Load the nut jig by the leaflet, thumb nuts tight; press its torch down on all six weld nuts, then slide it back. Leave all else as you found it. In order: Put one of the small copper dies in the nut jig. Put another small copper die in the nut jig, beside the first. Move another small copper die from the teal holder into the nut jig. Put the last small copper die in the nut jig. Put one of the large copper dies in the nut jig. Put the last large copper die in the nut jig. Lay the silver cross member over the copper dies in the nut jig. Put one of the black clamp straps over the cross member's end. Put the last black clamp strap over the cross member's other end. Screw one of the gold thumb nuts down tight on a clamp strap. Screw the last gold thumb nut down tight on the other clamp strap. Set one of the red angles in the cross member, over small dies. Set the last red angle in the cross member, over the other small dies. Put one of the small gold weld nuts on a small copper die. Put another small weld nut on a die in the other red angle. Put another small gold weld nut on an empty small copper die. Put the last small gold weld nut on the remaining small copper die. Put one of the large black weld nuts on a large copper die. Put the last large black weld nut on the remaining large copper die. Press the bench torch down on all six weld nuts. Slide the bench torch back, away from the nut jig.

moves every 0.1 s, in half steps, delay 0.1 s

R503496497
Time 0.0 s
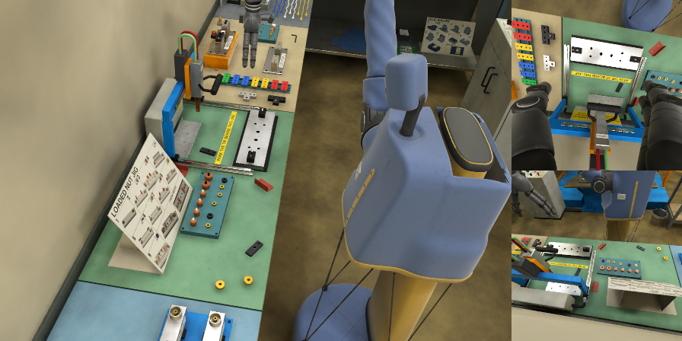C542 R504736693500600500491500400152t500408677i515590678m485590678e616648693

R503494497
R503490497e496496504
R503480497e496486504
R501472496e496478504
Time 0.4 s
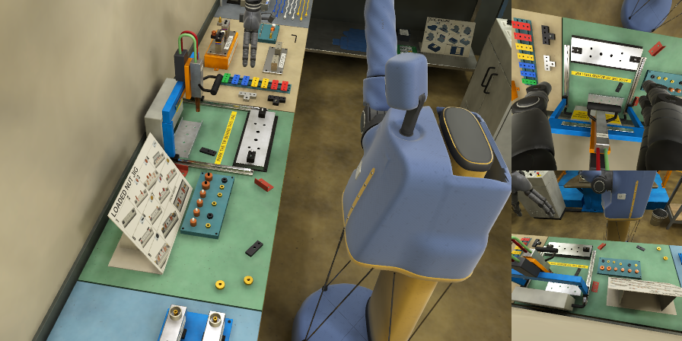C542 R504734693500600500491500400152t500408677i515590678m485590678e616646693

R501464496e496472504
R503458497e496466504
R503450497e497460503
R503444497e499456499
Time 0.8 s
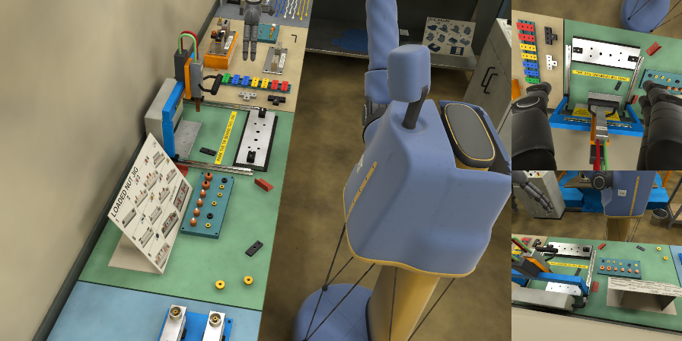C542 R503725693500600500491500400152t500408677i515590678m485590678e616638693

R503446497e497458500
R503454497e497462503
R503458497e496464504
R503456497e496462504
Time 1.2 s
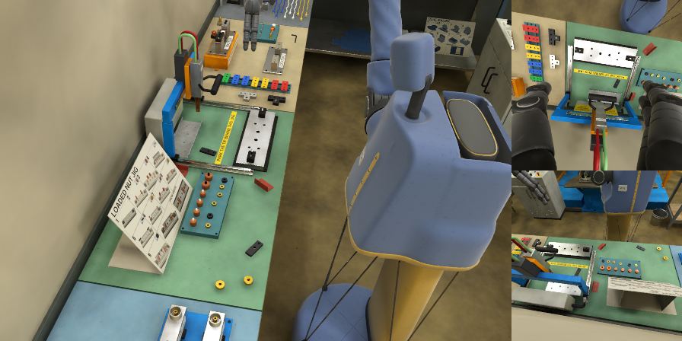C542 R504715693500600500491500400152t500408677i515590678m485590678e616628692

R503454497e496462504
R503458497e496462504
R503456497e496462504
R503456497e496462504
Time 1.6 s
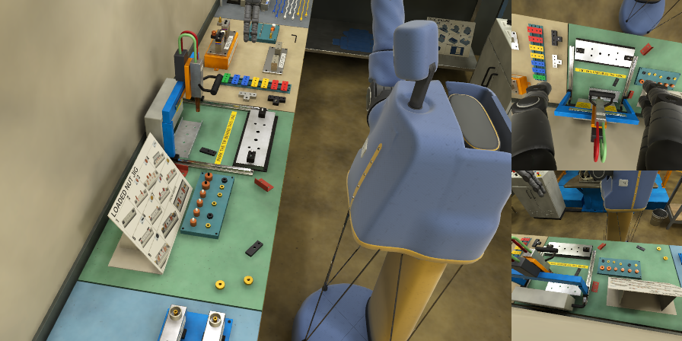C542 R504706693500600500491500400152t500408677i515590678m485590678e616619692

R503454497e496462504
R503456497e496462504
R503454497e496462504
R503456497e496462504
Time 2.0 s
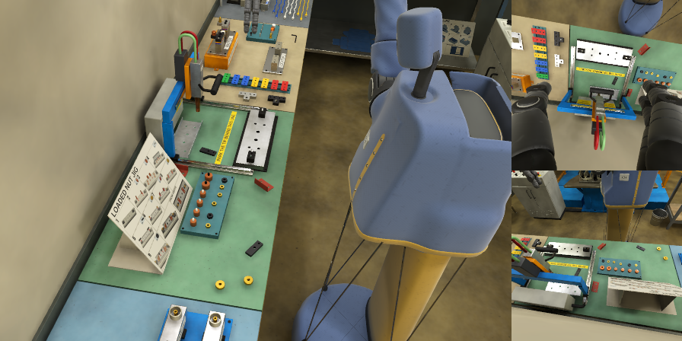C542 R504697693500600500491500400152t500408677i515590678m485590678e616610692

R503454497e496462504
R503456497e496462504
R501454496e496462504
R503456497e496464504
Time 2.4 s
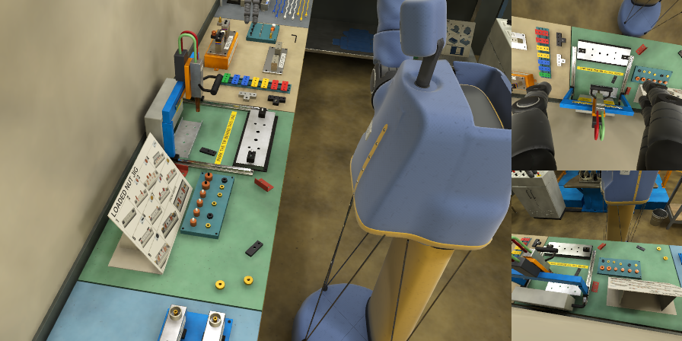C542 R503688693500600500491500400152t500408677i515590678m485590678e616601692

R503456497e497464503
R503458497e496464504
R504458496e496464504
R504458496e496464504
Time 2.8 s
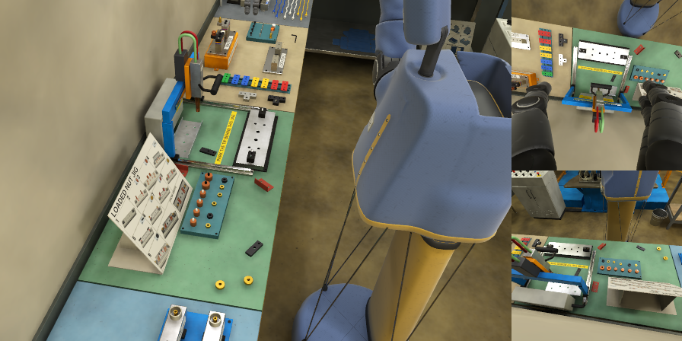C542 R504679693500600500491500400152t500408677i515590678m485590678e616592692

R503456497e496464504
R503456497e496462504
R503454497e496462504
R501456496e496462504
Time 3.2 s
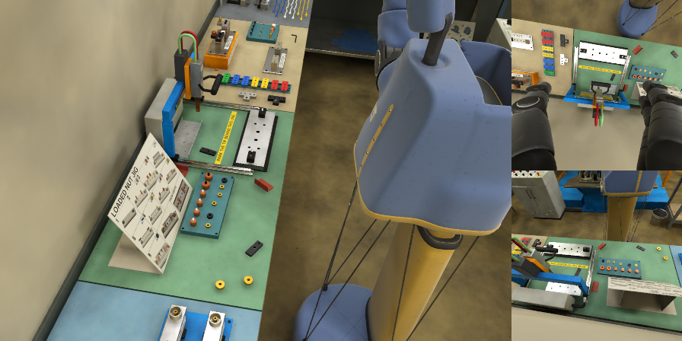C542 R504669693500600500491500400152t500408677i515590678m485590678e616583692

R501456496e496462504
R503458497e496464507
R504464496e496466510
R504474496e496474510
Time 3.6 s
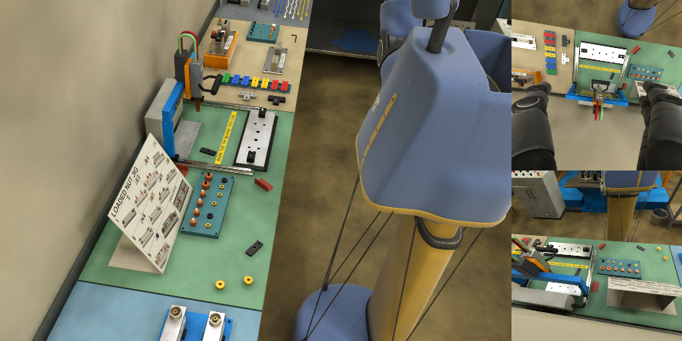C542 R503662693500600500491500400152t500408677i515590678m485590678e616575693

R503482497e496486507
R503490497
hold
hold
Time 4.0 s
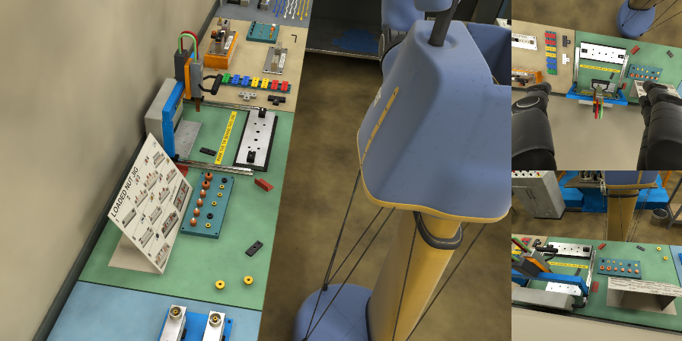C542 R503660693500600500491500400152t500408677i515590678m485590678e616572693

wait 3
R504496498
R506498503
R507500504499502501500
R509500505
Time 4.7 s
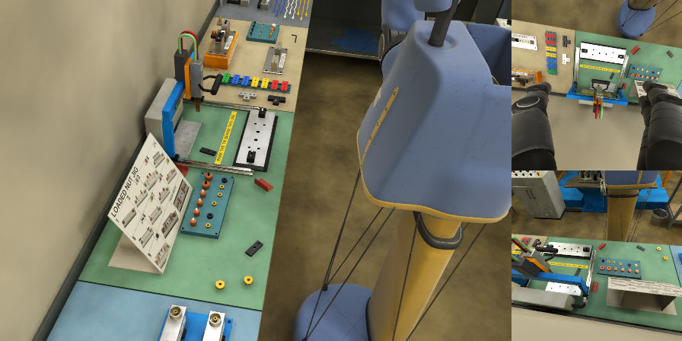C542 R504661694500600500490500400152t500408677i515590678m485590678e617573694

R512502508499502501500
R510504509497502503500e514510515
R512504511499502504500
R513504512499502504500
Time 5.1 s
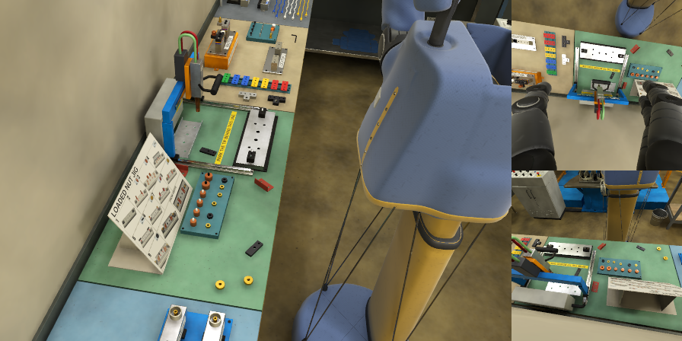C542 R506662697498600498489498401152t500408677i515590678m485590678e620575696

R515508513497504503500
R515510516497504503500e517518518
R517512518497504503500e519518517
R518512516496504504500e522522520
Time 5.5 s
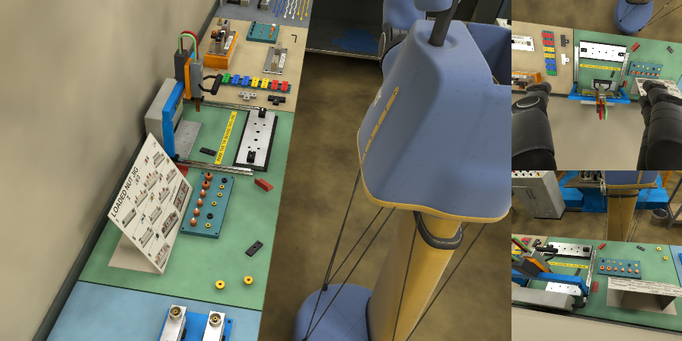C542 R509665701495600496486495401152t500408677i515590678m485590678e625578700

R518514516496504504500e524524524
R519518517496502504500e524526527
R518520519496504504500e526530528
R517522518495504506500e526534528
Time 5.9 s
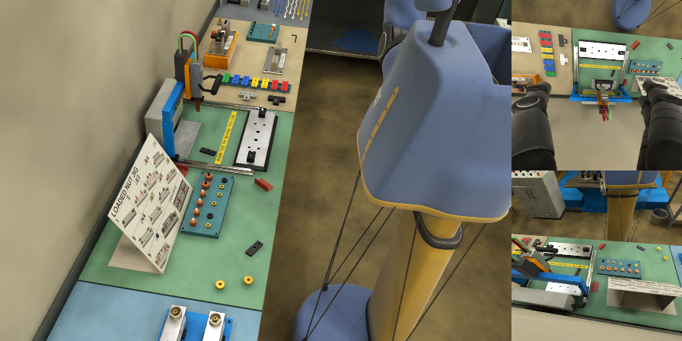C542 R512669705492599493484492402152t500408677i515590678m485590678e631583705

R518524516493504505500e528536528
R519526515493504505500e527536530
R518530513493504505500e529540531
R516532512493504507500e529542531
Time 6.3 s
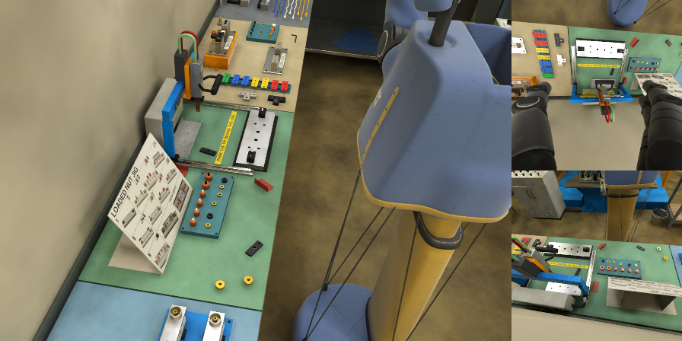C542 R515675709488599488481486403152t500408677i515590678m485590678e638591711

R515534511493504507500e529546531
R513534506492504506500e526548531
R512538505492502506500e523552531
R509542502492502506500e522554533
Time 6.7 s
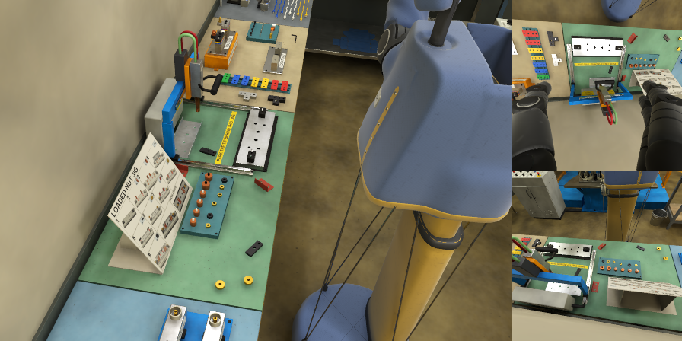C542 R517683712483597483479479404152t500408677i515590678m485590678e645600717

R508544500489504506500e522558533
R507546495489504506500
R505548491489502506500
R502550489489502506500
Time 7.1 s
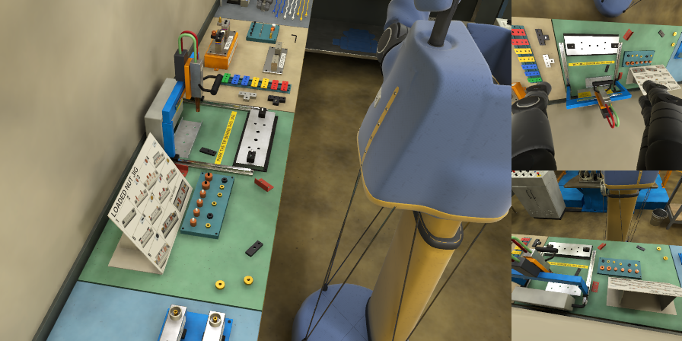C542 R518694712478595476478471407152t500408677i515590678m485590678e649613724

R498554485489504503500
R497558479489506503500
R494562473487506502500
R493564469486504501500e497580533
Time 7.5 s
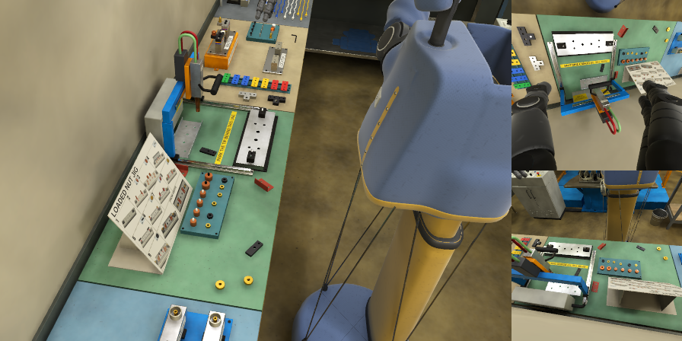C542 R518707709474591468476462410152t500408677i515590678m485590678e651627730

R488568465486504501500e492586533
R488570460486506501500e487588529
R486568453486506498500e484582526
R483566447487504496500e471576523
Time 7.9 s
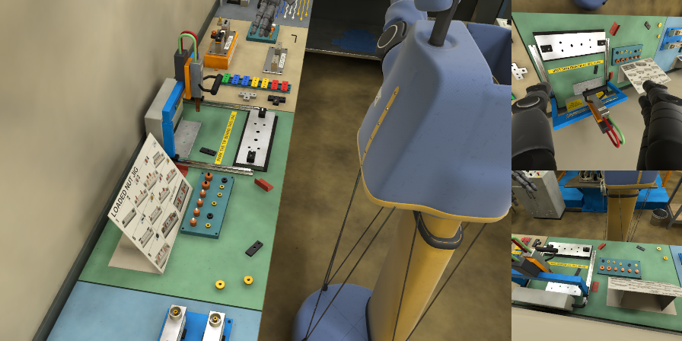C542 R514724700473587458472451417152t500408677i515590678m485590678e648646736

R480566442488504495500e467576522
R480566436488504495500e463578518
R479562430488502495500e460574515
R479558425487502494500e457570512
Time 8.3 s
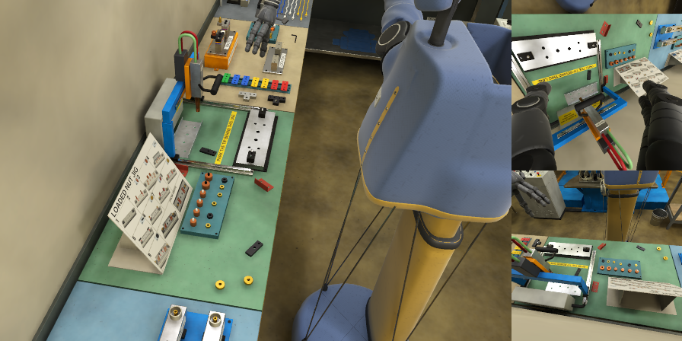C542 R509739687475583451469445423152t500408677i515590678m485590678e640663741

R477556420490502493500e451566510
R477552415490500493500
R477546412490498493500
R478544408493496493500e438560503
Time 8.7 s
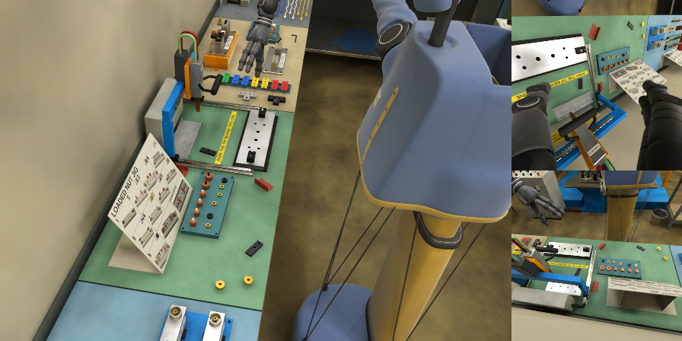C542 R503751669480580444465441427152t500408677i515590678m485590678e627678742

R478540405494496495500e433554499
R479536403494496495500e430544497
R483536402495496493500e429542492
R486530402497496492500e426534490
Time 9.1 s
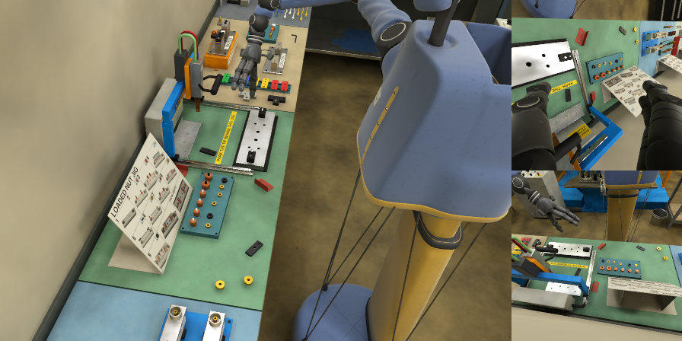C542 R498760649486579440464439429152t500408677i515590678m485590678e611689742

R488528400498496493500e421534486
R489522401498494493500e421530483
R495522404500494494500e421526480
R496520405503494494500e422520479
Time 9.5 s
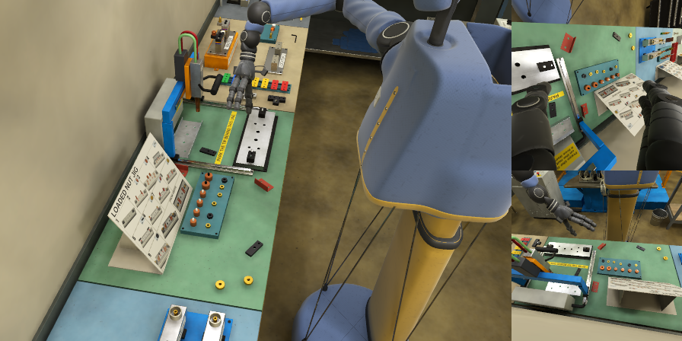C542 R495766630492579439464440428152t500408677i515590678m485590678e593696738

R499518408503494494500e424512477
R501516412503492494500e424510474
R504514415505492494500e425504473
R507514417507492495500e425500470
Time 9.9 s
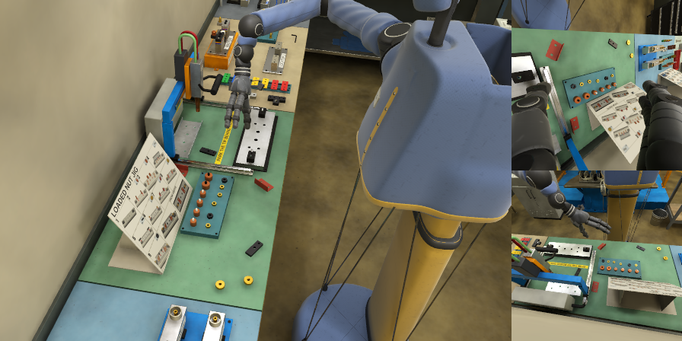C542 R494771611499580440465444425152t500408677i515590678m485590678e574698732

R509512422508494497500e426494468
R512512427508494497500e426490466
R513510431508492497500e427484464
R514510437510492498500e433486464
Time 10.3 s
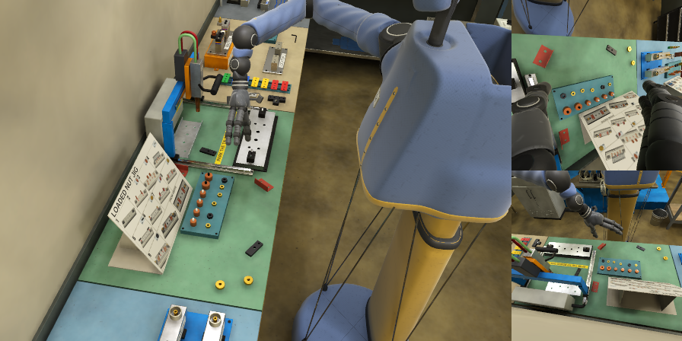C542 R496775593506584446467450420152t500408677i515590678m485590678e557696724

R514510443513494498500e433484461
R516510447513494498500e436478461
R514508451511494499500e440468462
R516508455511494499500e440466459
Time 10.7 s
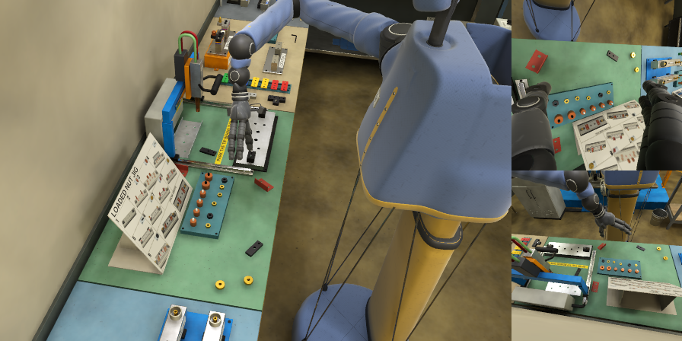C542 R498777583509587452470457415152t500408677i515590678m485590678e542691716

R516510461513494501500e445472459
R515510465514494502500e447470457
R514508470514496502500e450464457
R513508474514496502500e454468459
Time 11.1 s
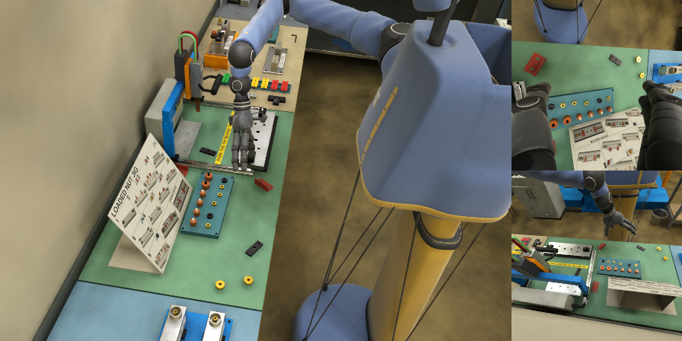C542 R501781575511592462474466410152t500408677i515590678m485590678e529684706

R512504478513496504500e458464463
R513508482513496504500e463462464
R512506484513496504500e464462459
R511506488513496504500e467462459
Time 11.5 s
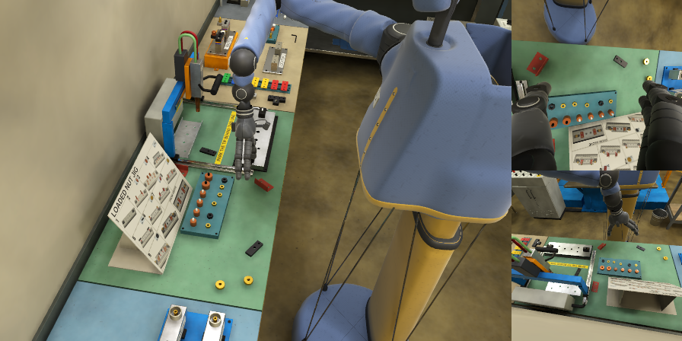C542 R503782571510595472477474406152t500408677i515590678m485590678e520676696

R508506491513498504500e471464466
R507506495513498504500e474466466
R506504497513498504500e476468467
R506502497513498504500e475466464
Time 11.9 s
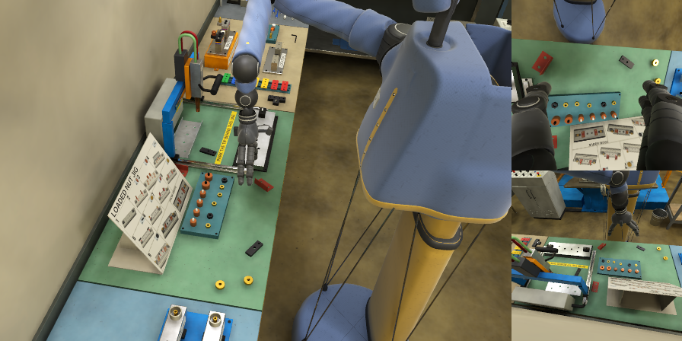C542 R504784571508598481480483404152t500408677i515590678m485590678e513668688

R506504500512498505500e480468466
R504502501510498504500e484470470
R503500503510498504500e486472474
R503502503510498504500e486474474
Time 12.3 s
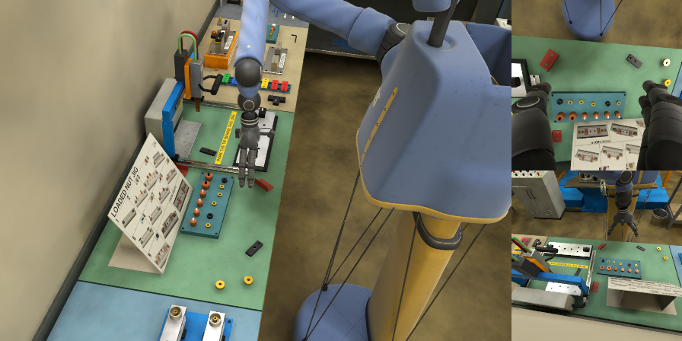C542 R505785571506599488481489402152t500408677i515590678m485590678e509661680

R503500503509498505500e489474474
R503500503507500504500
R502498504507500504500e493480483
R500498506507498504500e493478481
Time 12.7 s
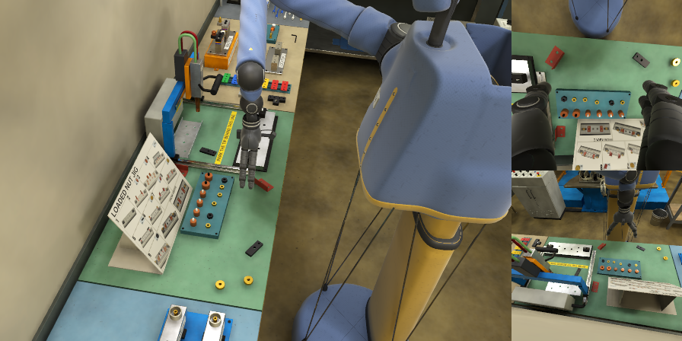C542 R505786573503600493482494402152t500408677i515590678m485590678e506656675

R500498503506498503500
R501500501506500503500e495488488
R500498503506500503500e497484489
Re500488494
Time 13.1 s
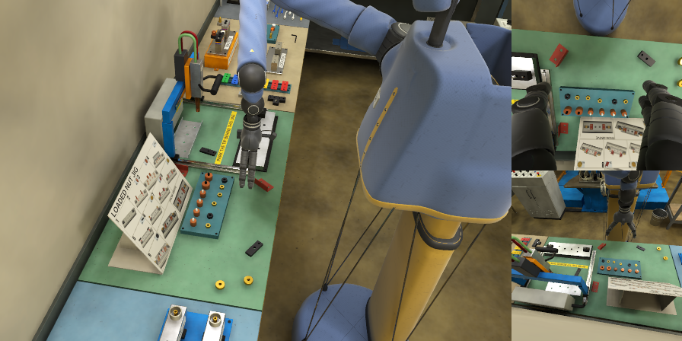C542 R504786574501600498483498402152t500408677i515590678m485590678e504652671

R501498501503500503500
hold
hold
hold
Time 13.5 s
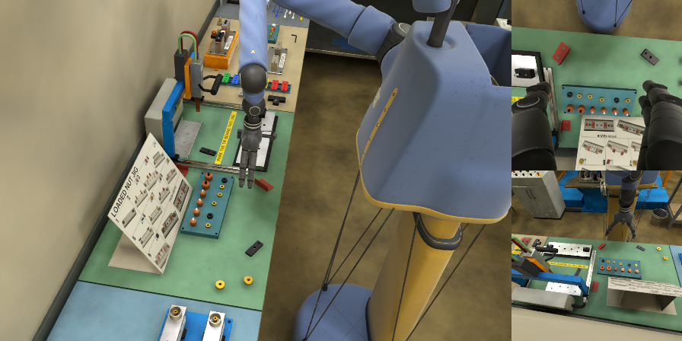C542 R504786575500600499483499401152t500408677i515590678m485590678e504651670

hold
hold
R504496496
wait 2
R499500499501496499500t500501500i500499500m500499500
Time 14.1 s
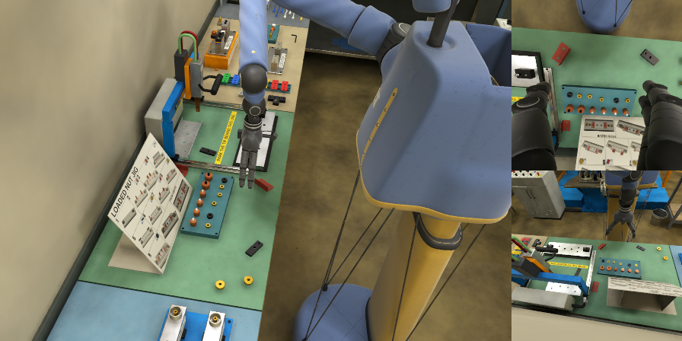C542 R504786574500600500483500401152t500408677i515590678m485590678e504651670

R493502499501492499500t500510500i500490500m500490500
R487506499500488500500t500512500i500488500m500488500
R483508501501486501500t500511499i500489499m500489499
R482510502501482501500t500508499i500490499m500490499
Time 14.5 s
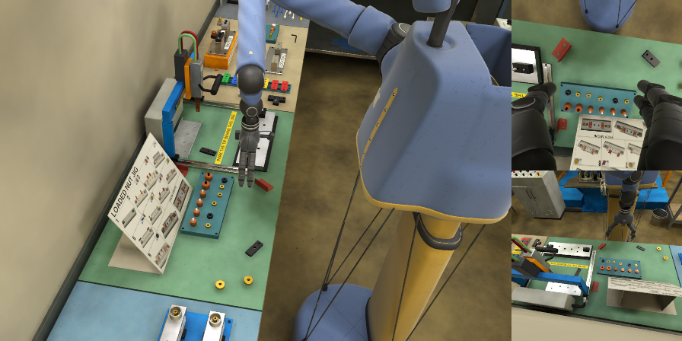C542 R501788575500600500493500400132t500422677i515576678m485576678e504651669

R480510501500480500500t500506500i500489500m500489500e502504507
R477512501500478500500t500506500i500488500m500488500e502504510
R476512503500478500500t500506500i500488500m500488500e502506507
R476512503500478500500t500507500i500488500m500488500
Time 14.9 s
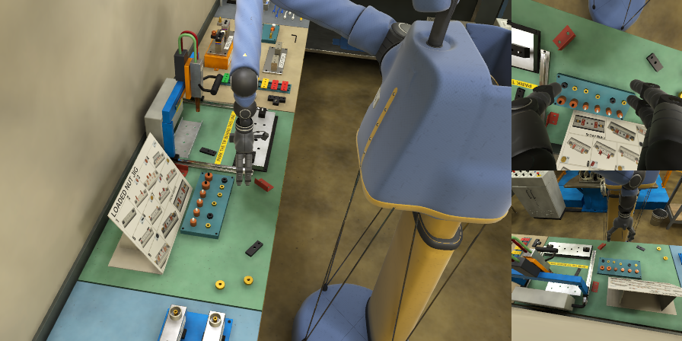C542 R496791576501600500507500400113t500429677i515564678m485564678e503652669

R477510501500478503500t500508500i500488500m500488500
R477512501500480503500t500509500i500488500m500488500
R476512503500480500500t500509500i500488500m500488500
R476512503500478500500t500509500i500488500m500488500
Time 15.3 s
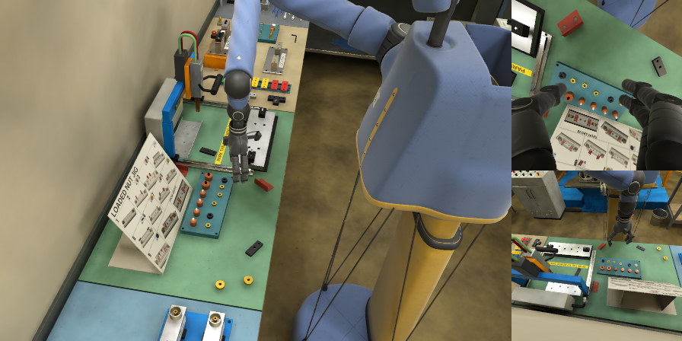C542 R490794577501600500525500403085t500440677i515547678m485547678e503654669

R476512503500478500500t500509500i500488500m500488500
R477510501500478500500t500510500i500488500m500488500e499502499
R476510503501478501500t500511500i500488500m500488500
R477510501501480501500t500512500i500488500m500488500
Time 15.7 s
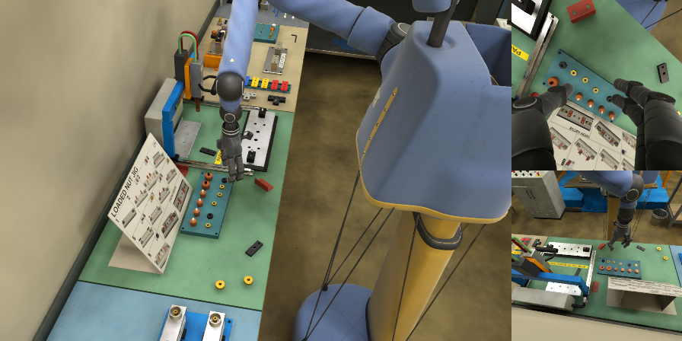C542 R485796578501600500539500408061t500451677i515535678m485535678e502654668

R477512501500480500500t500512500i500495500m500495500
R478512504499478501500t500512500i500496500m500496500
R478512504499478501500t500512500i500498500m500498500
R478512504500478500500t500503499i500496499m500496499
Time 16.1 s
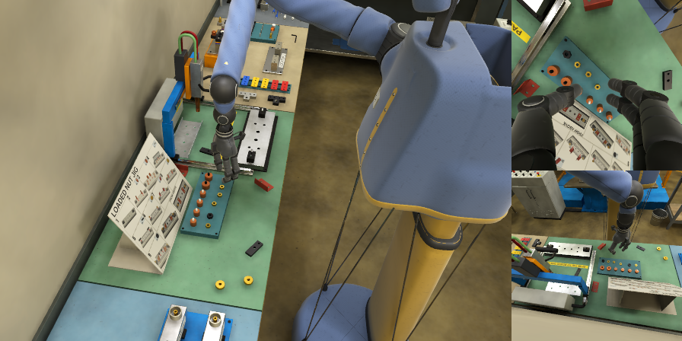C542 R479800580501600500555500417037t500467677i515527678m485527678e502656668

R477512501501478501500t500511496i500490497m500490497
R476512500501480501500t500502500i500499500m500499500e494502489
R477512501500480500500t500510498i500495499m500495499e495502490
R476510503500478500500t500499502i500505502m500505502
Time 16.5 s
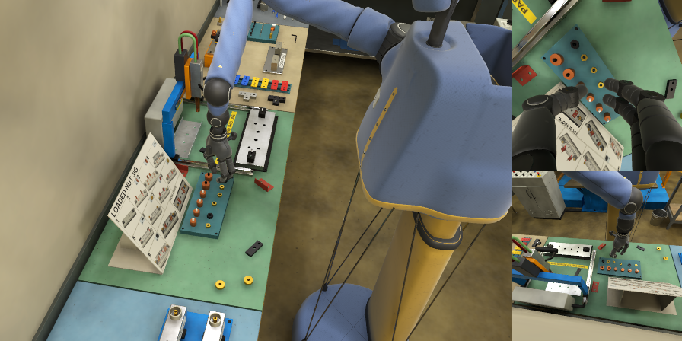C542 R474803581501600500568500426025t500475675i515522677m485522677e500656665

R478510504499478501500t500499501i500504501m500504501
R476512503499478501500
R476512503500478500500
R476512503501478501500
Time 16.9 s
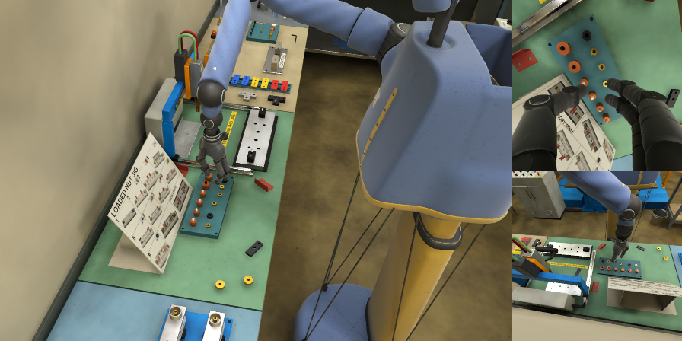C542 R468806582501600500579499439032t500472676i515526678m485526678e500657664

R476512503501478501500
R477512501500480500500
R477514501500480500500e496524499
R482524502500482503500e498546509
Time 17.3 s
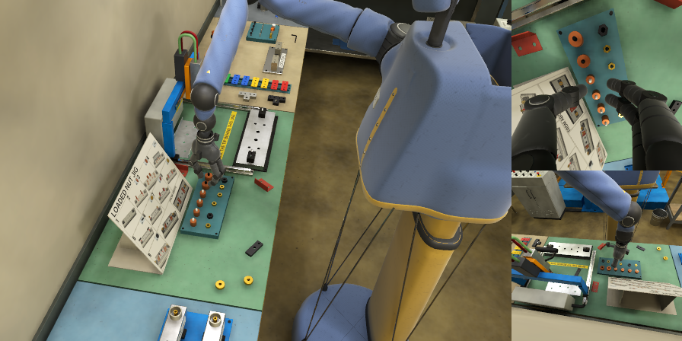C542 R463810583501600501588500452032t500472676i515526678m485526678e498659662

R487532502500486503500e498550509
R492534500500492500500e499554510
R497530497500496500500e501560511
R500522497e502544513
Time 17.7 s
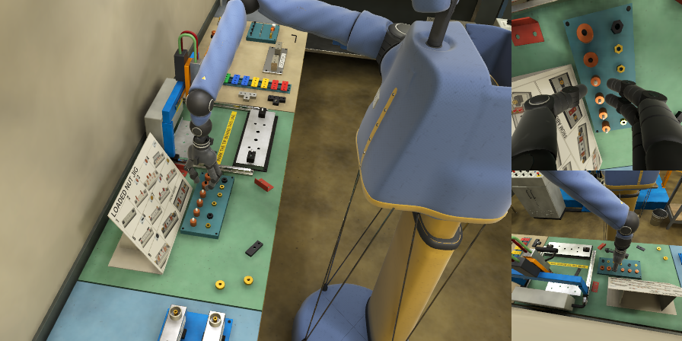C542 R461818584501600501590499457032t500472676i515526678m485526678e498671664

R501514499
R503508497
hold
hold
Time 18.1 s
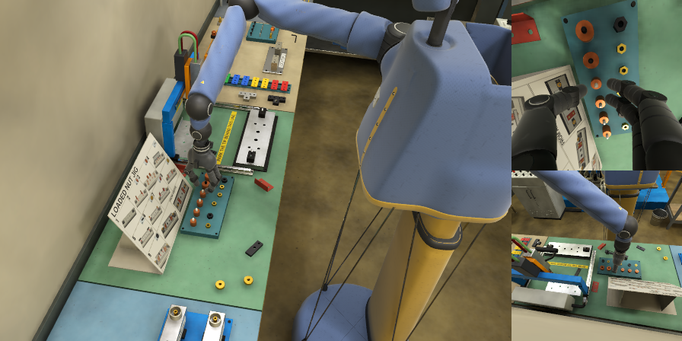C542 R461819584500600501590500457032t500472676i515526678m485526678e498673665

hold
R497516500499500501500
R496534502
R499542501
R499538499
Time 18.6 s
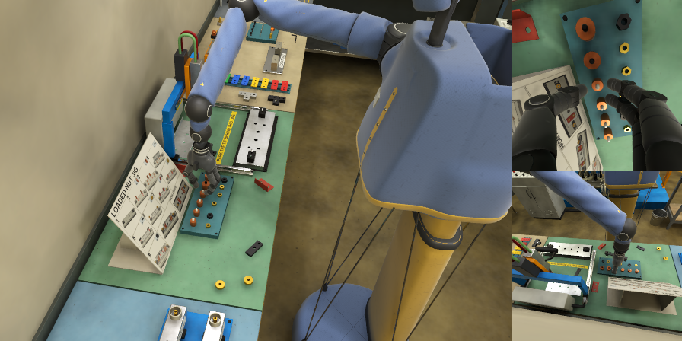C542 R460826584500600500590500457032t500472676i515526678m485526678e498678664

R500522497
R503506497499500501500
hold
hold
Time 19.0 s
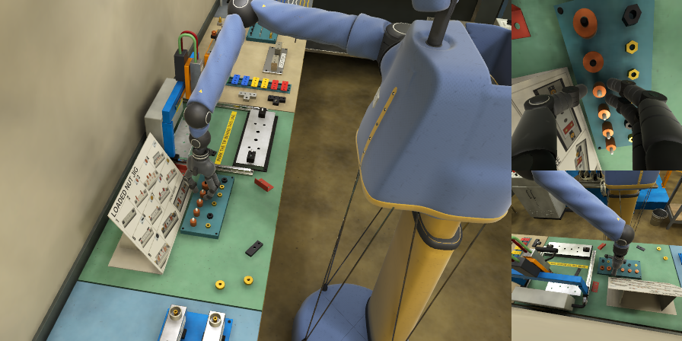C542 R460829584500600500590500457032t500472676i515526678m485526678e498680664

R501496499t500503500i500496500m500496500
Rt500504500i500495500m500495500
Rt500504500
Rt500504500i500495500m500495500
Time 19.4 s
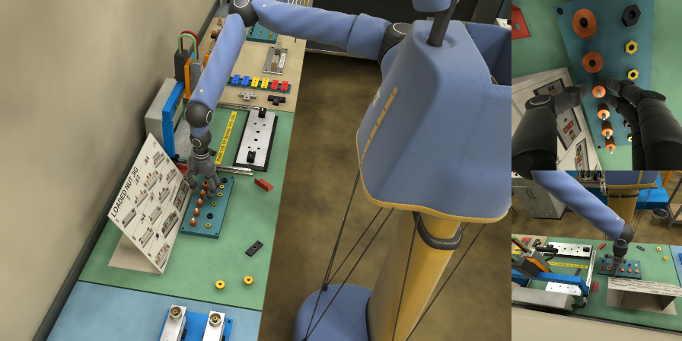C542 R460829584500600499590500457025t500475676i515523678m485523678e498680664

Rt500504500i500495500m500495500
Rt500504500i500495500m500495500
Rt500504500i500495500m500495500
Rt500504500i500500499m500495500
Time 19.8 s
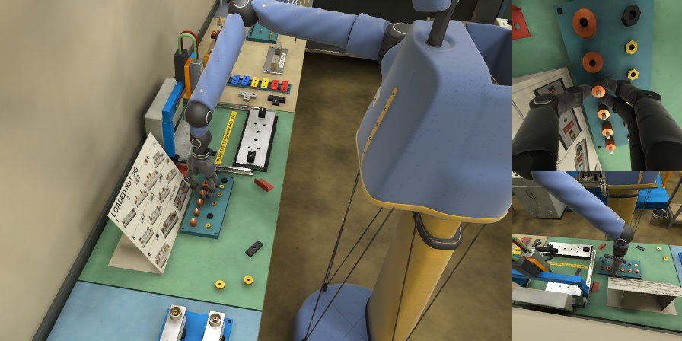C542 R460829584500600499590500457016t500480676i515518678m485518678e498680664

Rt500501499i500498499m500498499
Rt500506498i500494498m500495498
Rt500508497i500492498m500493497
Rt500508497
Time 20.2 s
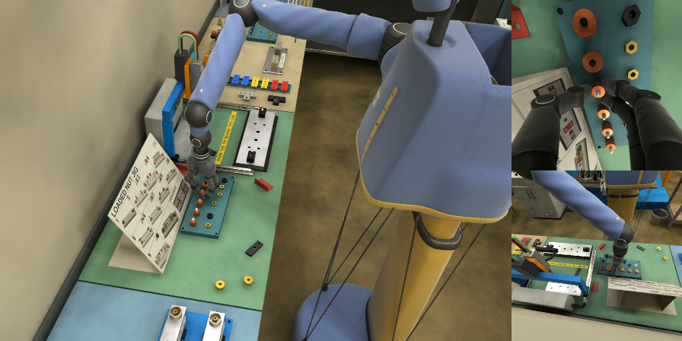C542 R460829584500600499590500457013t500481676i515517678m485517678e498680664

Rt500508497i500492498m500492497
R503494497
R501486499
R501468499
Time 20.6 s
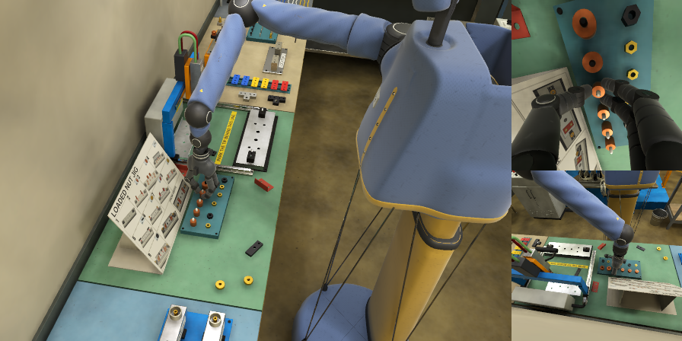C542 R460828584500600499590500457013t500481676i515516678m485516678e498680665

R504448501e500466508
R512430514t500510496i500492497m500492497
R523422531
R540440557t500512495i500491496m500490496
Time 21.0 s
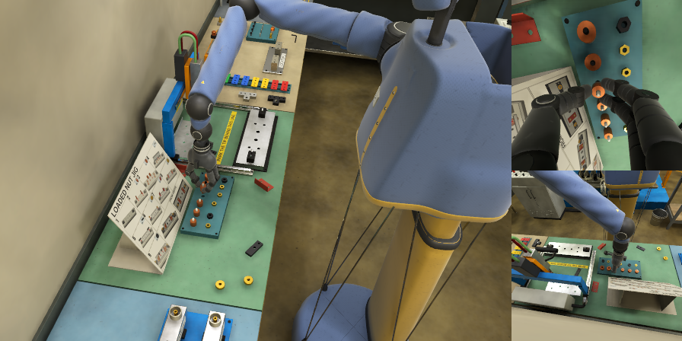C542 R462815588499600499590501457012t500482676i515516678m485516678e501670671

R549464577i500490496e546474571
R554484586e552484577
R555490585e560498583
R555490585e570528593
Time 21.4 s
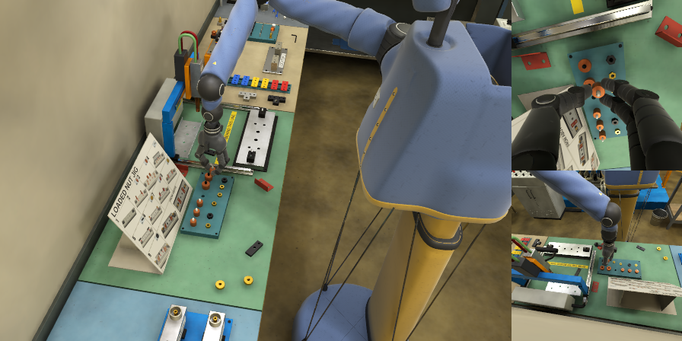C542 R472810603499600499590501457012t500482676i515516678m485516678e513666688

R557494586e576532592
R557494589501500499500e577510585
R557492586
R555492585
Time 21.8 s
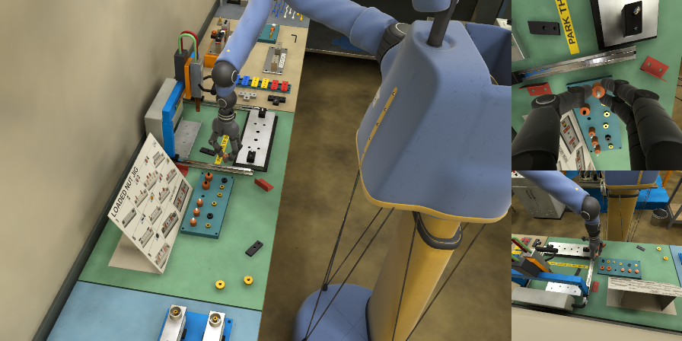C542 R486809625499600499590500457012t500482676i515516678m485516678e530669707

R555492585
R554492586e590500567
R555494585e592504562
R554500581e603532565
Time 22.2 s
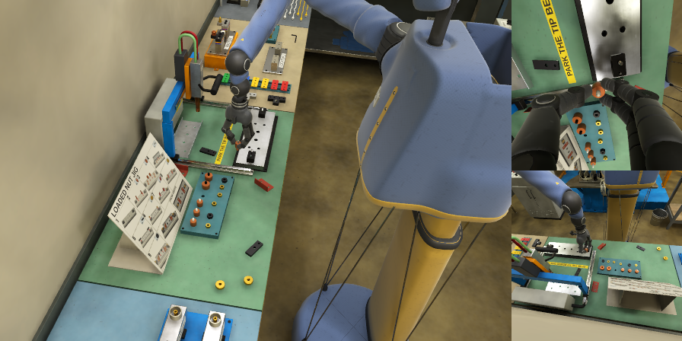C542 R496808641499600499590500457012t500482676i515516678m485516678e550669721

R549510577e595540556
R539530559
R525546536e538540521
R511544515e522544512
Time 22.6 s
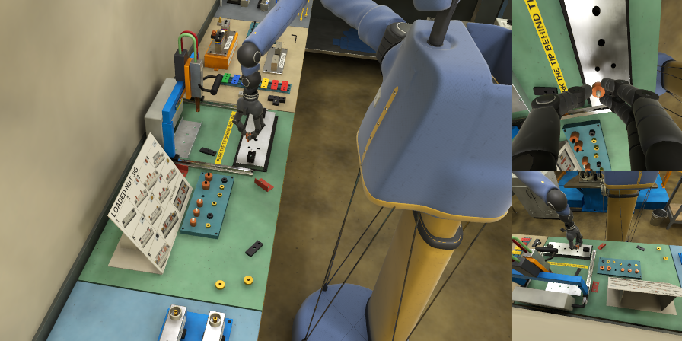C542 R506813656500600499590500457012t500482676i515516678m485516678e565677730

R506534505e510532504
R504518498
hold
hold
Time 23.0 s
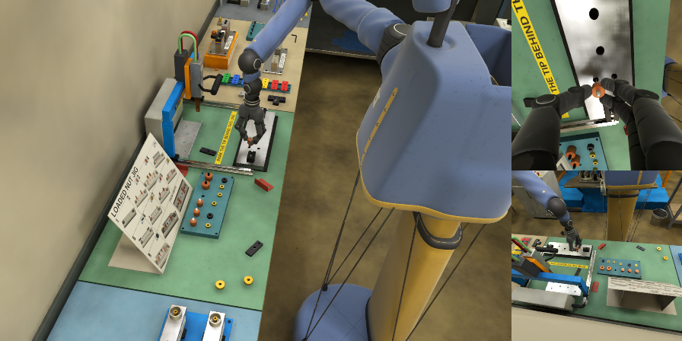C542 R507820658500600500590500457012t500482676i515516678m485516678e566681730

hold
R501498499
hold
hold
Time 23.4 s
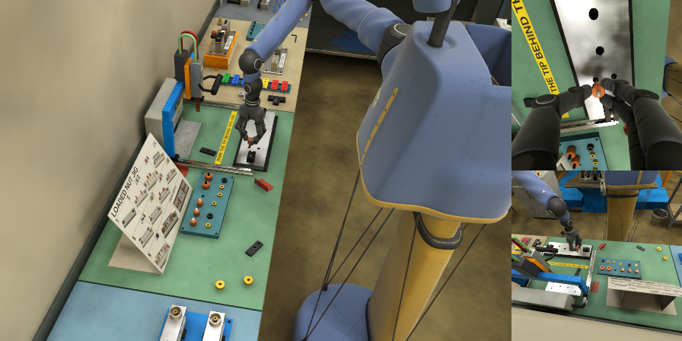C542 R507820658500600500590500457012t500482676i515516678m485516678e566681730

hold
hold
R501496501
R497498506500500497500
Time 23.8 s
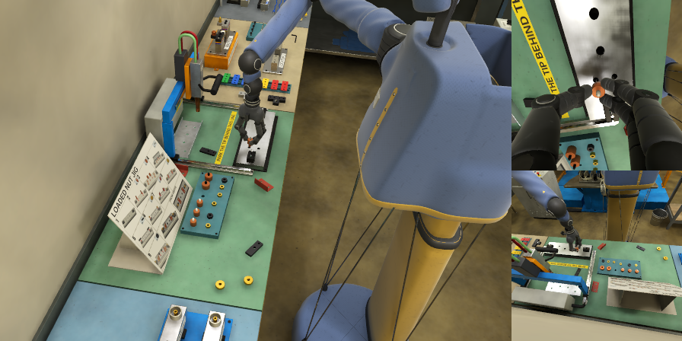C542 R507820658500600500590500457012t500482676i515516678m485516678e566681730

R498500509
R497502506
R500504503
R501506499
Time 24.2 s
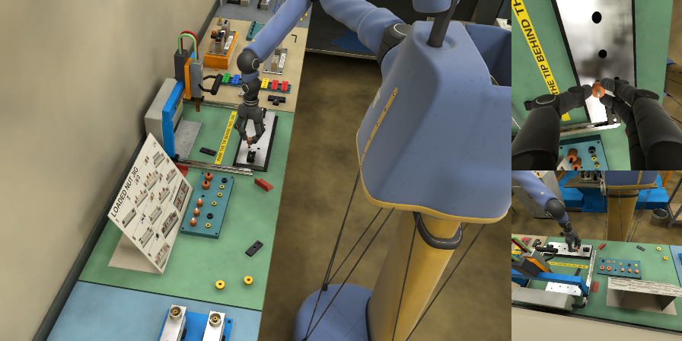C542 R506821660501600500590499457012t500482676i515516678m485516678e566681730

R503506497
R503506497
R503506497
R501508499
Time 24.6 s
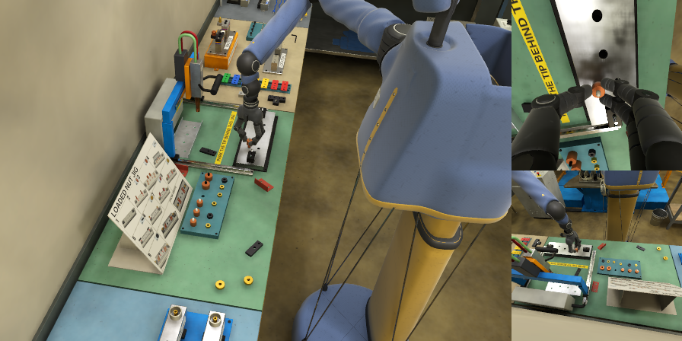C542 R506823660501600500590499457012t500482676i515516678m485516678e566682730

R501508499
R501506499
R501506499
R501506499
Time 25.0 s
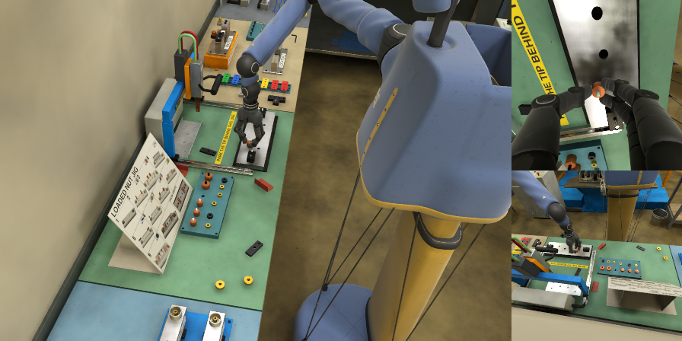C542 R506826660501600500590499457012t500482676i515516678m485516678e565683730

R501506499
R501506499
hold
R501496499
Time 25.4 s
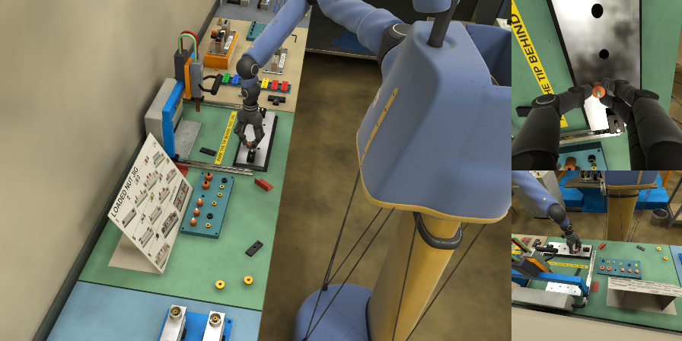C542 R506827660501600500590499457012t500482676i515516678m485516678e565684729

hold
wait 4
Rt500510496i500492497m500492497
Rt500504499i500496499m500496499
Rt500499500i500501500m500501500
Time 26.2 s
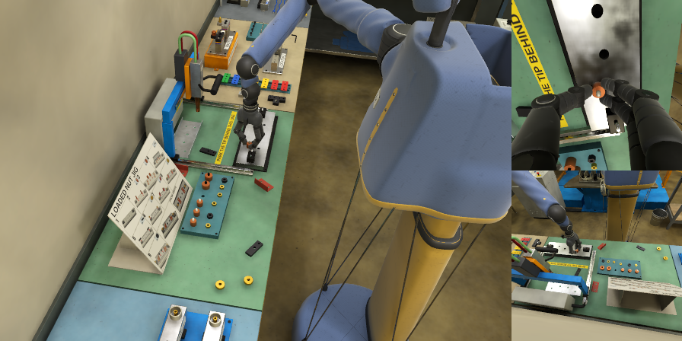C542 R506827660501600500590499457012t500482676i515516678m485516678e565684729

Rt500498500i500502500m500502500
Rt500497500i500503500m500503500
Rt500496500i500504500m500504500
Rt500493500i500509500m500508500
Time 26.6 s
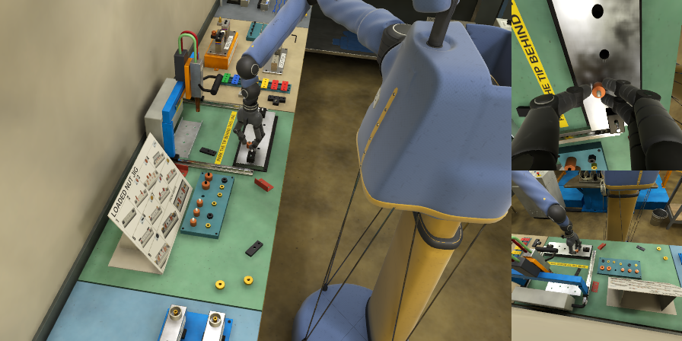C542 R506827660501600500590499457021t500477676i515520678m485521678e565684729

R503496497m500509500
Ri500505500m500505500
Rt500498501
R501496499
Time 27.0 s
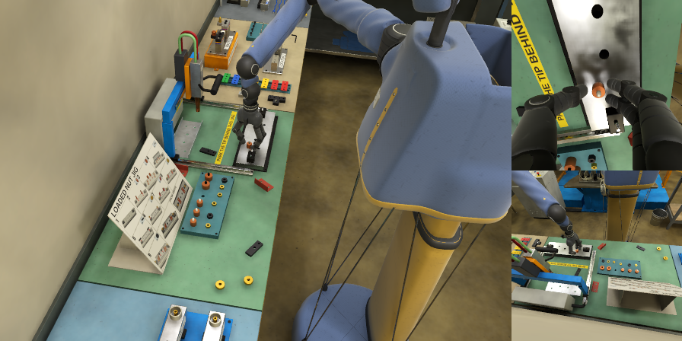C542 R506827660501600500590499457032t500473676i515527678m485527678e565684729

R501478499
R503454497
R496430486
R487416470
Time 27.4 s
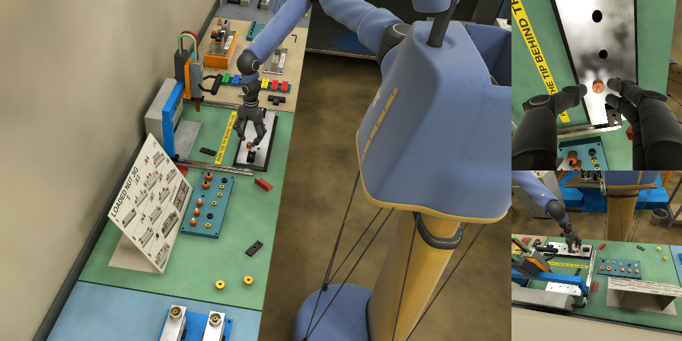C542 R506818659501600499590499457033t500472677i515527678m485527678e567681731

R473432443
R459460420e423480460
R453482406e402488444
R451490402e403494440
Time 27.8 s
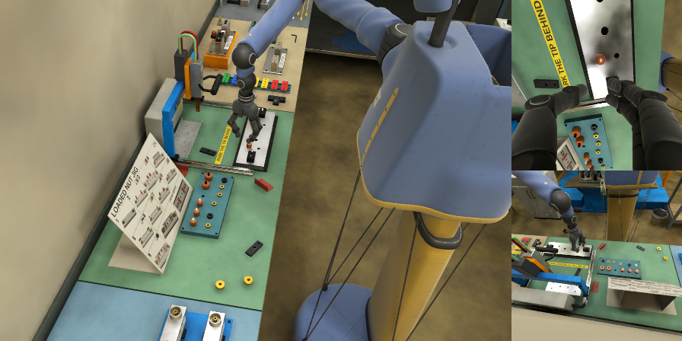C542 R497809644501600500590499457033t500472677i515527678m485527678e552676723

R455494403e410502438
R454492405e416498438
R454494405
R452494403
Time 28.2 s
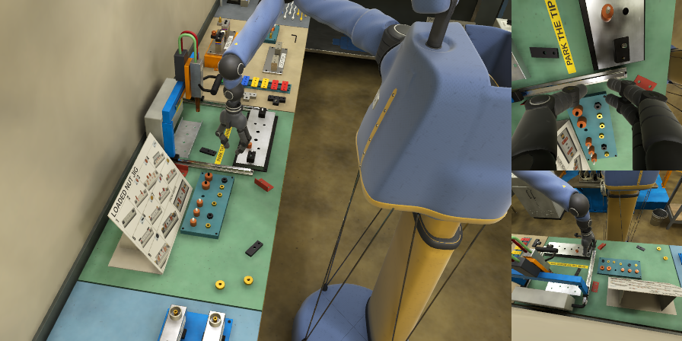C542 R485808621502600500590499457033t500472677i515527678m485527678e532676708

R452496403
R452494403500500503500e431506427
R454496405e434500424
R452494403
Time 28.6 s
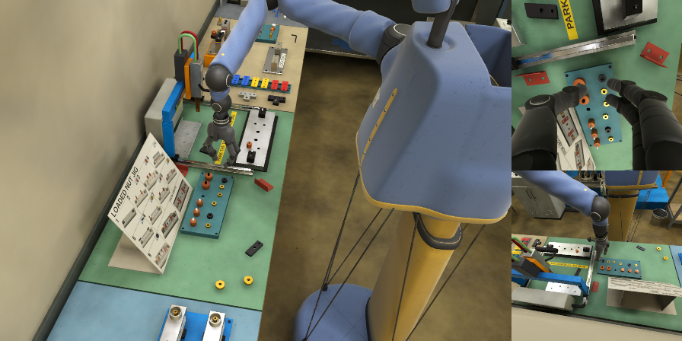C542 R473807601501600500590499457033t500472677i515527678m485527678e515677691

R452494403
R454496405
R454500408e449510422
R457508410e453512420
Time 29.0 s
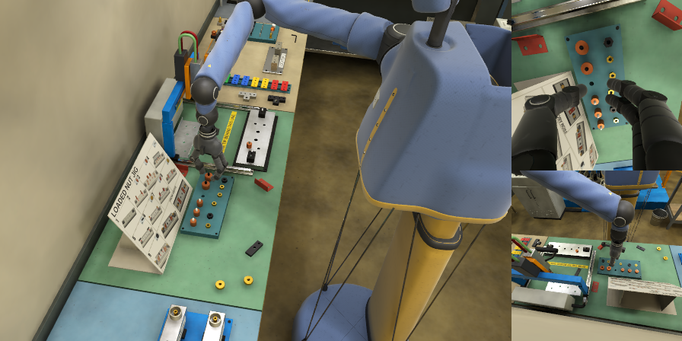C542 R462808581501600500590499457033t500472677i515527678m485527678e502678673

R468528431e465526434
R479544454
R489546477
R498540490
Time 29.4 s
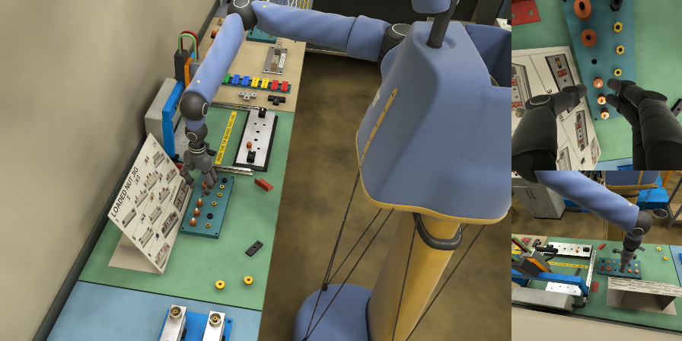C542 R458817572501600500590499457033t500472677i515527678m485527678e496684661

R501522496
R503506497
hold
hold
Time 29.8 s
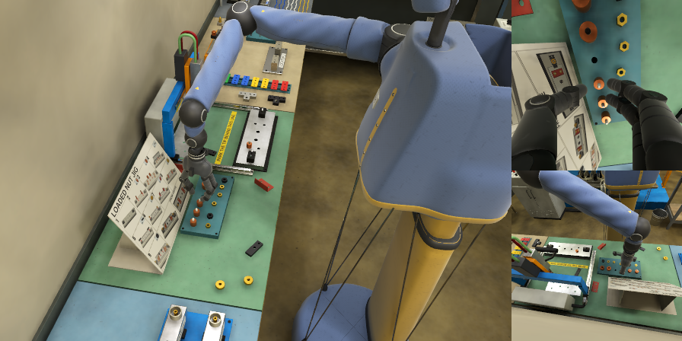C542 R458819572500600500590500457033t500472677i515527678m485527678e496686661

R503516497499500501500
R503536497
R504544498
R503536497e498518493
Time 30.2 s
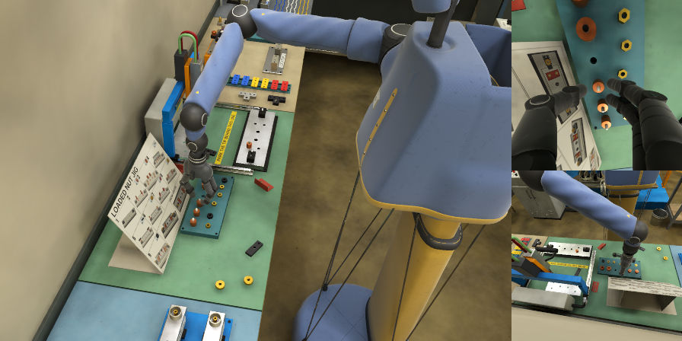C542 R458827572500600499590500457033t500472677i515527678m485527678e496691660

R503520497500498503500e500512497
R503504497e501508501
Re501506501
hold
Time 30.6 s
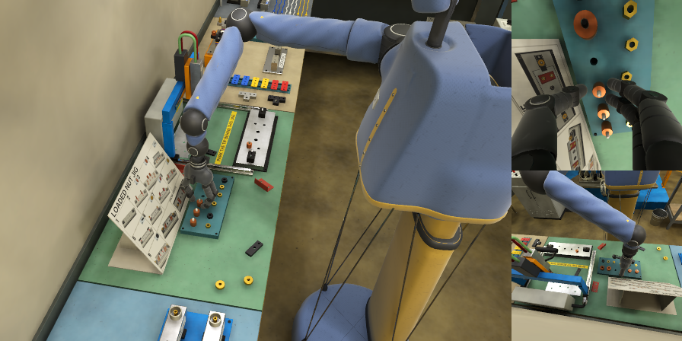C542 R458828572499600500591501458033t500472677i515527678m485527678e496692660

Rt500505500i500496500m500496500
Rt500506500i500495500m500495500
Rt500506500i500495500m500495500
Rt500506500i500495500m500495500
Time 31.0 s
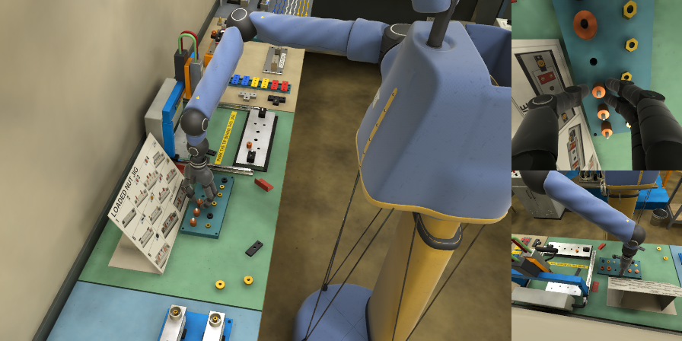C542 R458829572499600499591501458023t500477677i515523678m485523678e496692660

Rt500506500i500495500m500495500
Rt500506500i500495500m500495500
Rt500501500i500495500m500495500
Rt500502499i500499500m500499500
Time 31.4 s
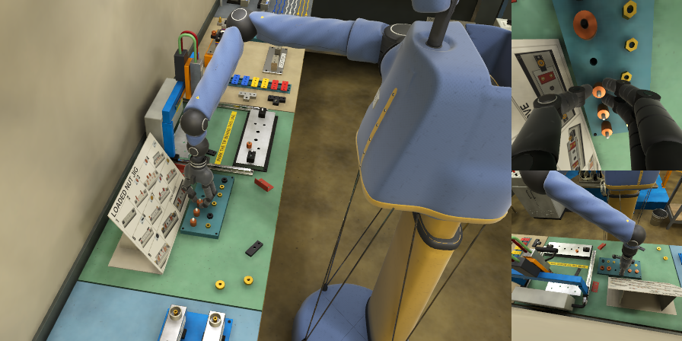C542 R458828572499600499591501458015t500481678i515518679m485519679e496692660

Rt500507497i500496498m500496498
Rt500513495i500493497m500492497
Rt500516494i500490496m500489496
R503494497t500514494
R503486497i500490496
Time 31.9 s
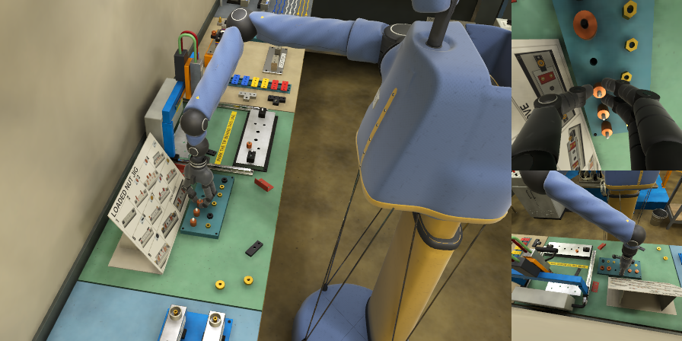C542 R458828572499600499591501458012t500484676i515517678m485519678e496692660

R501466499
R503446503500502500500m500488496
R514428518501504499500e510456528
R528420538501506499500e521450548
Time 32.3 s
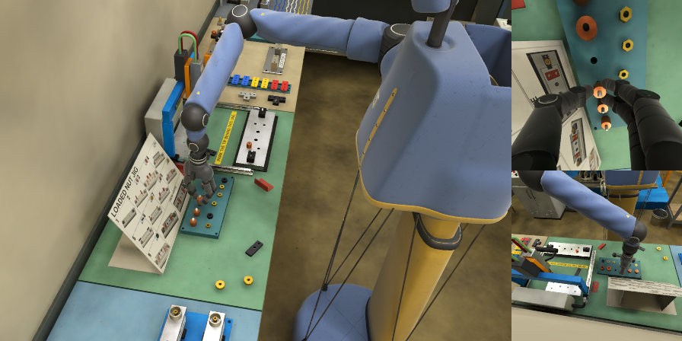C542 R458821573499600499590501457011t500484676i515517678m485519678e498686663

R543440560500510500500e536466573
R555470579500514500500e547484585
R561488590501516499500e553496588
R560490589500516497500e557500586
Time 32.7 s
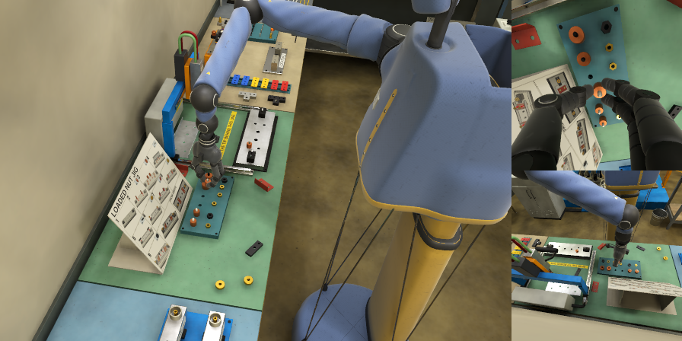C542 R470810590498600500586501448011t500484676i515517678m485519678e507680681

R561494587500516497500e561498587
R561494587501516499500
R563496589501516499500
R563494589501516499500
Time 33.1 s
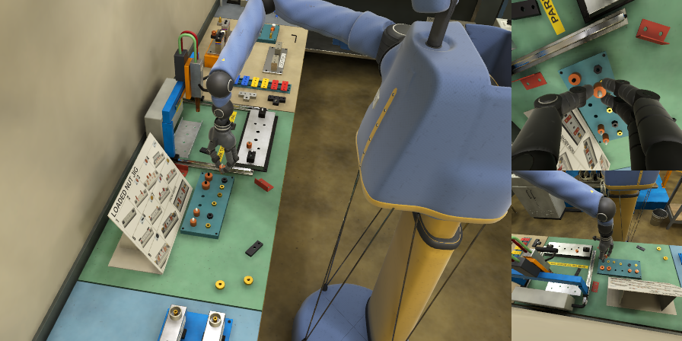C542 R483809609499600500579500438011t500484676i515517678m485519678e522680699

R561492587501516499500e581498581
R561494587501516499500e585496576
R561494587501516499500
R561494587501516499500
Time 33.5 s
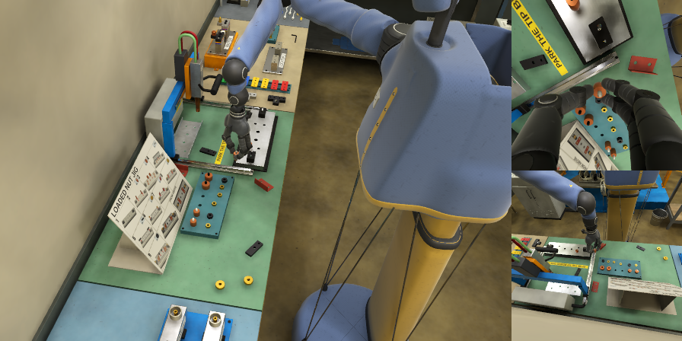C542 R497809629499600500571500429011t500484676i515517678m485519678e541679716

R561492587500516500500e604496570
R560494589500516500500
R560498586501516499500
R555508579501514499500
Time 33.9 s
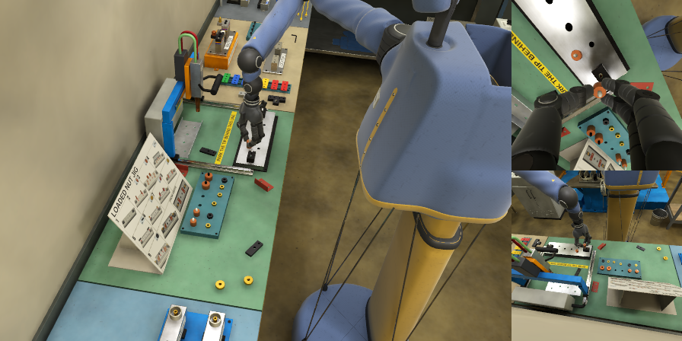C542 R510808648499600500561500421011t500484676i515517678m485519678e565679730

R543530560501510499500
R529546540501508499500
R514546518e516518506
R506536505e501508501
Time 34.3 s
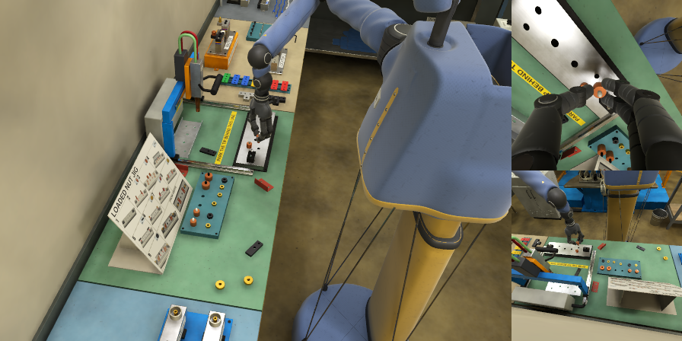C542 R517816658500600500557500418011t500484676i515517678m485519678e575683734

R501518499e501506501
R503504497e506506503
hold
hold
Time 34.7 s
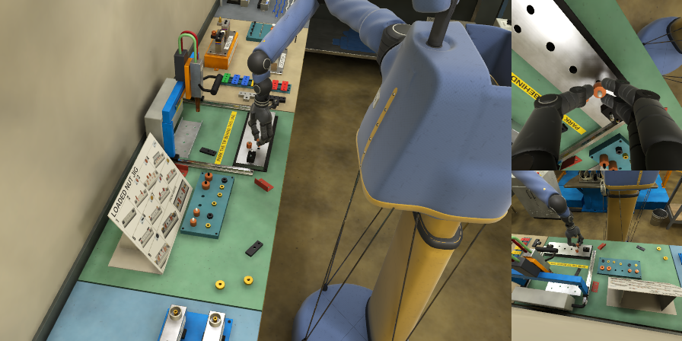C542 R517820658500600500557500418011t500484676i515517678m485519678e574684733

hold
hold
hold
hold
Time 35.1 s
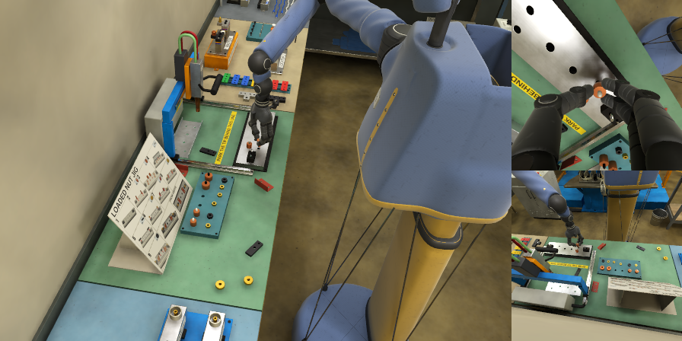C542 R517820658500600500557500418011t500484676i515517678m485519678e574684733

hold
R500500497497500500500
R499506499496500499500
R497508500
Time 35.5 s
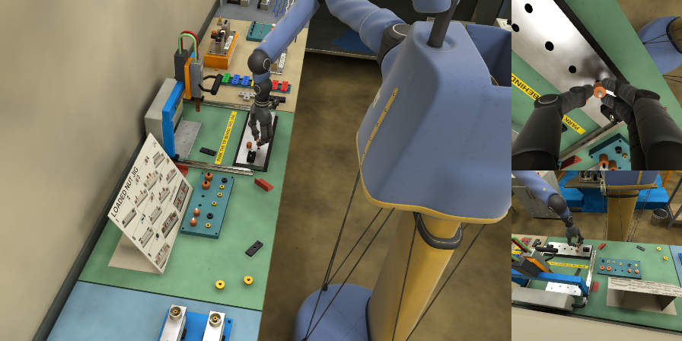C542 R517821658501600498557498418011t500484676i515517678m485519678e575684734

R499506499499500499500
R501506499
R503506497t500512495m500487495
R503506497
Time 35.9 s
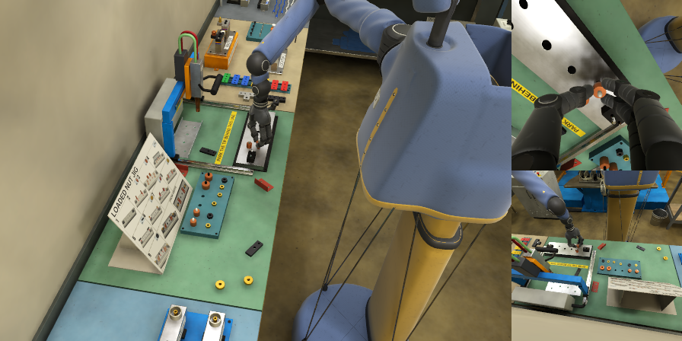C542 R516823658501600498557497418011t500484676i515517678m485519678e574685733

R501506499
R501508499
R501508496
R501506496
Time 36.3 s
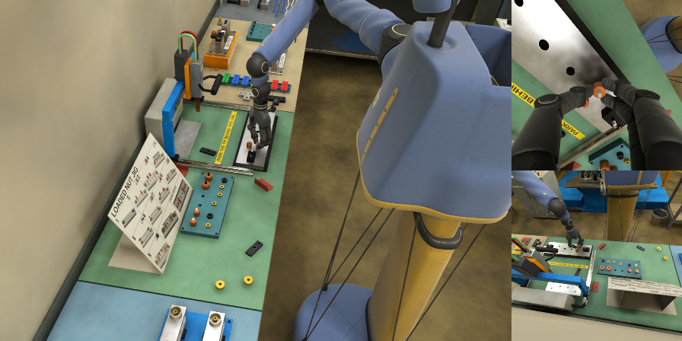C542 R516826658501600498557497418011t500484676i515517678m485518678e573686733

R501506499
R501508499
R501508499
R501496499
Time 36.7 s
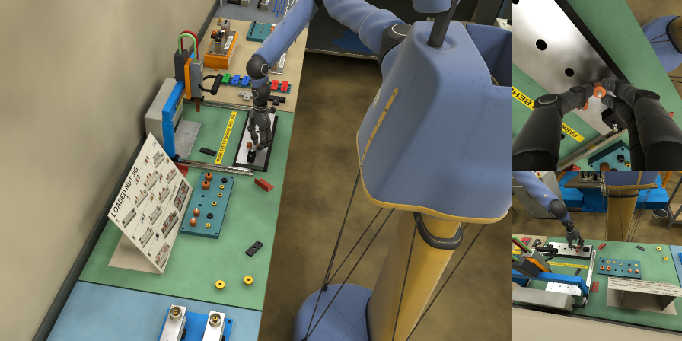C542 R516827658501600498557497418011t500484676i515517677m485518678e573687733

hold
hold
hold
hold
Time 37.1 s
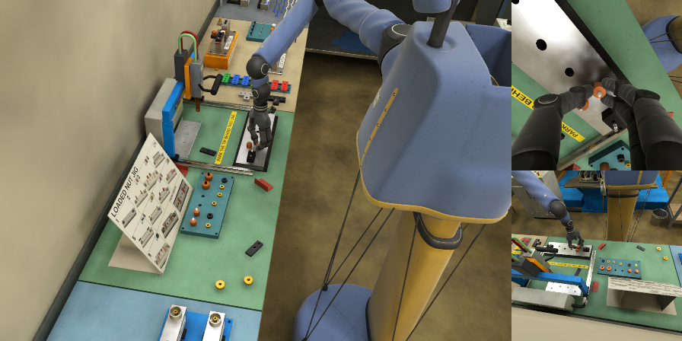C542 R516827658501600498557497418011t500484676i515517677m485518678e573687733

hold
R501496496t500508497i500494498m500492497
Rt500502499i500498499m500498499
Rt500499500i500501500m500501500
Rt500498500i500503500m500502500
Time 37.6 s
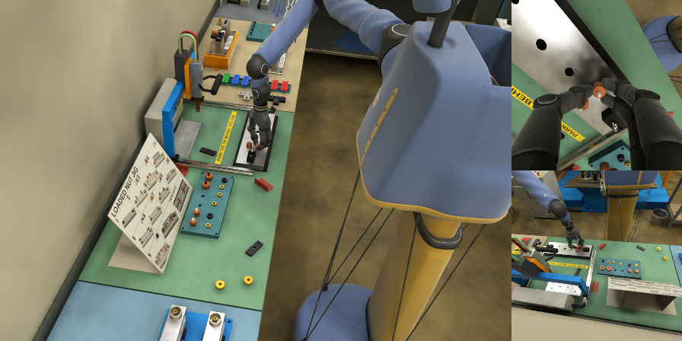C542 R516827658501600498557497418014t500482677i515518678m485519678e573687733

Rt500497500i500504500m500503500
Rt500494500i500505500m500505500
Rt500491500i500509500m500508500
Rt500493500i500506500m500505500
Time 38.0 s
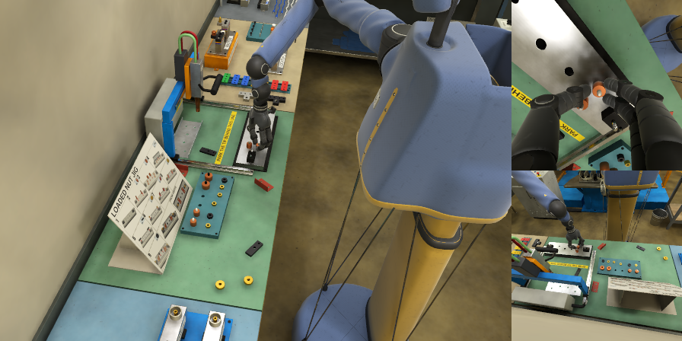C542 R516827658501600498557497418029t500474677i515525678m485525678e573687733

Ri500503500
hold
R501490499
R501466499
R498442493
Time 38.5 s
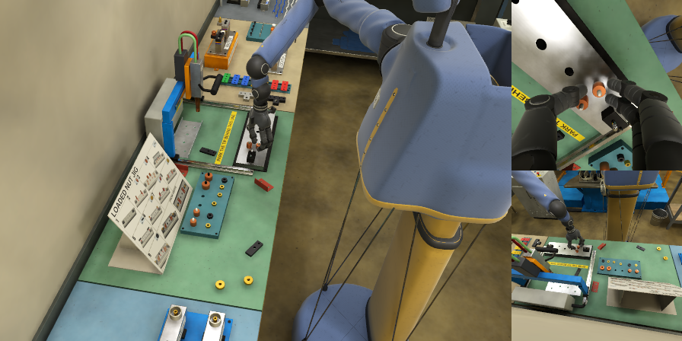C542 R516824658501600498557497418032t500472677i515527678m485527678e574686733

R492422476500496500500
R479422457500494500500e471470487
R462446431501490499500e428474473
R450472412503486500500e398488454
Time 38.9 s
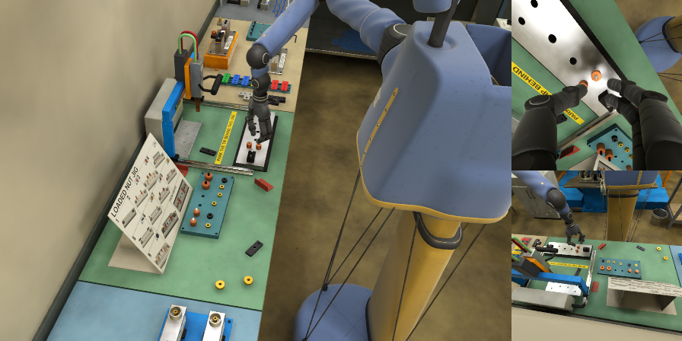C542 R513810652500600497559498419032t500472677i515527678m485527678e568680731

R444488404503486500500e391498445
R444492404500486500500e396498442
R448494405500486500500e403500437
R451494405500486500500e407504435
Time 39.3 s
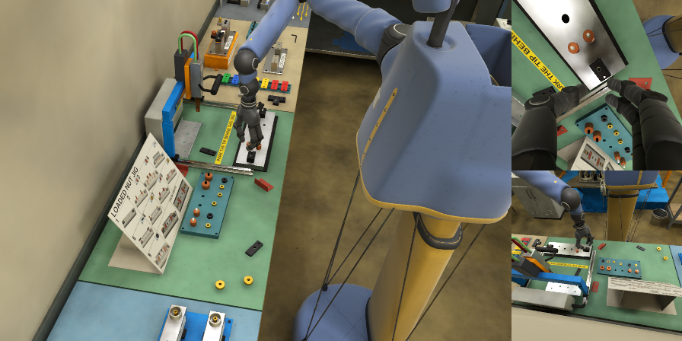C542 R500808632501600499567498426032t500472677i515527678m485527678e543679717

R448494405500486503500e411504431
R447496404500486503500e417502428
R447496404499486501500e422502425
R447496404500484500500e424504423
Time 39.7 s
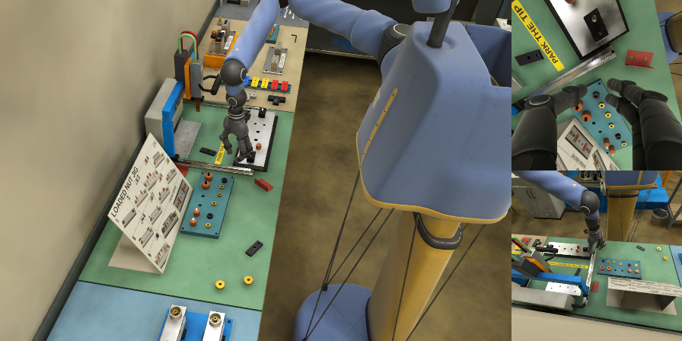C542 R486808610501600499576499435032t500472677i515527678m485527678e524679701

R448496405501484501500e428504419
R447494404500486503500e435502420
R447494404499486501500e441502420
R448494405500486503500e443502417
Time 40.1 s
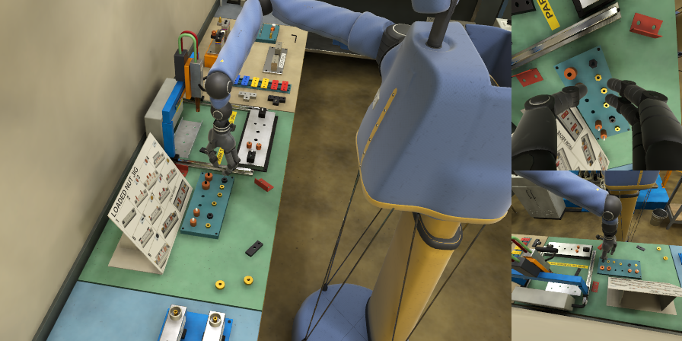C542 R475807592501600499582499443032t500472677i515527678m485527678e508679682

R447496404500486503500e446504414
R447498404501486501500
R447504406501486501500
R453512415499488501500
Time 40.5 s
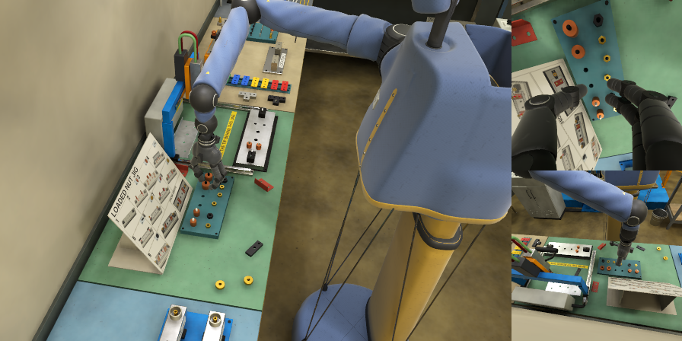C542 R463807572501600500588500452032t500472677i515527678m485527678e496680661

R466534437499492501500
R478548461500494503500e485528457
R492546482
R498532493
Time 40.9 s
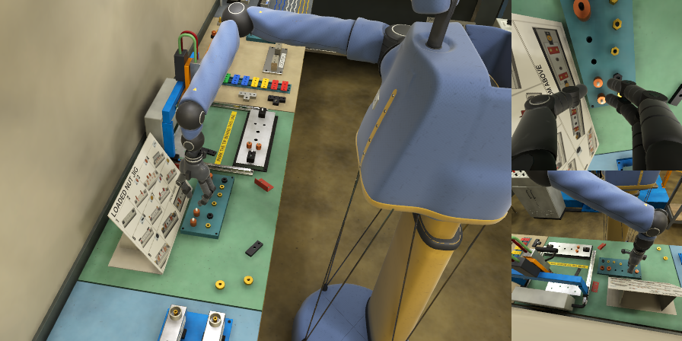C542 R455815560501600500590500457032t500472677i515527678m485527678e492685650

R503518500
R503504500
hold
hold
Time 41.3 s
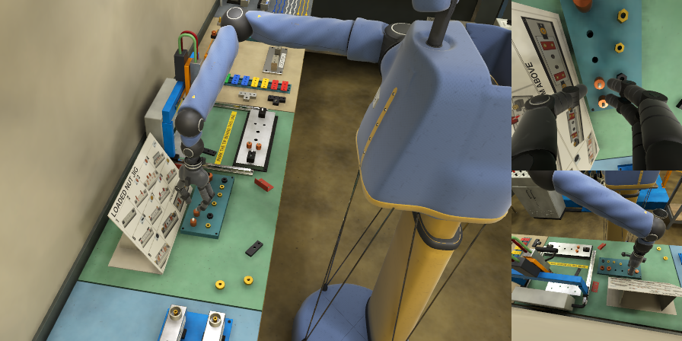C542 R455819560500600500590500457032t500472677i515527678m485527678e492687650

hold
hold
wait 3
R503516500
R504536498
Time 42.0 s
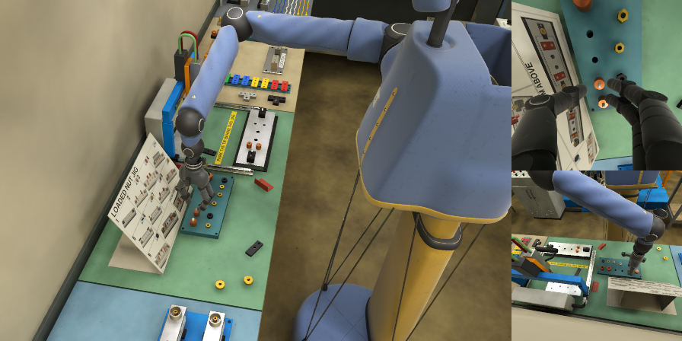C542 R455819560500600500590500457032t500472677i515527678m485527678e492688650

R504544498
R504536496
R504520496
R503504497
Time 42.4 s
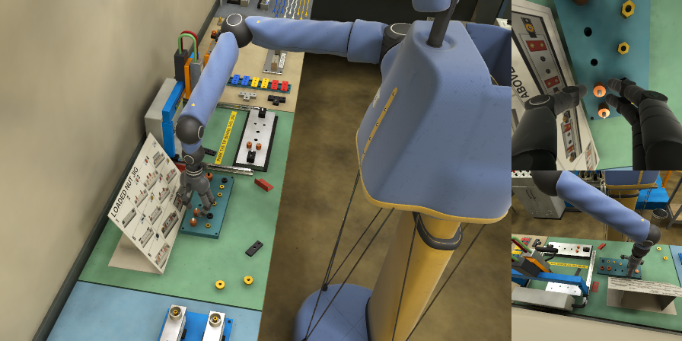C542 R456829560500600500590500457032t500472677i515527678m485527678e492694648

hold
hold
Rt500505500i500496500m500495500
hold
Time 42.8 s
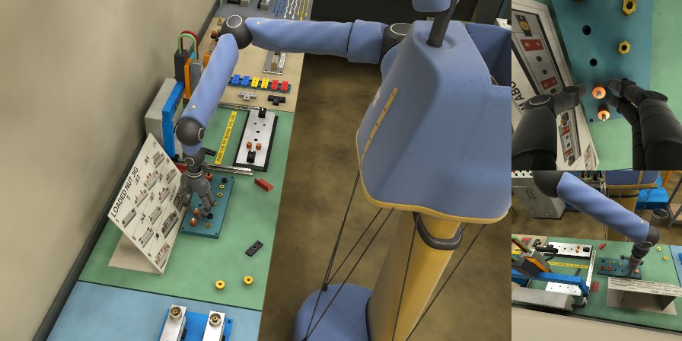C542 R456829560500600500590500457030t500473677i515526678m485526678e492694649

Rt500505500i500496500m500495500
Rt500505500i500496500m500495500
Rt500505500i500496500m500495500
Rt500505500i500496500m500495500
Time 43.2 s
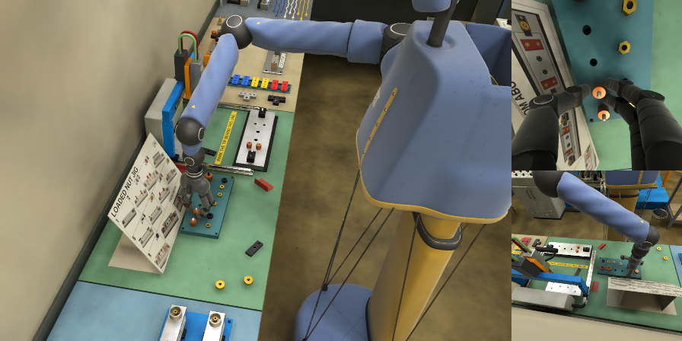C542 R456829560500600500590500457020t500479677i515521678m485521678e492694649

Rt500502500i500496500m500499500
Rt500499500i500496501
Ri500496500
Ri500495500
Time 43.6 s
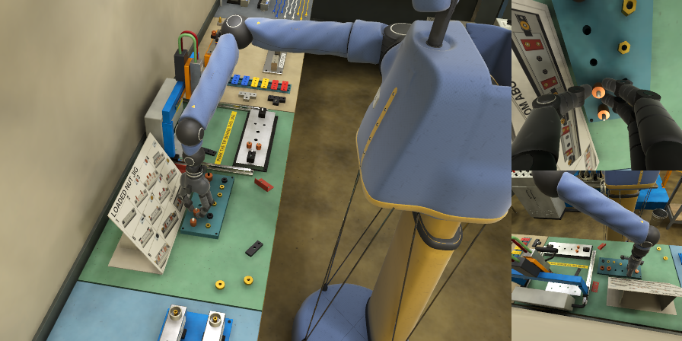C542 R456828560500600500590500457016t500480677i515517678m485520679e492694649

Rt500504499i500498499m500497499
Rt500509497i500495498m500493498
Rt500513495i500492496m500490496
Rt500510496i500493497m500492497
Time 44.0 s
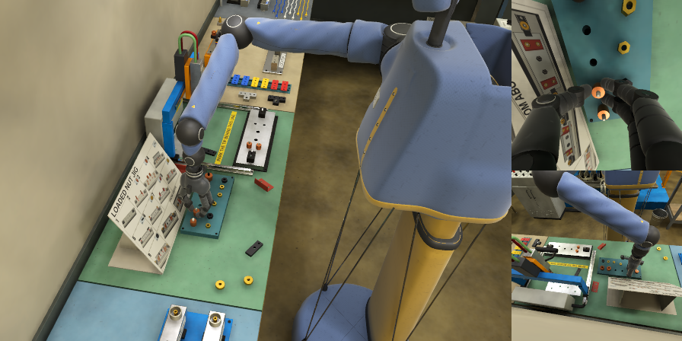C542 R456829560500600500590500457013t500482676i515515678m485518678e492694649

R501496499
R501492499t500508497
R501476499
R501454499
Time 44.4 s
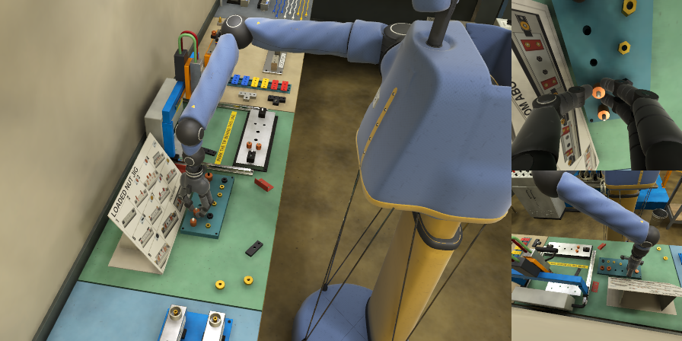C542 R456827560500600500590500457012t500482676i515515677m485518678e492693649

R506436511
R514422532t500509496m500492497e514450545
R524430560t500511496i500492497m500491497e525454568
R534456582499500499500t500512495m500490496e536470586
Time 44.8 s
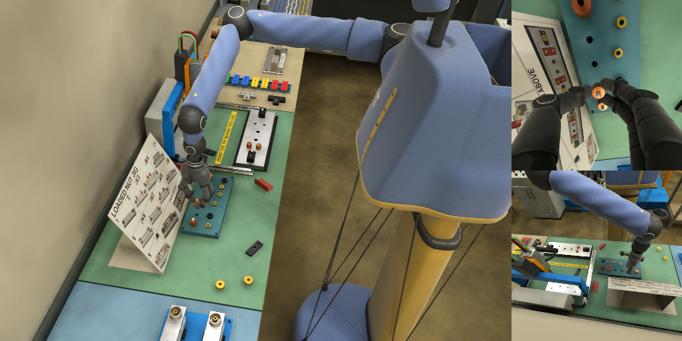C542 R457814565499600500590501457012t500482676i515515677m485518678e495683659

R542486597i500491496m500489496e545488594
R541492601t500512495e547488591
R541496601
R541496598
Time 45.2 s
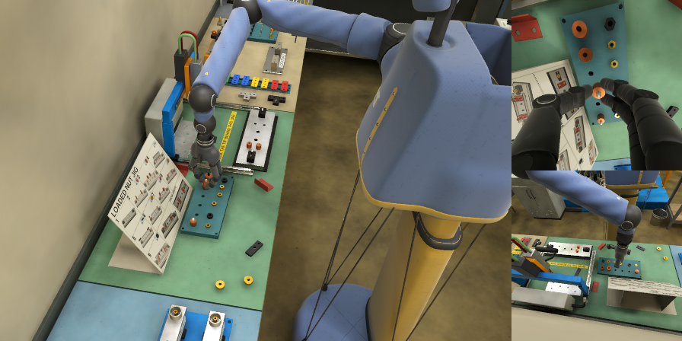C542 R467811589499600499590500457012t500482676i515515677m485518678e506680679

R539494600
R541496601e565490586
R542496603
R541494601
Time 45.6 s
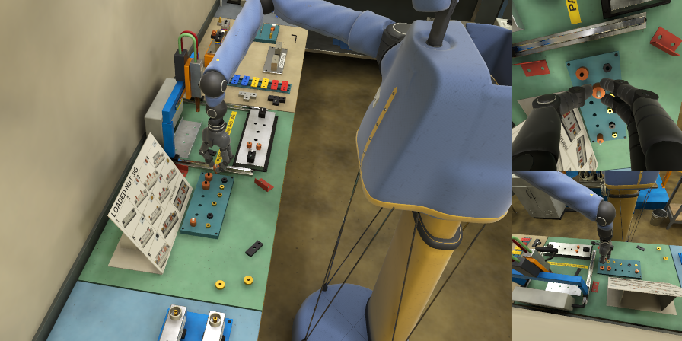C542 R476810611499600499590500457012t500482676i515515677m485518678e521678698

R541496601
R541496598
R539496600e583490569
R539494600
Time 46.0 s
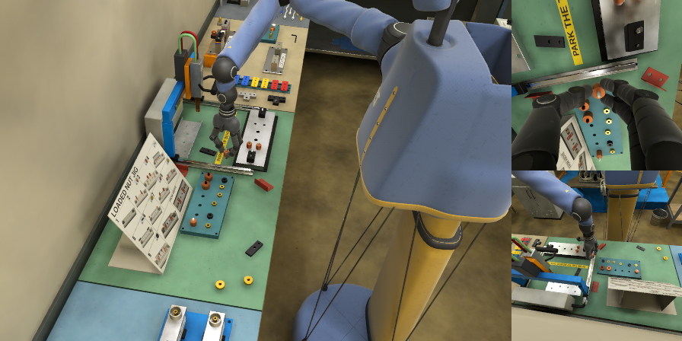C542 R485810634500600499590500457012t500482676i515515677m485518678e539677714

R539494600
R542496600
R539494600e592496553
R539494600
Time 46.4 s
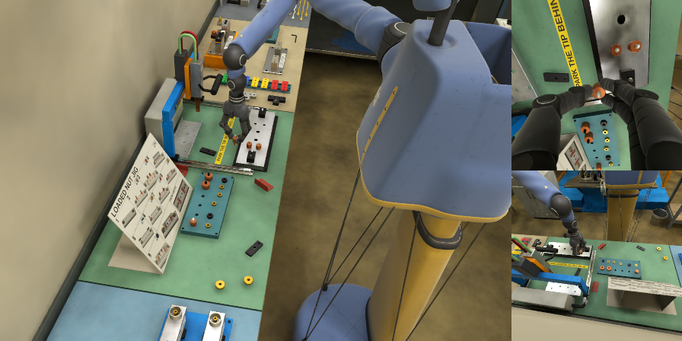C542 R493810653500600499590500457012t500482676i515515677m485518678e560676727

R539494600
R542496600
R539494600
R541496601
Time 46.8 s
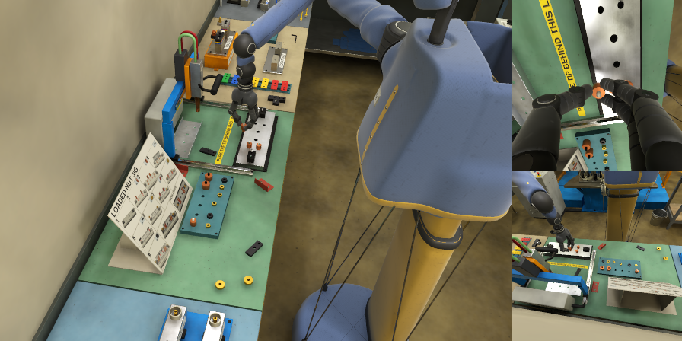C542 R503809678500600499590500457012t500482676i515515677m485518678e581677736

R541498601
R539504597
R534518582
R524538557501498501500
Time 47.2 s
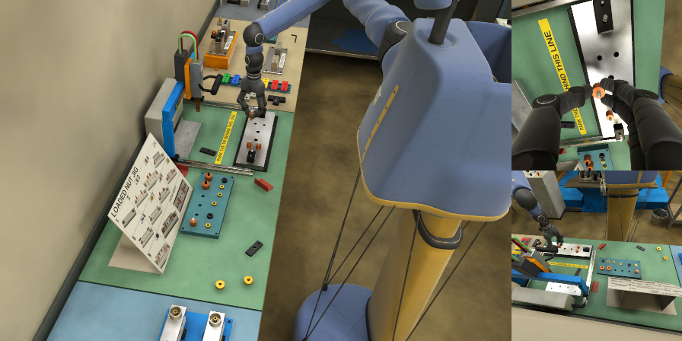C542 R511811698500600499590499457012t500482676i515515677m485518678e599679740

R513546533e506508503
R505542512
R501526501
R506512497
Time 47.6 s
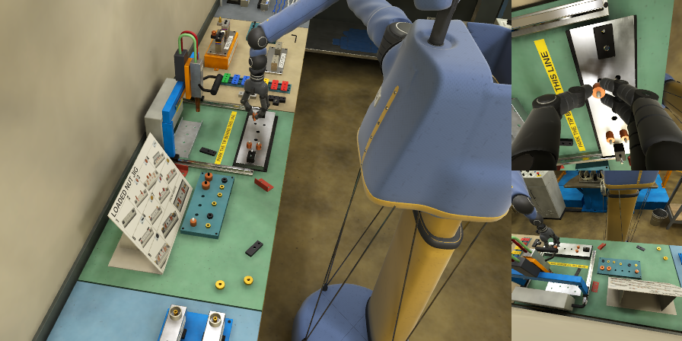C542 R513820704500600499591500458012t500482676i515515677m485518678e599681740

R504500498500500500500
hold
hold
hold
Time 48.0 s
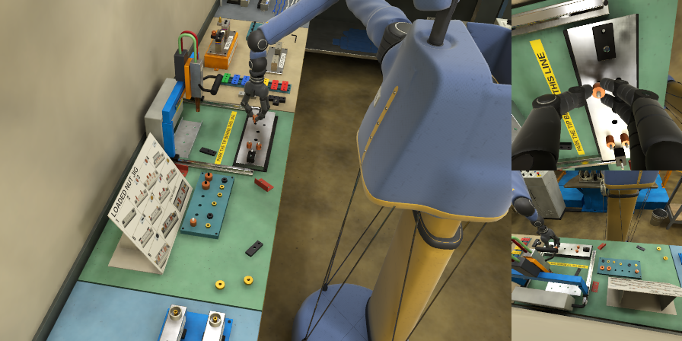C542 R513821704500600499591500458012t500482676i515515677m485518678e600681740

Ri500492498
hold
hold
R503496497
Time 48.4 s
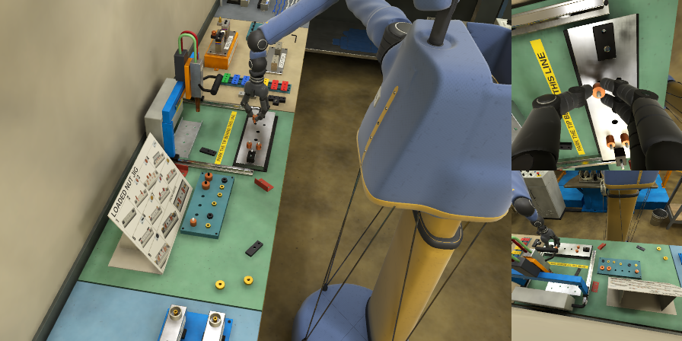C542 R513821703500600499591500458012t500482676i515515678m485518678e599681740

hold
R501496496
hold
R503496497
hold
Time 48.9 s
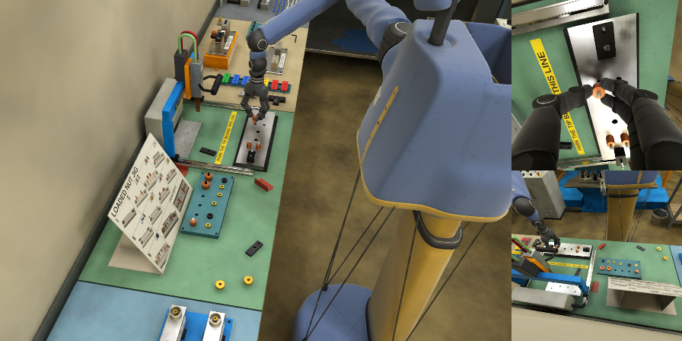C542 R513821703500600499591500458012t500482676i515515678m485518678e599681740

R503496497
hold
R504496498500502497500
R507498498501502496500
R506502497
R503504497
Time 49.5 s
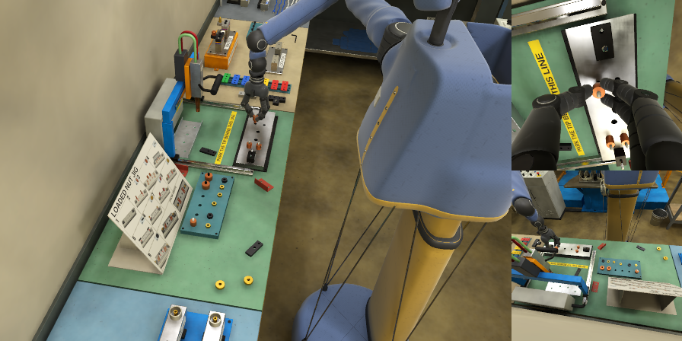C542 R514821703502600499590498457012t500482676i515515678m485518678e598681740

R501506499
R501506499
R503506497e499512499
R503506497e499516499
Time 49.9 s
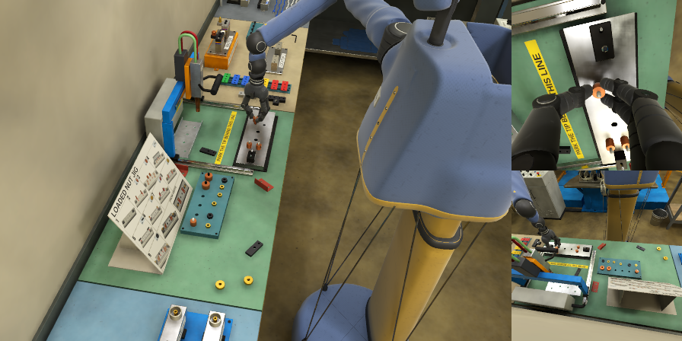C542 R514823703502600500590498457012t500482676i515515678m485518678e597682740

R503508497
R501506496
R500506497
R503506497
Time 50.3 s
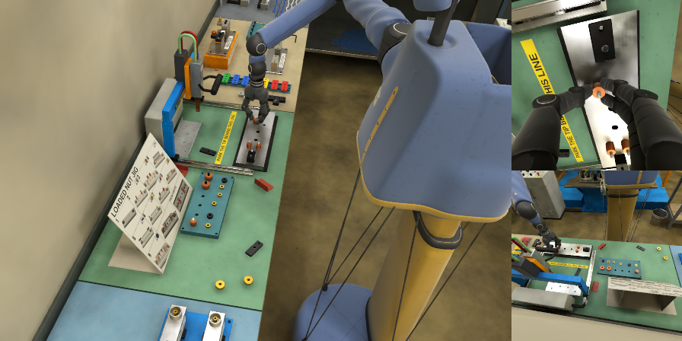C542 R514826703502600500590498457012t500482676i515515678m485518678e597683740

R503506497
R503506497
R503496497
hold
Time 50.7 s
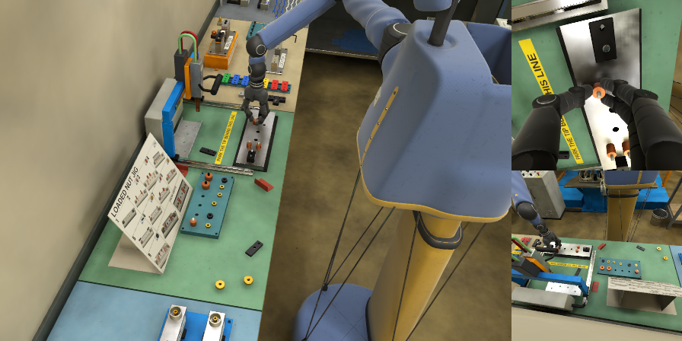C542 R514827703502600500590498457011t500483676i515515678m485518678e597684740

hold
hold
hold
hold
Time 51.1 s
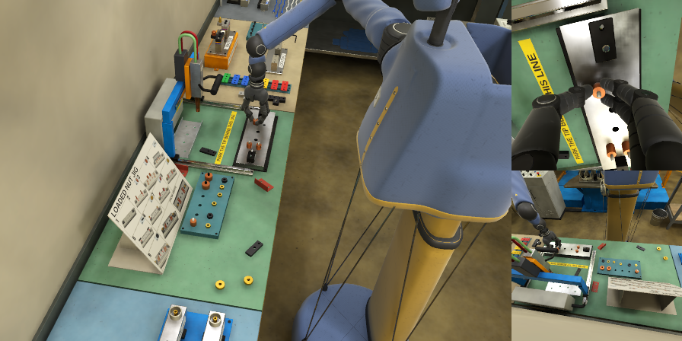C542 R514827703502600500590498457011t500483676i515515678m485518678e597684740

Rt500506498i500495498m500493498
Rt500501500i500499500m500499500
Rt500499500i500501500m500501500
Rt500498500i500503500m500503500
Rt500497500i500504500m500504500
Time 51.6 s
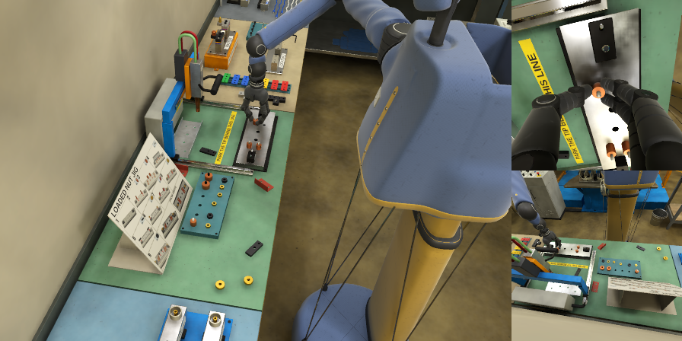C542 R514827703502600500590498457014t500481676i515516678m485519678e597684740

Rt500493500i500510500m500507500
Rt500492500i500510500m500506500
Rt500495500i500507500
hold
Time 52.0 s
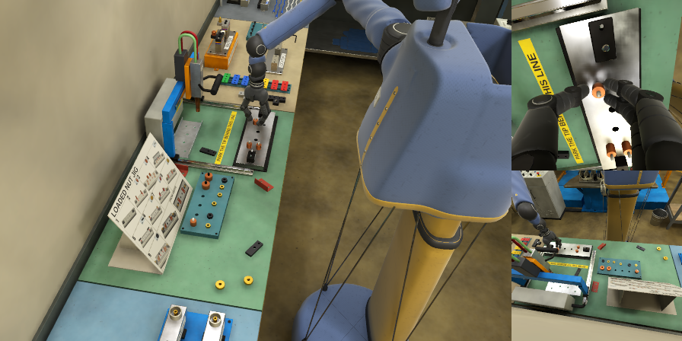C542 R514827703502600500590498457030t500473676i515525678m485526678e597684740

hold
R501484499
R501460499
R499436489500502500500
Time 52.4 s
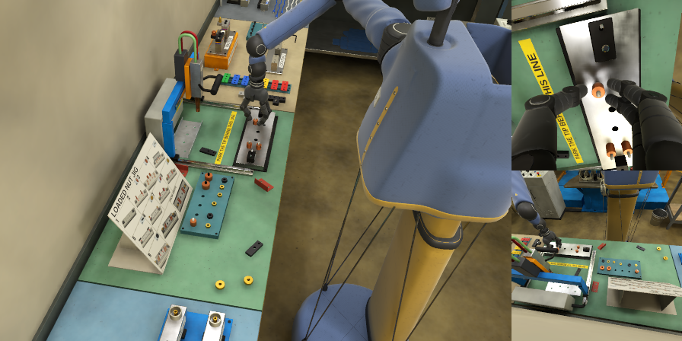C542 R514825703502600500590498457032t500473676i515527678m485527678e598683740

R493418472t500499500
R483424447501504499500
R470450419501508499500e443486489
R462476399500510497500e415488480
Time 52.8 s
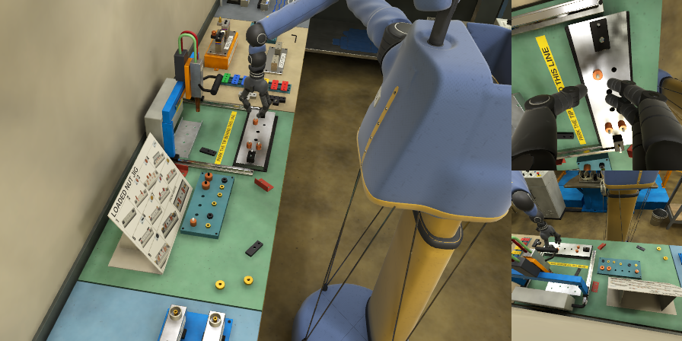C542 R510809693501600500589499454033t500472676i515527678m485527678e595680740

R462490393499510499500e410494478
R463494391500510500500e409500472
R466494394500510500500e409502469
R466494394499510501500e410502465
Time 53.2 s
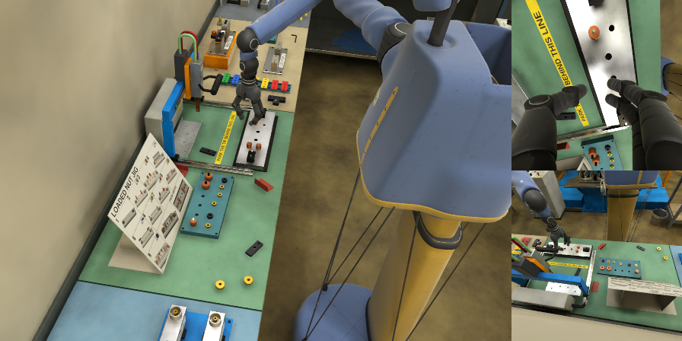C542 R502808673502600500585498448033t500472676i515527678m485527678e574679733

R466496394499510501500e410502462
R465496393500510500500e407502454
R465496393500510500500
R465494393499510501500
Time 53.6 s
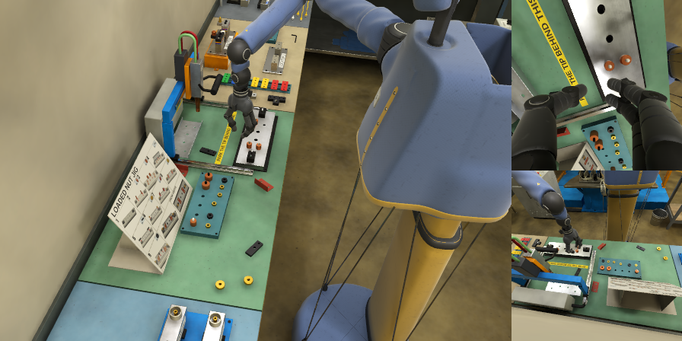C542 R493808651502600500581499441033t500472676i515527678m485527678e553679723

R465494396499510501500
R465496396500510500500
R465496393500508500500
R463494394499508501500e420498431
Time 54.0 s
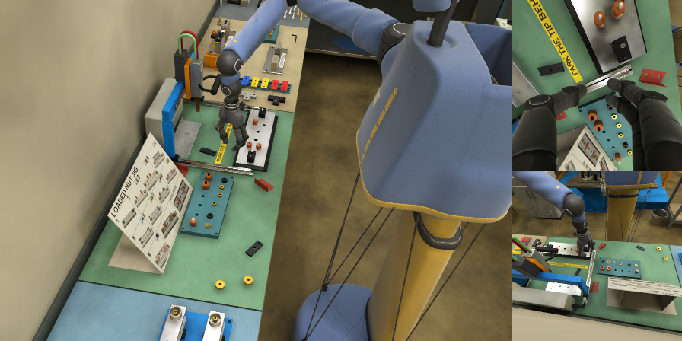C542 R485808628502600500576499436033t500472676i515527678m485527678e534681710

R463494394499510501500
R465494393500510500500
R466496394500510500500
R463496394499510501500e436510421
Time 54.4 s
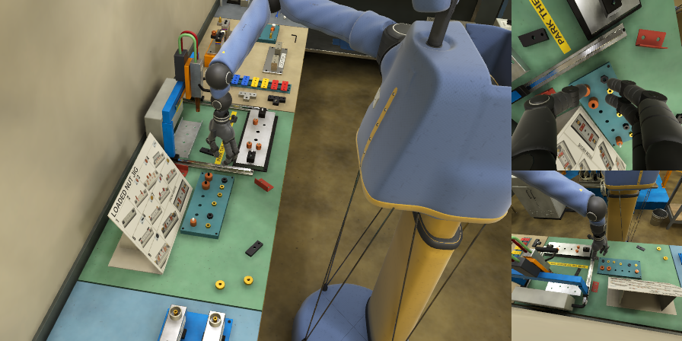C542 R475807603502600500571499430033t500472676i515527678m485527678e516682693

R463496394499510501500e439508418
R465494393500510503500e440508411
R466496394500510503500e444512409
R465494393499510501500e447494406
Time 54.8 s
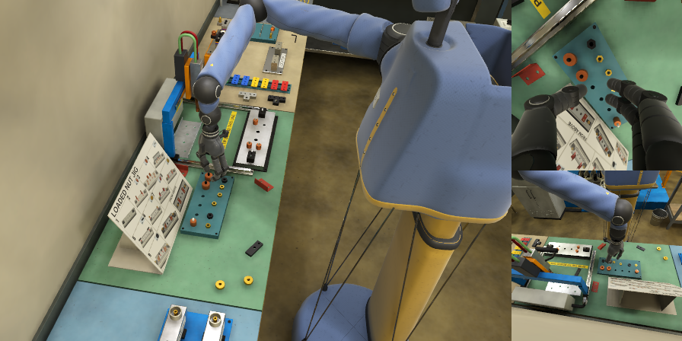C542 R467806583501600500566499425033t500472676i515527678m485527678e503683673

R466498394500510500500
R463496397500510503500e454482399
R465504398499510501500e461494403
R470516411499508501500e470518417
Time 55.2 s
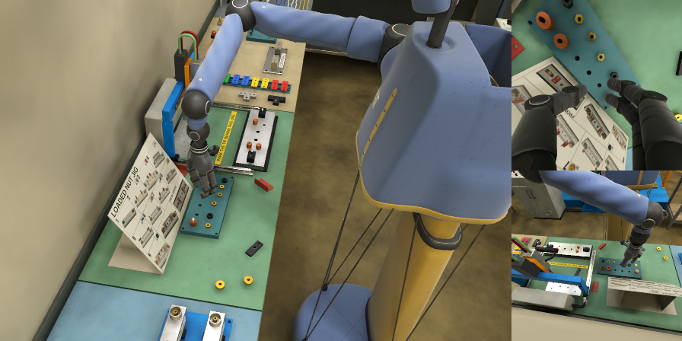C542 R458807561501600500560500420033t500472676i515527678m485527678e492680651

R481540434499506501500e480538436
R489548461
R496544483499502501500
R501532496
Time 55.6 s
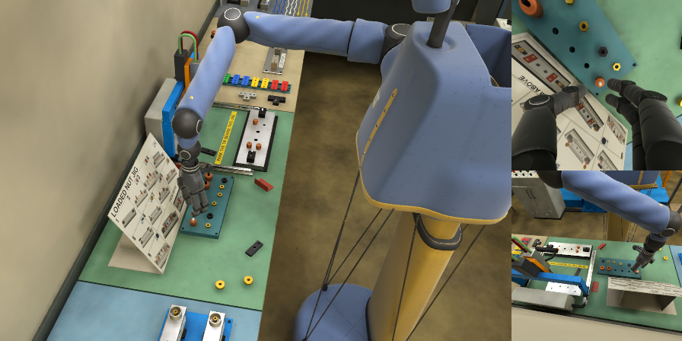C542 R454815548501600499557499418033t500472676i515527678m485527678e489687641

R503514497
hold
R503498497
hold
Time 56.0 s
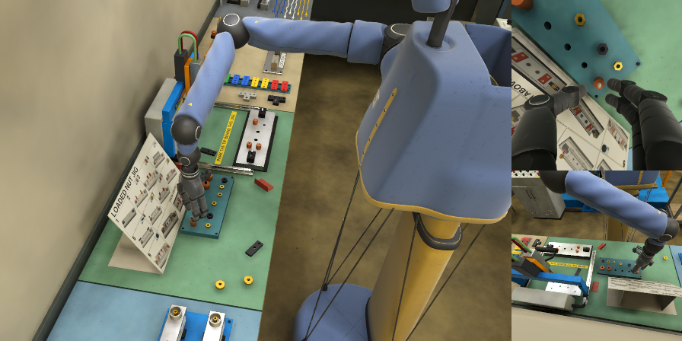C542 R454818548501600499557499418033t500472676i515527678m485527678e489689640

R501498499
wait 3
R501498499
hold
hold
R504516498501500501500
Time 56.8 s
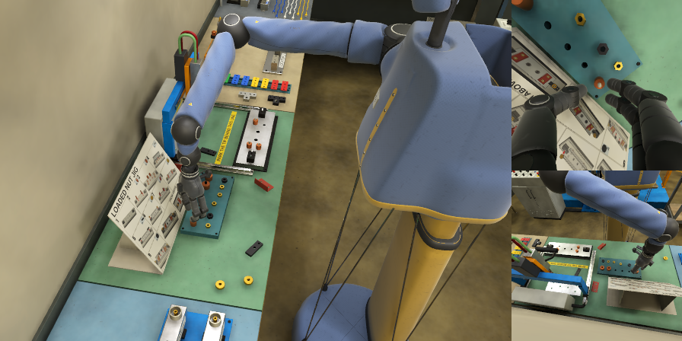C542 R454819548500600499557499418033t500472676i515527678m485527678e489689641

R506536497
R505542494501498501500
R503536497
R503520497
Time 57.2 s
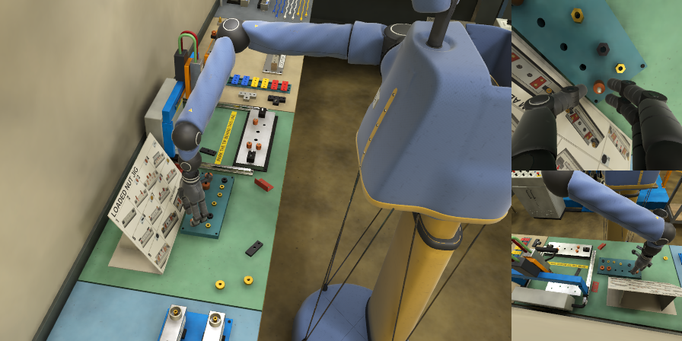C542 R454827548500600500557500418033t500472676i515527678m485527678e489694638

R503506500
hold
hold
R503498497t500504500i500496500m500495500
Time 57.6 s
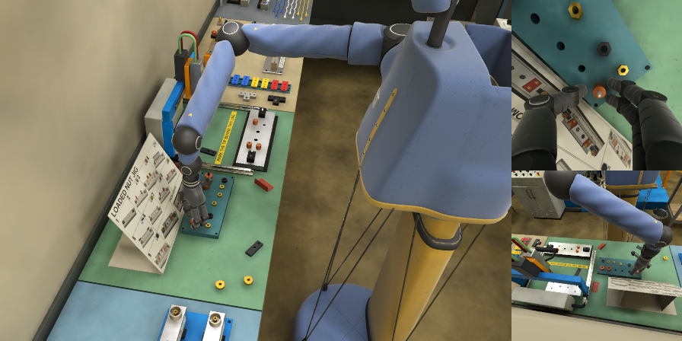C542 R454828548500600500557500418033t500472676i515527678m485527678e489695639

Rt500505500i500495500
Ri500495500m500495500
Rt500505500i500495500m500495500
Rt500505500i500495500m500495500
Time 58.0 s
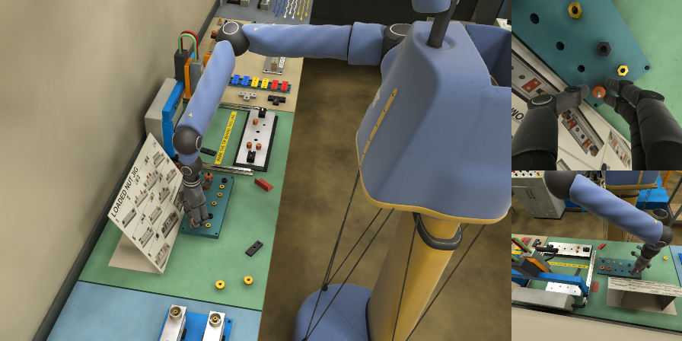C542 R454828548500600500557500418023t500476676i515522678m485522678e489695638

Rt500505500i500495500m500494500
Rt500505500i500495500m500499500
Rt500499500i500495500
Rt500499500i500495500
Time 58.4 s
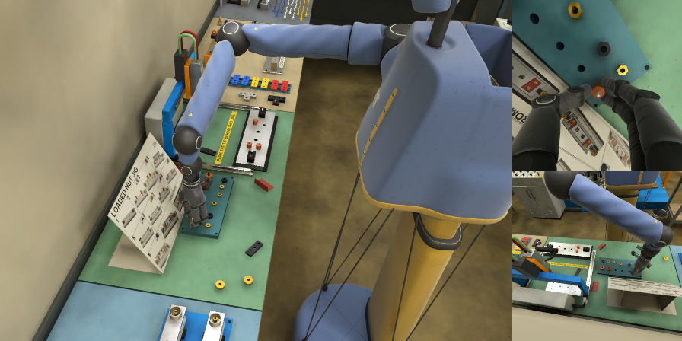C542 R454828548500600500557500418015t500481677i515517678m485520679e489695639

Rt500504499i500498499m500495499
Rt500510497i500496498m500492498
Rt500512496i500494497m500491497
hold
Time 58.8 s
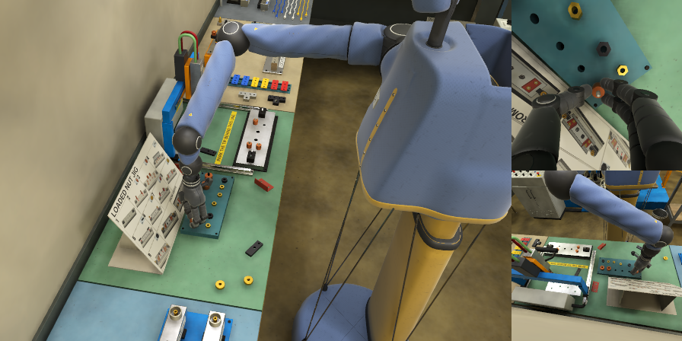C542 R454828548500600500557500418012t500482677i515515678m485519679e489695639

R501494499i500493497m500490496
R501488499
R503468497t500511496
R504448501e499468507
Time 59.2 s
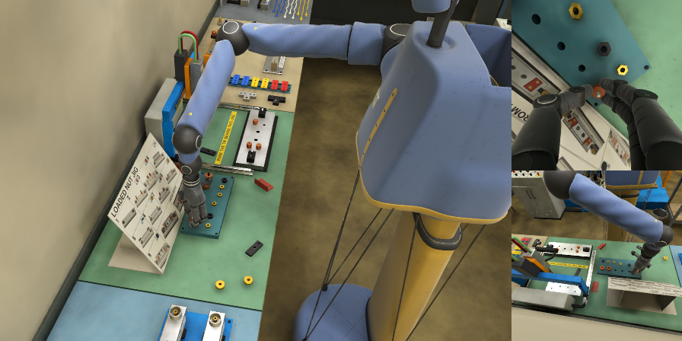C542 R454824548500600500557500418012t500482677i515514678m485518678e489694639

R509428517m500490497e503454524
R518422537t500513495i500492497m500488496e510450546
R532442563t500514495i500491497m500487496e521464573
R540468584t500514494m500487495e529480585
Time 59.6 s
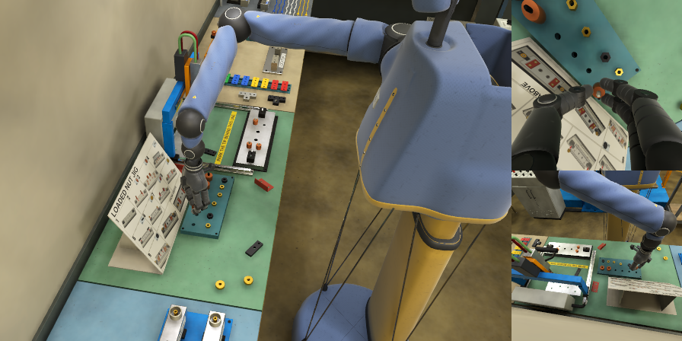C542 R458811556499600500557501418011t500483677i515514678m485519679e492683650

R542486594e536492592
R543494595e539496589
R545496594e544494591
R546498592e547498588
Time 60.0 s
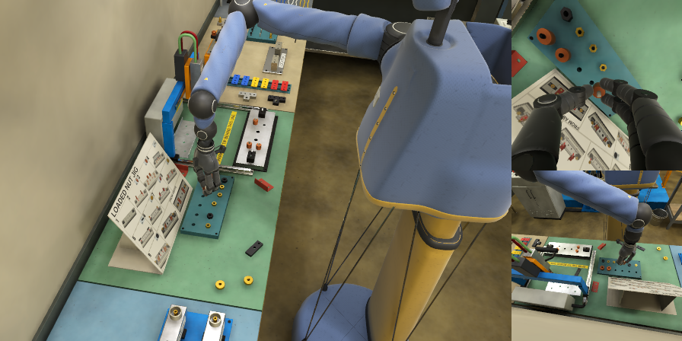C542 R467810577499600500557500418011t500483676i515514678m485519679e501681670

R545494594
R545496594501502499500
R545494594e558492582
R545496594e561488579
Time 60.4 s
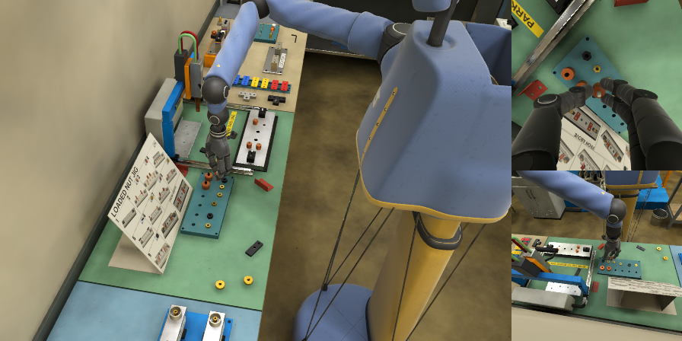C542 R477810598499600500557500418011t500483676i515514678m485519679e513680689

R543494593
R543494593
R545494594
R545496594e579496574
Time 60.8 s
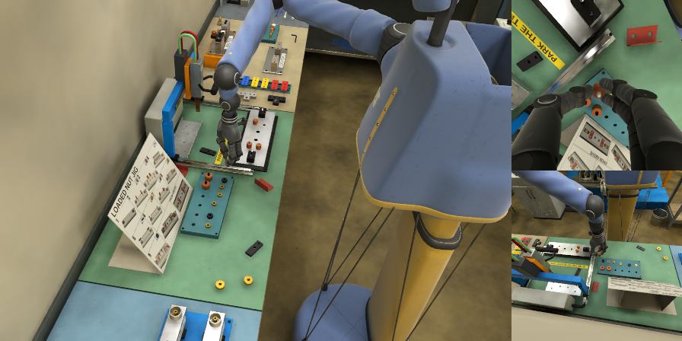C542 R487809618499600500557500418010t500483676i515513677m485519679e529679706

R543496593e583494572
R543494593e587498568
R545494594e596498567
R545494594e597500563
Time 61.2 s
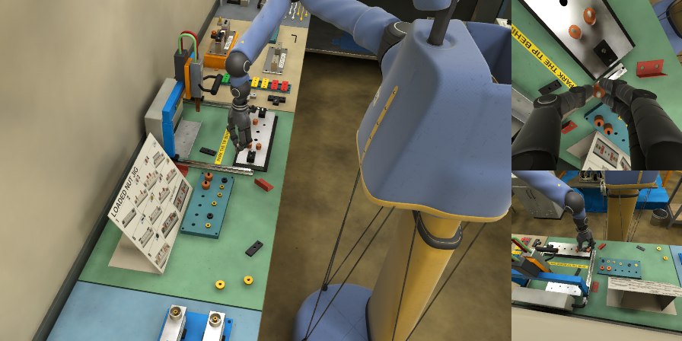C542 R498809642499600500557500418010t500483676i515513677m485519679e549677721

R545494594e599498557
R542494594
R543496593
R543494593
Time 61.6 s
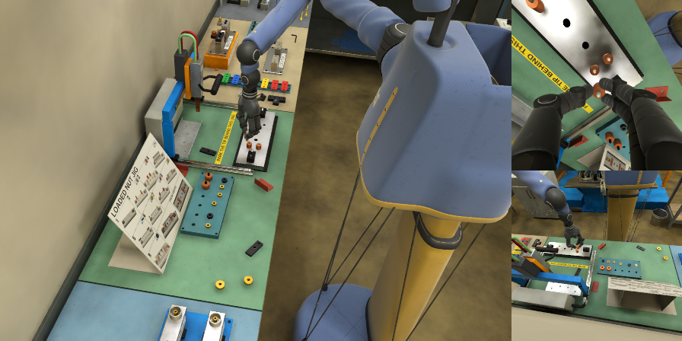C542 R507808663500600500557500418010t500483676i515513677m485519679e571677732

R545496594
R545494594e601504532
R543494593e600500526
R542496591
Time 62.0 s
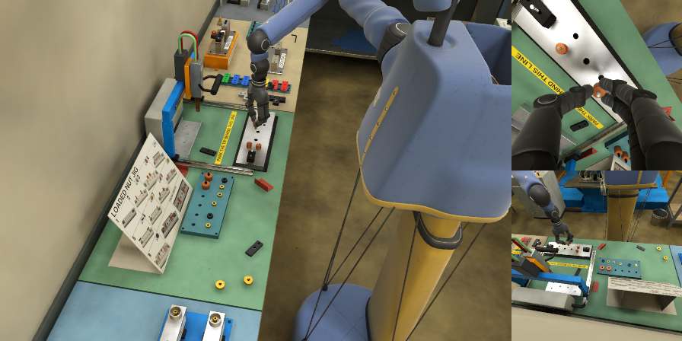C542 R516808681500600500557500418010t500483676i515513677m485519679e594678739

R543504590
R540512584
R529530564i500494498m500486495
R518544540
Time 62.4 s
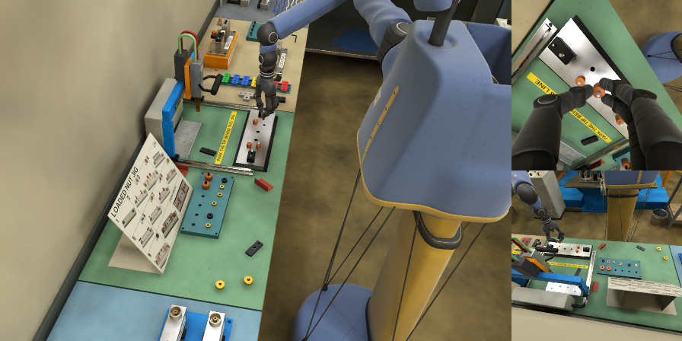C542 R524813699500600500557500418010t500483676i515513678m485519679e611681742

R508544518
R506534505
R504516498
R504504496
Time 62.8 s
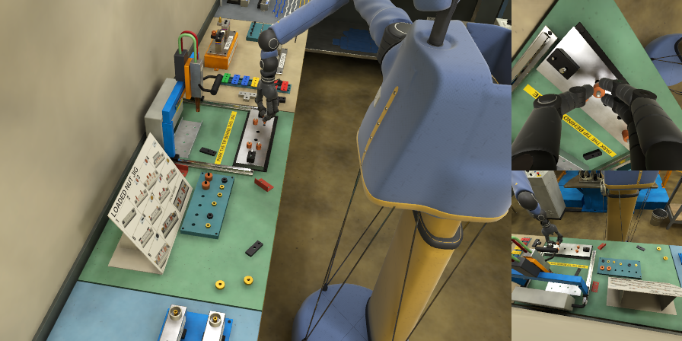C542 R525820701500600500557500418010t500483676i515513678m485519679e611682742

hold
hold
R501496499
hold
hold
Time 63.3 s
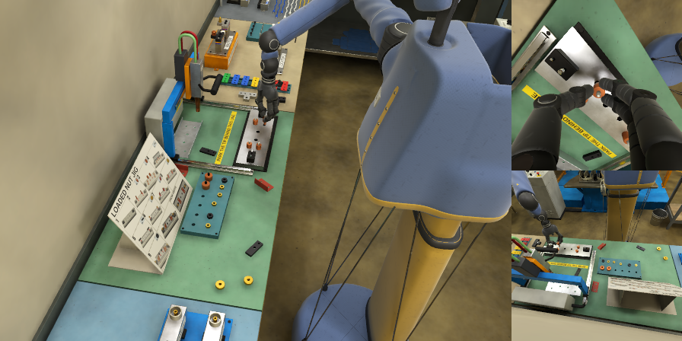C542 R525820701500600500557500418010t500483676i515513678m485519679e611682742

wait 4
R501494496
hold
hold
hold
R503496500499500499500
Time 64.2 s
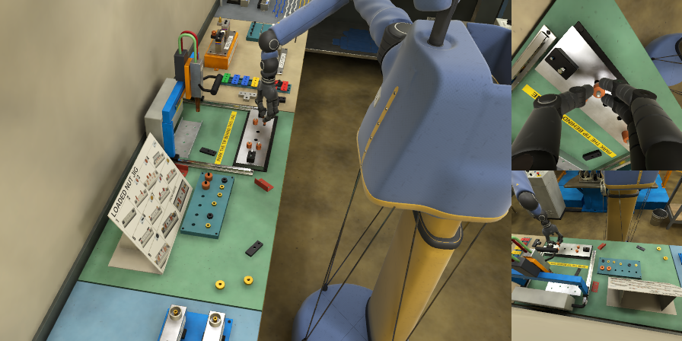C542 R525820701500600500557500418010t500483676i515513678m485519679e611682742

R502494504496500496500
R502496504
R501502501499500499500
R503506497
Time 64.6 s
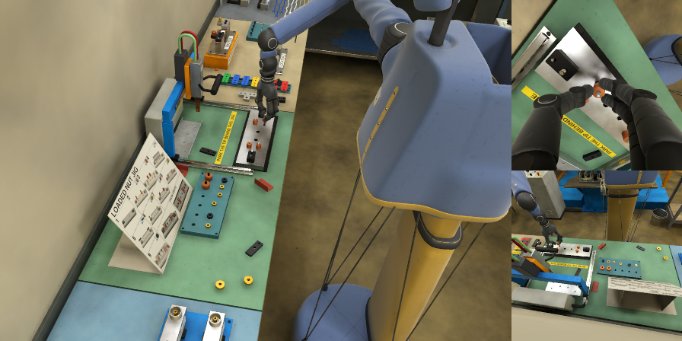C542 R525820702502600498557497418010t500483676i515513678m485519679e610682742

R503506497
R503506497
R501506499
R501506499
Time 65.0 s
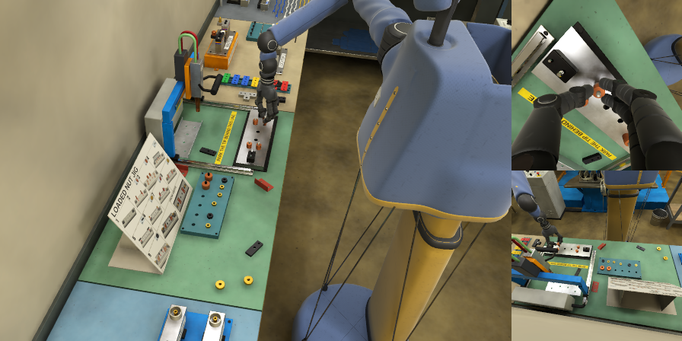C542 R525822702502600498557497418010t500483676i515513678m485519679e609683742

R503496497
Rt500512495m500485494
hold
hold
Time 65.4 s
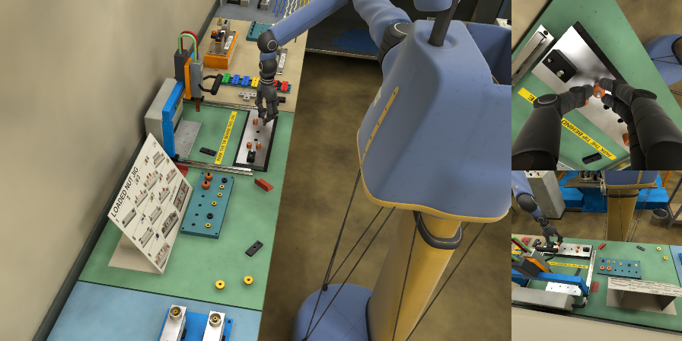C542 R525822702502600498557497418010t500483676i515513678m485519679e609683742

hold
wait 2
R499498499
hold
R501498496
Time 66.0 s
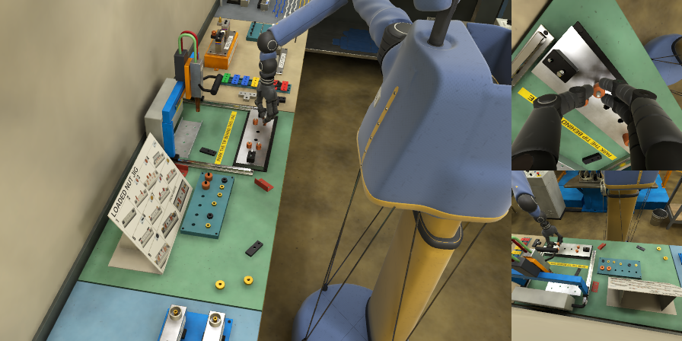C542 R525822702502600498557497418010t500483676i515513678m485519678e609683742

R503498494
R503498494
R504498496
R506498497
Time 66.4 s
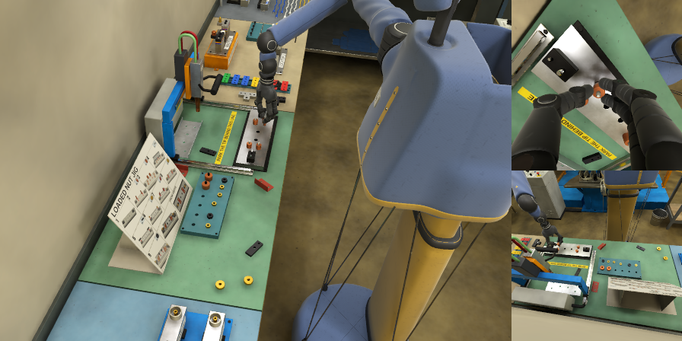C542 R525822702502600498557497418010t500483676i515512678m485519678e609683742

R507498498
R506498500
R504498501
R503498503
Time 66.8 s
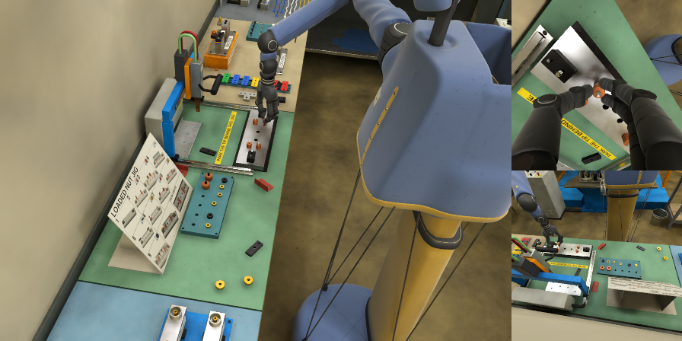C542 R526822702502600498557497418010t500483676i515512678m485519678e610683742

R501498501
R500498500
R497498500
hold
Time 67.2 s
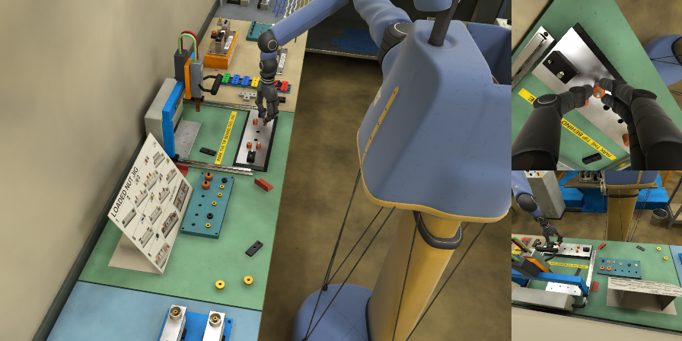C542 R526822702502600498557497418010t500483676i515512678m485519678e610683742

R498498496
R500496494
R500496494
R503498494
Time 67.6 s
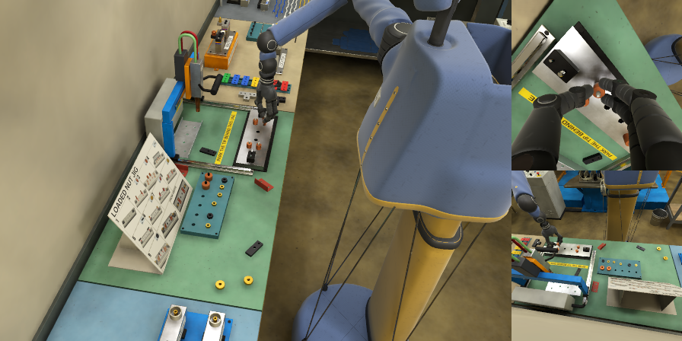C542 R525822702502600498557497418010t500483676i515512677m485519678e609683742

R506498497
hold
hold
hold
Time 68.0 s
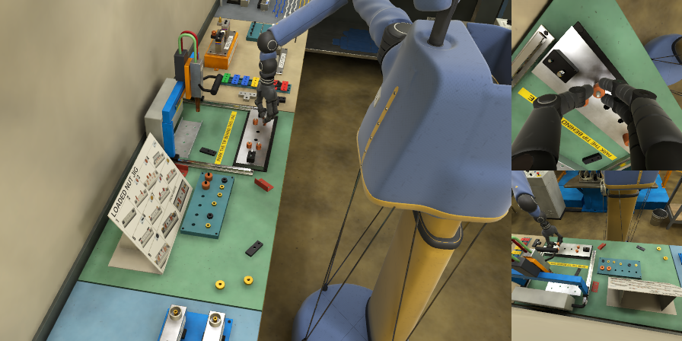C542 R525822702502600498557497418010t500483676i515512677m485519678e610683742

R501486499
R503480497
R503482497
hold
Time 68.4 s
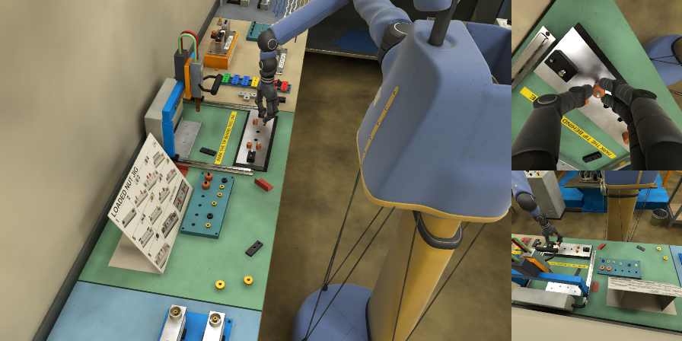C542 R525820702502600498557497418010t500483676i515512678m485519678e611683742

hold
hold
hold
R500498497
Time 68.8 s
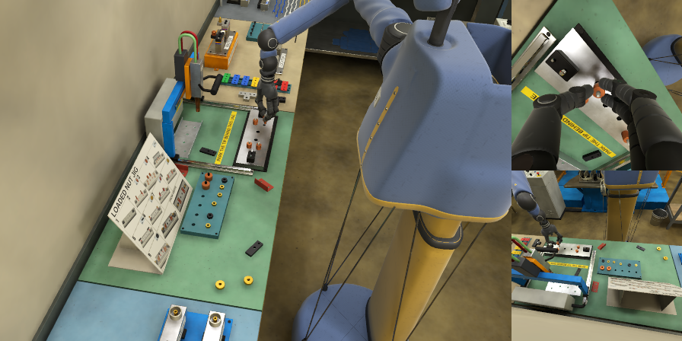C542 R525820702502600498557497418010t500483676i515512678m485519678e611683742

R498500496
R498502496500500503500
R500504497
R503506497
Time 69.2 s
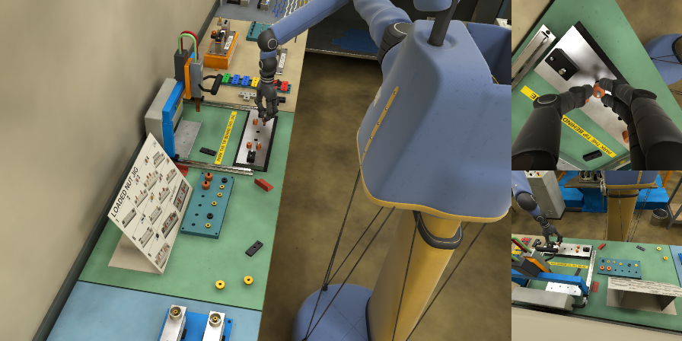C542 R525821702501600498557498418010t500483676i515512678m485519678e610683742

R503506497
R501506499
R501506499
R503496497
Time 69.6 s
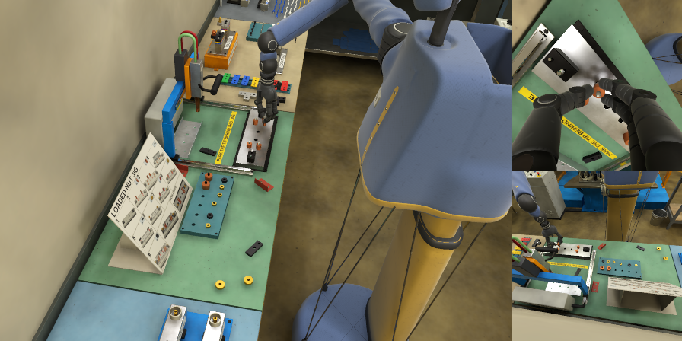C542 R525822702501600498557498418010t500483676i515512677m485518678e610683742

hold
hold
hold
hold
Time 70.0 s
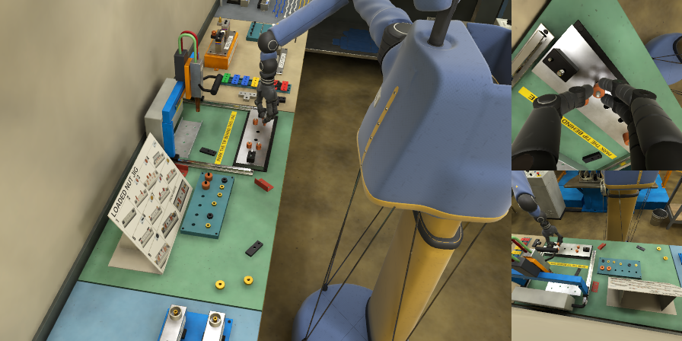C542 R525822702501600498557498418010t500483676i515512677m485518678e610683742

hold
R500496497
R496498499
hold
R500498494
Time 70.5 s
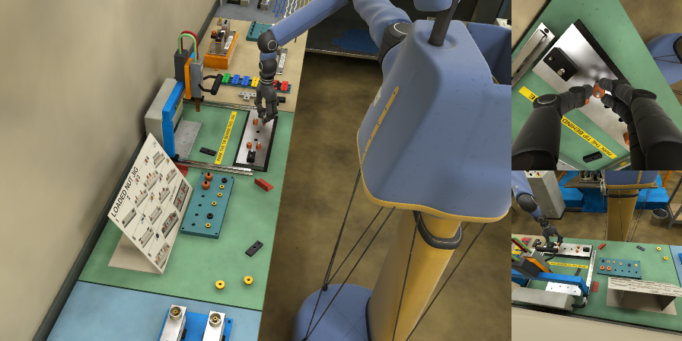C542 R524822702501600498557498418010t500483676i515512677m485518678e609683742

R504498493
R505498494
R507498495
R508498497
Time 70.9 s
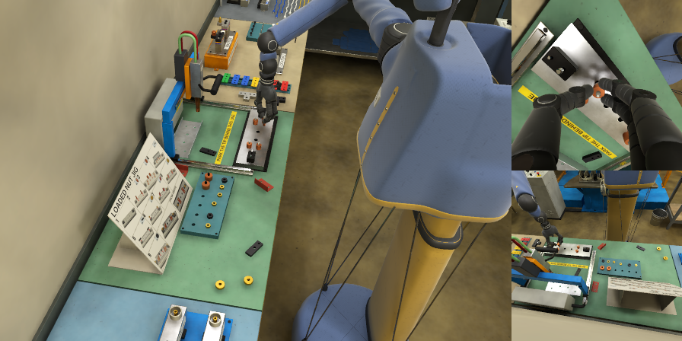C542 R525822701501600498557498418010t500483676i515512677m485518678e610683742

R507498498
R504498501
R503498503
R502498504
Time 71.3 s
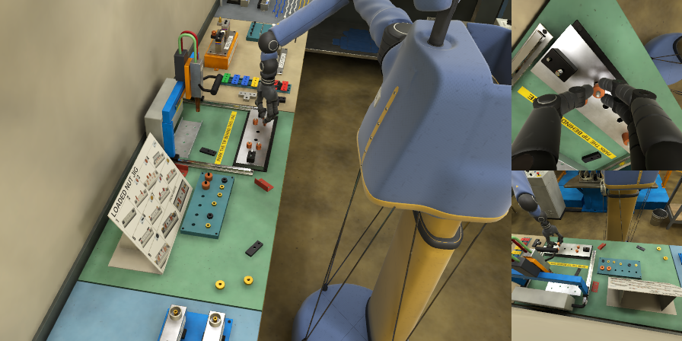C542 R525822702501600498557498418010t500483676i515512677m485518678e611683742

R502498504
R499498501
R497498500
R497496497
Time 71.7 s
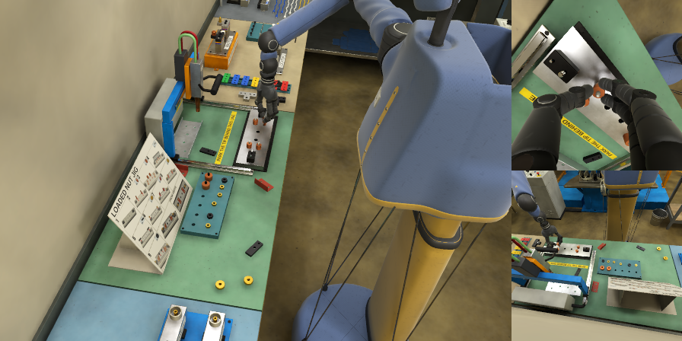C542 R525822703501600498557498418010t500483676i515512677m485518678e610683742

R497496494
R498498493
hold
R505496494
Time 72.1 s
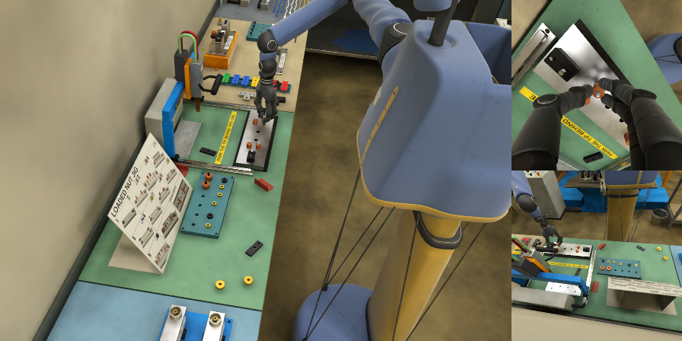C542 R524822702501600498557498418010t500483676i515512677m485518678e610683742

R507498495
hold
hold
hold
R503486497
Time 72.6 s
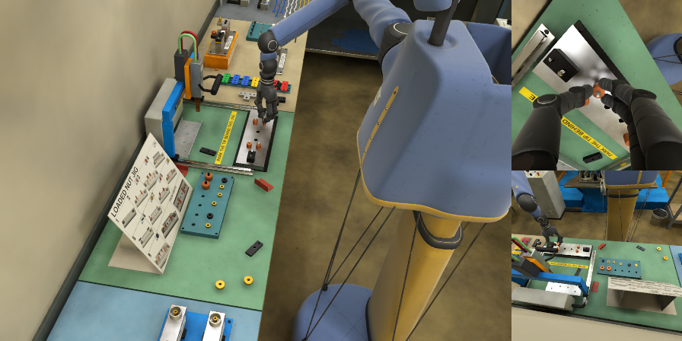C542 R525822702501600498557498418010t500483676i515512677m485518678e610683742

R503478497
R503482497
hold
hold
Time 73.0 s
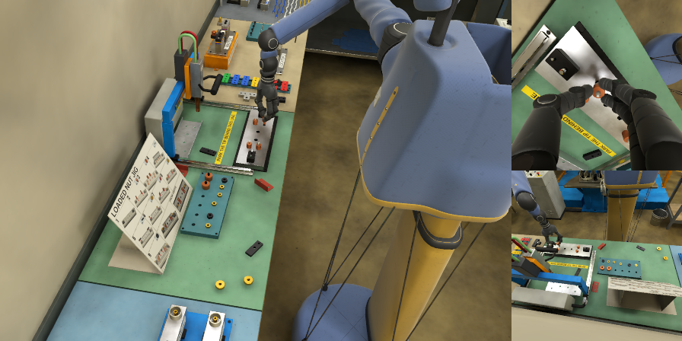C542 R525820702501600498557498418010t500483676i515512677m485518678e611683742

hold
hold
hold
R503498497
R503500497500500497500
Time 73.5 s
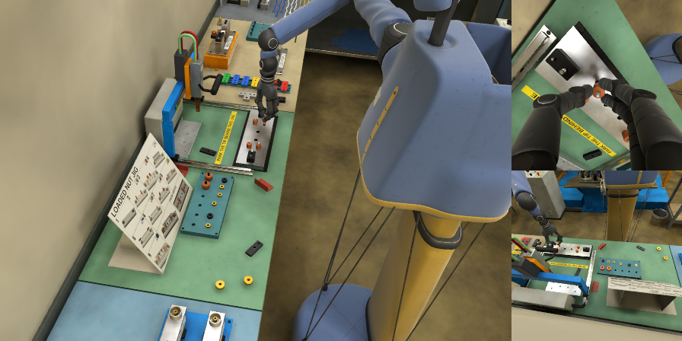C542 R525820702501600498557498418010t500483676i515512677m485518678e611683742

R501504499
R500506497
R503506497
R503506497
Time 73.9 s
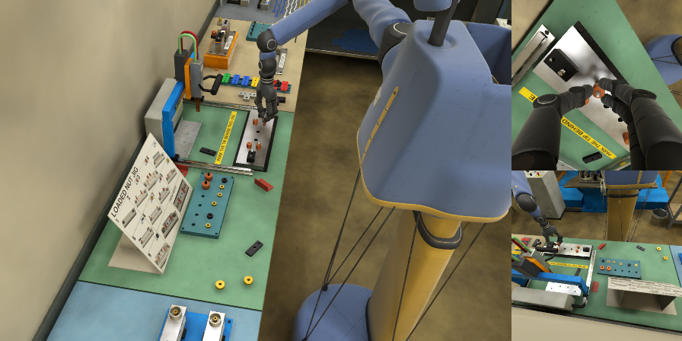C542 R525822702502600498557497418010t500483676i515512677m485518678e609683742

R503506497
R503496497
hold
hold
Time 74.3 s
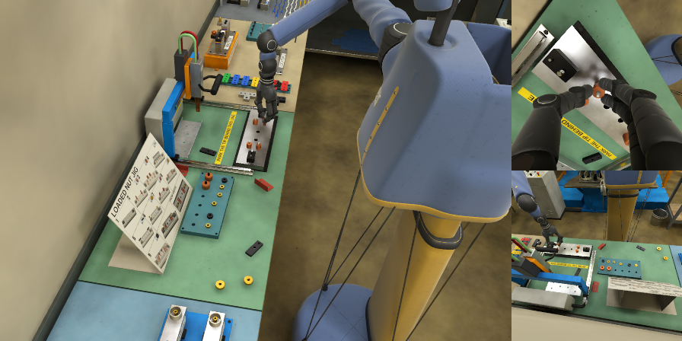C542 R525822702502600498557497418010t500483676i515512677m485518678e609683742

hold
hold
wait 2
R503498497
R503500497
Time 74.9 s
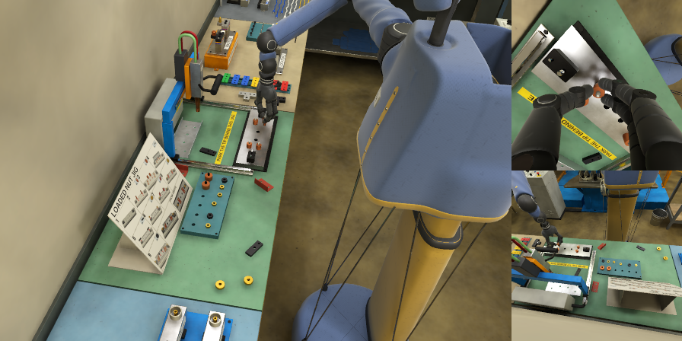C542 R525822702502600498557497418010t500483676i515512677m485518678e609683742

hold
R501502499
hold
R503500497
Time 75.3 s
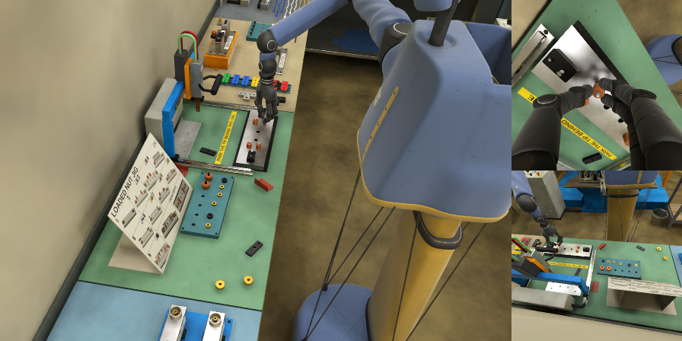C542 R525822702502600498557497418010t500483676i515512677m485518678e609683742

R503498497
hold
R501496499
R506494497t500513495i500496498
R506496497
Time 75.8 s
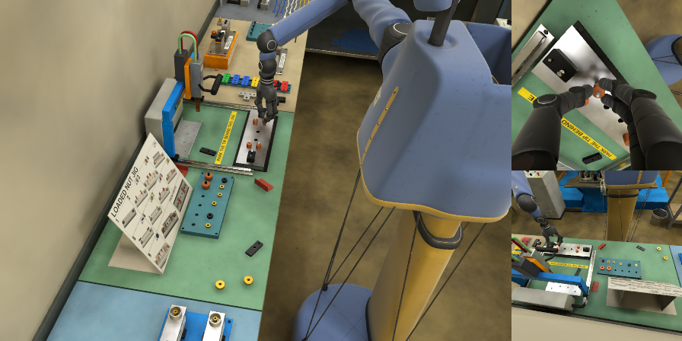C542 R525822702502600498557497418010t500483676i515512677m485518678e610683742

R503500497
R500502497
hold
R503502497
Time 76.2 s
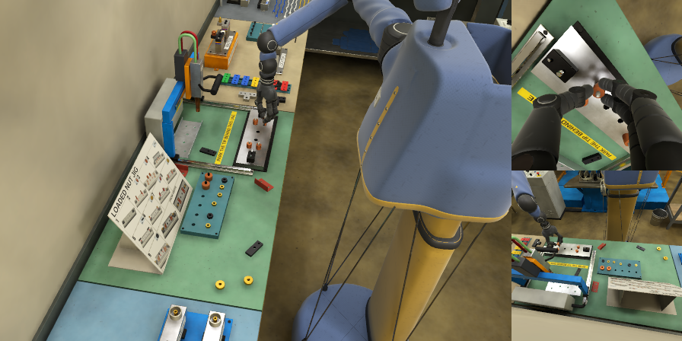C542 R525822702502600498557497418010t500483676i515512677m485518678e609683742

R503500497
R501498496
hold
R500496494
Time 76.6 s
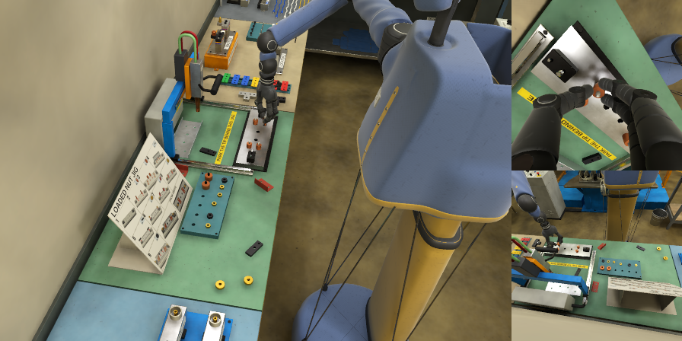C542 R525822702502600498557497418010t500483676i515512677m485518678e609683742

R498496496
hold
R500494500
R500494503
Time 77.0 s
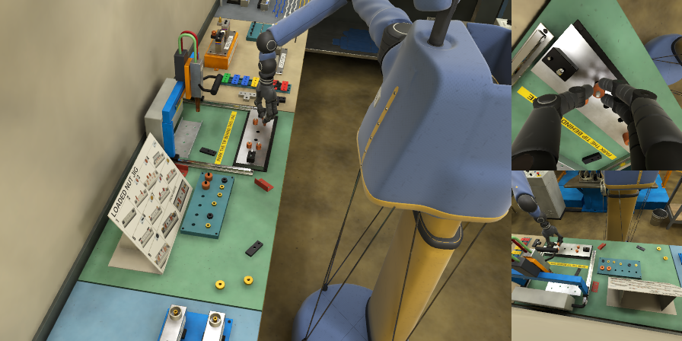C542 R525822702502600498557497418010t500483676i515512677m485518678e609683742

R500498500
R501502499
R503502497
R503502497
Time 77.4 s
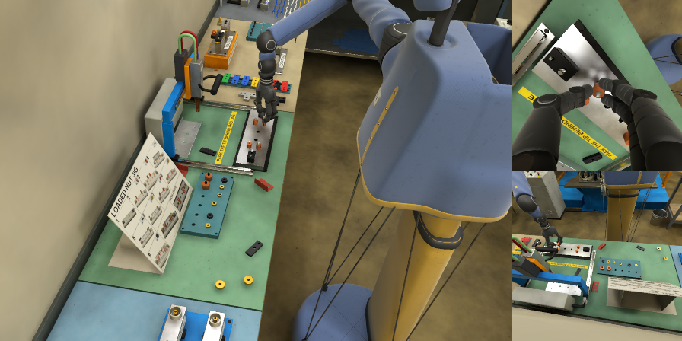C542 R524822702502600498557497418010t500483676i515512677m485518678e609683742

R504502498
R506500500
R506498500
hold
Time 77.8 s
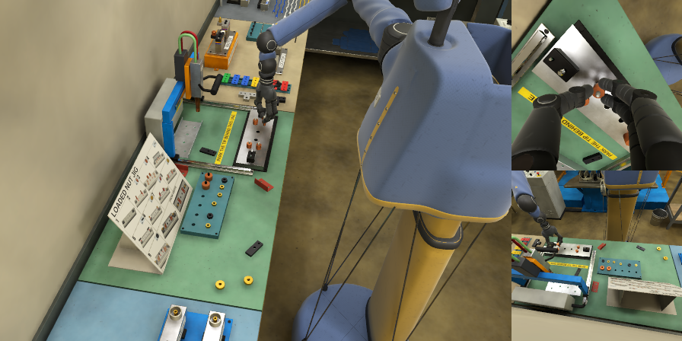C542 R525822702502600498557497418010t500483676i515512677m485518678e609684742

R506496500
hold
R506498497
hold
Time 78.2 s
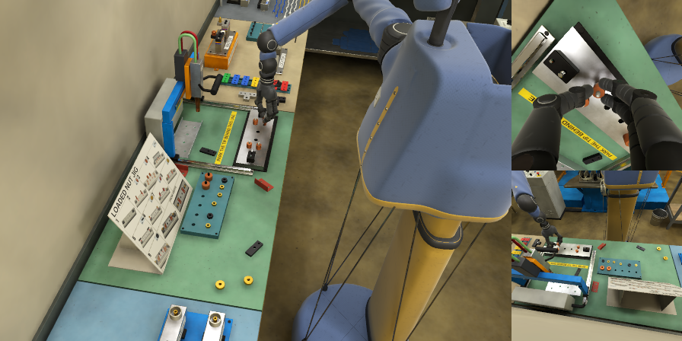C542 R525822702502600498557497418010t500483676i515512677m485518678e610684742

R503500497
hold
R500502497
R501500499
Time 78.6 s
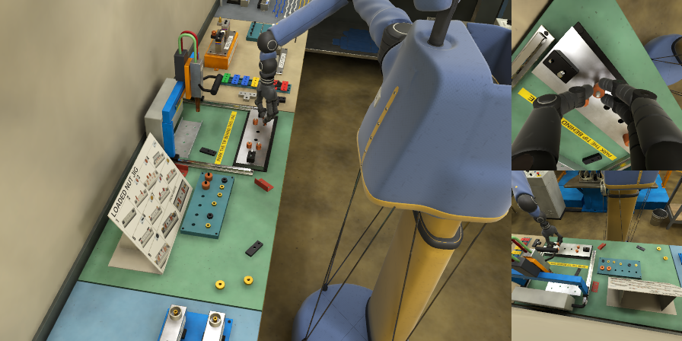C542 R525822702502600498557497418010t500483676i515512677m485518678e610684742

R506498497
R504498496i500497500
hold
R501500499
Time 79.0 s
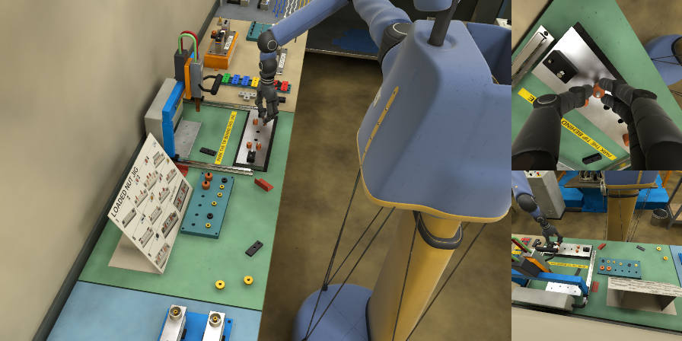C542 R525822702502600498557497418010t500483676i515512677m485518678e610684742

R501502499
hold
R504502496
R504500493
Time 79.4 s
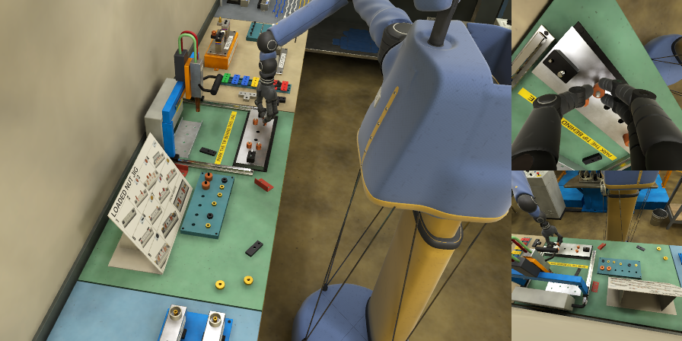C542 R525822702502600498557497418010t500483676i515512678m485518678e610684742

R505500494
R504498496
R503496494
R501498493
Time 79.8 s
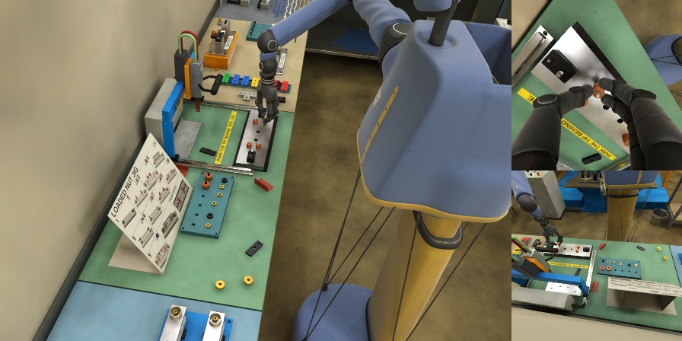C542 R526822702502600498557497418010t500483676i515512678m485518678e610684742

R500496494
R497494494
R498498496
R501500499
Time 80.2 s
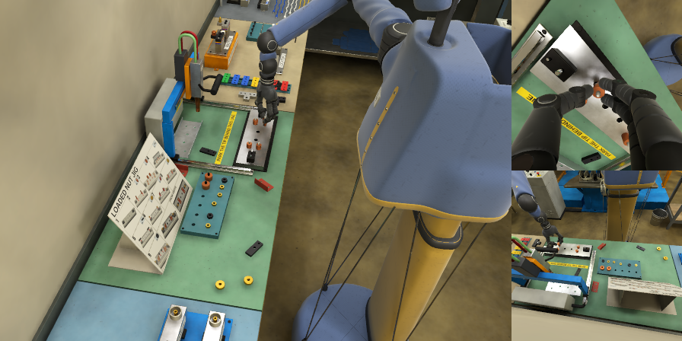C542 R525822701502600498557497418010t500483676i515512678m485518678e609684742

R503500500
R503502500
R504502498
R503500500
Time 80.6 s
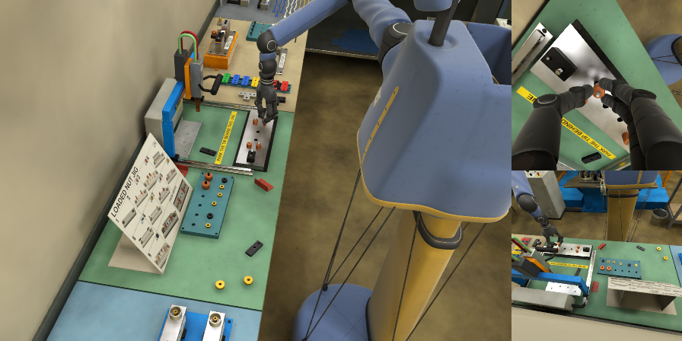C542 R525822701502600498557497418010t500483676i515512678m485518678e609684742

R500498500
hold
R501496499i500496498
R500494500
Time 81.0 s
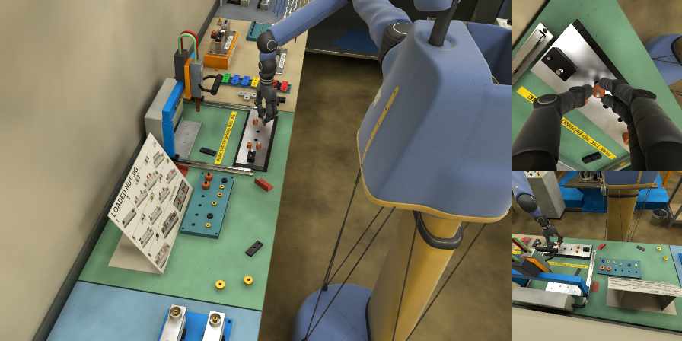C542 R525822702502600498557497418010t500483676i515512678m485518678e609684742

R499498499
R500500497
R503500497
R503502497
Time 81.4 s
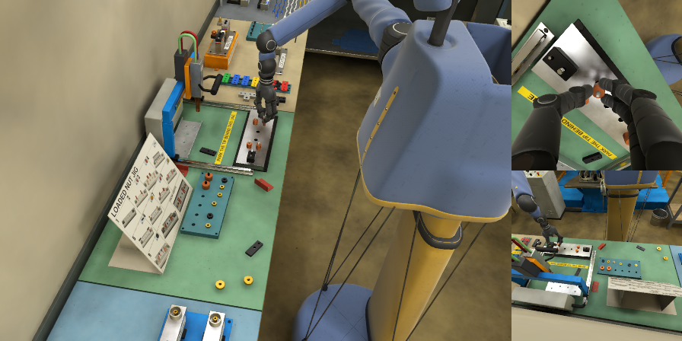C542 R524822702502600498557497418010t500483676i515512677m485518678e609684742

hold
R503500497
R503498500
hold
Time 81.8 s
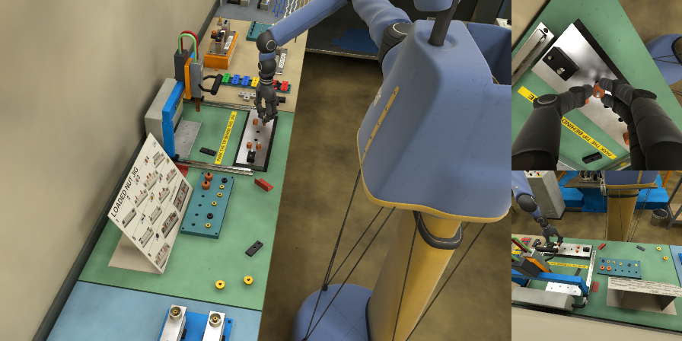C542 R524822702502600498557497418010t500483676i515512677m485518678e609684742

R503496500
R501496501
hold
R504498498
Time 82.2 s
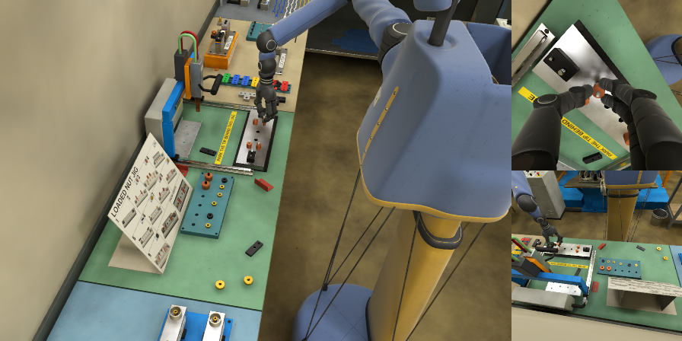C542 R524822702502600498557497418010t500483676i515512677m485518678e609684742

R503500497
R503502497
R503504497
hold
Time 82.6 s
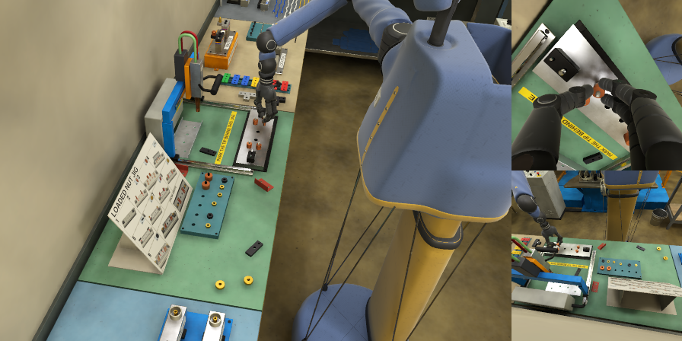C542 R524822702502600498557497418010t500483676i515512677m485518678e609684742

R501504499
hold
R504502498
hold
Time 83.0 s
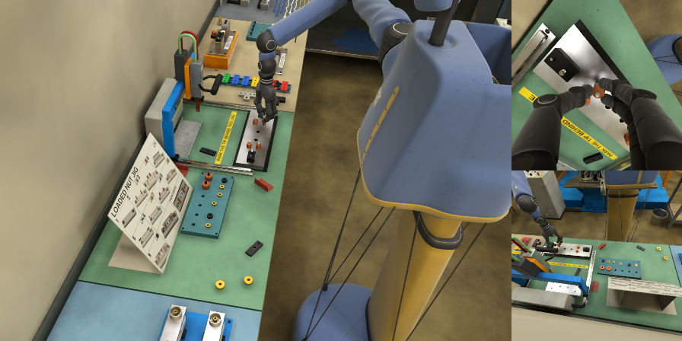C542 R524822703502600498557497418010t500483676i515512677m485518678e609684742

hold
R503502497
R503502494
R506498497
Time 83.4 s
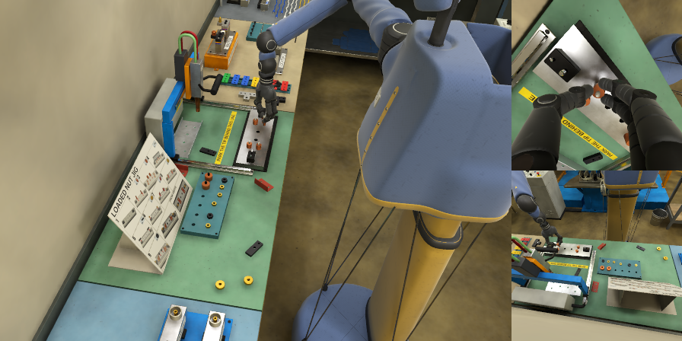C542 R524822703502600498557497418010t500483676i515512677m485518678e609684742

R506498500500498500500
R504498498
R506496497500500500500t500514494
hold
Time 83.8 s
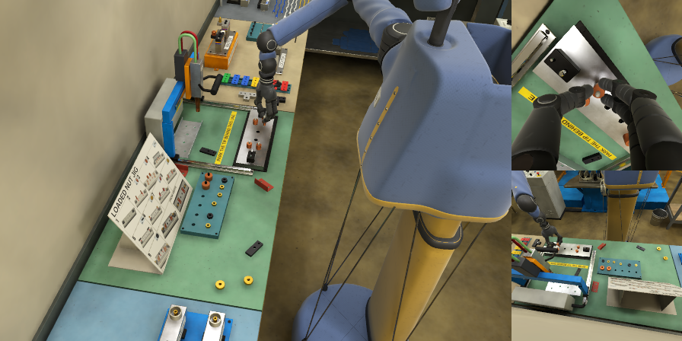C542 R525822703502600497557497418010t500483676i515512677m485518678e610684742

R503498500
R501500499
hold
R501502499
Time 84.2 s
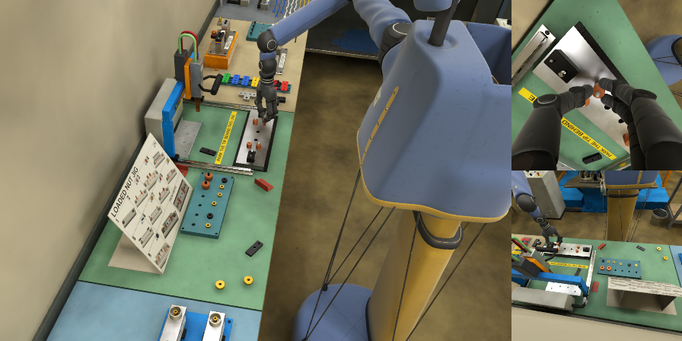C542 R525822703502600497557497418010t500483676i515512677m485518678e610684742

hold
R506498500
R507498498
R507498498
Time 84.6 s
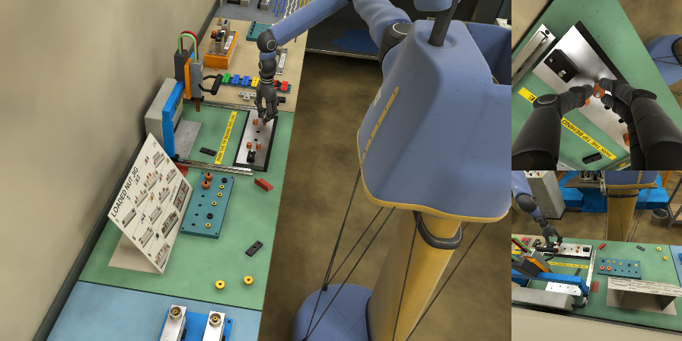C542 R525822703502600497557497418010t500483676i515512677m485518678e610684742

R506496497
R506496497
R504498496
R501500496
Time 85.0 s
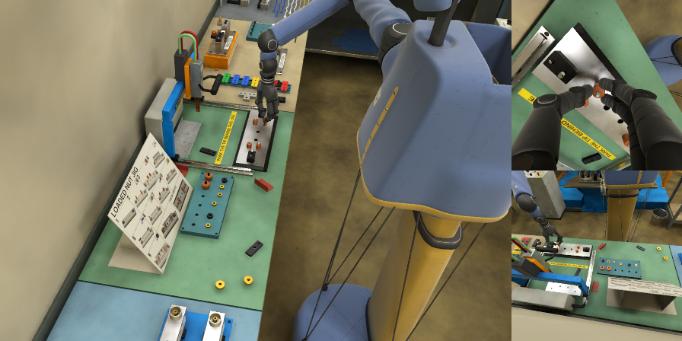C542 R526822703502600497557497418010t500483676i515512677m485518678e611684742

hold
hold
hold
R504498496
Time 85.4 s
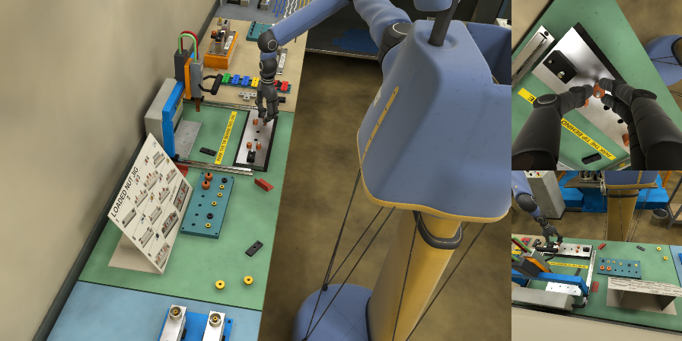C542 R526822702502600498557497418010t500483676i515512677m485518678e611684742

hold
R503498494
R503496494
R503496494
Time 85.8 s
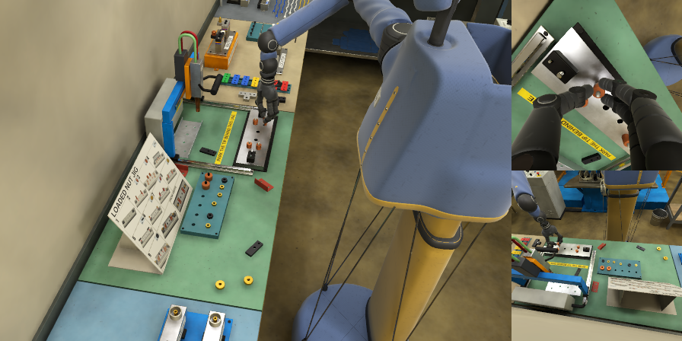C542 R526822702502600498557497418010t500483676i515512677m485518678e611684742

R501498496
R501500496
hold
R501502499
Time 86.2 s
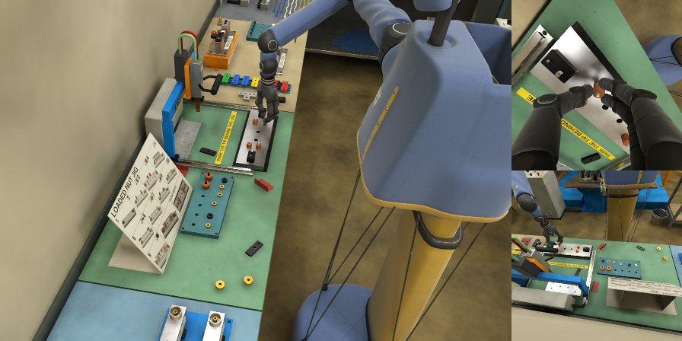C542 R526822702502600498557497418010t500483676i515512677m485518678e610684742

R503500500
R503498497
R501498496
hold
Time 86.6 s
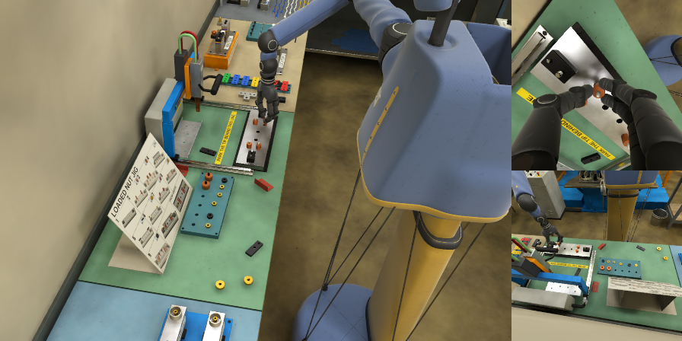C542 R526822702502600498557497418010t500483676i515512677m485518678e610684742

R500494494
R501496493
R500498494
R500500497
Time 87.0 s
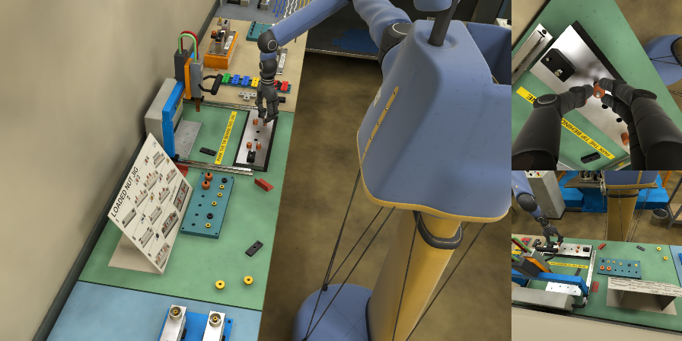C542 R525822701502600498557497418010t500483676i515512677m485518678e610684742

R501502499
hold
hold
R501498499
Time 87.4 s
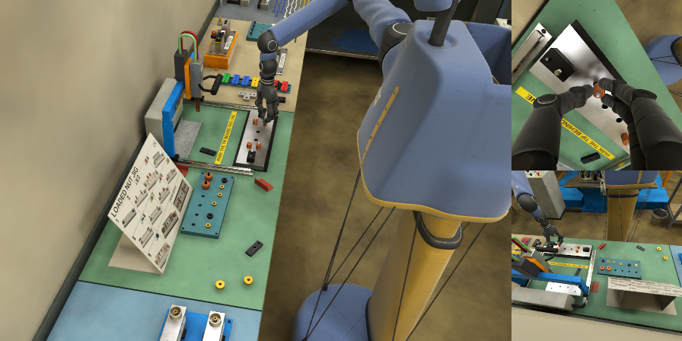C542 R525822701502600497557497418010t500483676i515512677m485518678e610684742

R500498497
R500498497
R498494496
R497496497
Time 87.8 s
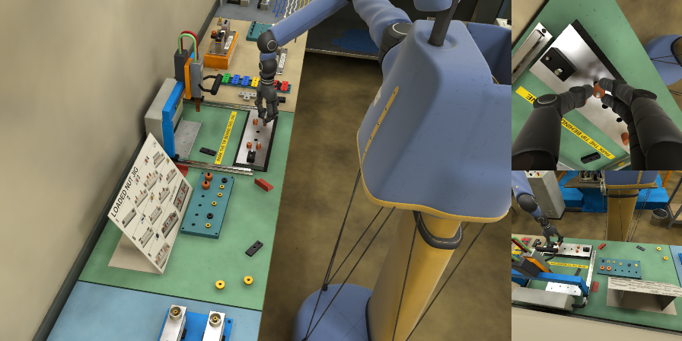C542 R525822701502600497557497418010t500483676i515512677m485518678e610684742

R500496497
R500494497
hold
R500498497
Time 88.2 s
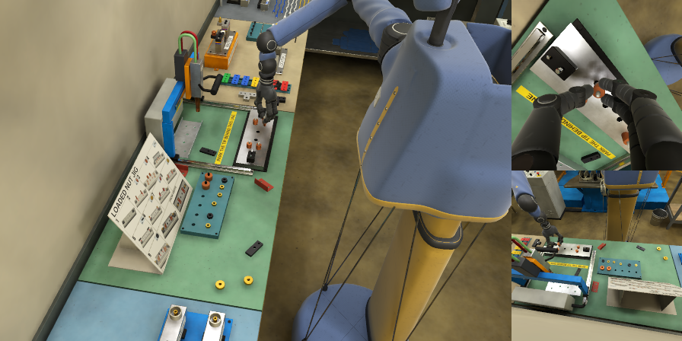C542 R524822701502600497557497418010t500483676i515512677m485518678e609684742

R501502499
R503502497
R503502497
R503502500
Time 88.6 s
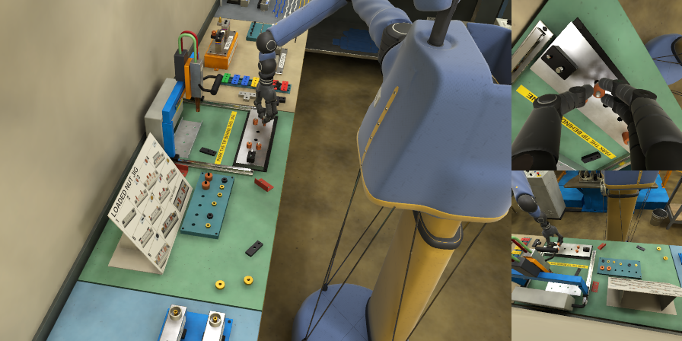C542 R524822701502600497557497418010t500483676i515512677m485518678e609684742

R504500501
R501498501
hold
hold
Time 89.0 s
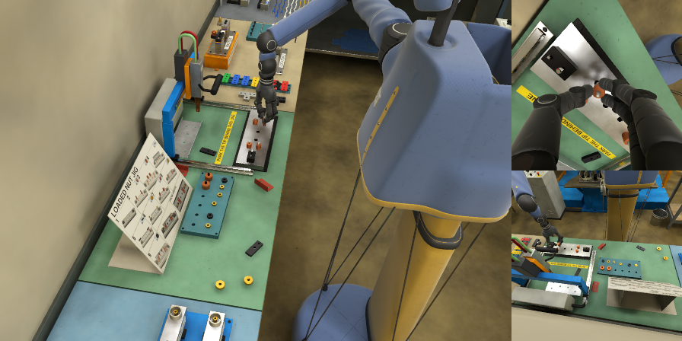C542 R524822701502600497557497418010t500483676i515512677m485519678e609684742

R500496500
R501496501
R501494501
hold
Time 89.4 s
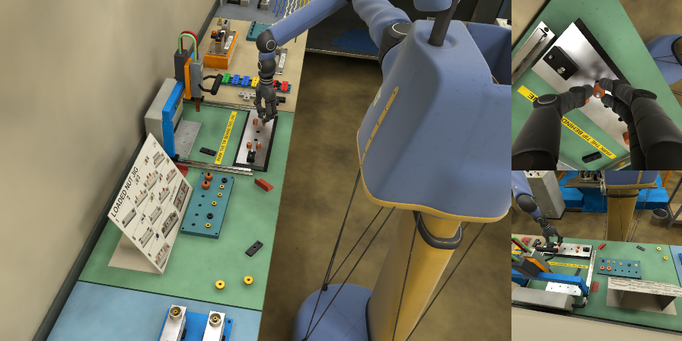C542 R524822702502600497557497418010t500483676i515512677m485519678e609684742

R501498499
R501502499
R501502499
R503502497
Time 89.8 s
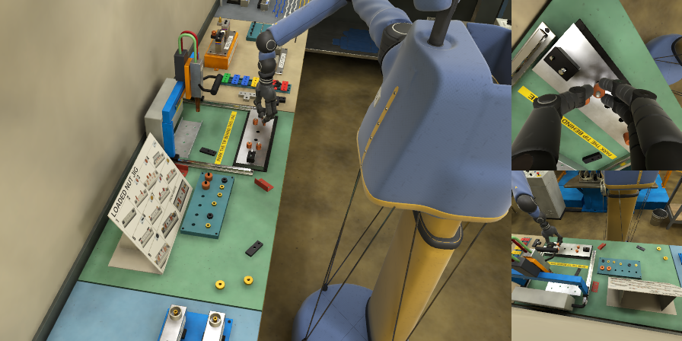C542 R524822702502600497557497418010t500483676i515512677m485518678e609684742

R503504497
hold
hold
hold
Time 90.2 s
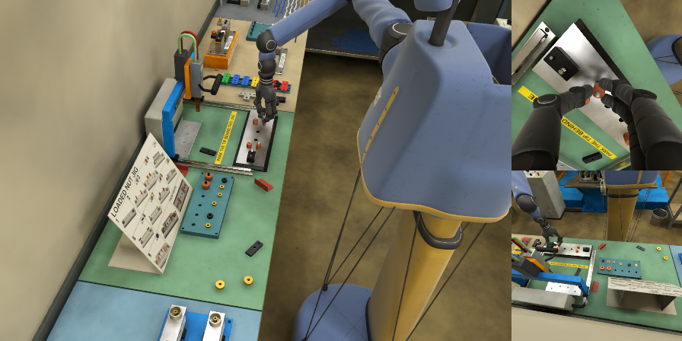C542 R524822702502600497557497418010t500483676i515512677m485518678e609684742

R503502497
hold
R503502500
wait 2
R504500496
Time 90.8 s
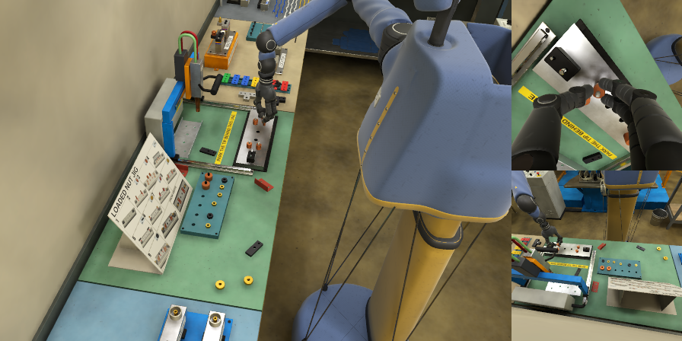C542 R524822702502600497557497418010t500483676i515512677m485518678e609684742

R503498494
R501498499
R503498500
R504496498
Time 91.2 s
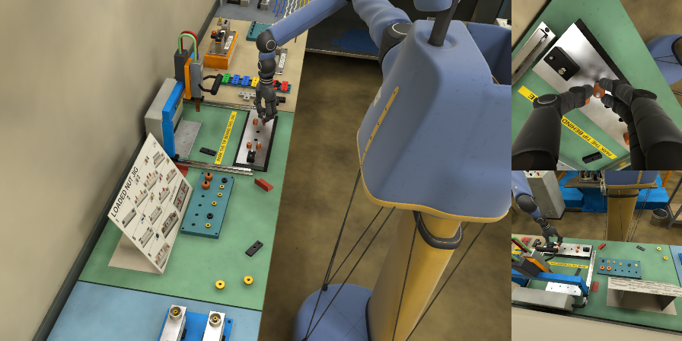C542 R524822702502600497557497418010t500483676i515512677m485518678e609684742

R503494500
R503494500
hold
hold
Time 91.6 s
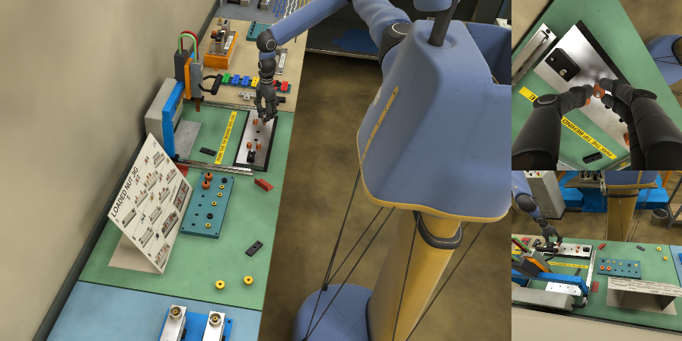C542 R524822703502600497557497418010t500483676i515512677m485518678e610684742

R501486499
R501478499
R503482497
hold
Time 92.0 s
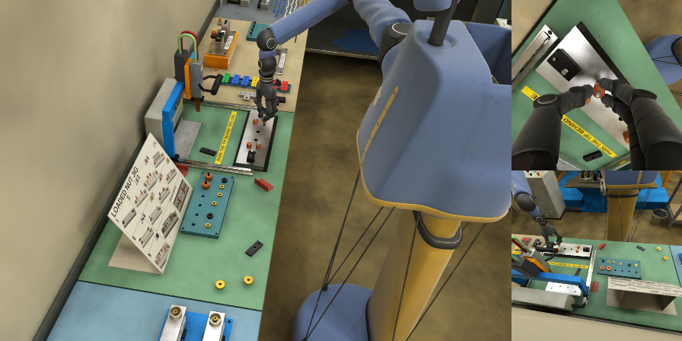C542 R524819703502600497557497418010t500483676i515512677m485518678e611684742

hold
R501496499
hold
hold
hold
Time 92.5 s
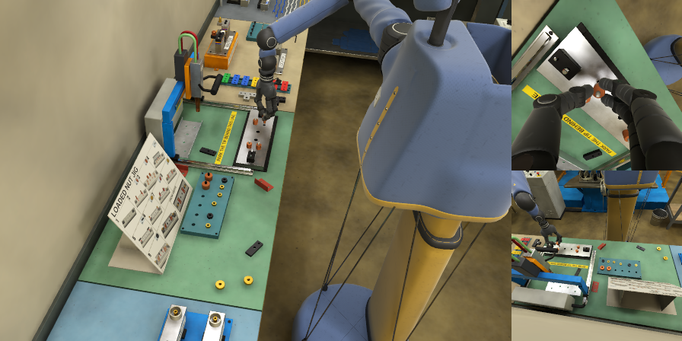C542 R524819703502600497557497418010t500483676i515512677m485518678e611684742

R505496494508500510500
R508494491514500518500
R510492492515502519500
R508492494511502515500
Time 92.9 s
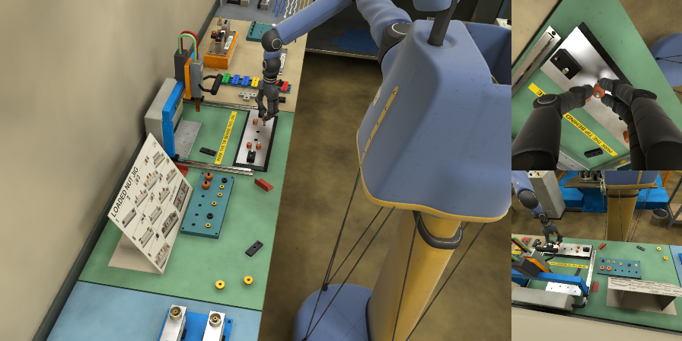C542 R525819702493600505557509418010t500483676i515512677m485518678e616684742

R504496496505500510500
hold
hold
hold
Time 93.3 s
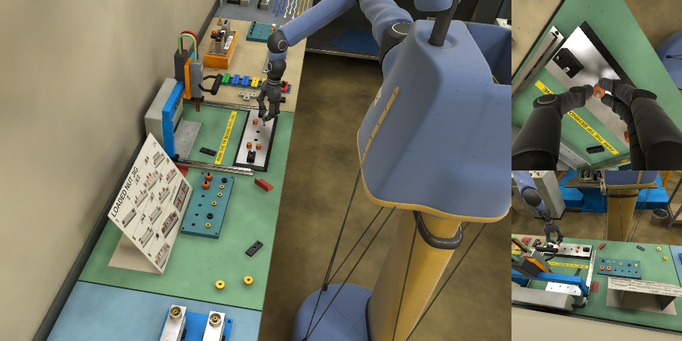C542 R525819702489599508556513418010t500483676i515512677m485518678e619684742

hold
hold
R503498497501500501500
R506502497506500503500
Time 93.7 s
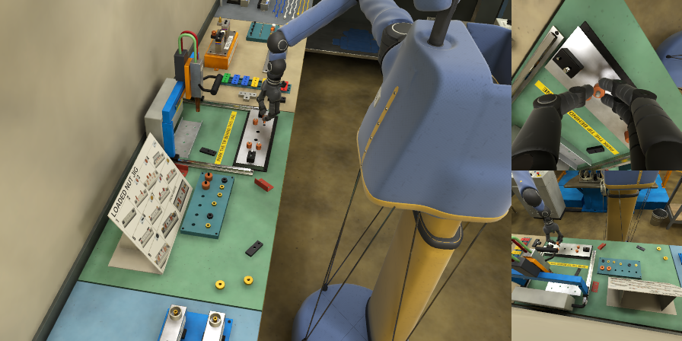C542 R525819702488599508556514418010t500483676i515512677m485518678e619684742

R506506497506502503500
R503508497
R501506496
R503506497
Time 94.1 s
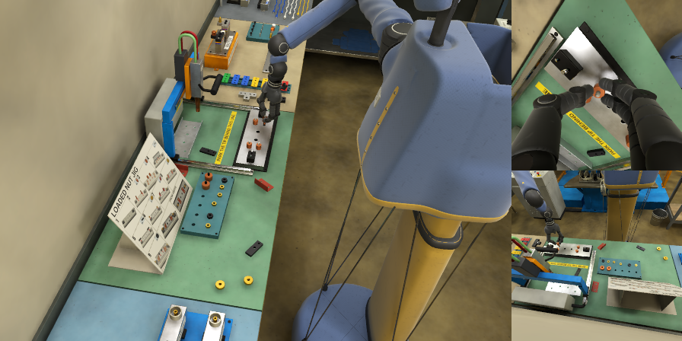C542 R526821702488599510555516418010t500483676i515512677m485518678e618684742

R501506499
R501506499
R503506497
R503506497
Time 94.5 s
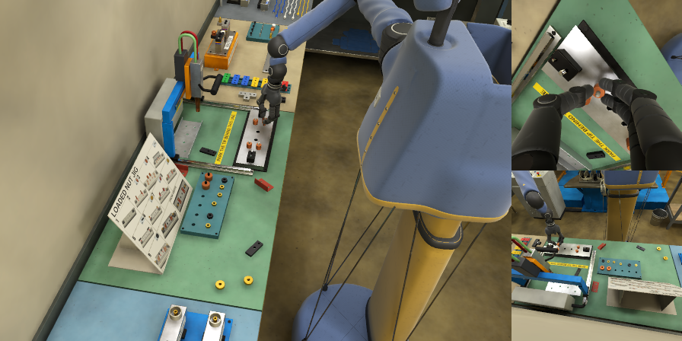C542 R526823702488599510555516418010t500483676i515512677m485518678e617685742

R503506497
R503506497
R503506497
R503506497
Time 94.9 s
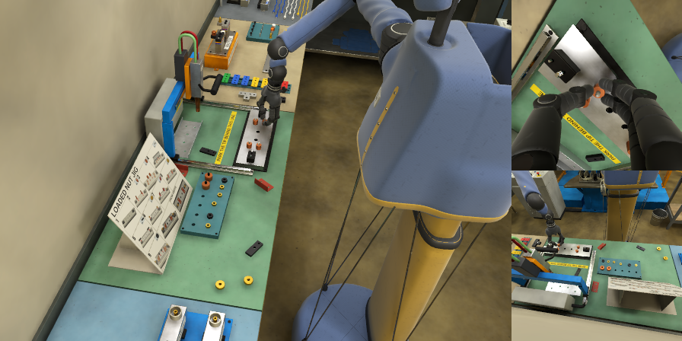C542 R526826702488599510555516418010t500483676i515512677m485518678e616685742

R501504499
R501496499
hold
hold
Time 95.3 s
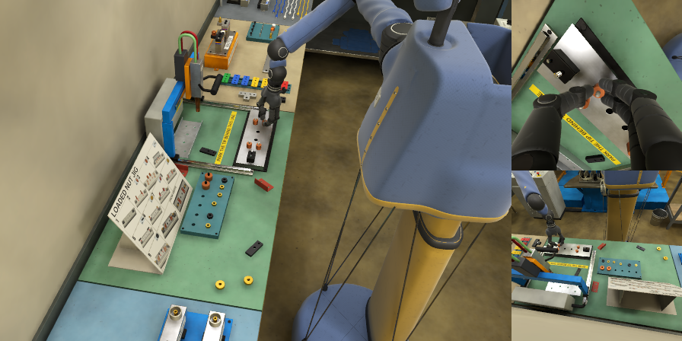C542 R526826702488599510555516418010t500484676i515512677m485518678e616685742

R503496497
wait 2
Rt500513495i500497499m500486495
Rt500506498i500498500m500493498
Rt500499500i500501500m500501500
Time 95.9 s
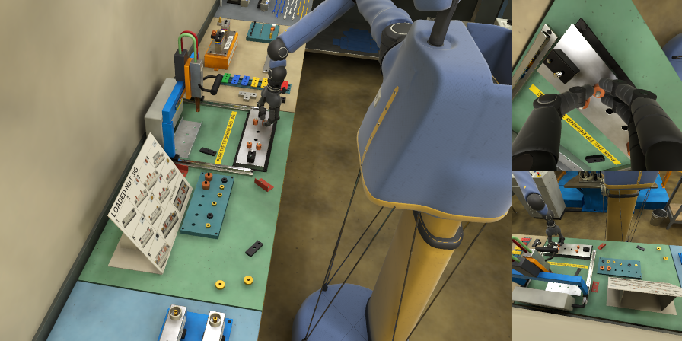C542 R526826702488599510555516418010t500483676i515513678m485519678e616685742

Rt500498500i500502500m500501500
Rt500497500i500503500m500503500
Rt500497500i500504500m500503500
Rt500491500i500512500m500509500
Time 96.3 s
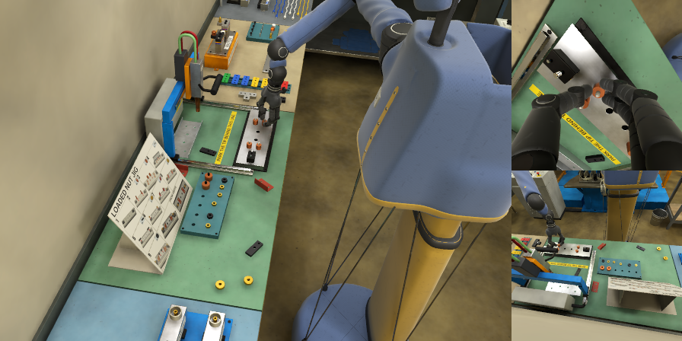C542 R526826702488599510555516418016t500480676i515515678m485522678e616685742

Rt500489500i500515500m500511499
Rt500491500m500507499
Rt500495500m500503500
hold
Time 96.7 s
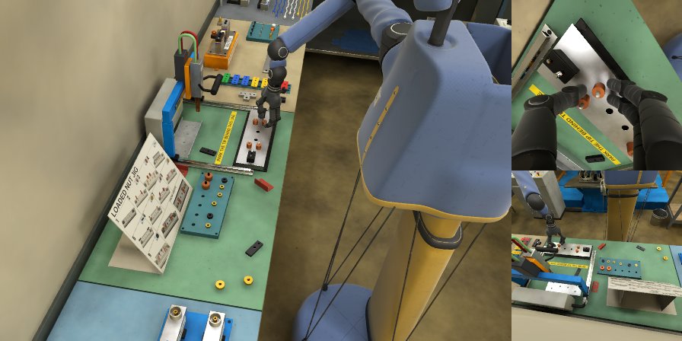C542 R526826702488599510555516418039t500469676i515530678m485531678e616685742

R503482497
R503458497
R497434489500498500500
R487418475501496499500
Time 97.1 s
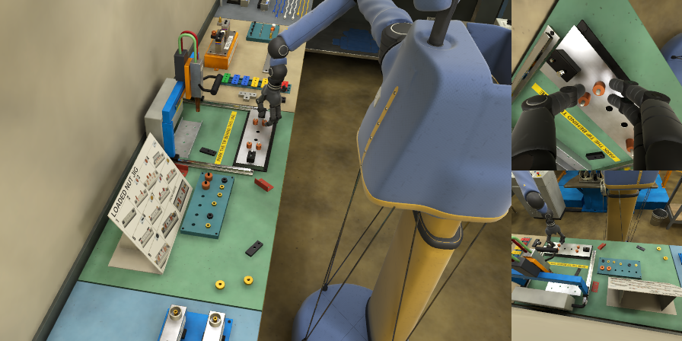C542 R526820702487599510556516418040t500468676i515530678m485531678e619684742

R472428450501492496500
R455454427500488494500
R444480412500486494500
R443492408500486494500e384498482
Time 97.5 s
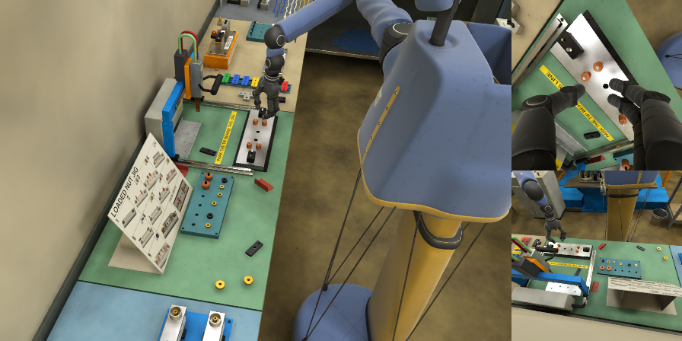C542 R517808688489599509562514423040t500468676i515530678m485531678e604684741

R444496407500486494500e381494477
R446494408498486496500
R447496406498486496500
R448496408498484496500
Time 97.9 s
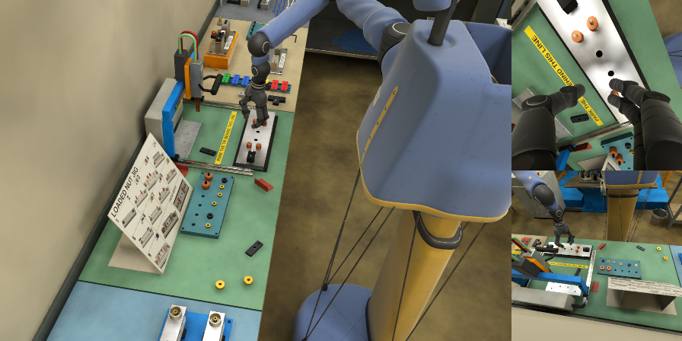C542 R505807671491599507570511429040t500468676i515530678m485531678e579683735

R447496406497484494500
R446496408497486494500e398502452
R444496409498486496500e401498449
R446496408498486496500e405502444
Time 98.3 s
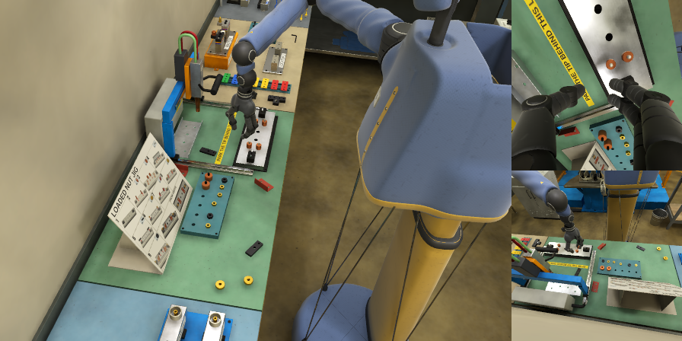C542 R491807649495600505578507438040t500468676i515530678m485531678e555684724

R447496406497486497500e412504442
R446494408497486497500
R447496409497484497500
R446496408497484497500
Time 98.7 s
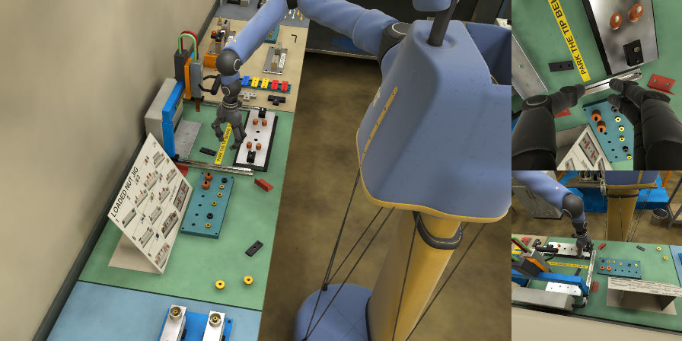C542 R480807632497600503584504446040t500468676i515530678m485531678e535684711

R447502409497486497500e424508429
R447508412497486497500e428510427
R459524428499490499500e444518439
R473542452499494499500
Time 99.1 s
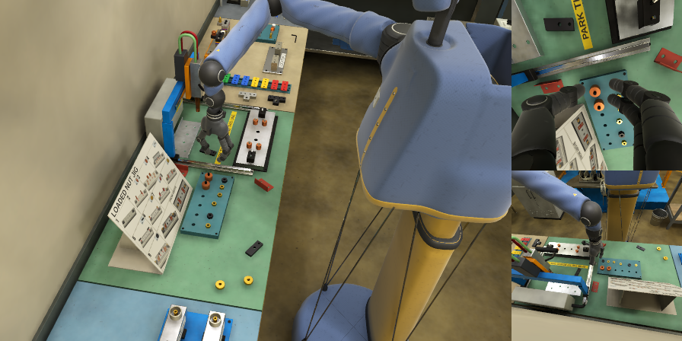C542 R468809613500600501589500455040t500468676i515530678m485531678e520686696

R487546472499496501500
R497540489
R501526496
hold
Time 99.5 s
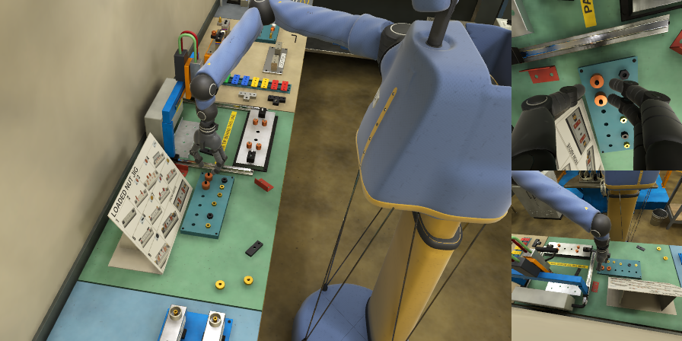C542 R465819608500600501590500457040t500468676i515530678m485531678e516692692

R503500497
hold
hold
R501500499
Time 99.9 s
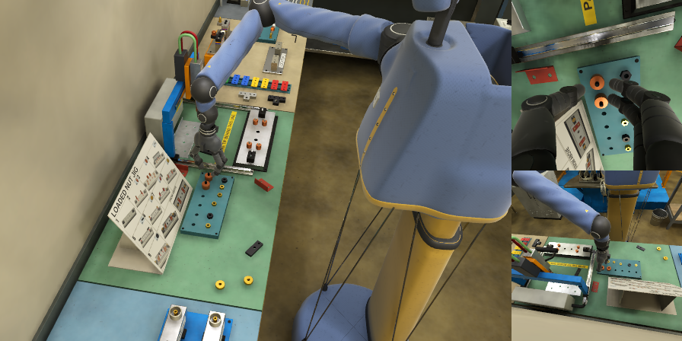C542 R465820608500600500590500457040t500468676i515530678m485531678e517692692

R501516501499498499500
R502532504
R502540504
R501536501
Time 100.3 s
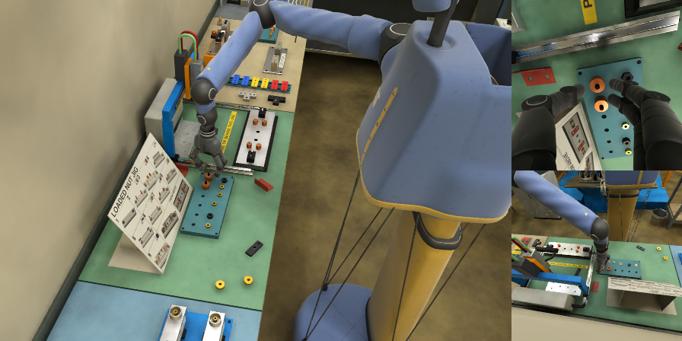C542 R465826609501600500591499458040t500468676i515530678m485531678e517696692

R503522497
hold
hold
hold
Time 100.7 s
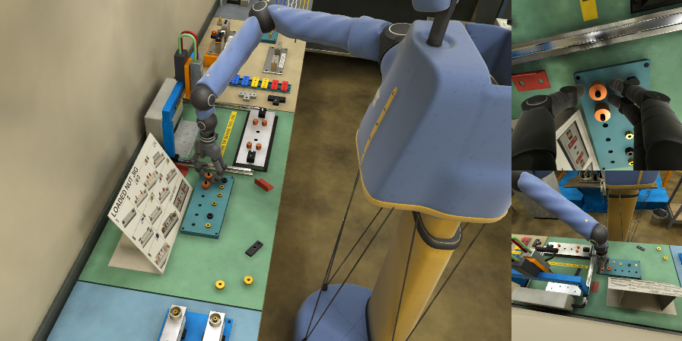C542 R465829609501600500591499458040t500468676i515530678m485531678e517698691

Rt500504500i500497500m500496500
Ri500496500m500495500
Rt500504500i500496500m500495500
Rt500504500i500496500m500495500
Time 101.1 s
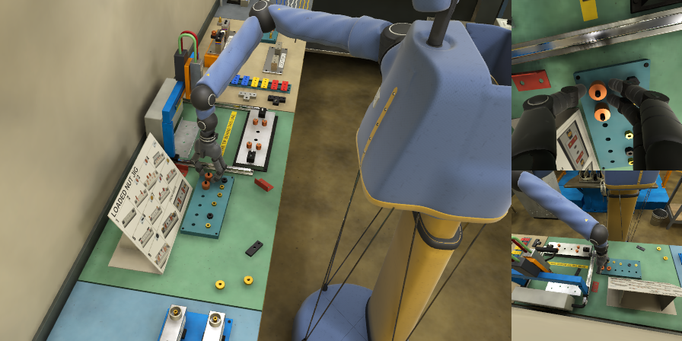C542 R465829609500600500591500458033t500472676i515528678m485527678e517698691

Rt500504500i500496500m500495500
Rt500504500i500496500m500495500
Rt500504500i500496500m500495500
Rt500499500i500496500m500499500
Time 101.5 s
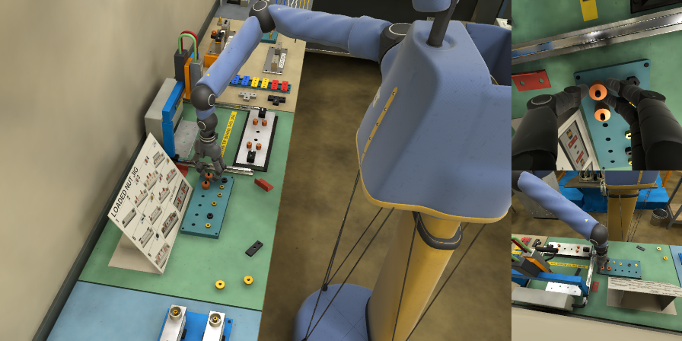C542 R465829609500600500591500458025t500476677i515523678m485522679e517698691

Ri500499500
Rt500506498i500498499m500495498
Rt500512496i500495498m500491497
Rt500511497i500494498
R501496499t500509497i500493498
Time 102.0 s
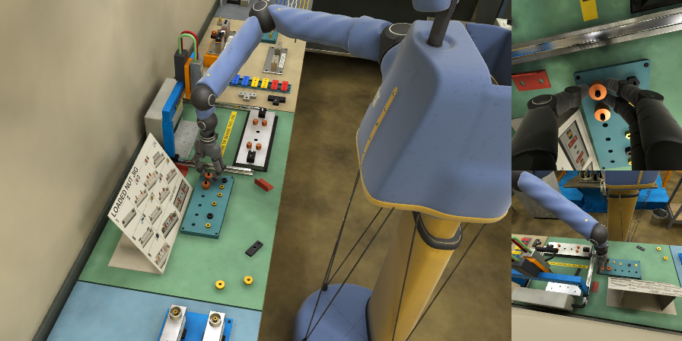C542 R465829609500600500591500458022t500477676i515522678m485521678e517698691

R501494499
R501486499
R503466497i500494498
R504444501e506468514
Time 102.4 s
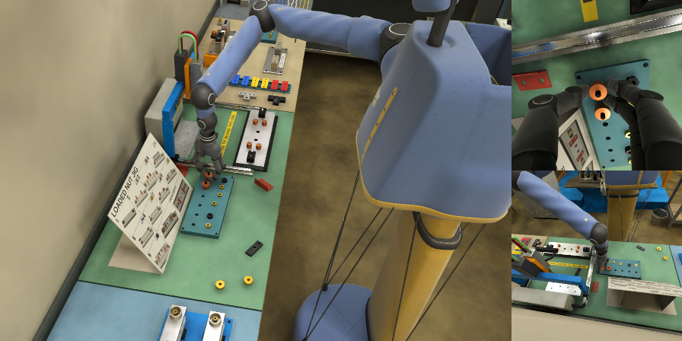C542 R465826609500600500591500458022t500477676i515521678m485521678e517696692

R517426518t500509497i500493498m500491497e519454530
R530420535t500511497i500492498m500490497
R548440557t500512496i500491497m500489496
R561466576500502500500t500513495
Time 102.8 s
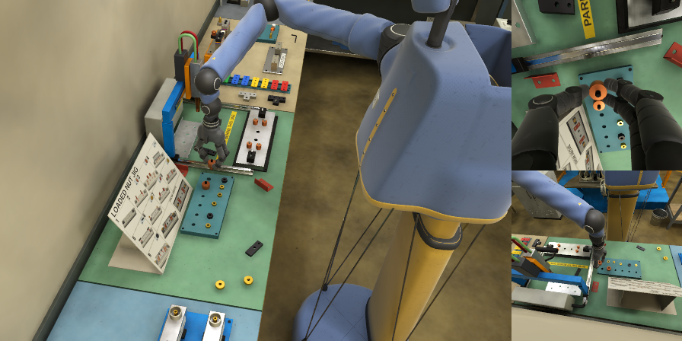C542 R472811619500600500591500458021t500477676i515521678m485521678e525687701

R567486587
R567490587m500489496e584492571
R565492583e583490564
R564492582e588490563
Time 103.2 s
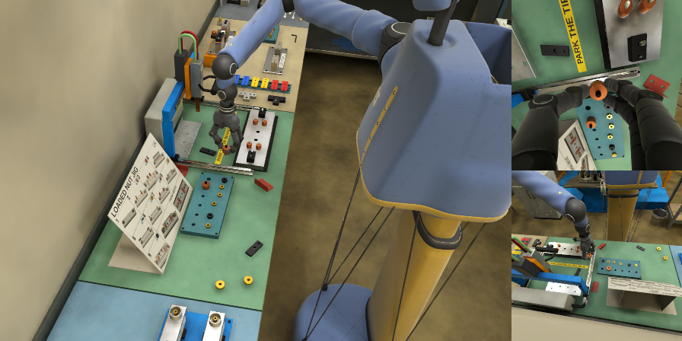C542 R487810638499600499590500457021t500478676i515521678m485521678e543685717

R568494583e595498562
R565488586e602496560
R568492586e603492555
R568494586
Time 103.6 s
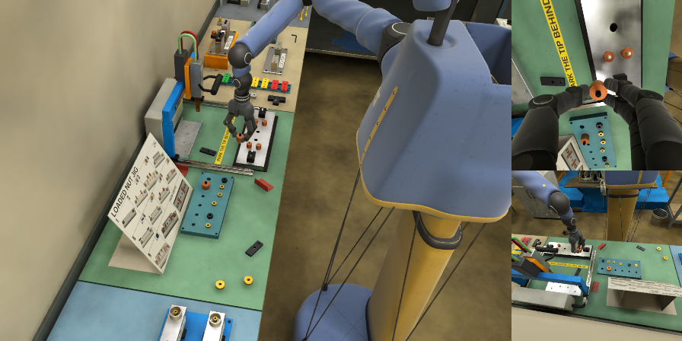C542 R501809656499600499590500457021t500478676i515521678m485521678e565683730

R564496582
R559504578
R547528558
R530546538e540512512
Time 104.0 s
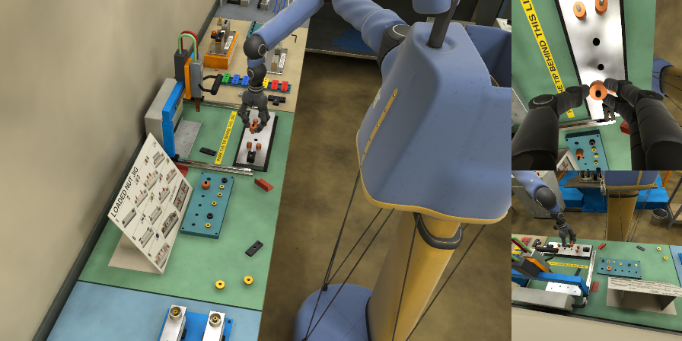C542 R513813671500600499590500457021t500478676i515521678m485521678e585684737

R515546519e511508502
R506534505
R504518498
R503504497
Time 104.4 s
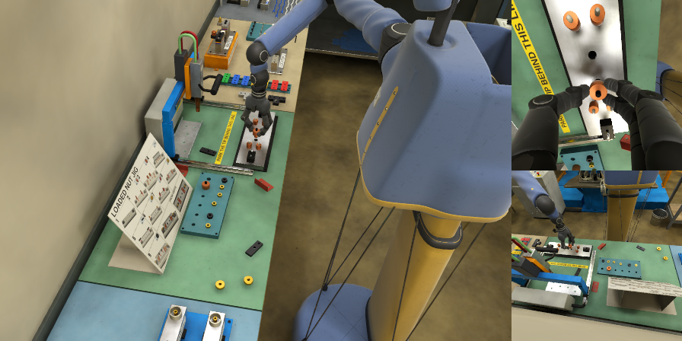C542 R514820673500600499590500457021t500478676i515521678m485521678e586686737

hold
hold
hold
hold
hold
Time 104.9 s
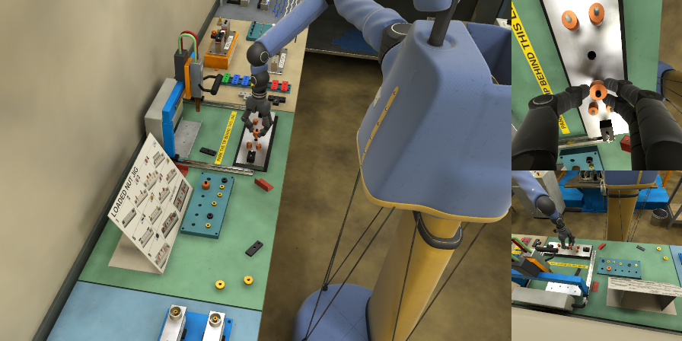C542 R514820673500600500590500457021t500478676i515521678m485521678e586686737

hold
hold
R503500497
R500504497500502497500
R500506497
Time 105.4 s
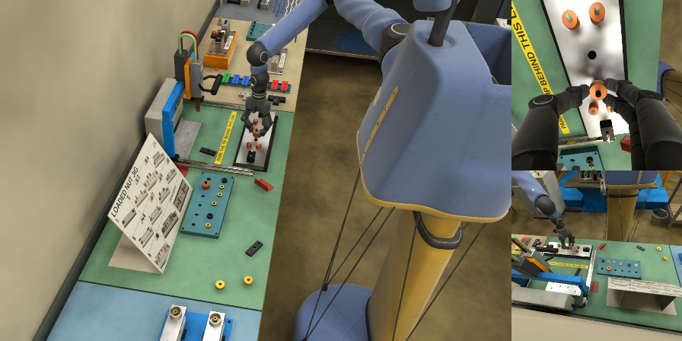C542 R514821673501600499590499457021t500478676i515521678m485521678e585687737

R500506497
R503506497
R503506497
R501506499
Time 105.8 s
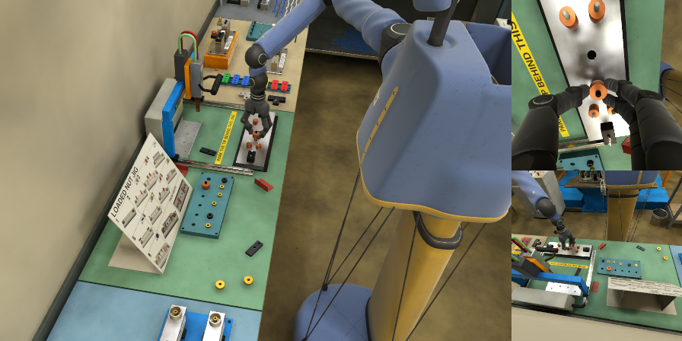C542 R514823673501600499590499457021t500478676i515521678m485521678e584687737

R500506497
R501506496
R501506496
R501506499
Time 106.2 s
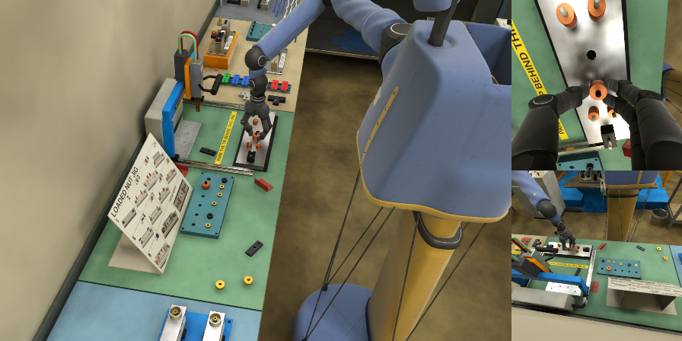C542 R514826673501600499590499457021t500478676i515521677m485521678e583688736

R501506499
R501506499
R500504497
R503496497
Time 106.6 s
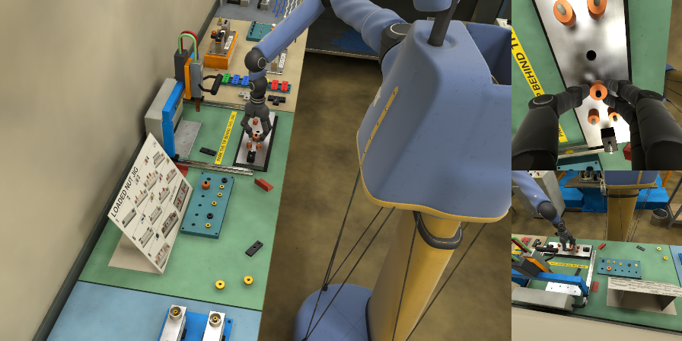C542 R514827673501600499590499457021t500478676i515521677m485521678e583689736

hold
hold
hold
hold
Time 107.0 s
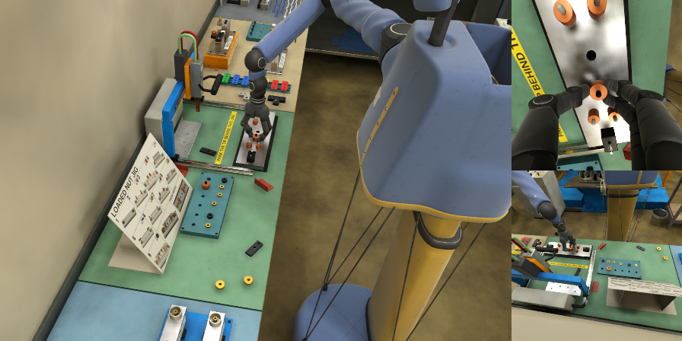C542 R514827673501600499590499457021t500478676i515521677m485521678e583689736

hold
Rt500507498i500494498m500492498
Rt500502500i500498500m500498500
R500496497t500499500i500501500m500501500
Rt500498500i500503500m500502500
Rt500497500i500504500m500503500
Rt500495500i500505500m500506500
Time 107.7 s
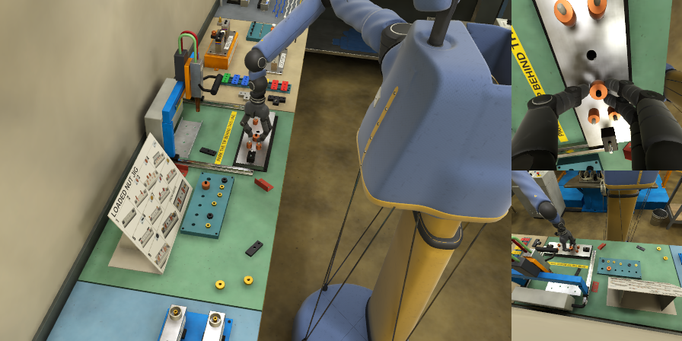C542 R514827673501600499590499457027t500475676i515525678m485524678e583689736

Rt500494500i500507500m500508500
Rt500495500i500505500m500505500
hold
Rt500498500
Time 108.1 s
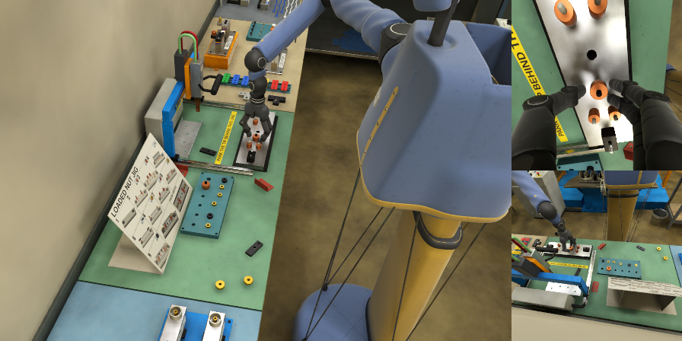C542 R514827673501600499590499457040t500469676i515531678m485530678e583689736

R503490497
R503468497
R500442494
R489420479
R477420460
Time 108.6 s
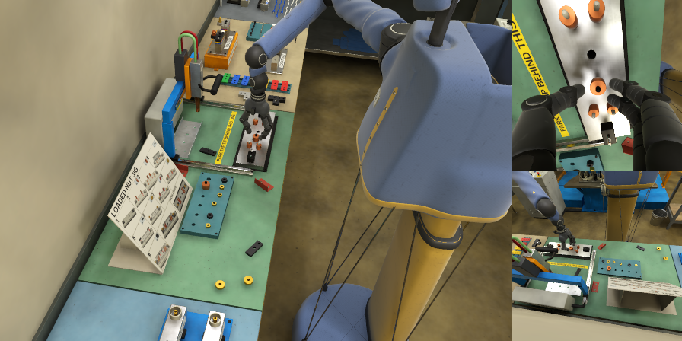C542 R513816671501600499590499457040t500468676i515531678m485530678e585686737

R460442434e437482481
R447470415
R441486407501498499500
R443492405
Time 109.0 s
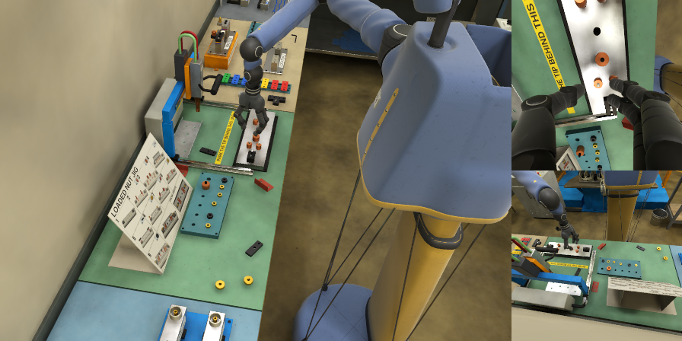C542 R502808655501600499590499457040t500468676i515531678m485530678e567684730

R445494405
R445492405499500501500e409500448
R444492407
R444492407
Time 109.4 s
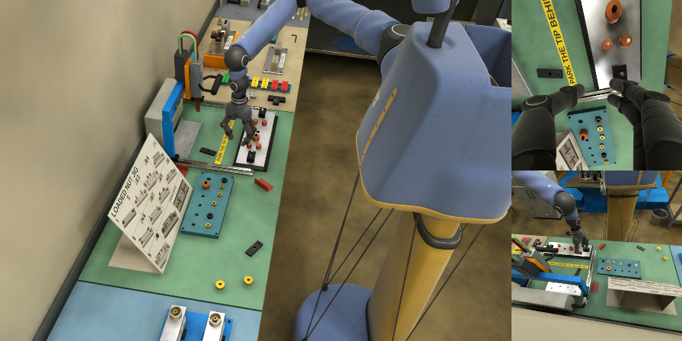C542 R490808638501600499590499457040t500468676i515531678m485530678e545684718

R443494405
R443494405
R444496407e423504428
R446496408500500503500e422480422
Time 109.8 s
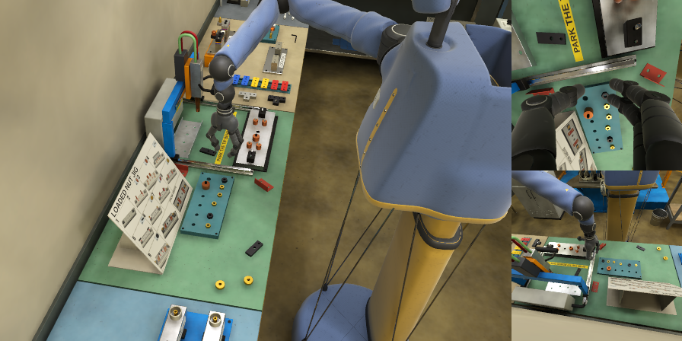C542 R476807616501600499590499457040t500468676i515531678m485530678e526685703

R447502409
R452512416e435492423
R464532438e453512439
R477544460
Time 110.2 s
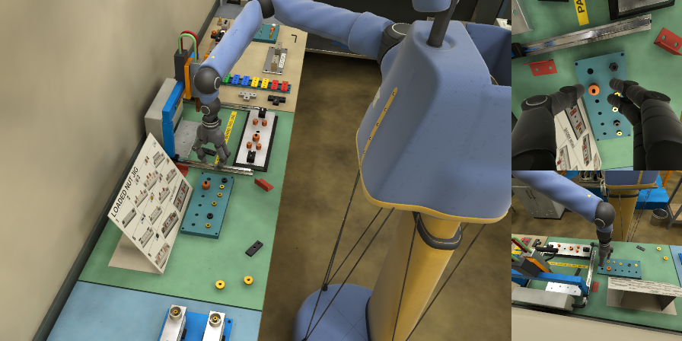C542 R465809600500600500590499457040t500468676i515531678m485530678e511683686

R493546481
R500534494
R503518497
hold
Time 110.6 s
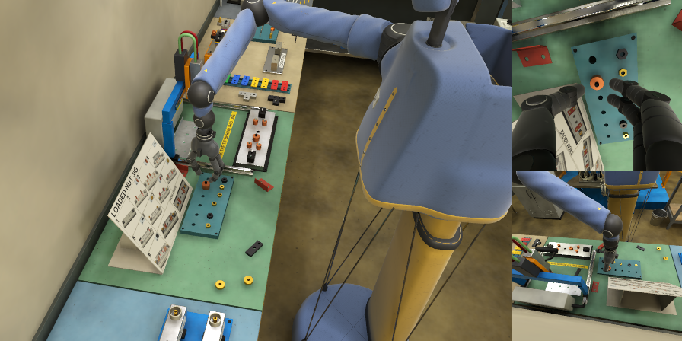C542 R463819597500600499590499457040t500468676i515531678m485530678e509689683

hold
hold
hold
hold
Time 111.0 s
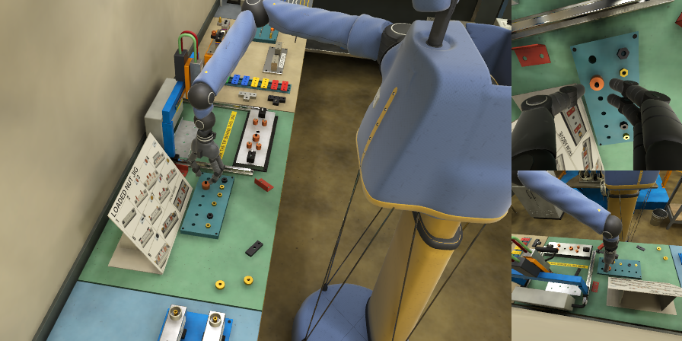C542 R463819597500600499590500457040t500468676i515531678m485530678e509689683

hold
R503498500
hold
hold
R501516499
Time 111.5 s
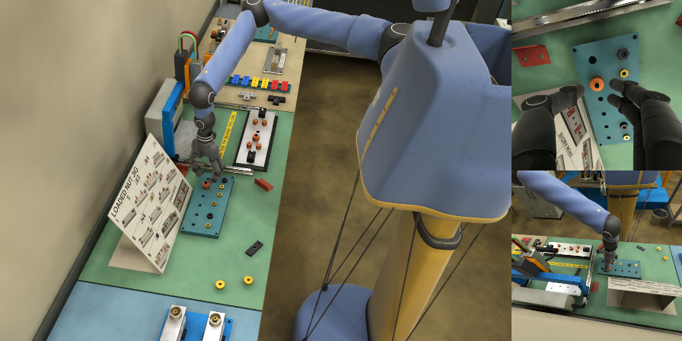C542 R463819597500600499590500457040t500468676i515531678m485530678e510689684

R499536499501498501500
R499544499
R499536499
R501520499
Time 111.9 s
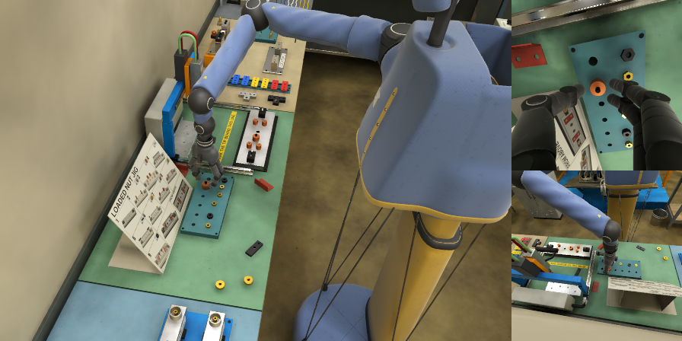C542 R462826597500600500591500458040t500468676i515531678m485530678e509694682

hold
hold
hold
Rt500504500i500496500m500495500
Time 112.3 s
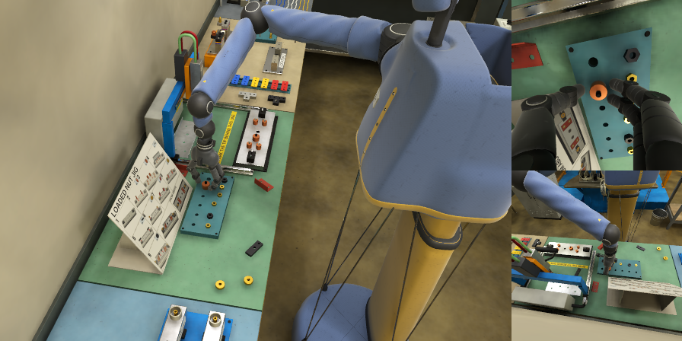C542 R463828597499600500591500458040t500468676i515531678m485530678e509695682

Rt500505500i500495500m500494500
Rm500494500
Rt500505500i500495500m500494500
Rt500505500i500495500m500498499
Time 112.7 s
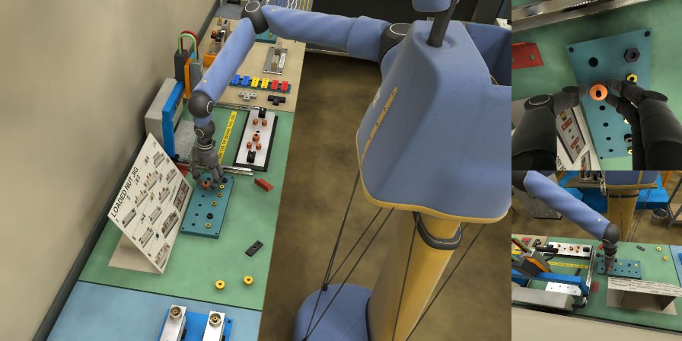C542 R462828597499600500591500458029t500473676i515526678m485525679e509695682

Ri500495500m500500499
Rt500499500i500495500
Rt500499500i500495500
Rt500503499i500499499m500498499
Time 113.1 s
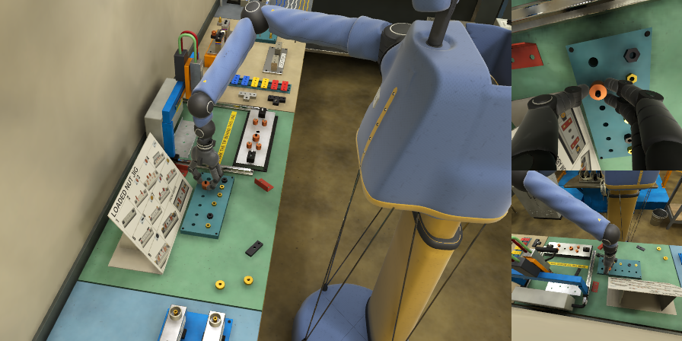C542 R463828597499600500591500458026t500475677i515520678m485525678e509695682

Rt500508498i500496498m500495499
hold
R501494499t500507498i500495499m500495499
R503486497t500508497i500494498m500494498
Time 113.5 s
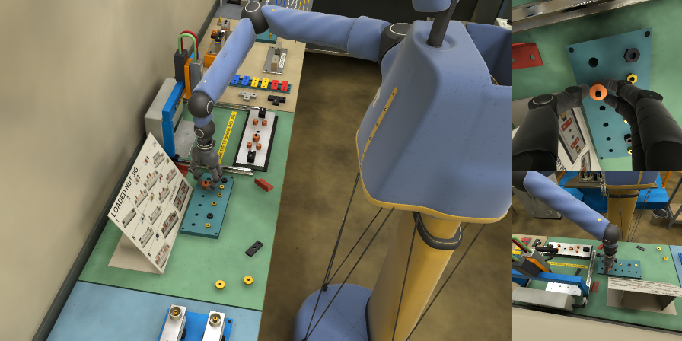C542 R462828597499600500591500458022t500477676i515520678m485524678e509694682

R504466498t500508497m500493498e499478501
R504444501t500509497i500493498m500492498
R512426519
R526420540501500499500t500510496i500492497m500491497
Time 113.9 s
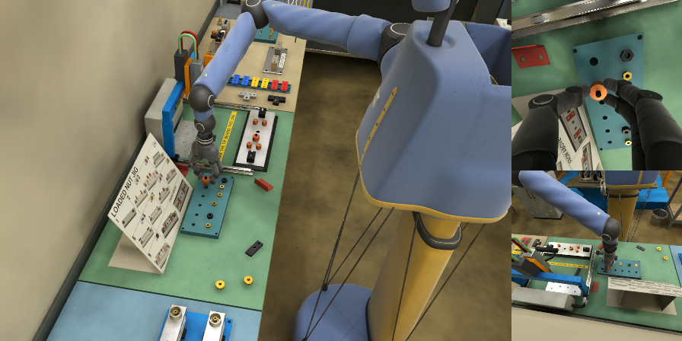C542 R464818599499600500591501458022t500478676i515520678m485523678e511688685

R540440566t500512496i500491497m500490497
R551468584t500513496m500489497e561480573
R556488593i500491497e571488580
R554492592e576490580
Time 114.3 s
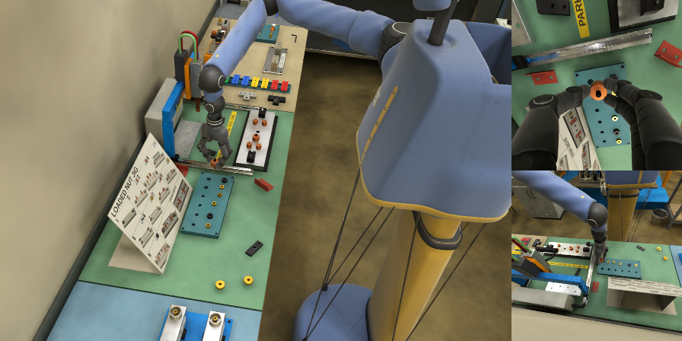C542 R473810616499600500591501458021t500478676i515520677m485523678e524681701

R556494593e580500575
R554490592e585494573
R557494592e586494569
R557494592e594496569
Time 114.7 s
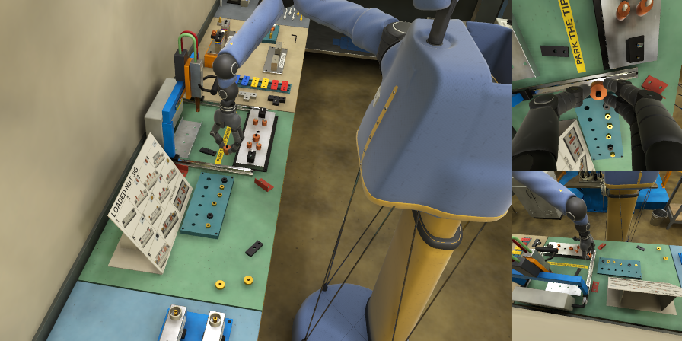C542 R487809639499600500591501458021t500478676i515520677m485523678e542680716

R556490593e600496566
R554492592e598496559
R554494592501502499500
R554492592
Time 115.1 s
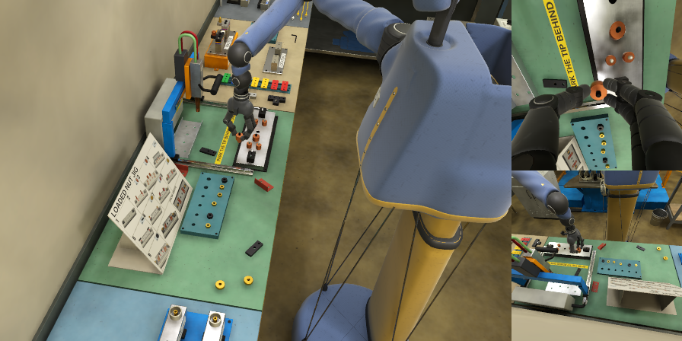C542 R498809657500600500591500457021t500478676i515520677m485523678e564679729

R556492593
R556494591
R556498591
R550506585e594500528
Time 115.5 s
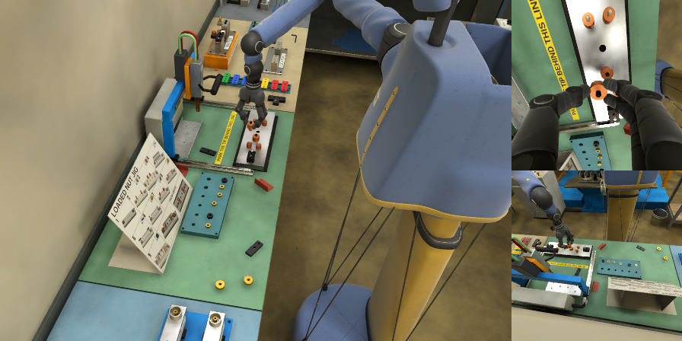C542 R512808679500600500590500457021t500478676i515520677m485523678e588681738

R539526565
R525544541
R515546519
R506536505
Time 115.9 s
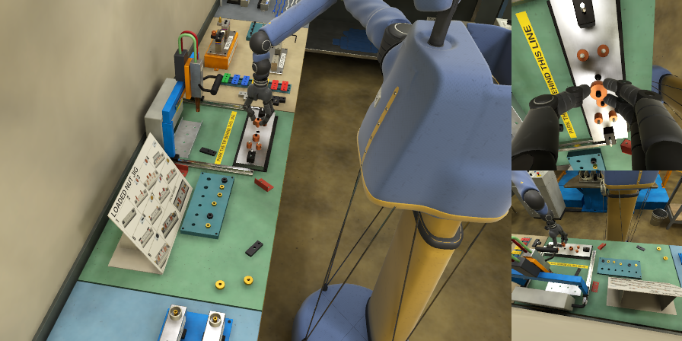C542 R516817688500600500590500457021t500478676i515520677m485523678e596682740

R501518499
R503504497
hold
hold
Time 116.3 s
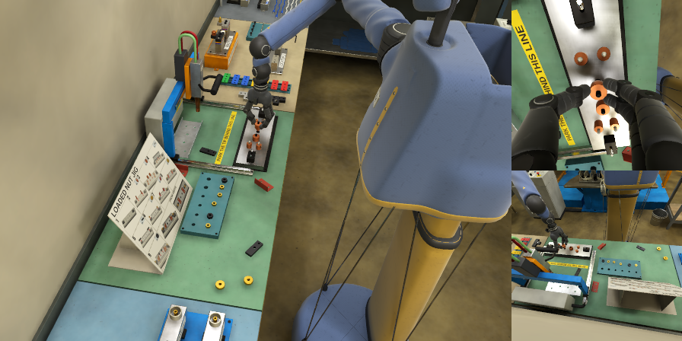C542 R517820688500600500590500457021t500478676i515520677m485523678e596683740

R501496499
hold
Ri500492498m500488496
hold
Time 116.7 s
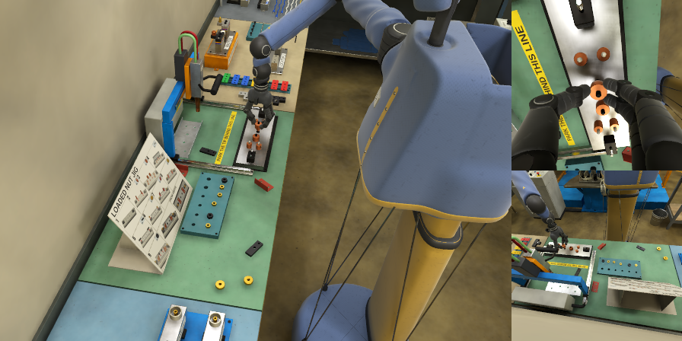C542 R517820688500600500590500457021t500478676i515520678m485523678e596683740

hold
hold
hold
R503494497
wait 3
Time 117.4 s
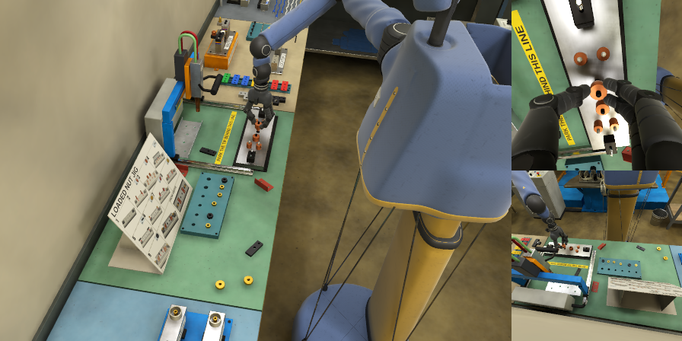C542 R517820688500600500590500457021t500478676i515520678m485523678e596683740

R500498497499500499500
R500502497
R500506500499500499500
R503508500499500499500
R503506497
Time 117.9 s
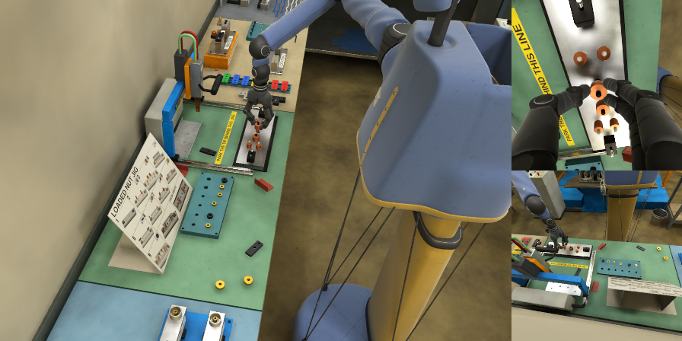C542 R516822688501600499590498457021t500478676i515520678m485523678e595684739

R503506497
R501506499
R503494497
R503494497
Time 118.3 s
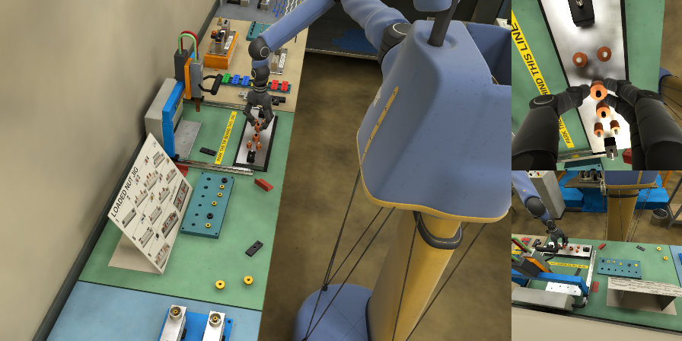C542 R517822688501600499590498457021t500478676i515520678m485523678e595684739

hold
hold
hold
hold
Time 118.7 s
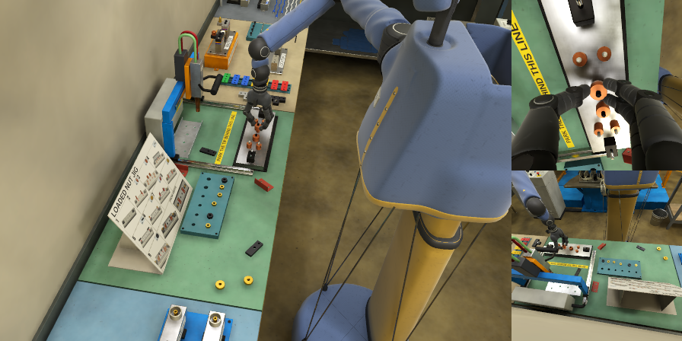C542 R516822688501600499590498457021t500478676i515520678m485523678e595684739

hold
R499496499
R499498499
R500498497
R503496494
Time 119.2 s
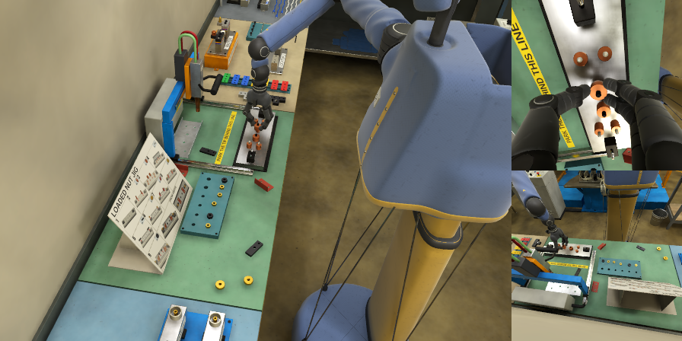C542 R516822688502600499590498457021t500478676i515520678m485523678e594684739

hold
R504498496
R506498497
R507498498
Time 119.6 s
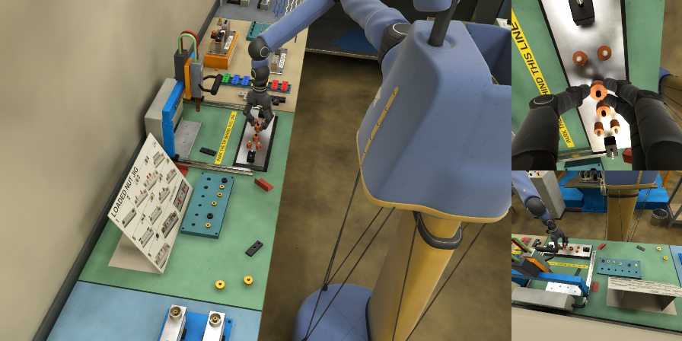C542 R516822687501600499590498457021t500478676i515520678m485523678e594684739

R506498500
R504498501
hold
R501496501
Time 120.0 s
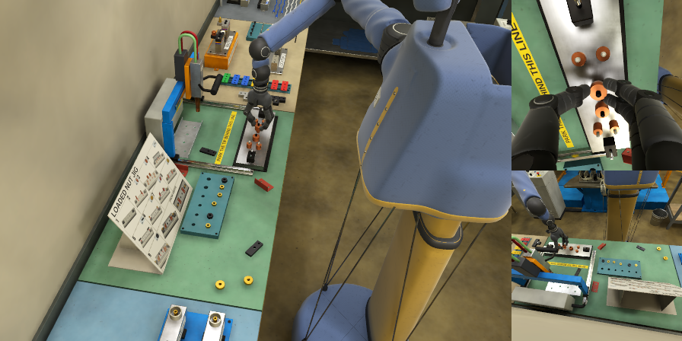C542 R517822688501600499590498457021t500478676i515520678m485523678e595684740

R499496501
R497498500
hold
R498496496
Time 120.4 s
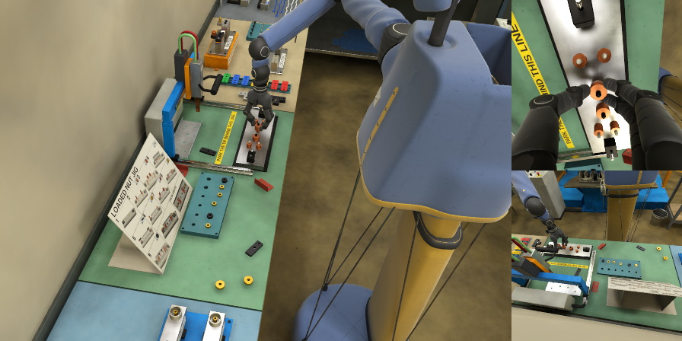C542 R517823688502600499590498457021t500478676i515520678m485523678e595684739

R498496496
R500496494
R501498496
R504498496
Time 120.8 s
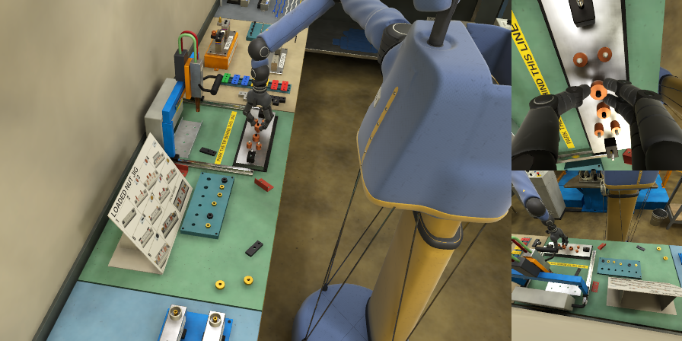C542 R516823688502600499590498457021t500478676i515520678m485523678e594684739

hold
hold
hold
R503486497
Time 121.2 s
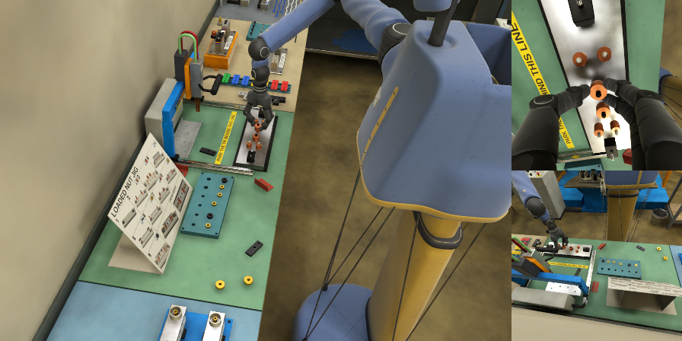C542 R516822688502600499590498457021t500478676i515520678m485523678e594684739

R503478497
hold
R501492499
hold
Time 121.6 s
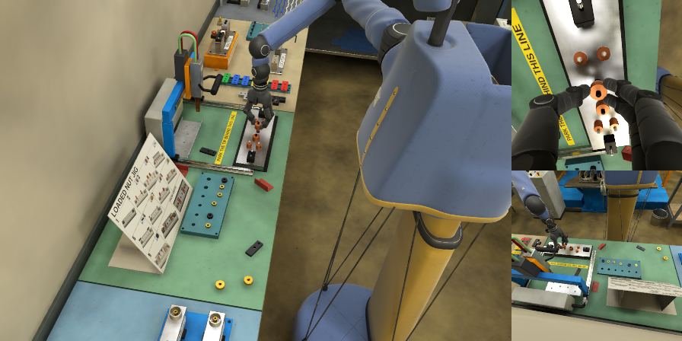C542 R516820688501600499590498457021t500478676i515520678m485523678e596684740

hold
R503496497t500512495m500487495
hold
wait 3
R501500499501500499500
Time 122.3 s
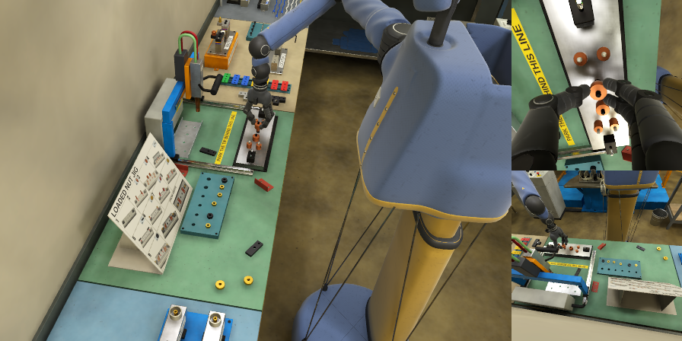C542 R517820688501600499590498457021t500478676i515519678m485523678e596684740

R503502497
R503504497
R504506498
R503506500
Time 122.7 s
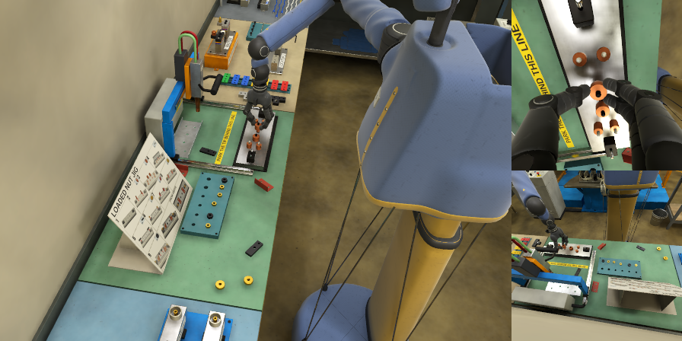C542 R517822688502600499590498457021t500478676i515519678m485523678e594684739

R501506499
R501506496
R503506497
R503506497
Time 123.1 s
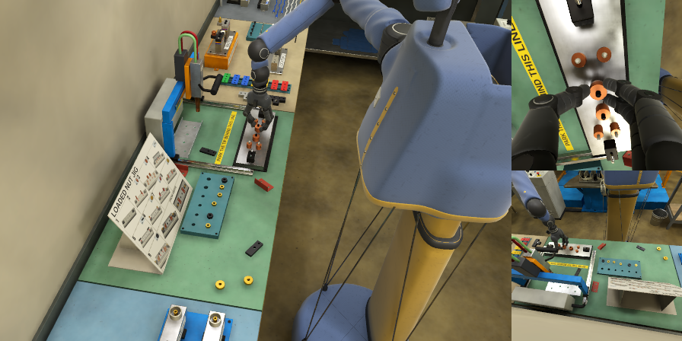C542 R517824688502600499590498457021t500478676i515519678m485523678e594685739

R503506497
R501506499
R501506499
R501506496
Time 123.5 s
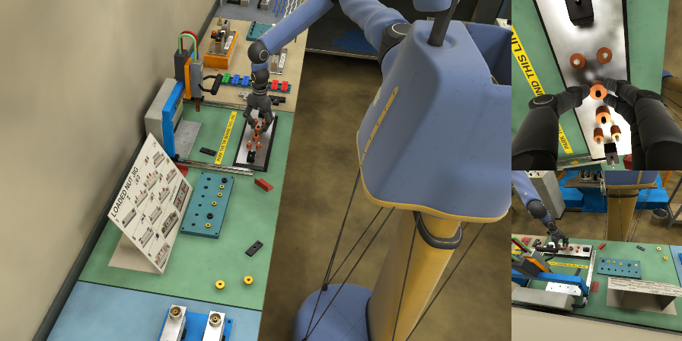C542 R517826688502600499590498457021t500478676i515519678m485523677e593686739

R501496499
hold
hold
R501496496
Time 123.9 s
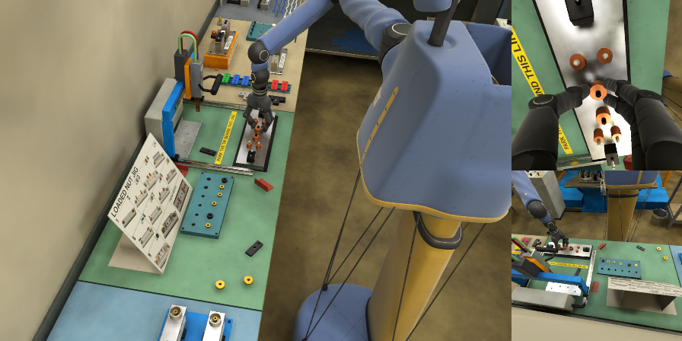C542 R517826688502600499590498457021t500478676i515519678m485523677e593686739

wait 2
Rt500510496i500494498m500490496
Rt500504499i500498500m500496499
Rt500499500i500501500m500501500
Rt500498500i500502500m500502500
Rt500497500i500503500m500503500
Rt500497500i500504500m500504500
Rt500495500i500508500m500505500
Rm500502500
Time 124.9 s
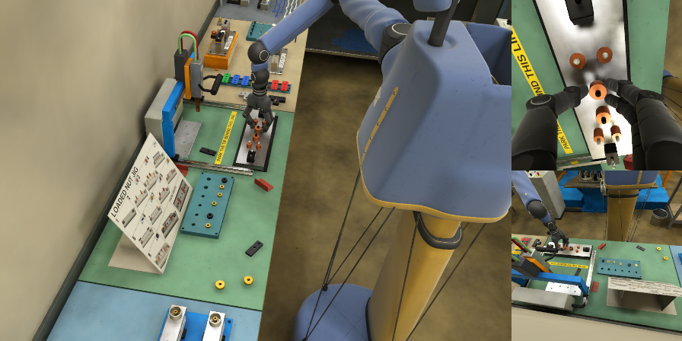C542 R517826688502600499590498457031t500473676i515525678m485528678e593686739

Ri500504500
hold
R503494497
R503482497
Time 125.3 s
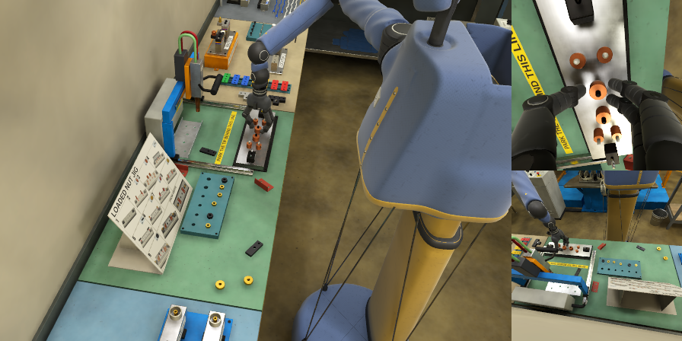C542 R517826688502600499590498457036t500470676i515529678m485528678e593686739

R501468499
R501456499m500500501
R503448497
R503454497
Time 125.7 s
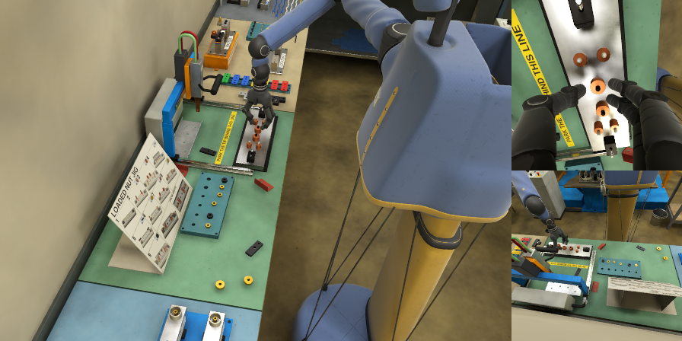C542 R517817688502600499590498457036t500470676i515529678m485529678e597684740

R501468499
R501482499
hold
hold
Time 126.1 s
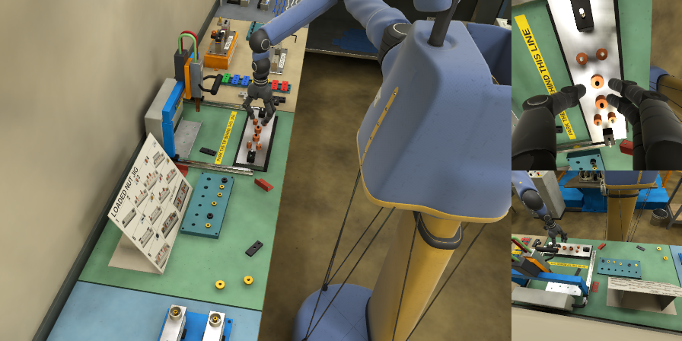C542 R517814688502600499590498457036t500470676i515529678m485529678e598683740

hold
R500472500t500502501i500497500m500497500
R493450507499498504500t500504501i500495500m500494500
R470450527494494513500t500505500i500495500
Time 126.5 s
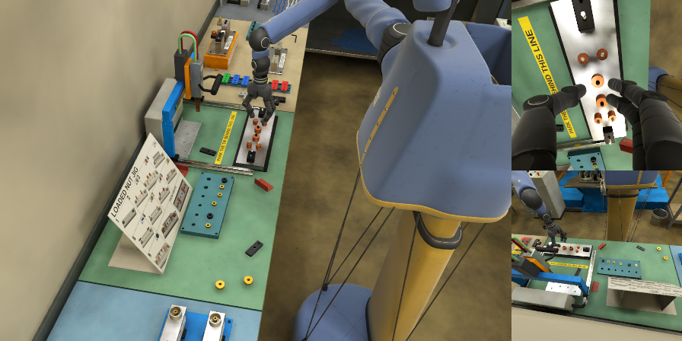C542 R515808690500600498591500458030t500473677i515526678m485525679e600682741

R447464547490490520500t500502500i500499500m500499500
R433490563486488525500t500505499i500497499m500496499
R426512568485486529500t500503500i500497500m500498500
R423524568485486532500t500505498i500496499m500495499
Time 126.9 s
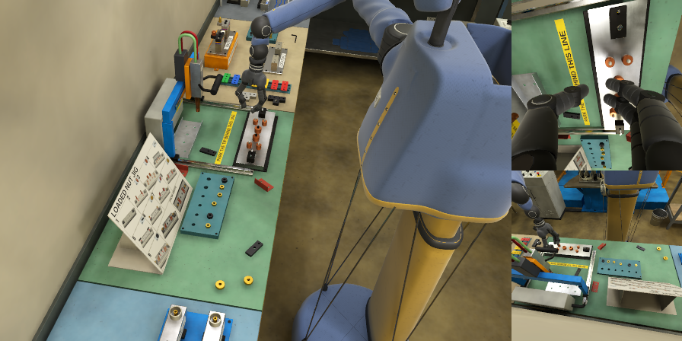C542 R502806701485598489593511465023t500477676i515523678m485522678e611682742

R421524566486486533500t500501500i500499500m500499500
R420524562489488530500t500499500m500501500e499502501
R415526550487488526500
R406526523488490516500m500501500
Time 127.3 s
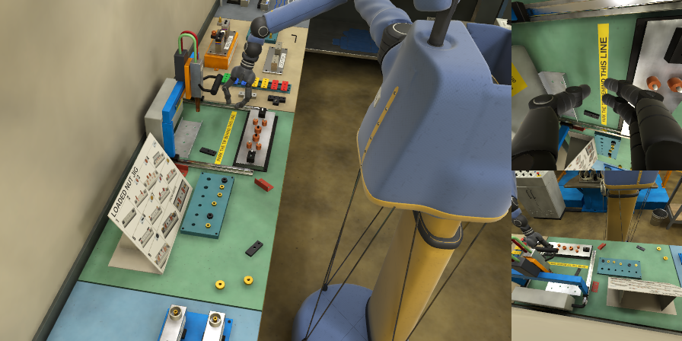C542 R482813716467591476593527473022t500477676i515521678m485522678e609683742

R404530497492492503500
R401526467495492493500
R407524448496494483500
R418524442497496479500e350508448
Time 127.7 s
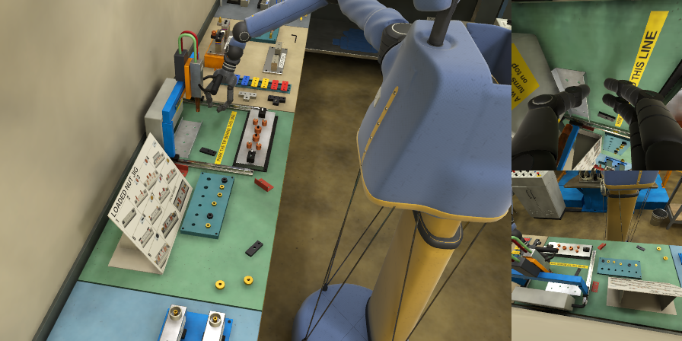C542 R461819709475592469596518477022t500477676i515522678m485522678e583686736

R432526447499498480500
R457526467501498487500
R485526484
R498516496
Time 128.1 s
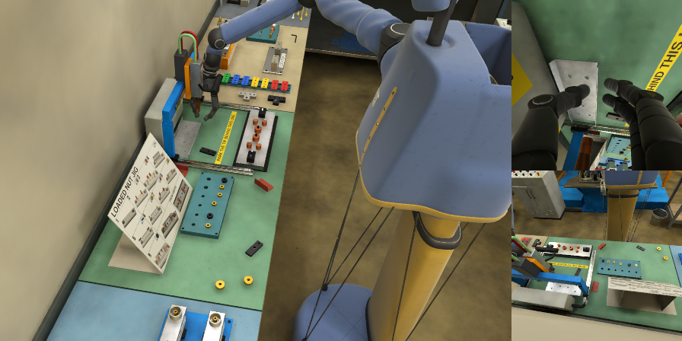C542 R453826703483593468597510478022t500477676i515522678m485522678e564688729

R503504497
hold
hold
hold
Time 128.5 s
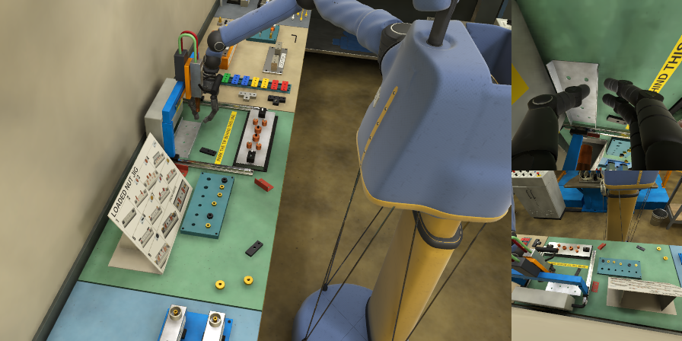C542 R452826703483593469597510479022t500477676i515522678m485522678e563688728

hold
hold
hold
R503496500
hold
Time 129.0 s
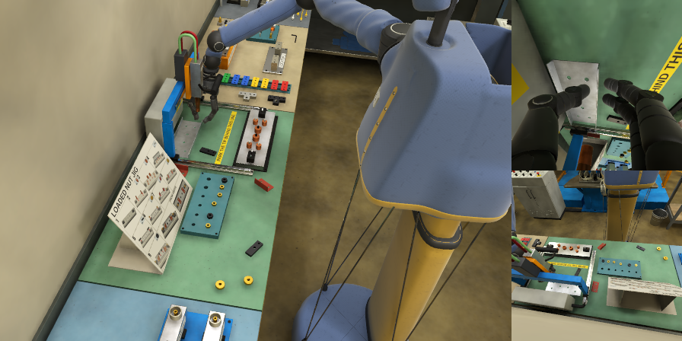C542 R453826703483593469597510478022t500477676i515522678m485522678e563688728

hold
hold
R501510499
R503524500499500499500
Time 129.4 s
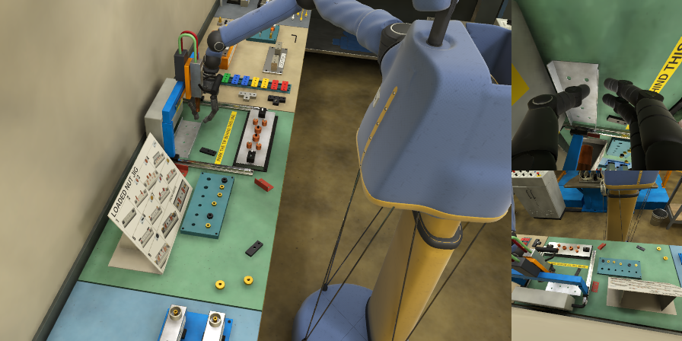C542 R453828703483593469597510478022t500477676i515522678m485522678e563689728

R501530501
R500526500
R501514499
hold
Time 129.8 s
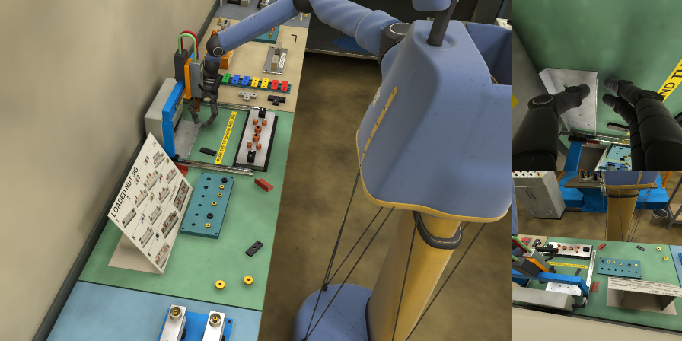C542 R452833704484593468597509478022t500477676i515521677m485522678e560692727

hold
Rt500504500i500497501m500495500
hold
Rt500504500i500497501m500495500
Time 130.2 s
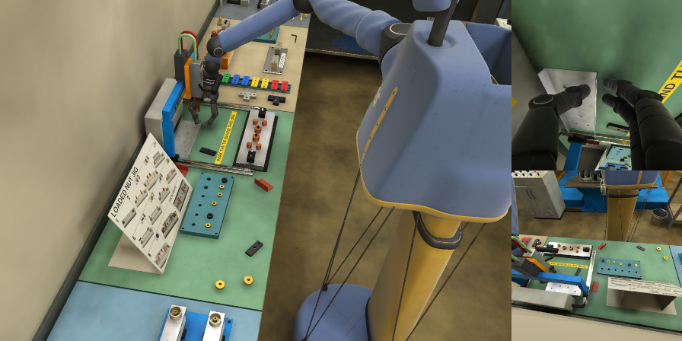C542 R453833704484593468597510478017t500480676i515519678m485518678e561692727

Rt500504500i500496500m500495500
Rt500504500i500495500m500495500
Rt500504500i500495500m500495500
Rt500504500i500496500m500495500
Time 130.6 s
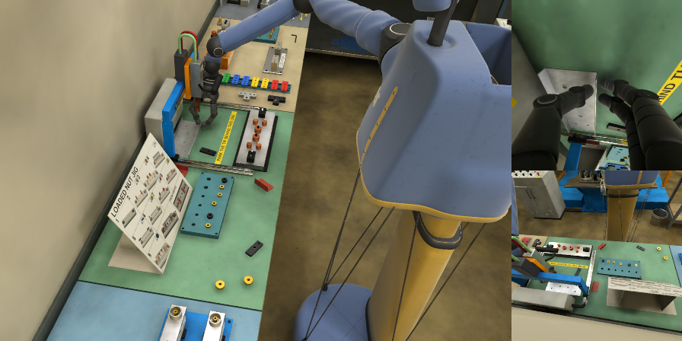C542 R453833704484593468597510478005t500485676i515513678m485512678e561692727

Rt500504500i500496500m500495500
Rt500504500i500496500m500495500
Rt500499500i500496500m500499500
Rt500501500i500501500m500499499
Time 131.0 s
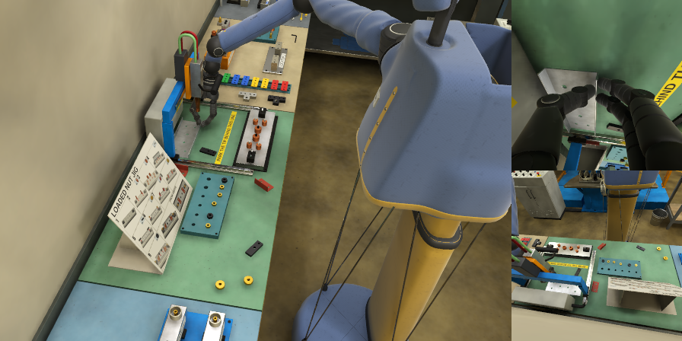C542 R453833704484593468597510478001t500486677i515510678m485509678e561692727

Rt500510496i500495498m500492497
Rt500519491i500488494m500485493
Rt500524487i500483491m500480490
R506496508i500484492
R513494525m500481491
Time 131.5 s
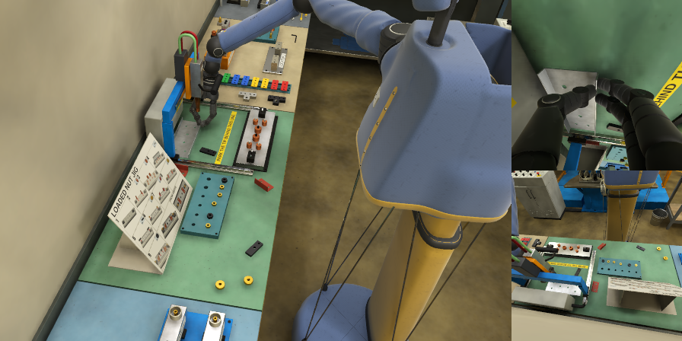C542 R453834704484593468597510479000t500489676i515508677m485508678e561692727

R519494539
R521494546
R521494546
R522494541
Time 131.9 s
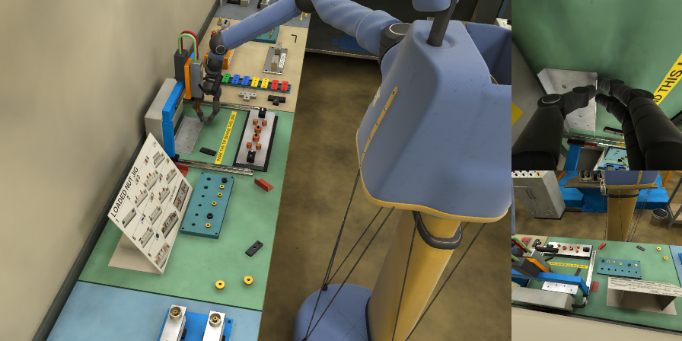C542 R457833715484593468597509478000t500489676i515508677m485508678e564692729

R525494538
R529494537
R533494535
R536494532e512494508
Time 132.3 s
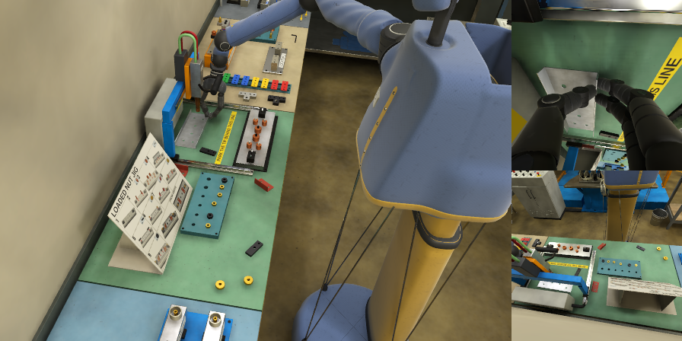C542 R463833722484593468597509478000t500489676i515508677m485507677e569691731

R538494529e520494507
R543494527
R545494522
R546494517
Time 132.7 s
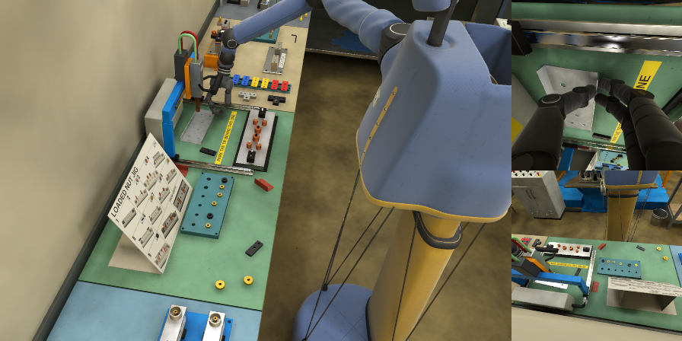C542 R472833728484593468597510478000t500489676i515509677m485506677e576690734

R545494513
R542494511
R529494504i500482492m500484492
R516494501
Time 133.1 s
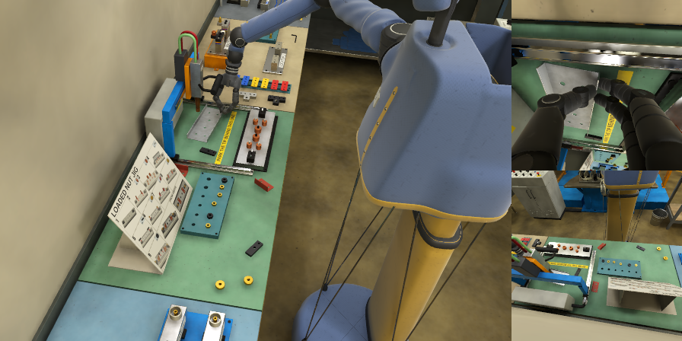C542 R480833730484593468597510478000t500489676i515510677m485506677e584689736

R506494497500498500500
hold
R500494497
Rt500512494i500490496m500492496
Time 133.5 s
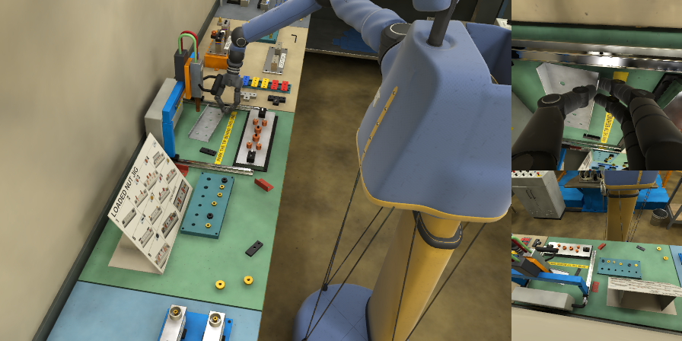C542 R480833730484593468597509478000t500489676i515510677m485506677e584689736

Rt500499500i500499500m500499500
Rt500499500i500501500m500501500
Rt500498500i500503500m500503500
Rt500497500i500504500m500504500
Rt500492500i500508500m500511500
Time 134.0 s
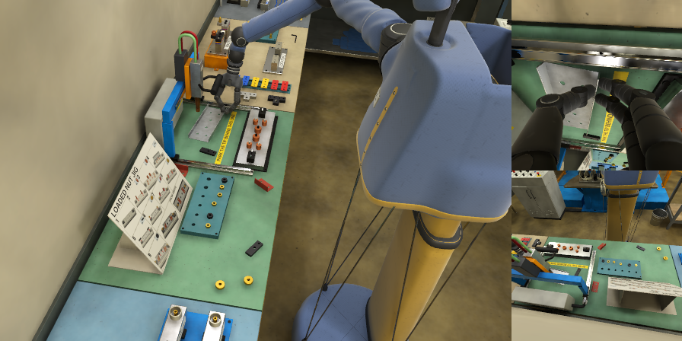C542 R480833730484593468597509479002t500486676i515512678m485508677e584689736

Rt500484500i500516500m500519500
Rt500478500i500522500m500525500
Rt500474500i500527500m500528500
Rt500473500i500536499m500528500
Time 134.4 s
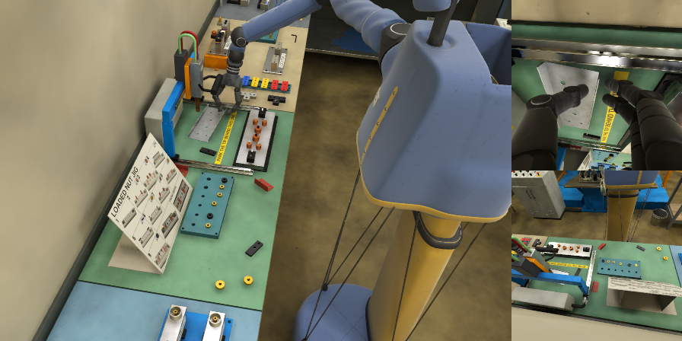C542 R480833730484593468597509479041t500466677i515529677m485530678e584689736

Rt500473500i500543498m500528500
Rt500474500i500549495m500527500
R504500498t500483500i500540494m500519500
Ri500529494
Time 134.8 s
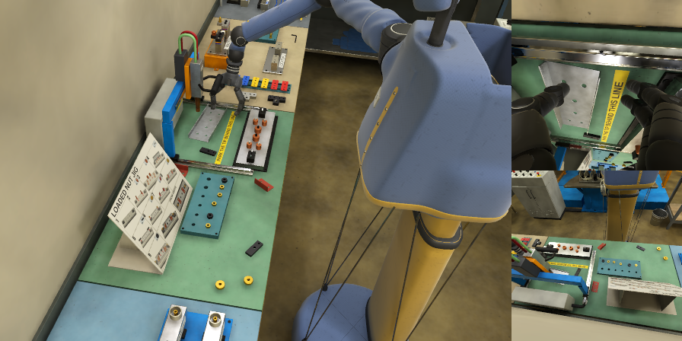C542 R479832730484593468597509479115t500433677i515576675m485564678e583689736

Ri500507499
Ri500485505
Ri500479507
Ri500477506
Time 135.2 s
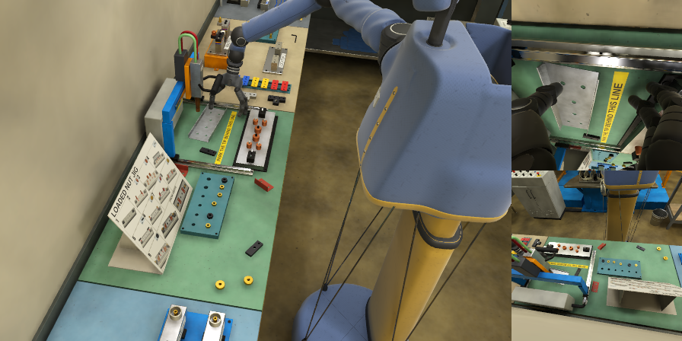C542 R480833730484593468597509479128t500428677i515588674m485570678e584689736

Ri500480504
Ri500482503
Ri500485503
hold
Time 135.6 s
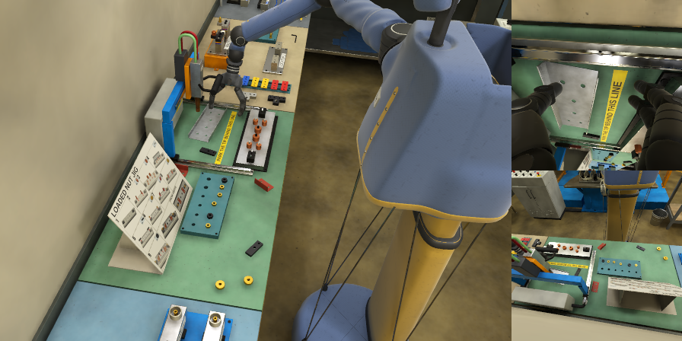C542 R480832730485594468597508479120t500428677i515571678m485570678e583688736

R501500499i500489502
R501496499
R501490499
R501484499i500496501
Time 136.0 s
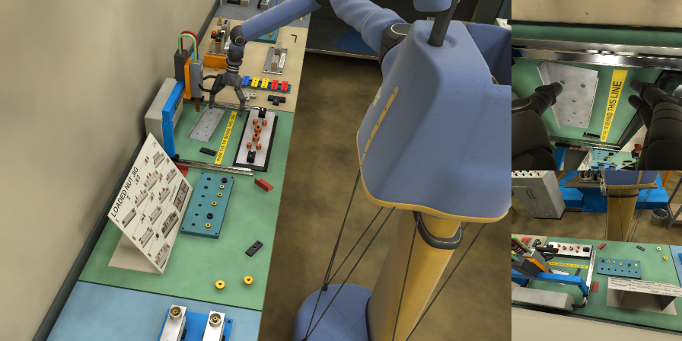C542 R480832730485594468597508479116t500428677i515563679m485570678e583688736

R503478497i500504500
R503474497i500508499
R500472497i500508499
R498470496
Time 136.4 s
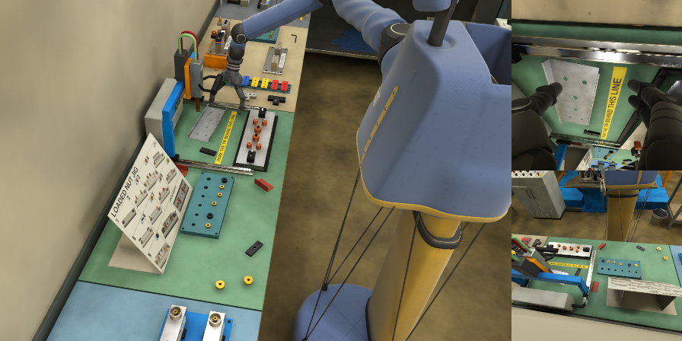C542 R480828730484593468597509479118t500428677i515566679m485570678e586687737

R497472492501500499500i500503499
R494472486503502497500
R488476481503502497500
R483482477503502497500
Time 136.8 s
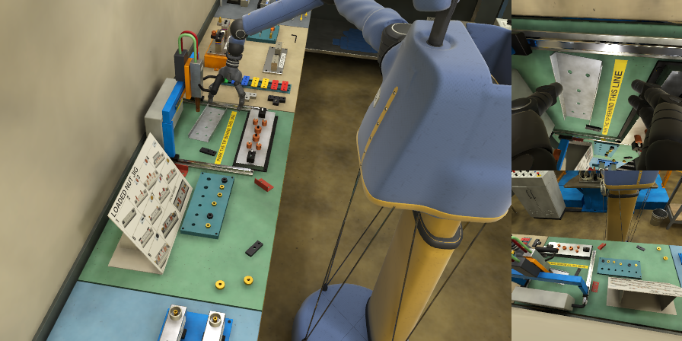C542 R478823728485594469597509478120t500428677i515570678m485570678e586685737

R480490474504502496500
R480494471504502496500e457496488
R480494471504502496500
R482492473504504496500
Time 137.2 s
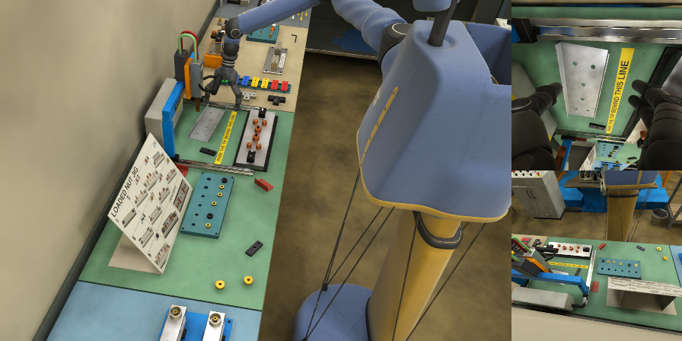C542 R474821723487595472597506477120t500428677i515571678m485570678e580684735

R482492473504504496500
R479494473504502496500
R479494473504502496500
R480494471504502496500
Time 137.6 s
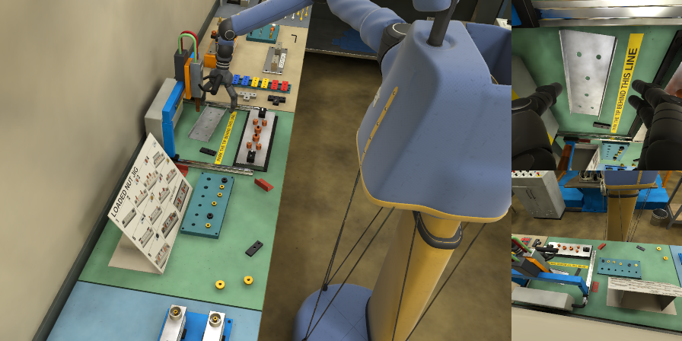C542 R469821718490596474597504475120t500428677i515571678m485570678e574684733

R482494473506502497500
R483494474506504497500
R483494474
R485498478503502497500
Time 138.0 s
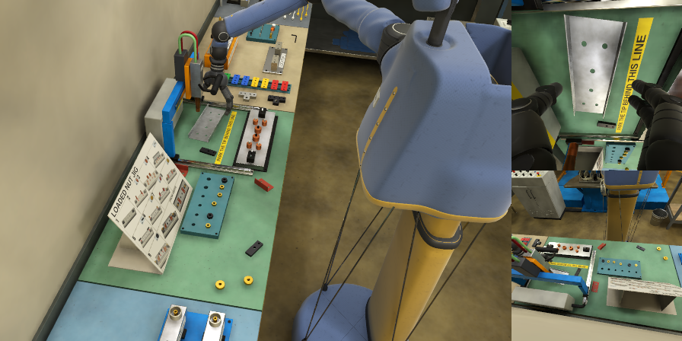C542 R464820712492597478596502472120t500428677i515571678m485570678e568683731

R488502481503502497500
R489506482503502497500
R492510488
R495510493
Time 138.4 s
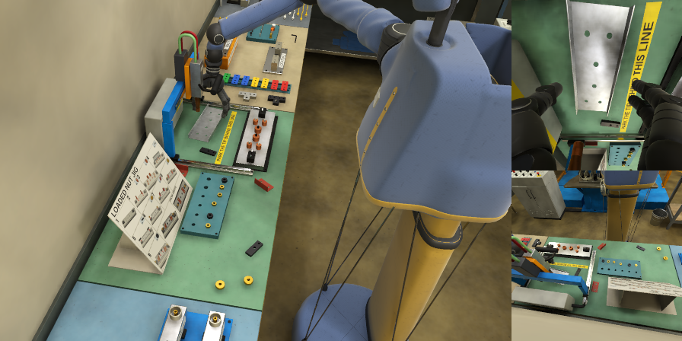C542 R461822709494598479596500471120t500428677i515571678m485570678e563684729

R500508494
R501508496
R501506496
R501504496
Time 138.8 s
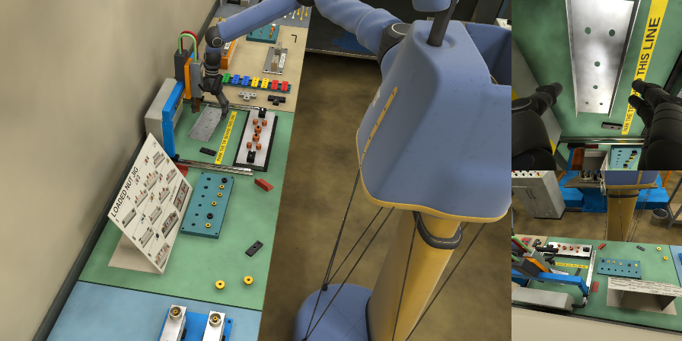C542 R460824709494598479596500471120t500428677i515571678m485570678e562686728

hold
R501498499
R503498500
hold
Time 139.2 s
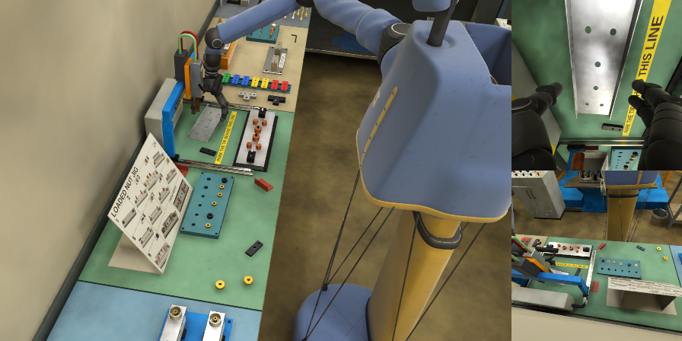C542 R460825709494598479596500471120t500428677i515571678m485570678e562686728

R503496497
hold
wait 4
R501496496
hold
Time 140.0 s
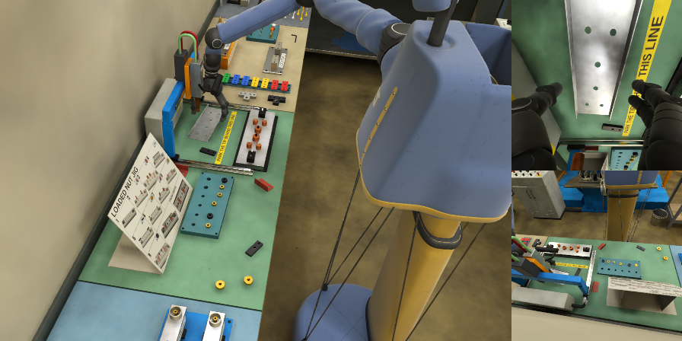C542 R460825709494598479596500471120t500428677i515571678m485570678e562686728

hold
hold
R501514499503502500500
R501532499
R501538499
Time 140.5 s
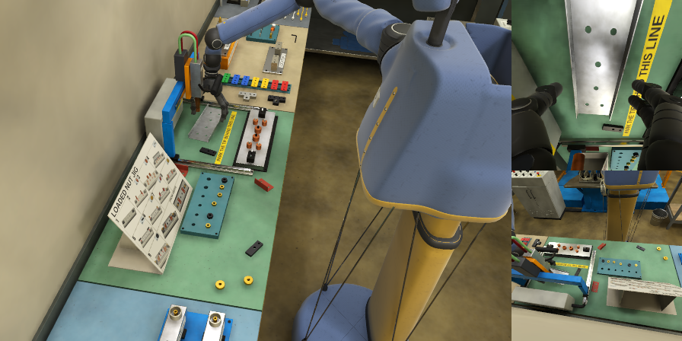C542 R460829709494598480595500470120t500428677i515571678m485570678e560688727

R501532499e481516488
R501518499
hold
hold
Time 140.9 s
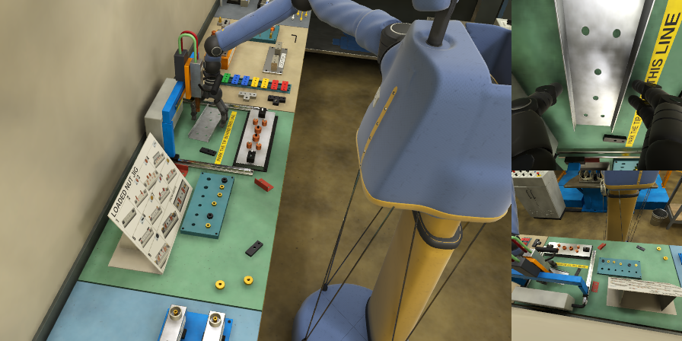C542 R460834709494598480595500470120t500428677i515571678m485570678e558689726

Rt500505500i500495500m500496500
Rt500506500i500494500m500495500
Ri500494500m500495500
Ri500494500m500495500
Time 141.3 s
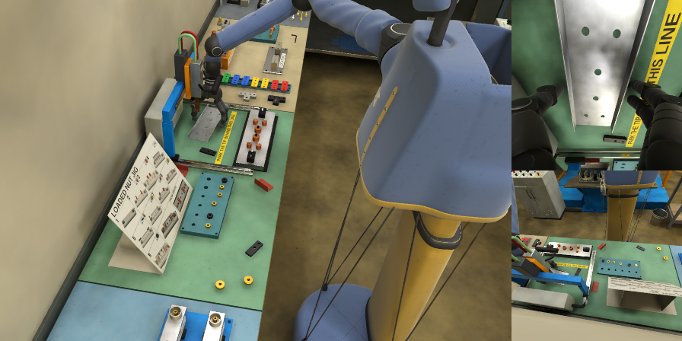C542 R460834709494598480595500470111t500433677i515566678m485567678e558689726

Ri500494500m500495500
Rt500501500i500494500m500495500
Rt500503500i500494500m500495500
Rt500504500i500494501m500495500
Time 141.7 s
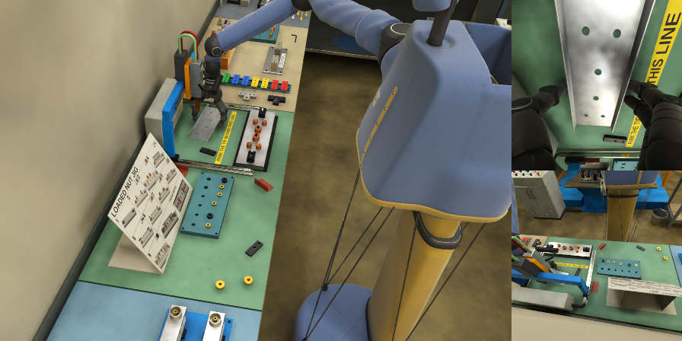C542 R460834709494598480595500470103t500435677i515559678m485560678e558689726

Rt500504500i500494501m500495500
Rt500504500i500499500m500495500
Rt500504500m500500501
Rt500499500m500499500
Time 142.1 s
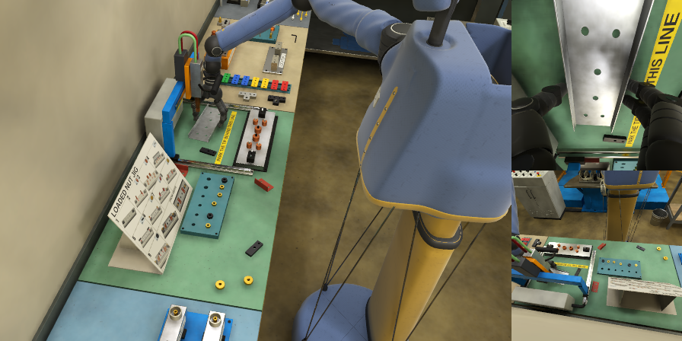C542 R460834709494598480595500470098t500439677i515559678m485559678e558689726

Rt500508500i500491500m500491500
Rt500519499i500483500m500482499
R501492499t500528497i500477499m500477498
R504474498
R513452501t500529497i500478498m500477498
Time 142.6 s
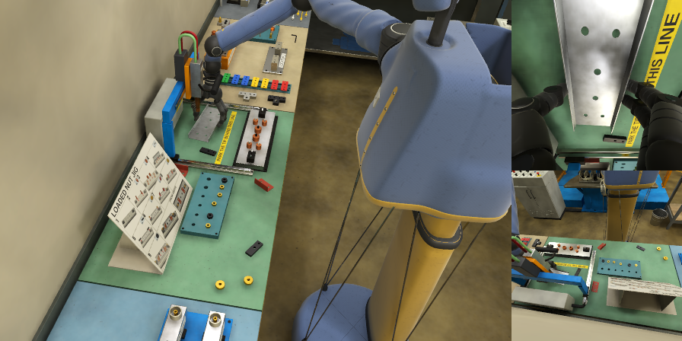C542 R460832709494598481595500470093t500440677i515556678m485556678e559689726

R540438512
R570434520
R589440515
R595448496499498499500
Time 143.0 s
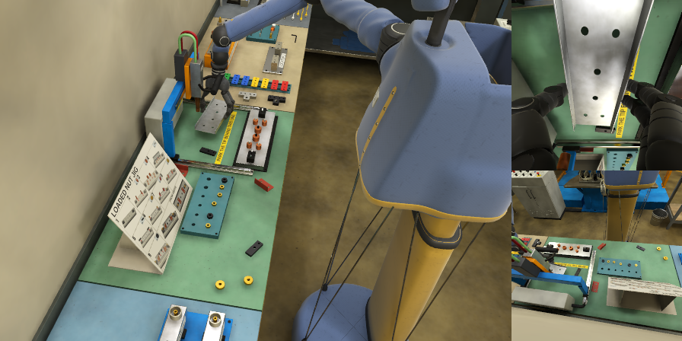C542 R473821712493598481595501470093t500441677i515556678m485556678e575683734

R589456470500496497500
R581458449500494497500e562488518
R576460437499492499500e555488517
R577462432499492499500e556494513
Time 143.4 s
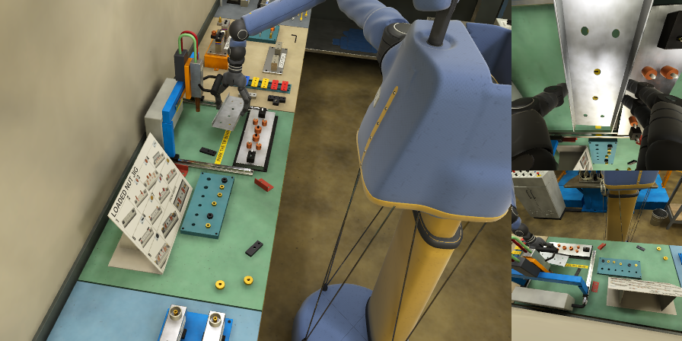C542 R490813703494598481596501474093t500441677i515556678m485556678e591680739

R580462432499492499500e555498514
R580462435499492499500e552498511
R579468436499492499500
R574478435499494499500
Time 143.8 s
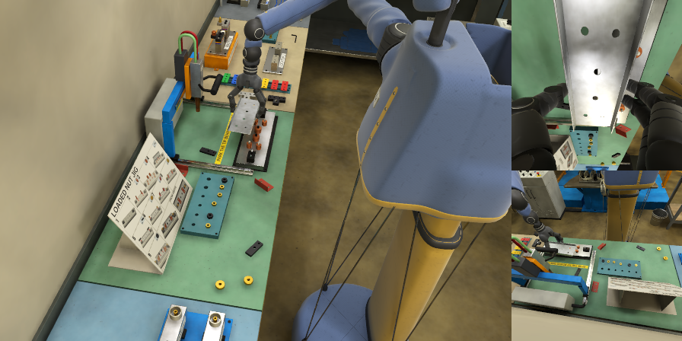C542 R509806687495598480598501479093t500441677i515556678m485556678e604680741

R560504449499496499500
R541528464499496499500
R520538481
R508532491
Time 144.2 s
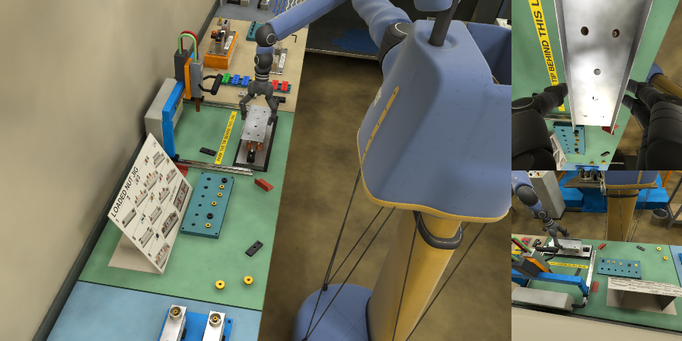C542 R516812680496598480598501482093t500441677i515556678m485556678e606682741

R504514498
R506500497
hold
R503492497
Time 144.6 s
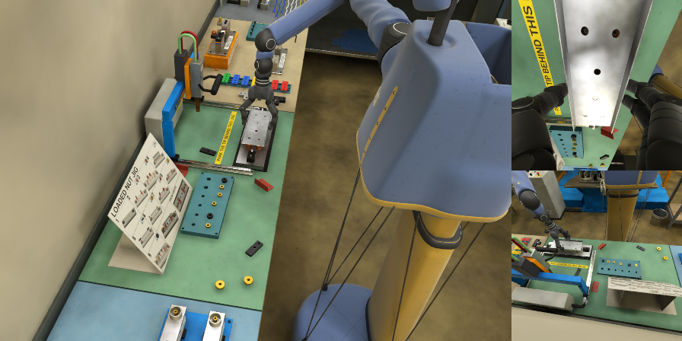C542 R516815680496598480598500482093t500441677i515556678m485556678e606683741

hold
hold
hold
R501494499
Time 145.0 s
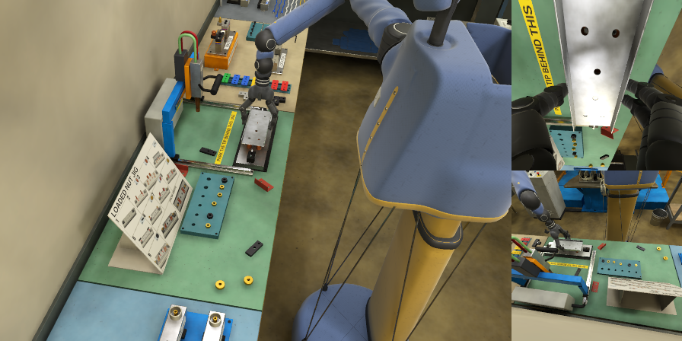C542 R516815680496598480598500482093t500441677i515556678m485556678e606683741

R501498499
R503502497501498501500
R504504498
R503504500
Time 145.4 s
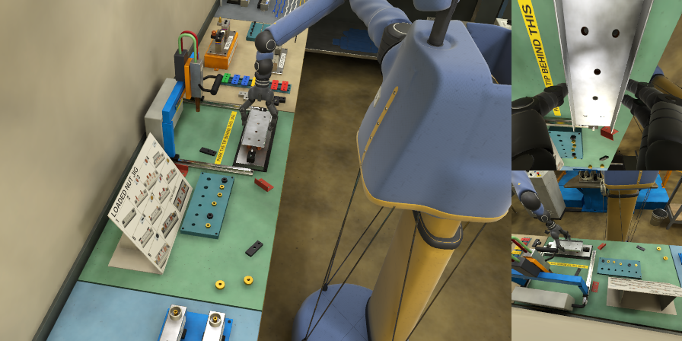C542 R516817680496598480598501482093t500441677i515556678m485556678e605683741

R501504499
R501504499
R501502499
R501502499
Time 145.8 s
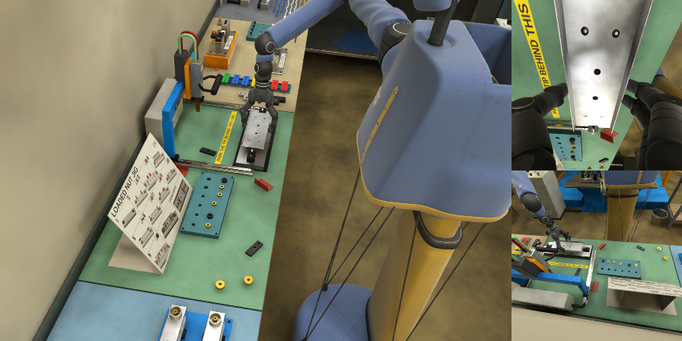C542 R516819681496598480598501482093t500441677i515556678m485556678e604683741

R503502497
R503504497
R501502499
R501502499
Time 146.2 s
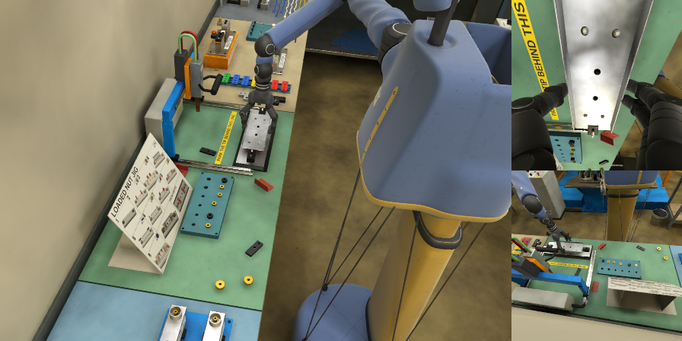C542 R516821681496598480598501483093t500441677i515556678m485556678e603684741

R503502497
hold
hold
R501494499
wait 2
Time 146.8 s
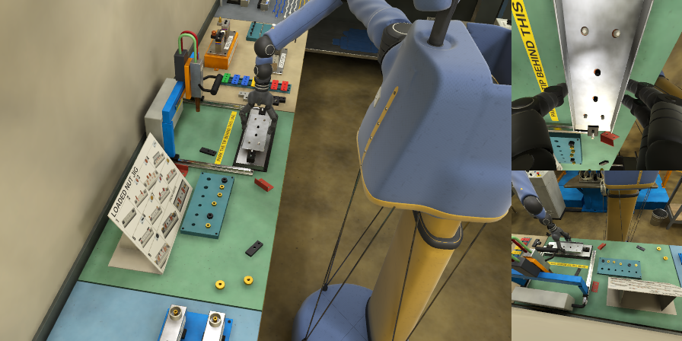C542 R516822681496598480598500482093t500440677i515556678m485556678e603684741

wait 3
R503498497t500516499i500488499m500487499
R503496497t500501500i500499500m500499500
Rt500499500i500501500m500501500
Rt500498500i500503500m500503500
Rt500497500i500503500m500504500
Rt500494500i500508500m500508500
Rt500493500i500508500m500508500
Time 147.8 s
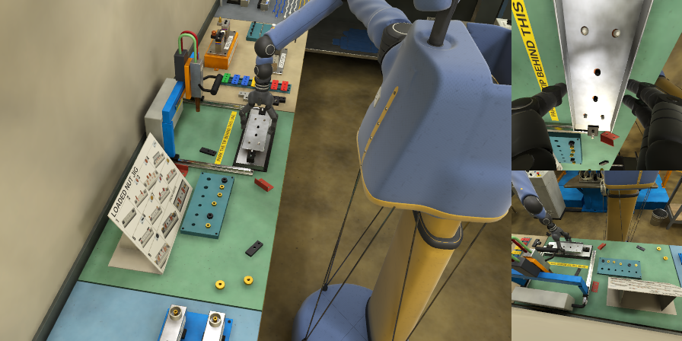C542 R516821680496598480598501482103t500435677i515561678m485561678e603684741

Rt500496500
Rt500499500
hold
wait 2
R501488499
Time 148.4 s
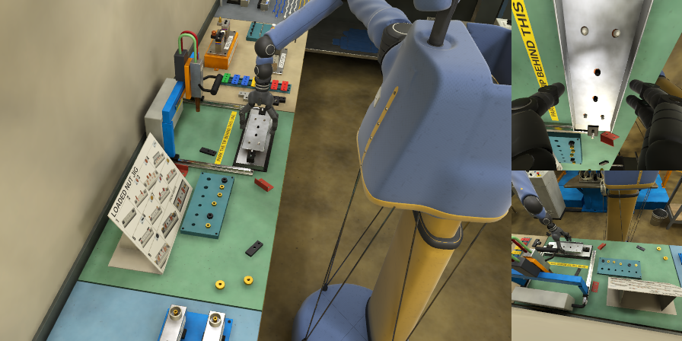C542 R516821681496598480598501482112t500432677i515566678m485566678e603684741

R501470499
R503452497
R503440497
R500442497
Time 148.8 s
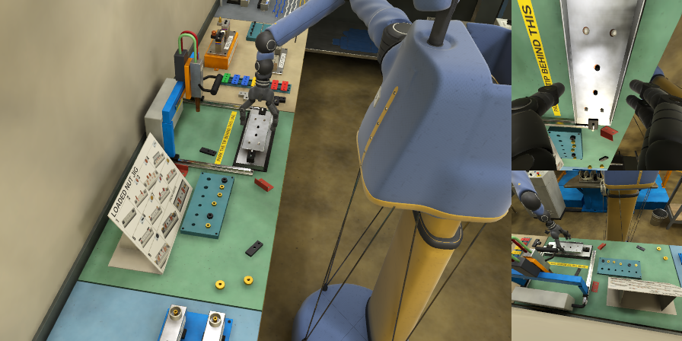C542 R516811680495598480598501482112t500432677i515566678m485566678e607683742

R501456499
R500470497
hold
hold
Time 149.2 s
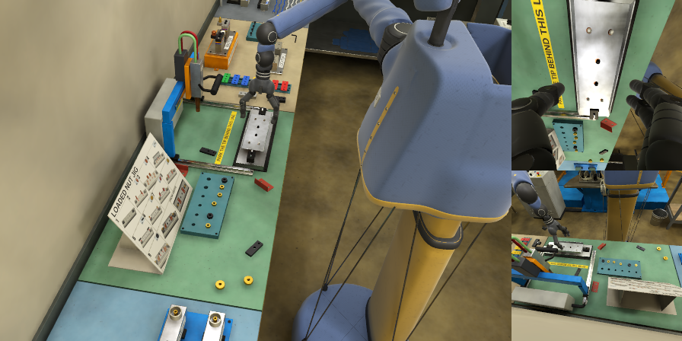C542 R516807680496598480598501482112t500432677i515566678m485566678e609682742

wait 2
Rt500499500i500501500m500501500
Rt500493501i500507501m500507501
Rt500488502i500515502m500513502
Rt500484501i500519501m500515501
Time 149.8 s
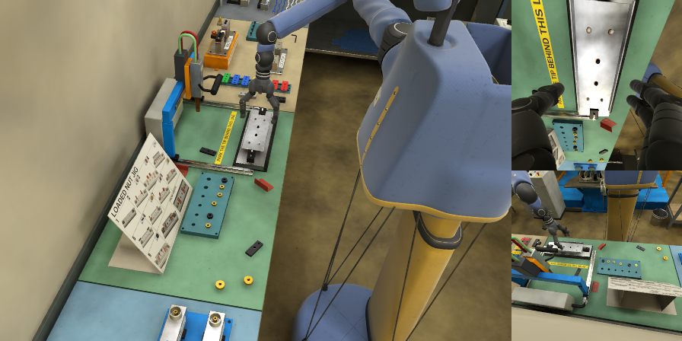C542 R516807680496598480598501482127t500425678i515575679m485574679e609682742

Rt500486500i500512500m500516499
Ri500509498
Rt500493498i500504499m500506499
Rt500496499
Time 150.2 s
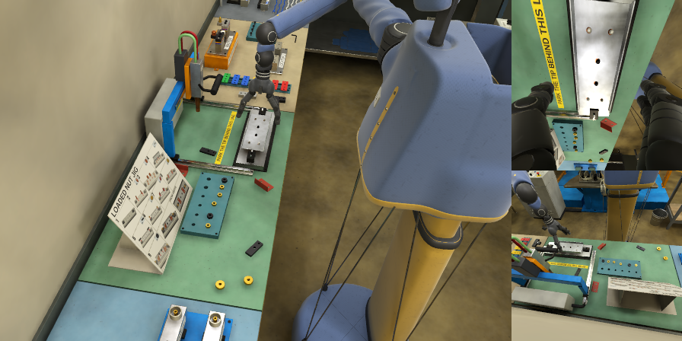C542 R516807680496598480598501482152t500410677i515589678m485590678e609682742

hold
R501486499t500508500i500492500m500492500
R500464497501502499500t500512500i500488500m500488500
R495452493503508497500t500511500i500489500m500489500
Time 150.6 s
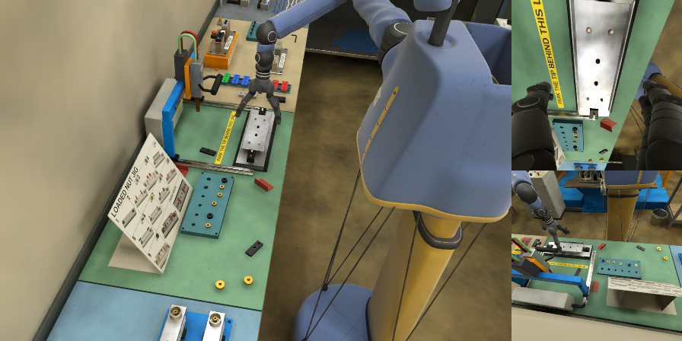C542 R516805681496598480598501482149t500413677i515585679m485585679e610681742

R489454485503520494500t500509499i500489499m500490499
R482472481504530493500t500507500i500489500m500489500
R478496480504534493500t500506500i500489500m500489500
R479512478504534493500t500506500i500488500m500488500e454496494
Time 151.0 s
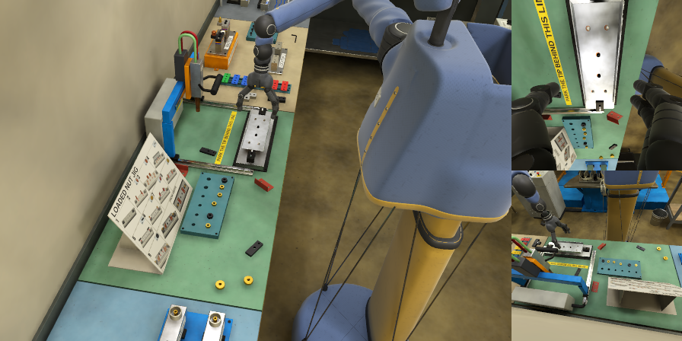C542 R513798678496598483594498466123t500425677i515570678m485571678e604680741

R479516478504534493500t500507500i500488500m500489500e453492493
R478514477505534494500t500508500i500488500m500489500e450498490
R480516477505536494500t500508500i500488500m500488500
R480516477505536494500t500509499i500488498m500488500
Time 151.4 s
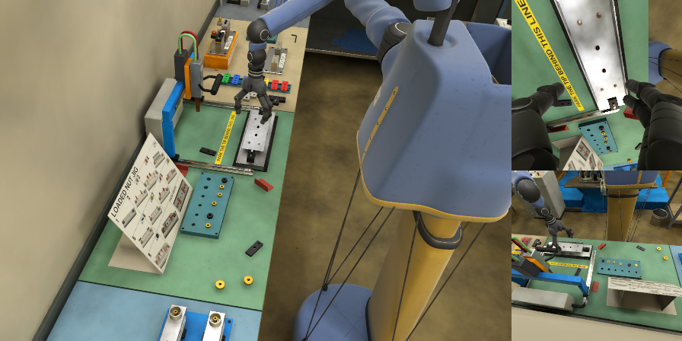C542 R507802673498599487579494440097t500435677i515554678m485555678e593680739

R479516478504534496500t500509500i500488493m500488495
R478514477504534496500t500509500i500488487m500488489
R478514480506536497500t500509500i500488485m500487483
R479516478506536497500t500509498i500489489m500489487
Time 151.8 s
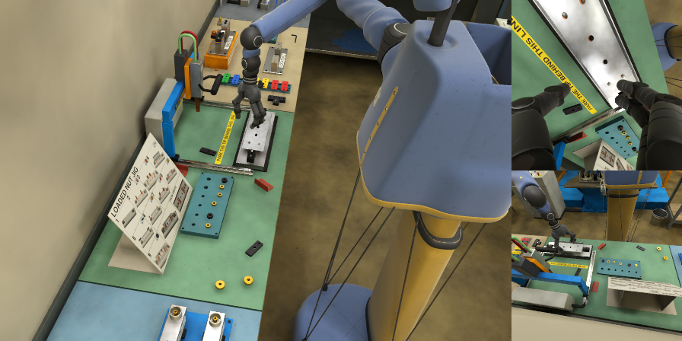C542 R502806670499600490563493423072t500445677i515538668m485540670e583681736

R480516477506534497500t500511492i500497495m500496493
R479516478506534497500t500512487i500498499m500497498
R479516478506536497500t500512485i500498500m500497500e452502481
R479516478506536497500t500511490m500497500
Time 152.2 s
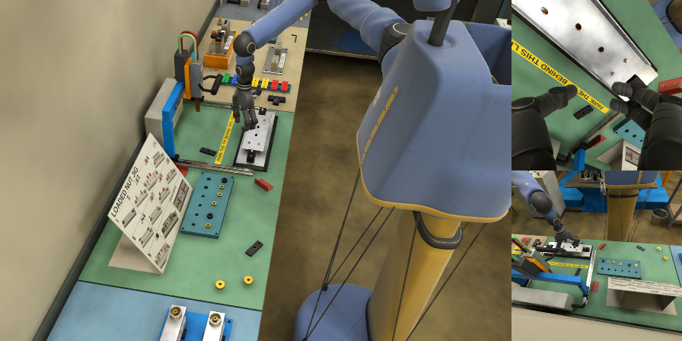C542 R497810666500600494540495409050t500460667i515532660m485532660e572682733

R478514477506534497500t500505501i500496499m500497499
R478516477504534498500t500495504i500499500m500499500
R479516478506536500500t500499498
R479516478506536500500t500502495
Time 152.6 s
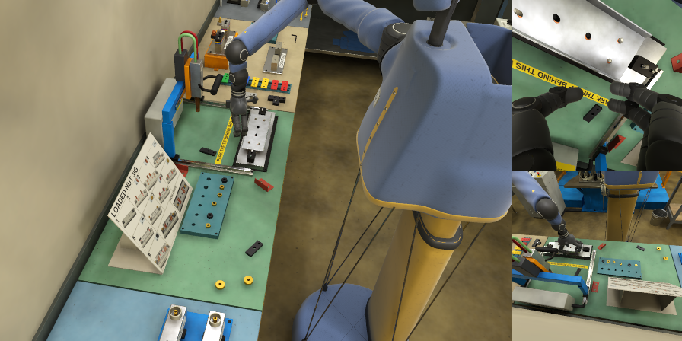C542 R491815661501600499511498401043t500464663i515529660m485529660e562684728

R479516478506534500500t500504496
R479514478507534498500t500503499
R478514477506536500500e456506474
R478516477507536501500e459512474
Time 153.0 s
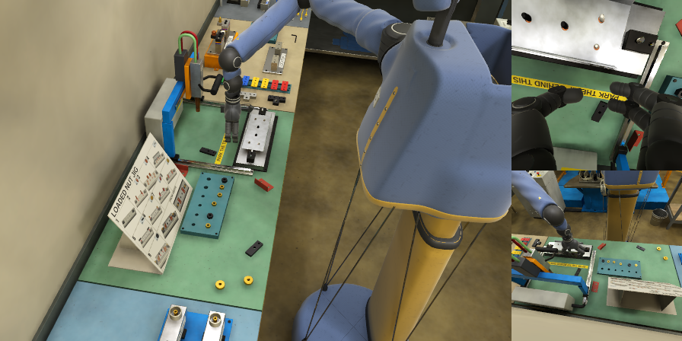C542 R487818658502600502488502401039t500468659i515529660m485529660e553687723

R479516478507534501500e462518474
R467520483506532500500e457520470
R439526490504526501500e450520463
R422534497504518501500e444520458
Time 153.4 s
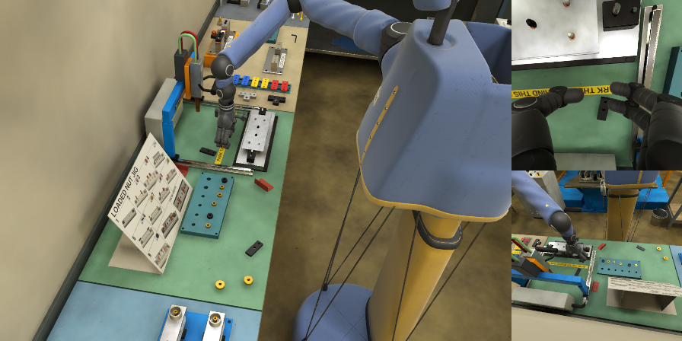C542 R477824654504600506461507408038t500468659i515529660m485529660e543690716

R421538504501508501500
R438536506
R468532506
R490524502
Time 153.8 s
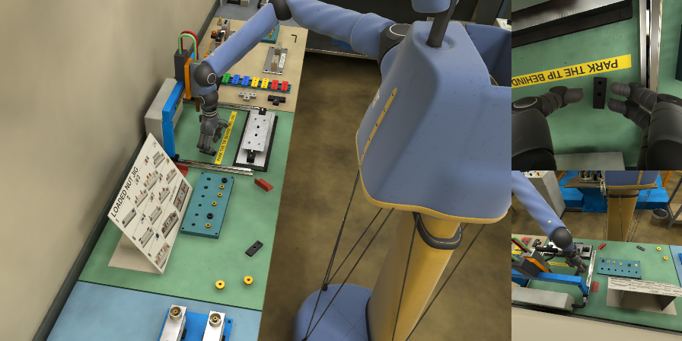C542 R464832656504600506458507410038t500468659i515529660m485529660e534695709

R501510499
R503500497
hold
hold
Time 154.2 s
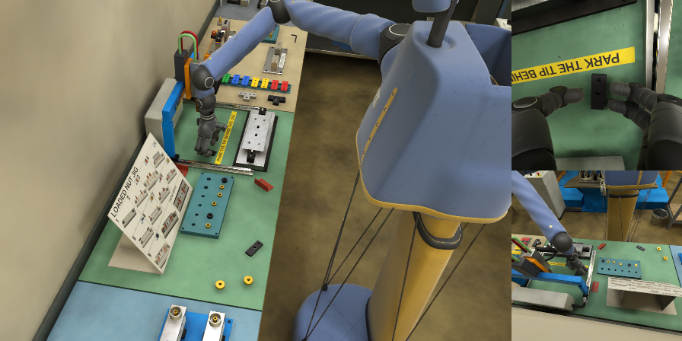C542 R464835656503600506458507410038t500468659i515529660m485529660e534696709

hold
R501498499
R503500497500496500500
R501504496501494501500
R501506496
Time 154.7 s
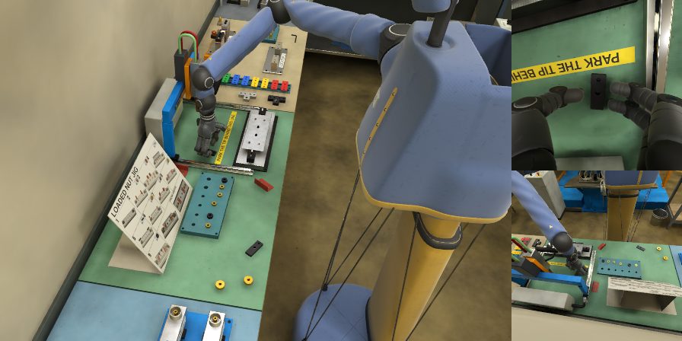C542 R464836656503600507460507409038t500468659i515529660m485529660e534696709

R501508496
R503508497
R501508499
R501506499
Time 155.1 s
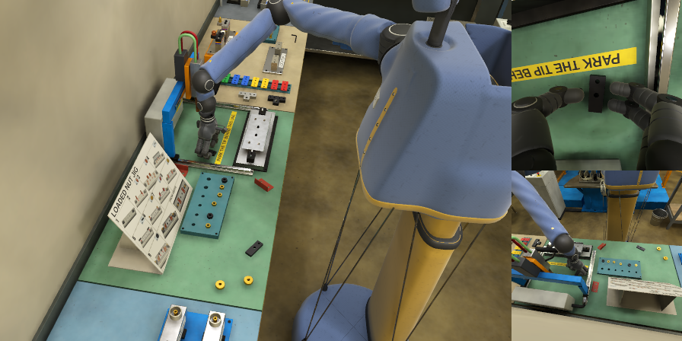C542 R464838656503600507460508408038t500468659i515529660m485529660e534698708

R503504497
R504504498
R503504500
R501504499
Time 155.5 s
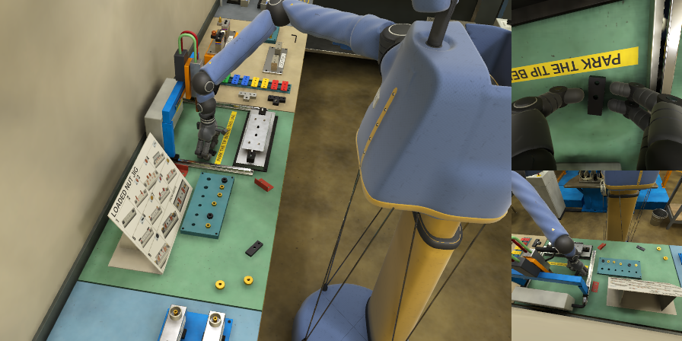C542 R464839656503600507461507408038t500468659i515529660m485529660e533698708

R501496499
Rm500501500
Ri500501500
hold
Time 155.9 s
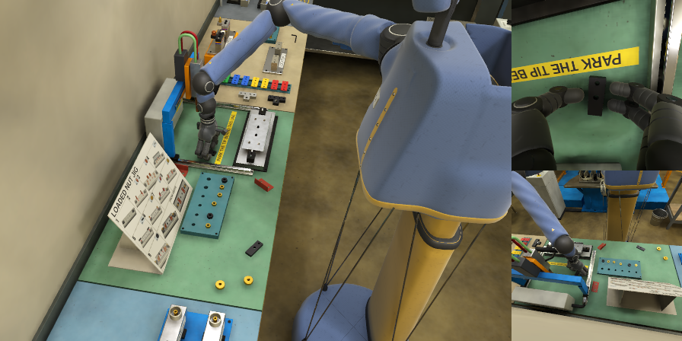C542 R463839656503600507461507408038t500469659i515529660m485529660e533699708

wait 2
Rt500506500i500495500m500495500
hold
Ri500495500m500495500
Rt500503500i500495500m500495500
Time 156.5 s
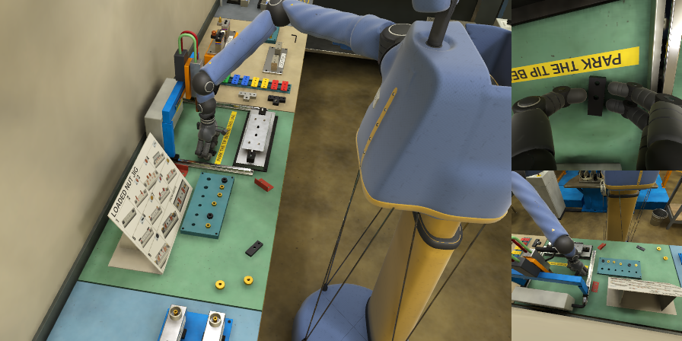C542 R464839656503600507461508408028t500474659i515524660m485524660e533699708

Ri500495500m500495500
Rt500502499i500495500m500495500
Rt500503499i500495500m500495500
Rt500501499i500499499m500499499
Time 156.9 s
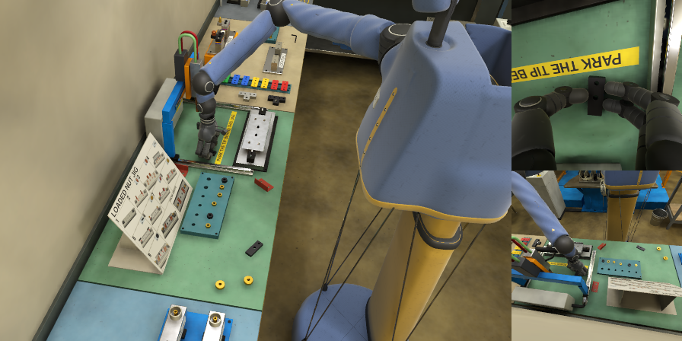C542 R463839656503600507461508408022t500476659i515520660m485520660e533698708

Rt500504498i500497498m500497498
Rt500508496i500494497m500494497
Rt500508496i500493497m500493497
Rt500509496i500492497m500492497
hold
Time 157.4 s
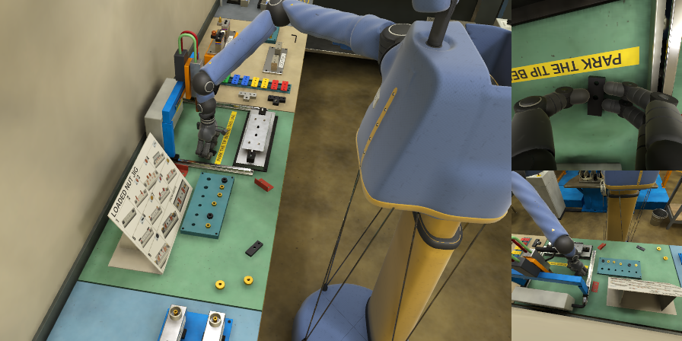C542 R464839656503600507460508408020t500477658i515519660m485519659e533698708

R503494497i500492497
R503486497t500509496
R504466498500502500500
R508446497499506499500
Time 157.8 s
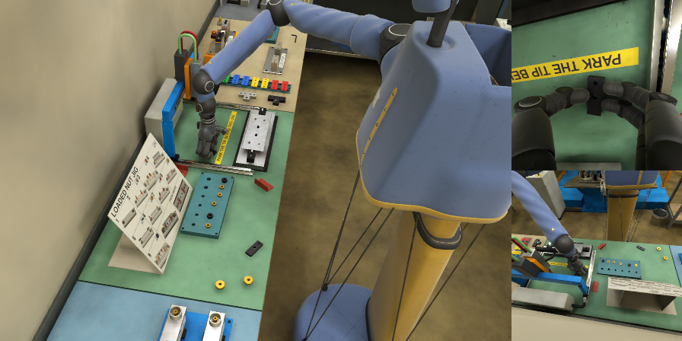C542 R464838656503600507460508409019t500477659i515518660m485518659e534697709

R521438492499516499500
R533440487499528499500
R542456486500534497500
R542472486500536494500e510492509
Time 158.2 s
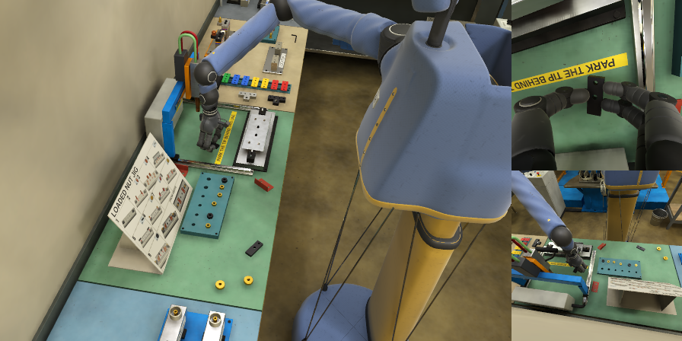C542 R469826654504600505447507415019t500477659i515518660m485518659e539693713

R543480485500536494500
R542478484498536496500
R543478485500536494500
R545476486500538494500e509484508
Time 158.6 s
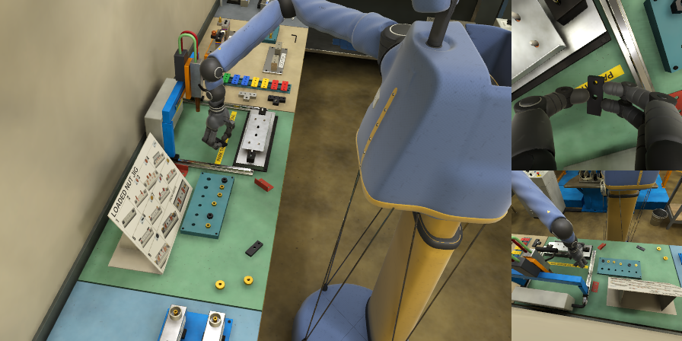C542 R478822651508600503427508433019t500477659i515518660m485518659e542692716

R545476486501538496500e503470506
R543476485501536496500e509480508
R544478483501536493500e507482507
R543478485501536493500e506476505
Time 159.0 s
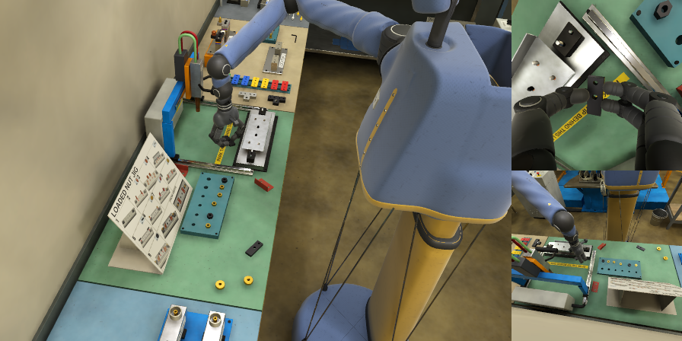C542 R487817648512599501411511456019t500477659i515518660m485518659e544687718

R543478485503536494500e507482507
R546478485503536494500e515494511
R545478486503536494500e515498511
R543476485503536494500e509482508
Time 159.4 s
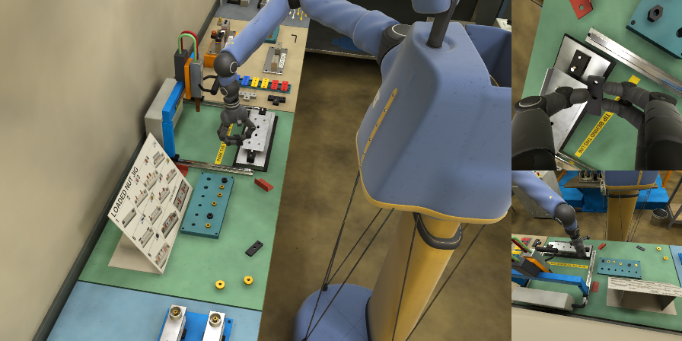C542 R496813645516599499403516482019t500477659i515518660m485518659e547684720

R544478483504536493500
R542482484504534493500
R536502487503530494500e506498505
R531522490503524494500
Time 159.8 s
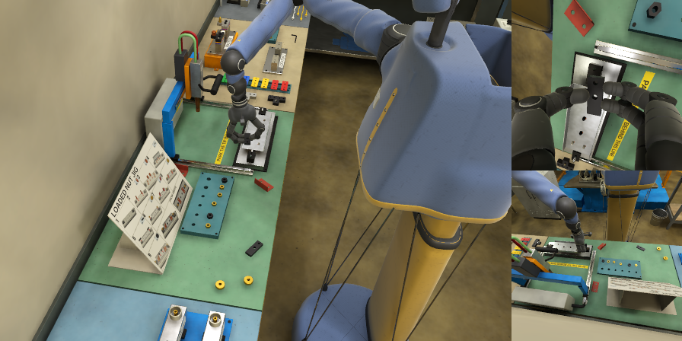C542 R505810642520598497402520508019t500477659i515518660m485518659e549681721

R518530492501514496500
R510530495501506499500
R503518497500502500500
hold
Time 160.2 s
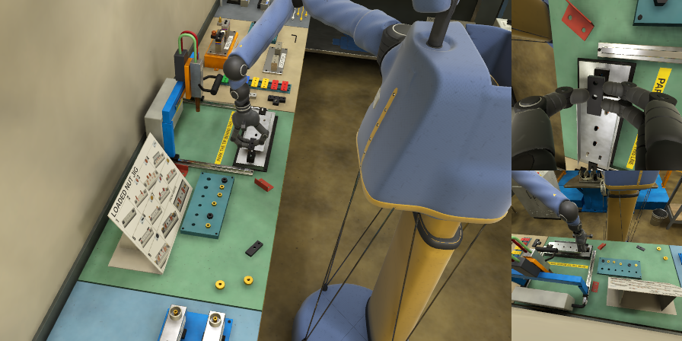C542 R508817641522598496404522518019t500477659i515518660m485518659e548685720

hold
hold
hold
R501498499
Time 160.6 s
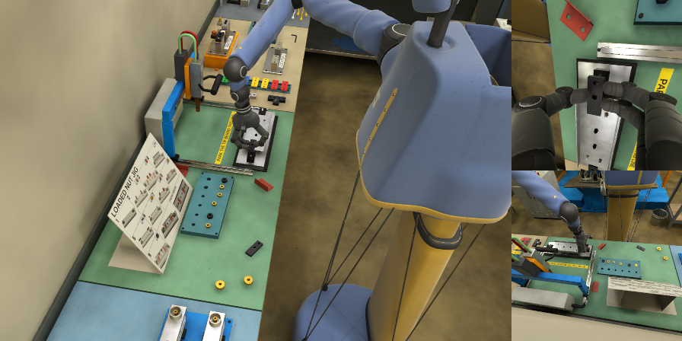C542 R508817641522598496404522517019t500477659i515518660m485518659e548685720

hold
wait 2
R501498496
R500502494503500500500
R500506494
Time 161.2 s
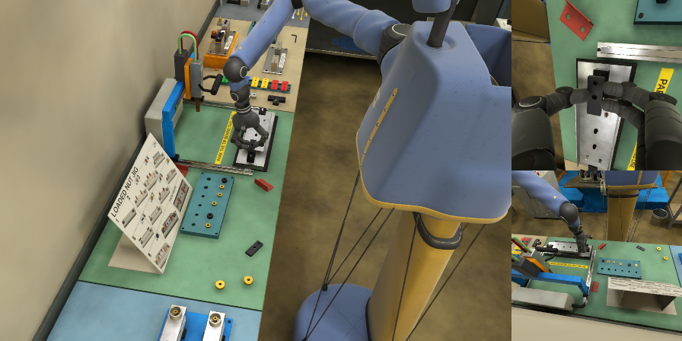C542 R508818641522598496404522518019t500477659i515518660m485518659e547685719

R498508496
R501508499
R503508500
R504506498
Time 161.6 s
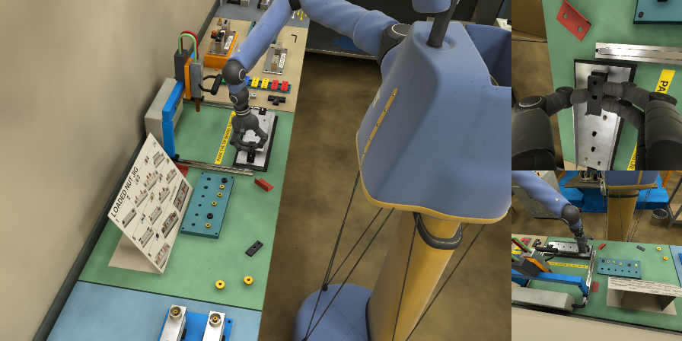C542 R508820640522598497404522518019t500477659i515518660m485518659e546686719

R503506497
R501496499
hold
hold
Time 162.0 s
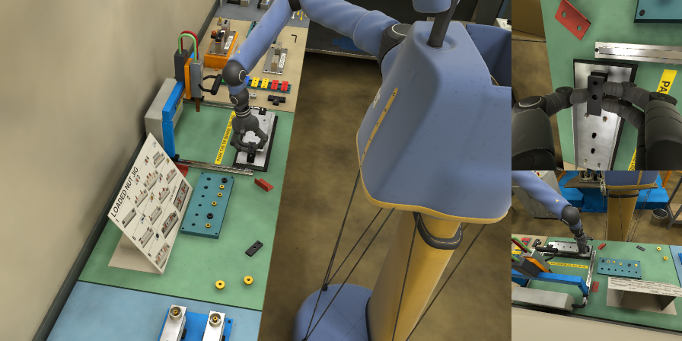C542 R508821641522598497404522518019t500477659i515518660m485518659e546687719

hold
R503496497
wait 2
R500498497
hold
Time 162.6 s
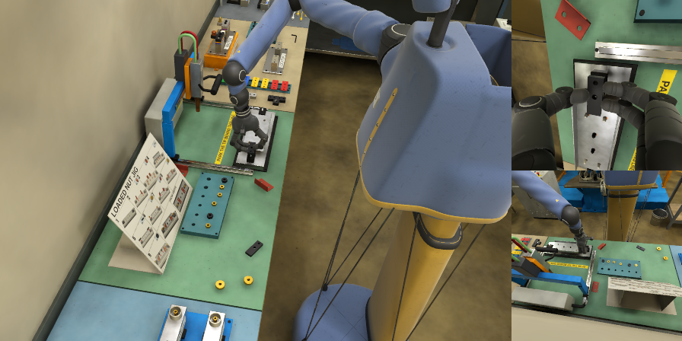C542 R508821640522598497404522518019t500477659i515518660m485518659e546687719

R498498496
R501498496
R504498496
R507498495
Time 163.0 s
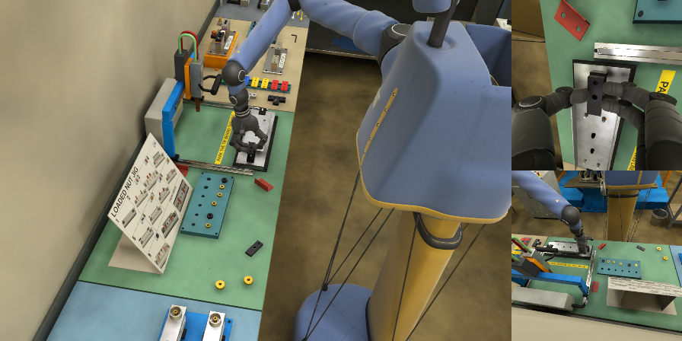C542 R507821640522598497404522518019t500477659i515518660m485518659e546687719

hold
R506500497
R506498500
R504498501
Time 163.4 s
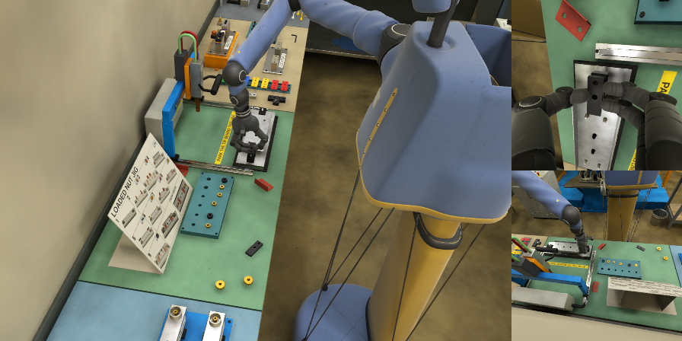C542 R508821640522598497404522518019t500477659i515518660m485518659e546687719

R503498503
R500498503
hold
R499496499
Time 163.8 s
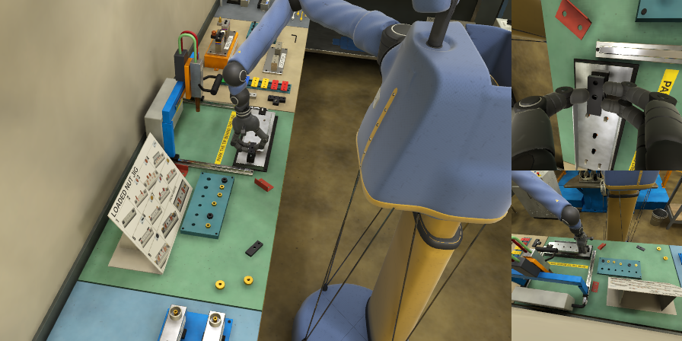C542 R508821641522598497404522518019t500477659i515518660m485518659e546687719

R499498499
R497498497
R497498497
hold
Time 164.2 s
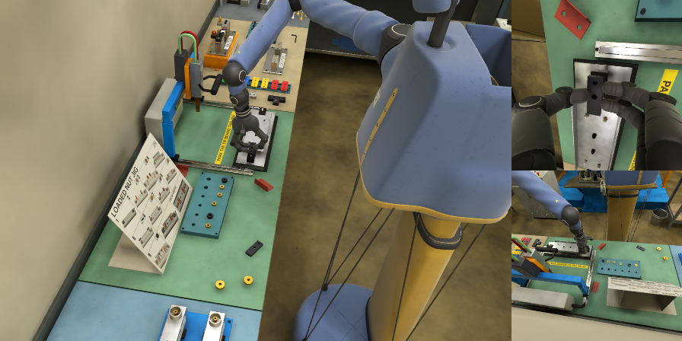C542 R508821641522598497404522518019t500476659i515518660m485518659e546687719

R498498496
R501496496
R501496496t500511494i500494498m500495498
hold
hold
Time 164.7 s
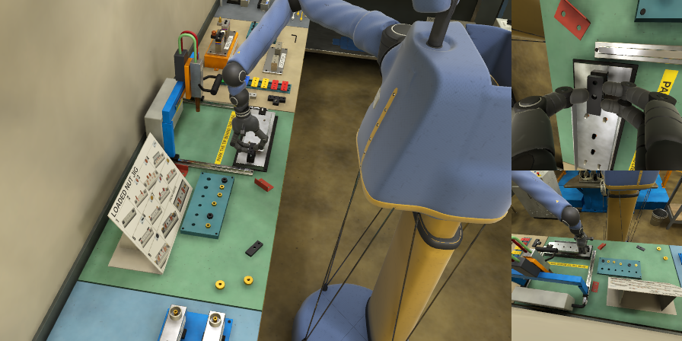C542 R508821640522598497404522518019t500477659i515518660m485518660e546687719

R501484499
R501474499
hold
R503492497
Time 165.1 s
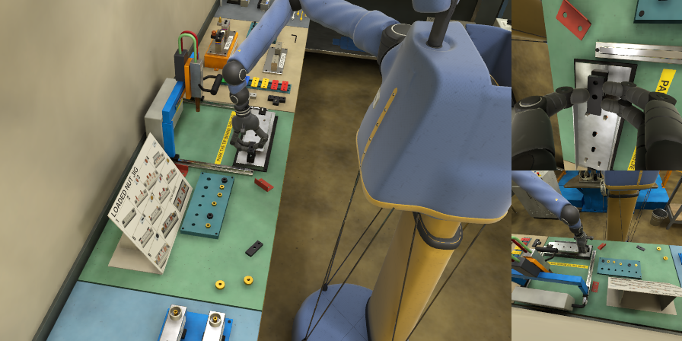C542 R508818640522598497404522518019t500477659i515518660m485518660e547686719

hold
hold
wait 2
R503498497501500499500
R503500497
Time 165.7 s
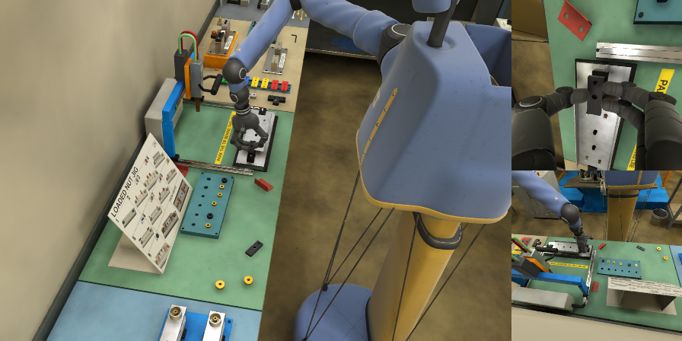C542 R508819640522597497404522518019t500477659i515518660m485518660e546686719

R500504497
R501506499
R501508499
R501508499
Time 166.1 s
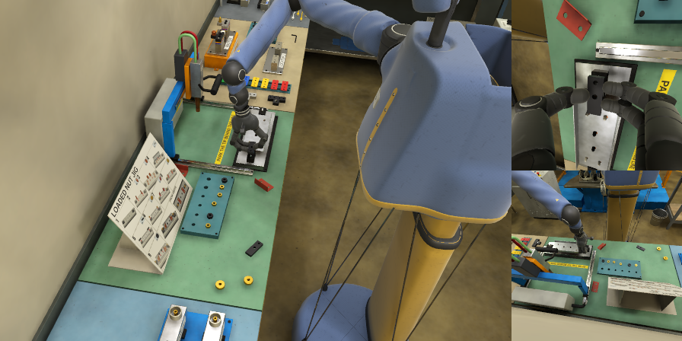C542 R508820640523597497404523518019t500477659i515518660m485518660e546687719

R503506497
R501494499
hold
hold
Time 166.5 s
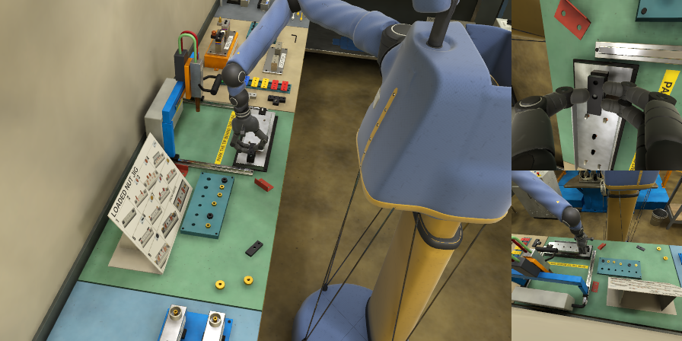C542 R508821641522597497404523518019t500477659i515518660m485518660e546688719

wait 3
R500496497
R497496497
R496498496
R497498494
R498498493
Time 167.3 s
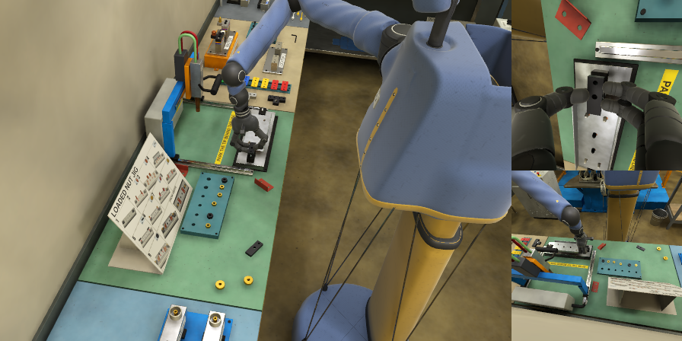C542 R508821640523597497404523518019t500477659i515518660m485518660e545688718

R501498493
R503498494
R505498494
R507496495
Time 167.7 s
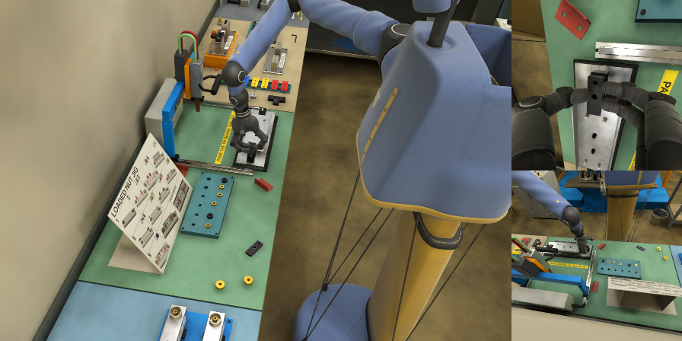C542 R508821640522597497404523518019t500477659i515518660m485518660e545688718

R506496497
R504498501
hold
R501498501
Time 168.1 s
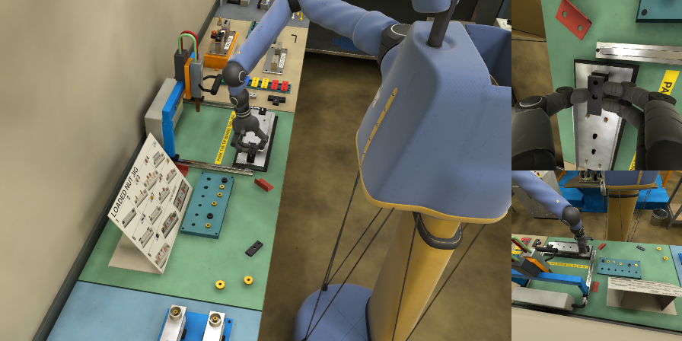C542 R508821640522597497404523518019t500477659i515518661m485518660e546688719

R499498501
R496498502
R497500500
R496500499
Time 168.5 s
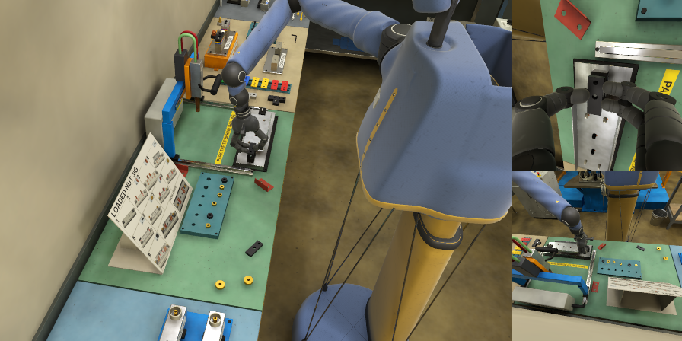C542 R508822641523597497404523518019t500477659i515518660m485518660e546688719

R494498497
R496498496
R501498496
hold
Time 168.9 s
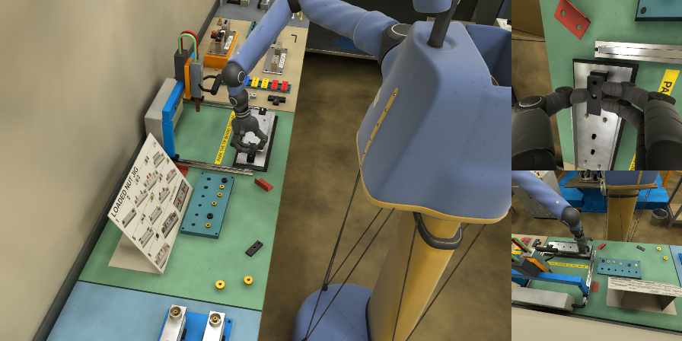C542 R508822641523597497404523518019t500476659i515517660m485518660e546688718

hold
hold
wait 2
R501500499
R501504499
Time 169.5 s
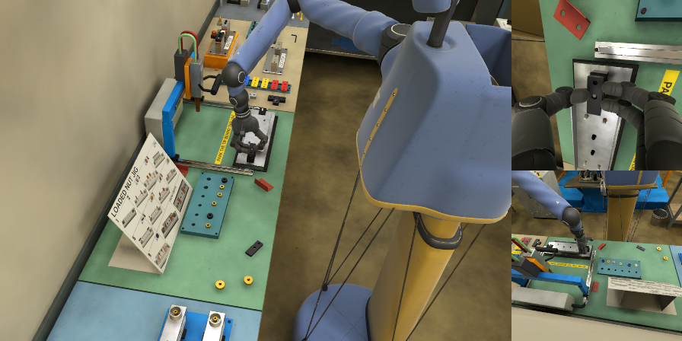C542 R508822640522597497404523518019t500477659i515518660m485518660e546689718

R501504499
R501504496
R501504496
R501504499
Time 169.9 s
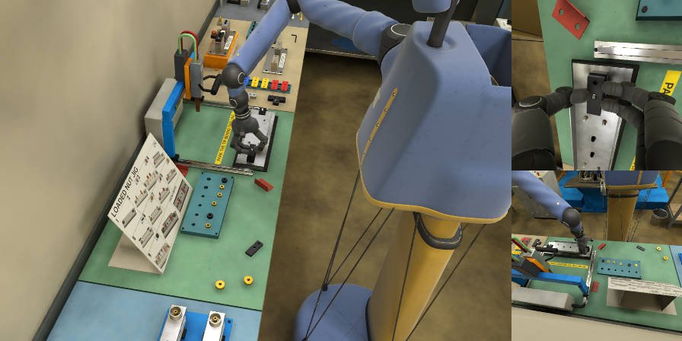C542 R508824640522597497404523518019t500477659i515518660m485518660e545690718

R501504499
R501506499
R501504499
R501502499
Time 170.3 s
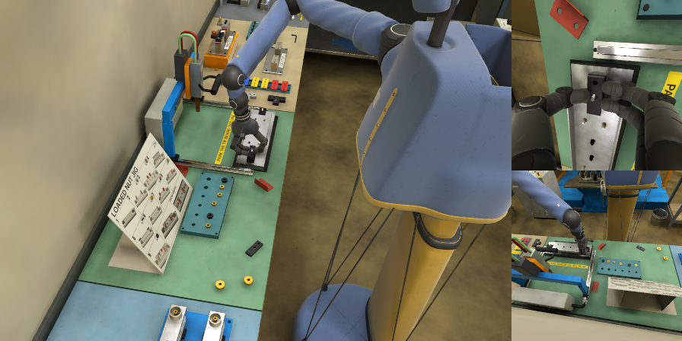C542 R508826640523597497404523518019t500477659i515518660m485518660e545691718

hold
hold
R501496499
hold
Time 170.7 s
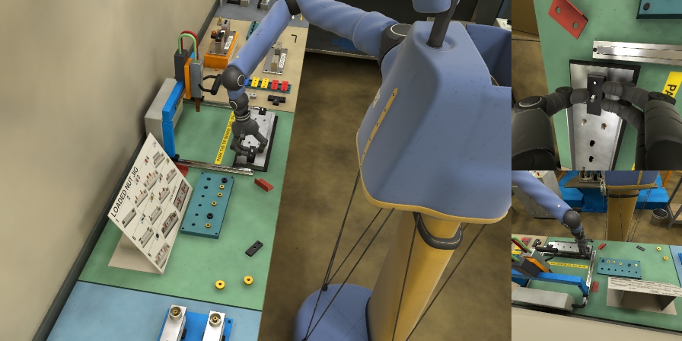C542 R508826640522597497404523518019t500477659i515518660m485518660e545691718

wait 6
Rt500508495i500495498m500496499
R501498499t500503498i500498499m500499499
Rt500499500i500501500m500501500
Rt500498500i500502500m500502500
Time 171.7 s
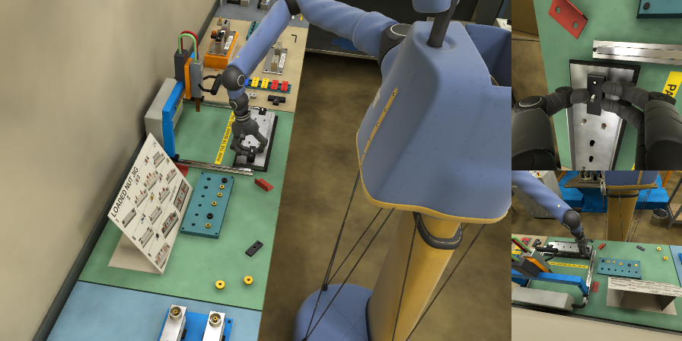C542 R508826641522597497404523518020t500476659i515518660m485518660e545691718

Rt500496500i500504500m500504500
R503498497t500495500i500505500m500505500
Rt500493500i500510500m500510500
Rt500495499
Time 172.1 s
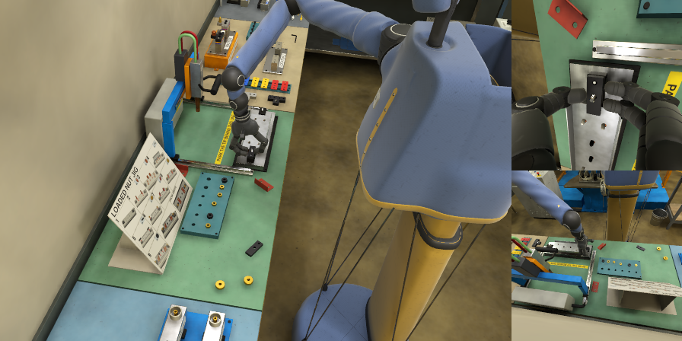C542 R508826640522597497404523518031t500471659i515524660m485524660e545691718

Rt500498499
hold
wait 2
R501494499
R501474499
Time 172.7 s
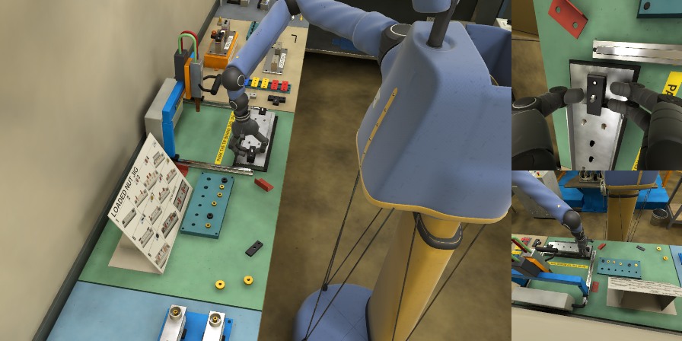C542 R508826641522597497404523518038t500469658i515529660m485530660e545691718

R503448494500498500500
R503426473497484503500
R507420447494468503500e482466490
R507448412492446506500e452476467
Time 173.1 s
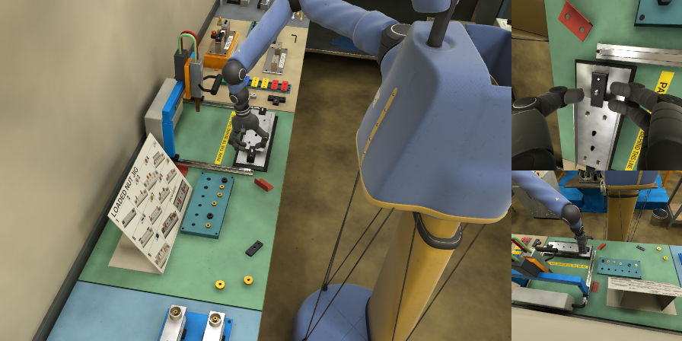C542 R508812635521598497402521506038t500469658i515529660m485530660e545685718

R508486386489430509500e428496443
R509508373488422508500e417512431
R507510372488420508500e414512420
R513516375490420508500
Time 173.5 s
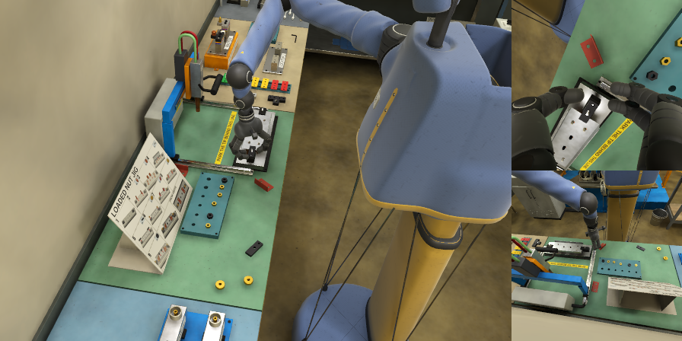C542 R509812610515599500414513451038t500469658i515529660m485530660e526685703

R510510375492420509500
R513514375492420509500e420520398
R512512373493420507500e422514392
R509512373493420507500e429516385
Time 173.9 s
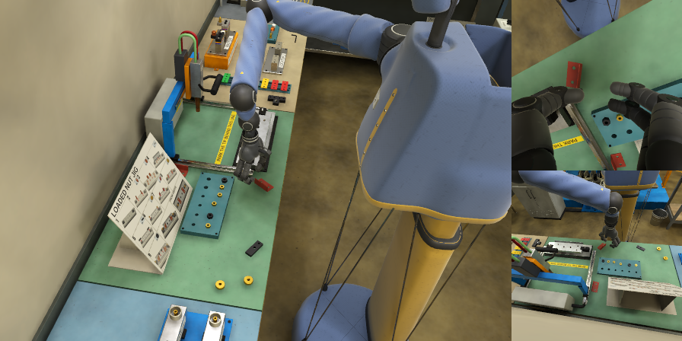C542 R510815586510600501450506414038t500469658i515529660m485530660e507689679

R509514373496418507500e431512376
R510514375496420507500e439510370
R510512375499420507500
R510512375499420507500
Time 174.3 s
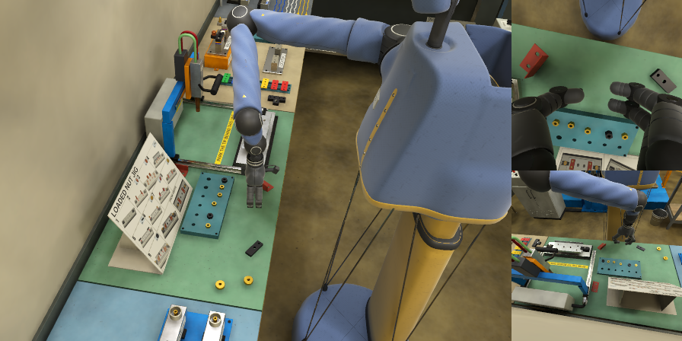C542 R511819556503600503516503401038t500469658i515529660m485530660e492691649

R512514376500420506500
R510520385502426507500e472506367
R507528396502434507500
R506540422502450504500
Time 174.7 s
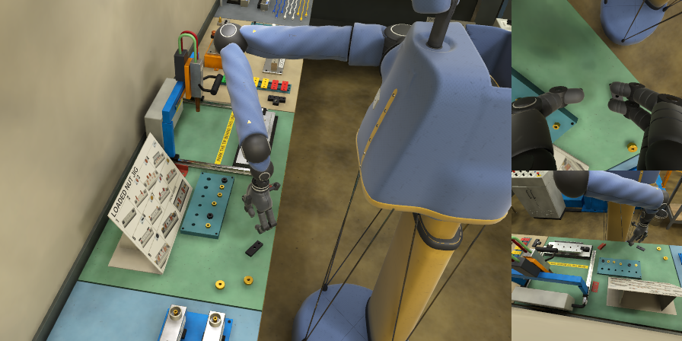C542 R512824531496600505566506425038t500469658i515529660m485530660e485693619

R507552453501470501500
R503548479499486501500
R501538493499494501500
R501520499
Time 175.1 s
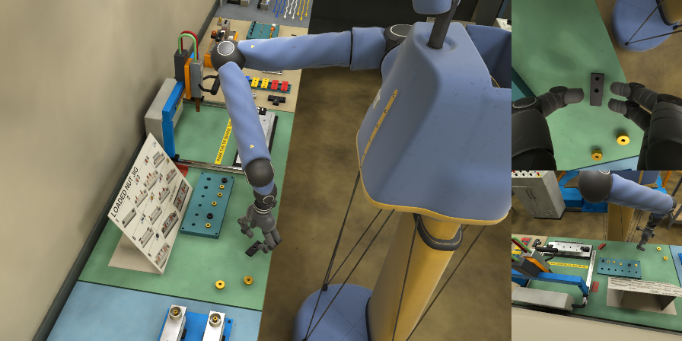C542 R512833524495600505577507436038t500469658i515529660m485530660e485700611

hold
hold
hold
R501500499
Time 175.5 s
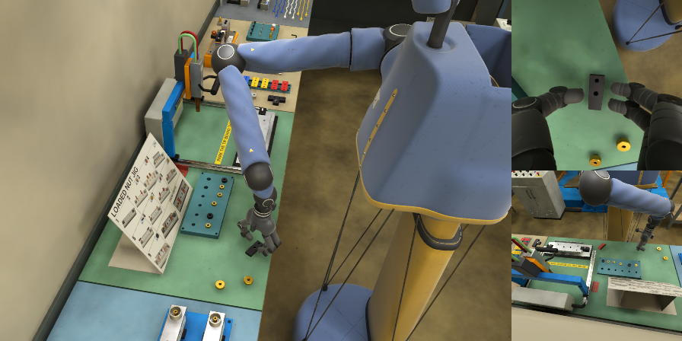C542 R512835524495600505577507436038t500469658i515529660m485530660e485701611

R499504499499502501500
R499506499
R501508499
R501508499
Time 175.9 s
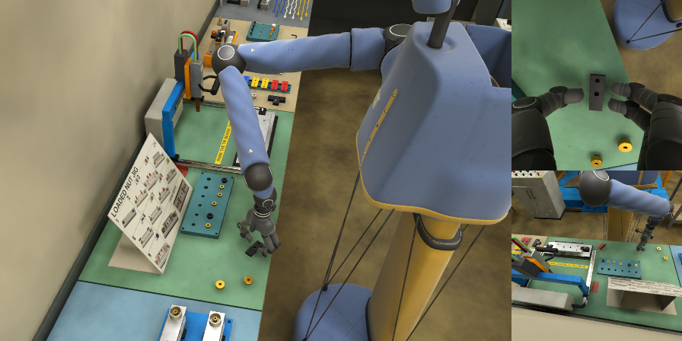C542 R512836524494600504576507436038t500469658i515529660m485530660e485703611

R501510499
R501508499
R501508499
R501506499
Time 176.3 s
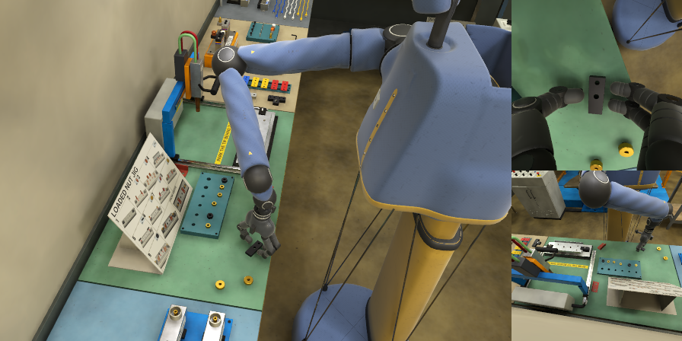C542 R511839524495600504576507436038t500469658i515529660m485530660e486704611

R503506497
R503504497
R501504499
R501506499
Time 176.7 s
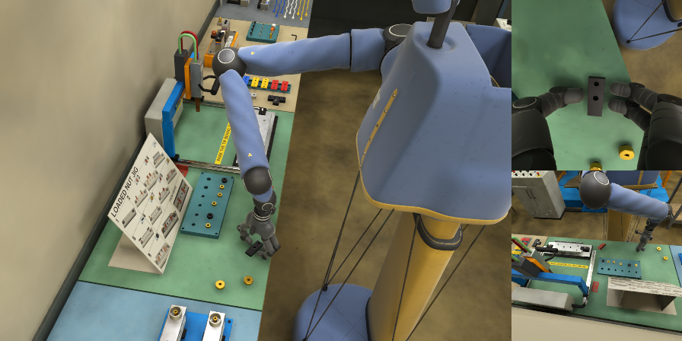C542 R512840524495600504576507436038t500469658i515529659m485529659e486705611

R501498499
Rm500500501
R501498499
hold
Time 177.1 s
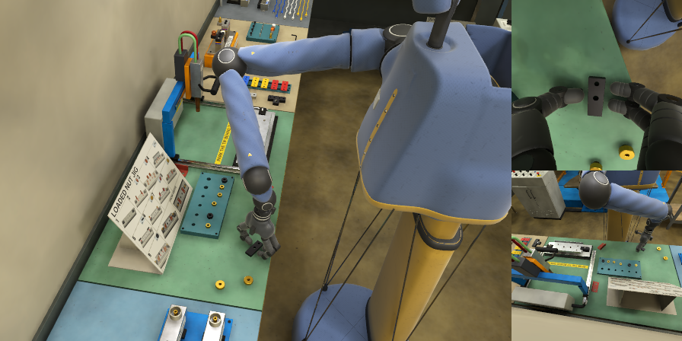C542 R512840524495600504576507436038t500469658i515529660m485529660e486705611

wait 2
Rt500505500i500495500m500495500
hold
Rt500505500i500495500m500495500
Ri500495500m500495500
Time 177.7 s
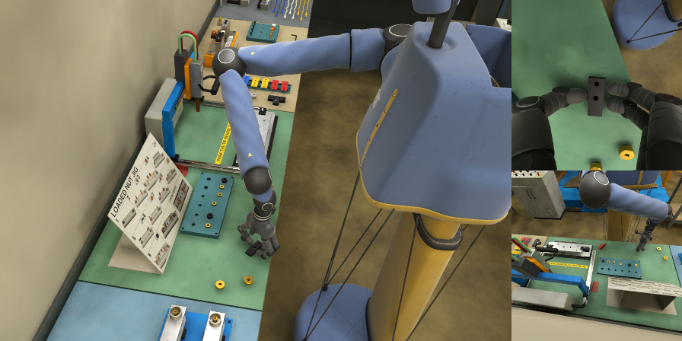C542 R512840524494600504576507436028t500474658i515524660m485524660e486705611

Rt500502500i500495500m500495500
Rt500502500i500495500m500495500
Rt500503500i500495500m500495500
Rt500499500i500499500m500499500
Rt500503498i500498498m500497498
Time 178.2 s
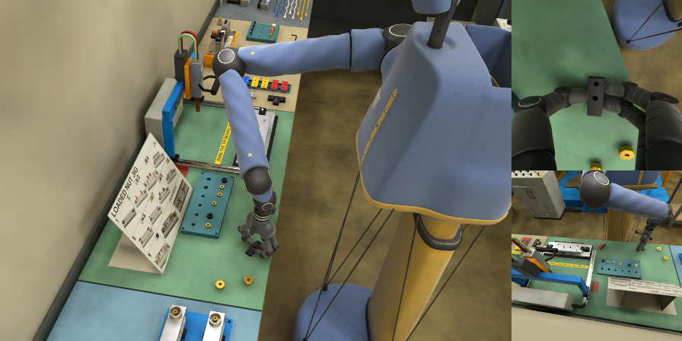C542 R512840524494600504576507436022t500475659i515520660m485520661e486705611

Rt500507496i500495497m500495497
Rt500509495i500493496m500493496
Rt500508496i500494497
Rt500509497i500493497m500492497
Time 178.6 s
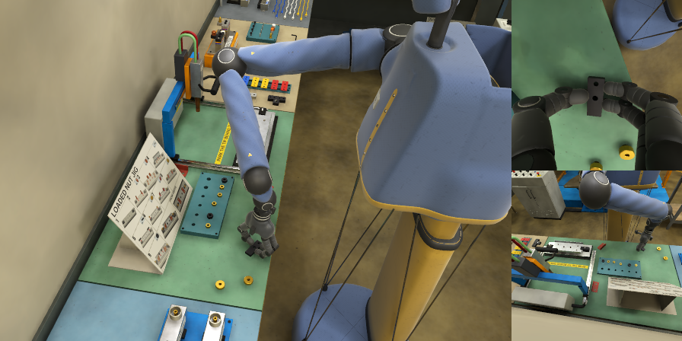C542 R511840524494600504576507436020t500477657i515519659m485519659e486705611

R501494499
R501484499
R501464501
R502444513500498500500
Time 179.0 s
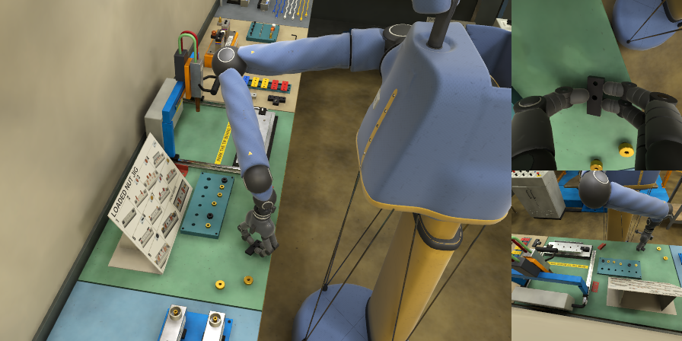C542 R511834525494600504576507436019t500477659i515518659m485518660e485703612

R503432538501496501500
R506436565501496501500
R506456586501494501500e506456586
R507476597501492501500e512470600
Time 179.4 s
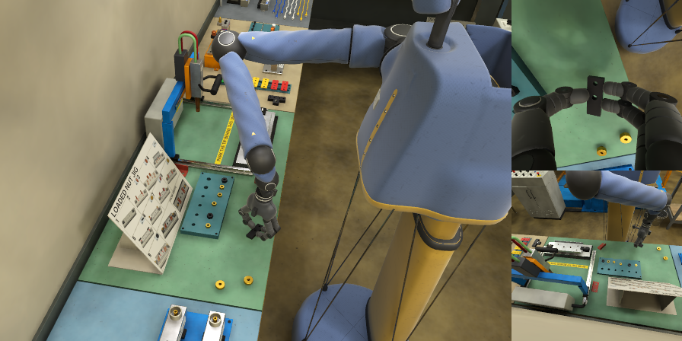C542 R512823540493600504579508439019t500477659i515518659m485518660e486692625

R505486602501492501500e518478608
R507488603501492501500e524478611
R507486603501492501500e531474609
R507486603501492501500
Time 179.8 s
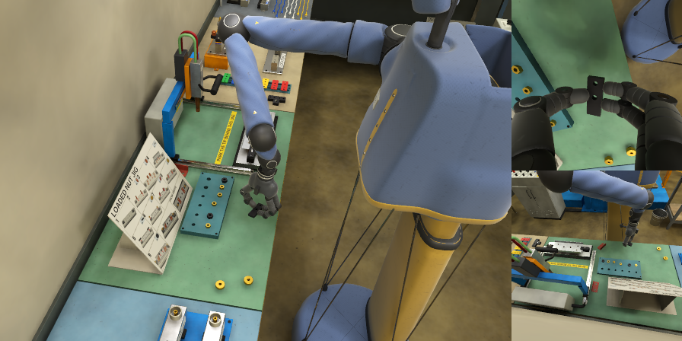C542 R514821561491600504582509443019t500477659i515518659m485518660e491687647

R507486600501492501500
R507488603503492503500
R507486603502492504500e559478617
R507486603500492503500e567478620
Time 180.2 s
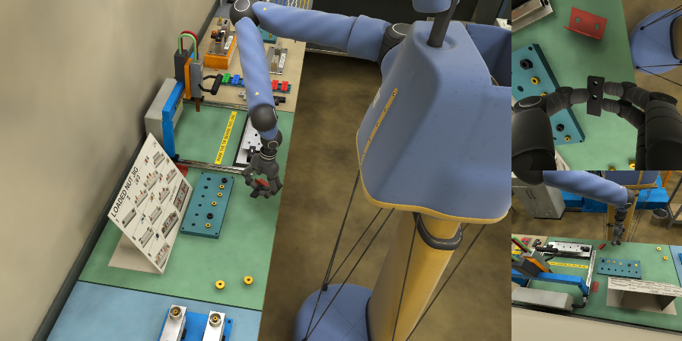C542 R515819586489599504586511449019t500477659i515518659m485518660e502683672

R507486600501492501500e579480619
R505486602501492501500e583484620
R504484600503494503500e592484615
R505488602503494503500t500510494i500494498e604492615
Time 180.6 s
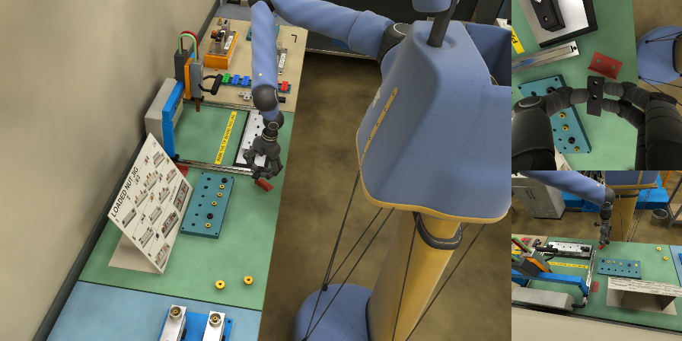C542 R517816609487599504588513454019t500477659i515518659m485518660e520679697

R505484602501492501500e614484613
R507486603501492501500
R505484602502492504500
R507488603503492503500e634496591
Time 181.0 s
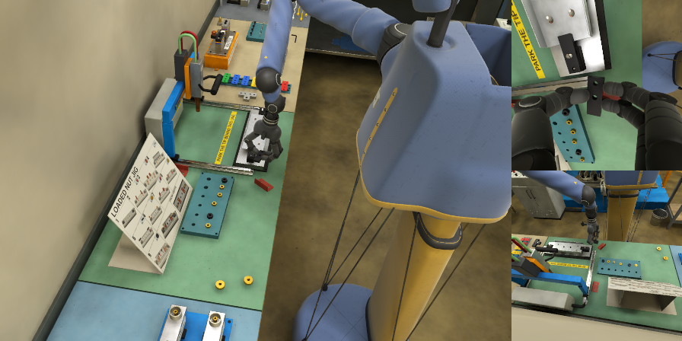C542 R518814632486599504591515460019t500477659i515518659m485518660e546677719

R507486603503492503500e637492581
R504484600502492504500e646496574
R505486602503492503500e645504563
R505488602503494503500e642508552
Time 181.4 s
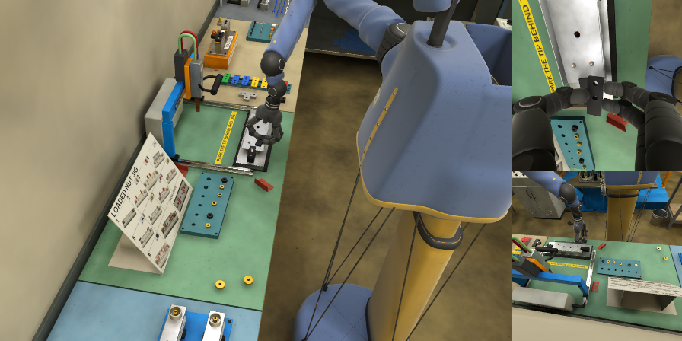C542 R519812652484599504592516466019t500477659i515518659m485518660e575676734

R505486602503494503500e641512544
R504484600503492503500
R505486602503492503500e643536526
R505486602503492503500e634538521
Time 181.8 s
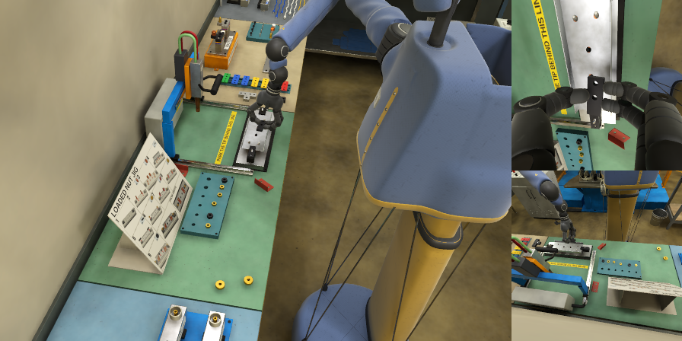C542 R521809677482598504594518472019t500477659i515518659m485518660e604680741

R507486609503492503500e622522513
R506484607503494503500
R503484602503494503500
R504488600503492503500
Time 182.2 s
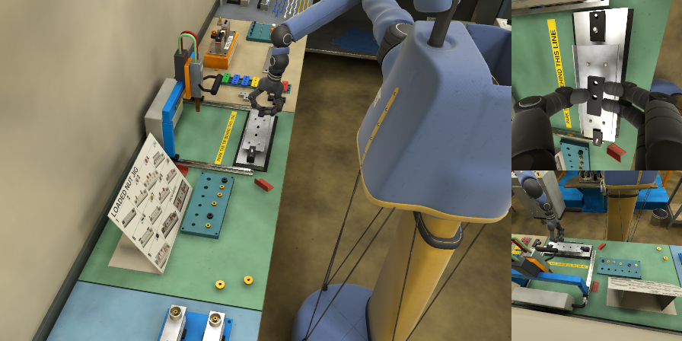C542 R522807698481598504595520477019t500477659i515518659m485518660e626683742

R505494599503492503500
R506508589502494504500
R505530563502496504500
R502542537
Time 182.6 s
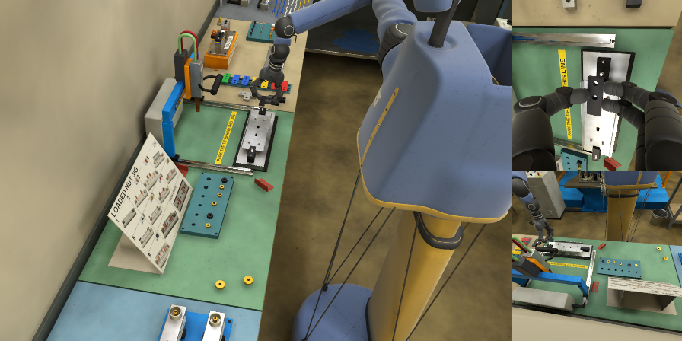C542 R523810717479598503596522482019t500477659i515518659m485518660e637684742

R501540514
R503530503
R503512497
R503500497
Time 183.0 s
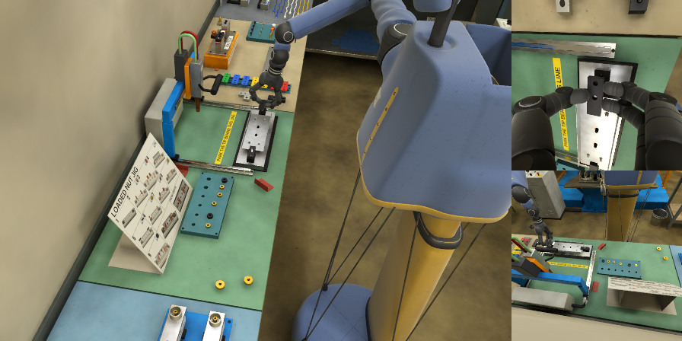C542 R523817719478598504596522482019t500477659i515518659m485518660e635684742

R503496497
hold
hold
R500496497500498500500
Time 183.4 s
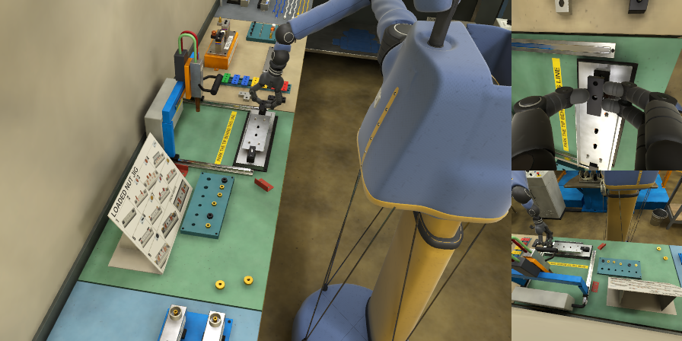C542 R523817719478598504596522482019t500477659i515518659m485518660e635684742

hold
R503496497
hold
hold
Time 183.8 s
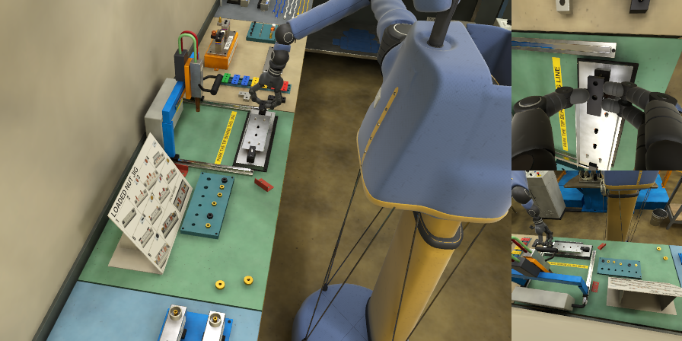C542 R523817719478598504596522483019t500477659i515518659m485518660e635684742

R501496499
R503500500499500499500
R504504501
R504506501499500499500
R503506500
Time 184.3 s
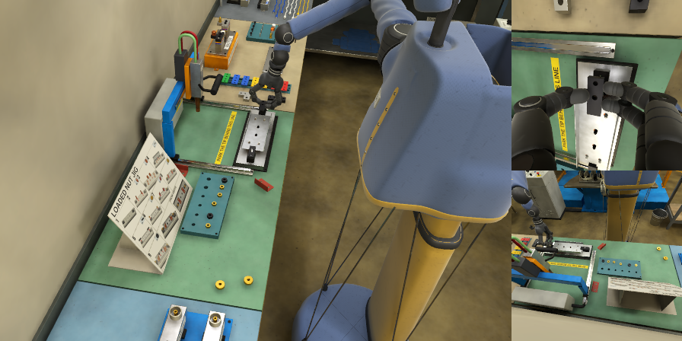C542 R523819720479598503596521483019t500477659i515518659m485518660e634684742

R503506497
R503506497i500495498m500493497
R503506497
R503506497
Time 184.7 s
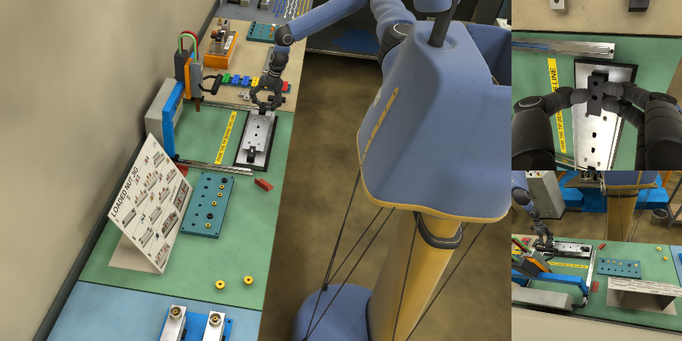C542 R524821720479598503596521483019t500477659i515518660m485518660e633684742

R503506497
R503506497
R501506499
R501506499
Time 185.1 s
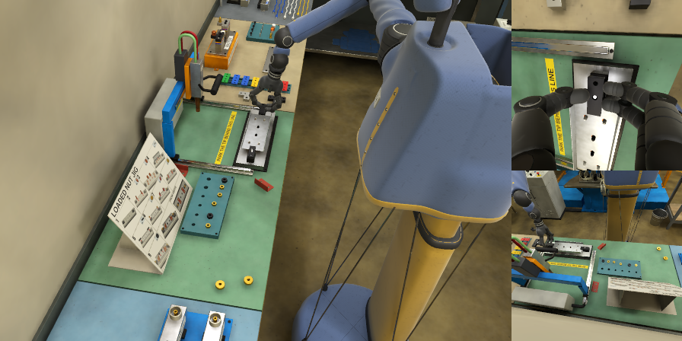C542 R524823720479598503596521483019t500477659i515518660m485518660e632684742

R501506499
R501506496
R503506497
R503506497
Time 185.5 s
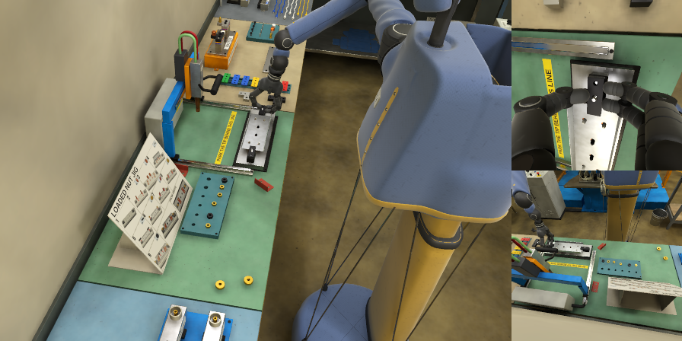C542 R524826720479598503596521483019t500477659i515518660m485518660e631684742

R501504499
R501496499
hold
hold
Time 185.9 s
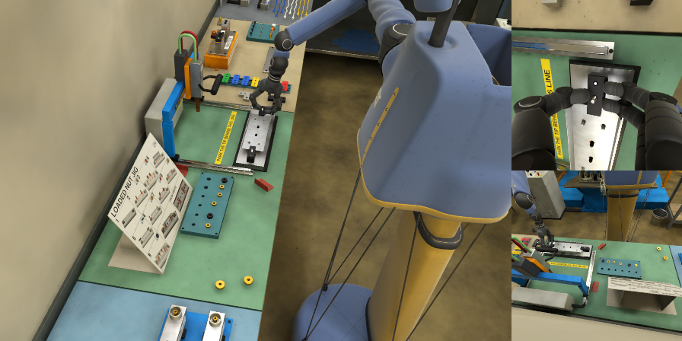C542 R524826720479598503596521483019t500477658i515519660m485519660e631684742

hold
R503496497
hold
Rt500508495i500496499m500495498
Rt500503499i500499500m500498500
Rt500499500i500501500m500501500
Rt500498500i500502500m500502500
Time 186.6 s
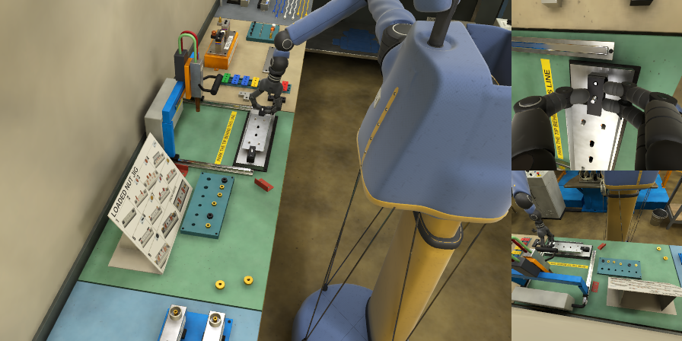C542 R524826720479598503596521483019t500477659i515519660m485519660e631684742

Rt500496500i500504500m500504500
R500496497t500495500i500505500m500505500
Rt500493500i500509500m500510500
Rm500508500
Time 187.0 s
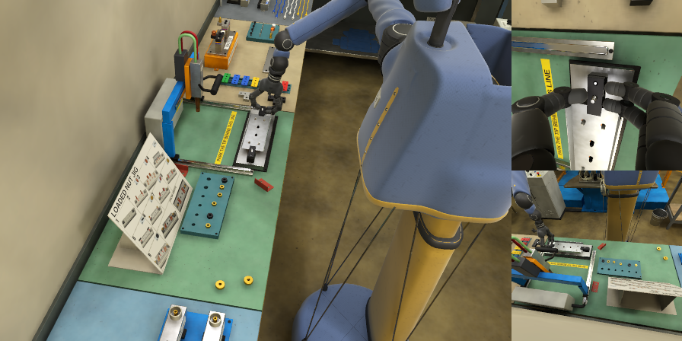C542 R524826720479598503596521483031t500471659i515525660m485525660e631684742

hold
Rt500499500
Ri500501500
hold
R503492497
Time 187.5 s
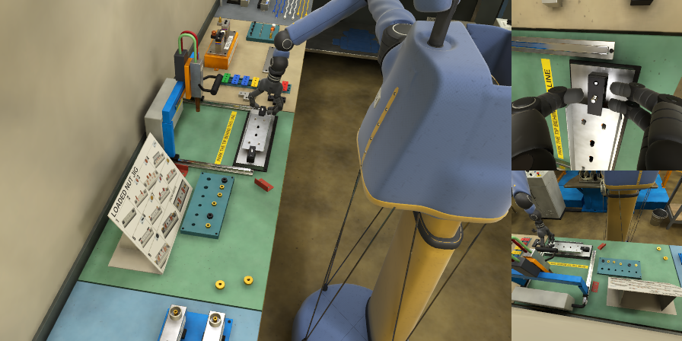C542 R524826720479598503596521483039t500468658i515530660m485530660e631684742

R503472497
R503446494
R501424474500498500500
R499416448501496499500
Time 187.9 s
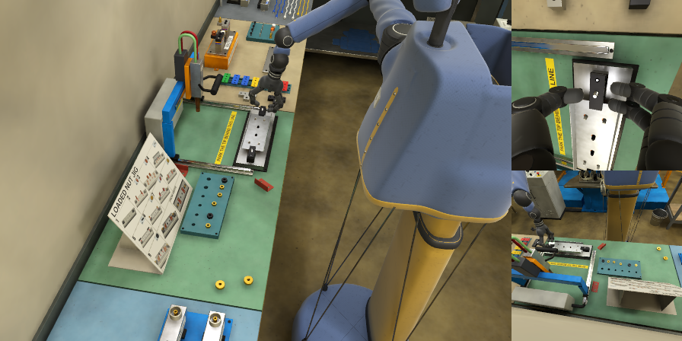C542 R524818719479598503596521483039t500468658i515530660m485530660e635684742

R494442411503492497500
R491476382501488496500
R492498369503488494500
R492504369503488494500
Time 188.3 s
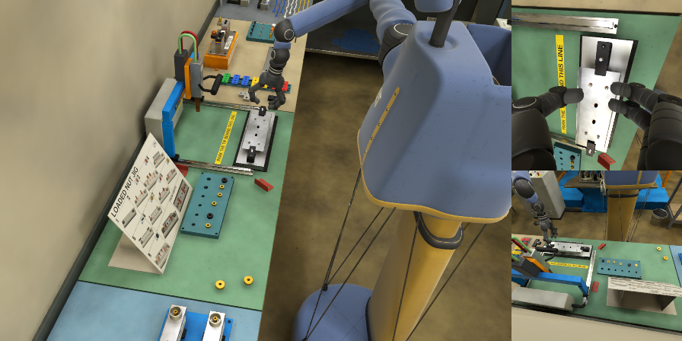C542 R521809695481598503598519490039t500468658i515530660m485530660e624683742

R494504369501488496500e395500494
R496504370500488497500e390496487
R494502369501486496500
R496504367501486496500
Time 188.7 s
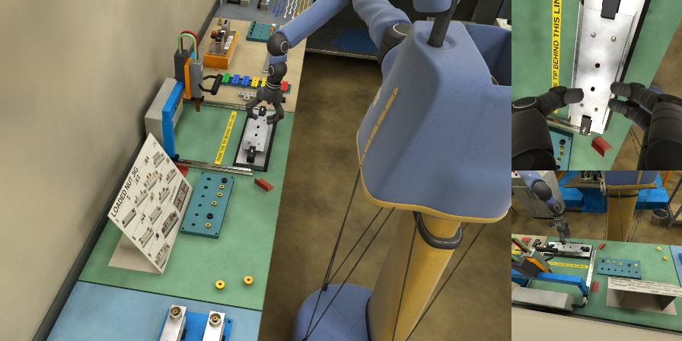C542 R519811668483599502599517500039t500468658i515530660m485530660e598683740

R493504367501488496500
R495504371501488496500e360510452
R495504374500488494500e363506446
R495502380498488496500e375508439
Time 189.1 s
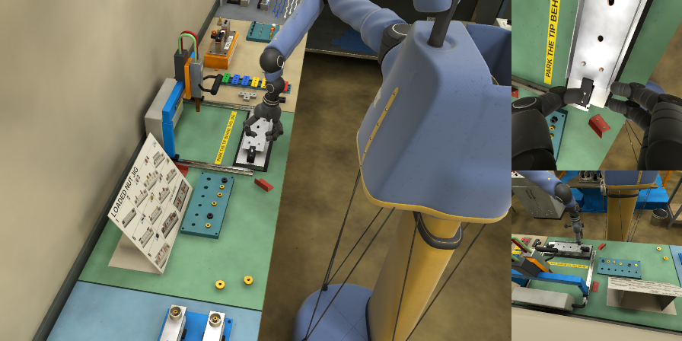C542 R517812640486599502599514509039t500468658i515530660m485530660e566685730

R495502383500488497500e377510430
R495502383501488496500e377516422
R495504380501488496500e378516409
R494506381500488497500e389514405
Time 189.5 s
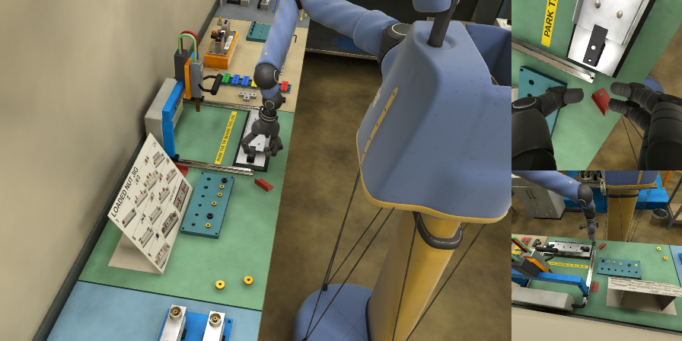C542 R515814614489599501598511518039t500468658i515530660m485530660e536688711

R494502381500488497500
R495502380500488497500
R495502377500488497500
R493504373500488497500e414514377
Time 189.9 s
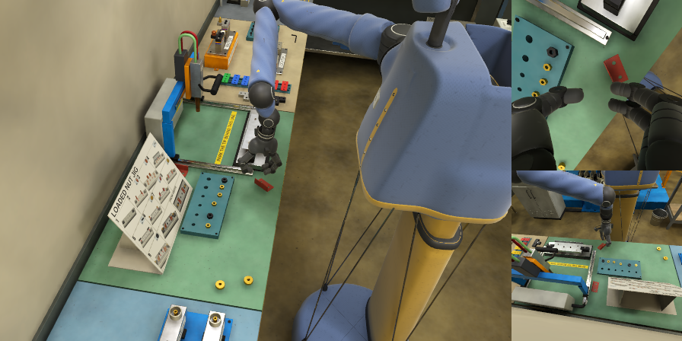C542 R512815589491600501596509526039t500468658i515530660m485530660e513692687

R493504370501488496500
R493504370500488497500
R495504371500488497500
R493504370500488497500e450514377
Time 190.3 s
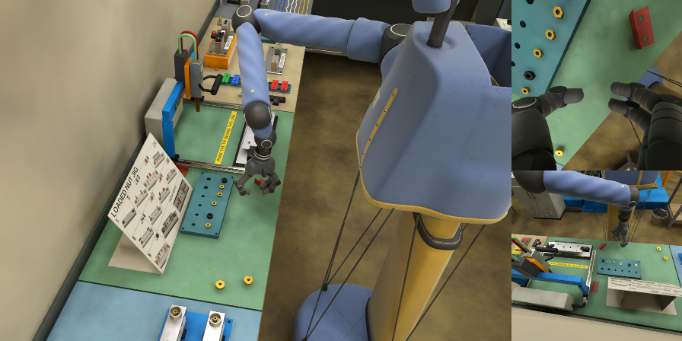C542 R510816561493600501594506535039t500468658i515530660m485530660e496695658

R495506371500488497500e458512373
R493504370500486497500
R493504370500486497500
R495504371499488499500
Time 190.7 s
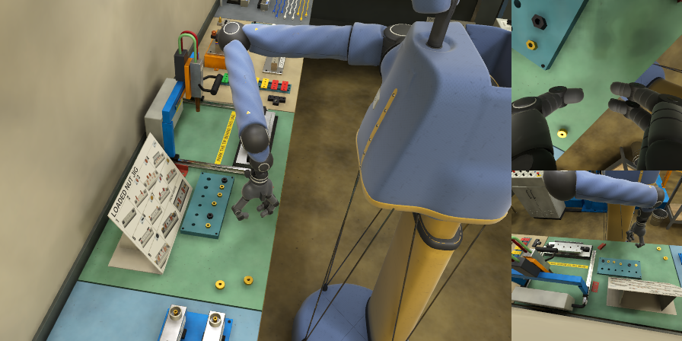C542 R508818533497600501590503544039t500468658i515530660m485530660e487698630

R493504370499488499500
R493504370499488499500e491508384
R496508373499488499500e494492384
R495514380499488499500e498476383
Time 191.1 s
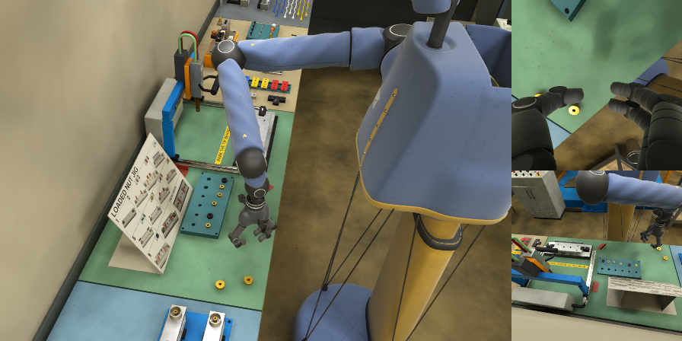C542 R506820505499600500586501552039t500468658i515530660m485530660e484699603

R495524398499490499500e503486401
R495540428499494499500
R498550458497496500500
R499546483
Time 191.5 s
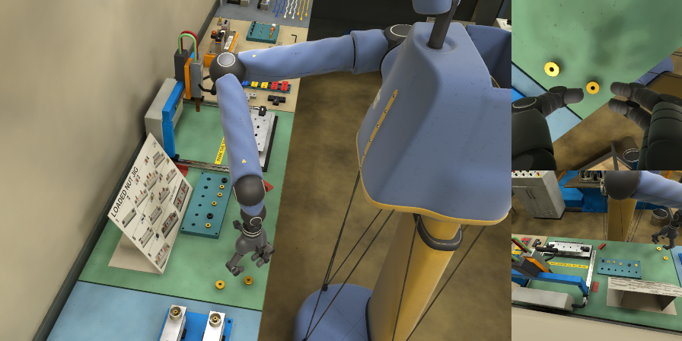C542 R504826489500600501583499556039t500468658i515530660m485530660e486700585

R501534496
R501516501
hold
hold
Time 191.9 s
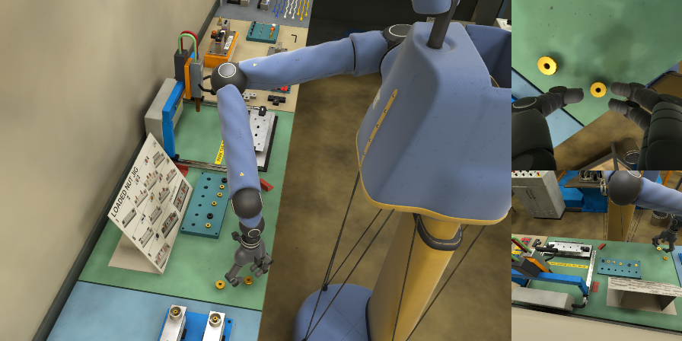C542 R504833488500600500582501557039t500468658i515530660m485530660e486704584

hold
hold
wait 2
R501500501
hold
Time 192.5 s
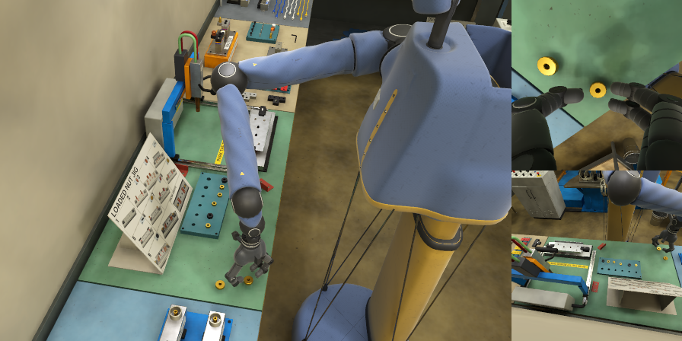C542 R504833488499600499583501556039t500468658i515530660m485530660e486704585

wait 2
R501500499
R504504498501498499500
R504508498
R504510498
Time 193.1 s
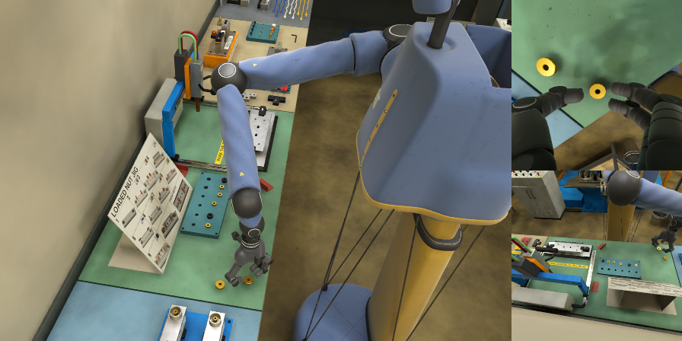C542 R504834488500600500582500557039t500468658i515530660m485530660e486705584

R503510497
R501510499
R501510499
R501510499
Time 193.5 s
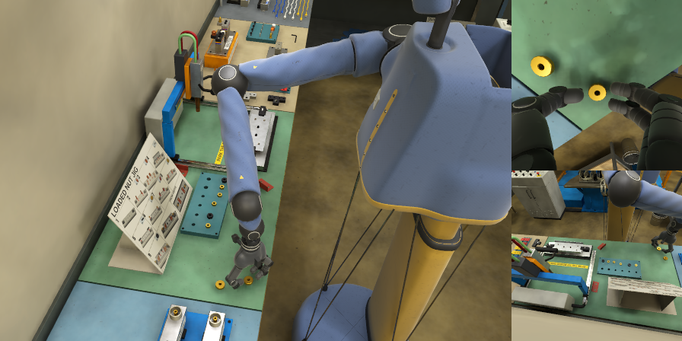C542 R504836488500600500582500557039t500468658i515530660m485530660e487706584

R501510499
R503508500
R503506500
R501506499
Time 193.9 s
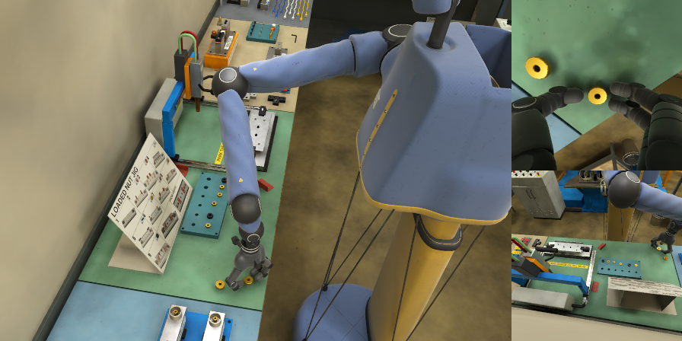C542 R504839488500600500582500557039t500468658i515530660m485530660e487708584

R501506499
R503504500
R503504500
R501506499
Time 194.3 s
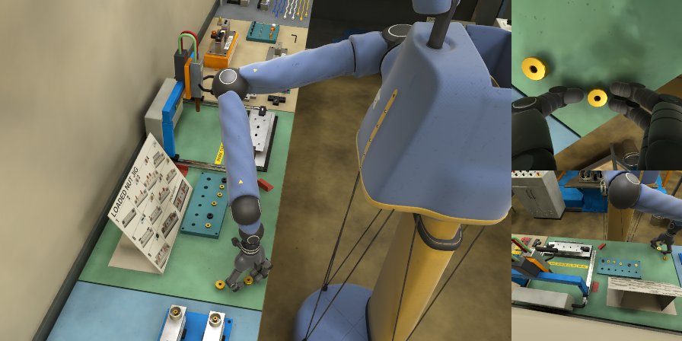C542 R504840488500600500582500557039t500468658i515530660m485530660e487709584

R501498499
hold
hold
hold
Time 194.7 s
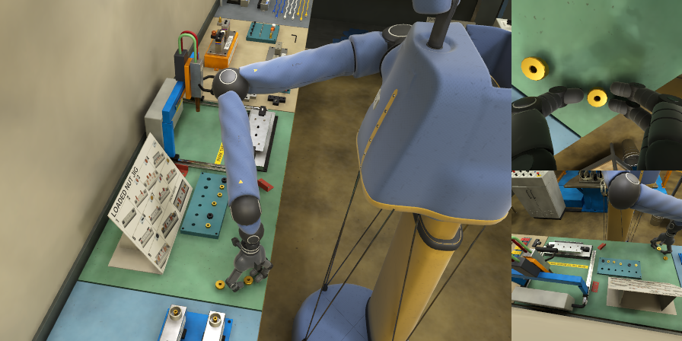C542 R504840488500600500582500557039t500468658i515530660m485530660e487709584

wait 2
Rt500506500i500495500m500495500
hold
Ri500495500m500495500
Rt500502500i500495500m500495500
Rt500502500i500496500m500495500
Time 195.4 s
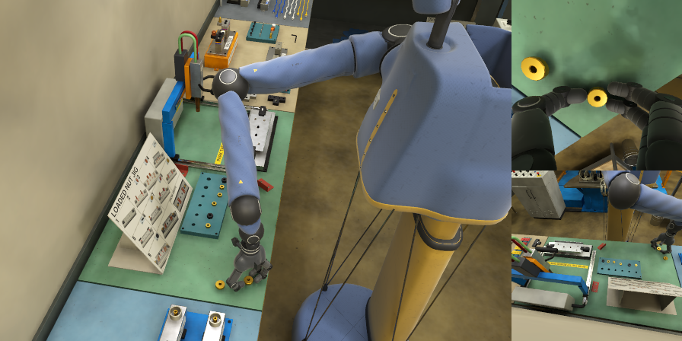C542 R504840488500600500582500557029t500474658i515525660m485525660e487709584

Rt500502500i500495500m500495500
Rt500503500i500495500m500499500
Rt500499500m500501500
Rt500498500i500495500
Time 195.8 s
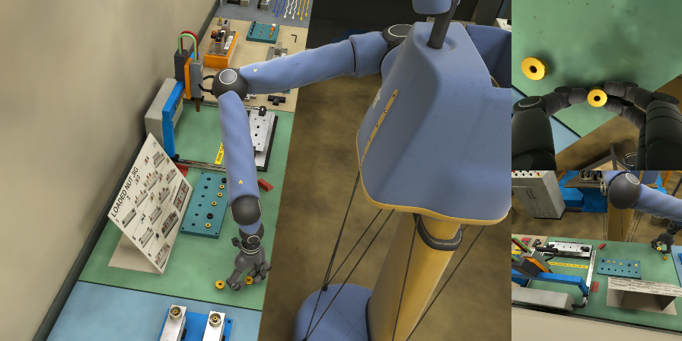C542 R504840488500600500582500557023t500475659i515519660m485522660e487709584

Rt500501499i500499500m500498499
Rt500505498i500499499m500496499
hold
R503492500
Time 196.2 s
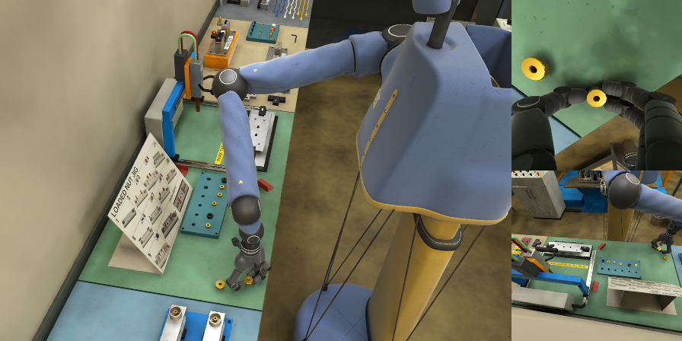C542 R504840488500600500582500557022t500476658i515518660m485521660e487709584

R501470501i500498499m500497499
R500448508500498500500t500504499
R502430531500490500500i500497498m500496498
R503428559500482500500t500504498m500495498
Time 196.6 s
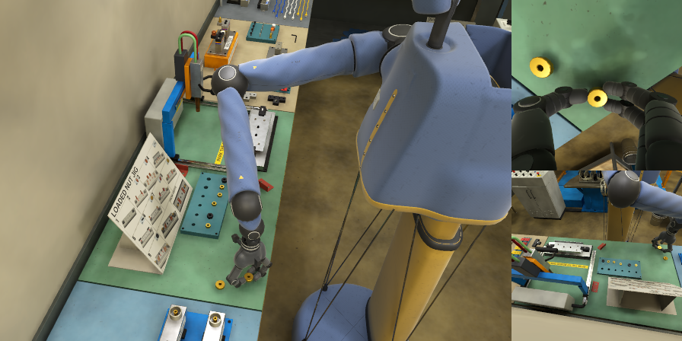C542 R504831491500600500580500560021t500477658i515518660m485521660e486702588

R504446585500476500500t500505498i500496498
R504470603501470499500t500506497m500494497
R501482609501468499500i500496498
R503484607501468499500t500507497i500494498m500493497e500464599
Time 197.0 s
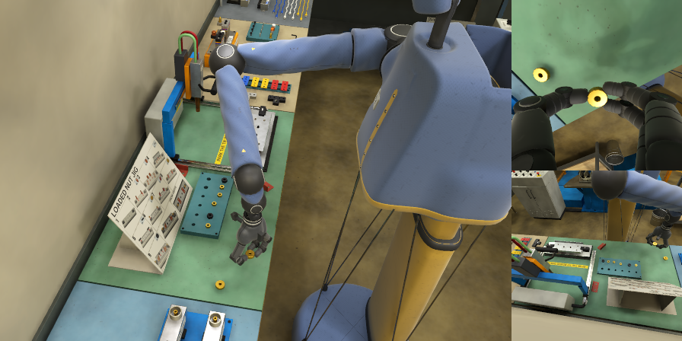C542 R505823512500600499566501575020t500477658i515518659m485521659e484693607

R503484607501468499500e504462600
R504484606501468499500e510468600
R504484606501468499500e514470604
R504484606501468499500e518468605
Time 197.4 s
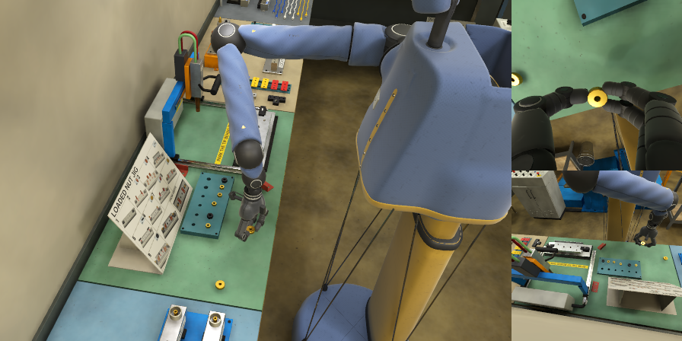C542 R506820535500600499546501589019t500477658i515517659m485520659e486685629

R503484607501470501500
R503484607501470501500
R501484606501468499500
R501484606501468499500e540470606
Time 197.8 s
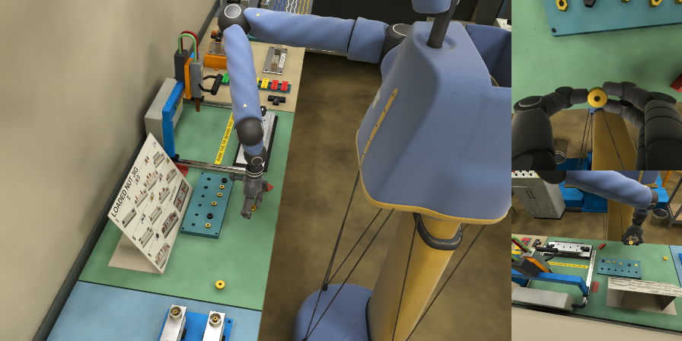C542 R506816559500600499524501597019t500477658i515517659m485520659e493679652

R504484606501470499500e545468602
R504484606501470499500
R503484605500468500500
R504482606501468501500
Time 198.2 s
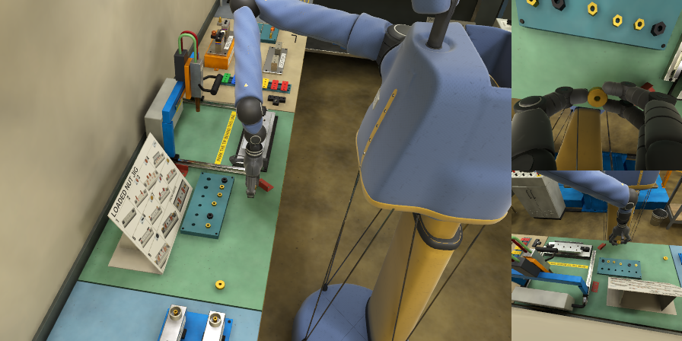C542 R507814582500600499500501600019t500477658i515517659m485520659e504673675

R504484606503468500500e569470603
R503484605501468499500e574472597
R501482603501470499500e583480599
R503484607501470501500e588482593
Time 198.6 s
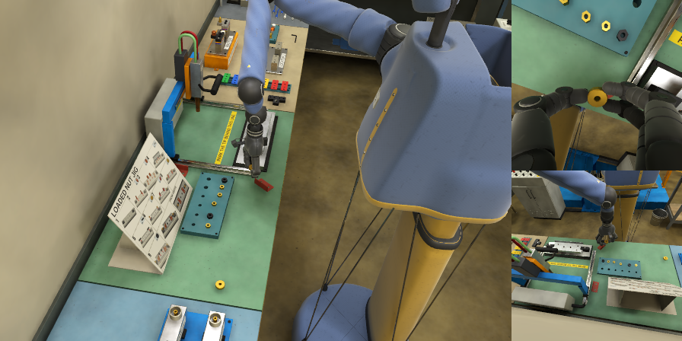C542 R508811603500600499479501598019t500477658i515517659m485520659e521667697

R503484607501468501500
R504484606501468501500
R504488603501470499500
R502498596501470499500
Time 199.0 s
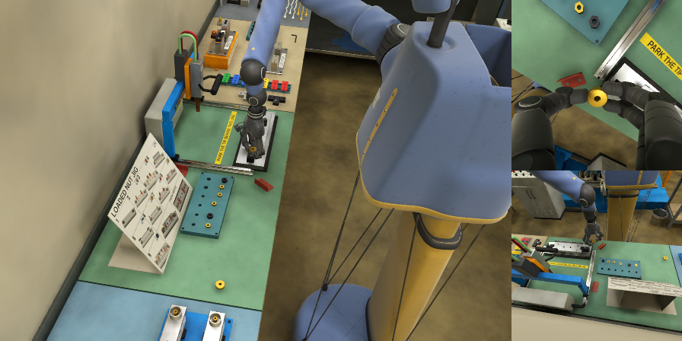C542 R509808627500600499457501590019t500477658i515517659m485520659e542665715

R501522574503476500500e569538552
R500542548501486501500e552564538
R501546523501494501500e534566525
R502536507
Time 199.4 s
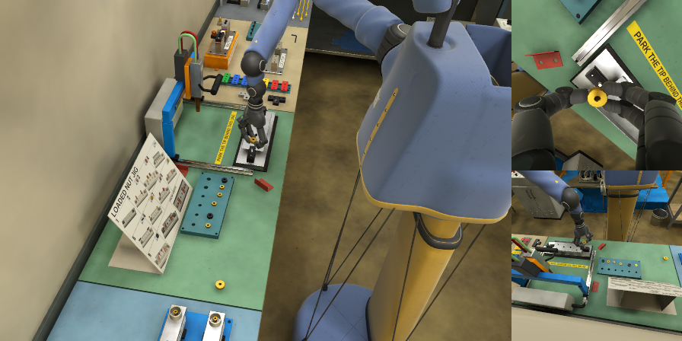C542 R509814642500600499444501583019t500477658i515517659m485520659e553675723

R501518499
R500502497
hold
hold
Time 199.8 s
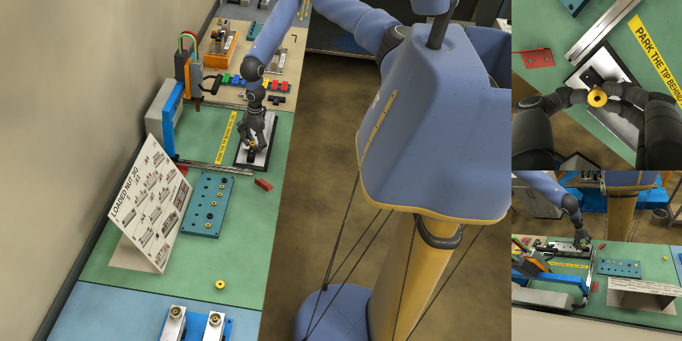C542 R509818642500600500444500583019t500477658i515517659m485520659e553677723

hold
hold
hold
hold
R503496494
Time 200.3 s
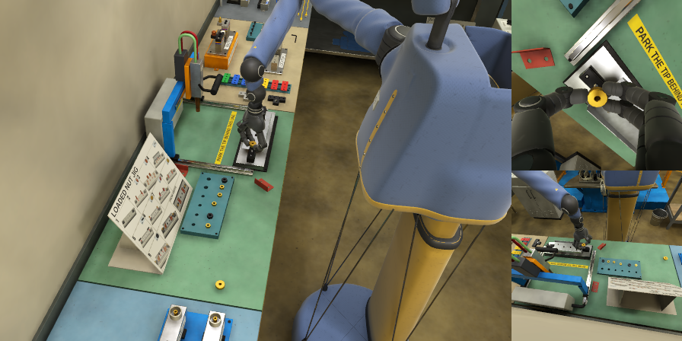C542 R509818642500600500444500583019t500477658i515517659m485520659e553677723

hold
hold
hold
R501498496500498500500
R498502493
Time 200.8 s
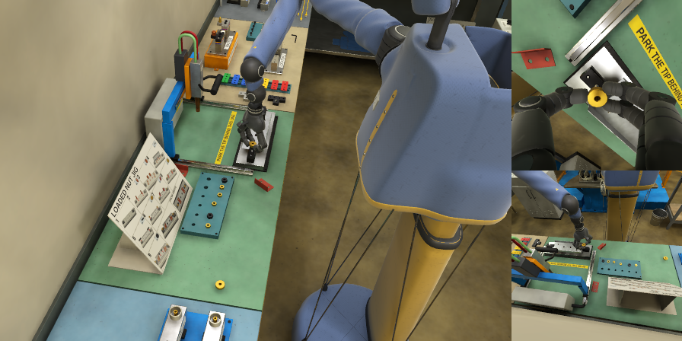C542 R509818642500600500443500582019t500477658i515517659m485520659e553677723

R495504490
R497504492
R500504494
R503506497
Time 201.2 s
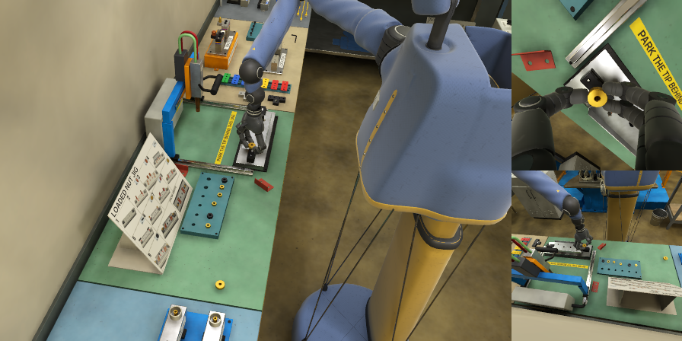C542 R508820641500600500443500582019t500477658i515517659m485520659e551678722

R503506497
R503506497
R503506497
R501506499
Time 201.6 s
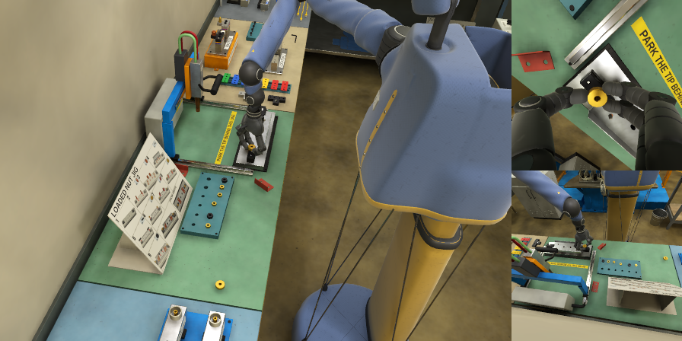C542 R508822641500600500443500582019t500477658i515517659m485520659e550679722

R501496499
hold
hold
hold
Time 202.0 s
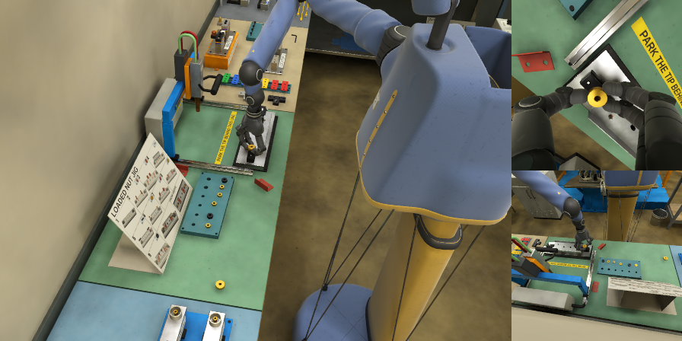C542 R508822641500600500443500582019t500477658i515517659m485520659e550679722

hold
hold
hold
R501498499
R499498499
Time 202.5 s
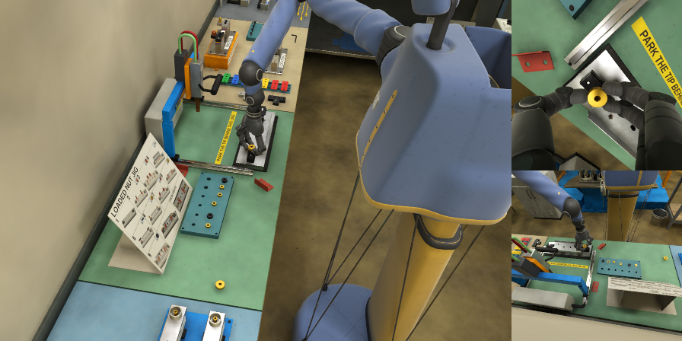C542 R508822641500600500443500582019t500477658i515517659m485520659e550679722

R500498497
R503498494
hold
R504498496
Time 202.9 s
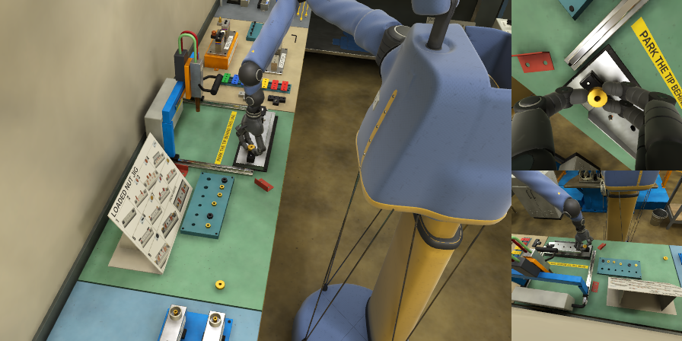C542 R508822640500600500443500582019t500477658i515517659m485520659e550679722

R506498497
R507498498
R506500500
R504500501
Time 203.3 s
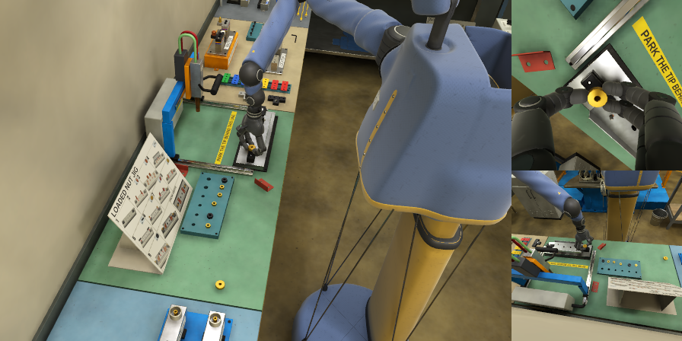C542 R509822640500600500443500582019t500477658i515517659m485520659e550679722

R503498503
hold
R499498501
R497498500
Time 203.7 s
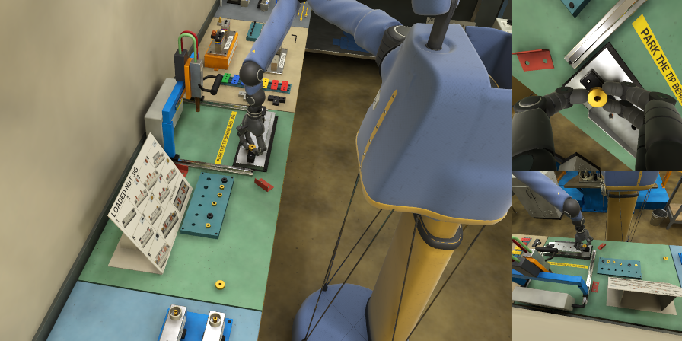C542 R509822641500600500443500582019t500477658i515517659m485520659e551679722

R497498497
R498498496
R497498494
R500498494
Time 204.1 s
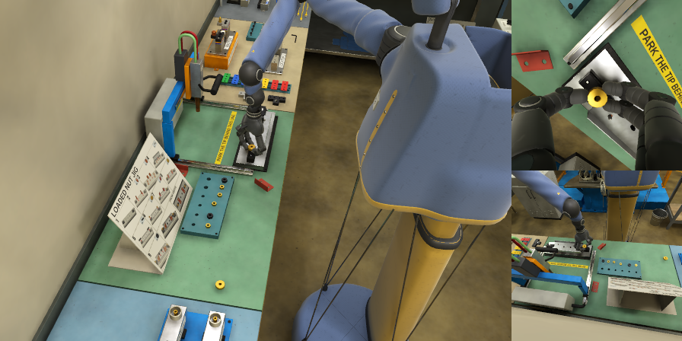C542 R508822641500600500443500582019t500477658i515517660m485520659e551679722

hold
R504498496
hold
hold
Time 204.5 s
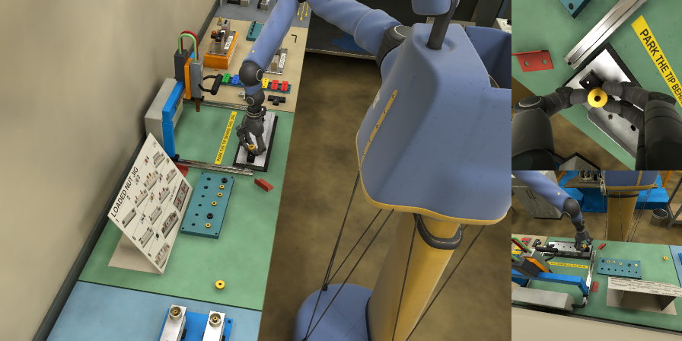C542 R508822641500600500443500582019t500477658i515518660m485520659e551679722

R501498496
Rt500506498m500494498
hold
hold
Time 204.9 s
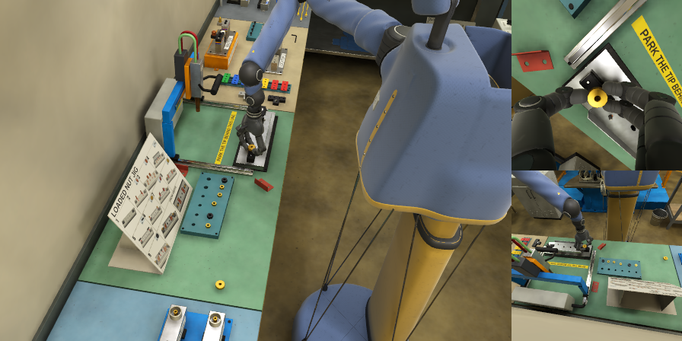C542 R508822641500600500443500582019t500477658i515517660m485520659e551679722

R500498497500540497500i500493496
R499498499500580497500t500507497m500493498
R499498499500596500500
R499498499501598501500
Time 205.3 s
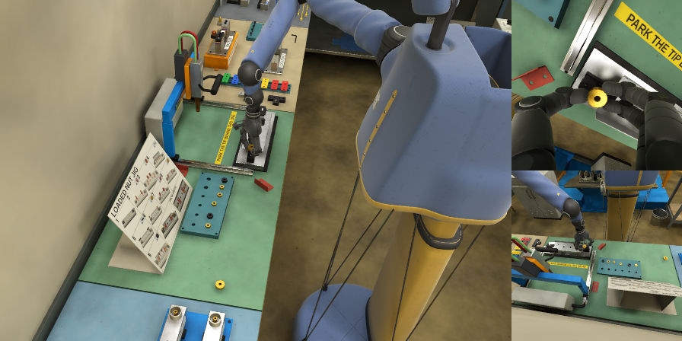C542 R508822641501600500486501599019t500477658i515517659m485520659e552682723

R500500500501598499500e503504503
R499500499501598499500
R499498499500598500500
R500498500500598500500e516512509
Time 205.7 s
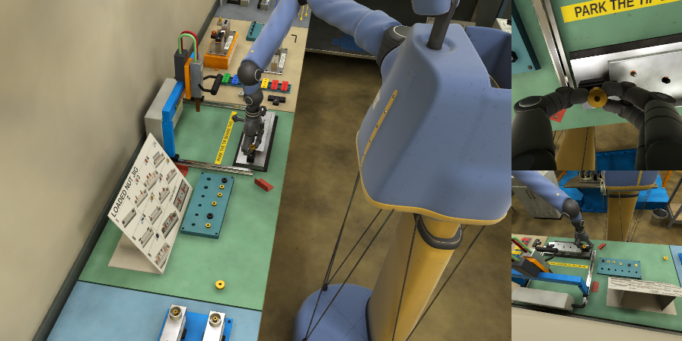C542 R508822642501600499563500578019t500477658i515517659m485520659e553683723

R501500501500598500500
R500500500503598500500
R501500501503598500500e509512505
R500500500501598501500
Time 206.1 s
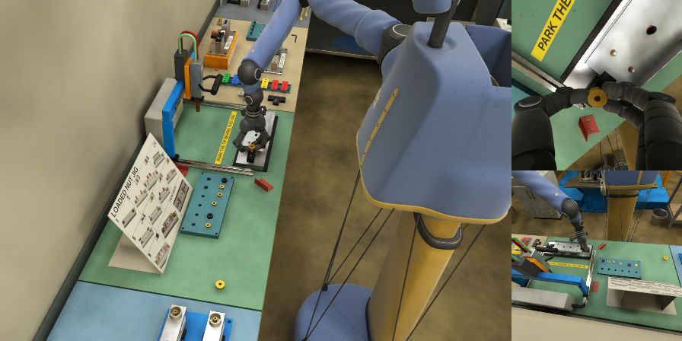C542 R508822642501600500599499517019t500477658i515517659m485520659e554685724

R501498499500596500500e512510505
R503500500501598499500
R503500500501598499500
R503498500501598501500e510508504
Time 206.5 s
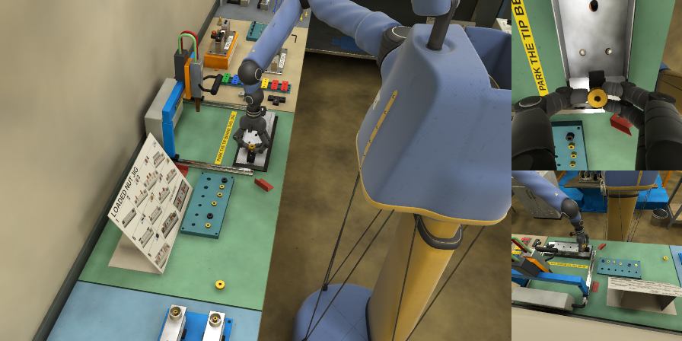C542 R509822642501600499585499447019t500477658i515517659m485520659e556688725

R506500500503598500500
R504500498501598499500
R504500498500598500500e512510505
R504498498500598500500
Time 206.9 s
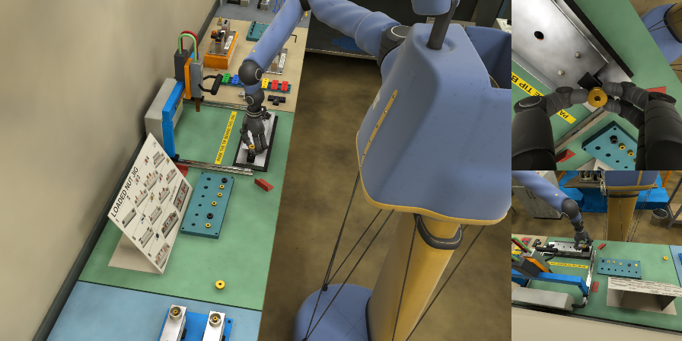C542 R509823642501600500537499407019t500477658i515517659m485520659e557689725

R506496497501596499500
R504496496501596499500e504508501
R504498496503596500500
R504498496501598501500e506504503
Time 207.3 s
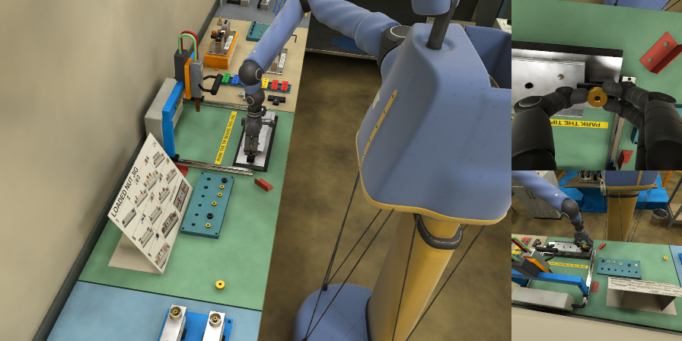C542 R510822642501600500466500406019t500477658i515517659m485520660e557691725

R503498494500598500500
R503496494500596500500
R503496494501596499500
R501496493500596500500e504506501
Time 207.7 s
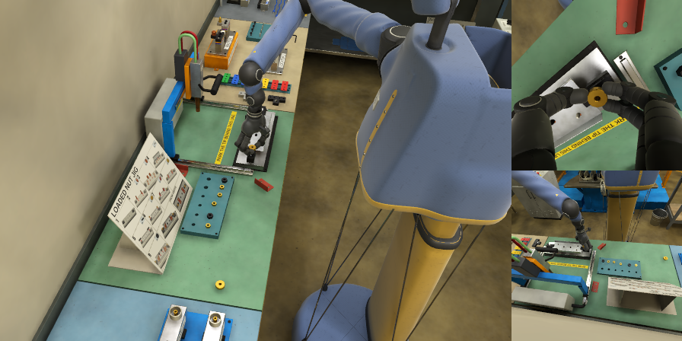C542 R510823641501600500408501461019t500477658i515517659m485520660e558693726

R501498493500596500500
R500496494500596500500
R500496494501592499500e503510500
R501496493501562499500
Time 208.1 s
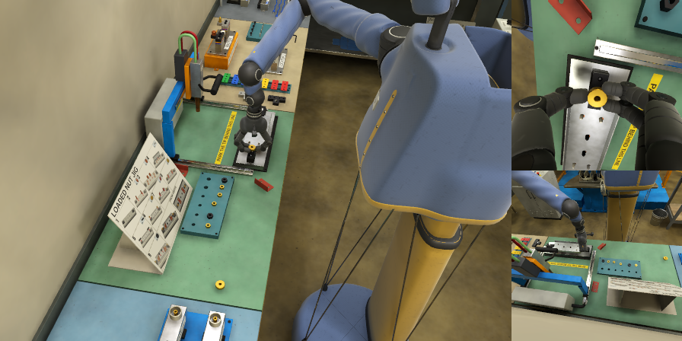C542 R509823641501600500403502522019t500477658i515517659m485520660e558695726

R500492494501526501500
hold
hold
hold
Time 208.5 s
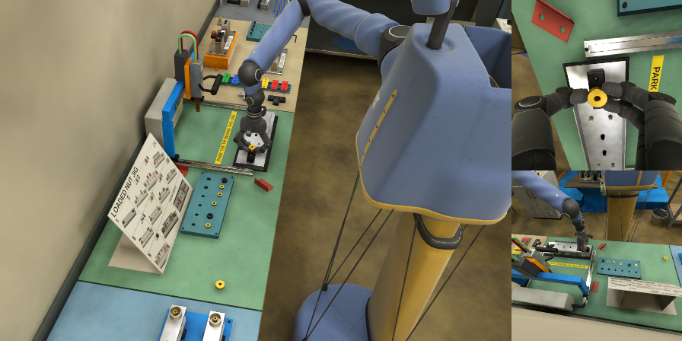C542 R509822641501600500406501534019t500477658i515517659m485520660e558695726

hold
R500490494
R500488494
R501488496
R503490497
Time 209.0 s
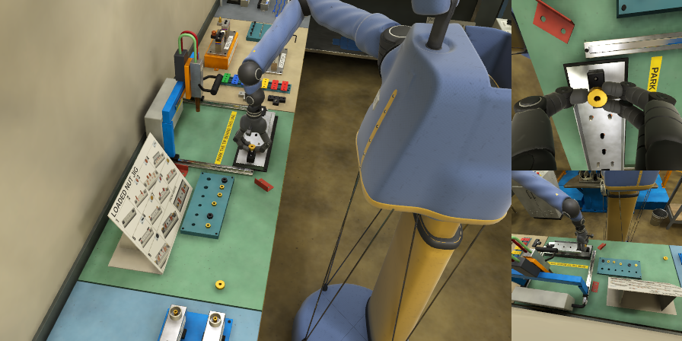C542 R509821641501600500406501534019t500477658i515517659m485520660e558694726

R501490499
R501490499
R503488497
R503488497
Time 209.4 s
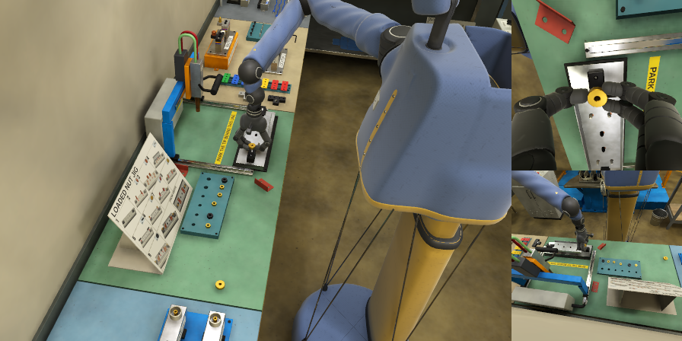C542 R509819641501600500406501533019t500477658i515517659m485520660e559693726

R503488497
R503490497i500494498m500493497
R501492499
hold
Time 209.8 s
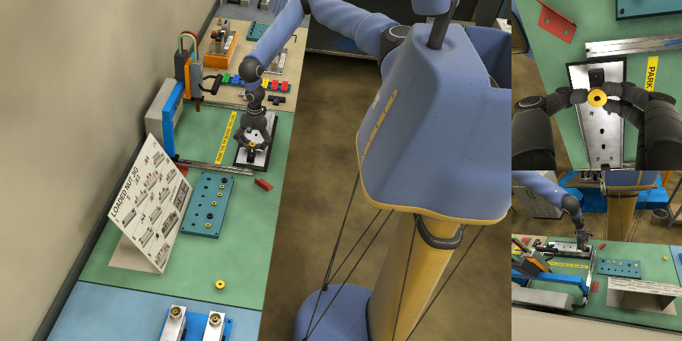C542 R509818641501600500406501533019t500477658i515517659m485520660e559693726

hold
R503498497500484500500
R503498497500466500500e501494501
R503496497500448500500
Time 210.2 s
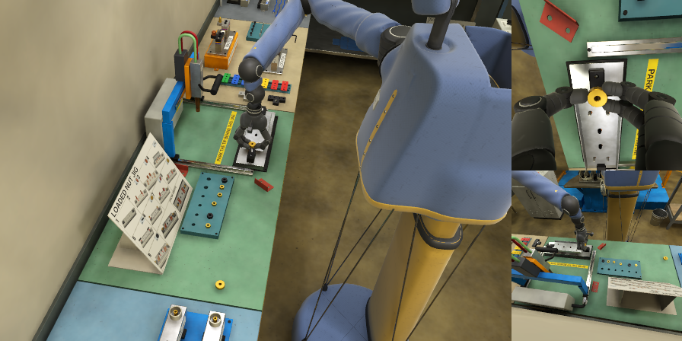C542 R509818641501600500401501517019t500477658i515517660m485520660e558692726

R500494497500434500500
R501496499500424500500e501494501
R501498499500420500500
R503498500500420500500
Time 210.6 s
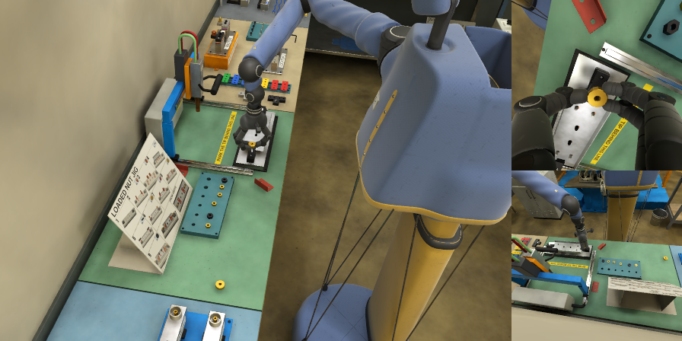C542 R509818641501600500405501468019t500477658i515517660m485520660e558691726

R501496499500420500500e503494503
R501496499501418501500
R501496499500418503500
R504498498500420500500e506494505
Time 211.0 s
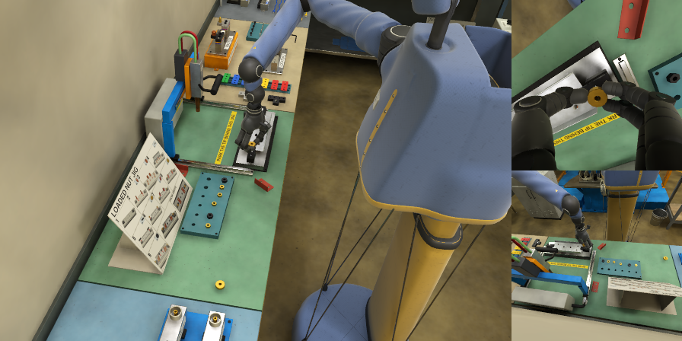C542 R509818641500600501441501419019t500477658i515517660m485520660e558690726

R504498498500420500500
R501496499500418500500
R501496499500418500500e504492504
R501496499500418500500
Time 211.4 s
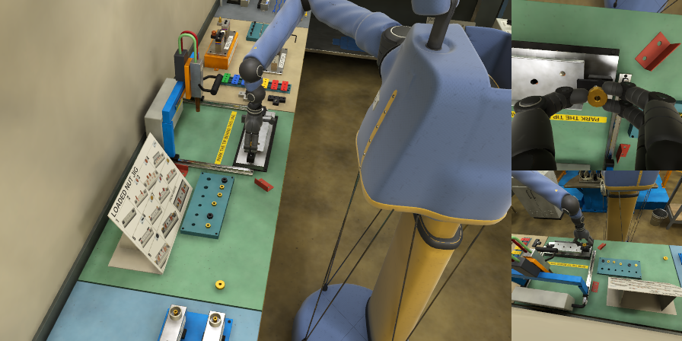C542 R509818641500600500498500400019t500477658i515517660m485520660e557689726

R501498499500418500500
R501498499500420500500e506496505
R501496499501420501500
R501496499501418501500e503494503
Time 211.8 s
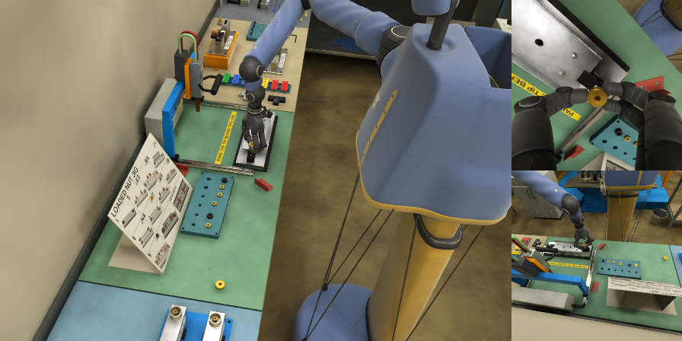C542 R509818641500600500556500417019t500477658i515517660m485520660e557688725

R503498497500418500500
R503498497500418500500e504494504
R504498498500418500500
R503496500500418500500e506492505
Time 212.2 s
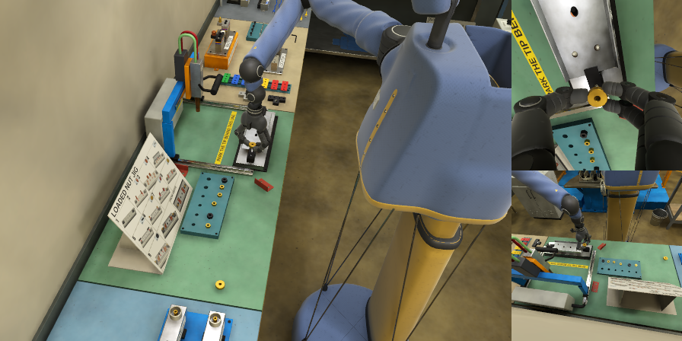C542 R509818641500600500594500465019t500477658i515517660m485520660e557686725

R501496499500420500500
R501496499500420500500
R501496499500418500500e503492503
R501496499499418501500
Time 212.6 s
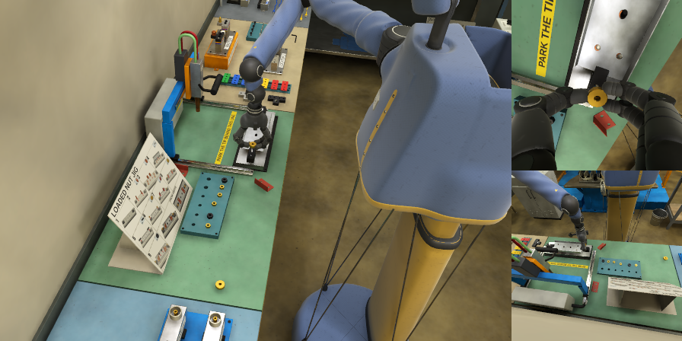C542 R509818642500600500597500526019t500477658i515517660m485520660e556685725

R501496499499420501500
R504498498500420500500e501494501
R501498499501418501500
R501496499501418501500
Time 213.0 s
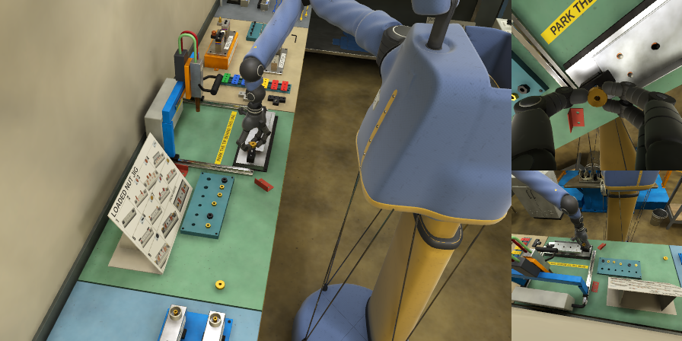C542 R509818642500600500558500581019t500477658i515517660m485520660e556683725

R503496497500418500500e501492501
R503498497500418500500
R501496499500420500500
R501496499500420500500e501494501
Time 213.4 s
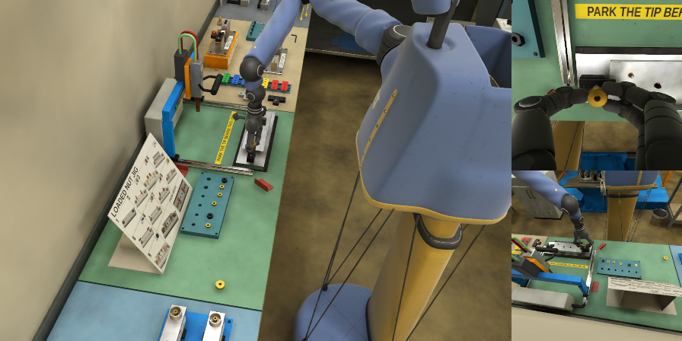C542 R509818642500600500501500600019t500477658i515517660m485520660e555682725

R501496499500420500500
R501498499500426500500
R504498498500438500500e501494501
R504496498500454500500
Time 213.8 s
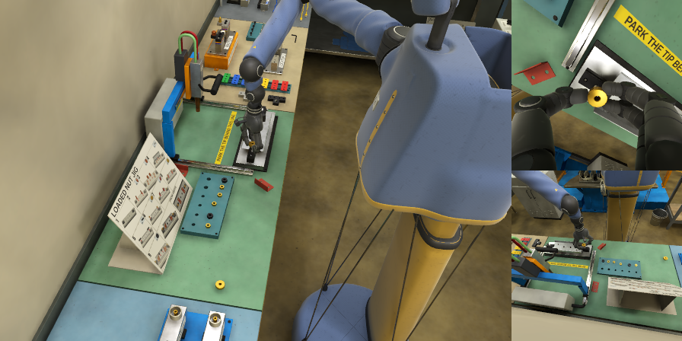C542 R509818642501600500456501590019t500477658i515517660m485520660e554680724

R501496499501470501500
R501498499500486500500
R501496499500496500500
hold
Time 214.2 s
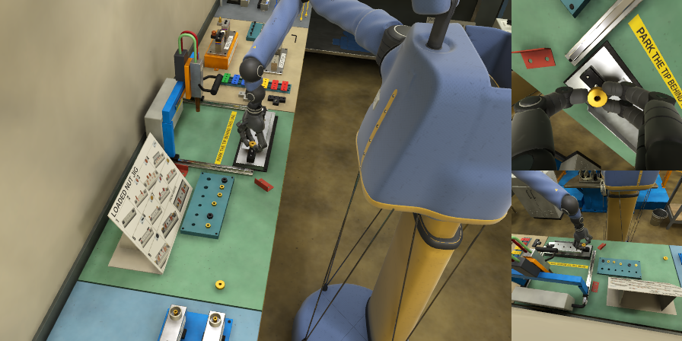C542 R509818642501600500443500582019t500477658i515517660m485520660e554680724

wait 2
R500498494
R498502493
R497504492
R498506493
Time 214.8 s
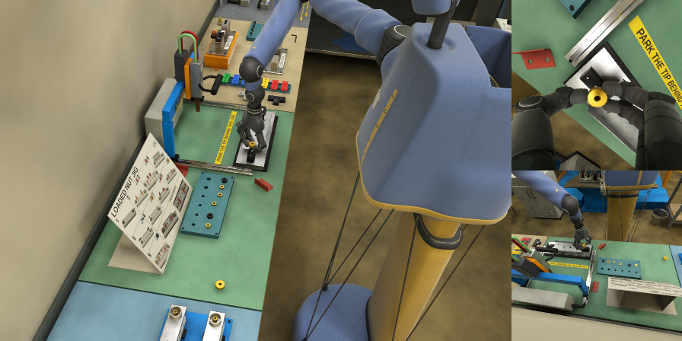C542 R508819641501600500443500582019t500477658i515517660m485520660e553680723

R501506496
R503508497
R503506497
R501506499
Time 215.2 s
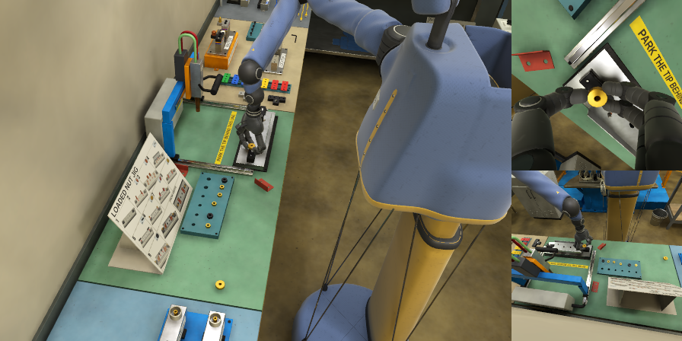C542 R508821641501600500443500582019t500477658i515517660m485520660e552682723

R501506499
R501506499
R501496499
hold
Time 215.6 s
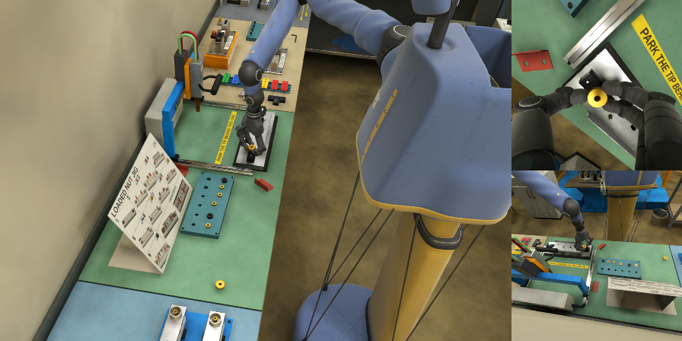C542 R509823641501600500443500582019t500477658i515517660m485520659e552682723

R500494497
hold
hold
hold
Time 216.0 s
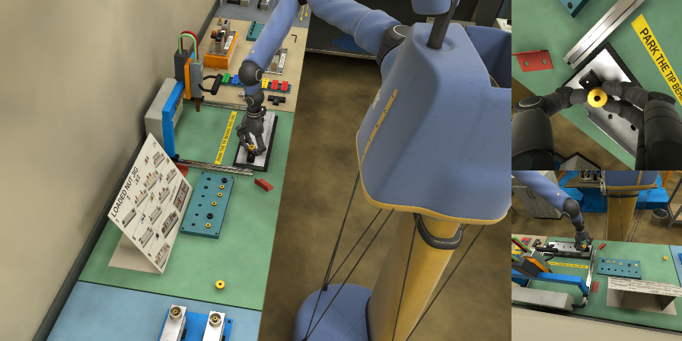C542 R508822641501600500443500582019t500477658i515517660m485520659e552682723

R499496499499540501500
R499496499499580501500
R500496500500596500500e510508507
R499498499500598500500
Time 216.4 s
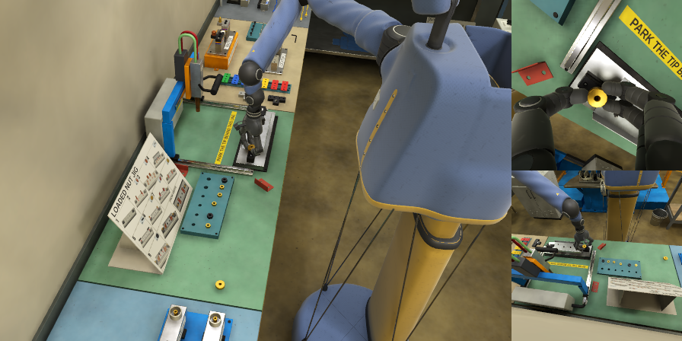C542 R508822641500600499486501599019t500477658i515517660m485520659e554684724

R499498499500598500500
R500496500500598500500e512510505
R500496500500598500500
R500498500500598500500
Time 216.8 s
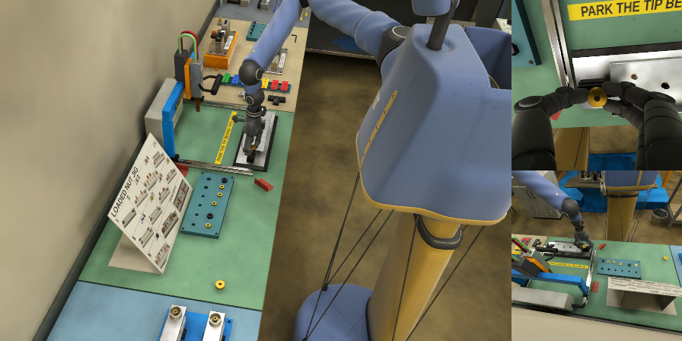C542 R508822642499600499556501583019t500477658i515517660m485520659e555686724

R504500501500596497500e509510505
R506500500499596499500
R506500500500598500500
R506500500500598500500e510510504
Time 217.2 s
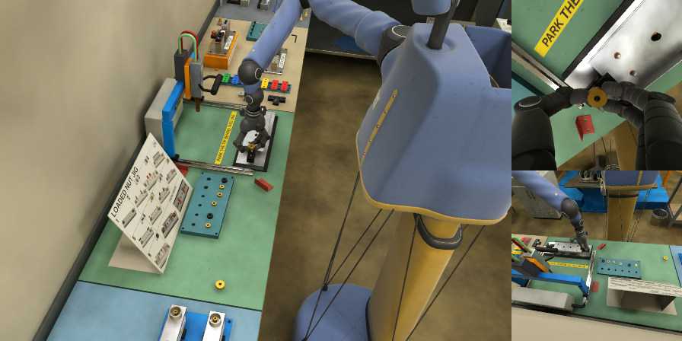C542 R508822642500600499594500534019t500477658i515517659m485520659e557688726

R506500497501596499500
R506500497501598499500
R506500497500598500500e509510502
R504500498500596500500
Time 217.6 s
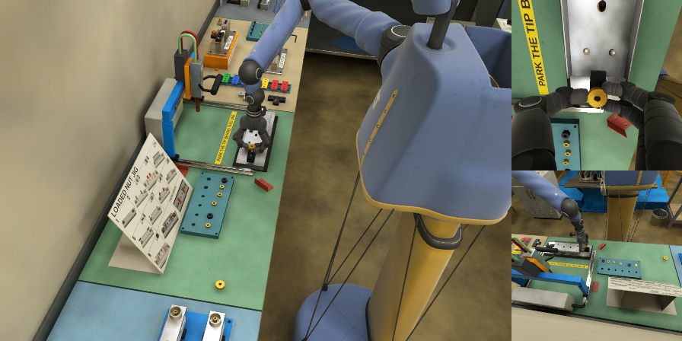C542 R509822642500600500589500454019t500477658i515517659m485520659e558689726

R504500498499596499500
R503498497499598499500e510510504
R503498497500598500500
R504498496500596500500e507504504
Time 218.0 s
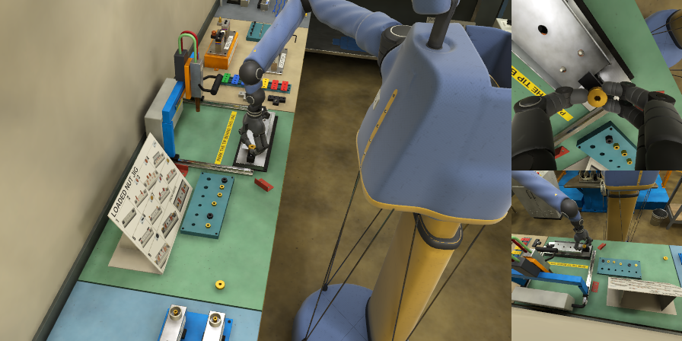C542 R509822642500600499544499410019t500477658i515517659m485520660e559691726

R504496496500596500500
R503496494501596499500
R503498494500596497500
R501498496499596499500e507504504
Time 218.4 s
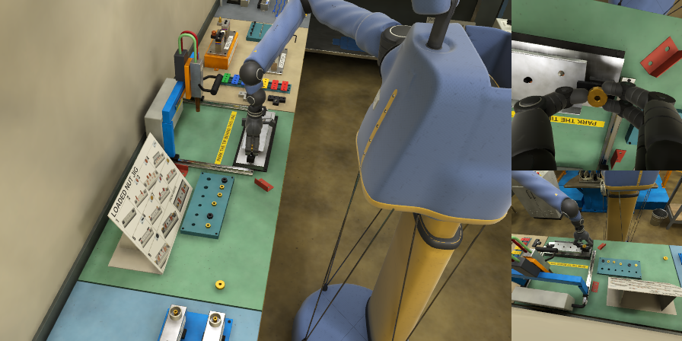C542 R509822642500600500465500406019t500477658i515517659m485520660e559693726

R501496496500596500500
R501496496500596500500
R501496496500596500500
R501496496500596500500e506504503
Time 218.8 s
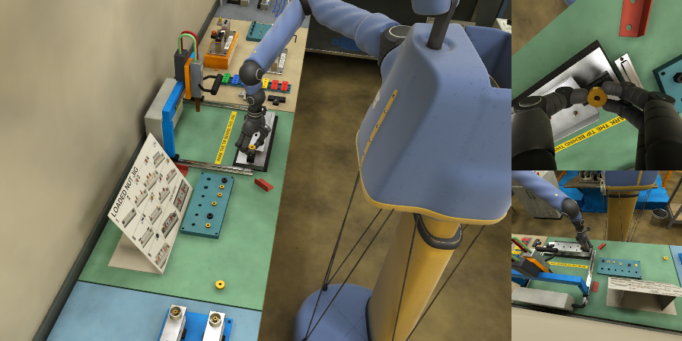C542 R509822641500600499416500445019t500477658i515517659m485520660e560695726

R500496494500596500500
R498498496500596500500
R498498496499594499500e506510500
R498496496499564499500
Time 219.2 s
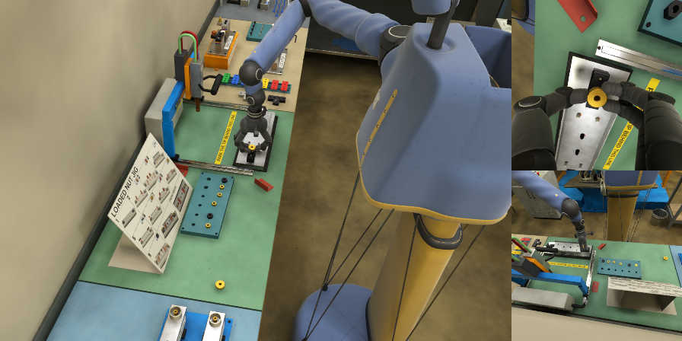C542 R509823641500600500401500515019t500477658i515517660m485520660e560696726

R500492497500526500500
R501492496
hold
hold
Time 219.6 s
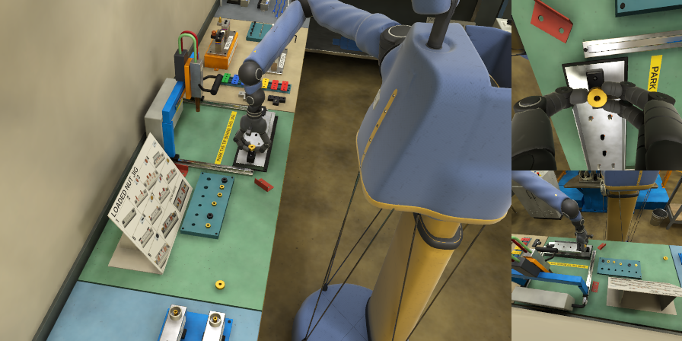C542 R509822641500600499406500535019t500477658i515517660m485520660e560696726

hold
hold
R501494499
R501492499
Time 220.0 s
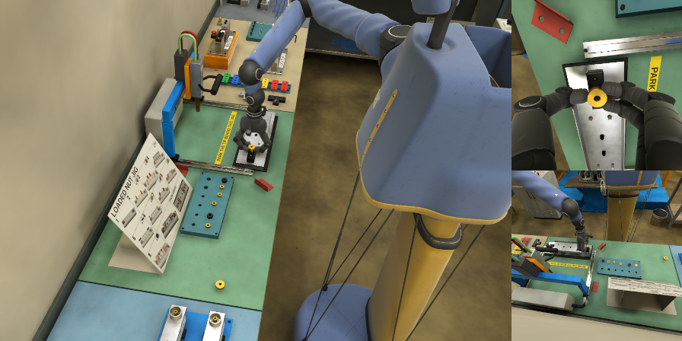C542 R509821641500600499406500534019t500477658i515517660m485520660e560696726

R501490499
R503490497
R503490497
R501490499
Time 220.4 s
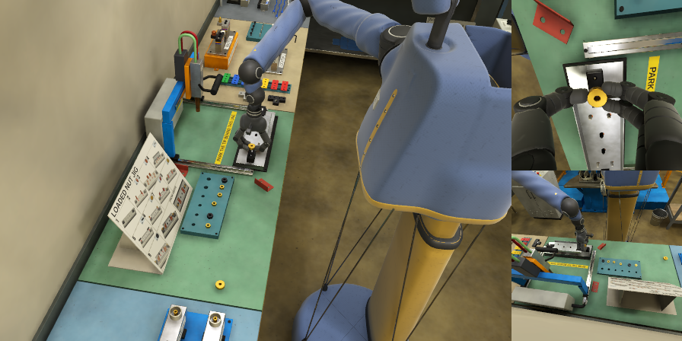C542 R509820641500600499406500534019t500477658i515517660m485520660e560695726

R501488499
R503488497
R503488497
R503488497
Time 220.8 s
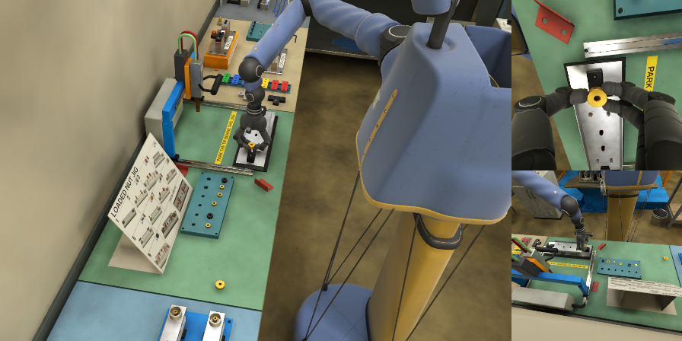C542 R509818641500600499406500534019t500477658i515517660m485520660e560695727

hold
hold
hold
R501496499500486500500
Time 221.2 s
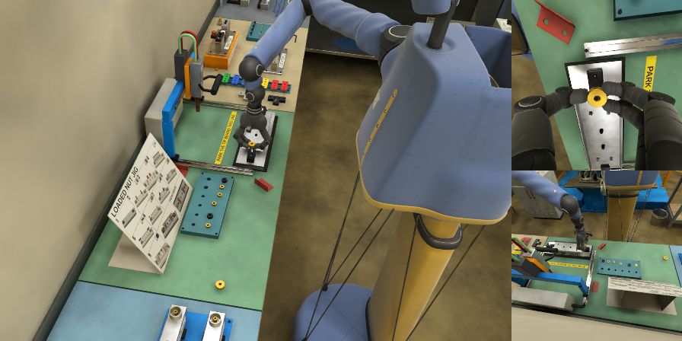C542 R509818641500600499406500534019t500477658i515517660m485520660e561694727

R501496499500466500500e503492503
R503496497500448500500
R503496497500434500500
R501498499500424500500
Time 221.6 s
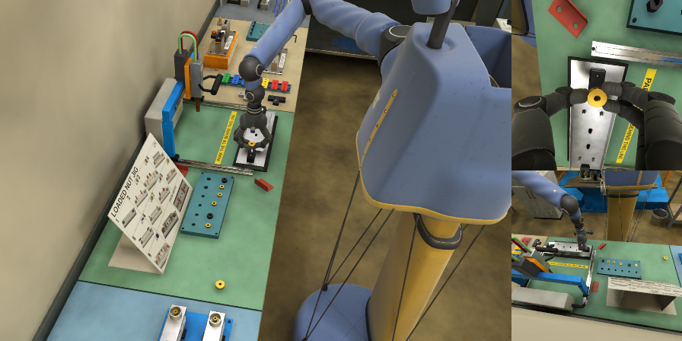C542 R509818641501600499400501491019t500477658i515517660m485520660e560693727

R501498499501420501500e499496499
R503498497501420501500
R503496497500420500500
R504498498500418500500e500490500
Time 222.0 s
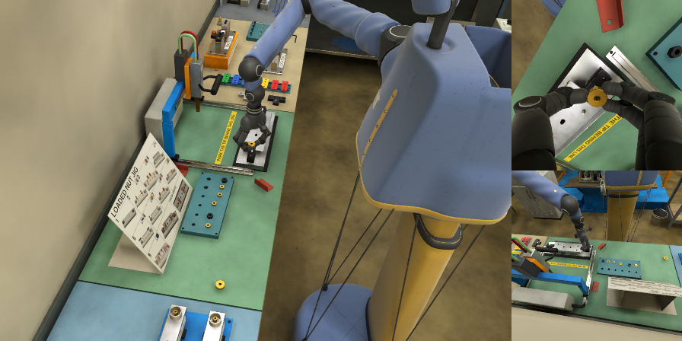C542 R509818641501600499423500436019t500477658i515517660m485520660e559693726

R501498499500418500500
R500496497500418500500
R503498497500418500500
R501498499500418500500
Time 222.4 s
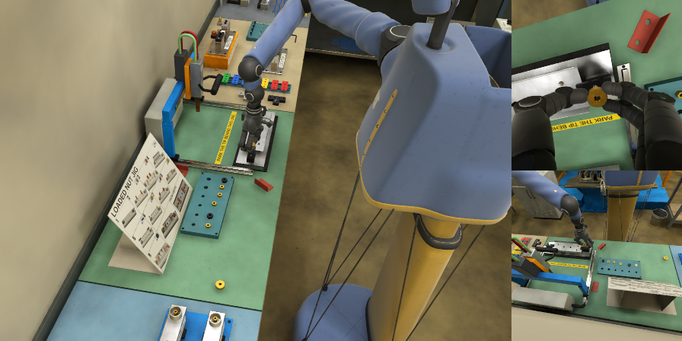C542 R509818641501600500475500403019t500477658i515517660m485520660e558691726

R501498499500418500500e499494499
R501496499501420501500
R503496497501420501500
R504498498500418500500e501494501
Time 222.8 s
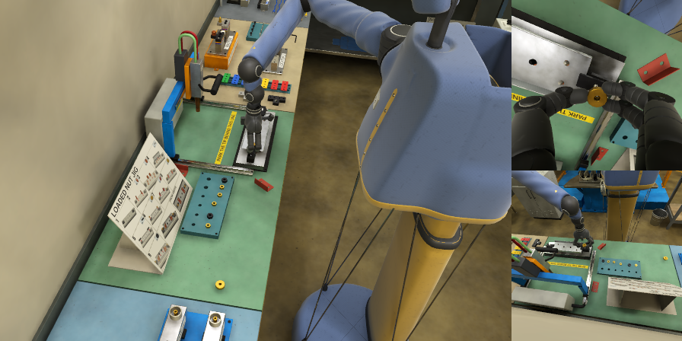C542 R509818641501600500535500406019t500477658i515517660m485520660e557690725

R501498499500418500500
R501496499500418500500
R503496497500418500500e504496504
R503498497500418500500
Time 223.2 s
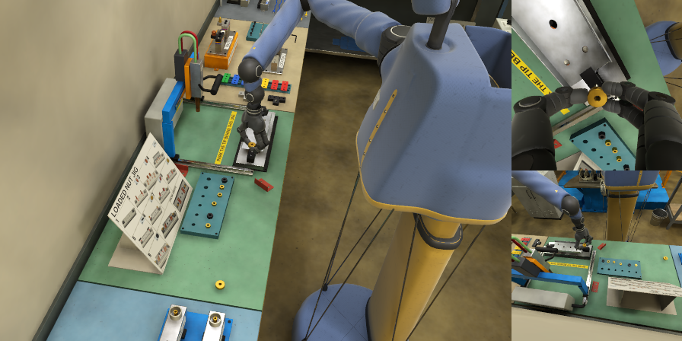C542 R509818641501600500578499438019t500477658i515517660m485520660e557689725

R501498499500420500500e501494501
R503498500500420500500
R503496497499418501500e506492503
R503496497499418501500
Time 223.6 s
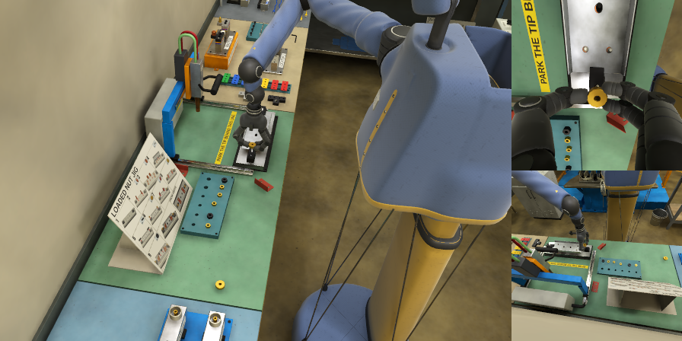C542 R509818641501600500600499502019t500477658i515517660m485520660e556688725

R501496499500418500500
R503498500500418500500e501496499
R501498499500420500500
R503498497500418500500
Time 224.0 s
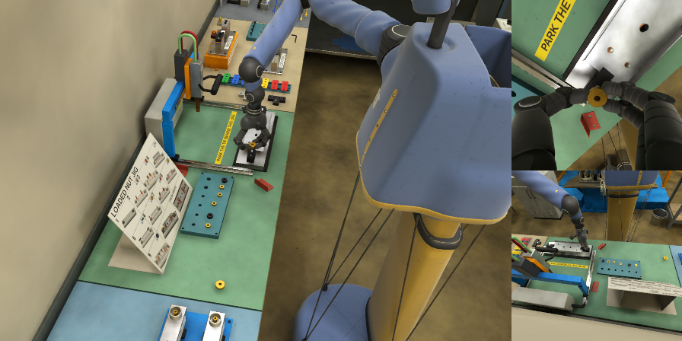C542 R509819641501600500585499553019t500477658i515517660m485520660e556686725

R503496497500418500500e500492500
R503496497500418500500
R501498499500420500500
R501498499499418501500
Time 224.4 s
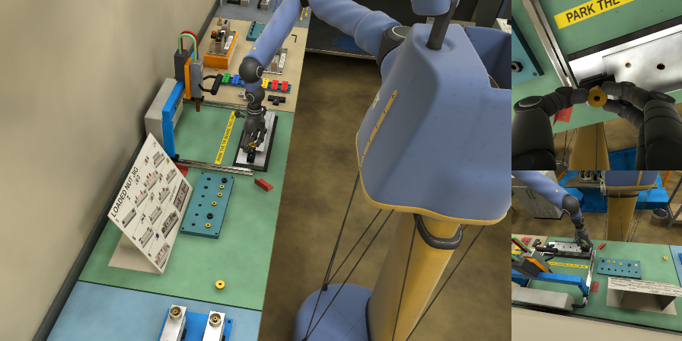C542 R509819641501600500532499595019t500477658i515517660m485520660e555685725

R501498499499418501500e506492503
R503496497500418500500
R503496497500420500500
R503498497500428500500
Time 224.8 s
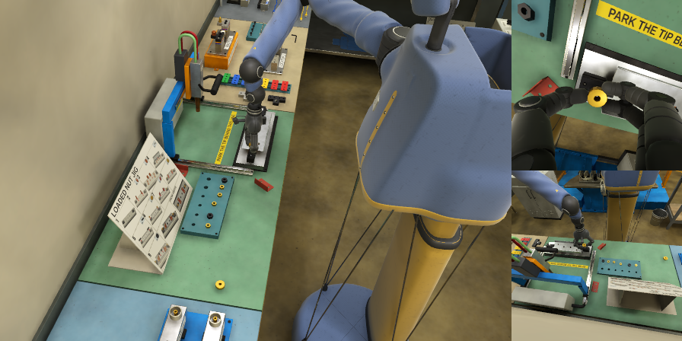C542 R509819641500600500479500598019t500477658i515517660m485520660e555684725

R501498499500438500500
R501498499500454500500e500490500
R501496499500470500500
R503496497500486500500
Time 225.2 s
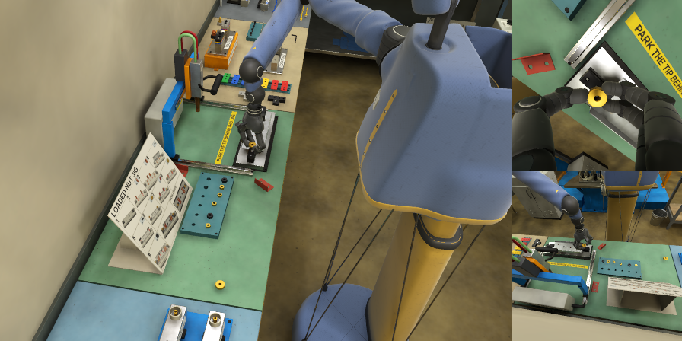C542 R509819641500600500444500583019t500477658i515517660m485520660e554682724

hold
hold
hold
hold
R500502497501498501500
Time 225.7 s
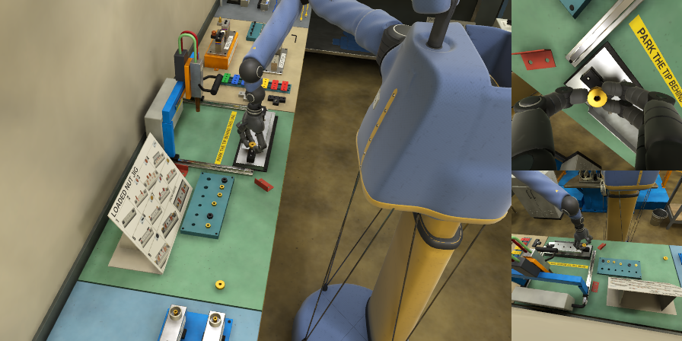C542 R509819641501600500444500583019t500477658i515517660m485520660e554682724

R498506496
R500506494
R503504497t500507498i500494496m500493496
R503504500
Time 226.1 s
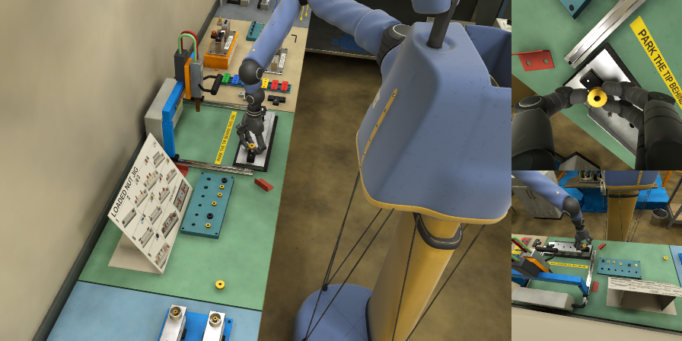C542 R509821641500600500443500582019t500476659i515516659m485519659e553683723

R501504499
R503504497
R503504497
R501504499
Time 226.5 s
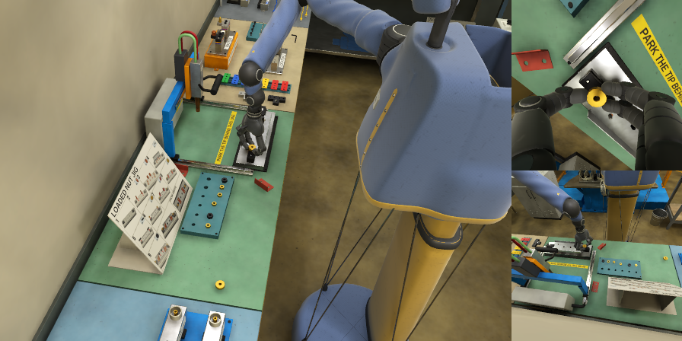C542 R509822641500600500443500582019t500476659i515516659m485519659e553684723

R500502497
R501502496
R501504496
R501494499
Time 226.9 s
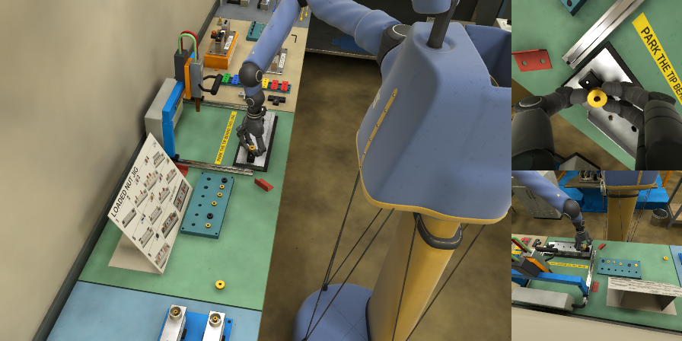C542 R509823641500600500443500582019t500477659i515516658m485520659e553685723

hold
hold
R500496497
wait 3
R501498496
R503498497
R503500497t500508497i500495498m500493497
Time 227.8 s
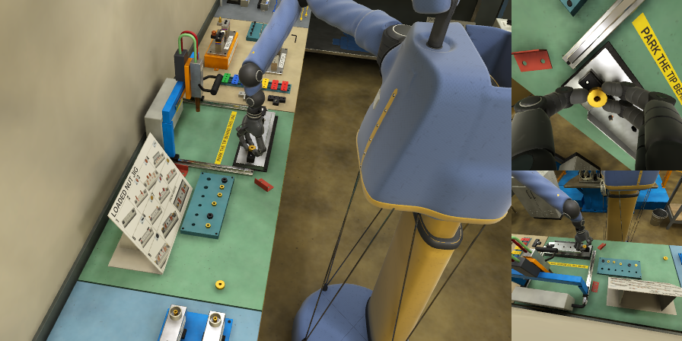C542 R509823641500600500443500582019t500477659i515517659m485520659e553685723

hold
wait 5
R501500499500540500500
R501500499500580500500
R501500499500596500500e509510505
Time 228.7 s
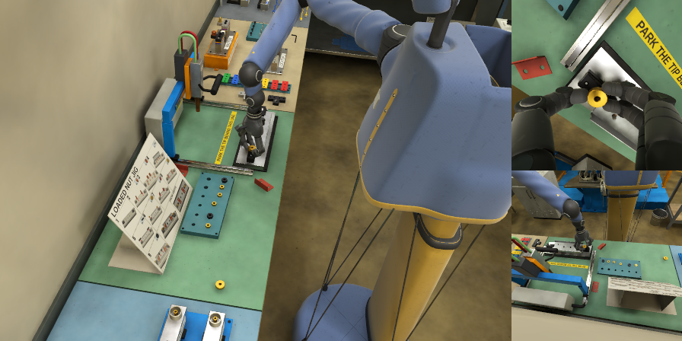C542 R509823641500600500477500597019t500477659i515517659m485520659e554686724

R501500499500598500500
R501498499500598500500
R500500500500598500500e510508507
R501500499500598500500
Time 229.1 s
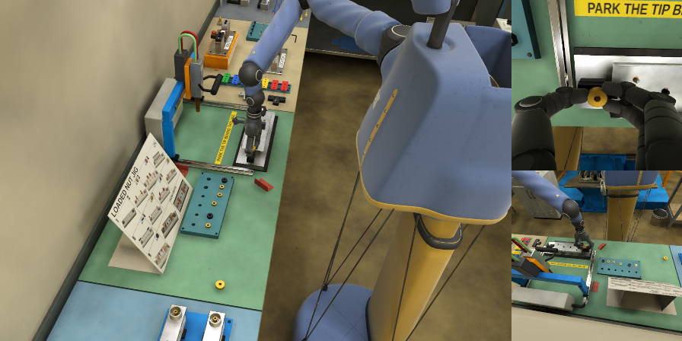C542 R509823642500600500540500592019t500477659i515517659m485520659e555688725

R501500499500598500500
R503500500500598500500
R503500500501598499500e504510501
R503500500501596499500
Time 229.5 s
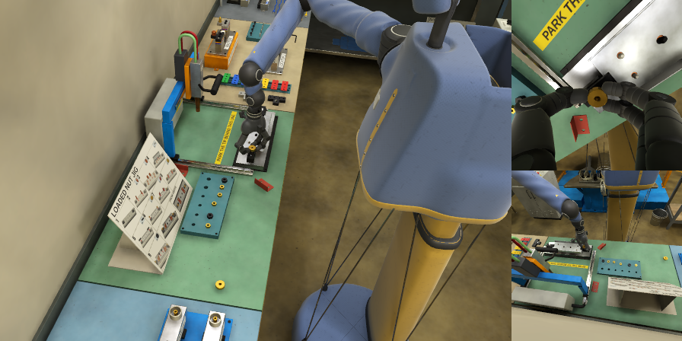C542 R509823642500600500591500541019t500477659i515517659m485520659e557690725

R503500500500596500500e509508502
R503500500500596500500
R504500498500598500500
R504500498500598500500e507506504
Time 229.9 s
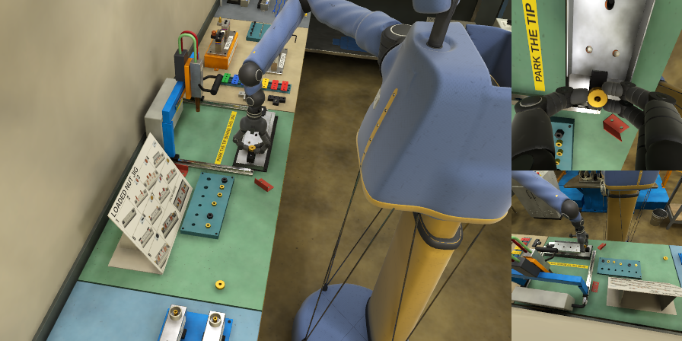C542 R509823642500600500593500462019t500477659i515517659m485520659e558692726

R504500498500598500500
R504500498500596500500
R504500498499598499500
R506500497499598499500e506508500
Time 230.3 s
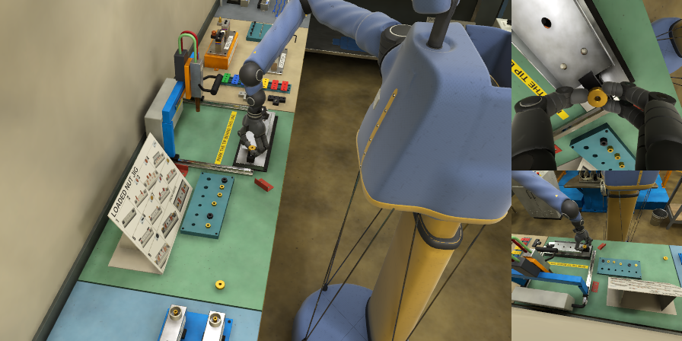C542 R509824642500600500544500410019t500477659i515517659m485520659e559693726

R504500496500598500500
R504500496500596500500
R504500496499596499500e507510501
R504500496499598499500
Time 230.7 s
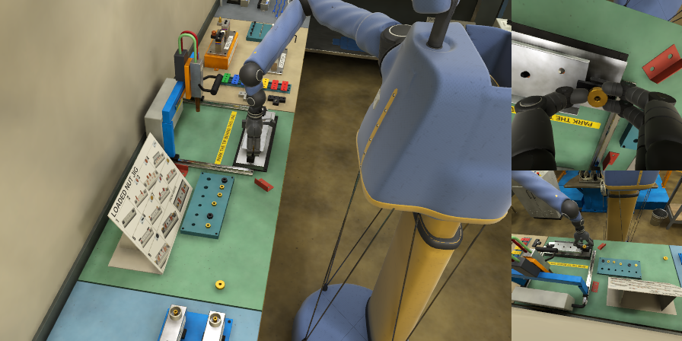C542 R509824642500600500482500402019t500477659i515517659m485520659e560695726

R504500496500598500500t500508496i500495499
R503500494500598500500e504508501
R501500496500598500500
R501500496500596500500
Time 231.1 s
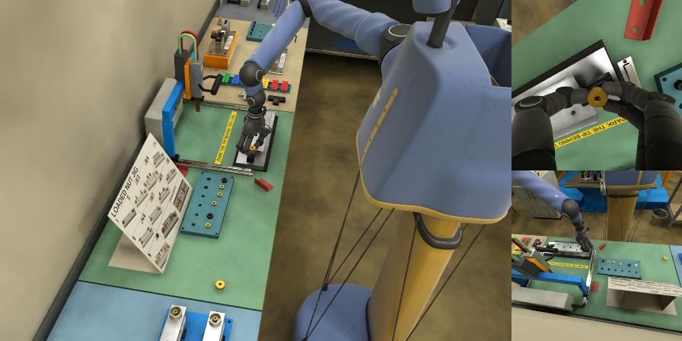C542 R509824642500600500416500446019t500477658i515517659m485520659e560696726

R501500496500596500500e504508501
R501500496500598500500
R501500496500596500500
R501500496500594500500e507508504
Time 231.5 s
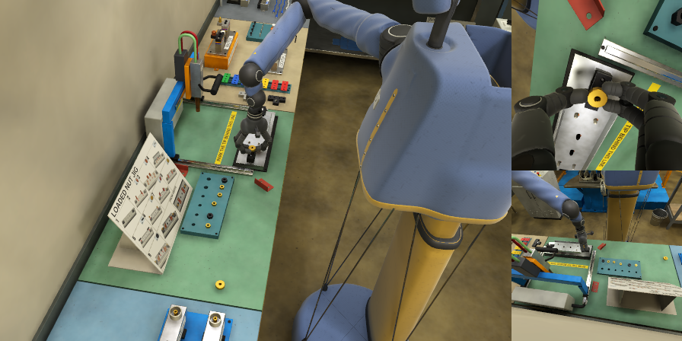C542 R509824641500600500401500515019t500477658i515517659m485520659e561698726

R501498496500564500500
R501494496500526500500
hold
R501496496500500500500
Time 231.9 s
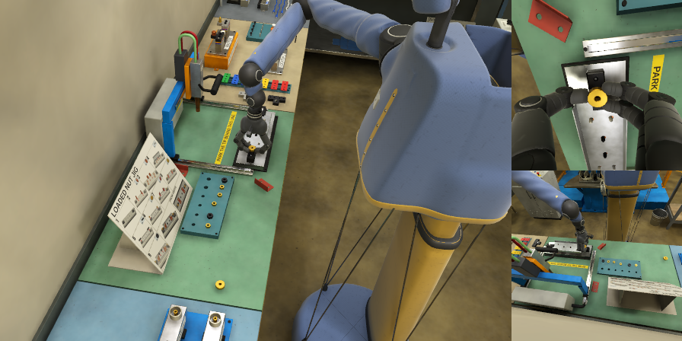C542 R509823641500600500406500535019t500477659i515517660m485520660e561699726

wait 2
R503494497
R503492497
R501490496
R501488496
R503496497
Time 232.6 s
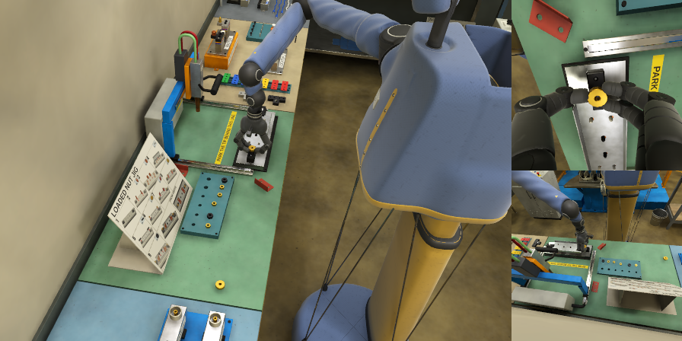C542 R509823641500600500406500535019t500477659i515517660m485520660e561698726

hold
hold
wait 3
R500496497500498500500t500505498i500497499m500495498
R500496497500494500500t500501500i500499500m500499500
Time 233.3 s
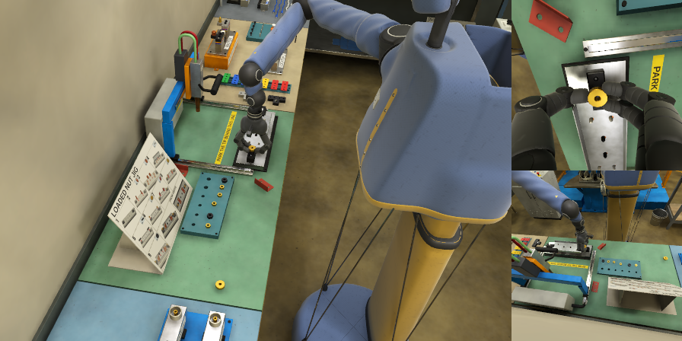C542 R509823641500600500406500535019t500477659i515517660m485520660e561699726

R503496497500486500500t500499500i500501500m500501500
R503496497503474500500t500498500i500503500m500503500
R501498499503450500500t500497499i500504499m500504499
R501498499500428500500t500494499i500509499m500506499
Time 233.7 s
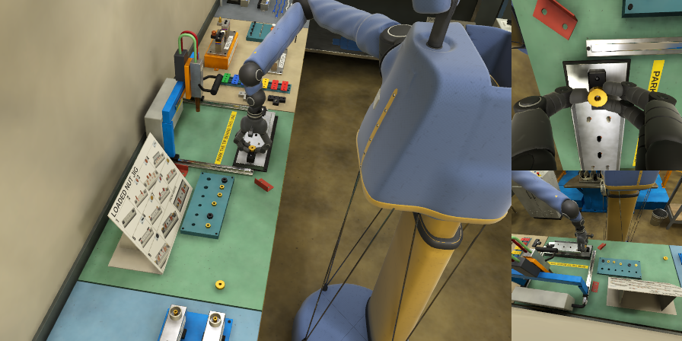C542 R509823641500600500402500520024t500475660i515519660m485523660e560699726

R503498500500414500500i500507500m500505500e503490503
R503496503500406500500m500502500
R500496500501404501500t500501500
R501498499501406501500e500494500
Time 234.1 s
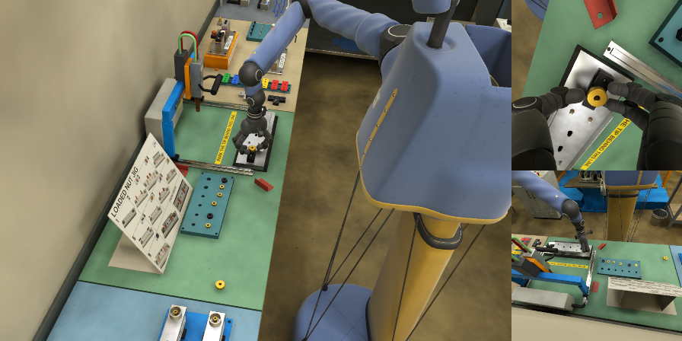C542 R509823642500600500415500448035t500470659i515526660m485527660e561697726

R501496499501406499500
R500496500501406499500
R500496497500404500500e504496504
R501496499500404500500
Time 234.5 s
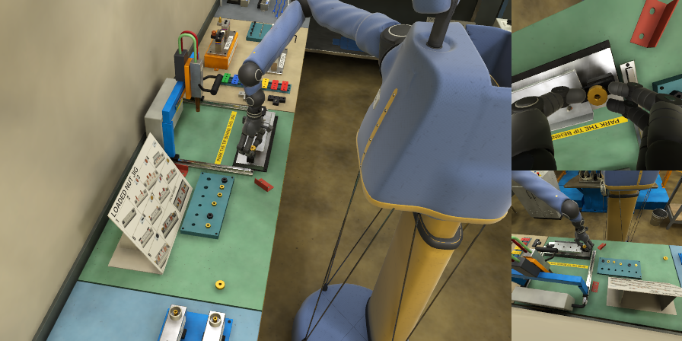C542 R509823642500600500461501408033t500471659i515527660m485527660e560696726

R501496499500406500500e500492500
R501498499500406500500
R500498497500406500500e497488500
R500498497500406500500
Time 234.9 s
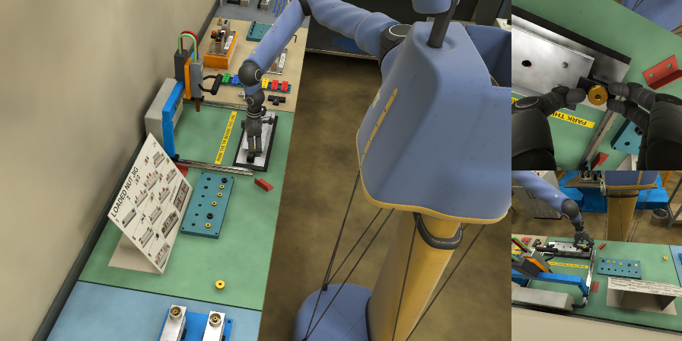C542 R509823642500600500531500405033t500472659i515527660m485527660e558694726

R500496497501406501500
R503496497501404501500
R503496497500404500500e500492500
R501498496500406500500
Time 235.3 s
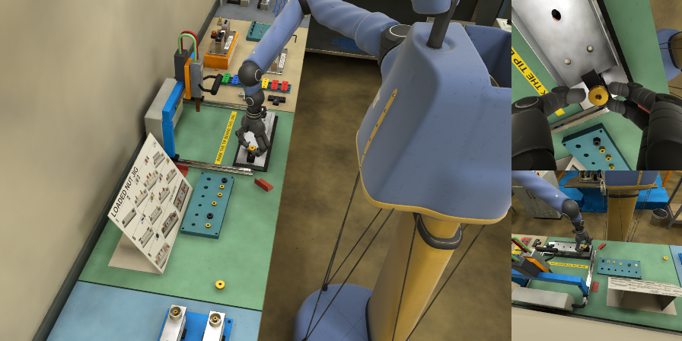C542 R509823642500600500590500457033t500472659i515527660m485527660e558692725

R501498496500406500500
R501498496500406500500e499494499
R500496497500406500500
R503496497500406500500e499492499
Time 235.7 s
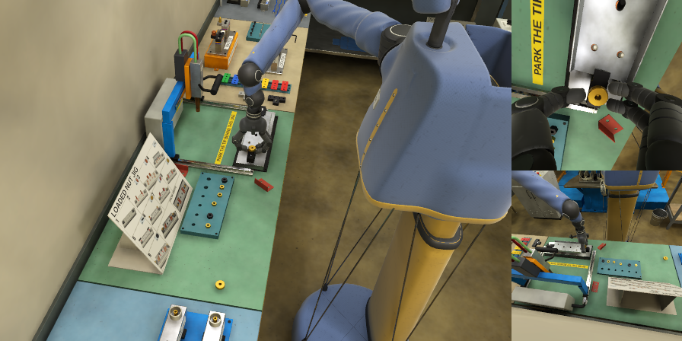C542 R508823642500600500597500526033t500472659i515527660m485527660e556691725

R506498497500404500500
R503496497500404500500e500494500
R503496497500406500500
R501498496500406500500e499490501
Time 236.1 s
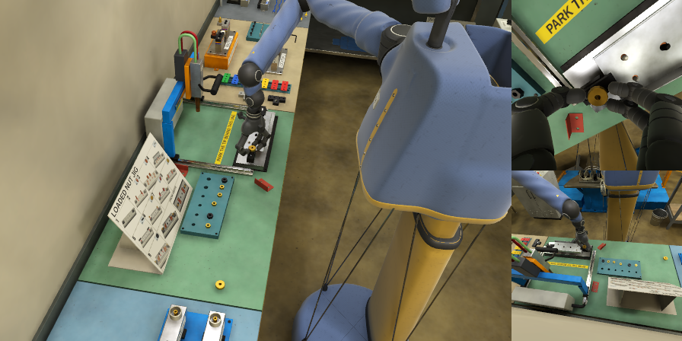C542 R509823641501600500563499578033t500472659i515527660m485527660e555689724

R503498497500406500500
R503496497500406500500
R504496498500406500500e501492501
R504496498500404500500
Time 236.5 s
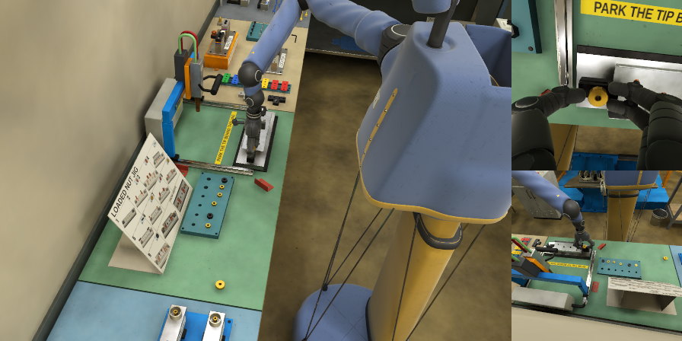C542 R509823641501600500497500600033t500472659i515527660m485527660e554687724

R504496498500404500500e501490501
R504498498500416500500
R501498499500450500500
R501498499500482500500
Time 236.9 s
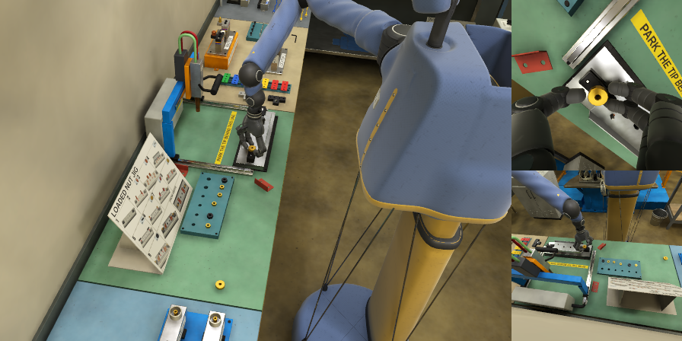C542 R509823641500600500436500577033t500472659i515527660m485527660e554686724

hold
hold
R501496499500504500500t500505500i500495500m500495500
R503496497500506500500
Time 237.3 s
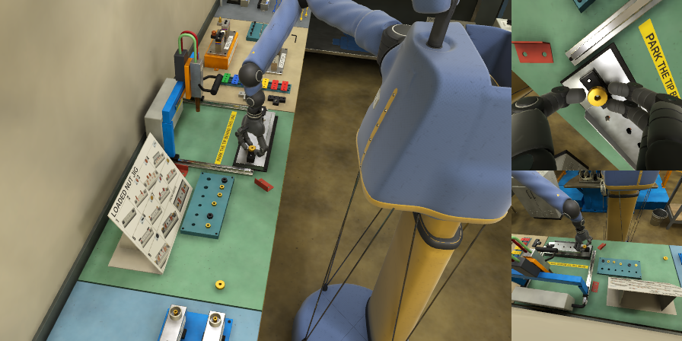C542 R509823641500600500435500576033t500472659i515527660m485527660e554686724

R503498497500508500500t500505500i500495500m500495500
R501498499500510500500t500498500i500495500m500495500
R500496497501518501500i500495500m500501500
R500498497501532501500i500495500m500501500
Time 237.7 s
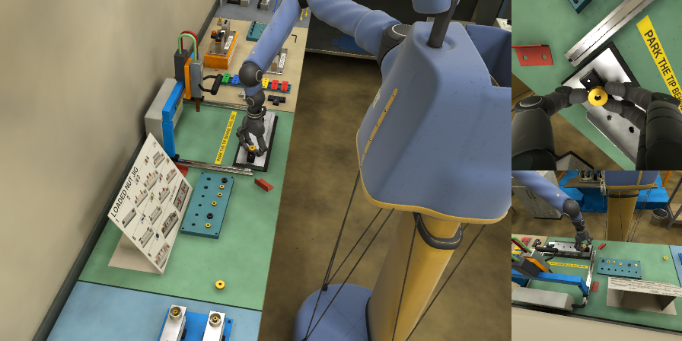C542 R509823641500600500440500580024t500474659i515520660m485522660e554686724

R501498496500558500500t500502499i500499499m500498499e504502504
R503498497500582500500t500506498i500498498m500495498
R503496497500594500500t500508496i500496497m500492497
R503496497500596500500t500508496i500495497e510508507
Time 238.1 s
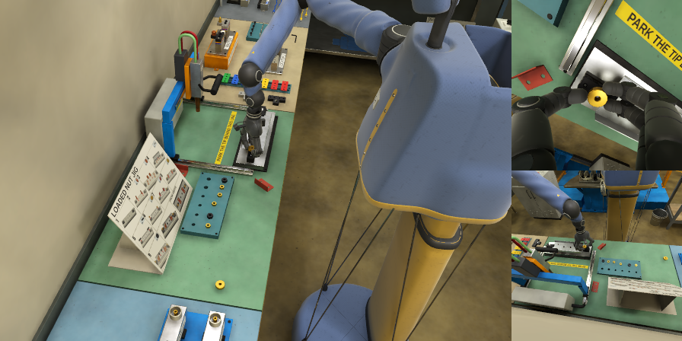C542 R509823641500600500485500599021t500476658i515518659m485521660e554687724

R503496497500596500500t500507497i500493497m500492497
R503496497501596501500
R503496497501596501500e507508504
R503496497500594500500t500507497
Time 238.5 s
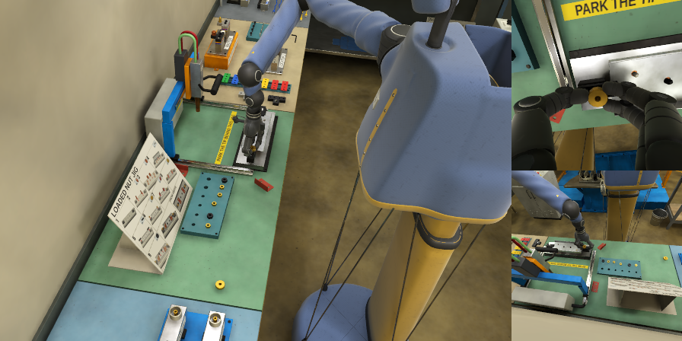C542 R508823642500600500561499579019t500477658i515517659m485520660e555689724

R501496496500594500500
R501496496501596501500e507510504
R501496496501596501500
R501496496500596500500e509506505
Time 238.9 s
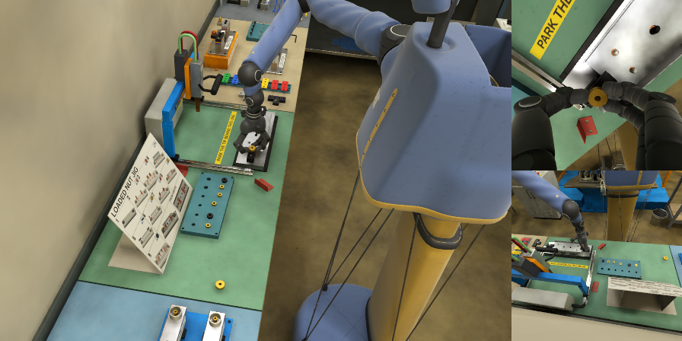C542 R509823642500600500596499528019t500477658i515517659m485520660e557691725

R501496496500596500500
R501496496501594501500
R501496496501594501500e507508504
R501496496500596500500
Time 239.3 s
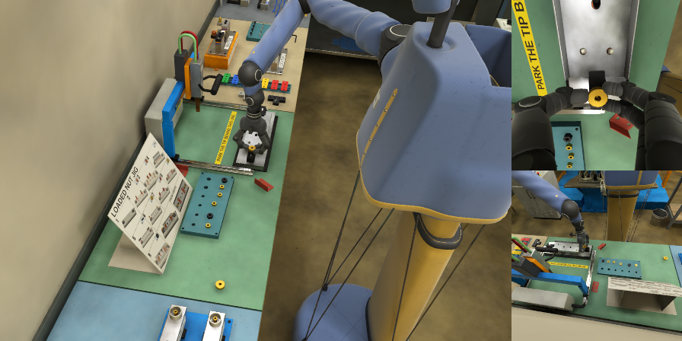C542 R509823642500600500587500450019t500477658i515517659m485520660e558693725

R501496496500596500500
R500496497500596500500e507508501
R498496496500596500500
R498496496501596501500e503506500
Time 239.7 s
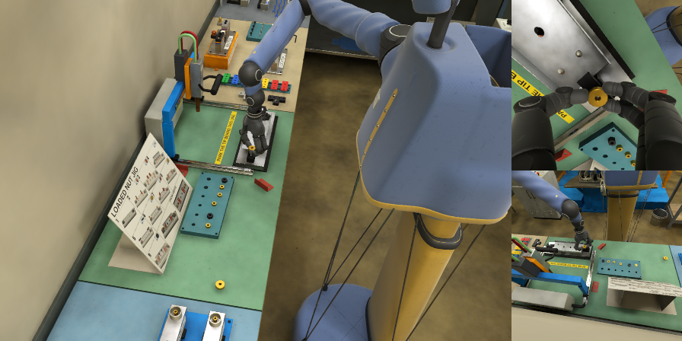C542 R509823642500600500541500409019t500477658i515517659m485520660e559694726

R498496496501596501500
R498496496500596500500e504506501
R500496497500596500500
R500496497500596500500
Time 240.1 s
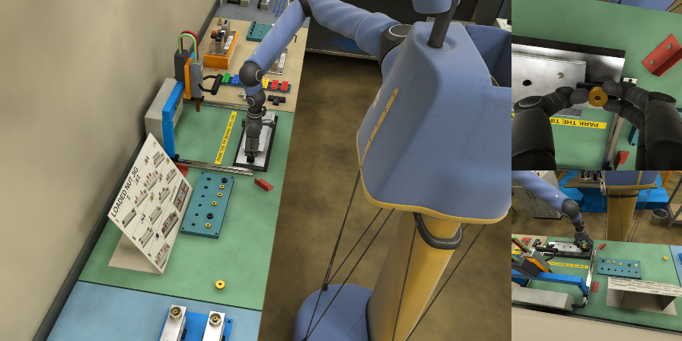C542 R510823642500600501462501408019t500477658i515517659m485520660e560696726

R500496497500596500500e507504504
R500496497500596500500
R498496496500596500500
R500496497500596500500e507506504
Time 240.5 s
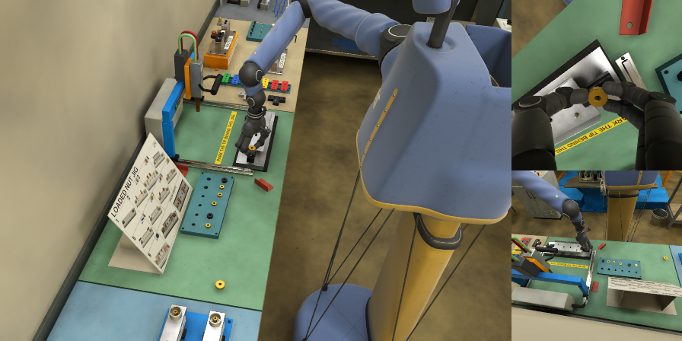C542 R510823642500600501415501448019t500477658i515517659m485520660e560698726

R499496499500596500500
R500496497500596500500
R500496497500592500500e507504504
R501498499500564500500
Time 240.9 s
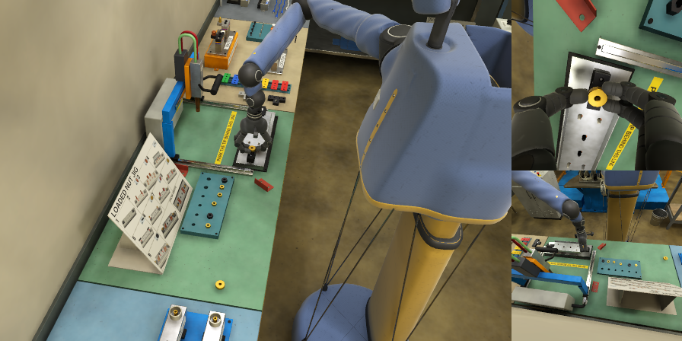C542 R509823641501600500401500517019t500477658i515517659m485520660e560699726

hold
R501496499500504500500
hold
Rt500506497i500495498
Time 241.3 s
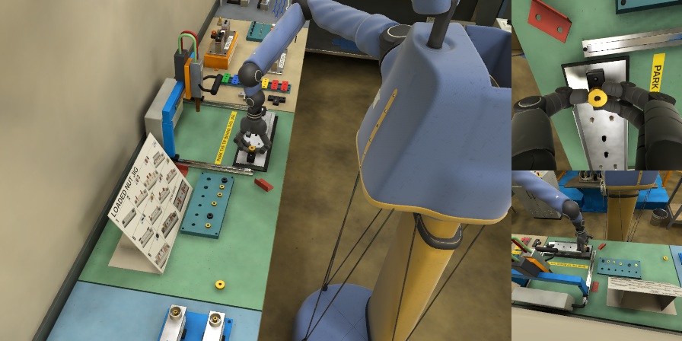C542 R509823641501600500407501536019t500477658i515517659m485520660e560699726

Rt500503499i500498499m500497499
R501496499501496501500t500499500i500501500m500501500
R503496500501486501500t500498500i500502500m500502500
R503498500500474500500t500497500i500503500m500503500
R501498499500454500500t500496500i500504500m500504500
R501496499500430500500t500496500i500508500m500505500e504492504
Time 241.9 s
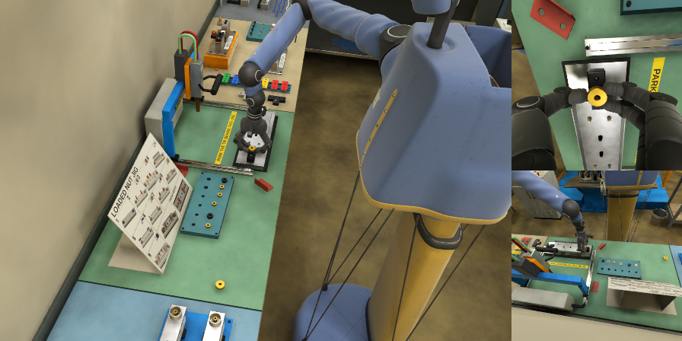C542 R509823642500600501403500523025t500474658i515520660m485522660e560699726

R501496499500414500500t500498500
R501496499500408500500
R501496499500406500500e503492503
R501496499500404500500
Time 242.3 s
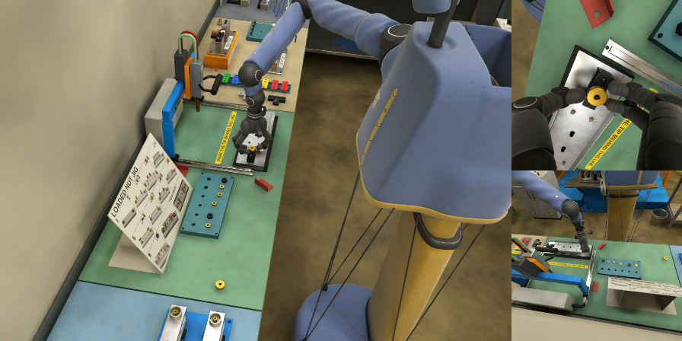C542 R509823642500600500412500452033t500471658i515527660m485527660e560697726

R501496499500404500500
R501498499500406500500e503494503
R501496499500406500500
R500496497500406500500
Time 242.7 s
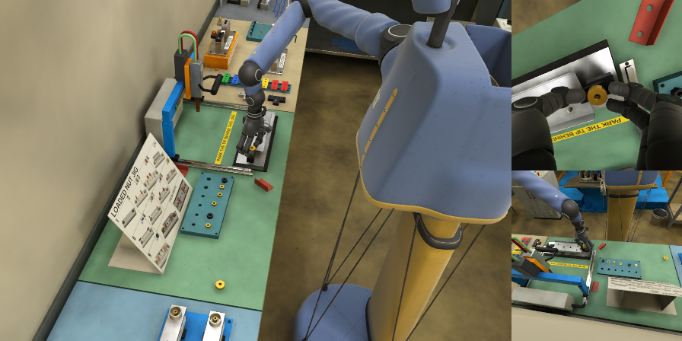C542 R509823642500600500465500406034t500471658i515527660m485527660e560696726

R501496499500404500500e497490497
R500498497501404501500
R500496497501406501500
R501498499500404500500e501492501
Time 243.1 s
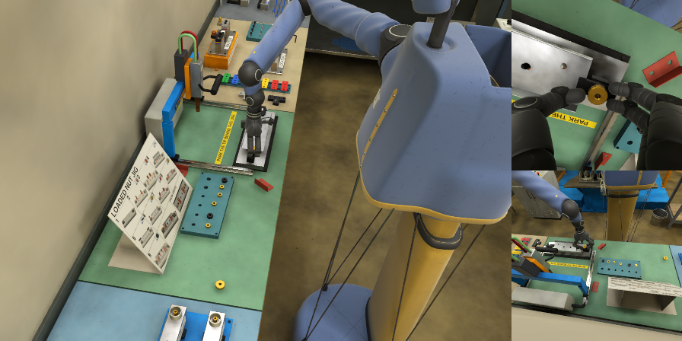C542 R509823642500600500527500404034t500471658i515527660m485527660e559694726

R501496499500404500500
R500496497500406500500
R501498496500406500500
R501498496501406501500e497490500
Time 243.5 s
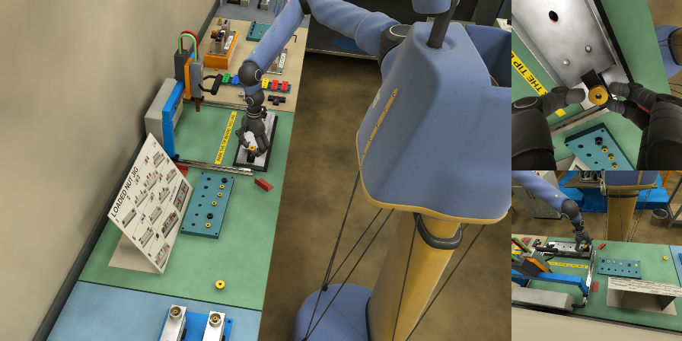C542 R508823642500600500588500453034t500471658i515527660m485527660e558693725

R503498497501404501500
R503496497500404500500
R503496497500406500500
R503496497500406500500e496490496
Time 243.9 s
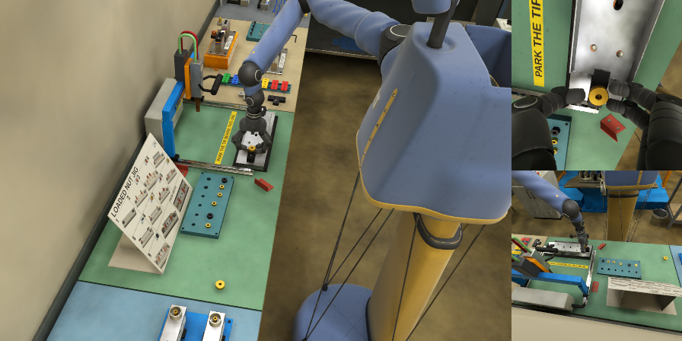C542 R508823642500600500597500523034t500471658i515527660m485527660e557691725

R503498497500406500500
R501498496500404500500
R503498497501404501500e499494499
R503496497501406501500
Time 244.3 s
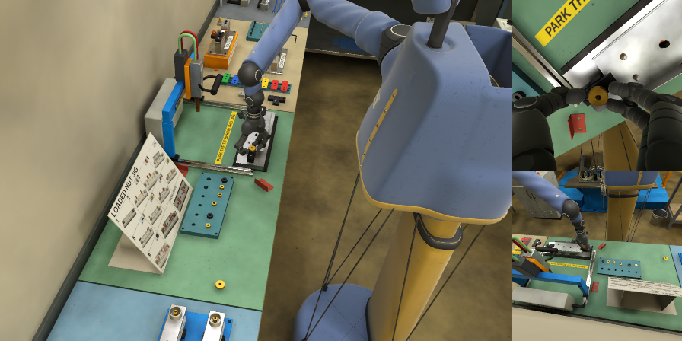C542 R509823641500600500559500581034t500471658i515527660m485527660e555689724

R503496497500406500500
R503496497500404500500e500490500
R504498498500404500500
R503496497500406500500
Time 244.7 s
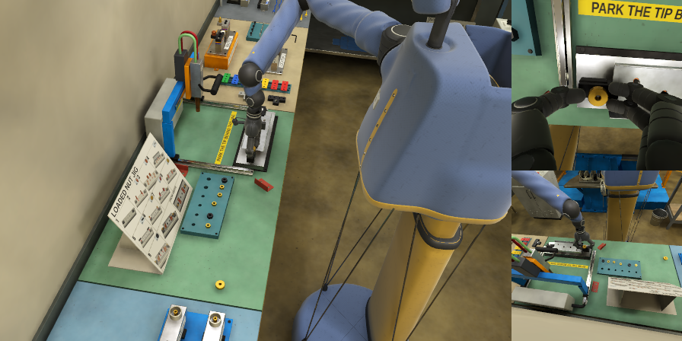C542 R509823641500600500500500600034t500471658i515527660m485527660e554687724

R504498498500406500500e503492503
R504498498500410500500
R501496499500440500500
R501496499500478500500
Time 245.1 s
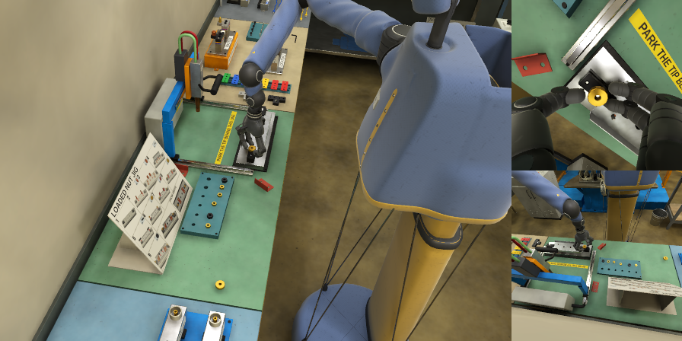C542 R509823641500600500436500577034t500471658i515527660m485527660e554686724

hold
hold
Rt500507500i500495500m500495500
R503498497500504500500
R503498497500508500500m500495500
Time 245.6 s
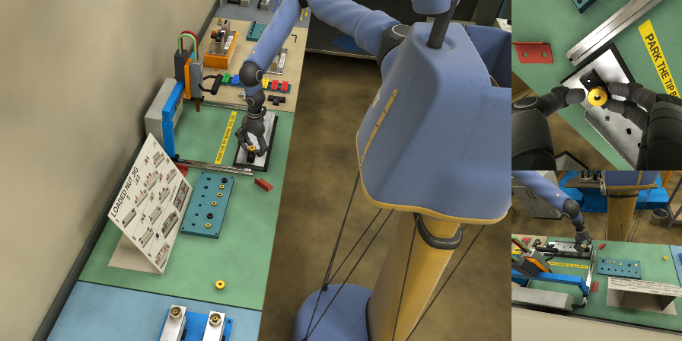C542 R509823641500600500435500576028t500474658i515525660m485524660e554686724

R501496499500510500500t500498500i500495500m500495500
R501496499500520500500m500501500
R500498497501532501500i500495500m500501499
R501498496501558501500i500499500e501502501
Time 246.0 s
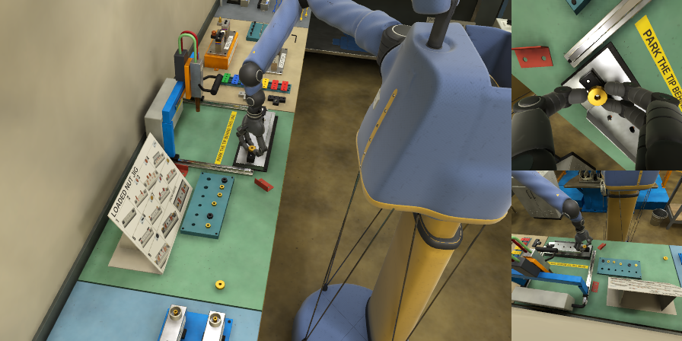C542 R509823641500600500445500583025t500474658i515520660m485522660e554686724

R501496496500582500500t500503499i500499499m500496499
R501496499500594500500t500507497i500497498m500493498
R503498500500596500500t500509496i500495497m500491497
R503498497500596500500t500507497e507510504
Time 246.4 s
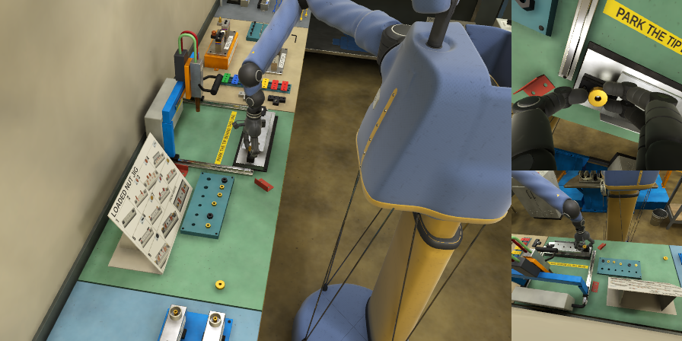C542 R508823641500600500502500600021t500476657i515518659m485521660e555688724

R503498497500596500500t500507498i500494498
R503498497500596500500e509508505
R503498497500596500500t500507497m500492497
R503498497500596500500
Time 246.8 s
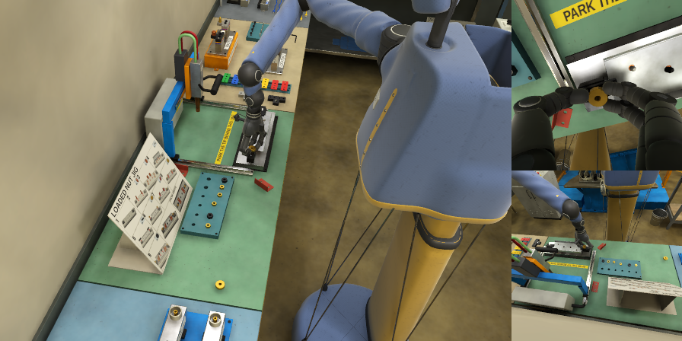C542 R508823642500600500567500574020t500477658i515518659m485521659e556690725

R503498497501596501500e506508503
R501498496501596501500
R501498496500596500500
R501498496500596500500e507508504
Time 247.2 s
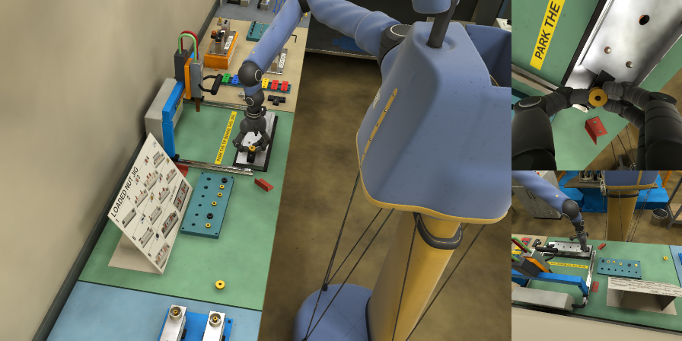C542 R508823642500600500600500502020t500477657i515518659m485521659e557692725

R501498496500596500500
R501498496500596500500
R501498496501596501500e506508503
R500498494501596501500
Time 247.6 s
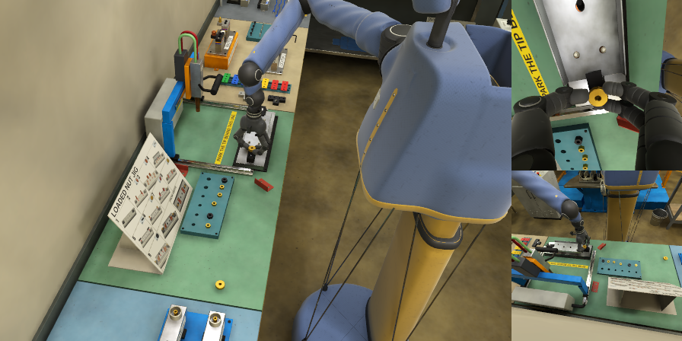C542 R509823642500600500577500436020t500477657i515518659m485521659e558693726

R500498494500596500500
R500498494500596500500e506508503
R498498496500596500500
R498498496500596500500
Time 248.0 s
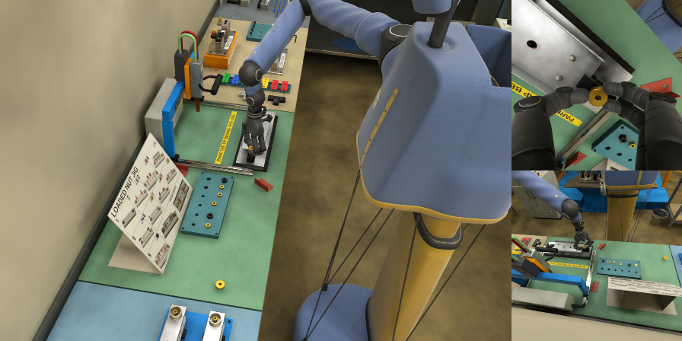C542 R509823642500600500524500403020t500477658i515518659m485520659e559695726

R498498496500596500500e504506501
R498498496500596500500
R498498496500596500500
R498498496500596500500e506506503
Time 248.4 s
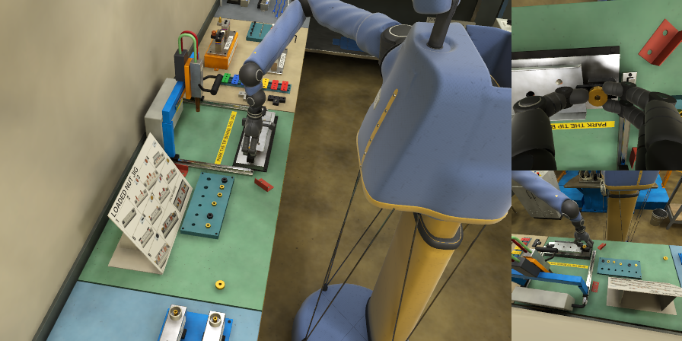C542 R510823642500600500454500411020t500477658i515518659m485520659e560697726

R497498497500596500500
R497498497500596500500
R499498499500596500500e506504503
R499498499500596500500
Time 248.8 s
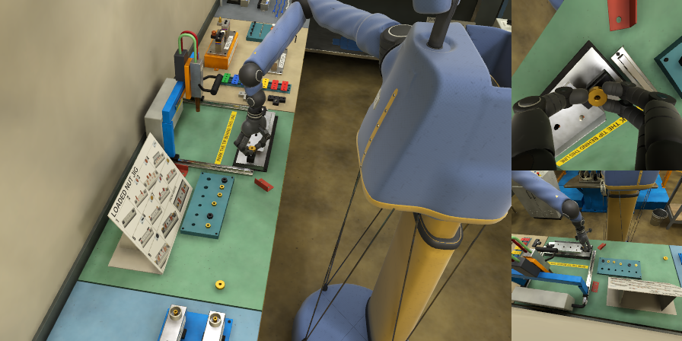C542 R510823641500600500407500464020t500477658i515517659m485520659e560698726

R500498497500596500500
R500498497500594500500
R501498499500564500500
R501498499500526500500e504496504
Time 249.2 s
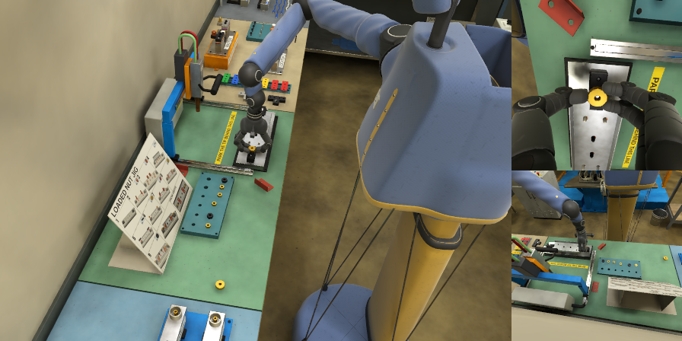C542 R509823641500600500406500534020t500477658i515517659m485520659e561700726

hold
hold
R501498499500496500500t500507497i500496498m500494498
R501498499500494500500t500503499i500498499m500498499
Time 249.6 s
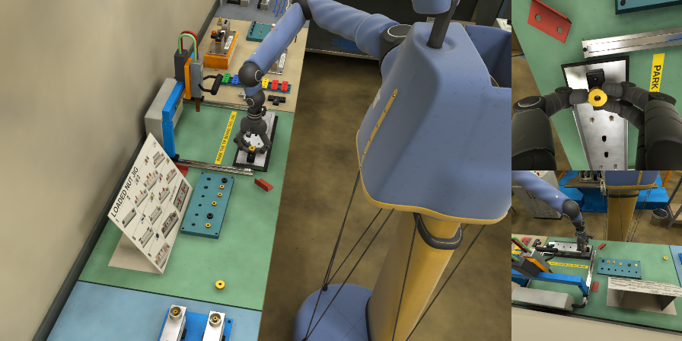C542 R509823641500600500407500536020t500477658i515517659m485520659e560699726

R501498499500486500500t500499500i500501500m500501500
R503498500500472500500t500498500i500502500m500502500
R503498500500448500500t500497500i500503500m500503500
R501496499500426500500t500496500i500504500m500504500
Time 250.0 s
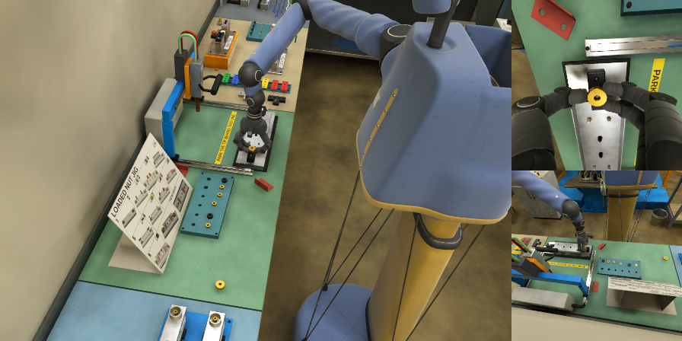C542 R509823642500600500402500521023t500474658i515519659m485521660e561699726

R501496499500412500500t500496500i500508500m500505500e503494503
R501496499500406500500t500498500
R501496499500404500500e500492500
R501496499500404500500t500501501
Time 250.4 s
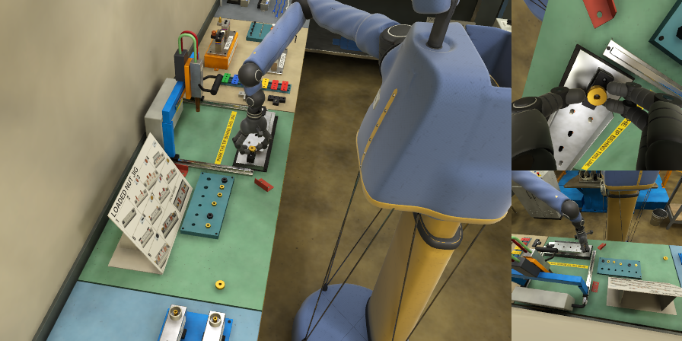C542 R509823642500600500414501449034t500471658i515527659m485526660e560697726

R501496499500406500500e500492500
R501498499500406500500
R500496497501404501500e500490503
R500496497501404501500i500500501
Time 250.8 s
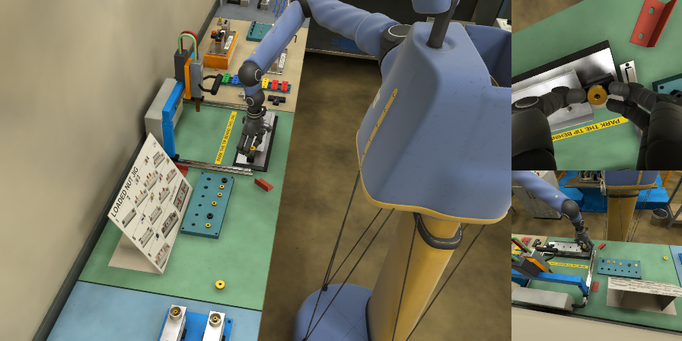C542 R509823642500600500469500405033t500472659i515527660m485527660e559696726

R500496497500406500500
R501498499500406500500e503492503
R501498499500404500500
R500496497500404500500
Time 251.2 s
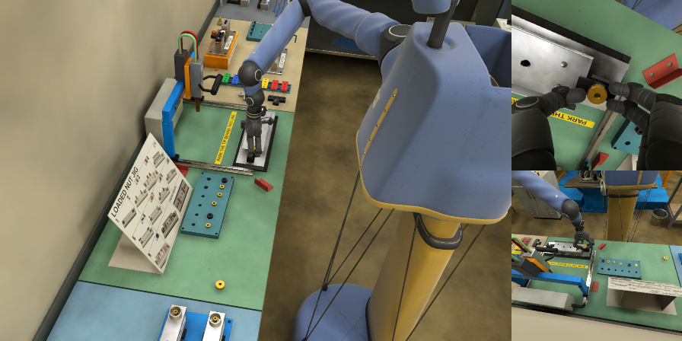C542 R509823642500600500531500405033t500472659i515528660m485527660e558694726

R500498497500406500500e499494499
R501498499501406501500
R501496496501404501500
R503496497500404500500e500492500
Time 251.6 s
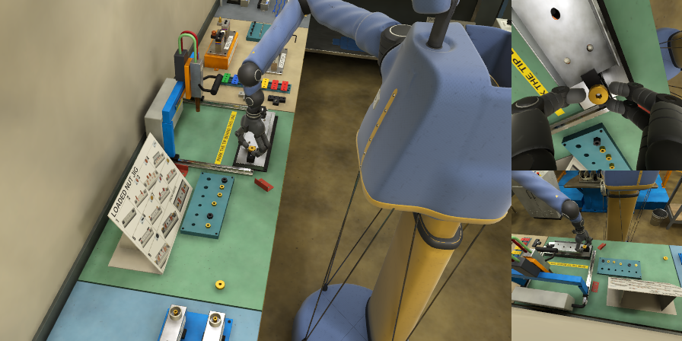C542 R508823642500600500586500449033t500472659i515528660m485527660e558693725

R503498497500406500500
R500498497500406500500
R503496497500404500500e500492500
R503496497500404500500
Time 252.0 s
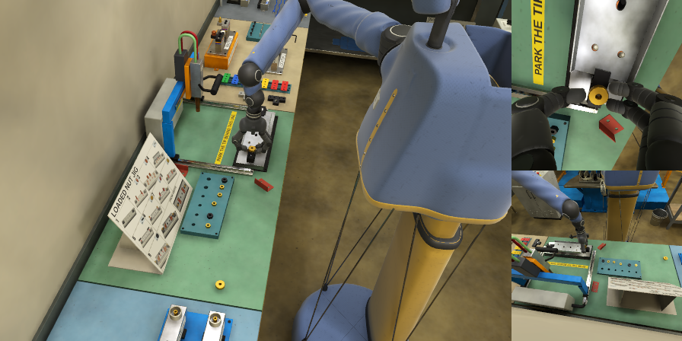C542 R508823642500600500596500527033t500472659i515528660m485527660e556691725

R504498496501406501500
R501498496501406501500e497490500
R501496496500404500500
R503496497500404500500
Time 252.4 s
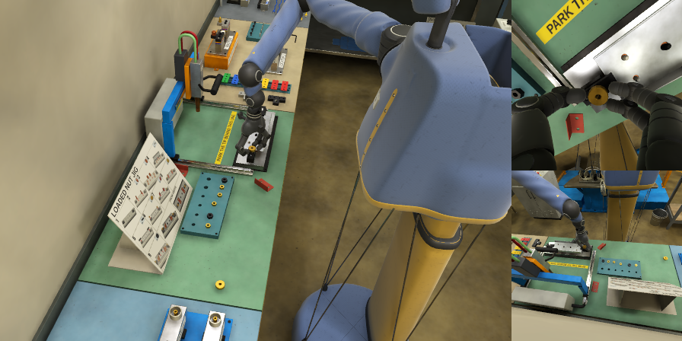C542 R508823641500600500563500578033t500472659i515528660m485527660e555689724

R504498498500404500500e503492503
R504496498500406500500
R503496497500406500500
R503498497500406500500e499492499
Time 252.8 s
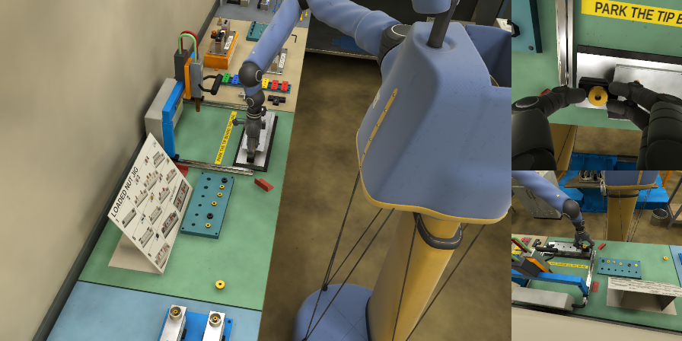C542 R509823641500600500496500600033t500472659i515528660m485527660e555687724

R503498497500404500500
R504496498500414500500
R503496500500448500500
hold
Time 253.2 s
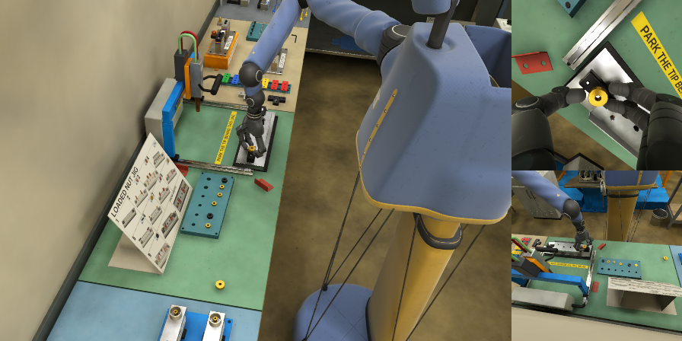C542 R509823641500600500435500576033t500472659i515528660m485527660e554686724

hold
Rt500501500i500499500
Rt500505500i500495500m500495501
R503496497501504501500i500495500
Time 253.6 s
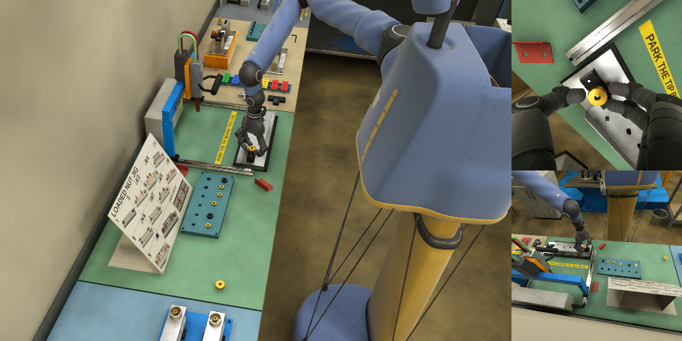C542 R509823641500600500434500576028t500475659i515525660m485525660e554686724

R503496497501508501500t500504500i500495500m500495500
R501498499500510500500t500503500i500495500m500494500
R500498497500518500500t500497500i500495500m500499500
R500498497500532500500i500495500
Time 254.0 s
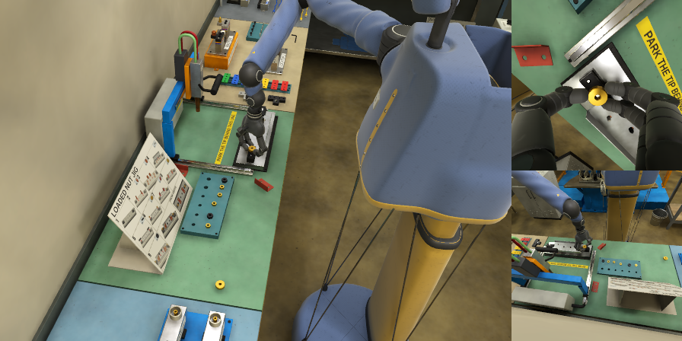C542 R509823641500600500444500583023t500475659i515520661m485522661e554686724

R500498497500558500500t500500499i500499499m500498499e504500504
R503498497500584500500t500505498i500498498m500495498
R503496497500594500500t500508497i500496498m500493497
R503496497500596500500t500509496i500494497m500491496
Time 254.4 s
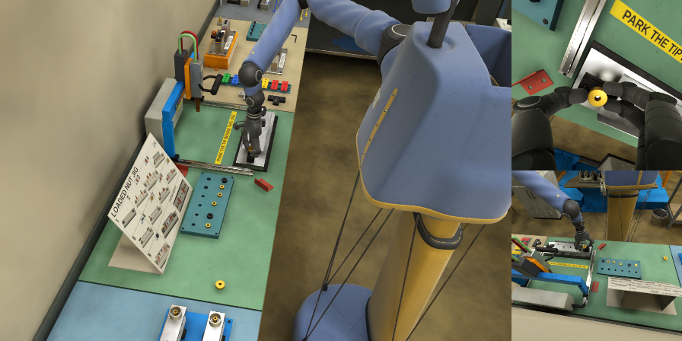C542 R509823641500600500492500600021t500476658i515518660m485521661e555687724

R503496497500596500500e506506503
R503496497500596500500i500493497m500491496
R501496496501596501500
R501496496501596501500
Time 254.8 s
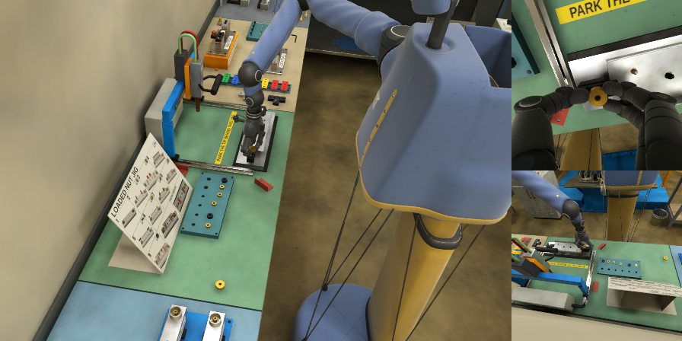C542 R508823642500600500567500574020t500477658i515518660m485521660e555689725

R501496496500596500500e507506504
R501496496500596500500
R501496496500596500500
R501496496500596500500e509506505
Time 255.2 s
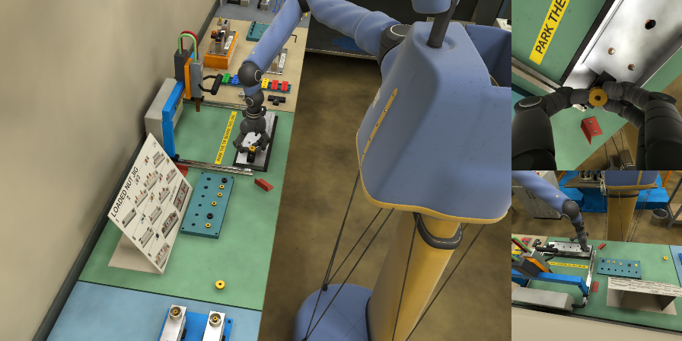C542 R509824642501600500599499511019t500477658i515518660m485520660e557691725

R501496496501594501500
R500496494501596501500
R500496494500596500500
R500496494500596500500e507506504
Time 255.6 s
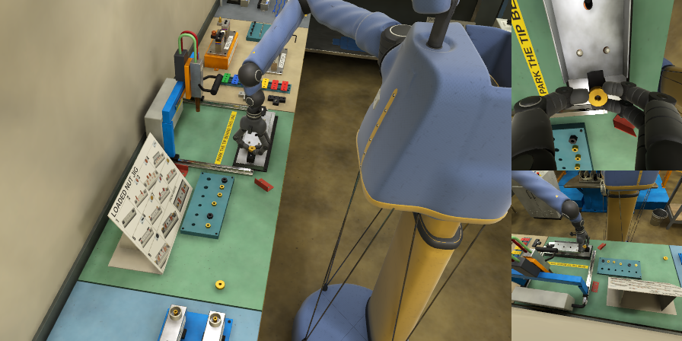C542 R509824642501600500582500443019t500477658i515518660m485520660e558693726

R500496494501596501500
R500496494501596501500
R498496496500596500500e507506504
R498496496500596500500
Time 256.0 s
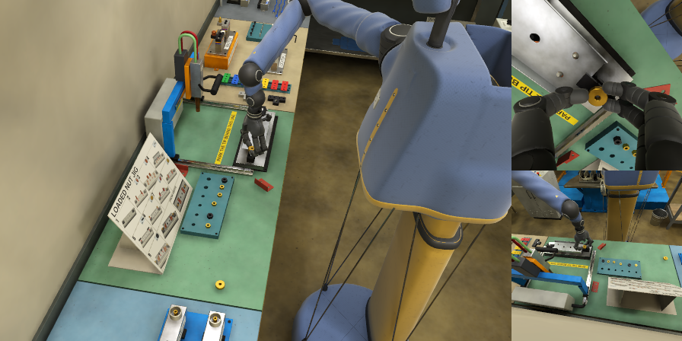C542 R509824642500600500524500403019t500477658i515518660m485520660e559694726

R498496496500596500500
R498496496500596500500e507506504
R498496496500596500500
R498496496500596500500
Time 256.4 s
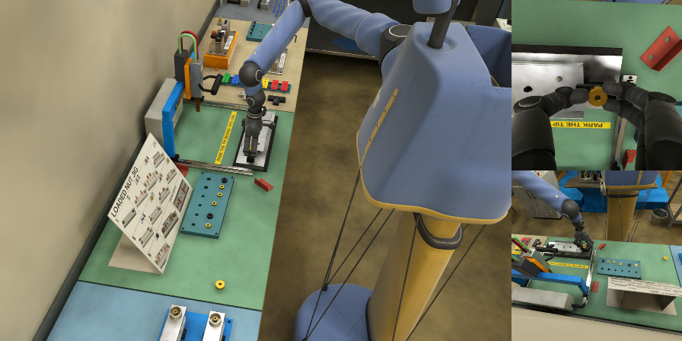C542 R510824642500600500462500407019t500477658i515517660m485520660e560696726

R497496497500596500500e506504503
R497496497500596500500
R498496496500596500500
R500496497500596500500e506504503
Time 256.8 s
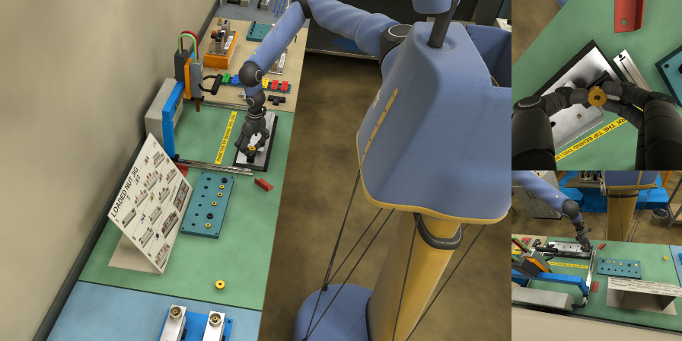C542 R509824641500600500410500456019t500476658i515517659m485519660e560698726

R499496499500596500500
R500496497500596500500
R500496497500594500500
R500496497500564500500e506504503
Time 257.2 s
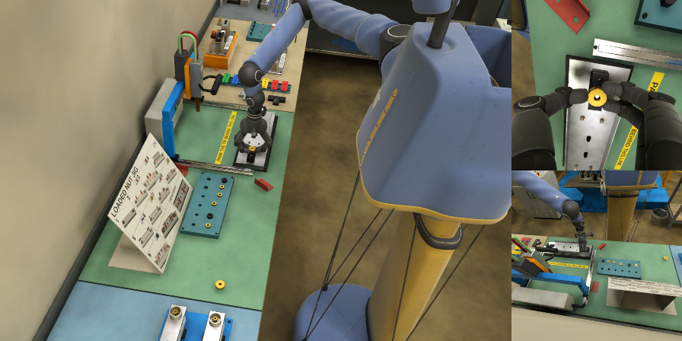C542 R509824641501600500405501531019t500476658i515517659m485519660e561700726

R501496499501526501500
hold
hold
R501496499500496500500t500507497i500495498m500494497
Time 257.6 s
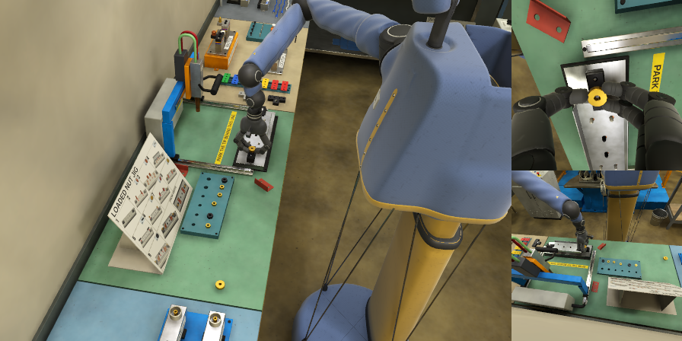C542 R509824641500600501407500537019t500476658i515517659m485519660e560699726

R501496499500494500500t500503499i500498499m500497499
R501496499500484500500t500499500i500501500m500501500
R501496499499472501500t500498500i500502500m500502500
R501496499499448501500t500497500i500503500m500503500e507494504
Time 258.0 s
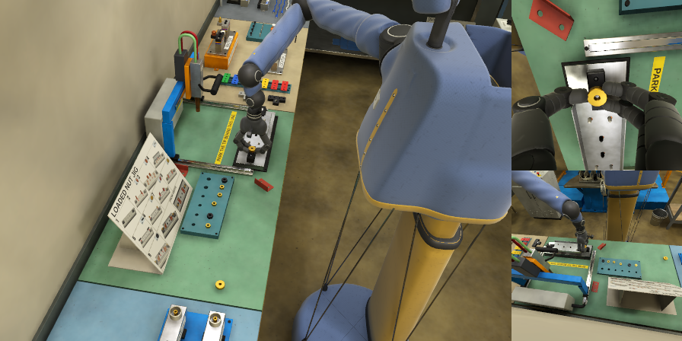C542 R509824641500600500403500526023t500475658i515518660m485521660e561699726

R501496499500426500500t500496500i500504500m500504500
R501496499500412500500t500495501i500508500m500506500
R503496500500406500500t500497500e503490503
R503496500500406500500t500501500
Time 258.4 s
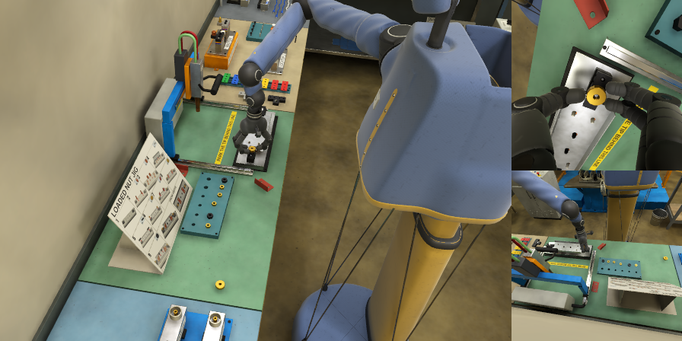C542 R509823642500600500410500457034t500470659i515526660m485527660e560698726

R501496499501404501500t500502500
R501498499501404501500t500501500e499492499
R501496499501406499500
R500496497500406500500
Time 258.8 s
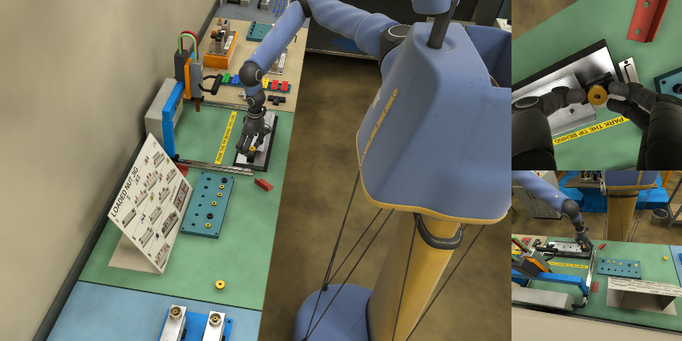C542 R509823642500600500452500412034t500471659i515527660m485527660e559696726

R500498497500404500500
R501496499500404500500e500492500
R501496499500404500500
R500498497500404500500
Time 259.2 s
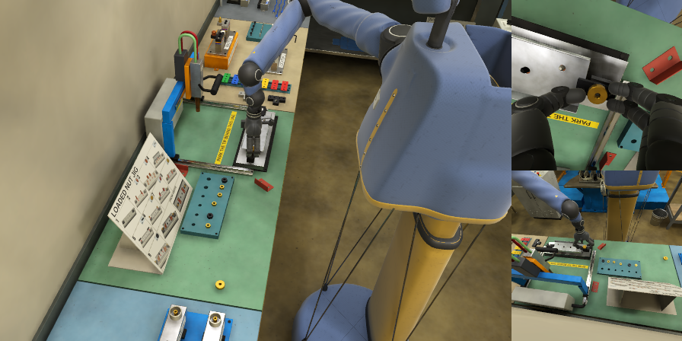C542 R509823642500600500531500405034t500471659i515527660m485527660e559694726

R500498497501406501500e499490501
R500496497501406501500
R501496496500404500500
R503498497500404500500
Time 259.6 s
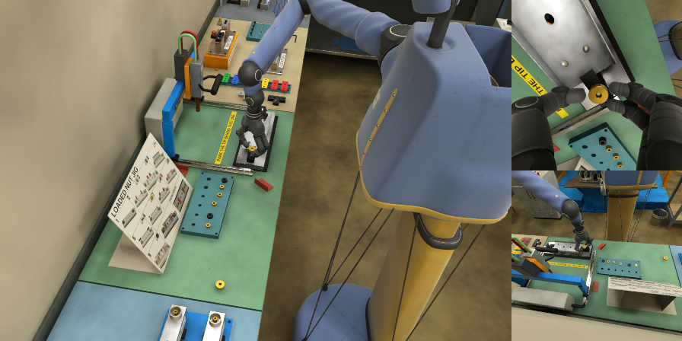C542 R508823642500600500581500441034t500471659i515527660m485527660e558693725

R503498497500406500500e499494499
R503496497501406501500
R501496496501406501500e499490501
R501496496500404500500
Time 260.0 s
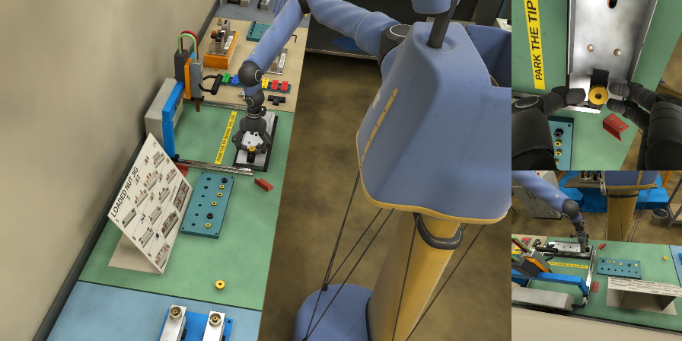C542 R508823641500600500598500517034t500471659i515527660m485527660e557691725

R503498497500404500500
R503498497500404500500e499492499
R503496497500406500500
R501496496500406500500
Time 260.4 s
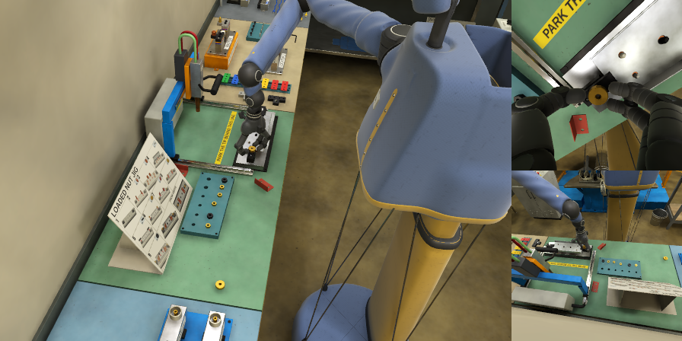C542 R508823641500600500563500578034t500471659i515527660m485527660e556689725

R503498497500404500500e500494500
R503498497501404501500
R504496498501406501500e499490499
R504496498500406500500
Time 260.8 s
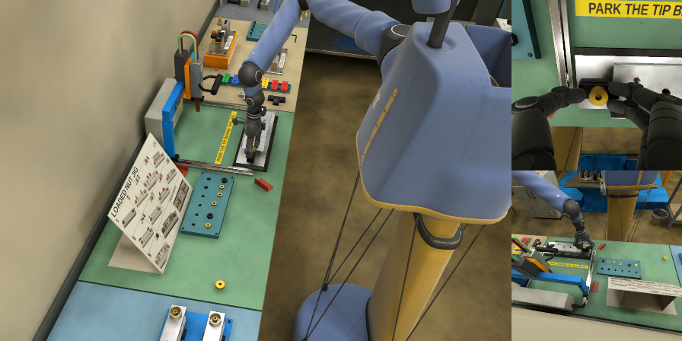C542 R509823641500600501505499600034t500471659i515527660m485527660e554688724

R501496499500406500500
R504498498500404500500e501490501
R504498498500414500500
R501496499500448500500
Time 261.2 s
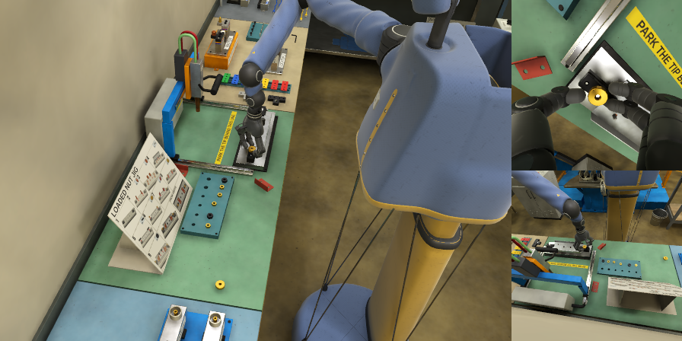C542 R509823641500600500436500577034t500471659i515527660m485527660e554686724

hold
hold
hold
hold
R503498497500502500500t500505500i500495500m500495500
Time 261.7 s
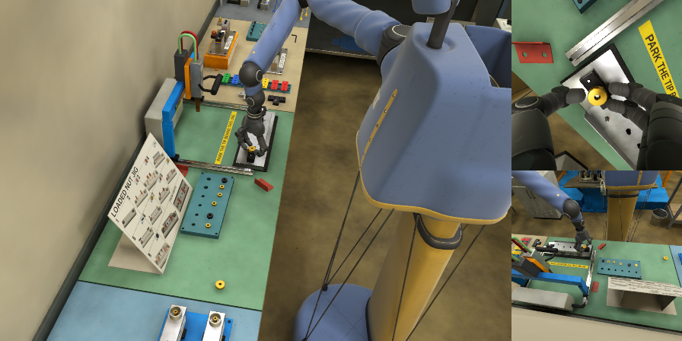C542 R509823641500600500434500575033t500472659i515527660m485527660e554686724

R503498497500504500500
R501498499500506500500i500495500m500495500
R501496499500510500500t500503500i500495500m500495500
R503496497500520500500t500498500i500495500m500494500
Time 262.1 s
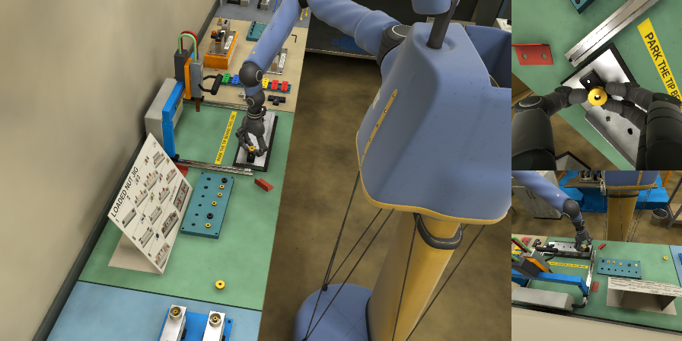C542 R509823641500600500438500578024t500476659i515522660m485522661e554686724

R501496496500532500500i500495500m500500499
R500498497500558500500t500500499i500500499m500499499
R500498497500582500500t500507497i500496498m500493497e506506503
R503498497501592501500t500514493i500491495m500487494
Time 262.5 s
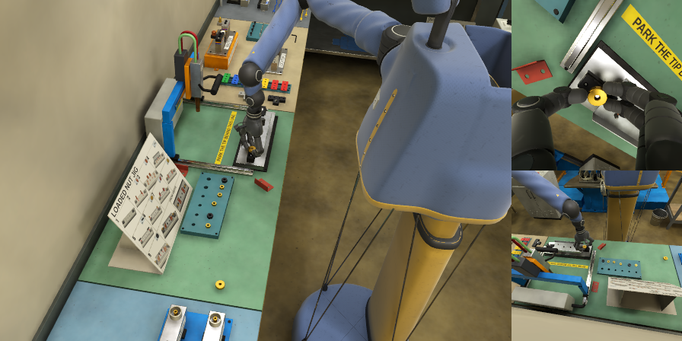C542 R509823641500600500483500599021t500476658i515518659m485520660e555687724

R501496496501596501500t500518491i500486493m500484492
R501496496500596500500e506508503
R501496499500594500500t500516491i500486493m500483492
R501496499500594500500
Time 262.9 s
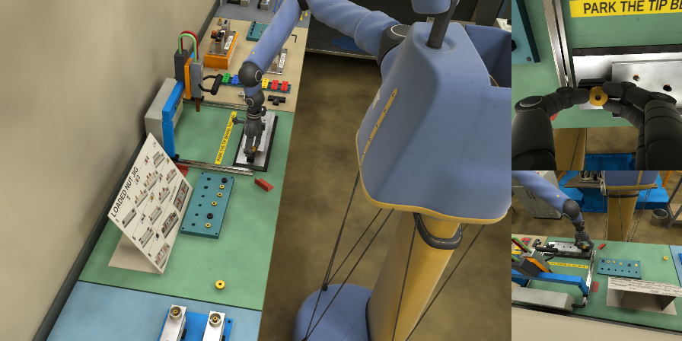C542 R508824641500600500544500590018t500478657i515517659m485520660e555689724

R503496497500596500500
R501496496500596500500e506506503
R501496496500596500500
R501496496501596501500
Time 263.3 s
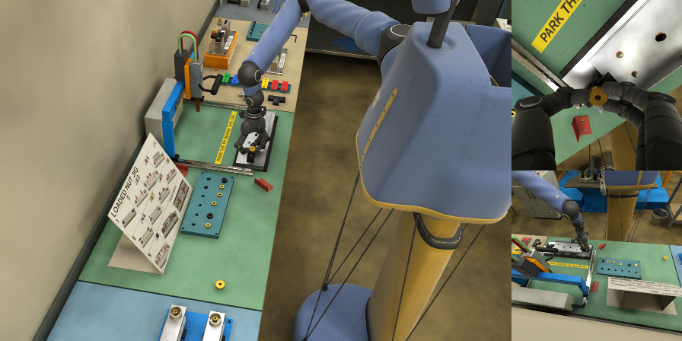C542 R508824642501600500592499538018t500478657i515517659m485520660e556691725

R501496496501594501500e506508503
R501496496501594501500
R501496496500594500500
R501496496500594500500e509506505
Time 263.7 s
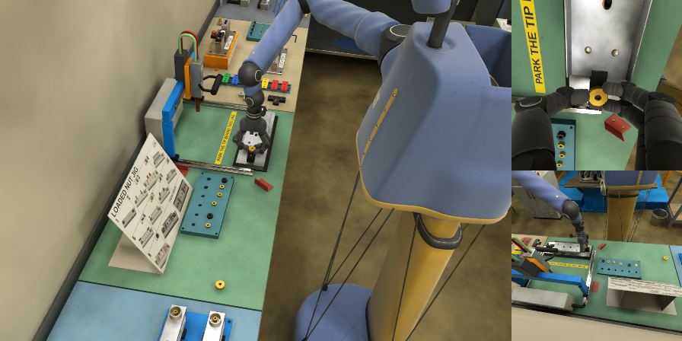C542 R509824642501600500595499469018t500478657i515517659m485519660e558693725

R500496494501596501500
R500496494501592501500
R500496494500578500500
R498496496500564500500e506504503
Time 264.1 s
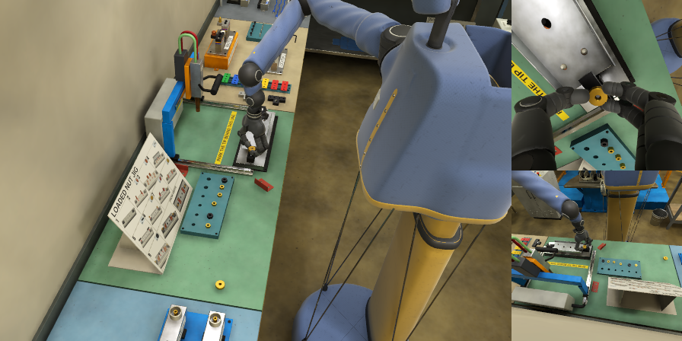C542 R509824642501600500551500414018t500478657i515517659m485519660e559694726

R498496496501558501500
R498496496501556501500
R498496496500558500500e504504501
R498496496500558500500
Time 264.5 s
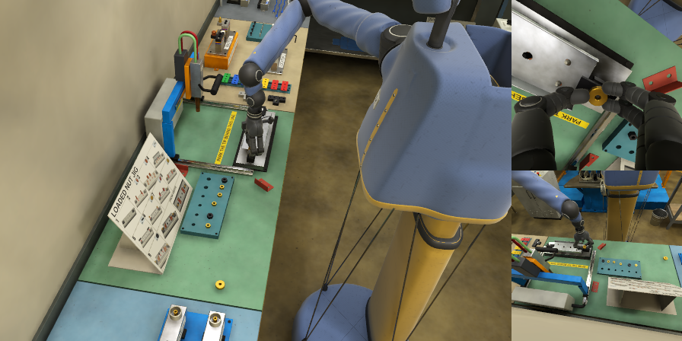C542 R509824642500600500510500400018t500478657i515517659m485519660e559695726

R498496496500558500500
R498494496500558500500
R498494496500558500500e503502500
R497496497500558500500
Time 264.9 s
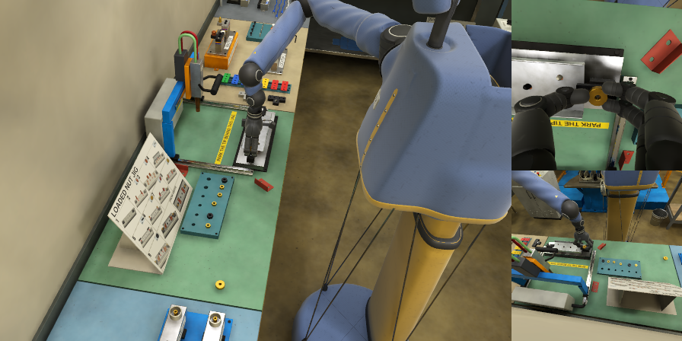C542 R510824642500600500467500406018t500478658i515517659m485519660e560696726

R497496497500558500500
R497494497500558500500e504502501
R497496497500558500500
R497496497500554500500
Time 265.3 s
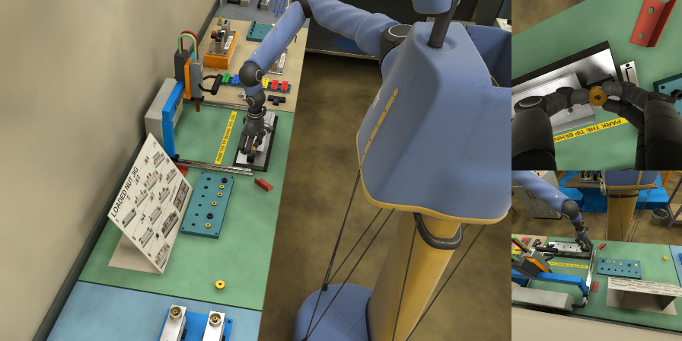C542 R510824642500600500431500428018t500478658i515517659m485519660e560697726

R497494497500540500500
R499496499500526500500
R501498499500490500500
Rt500517491i500488494
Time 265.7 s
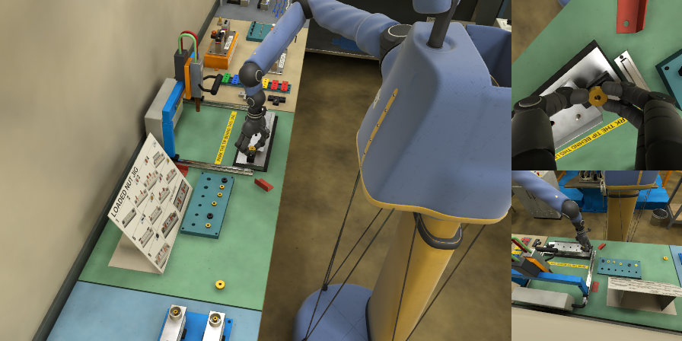C542 R510824642500600500427500432018t500478657i515516659m485519660e561698726

hold
hold
hold
R501496499500524500500
R503496497500548500500
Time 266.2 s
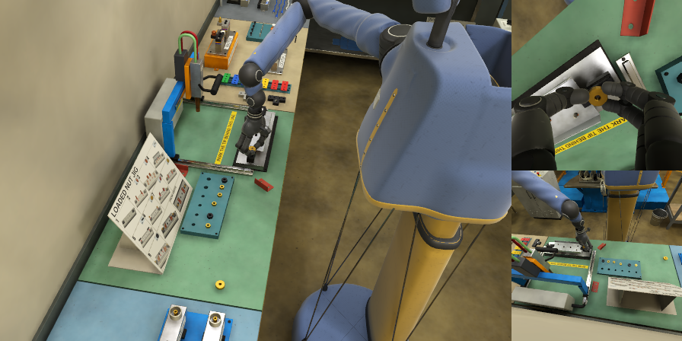C542 R510824642500600500423500437018t500478658i515516659m485519660e561698726

R503496497500556500500e507502504
R500496497500558500500
R500496497500558500500
R500496500500556500500i500491495m500481490
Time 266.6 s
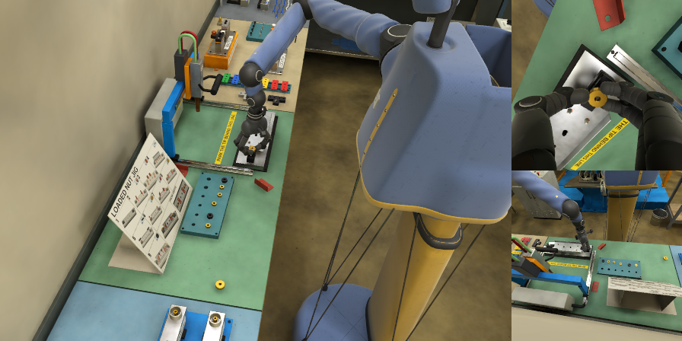C542 R510824641500600500404500472016t500478657i515512658m485521660e561699726

R500494503500536500500
R500494506i500495497
hold
hold
R501498499500500500500
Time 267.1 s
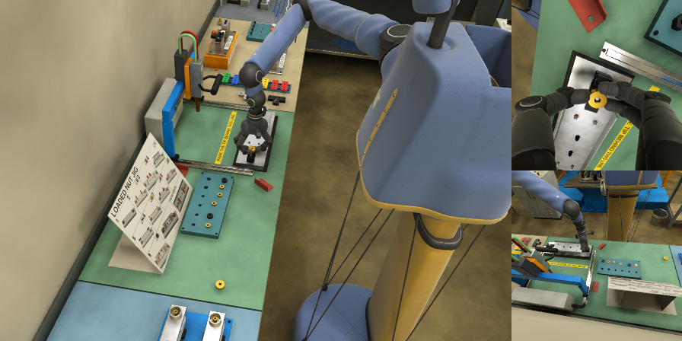C542 R510824640500600500401500486016t500479657i515511658m485523661e561700726

hold
hold
hold
R503496497500500500500m500478489
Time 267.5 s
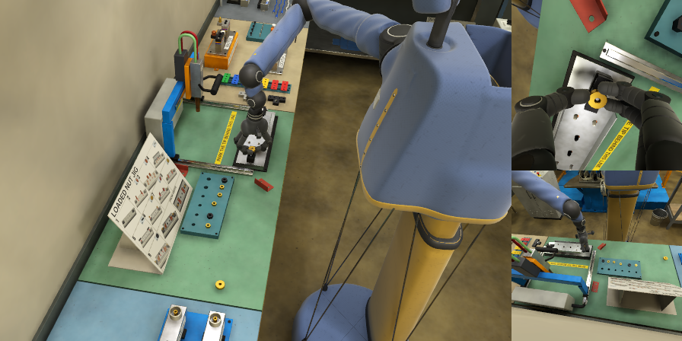C542 R510824640500600500401500485015t500479657i515511658m485523660e560700726

hold
hold
Ri500497498
R503496497500500500500
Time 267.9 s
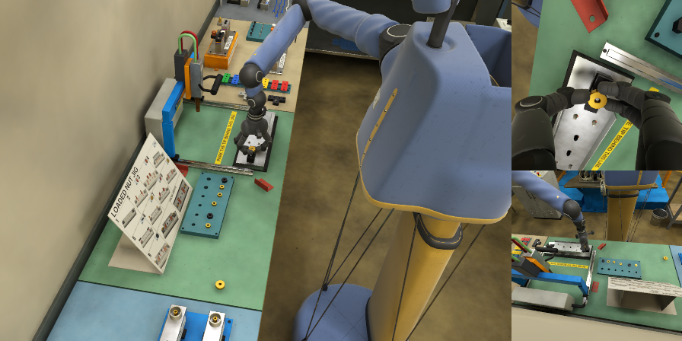C542 R510824640500600500401500484015t500479657i515511658m485523660e560700726

hold
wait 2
Rt500513494i500498499m500482491
R501496501500506500500t500505498i500499500m500492498
R500494506500510500500t500499500i500501500m500500501
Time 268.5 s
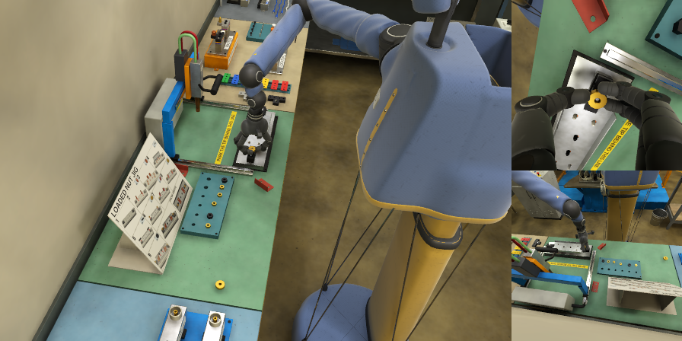C542 R510824640500600500401500484016t500479658i515511658m485523661e561700726

R499494507500510500500t500498500i500502500m500501500
Rt500497499i500503499m500502499
Rt500496500i500504499m500503499
Rt500490500i500516500m500509499
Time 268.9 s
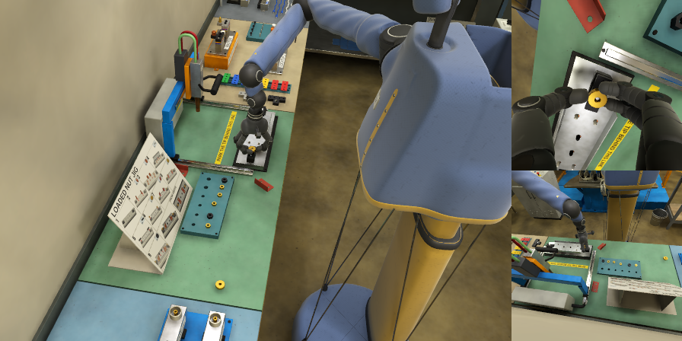C542 R510823641500600500401500488024t500474658i515515658m485527661e561700726

Rt500493501i500520501m500507499
Ri500521501m500502499
Ri500508501
Ri500499501
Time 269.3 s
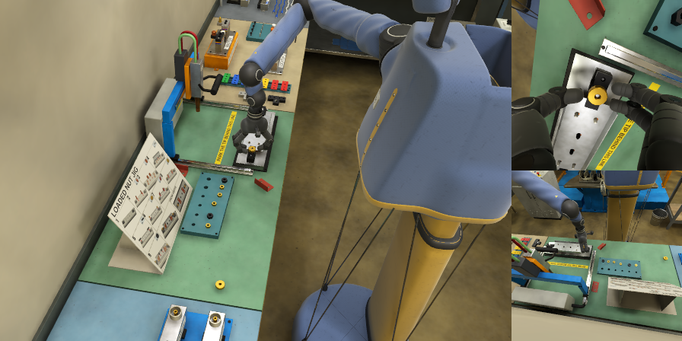C542 R509823642500600500401500488042t500468658i515534659m485531660e562700727

hold
R503494497
R503476497
R501450496500498500500
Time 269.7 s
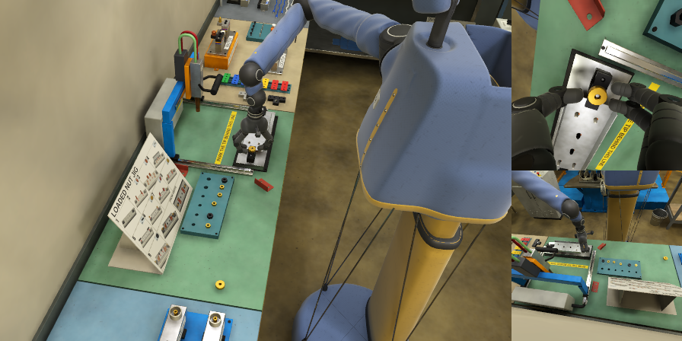C542 R509820641499600500401499488040t500468659i515531660m485531660e562699727

R499428477500492500500
R497420452501482499500
R489444417501470499500e426480460
R481480386501460499500
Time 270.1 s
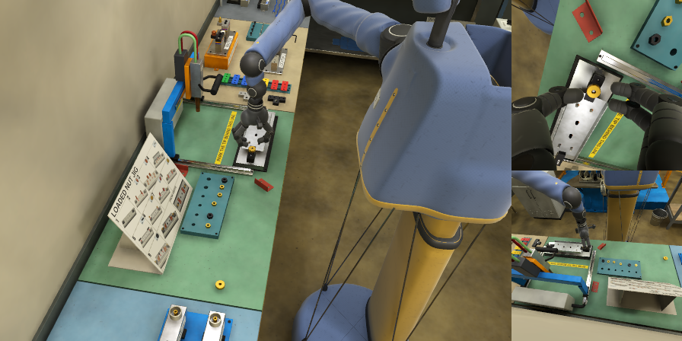C542 R507807629499600500404499472040t500468659i515530660m485530660e554694723

R479502371501454499500
R480508369501452499500
R482510373500452500500e399520409
R483510375500452500500e404514406
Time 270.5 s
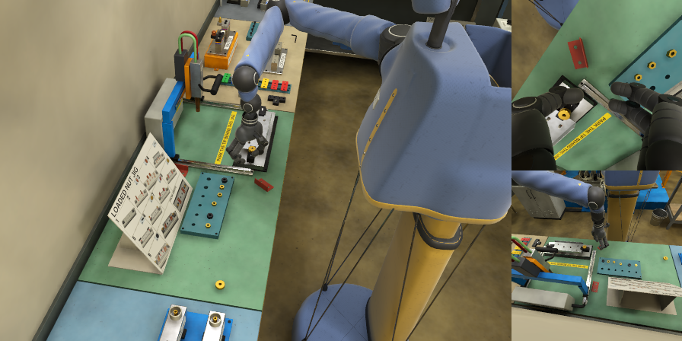C542 R502810601500600500420500440040t500468659i515530660m485530660e528698703

R485510376500454500500e413518403
R483510375499456501500e417504398
R484508380499458501500e419478392
R483508385500458500500e428482392
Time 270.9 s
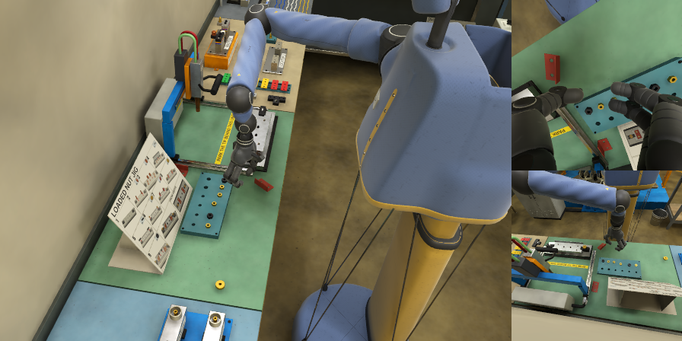C542 R498812578500600500441500419040t500468659i515530660m485530660e508697679

R482508382500456500500e439500394
R481510378499454501500e448512391
R481510375499454501500e452510386
R482510373499454501500e457508383
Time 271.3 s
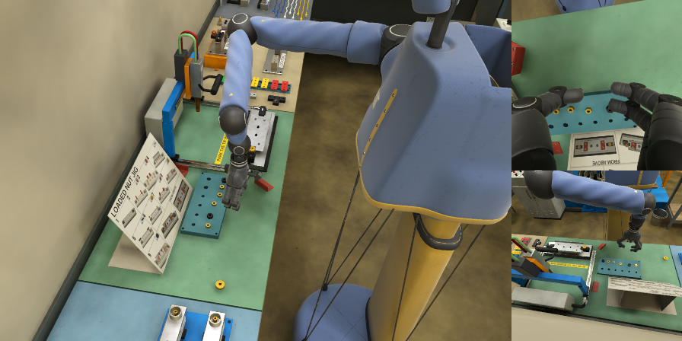C542 R492815549500600501476501403040t500468659i515530660m485530660e494698653

R482510373499454501500
R482510373499454501500
R482510373499452501500
R482510373499452501500e481500378
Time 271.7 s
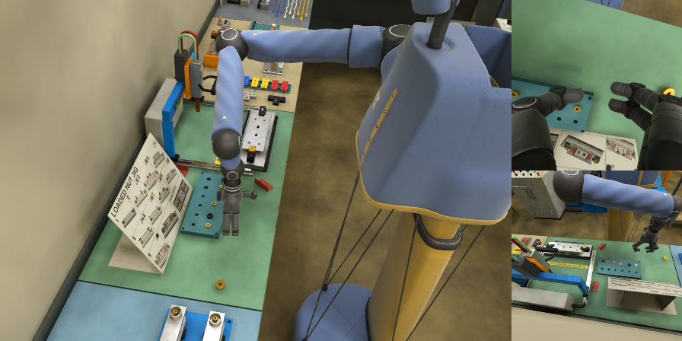C542 R488818525500600500507500400040t500468659i515530660m485530660e487700626

R482510373499454501500e486496378
R482510373499454501500e493500376
R484514380499456501500e498480374
R484522389499460501500e502468375
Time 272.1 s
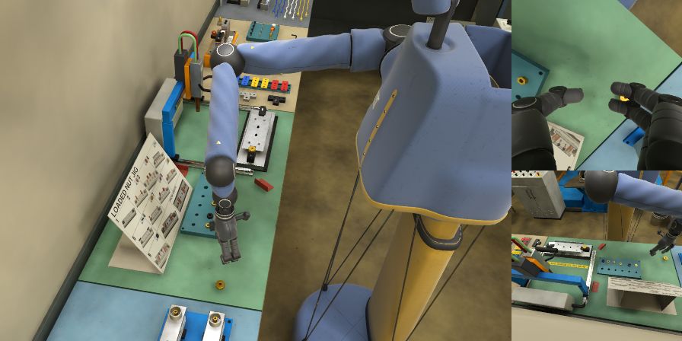C542 R482821496501600501544500410040t500468659i515530660m485530660e484697598

R485532412499468501500e507490399
R491550441499478501500e511524434
R494550471497488503500e510546471
R500544492e507548495
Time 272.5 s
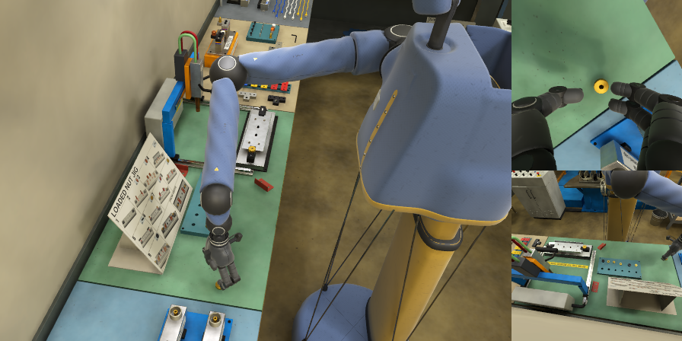C542 R480831484500600501557500418040t500468659i515530660m485530660e486699581

R500526500499500501500e504532501
R504512501
R503500500
hold
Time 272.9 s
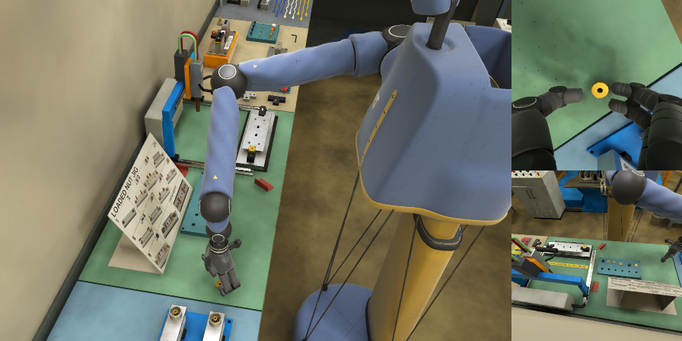C542 R480834484500600500557500418040t500468659i515530660m485530660e487703581

hold
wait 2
R501498501
R501498501
R501498501
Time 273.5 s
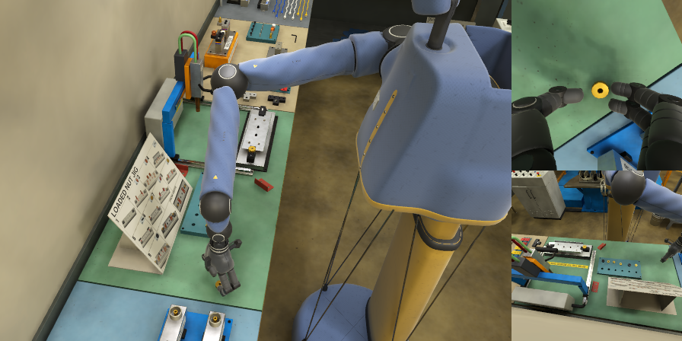C542 R480834484500600500557500418040t500468659i515530660m485530660e487703582

hold
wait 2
R503500497
R505502494
R508504491499498501500
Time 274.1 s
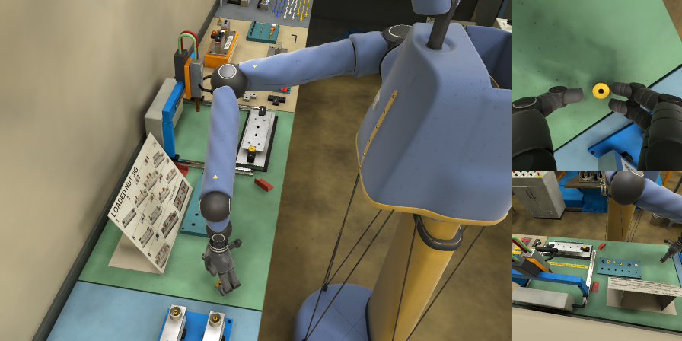C542 R480835484500600500557500418040t500468659i515530660m485530660e487704581

R507506495
R504508498500500500500
R503510500
R501510499
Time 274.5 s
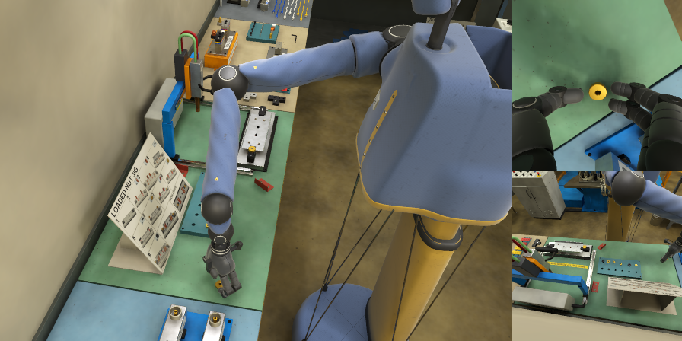C542 R481836483500600500557500418040t500468659i515530660m485530660e487705581

R500510500
R501508501
R503506500
R503506500
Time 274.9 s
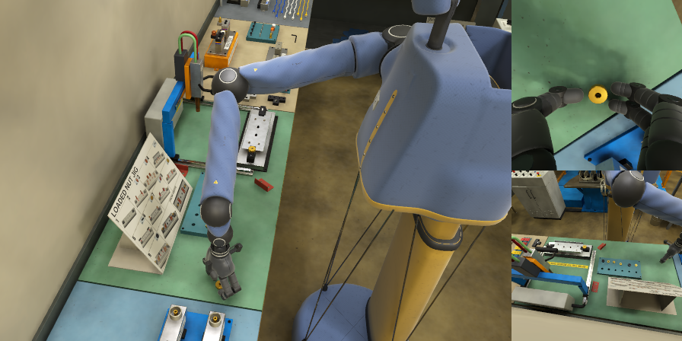C542 R481839484500600500557500418040t500468659i515530660m485530660e487707580

R503506500
R501504499
R501504499
R501506499
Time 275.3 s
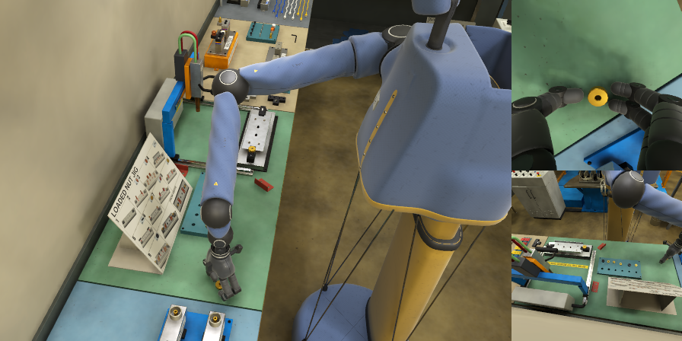C542 R481840483500600500557500418040t500468658i515530660m485530660e488708580

R503498500t500501500
Ri500500501m500500501
R500498500
hold
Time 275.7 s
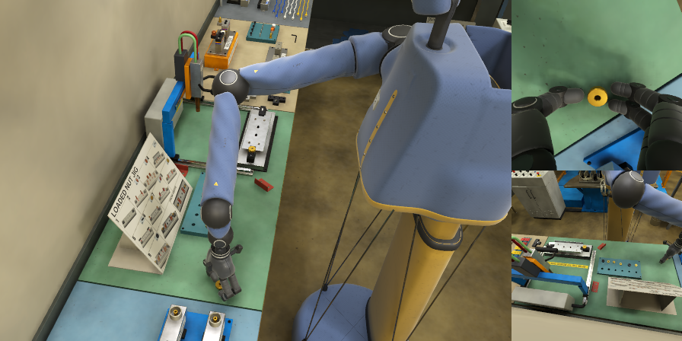C542 R481840483500600500557500418039t500469659i515530660m485530660e488708580

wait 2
Rt500505500i500495500m500495500
hold
Ri500495500m500495500
Rt500503500i500495500m500495500
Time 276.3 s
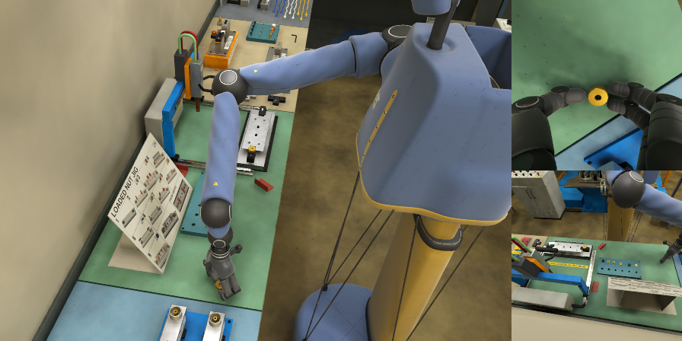C542 R481840484500600500557500418031t500473659i515526660m485526660e488708580

Ri500495500m500495500
Rt500502500i500495500m500495500
Rt500503500i500495500m500495500
Rt500504500i500495500m500495500
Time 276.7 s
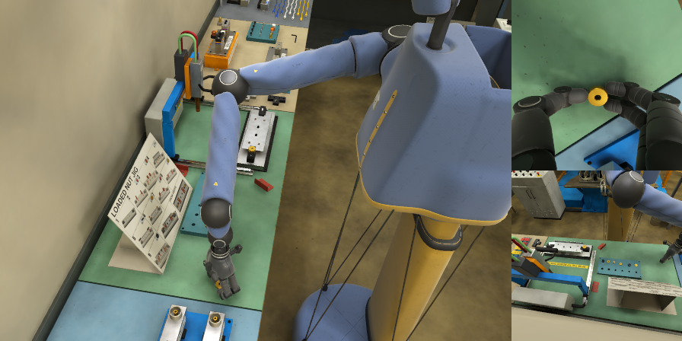C542 R481840483500600500557500418023t500475659i515521660m485521660e488708580

Rt500501499i500499499m500499499
Rt500503498i500498498m500498498
Rt500506496i500495497m500496497
Rm500495498
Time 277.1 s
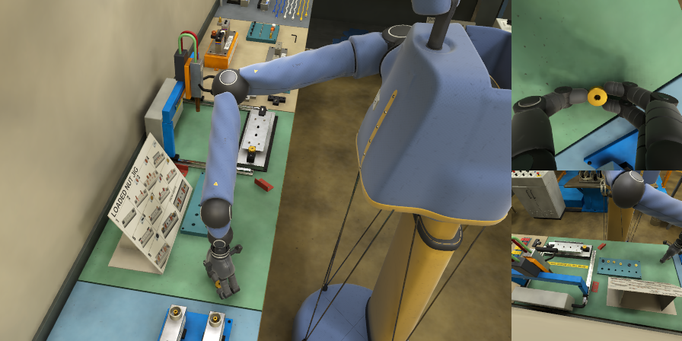C542 R481840484500600500557500418020t500477658i515519660m485519659e488708580

R503490500t500507497i500493498m500494498
R503468503
R503444511500496500500m500494498
R508430536500488500500
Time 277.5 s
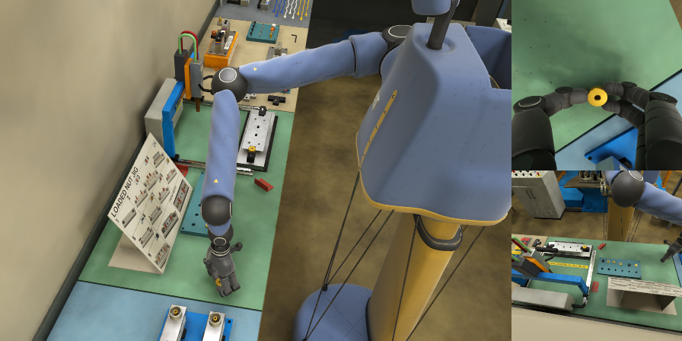C542 R481834485500600500558500419019t500477658i515519660m485518660e486704583

R513432563500482500500
R515452588500474500500e486452584
R518476602501470499500e491464591
R518488608501468499500e495472595
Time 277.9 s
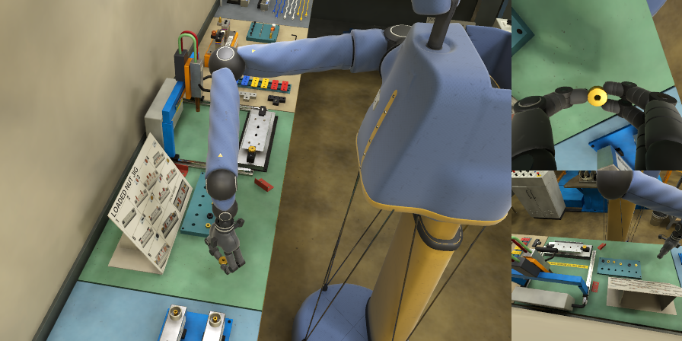C542 R485824505499600500574500432019t500477658i515519660m485518660e484694600

R518490608501466499500e500474599
R517488607501466499500e504474598
R518490608501468499500e507470597
R520490607501468499500
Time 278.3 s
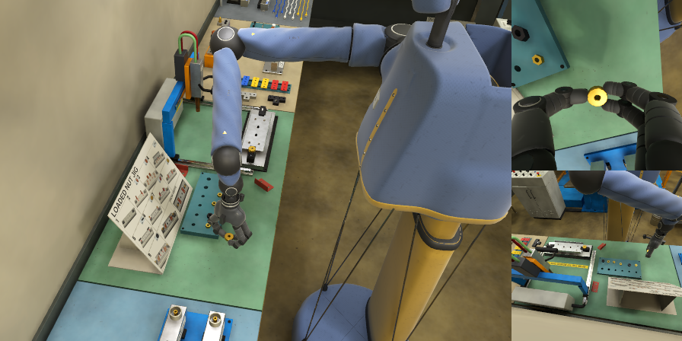C542 R488822525499600499587501450019t500477658i515519660m485518660e485687621

R520488607501468499500
R517486604501468499500
R518490605501468499500e522472598
R518490605501468499500e528470595
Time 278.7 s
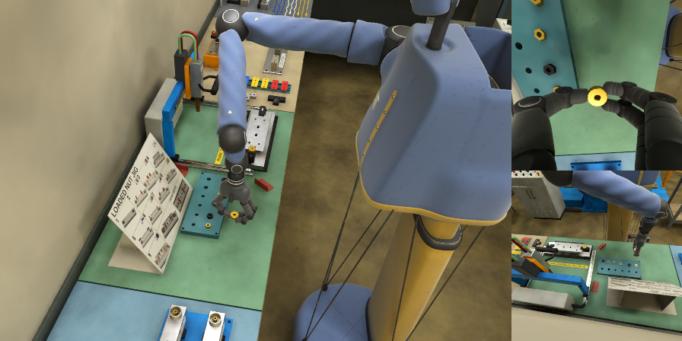C542 R492820549499600499596500472019t500477658i515519660m485518660e489681643

R518488605501468499500e532474596
R520490607501468499500e538480599
R518488605500468500500e545476602
R518490605500468500500e551480602
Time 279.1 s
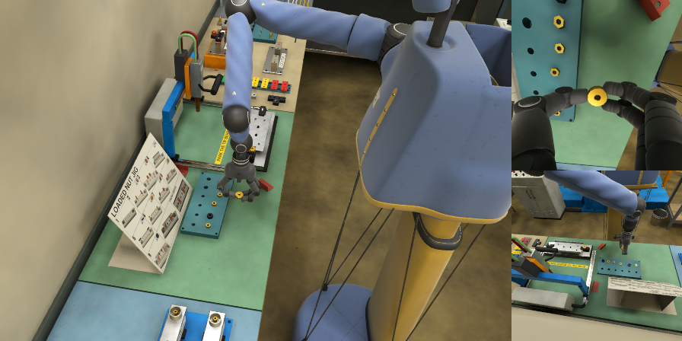C542 R497818575500600499600500500019t500477658i515519660m485518660e498675664

R518488605503468500500e553476599
R517486604503468500500e557476595
R520490604501468499500e565478596
R518490605500468500500e575484599
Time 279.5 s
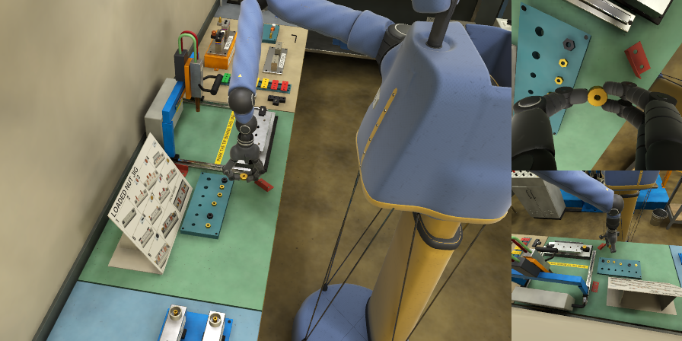C542 R501816598500600499597500524019t500477658i515519660m485518660e510670685

R517486607500468500500e579482595
R518488605503468500500e580480591
R517488604503468500500e584484586
R518488605500468500500e592488583
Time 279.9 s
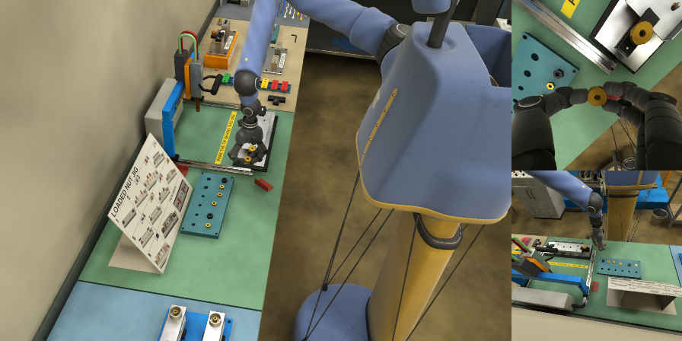C542 R505814622500600499588501547019t500477658i515519660m485518660e528666704

R520488607500468500500
R518488605501466501500
R518488605503466500500e598498567
R518488605503468500500t500506498i500493497e601496561
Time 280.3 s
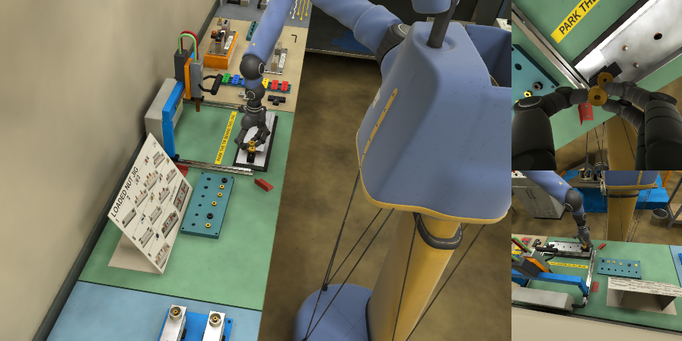C542 R509812643500600499576501565019t500477658i515519660m485518660e551664721

R517488604503468500500e605500560
R518488605501468499500e606504555
R517488604500468500500e610514551
R517488601501468501500e617540549
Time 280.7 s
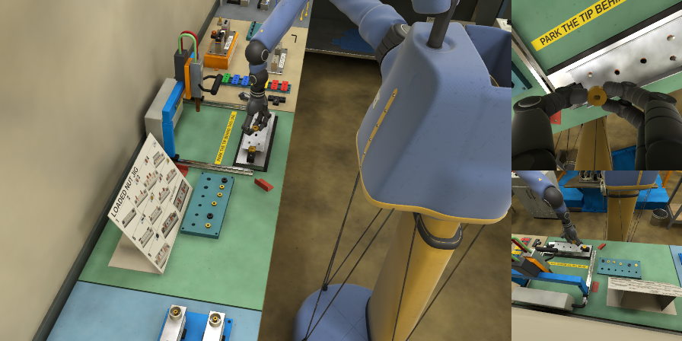C542 R513810666500600499558501581019t500476658i515518660m485518660e574665733

R518490600503468500500e618562545
R515488603503470500500e611562535
R515488605503468500500e606550528
R517488607503468500500
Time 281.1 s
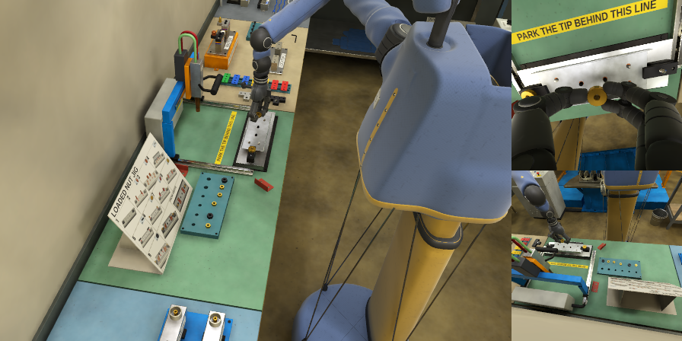C542 R517809689500600499537501593019t500476658i515518660m485518660e600677740

R517490604503468500500
R515492603501468501500
R516502595501470501500
R512526573503478500500
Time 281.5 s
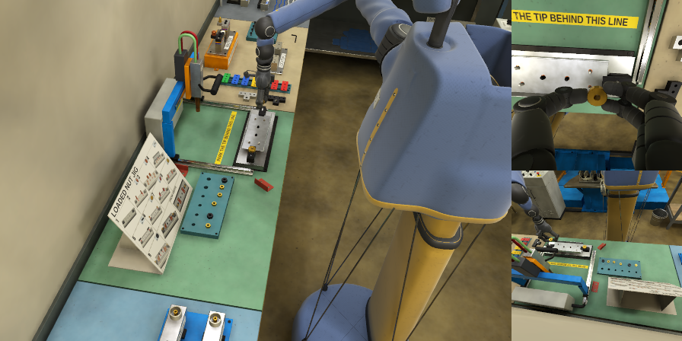C542 R521809713500600499512501599019t500476658i515518660m485518660e616681742

R507544546503486500500
R504546522503492500500
R503534506
R503516497
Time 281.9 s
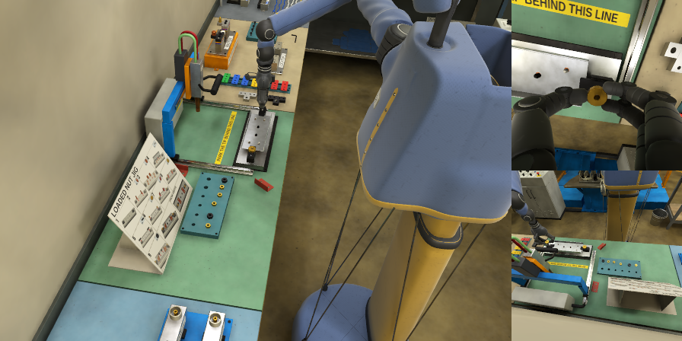C542 R522818718501600500507500600019t500476658i515518660m485518660e614682742

R501502496
hold
hold
hold
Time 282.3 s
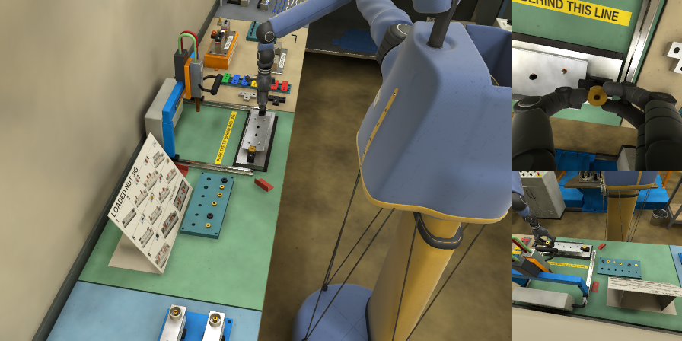C542 R522819718500600500507500600019t500476658i515518660m485518660e614682742

hold
hold
R503496494
hold
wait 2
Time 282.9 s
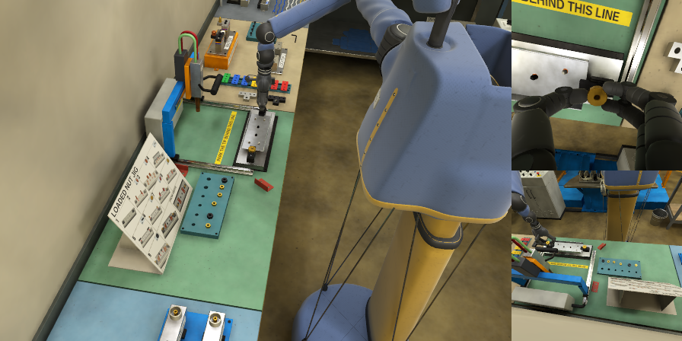C542 R522819718500600500507500600019t500476658i515518660m485518660e614682742

R504498498
R508500497
R508502497
R506506497499500501500
R503506497
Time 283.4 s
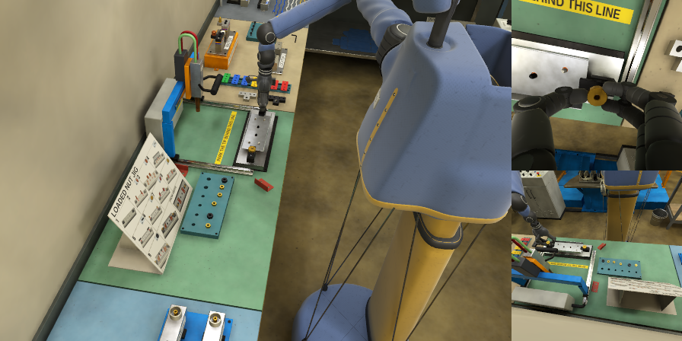C542 R523820718500600500507500600019t500476658i515518660m485518660e615682742

R503506497
R501506499
R501506499
R501504496
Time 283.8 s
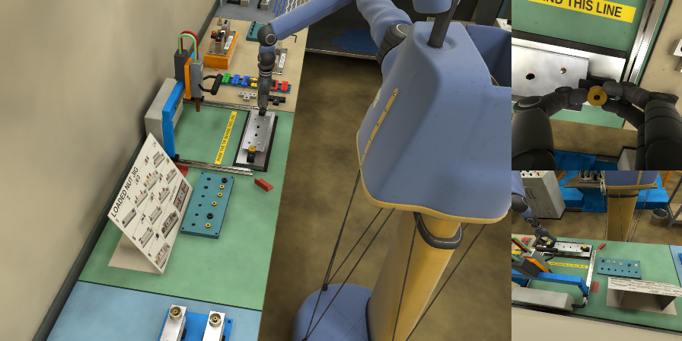C542 R523822718500600499507501600019t500476658i515518660m485518659e614683742

R503496497
R503494497
hold
hold
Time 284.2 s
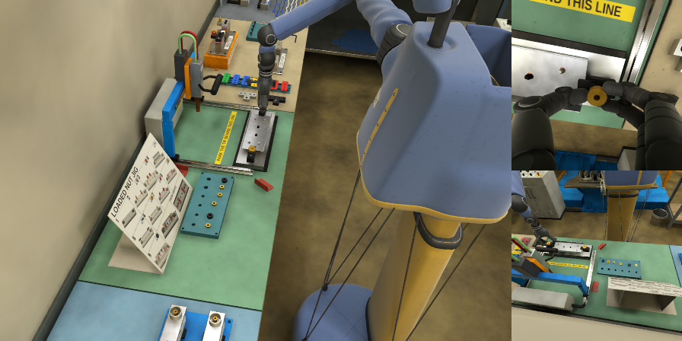C542 R523822718500600499507501600019t500476658i515518660m485518660e614683742

hold
hold
hold
R498498496
hold
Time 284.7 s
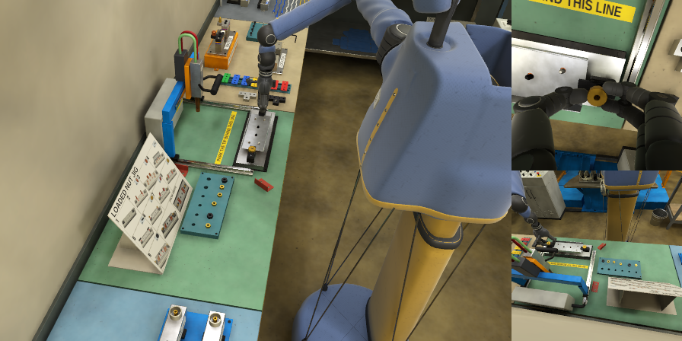C542 R523822718500600499507501600019t500476658i515518660m485518659e614683742

R498496496
R500498494
R503498494
R504498493
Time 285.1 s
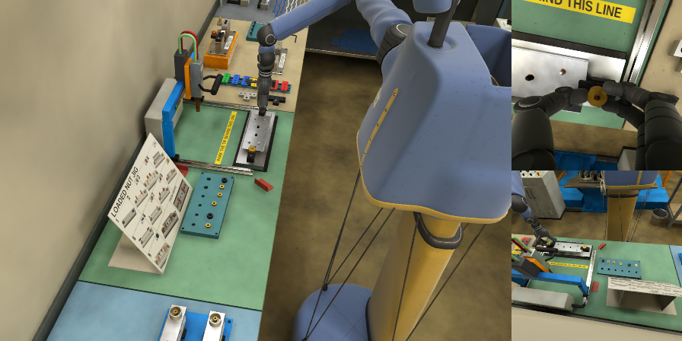C542 R523822718500600499507501600019t500477658i515518660m485518659e614683742

R505498494
hold
R506498497
R507498498
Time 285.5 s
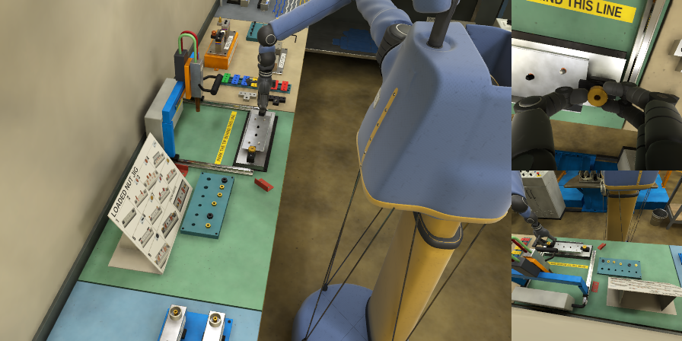C542 R523822718499600499507501600019t500477658i515518660m485518660e614683742

R506498500
R503498500
R500498500
hold
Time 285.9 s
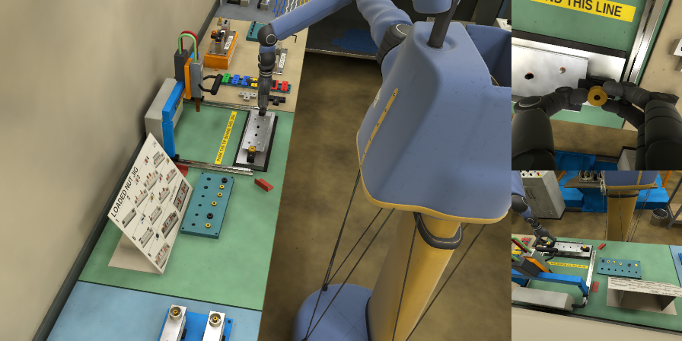C542 R523822718500600499507501600019t500477659i515518660m485518660e615683742

R499498499
hold
R498496496
R500498494
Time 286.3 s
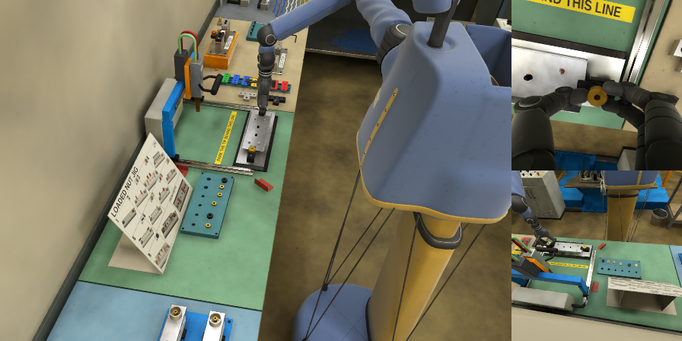C542 R522822718500600499507501600019t500477659i515518660m485518660e614683742

hold
R504498496
hold
hold
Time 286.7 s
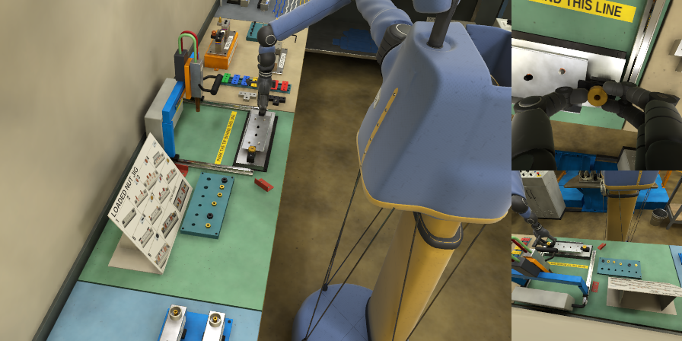C542 R523823718500600499507501600019t500477659i515518660m485518660e614683742

Rt500507497i500493496m500496499
hold
hold
R503498497
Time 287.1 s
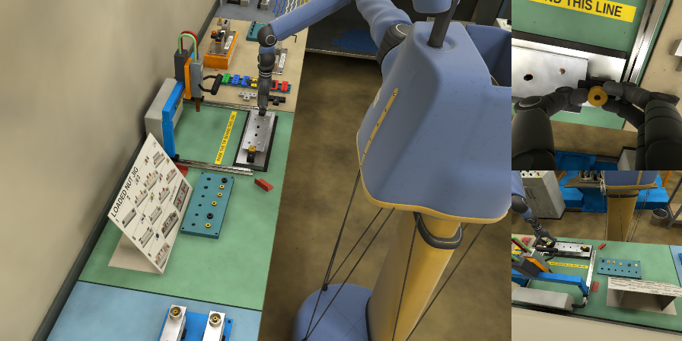C542 R523822718500600499507501600019t500477658i515519660m485519660e614683742

hold
R501498499
R501498499
R503498497
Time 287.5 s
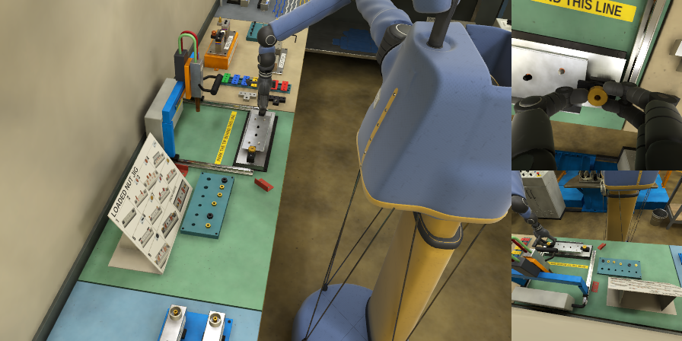C542 R523823718500600499507501600019t500477658i515519660m485519660e614683742

R503498497
R503498497
R503500497
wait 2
R501500496500538500500m500494498
R500500497501578499500t500507497i500492496
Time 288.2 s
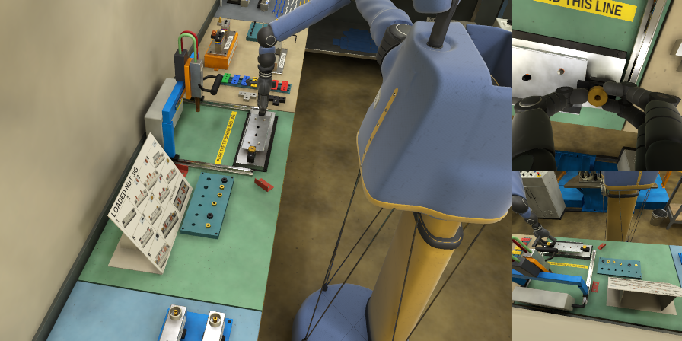C542 R523823718500600499518501598019t500477658i515519659m485519660e614683742

R500500497501594499500m500494497
R500500497500594500500
R500500497500594500500
R501500499500596500500e492500500
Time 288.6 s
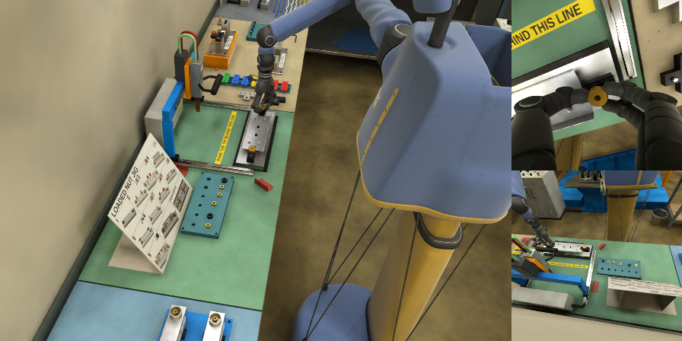C542 R523823718500600500570500571019t500477658i515518659m485518660e613684742

R501500499500598500500
R500498497501600499500
R501498499501600499500
R500500500500598500500
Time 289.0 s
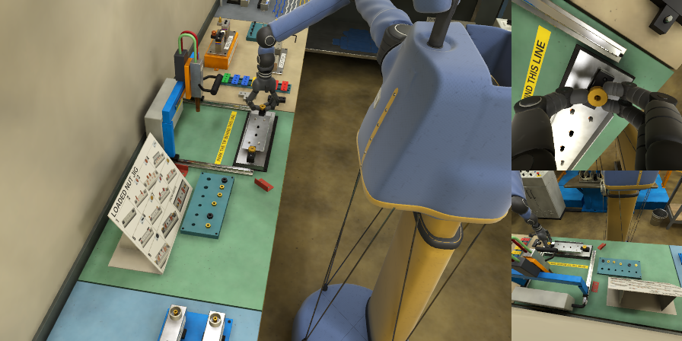C542 R522823718501600500600499497019t500477658i515519659m485518659e613684742

R501500499500598500500
R501498499500598500500e494498500
R501500499500600500500
R501500499501600499500
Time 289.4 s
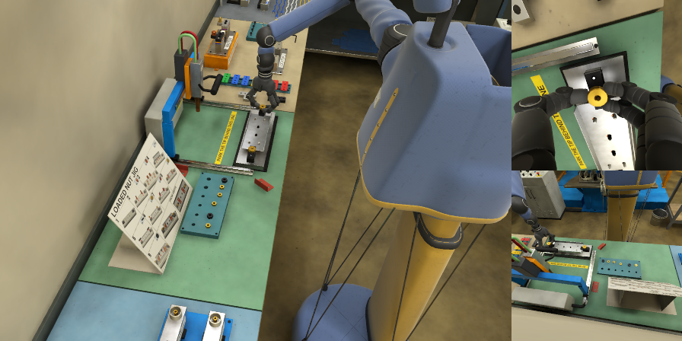C542 R522823718500600499578499438019t500477658i515519659m485518659e613684742

R503498500501598499500
R501498499500598500500
R503500500500598500500
R503498500500598500500
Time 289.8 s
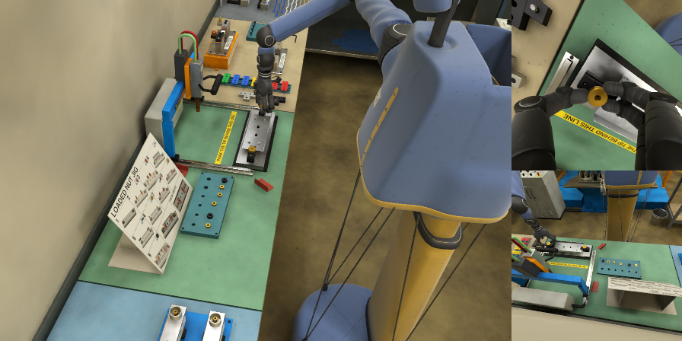C542 R523823719500600500516500401019t500477658i515518659m485518659e614684742

R503498497500598500500e494498500
R503500497501598499500
R503500497500596500500
R503498497500596500500
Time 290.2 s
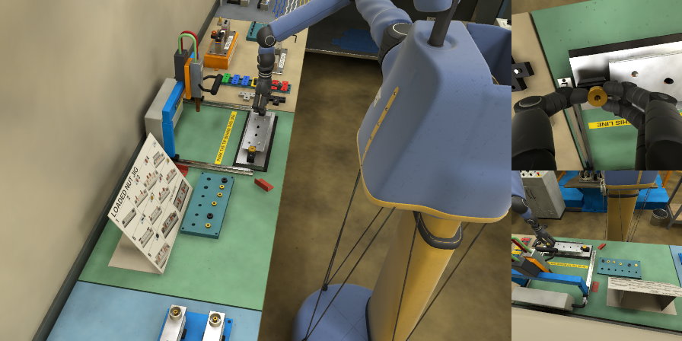C542 R523824719500600500439500421019t500477658i515518659m485518659e614684742

R504498498500596500500
R503500497500594500500
R503500497500594500500
R503498497500594500500
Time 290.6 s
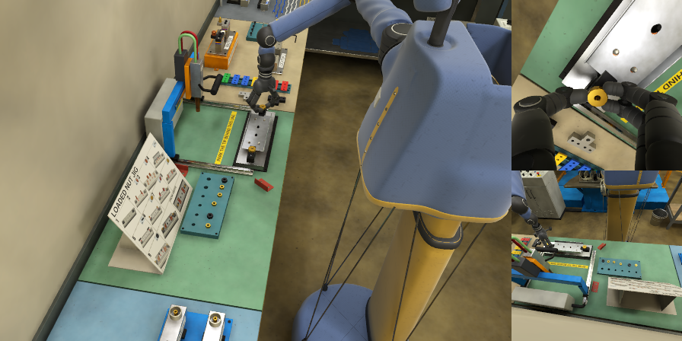C542 R523824718500600500404500471019t500477658i515518659m485518659e614685742

R503498497500594500500
R503500497500592500500e493498502
R504500496500592500500
R501498496500596500500
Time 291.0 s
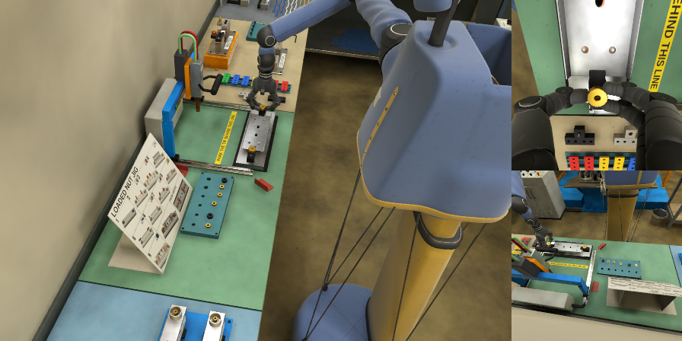C542 R523824718500600500408500538019t500477658i515518659m485518659e614685742

R501498496500596500500
R501498496500582500500
R503496497500546500500
R503494497500516500500
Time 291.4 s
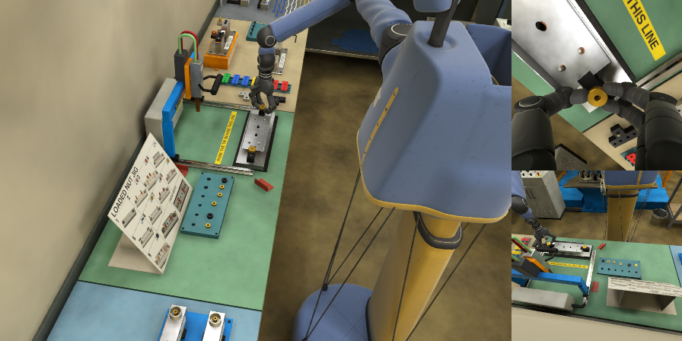C542 R523824718500600500450500587019t500477658i515518659m485518659e614685742

hold
hold
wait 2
R503492497
R503490497
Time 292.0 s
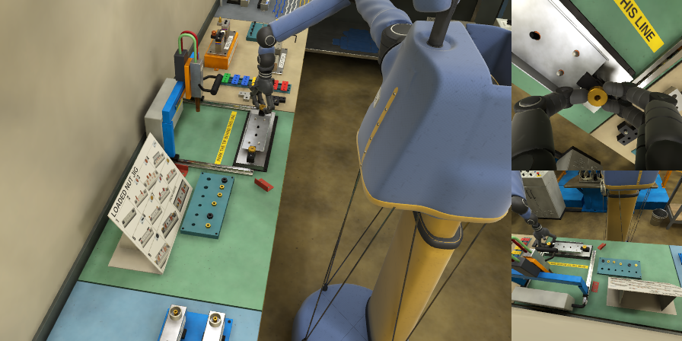C542 R523823718500600500451501587019t500477658i515519659m485519660e614685742

R503488497
R503496497
hold
hold
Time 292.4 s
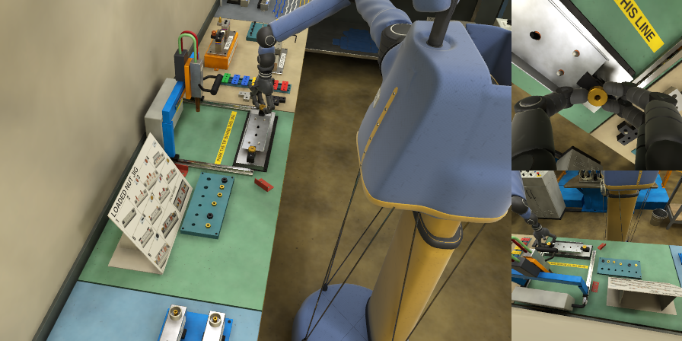C542 R523823718500600500451500587019t500477659i515519660m485519660e614685742

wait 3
R501496496500498500500t500504498i500496498m500496499
R501496496500494500500t500501500i500499500m500499500
R503496497501486501500t500499500i500501500m500501500
R503496497501472501500t500497500i500502500m500503500
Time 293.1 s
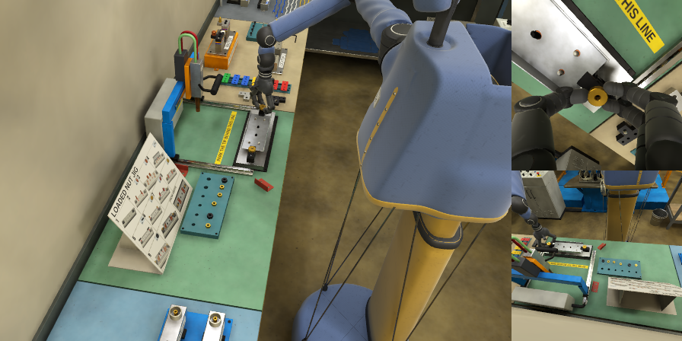C542 R523823718500600500448501586020t500477659i515520660m485519660e615685742

R503496497500450500500t500496499i500503499m500504499
R500496497501428499500t500494500i500506500m500507500
R500496497501414501500t500497500i500506500m500507500
R500496497501406501500
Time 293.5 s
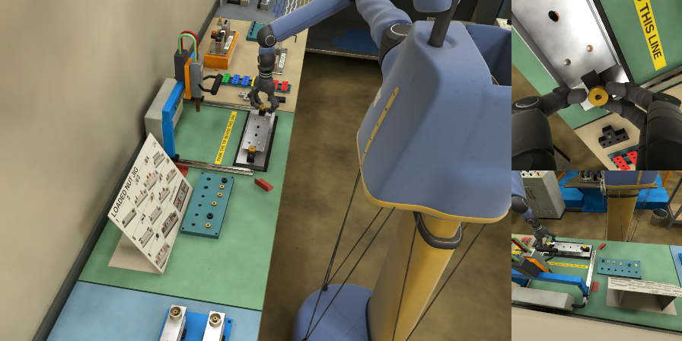C542 R523823718500600500413500549033t500471659i515526660m485526660e614685742

R503496500500404500500i500501500m500501500
R503496500500406500500
R501496499500404500500
R501496499500404500500e492498500
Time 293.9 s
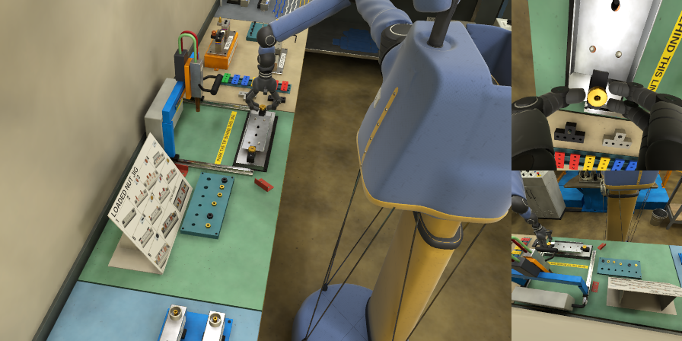C542 R523823718500600500401500488034t500471659i515527660m485528660e615686742

R501496499500406500500
R500496500501406501500
R503498500503404500500
R501498499501404499500
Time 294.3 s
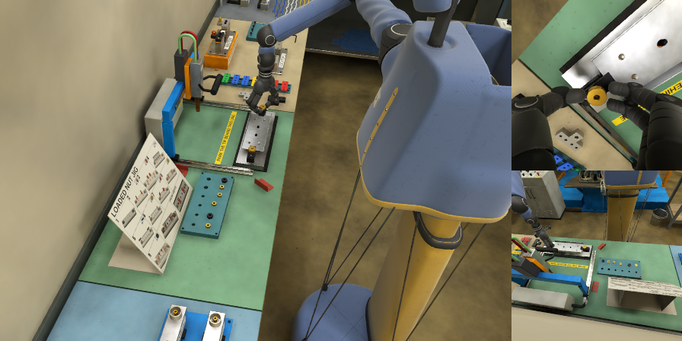C542 R523823719500600501440500420034t500471659i515527660m485527660e615685742

R500496497500404500500
R499496499500404500500e493494502
R501496499500404500500
R500496497500404500500
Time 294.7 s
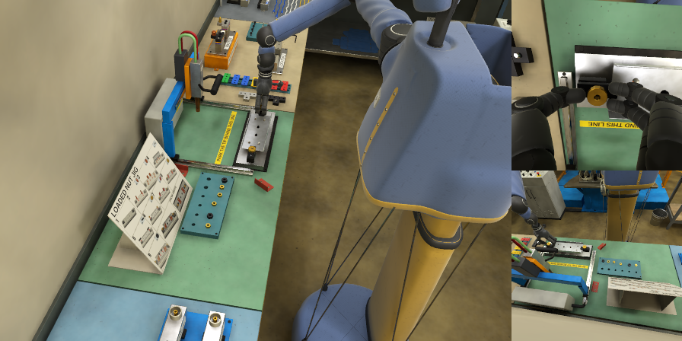C542 R522823719500600500508500400034t500471659i515527660m485527660e614684742

R503498497501406499500
R500496497501406501500
R500496497500404500500
R503496497500404500500
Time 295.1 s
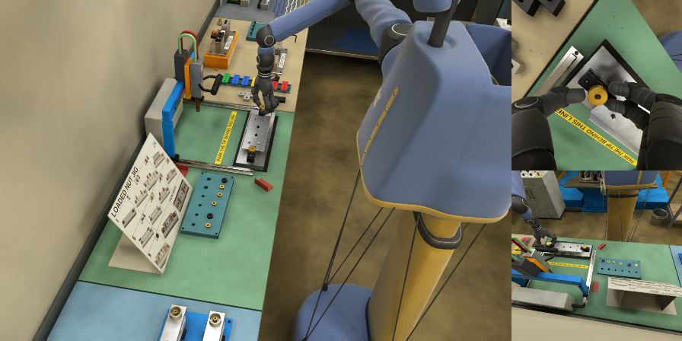C542 R522823719500600500565500424034t500471659i515527660m485527660e614685742

R501496496500406500500
R501496496500406500500e493494502
R500496497501404501500
R500496497501404501500
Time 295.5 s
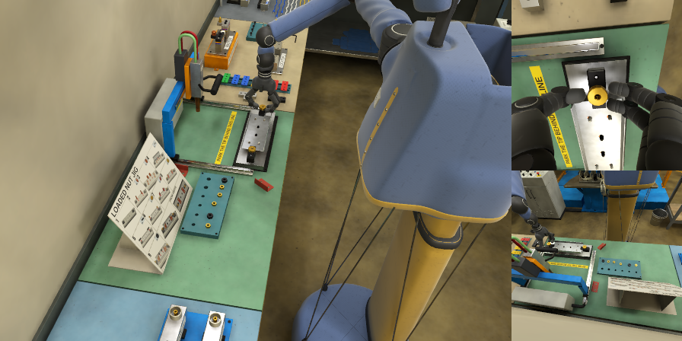C542 R522823718500600500600500494034t500471659i515527660m485527660e613684742

R504498496501404499500
R503496497500406500500
R503496497500406500500
R503496497500404500500
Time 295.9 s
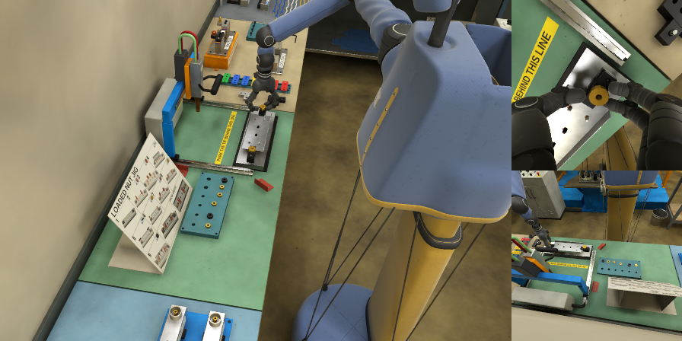C542 R522823718500600500584500554034t500471659i515527660m485527660e613684742

R504498496500404500500
R504498496500404500500
R503496497500406500500e493494502
R501496499500414500500
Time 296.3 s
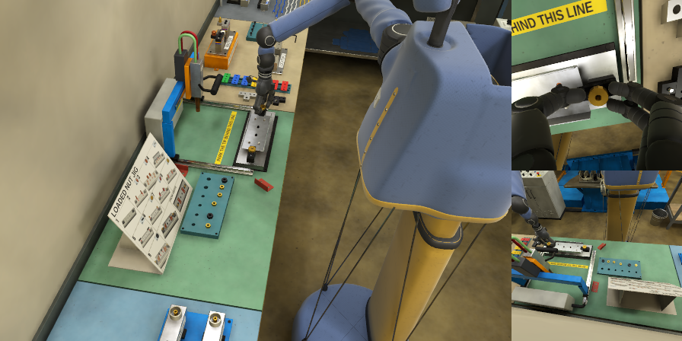C542 R523823718500600500528500596034t500471659i515527660m485527660e613684742

R501496499500448500500
R504498498500484500500
R503496497
hold
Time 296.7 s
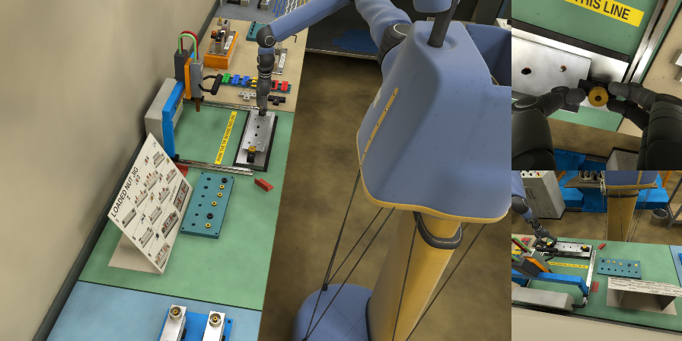C542 R523823718500600500496500600034t500471659i515527660m485527660e613684742

hold
Rt500501500i500499500m500499500
Rt500506500i500495500m500495500
R501496499500504500500m500495500
R501496499500506500500i500495500m500495500
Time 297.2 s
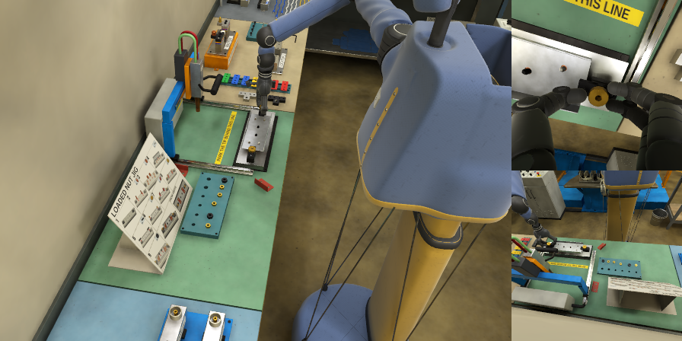C542 R523823718500600500498500600026t500476659i515523660m485524660e613684742

R501496499500510500500t500502500i500495500m500499500
R503496497501520501500t500497500i500495500
R501498496501532501500i500498500
R500498497500558500500t500502499i500499499m500497499
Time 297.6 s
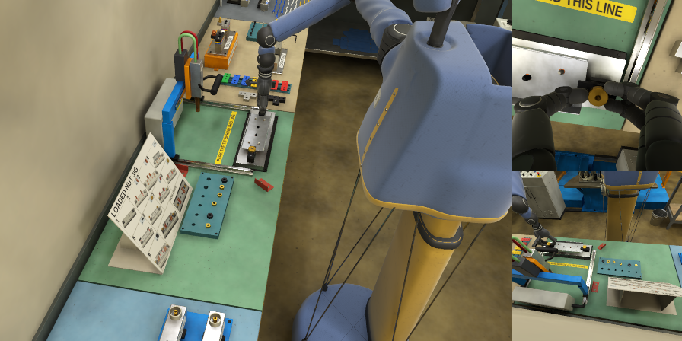C542 R522823718500600501513499599025t500474659i515520660m485523661e613684742

R500496497500582500500t500506497i500497497m500494497
R503496497500594500500t500509496i500494497m500492497
R503496497500596500500
R503496497500596500500t500507497i500494497m500492497
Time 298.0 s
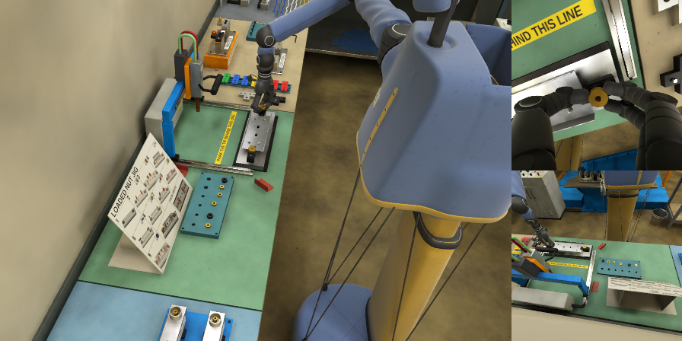C542 R522823718500600500571500571020t500478657i515518659m485521660e613685742

R503496497500598500500
R503494497500598500500i500494498e496496502
R504496496501596501500
R501496496501596501500
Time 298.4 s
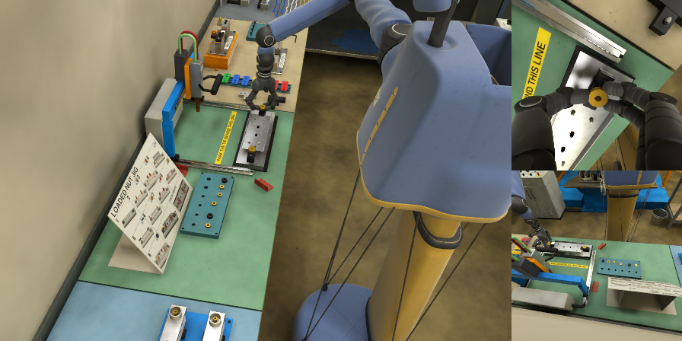C542 R522823719500600501600500497019t500478658i515518659m485521660e613684742

R501496496500596500500
R503496494500598500500
R501496496500598500500
R501496496500596500500
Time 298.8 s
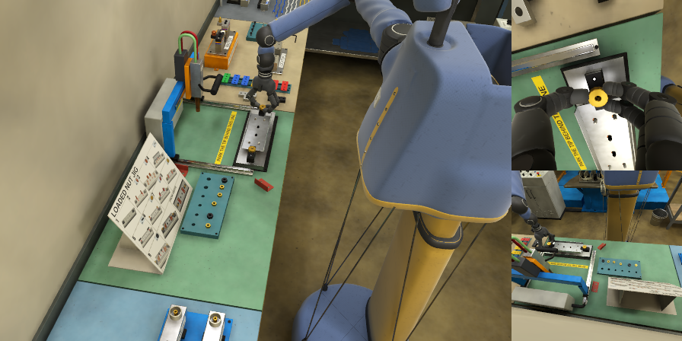C542 R523823719500600500573500432019t500478658i515518659m485521660e614685742

R500496494501596501500
R500496494501596501500e496496502
R500496494500596500500
R500496494500596500500
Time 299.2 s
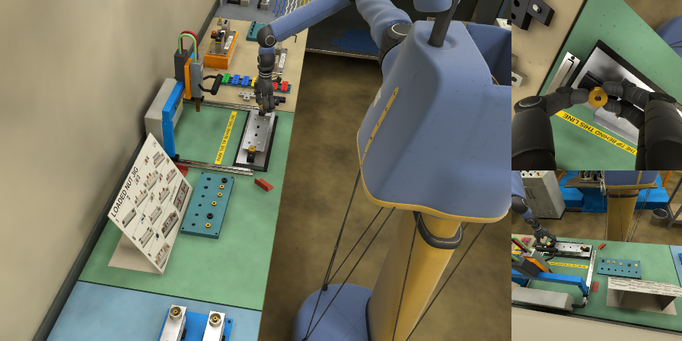C542 R523823719500600500519500402019t500478658i515518659m485520660e614685742

R500496494500596500500
R500496494500598500500
R498496496500598500500
R498496496500596500500
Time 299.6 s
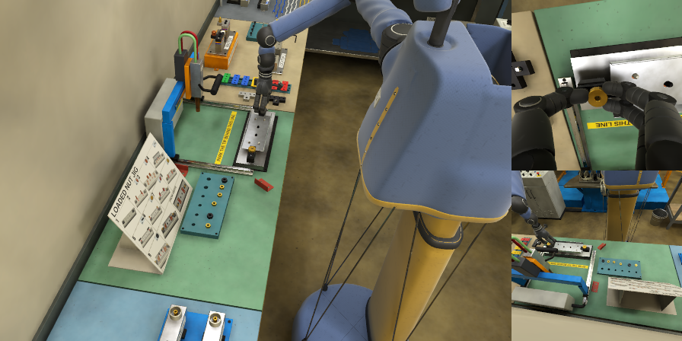C542 R523823719500600500449501414019t500477658i515517659m485520660e614685742

R498496496501596501500
R498496496501596501500e496498502
R498496496499596501500
R498496496499598501500
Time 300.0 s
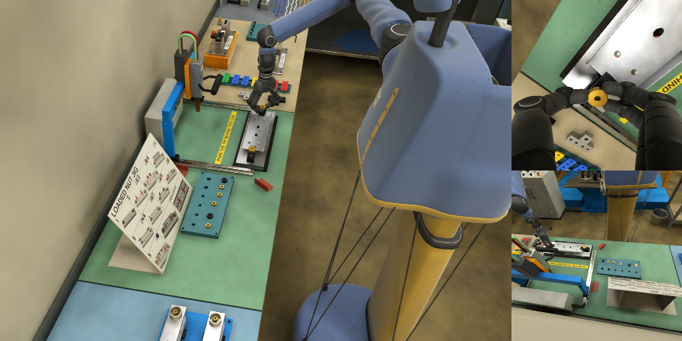C542 R523823718500600500403500477019t500477658i515517659m485520660e614685742

R500496497500598500500
R500496497500596500500
R500496497500596500500
R500496497500596500500
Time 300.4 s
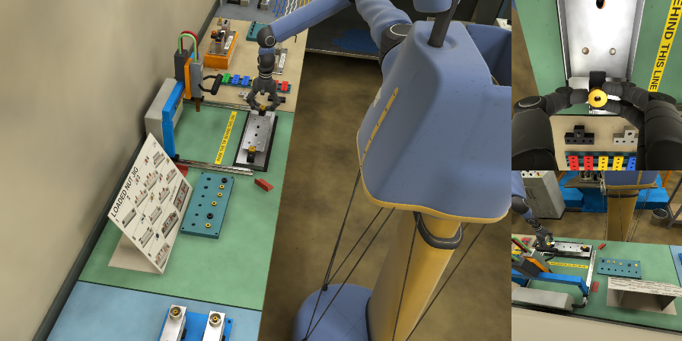C542 R523823718500600501412500548019t500477658i515517659m485520660e614686742

R500496497500596500500e496496502
R500496497499594501500
R500496497500564500500
R503496497500526500500
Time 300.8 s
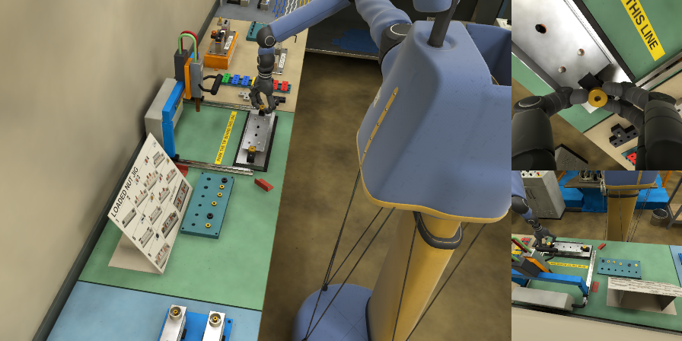C542 R523823718501600500450500587019t500477658i515517659m485520660e614685742

hold
hold
R503496497501496501500t500505498i500497498m500496498
R503496497501494501500t500501500i500499500m500499500
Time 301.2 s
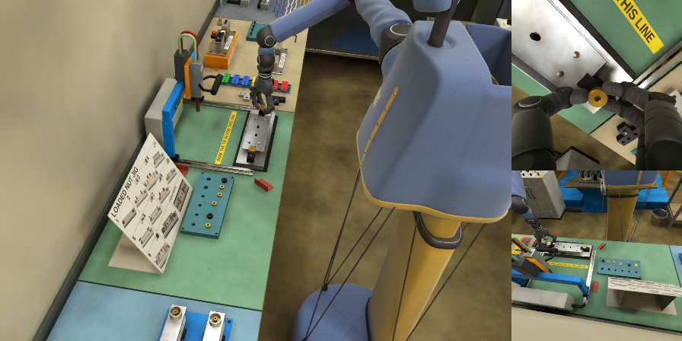C542 R523823718500600501449499586020t500477658i515518660m485521660e614685742

R503496497500486500500t500499500i500501500m500501500
R503496497500474500500t500497500i500502500m500502500
R503496497500450500500t500496500i500503500m500503500
R503496500501426499500t500494501i500507500m500505500
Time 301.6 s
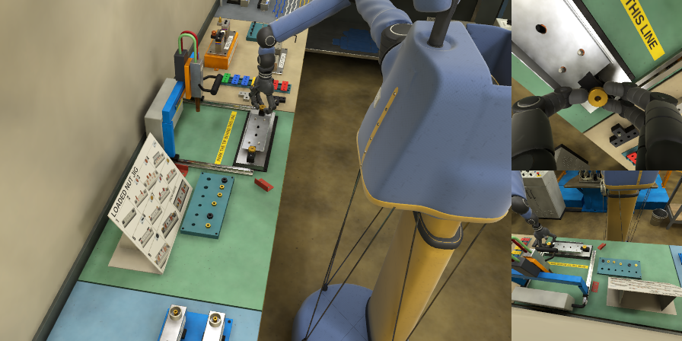C542 R523823718500600500427500569026t500474658i515521660m485524660e615686742

R503496500501412499500t500497501i500507500m500505500
R501496499500408500500t500499500
R501496499500406500500i500502500m500501500
R501496499500404500500e493494502
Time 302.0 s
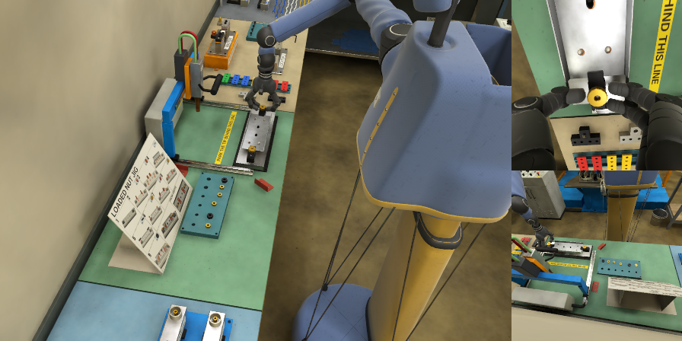C542 R523823718500600501400500506033t500472658i515527660m485527660e615686742

R501496499500404500500
R500494500500400500500
R503496500500402500500
R501496499500406500500
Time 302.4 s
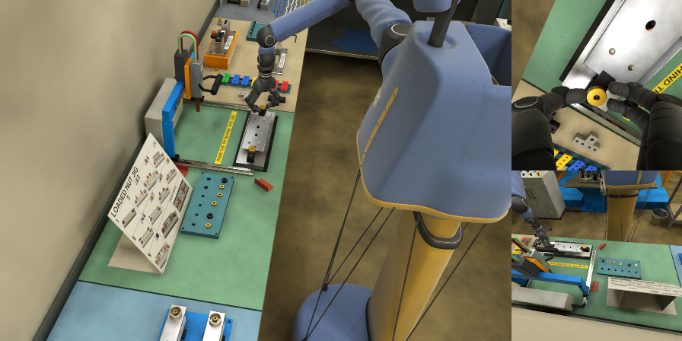C542 R523823718500600500421500438033t500472658i515527660m485527660e614685742

R500496500501406501500
R501498499503404500500
R501498499501404499500
R500496497500404500500
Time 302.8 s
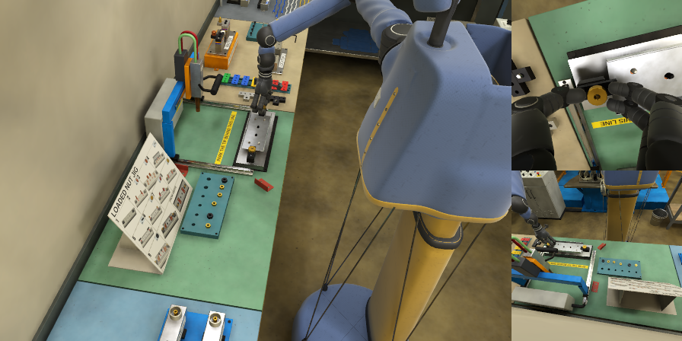C542 R523823719500600501473501404033t500472658i515527660m485527660e614685742

R500496497500406500500e493494502
R500496497500406500500
R499494499500402500500
R503498497501402499500
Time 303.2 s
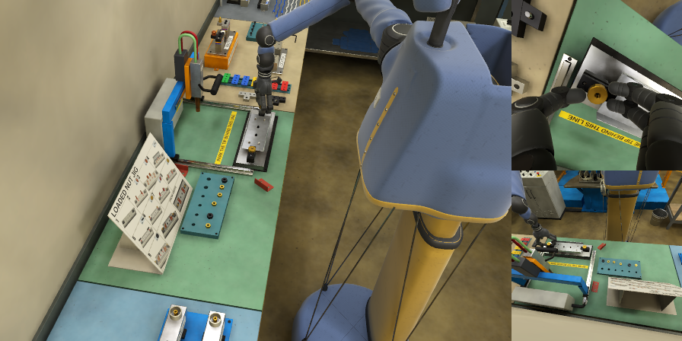C542 R522823719500600500551500414033t500472658i515527660m485527660e613685742

R503498497501406501500
R500496497500406500500
R500496497500404500500
R501496496500404500500
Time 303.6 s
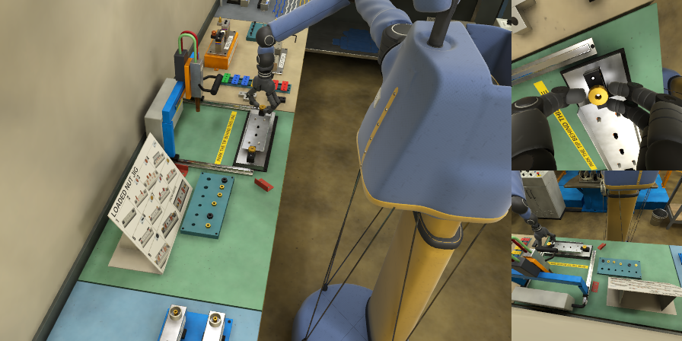C542 R522823718500600500595500469033t500472658i515527660m485527660e613685742

R503496497500406500500e494498500
R501496496500406500500
R501496496501404501500
R504498496501404501500
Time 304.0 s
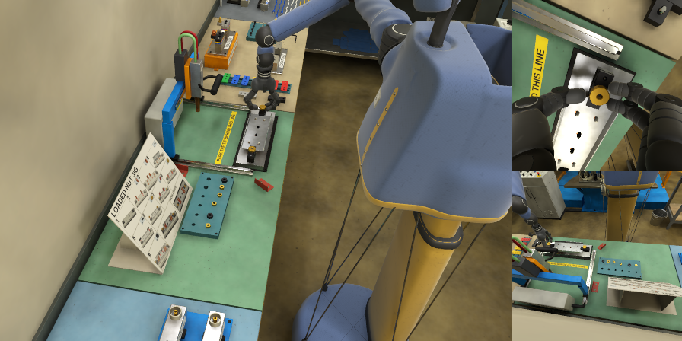C542 R522823718500600500595500530033t500472658i515527660m485527660e613685742

R503496497500406500500
R503496497500406500500
R503496497500404500500e493494502
R504498496500404500500
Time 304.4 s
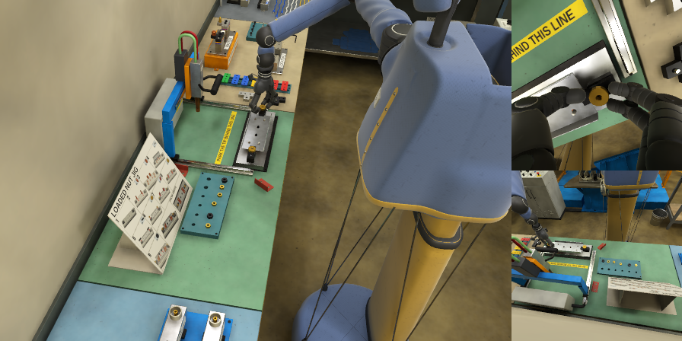C542 R522823718500600500553500585033t500472658i515527660m485527660e613684742

R500496497500402500500
R504496498501412499500
R504496498500448500500
hold
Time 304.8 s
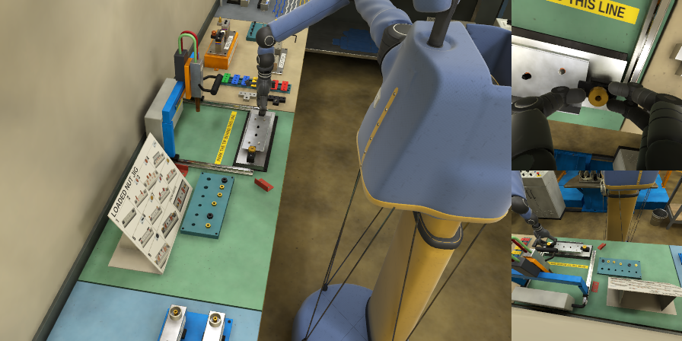C542 R522823718500600500496500600033t500472658i515527660m485527660e613684742

hold
Rt500501501i500499500m500499500
Rt500505501i500495500m500495500
R500496497501504501500t500505500m500495500
R501496499501508501500t500504500i500495500m500495500
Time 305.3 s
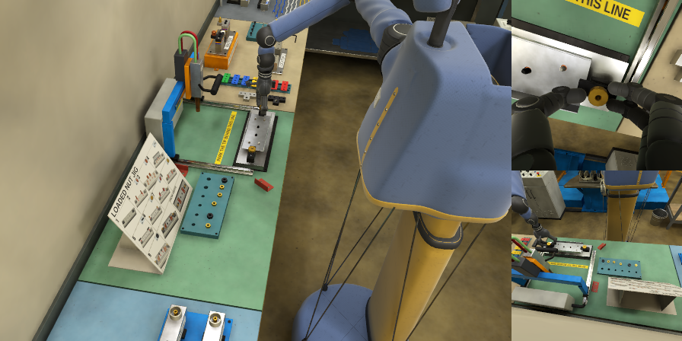C542 R522823718500600500497500600026t500475659i515523660m485524660e613684742

R503496497500510500500t500503500i500495500m500499500
R503496497500518500500t500498500i500495500
R500498497500532500500i500499500
R500498497500558500500t500502498i500499499m500496498
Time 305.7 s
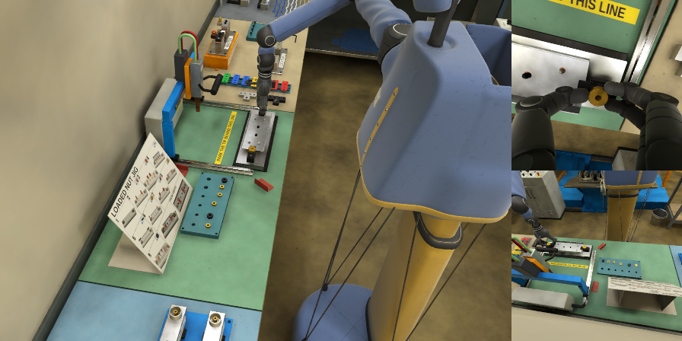C542 R522823718500600501508499600024t500476659i515519660m485524661e613684742

R503496497500582500500t500506497i500496498m500494497
R503496497500594500500t500509496i500494497m500492496
R503496497500598500500t500506497
R503496497500598500500t500507497i500493497m500492497e496496502
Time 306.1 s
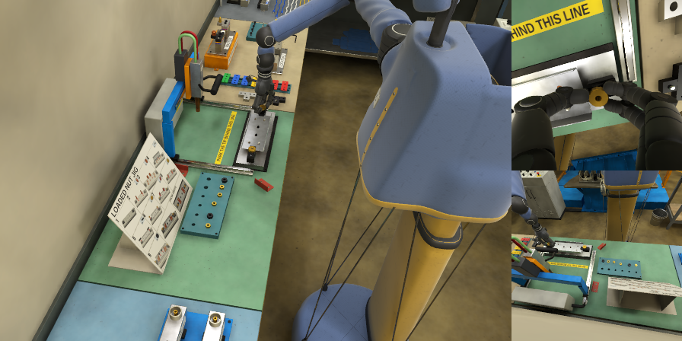C542 R522823718500600500564500577020t500478657i515519659m485522660e613685742

R503496497501596501500
R501494496501596501500
R503496497500596500500
R501496496500596500500
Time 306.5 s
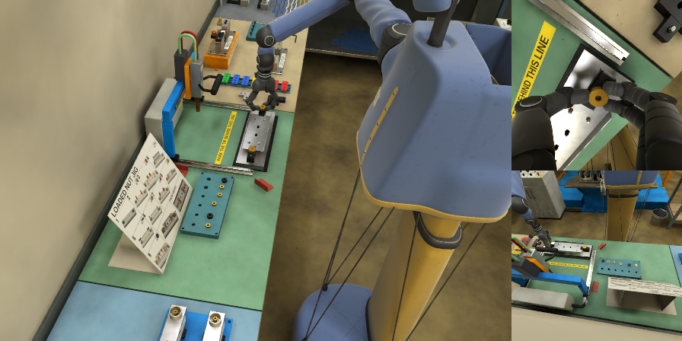C542 R522823719500600501599500516019t500478658i515519660m485521660e613685742

R501496496500596500500
R503496494501596501500
R503496494501596501500
R500496494500596500500e493496502
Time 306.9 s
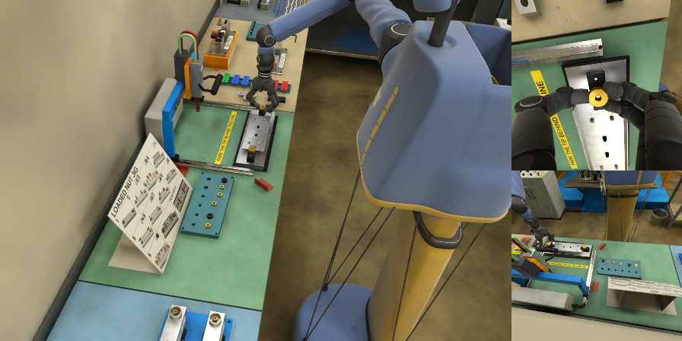C542 R523823719500600501579500439019t500478658i515518659m485521660e614685742

R500496494500598500500
R500496494500598500500
R500496494500596500500
R500496494500596500500
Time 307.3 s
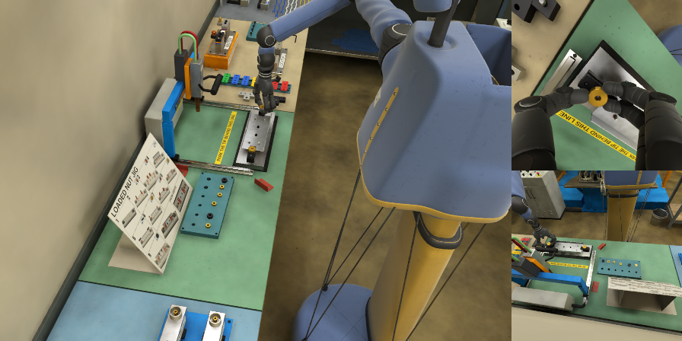C542 R523823719500600500519500402019t500478658i515518659m485520660e614685742

R500496494501596501500
R498496496501596501500
R498496496500596500500
R498496496500596500500e493496502
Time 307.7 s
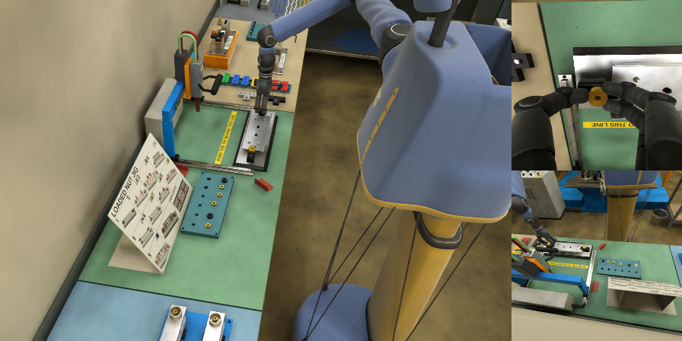C542 R523823719500600501450501414019t500477658i515518659m485520660e614686742

R498496496500598500500
R498496496499598501500
R498496496499596501500
R498496496500596500500
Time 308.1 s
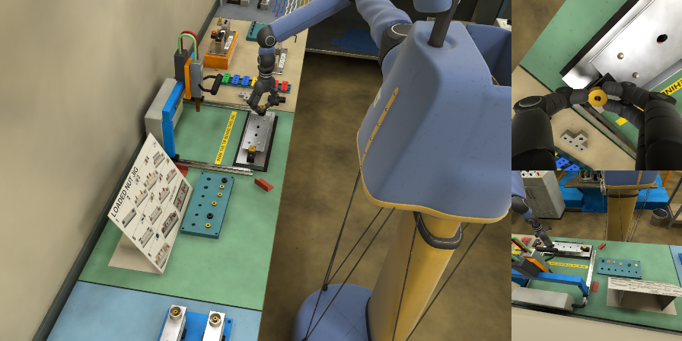C542 R523823718500600500405500469019t500477658i515517659m485520659e615685742

R498496496500596500500
R498496496500596500500
R500496497500596500500
R500496497500596500500e496496502
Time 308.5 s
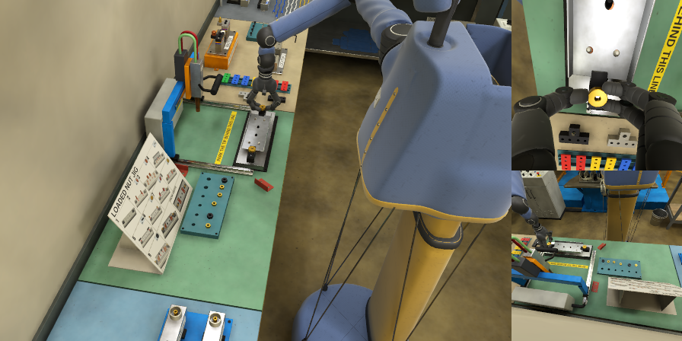C542 R523824718500600500405500531019t500477658i515517659m485520659e614686742

R500496497501598501500
R500496497501594501500
R500496497500564500500
R500496497500526500500
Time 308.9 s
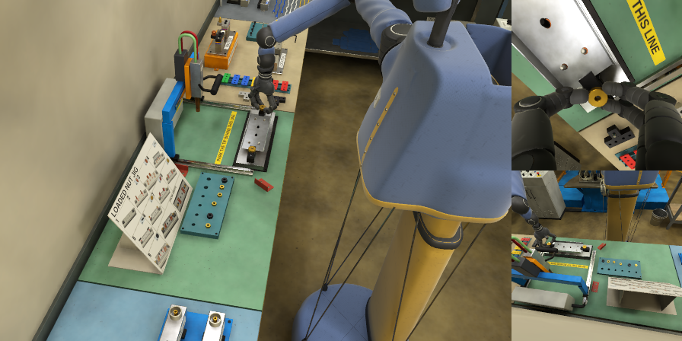C542 R523824718500600501446500584019t500477658i515517659m485520660e614686742

hold
R503496497
Rt500507497i500496498m500495498
R503496497500498500500t500503499i500498499m500498499
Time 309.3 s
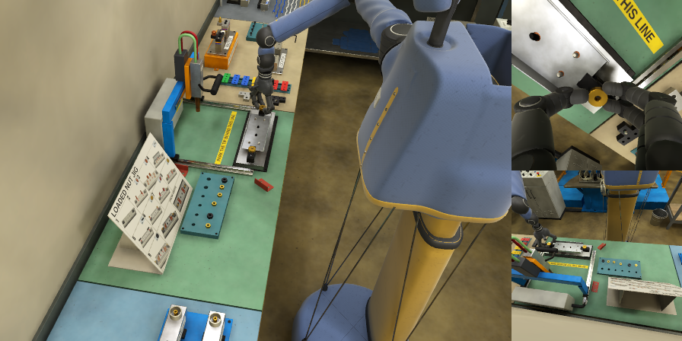C542 R523824718500600501451500587019t500477658i515518659m485521660e614686742

R503496497500496500500t500499500i500501500m500501500
R501496499500488500500t500498500i500502500m500502500
R501496499500476500500t500497500i500503500m500503500
R503496497500454500500t500496500i500504500m500504500
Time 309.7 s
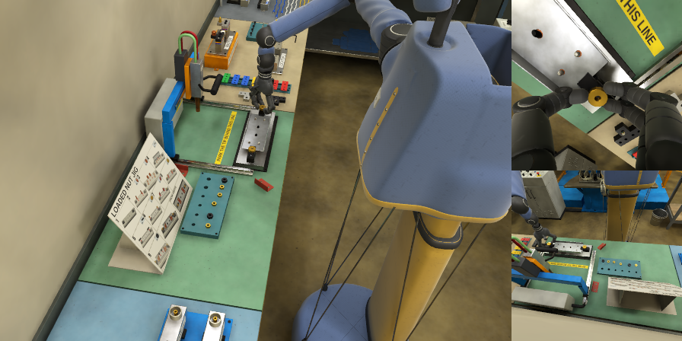C542 R523823718500600500443500582024t500475658i515520660m485523660e614686742

R504496498500432500500t500495500i500507500m500505500
R503496500500416500500t500497500m500504500
R501496499500408500500t500499501m500502500
R501496499500404500500e496496502
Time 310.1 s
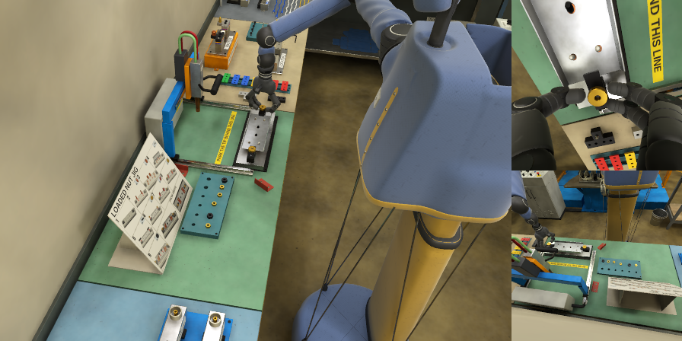C542 R523823718500600500404500528034t500471658i515527660m485528660e614686742

R501496499500404500500m500499500
R500494500501404501500
R503496500501404501500
R503496500500404500500
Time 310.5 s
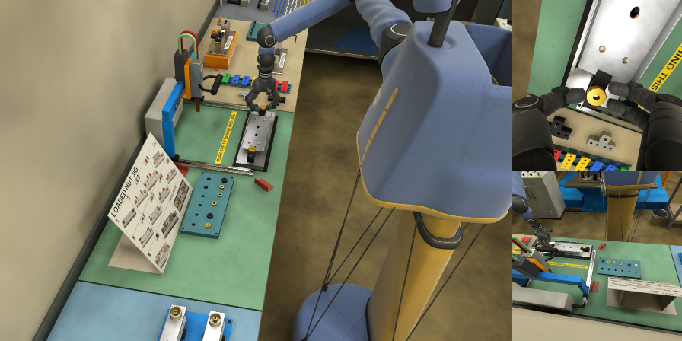C542 R523823718500600500410500457033t500471659i515527660m485527660e615685742

R501498499501404499500
R500496500501404499500
R499496499500406500500e494498500
R500496497500406500500
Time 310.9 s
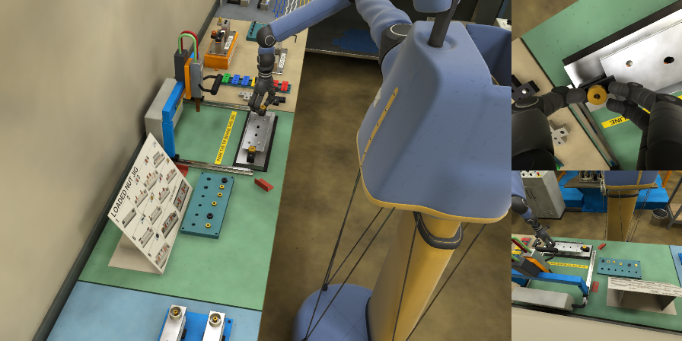C542 R523823719500600500452500412033t500471659i515527660m485527660e614685742

R500496497500404500500
R503498497500404500500
R501498499500404500500
R501496499501404501500e494498500
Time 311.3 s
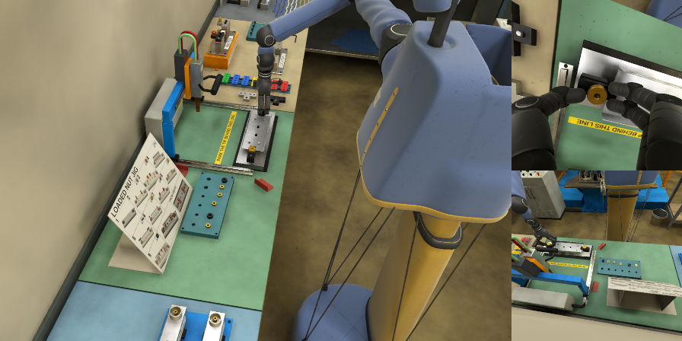C542 R522823719500600500531500405033t500471659i515527660m485527660e614685742

R500496497501404501500
R500496497500406500500
R503498497501406499500
R501496496500404500500
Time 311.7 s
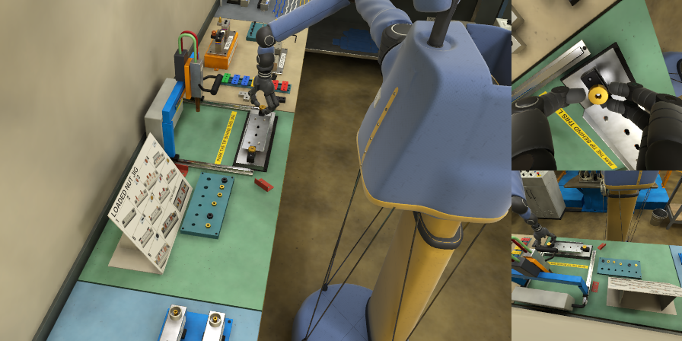C542 R522823718500600501586500449033t500471659i515527660m485527660e613685742

R501496496500404500500
R500496497500404500500e493494502
R501496496500406500500
R501494496501404501500
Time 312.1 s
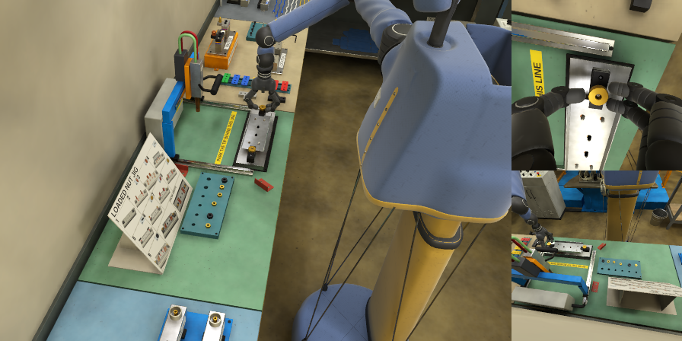C542 R522823718500600500598500518033t500471659i515527660m485527660e613684742

R506498497501404501500
R503496497500404500500
R503496497500406500500
R503498497500406500500
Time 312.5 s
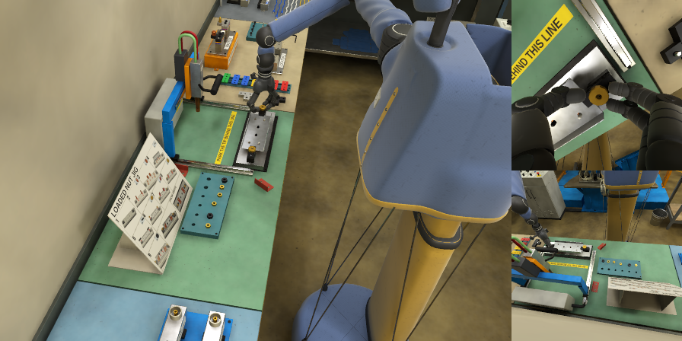C542 R522823718500600500569500572033t500471659i515527660m485527660e613685742

R503498497500404500500e494498500
R503496497500404500500
R503494497500410500500
R504496498500442500500
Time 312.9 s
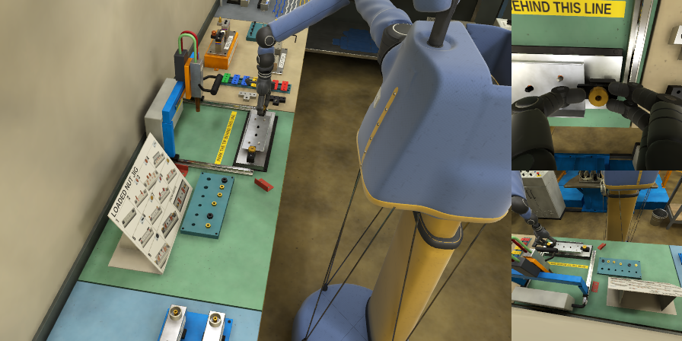C542 R522823718500600500500500600033t500471659i515527660m485527660e613684742

R501496499501478501500
hold
R501496496500500500500
Rt500504500i500497500m500497500
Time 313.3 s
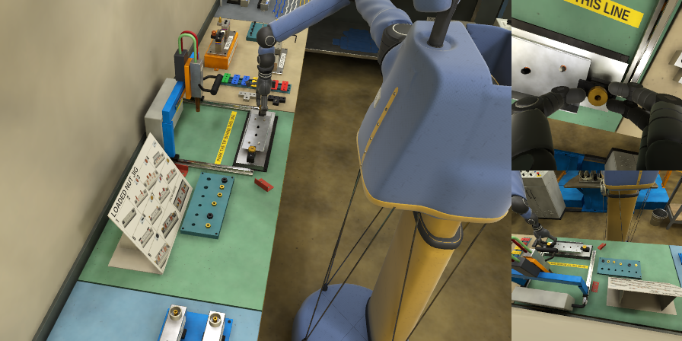C542 R522823718500600500495500600033t500472659i515527660m485527660e613684742

R501498499500502500500t500505500i500495500m500495500
R501498499500504500500m500495500
R503496497500506500500t500503500i500495500m500499500
R503496497500510500500t500503500i500495501m500501500
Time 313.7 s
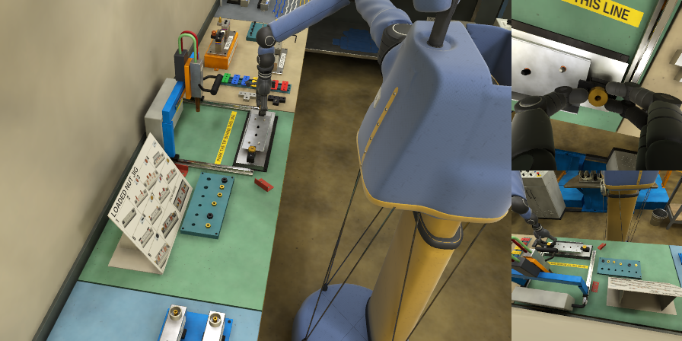C542 R522823718500600500499500600024t500476659i515521660m485524661e613684742

R503496497500518500500t500498500
R501496499500530500500t500499499i500500499m500498499
R501498499500556500500t500502498i500498498m500495498
R503498497500582500500t500506497i500497498m500494498
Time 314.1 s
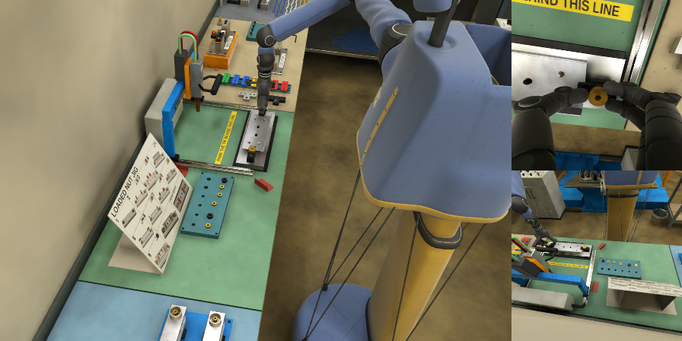C542 R522823718500600500523500597023t500476658i515519660m485523660e613684742

R501496499500594500500t500507497i500495498m500494498e493496502
R501496499500596500500t500507497i500494498m500494498
R500496497501596501500t500506497
R503496497501596501500t500507497i500493498m500493498
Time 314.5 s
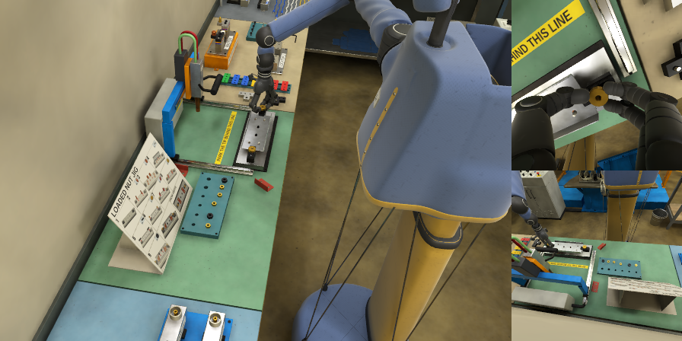C542 R522823718500600501586500551019t500478658i515519659m485522660e613684742

R503496497500596500500
R501496496500596500500
R501496496500596500500
R501496496500596500500
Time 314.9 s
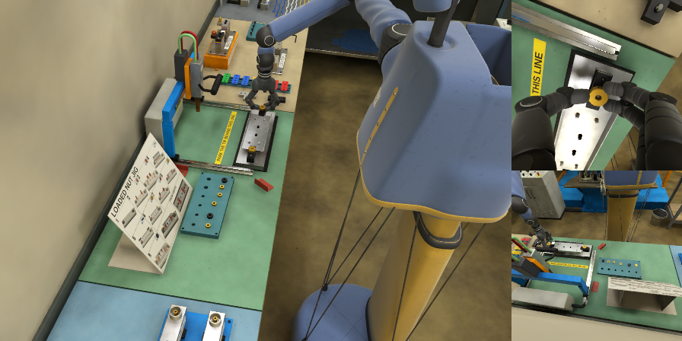C542 R522823719500600500598500482019t500478658i515518660m485521660e613685742

R501496496500598500500e494500500
R501496496501596501500
R500496494501596501500
R500496494500596500500
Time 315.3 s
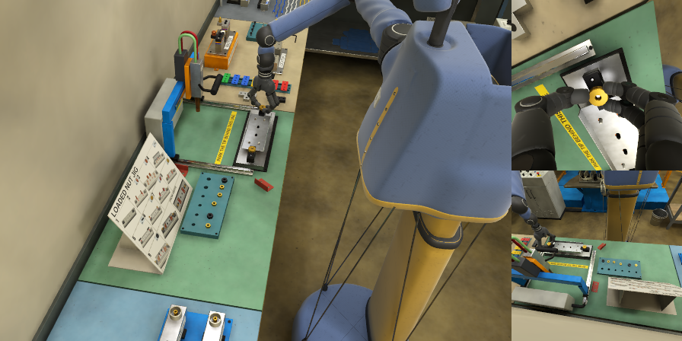C542 R523823719500600500561500421019t500478658i515518660m485521660e614685742

R500496494500596500500
R500496494501596501500
R500496494501596501500e493496502
R498496496500596500500
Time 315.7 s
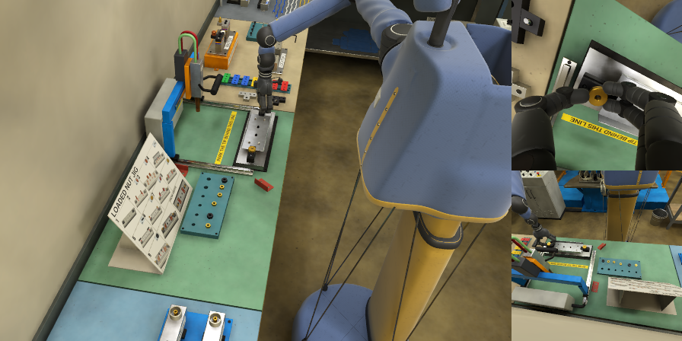C542 R523823719500600501495501400019t500478658i515518660m485520660e614685742

R498496496500598500500
R498498496500598500500
R498496496500596500500
R498496496500596500500
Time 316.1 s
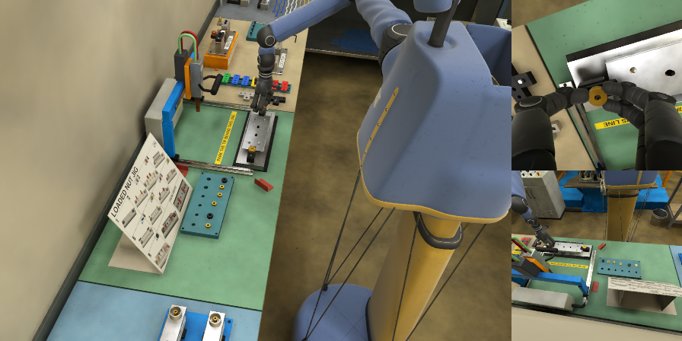C542 R523823718501600500436501423019t500478658i515518660m485520660e614685742

R498498496501596501500
R498496496501596501500
R498496496499596501500
R498498496499596501500e496496502
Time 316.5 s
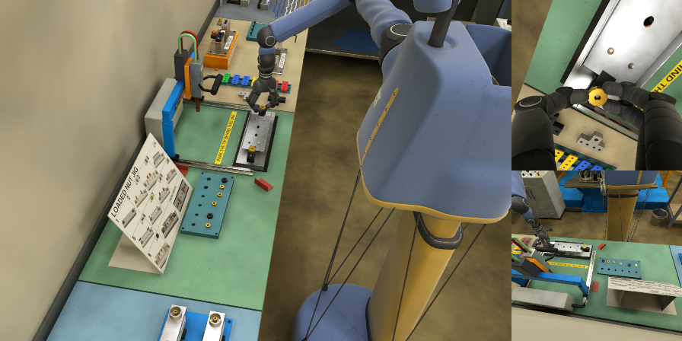C542 R523823718500600500400500494019t500478658i515517659m485520660e615686742

R498496496500596500500
R498496496500598500500
R498498496500596500500
R500498497500596500500
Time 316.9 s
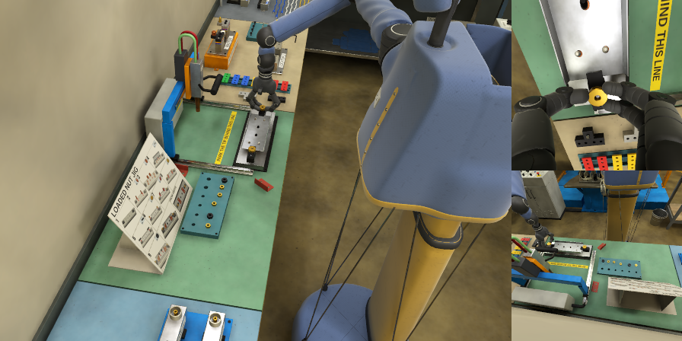C542 R523824718500600500416500554019t500478658i515517659m485520660e614685742

R500496497500594500500
R500496497500568500500
R500496497500530500500
hold
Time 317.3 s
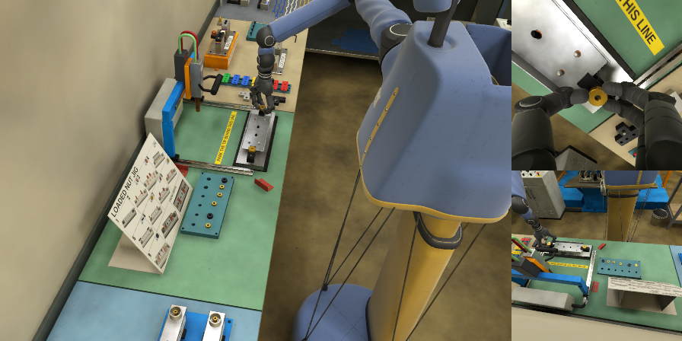C542 R523823718501600500451500587019t500478658i515517660m485520660e614686742

hold
R501498499501498501500t500505498i500496498m500496498
R501498499501494501500t500501500i500499500m500499500
R503496497500484500500t500499500i500501500m500501500
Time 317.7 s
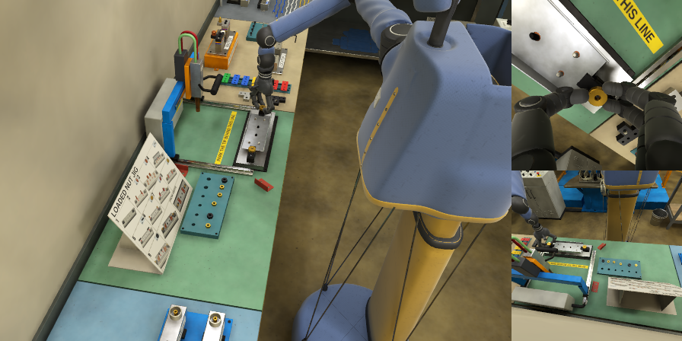C542 R523823718500600501448499586020t500477658i515518660m485521660e614686742

R503496497500472500500t500498500i500502500m500503500
R501498499500450500500t500497500i500503500m500504500
R501498499500428500500t500495501i500507500m500505500
R503496497501414499500t500494501i500507500m500505500e493494502
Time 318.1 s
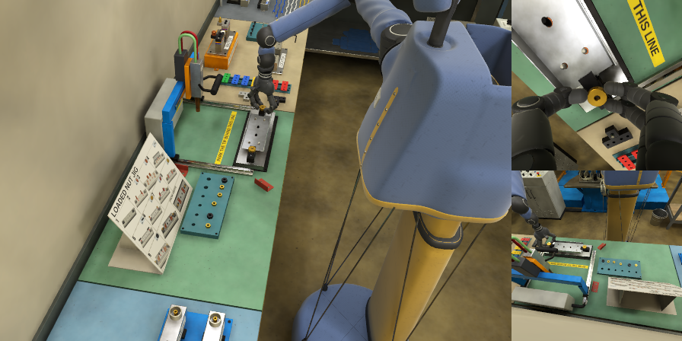C542 R522823718500600500422500563027t500474659i515522660m485525660e614686742

R504496498501408499500m500503500
R501494499500404500500t500499500m500501500
R503496500500404500500t500501499
R503496500500404500500t500502499
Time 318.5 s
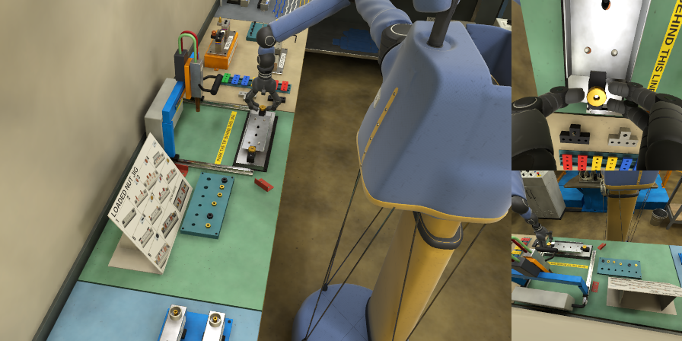C542 R523823718500600500401500489034t500470659i515527660m485527660e614685742

R503498500500404500500
R500496500500404500500
R500496500500404500500
R501496499501404499500e492498500
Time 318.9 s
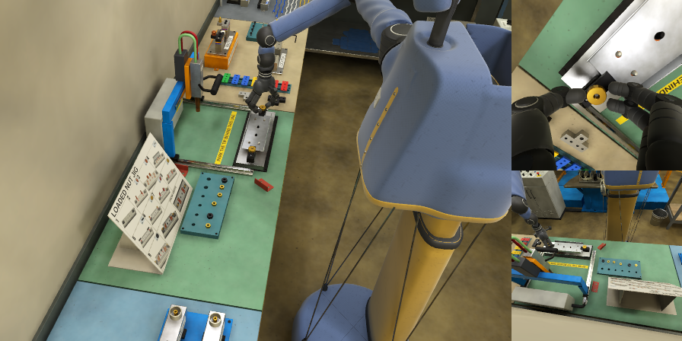C542 R523823719500600500433500426033t500471658i515527660m485527660e614686742

R501496499503404500500
R499496499501404501500
R501498499500406500500
R501496499500406500500
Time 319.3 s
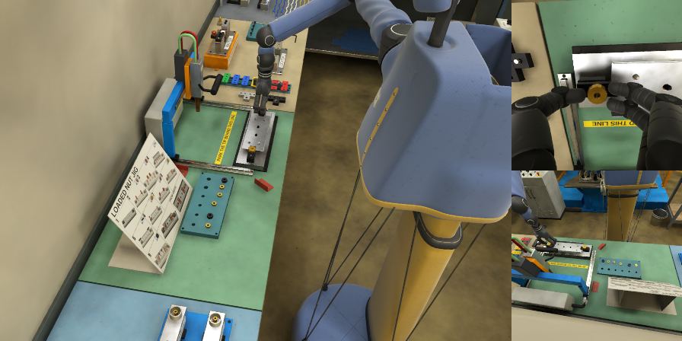C542 R522823719500600501490501401033t500471658i515527660m485527660e614685742

R500496497500404500500e494498500
R500496497500404500500
R500496497500404500500
R501496496500406500500
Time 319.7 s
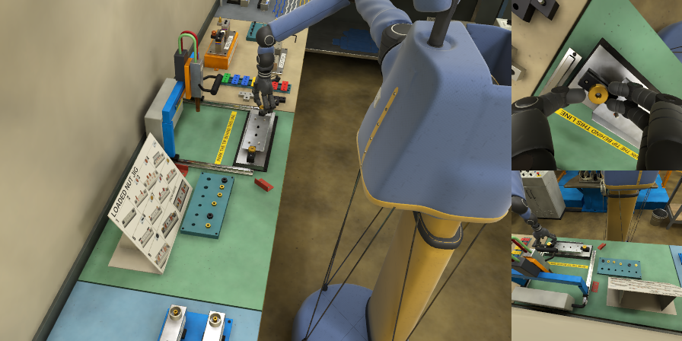C542 R522823719500600500558500419033t500471658i515527660m485527660e614685742

R501496496501406501500
R501498496501404501500e492498500
R503498497501404499500
R500494497500406500500
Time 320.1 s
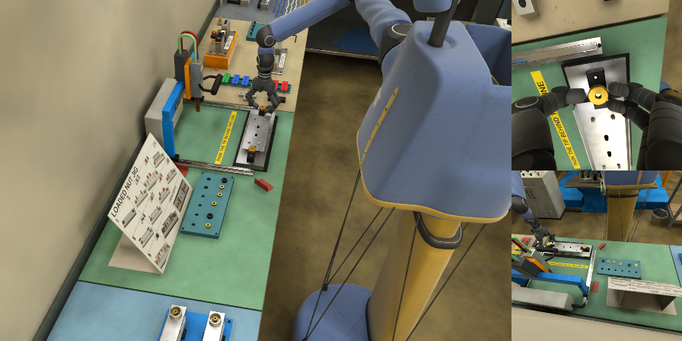C542 R522823718500600500599500485033t500471658i515527660m485527660e613685742

R504498496500406500500
R503496497500404500500
R501496496500404500500
R503496497500404500500e496494502
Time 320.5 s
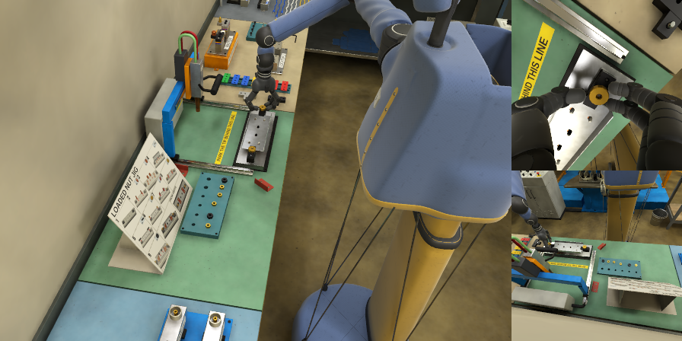C542 R522823718500600500589500546033t500471658i515527660m485527660e613685742

R503498497501404501500
R500496497501404501500
R506498497501404499500
R503496497500404500500
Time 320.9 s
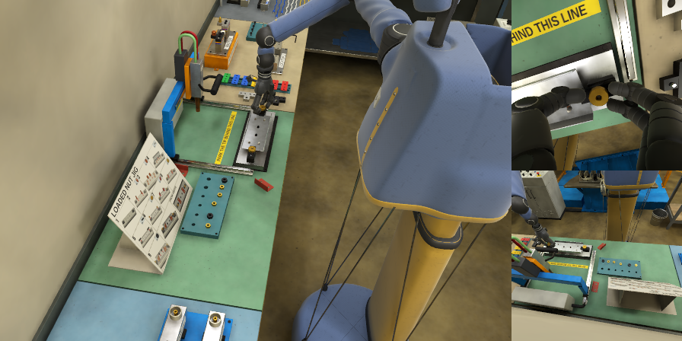C542 R522823718500600501527499596033t500471658i515527660m485527660e613684742

R503496497500414500500
R503496497500450500500
R503496497500484500500
hold
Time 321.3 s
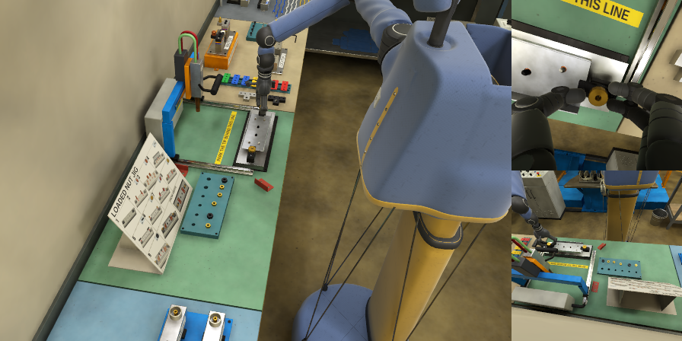C542 R522823718500600501496499600033t500471658i515527660m485527660e613684742

hold
R501496499500502500500t500505500i500495500m500495500
R501496499500504500500
R503498497500506500500i500495500m500495500
R503498497500510500500t500503500i500495500m500499500
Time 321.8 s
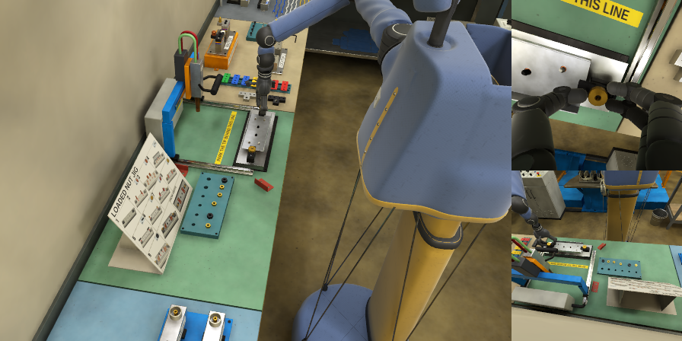C542 R522823718500600500498500600025t500476658i515523660m485524660e613684742

R503496497500520500500i500495500
R500496497500532500500t500497500i500495500
R500496497500558500500t500501499i500498499m500496499
R500496497500582500500t500508496i500494496m500491496e493496502
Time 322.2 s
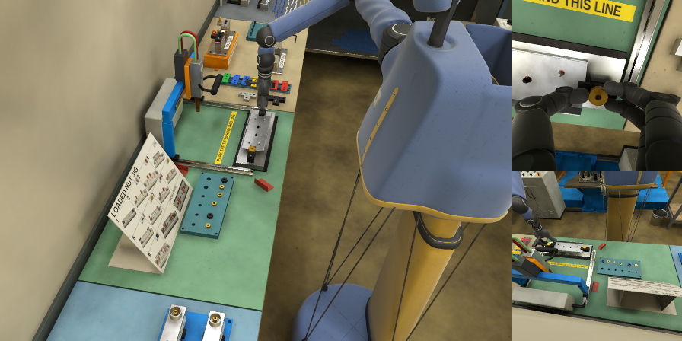C542 R522823718500600500525500597023t500475658i515518660m485524661e613685742

R503498497501592501500t500515493i500489494m500486494
R503496497501596501500t500516492i500487493m500485493
R503494497500596500500t500514492
R501496496500596500500t500516492i500486493m500484493
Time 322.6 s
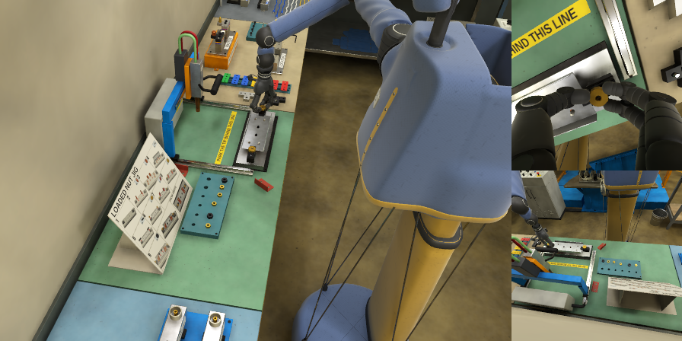C542 R522824718500600500576500565018t500479657i515517659m485521660e613684742

R501494496500596500500
R503494494501596501500t500515492
R503496494501596501500e499498501
R503496494501596501500
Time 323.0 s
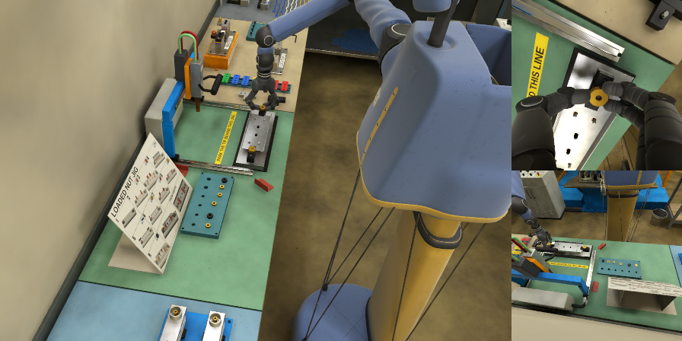C542 R522824719500600500599500490017t500479657i515517659m485521660e613685742

R501494493500594500500
R501496493500594500500
R498496493501596501500
R498496493501596501500
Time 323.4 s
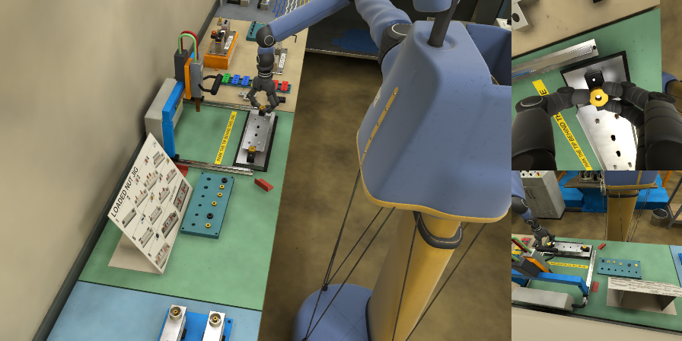C542 R523824719500600500569500428017t500479657i515517659m485521660e614685742

R498496493500596500500
R498496493500594500500e492498500
R497496492501582501500
R495494493501566501500
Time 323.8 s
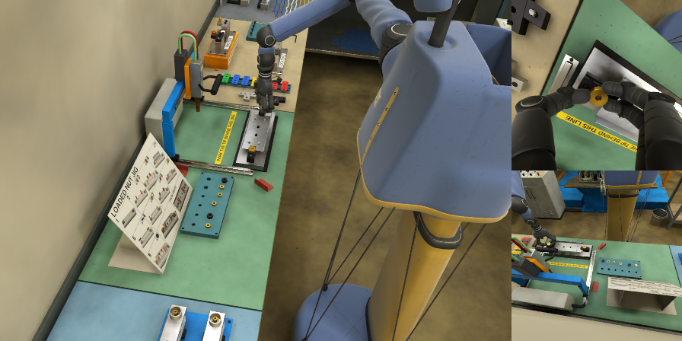C542 R523824719500600500508500400017t500479657i515517659m485520660e614685742

R495494493500558500500
R494496495500556500500
R494496495500556500500
R496494496500558500500
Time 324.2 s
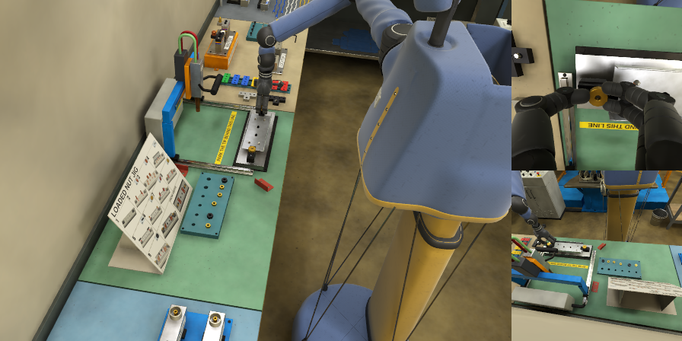C542 R523824719500600500466500406017t500479657i515516659m485520660e614685742

R496494496500558500500
R496496496501556501500
R496494496501556501500
R496494496500556500500
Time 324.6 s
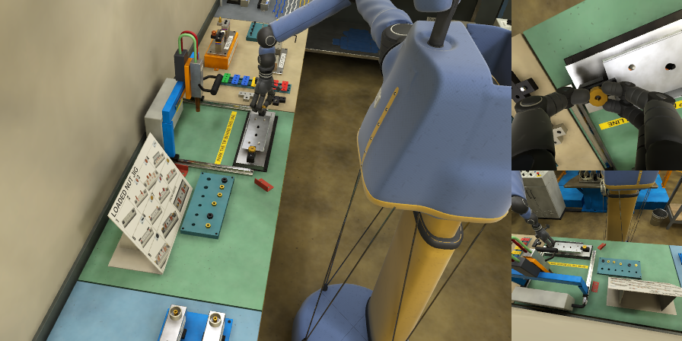C542 R523824718500600501434501425017t500479657i515516659m485520660e615686742

R494496497500558500500
R494494497500558500500e492498500
R494494497500556500500
R496496499500556500500
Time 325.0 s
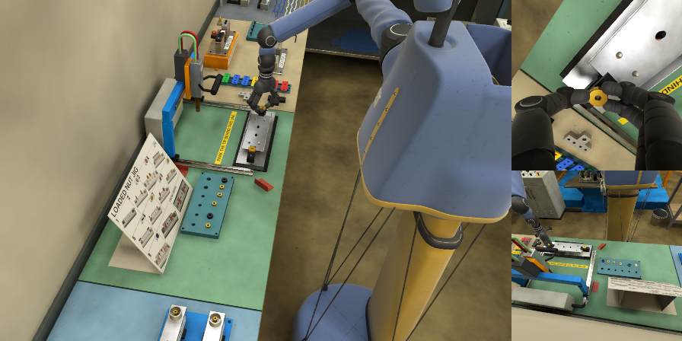C542 R523824718500600501409501458017t500479658i515516659m485520660e614685742

R496494499499558501500
R496494499499558501500
R496496499500546500500
R501496499500496500500t500517491i500488495m500486493
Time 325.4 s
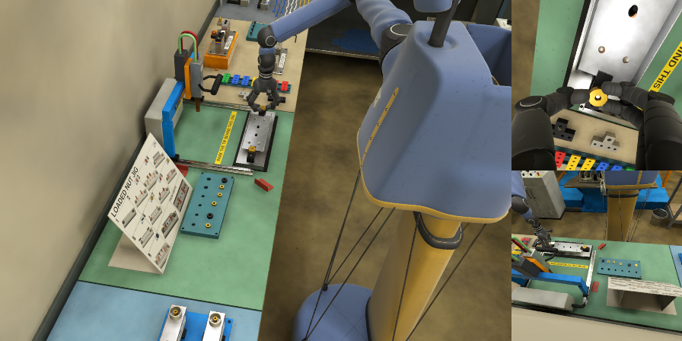C542 R523824718500600500400500497017t500478658i515516659m485520660e614686742

hold
hold
hold
hold
R500496497500524500500
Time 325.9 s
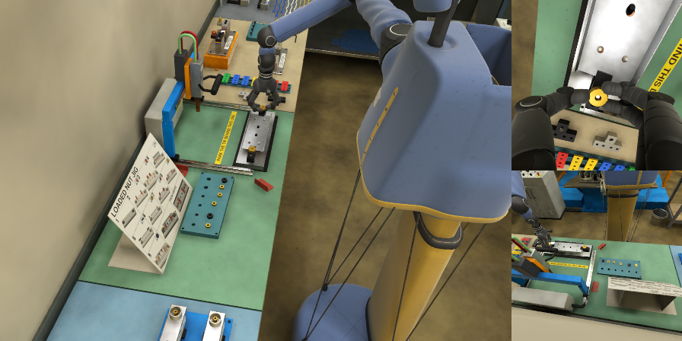C542 R523824718500600500400500491017t500479657i515516660m485520660e615686742

R500496497500546500500
R500496497500556500500
R500496497500558500500
R499496499500558500500
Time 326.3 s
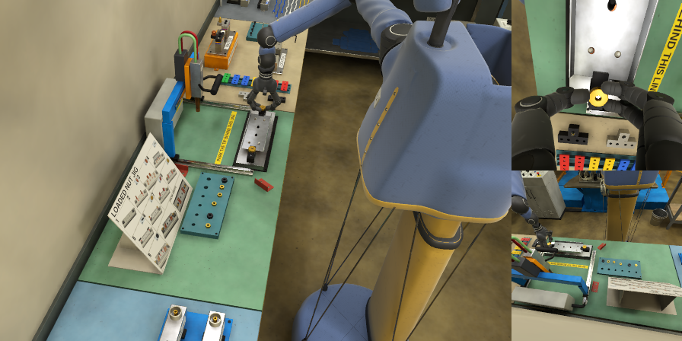C542 R523824717500600500404500527016t500479658i515513659m485522660e615686742

R501496501500556500500t500518490m500481491
R503494503500536500500
R504494504500514500500
hold
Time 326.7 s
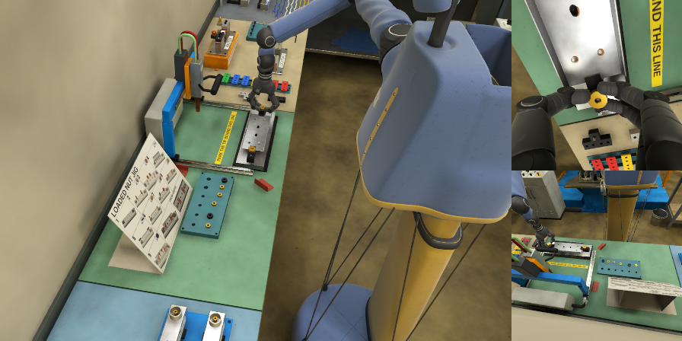C542 R522824717500600500413500550014t500480658i515510658m485523660e614686742

Ri500495497
R503496497500500500500
hold
hold
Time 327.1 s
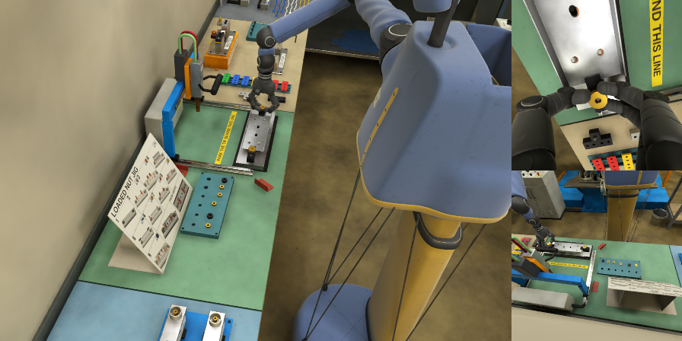C542 R523824717500600501413500549014t500480657i515510658m485524661e614686742

R503496500
R503496497500500500500
hold
hold
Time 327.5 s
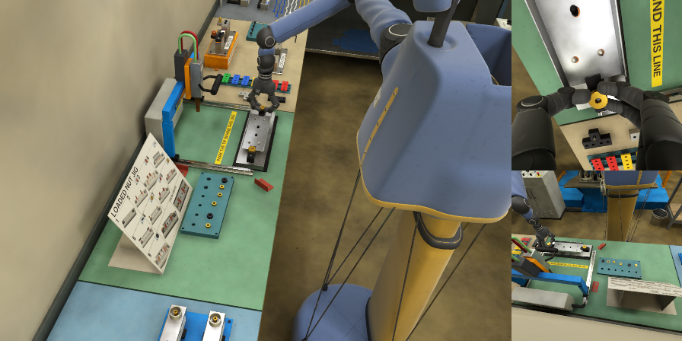C542 R523824717500600501412499548014t500480657i515510658m485524661e614686742

Rm500478490
Rt500516491i500496497m500480491
R503496500500504500500t500508496i500498499m500489496
R504494504500508500500t500499500i500501500m500499500
R503494506t500498500i500502500m500501500
R504496504497504500500t500498500i500503500m500502500
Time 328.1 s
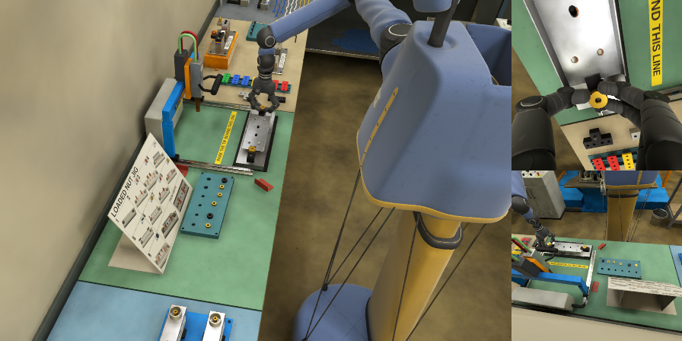C542 R522823717500600501413499550017t500478658i515511659m485525661e614686742

Rt500497499i500504499m500503499
R504496504500502500500t500492501i500515500m500507499
Rt500494500i500519500
R502494504i500520501m500502499
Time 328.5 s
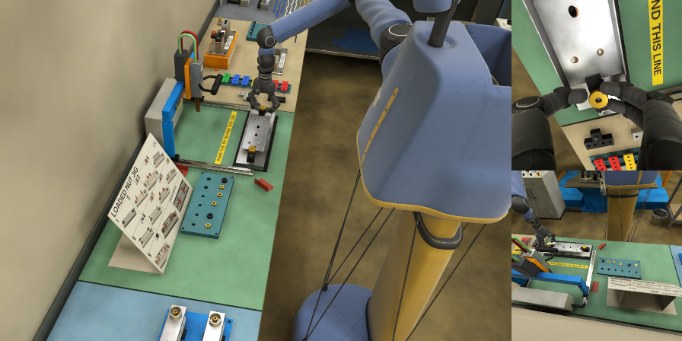C542 R523823718500600501414500551035t500471658i515525659m485532660e615686742

Ri500509501m500497500
Rt500500501i500500501m500495500
R501486496i500496501
R501470496m500498500
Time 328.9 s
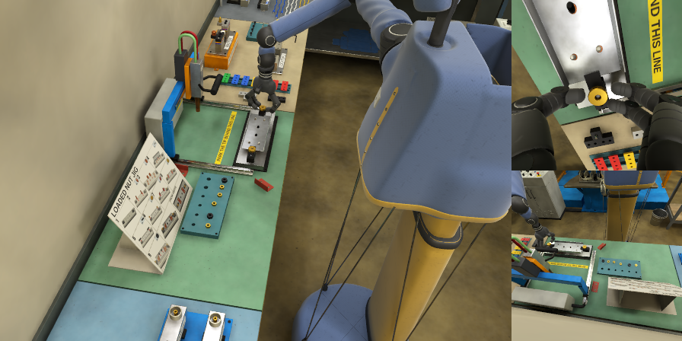C542 R523822718500600500414500551035t500471659i515528660m485527660e615686742

R503456497
R504448498
R503454500
R501466499
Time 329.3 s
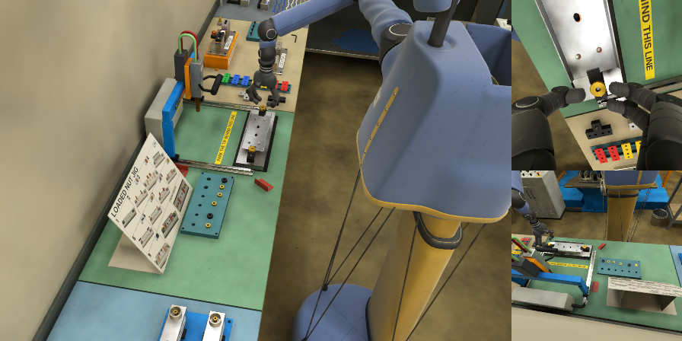C542 R523812718499600500414499551034t500471659i515527660m485527660e619684742

R500480497
R500490497
hold
hold
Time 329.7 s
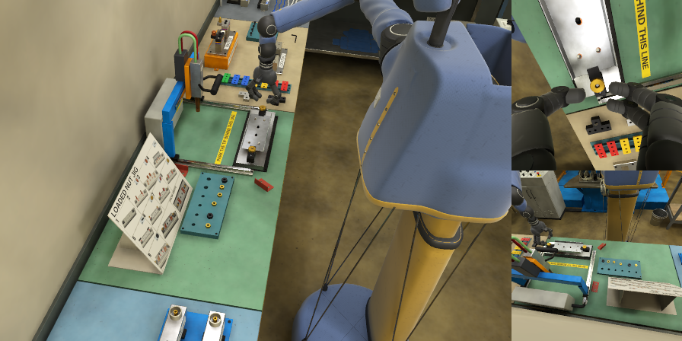C542 R523811718500600500414500551034t500471659i515527660m485527660e619684742

hold
hold
R504496498
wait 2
R503492497i500499500m500499500
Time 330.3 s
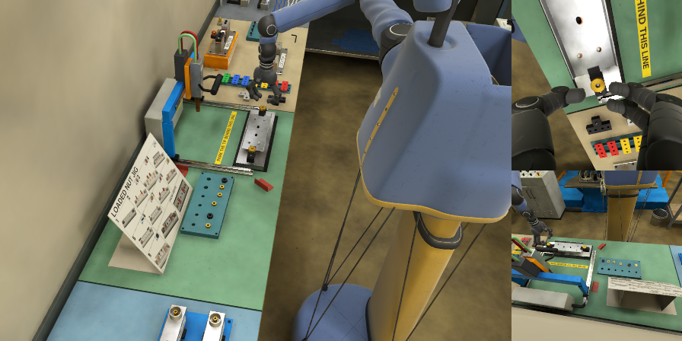C542 R523811718500600500414500551034t500471659i515527660m485527660e619684742

R503474494t500508500i500495500m500495500
R502454486500496500500t500509500
R501446457500486500500t500504499i500495500m500495500
R502454426500476500500t500502500i500495500m500495500
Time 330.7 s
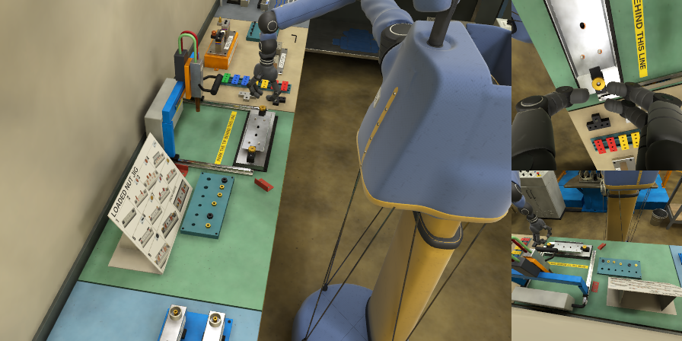C542 R523803714500600500412500547022t500478659i515523660m485522660e621683742

R499478405500470500500t500501500i500495500m500496500
R500502395501466499500t500502500i500497500
R499514394501466499500t500500499
R499516394499466499500t500504497i500496498m500496498e440506495
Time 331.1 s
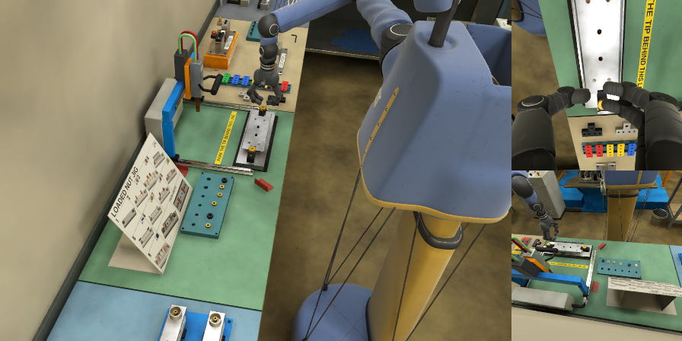C542 R522803690500600501402500522017t500479658i515518660m485518660e611685742

R501514394499464499500t500501500i500499500m500499500e433504491
R501512391499464499500t500503499i500497499m500497499
R503514392500466500500t500499501i500502501m500501501
R501514394499466501500t500499501
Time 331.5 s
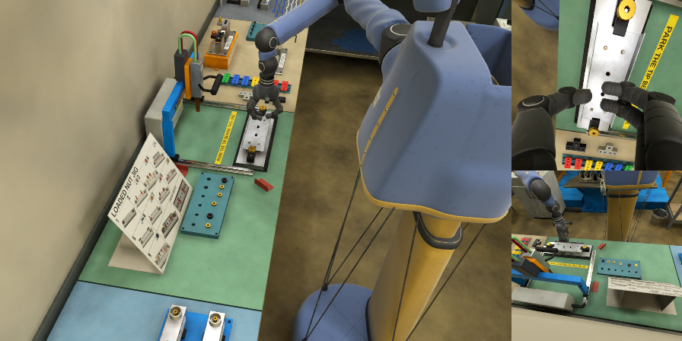C542 R521807667500600501400500495013t500481658i515517660m485517659e594687739

R501514394497466500500m500502501
R500514392499466499500e412518472
R500516392500466500500e405516465
R500514392500466500500
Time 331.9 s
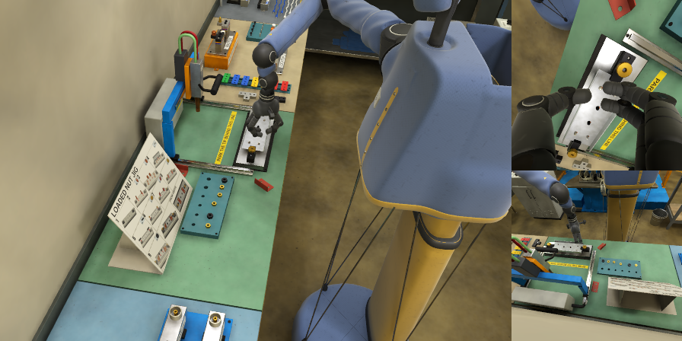C542 R521810647500600501404500473015t500481658i515518660m485518660e573691733

R501514394500464500500e403512456
R501514394499464499500e397502445
R501514394499466499500e398508437
R500514395499466501500e403512431
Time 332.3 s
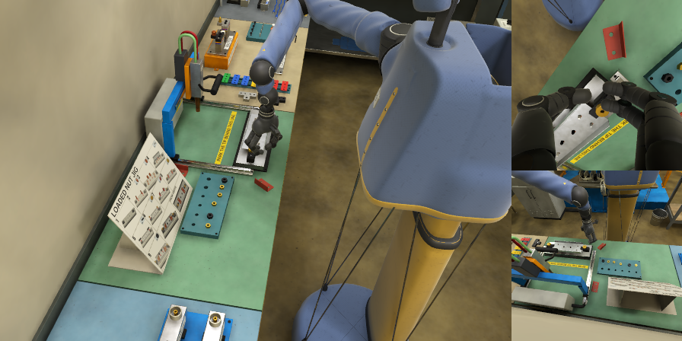C542 R520814624500600501414501448015t500481658i515518660m485518660e548693720

R502522399499468501500e403498429
R501530409500470500500e411506428
R501544433500478500500e443528446
R502552456497488500500e477540471
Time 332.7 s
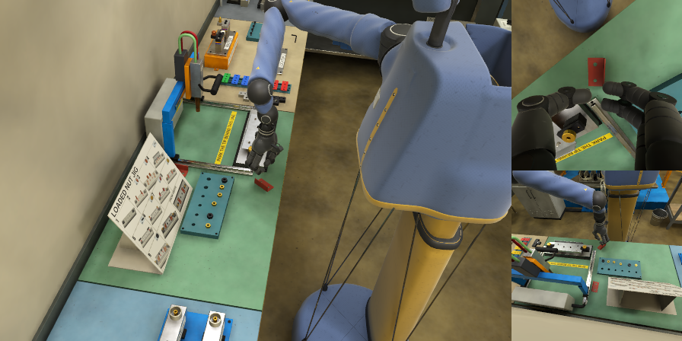C542 R519823604500600501428501431015t500481658i515518660m485518660e528696704

R503548481497494500500e498536487
R504534493
R503518497
hold
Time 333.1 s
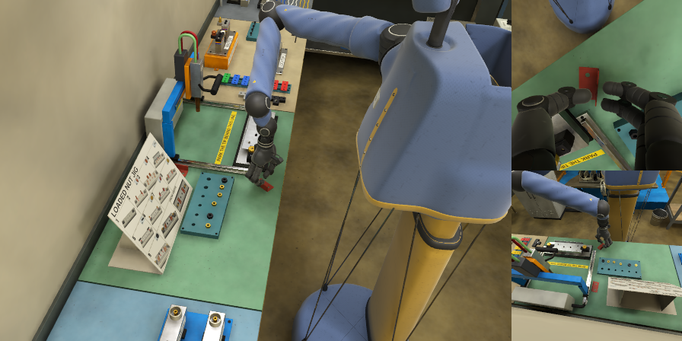C542 R519830603500600500429500429015t500481658i515518660m485518660e527702701

hold
hold
hold
R501498499
hold
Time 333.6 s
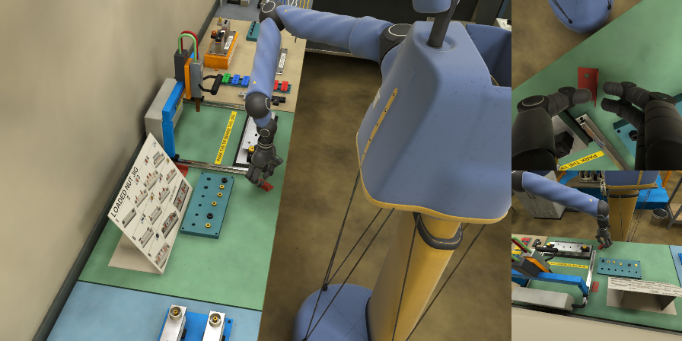C542 R519830603500600500429500429015t500481658i515518660m485518660e527702701

hold
R501498499
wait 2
R501512499
R499524499
R499528499503500500500
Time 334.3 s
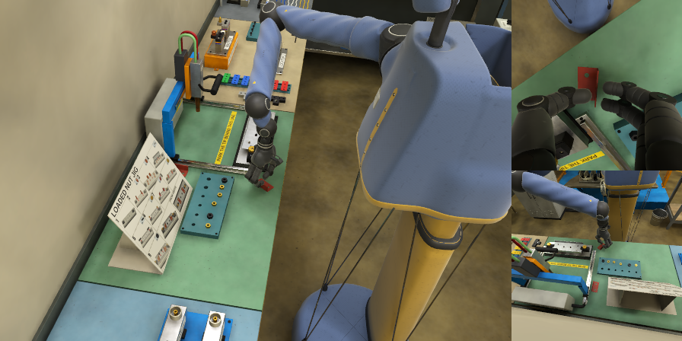C542 R519832603500600500429500429015t500481658i515518660m485518660e527704701

R500524500
R501514499
hold
hold
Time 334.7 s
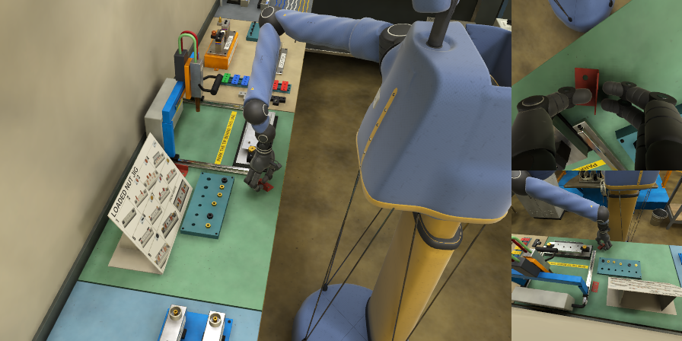C542 R518837604500600501429501429015t500481658i515518660m485518660e527706700

hold
Rt500505500i500495500m500495500
hold
Rt500505500i500495500m500495500
Rt500504500i500495500m500495500
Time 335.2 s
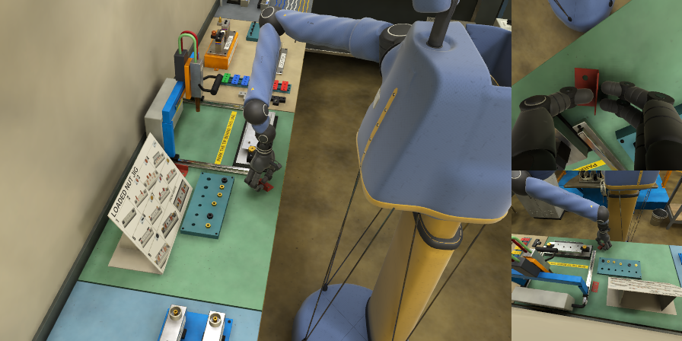C542 R518836603500600501429501429006t500485658i515514660m485513660e527706700

Rt500503500i500495500m500495500
Rt500503500i500495500m500495500
Rt500499500i500500499m500500499
Rt500502498i500498498m500498498
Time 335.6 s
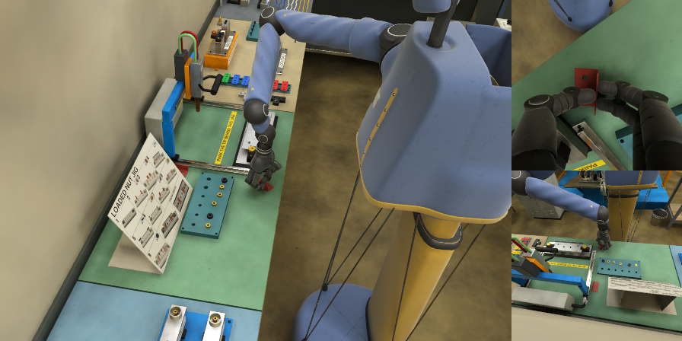C542 R518836603500600501429501429001t500487659i515510660m485510660e527706700

Rt500506496i500496497m500496497
Rt500508495i500494497m500494497
R503484497
R503460497t500507496i500493497m500494497e502474510
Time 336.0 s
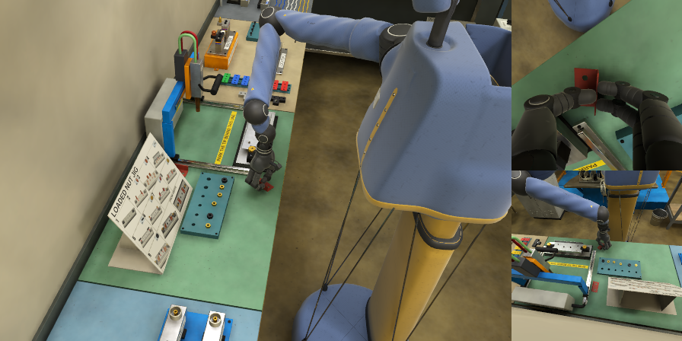C542 R519835603500600501429501429000t500489658i515509659m485509659e527706700

R502434504e507454519
R501412517500498500500m500494497e519438530
R501414541500492500500
R501432571500486500500
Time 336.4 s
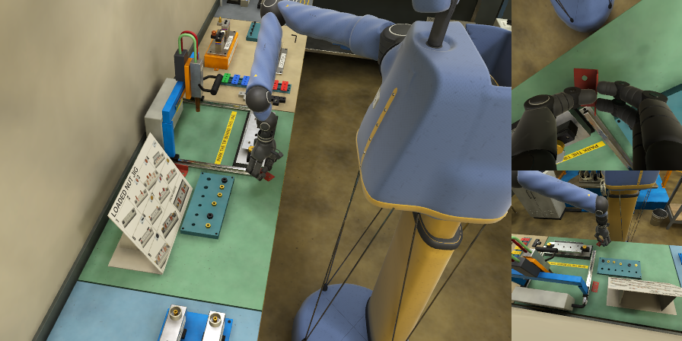C542 R518818610499600500432499427000t500489658i515509659m485509659e531694706

R501454592499482499500
R501470600499480499500e608466581
R498478603500480500500
R498478603500480500500
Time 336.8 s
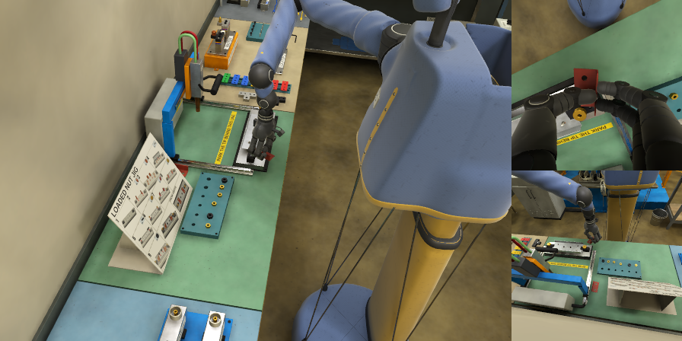C542 R518812632500600498444498417000t500489658i515509659m485509659e553687723

R500478602500480500500
R498476603501482501500e610478554
R500478605501482501500e607482543
R498478603500480500500e604488537
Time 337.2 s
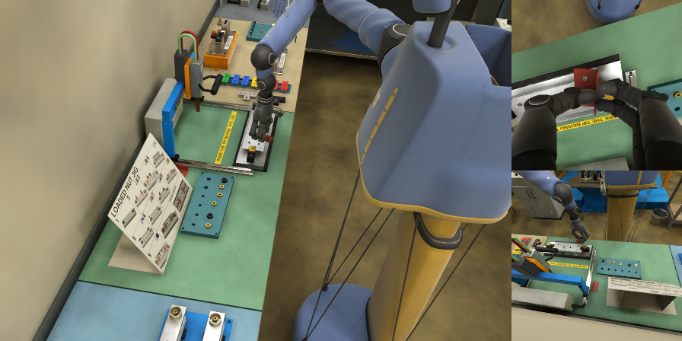C542 R519807655499600498456498410000t500489658i515509659m485509659e577683735

R498478603500480500500
R500480605500480500500
R500476605501480501500
R500478605501480501500
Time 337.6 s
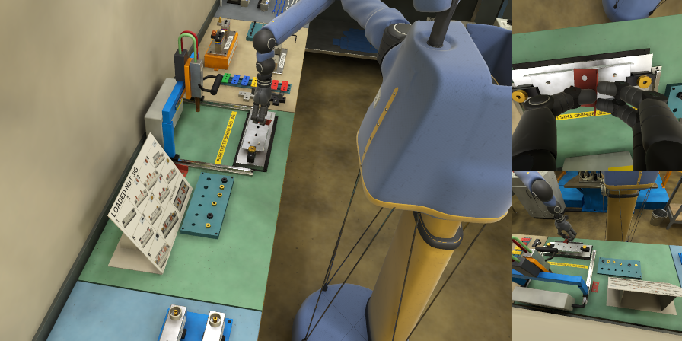C542 R519804676500600497469497405000t500489658i515509659m485509659e598681740

R499490596501482501500
R499512582501484501500
R499534558501488501500
R499554531
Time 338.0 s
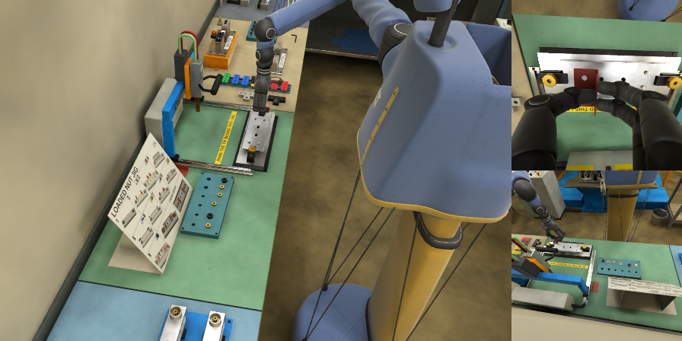C542 R519807694499600496481496402000t500489658i515509659m485509659e609682742

R501556511501498501500e487506499
R503546500
R503526497
R506512497
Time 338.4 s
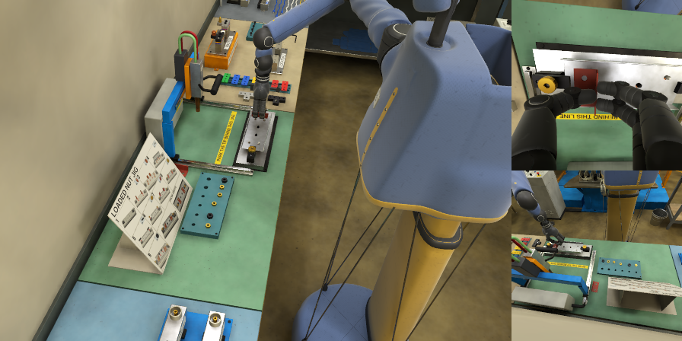C542 R519817696499600496482496402000t500489658i515509659m485509659e606683741

R503500497
hold
hold
hold
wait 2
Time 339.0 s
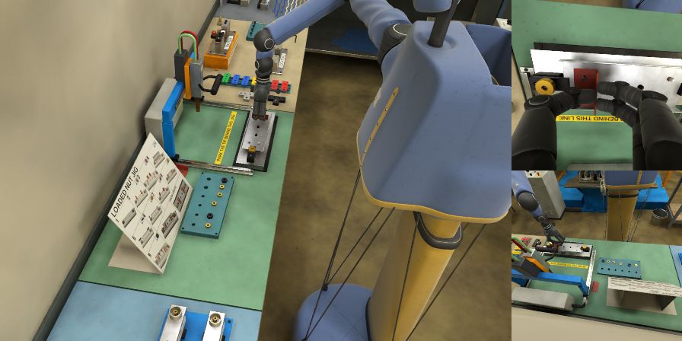C542 R519818696499600496482496402000t500489658i515509659m485509659e606684741

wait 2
R503498497
R503502497503500500500
R503506500506500500500
R503508500
R501506499
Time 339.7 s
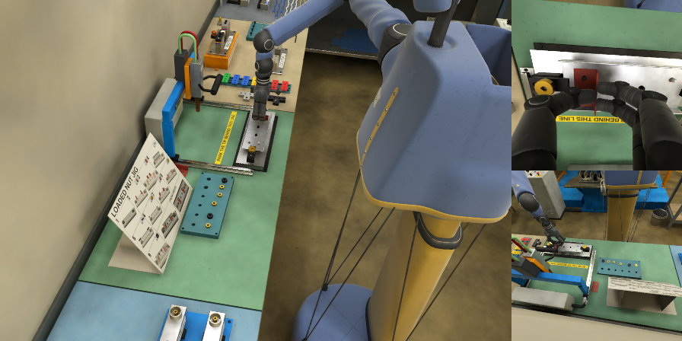C542 R519820696499600499482499402000t500489658i515509659m485509659e604684741

R501506499
R501504499
R503504497
R503504497
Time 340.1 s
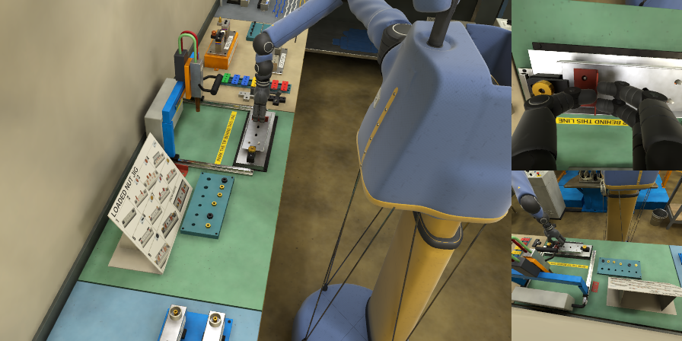C542 R519822696499600499482499402000t500489658i515509659m485509659e604684741

R501506499
R501506499
R503506497
R503506497
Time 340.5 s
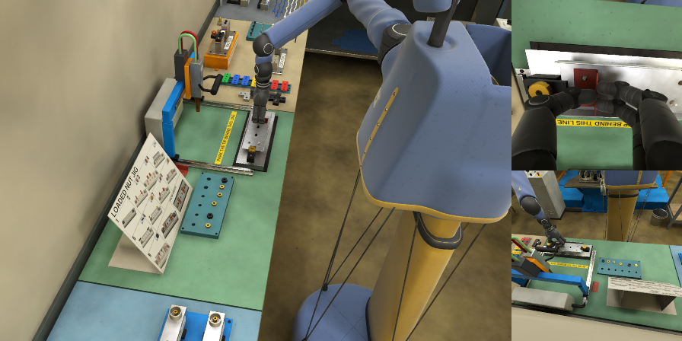C542 R519823696499600499482499402000t500489658i515509659m485509659e603685741

hold
R501496499
hold
hold
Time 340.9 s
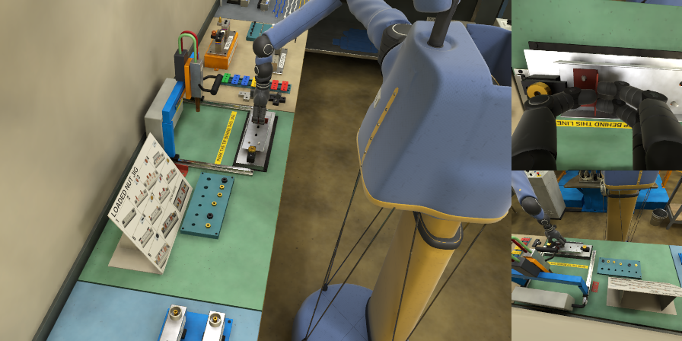C542 R519823696499600499482499402000t500489657i515508659m485509659e603685741

R503498497
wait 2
Rm500494498
Rt500503498i500497499m500497499
R504496498t500499500i500500501m500500499
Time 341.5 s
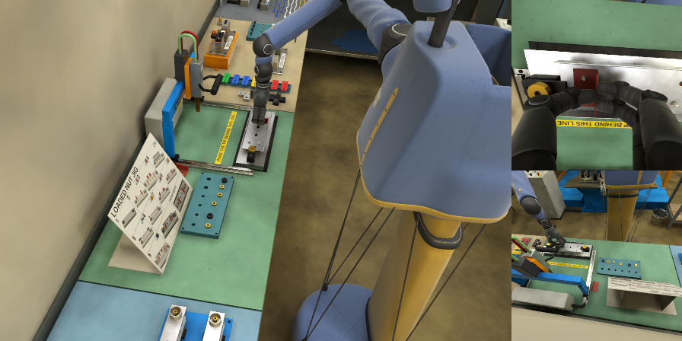C542 R519823696499600499482499402000t500489657i515508659m485509659e603685741

Rt500498500i500502500m500502500
Rt500498500i500503500m500503500
Rt500497500i500504500m500504500
Rt500494500i500507500m500507500
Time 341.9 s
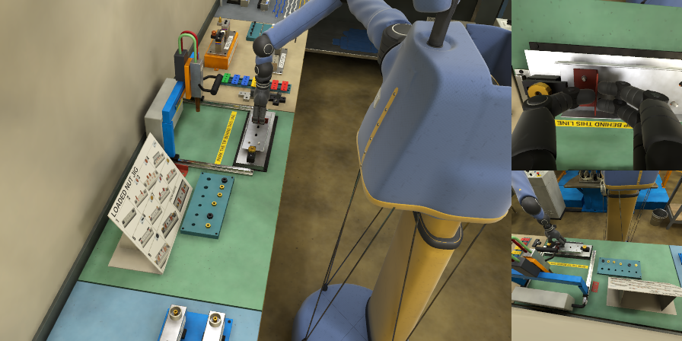C542 R519823697499600499482499402003t500486658i515511660m485511659e603685741

hold
hold
Rt500499501m500502501
hold
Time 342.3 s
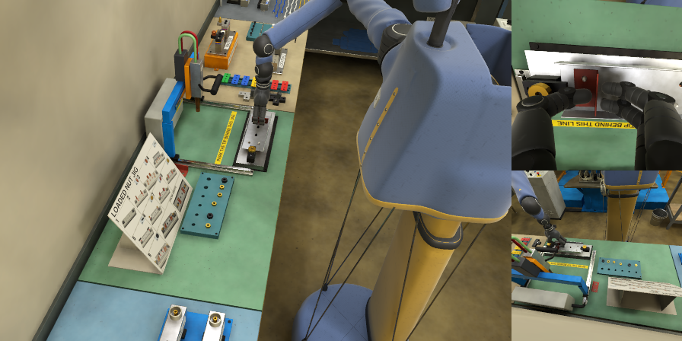C542 R519823697499600499482499402014t500481658i515517660m485518660e603685741

R500482497
R501460499i500501500
R495438490
R486422477501502499500
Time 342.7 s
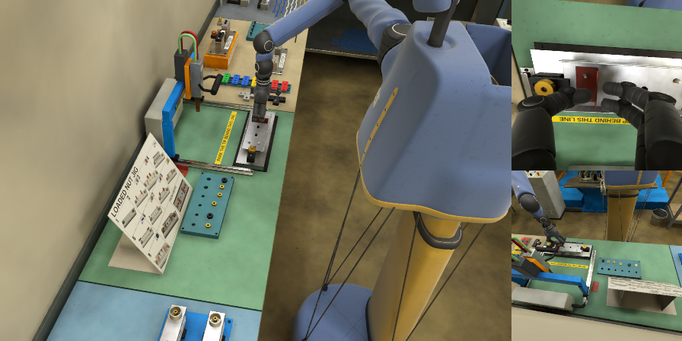C542 R518816696499600499482499402015t500481659i515518660m485518660e606684741

R468434455504502498500
R448464435507502498500
R435490420508502497500e378492474
R432504417508502497500
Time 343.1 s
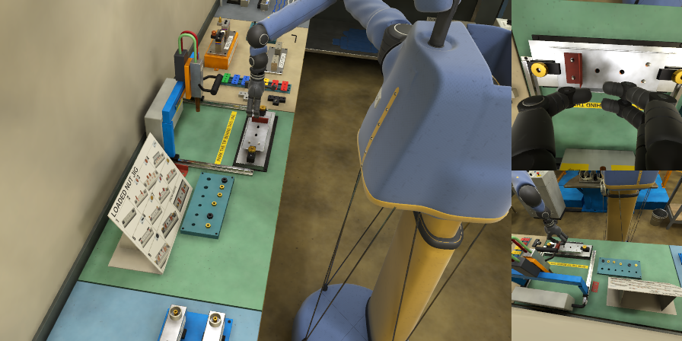C542 R506808682500600503480503402015t500481659i515518660m485518660e589682738

R433508419507502498500
R439510418507502498500
R439510418
R438508417506502500500e388504442
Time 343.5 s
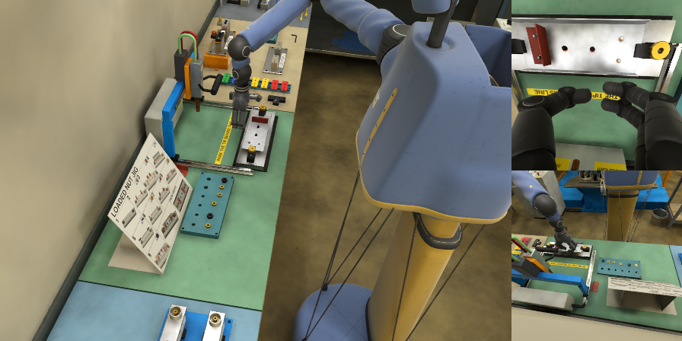C542 R491811665502600508478508403015t500481659i515518660m485518660e563683729

R436508418507502498500e388500437
R435510417507502498500e390500428
R436510418507502498500e391488421
R436508418507502501500e394480415
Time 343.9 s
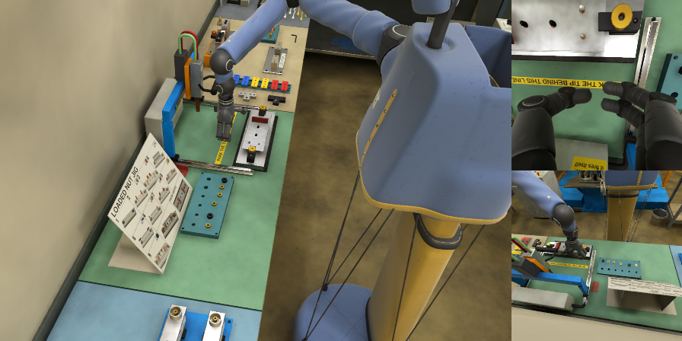C542 R478813650504599512477513404015t500481659i515518660m485518660e537681713

R438510420507500501500
R438506420506500500500
R435510420506502500500e419512411
R432514423507502498500e412490394
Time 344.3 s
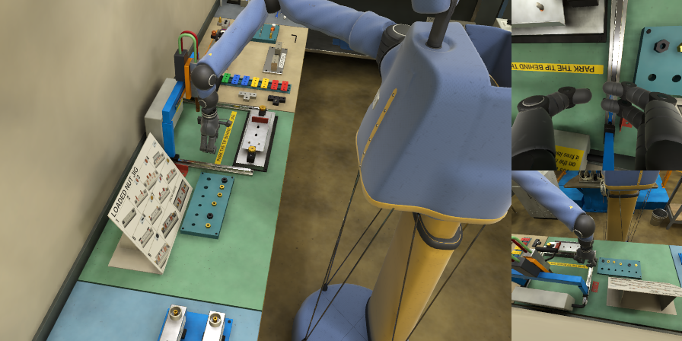C542 R462817631505598517476518405015t500481659i515518660m485518660e517681694

R425518440506502500500e425490401
R415524463504500501500e445510418
R416534489e461528438
R427540504
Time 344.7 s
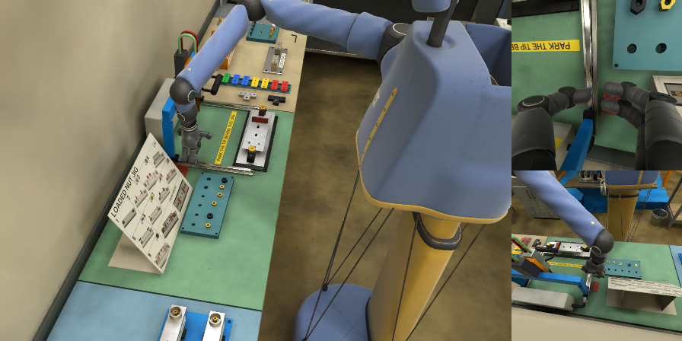C542 R443823625506598520476521405015t500481659i515518660m485518660e504682675

R448538510500500503500
R475534504
R494522500
R503508500
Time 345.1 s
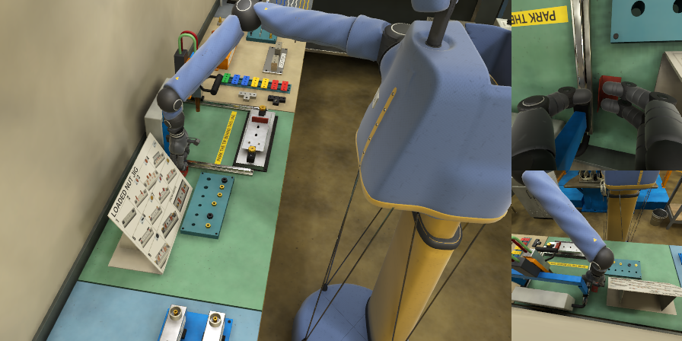C542 R438830627506598520476521405015t500481659i515518660m485518660e501687670

R503500500
hold
hold
hold
hold
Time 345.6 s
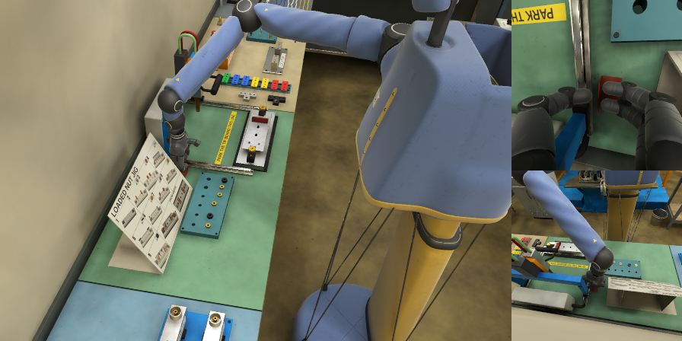C542 R438830627505598520476521405015t500481659i515518660m485518660e501688670

hold
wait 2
R503510497
R503522497
R504526498
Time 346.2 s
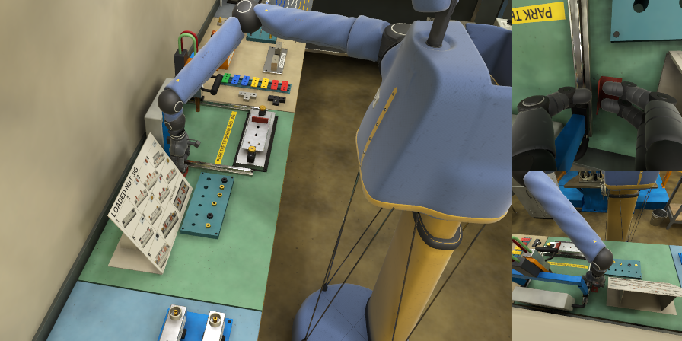C542 R438833627505598520476521405015t500481659i515518660m485518660e501690670

R503520497
R504512496
hold
R504498498500498500500
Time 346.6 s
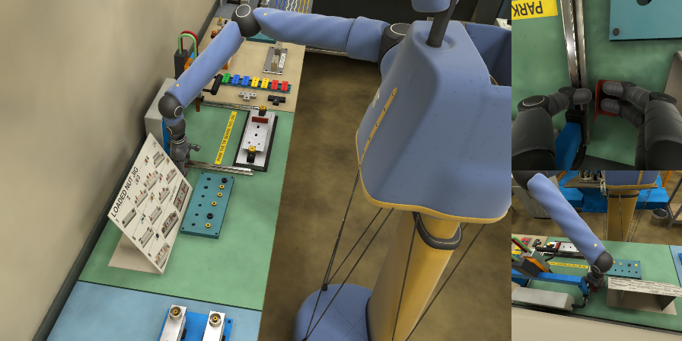C542 R438836627505598520476521405015t500481658i515518660m485518660e501692669

hold
hold
R501498499t500504500i500496500m500496500
Rm500495500
Rt500504500i500495500m500495500
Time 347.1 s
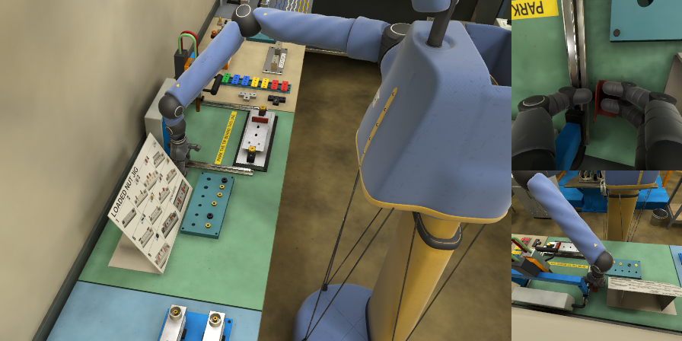C542 R438836627505598520476521405011t500483658i515516660m485516660e501692669

Rt500503500i500495500m500495499
Rt500503501m500495500
Rt500503500i500495500m500495500
Rt500499500i500495500m500496500
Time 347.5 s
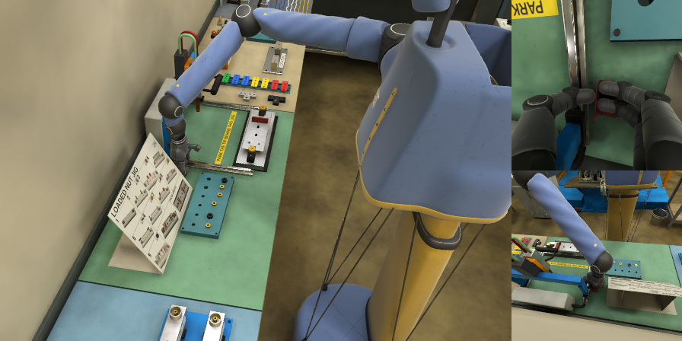C542 R438836627505598520476521405002t500487659i515511660m485511660e501692669

Rt500501499i500499500m500499499
Rt500505497i500498498m500497498
Rt500509494i500496496m500495496
R501492499m500494496
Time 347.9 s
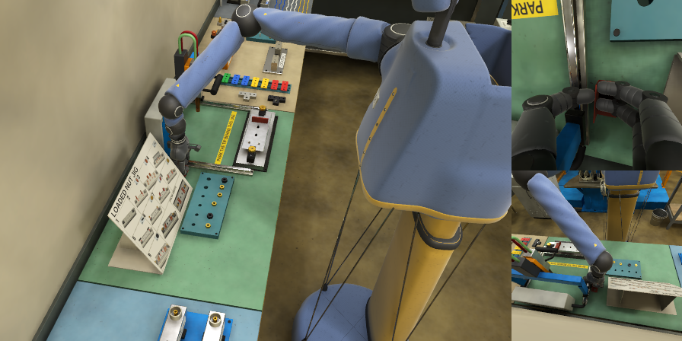C542 R438836627505598520477521405000t500487658i515509659m485509660e501692669

R503474500t500509495i500494497m500493496
R507452501t500508496m500493497e505474512
R525432509499500501500t500507497e514454532
R543424518496500502500
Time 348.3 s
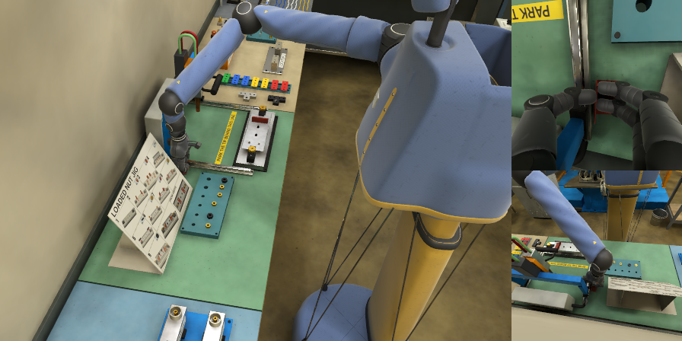C542 R440828628505598520476520405000t500489657i515509659m485509660e503685674

R565436529493498502500
R584460538492498500500
R592472545490498499500
R593476543490498499500e576488592
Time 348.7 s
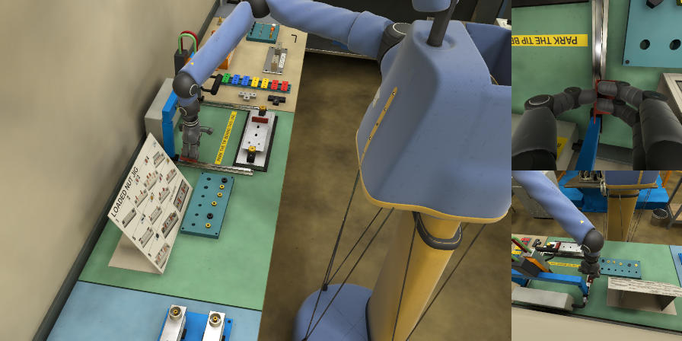C542 R457818635503599514478514404000t500489657i515509659m485509660e516679693

R594478542489498501500
R594478542489498501500
R596478543490500499500
R594478542492498500500e595492577
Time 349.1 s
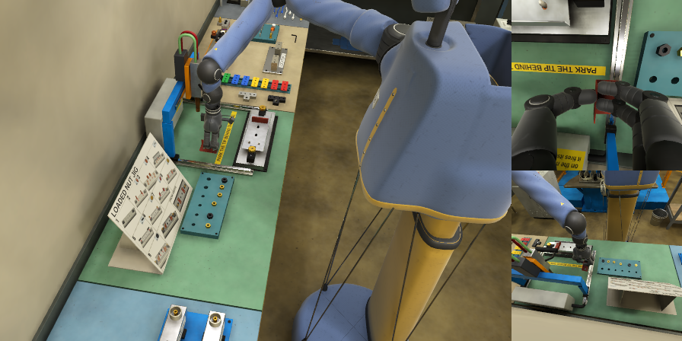C542 R477814644501600506479507402000t500489657i515509659m485509660e536677712

R593478543490498502500e603492574
R593478543489498501500e612498573
R594478542489498501500e621506571
R591476542490498502500e619500562
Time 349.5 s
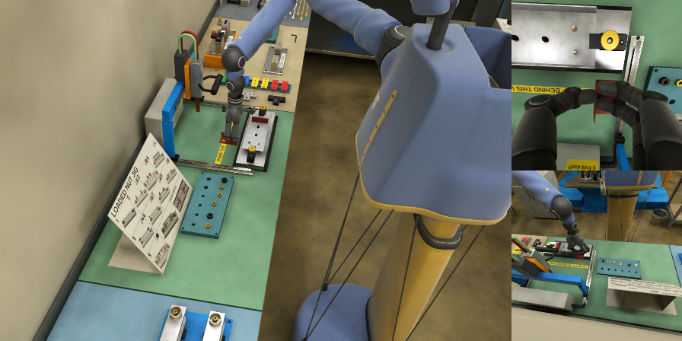C542 R497809653499600499481499402000t500489657i515509659m485509660e560675727

R593490540492498500500
R584496538492498500500
R567520528492498500500
R543538518
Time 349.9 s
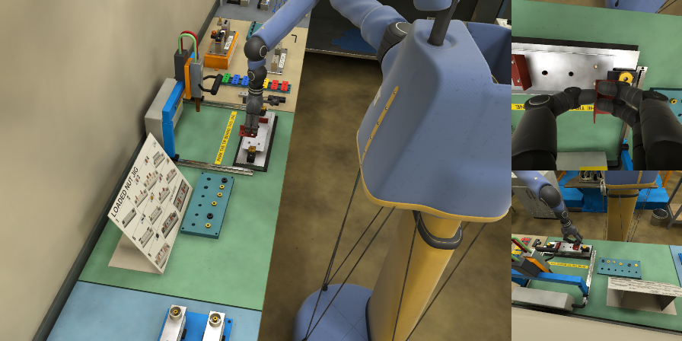C542 R513809660498600493482493402000t500489657i515509659m485509660e584678737

R523542507499500499500
R507532501499500499500
R503518500
hold
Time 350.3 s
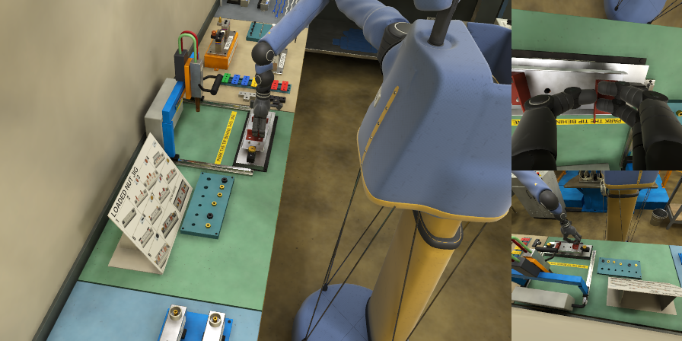C542 R517818662499600491482491402000t500489657i515509659m485509660e585681737

hold
R503496497
hold
hold
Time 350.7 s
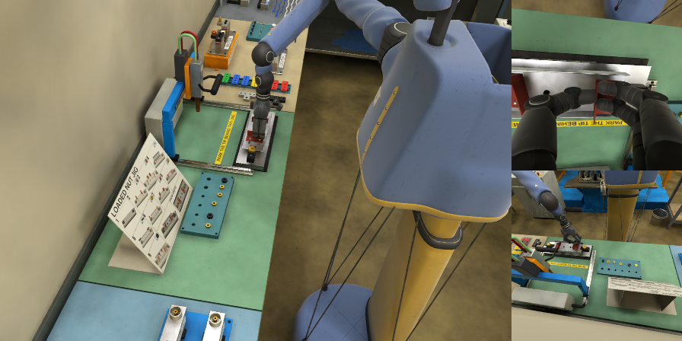C542 R517818662498600491482491402000t500489657i515509659m485509660e585682737

hold
Rt500506497i500494496m500492495
hold
R501498499501500499500
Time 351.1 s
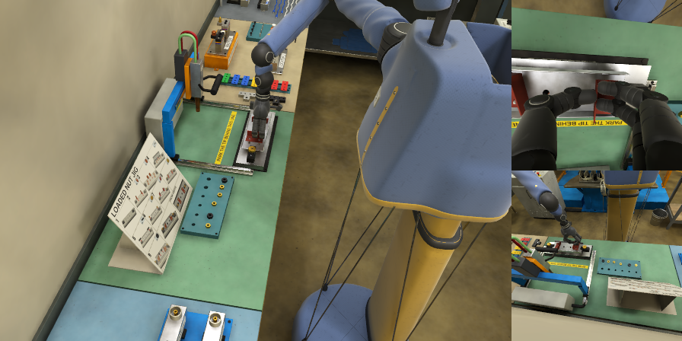C542 R517818662499600491482491402000t500489658i515509659m485509660e585682737

R499502499504500496500
R499506499
R500506497
R501506499
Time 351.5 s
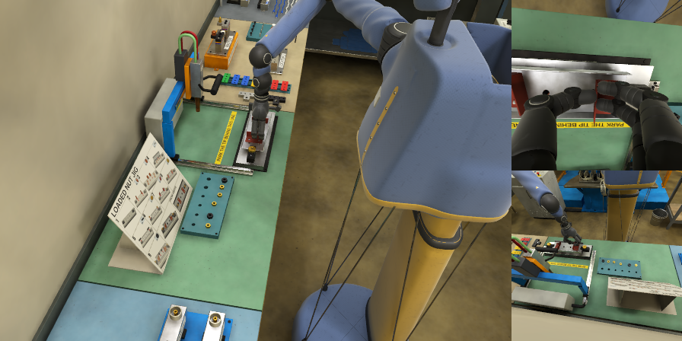C542 R517820663501600493482493402000t500489658i515509659m485509660e582682736

R501506499
R503506497
R503504497
R501504499
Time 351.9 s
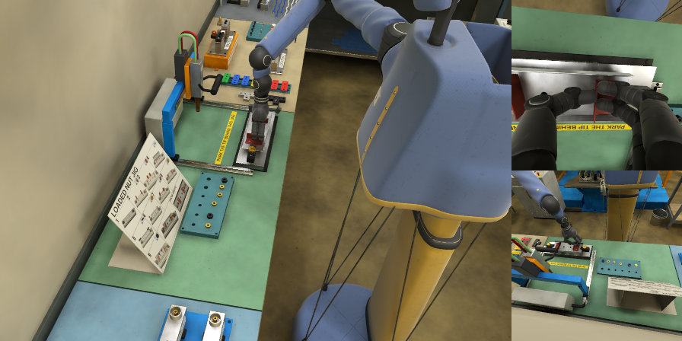C542 R517822663501600493482493402000t500489658i515509659m485509660e581683736

R501506499
R501506499
R503504497
R503502497
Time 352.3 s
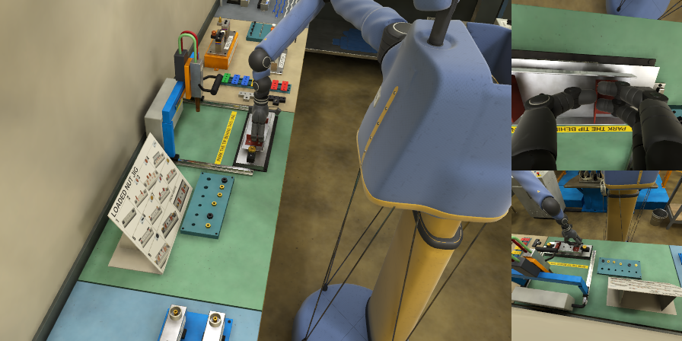C542 R517824663501600493482493402000t500489657i515509659m485509659e581683736

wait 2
Rt500504499i500495498m500494497
Rt500501499i500498499m500498499
Rt500499500i500501500m500501500
Rt500498500i500502500m500502500
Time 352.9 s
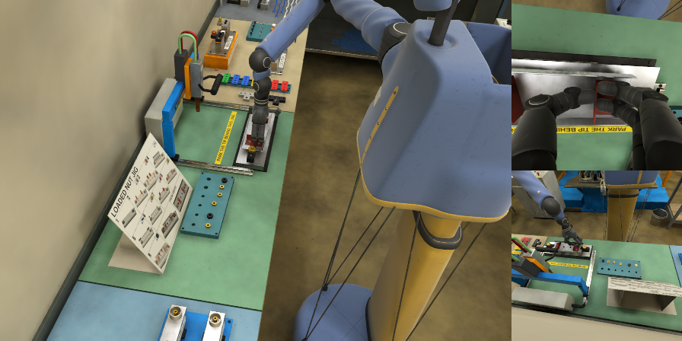C542 R517824663500600493482493402000t500488658i515510660m485510660e581684736

Rt500497500i500503500m500503500
Rt500496500i500504500m500504500
Rt500488501i500512500m500513500
Rt500490501m500511500
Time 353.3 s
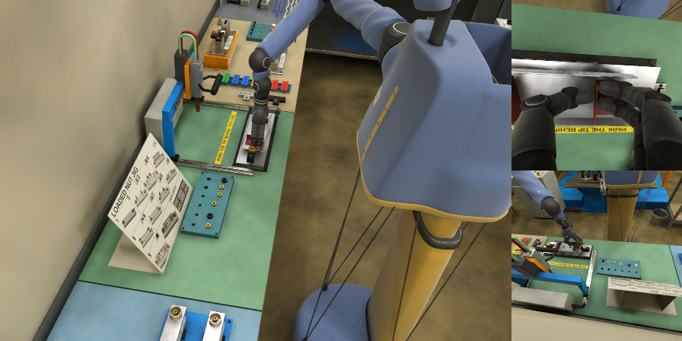C542 R517824663501600493482493402016t500479658i515518659m485518659e581684736

hold
hold
hold
hold
R500492497
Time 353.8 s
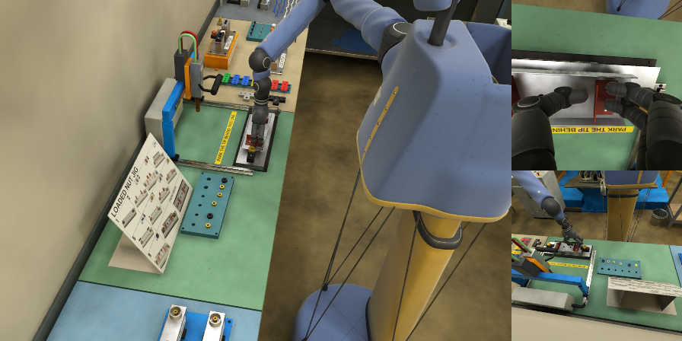C542 R517824663501600493482493402026t500475659i515523660m485523660e581684736

R501472499
R500448494500498500500
R492426476501488501500e497474500
R478420453503472506500e467470492
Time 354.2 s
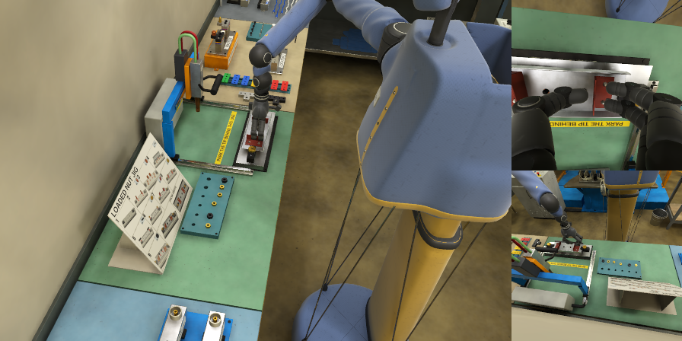C542 R515812660499600493489493401026t500475659i515523660m485523660e582680736

R459450423505450507500e425480473
R446488398508434510500
R439508386509428511500e368498438
R442514386509428511500
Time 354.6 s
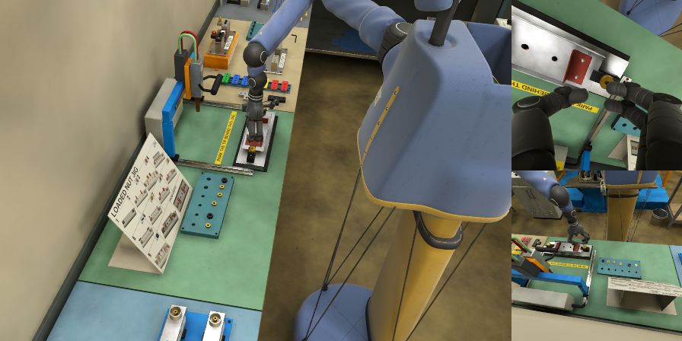C542 R503810639495600497536499407026t500475659i515523660m485523660e559677727

R443514387509428511500
R445512388509426511500e382504418
R446512390510428509500
R446514390512430511500e393502404
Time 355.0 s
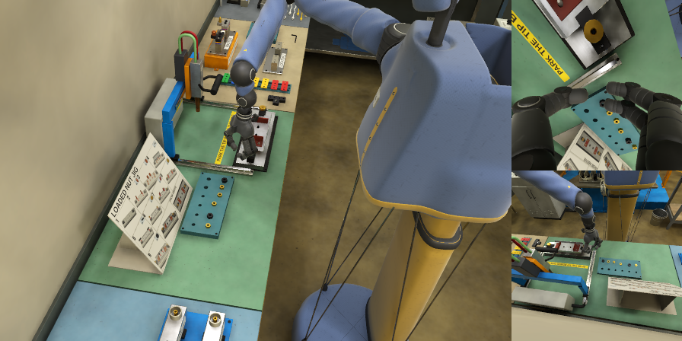C542 R489813615489599501579509440026t500475659i515523660m485523660e531678708

R446522395512434508500
R451530408512440508500
R468544434509458505500
R482552460504474504500
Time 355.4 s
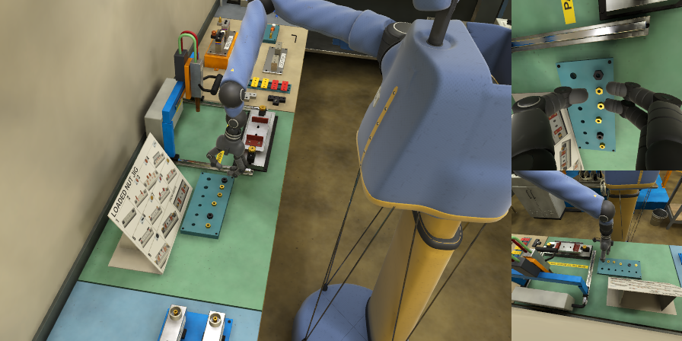C542 R480820599485599504595515473026t500475659i515523660m485523660e512681687

R493546481502488504500e485528478
R501536493500496503500e495524493
R501518499e501514501
R501506499e504510504
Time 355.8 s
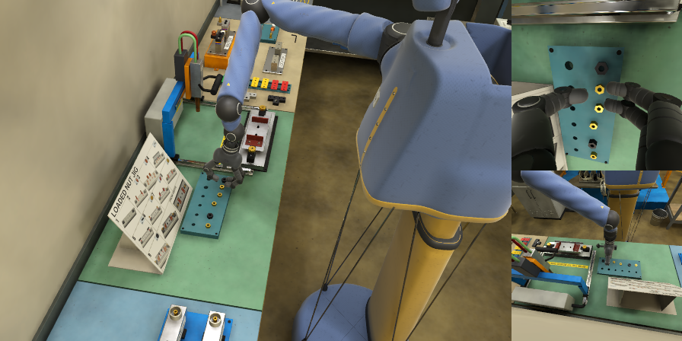C542 R478829597484599504596517479026t500475659i515523660m485523660e509686683

hold
hold
hold
R506498497500504500500
R507502495500512500500
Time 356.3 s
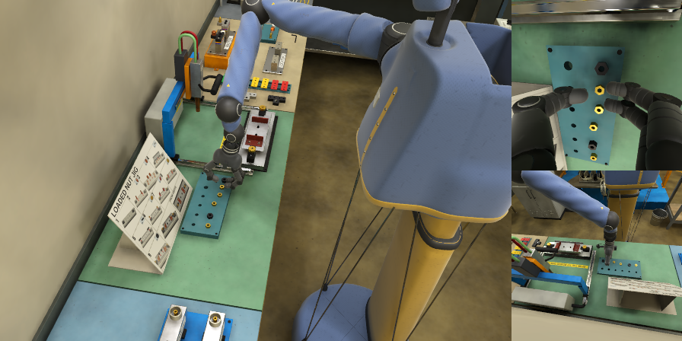C542 R478829597483599504596517479026t500475659i515523660m485523660e509687683

R505504494499512501500
R504508496
R504508498501502501500
R501508499
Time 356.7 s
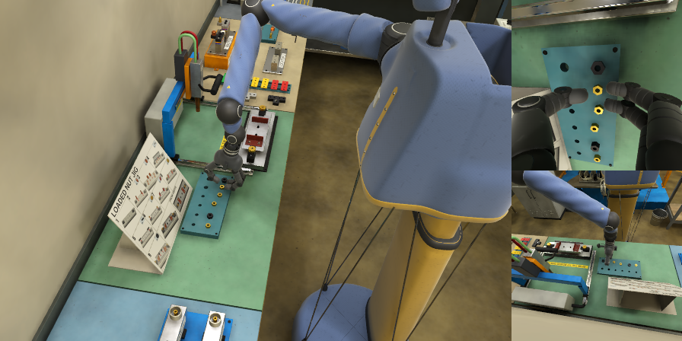C542 R479831596483598504595517472026t500475659i515523660m485523660e509689683

R501506499
R501506499
R501504499
R503504497
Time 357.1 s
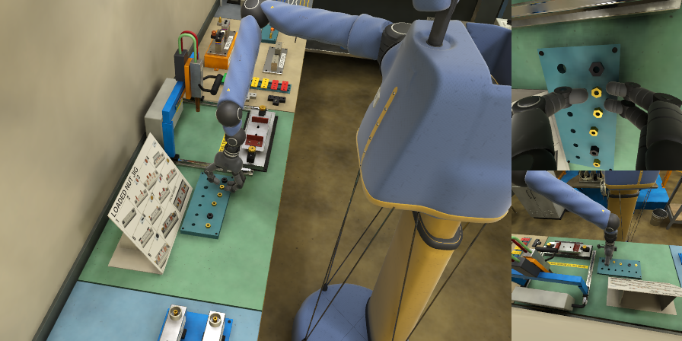C542 R479833596483598505594518472026t500475659i515523660m485523660e509690682

R503504497
R503504497
R501504499
R501504499
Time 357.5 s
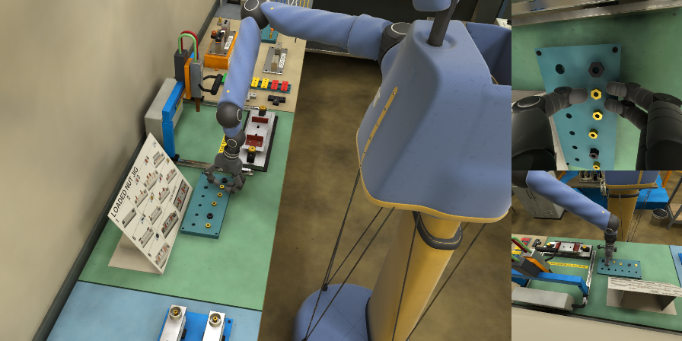C542 R479834596483598505594518472026t500475659i515523660m485523660e509691682

R501502499i500500501
R501496499i500501501m500501501
hold
Ri500501501
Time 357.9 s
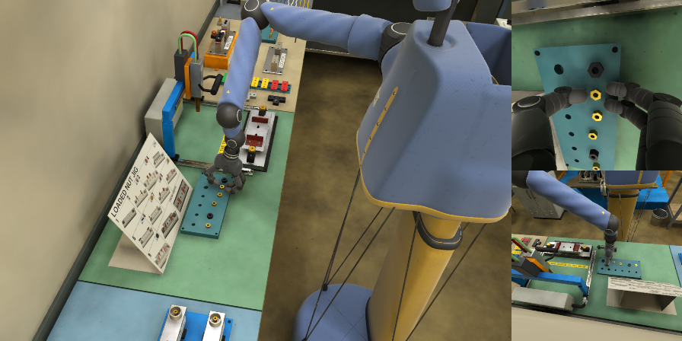C542 R479834596483598505594518472026t500475659i515523660m485523660e509691682

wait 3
Rt500505500i500495500m500495500
hold
Rt500505500i500495500m500495500
Rt500503500i500495500m500495500
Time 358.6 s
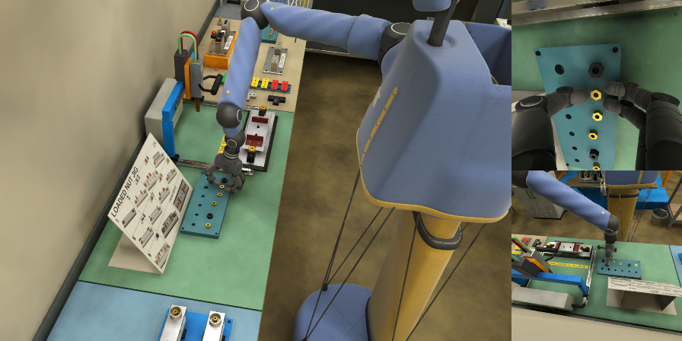C542 R479834596483598505594518472017t500480659i515519660m485519660e509691682

Rt500503500i500495500m500495500
Rt500503500i500495500m500495500
Rt500504500i500495500m500495500
Rt500504500i500495500m500495500
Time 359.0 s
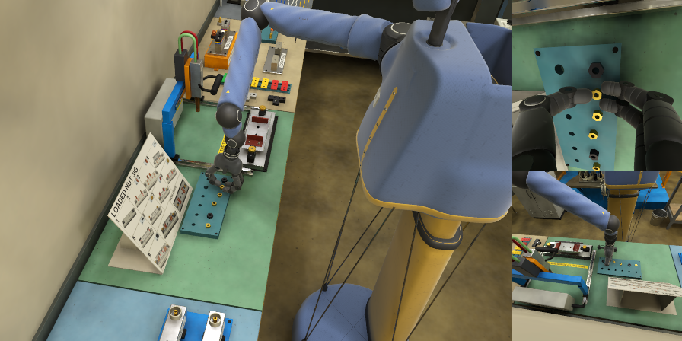C542 R479834596483598505594518472007t500483659i515513660m485513660e509691682

Rt500499500i500495500m500498500
Ri500495500m500500499
Rt500501499i500500499m500498499
Rt500503499i500501499
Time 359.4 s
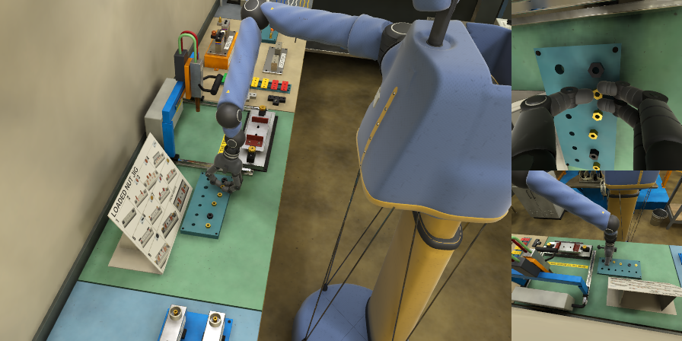C542 R479834596483598505594518472004t500483659i515508660m485512660e509691682

R503486497i500501499
R503462500m500498499
R508440512500502500500t500502499i500499500
R517426534500506500500
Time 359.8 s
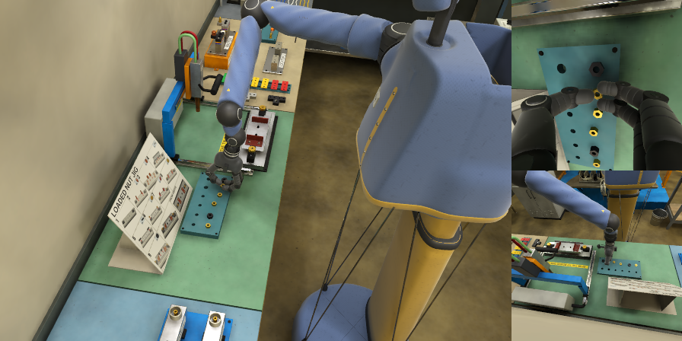C542 R480827597483598505594518472003t500485658i515510660m485511660e510687685

R527432557500510497500m500497499e543452563
R534450579500514497500t500503499i500498499e559462575
R539470591501516499500
R540478596501516499500
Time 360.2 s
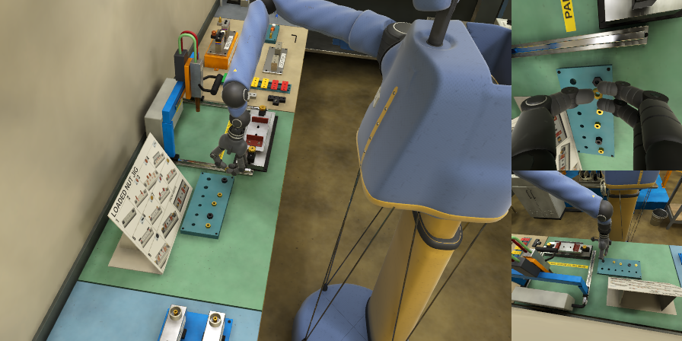C542 R487816613484599506591517463003t500485659i515510660m485511661e523679700

R540480596500516497500e585486582
R540480593500516497500e589486577
R540478593501516499500e593488573
R542478594501514499500t500502499e597490571
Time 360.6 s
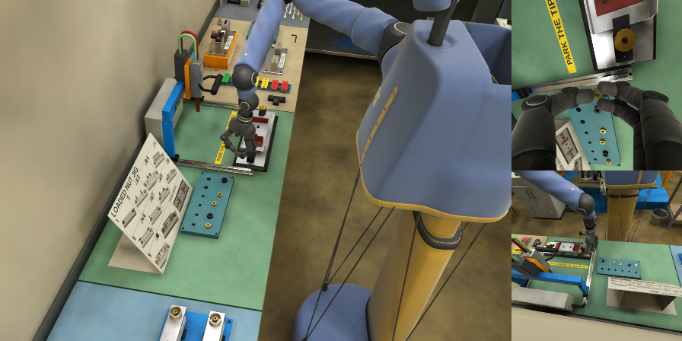C542 R494813632486599507587516453003t500485659i515510660m485511661e542675716

R542484594501514499500e601496567
R537486593500516500500t500503498e602498563
R532506578500514500500e588510549
R526532555501510499500t500502499e564538533
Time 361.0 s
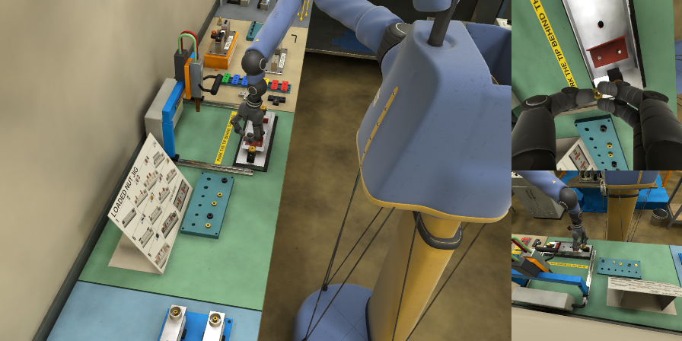C542 R504811654487599508581515443003t500485659i515510660m485511661e563675729

R514544532503506500500e538548518
R506540514
R501526501
R503510497
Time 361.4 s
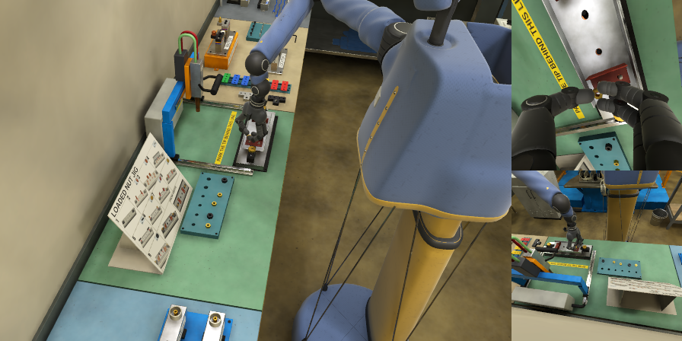C542 R506819659488599509579515441003t500485659i515510660m485511661e567682730

R503500497
hold
hold
hold
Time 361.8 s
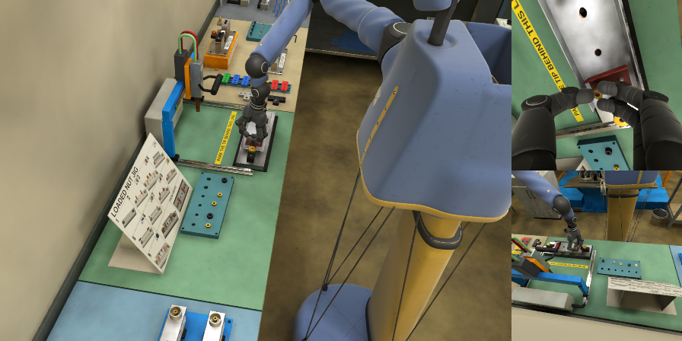C542 R506820659487599509579516441003t500485659i515510660m485511661e567683731

hold
hold
R503500497
R503504497
R501506499
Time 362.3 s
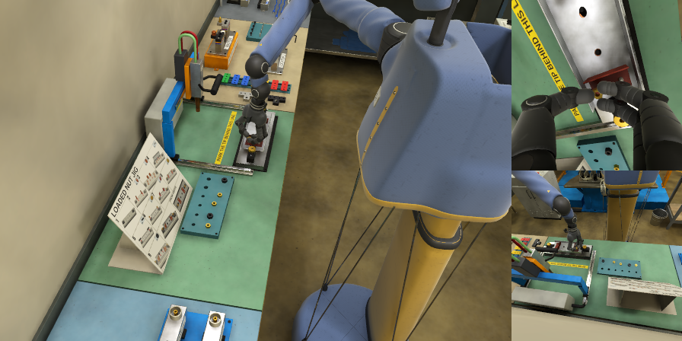C542 R506821659487599509579516441003t500485659i515510660m485511661e567683730

R501506501
R503506503
R503506503
R503506500
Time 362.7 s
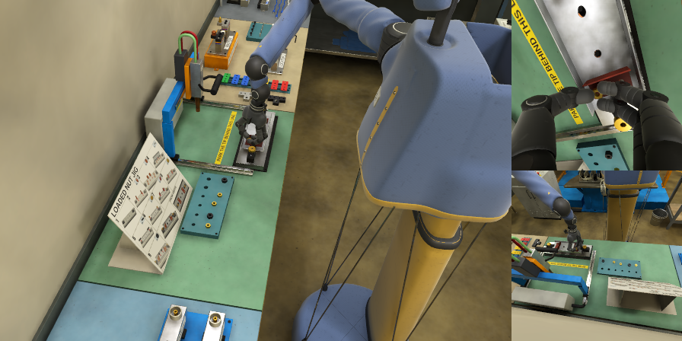C542 R506823660487599509579516441003t500485659i515510660m485511661e567684730

R503506497
R501506496
R501496499
R501496499
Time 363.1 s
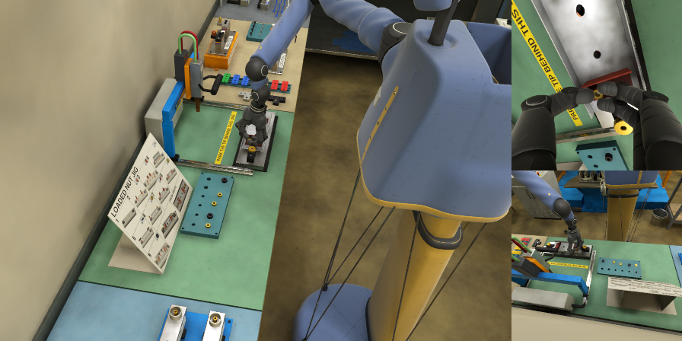C542 R506824660487599509579516441003t500485659i515510660m485511661e567684731

Rt500503499
hold
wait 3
Rt500502499i500500499m500499499
R501496496t500500499i500503500m500502499
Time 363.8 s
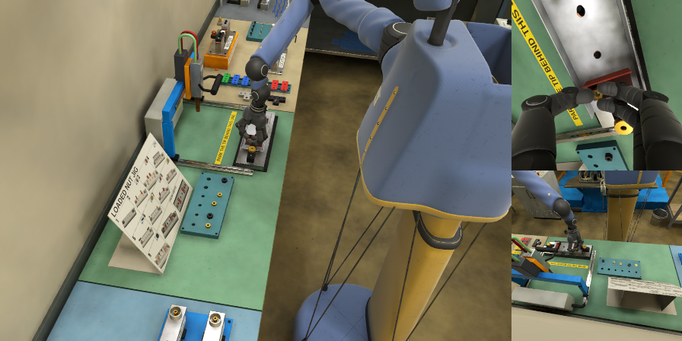C542 R506824660487599509579516441003t500485659i515510660m485511661e567684731

Rt500498499i500505500m500504499
Rt500498500i500505501m500504500
R501496499
hold
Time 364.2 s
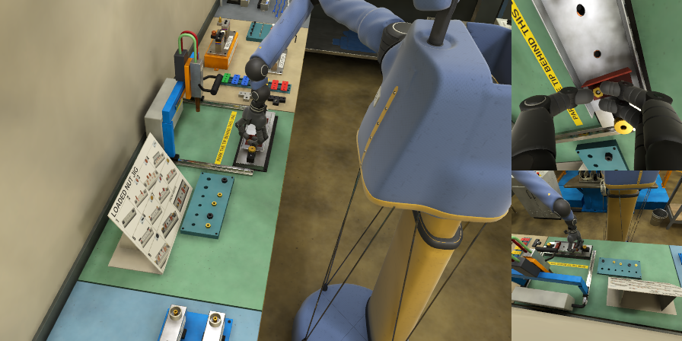C542 R506824660487599509579516441009t500484658i515515660m485515660e567684730

R501484499
R501468499
R501464499
R504470498
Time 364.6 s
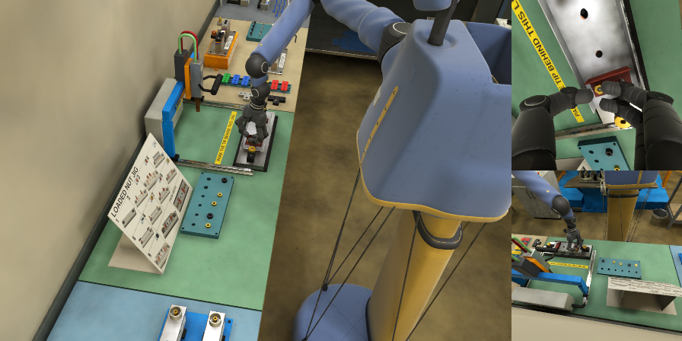C542 R506819660487599509579516441009t500483658i515515660m485515660e569683731

R503482497
hold
R501496499
hold
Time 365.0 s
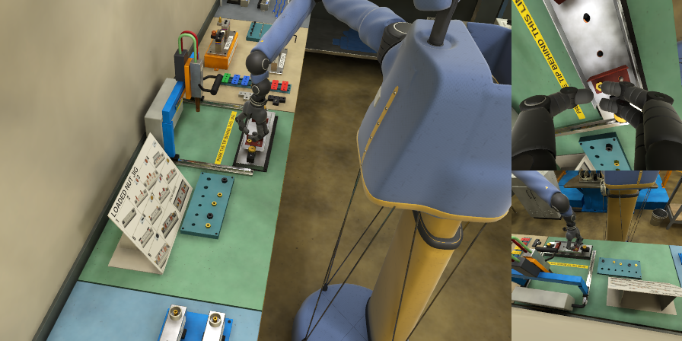C542 R506817660487599509579516441009t500483658i515515660m485515660e569682731

Rt500498500i500502500m500502500
R503478494t500492500i500508500m500508500
R501456490t500492500
R490446467500498500500e481478494
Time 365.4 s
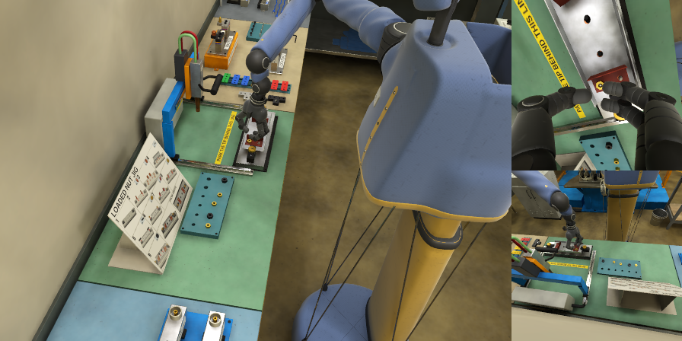C542 R506811658487599509579516441023t500476658i515522660m485522660e570680732

R480450439500494500500e448476477
R470472414501494499500e417486458
R465496404501494499500e399500444
R465512401500492500500e399506442
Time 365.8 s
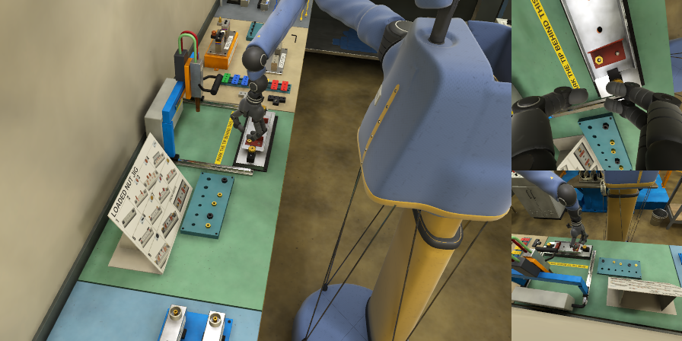C542 R500807643487599509582516444026t500475658i515523660m485523660e552677723

R468514401501492501500
R468508401501492501500
R469512400500492500500
R468512401499492501500e423514430
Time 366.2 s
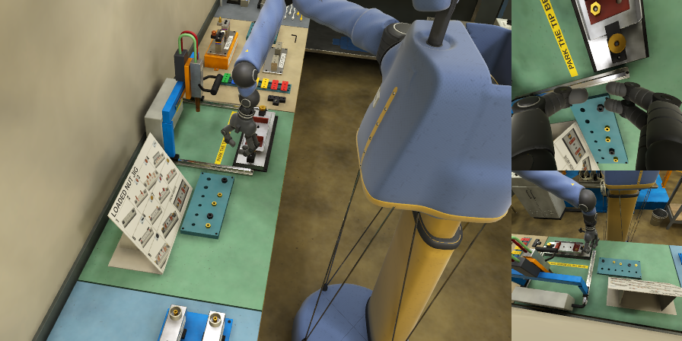C542 R490811620486599508585516450026t500475658i515523660m485523660e531680707

R468512401499492501500e427512426
R466512400499492501500e431514422
R468512401500492500500e435520420
R468518407500492503500e442522421
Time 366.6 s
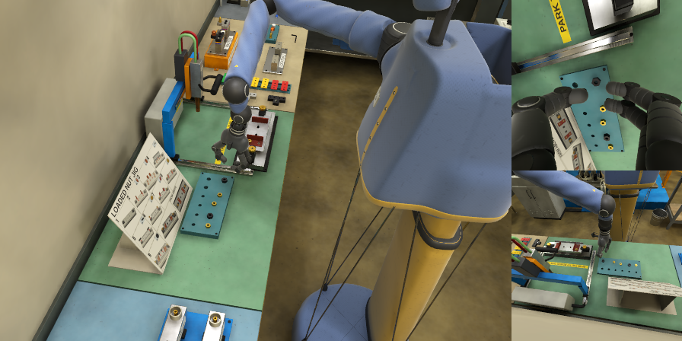C542 R483813601486599508588516454026t500475658i515523660m485523660e513682689

R474528412500494503500e449530428
R479538433499496501500e466534445
R486550455499496501500
R495550479
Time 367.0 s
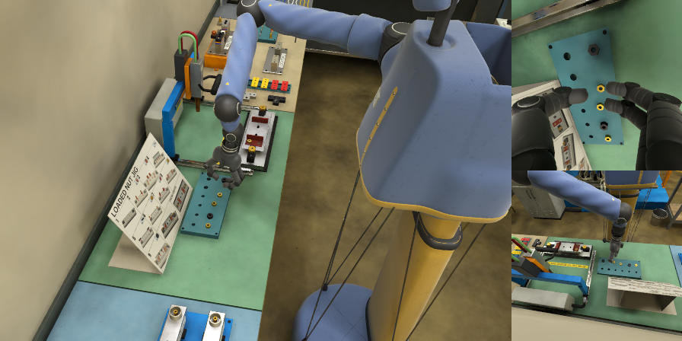C542 R478824586485599507589517458026t500475658i515523660m485523660e504689675

R500538492
R503522497
hold
R501498496500500500500
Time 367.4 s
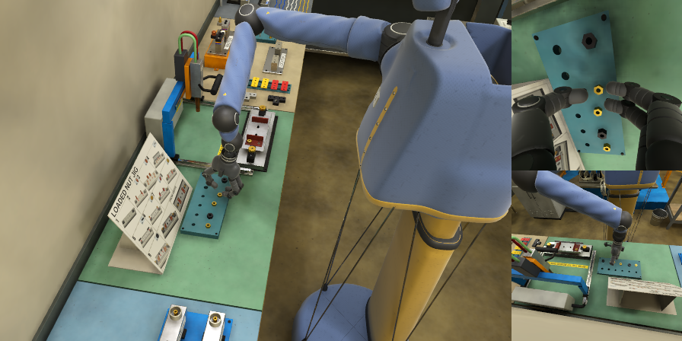C542 R478828586484599507589517458026t500475658i515523660m485523660e504693674

hold
R501498499
hold
hold
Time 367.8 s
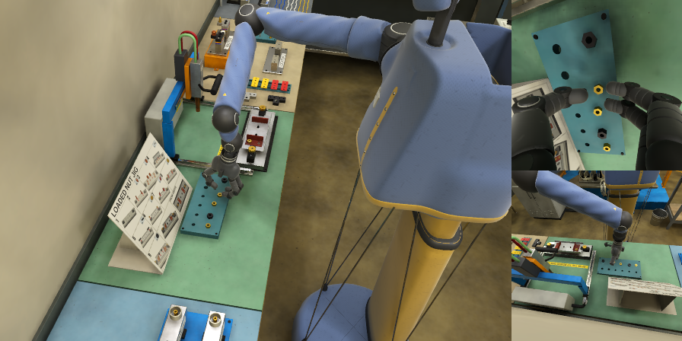C542 R477828585485599507589517458026t500475658i515523660m485523660e504693674

hold
R503498497
R503502497
R503506497
R503508497
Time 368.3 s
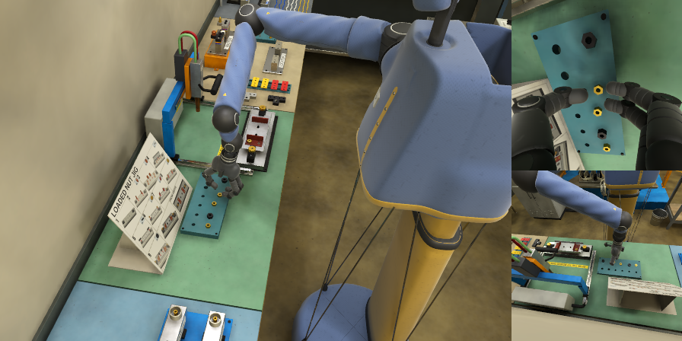C542 R478829585485599507589517458026t500475658i515523660m485523660e504694673

R503510497
R503510497
R501508499
R501504499
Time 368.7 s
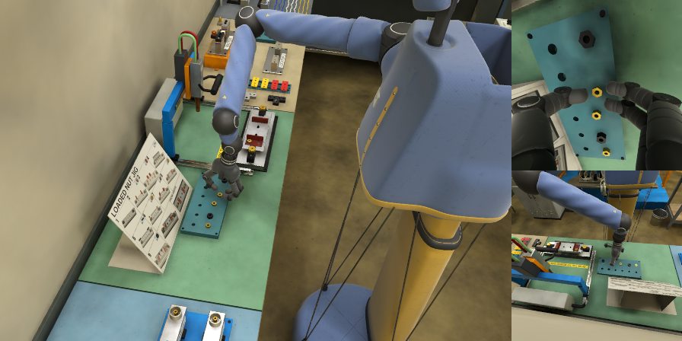C542 R478832585485599507589517458026t500475658i515523660m485523660e504696673

R503504497
R503504497
R501504499
R501504499
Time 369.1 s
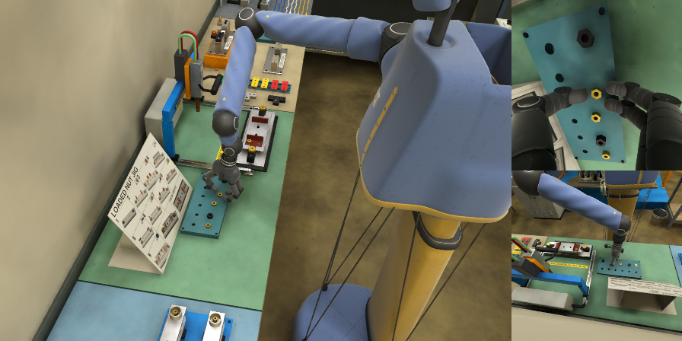C542 R478833585485599507589517458026t500475658i515523660m485523660e504697673

R503504497
R503504497
R501498499
R501496499i500501500
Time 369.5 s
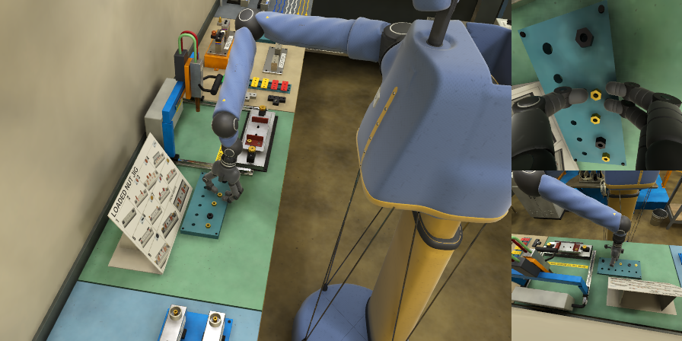C542 R478834585485599507589517458025t500475658i515523660m485523660e504698673

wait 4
Rt500502500i500499500m500498500
Rt500505500i500495500m500495500
Rt500505500
Rt500504500i500495500m500495500
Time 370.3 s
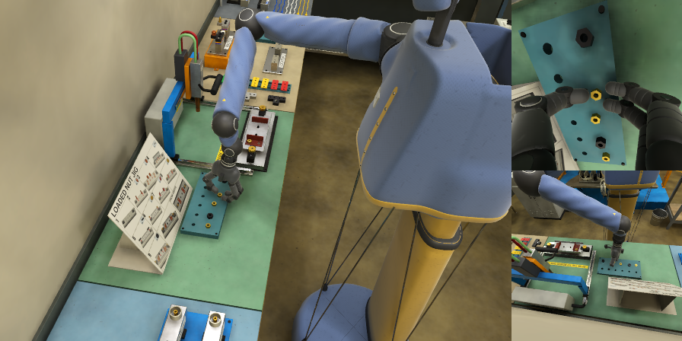C542 R478834585485599507589517458018t500479658i515520660m485519660e504697673

Rt500503500i500495500m500495500
Rt500503500i500495500m500495500
Rt500503500i500495500m500495500
Rt500504500i500495500m500495500
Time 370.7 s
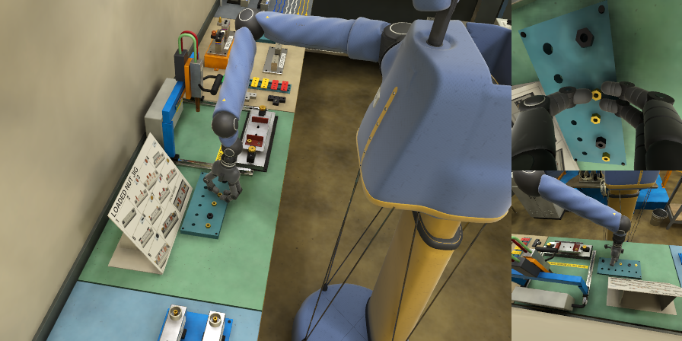C542 R478834585485599507589517458008t500483659i515514660m485513660e504697673

Rt500499500i500495500m500495500
Ri500495500m500500499
Ri500495500m500501499
Rt500503499i500500499m500499499
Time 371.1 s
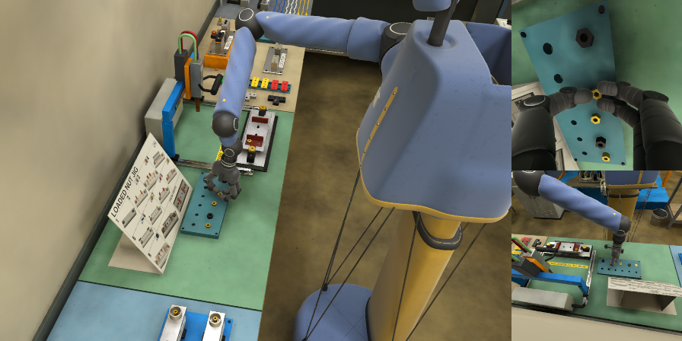C542 R478834585485599507589517458006t500482659i515508660m485512660e504698673

Rt500502500i500499500m500500501
Rt500506500i500499500m500496500
Rt500501500i500500501m500501500
Rt500502499i500499499m500499499
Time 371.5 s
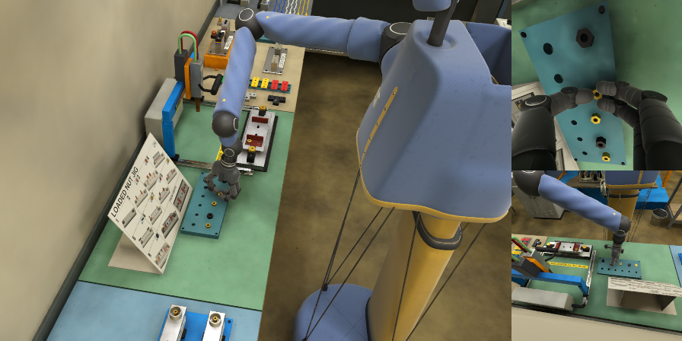C542 R478834585484599507589517458003t500485659i515509660m485511661e504697673

Rt500502498i500498498m500498498
R503482500501498501500i500498499m500497499
R504458501
R507438517500496500500t500502499
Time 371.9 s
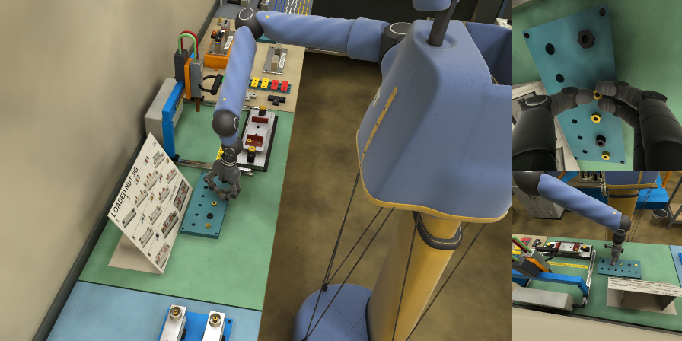C542 R478830586484598507590518459002t500485658i515507659m485512660e504695674

R513428539500494500500
R523440567500490500500t500503499e547454577
R527462586501486499500i500498499e560464592
R528480598500482497500e576476598
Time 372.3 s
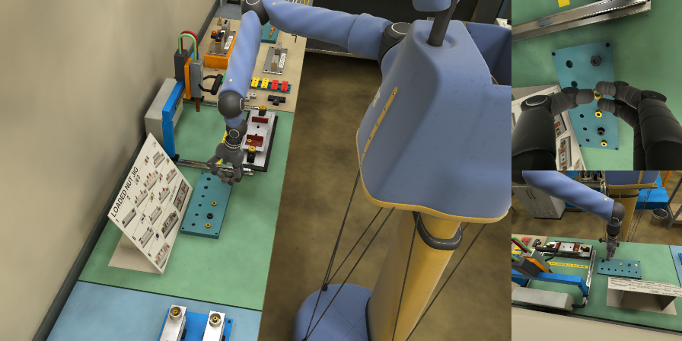C542 R483818602484598506593517467002t500485658i515507659m485512661e513686688

R529486599500482497500
R531486598501484499500
R530488595501484499500
R529488596501482499500e598488585
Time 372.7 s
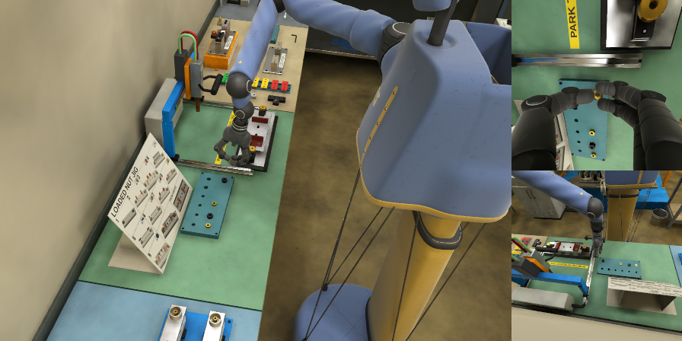C542 R489816623484599504597516480002t500485658i515506659m485512661e532683708

R529488599501482499500t500503498m500496498e604486585
R531486598500484500500e610486578
R529486599500484500500
R529488599500482500500
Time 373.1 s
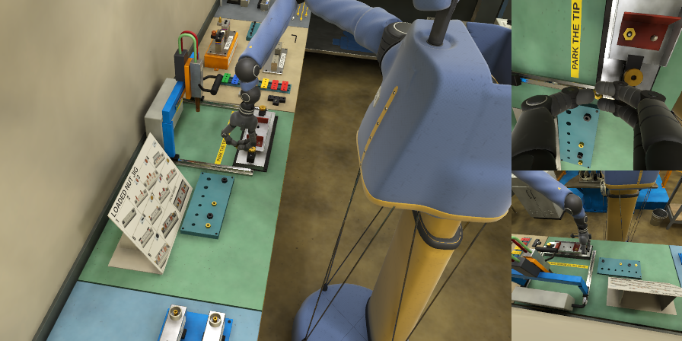C542 R496813645484599501598516493001t500485658i515506659m485512661e555679725

R529486599500482500500
R531486598501484499500
R529486596503484500500e610498542
R529488596501484501500e614498538
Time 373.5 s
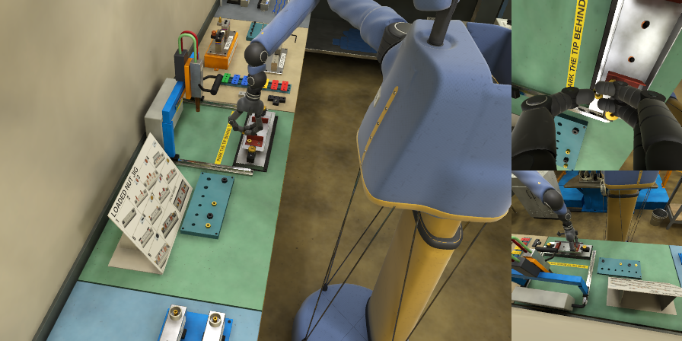C542 R502811664484599500599516504001t500485658i515506659m485512661e580679736

R528488598500484500500e612500534
R529488599500484500500e609502528
R529488599501482501500
R529492596501482501500
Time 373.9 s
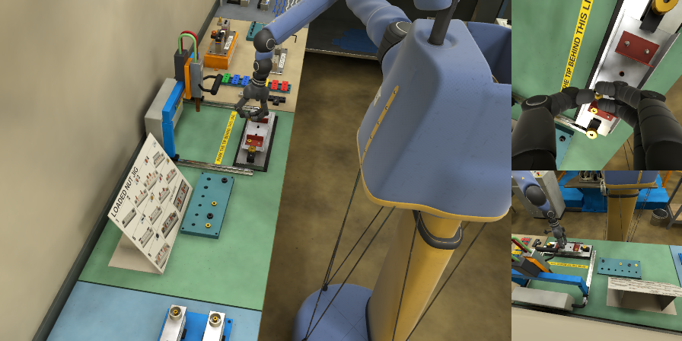C542 R509809688484599497597516519001t500485658i515506659m485512661e604679741

R529498593501484499500
R522518574501488499500
R514540550501492501500
R508546526501496501500t500503499i500499500
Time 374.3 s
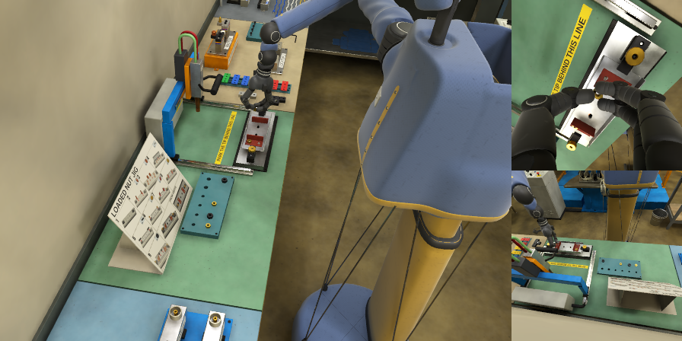C542 R513815703485599496595516527001t500485658i515506659m485512661e616681742

R506538508
R503522500
R503508497
Rt500502499
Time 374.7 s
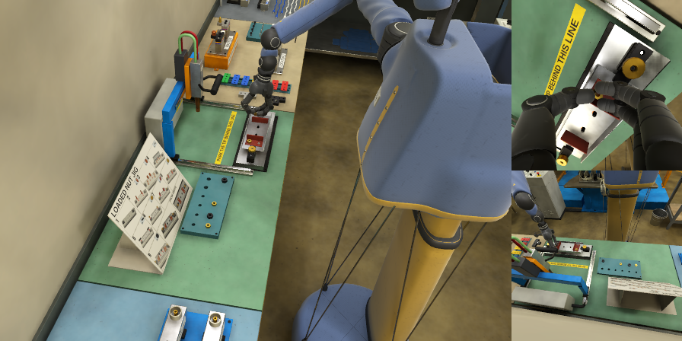C542 R514820704485599496595516527001t500486659i515506659m485512661e615682742

hold
hold
hold
hold
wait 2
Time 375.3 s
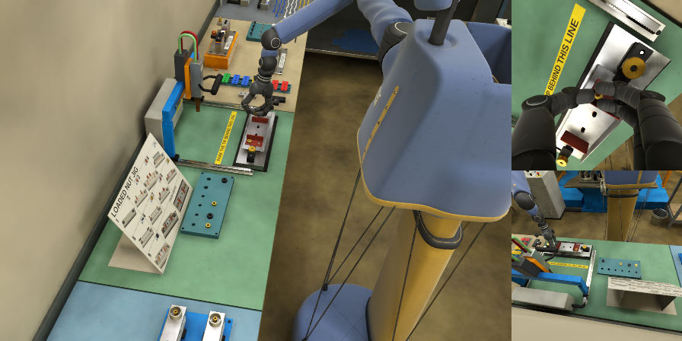C542 R514820704484599496595516527001t500485659i515506659m485512661e615682742

R500496497
hold
R503496497500498500500
R503496497
R503498497
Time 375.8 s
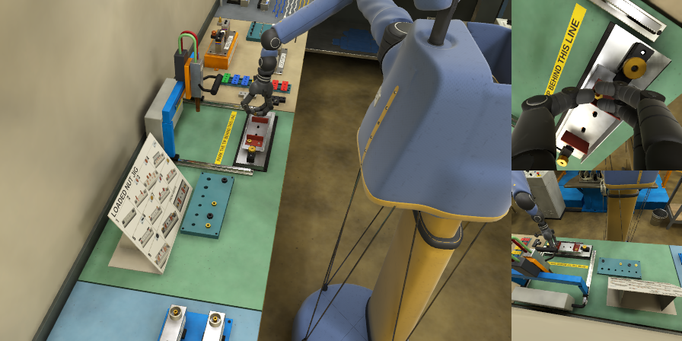C542 R514820704485599496595516527001t500485659i515506659m485512661e615682742

R504502498
R504506498499500499500
R504508496
R502506491
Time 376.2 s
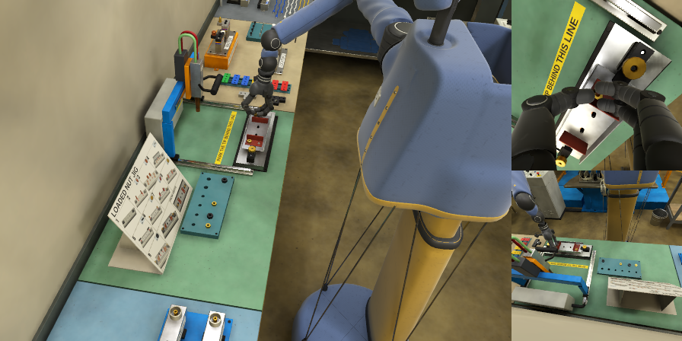C542 R514822704485599495595516527001t500485659i515506659m485512661e614682742

R502506491
R503506494
R503506497
R501504499
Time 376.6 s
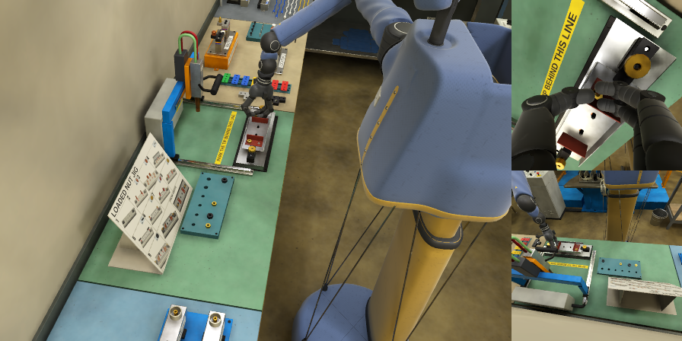C542 R514823703485599495595515527001t500485659i515506659m485512661e613683742

R501506499
R501496499
hold
hold
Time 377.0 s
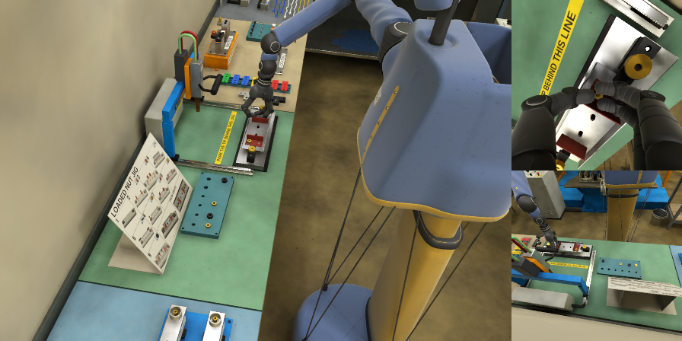C542 R514824703485599495595516527001t500485659i515506659m485512661e613683742

hold
hold
hold
Rt500503499
Rt500502499i500501500m500498498
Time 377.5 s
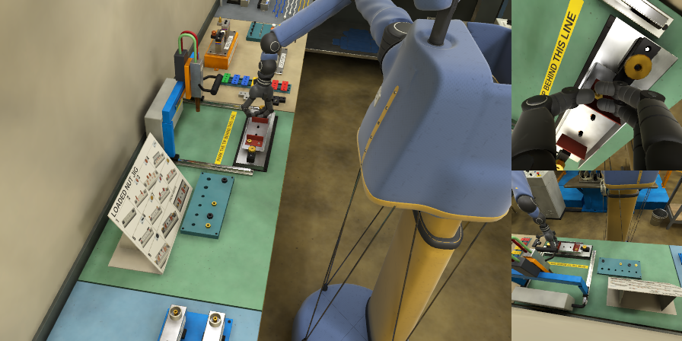C542 R514824703485599495595516527001t500485659i515506659m485512661e613683742

Rt500500499i500505501m500501499
Rt500498500i500509501m500503499
Rt500497500i500509501m500503499
Rm500503500
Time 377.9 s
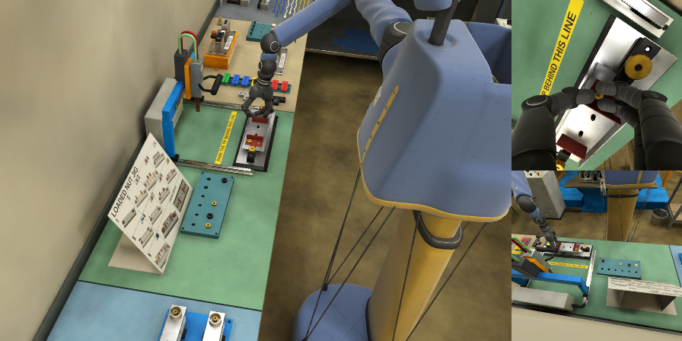C542 R514824703485599495595516527007t500484658i515513660m485514660e613683742

hold
hold
R501494496t500499501
R503482497
R501468499
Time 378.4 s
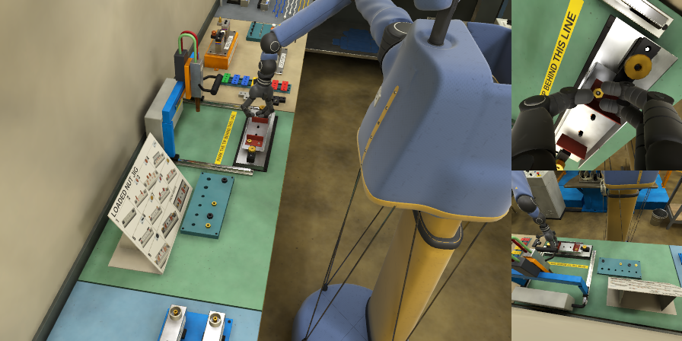C542 R514823703485599495595516527011t500483659i515516660m485516660e614683742

R503466500
R503470497
R503480497
hold
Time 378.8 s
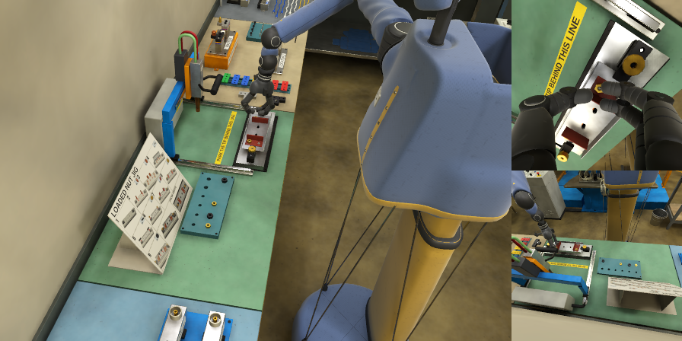C542 R514817703485599495595516528011t500482659i515516660m485516660e616682742

hold
hold
hold
hold
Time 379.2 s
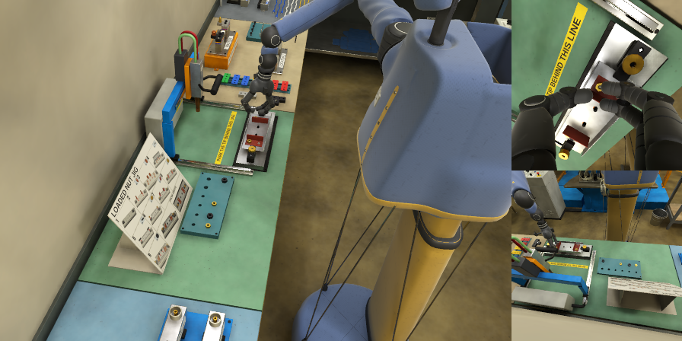C542 R514817703485599495595516527011t500482659i515516660m485516660e616682742

hold
R503496497
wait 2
R501474496500502500500t500498500i500502500m500502500
R499450486500508500500t500493500i500508500m500508500
R491440457497526497500
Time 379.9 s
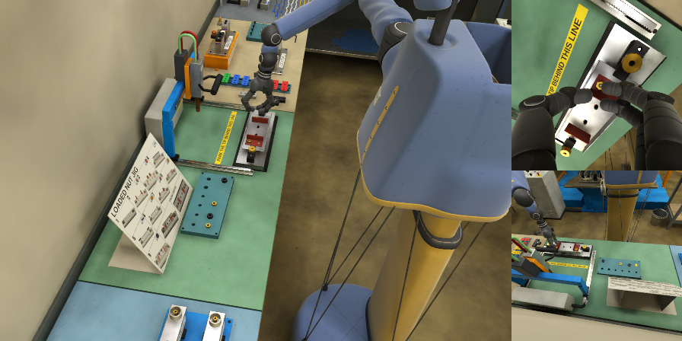C542 R514811701485599496596516522020t500478659i515520660m485520660e618682742

R480448423495546493500
R472472405495556490500
R469496397497560489500e384490485
R470506395497562489500e379490479
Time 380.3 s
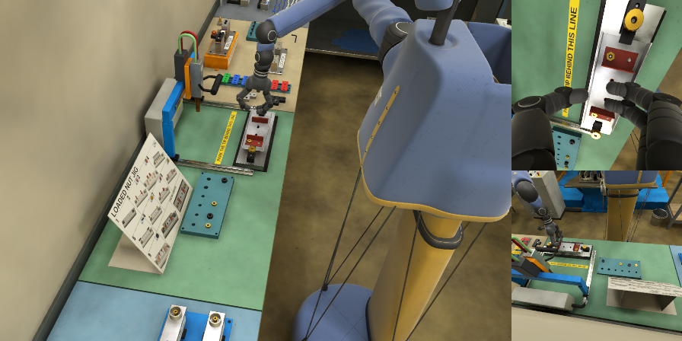C542 R507806681490599498598510480026t500475659i515524660m485524660e600680741

R472504397497564492500e382492472
R475504397498564493500
R473504395498564493500
R472506394500564492500
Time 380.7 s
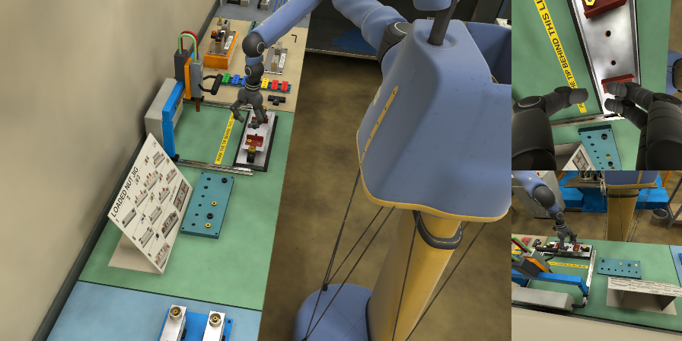C542 R500808659494600500578504437026t500475659i515524660m485524660e574679733

R470506393501566493500e377508443
R470506393501566493500e382508437
R469506391501566496500e389512432
R469506391503566494500e393516428
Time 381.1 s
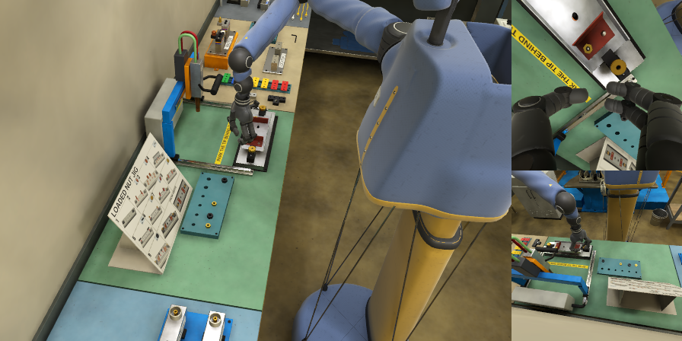C542 R493810636500600503538503408026t500475659i515524660m485524660e547681719

R469504388504568496500e392518416
R470506387504570496500e399520412
R467506381506572497500e401524403
R467508381507574495500e407530397
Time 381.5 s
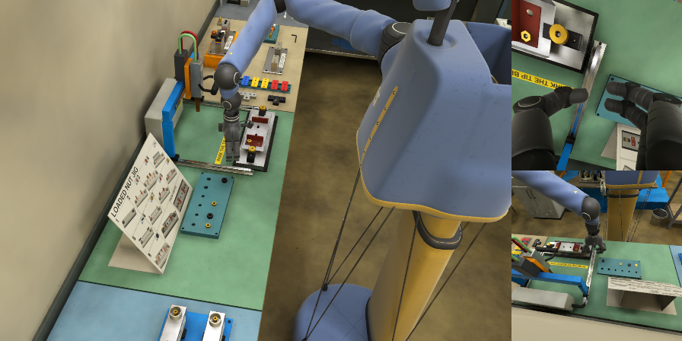C542 R485812612505600505487506401026t500475659i515524660m485524660e523685700

R465508377508576497500e412530391
R465506377510576498500e419528387
R467510379510574498500e426520385
R471518388511568499500e430488380
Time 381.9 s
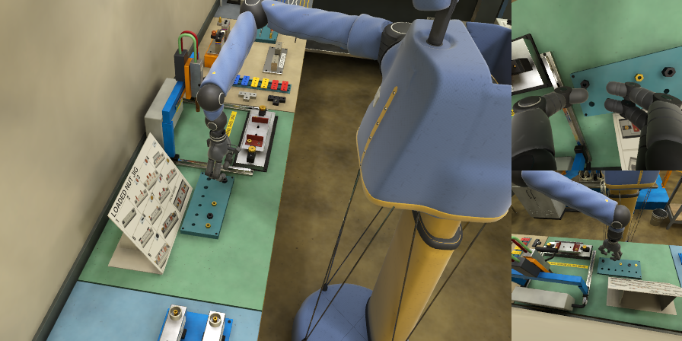C542 R478814589511599508441513420026t500475659i515524660m485524660e504690675

R475526408510556501500e437466382
R482540436507538501500e455470406
R491550462501524501500e476500443
R498546485499512501500
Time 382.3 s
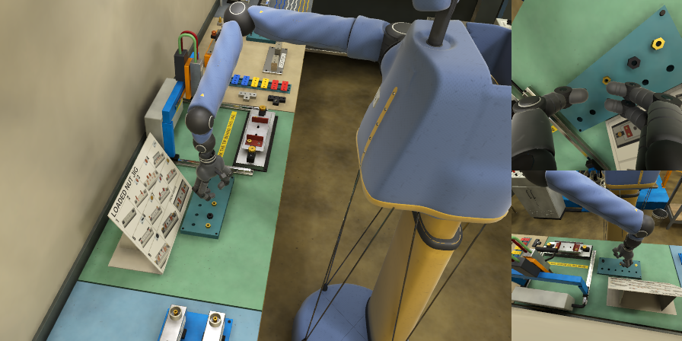C542 R473823574515598510420518443026t500475659i515524660m485524660e493685653

R498530496
R501516499
hold
hold
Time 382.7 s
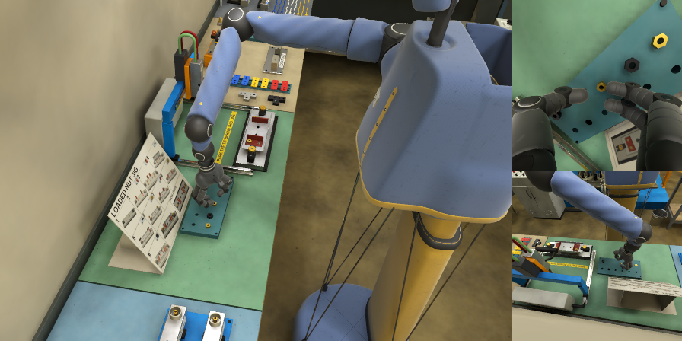C542 R473828574514599509419517444026t500475659i515524660m485524660e493688653

hold
hold
R503498500
hold
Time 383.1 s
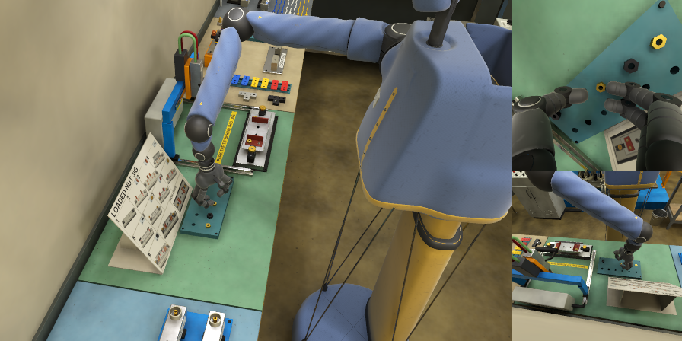C542 R473828574514599509419516444026t500475659i515524660m485524660e493688653

hold
R503498500
hold
hold
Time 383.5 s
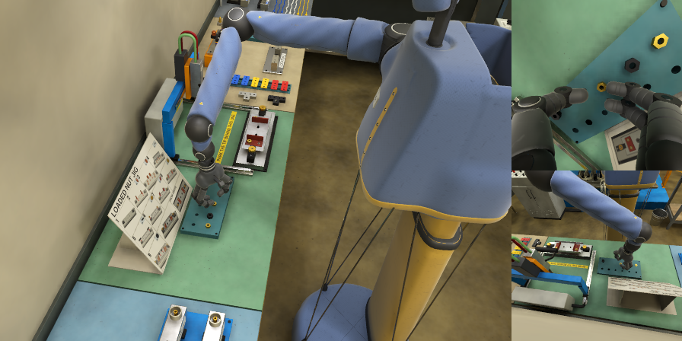C542 R473828574514599509419516444026t500475659i515524660m485524660e493689653

hold
R501500496503502500500
R500504492503504500500
R498506490501506499500
R498506490501506499500
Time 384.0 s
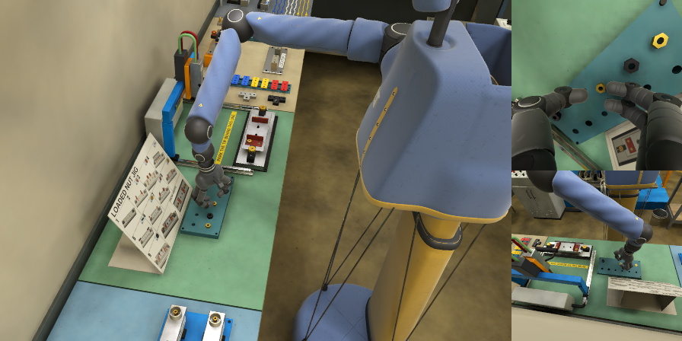C542 R472829573515598509417518447026t500475659i515524660m485524660e493690651

R500508494
R501510496
R501508499
R503508497
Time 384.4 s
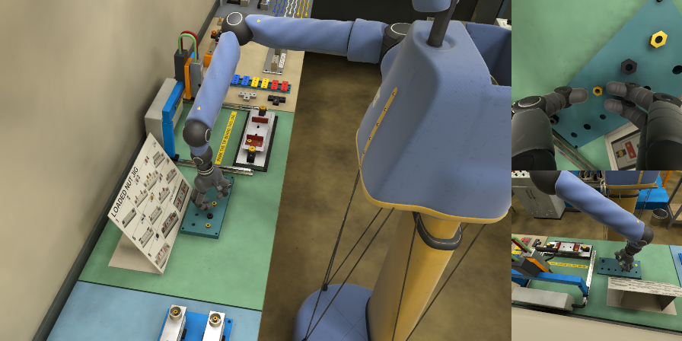C542 R472831572515598510417518448026t500475659i515524660m485524660e492692650

R503508497
R501506499
R501504499
R501504499
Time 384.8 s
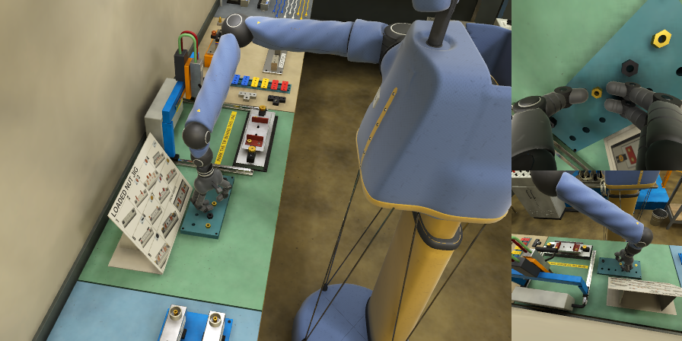C542 R472833572515598510417518448026t500475659i515524660m485524660e492693650

R501504499
R501504499
R504504498
R503496500
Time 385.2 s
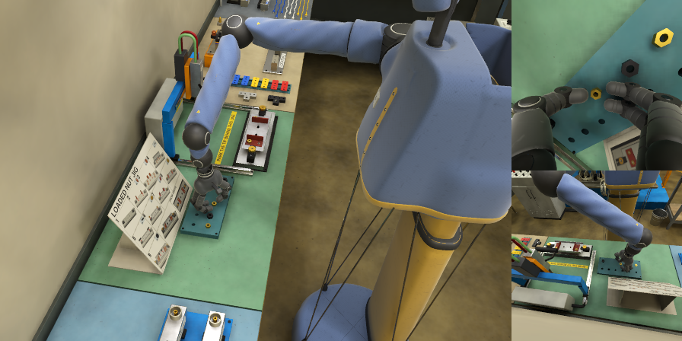C542 R472834572515598509417518448026t500475659i515523660m485523659e492694650

hold
hold
R503498497
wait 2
Rt500506499i500495500m500495500
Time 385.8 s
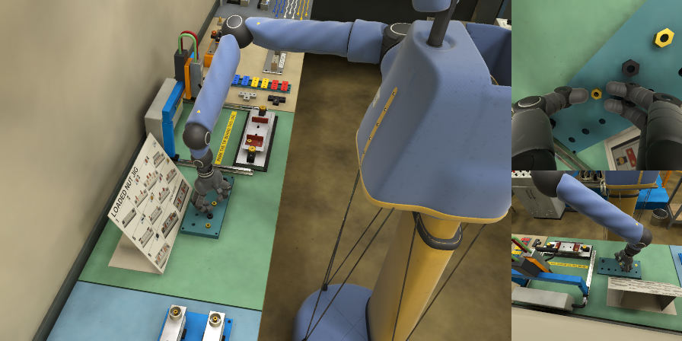C542 R472834572515598510417518448026t500475659i515523660m485523660e492694650

hold
Rt500505500i500495500m500495500
Rt500503500i500495500m500495500
Ri500495500m500495500
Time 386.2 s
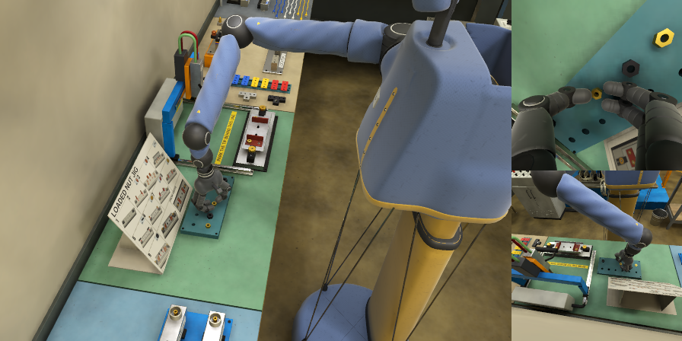C542 R472834572515598510417518448014t500481659i515518660m485518660e492694650

Rt500503500i500495500m500495500
Rt500503500i500495500m500495500
Rt500504500i500495500m500495500
Rt500498500i500495500m500495500
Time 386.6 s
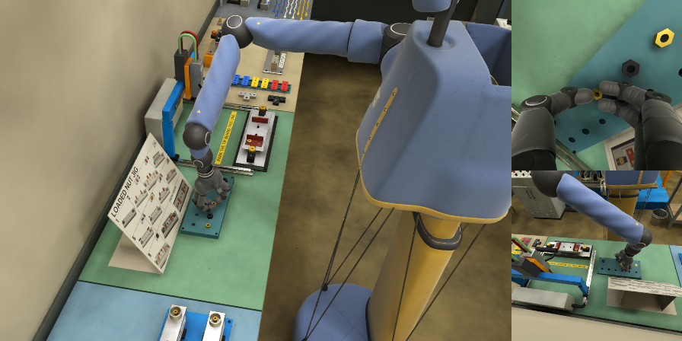C542 R472834572515598510417518448004t500485659i515511660m485511660e492694650

Ri500495500m500495500
Rt500501499i500499499m500499499
Rt500505499i500499499m500499499
R503486500t500505499i500500499m500500499
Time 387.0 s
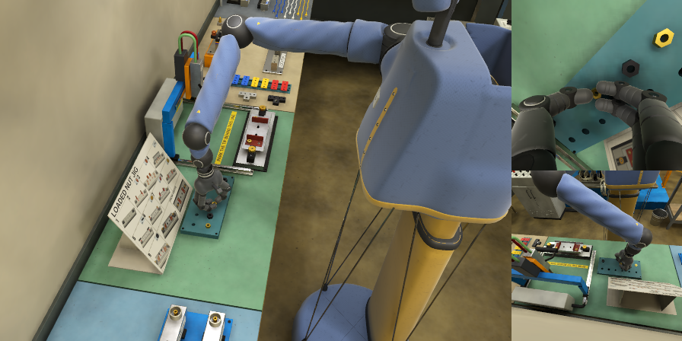C542 R472834572515598510417518448003t500484659i515510660m485510660e492694650

R503464500
R509440511501502501500
R520426534501504501500e515450549
R533432559500506500500
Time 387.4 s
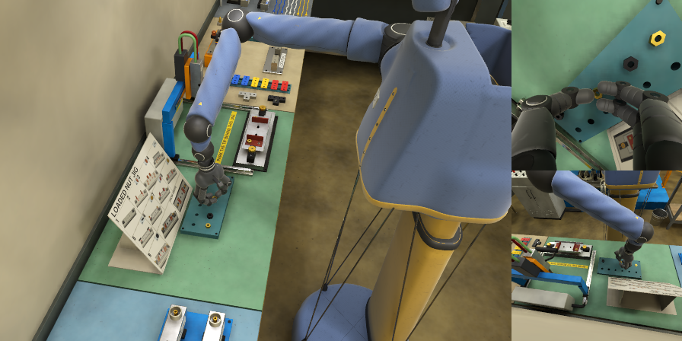C542 R474823576514598510416517449003t500485659i515510660m485510660e494686656

R544454580500508500500
R552476592500510500500t500503498i500497498e543466590
R552484595500510500500e547470591
R549482595500510500500e557478595
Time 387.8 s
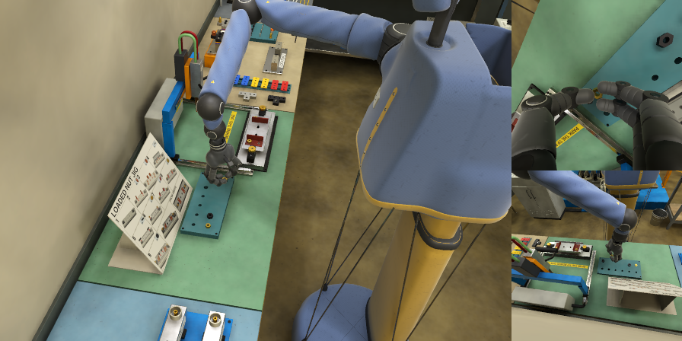C542 R484816595514599508412516455003t500485659i515510660m485510660e504679675

R552484595500510497500e563486597
R552484595500510497500i500498499e569490594
R552484595500510500500e576492592
R552484595500510500500e580490588
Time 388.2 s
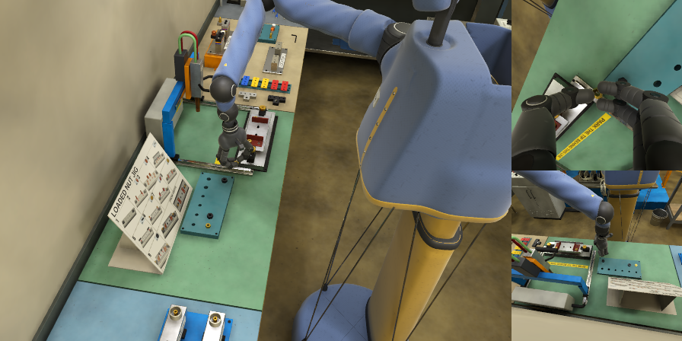C542 R495813616514599506409516461003t500485659i515510660m485510660e519675696

R552486595500508500500e585494585
R550484594501508499500e588494582
R550482594501510499500e593494579
R550484594501510501500e600492577
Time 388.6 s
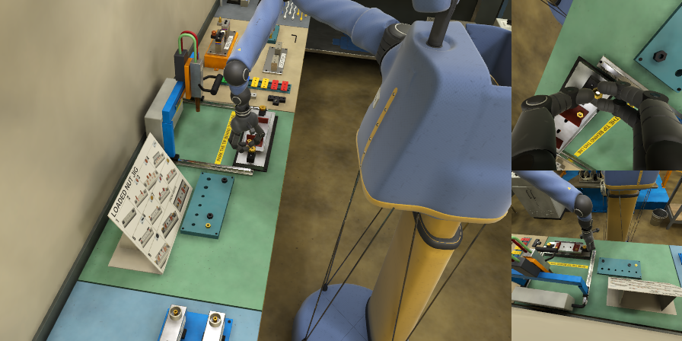C542 R507810637515599505407516468003t500485659i515510660m485510660e539673714

R550492594501510501500e603498571
R545506581501508499500e588506558
R533530559501506499500
R519544536
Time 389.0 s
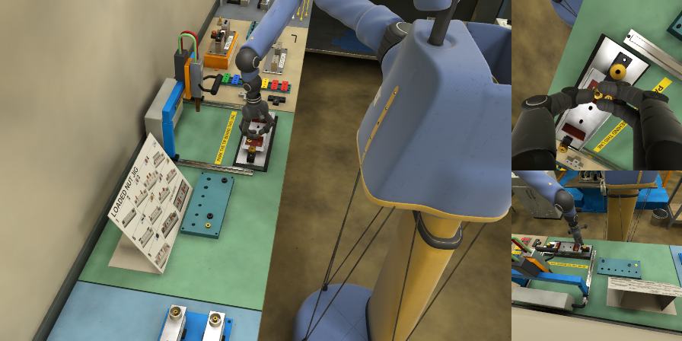C542 R516812654515599504405515473003t500485659i515510660m485510660e557674726

R511544515
R503530503500502500500
R501514499
hold
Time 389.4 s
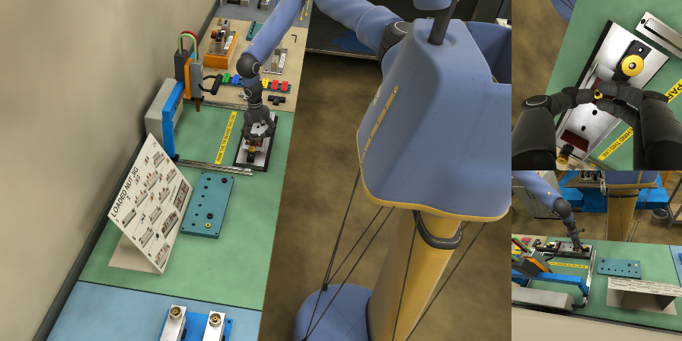C542 R517820657515599504405516474003t500485659i515510660m485510660e558678726

hold
hold
hold
hold
hold
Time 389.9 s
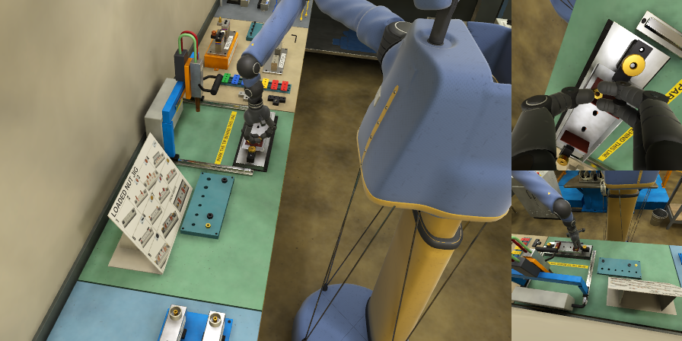C542 R517820657515599504405516474003t500485659i515510660m485510660e558678726

R501498496
R501496496
R501496496
hold
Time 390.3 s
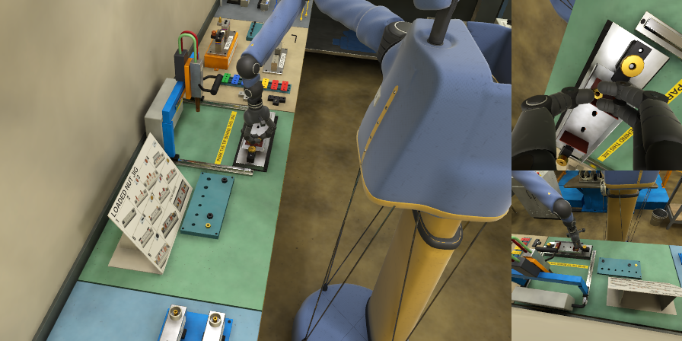C542 R517820656515599504405516474003t500485659i515510660m485510660e558678726

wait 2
R501498499
R501504499
R503508497500498500500
R503508500
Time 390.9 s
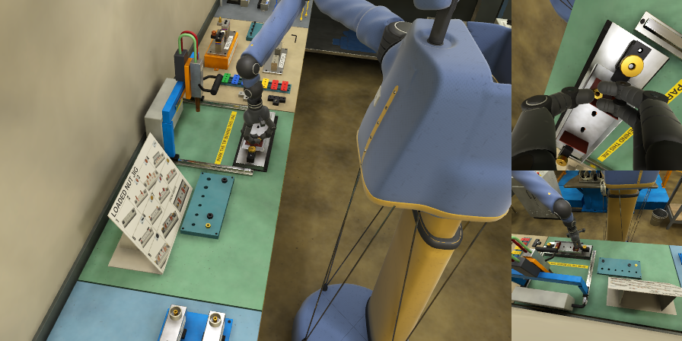C542 R517821656515599504405516474003t500485659i515510660m485510660e558679726

R502506504
R502504504
R503504500
R503506497
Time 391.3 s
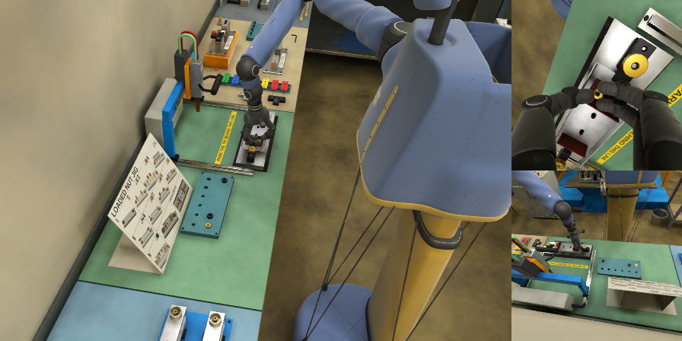C542 R517823657515599504405516473003t500485659i515510660m485510660e558680726

R503506497
R503506497e507518504
R501496499e504502501
hold
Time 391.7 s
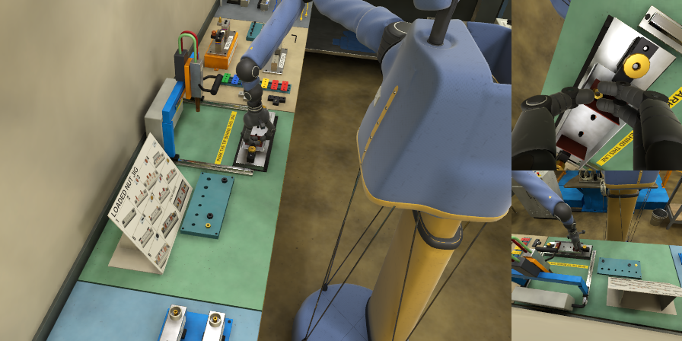C542 R517824657515599504405516473003t500485658i515510661m485511660e558681726

hold
hold
R503496497
hold
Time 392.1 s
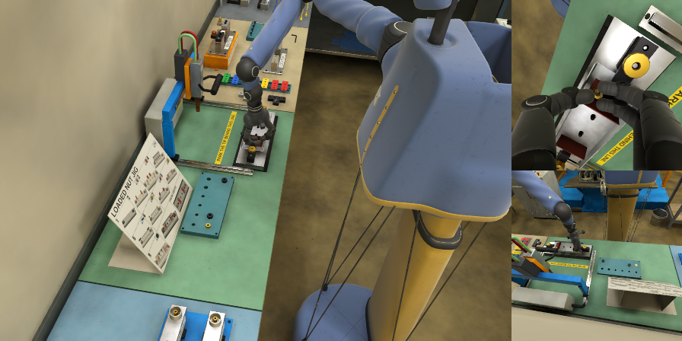C542 R517824657515599504405516473003t500485658i515511661m485511660e558680726

Rt500502499i500498499
R503496497t500501500i500499500m500499500
Rt500499500i500501500m500501500
Rt500497500i500503500m500503500
Rt500496500i500504500m500504500
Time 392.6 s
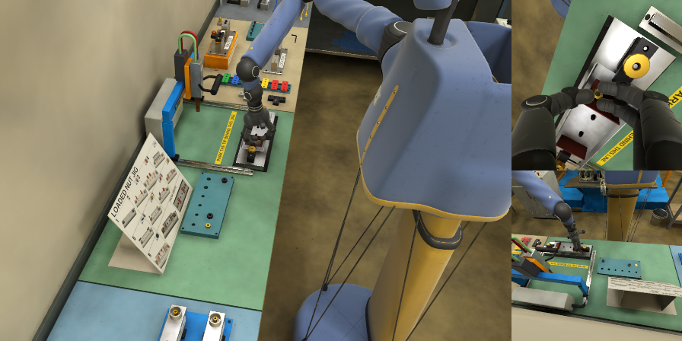C542 R517824657515599504405516473005t500484658i515511661m485511660e558680726

Ri500503500
hold
hold
R501492499t500499500
R501478499
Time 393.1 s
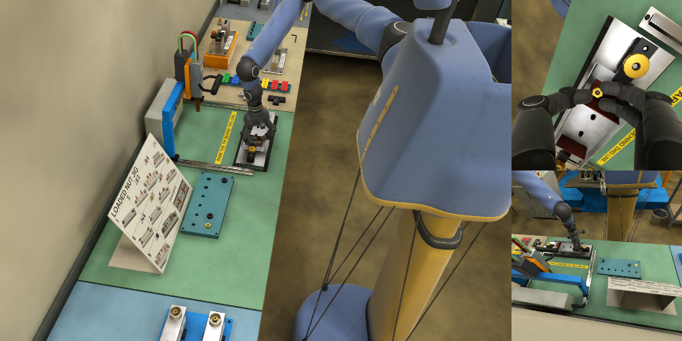C542 R517823657515599504405516473011t500481658i515514661m485515660e558680726

R503466497t500501501i500502500m500501500
R503466497
R503474497t500502500
R501486499
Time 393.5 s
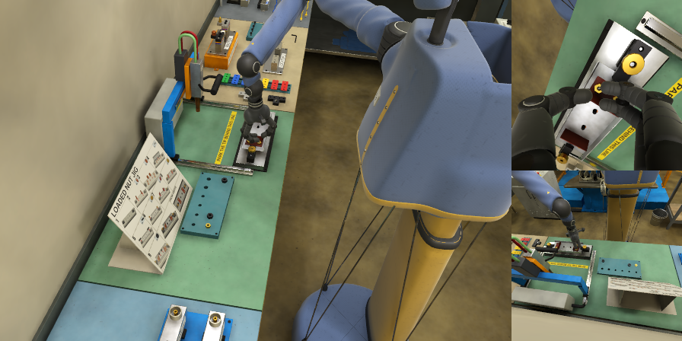C542 R517818657515599504405515473011t500482659i515516661m485515660e560678727

hold
R500496497i500499499
hold
hold
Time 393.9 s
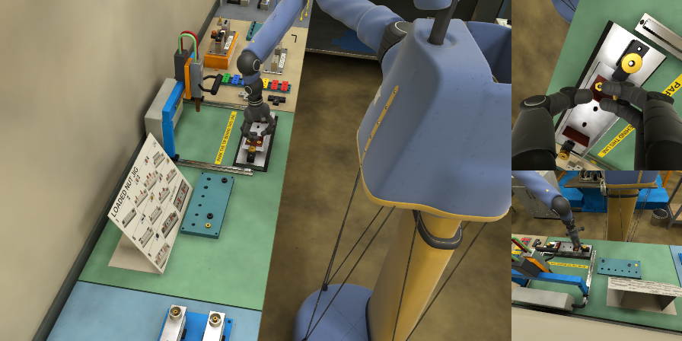C542 R517817657515599504405516473010t500483658i515516660m485515660e560678727

R501472493t500498500i500502500m500502500
R498448485t500492500i500508500m500508500
R485444457503496500500e470472486
R474454428503494500500e431476460
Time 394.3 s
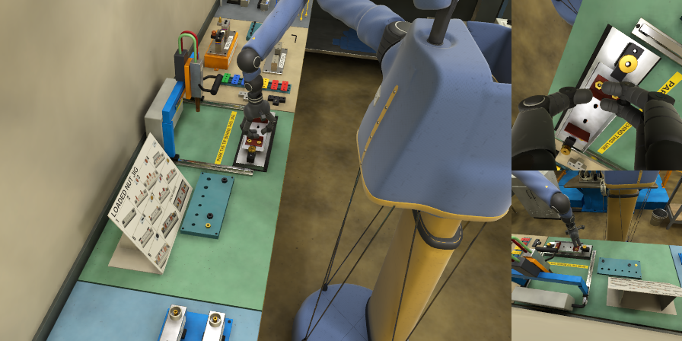C542 R516810655515599504405515473019t500478658i515520660m485520660e558674726

R461476406501492499500e408488441
R459498399500492497500e405502436
R461508397501492499500e403508429
R462508396500492500500e408508426
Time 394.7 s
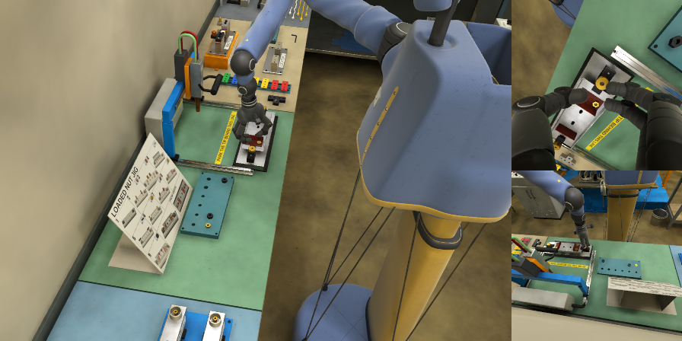C542 R507807635515599506407516468026t500475658i515523660m485523661e536673711

R463510397500492500500e414512422
R461508397499492501500e421514418
R460508394499492501500
R459508396500492500500
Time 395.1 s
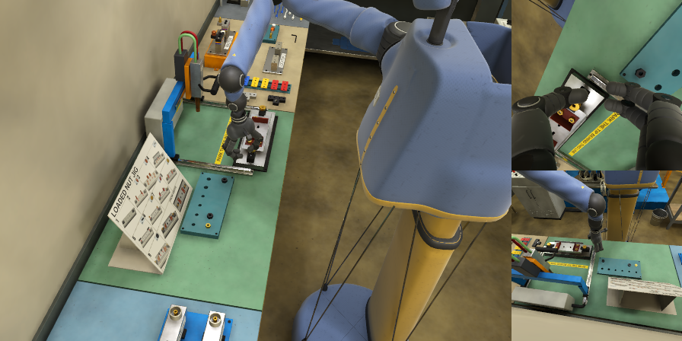C542 R497810611515599507409517462026t500475658i515523660m485523661e517675693

R459508396500492500500e432514412
R461510397500492500500e437512411
R461510397499492501500e444514409
R462508396499492501500e450516409
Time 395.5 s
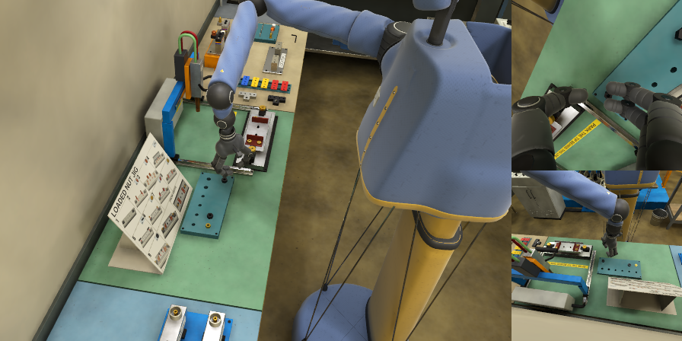C542 R487812589515598509412518456026t500475658i515523660m485523661e502678672

R460506394499492501500e448492397
R462512396500492500500e450484385
R458506397500492500500e457490392
R461512397500492500500
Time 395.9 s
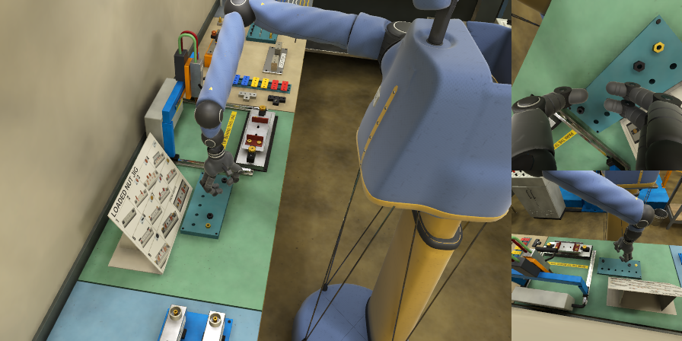C542 R479814569515598510414518452026t500475658i515523660m485523661e491676647

R461516400499492501500e472520402
R464522406499494501500e478524405
R475540429499496501500e485536424
R485552454499496501500
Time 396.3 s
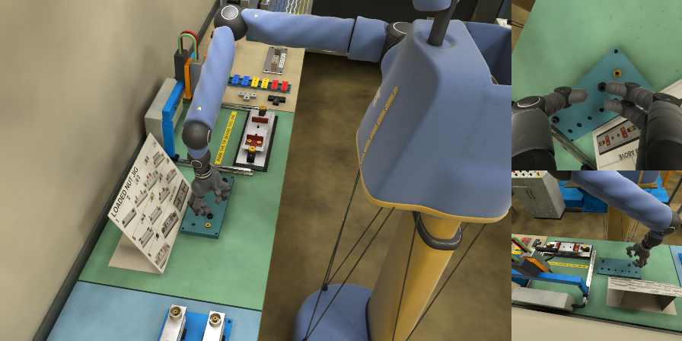C542 R469821548516598510417519447026t500475658i515523660m485523661e486681627

R493550478
R498538493
R501520499
R504506498
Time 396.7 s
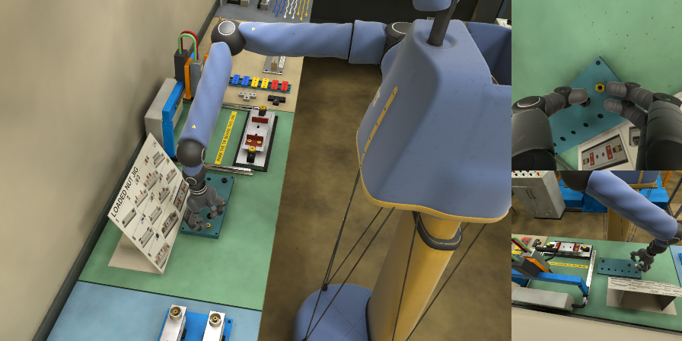C542 R468829545516598510418519446026t500475658i515523660m485523661e485688623

hold
hold
hold
R501498499
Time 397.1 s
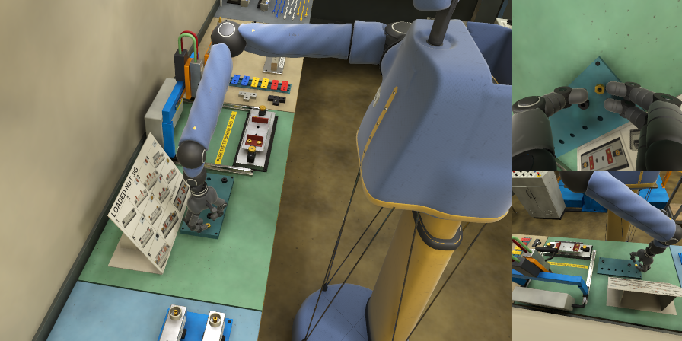C542 R468830545515598510418518446026t500475658i515523660m485523661e485688623

hold
R503498500
hold
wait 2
R501498496501502501500
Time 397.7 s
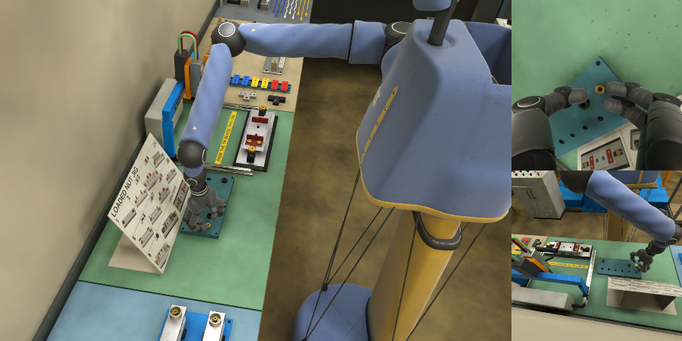C542 R468830545515598510418518446026t500475658i515523660m485523661e485688623

R498498493501504501500
R500500492
R500504494
R503508497
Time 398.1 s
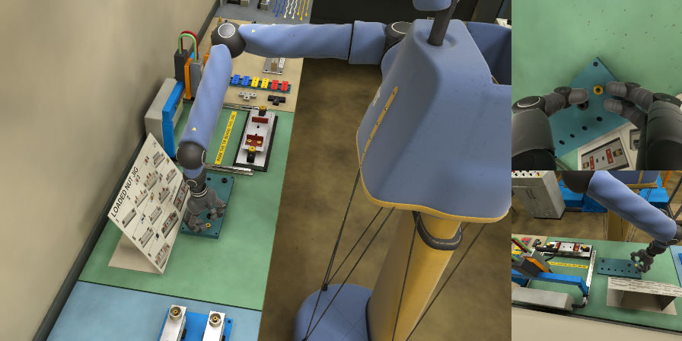C542 R468831544515598510417518448026t500475658i515523660m485523661e485689622

R501510499
R501508499
R501506499
R503504497
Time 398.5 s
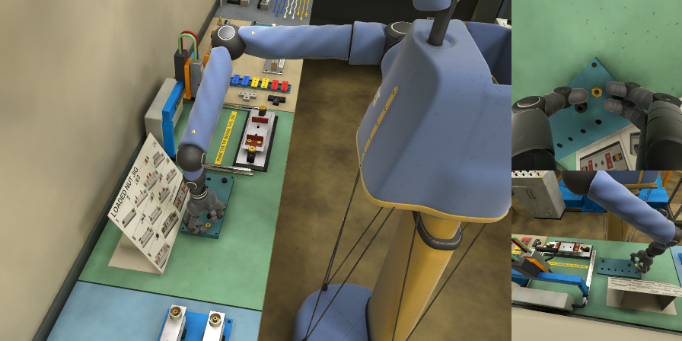C542 R468833544515598510417518448026t500475658i515523660m485523661e485690622

R503504497
R501506499
R503506500
R503504500
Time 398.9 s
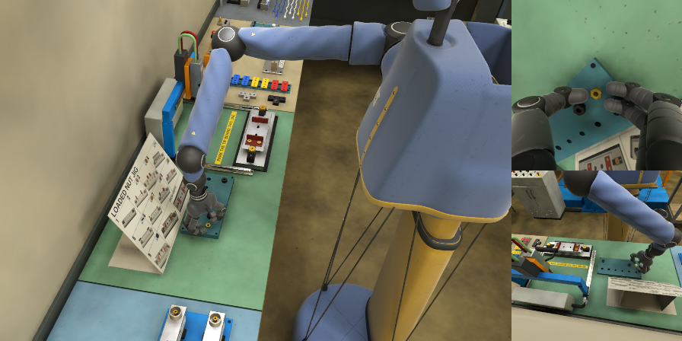C542 R468834544515598510417518448026t500475658i515523660m485523660e485691622

R501498499
Rm500501500
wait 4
R504498498t500504500i500496500m500496500
Rt500505500i500495500m500495500
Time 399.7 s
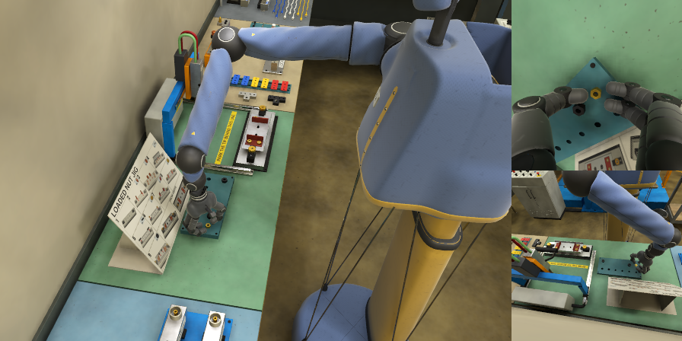C542 R468834544515598510417518448024t500476658i515522660m485523660e485691622

hold
Rt500503500i500495500m500495500
Rt500503500i500495500m500495500
Rt500503500i500495500m500495500
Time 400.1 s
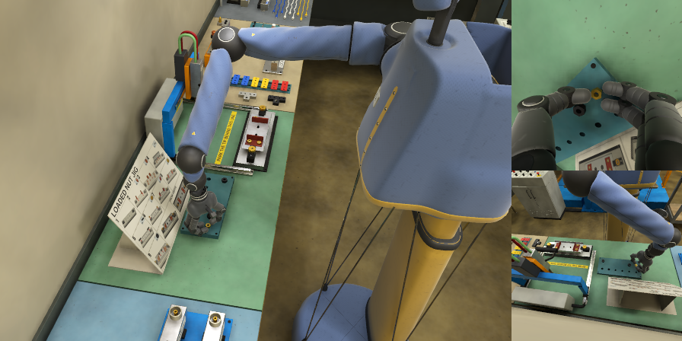C542 R468834544515598510417518448013t500481659i515516660m485517660e485692622

Rt500503500i500495500m500495500
Rt500504500i500495500m500495500
Rt500504500i500495500m500495500
Rt500504500i500495500m500495500
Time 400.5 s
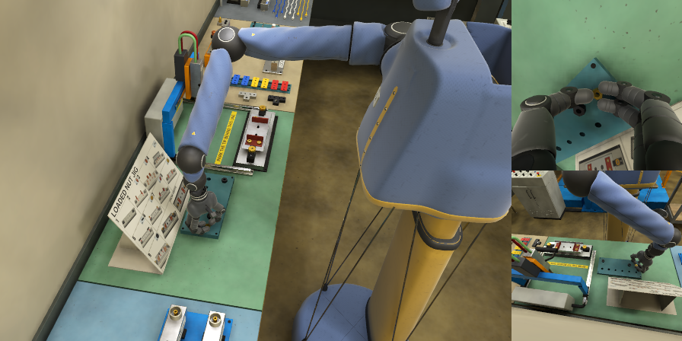C542 R468834544515598510417518448004t500485659i515511660m485511660e485692622

Rt500500499i500500499m500499499
Rt500502498i500499498m500498498
R501494499
R503472500t500503499i500497499m500497499
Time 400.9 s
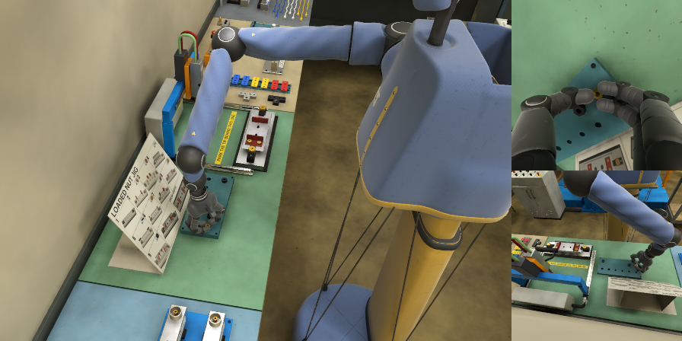C542 R468834544515598510417518448003t500485658i515511660m485511660e485691622

R505450507500502500500
R513434528499508501500
R520428553499512501500e510454573
R530448581500516500500e518464591
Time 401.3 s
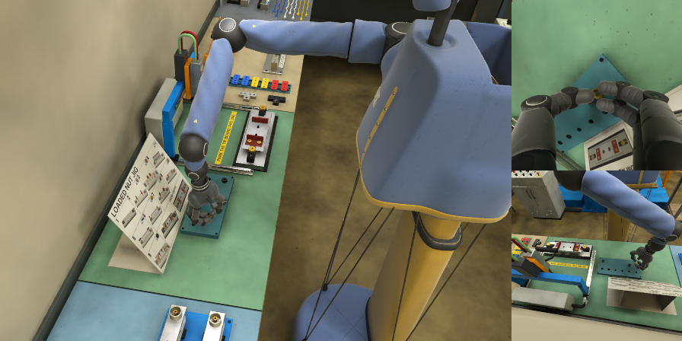C542 R471820552514599508413516453003t500485659i515510660m485510661e487683633

R536474594500520500500e525488603
R538488601500524500500e533496610
R537490603500524500500
R538490601500522500500
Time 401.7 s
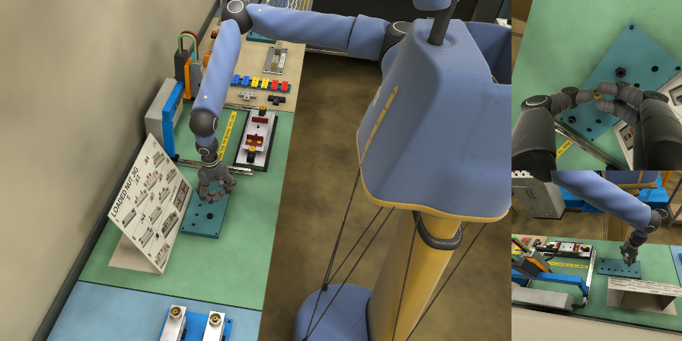C542 R479817575514599505406515468003t500485659i515510660m485510661e494680656

R539490600501522501500e550498606
R538490599501522501500
R536490600500522500500
R538490601500524500500e568492604
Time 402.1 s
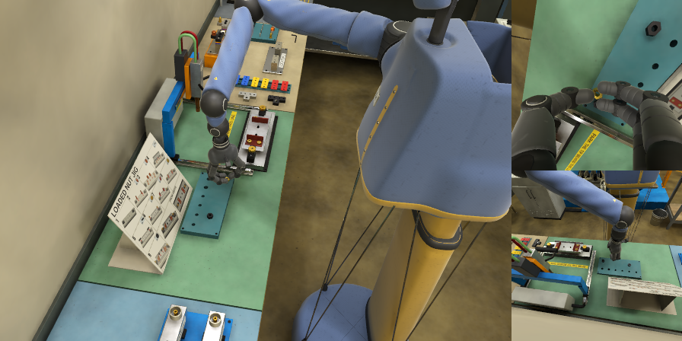C542 R486816594514599503403514482003t500485659i515510660m485510661e507680680

R538490601500524500500e570488598
R538490601500522500500e577490596
R538490601500522500500e583494596
R538490601500522500500
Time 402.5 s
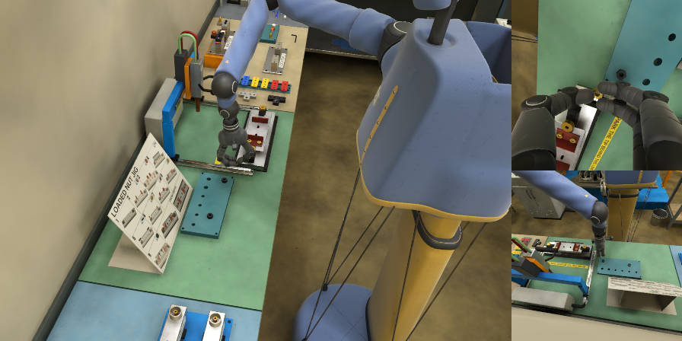C542 R495814616513599500401513499003t500485659i515510660m485510661e524677701

R536490600501522499500
R538490601501522499500
R536488600500522500500
R536488600500522500500e601488570
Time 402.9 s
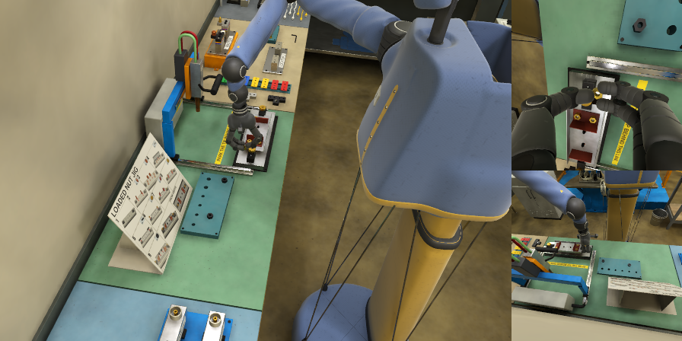C542 R503812639513599498402513516003t500485659i515510660m485510661e546677719

R536490600500524500500e602488563
R536490600501524499500e604498558
R539490600501522499500e606504552
R538488601501522499500e607502548
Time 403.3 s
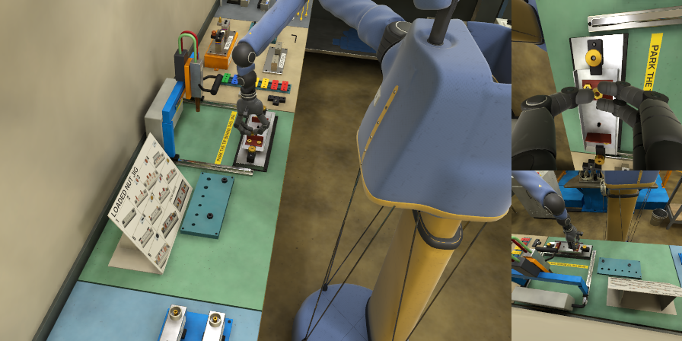C542 R511811661513599495406514533003t500485659i515510660m485510661e568675731

R538490601501522499500e604506540
R536490600501522499500e602508536
R536490600501522499500e599508530
R536496600500522497500e592508523
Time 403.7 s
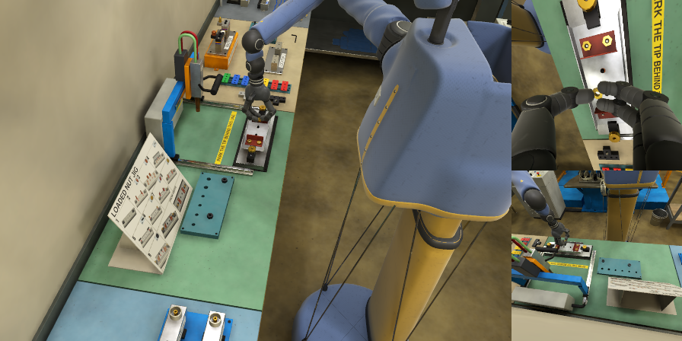C542 R521809686513599492415515550003t500485659i515510660m485510661e592677739

R533504595500522497500e579508517
R528526571501516499500e549512509
R518544546503510500500
R510546522503506500500
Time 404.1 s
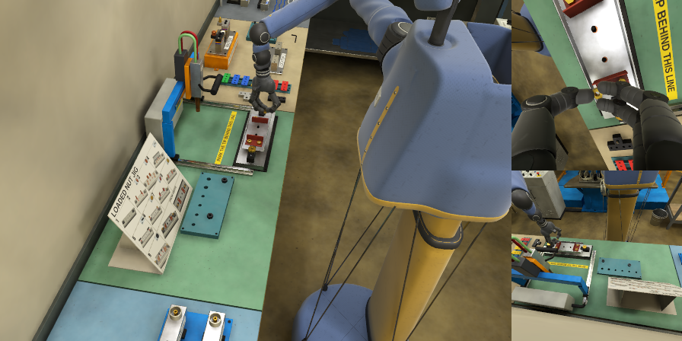C542 R526816700513599490421516559003t500485659i515510660m485510661e603679741

R503536506
R503520500
hold
hold
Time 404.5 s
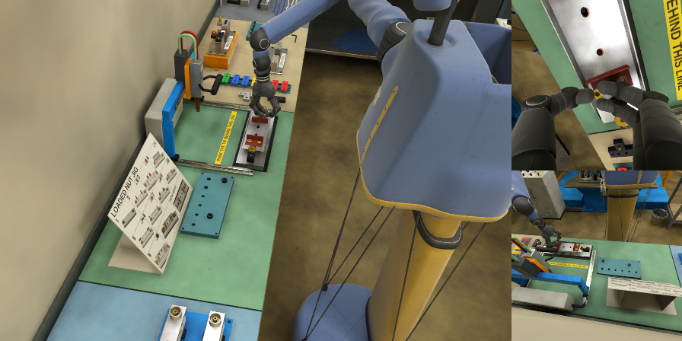C542 R526820701513599491421516559003t500485659i515510660m485510661e602680741

R503496497499500501500e506512500
hold
hold
hold
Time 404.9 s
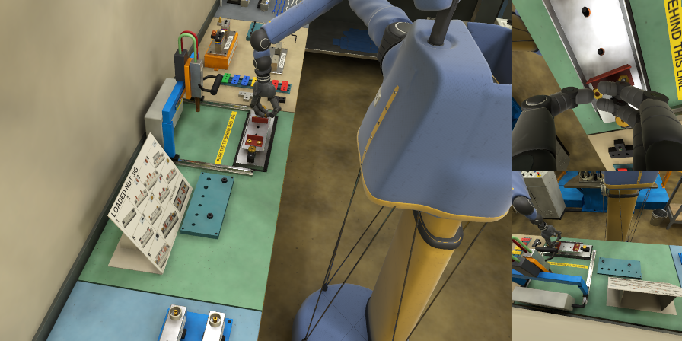C542 R526820701513599490421516559003t500485659i515510660m485510661e603681741

hold
hold
hold
R503496497
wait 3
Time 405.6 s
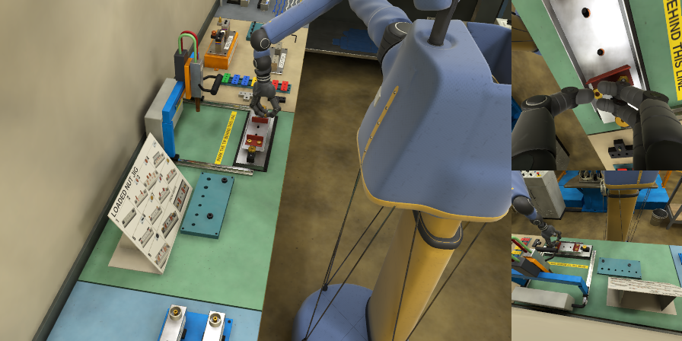C542 R526820701512599490421516559003t500485659i515510660m485510661e603681741

R499500499
R496504502501500499500
R496504502
R498504496
R500506492
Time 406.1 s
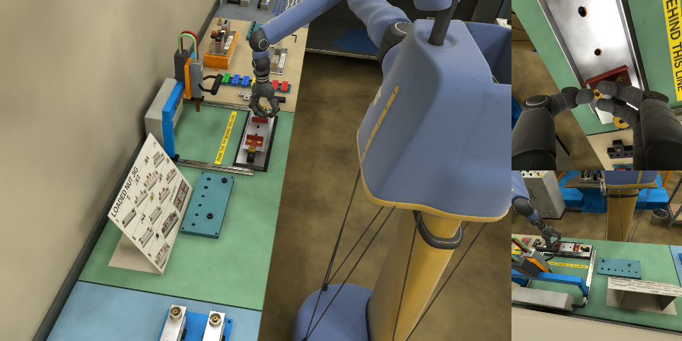C542 R525822701513599490421516559003t500485659i515510660m485510661e601681741

R501506493
R501506496
R503506497
R503506497
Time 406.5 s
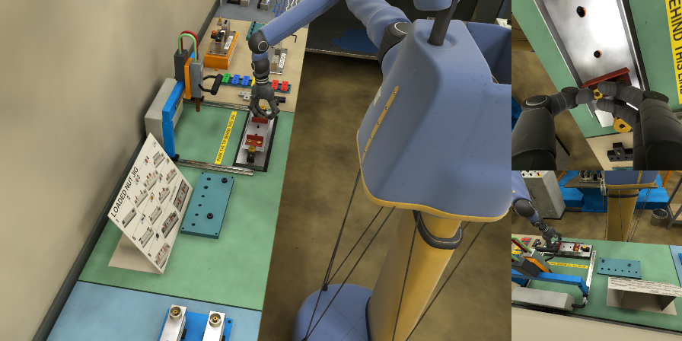C542 R525824700513599491421516559003t500485659i515510660m485510661e600682740

R503506497
R503496497
hold
hold
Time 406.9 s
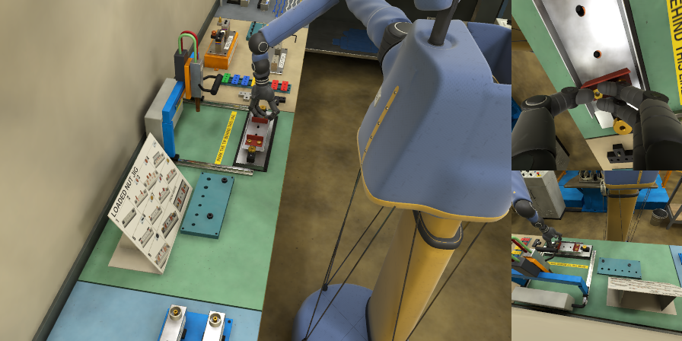C542 R525824700513599490421516559003t500485659i515510660m485510661e600682740

hold
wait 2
Ri500498499
Rt500501499i500501499m500501499
R500496497t500499500i500504500m500504500
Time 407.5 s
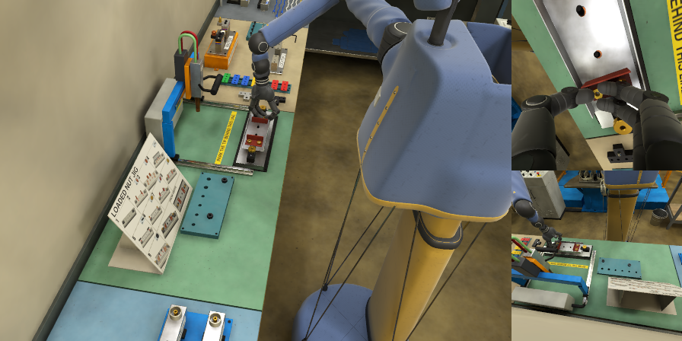C542 R525824700513599490421516559003t500485658i515511660m485511660e600682740

Rt500498500i500505500m500505500
Rm500504500
Rt500498500
R503488497
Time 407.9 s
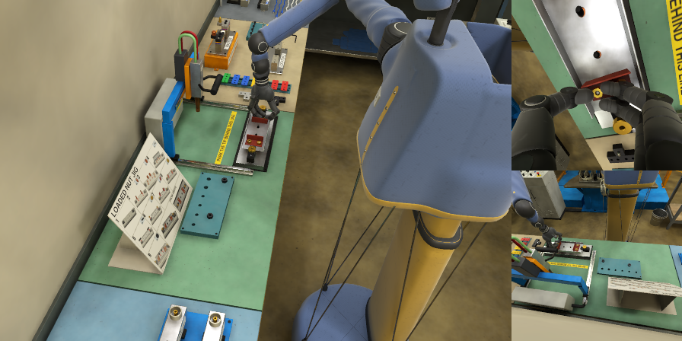C542 R525823700513599491421516559010t500483658i515515660m485515660e600682740

R503474497
R501464499
R501466499
R503476497
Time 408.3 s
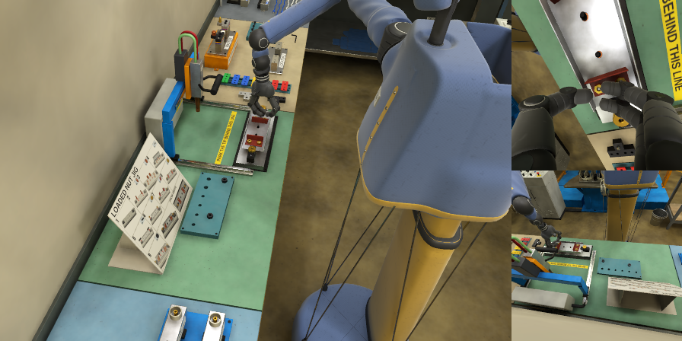C542 R525818700513599491421516559010t500483658i515515660m485515660e603681741

hold
hold
hold
hold
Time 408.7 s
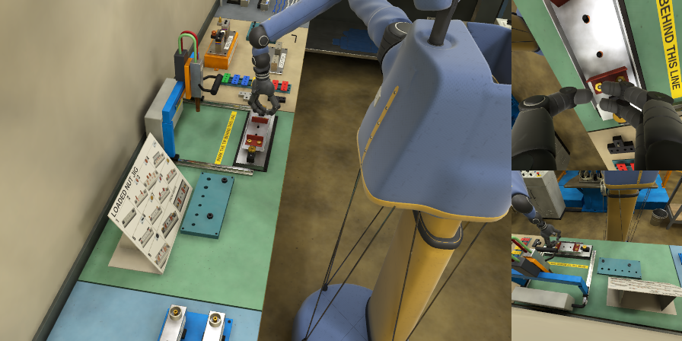C542 R525817700513599491421516559010t500483658i515515660m485515660e603681741

R501474496501498501500t500493500i500508500m500507500
R498450487501492501500t500490501i500510500m500510500
R485442460500476503500t500492500
R474450428502458504500
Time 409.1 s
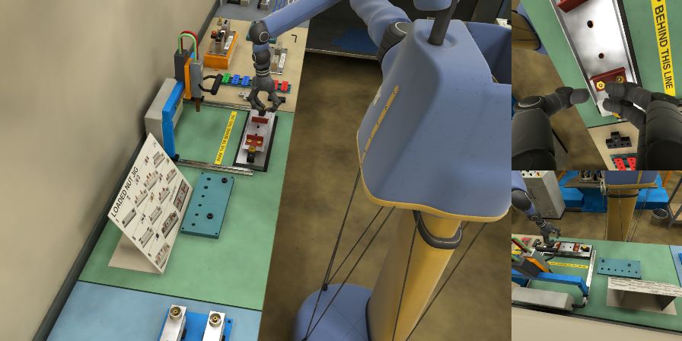C542 R523809697512599492416515552027t500474659i515524660m485524660e603680741

R461474403502444504500i500502500e414484482
R453498391502436504500e388484475
R453510385502432504500e378488465
R457512386503430503500e376496458
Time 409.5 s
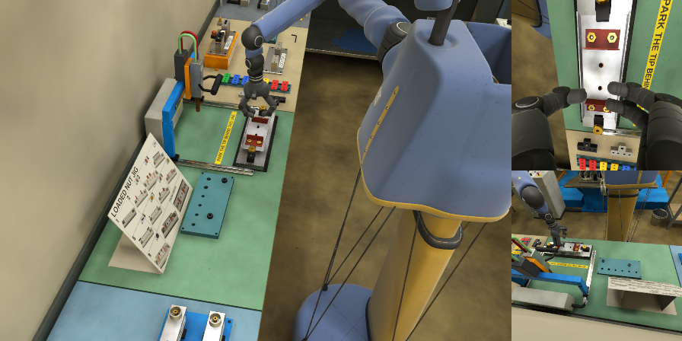C542 R512808672511599500401511503030t500473658i515526660m485525660e580676736

R457510386503432503500e376498450
R457510386503432503500e374498440
R456508385504432501500e373500429
R454508383503432500500e372502418
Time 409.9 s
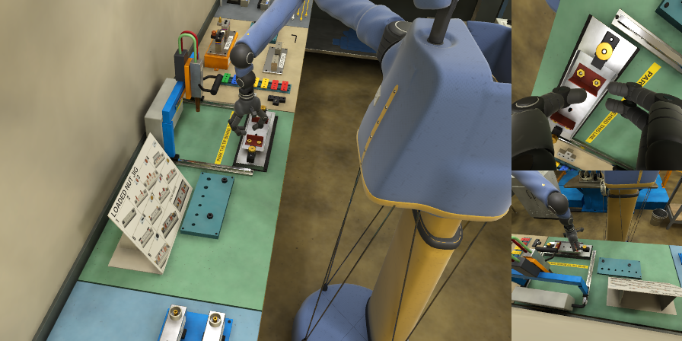C542 R503810651508599507409511459030t500473658i515526660m485525660e550675722

R456512385503432497500e379502413
R453506385504432496500
R457512386507432495500
R459514390507434495500e398510392
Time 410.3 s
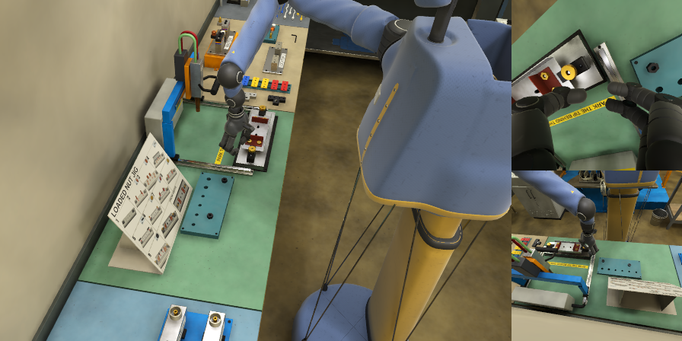C542 R491814624506599515447516417030t500473658i515526660m485525660e523676700

R461516400505440494500
R466524410505446494500e424514399
R474536431504460496500
R485550457501476499500
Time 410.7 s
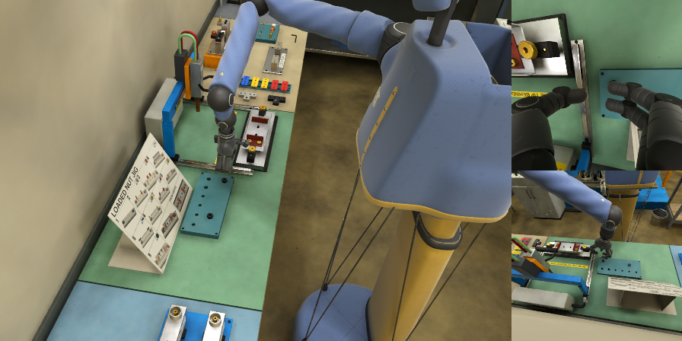C542 R483821607505598521480521404030t500473658i515526660m485525660e505679678

R496550480500488500500
R500536494e495526490
R503520497e497510494
R501506496e500504500
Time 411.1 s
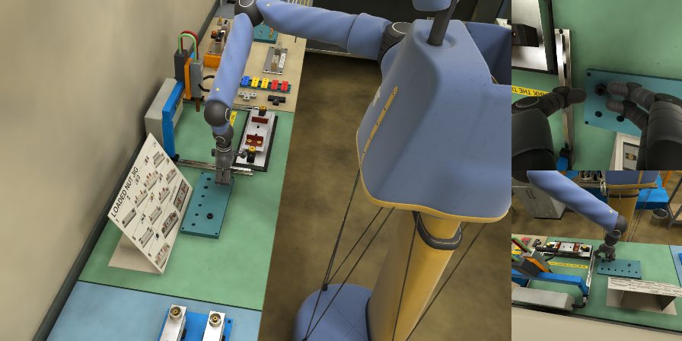C542 R482828606504598521483521404030t500473658i515526660m485525660e503684673

Re503506506
R501498499500500500500
hold
hold
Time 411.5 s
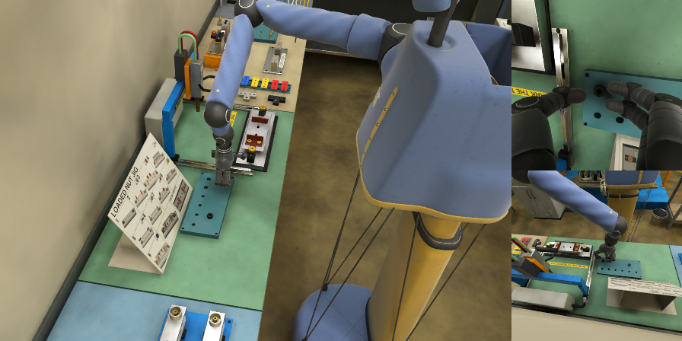C542 R482828606504598521483521404030t500473658i515526660m485525660e503685674

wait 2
R501498499
R497502497
R496504496
R497506497
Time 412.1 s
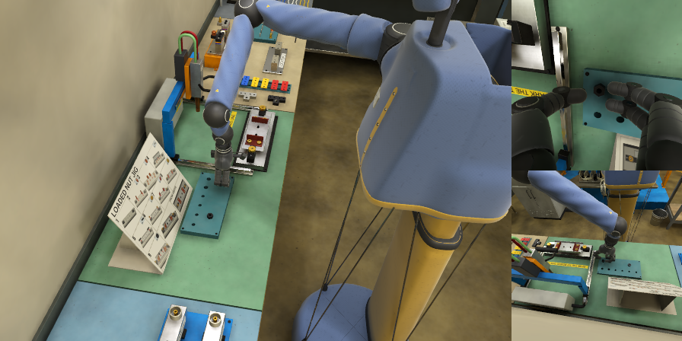C542 R481829606504598521483521404030t500473658i515526660m485525660e503685673

R500508497
R503508497
R503508497
R501508499
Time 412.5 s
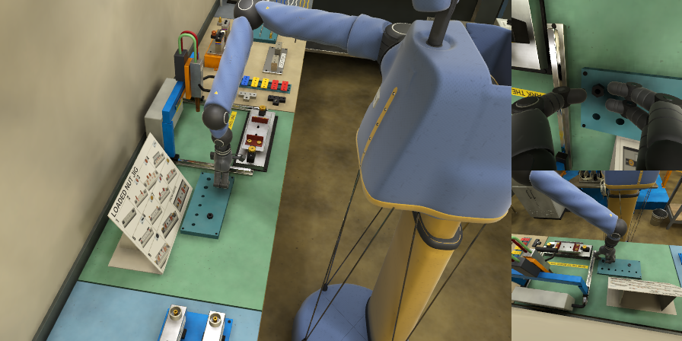C542 R481831606504598521483521404030t500473658i515526660m485525660e503687673

R501506499
R503506497
R503504497
R503504497
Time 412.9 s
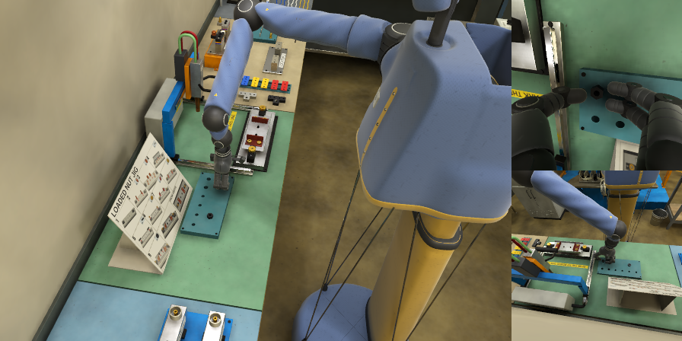C542 R481833606504598521483521404030t500473658i515526660m485525660e502688672

R501504499
R501504499
R501496499
hold
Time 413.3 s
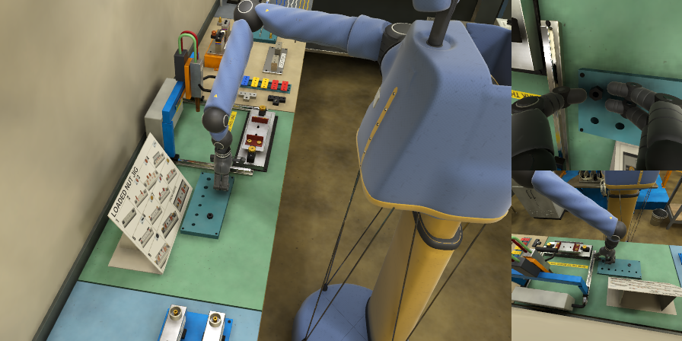C542 R481834606504598521483521404030t500473658i515525660m485525660e503689672

hold
hold
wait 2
Rt500506500i500495500m500495500
hold
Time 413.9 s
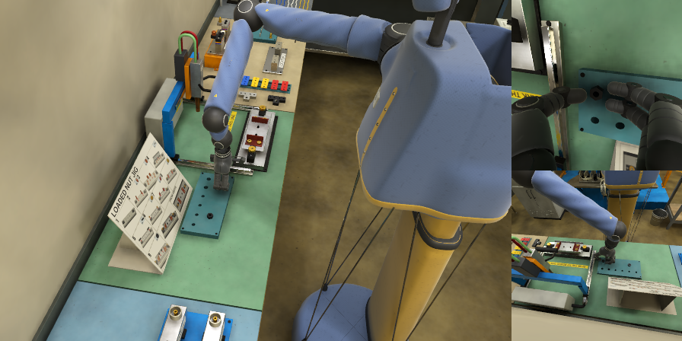C542 R481834606504598521483521404025t500476658i515523660m485523660e502689672

Ri500495500m500495500
Rt500503500i500495500m500495500
Ri500495500m500495500
Rt500502500i500495500m500495500
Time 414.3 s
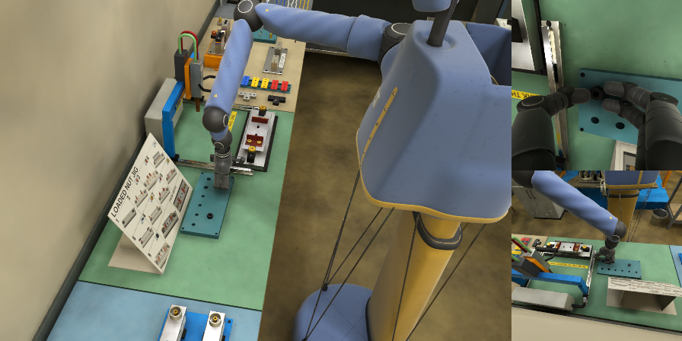C542 R481834606504598521483521404016t500480658i515518660m485518660e502689672

Rt500503500i500495500m500495500
Rt500504500i500495500m500495500
Rt500504500i500495500m500495500
Rt500499500i500495500m500495500
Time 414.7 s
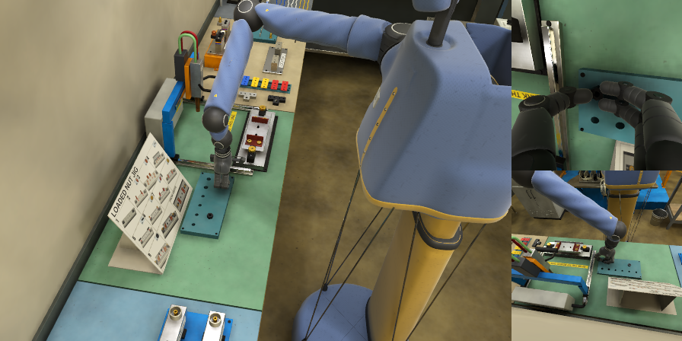C542 R481833606504598521483521404009t500482659i515514661m485513661e502688672

Ri500494499m500494499
R503500500t500501499i500497499m500497499
Rt500505498i500499498m500498498
Rt500506498i500498498m500498498
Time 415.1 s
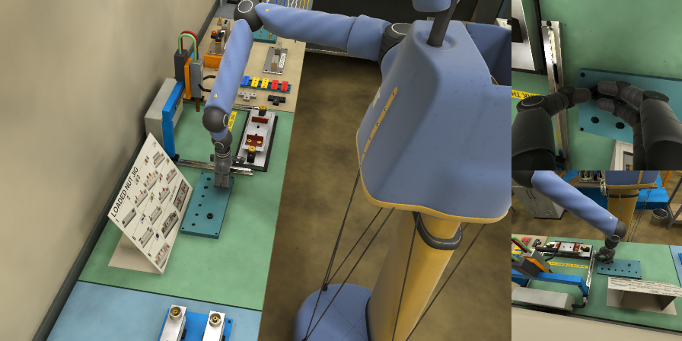C542 R481833606504598521483521404009t500480659i515512661m485512661e503688672

R503494497
R503474500
R506450505
R513430525
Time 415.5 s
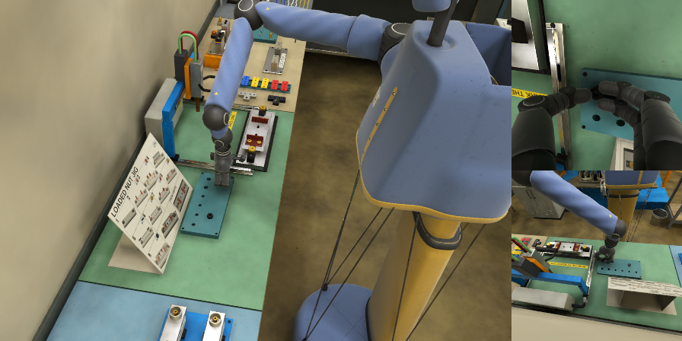C542 R482829606504598521483521404009t500481659i515512661m485512661e503685674

R521426546
R531444571e546458571
R539468586
R540480593
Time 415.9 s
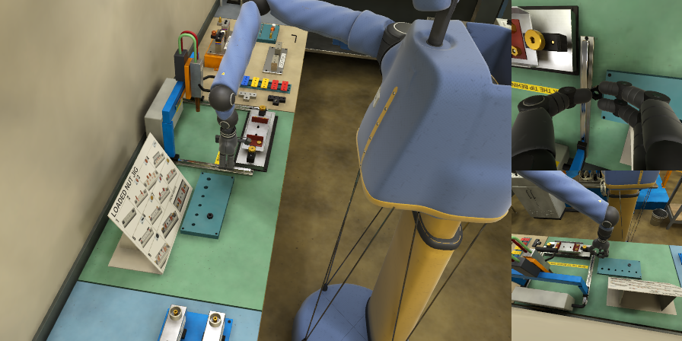C542 R488817620503598520483521404009t500481659i515512661m485512661e513676689

R539484594e569486581
R540482593503500500500e574484580
R542482591e579486579
R540482593e583490575
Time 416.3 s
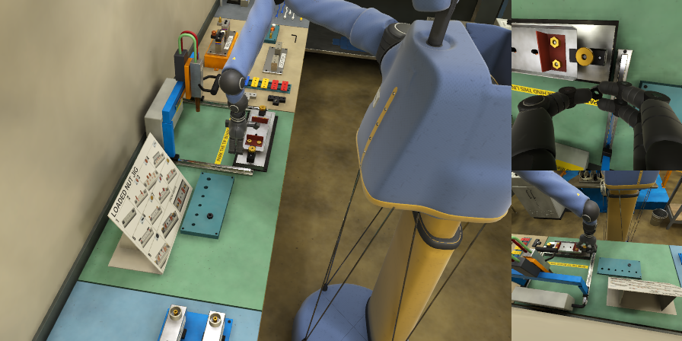C542 R496814641503598521483521404009t500481659i515512661m485512661e530673706

R542484594e587490573
R542484594e594494571
R540482593e597494566
R542486591e600502563
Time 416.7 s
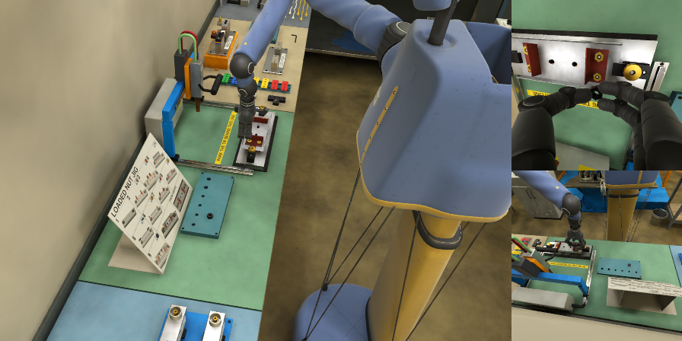C542 R506811662504598521483521404009t500481659i515512661m485512661e550671721

R539482591e604502558
R539490591503502500500e599504551
R538506583e594512545
R526522561
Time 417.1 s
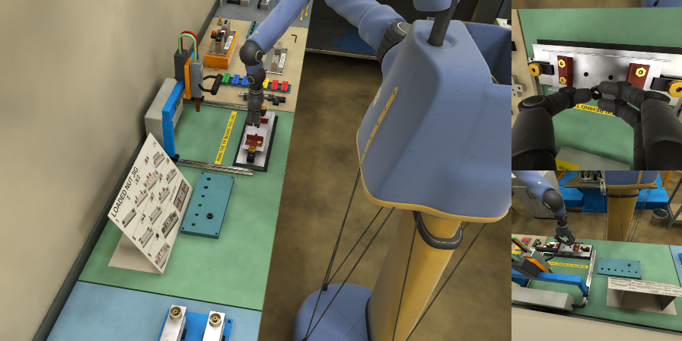C542 R514810682504598521483521404009t500481659i515512661m485512661e572671732

R519544539
R508542518
R502532504e512536505
R503516497
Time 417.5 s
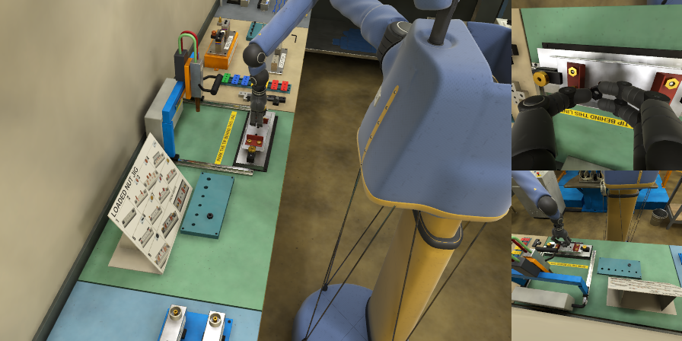C542 R516820687504597522483522404009t500481659i515512661m485512661e575677734

R504504498
hold
hold
hold
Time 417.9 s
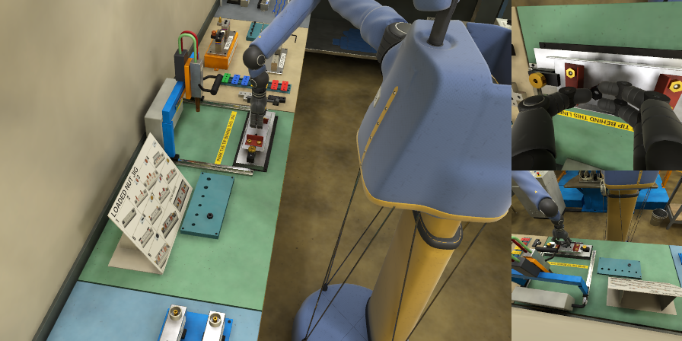C542 R516820687504597522483522404009t500481659i515512661m485512661e576679734

hold
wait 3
R503498497
R504502496
R507506495
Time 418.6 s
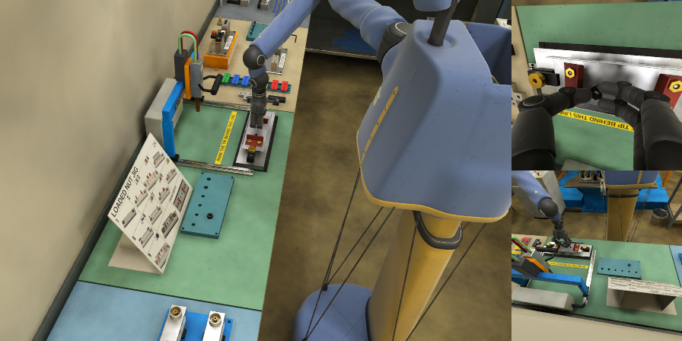C542 R517821687504597522483522404009t500481659i515512661m485512661e575679734

R506506497
R503506497
R503506497
R503506497
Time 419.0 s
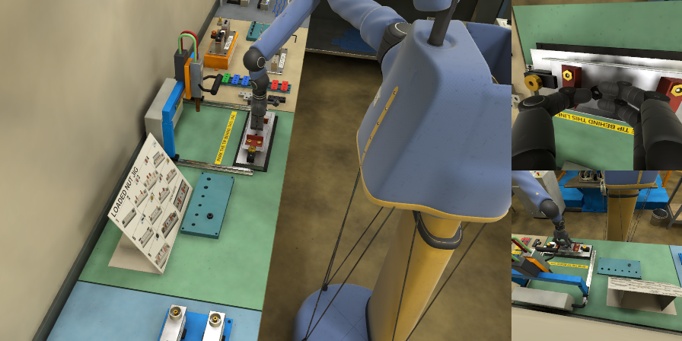C542 R517822687504597522483522404009t500481659i515512661m485512661e575680734

R501506499
R500506497
R503496497
hold
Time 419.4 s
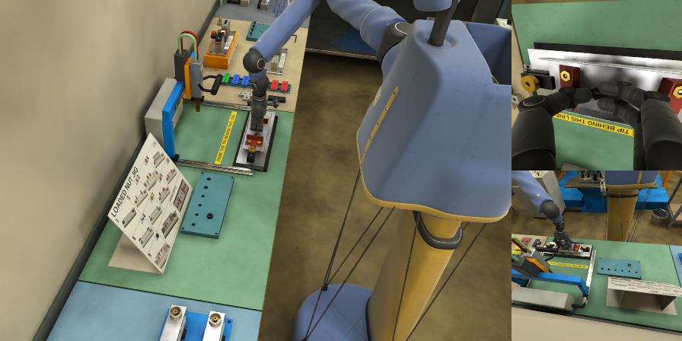C542 R517823687504597522483523404009t500481659i515512661m485512661e574680733

hold
hold
hold
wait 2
Rt500503498i500499498m500498498
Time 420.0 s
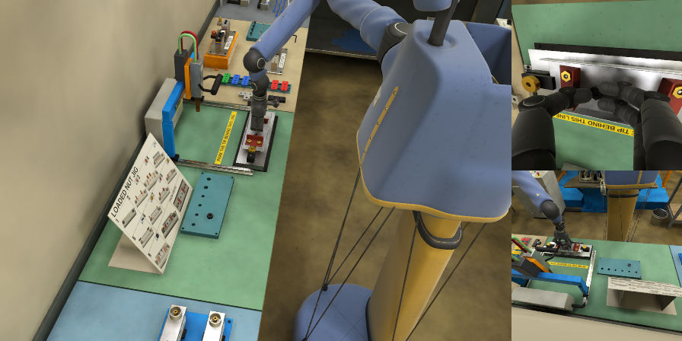C542 R517823687504597522483522404009t500481659i515512661m485512661e575680734

R501496499t500501499i500503499m500502499
Rt500500499i500505499m500505499
Rt500499499i500505500m500505499
Rt500499500m500504500
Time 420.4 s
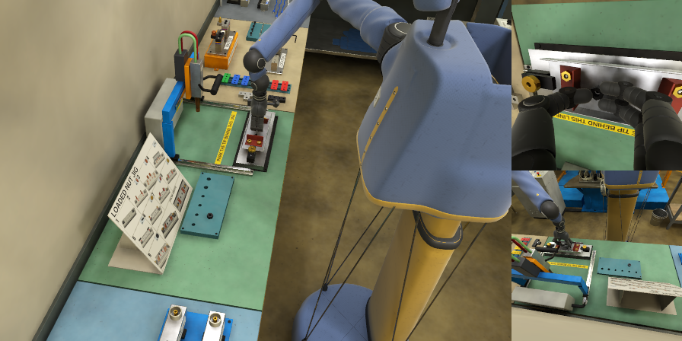C542 R517823687504597522483522404011t500482659i515516660m485515660e575680734

R503494497
R503482497
R501468499
R501464499
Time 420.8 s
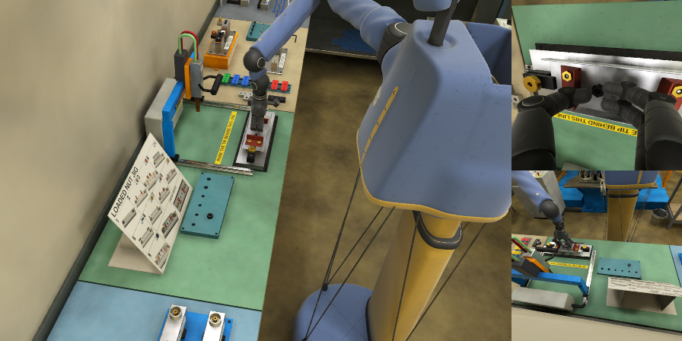C542 R517820687504598522483522404015t500481659i515518660m485518660e576679734

R503470497
R503482497
hold
hold
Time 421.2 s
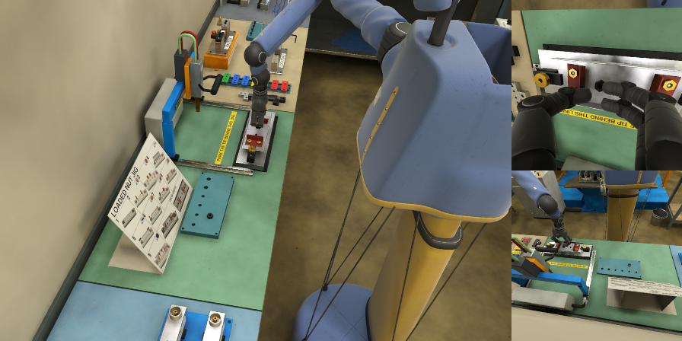C542 R517816687504598522483522404015t500481659i515518660m485518660e578678735

hold
R500472494500498500500t500497500i500503500m500503500
R498448485500492500500t500492500i500508500m500508500
R488442454497476497500e484478494
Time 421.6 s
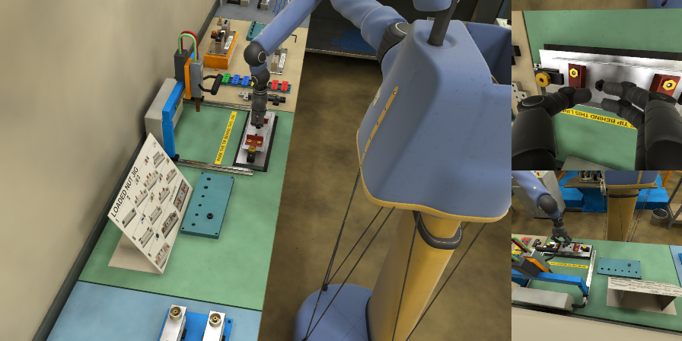C542 R517813687503598522484522404018t500479659i515519660m485519660e579677735

R479452419494460495500e451478480
R466474394493448493500e428484470
R461498382493440493500e413496462
R460506378491438495500e410500454
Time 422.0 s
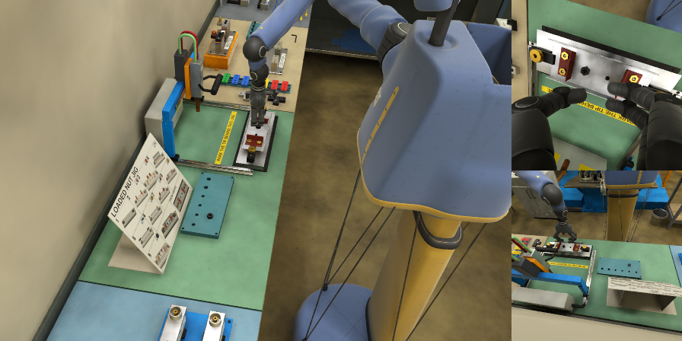C542 R511805669500598518516518403031t500473659i515526660m485526660e563673729

R462510377490438496500e412502451
R465510377490438496500e417512449
R462504377491436498500e416508444
R464510376492436500500e419512441
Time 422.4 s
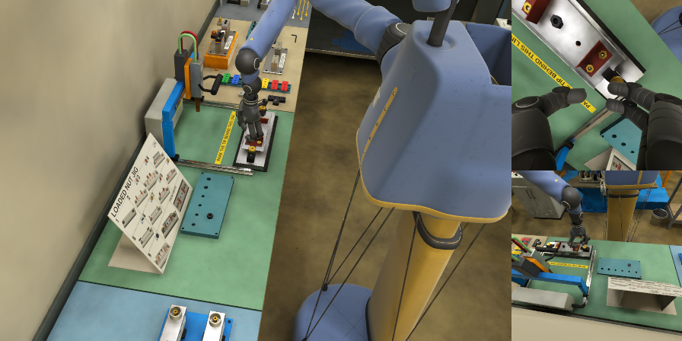C542 R500808639497599511564511424031t500473659i515526660m485526660e542673716

R461510376493436502500e426512439
R460506378493436502500e427508437
R462510377493438502500e430516434
R461506376493438505500e433512431
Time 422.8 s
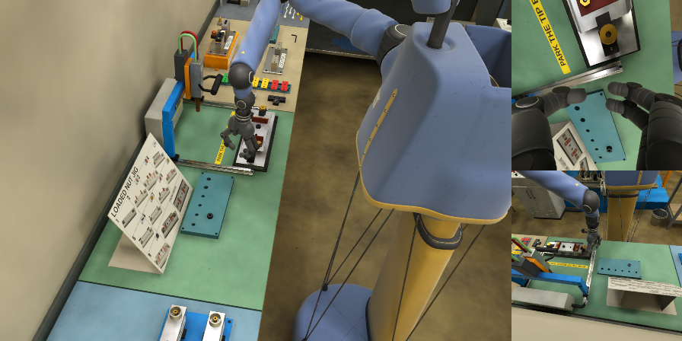C542 R492810616493600505589508456031t500473659i515526660m485526660e523674700

R464512376495436506500
R461508379496436507500
R461508379496438507500
R461508379496438510500e445506421
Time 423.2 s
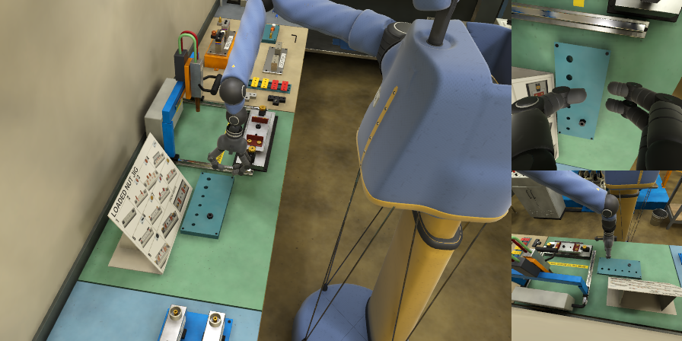C542 R482813590489599498599511502031t500473659i515526660m485526660e509678682

R463510380496438510500e449502419
R464514384498440511500
R468522395498448511500
R476538425498462509500
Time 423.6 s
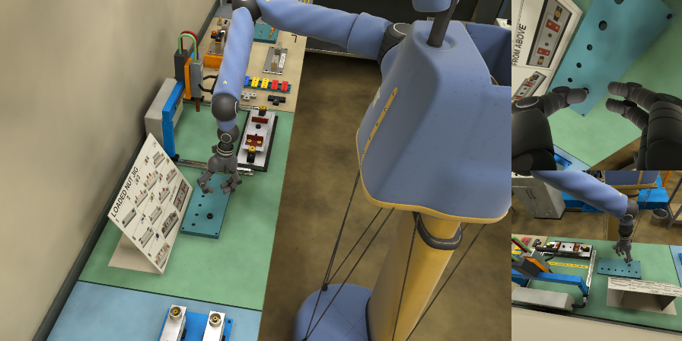C542 R472817562485598490585518549031t500473659i515526660m485526660e497680664

R485552454499476507500
R493550478499488504500e493536481
R500540492
R501520499499500501500
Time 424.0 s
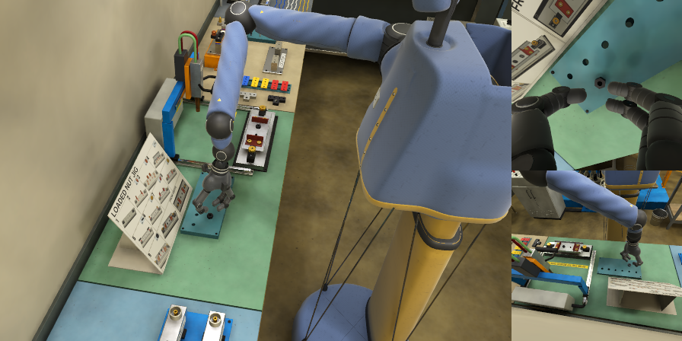C542 R470827556484598488578520559031t500473659i515526660m485526660e495686657

R503506500
hold
R501498499
hold
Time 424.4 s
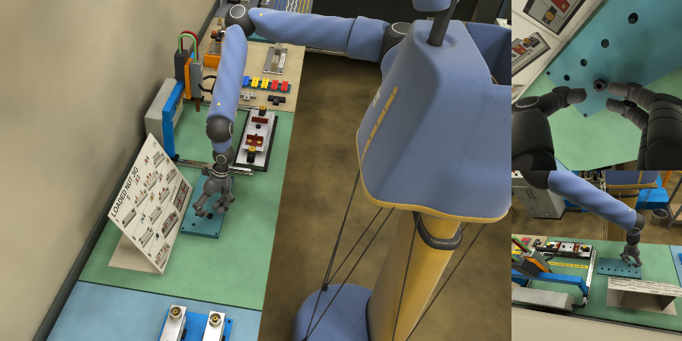C542 R470828556483598488578521559031t500473659i515526660m485526660e495687658

hold
hold
hold
R503498500
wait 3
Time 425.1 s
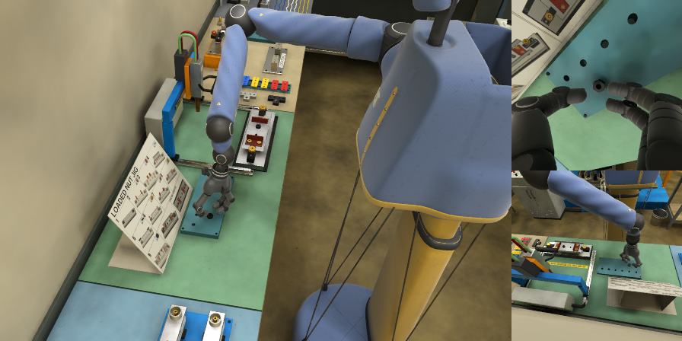C542 R470828556483598488578521559031t500473659i515526660m485526660e495687658

R501498501
R499500504500498500500
R498500509499496499500
R499502507499496499500
R500506503
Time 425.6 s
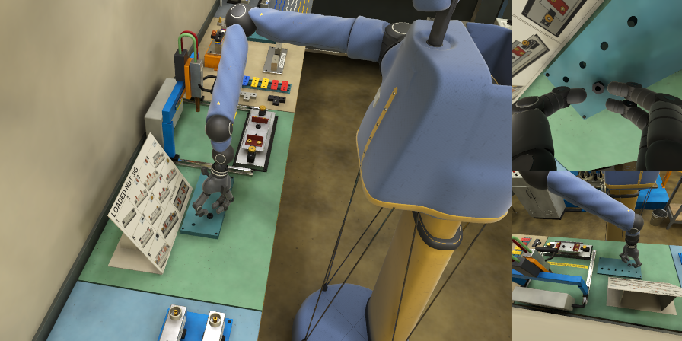C542 R469829557484598487577521560031t500473659i515526660m485526660e496688660

R503510497
R501510496
R501508496
R501506499
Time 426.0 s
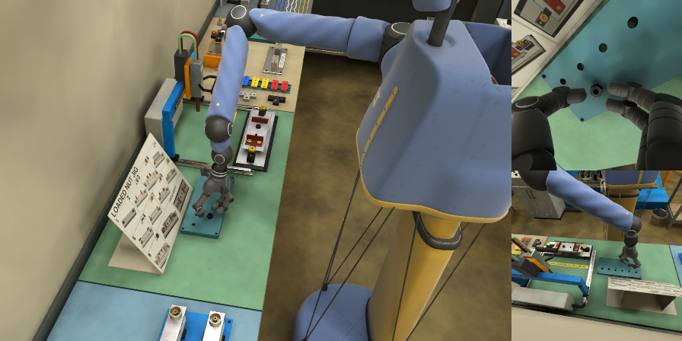C542 R469831557484598487577521560031t500473659i515526660m485526660e496689660

R503504500
R501504499
R501506499
R501506499
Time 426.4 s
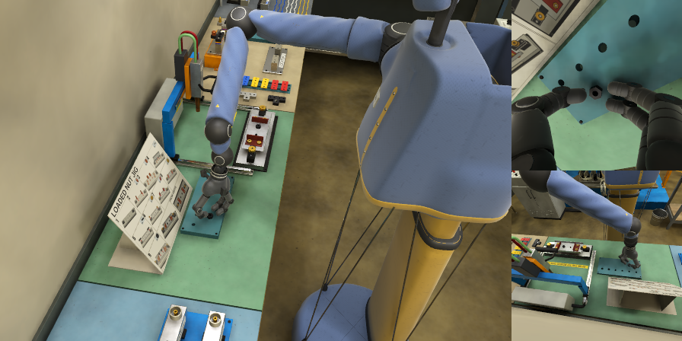C542 R469833557484598487577521560031t500473659i515526660m485526660e496691659

R501504499
R503504497
R501498499
R501496499
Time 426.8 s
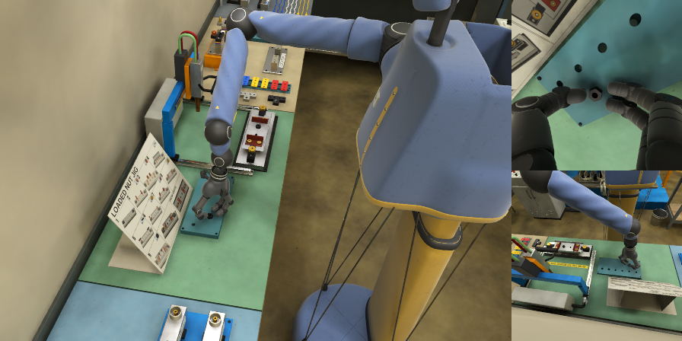C542 R469834558484598487577521560030t500473659i515525660m485525660e496691659

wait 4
Rt500502500i500499500m500499500
R503498497t500506500i500495500m500495500
hold
Rt500504500i500495500m500495500
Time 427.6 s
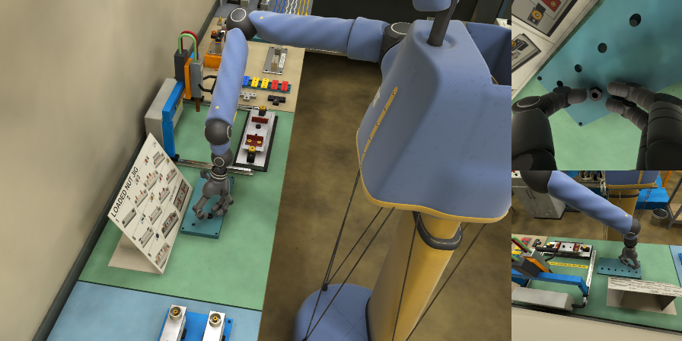C542 R469834557484598487577521560022t500477659i515522660m485522660e496691659

Rt500503500i500495500m500495500
Ri500495500m500495500
Rt500503500i500495500m500495500
Rt500498500i500495500m500495500
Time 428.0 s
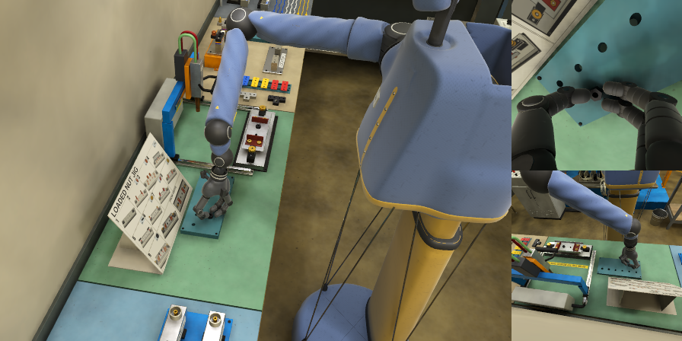C542 R469834557484598487577521560015t500480659i515517660m485517660e496691659

Ri500495500m500495500
Ri500495500m500495500
Ri500495500m500495500
Ri500495500m500495500
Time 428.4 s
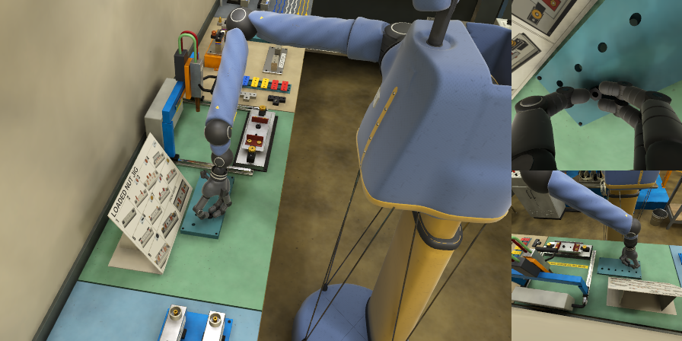C542 R469834557484598487577521560011t500478659i515511660m485511660e496691659

Rt500503500i500499500m500499500
Rt500506499i500499499m500499499
Rt500506498
R503484500
R504462501
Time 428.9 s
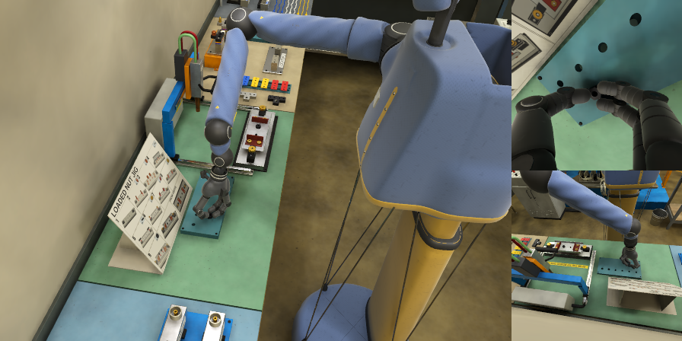C542 R469833557484598487577521560009t500479659i515510660m485511660e496691660

R508440515501496501500
R516426536501492501500
R526436561500488500500e535450572
R533460580500486500500e544464588
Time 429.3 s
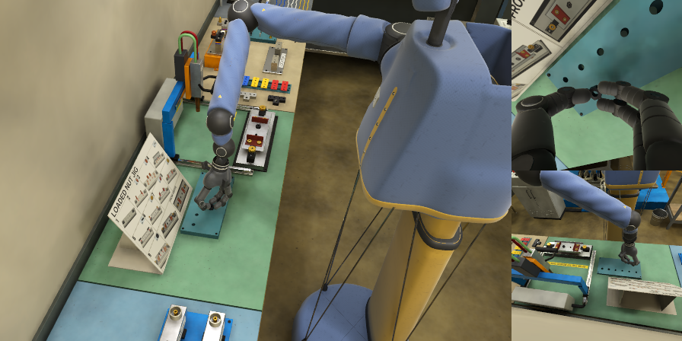C542 R471821563484598487574521563009t500480659i515511660m485511661e501680670

R536480592501484499500e553478591
R538488596501482499500e559484593
R535486596501482499500e567480593
R539490594500482497500e571484591
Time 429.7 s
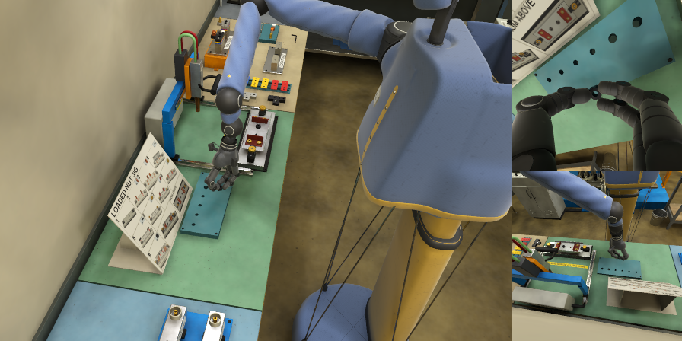C542 R479817583486598485566521572009t500480659i515511661m485511661e513676689

R539484594500482497500
R536484597500482500500
R540492596500482500500
R536488594500482500500e588490576
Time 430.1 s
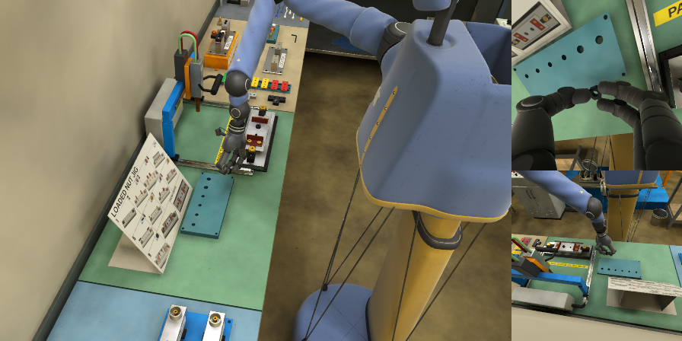C542 R488814605488598483556521580009t500480659i515511661m485511661e532673708

R538488596501482499500e589486569
R536486594501484499500e596490570
R538486596500484500500e601492567
R538486596500482500500
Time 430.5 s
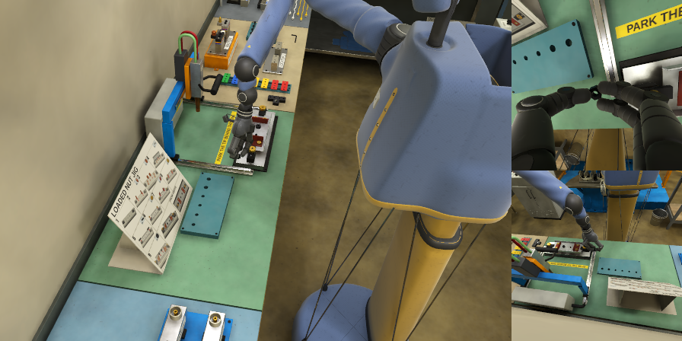C542 R496812626490598481545521587009t500480659i515511660m485511661e553670723

R539490594500482500500
R533488592500484500500e615532555
R534488590500484500500
R536488594500482500500e623552546
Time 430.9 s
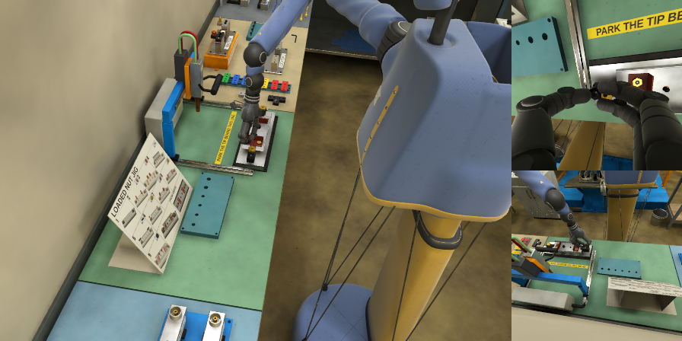C542 R506810649493597479531522592009t500480659i515511661m485511661e578674735

R535490593501482501500
R539500594501484501500
R530514578500486500500
R520536553501490499500
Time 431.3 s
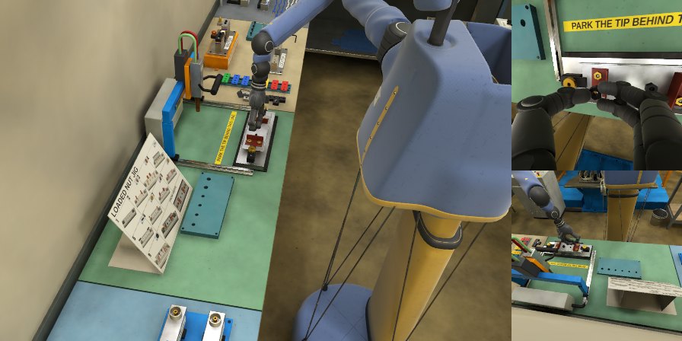C542 R513809667494597478521523595009t500480659i515511661m485511661e599680740

R510546528501494499500
R505540512
R503526503501500501500
R504510498
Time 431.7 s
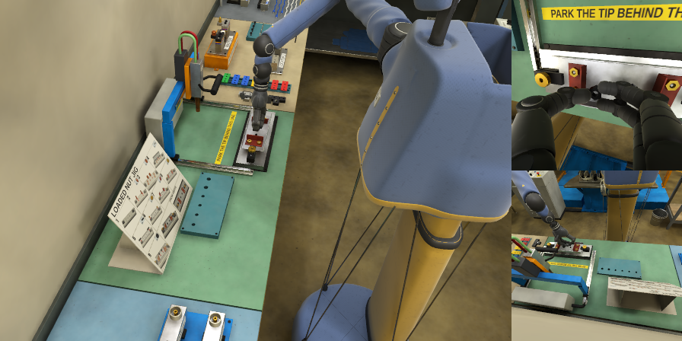C542 R514819673496597478517523596009t500480659i515511661m485511661e599682740

R503500497
hold
hold
hold
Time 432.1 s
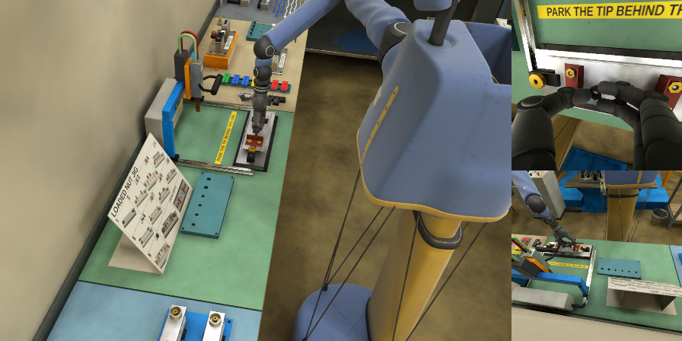C542 R515820673496597478517522596009t500480659i515511661m485511661e599682740

hold
hold
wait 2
R501498499
R500502500499500499500
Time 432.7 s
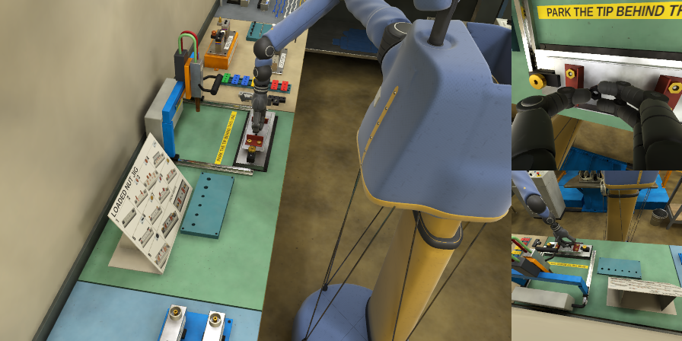C542 R515820673496597478517522596009t500480659i515511661m485511661e599682740

R500506503
R501508501
R501508499
R501506499
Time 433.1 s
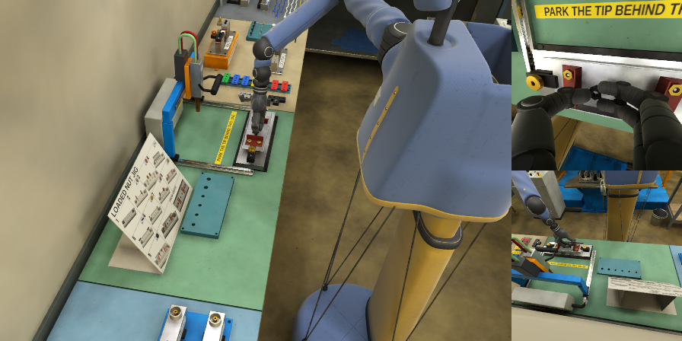C542 R514822673496597477517523596009t500480659i515511661m485511661e598683740

R501506499
R503506497
R503506497
R501496499
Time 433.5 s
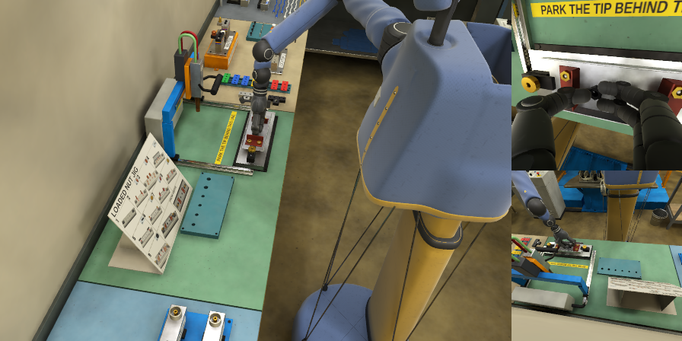C542 R514824673496597477517523596009t500480659i515511661m485511661e597683740

hold
hold
hold
hold
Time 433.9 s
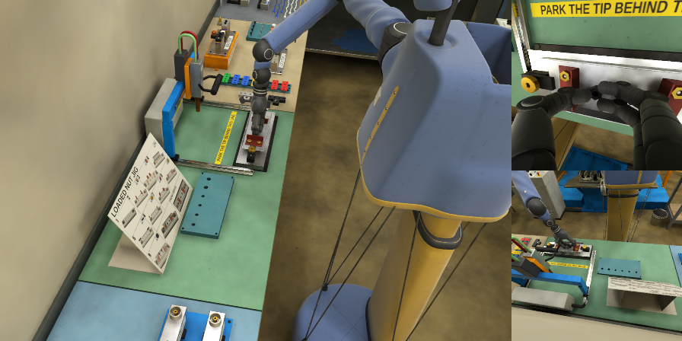C542 R514824674496597477517523596009t500480659i515511661m485511661e597683740

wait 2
Ri500498498m500498498
R503496497t500502499i500502499m500502499
Rt500501500i500506500m500506500
Ri500507500m500506500
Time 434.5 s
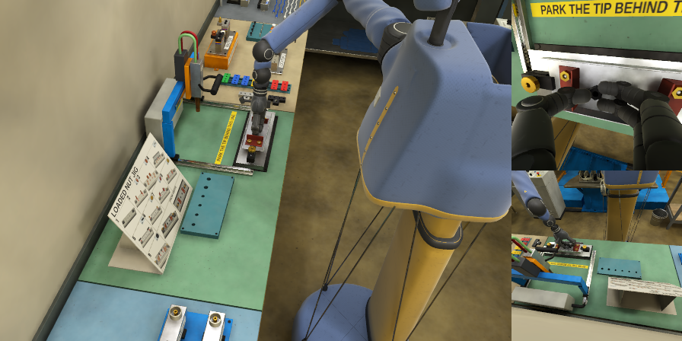C542 R514823673496597477517523596009t500481658i515512660m485512660e597683740

Rm500505500
hold
hold
hold
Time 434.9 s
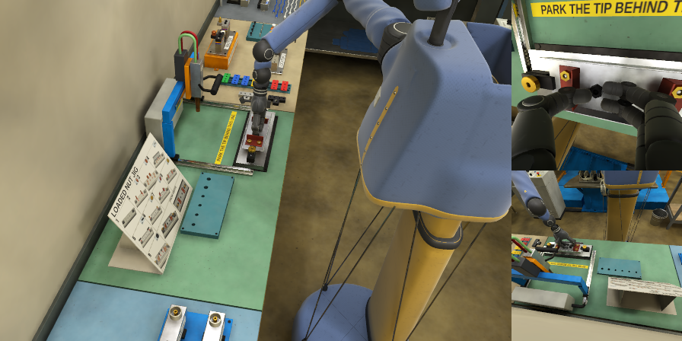C542 R514823673496597477517523596015t500481659i515518660m485518660e597683740

R501486499
R501468499
R503448497
R503434497
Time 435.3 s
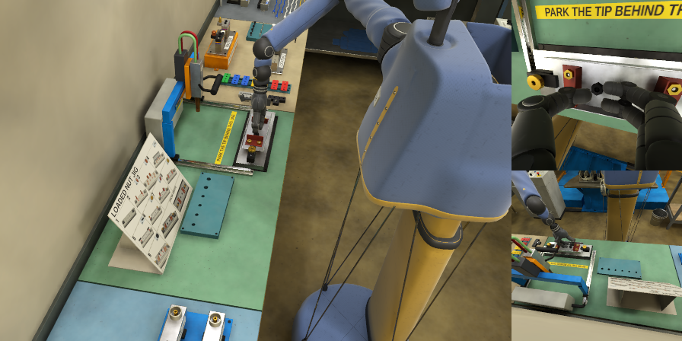C542 R514817673496597477517523596015t500481659i515518660m485518660e600682741

R503428497
R500430497
R501444499
R501460499
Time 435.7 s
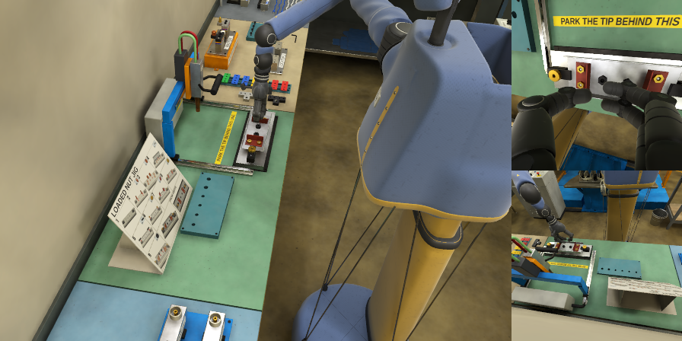C542 R514803673496597477517523596015t500481659i515518660m485518660e606680741

R501478499
hold
hold
R503496497
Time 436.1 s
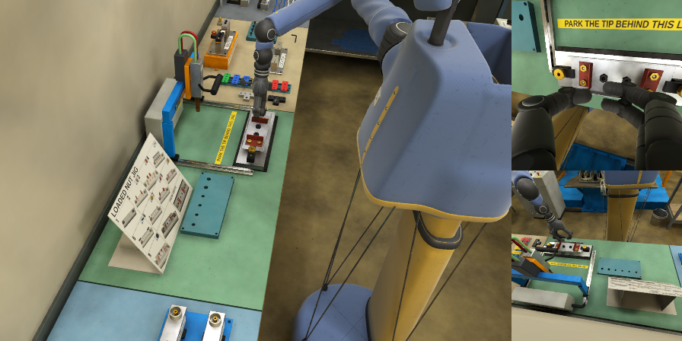C542 R514801673496597477517523596015t500481659i515518660m485518660e606679741

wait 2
Rt500499501i500500501m500501501
Rt500490509i500510508m500510508
Rt500467520i500533519m500533519
Rt500444518i500553518m500553518
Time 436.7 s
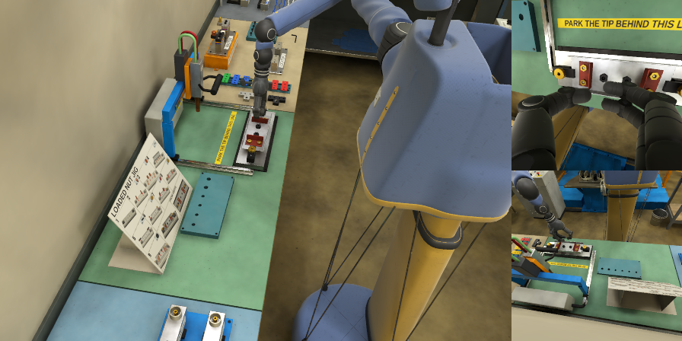C542 R514801673496597477517523596027t500475665i515524666m485524666e606679741

Rt500444508i500558508m500558508
hold
Rt500481496i500520497m500520497
Ri500507498
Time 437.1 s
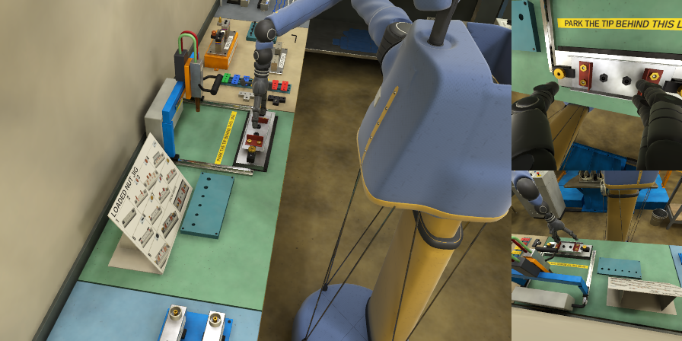C542 R514801673496597477517523596150t500414678i515586679m485586679e606679741

Rt500495499
Rt500498500
B499501498
B493505488
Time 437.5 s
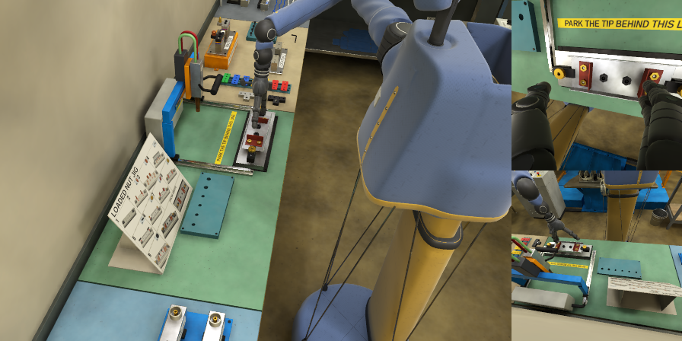C542 R515801674496597477518523596152t500408677i515590678m485591678e607679741

B482512472
B472520456
B465526444
B462528439
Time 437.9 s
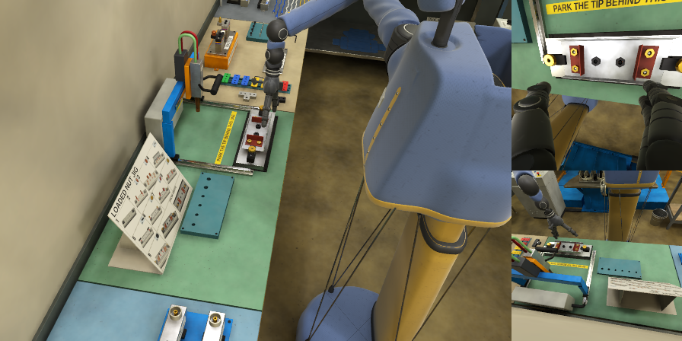C542 R536801678494597478527523594152t500408677i515590678m485590678e642679735

B463527441
B469522450
B478515464
B489508482
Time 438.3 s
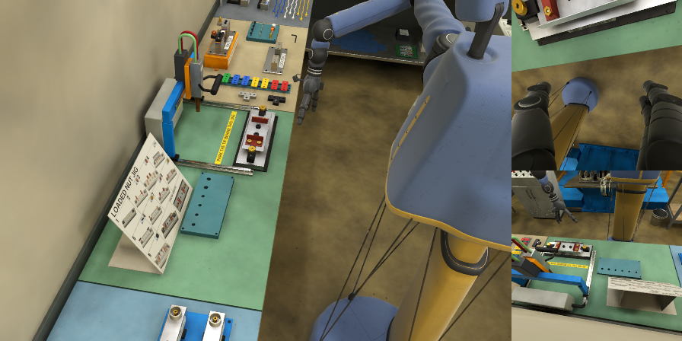C542 R573800679490597479541523588152t500408677i515591678m485591678e680679721

hold
hold
hold
hold
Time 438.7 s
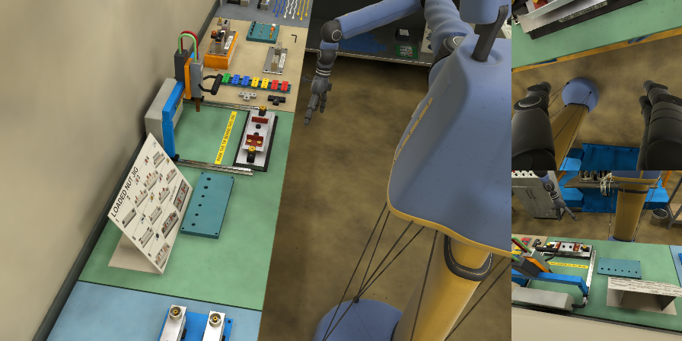C542 R575802681490597479543523587152t500408677i515591678m485591678e683679720

hold
R494490495502512504500t500508500i500492500m500492500 B500500500
R480488498502528510500t500512500i500488500m500488500
R472482499502544515500t500510499i500489499m500489499
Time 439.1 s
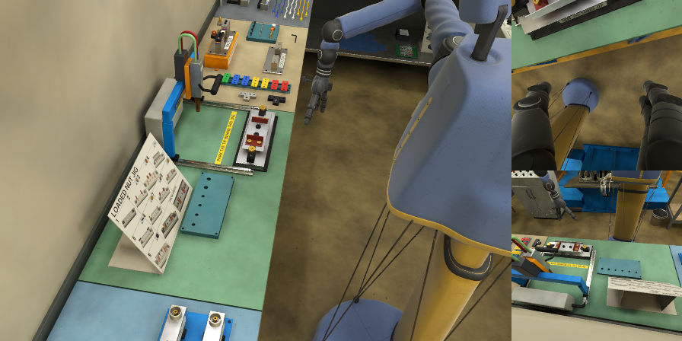C542 R575800680487597481548523585150t500413678i515585679m485585679e685680720

R466476499501556520500t500508499i500489499m500490499
R460472496498562523500t500507500i500488500m500489500
R459470495496566523500t500507500i500487500m500488500
R456468495491568525500t500507500i500487500m500488500
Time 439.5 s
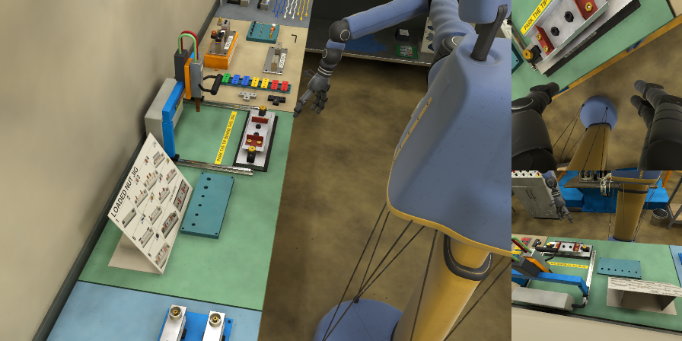C542 R566796681468594490575532559123t500425677i515570678m485571678e692681718

R455468497489568528500t500507499i500488500m500488500
R455472497486566528500t500507499i500487500m500488500
R456472495482564526500t500508500i500487500m500488500
R456470495479562527500t500509500i500488500m500488500
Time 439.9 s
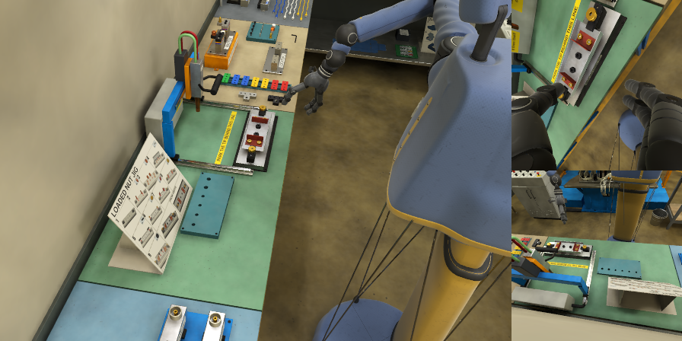C542 R556790681449586503586550514099t500434676i515554678m485556678e695682718

R453470495476562527500t500510500i500488500m500488500
R453470495472560528500t500510500i500488500m500488500
R455472497469558529500t500510500i500488500m500488500e489498503
R456472498466556529500t500511500i500495500m500490500
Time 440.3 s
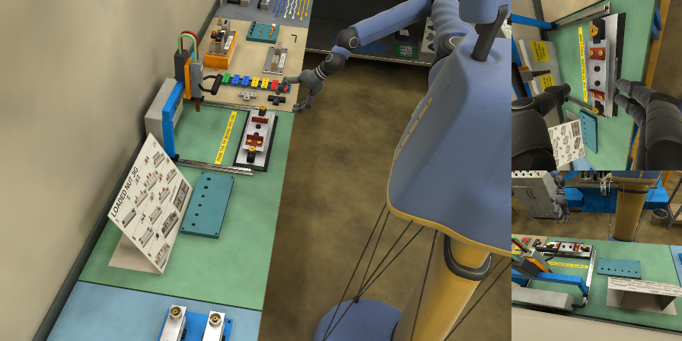C542 R545784682437577514570563466072t500445677i515539678m485541678e691682719

R453470498463554529500t500512500i500495500m500495500
R455476497460552529500t500512500m500496500
R455476497458550529500t500512500m500498500
R455482497456546531500t500502500i500497500m500496500
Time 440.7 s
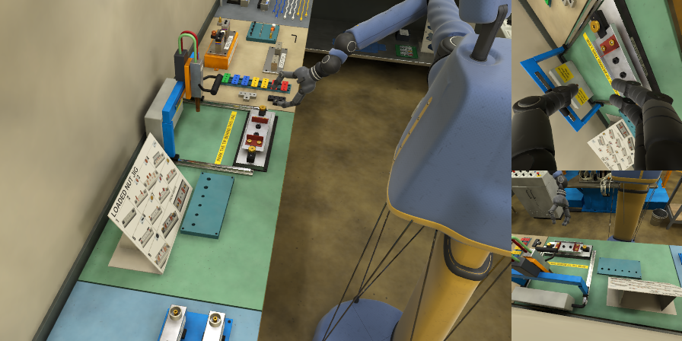C542 R535779682429567521534559426051t500460677i515533678m485533678e685683720

R453482498453544531500t500502500i500499500m500499500
R455486500452540532500t500502500i500499500m500499500e483506504
R453486498449538532500t500506499i500497499m500497499
R455490497448536534500t500501500i500499500m500501500
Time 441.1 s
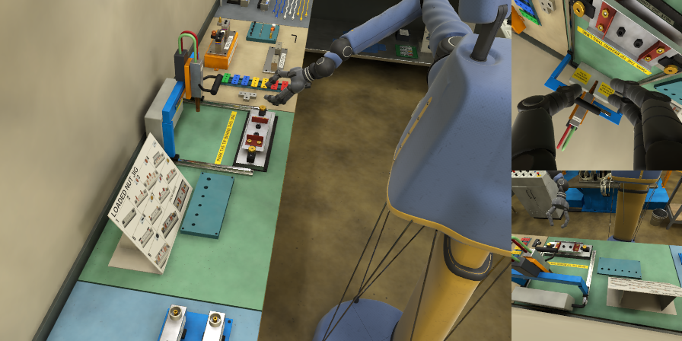C542 R524776683422558523495532405045t500464677i515532678m485531678e679684720

R456494498445534534500t500501500i500501500
R456496498444530536500
R455496500444526536500e470524500
R455496500442524537500e467524500
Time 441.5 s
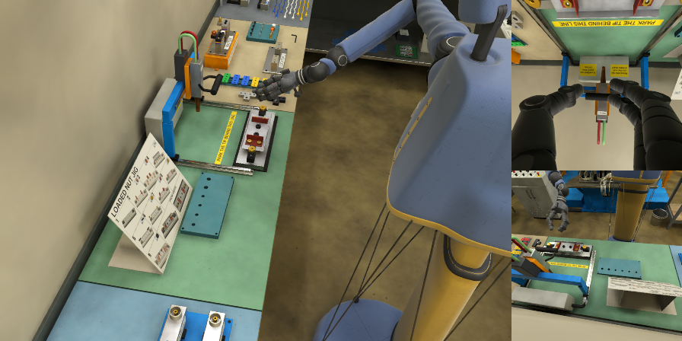C542 R514774683414546523468487406044t500466676i515532678m485532678e673688721

R455496500442522537500e463530499
R455496500441518539500e459536498
R455496500441516539500e455536497
R455496500441514539500e453542495
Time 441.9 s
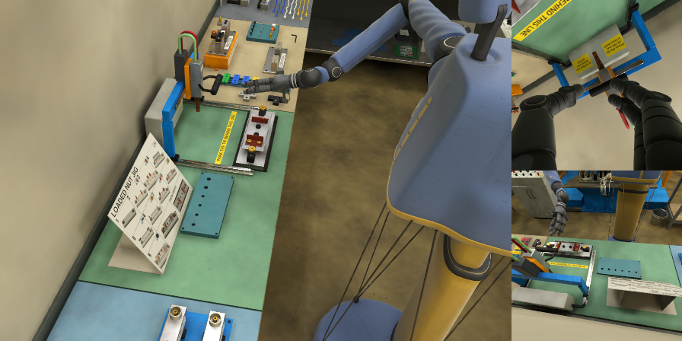C542 R502774684406528520466435432044t500466676i515532678m485532678e664695721

R453496498440512540500e450548493
R453498498438508541500e447554490
R455498497440506540500e444554487
R459498498447504535500e448554486
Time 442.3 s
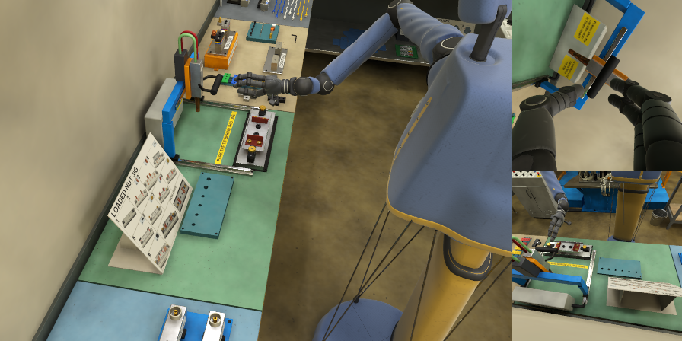C542 R492773685402509518486405472044t500466676i515532678m485532678e653705719

R464496498453502531500e452550484
R476498497467500524500
R484496497480500517500
R494498497490500508500
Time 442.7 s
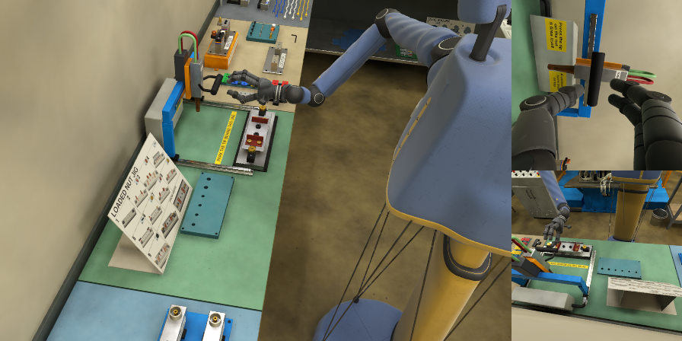C542 R486772685402496518503400497044t500466676i515532678m485532678e646713716

hold
R500496497
hold
hold
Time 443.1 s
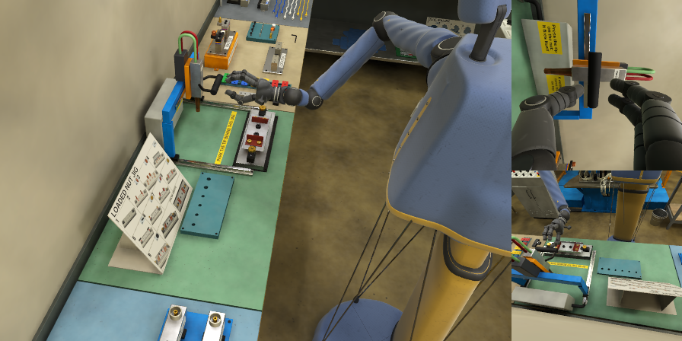C542 R485772685402495518505400499044t500466676i515532678m485532678e645714716

hold
R486498498
R469498502
R456500504
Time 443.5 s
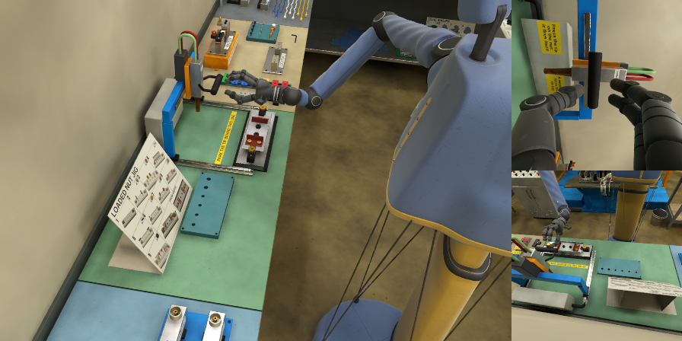C542 R483773685402495518505400499044t500466676i515532678m485532678e643714716

R454500507e461504492
R461498505
R473496503
R487498499
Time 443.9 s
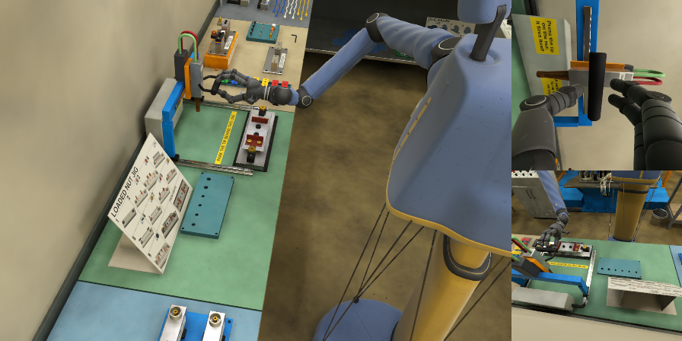C542 R473773688402495518505400499044t500466676i515532678m485532678e636715715

hold
hold
hold
hold
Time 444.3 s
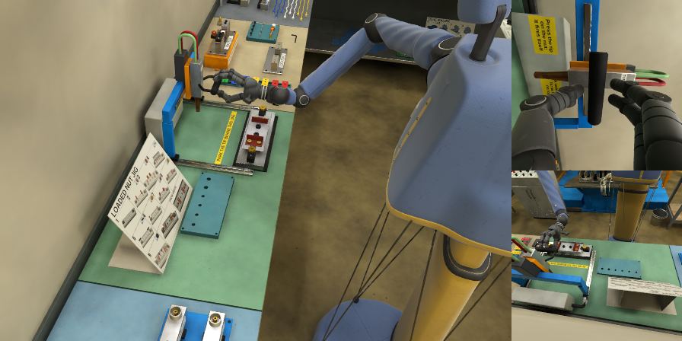C542 R472773688402495518505400499044t500466676i515532678m485532678e636715714

Rt500505500i500496500m500495500
hold
Rt500505500i500496500m500495500
Rt500505500i500496500m500495500
Rt500504500i500496500m500495500
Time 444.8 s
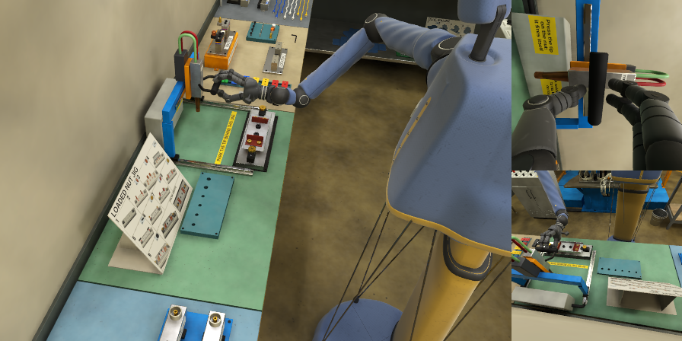C542 R472773688402495518505400499032t500472676i515527678m485526678e636715714

Rt500504500i500496500m500495500
Rt500504500i500496500m500495500
Rt500499500i500496500m500495500
Rt500499500i500496501m500501500
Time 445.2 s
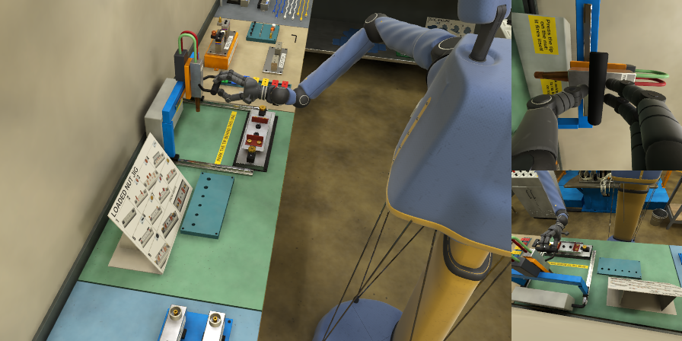C542 R472773688402495518505400499026t500474677i515522678m485522679e636715714

Rt500505498i500498499m500496498
Rt500518494i500490497m500488496
Rt500527488i500482492m500479492
Rt500529487i500479492m500477491
Rm500476491
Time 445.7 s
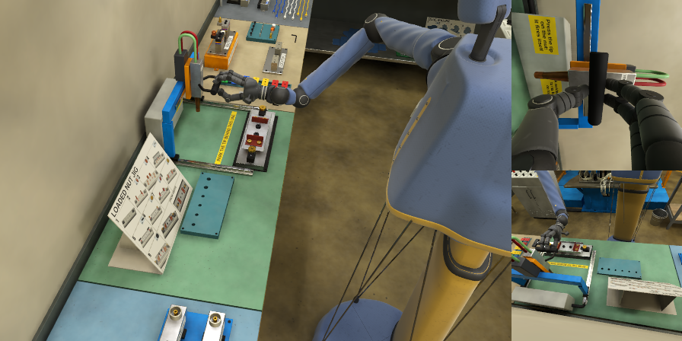C542 R472773688402495518505400499022t500478676i515521677m485521678e636715714

R507496495i500479492
R511496491m500477491
R518496489
R523496483
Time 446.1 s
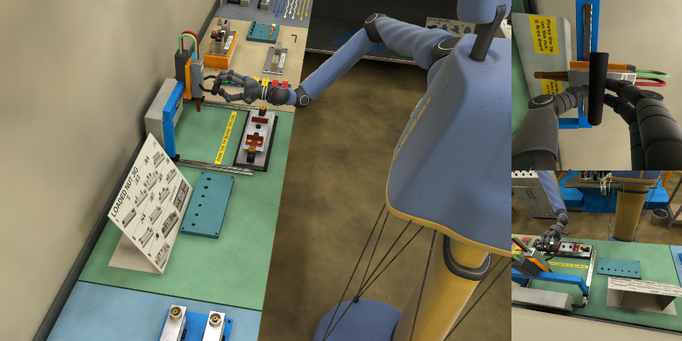C542 R474773687402495518505400499021t500478676i515521677m485521678e637715715

R532496480
R540496474
R547498469e519500503
R554500467e521500503
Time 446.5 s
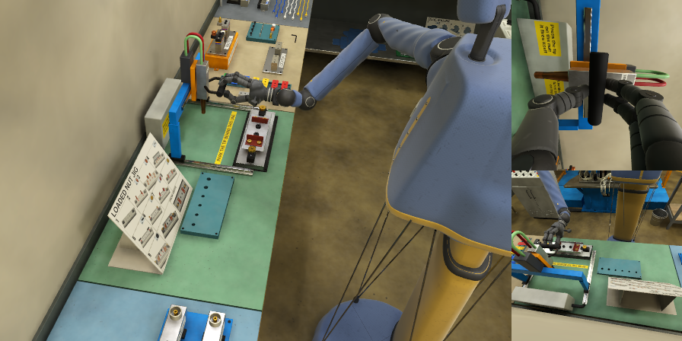C542 R482773682402495518505400499021t500478676i515521677m485521678e641715715

R559502464e527504503
R566506460e530508503
R571510457e531512501
R574510456e533514500
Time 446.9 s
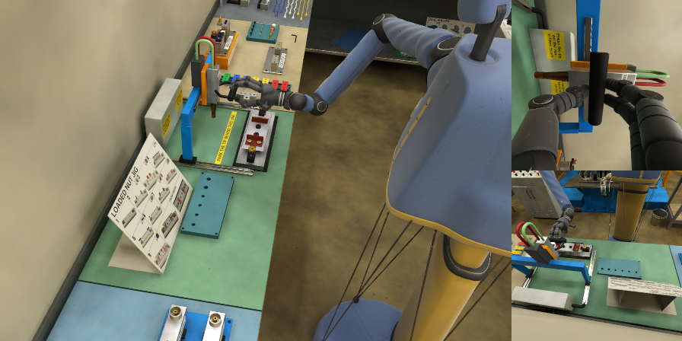C542 R495775675402495518505400499021t500478676i515522678m485521678e647716716

R574510456e533512500
R574510456e530510500
R574512456e528512499
R571510457e528514499
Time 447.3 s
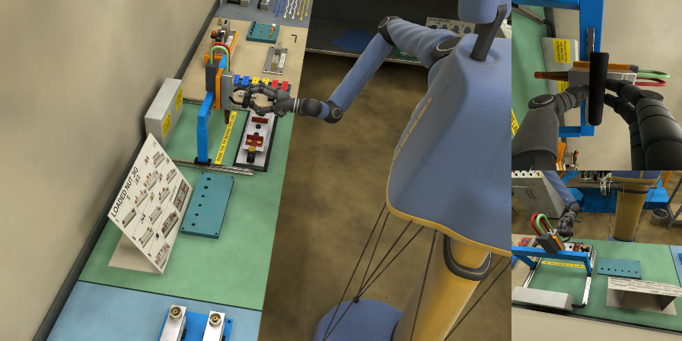C542 R510776667402495518505400499021t500478676i515522678m485521678e653718716

R567510458e527514497
R563510463e522514496
R558510466e527518494
R551510468e534524493
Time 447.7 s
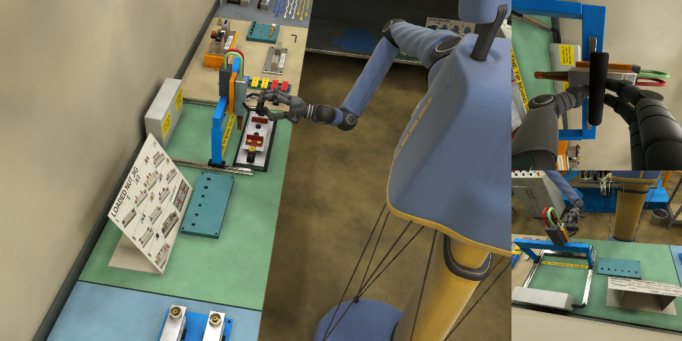C542 R522778660402495518505400499021t500478676i515522678m485521678e658722715

R543510474499500499500e534522493
R536510478e528518493
R526510483500500500500e524516494
R519512485e521516495
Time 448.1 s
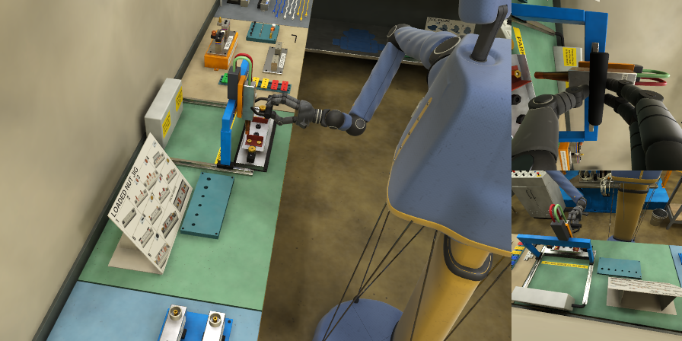C542 R528780656402495518505400499021t500478676i515522678m485522678e664726713

R512510489e517510496
R508508491
hold
R504504493t500526488i500478491m500476490
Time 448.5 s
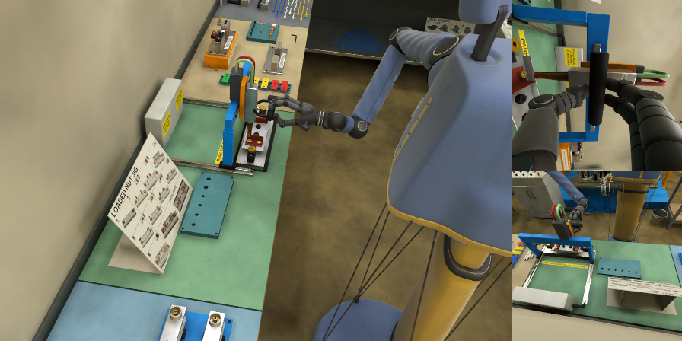C542 R529781656402495518505400499021t500478676i515522678m485522678e665728713

hold
hold
R504502496
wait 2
R505516494
R507530495e510518492
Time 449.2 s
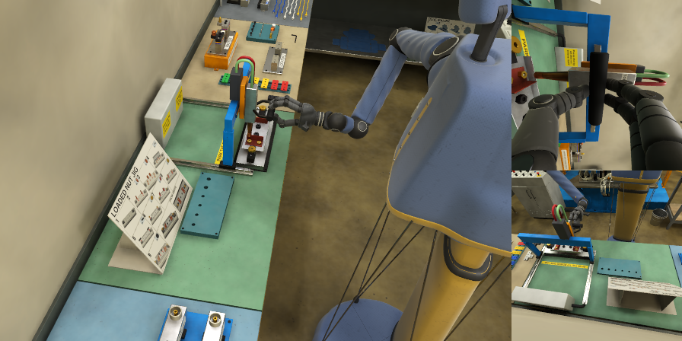C542 R529783655402494518505400499021t500478676i515522678m485522678e665729712

R507532495e517522491
R507526495e515518492
R504524496
R504528496
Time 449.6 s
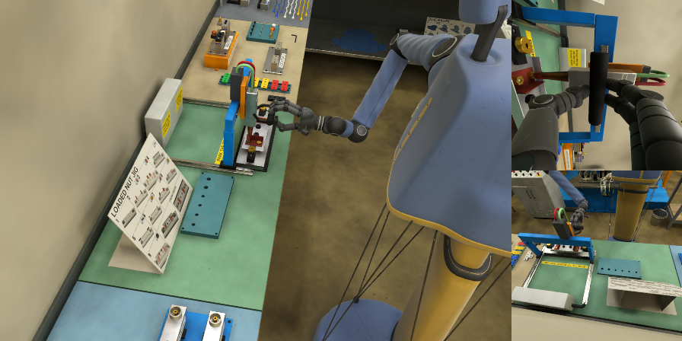C542 R530788655402494518506400499021t500479675i515522678m485522678e667733711

R504528496
R504532496
R504530496
hold
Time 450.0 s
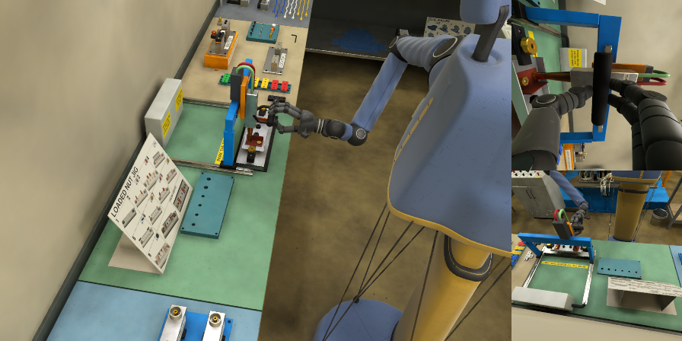C542 R530790655402493518507400499021t500485674i515529679m485529679e666735710

hold
hold
R503494497
R503468497
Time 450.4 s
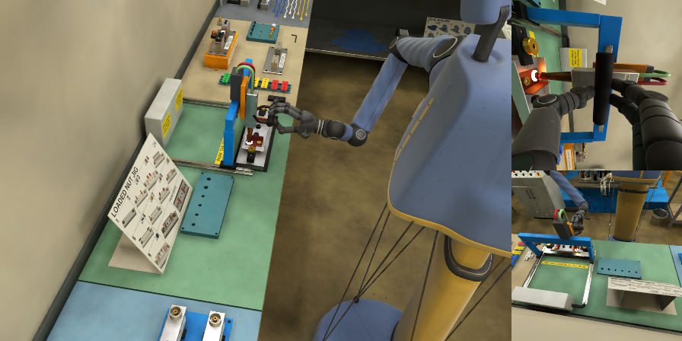C542 R530789655402494518506400499021t500484674i515527679m485527679e667735710

R501452496t500520489i500473490
R501450496t500523488i500476491m500473490e511466512
R504466496
R504482496
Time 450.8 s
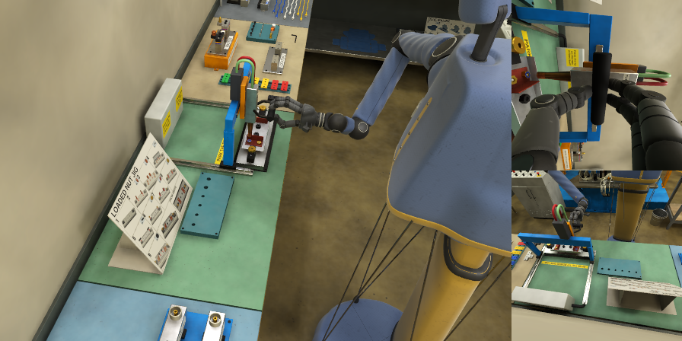C542 R530780655402495518505400499021t500483674i515526678m485526679e669729712

R511496494
R518498495
R528500493
R532500491
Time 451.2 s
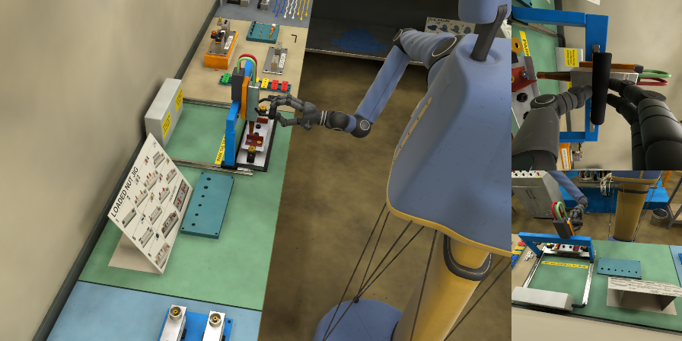C542 R533780655402495518505400499021t500483674i515526678m485526679e671728712

R532500491
R531502493
R526508492
R522516493
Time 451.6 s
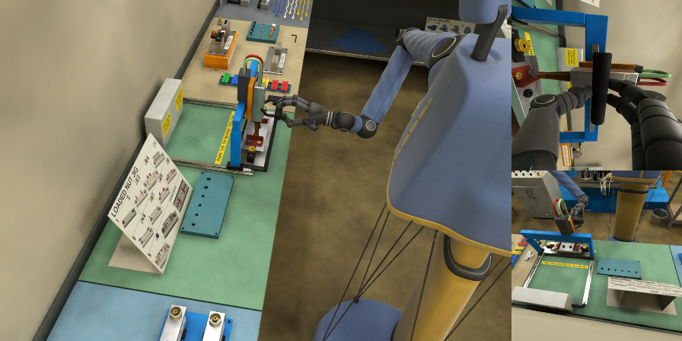C542 R538780654402495518505400499021t500483674i515526678m485526679e674728712

R515524495e518516492
R510532495
R507532495
R504526496
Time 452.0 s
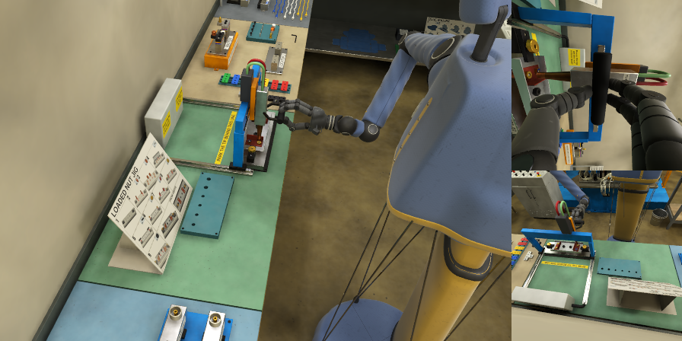C542 R540785653402495518505400499021t500483674i515526678m485526679e676732711

R503524494
R504526496e510516492
R504528496e514518491
R504528496e511518491
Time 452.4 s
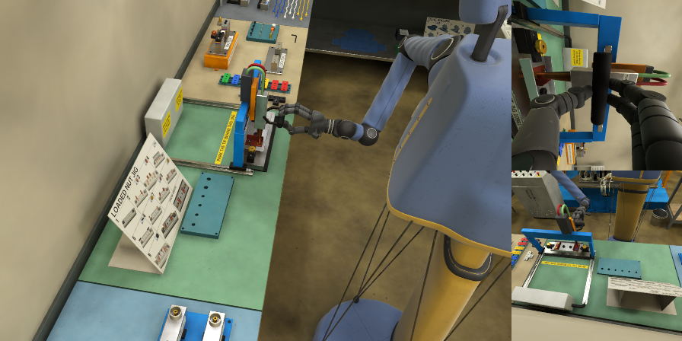C542 R540790653402494518506400499021t500485673i515529679m485529679e676735709

R504524496t500521490i500473490m500470489e508510494
R504522496
hold
hold
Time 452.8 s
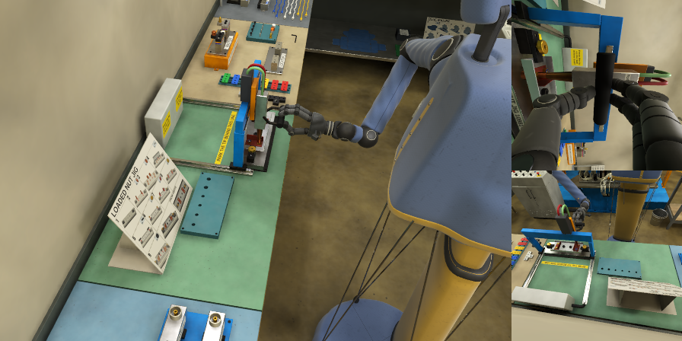C542 R540790653402493518507400499021t500488672i515531679m485531680e677737708

R503490497
R503466497
R503450497
R503452497i500474491m500471490
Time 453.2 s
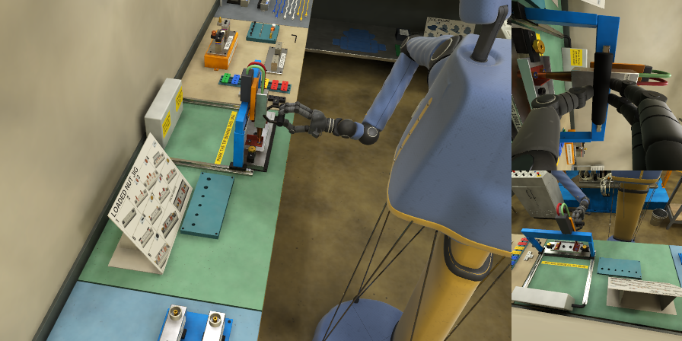C542 R540783653402495518505400499021t500484673i515528679m485528679e679733710

R503466497
R500482500
R500492506
R498496514t500522489
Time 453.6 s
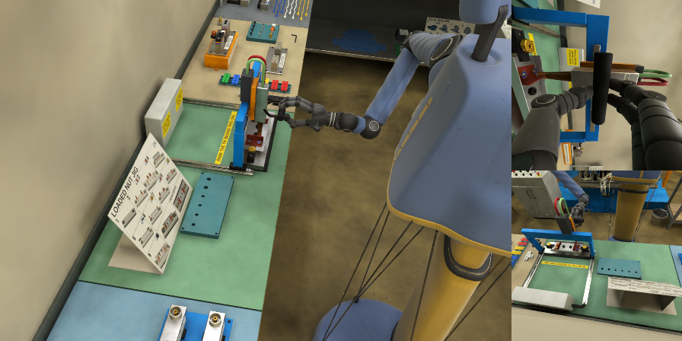C542 R540780654402495518504400499021t500484673i515528679m485528679e681730711

R496500523
R495500530
R493500534
R492500536
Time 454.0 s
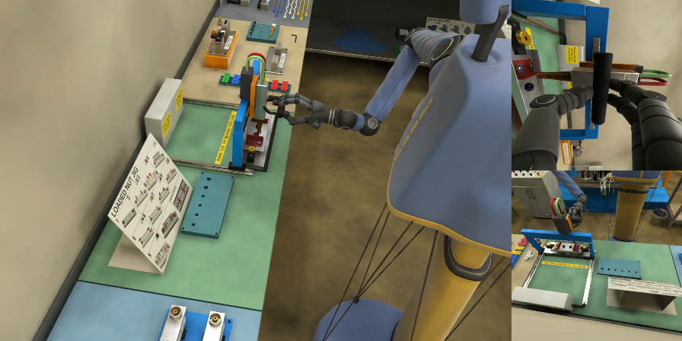C542 R539780660402495518505400499021t500485673i515528679m485528679e682726712

R492500536
R493502532e503476508
R496506526
R495512520
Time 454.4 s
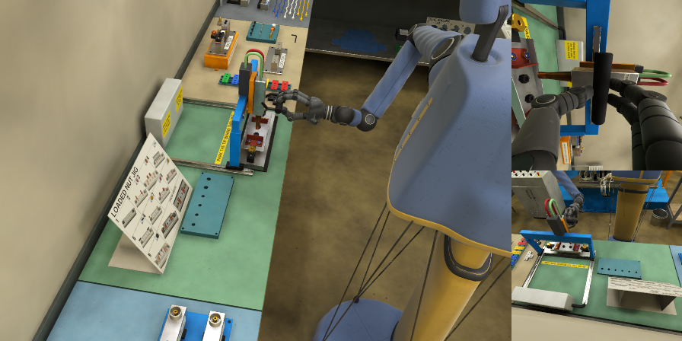C542 R538780666402495518505400499021t500485673i515528679m485528680e683722713

R498524511
R499532504
R499530501
R500524500
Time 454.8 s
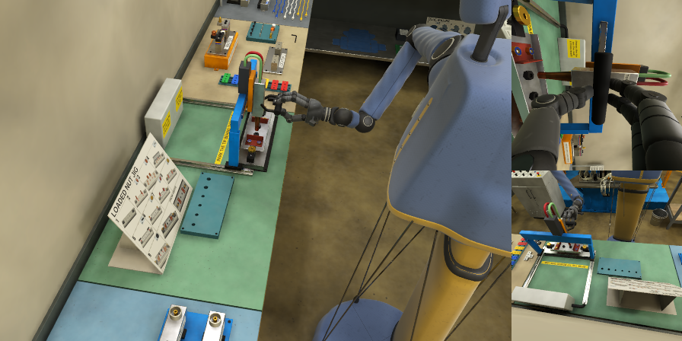C542 R538785668402495518505400499021t500485673i515528679m485528680e682725712

R500524500
R500526500
R500526500
R501526499
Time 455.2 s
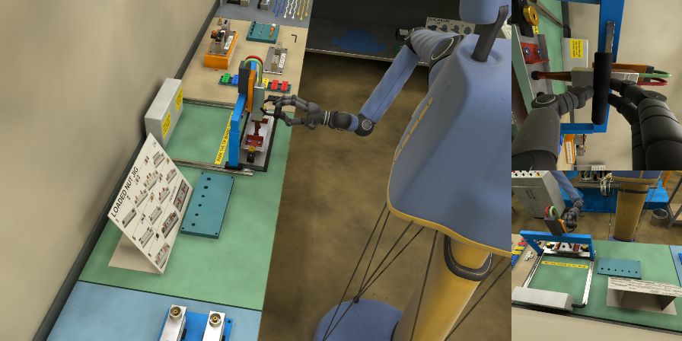C542 R538790668402494518506400499021t500486673i515529679m485529680e681727712

R501524499t500519491i500471490m500469489
hold
R501518499
hold
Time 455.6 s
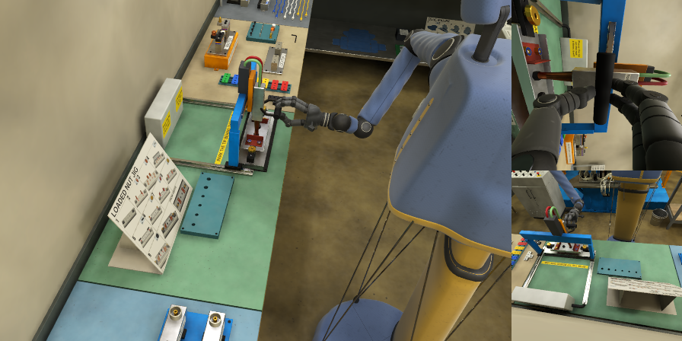C542 R538790668402493518507400499021t500488673i515531680m485531680e680729711

R501514499
R503492500
R503466503
R503450503e513458512
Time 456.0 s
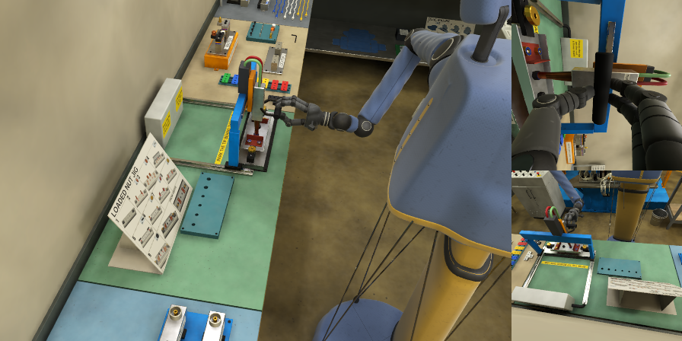C542 R538786669402495518505400499021t500484674i515527679m485527680e682726712

R503450500t500522489i500474490m500472489
R501466499
R503482500
R503494506
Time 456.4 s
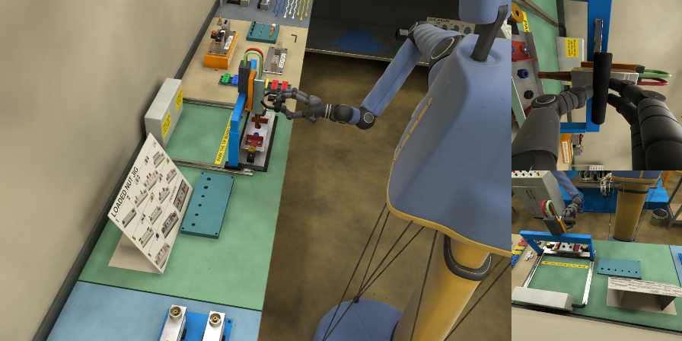C542 R538780669402495518504400499021t500484674i515527679m485527680e684720714

R504498514
R507500522
R507500528
R507500534
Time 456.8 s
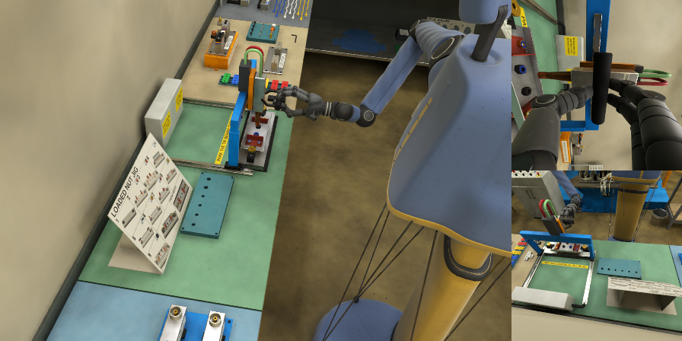C542 R539780674402495518505400499021t500484674i515527679m485527680e686718714

R509500535
R509500535
R507502531
R507506525
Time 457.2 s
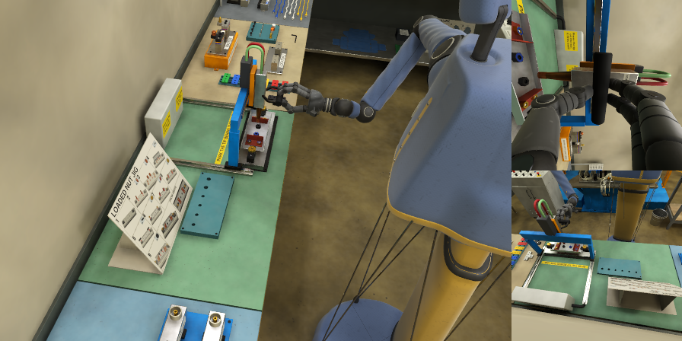C542 R540780680402495518505400499021t500484674i515527679m485527680e688714715

R507514519
R506524511
R503532506
R503530500
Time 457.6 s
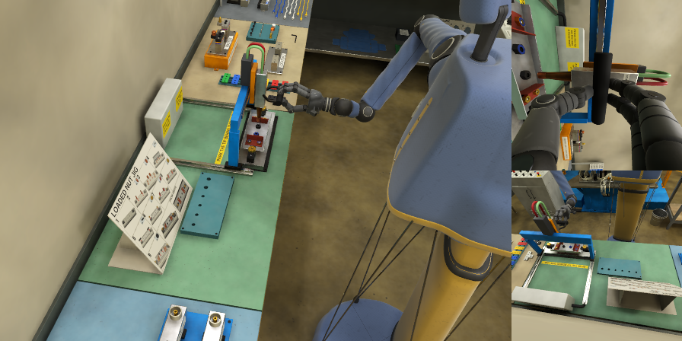C542 R540785683402495518505400499021t500484674i515527679m485527680e688715714

R504526498
R504524498
R504526498
R504528498
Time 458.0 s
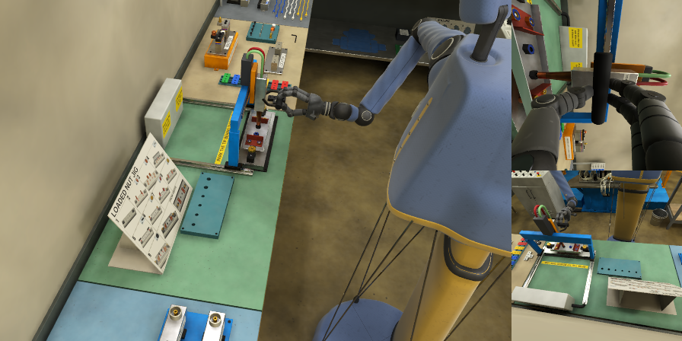C542 R541789683402495518505400499021t500484674i515528679m485528680e687718714

R504528498e486514498
R504524498t500519490i500471489m500469488
hold
R504520498
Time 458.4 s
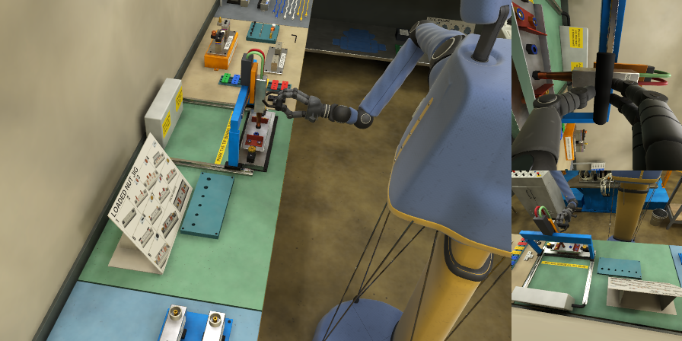C542 R540790683402493518506400499021t500488673i515531680m485531680e685720714

hold
R504514498
R504492498
R504468498
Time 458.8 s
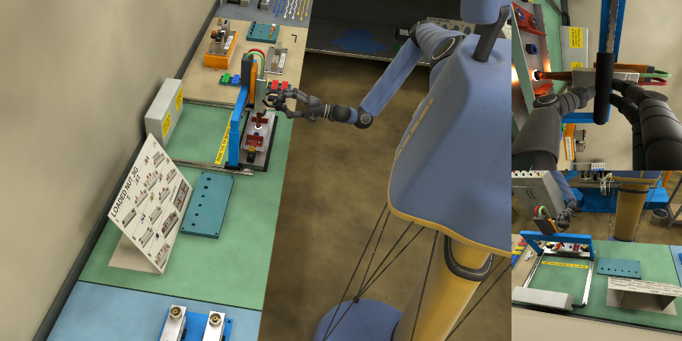C542 R540789684402494518506400499021t500486673i515529679m485529680e685719714

R504452498t500519490i500472490m500469489
R504450498t500521490i500474491m500472490
R504464498
R506482500
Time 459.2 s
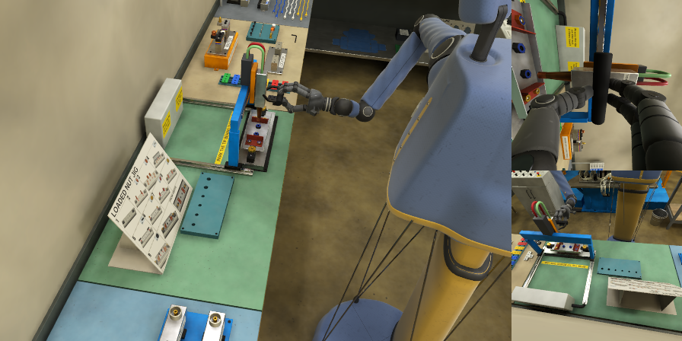C542 R541781684402495518505400499021t500484673i515527679m485527680e689712715

R509494505
R511498512
R514500521
R520502526
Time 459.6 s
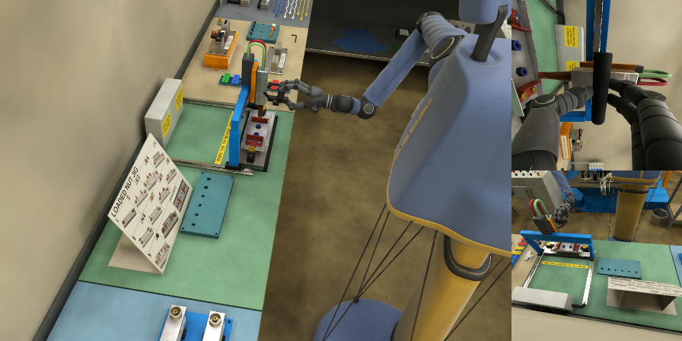C542 R542780686402495518505400499021t500484673i515527679m485527680e691710715

R523502531
R523500531
R521500530
R520502529t500522489i500475491
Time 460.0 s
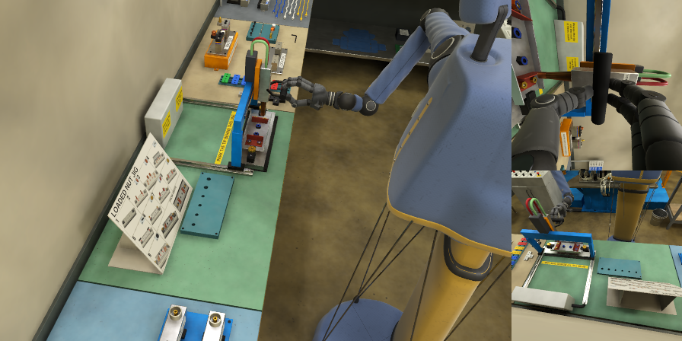C542 R546780693402495518505400499021t500484673i515527679m485527680e694706715

R517506523
R514514518
R510526509
R507532504
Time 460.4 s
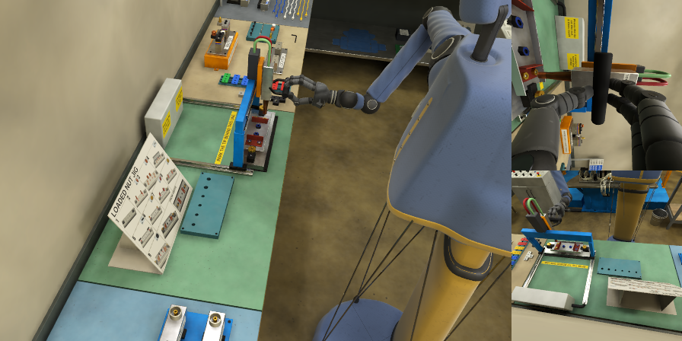C542 R548782697402495518505400499021t500484673i515528679m485528680e695706715

R506532500
R504526498
R504524498
R504526498
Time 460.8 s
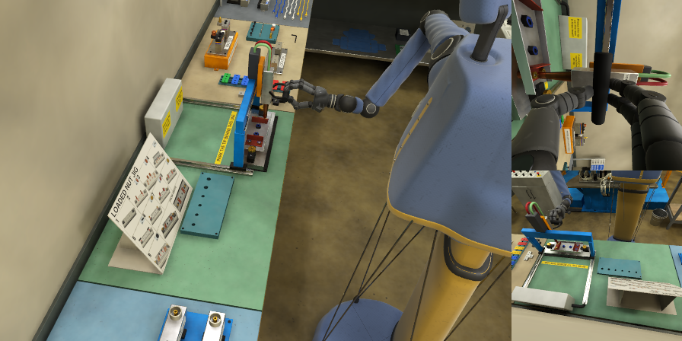C542 R548788697402495518505400499021t500484673i515528679m485528680e693709715

R504528498
R504528498
R504526498t500519491i500471489m500468488e487514499
hold
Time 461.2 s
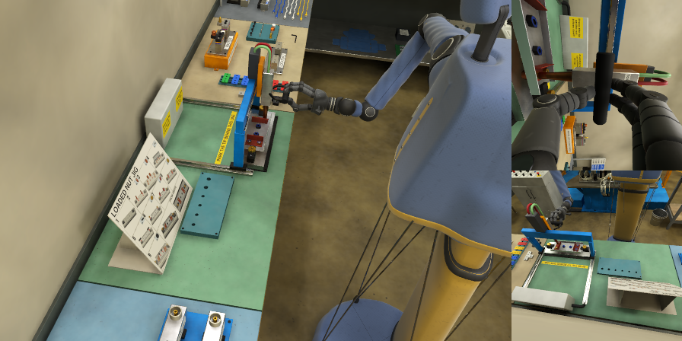C542 R548790697402493518507400499021t500489672i515532680m485532680e691712714

hold
hold
R504494498
R506468497
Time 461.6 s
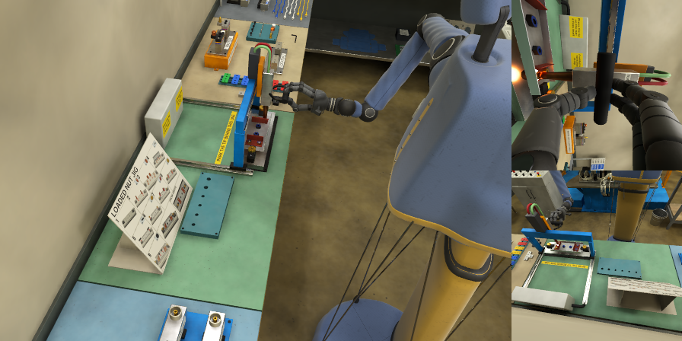C542 R548789697402495518505400499021t500486673i515529679m485529680e692711715

R504452498
R503450497t500521489i500473490m500471489
R501464496
R498482496
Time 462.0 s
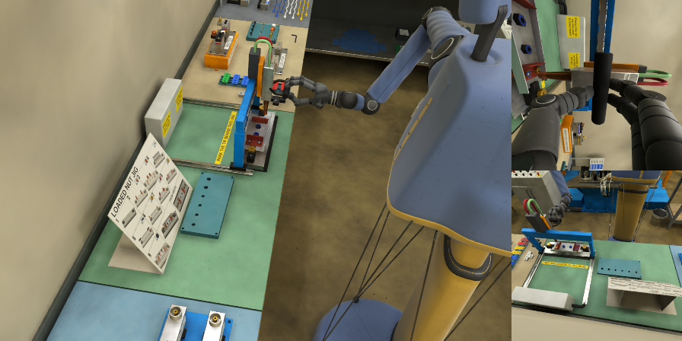C542 R548781697402495518504400499021t500485673i515528679m485528680e696704715

R493494499
R484498499
R477498501
R472500501
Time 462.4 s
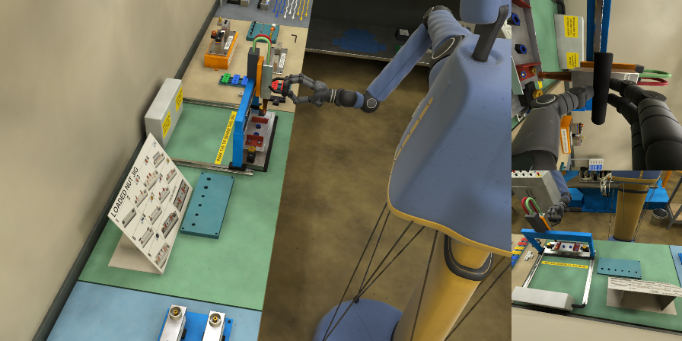C542 R545780698402495518505400499021t500485673i515528679m485528680e695705715

R469500502
R470500503
R475504501
R482512500
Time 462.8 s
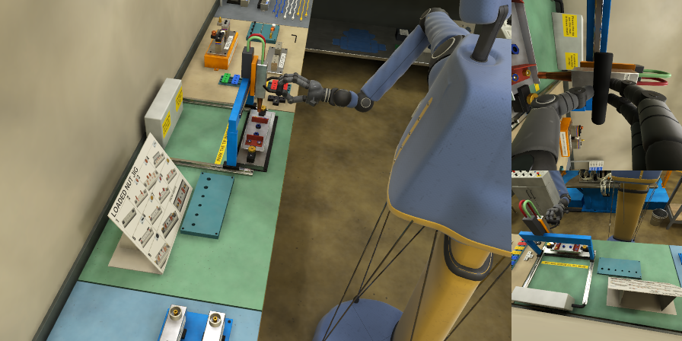C542 R540780699402495518505400499021t500485673i515528679m485528680e692707715

R490524499
R494532497
R497532497
R500526497
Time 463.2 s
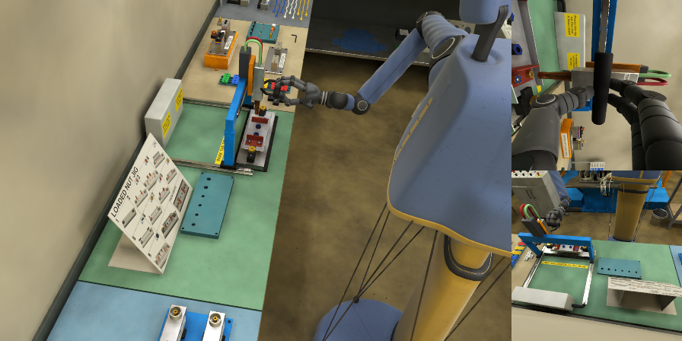C542 R538785699402495518505400499021t500485673i515528679m485528680e689712715

R500524497
R500526497e484514499
R500528497
R500528497
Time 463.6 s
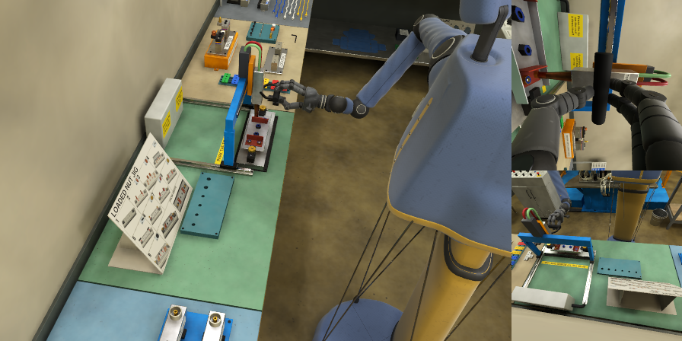C542 R538789699402494518506400499021t500486673i515529679m485529680e687714715

R503526497t500518491i500471489m500468488
hold
hold
R500494497
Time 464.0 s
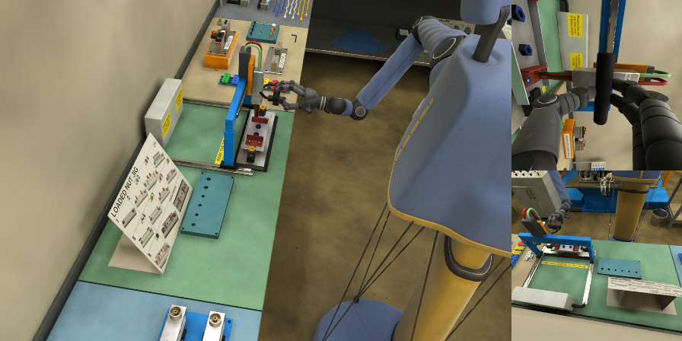C542 R538790699402493518506400499021t500488672i515531679m485531680e686715715

R499468499
R499452499
R499450499t500521490i500474491m500471490
R500462497
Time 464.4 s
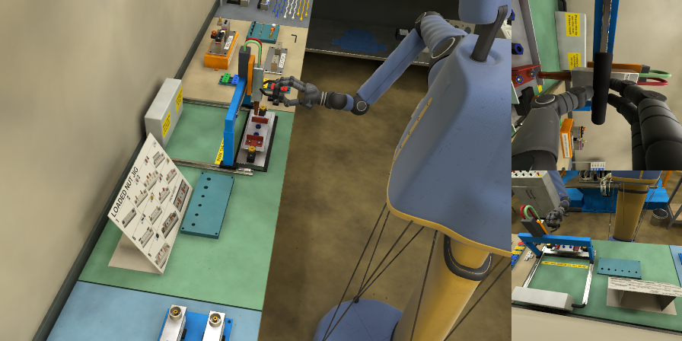C542 R538783699402495518505400499021t500485673i515528679m485528680e690709715

R498474496
R494486495
R488490495
R480490493
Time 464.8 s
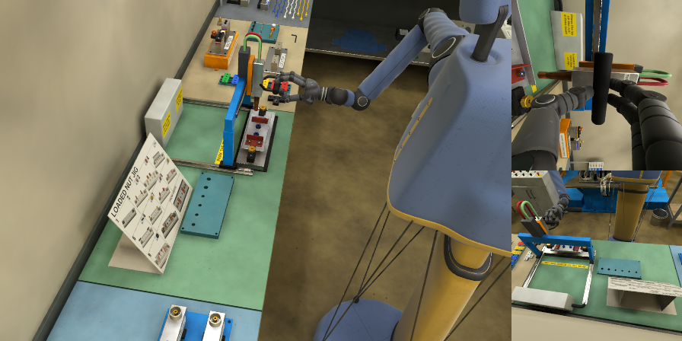C542 R537779699402495518505400499021t500485673i515528679m485528680e691707716

R471490490
R461490486
R454490485
R447490484
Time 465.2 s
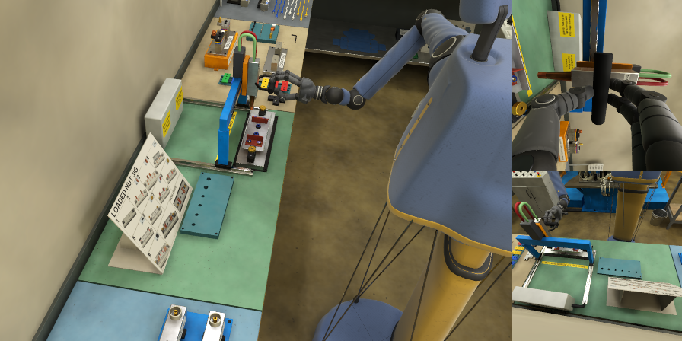C542 R530777698402495518505400499021t500485673i515528679m485528680e687710716

R441490485
R433490482e456522501
R427488483e449524500
R421488480
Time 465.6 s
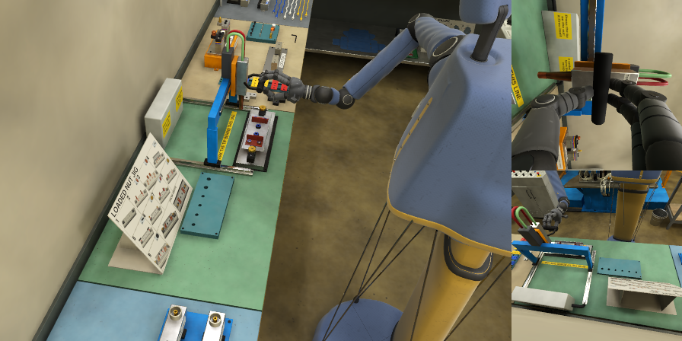C542 R516775696402495518505400499021t500485673i515528679m485528680e679715716

R420490482
R420488479
R420486479
R421486480
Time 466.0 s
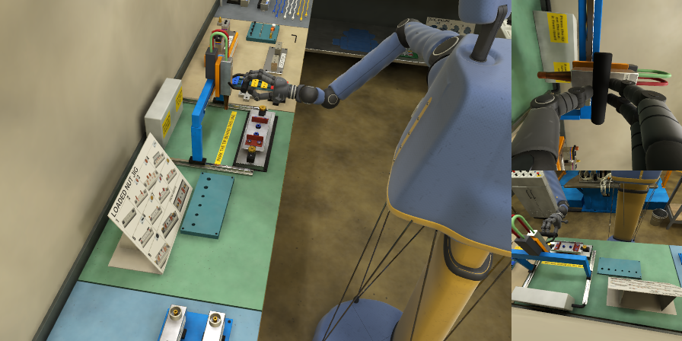C542 R497775693402496518504400499021t500483673i515527679m485526680e668721715

R425484481e442520493
R430484482i500477491m500474490
R435486482
R444486485
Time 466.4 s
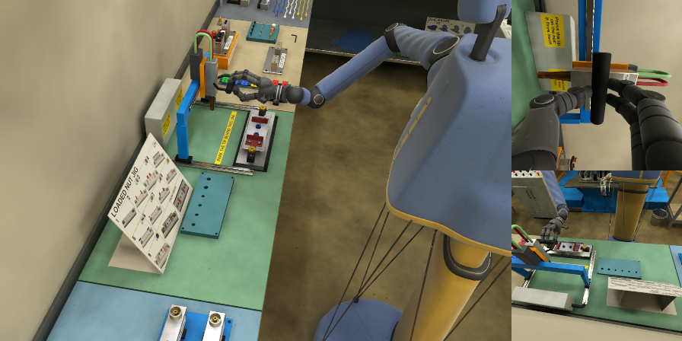C542 R483775690402496518504400499021t500482674i515526679m485526680e657726713

R451486486
R460486488
R467486489
R477486493
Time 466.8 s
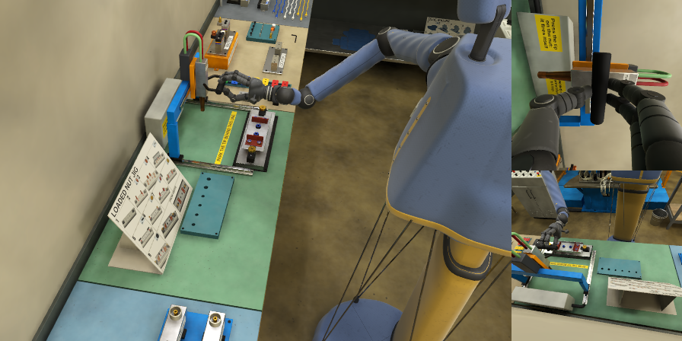C542 R476775689402496519503400499021t500482674i515526679m485526680e650729712

R483486492
R490486493
R494486495
R496486496
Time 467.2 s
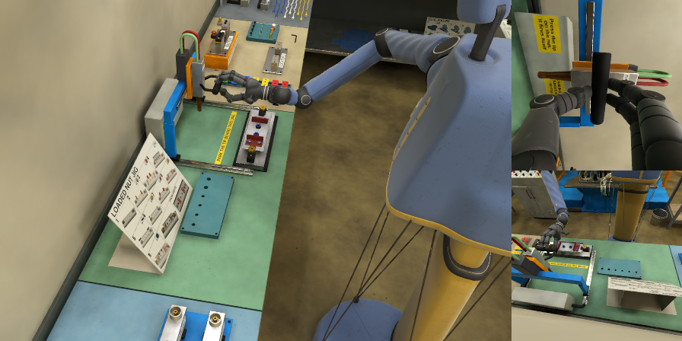C542 R474775689402497518503400500021t500482673i515526679m485526680e649729712

Rt500524488i500478492m500476491
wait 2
R503496497500500500500
hold
Rt500525487
hold
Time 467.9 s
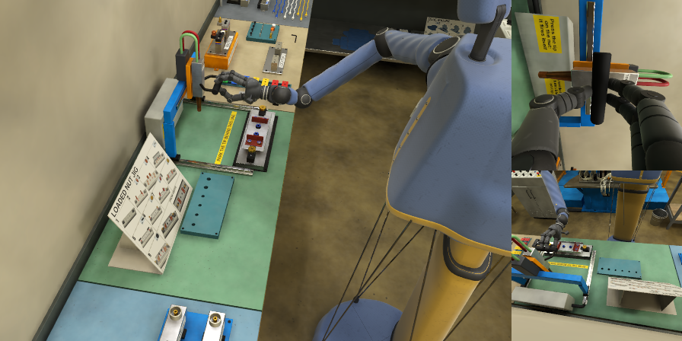C542 R474775689402497518503400500021t500483673i515526679m485526680e649729712

R501496499500500500500
Rt500524488
hold
hold
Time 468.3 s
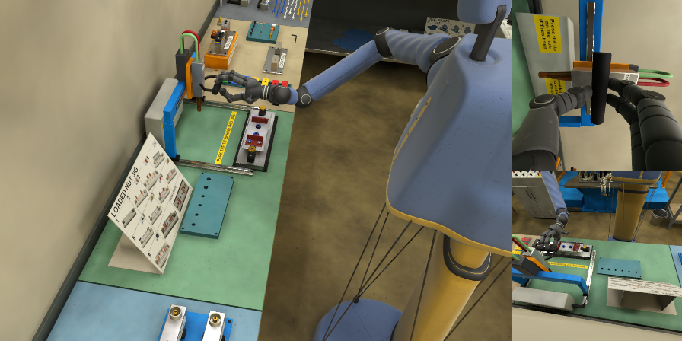C542 R474775689402498518502400500021t500483673i515526679m485526680e649729712

Rt500517492i500485495m500483494
R500492497500500503500t500505498i500495499m500495499
R500488497500500506500t500499500i500501500m500501500
R500486497t500498500i500502500m500502500
Rt500498500i500504500m500504500
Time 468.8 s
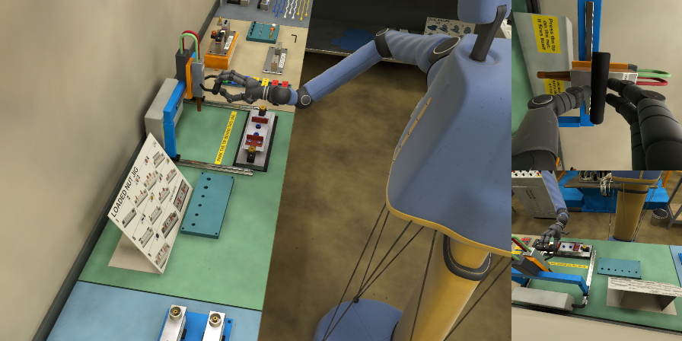C542 R474774689402496518504400500027t500478674i515527679m485527680e649730711

Rt500498500i500505500m500506500
Rt500490501i500507499m500508499
Rt500487502i500505499m500505499
Rt500487502i500502499
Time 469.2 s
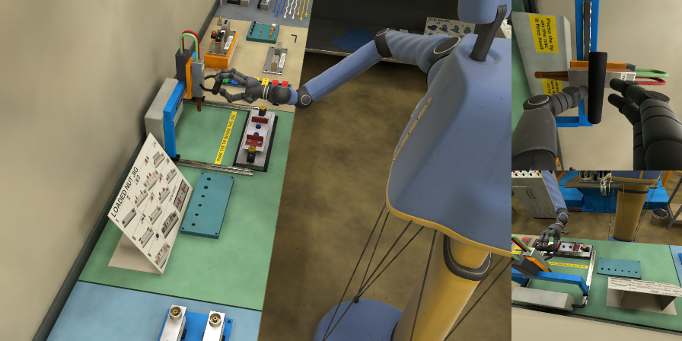C542 R474773689402495518505400500045t500467676i515534678m485534679e649730711

Rt500495501m500500499
Rt500500501m500499499
hold
R507498495
R529498491t500501500
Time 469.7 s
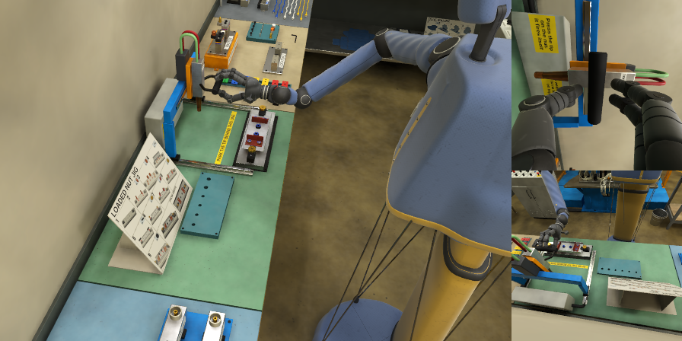C542 R475773688402495518505400500047t500465677i515533678m485533678e649730711

R556496489
R583496486
R601496483e566472514
R610498486
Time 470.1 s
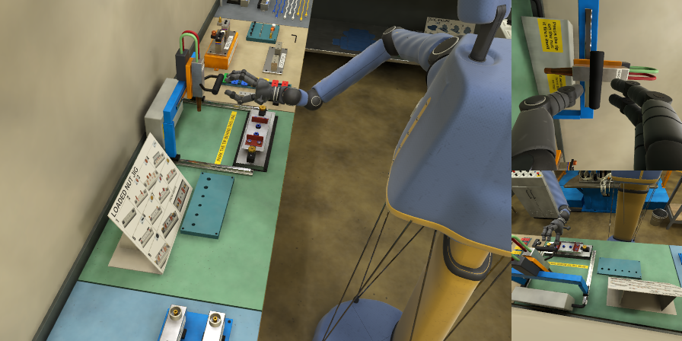C542 R493773686402496519504400500046t500465677i515533678m485533678e661726713

R611500493
R612502498
R611502505
R611504511e570454506
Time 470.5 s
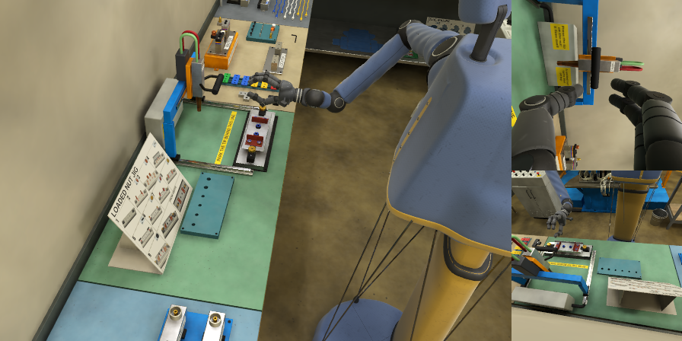C542 R518774686402496518504400500046t500465677i515533678m485533678e677718715

R610504515e565450505
R604504516
R591504515
R569502511
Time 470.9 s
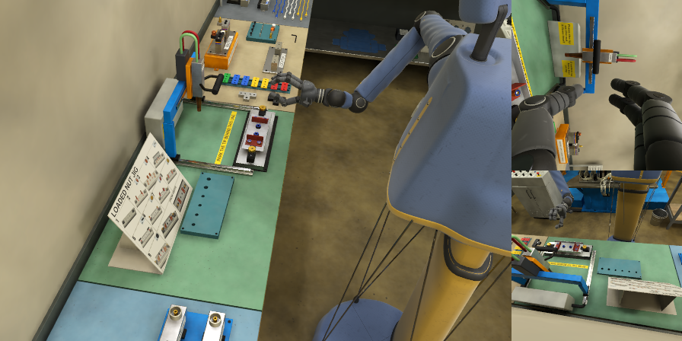C542 R537775689402496518504400500046t500465677i515533678m485533678e691708715

R541500508
R518500500
R506498500
hold
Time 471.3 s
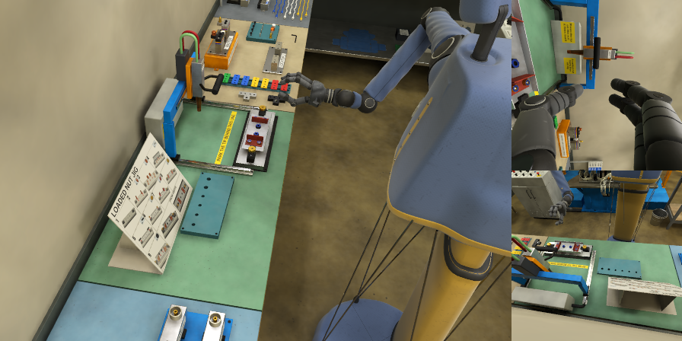C542 R542776690402495518505400499046t500465677i515533678m485533678e694706715

hold
hold
R501496496
hold
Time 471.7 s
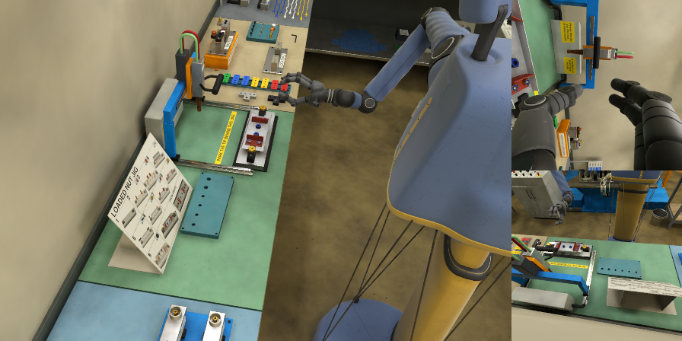C542 R543776690402495518505400499046t500465677i515533678m485533678e694706715

hold
hold
hold
hold
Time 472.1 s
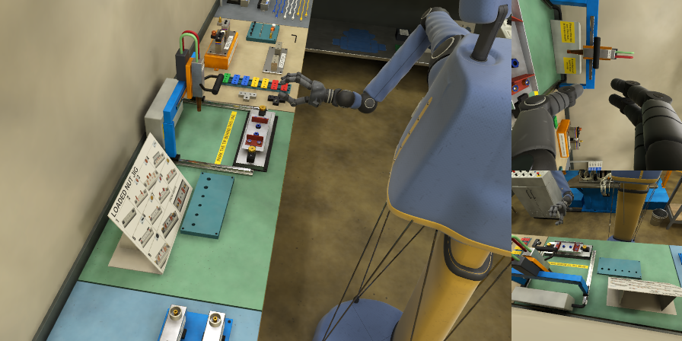C542 R542776690402495518505400499046t500465677i515533678m485533678e694706715

done
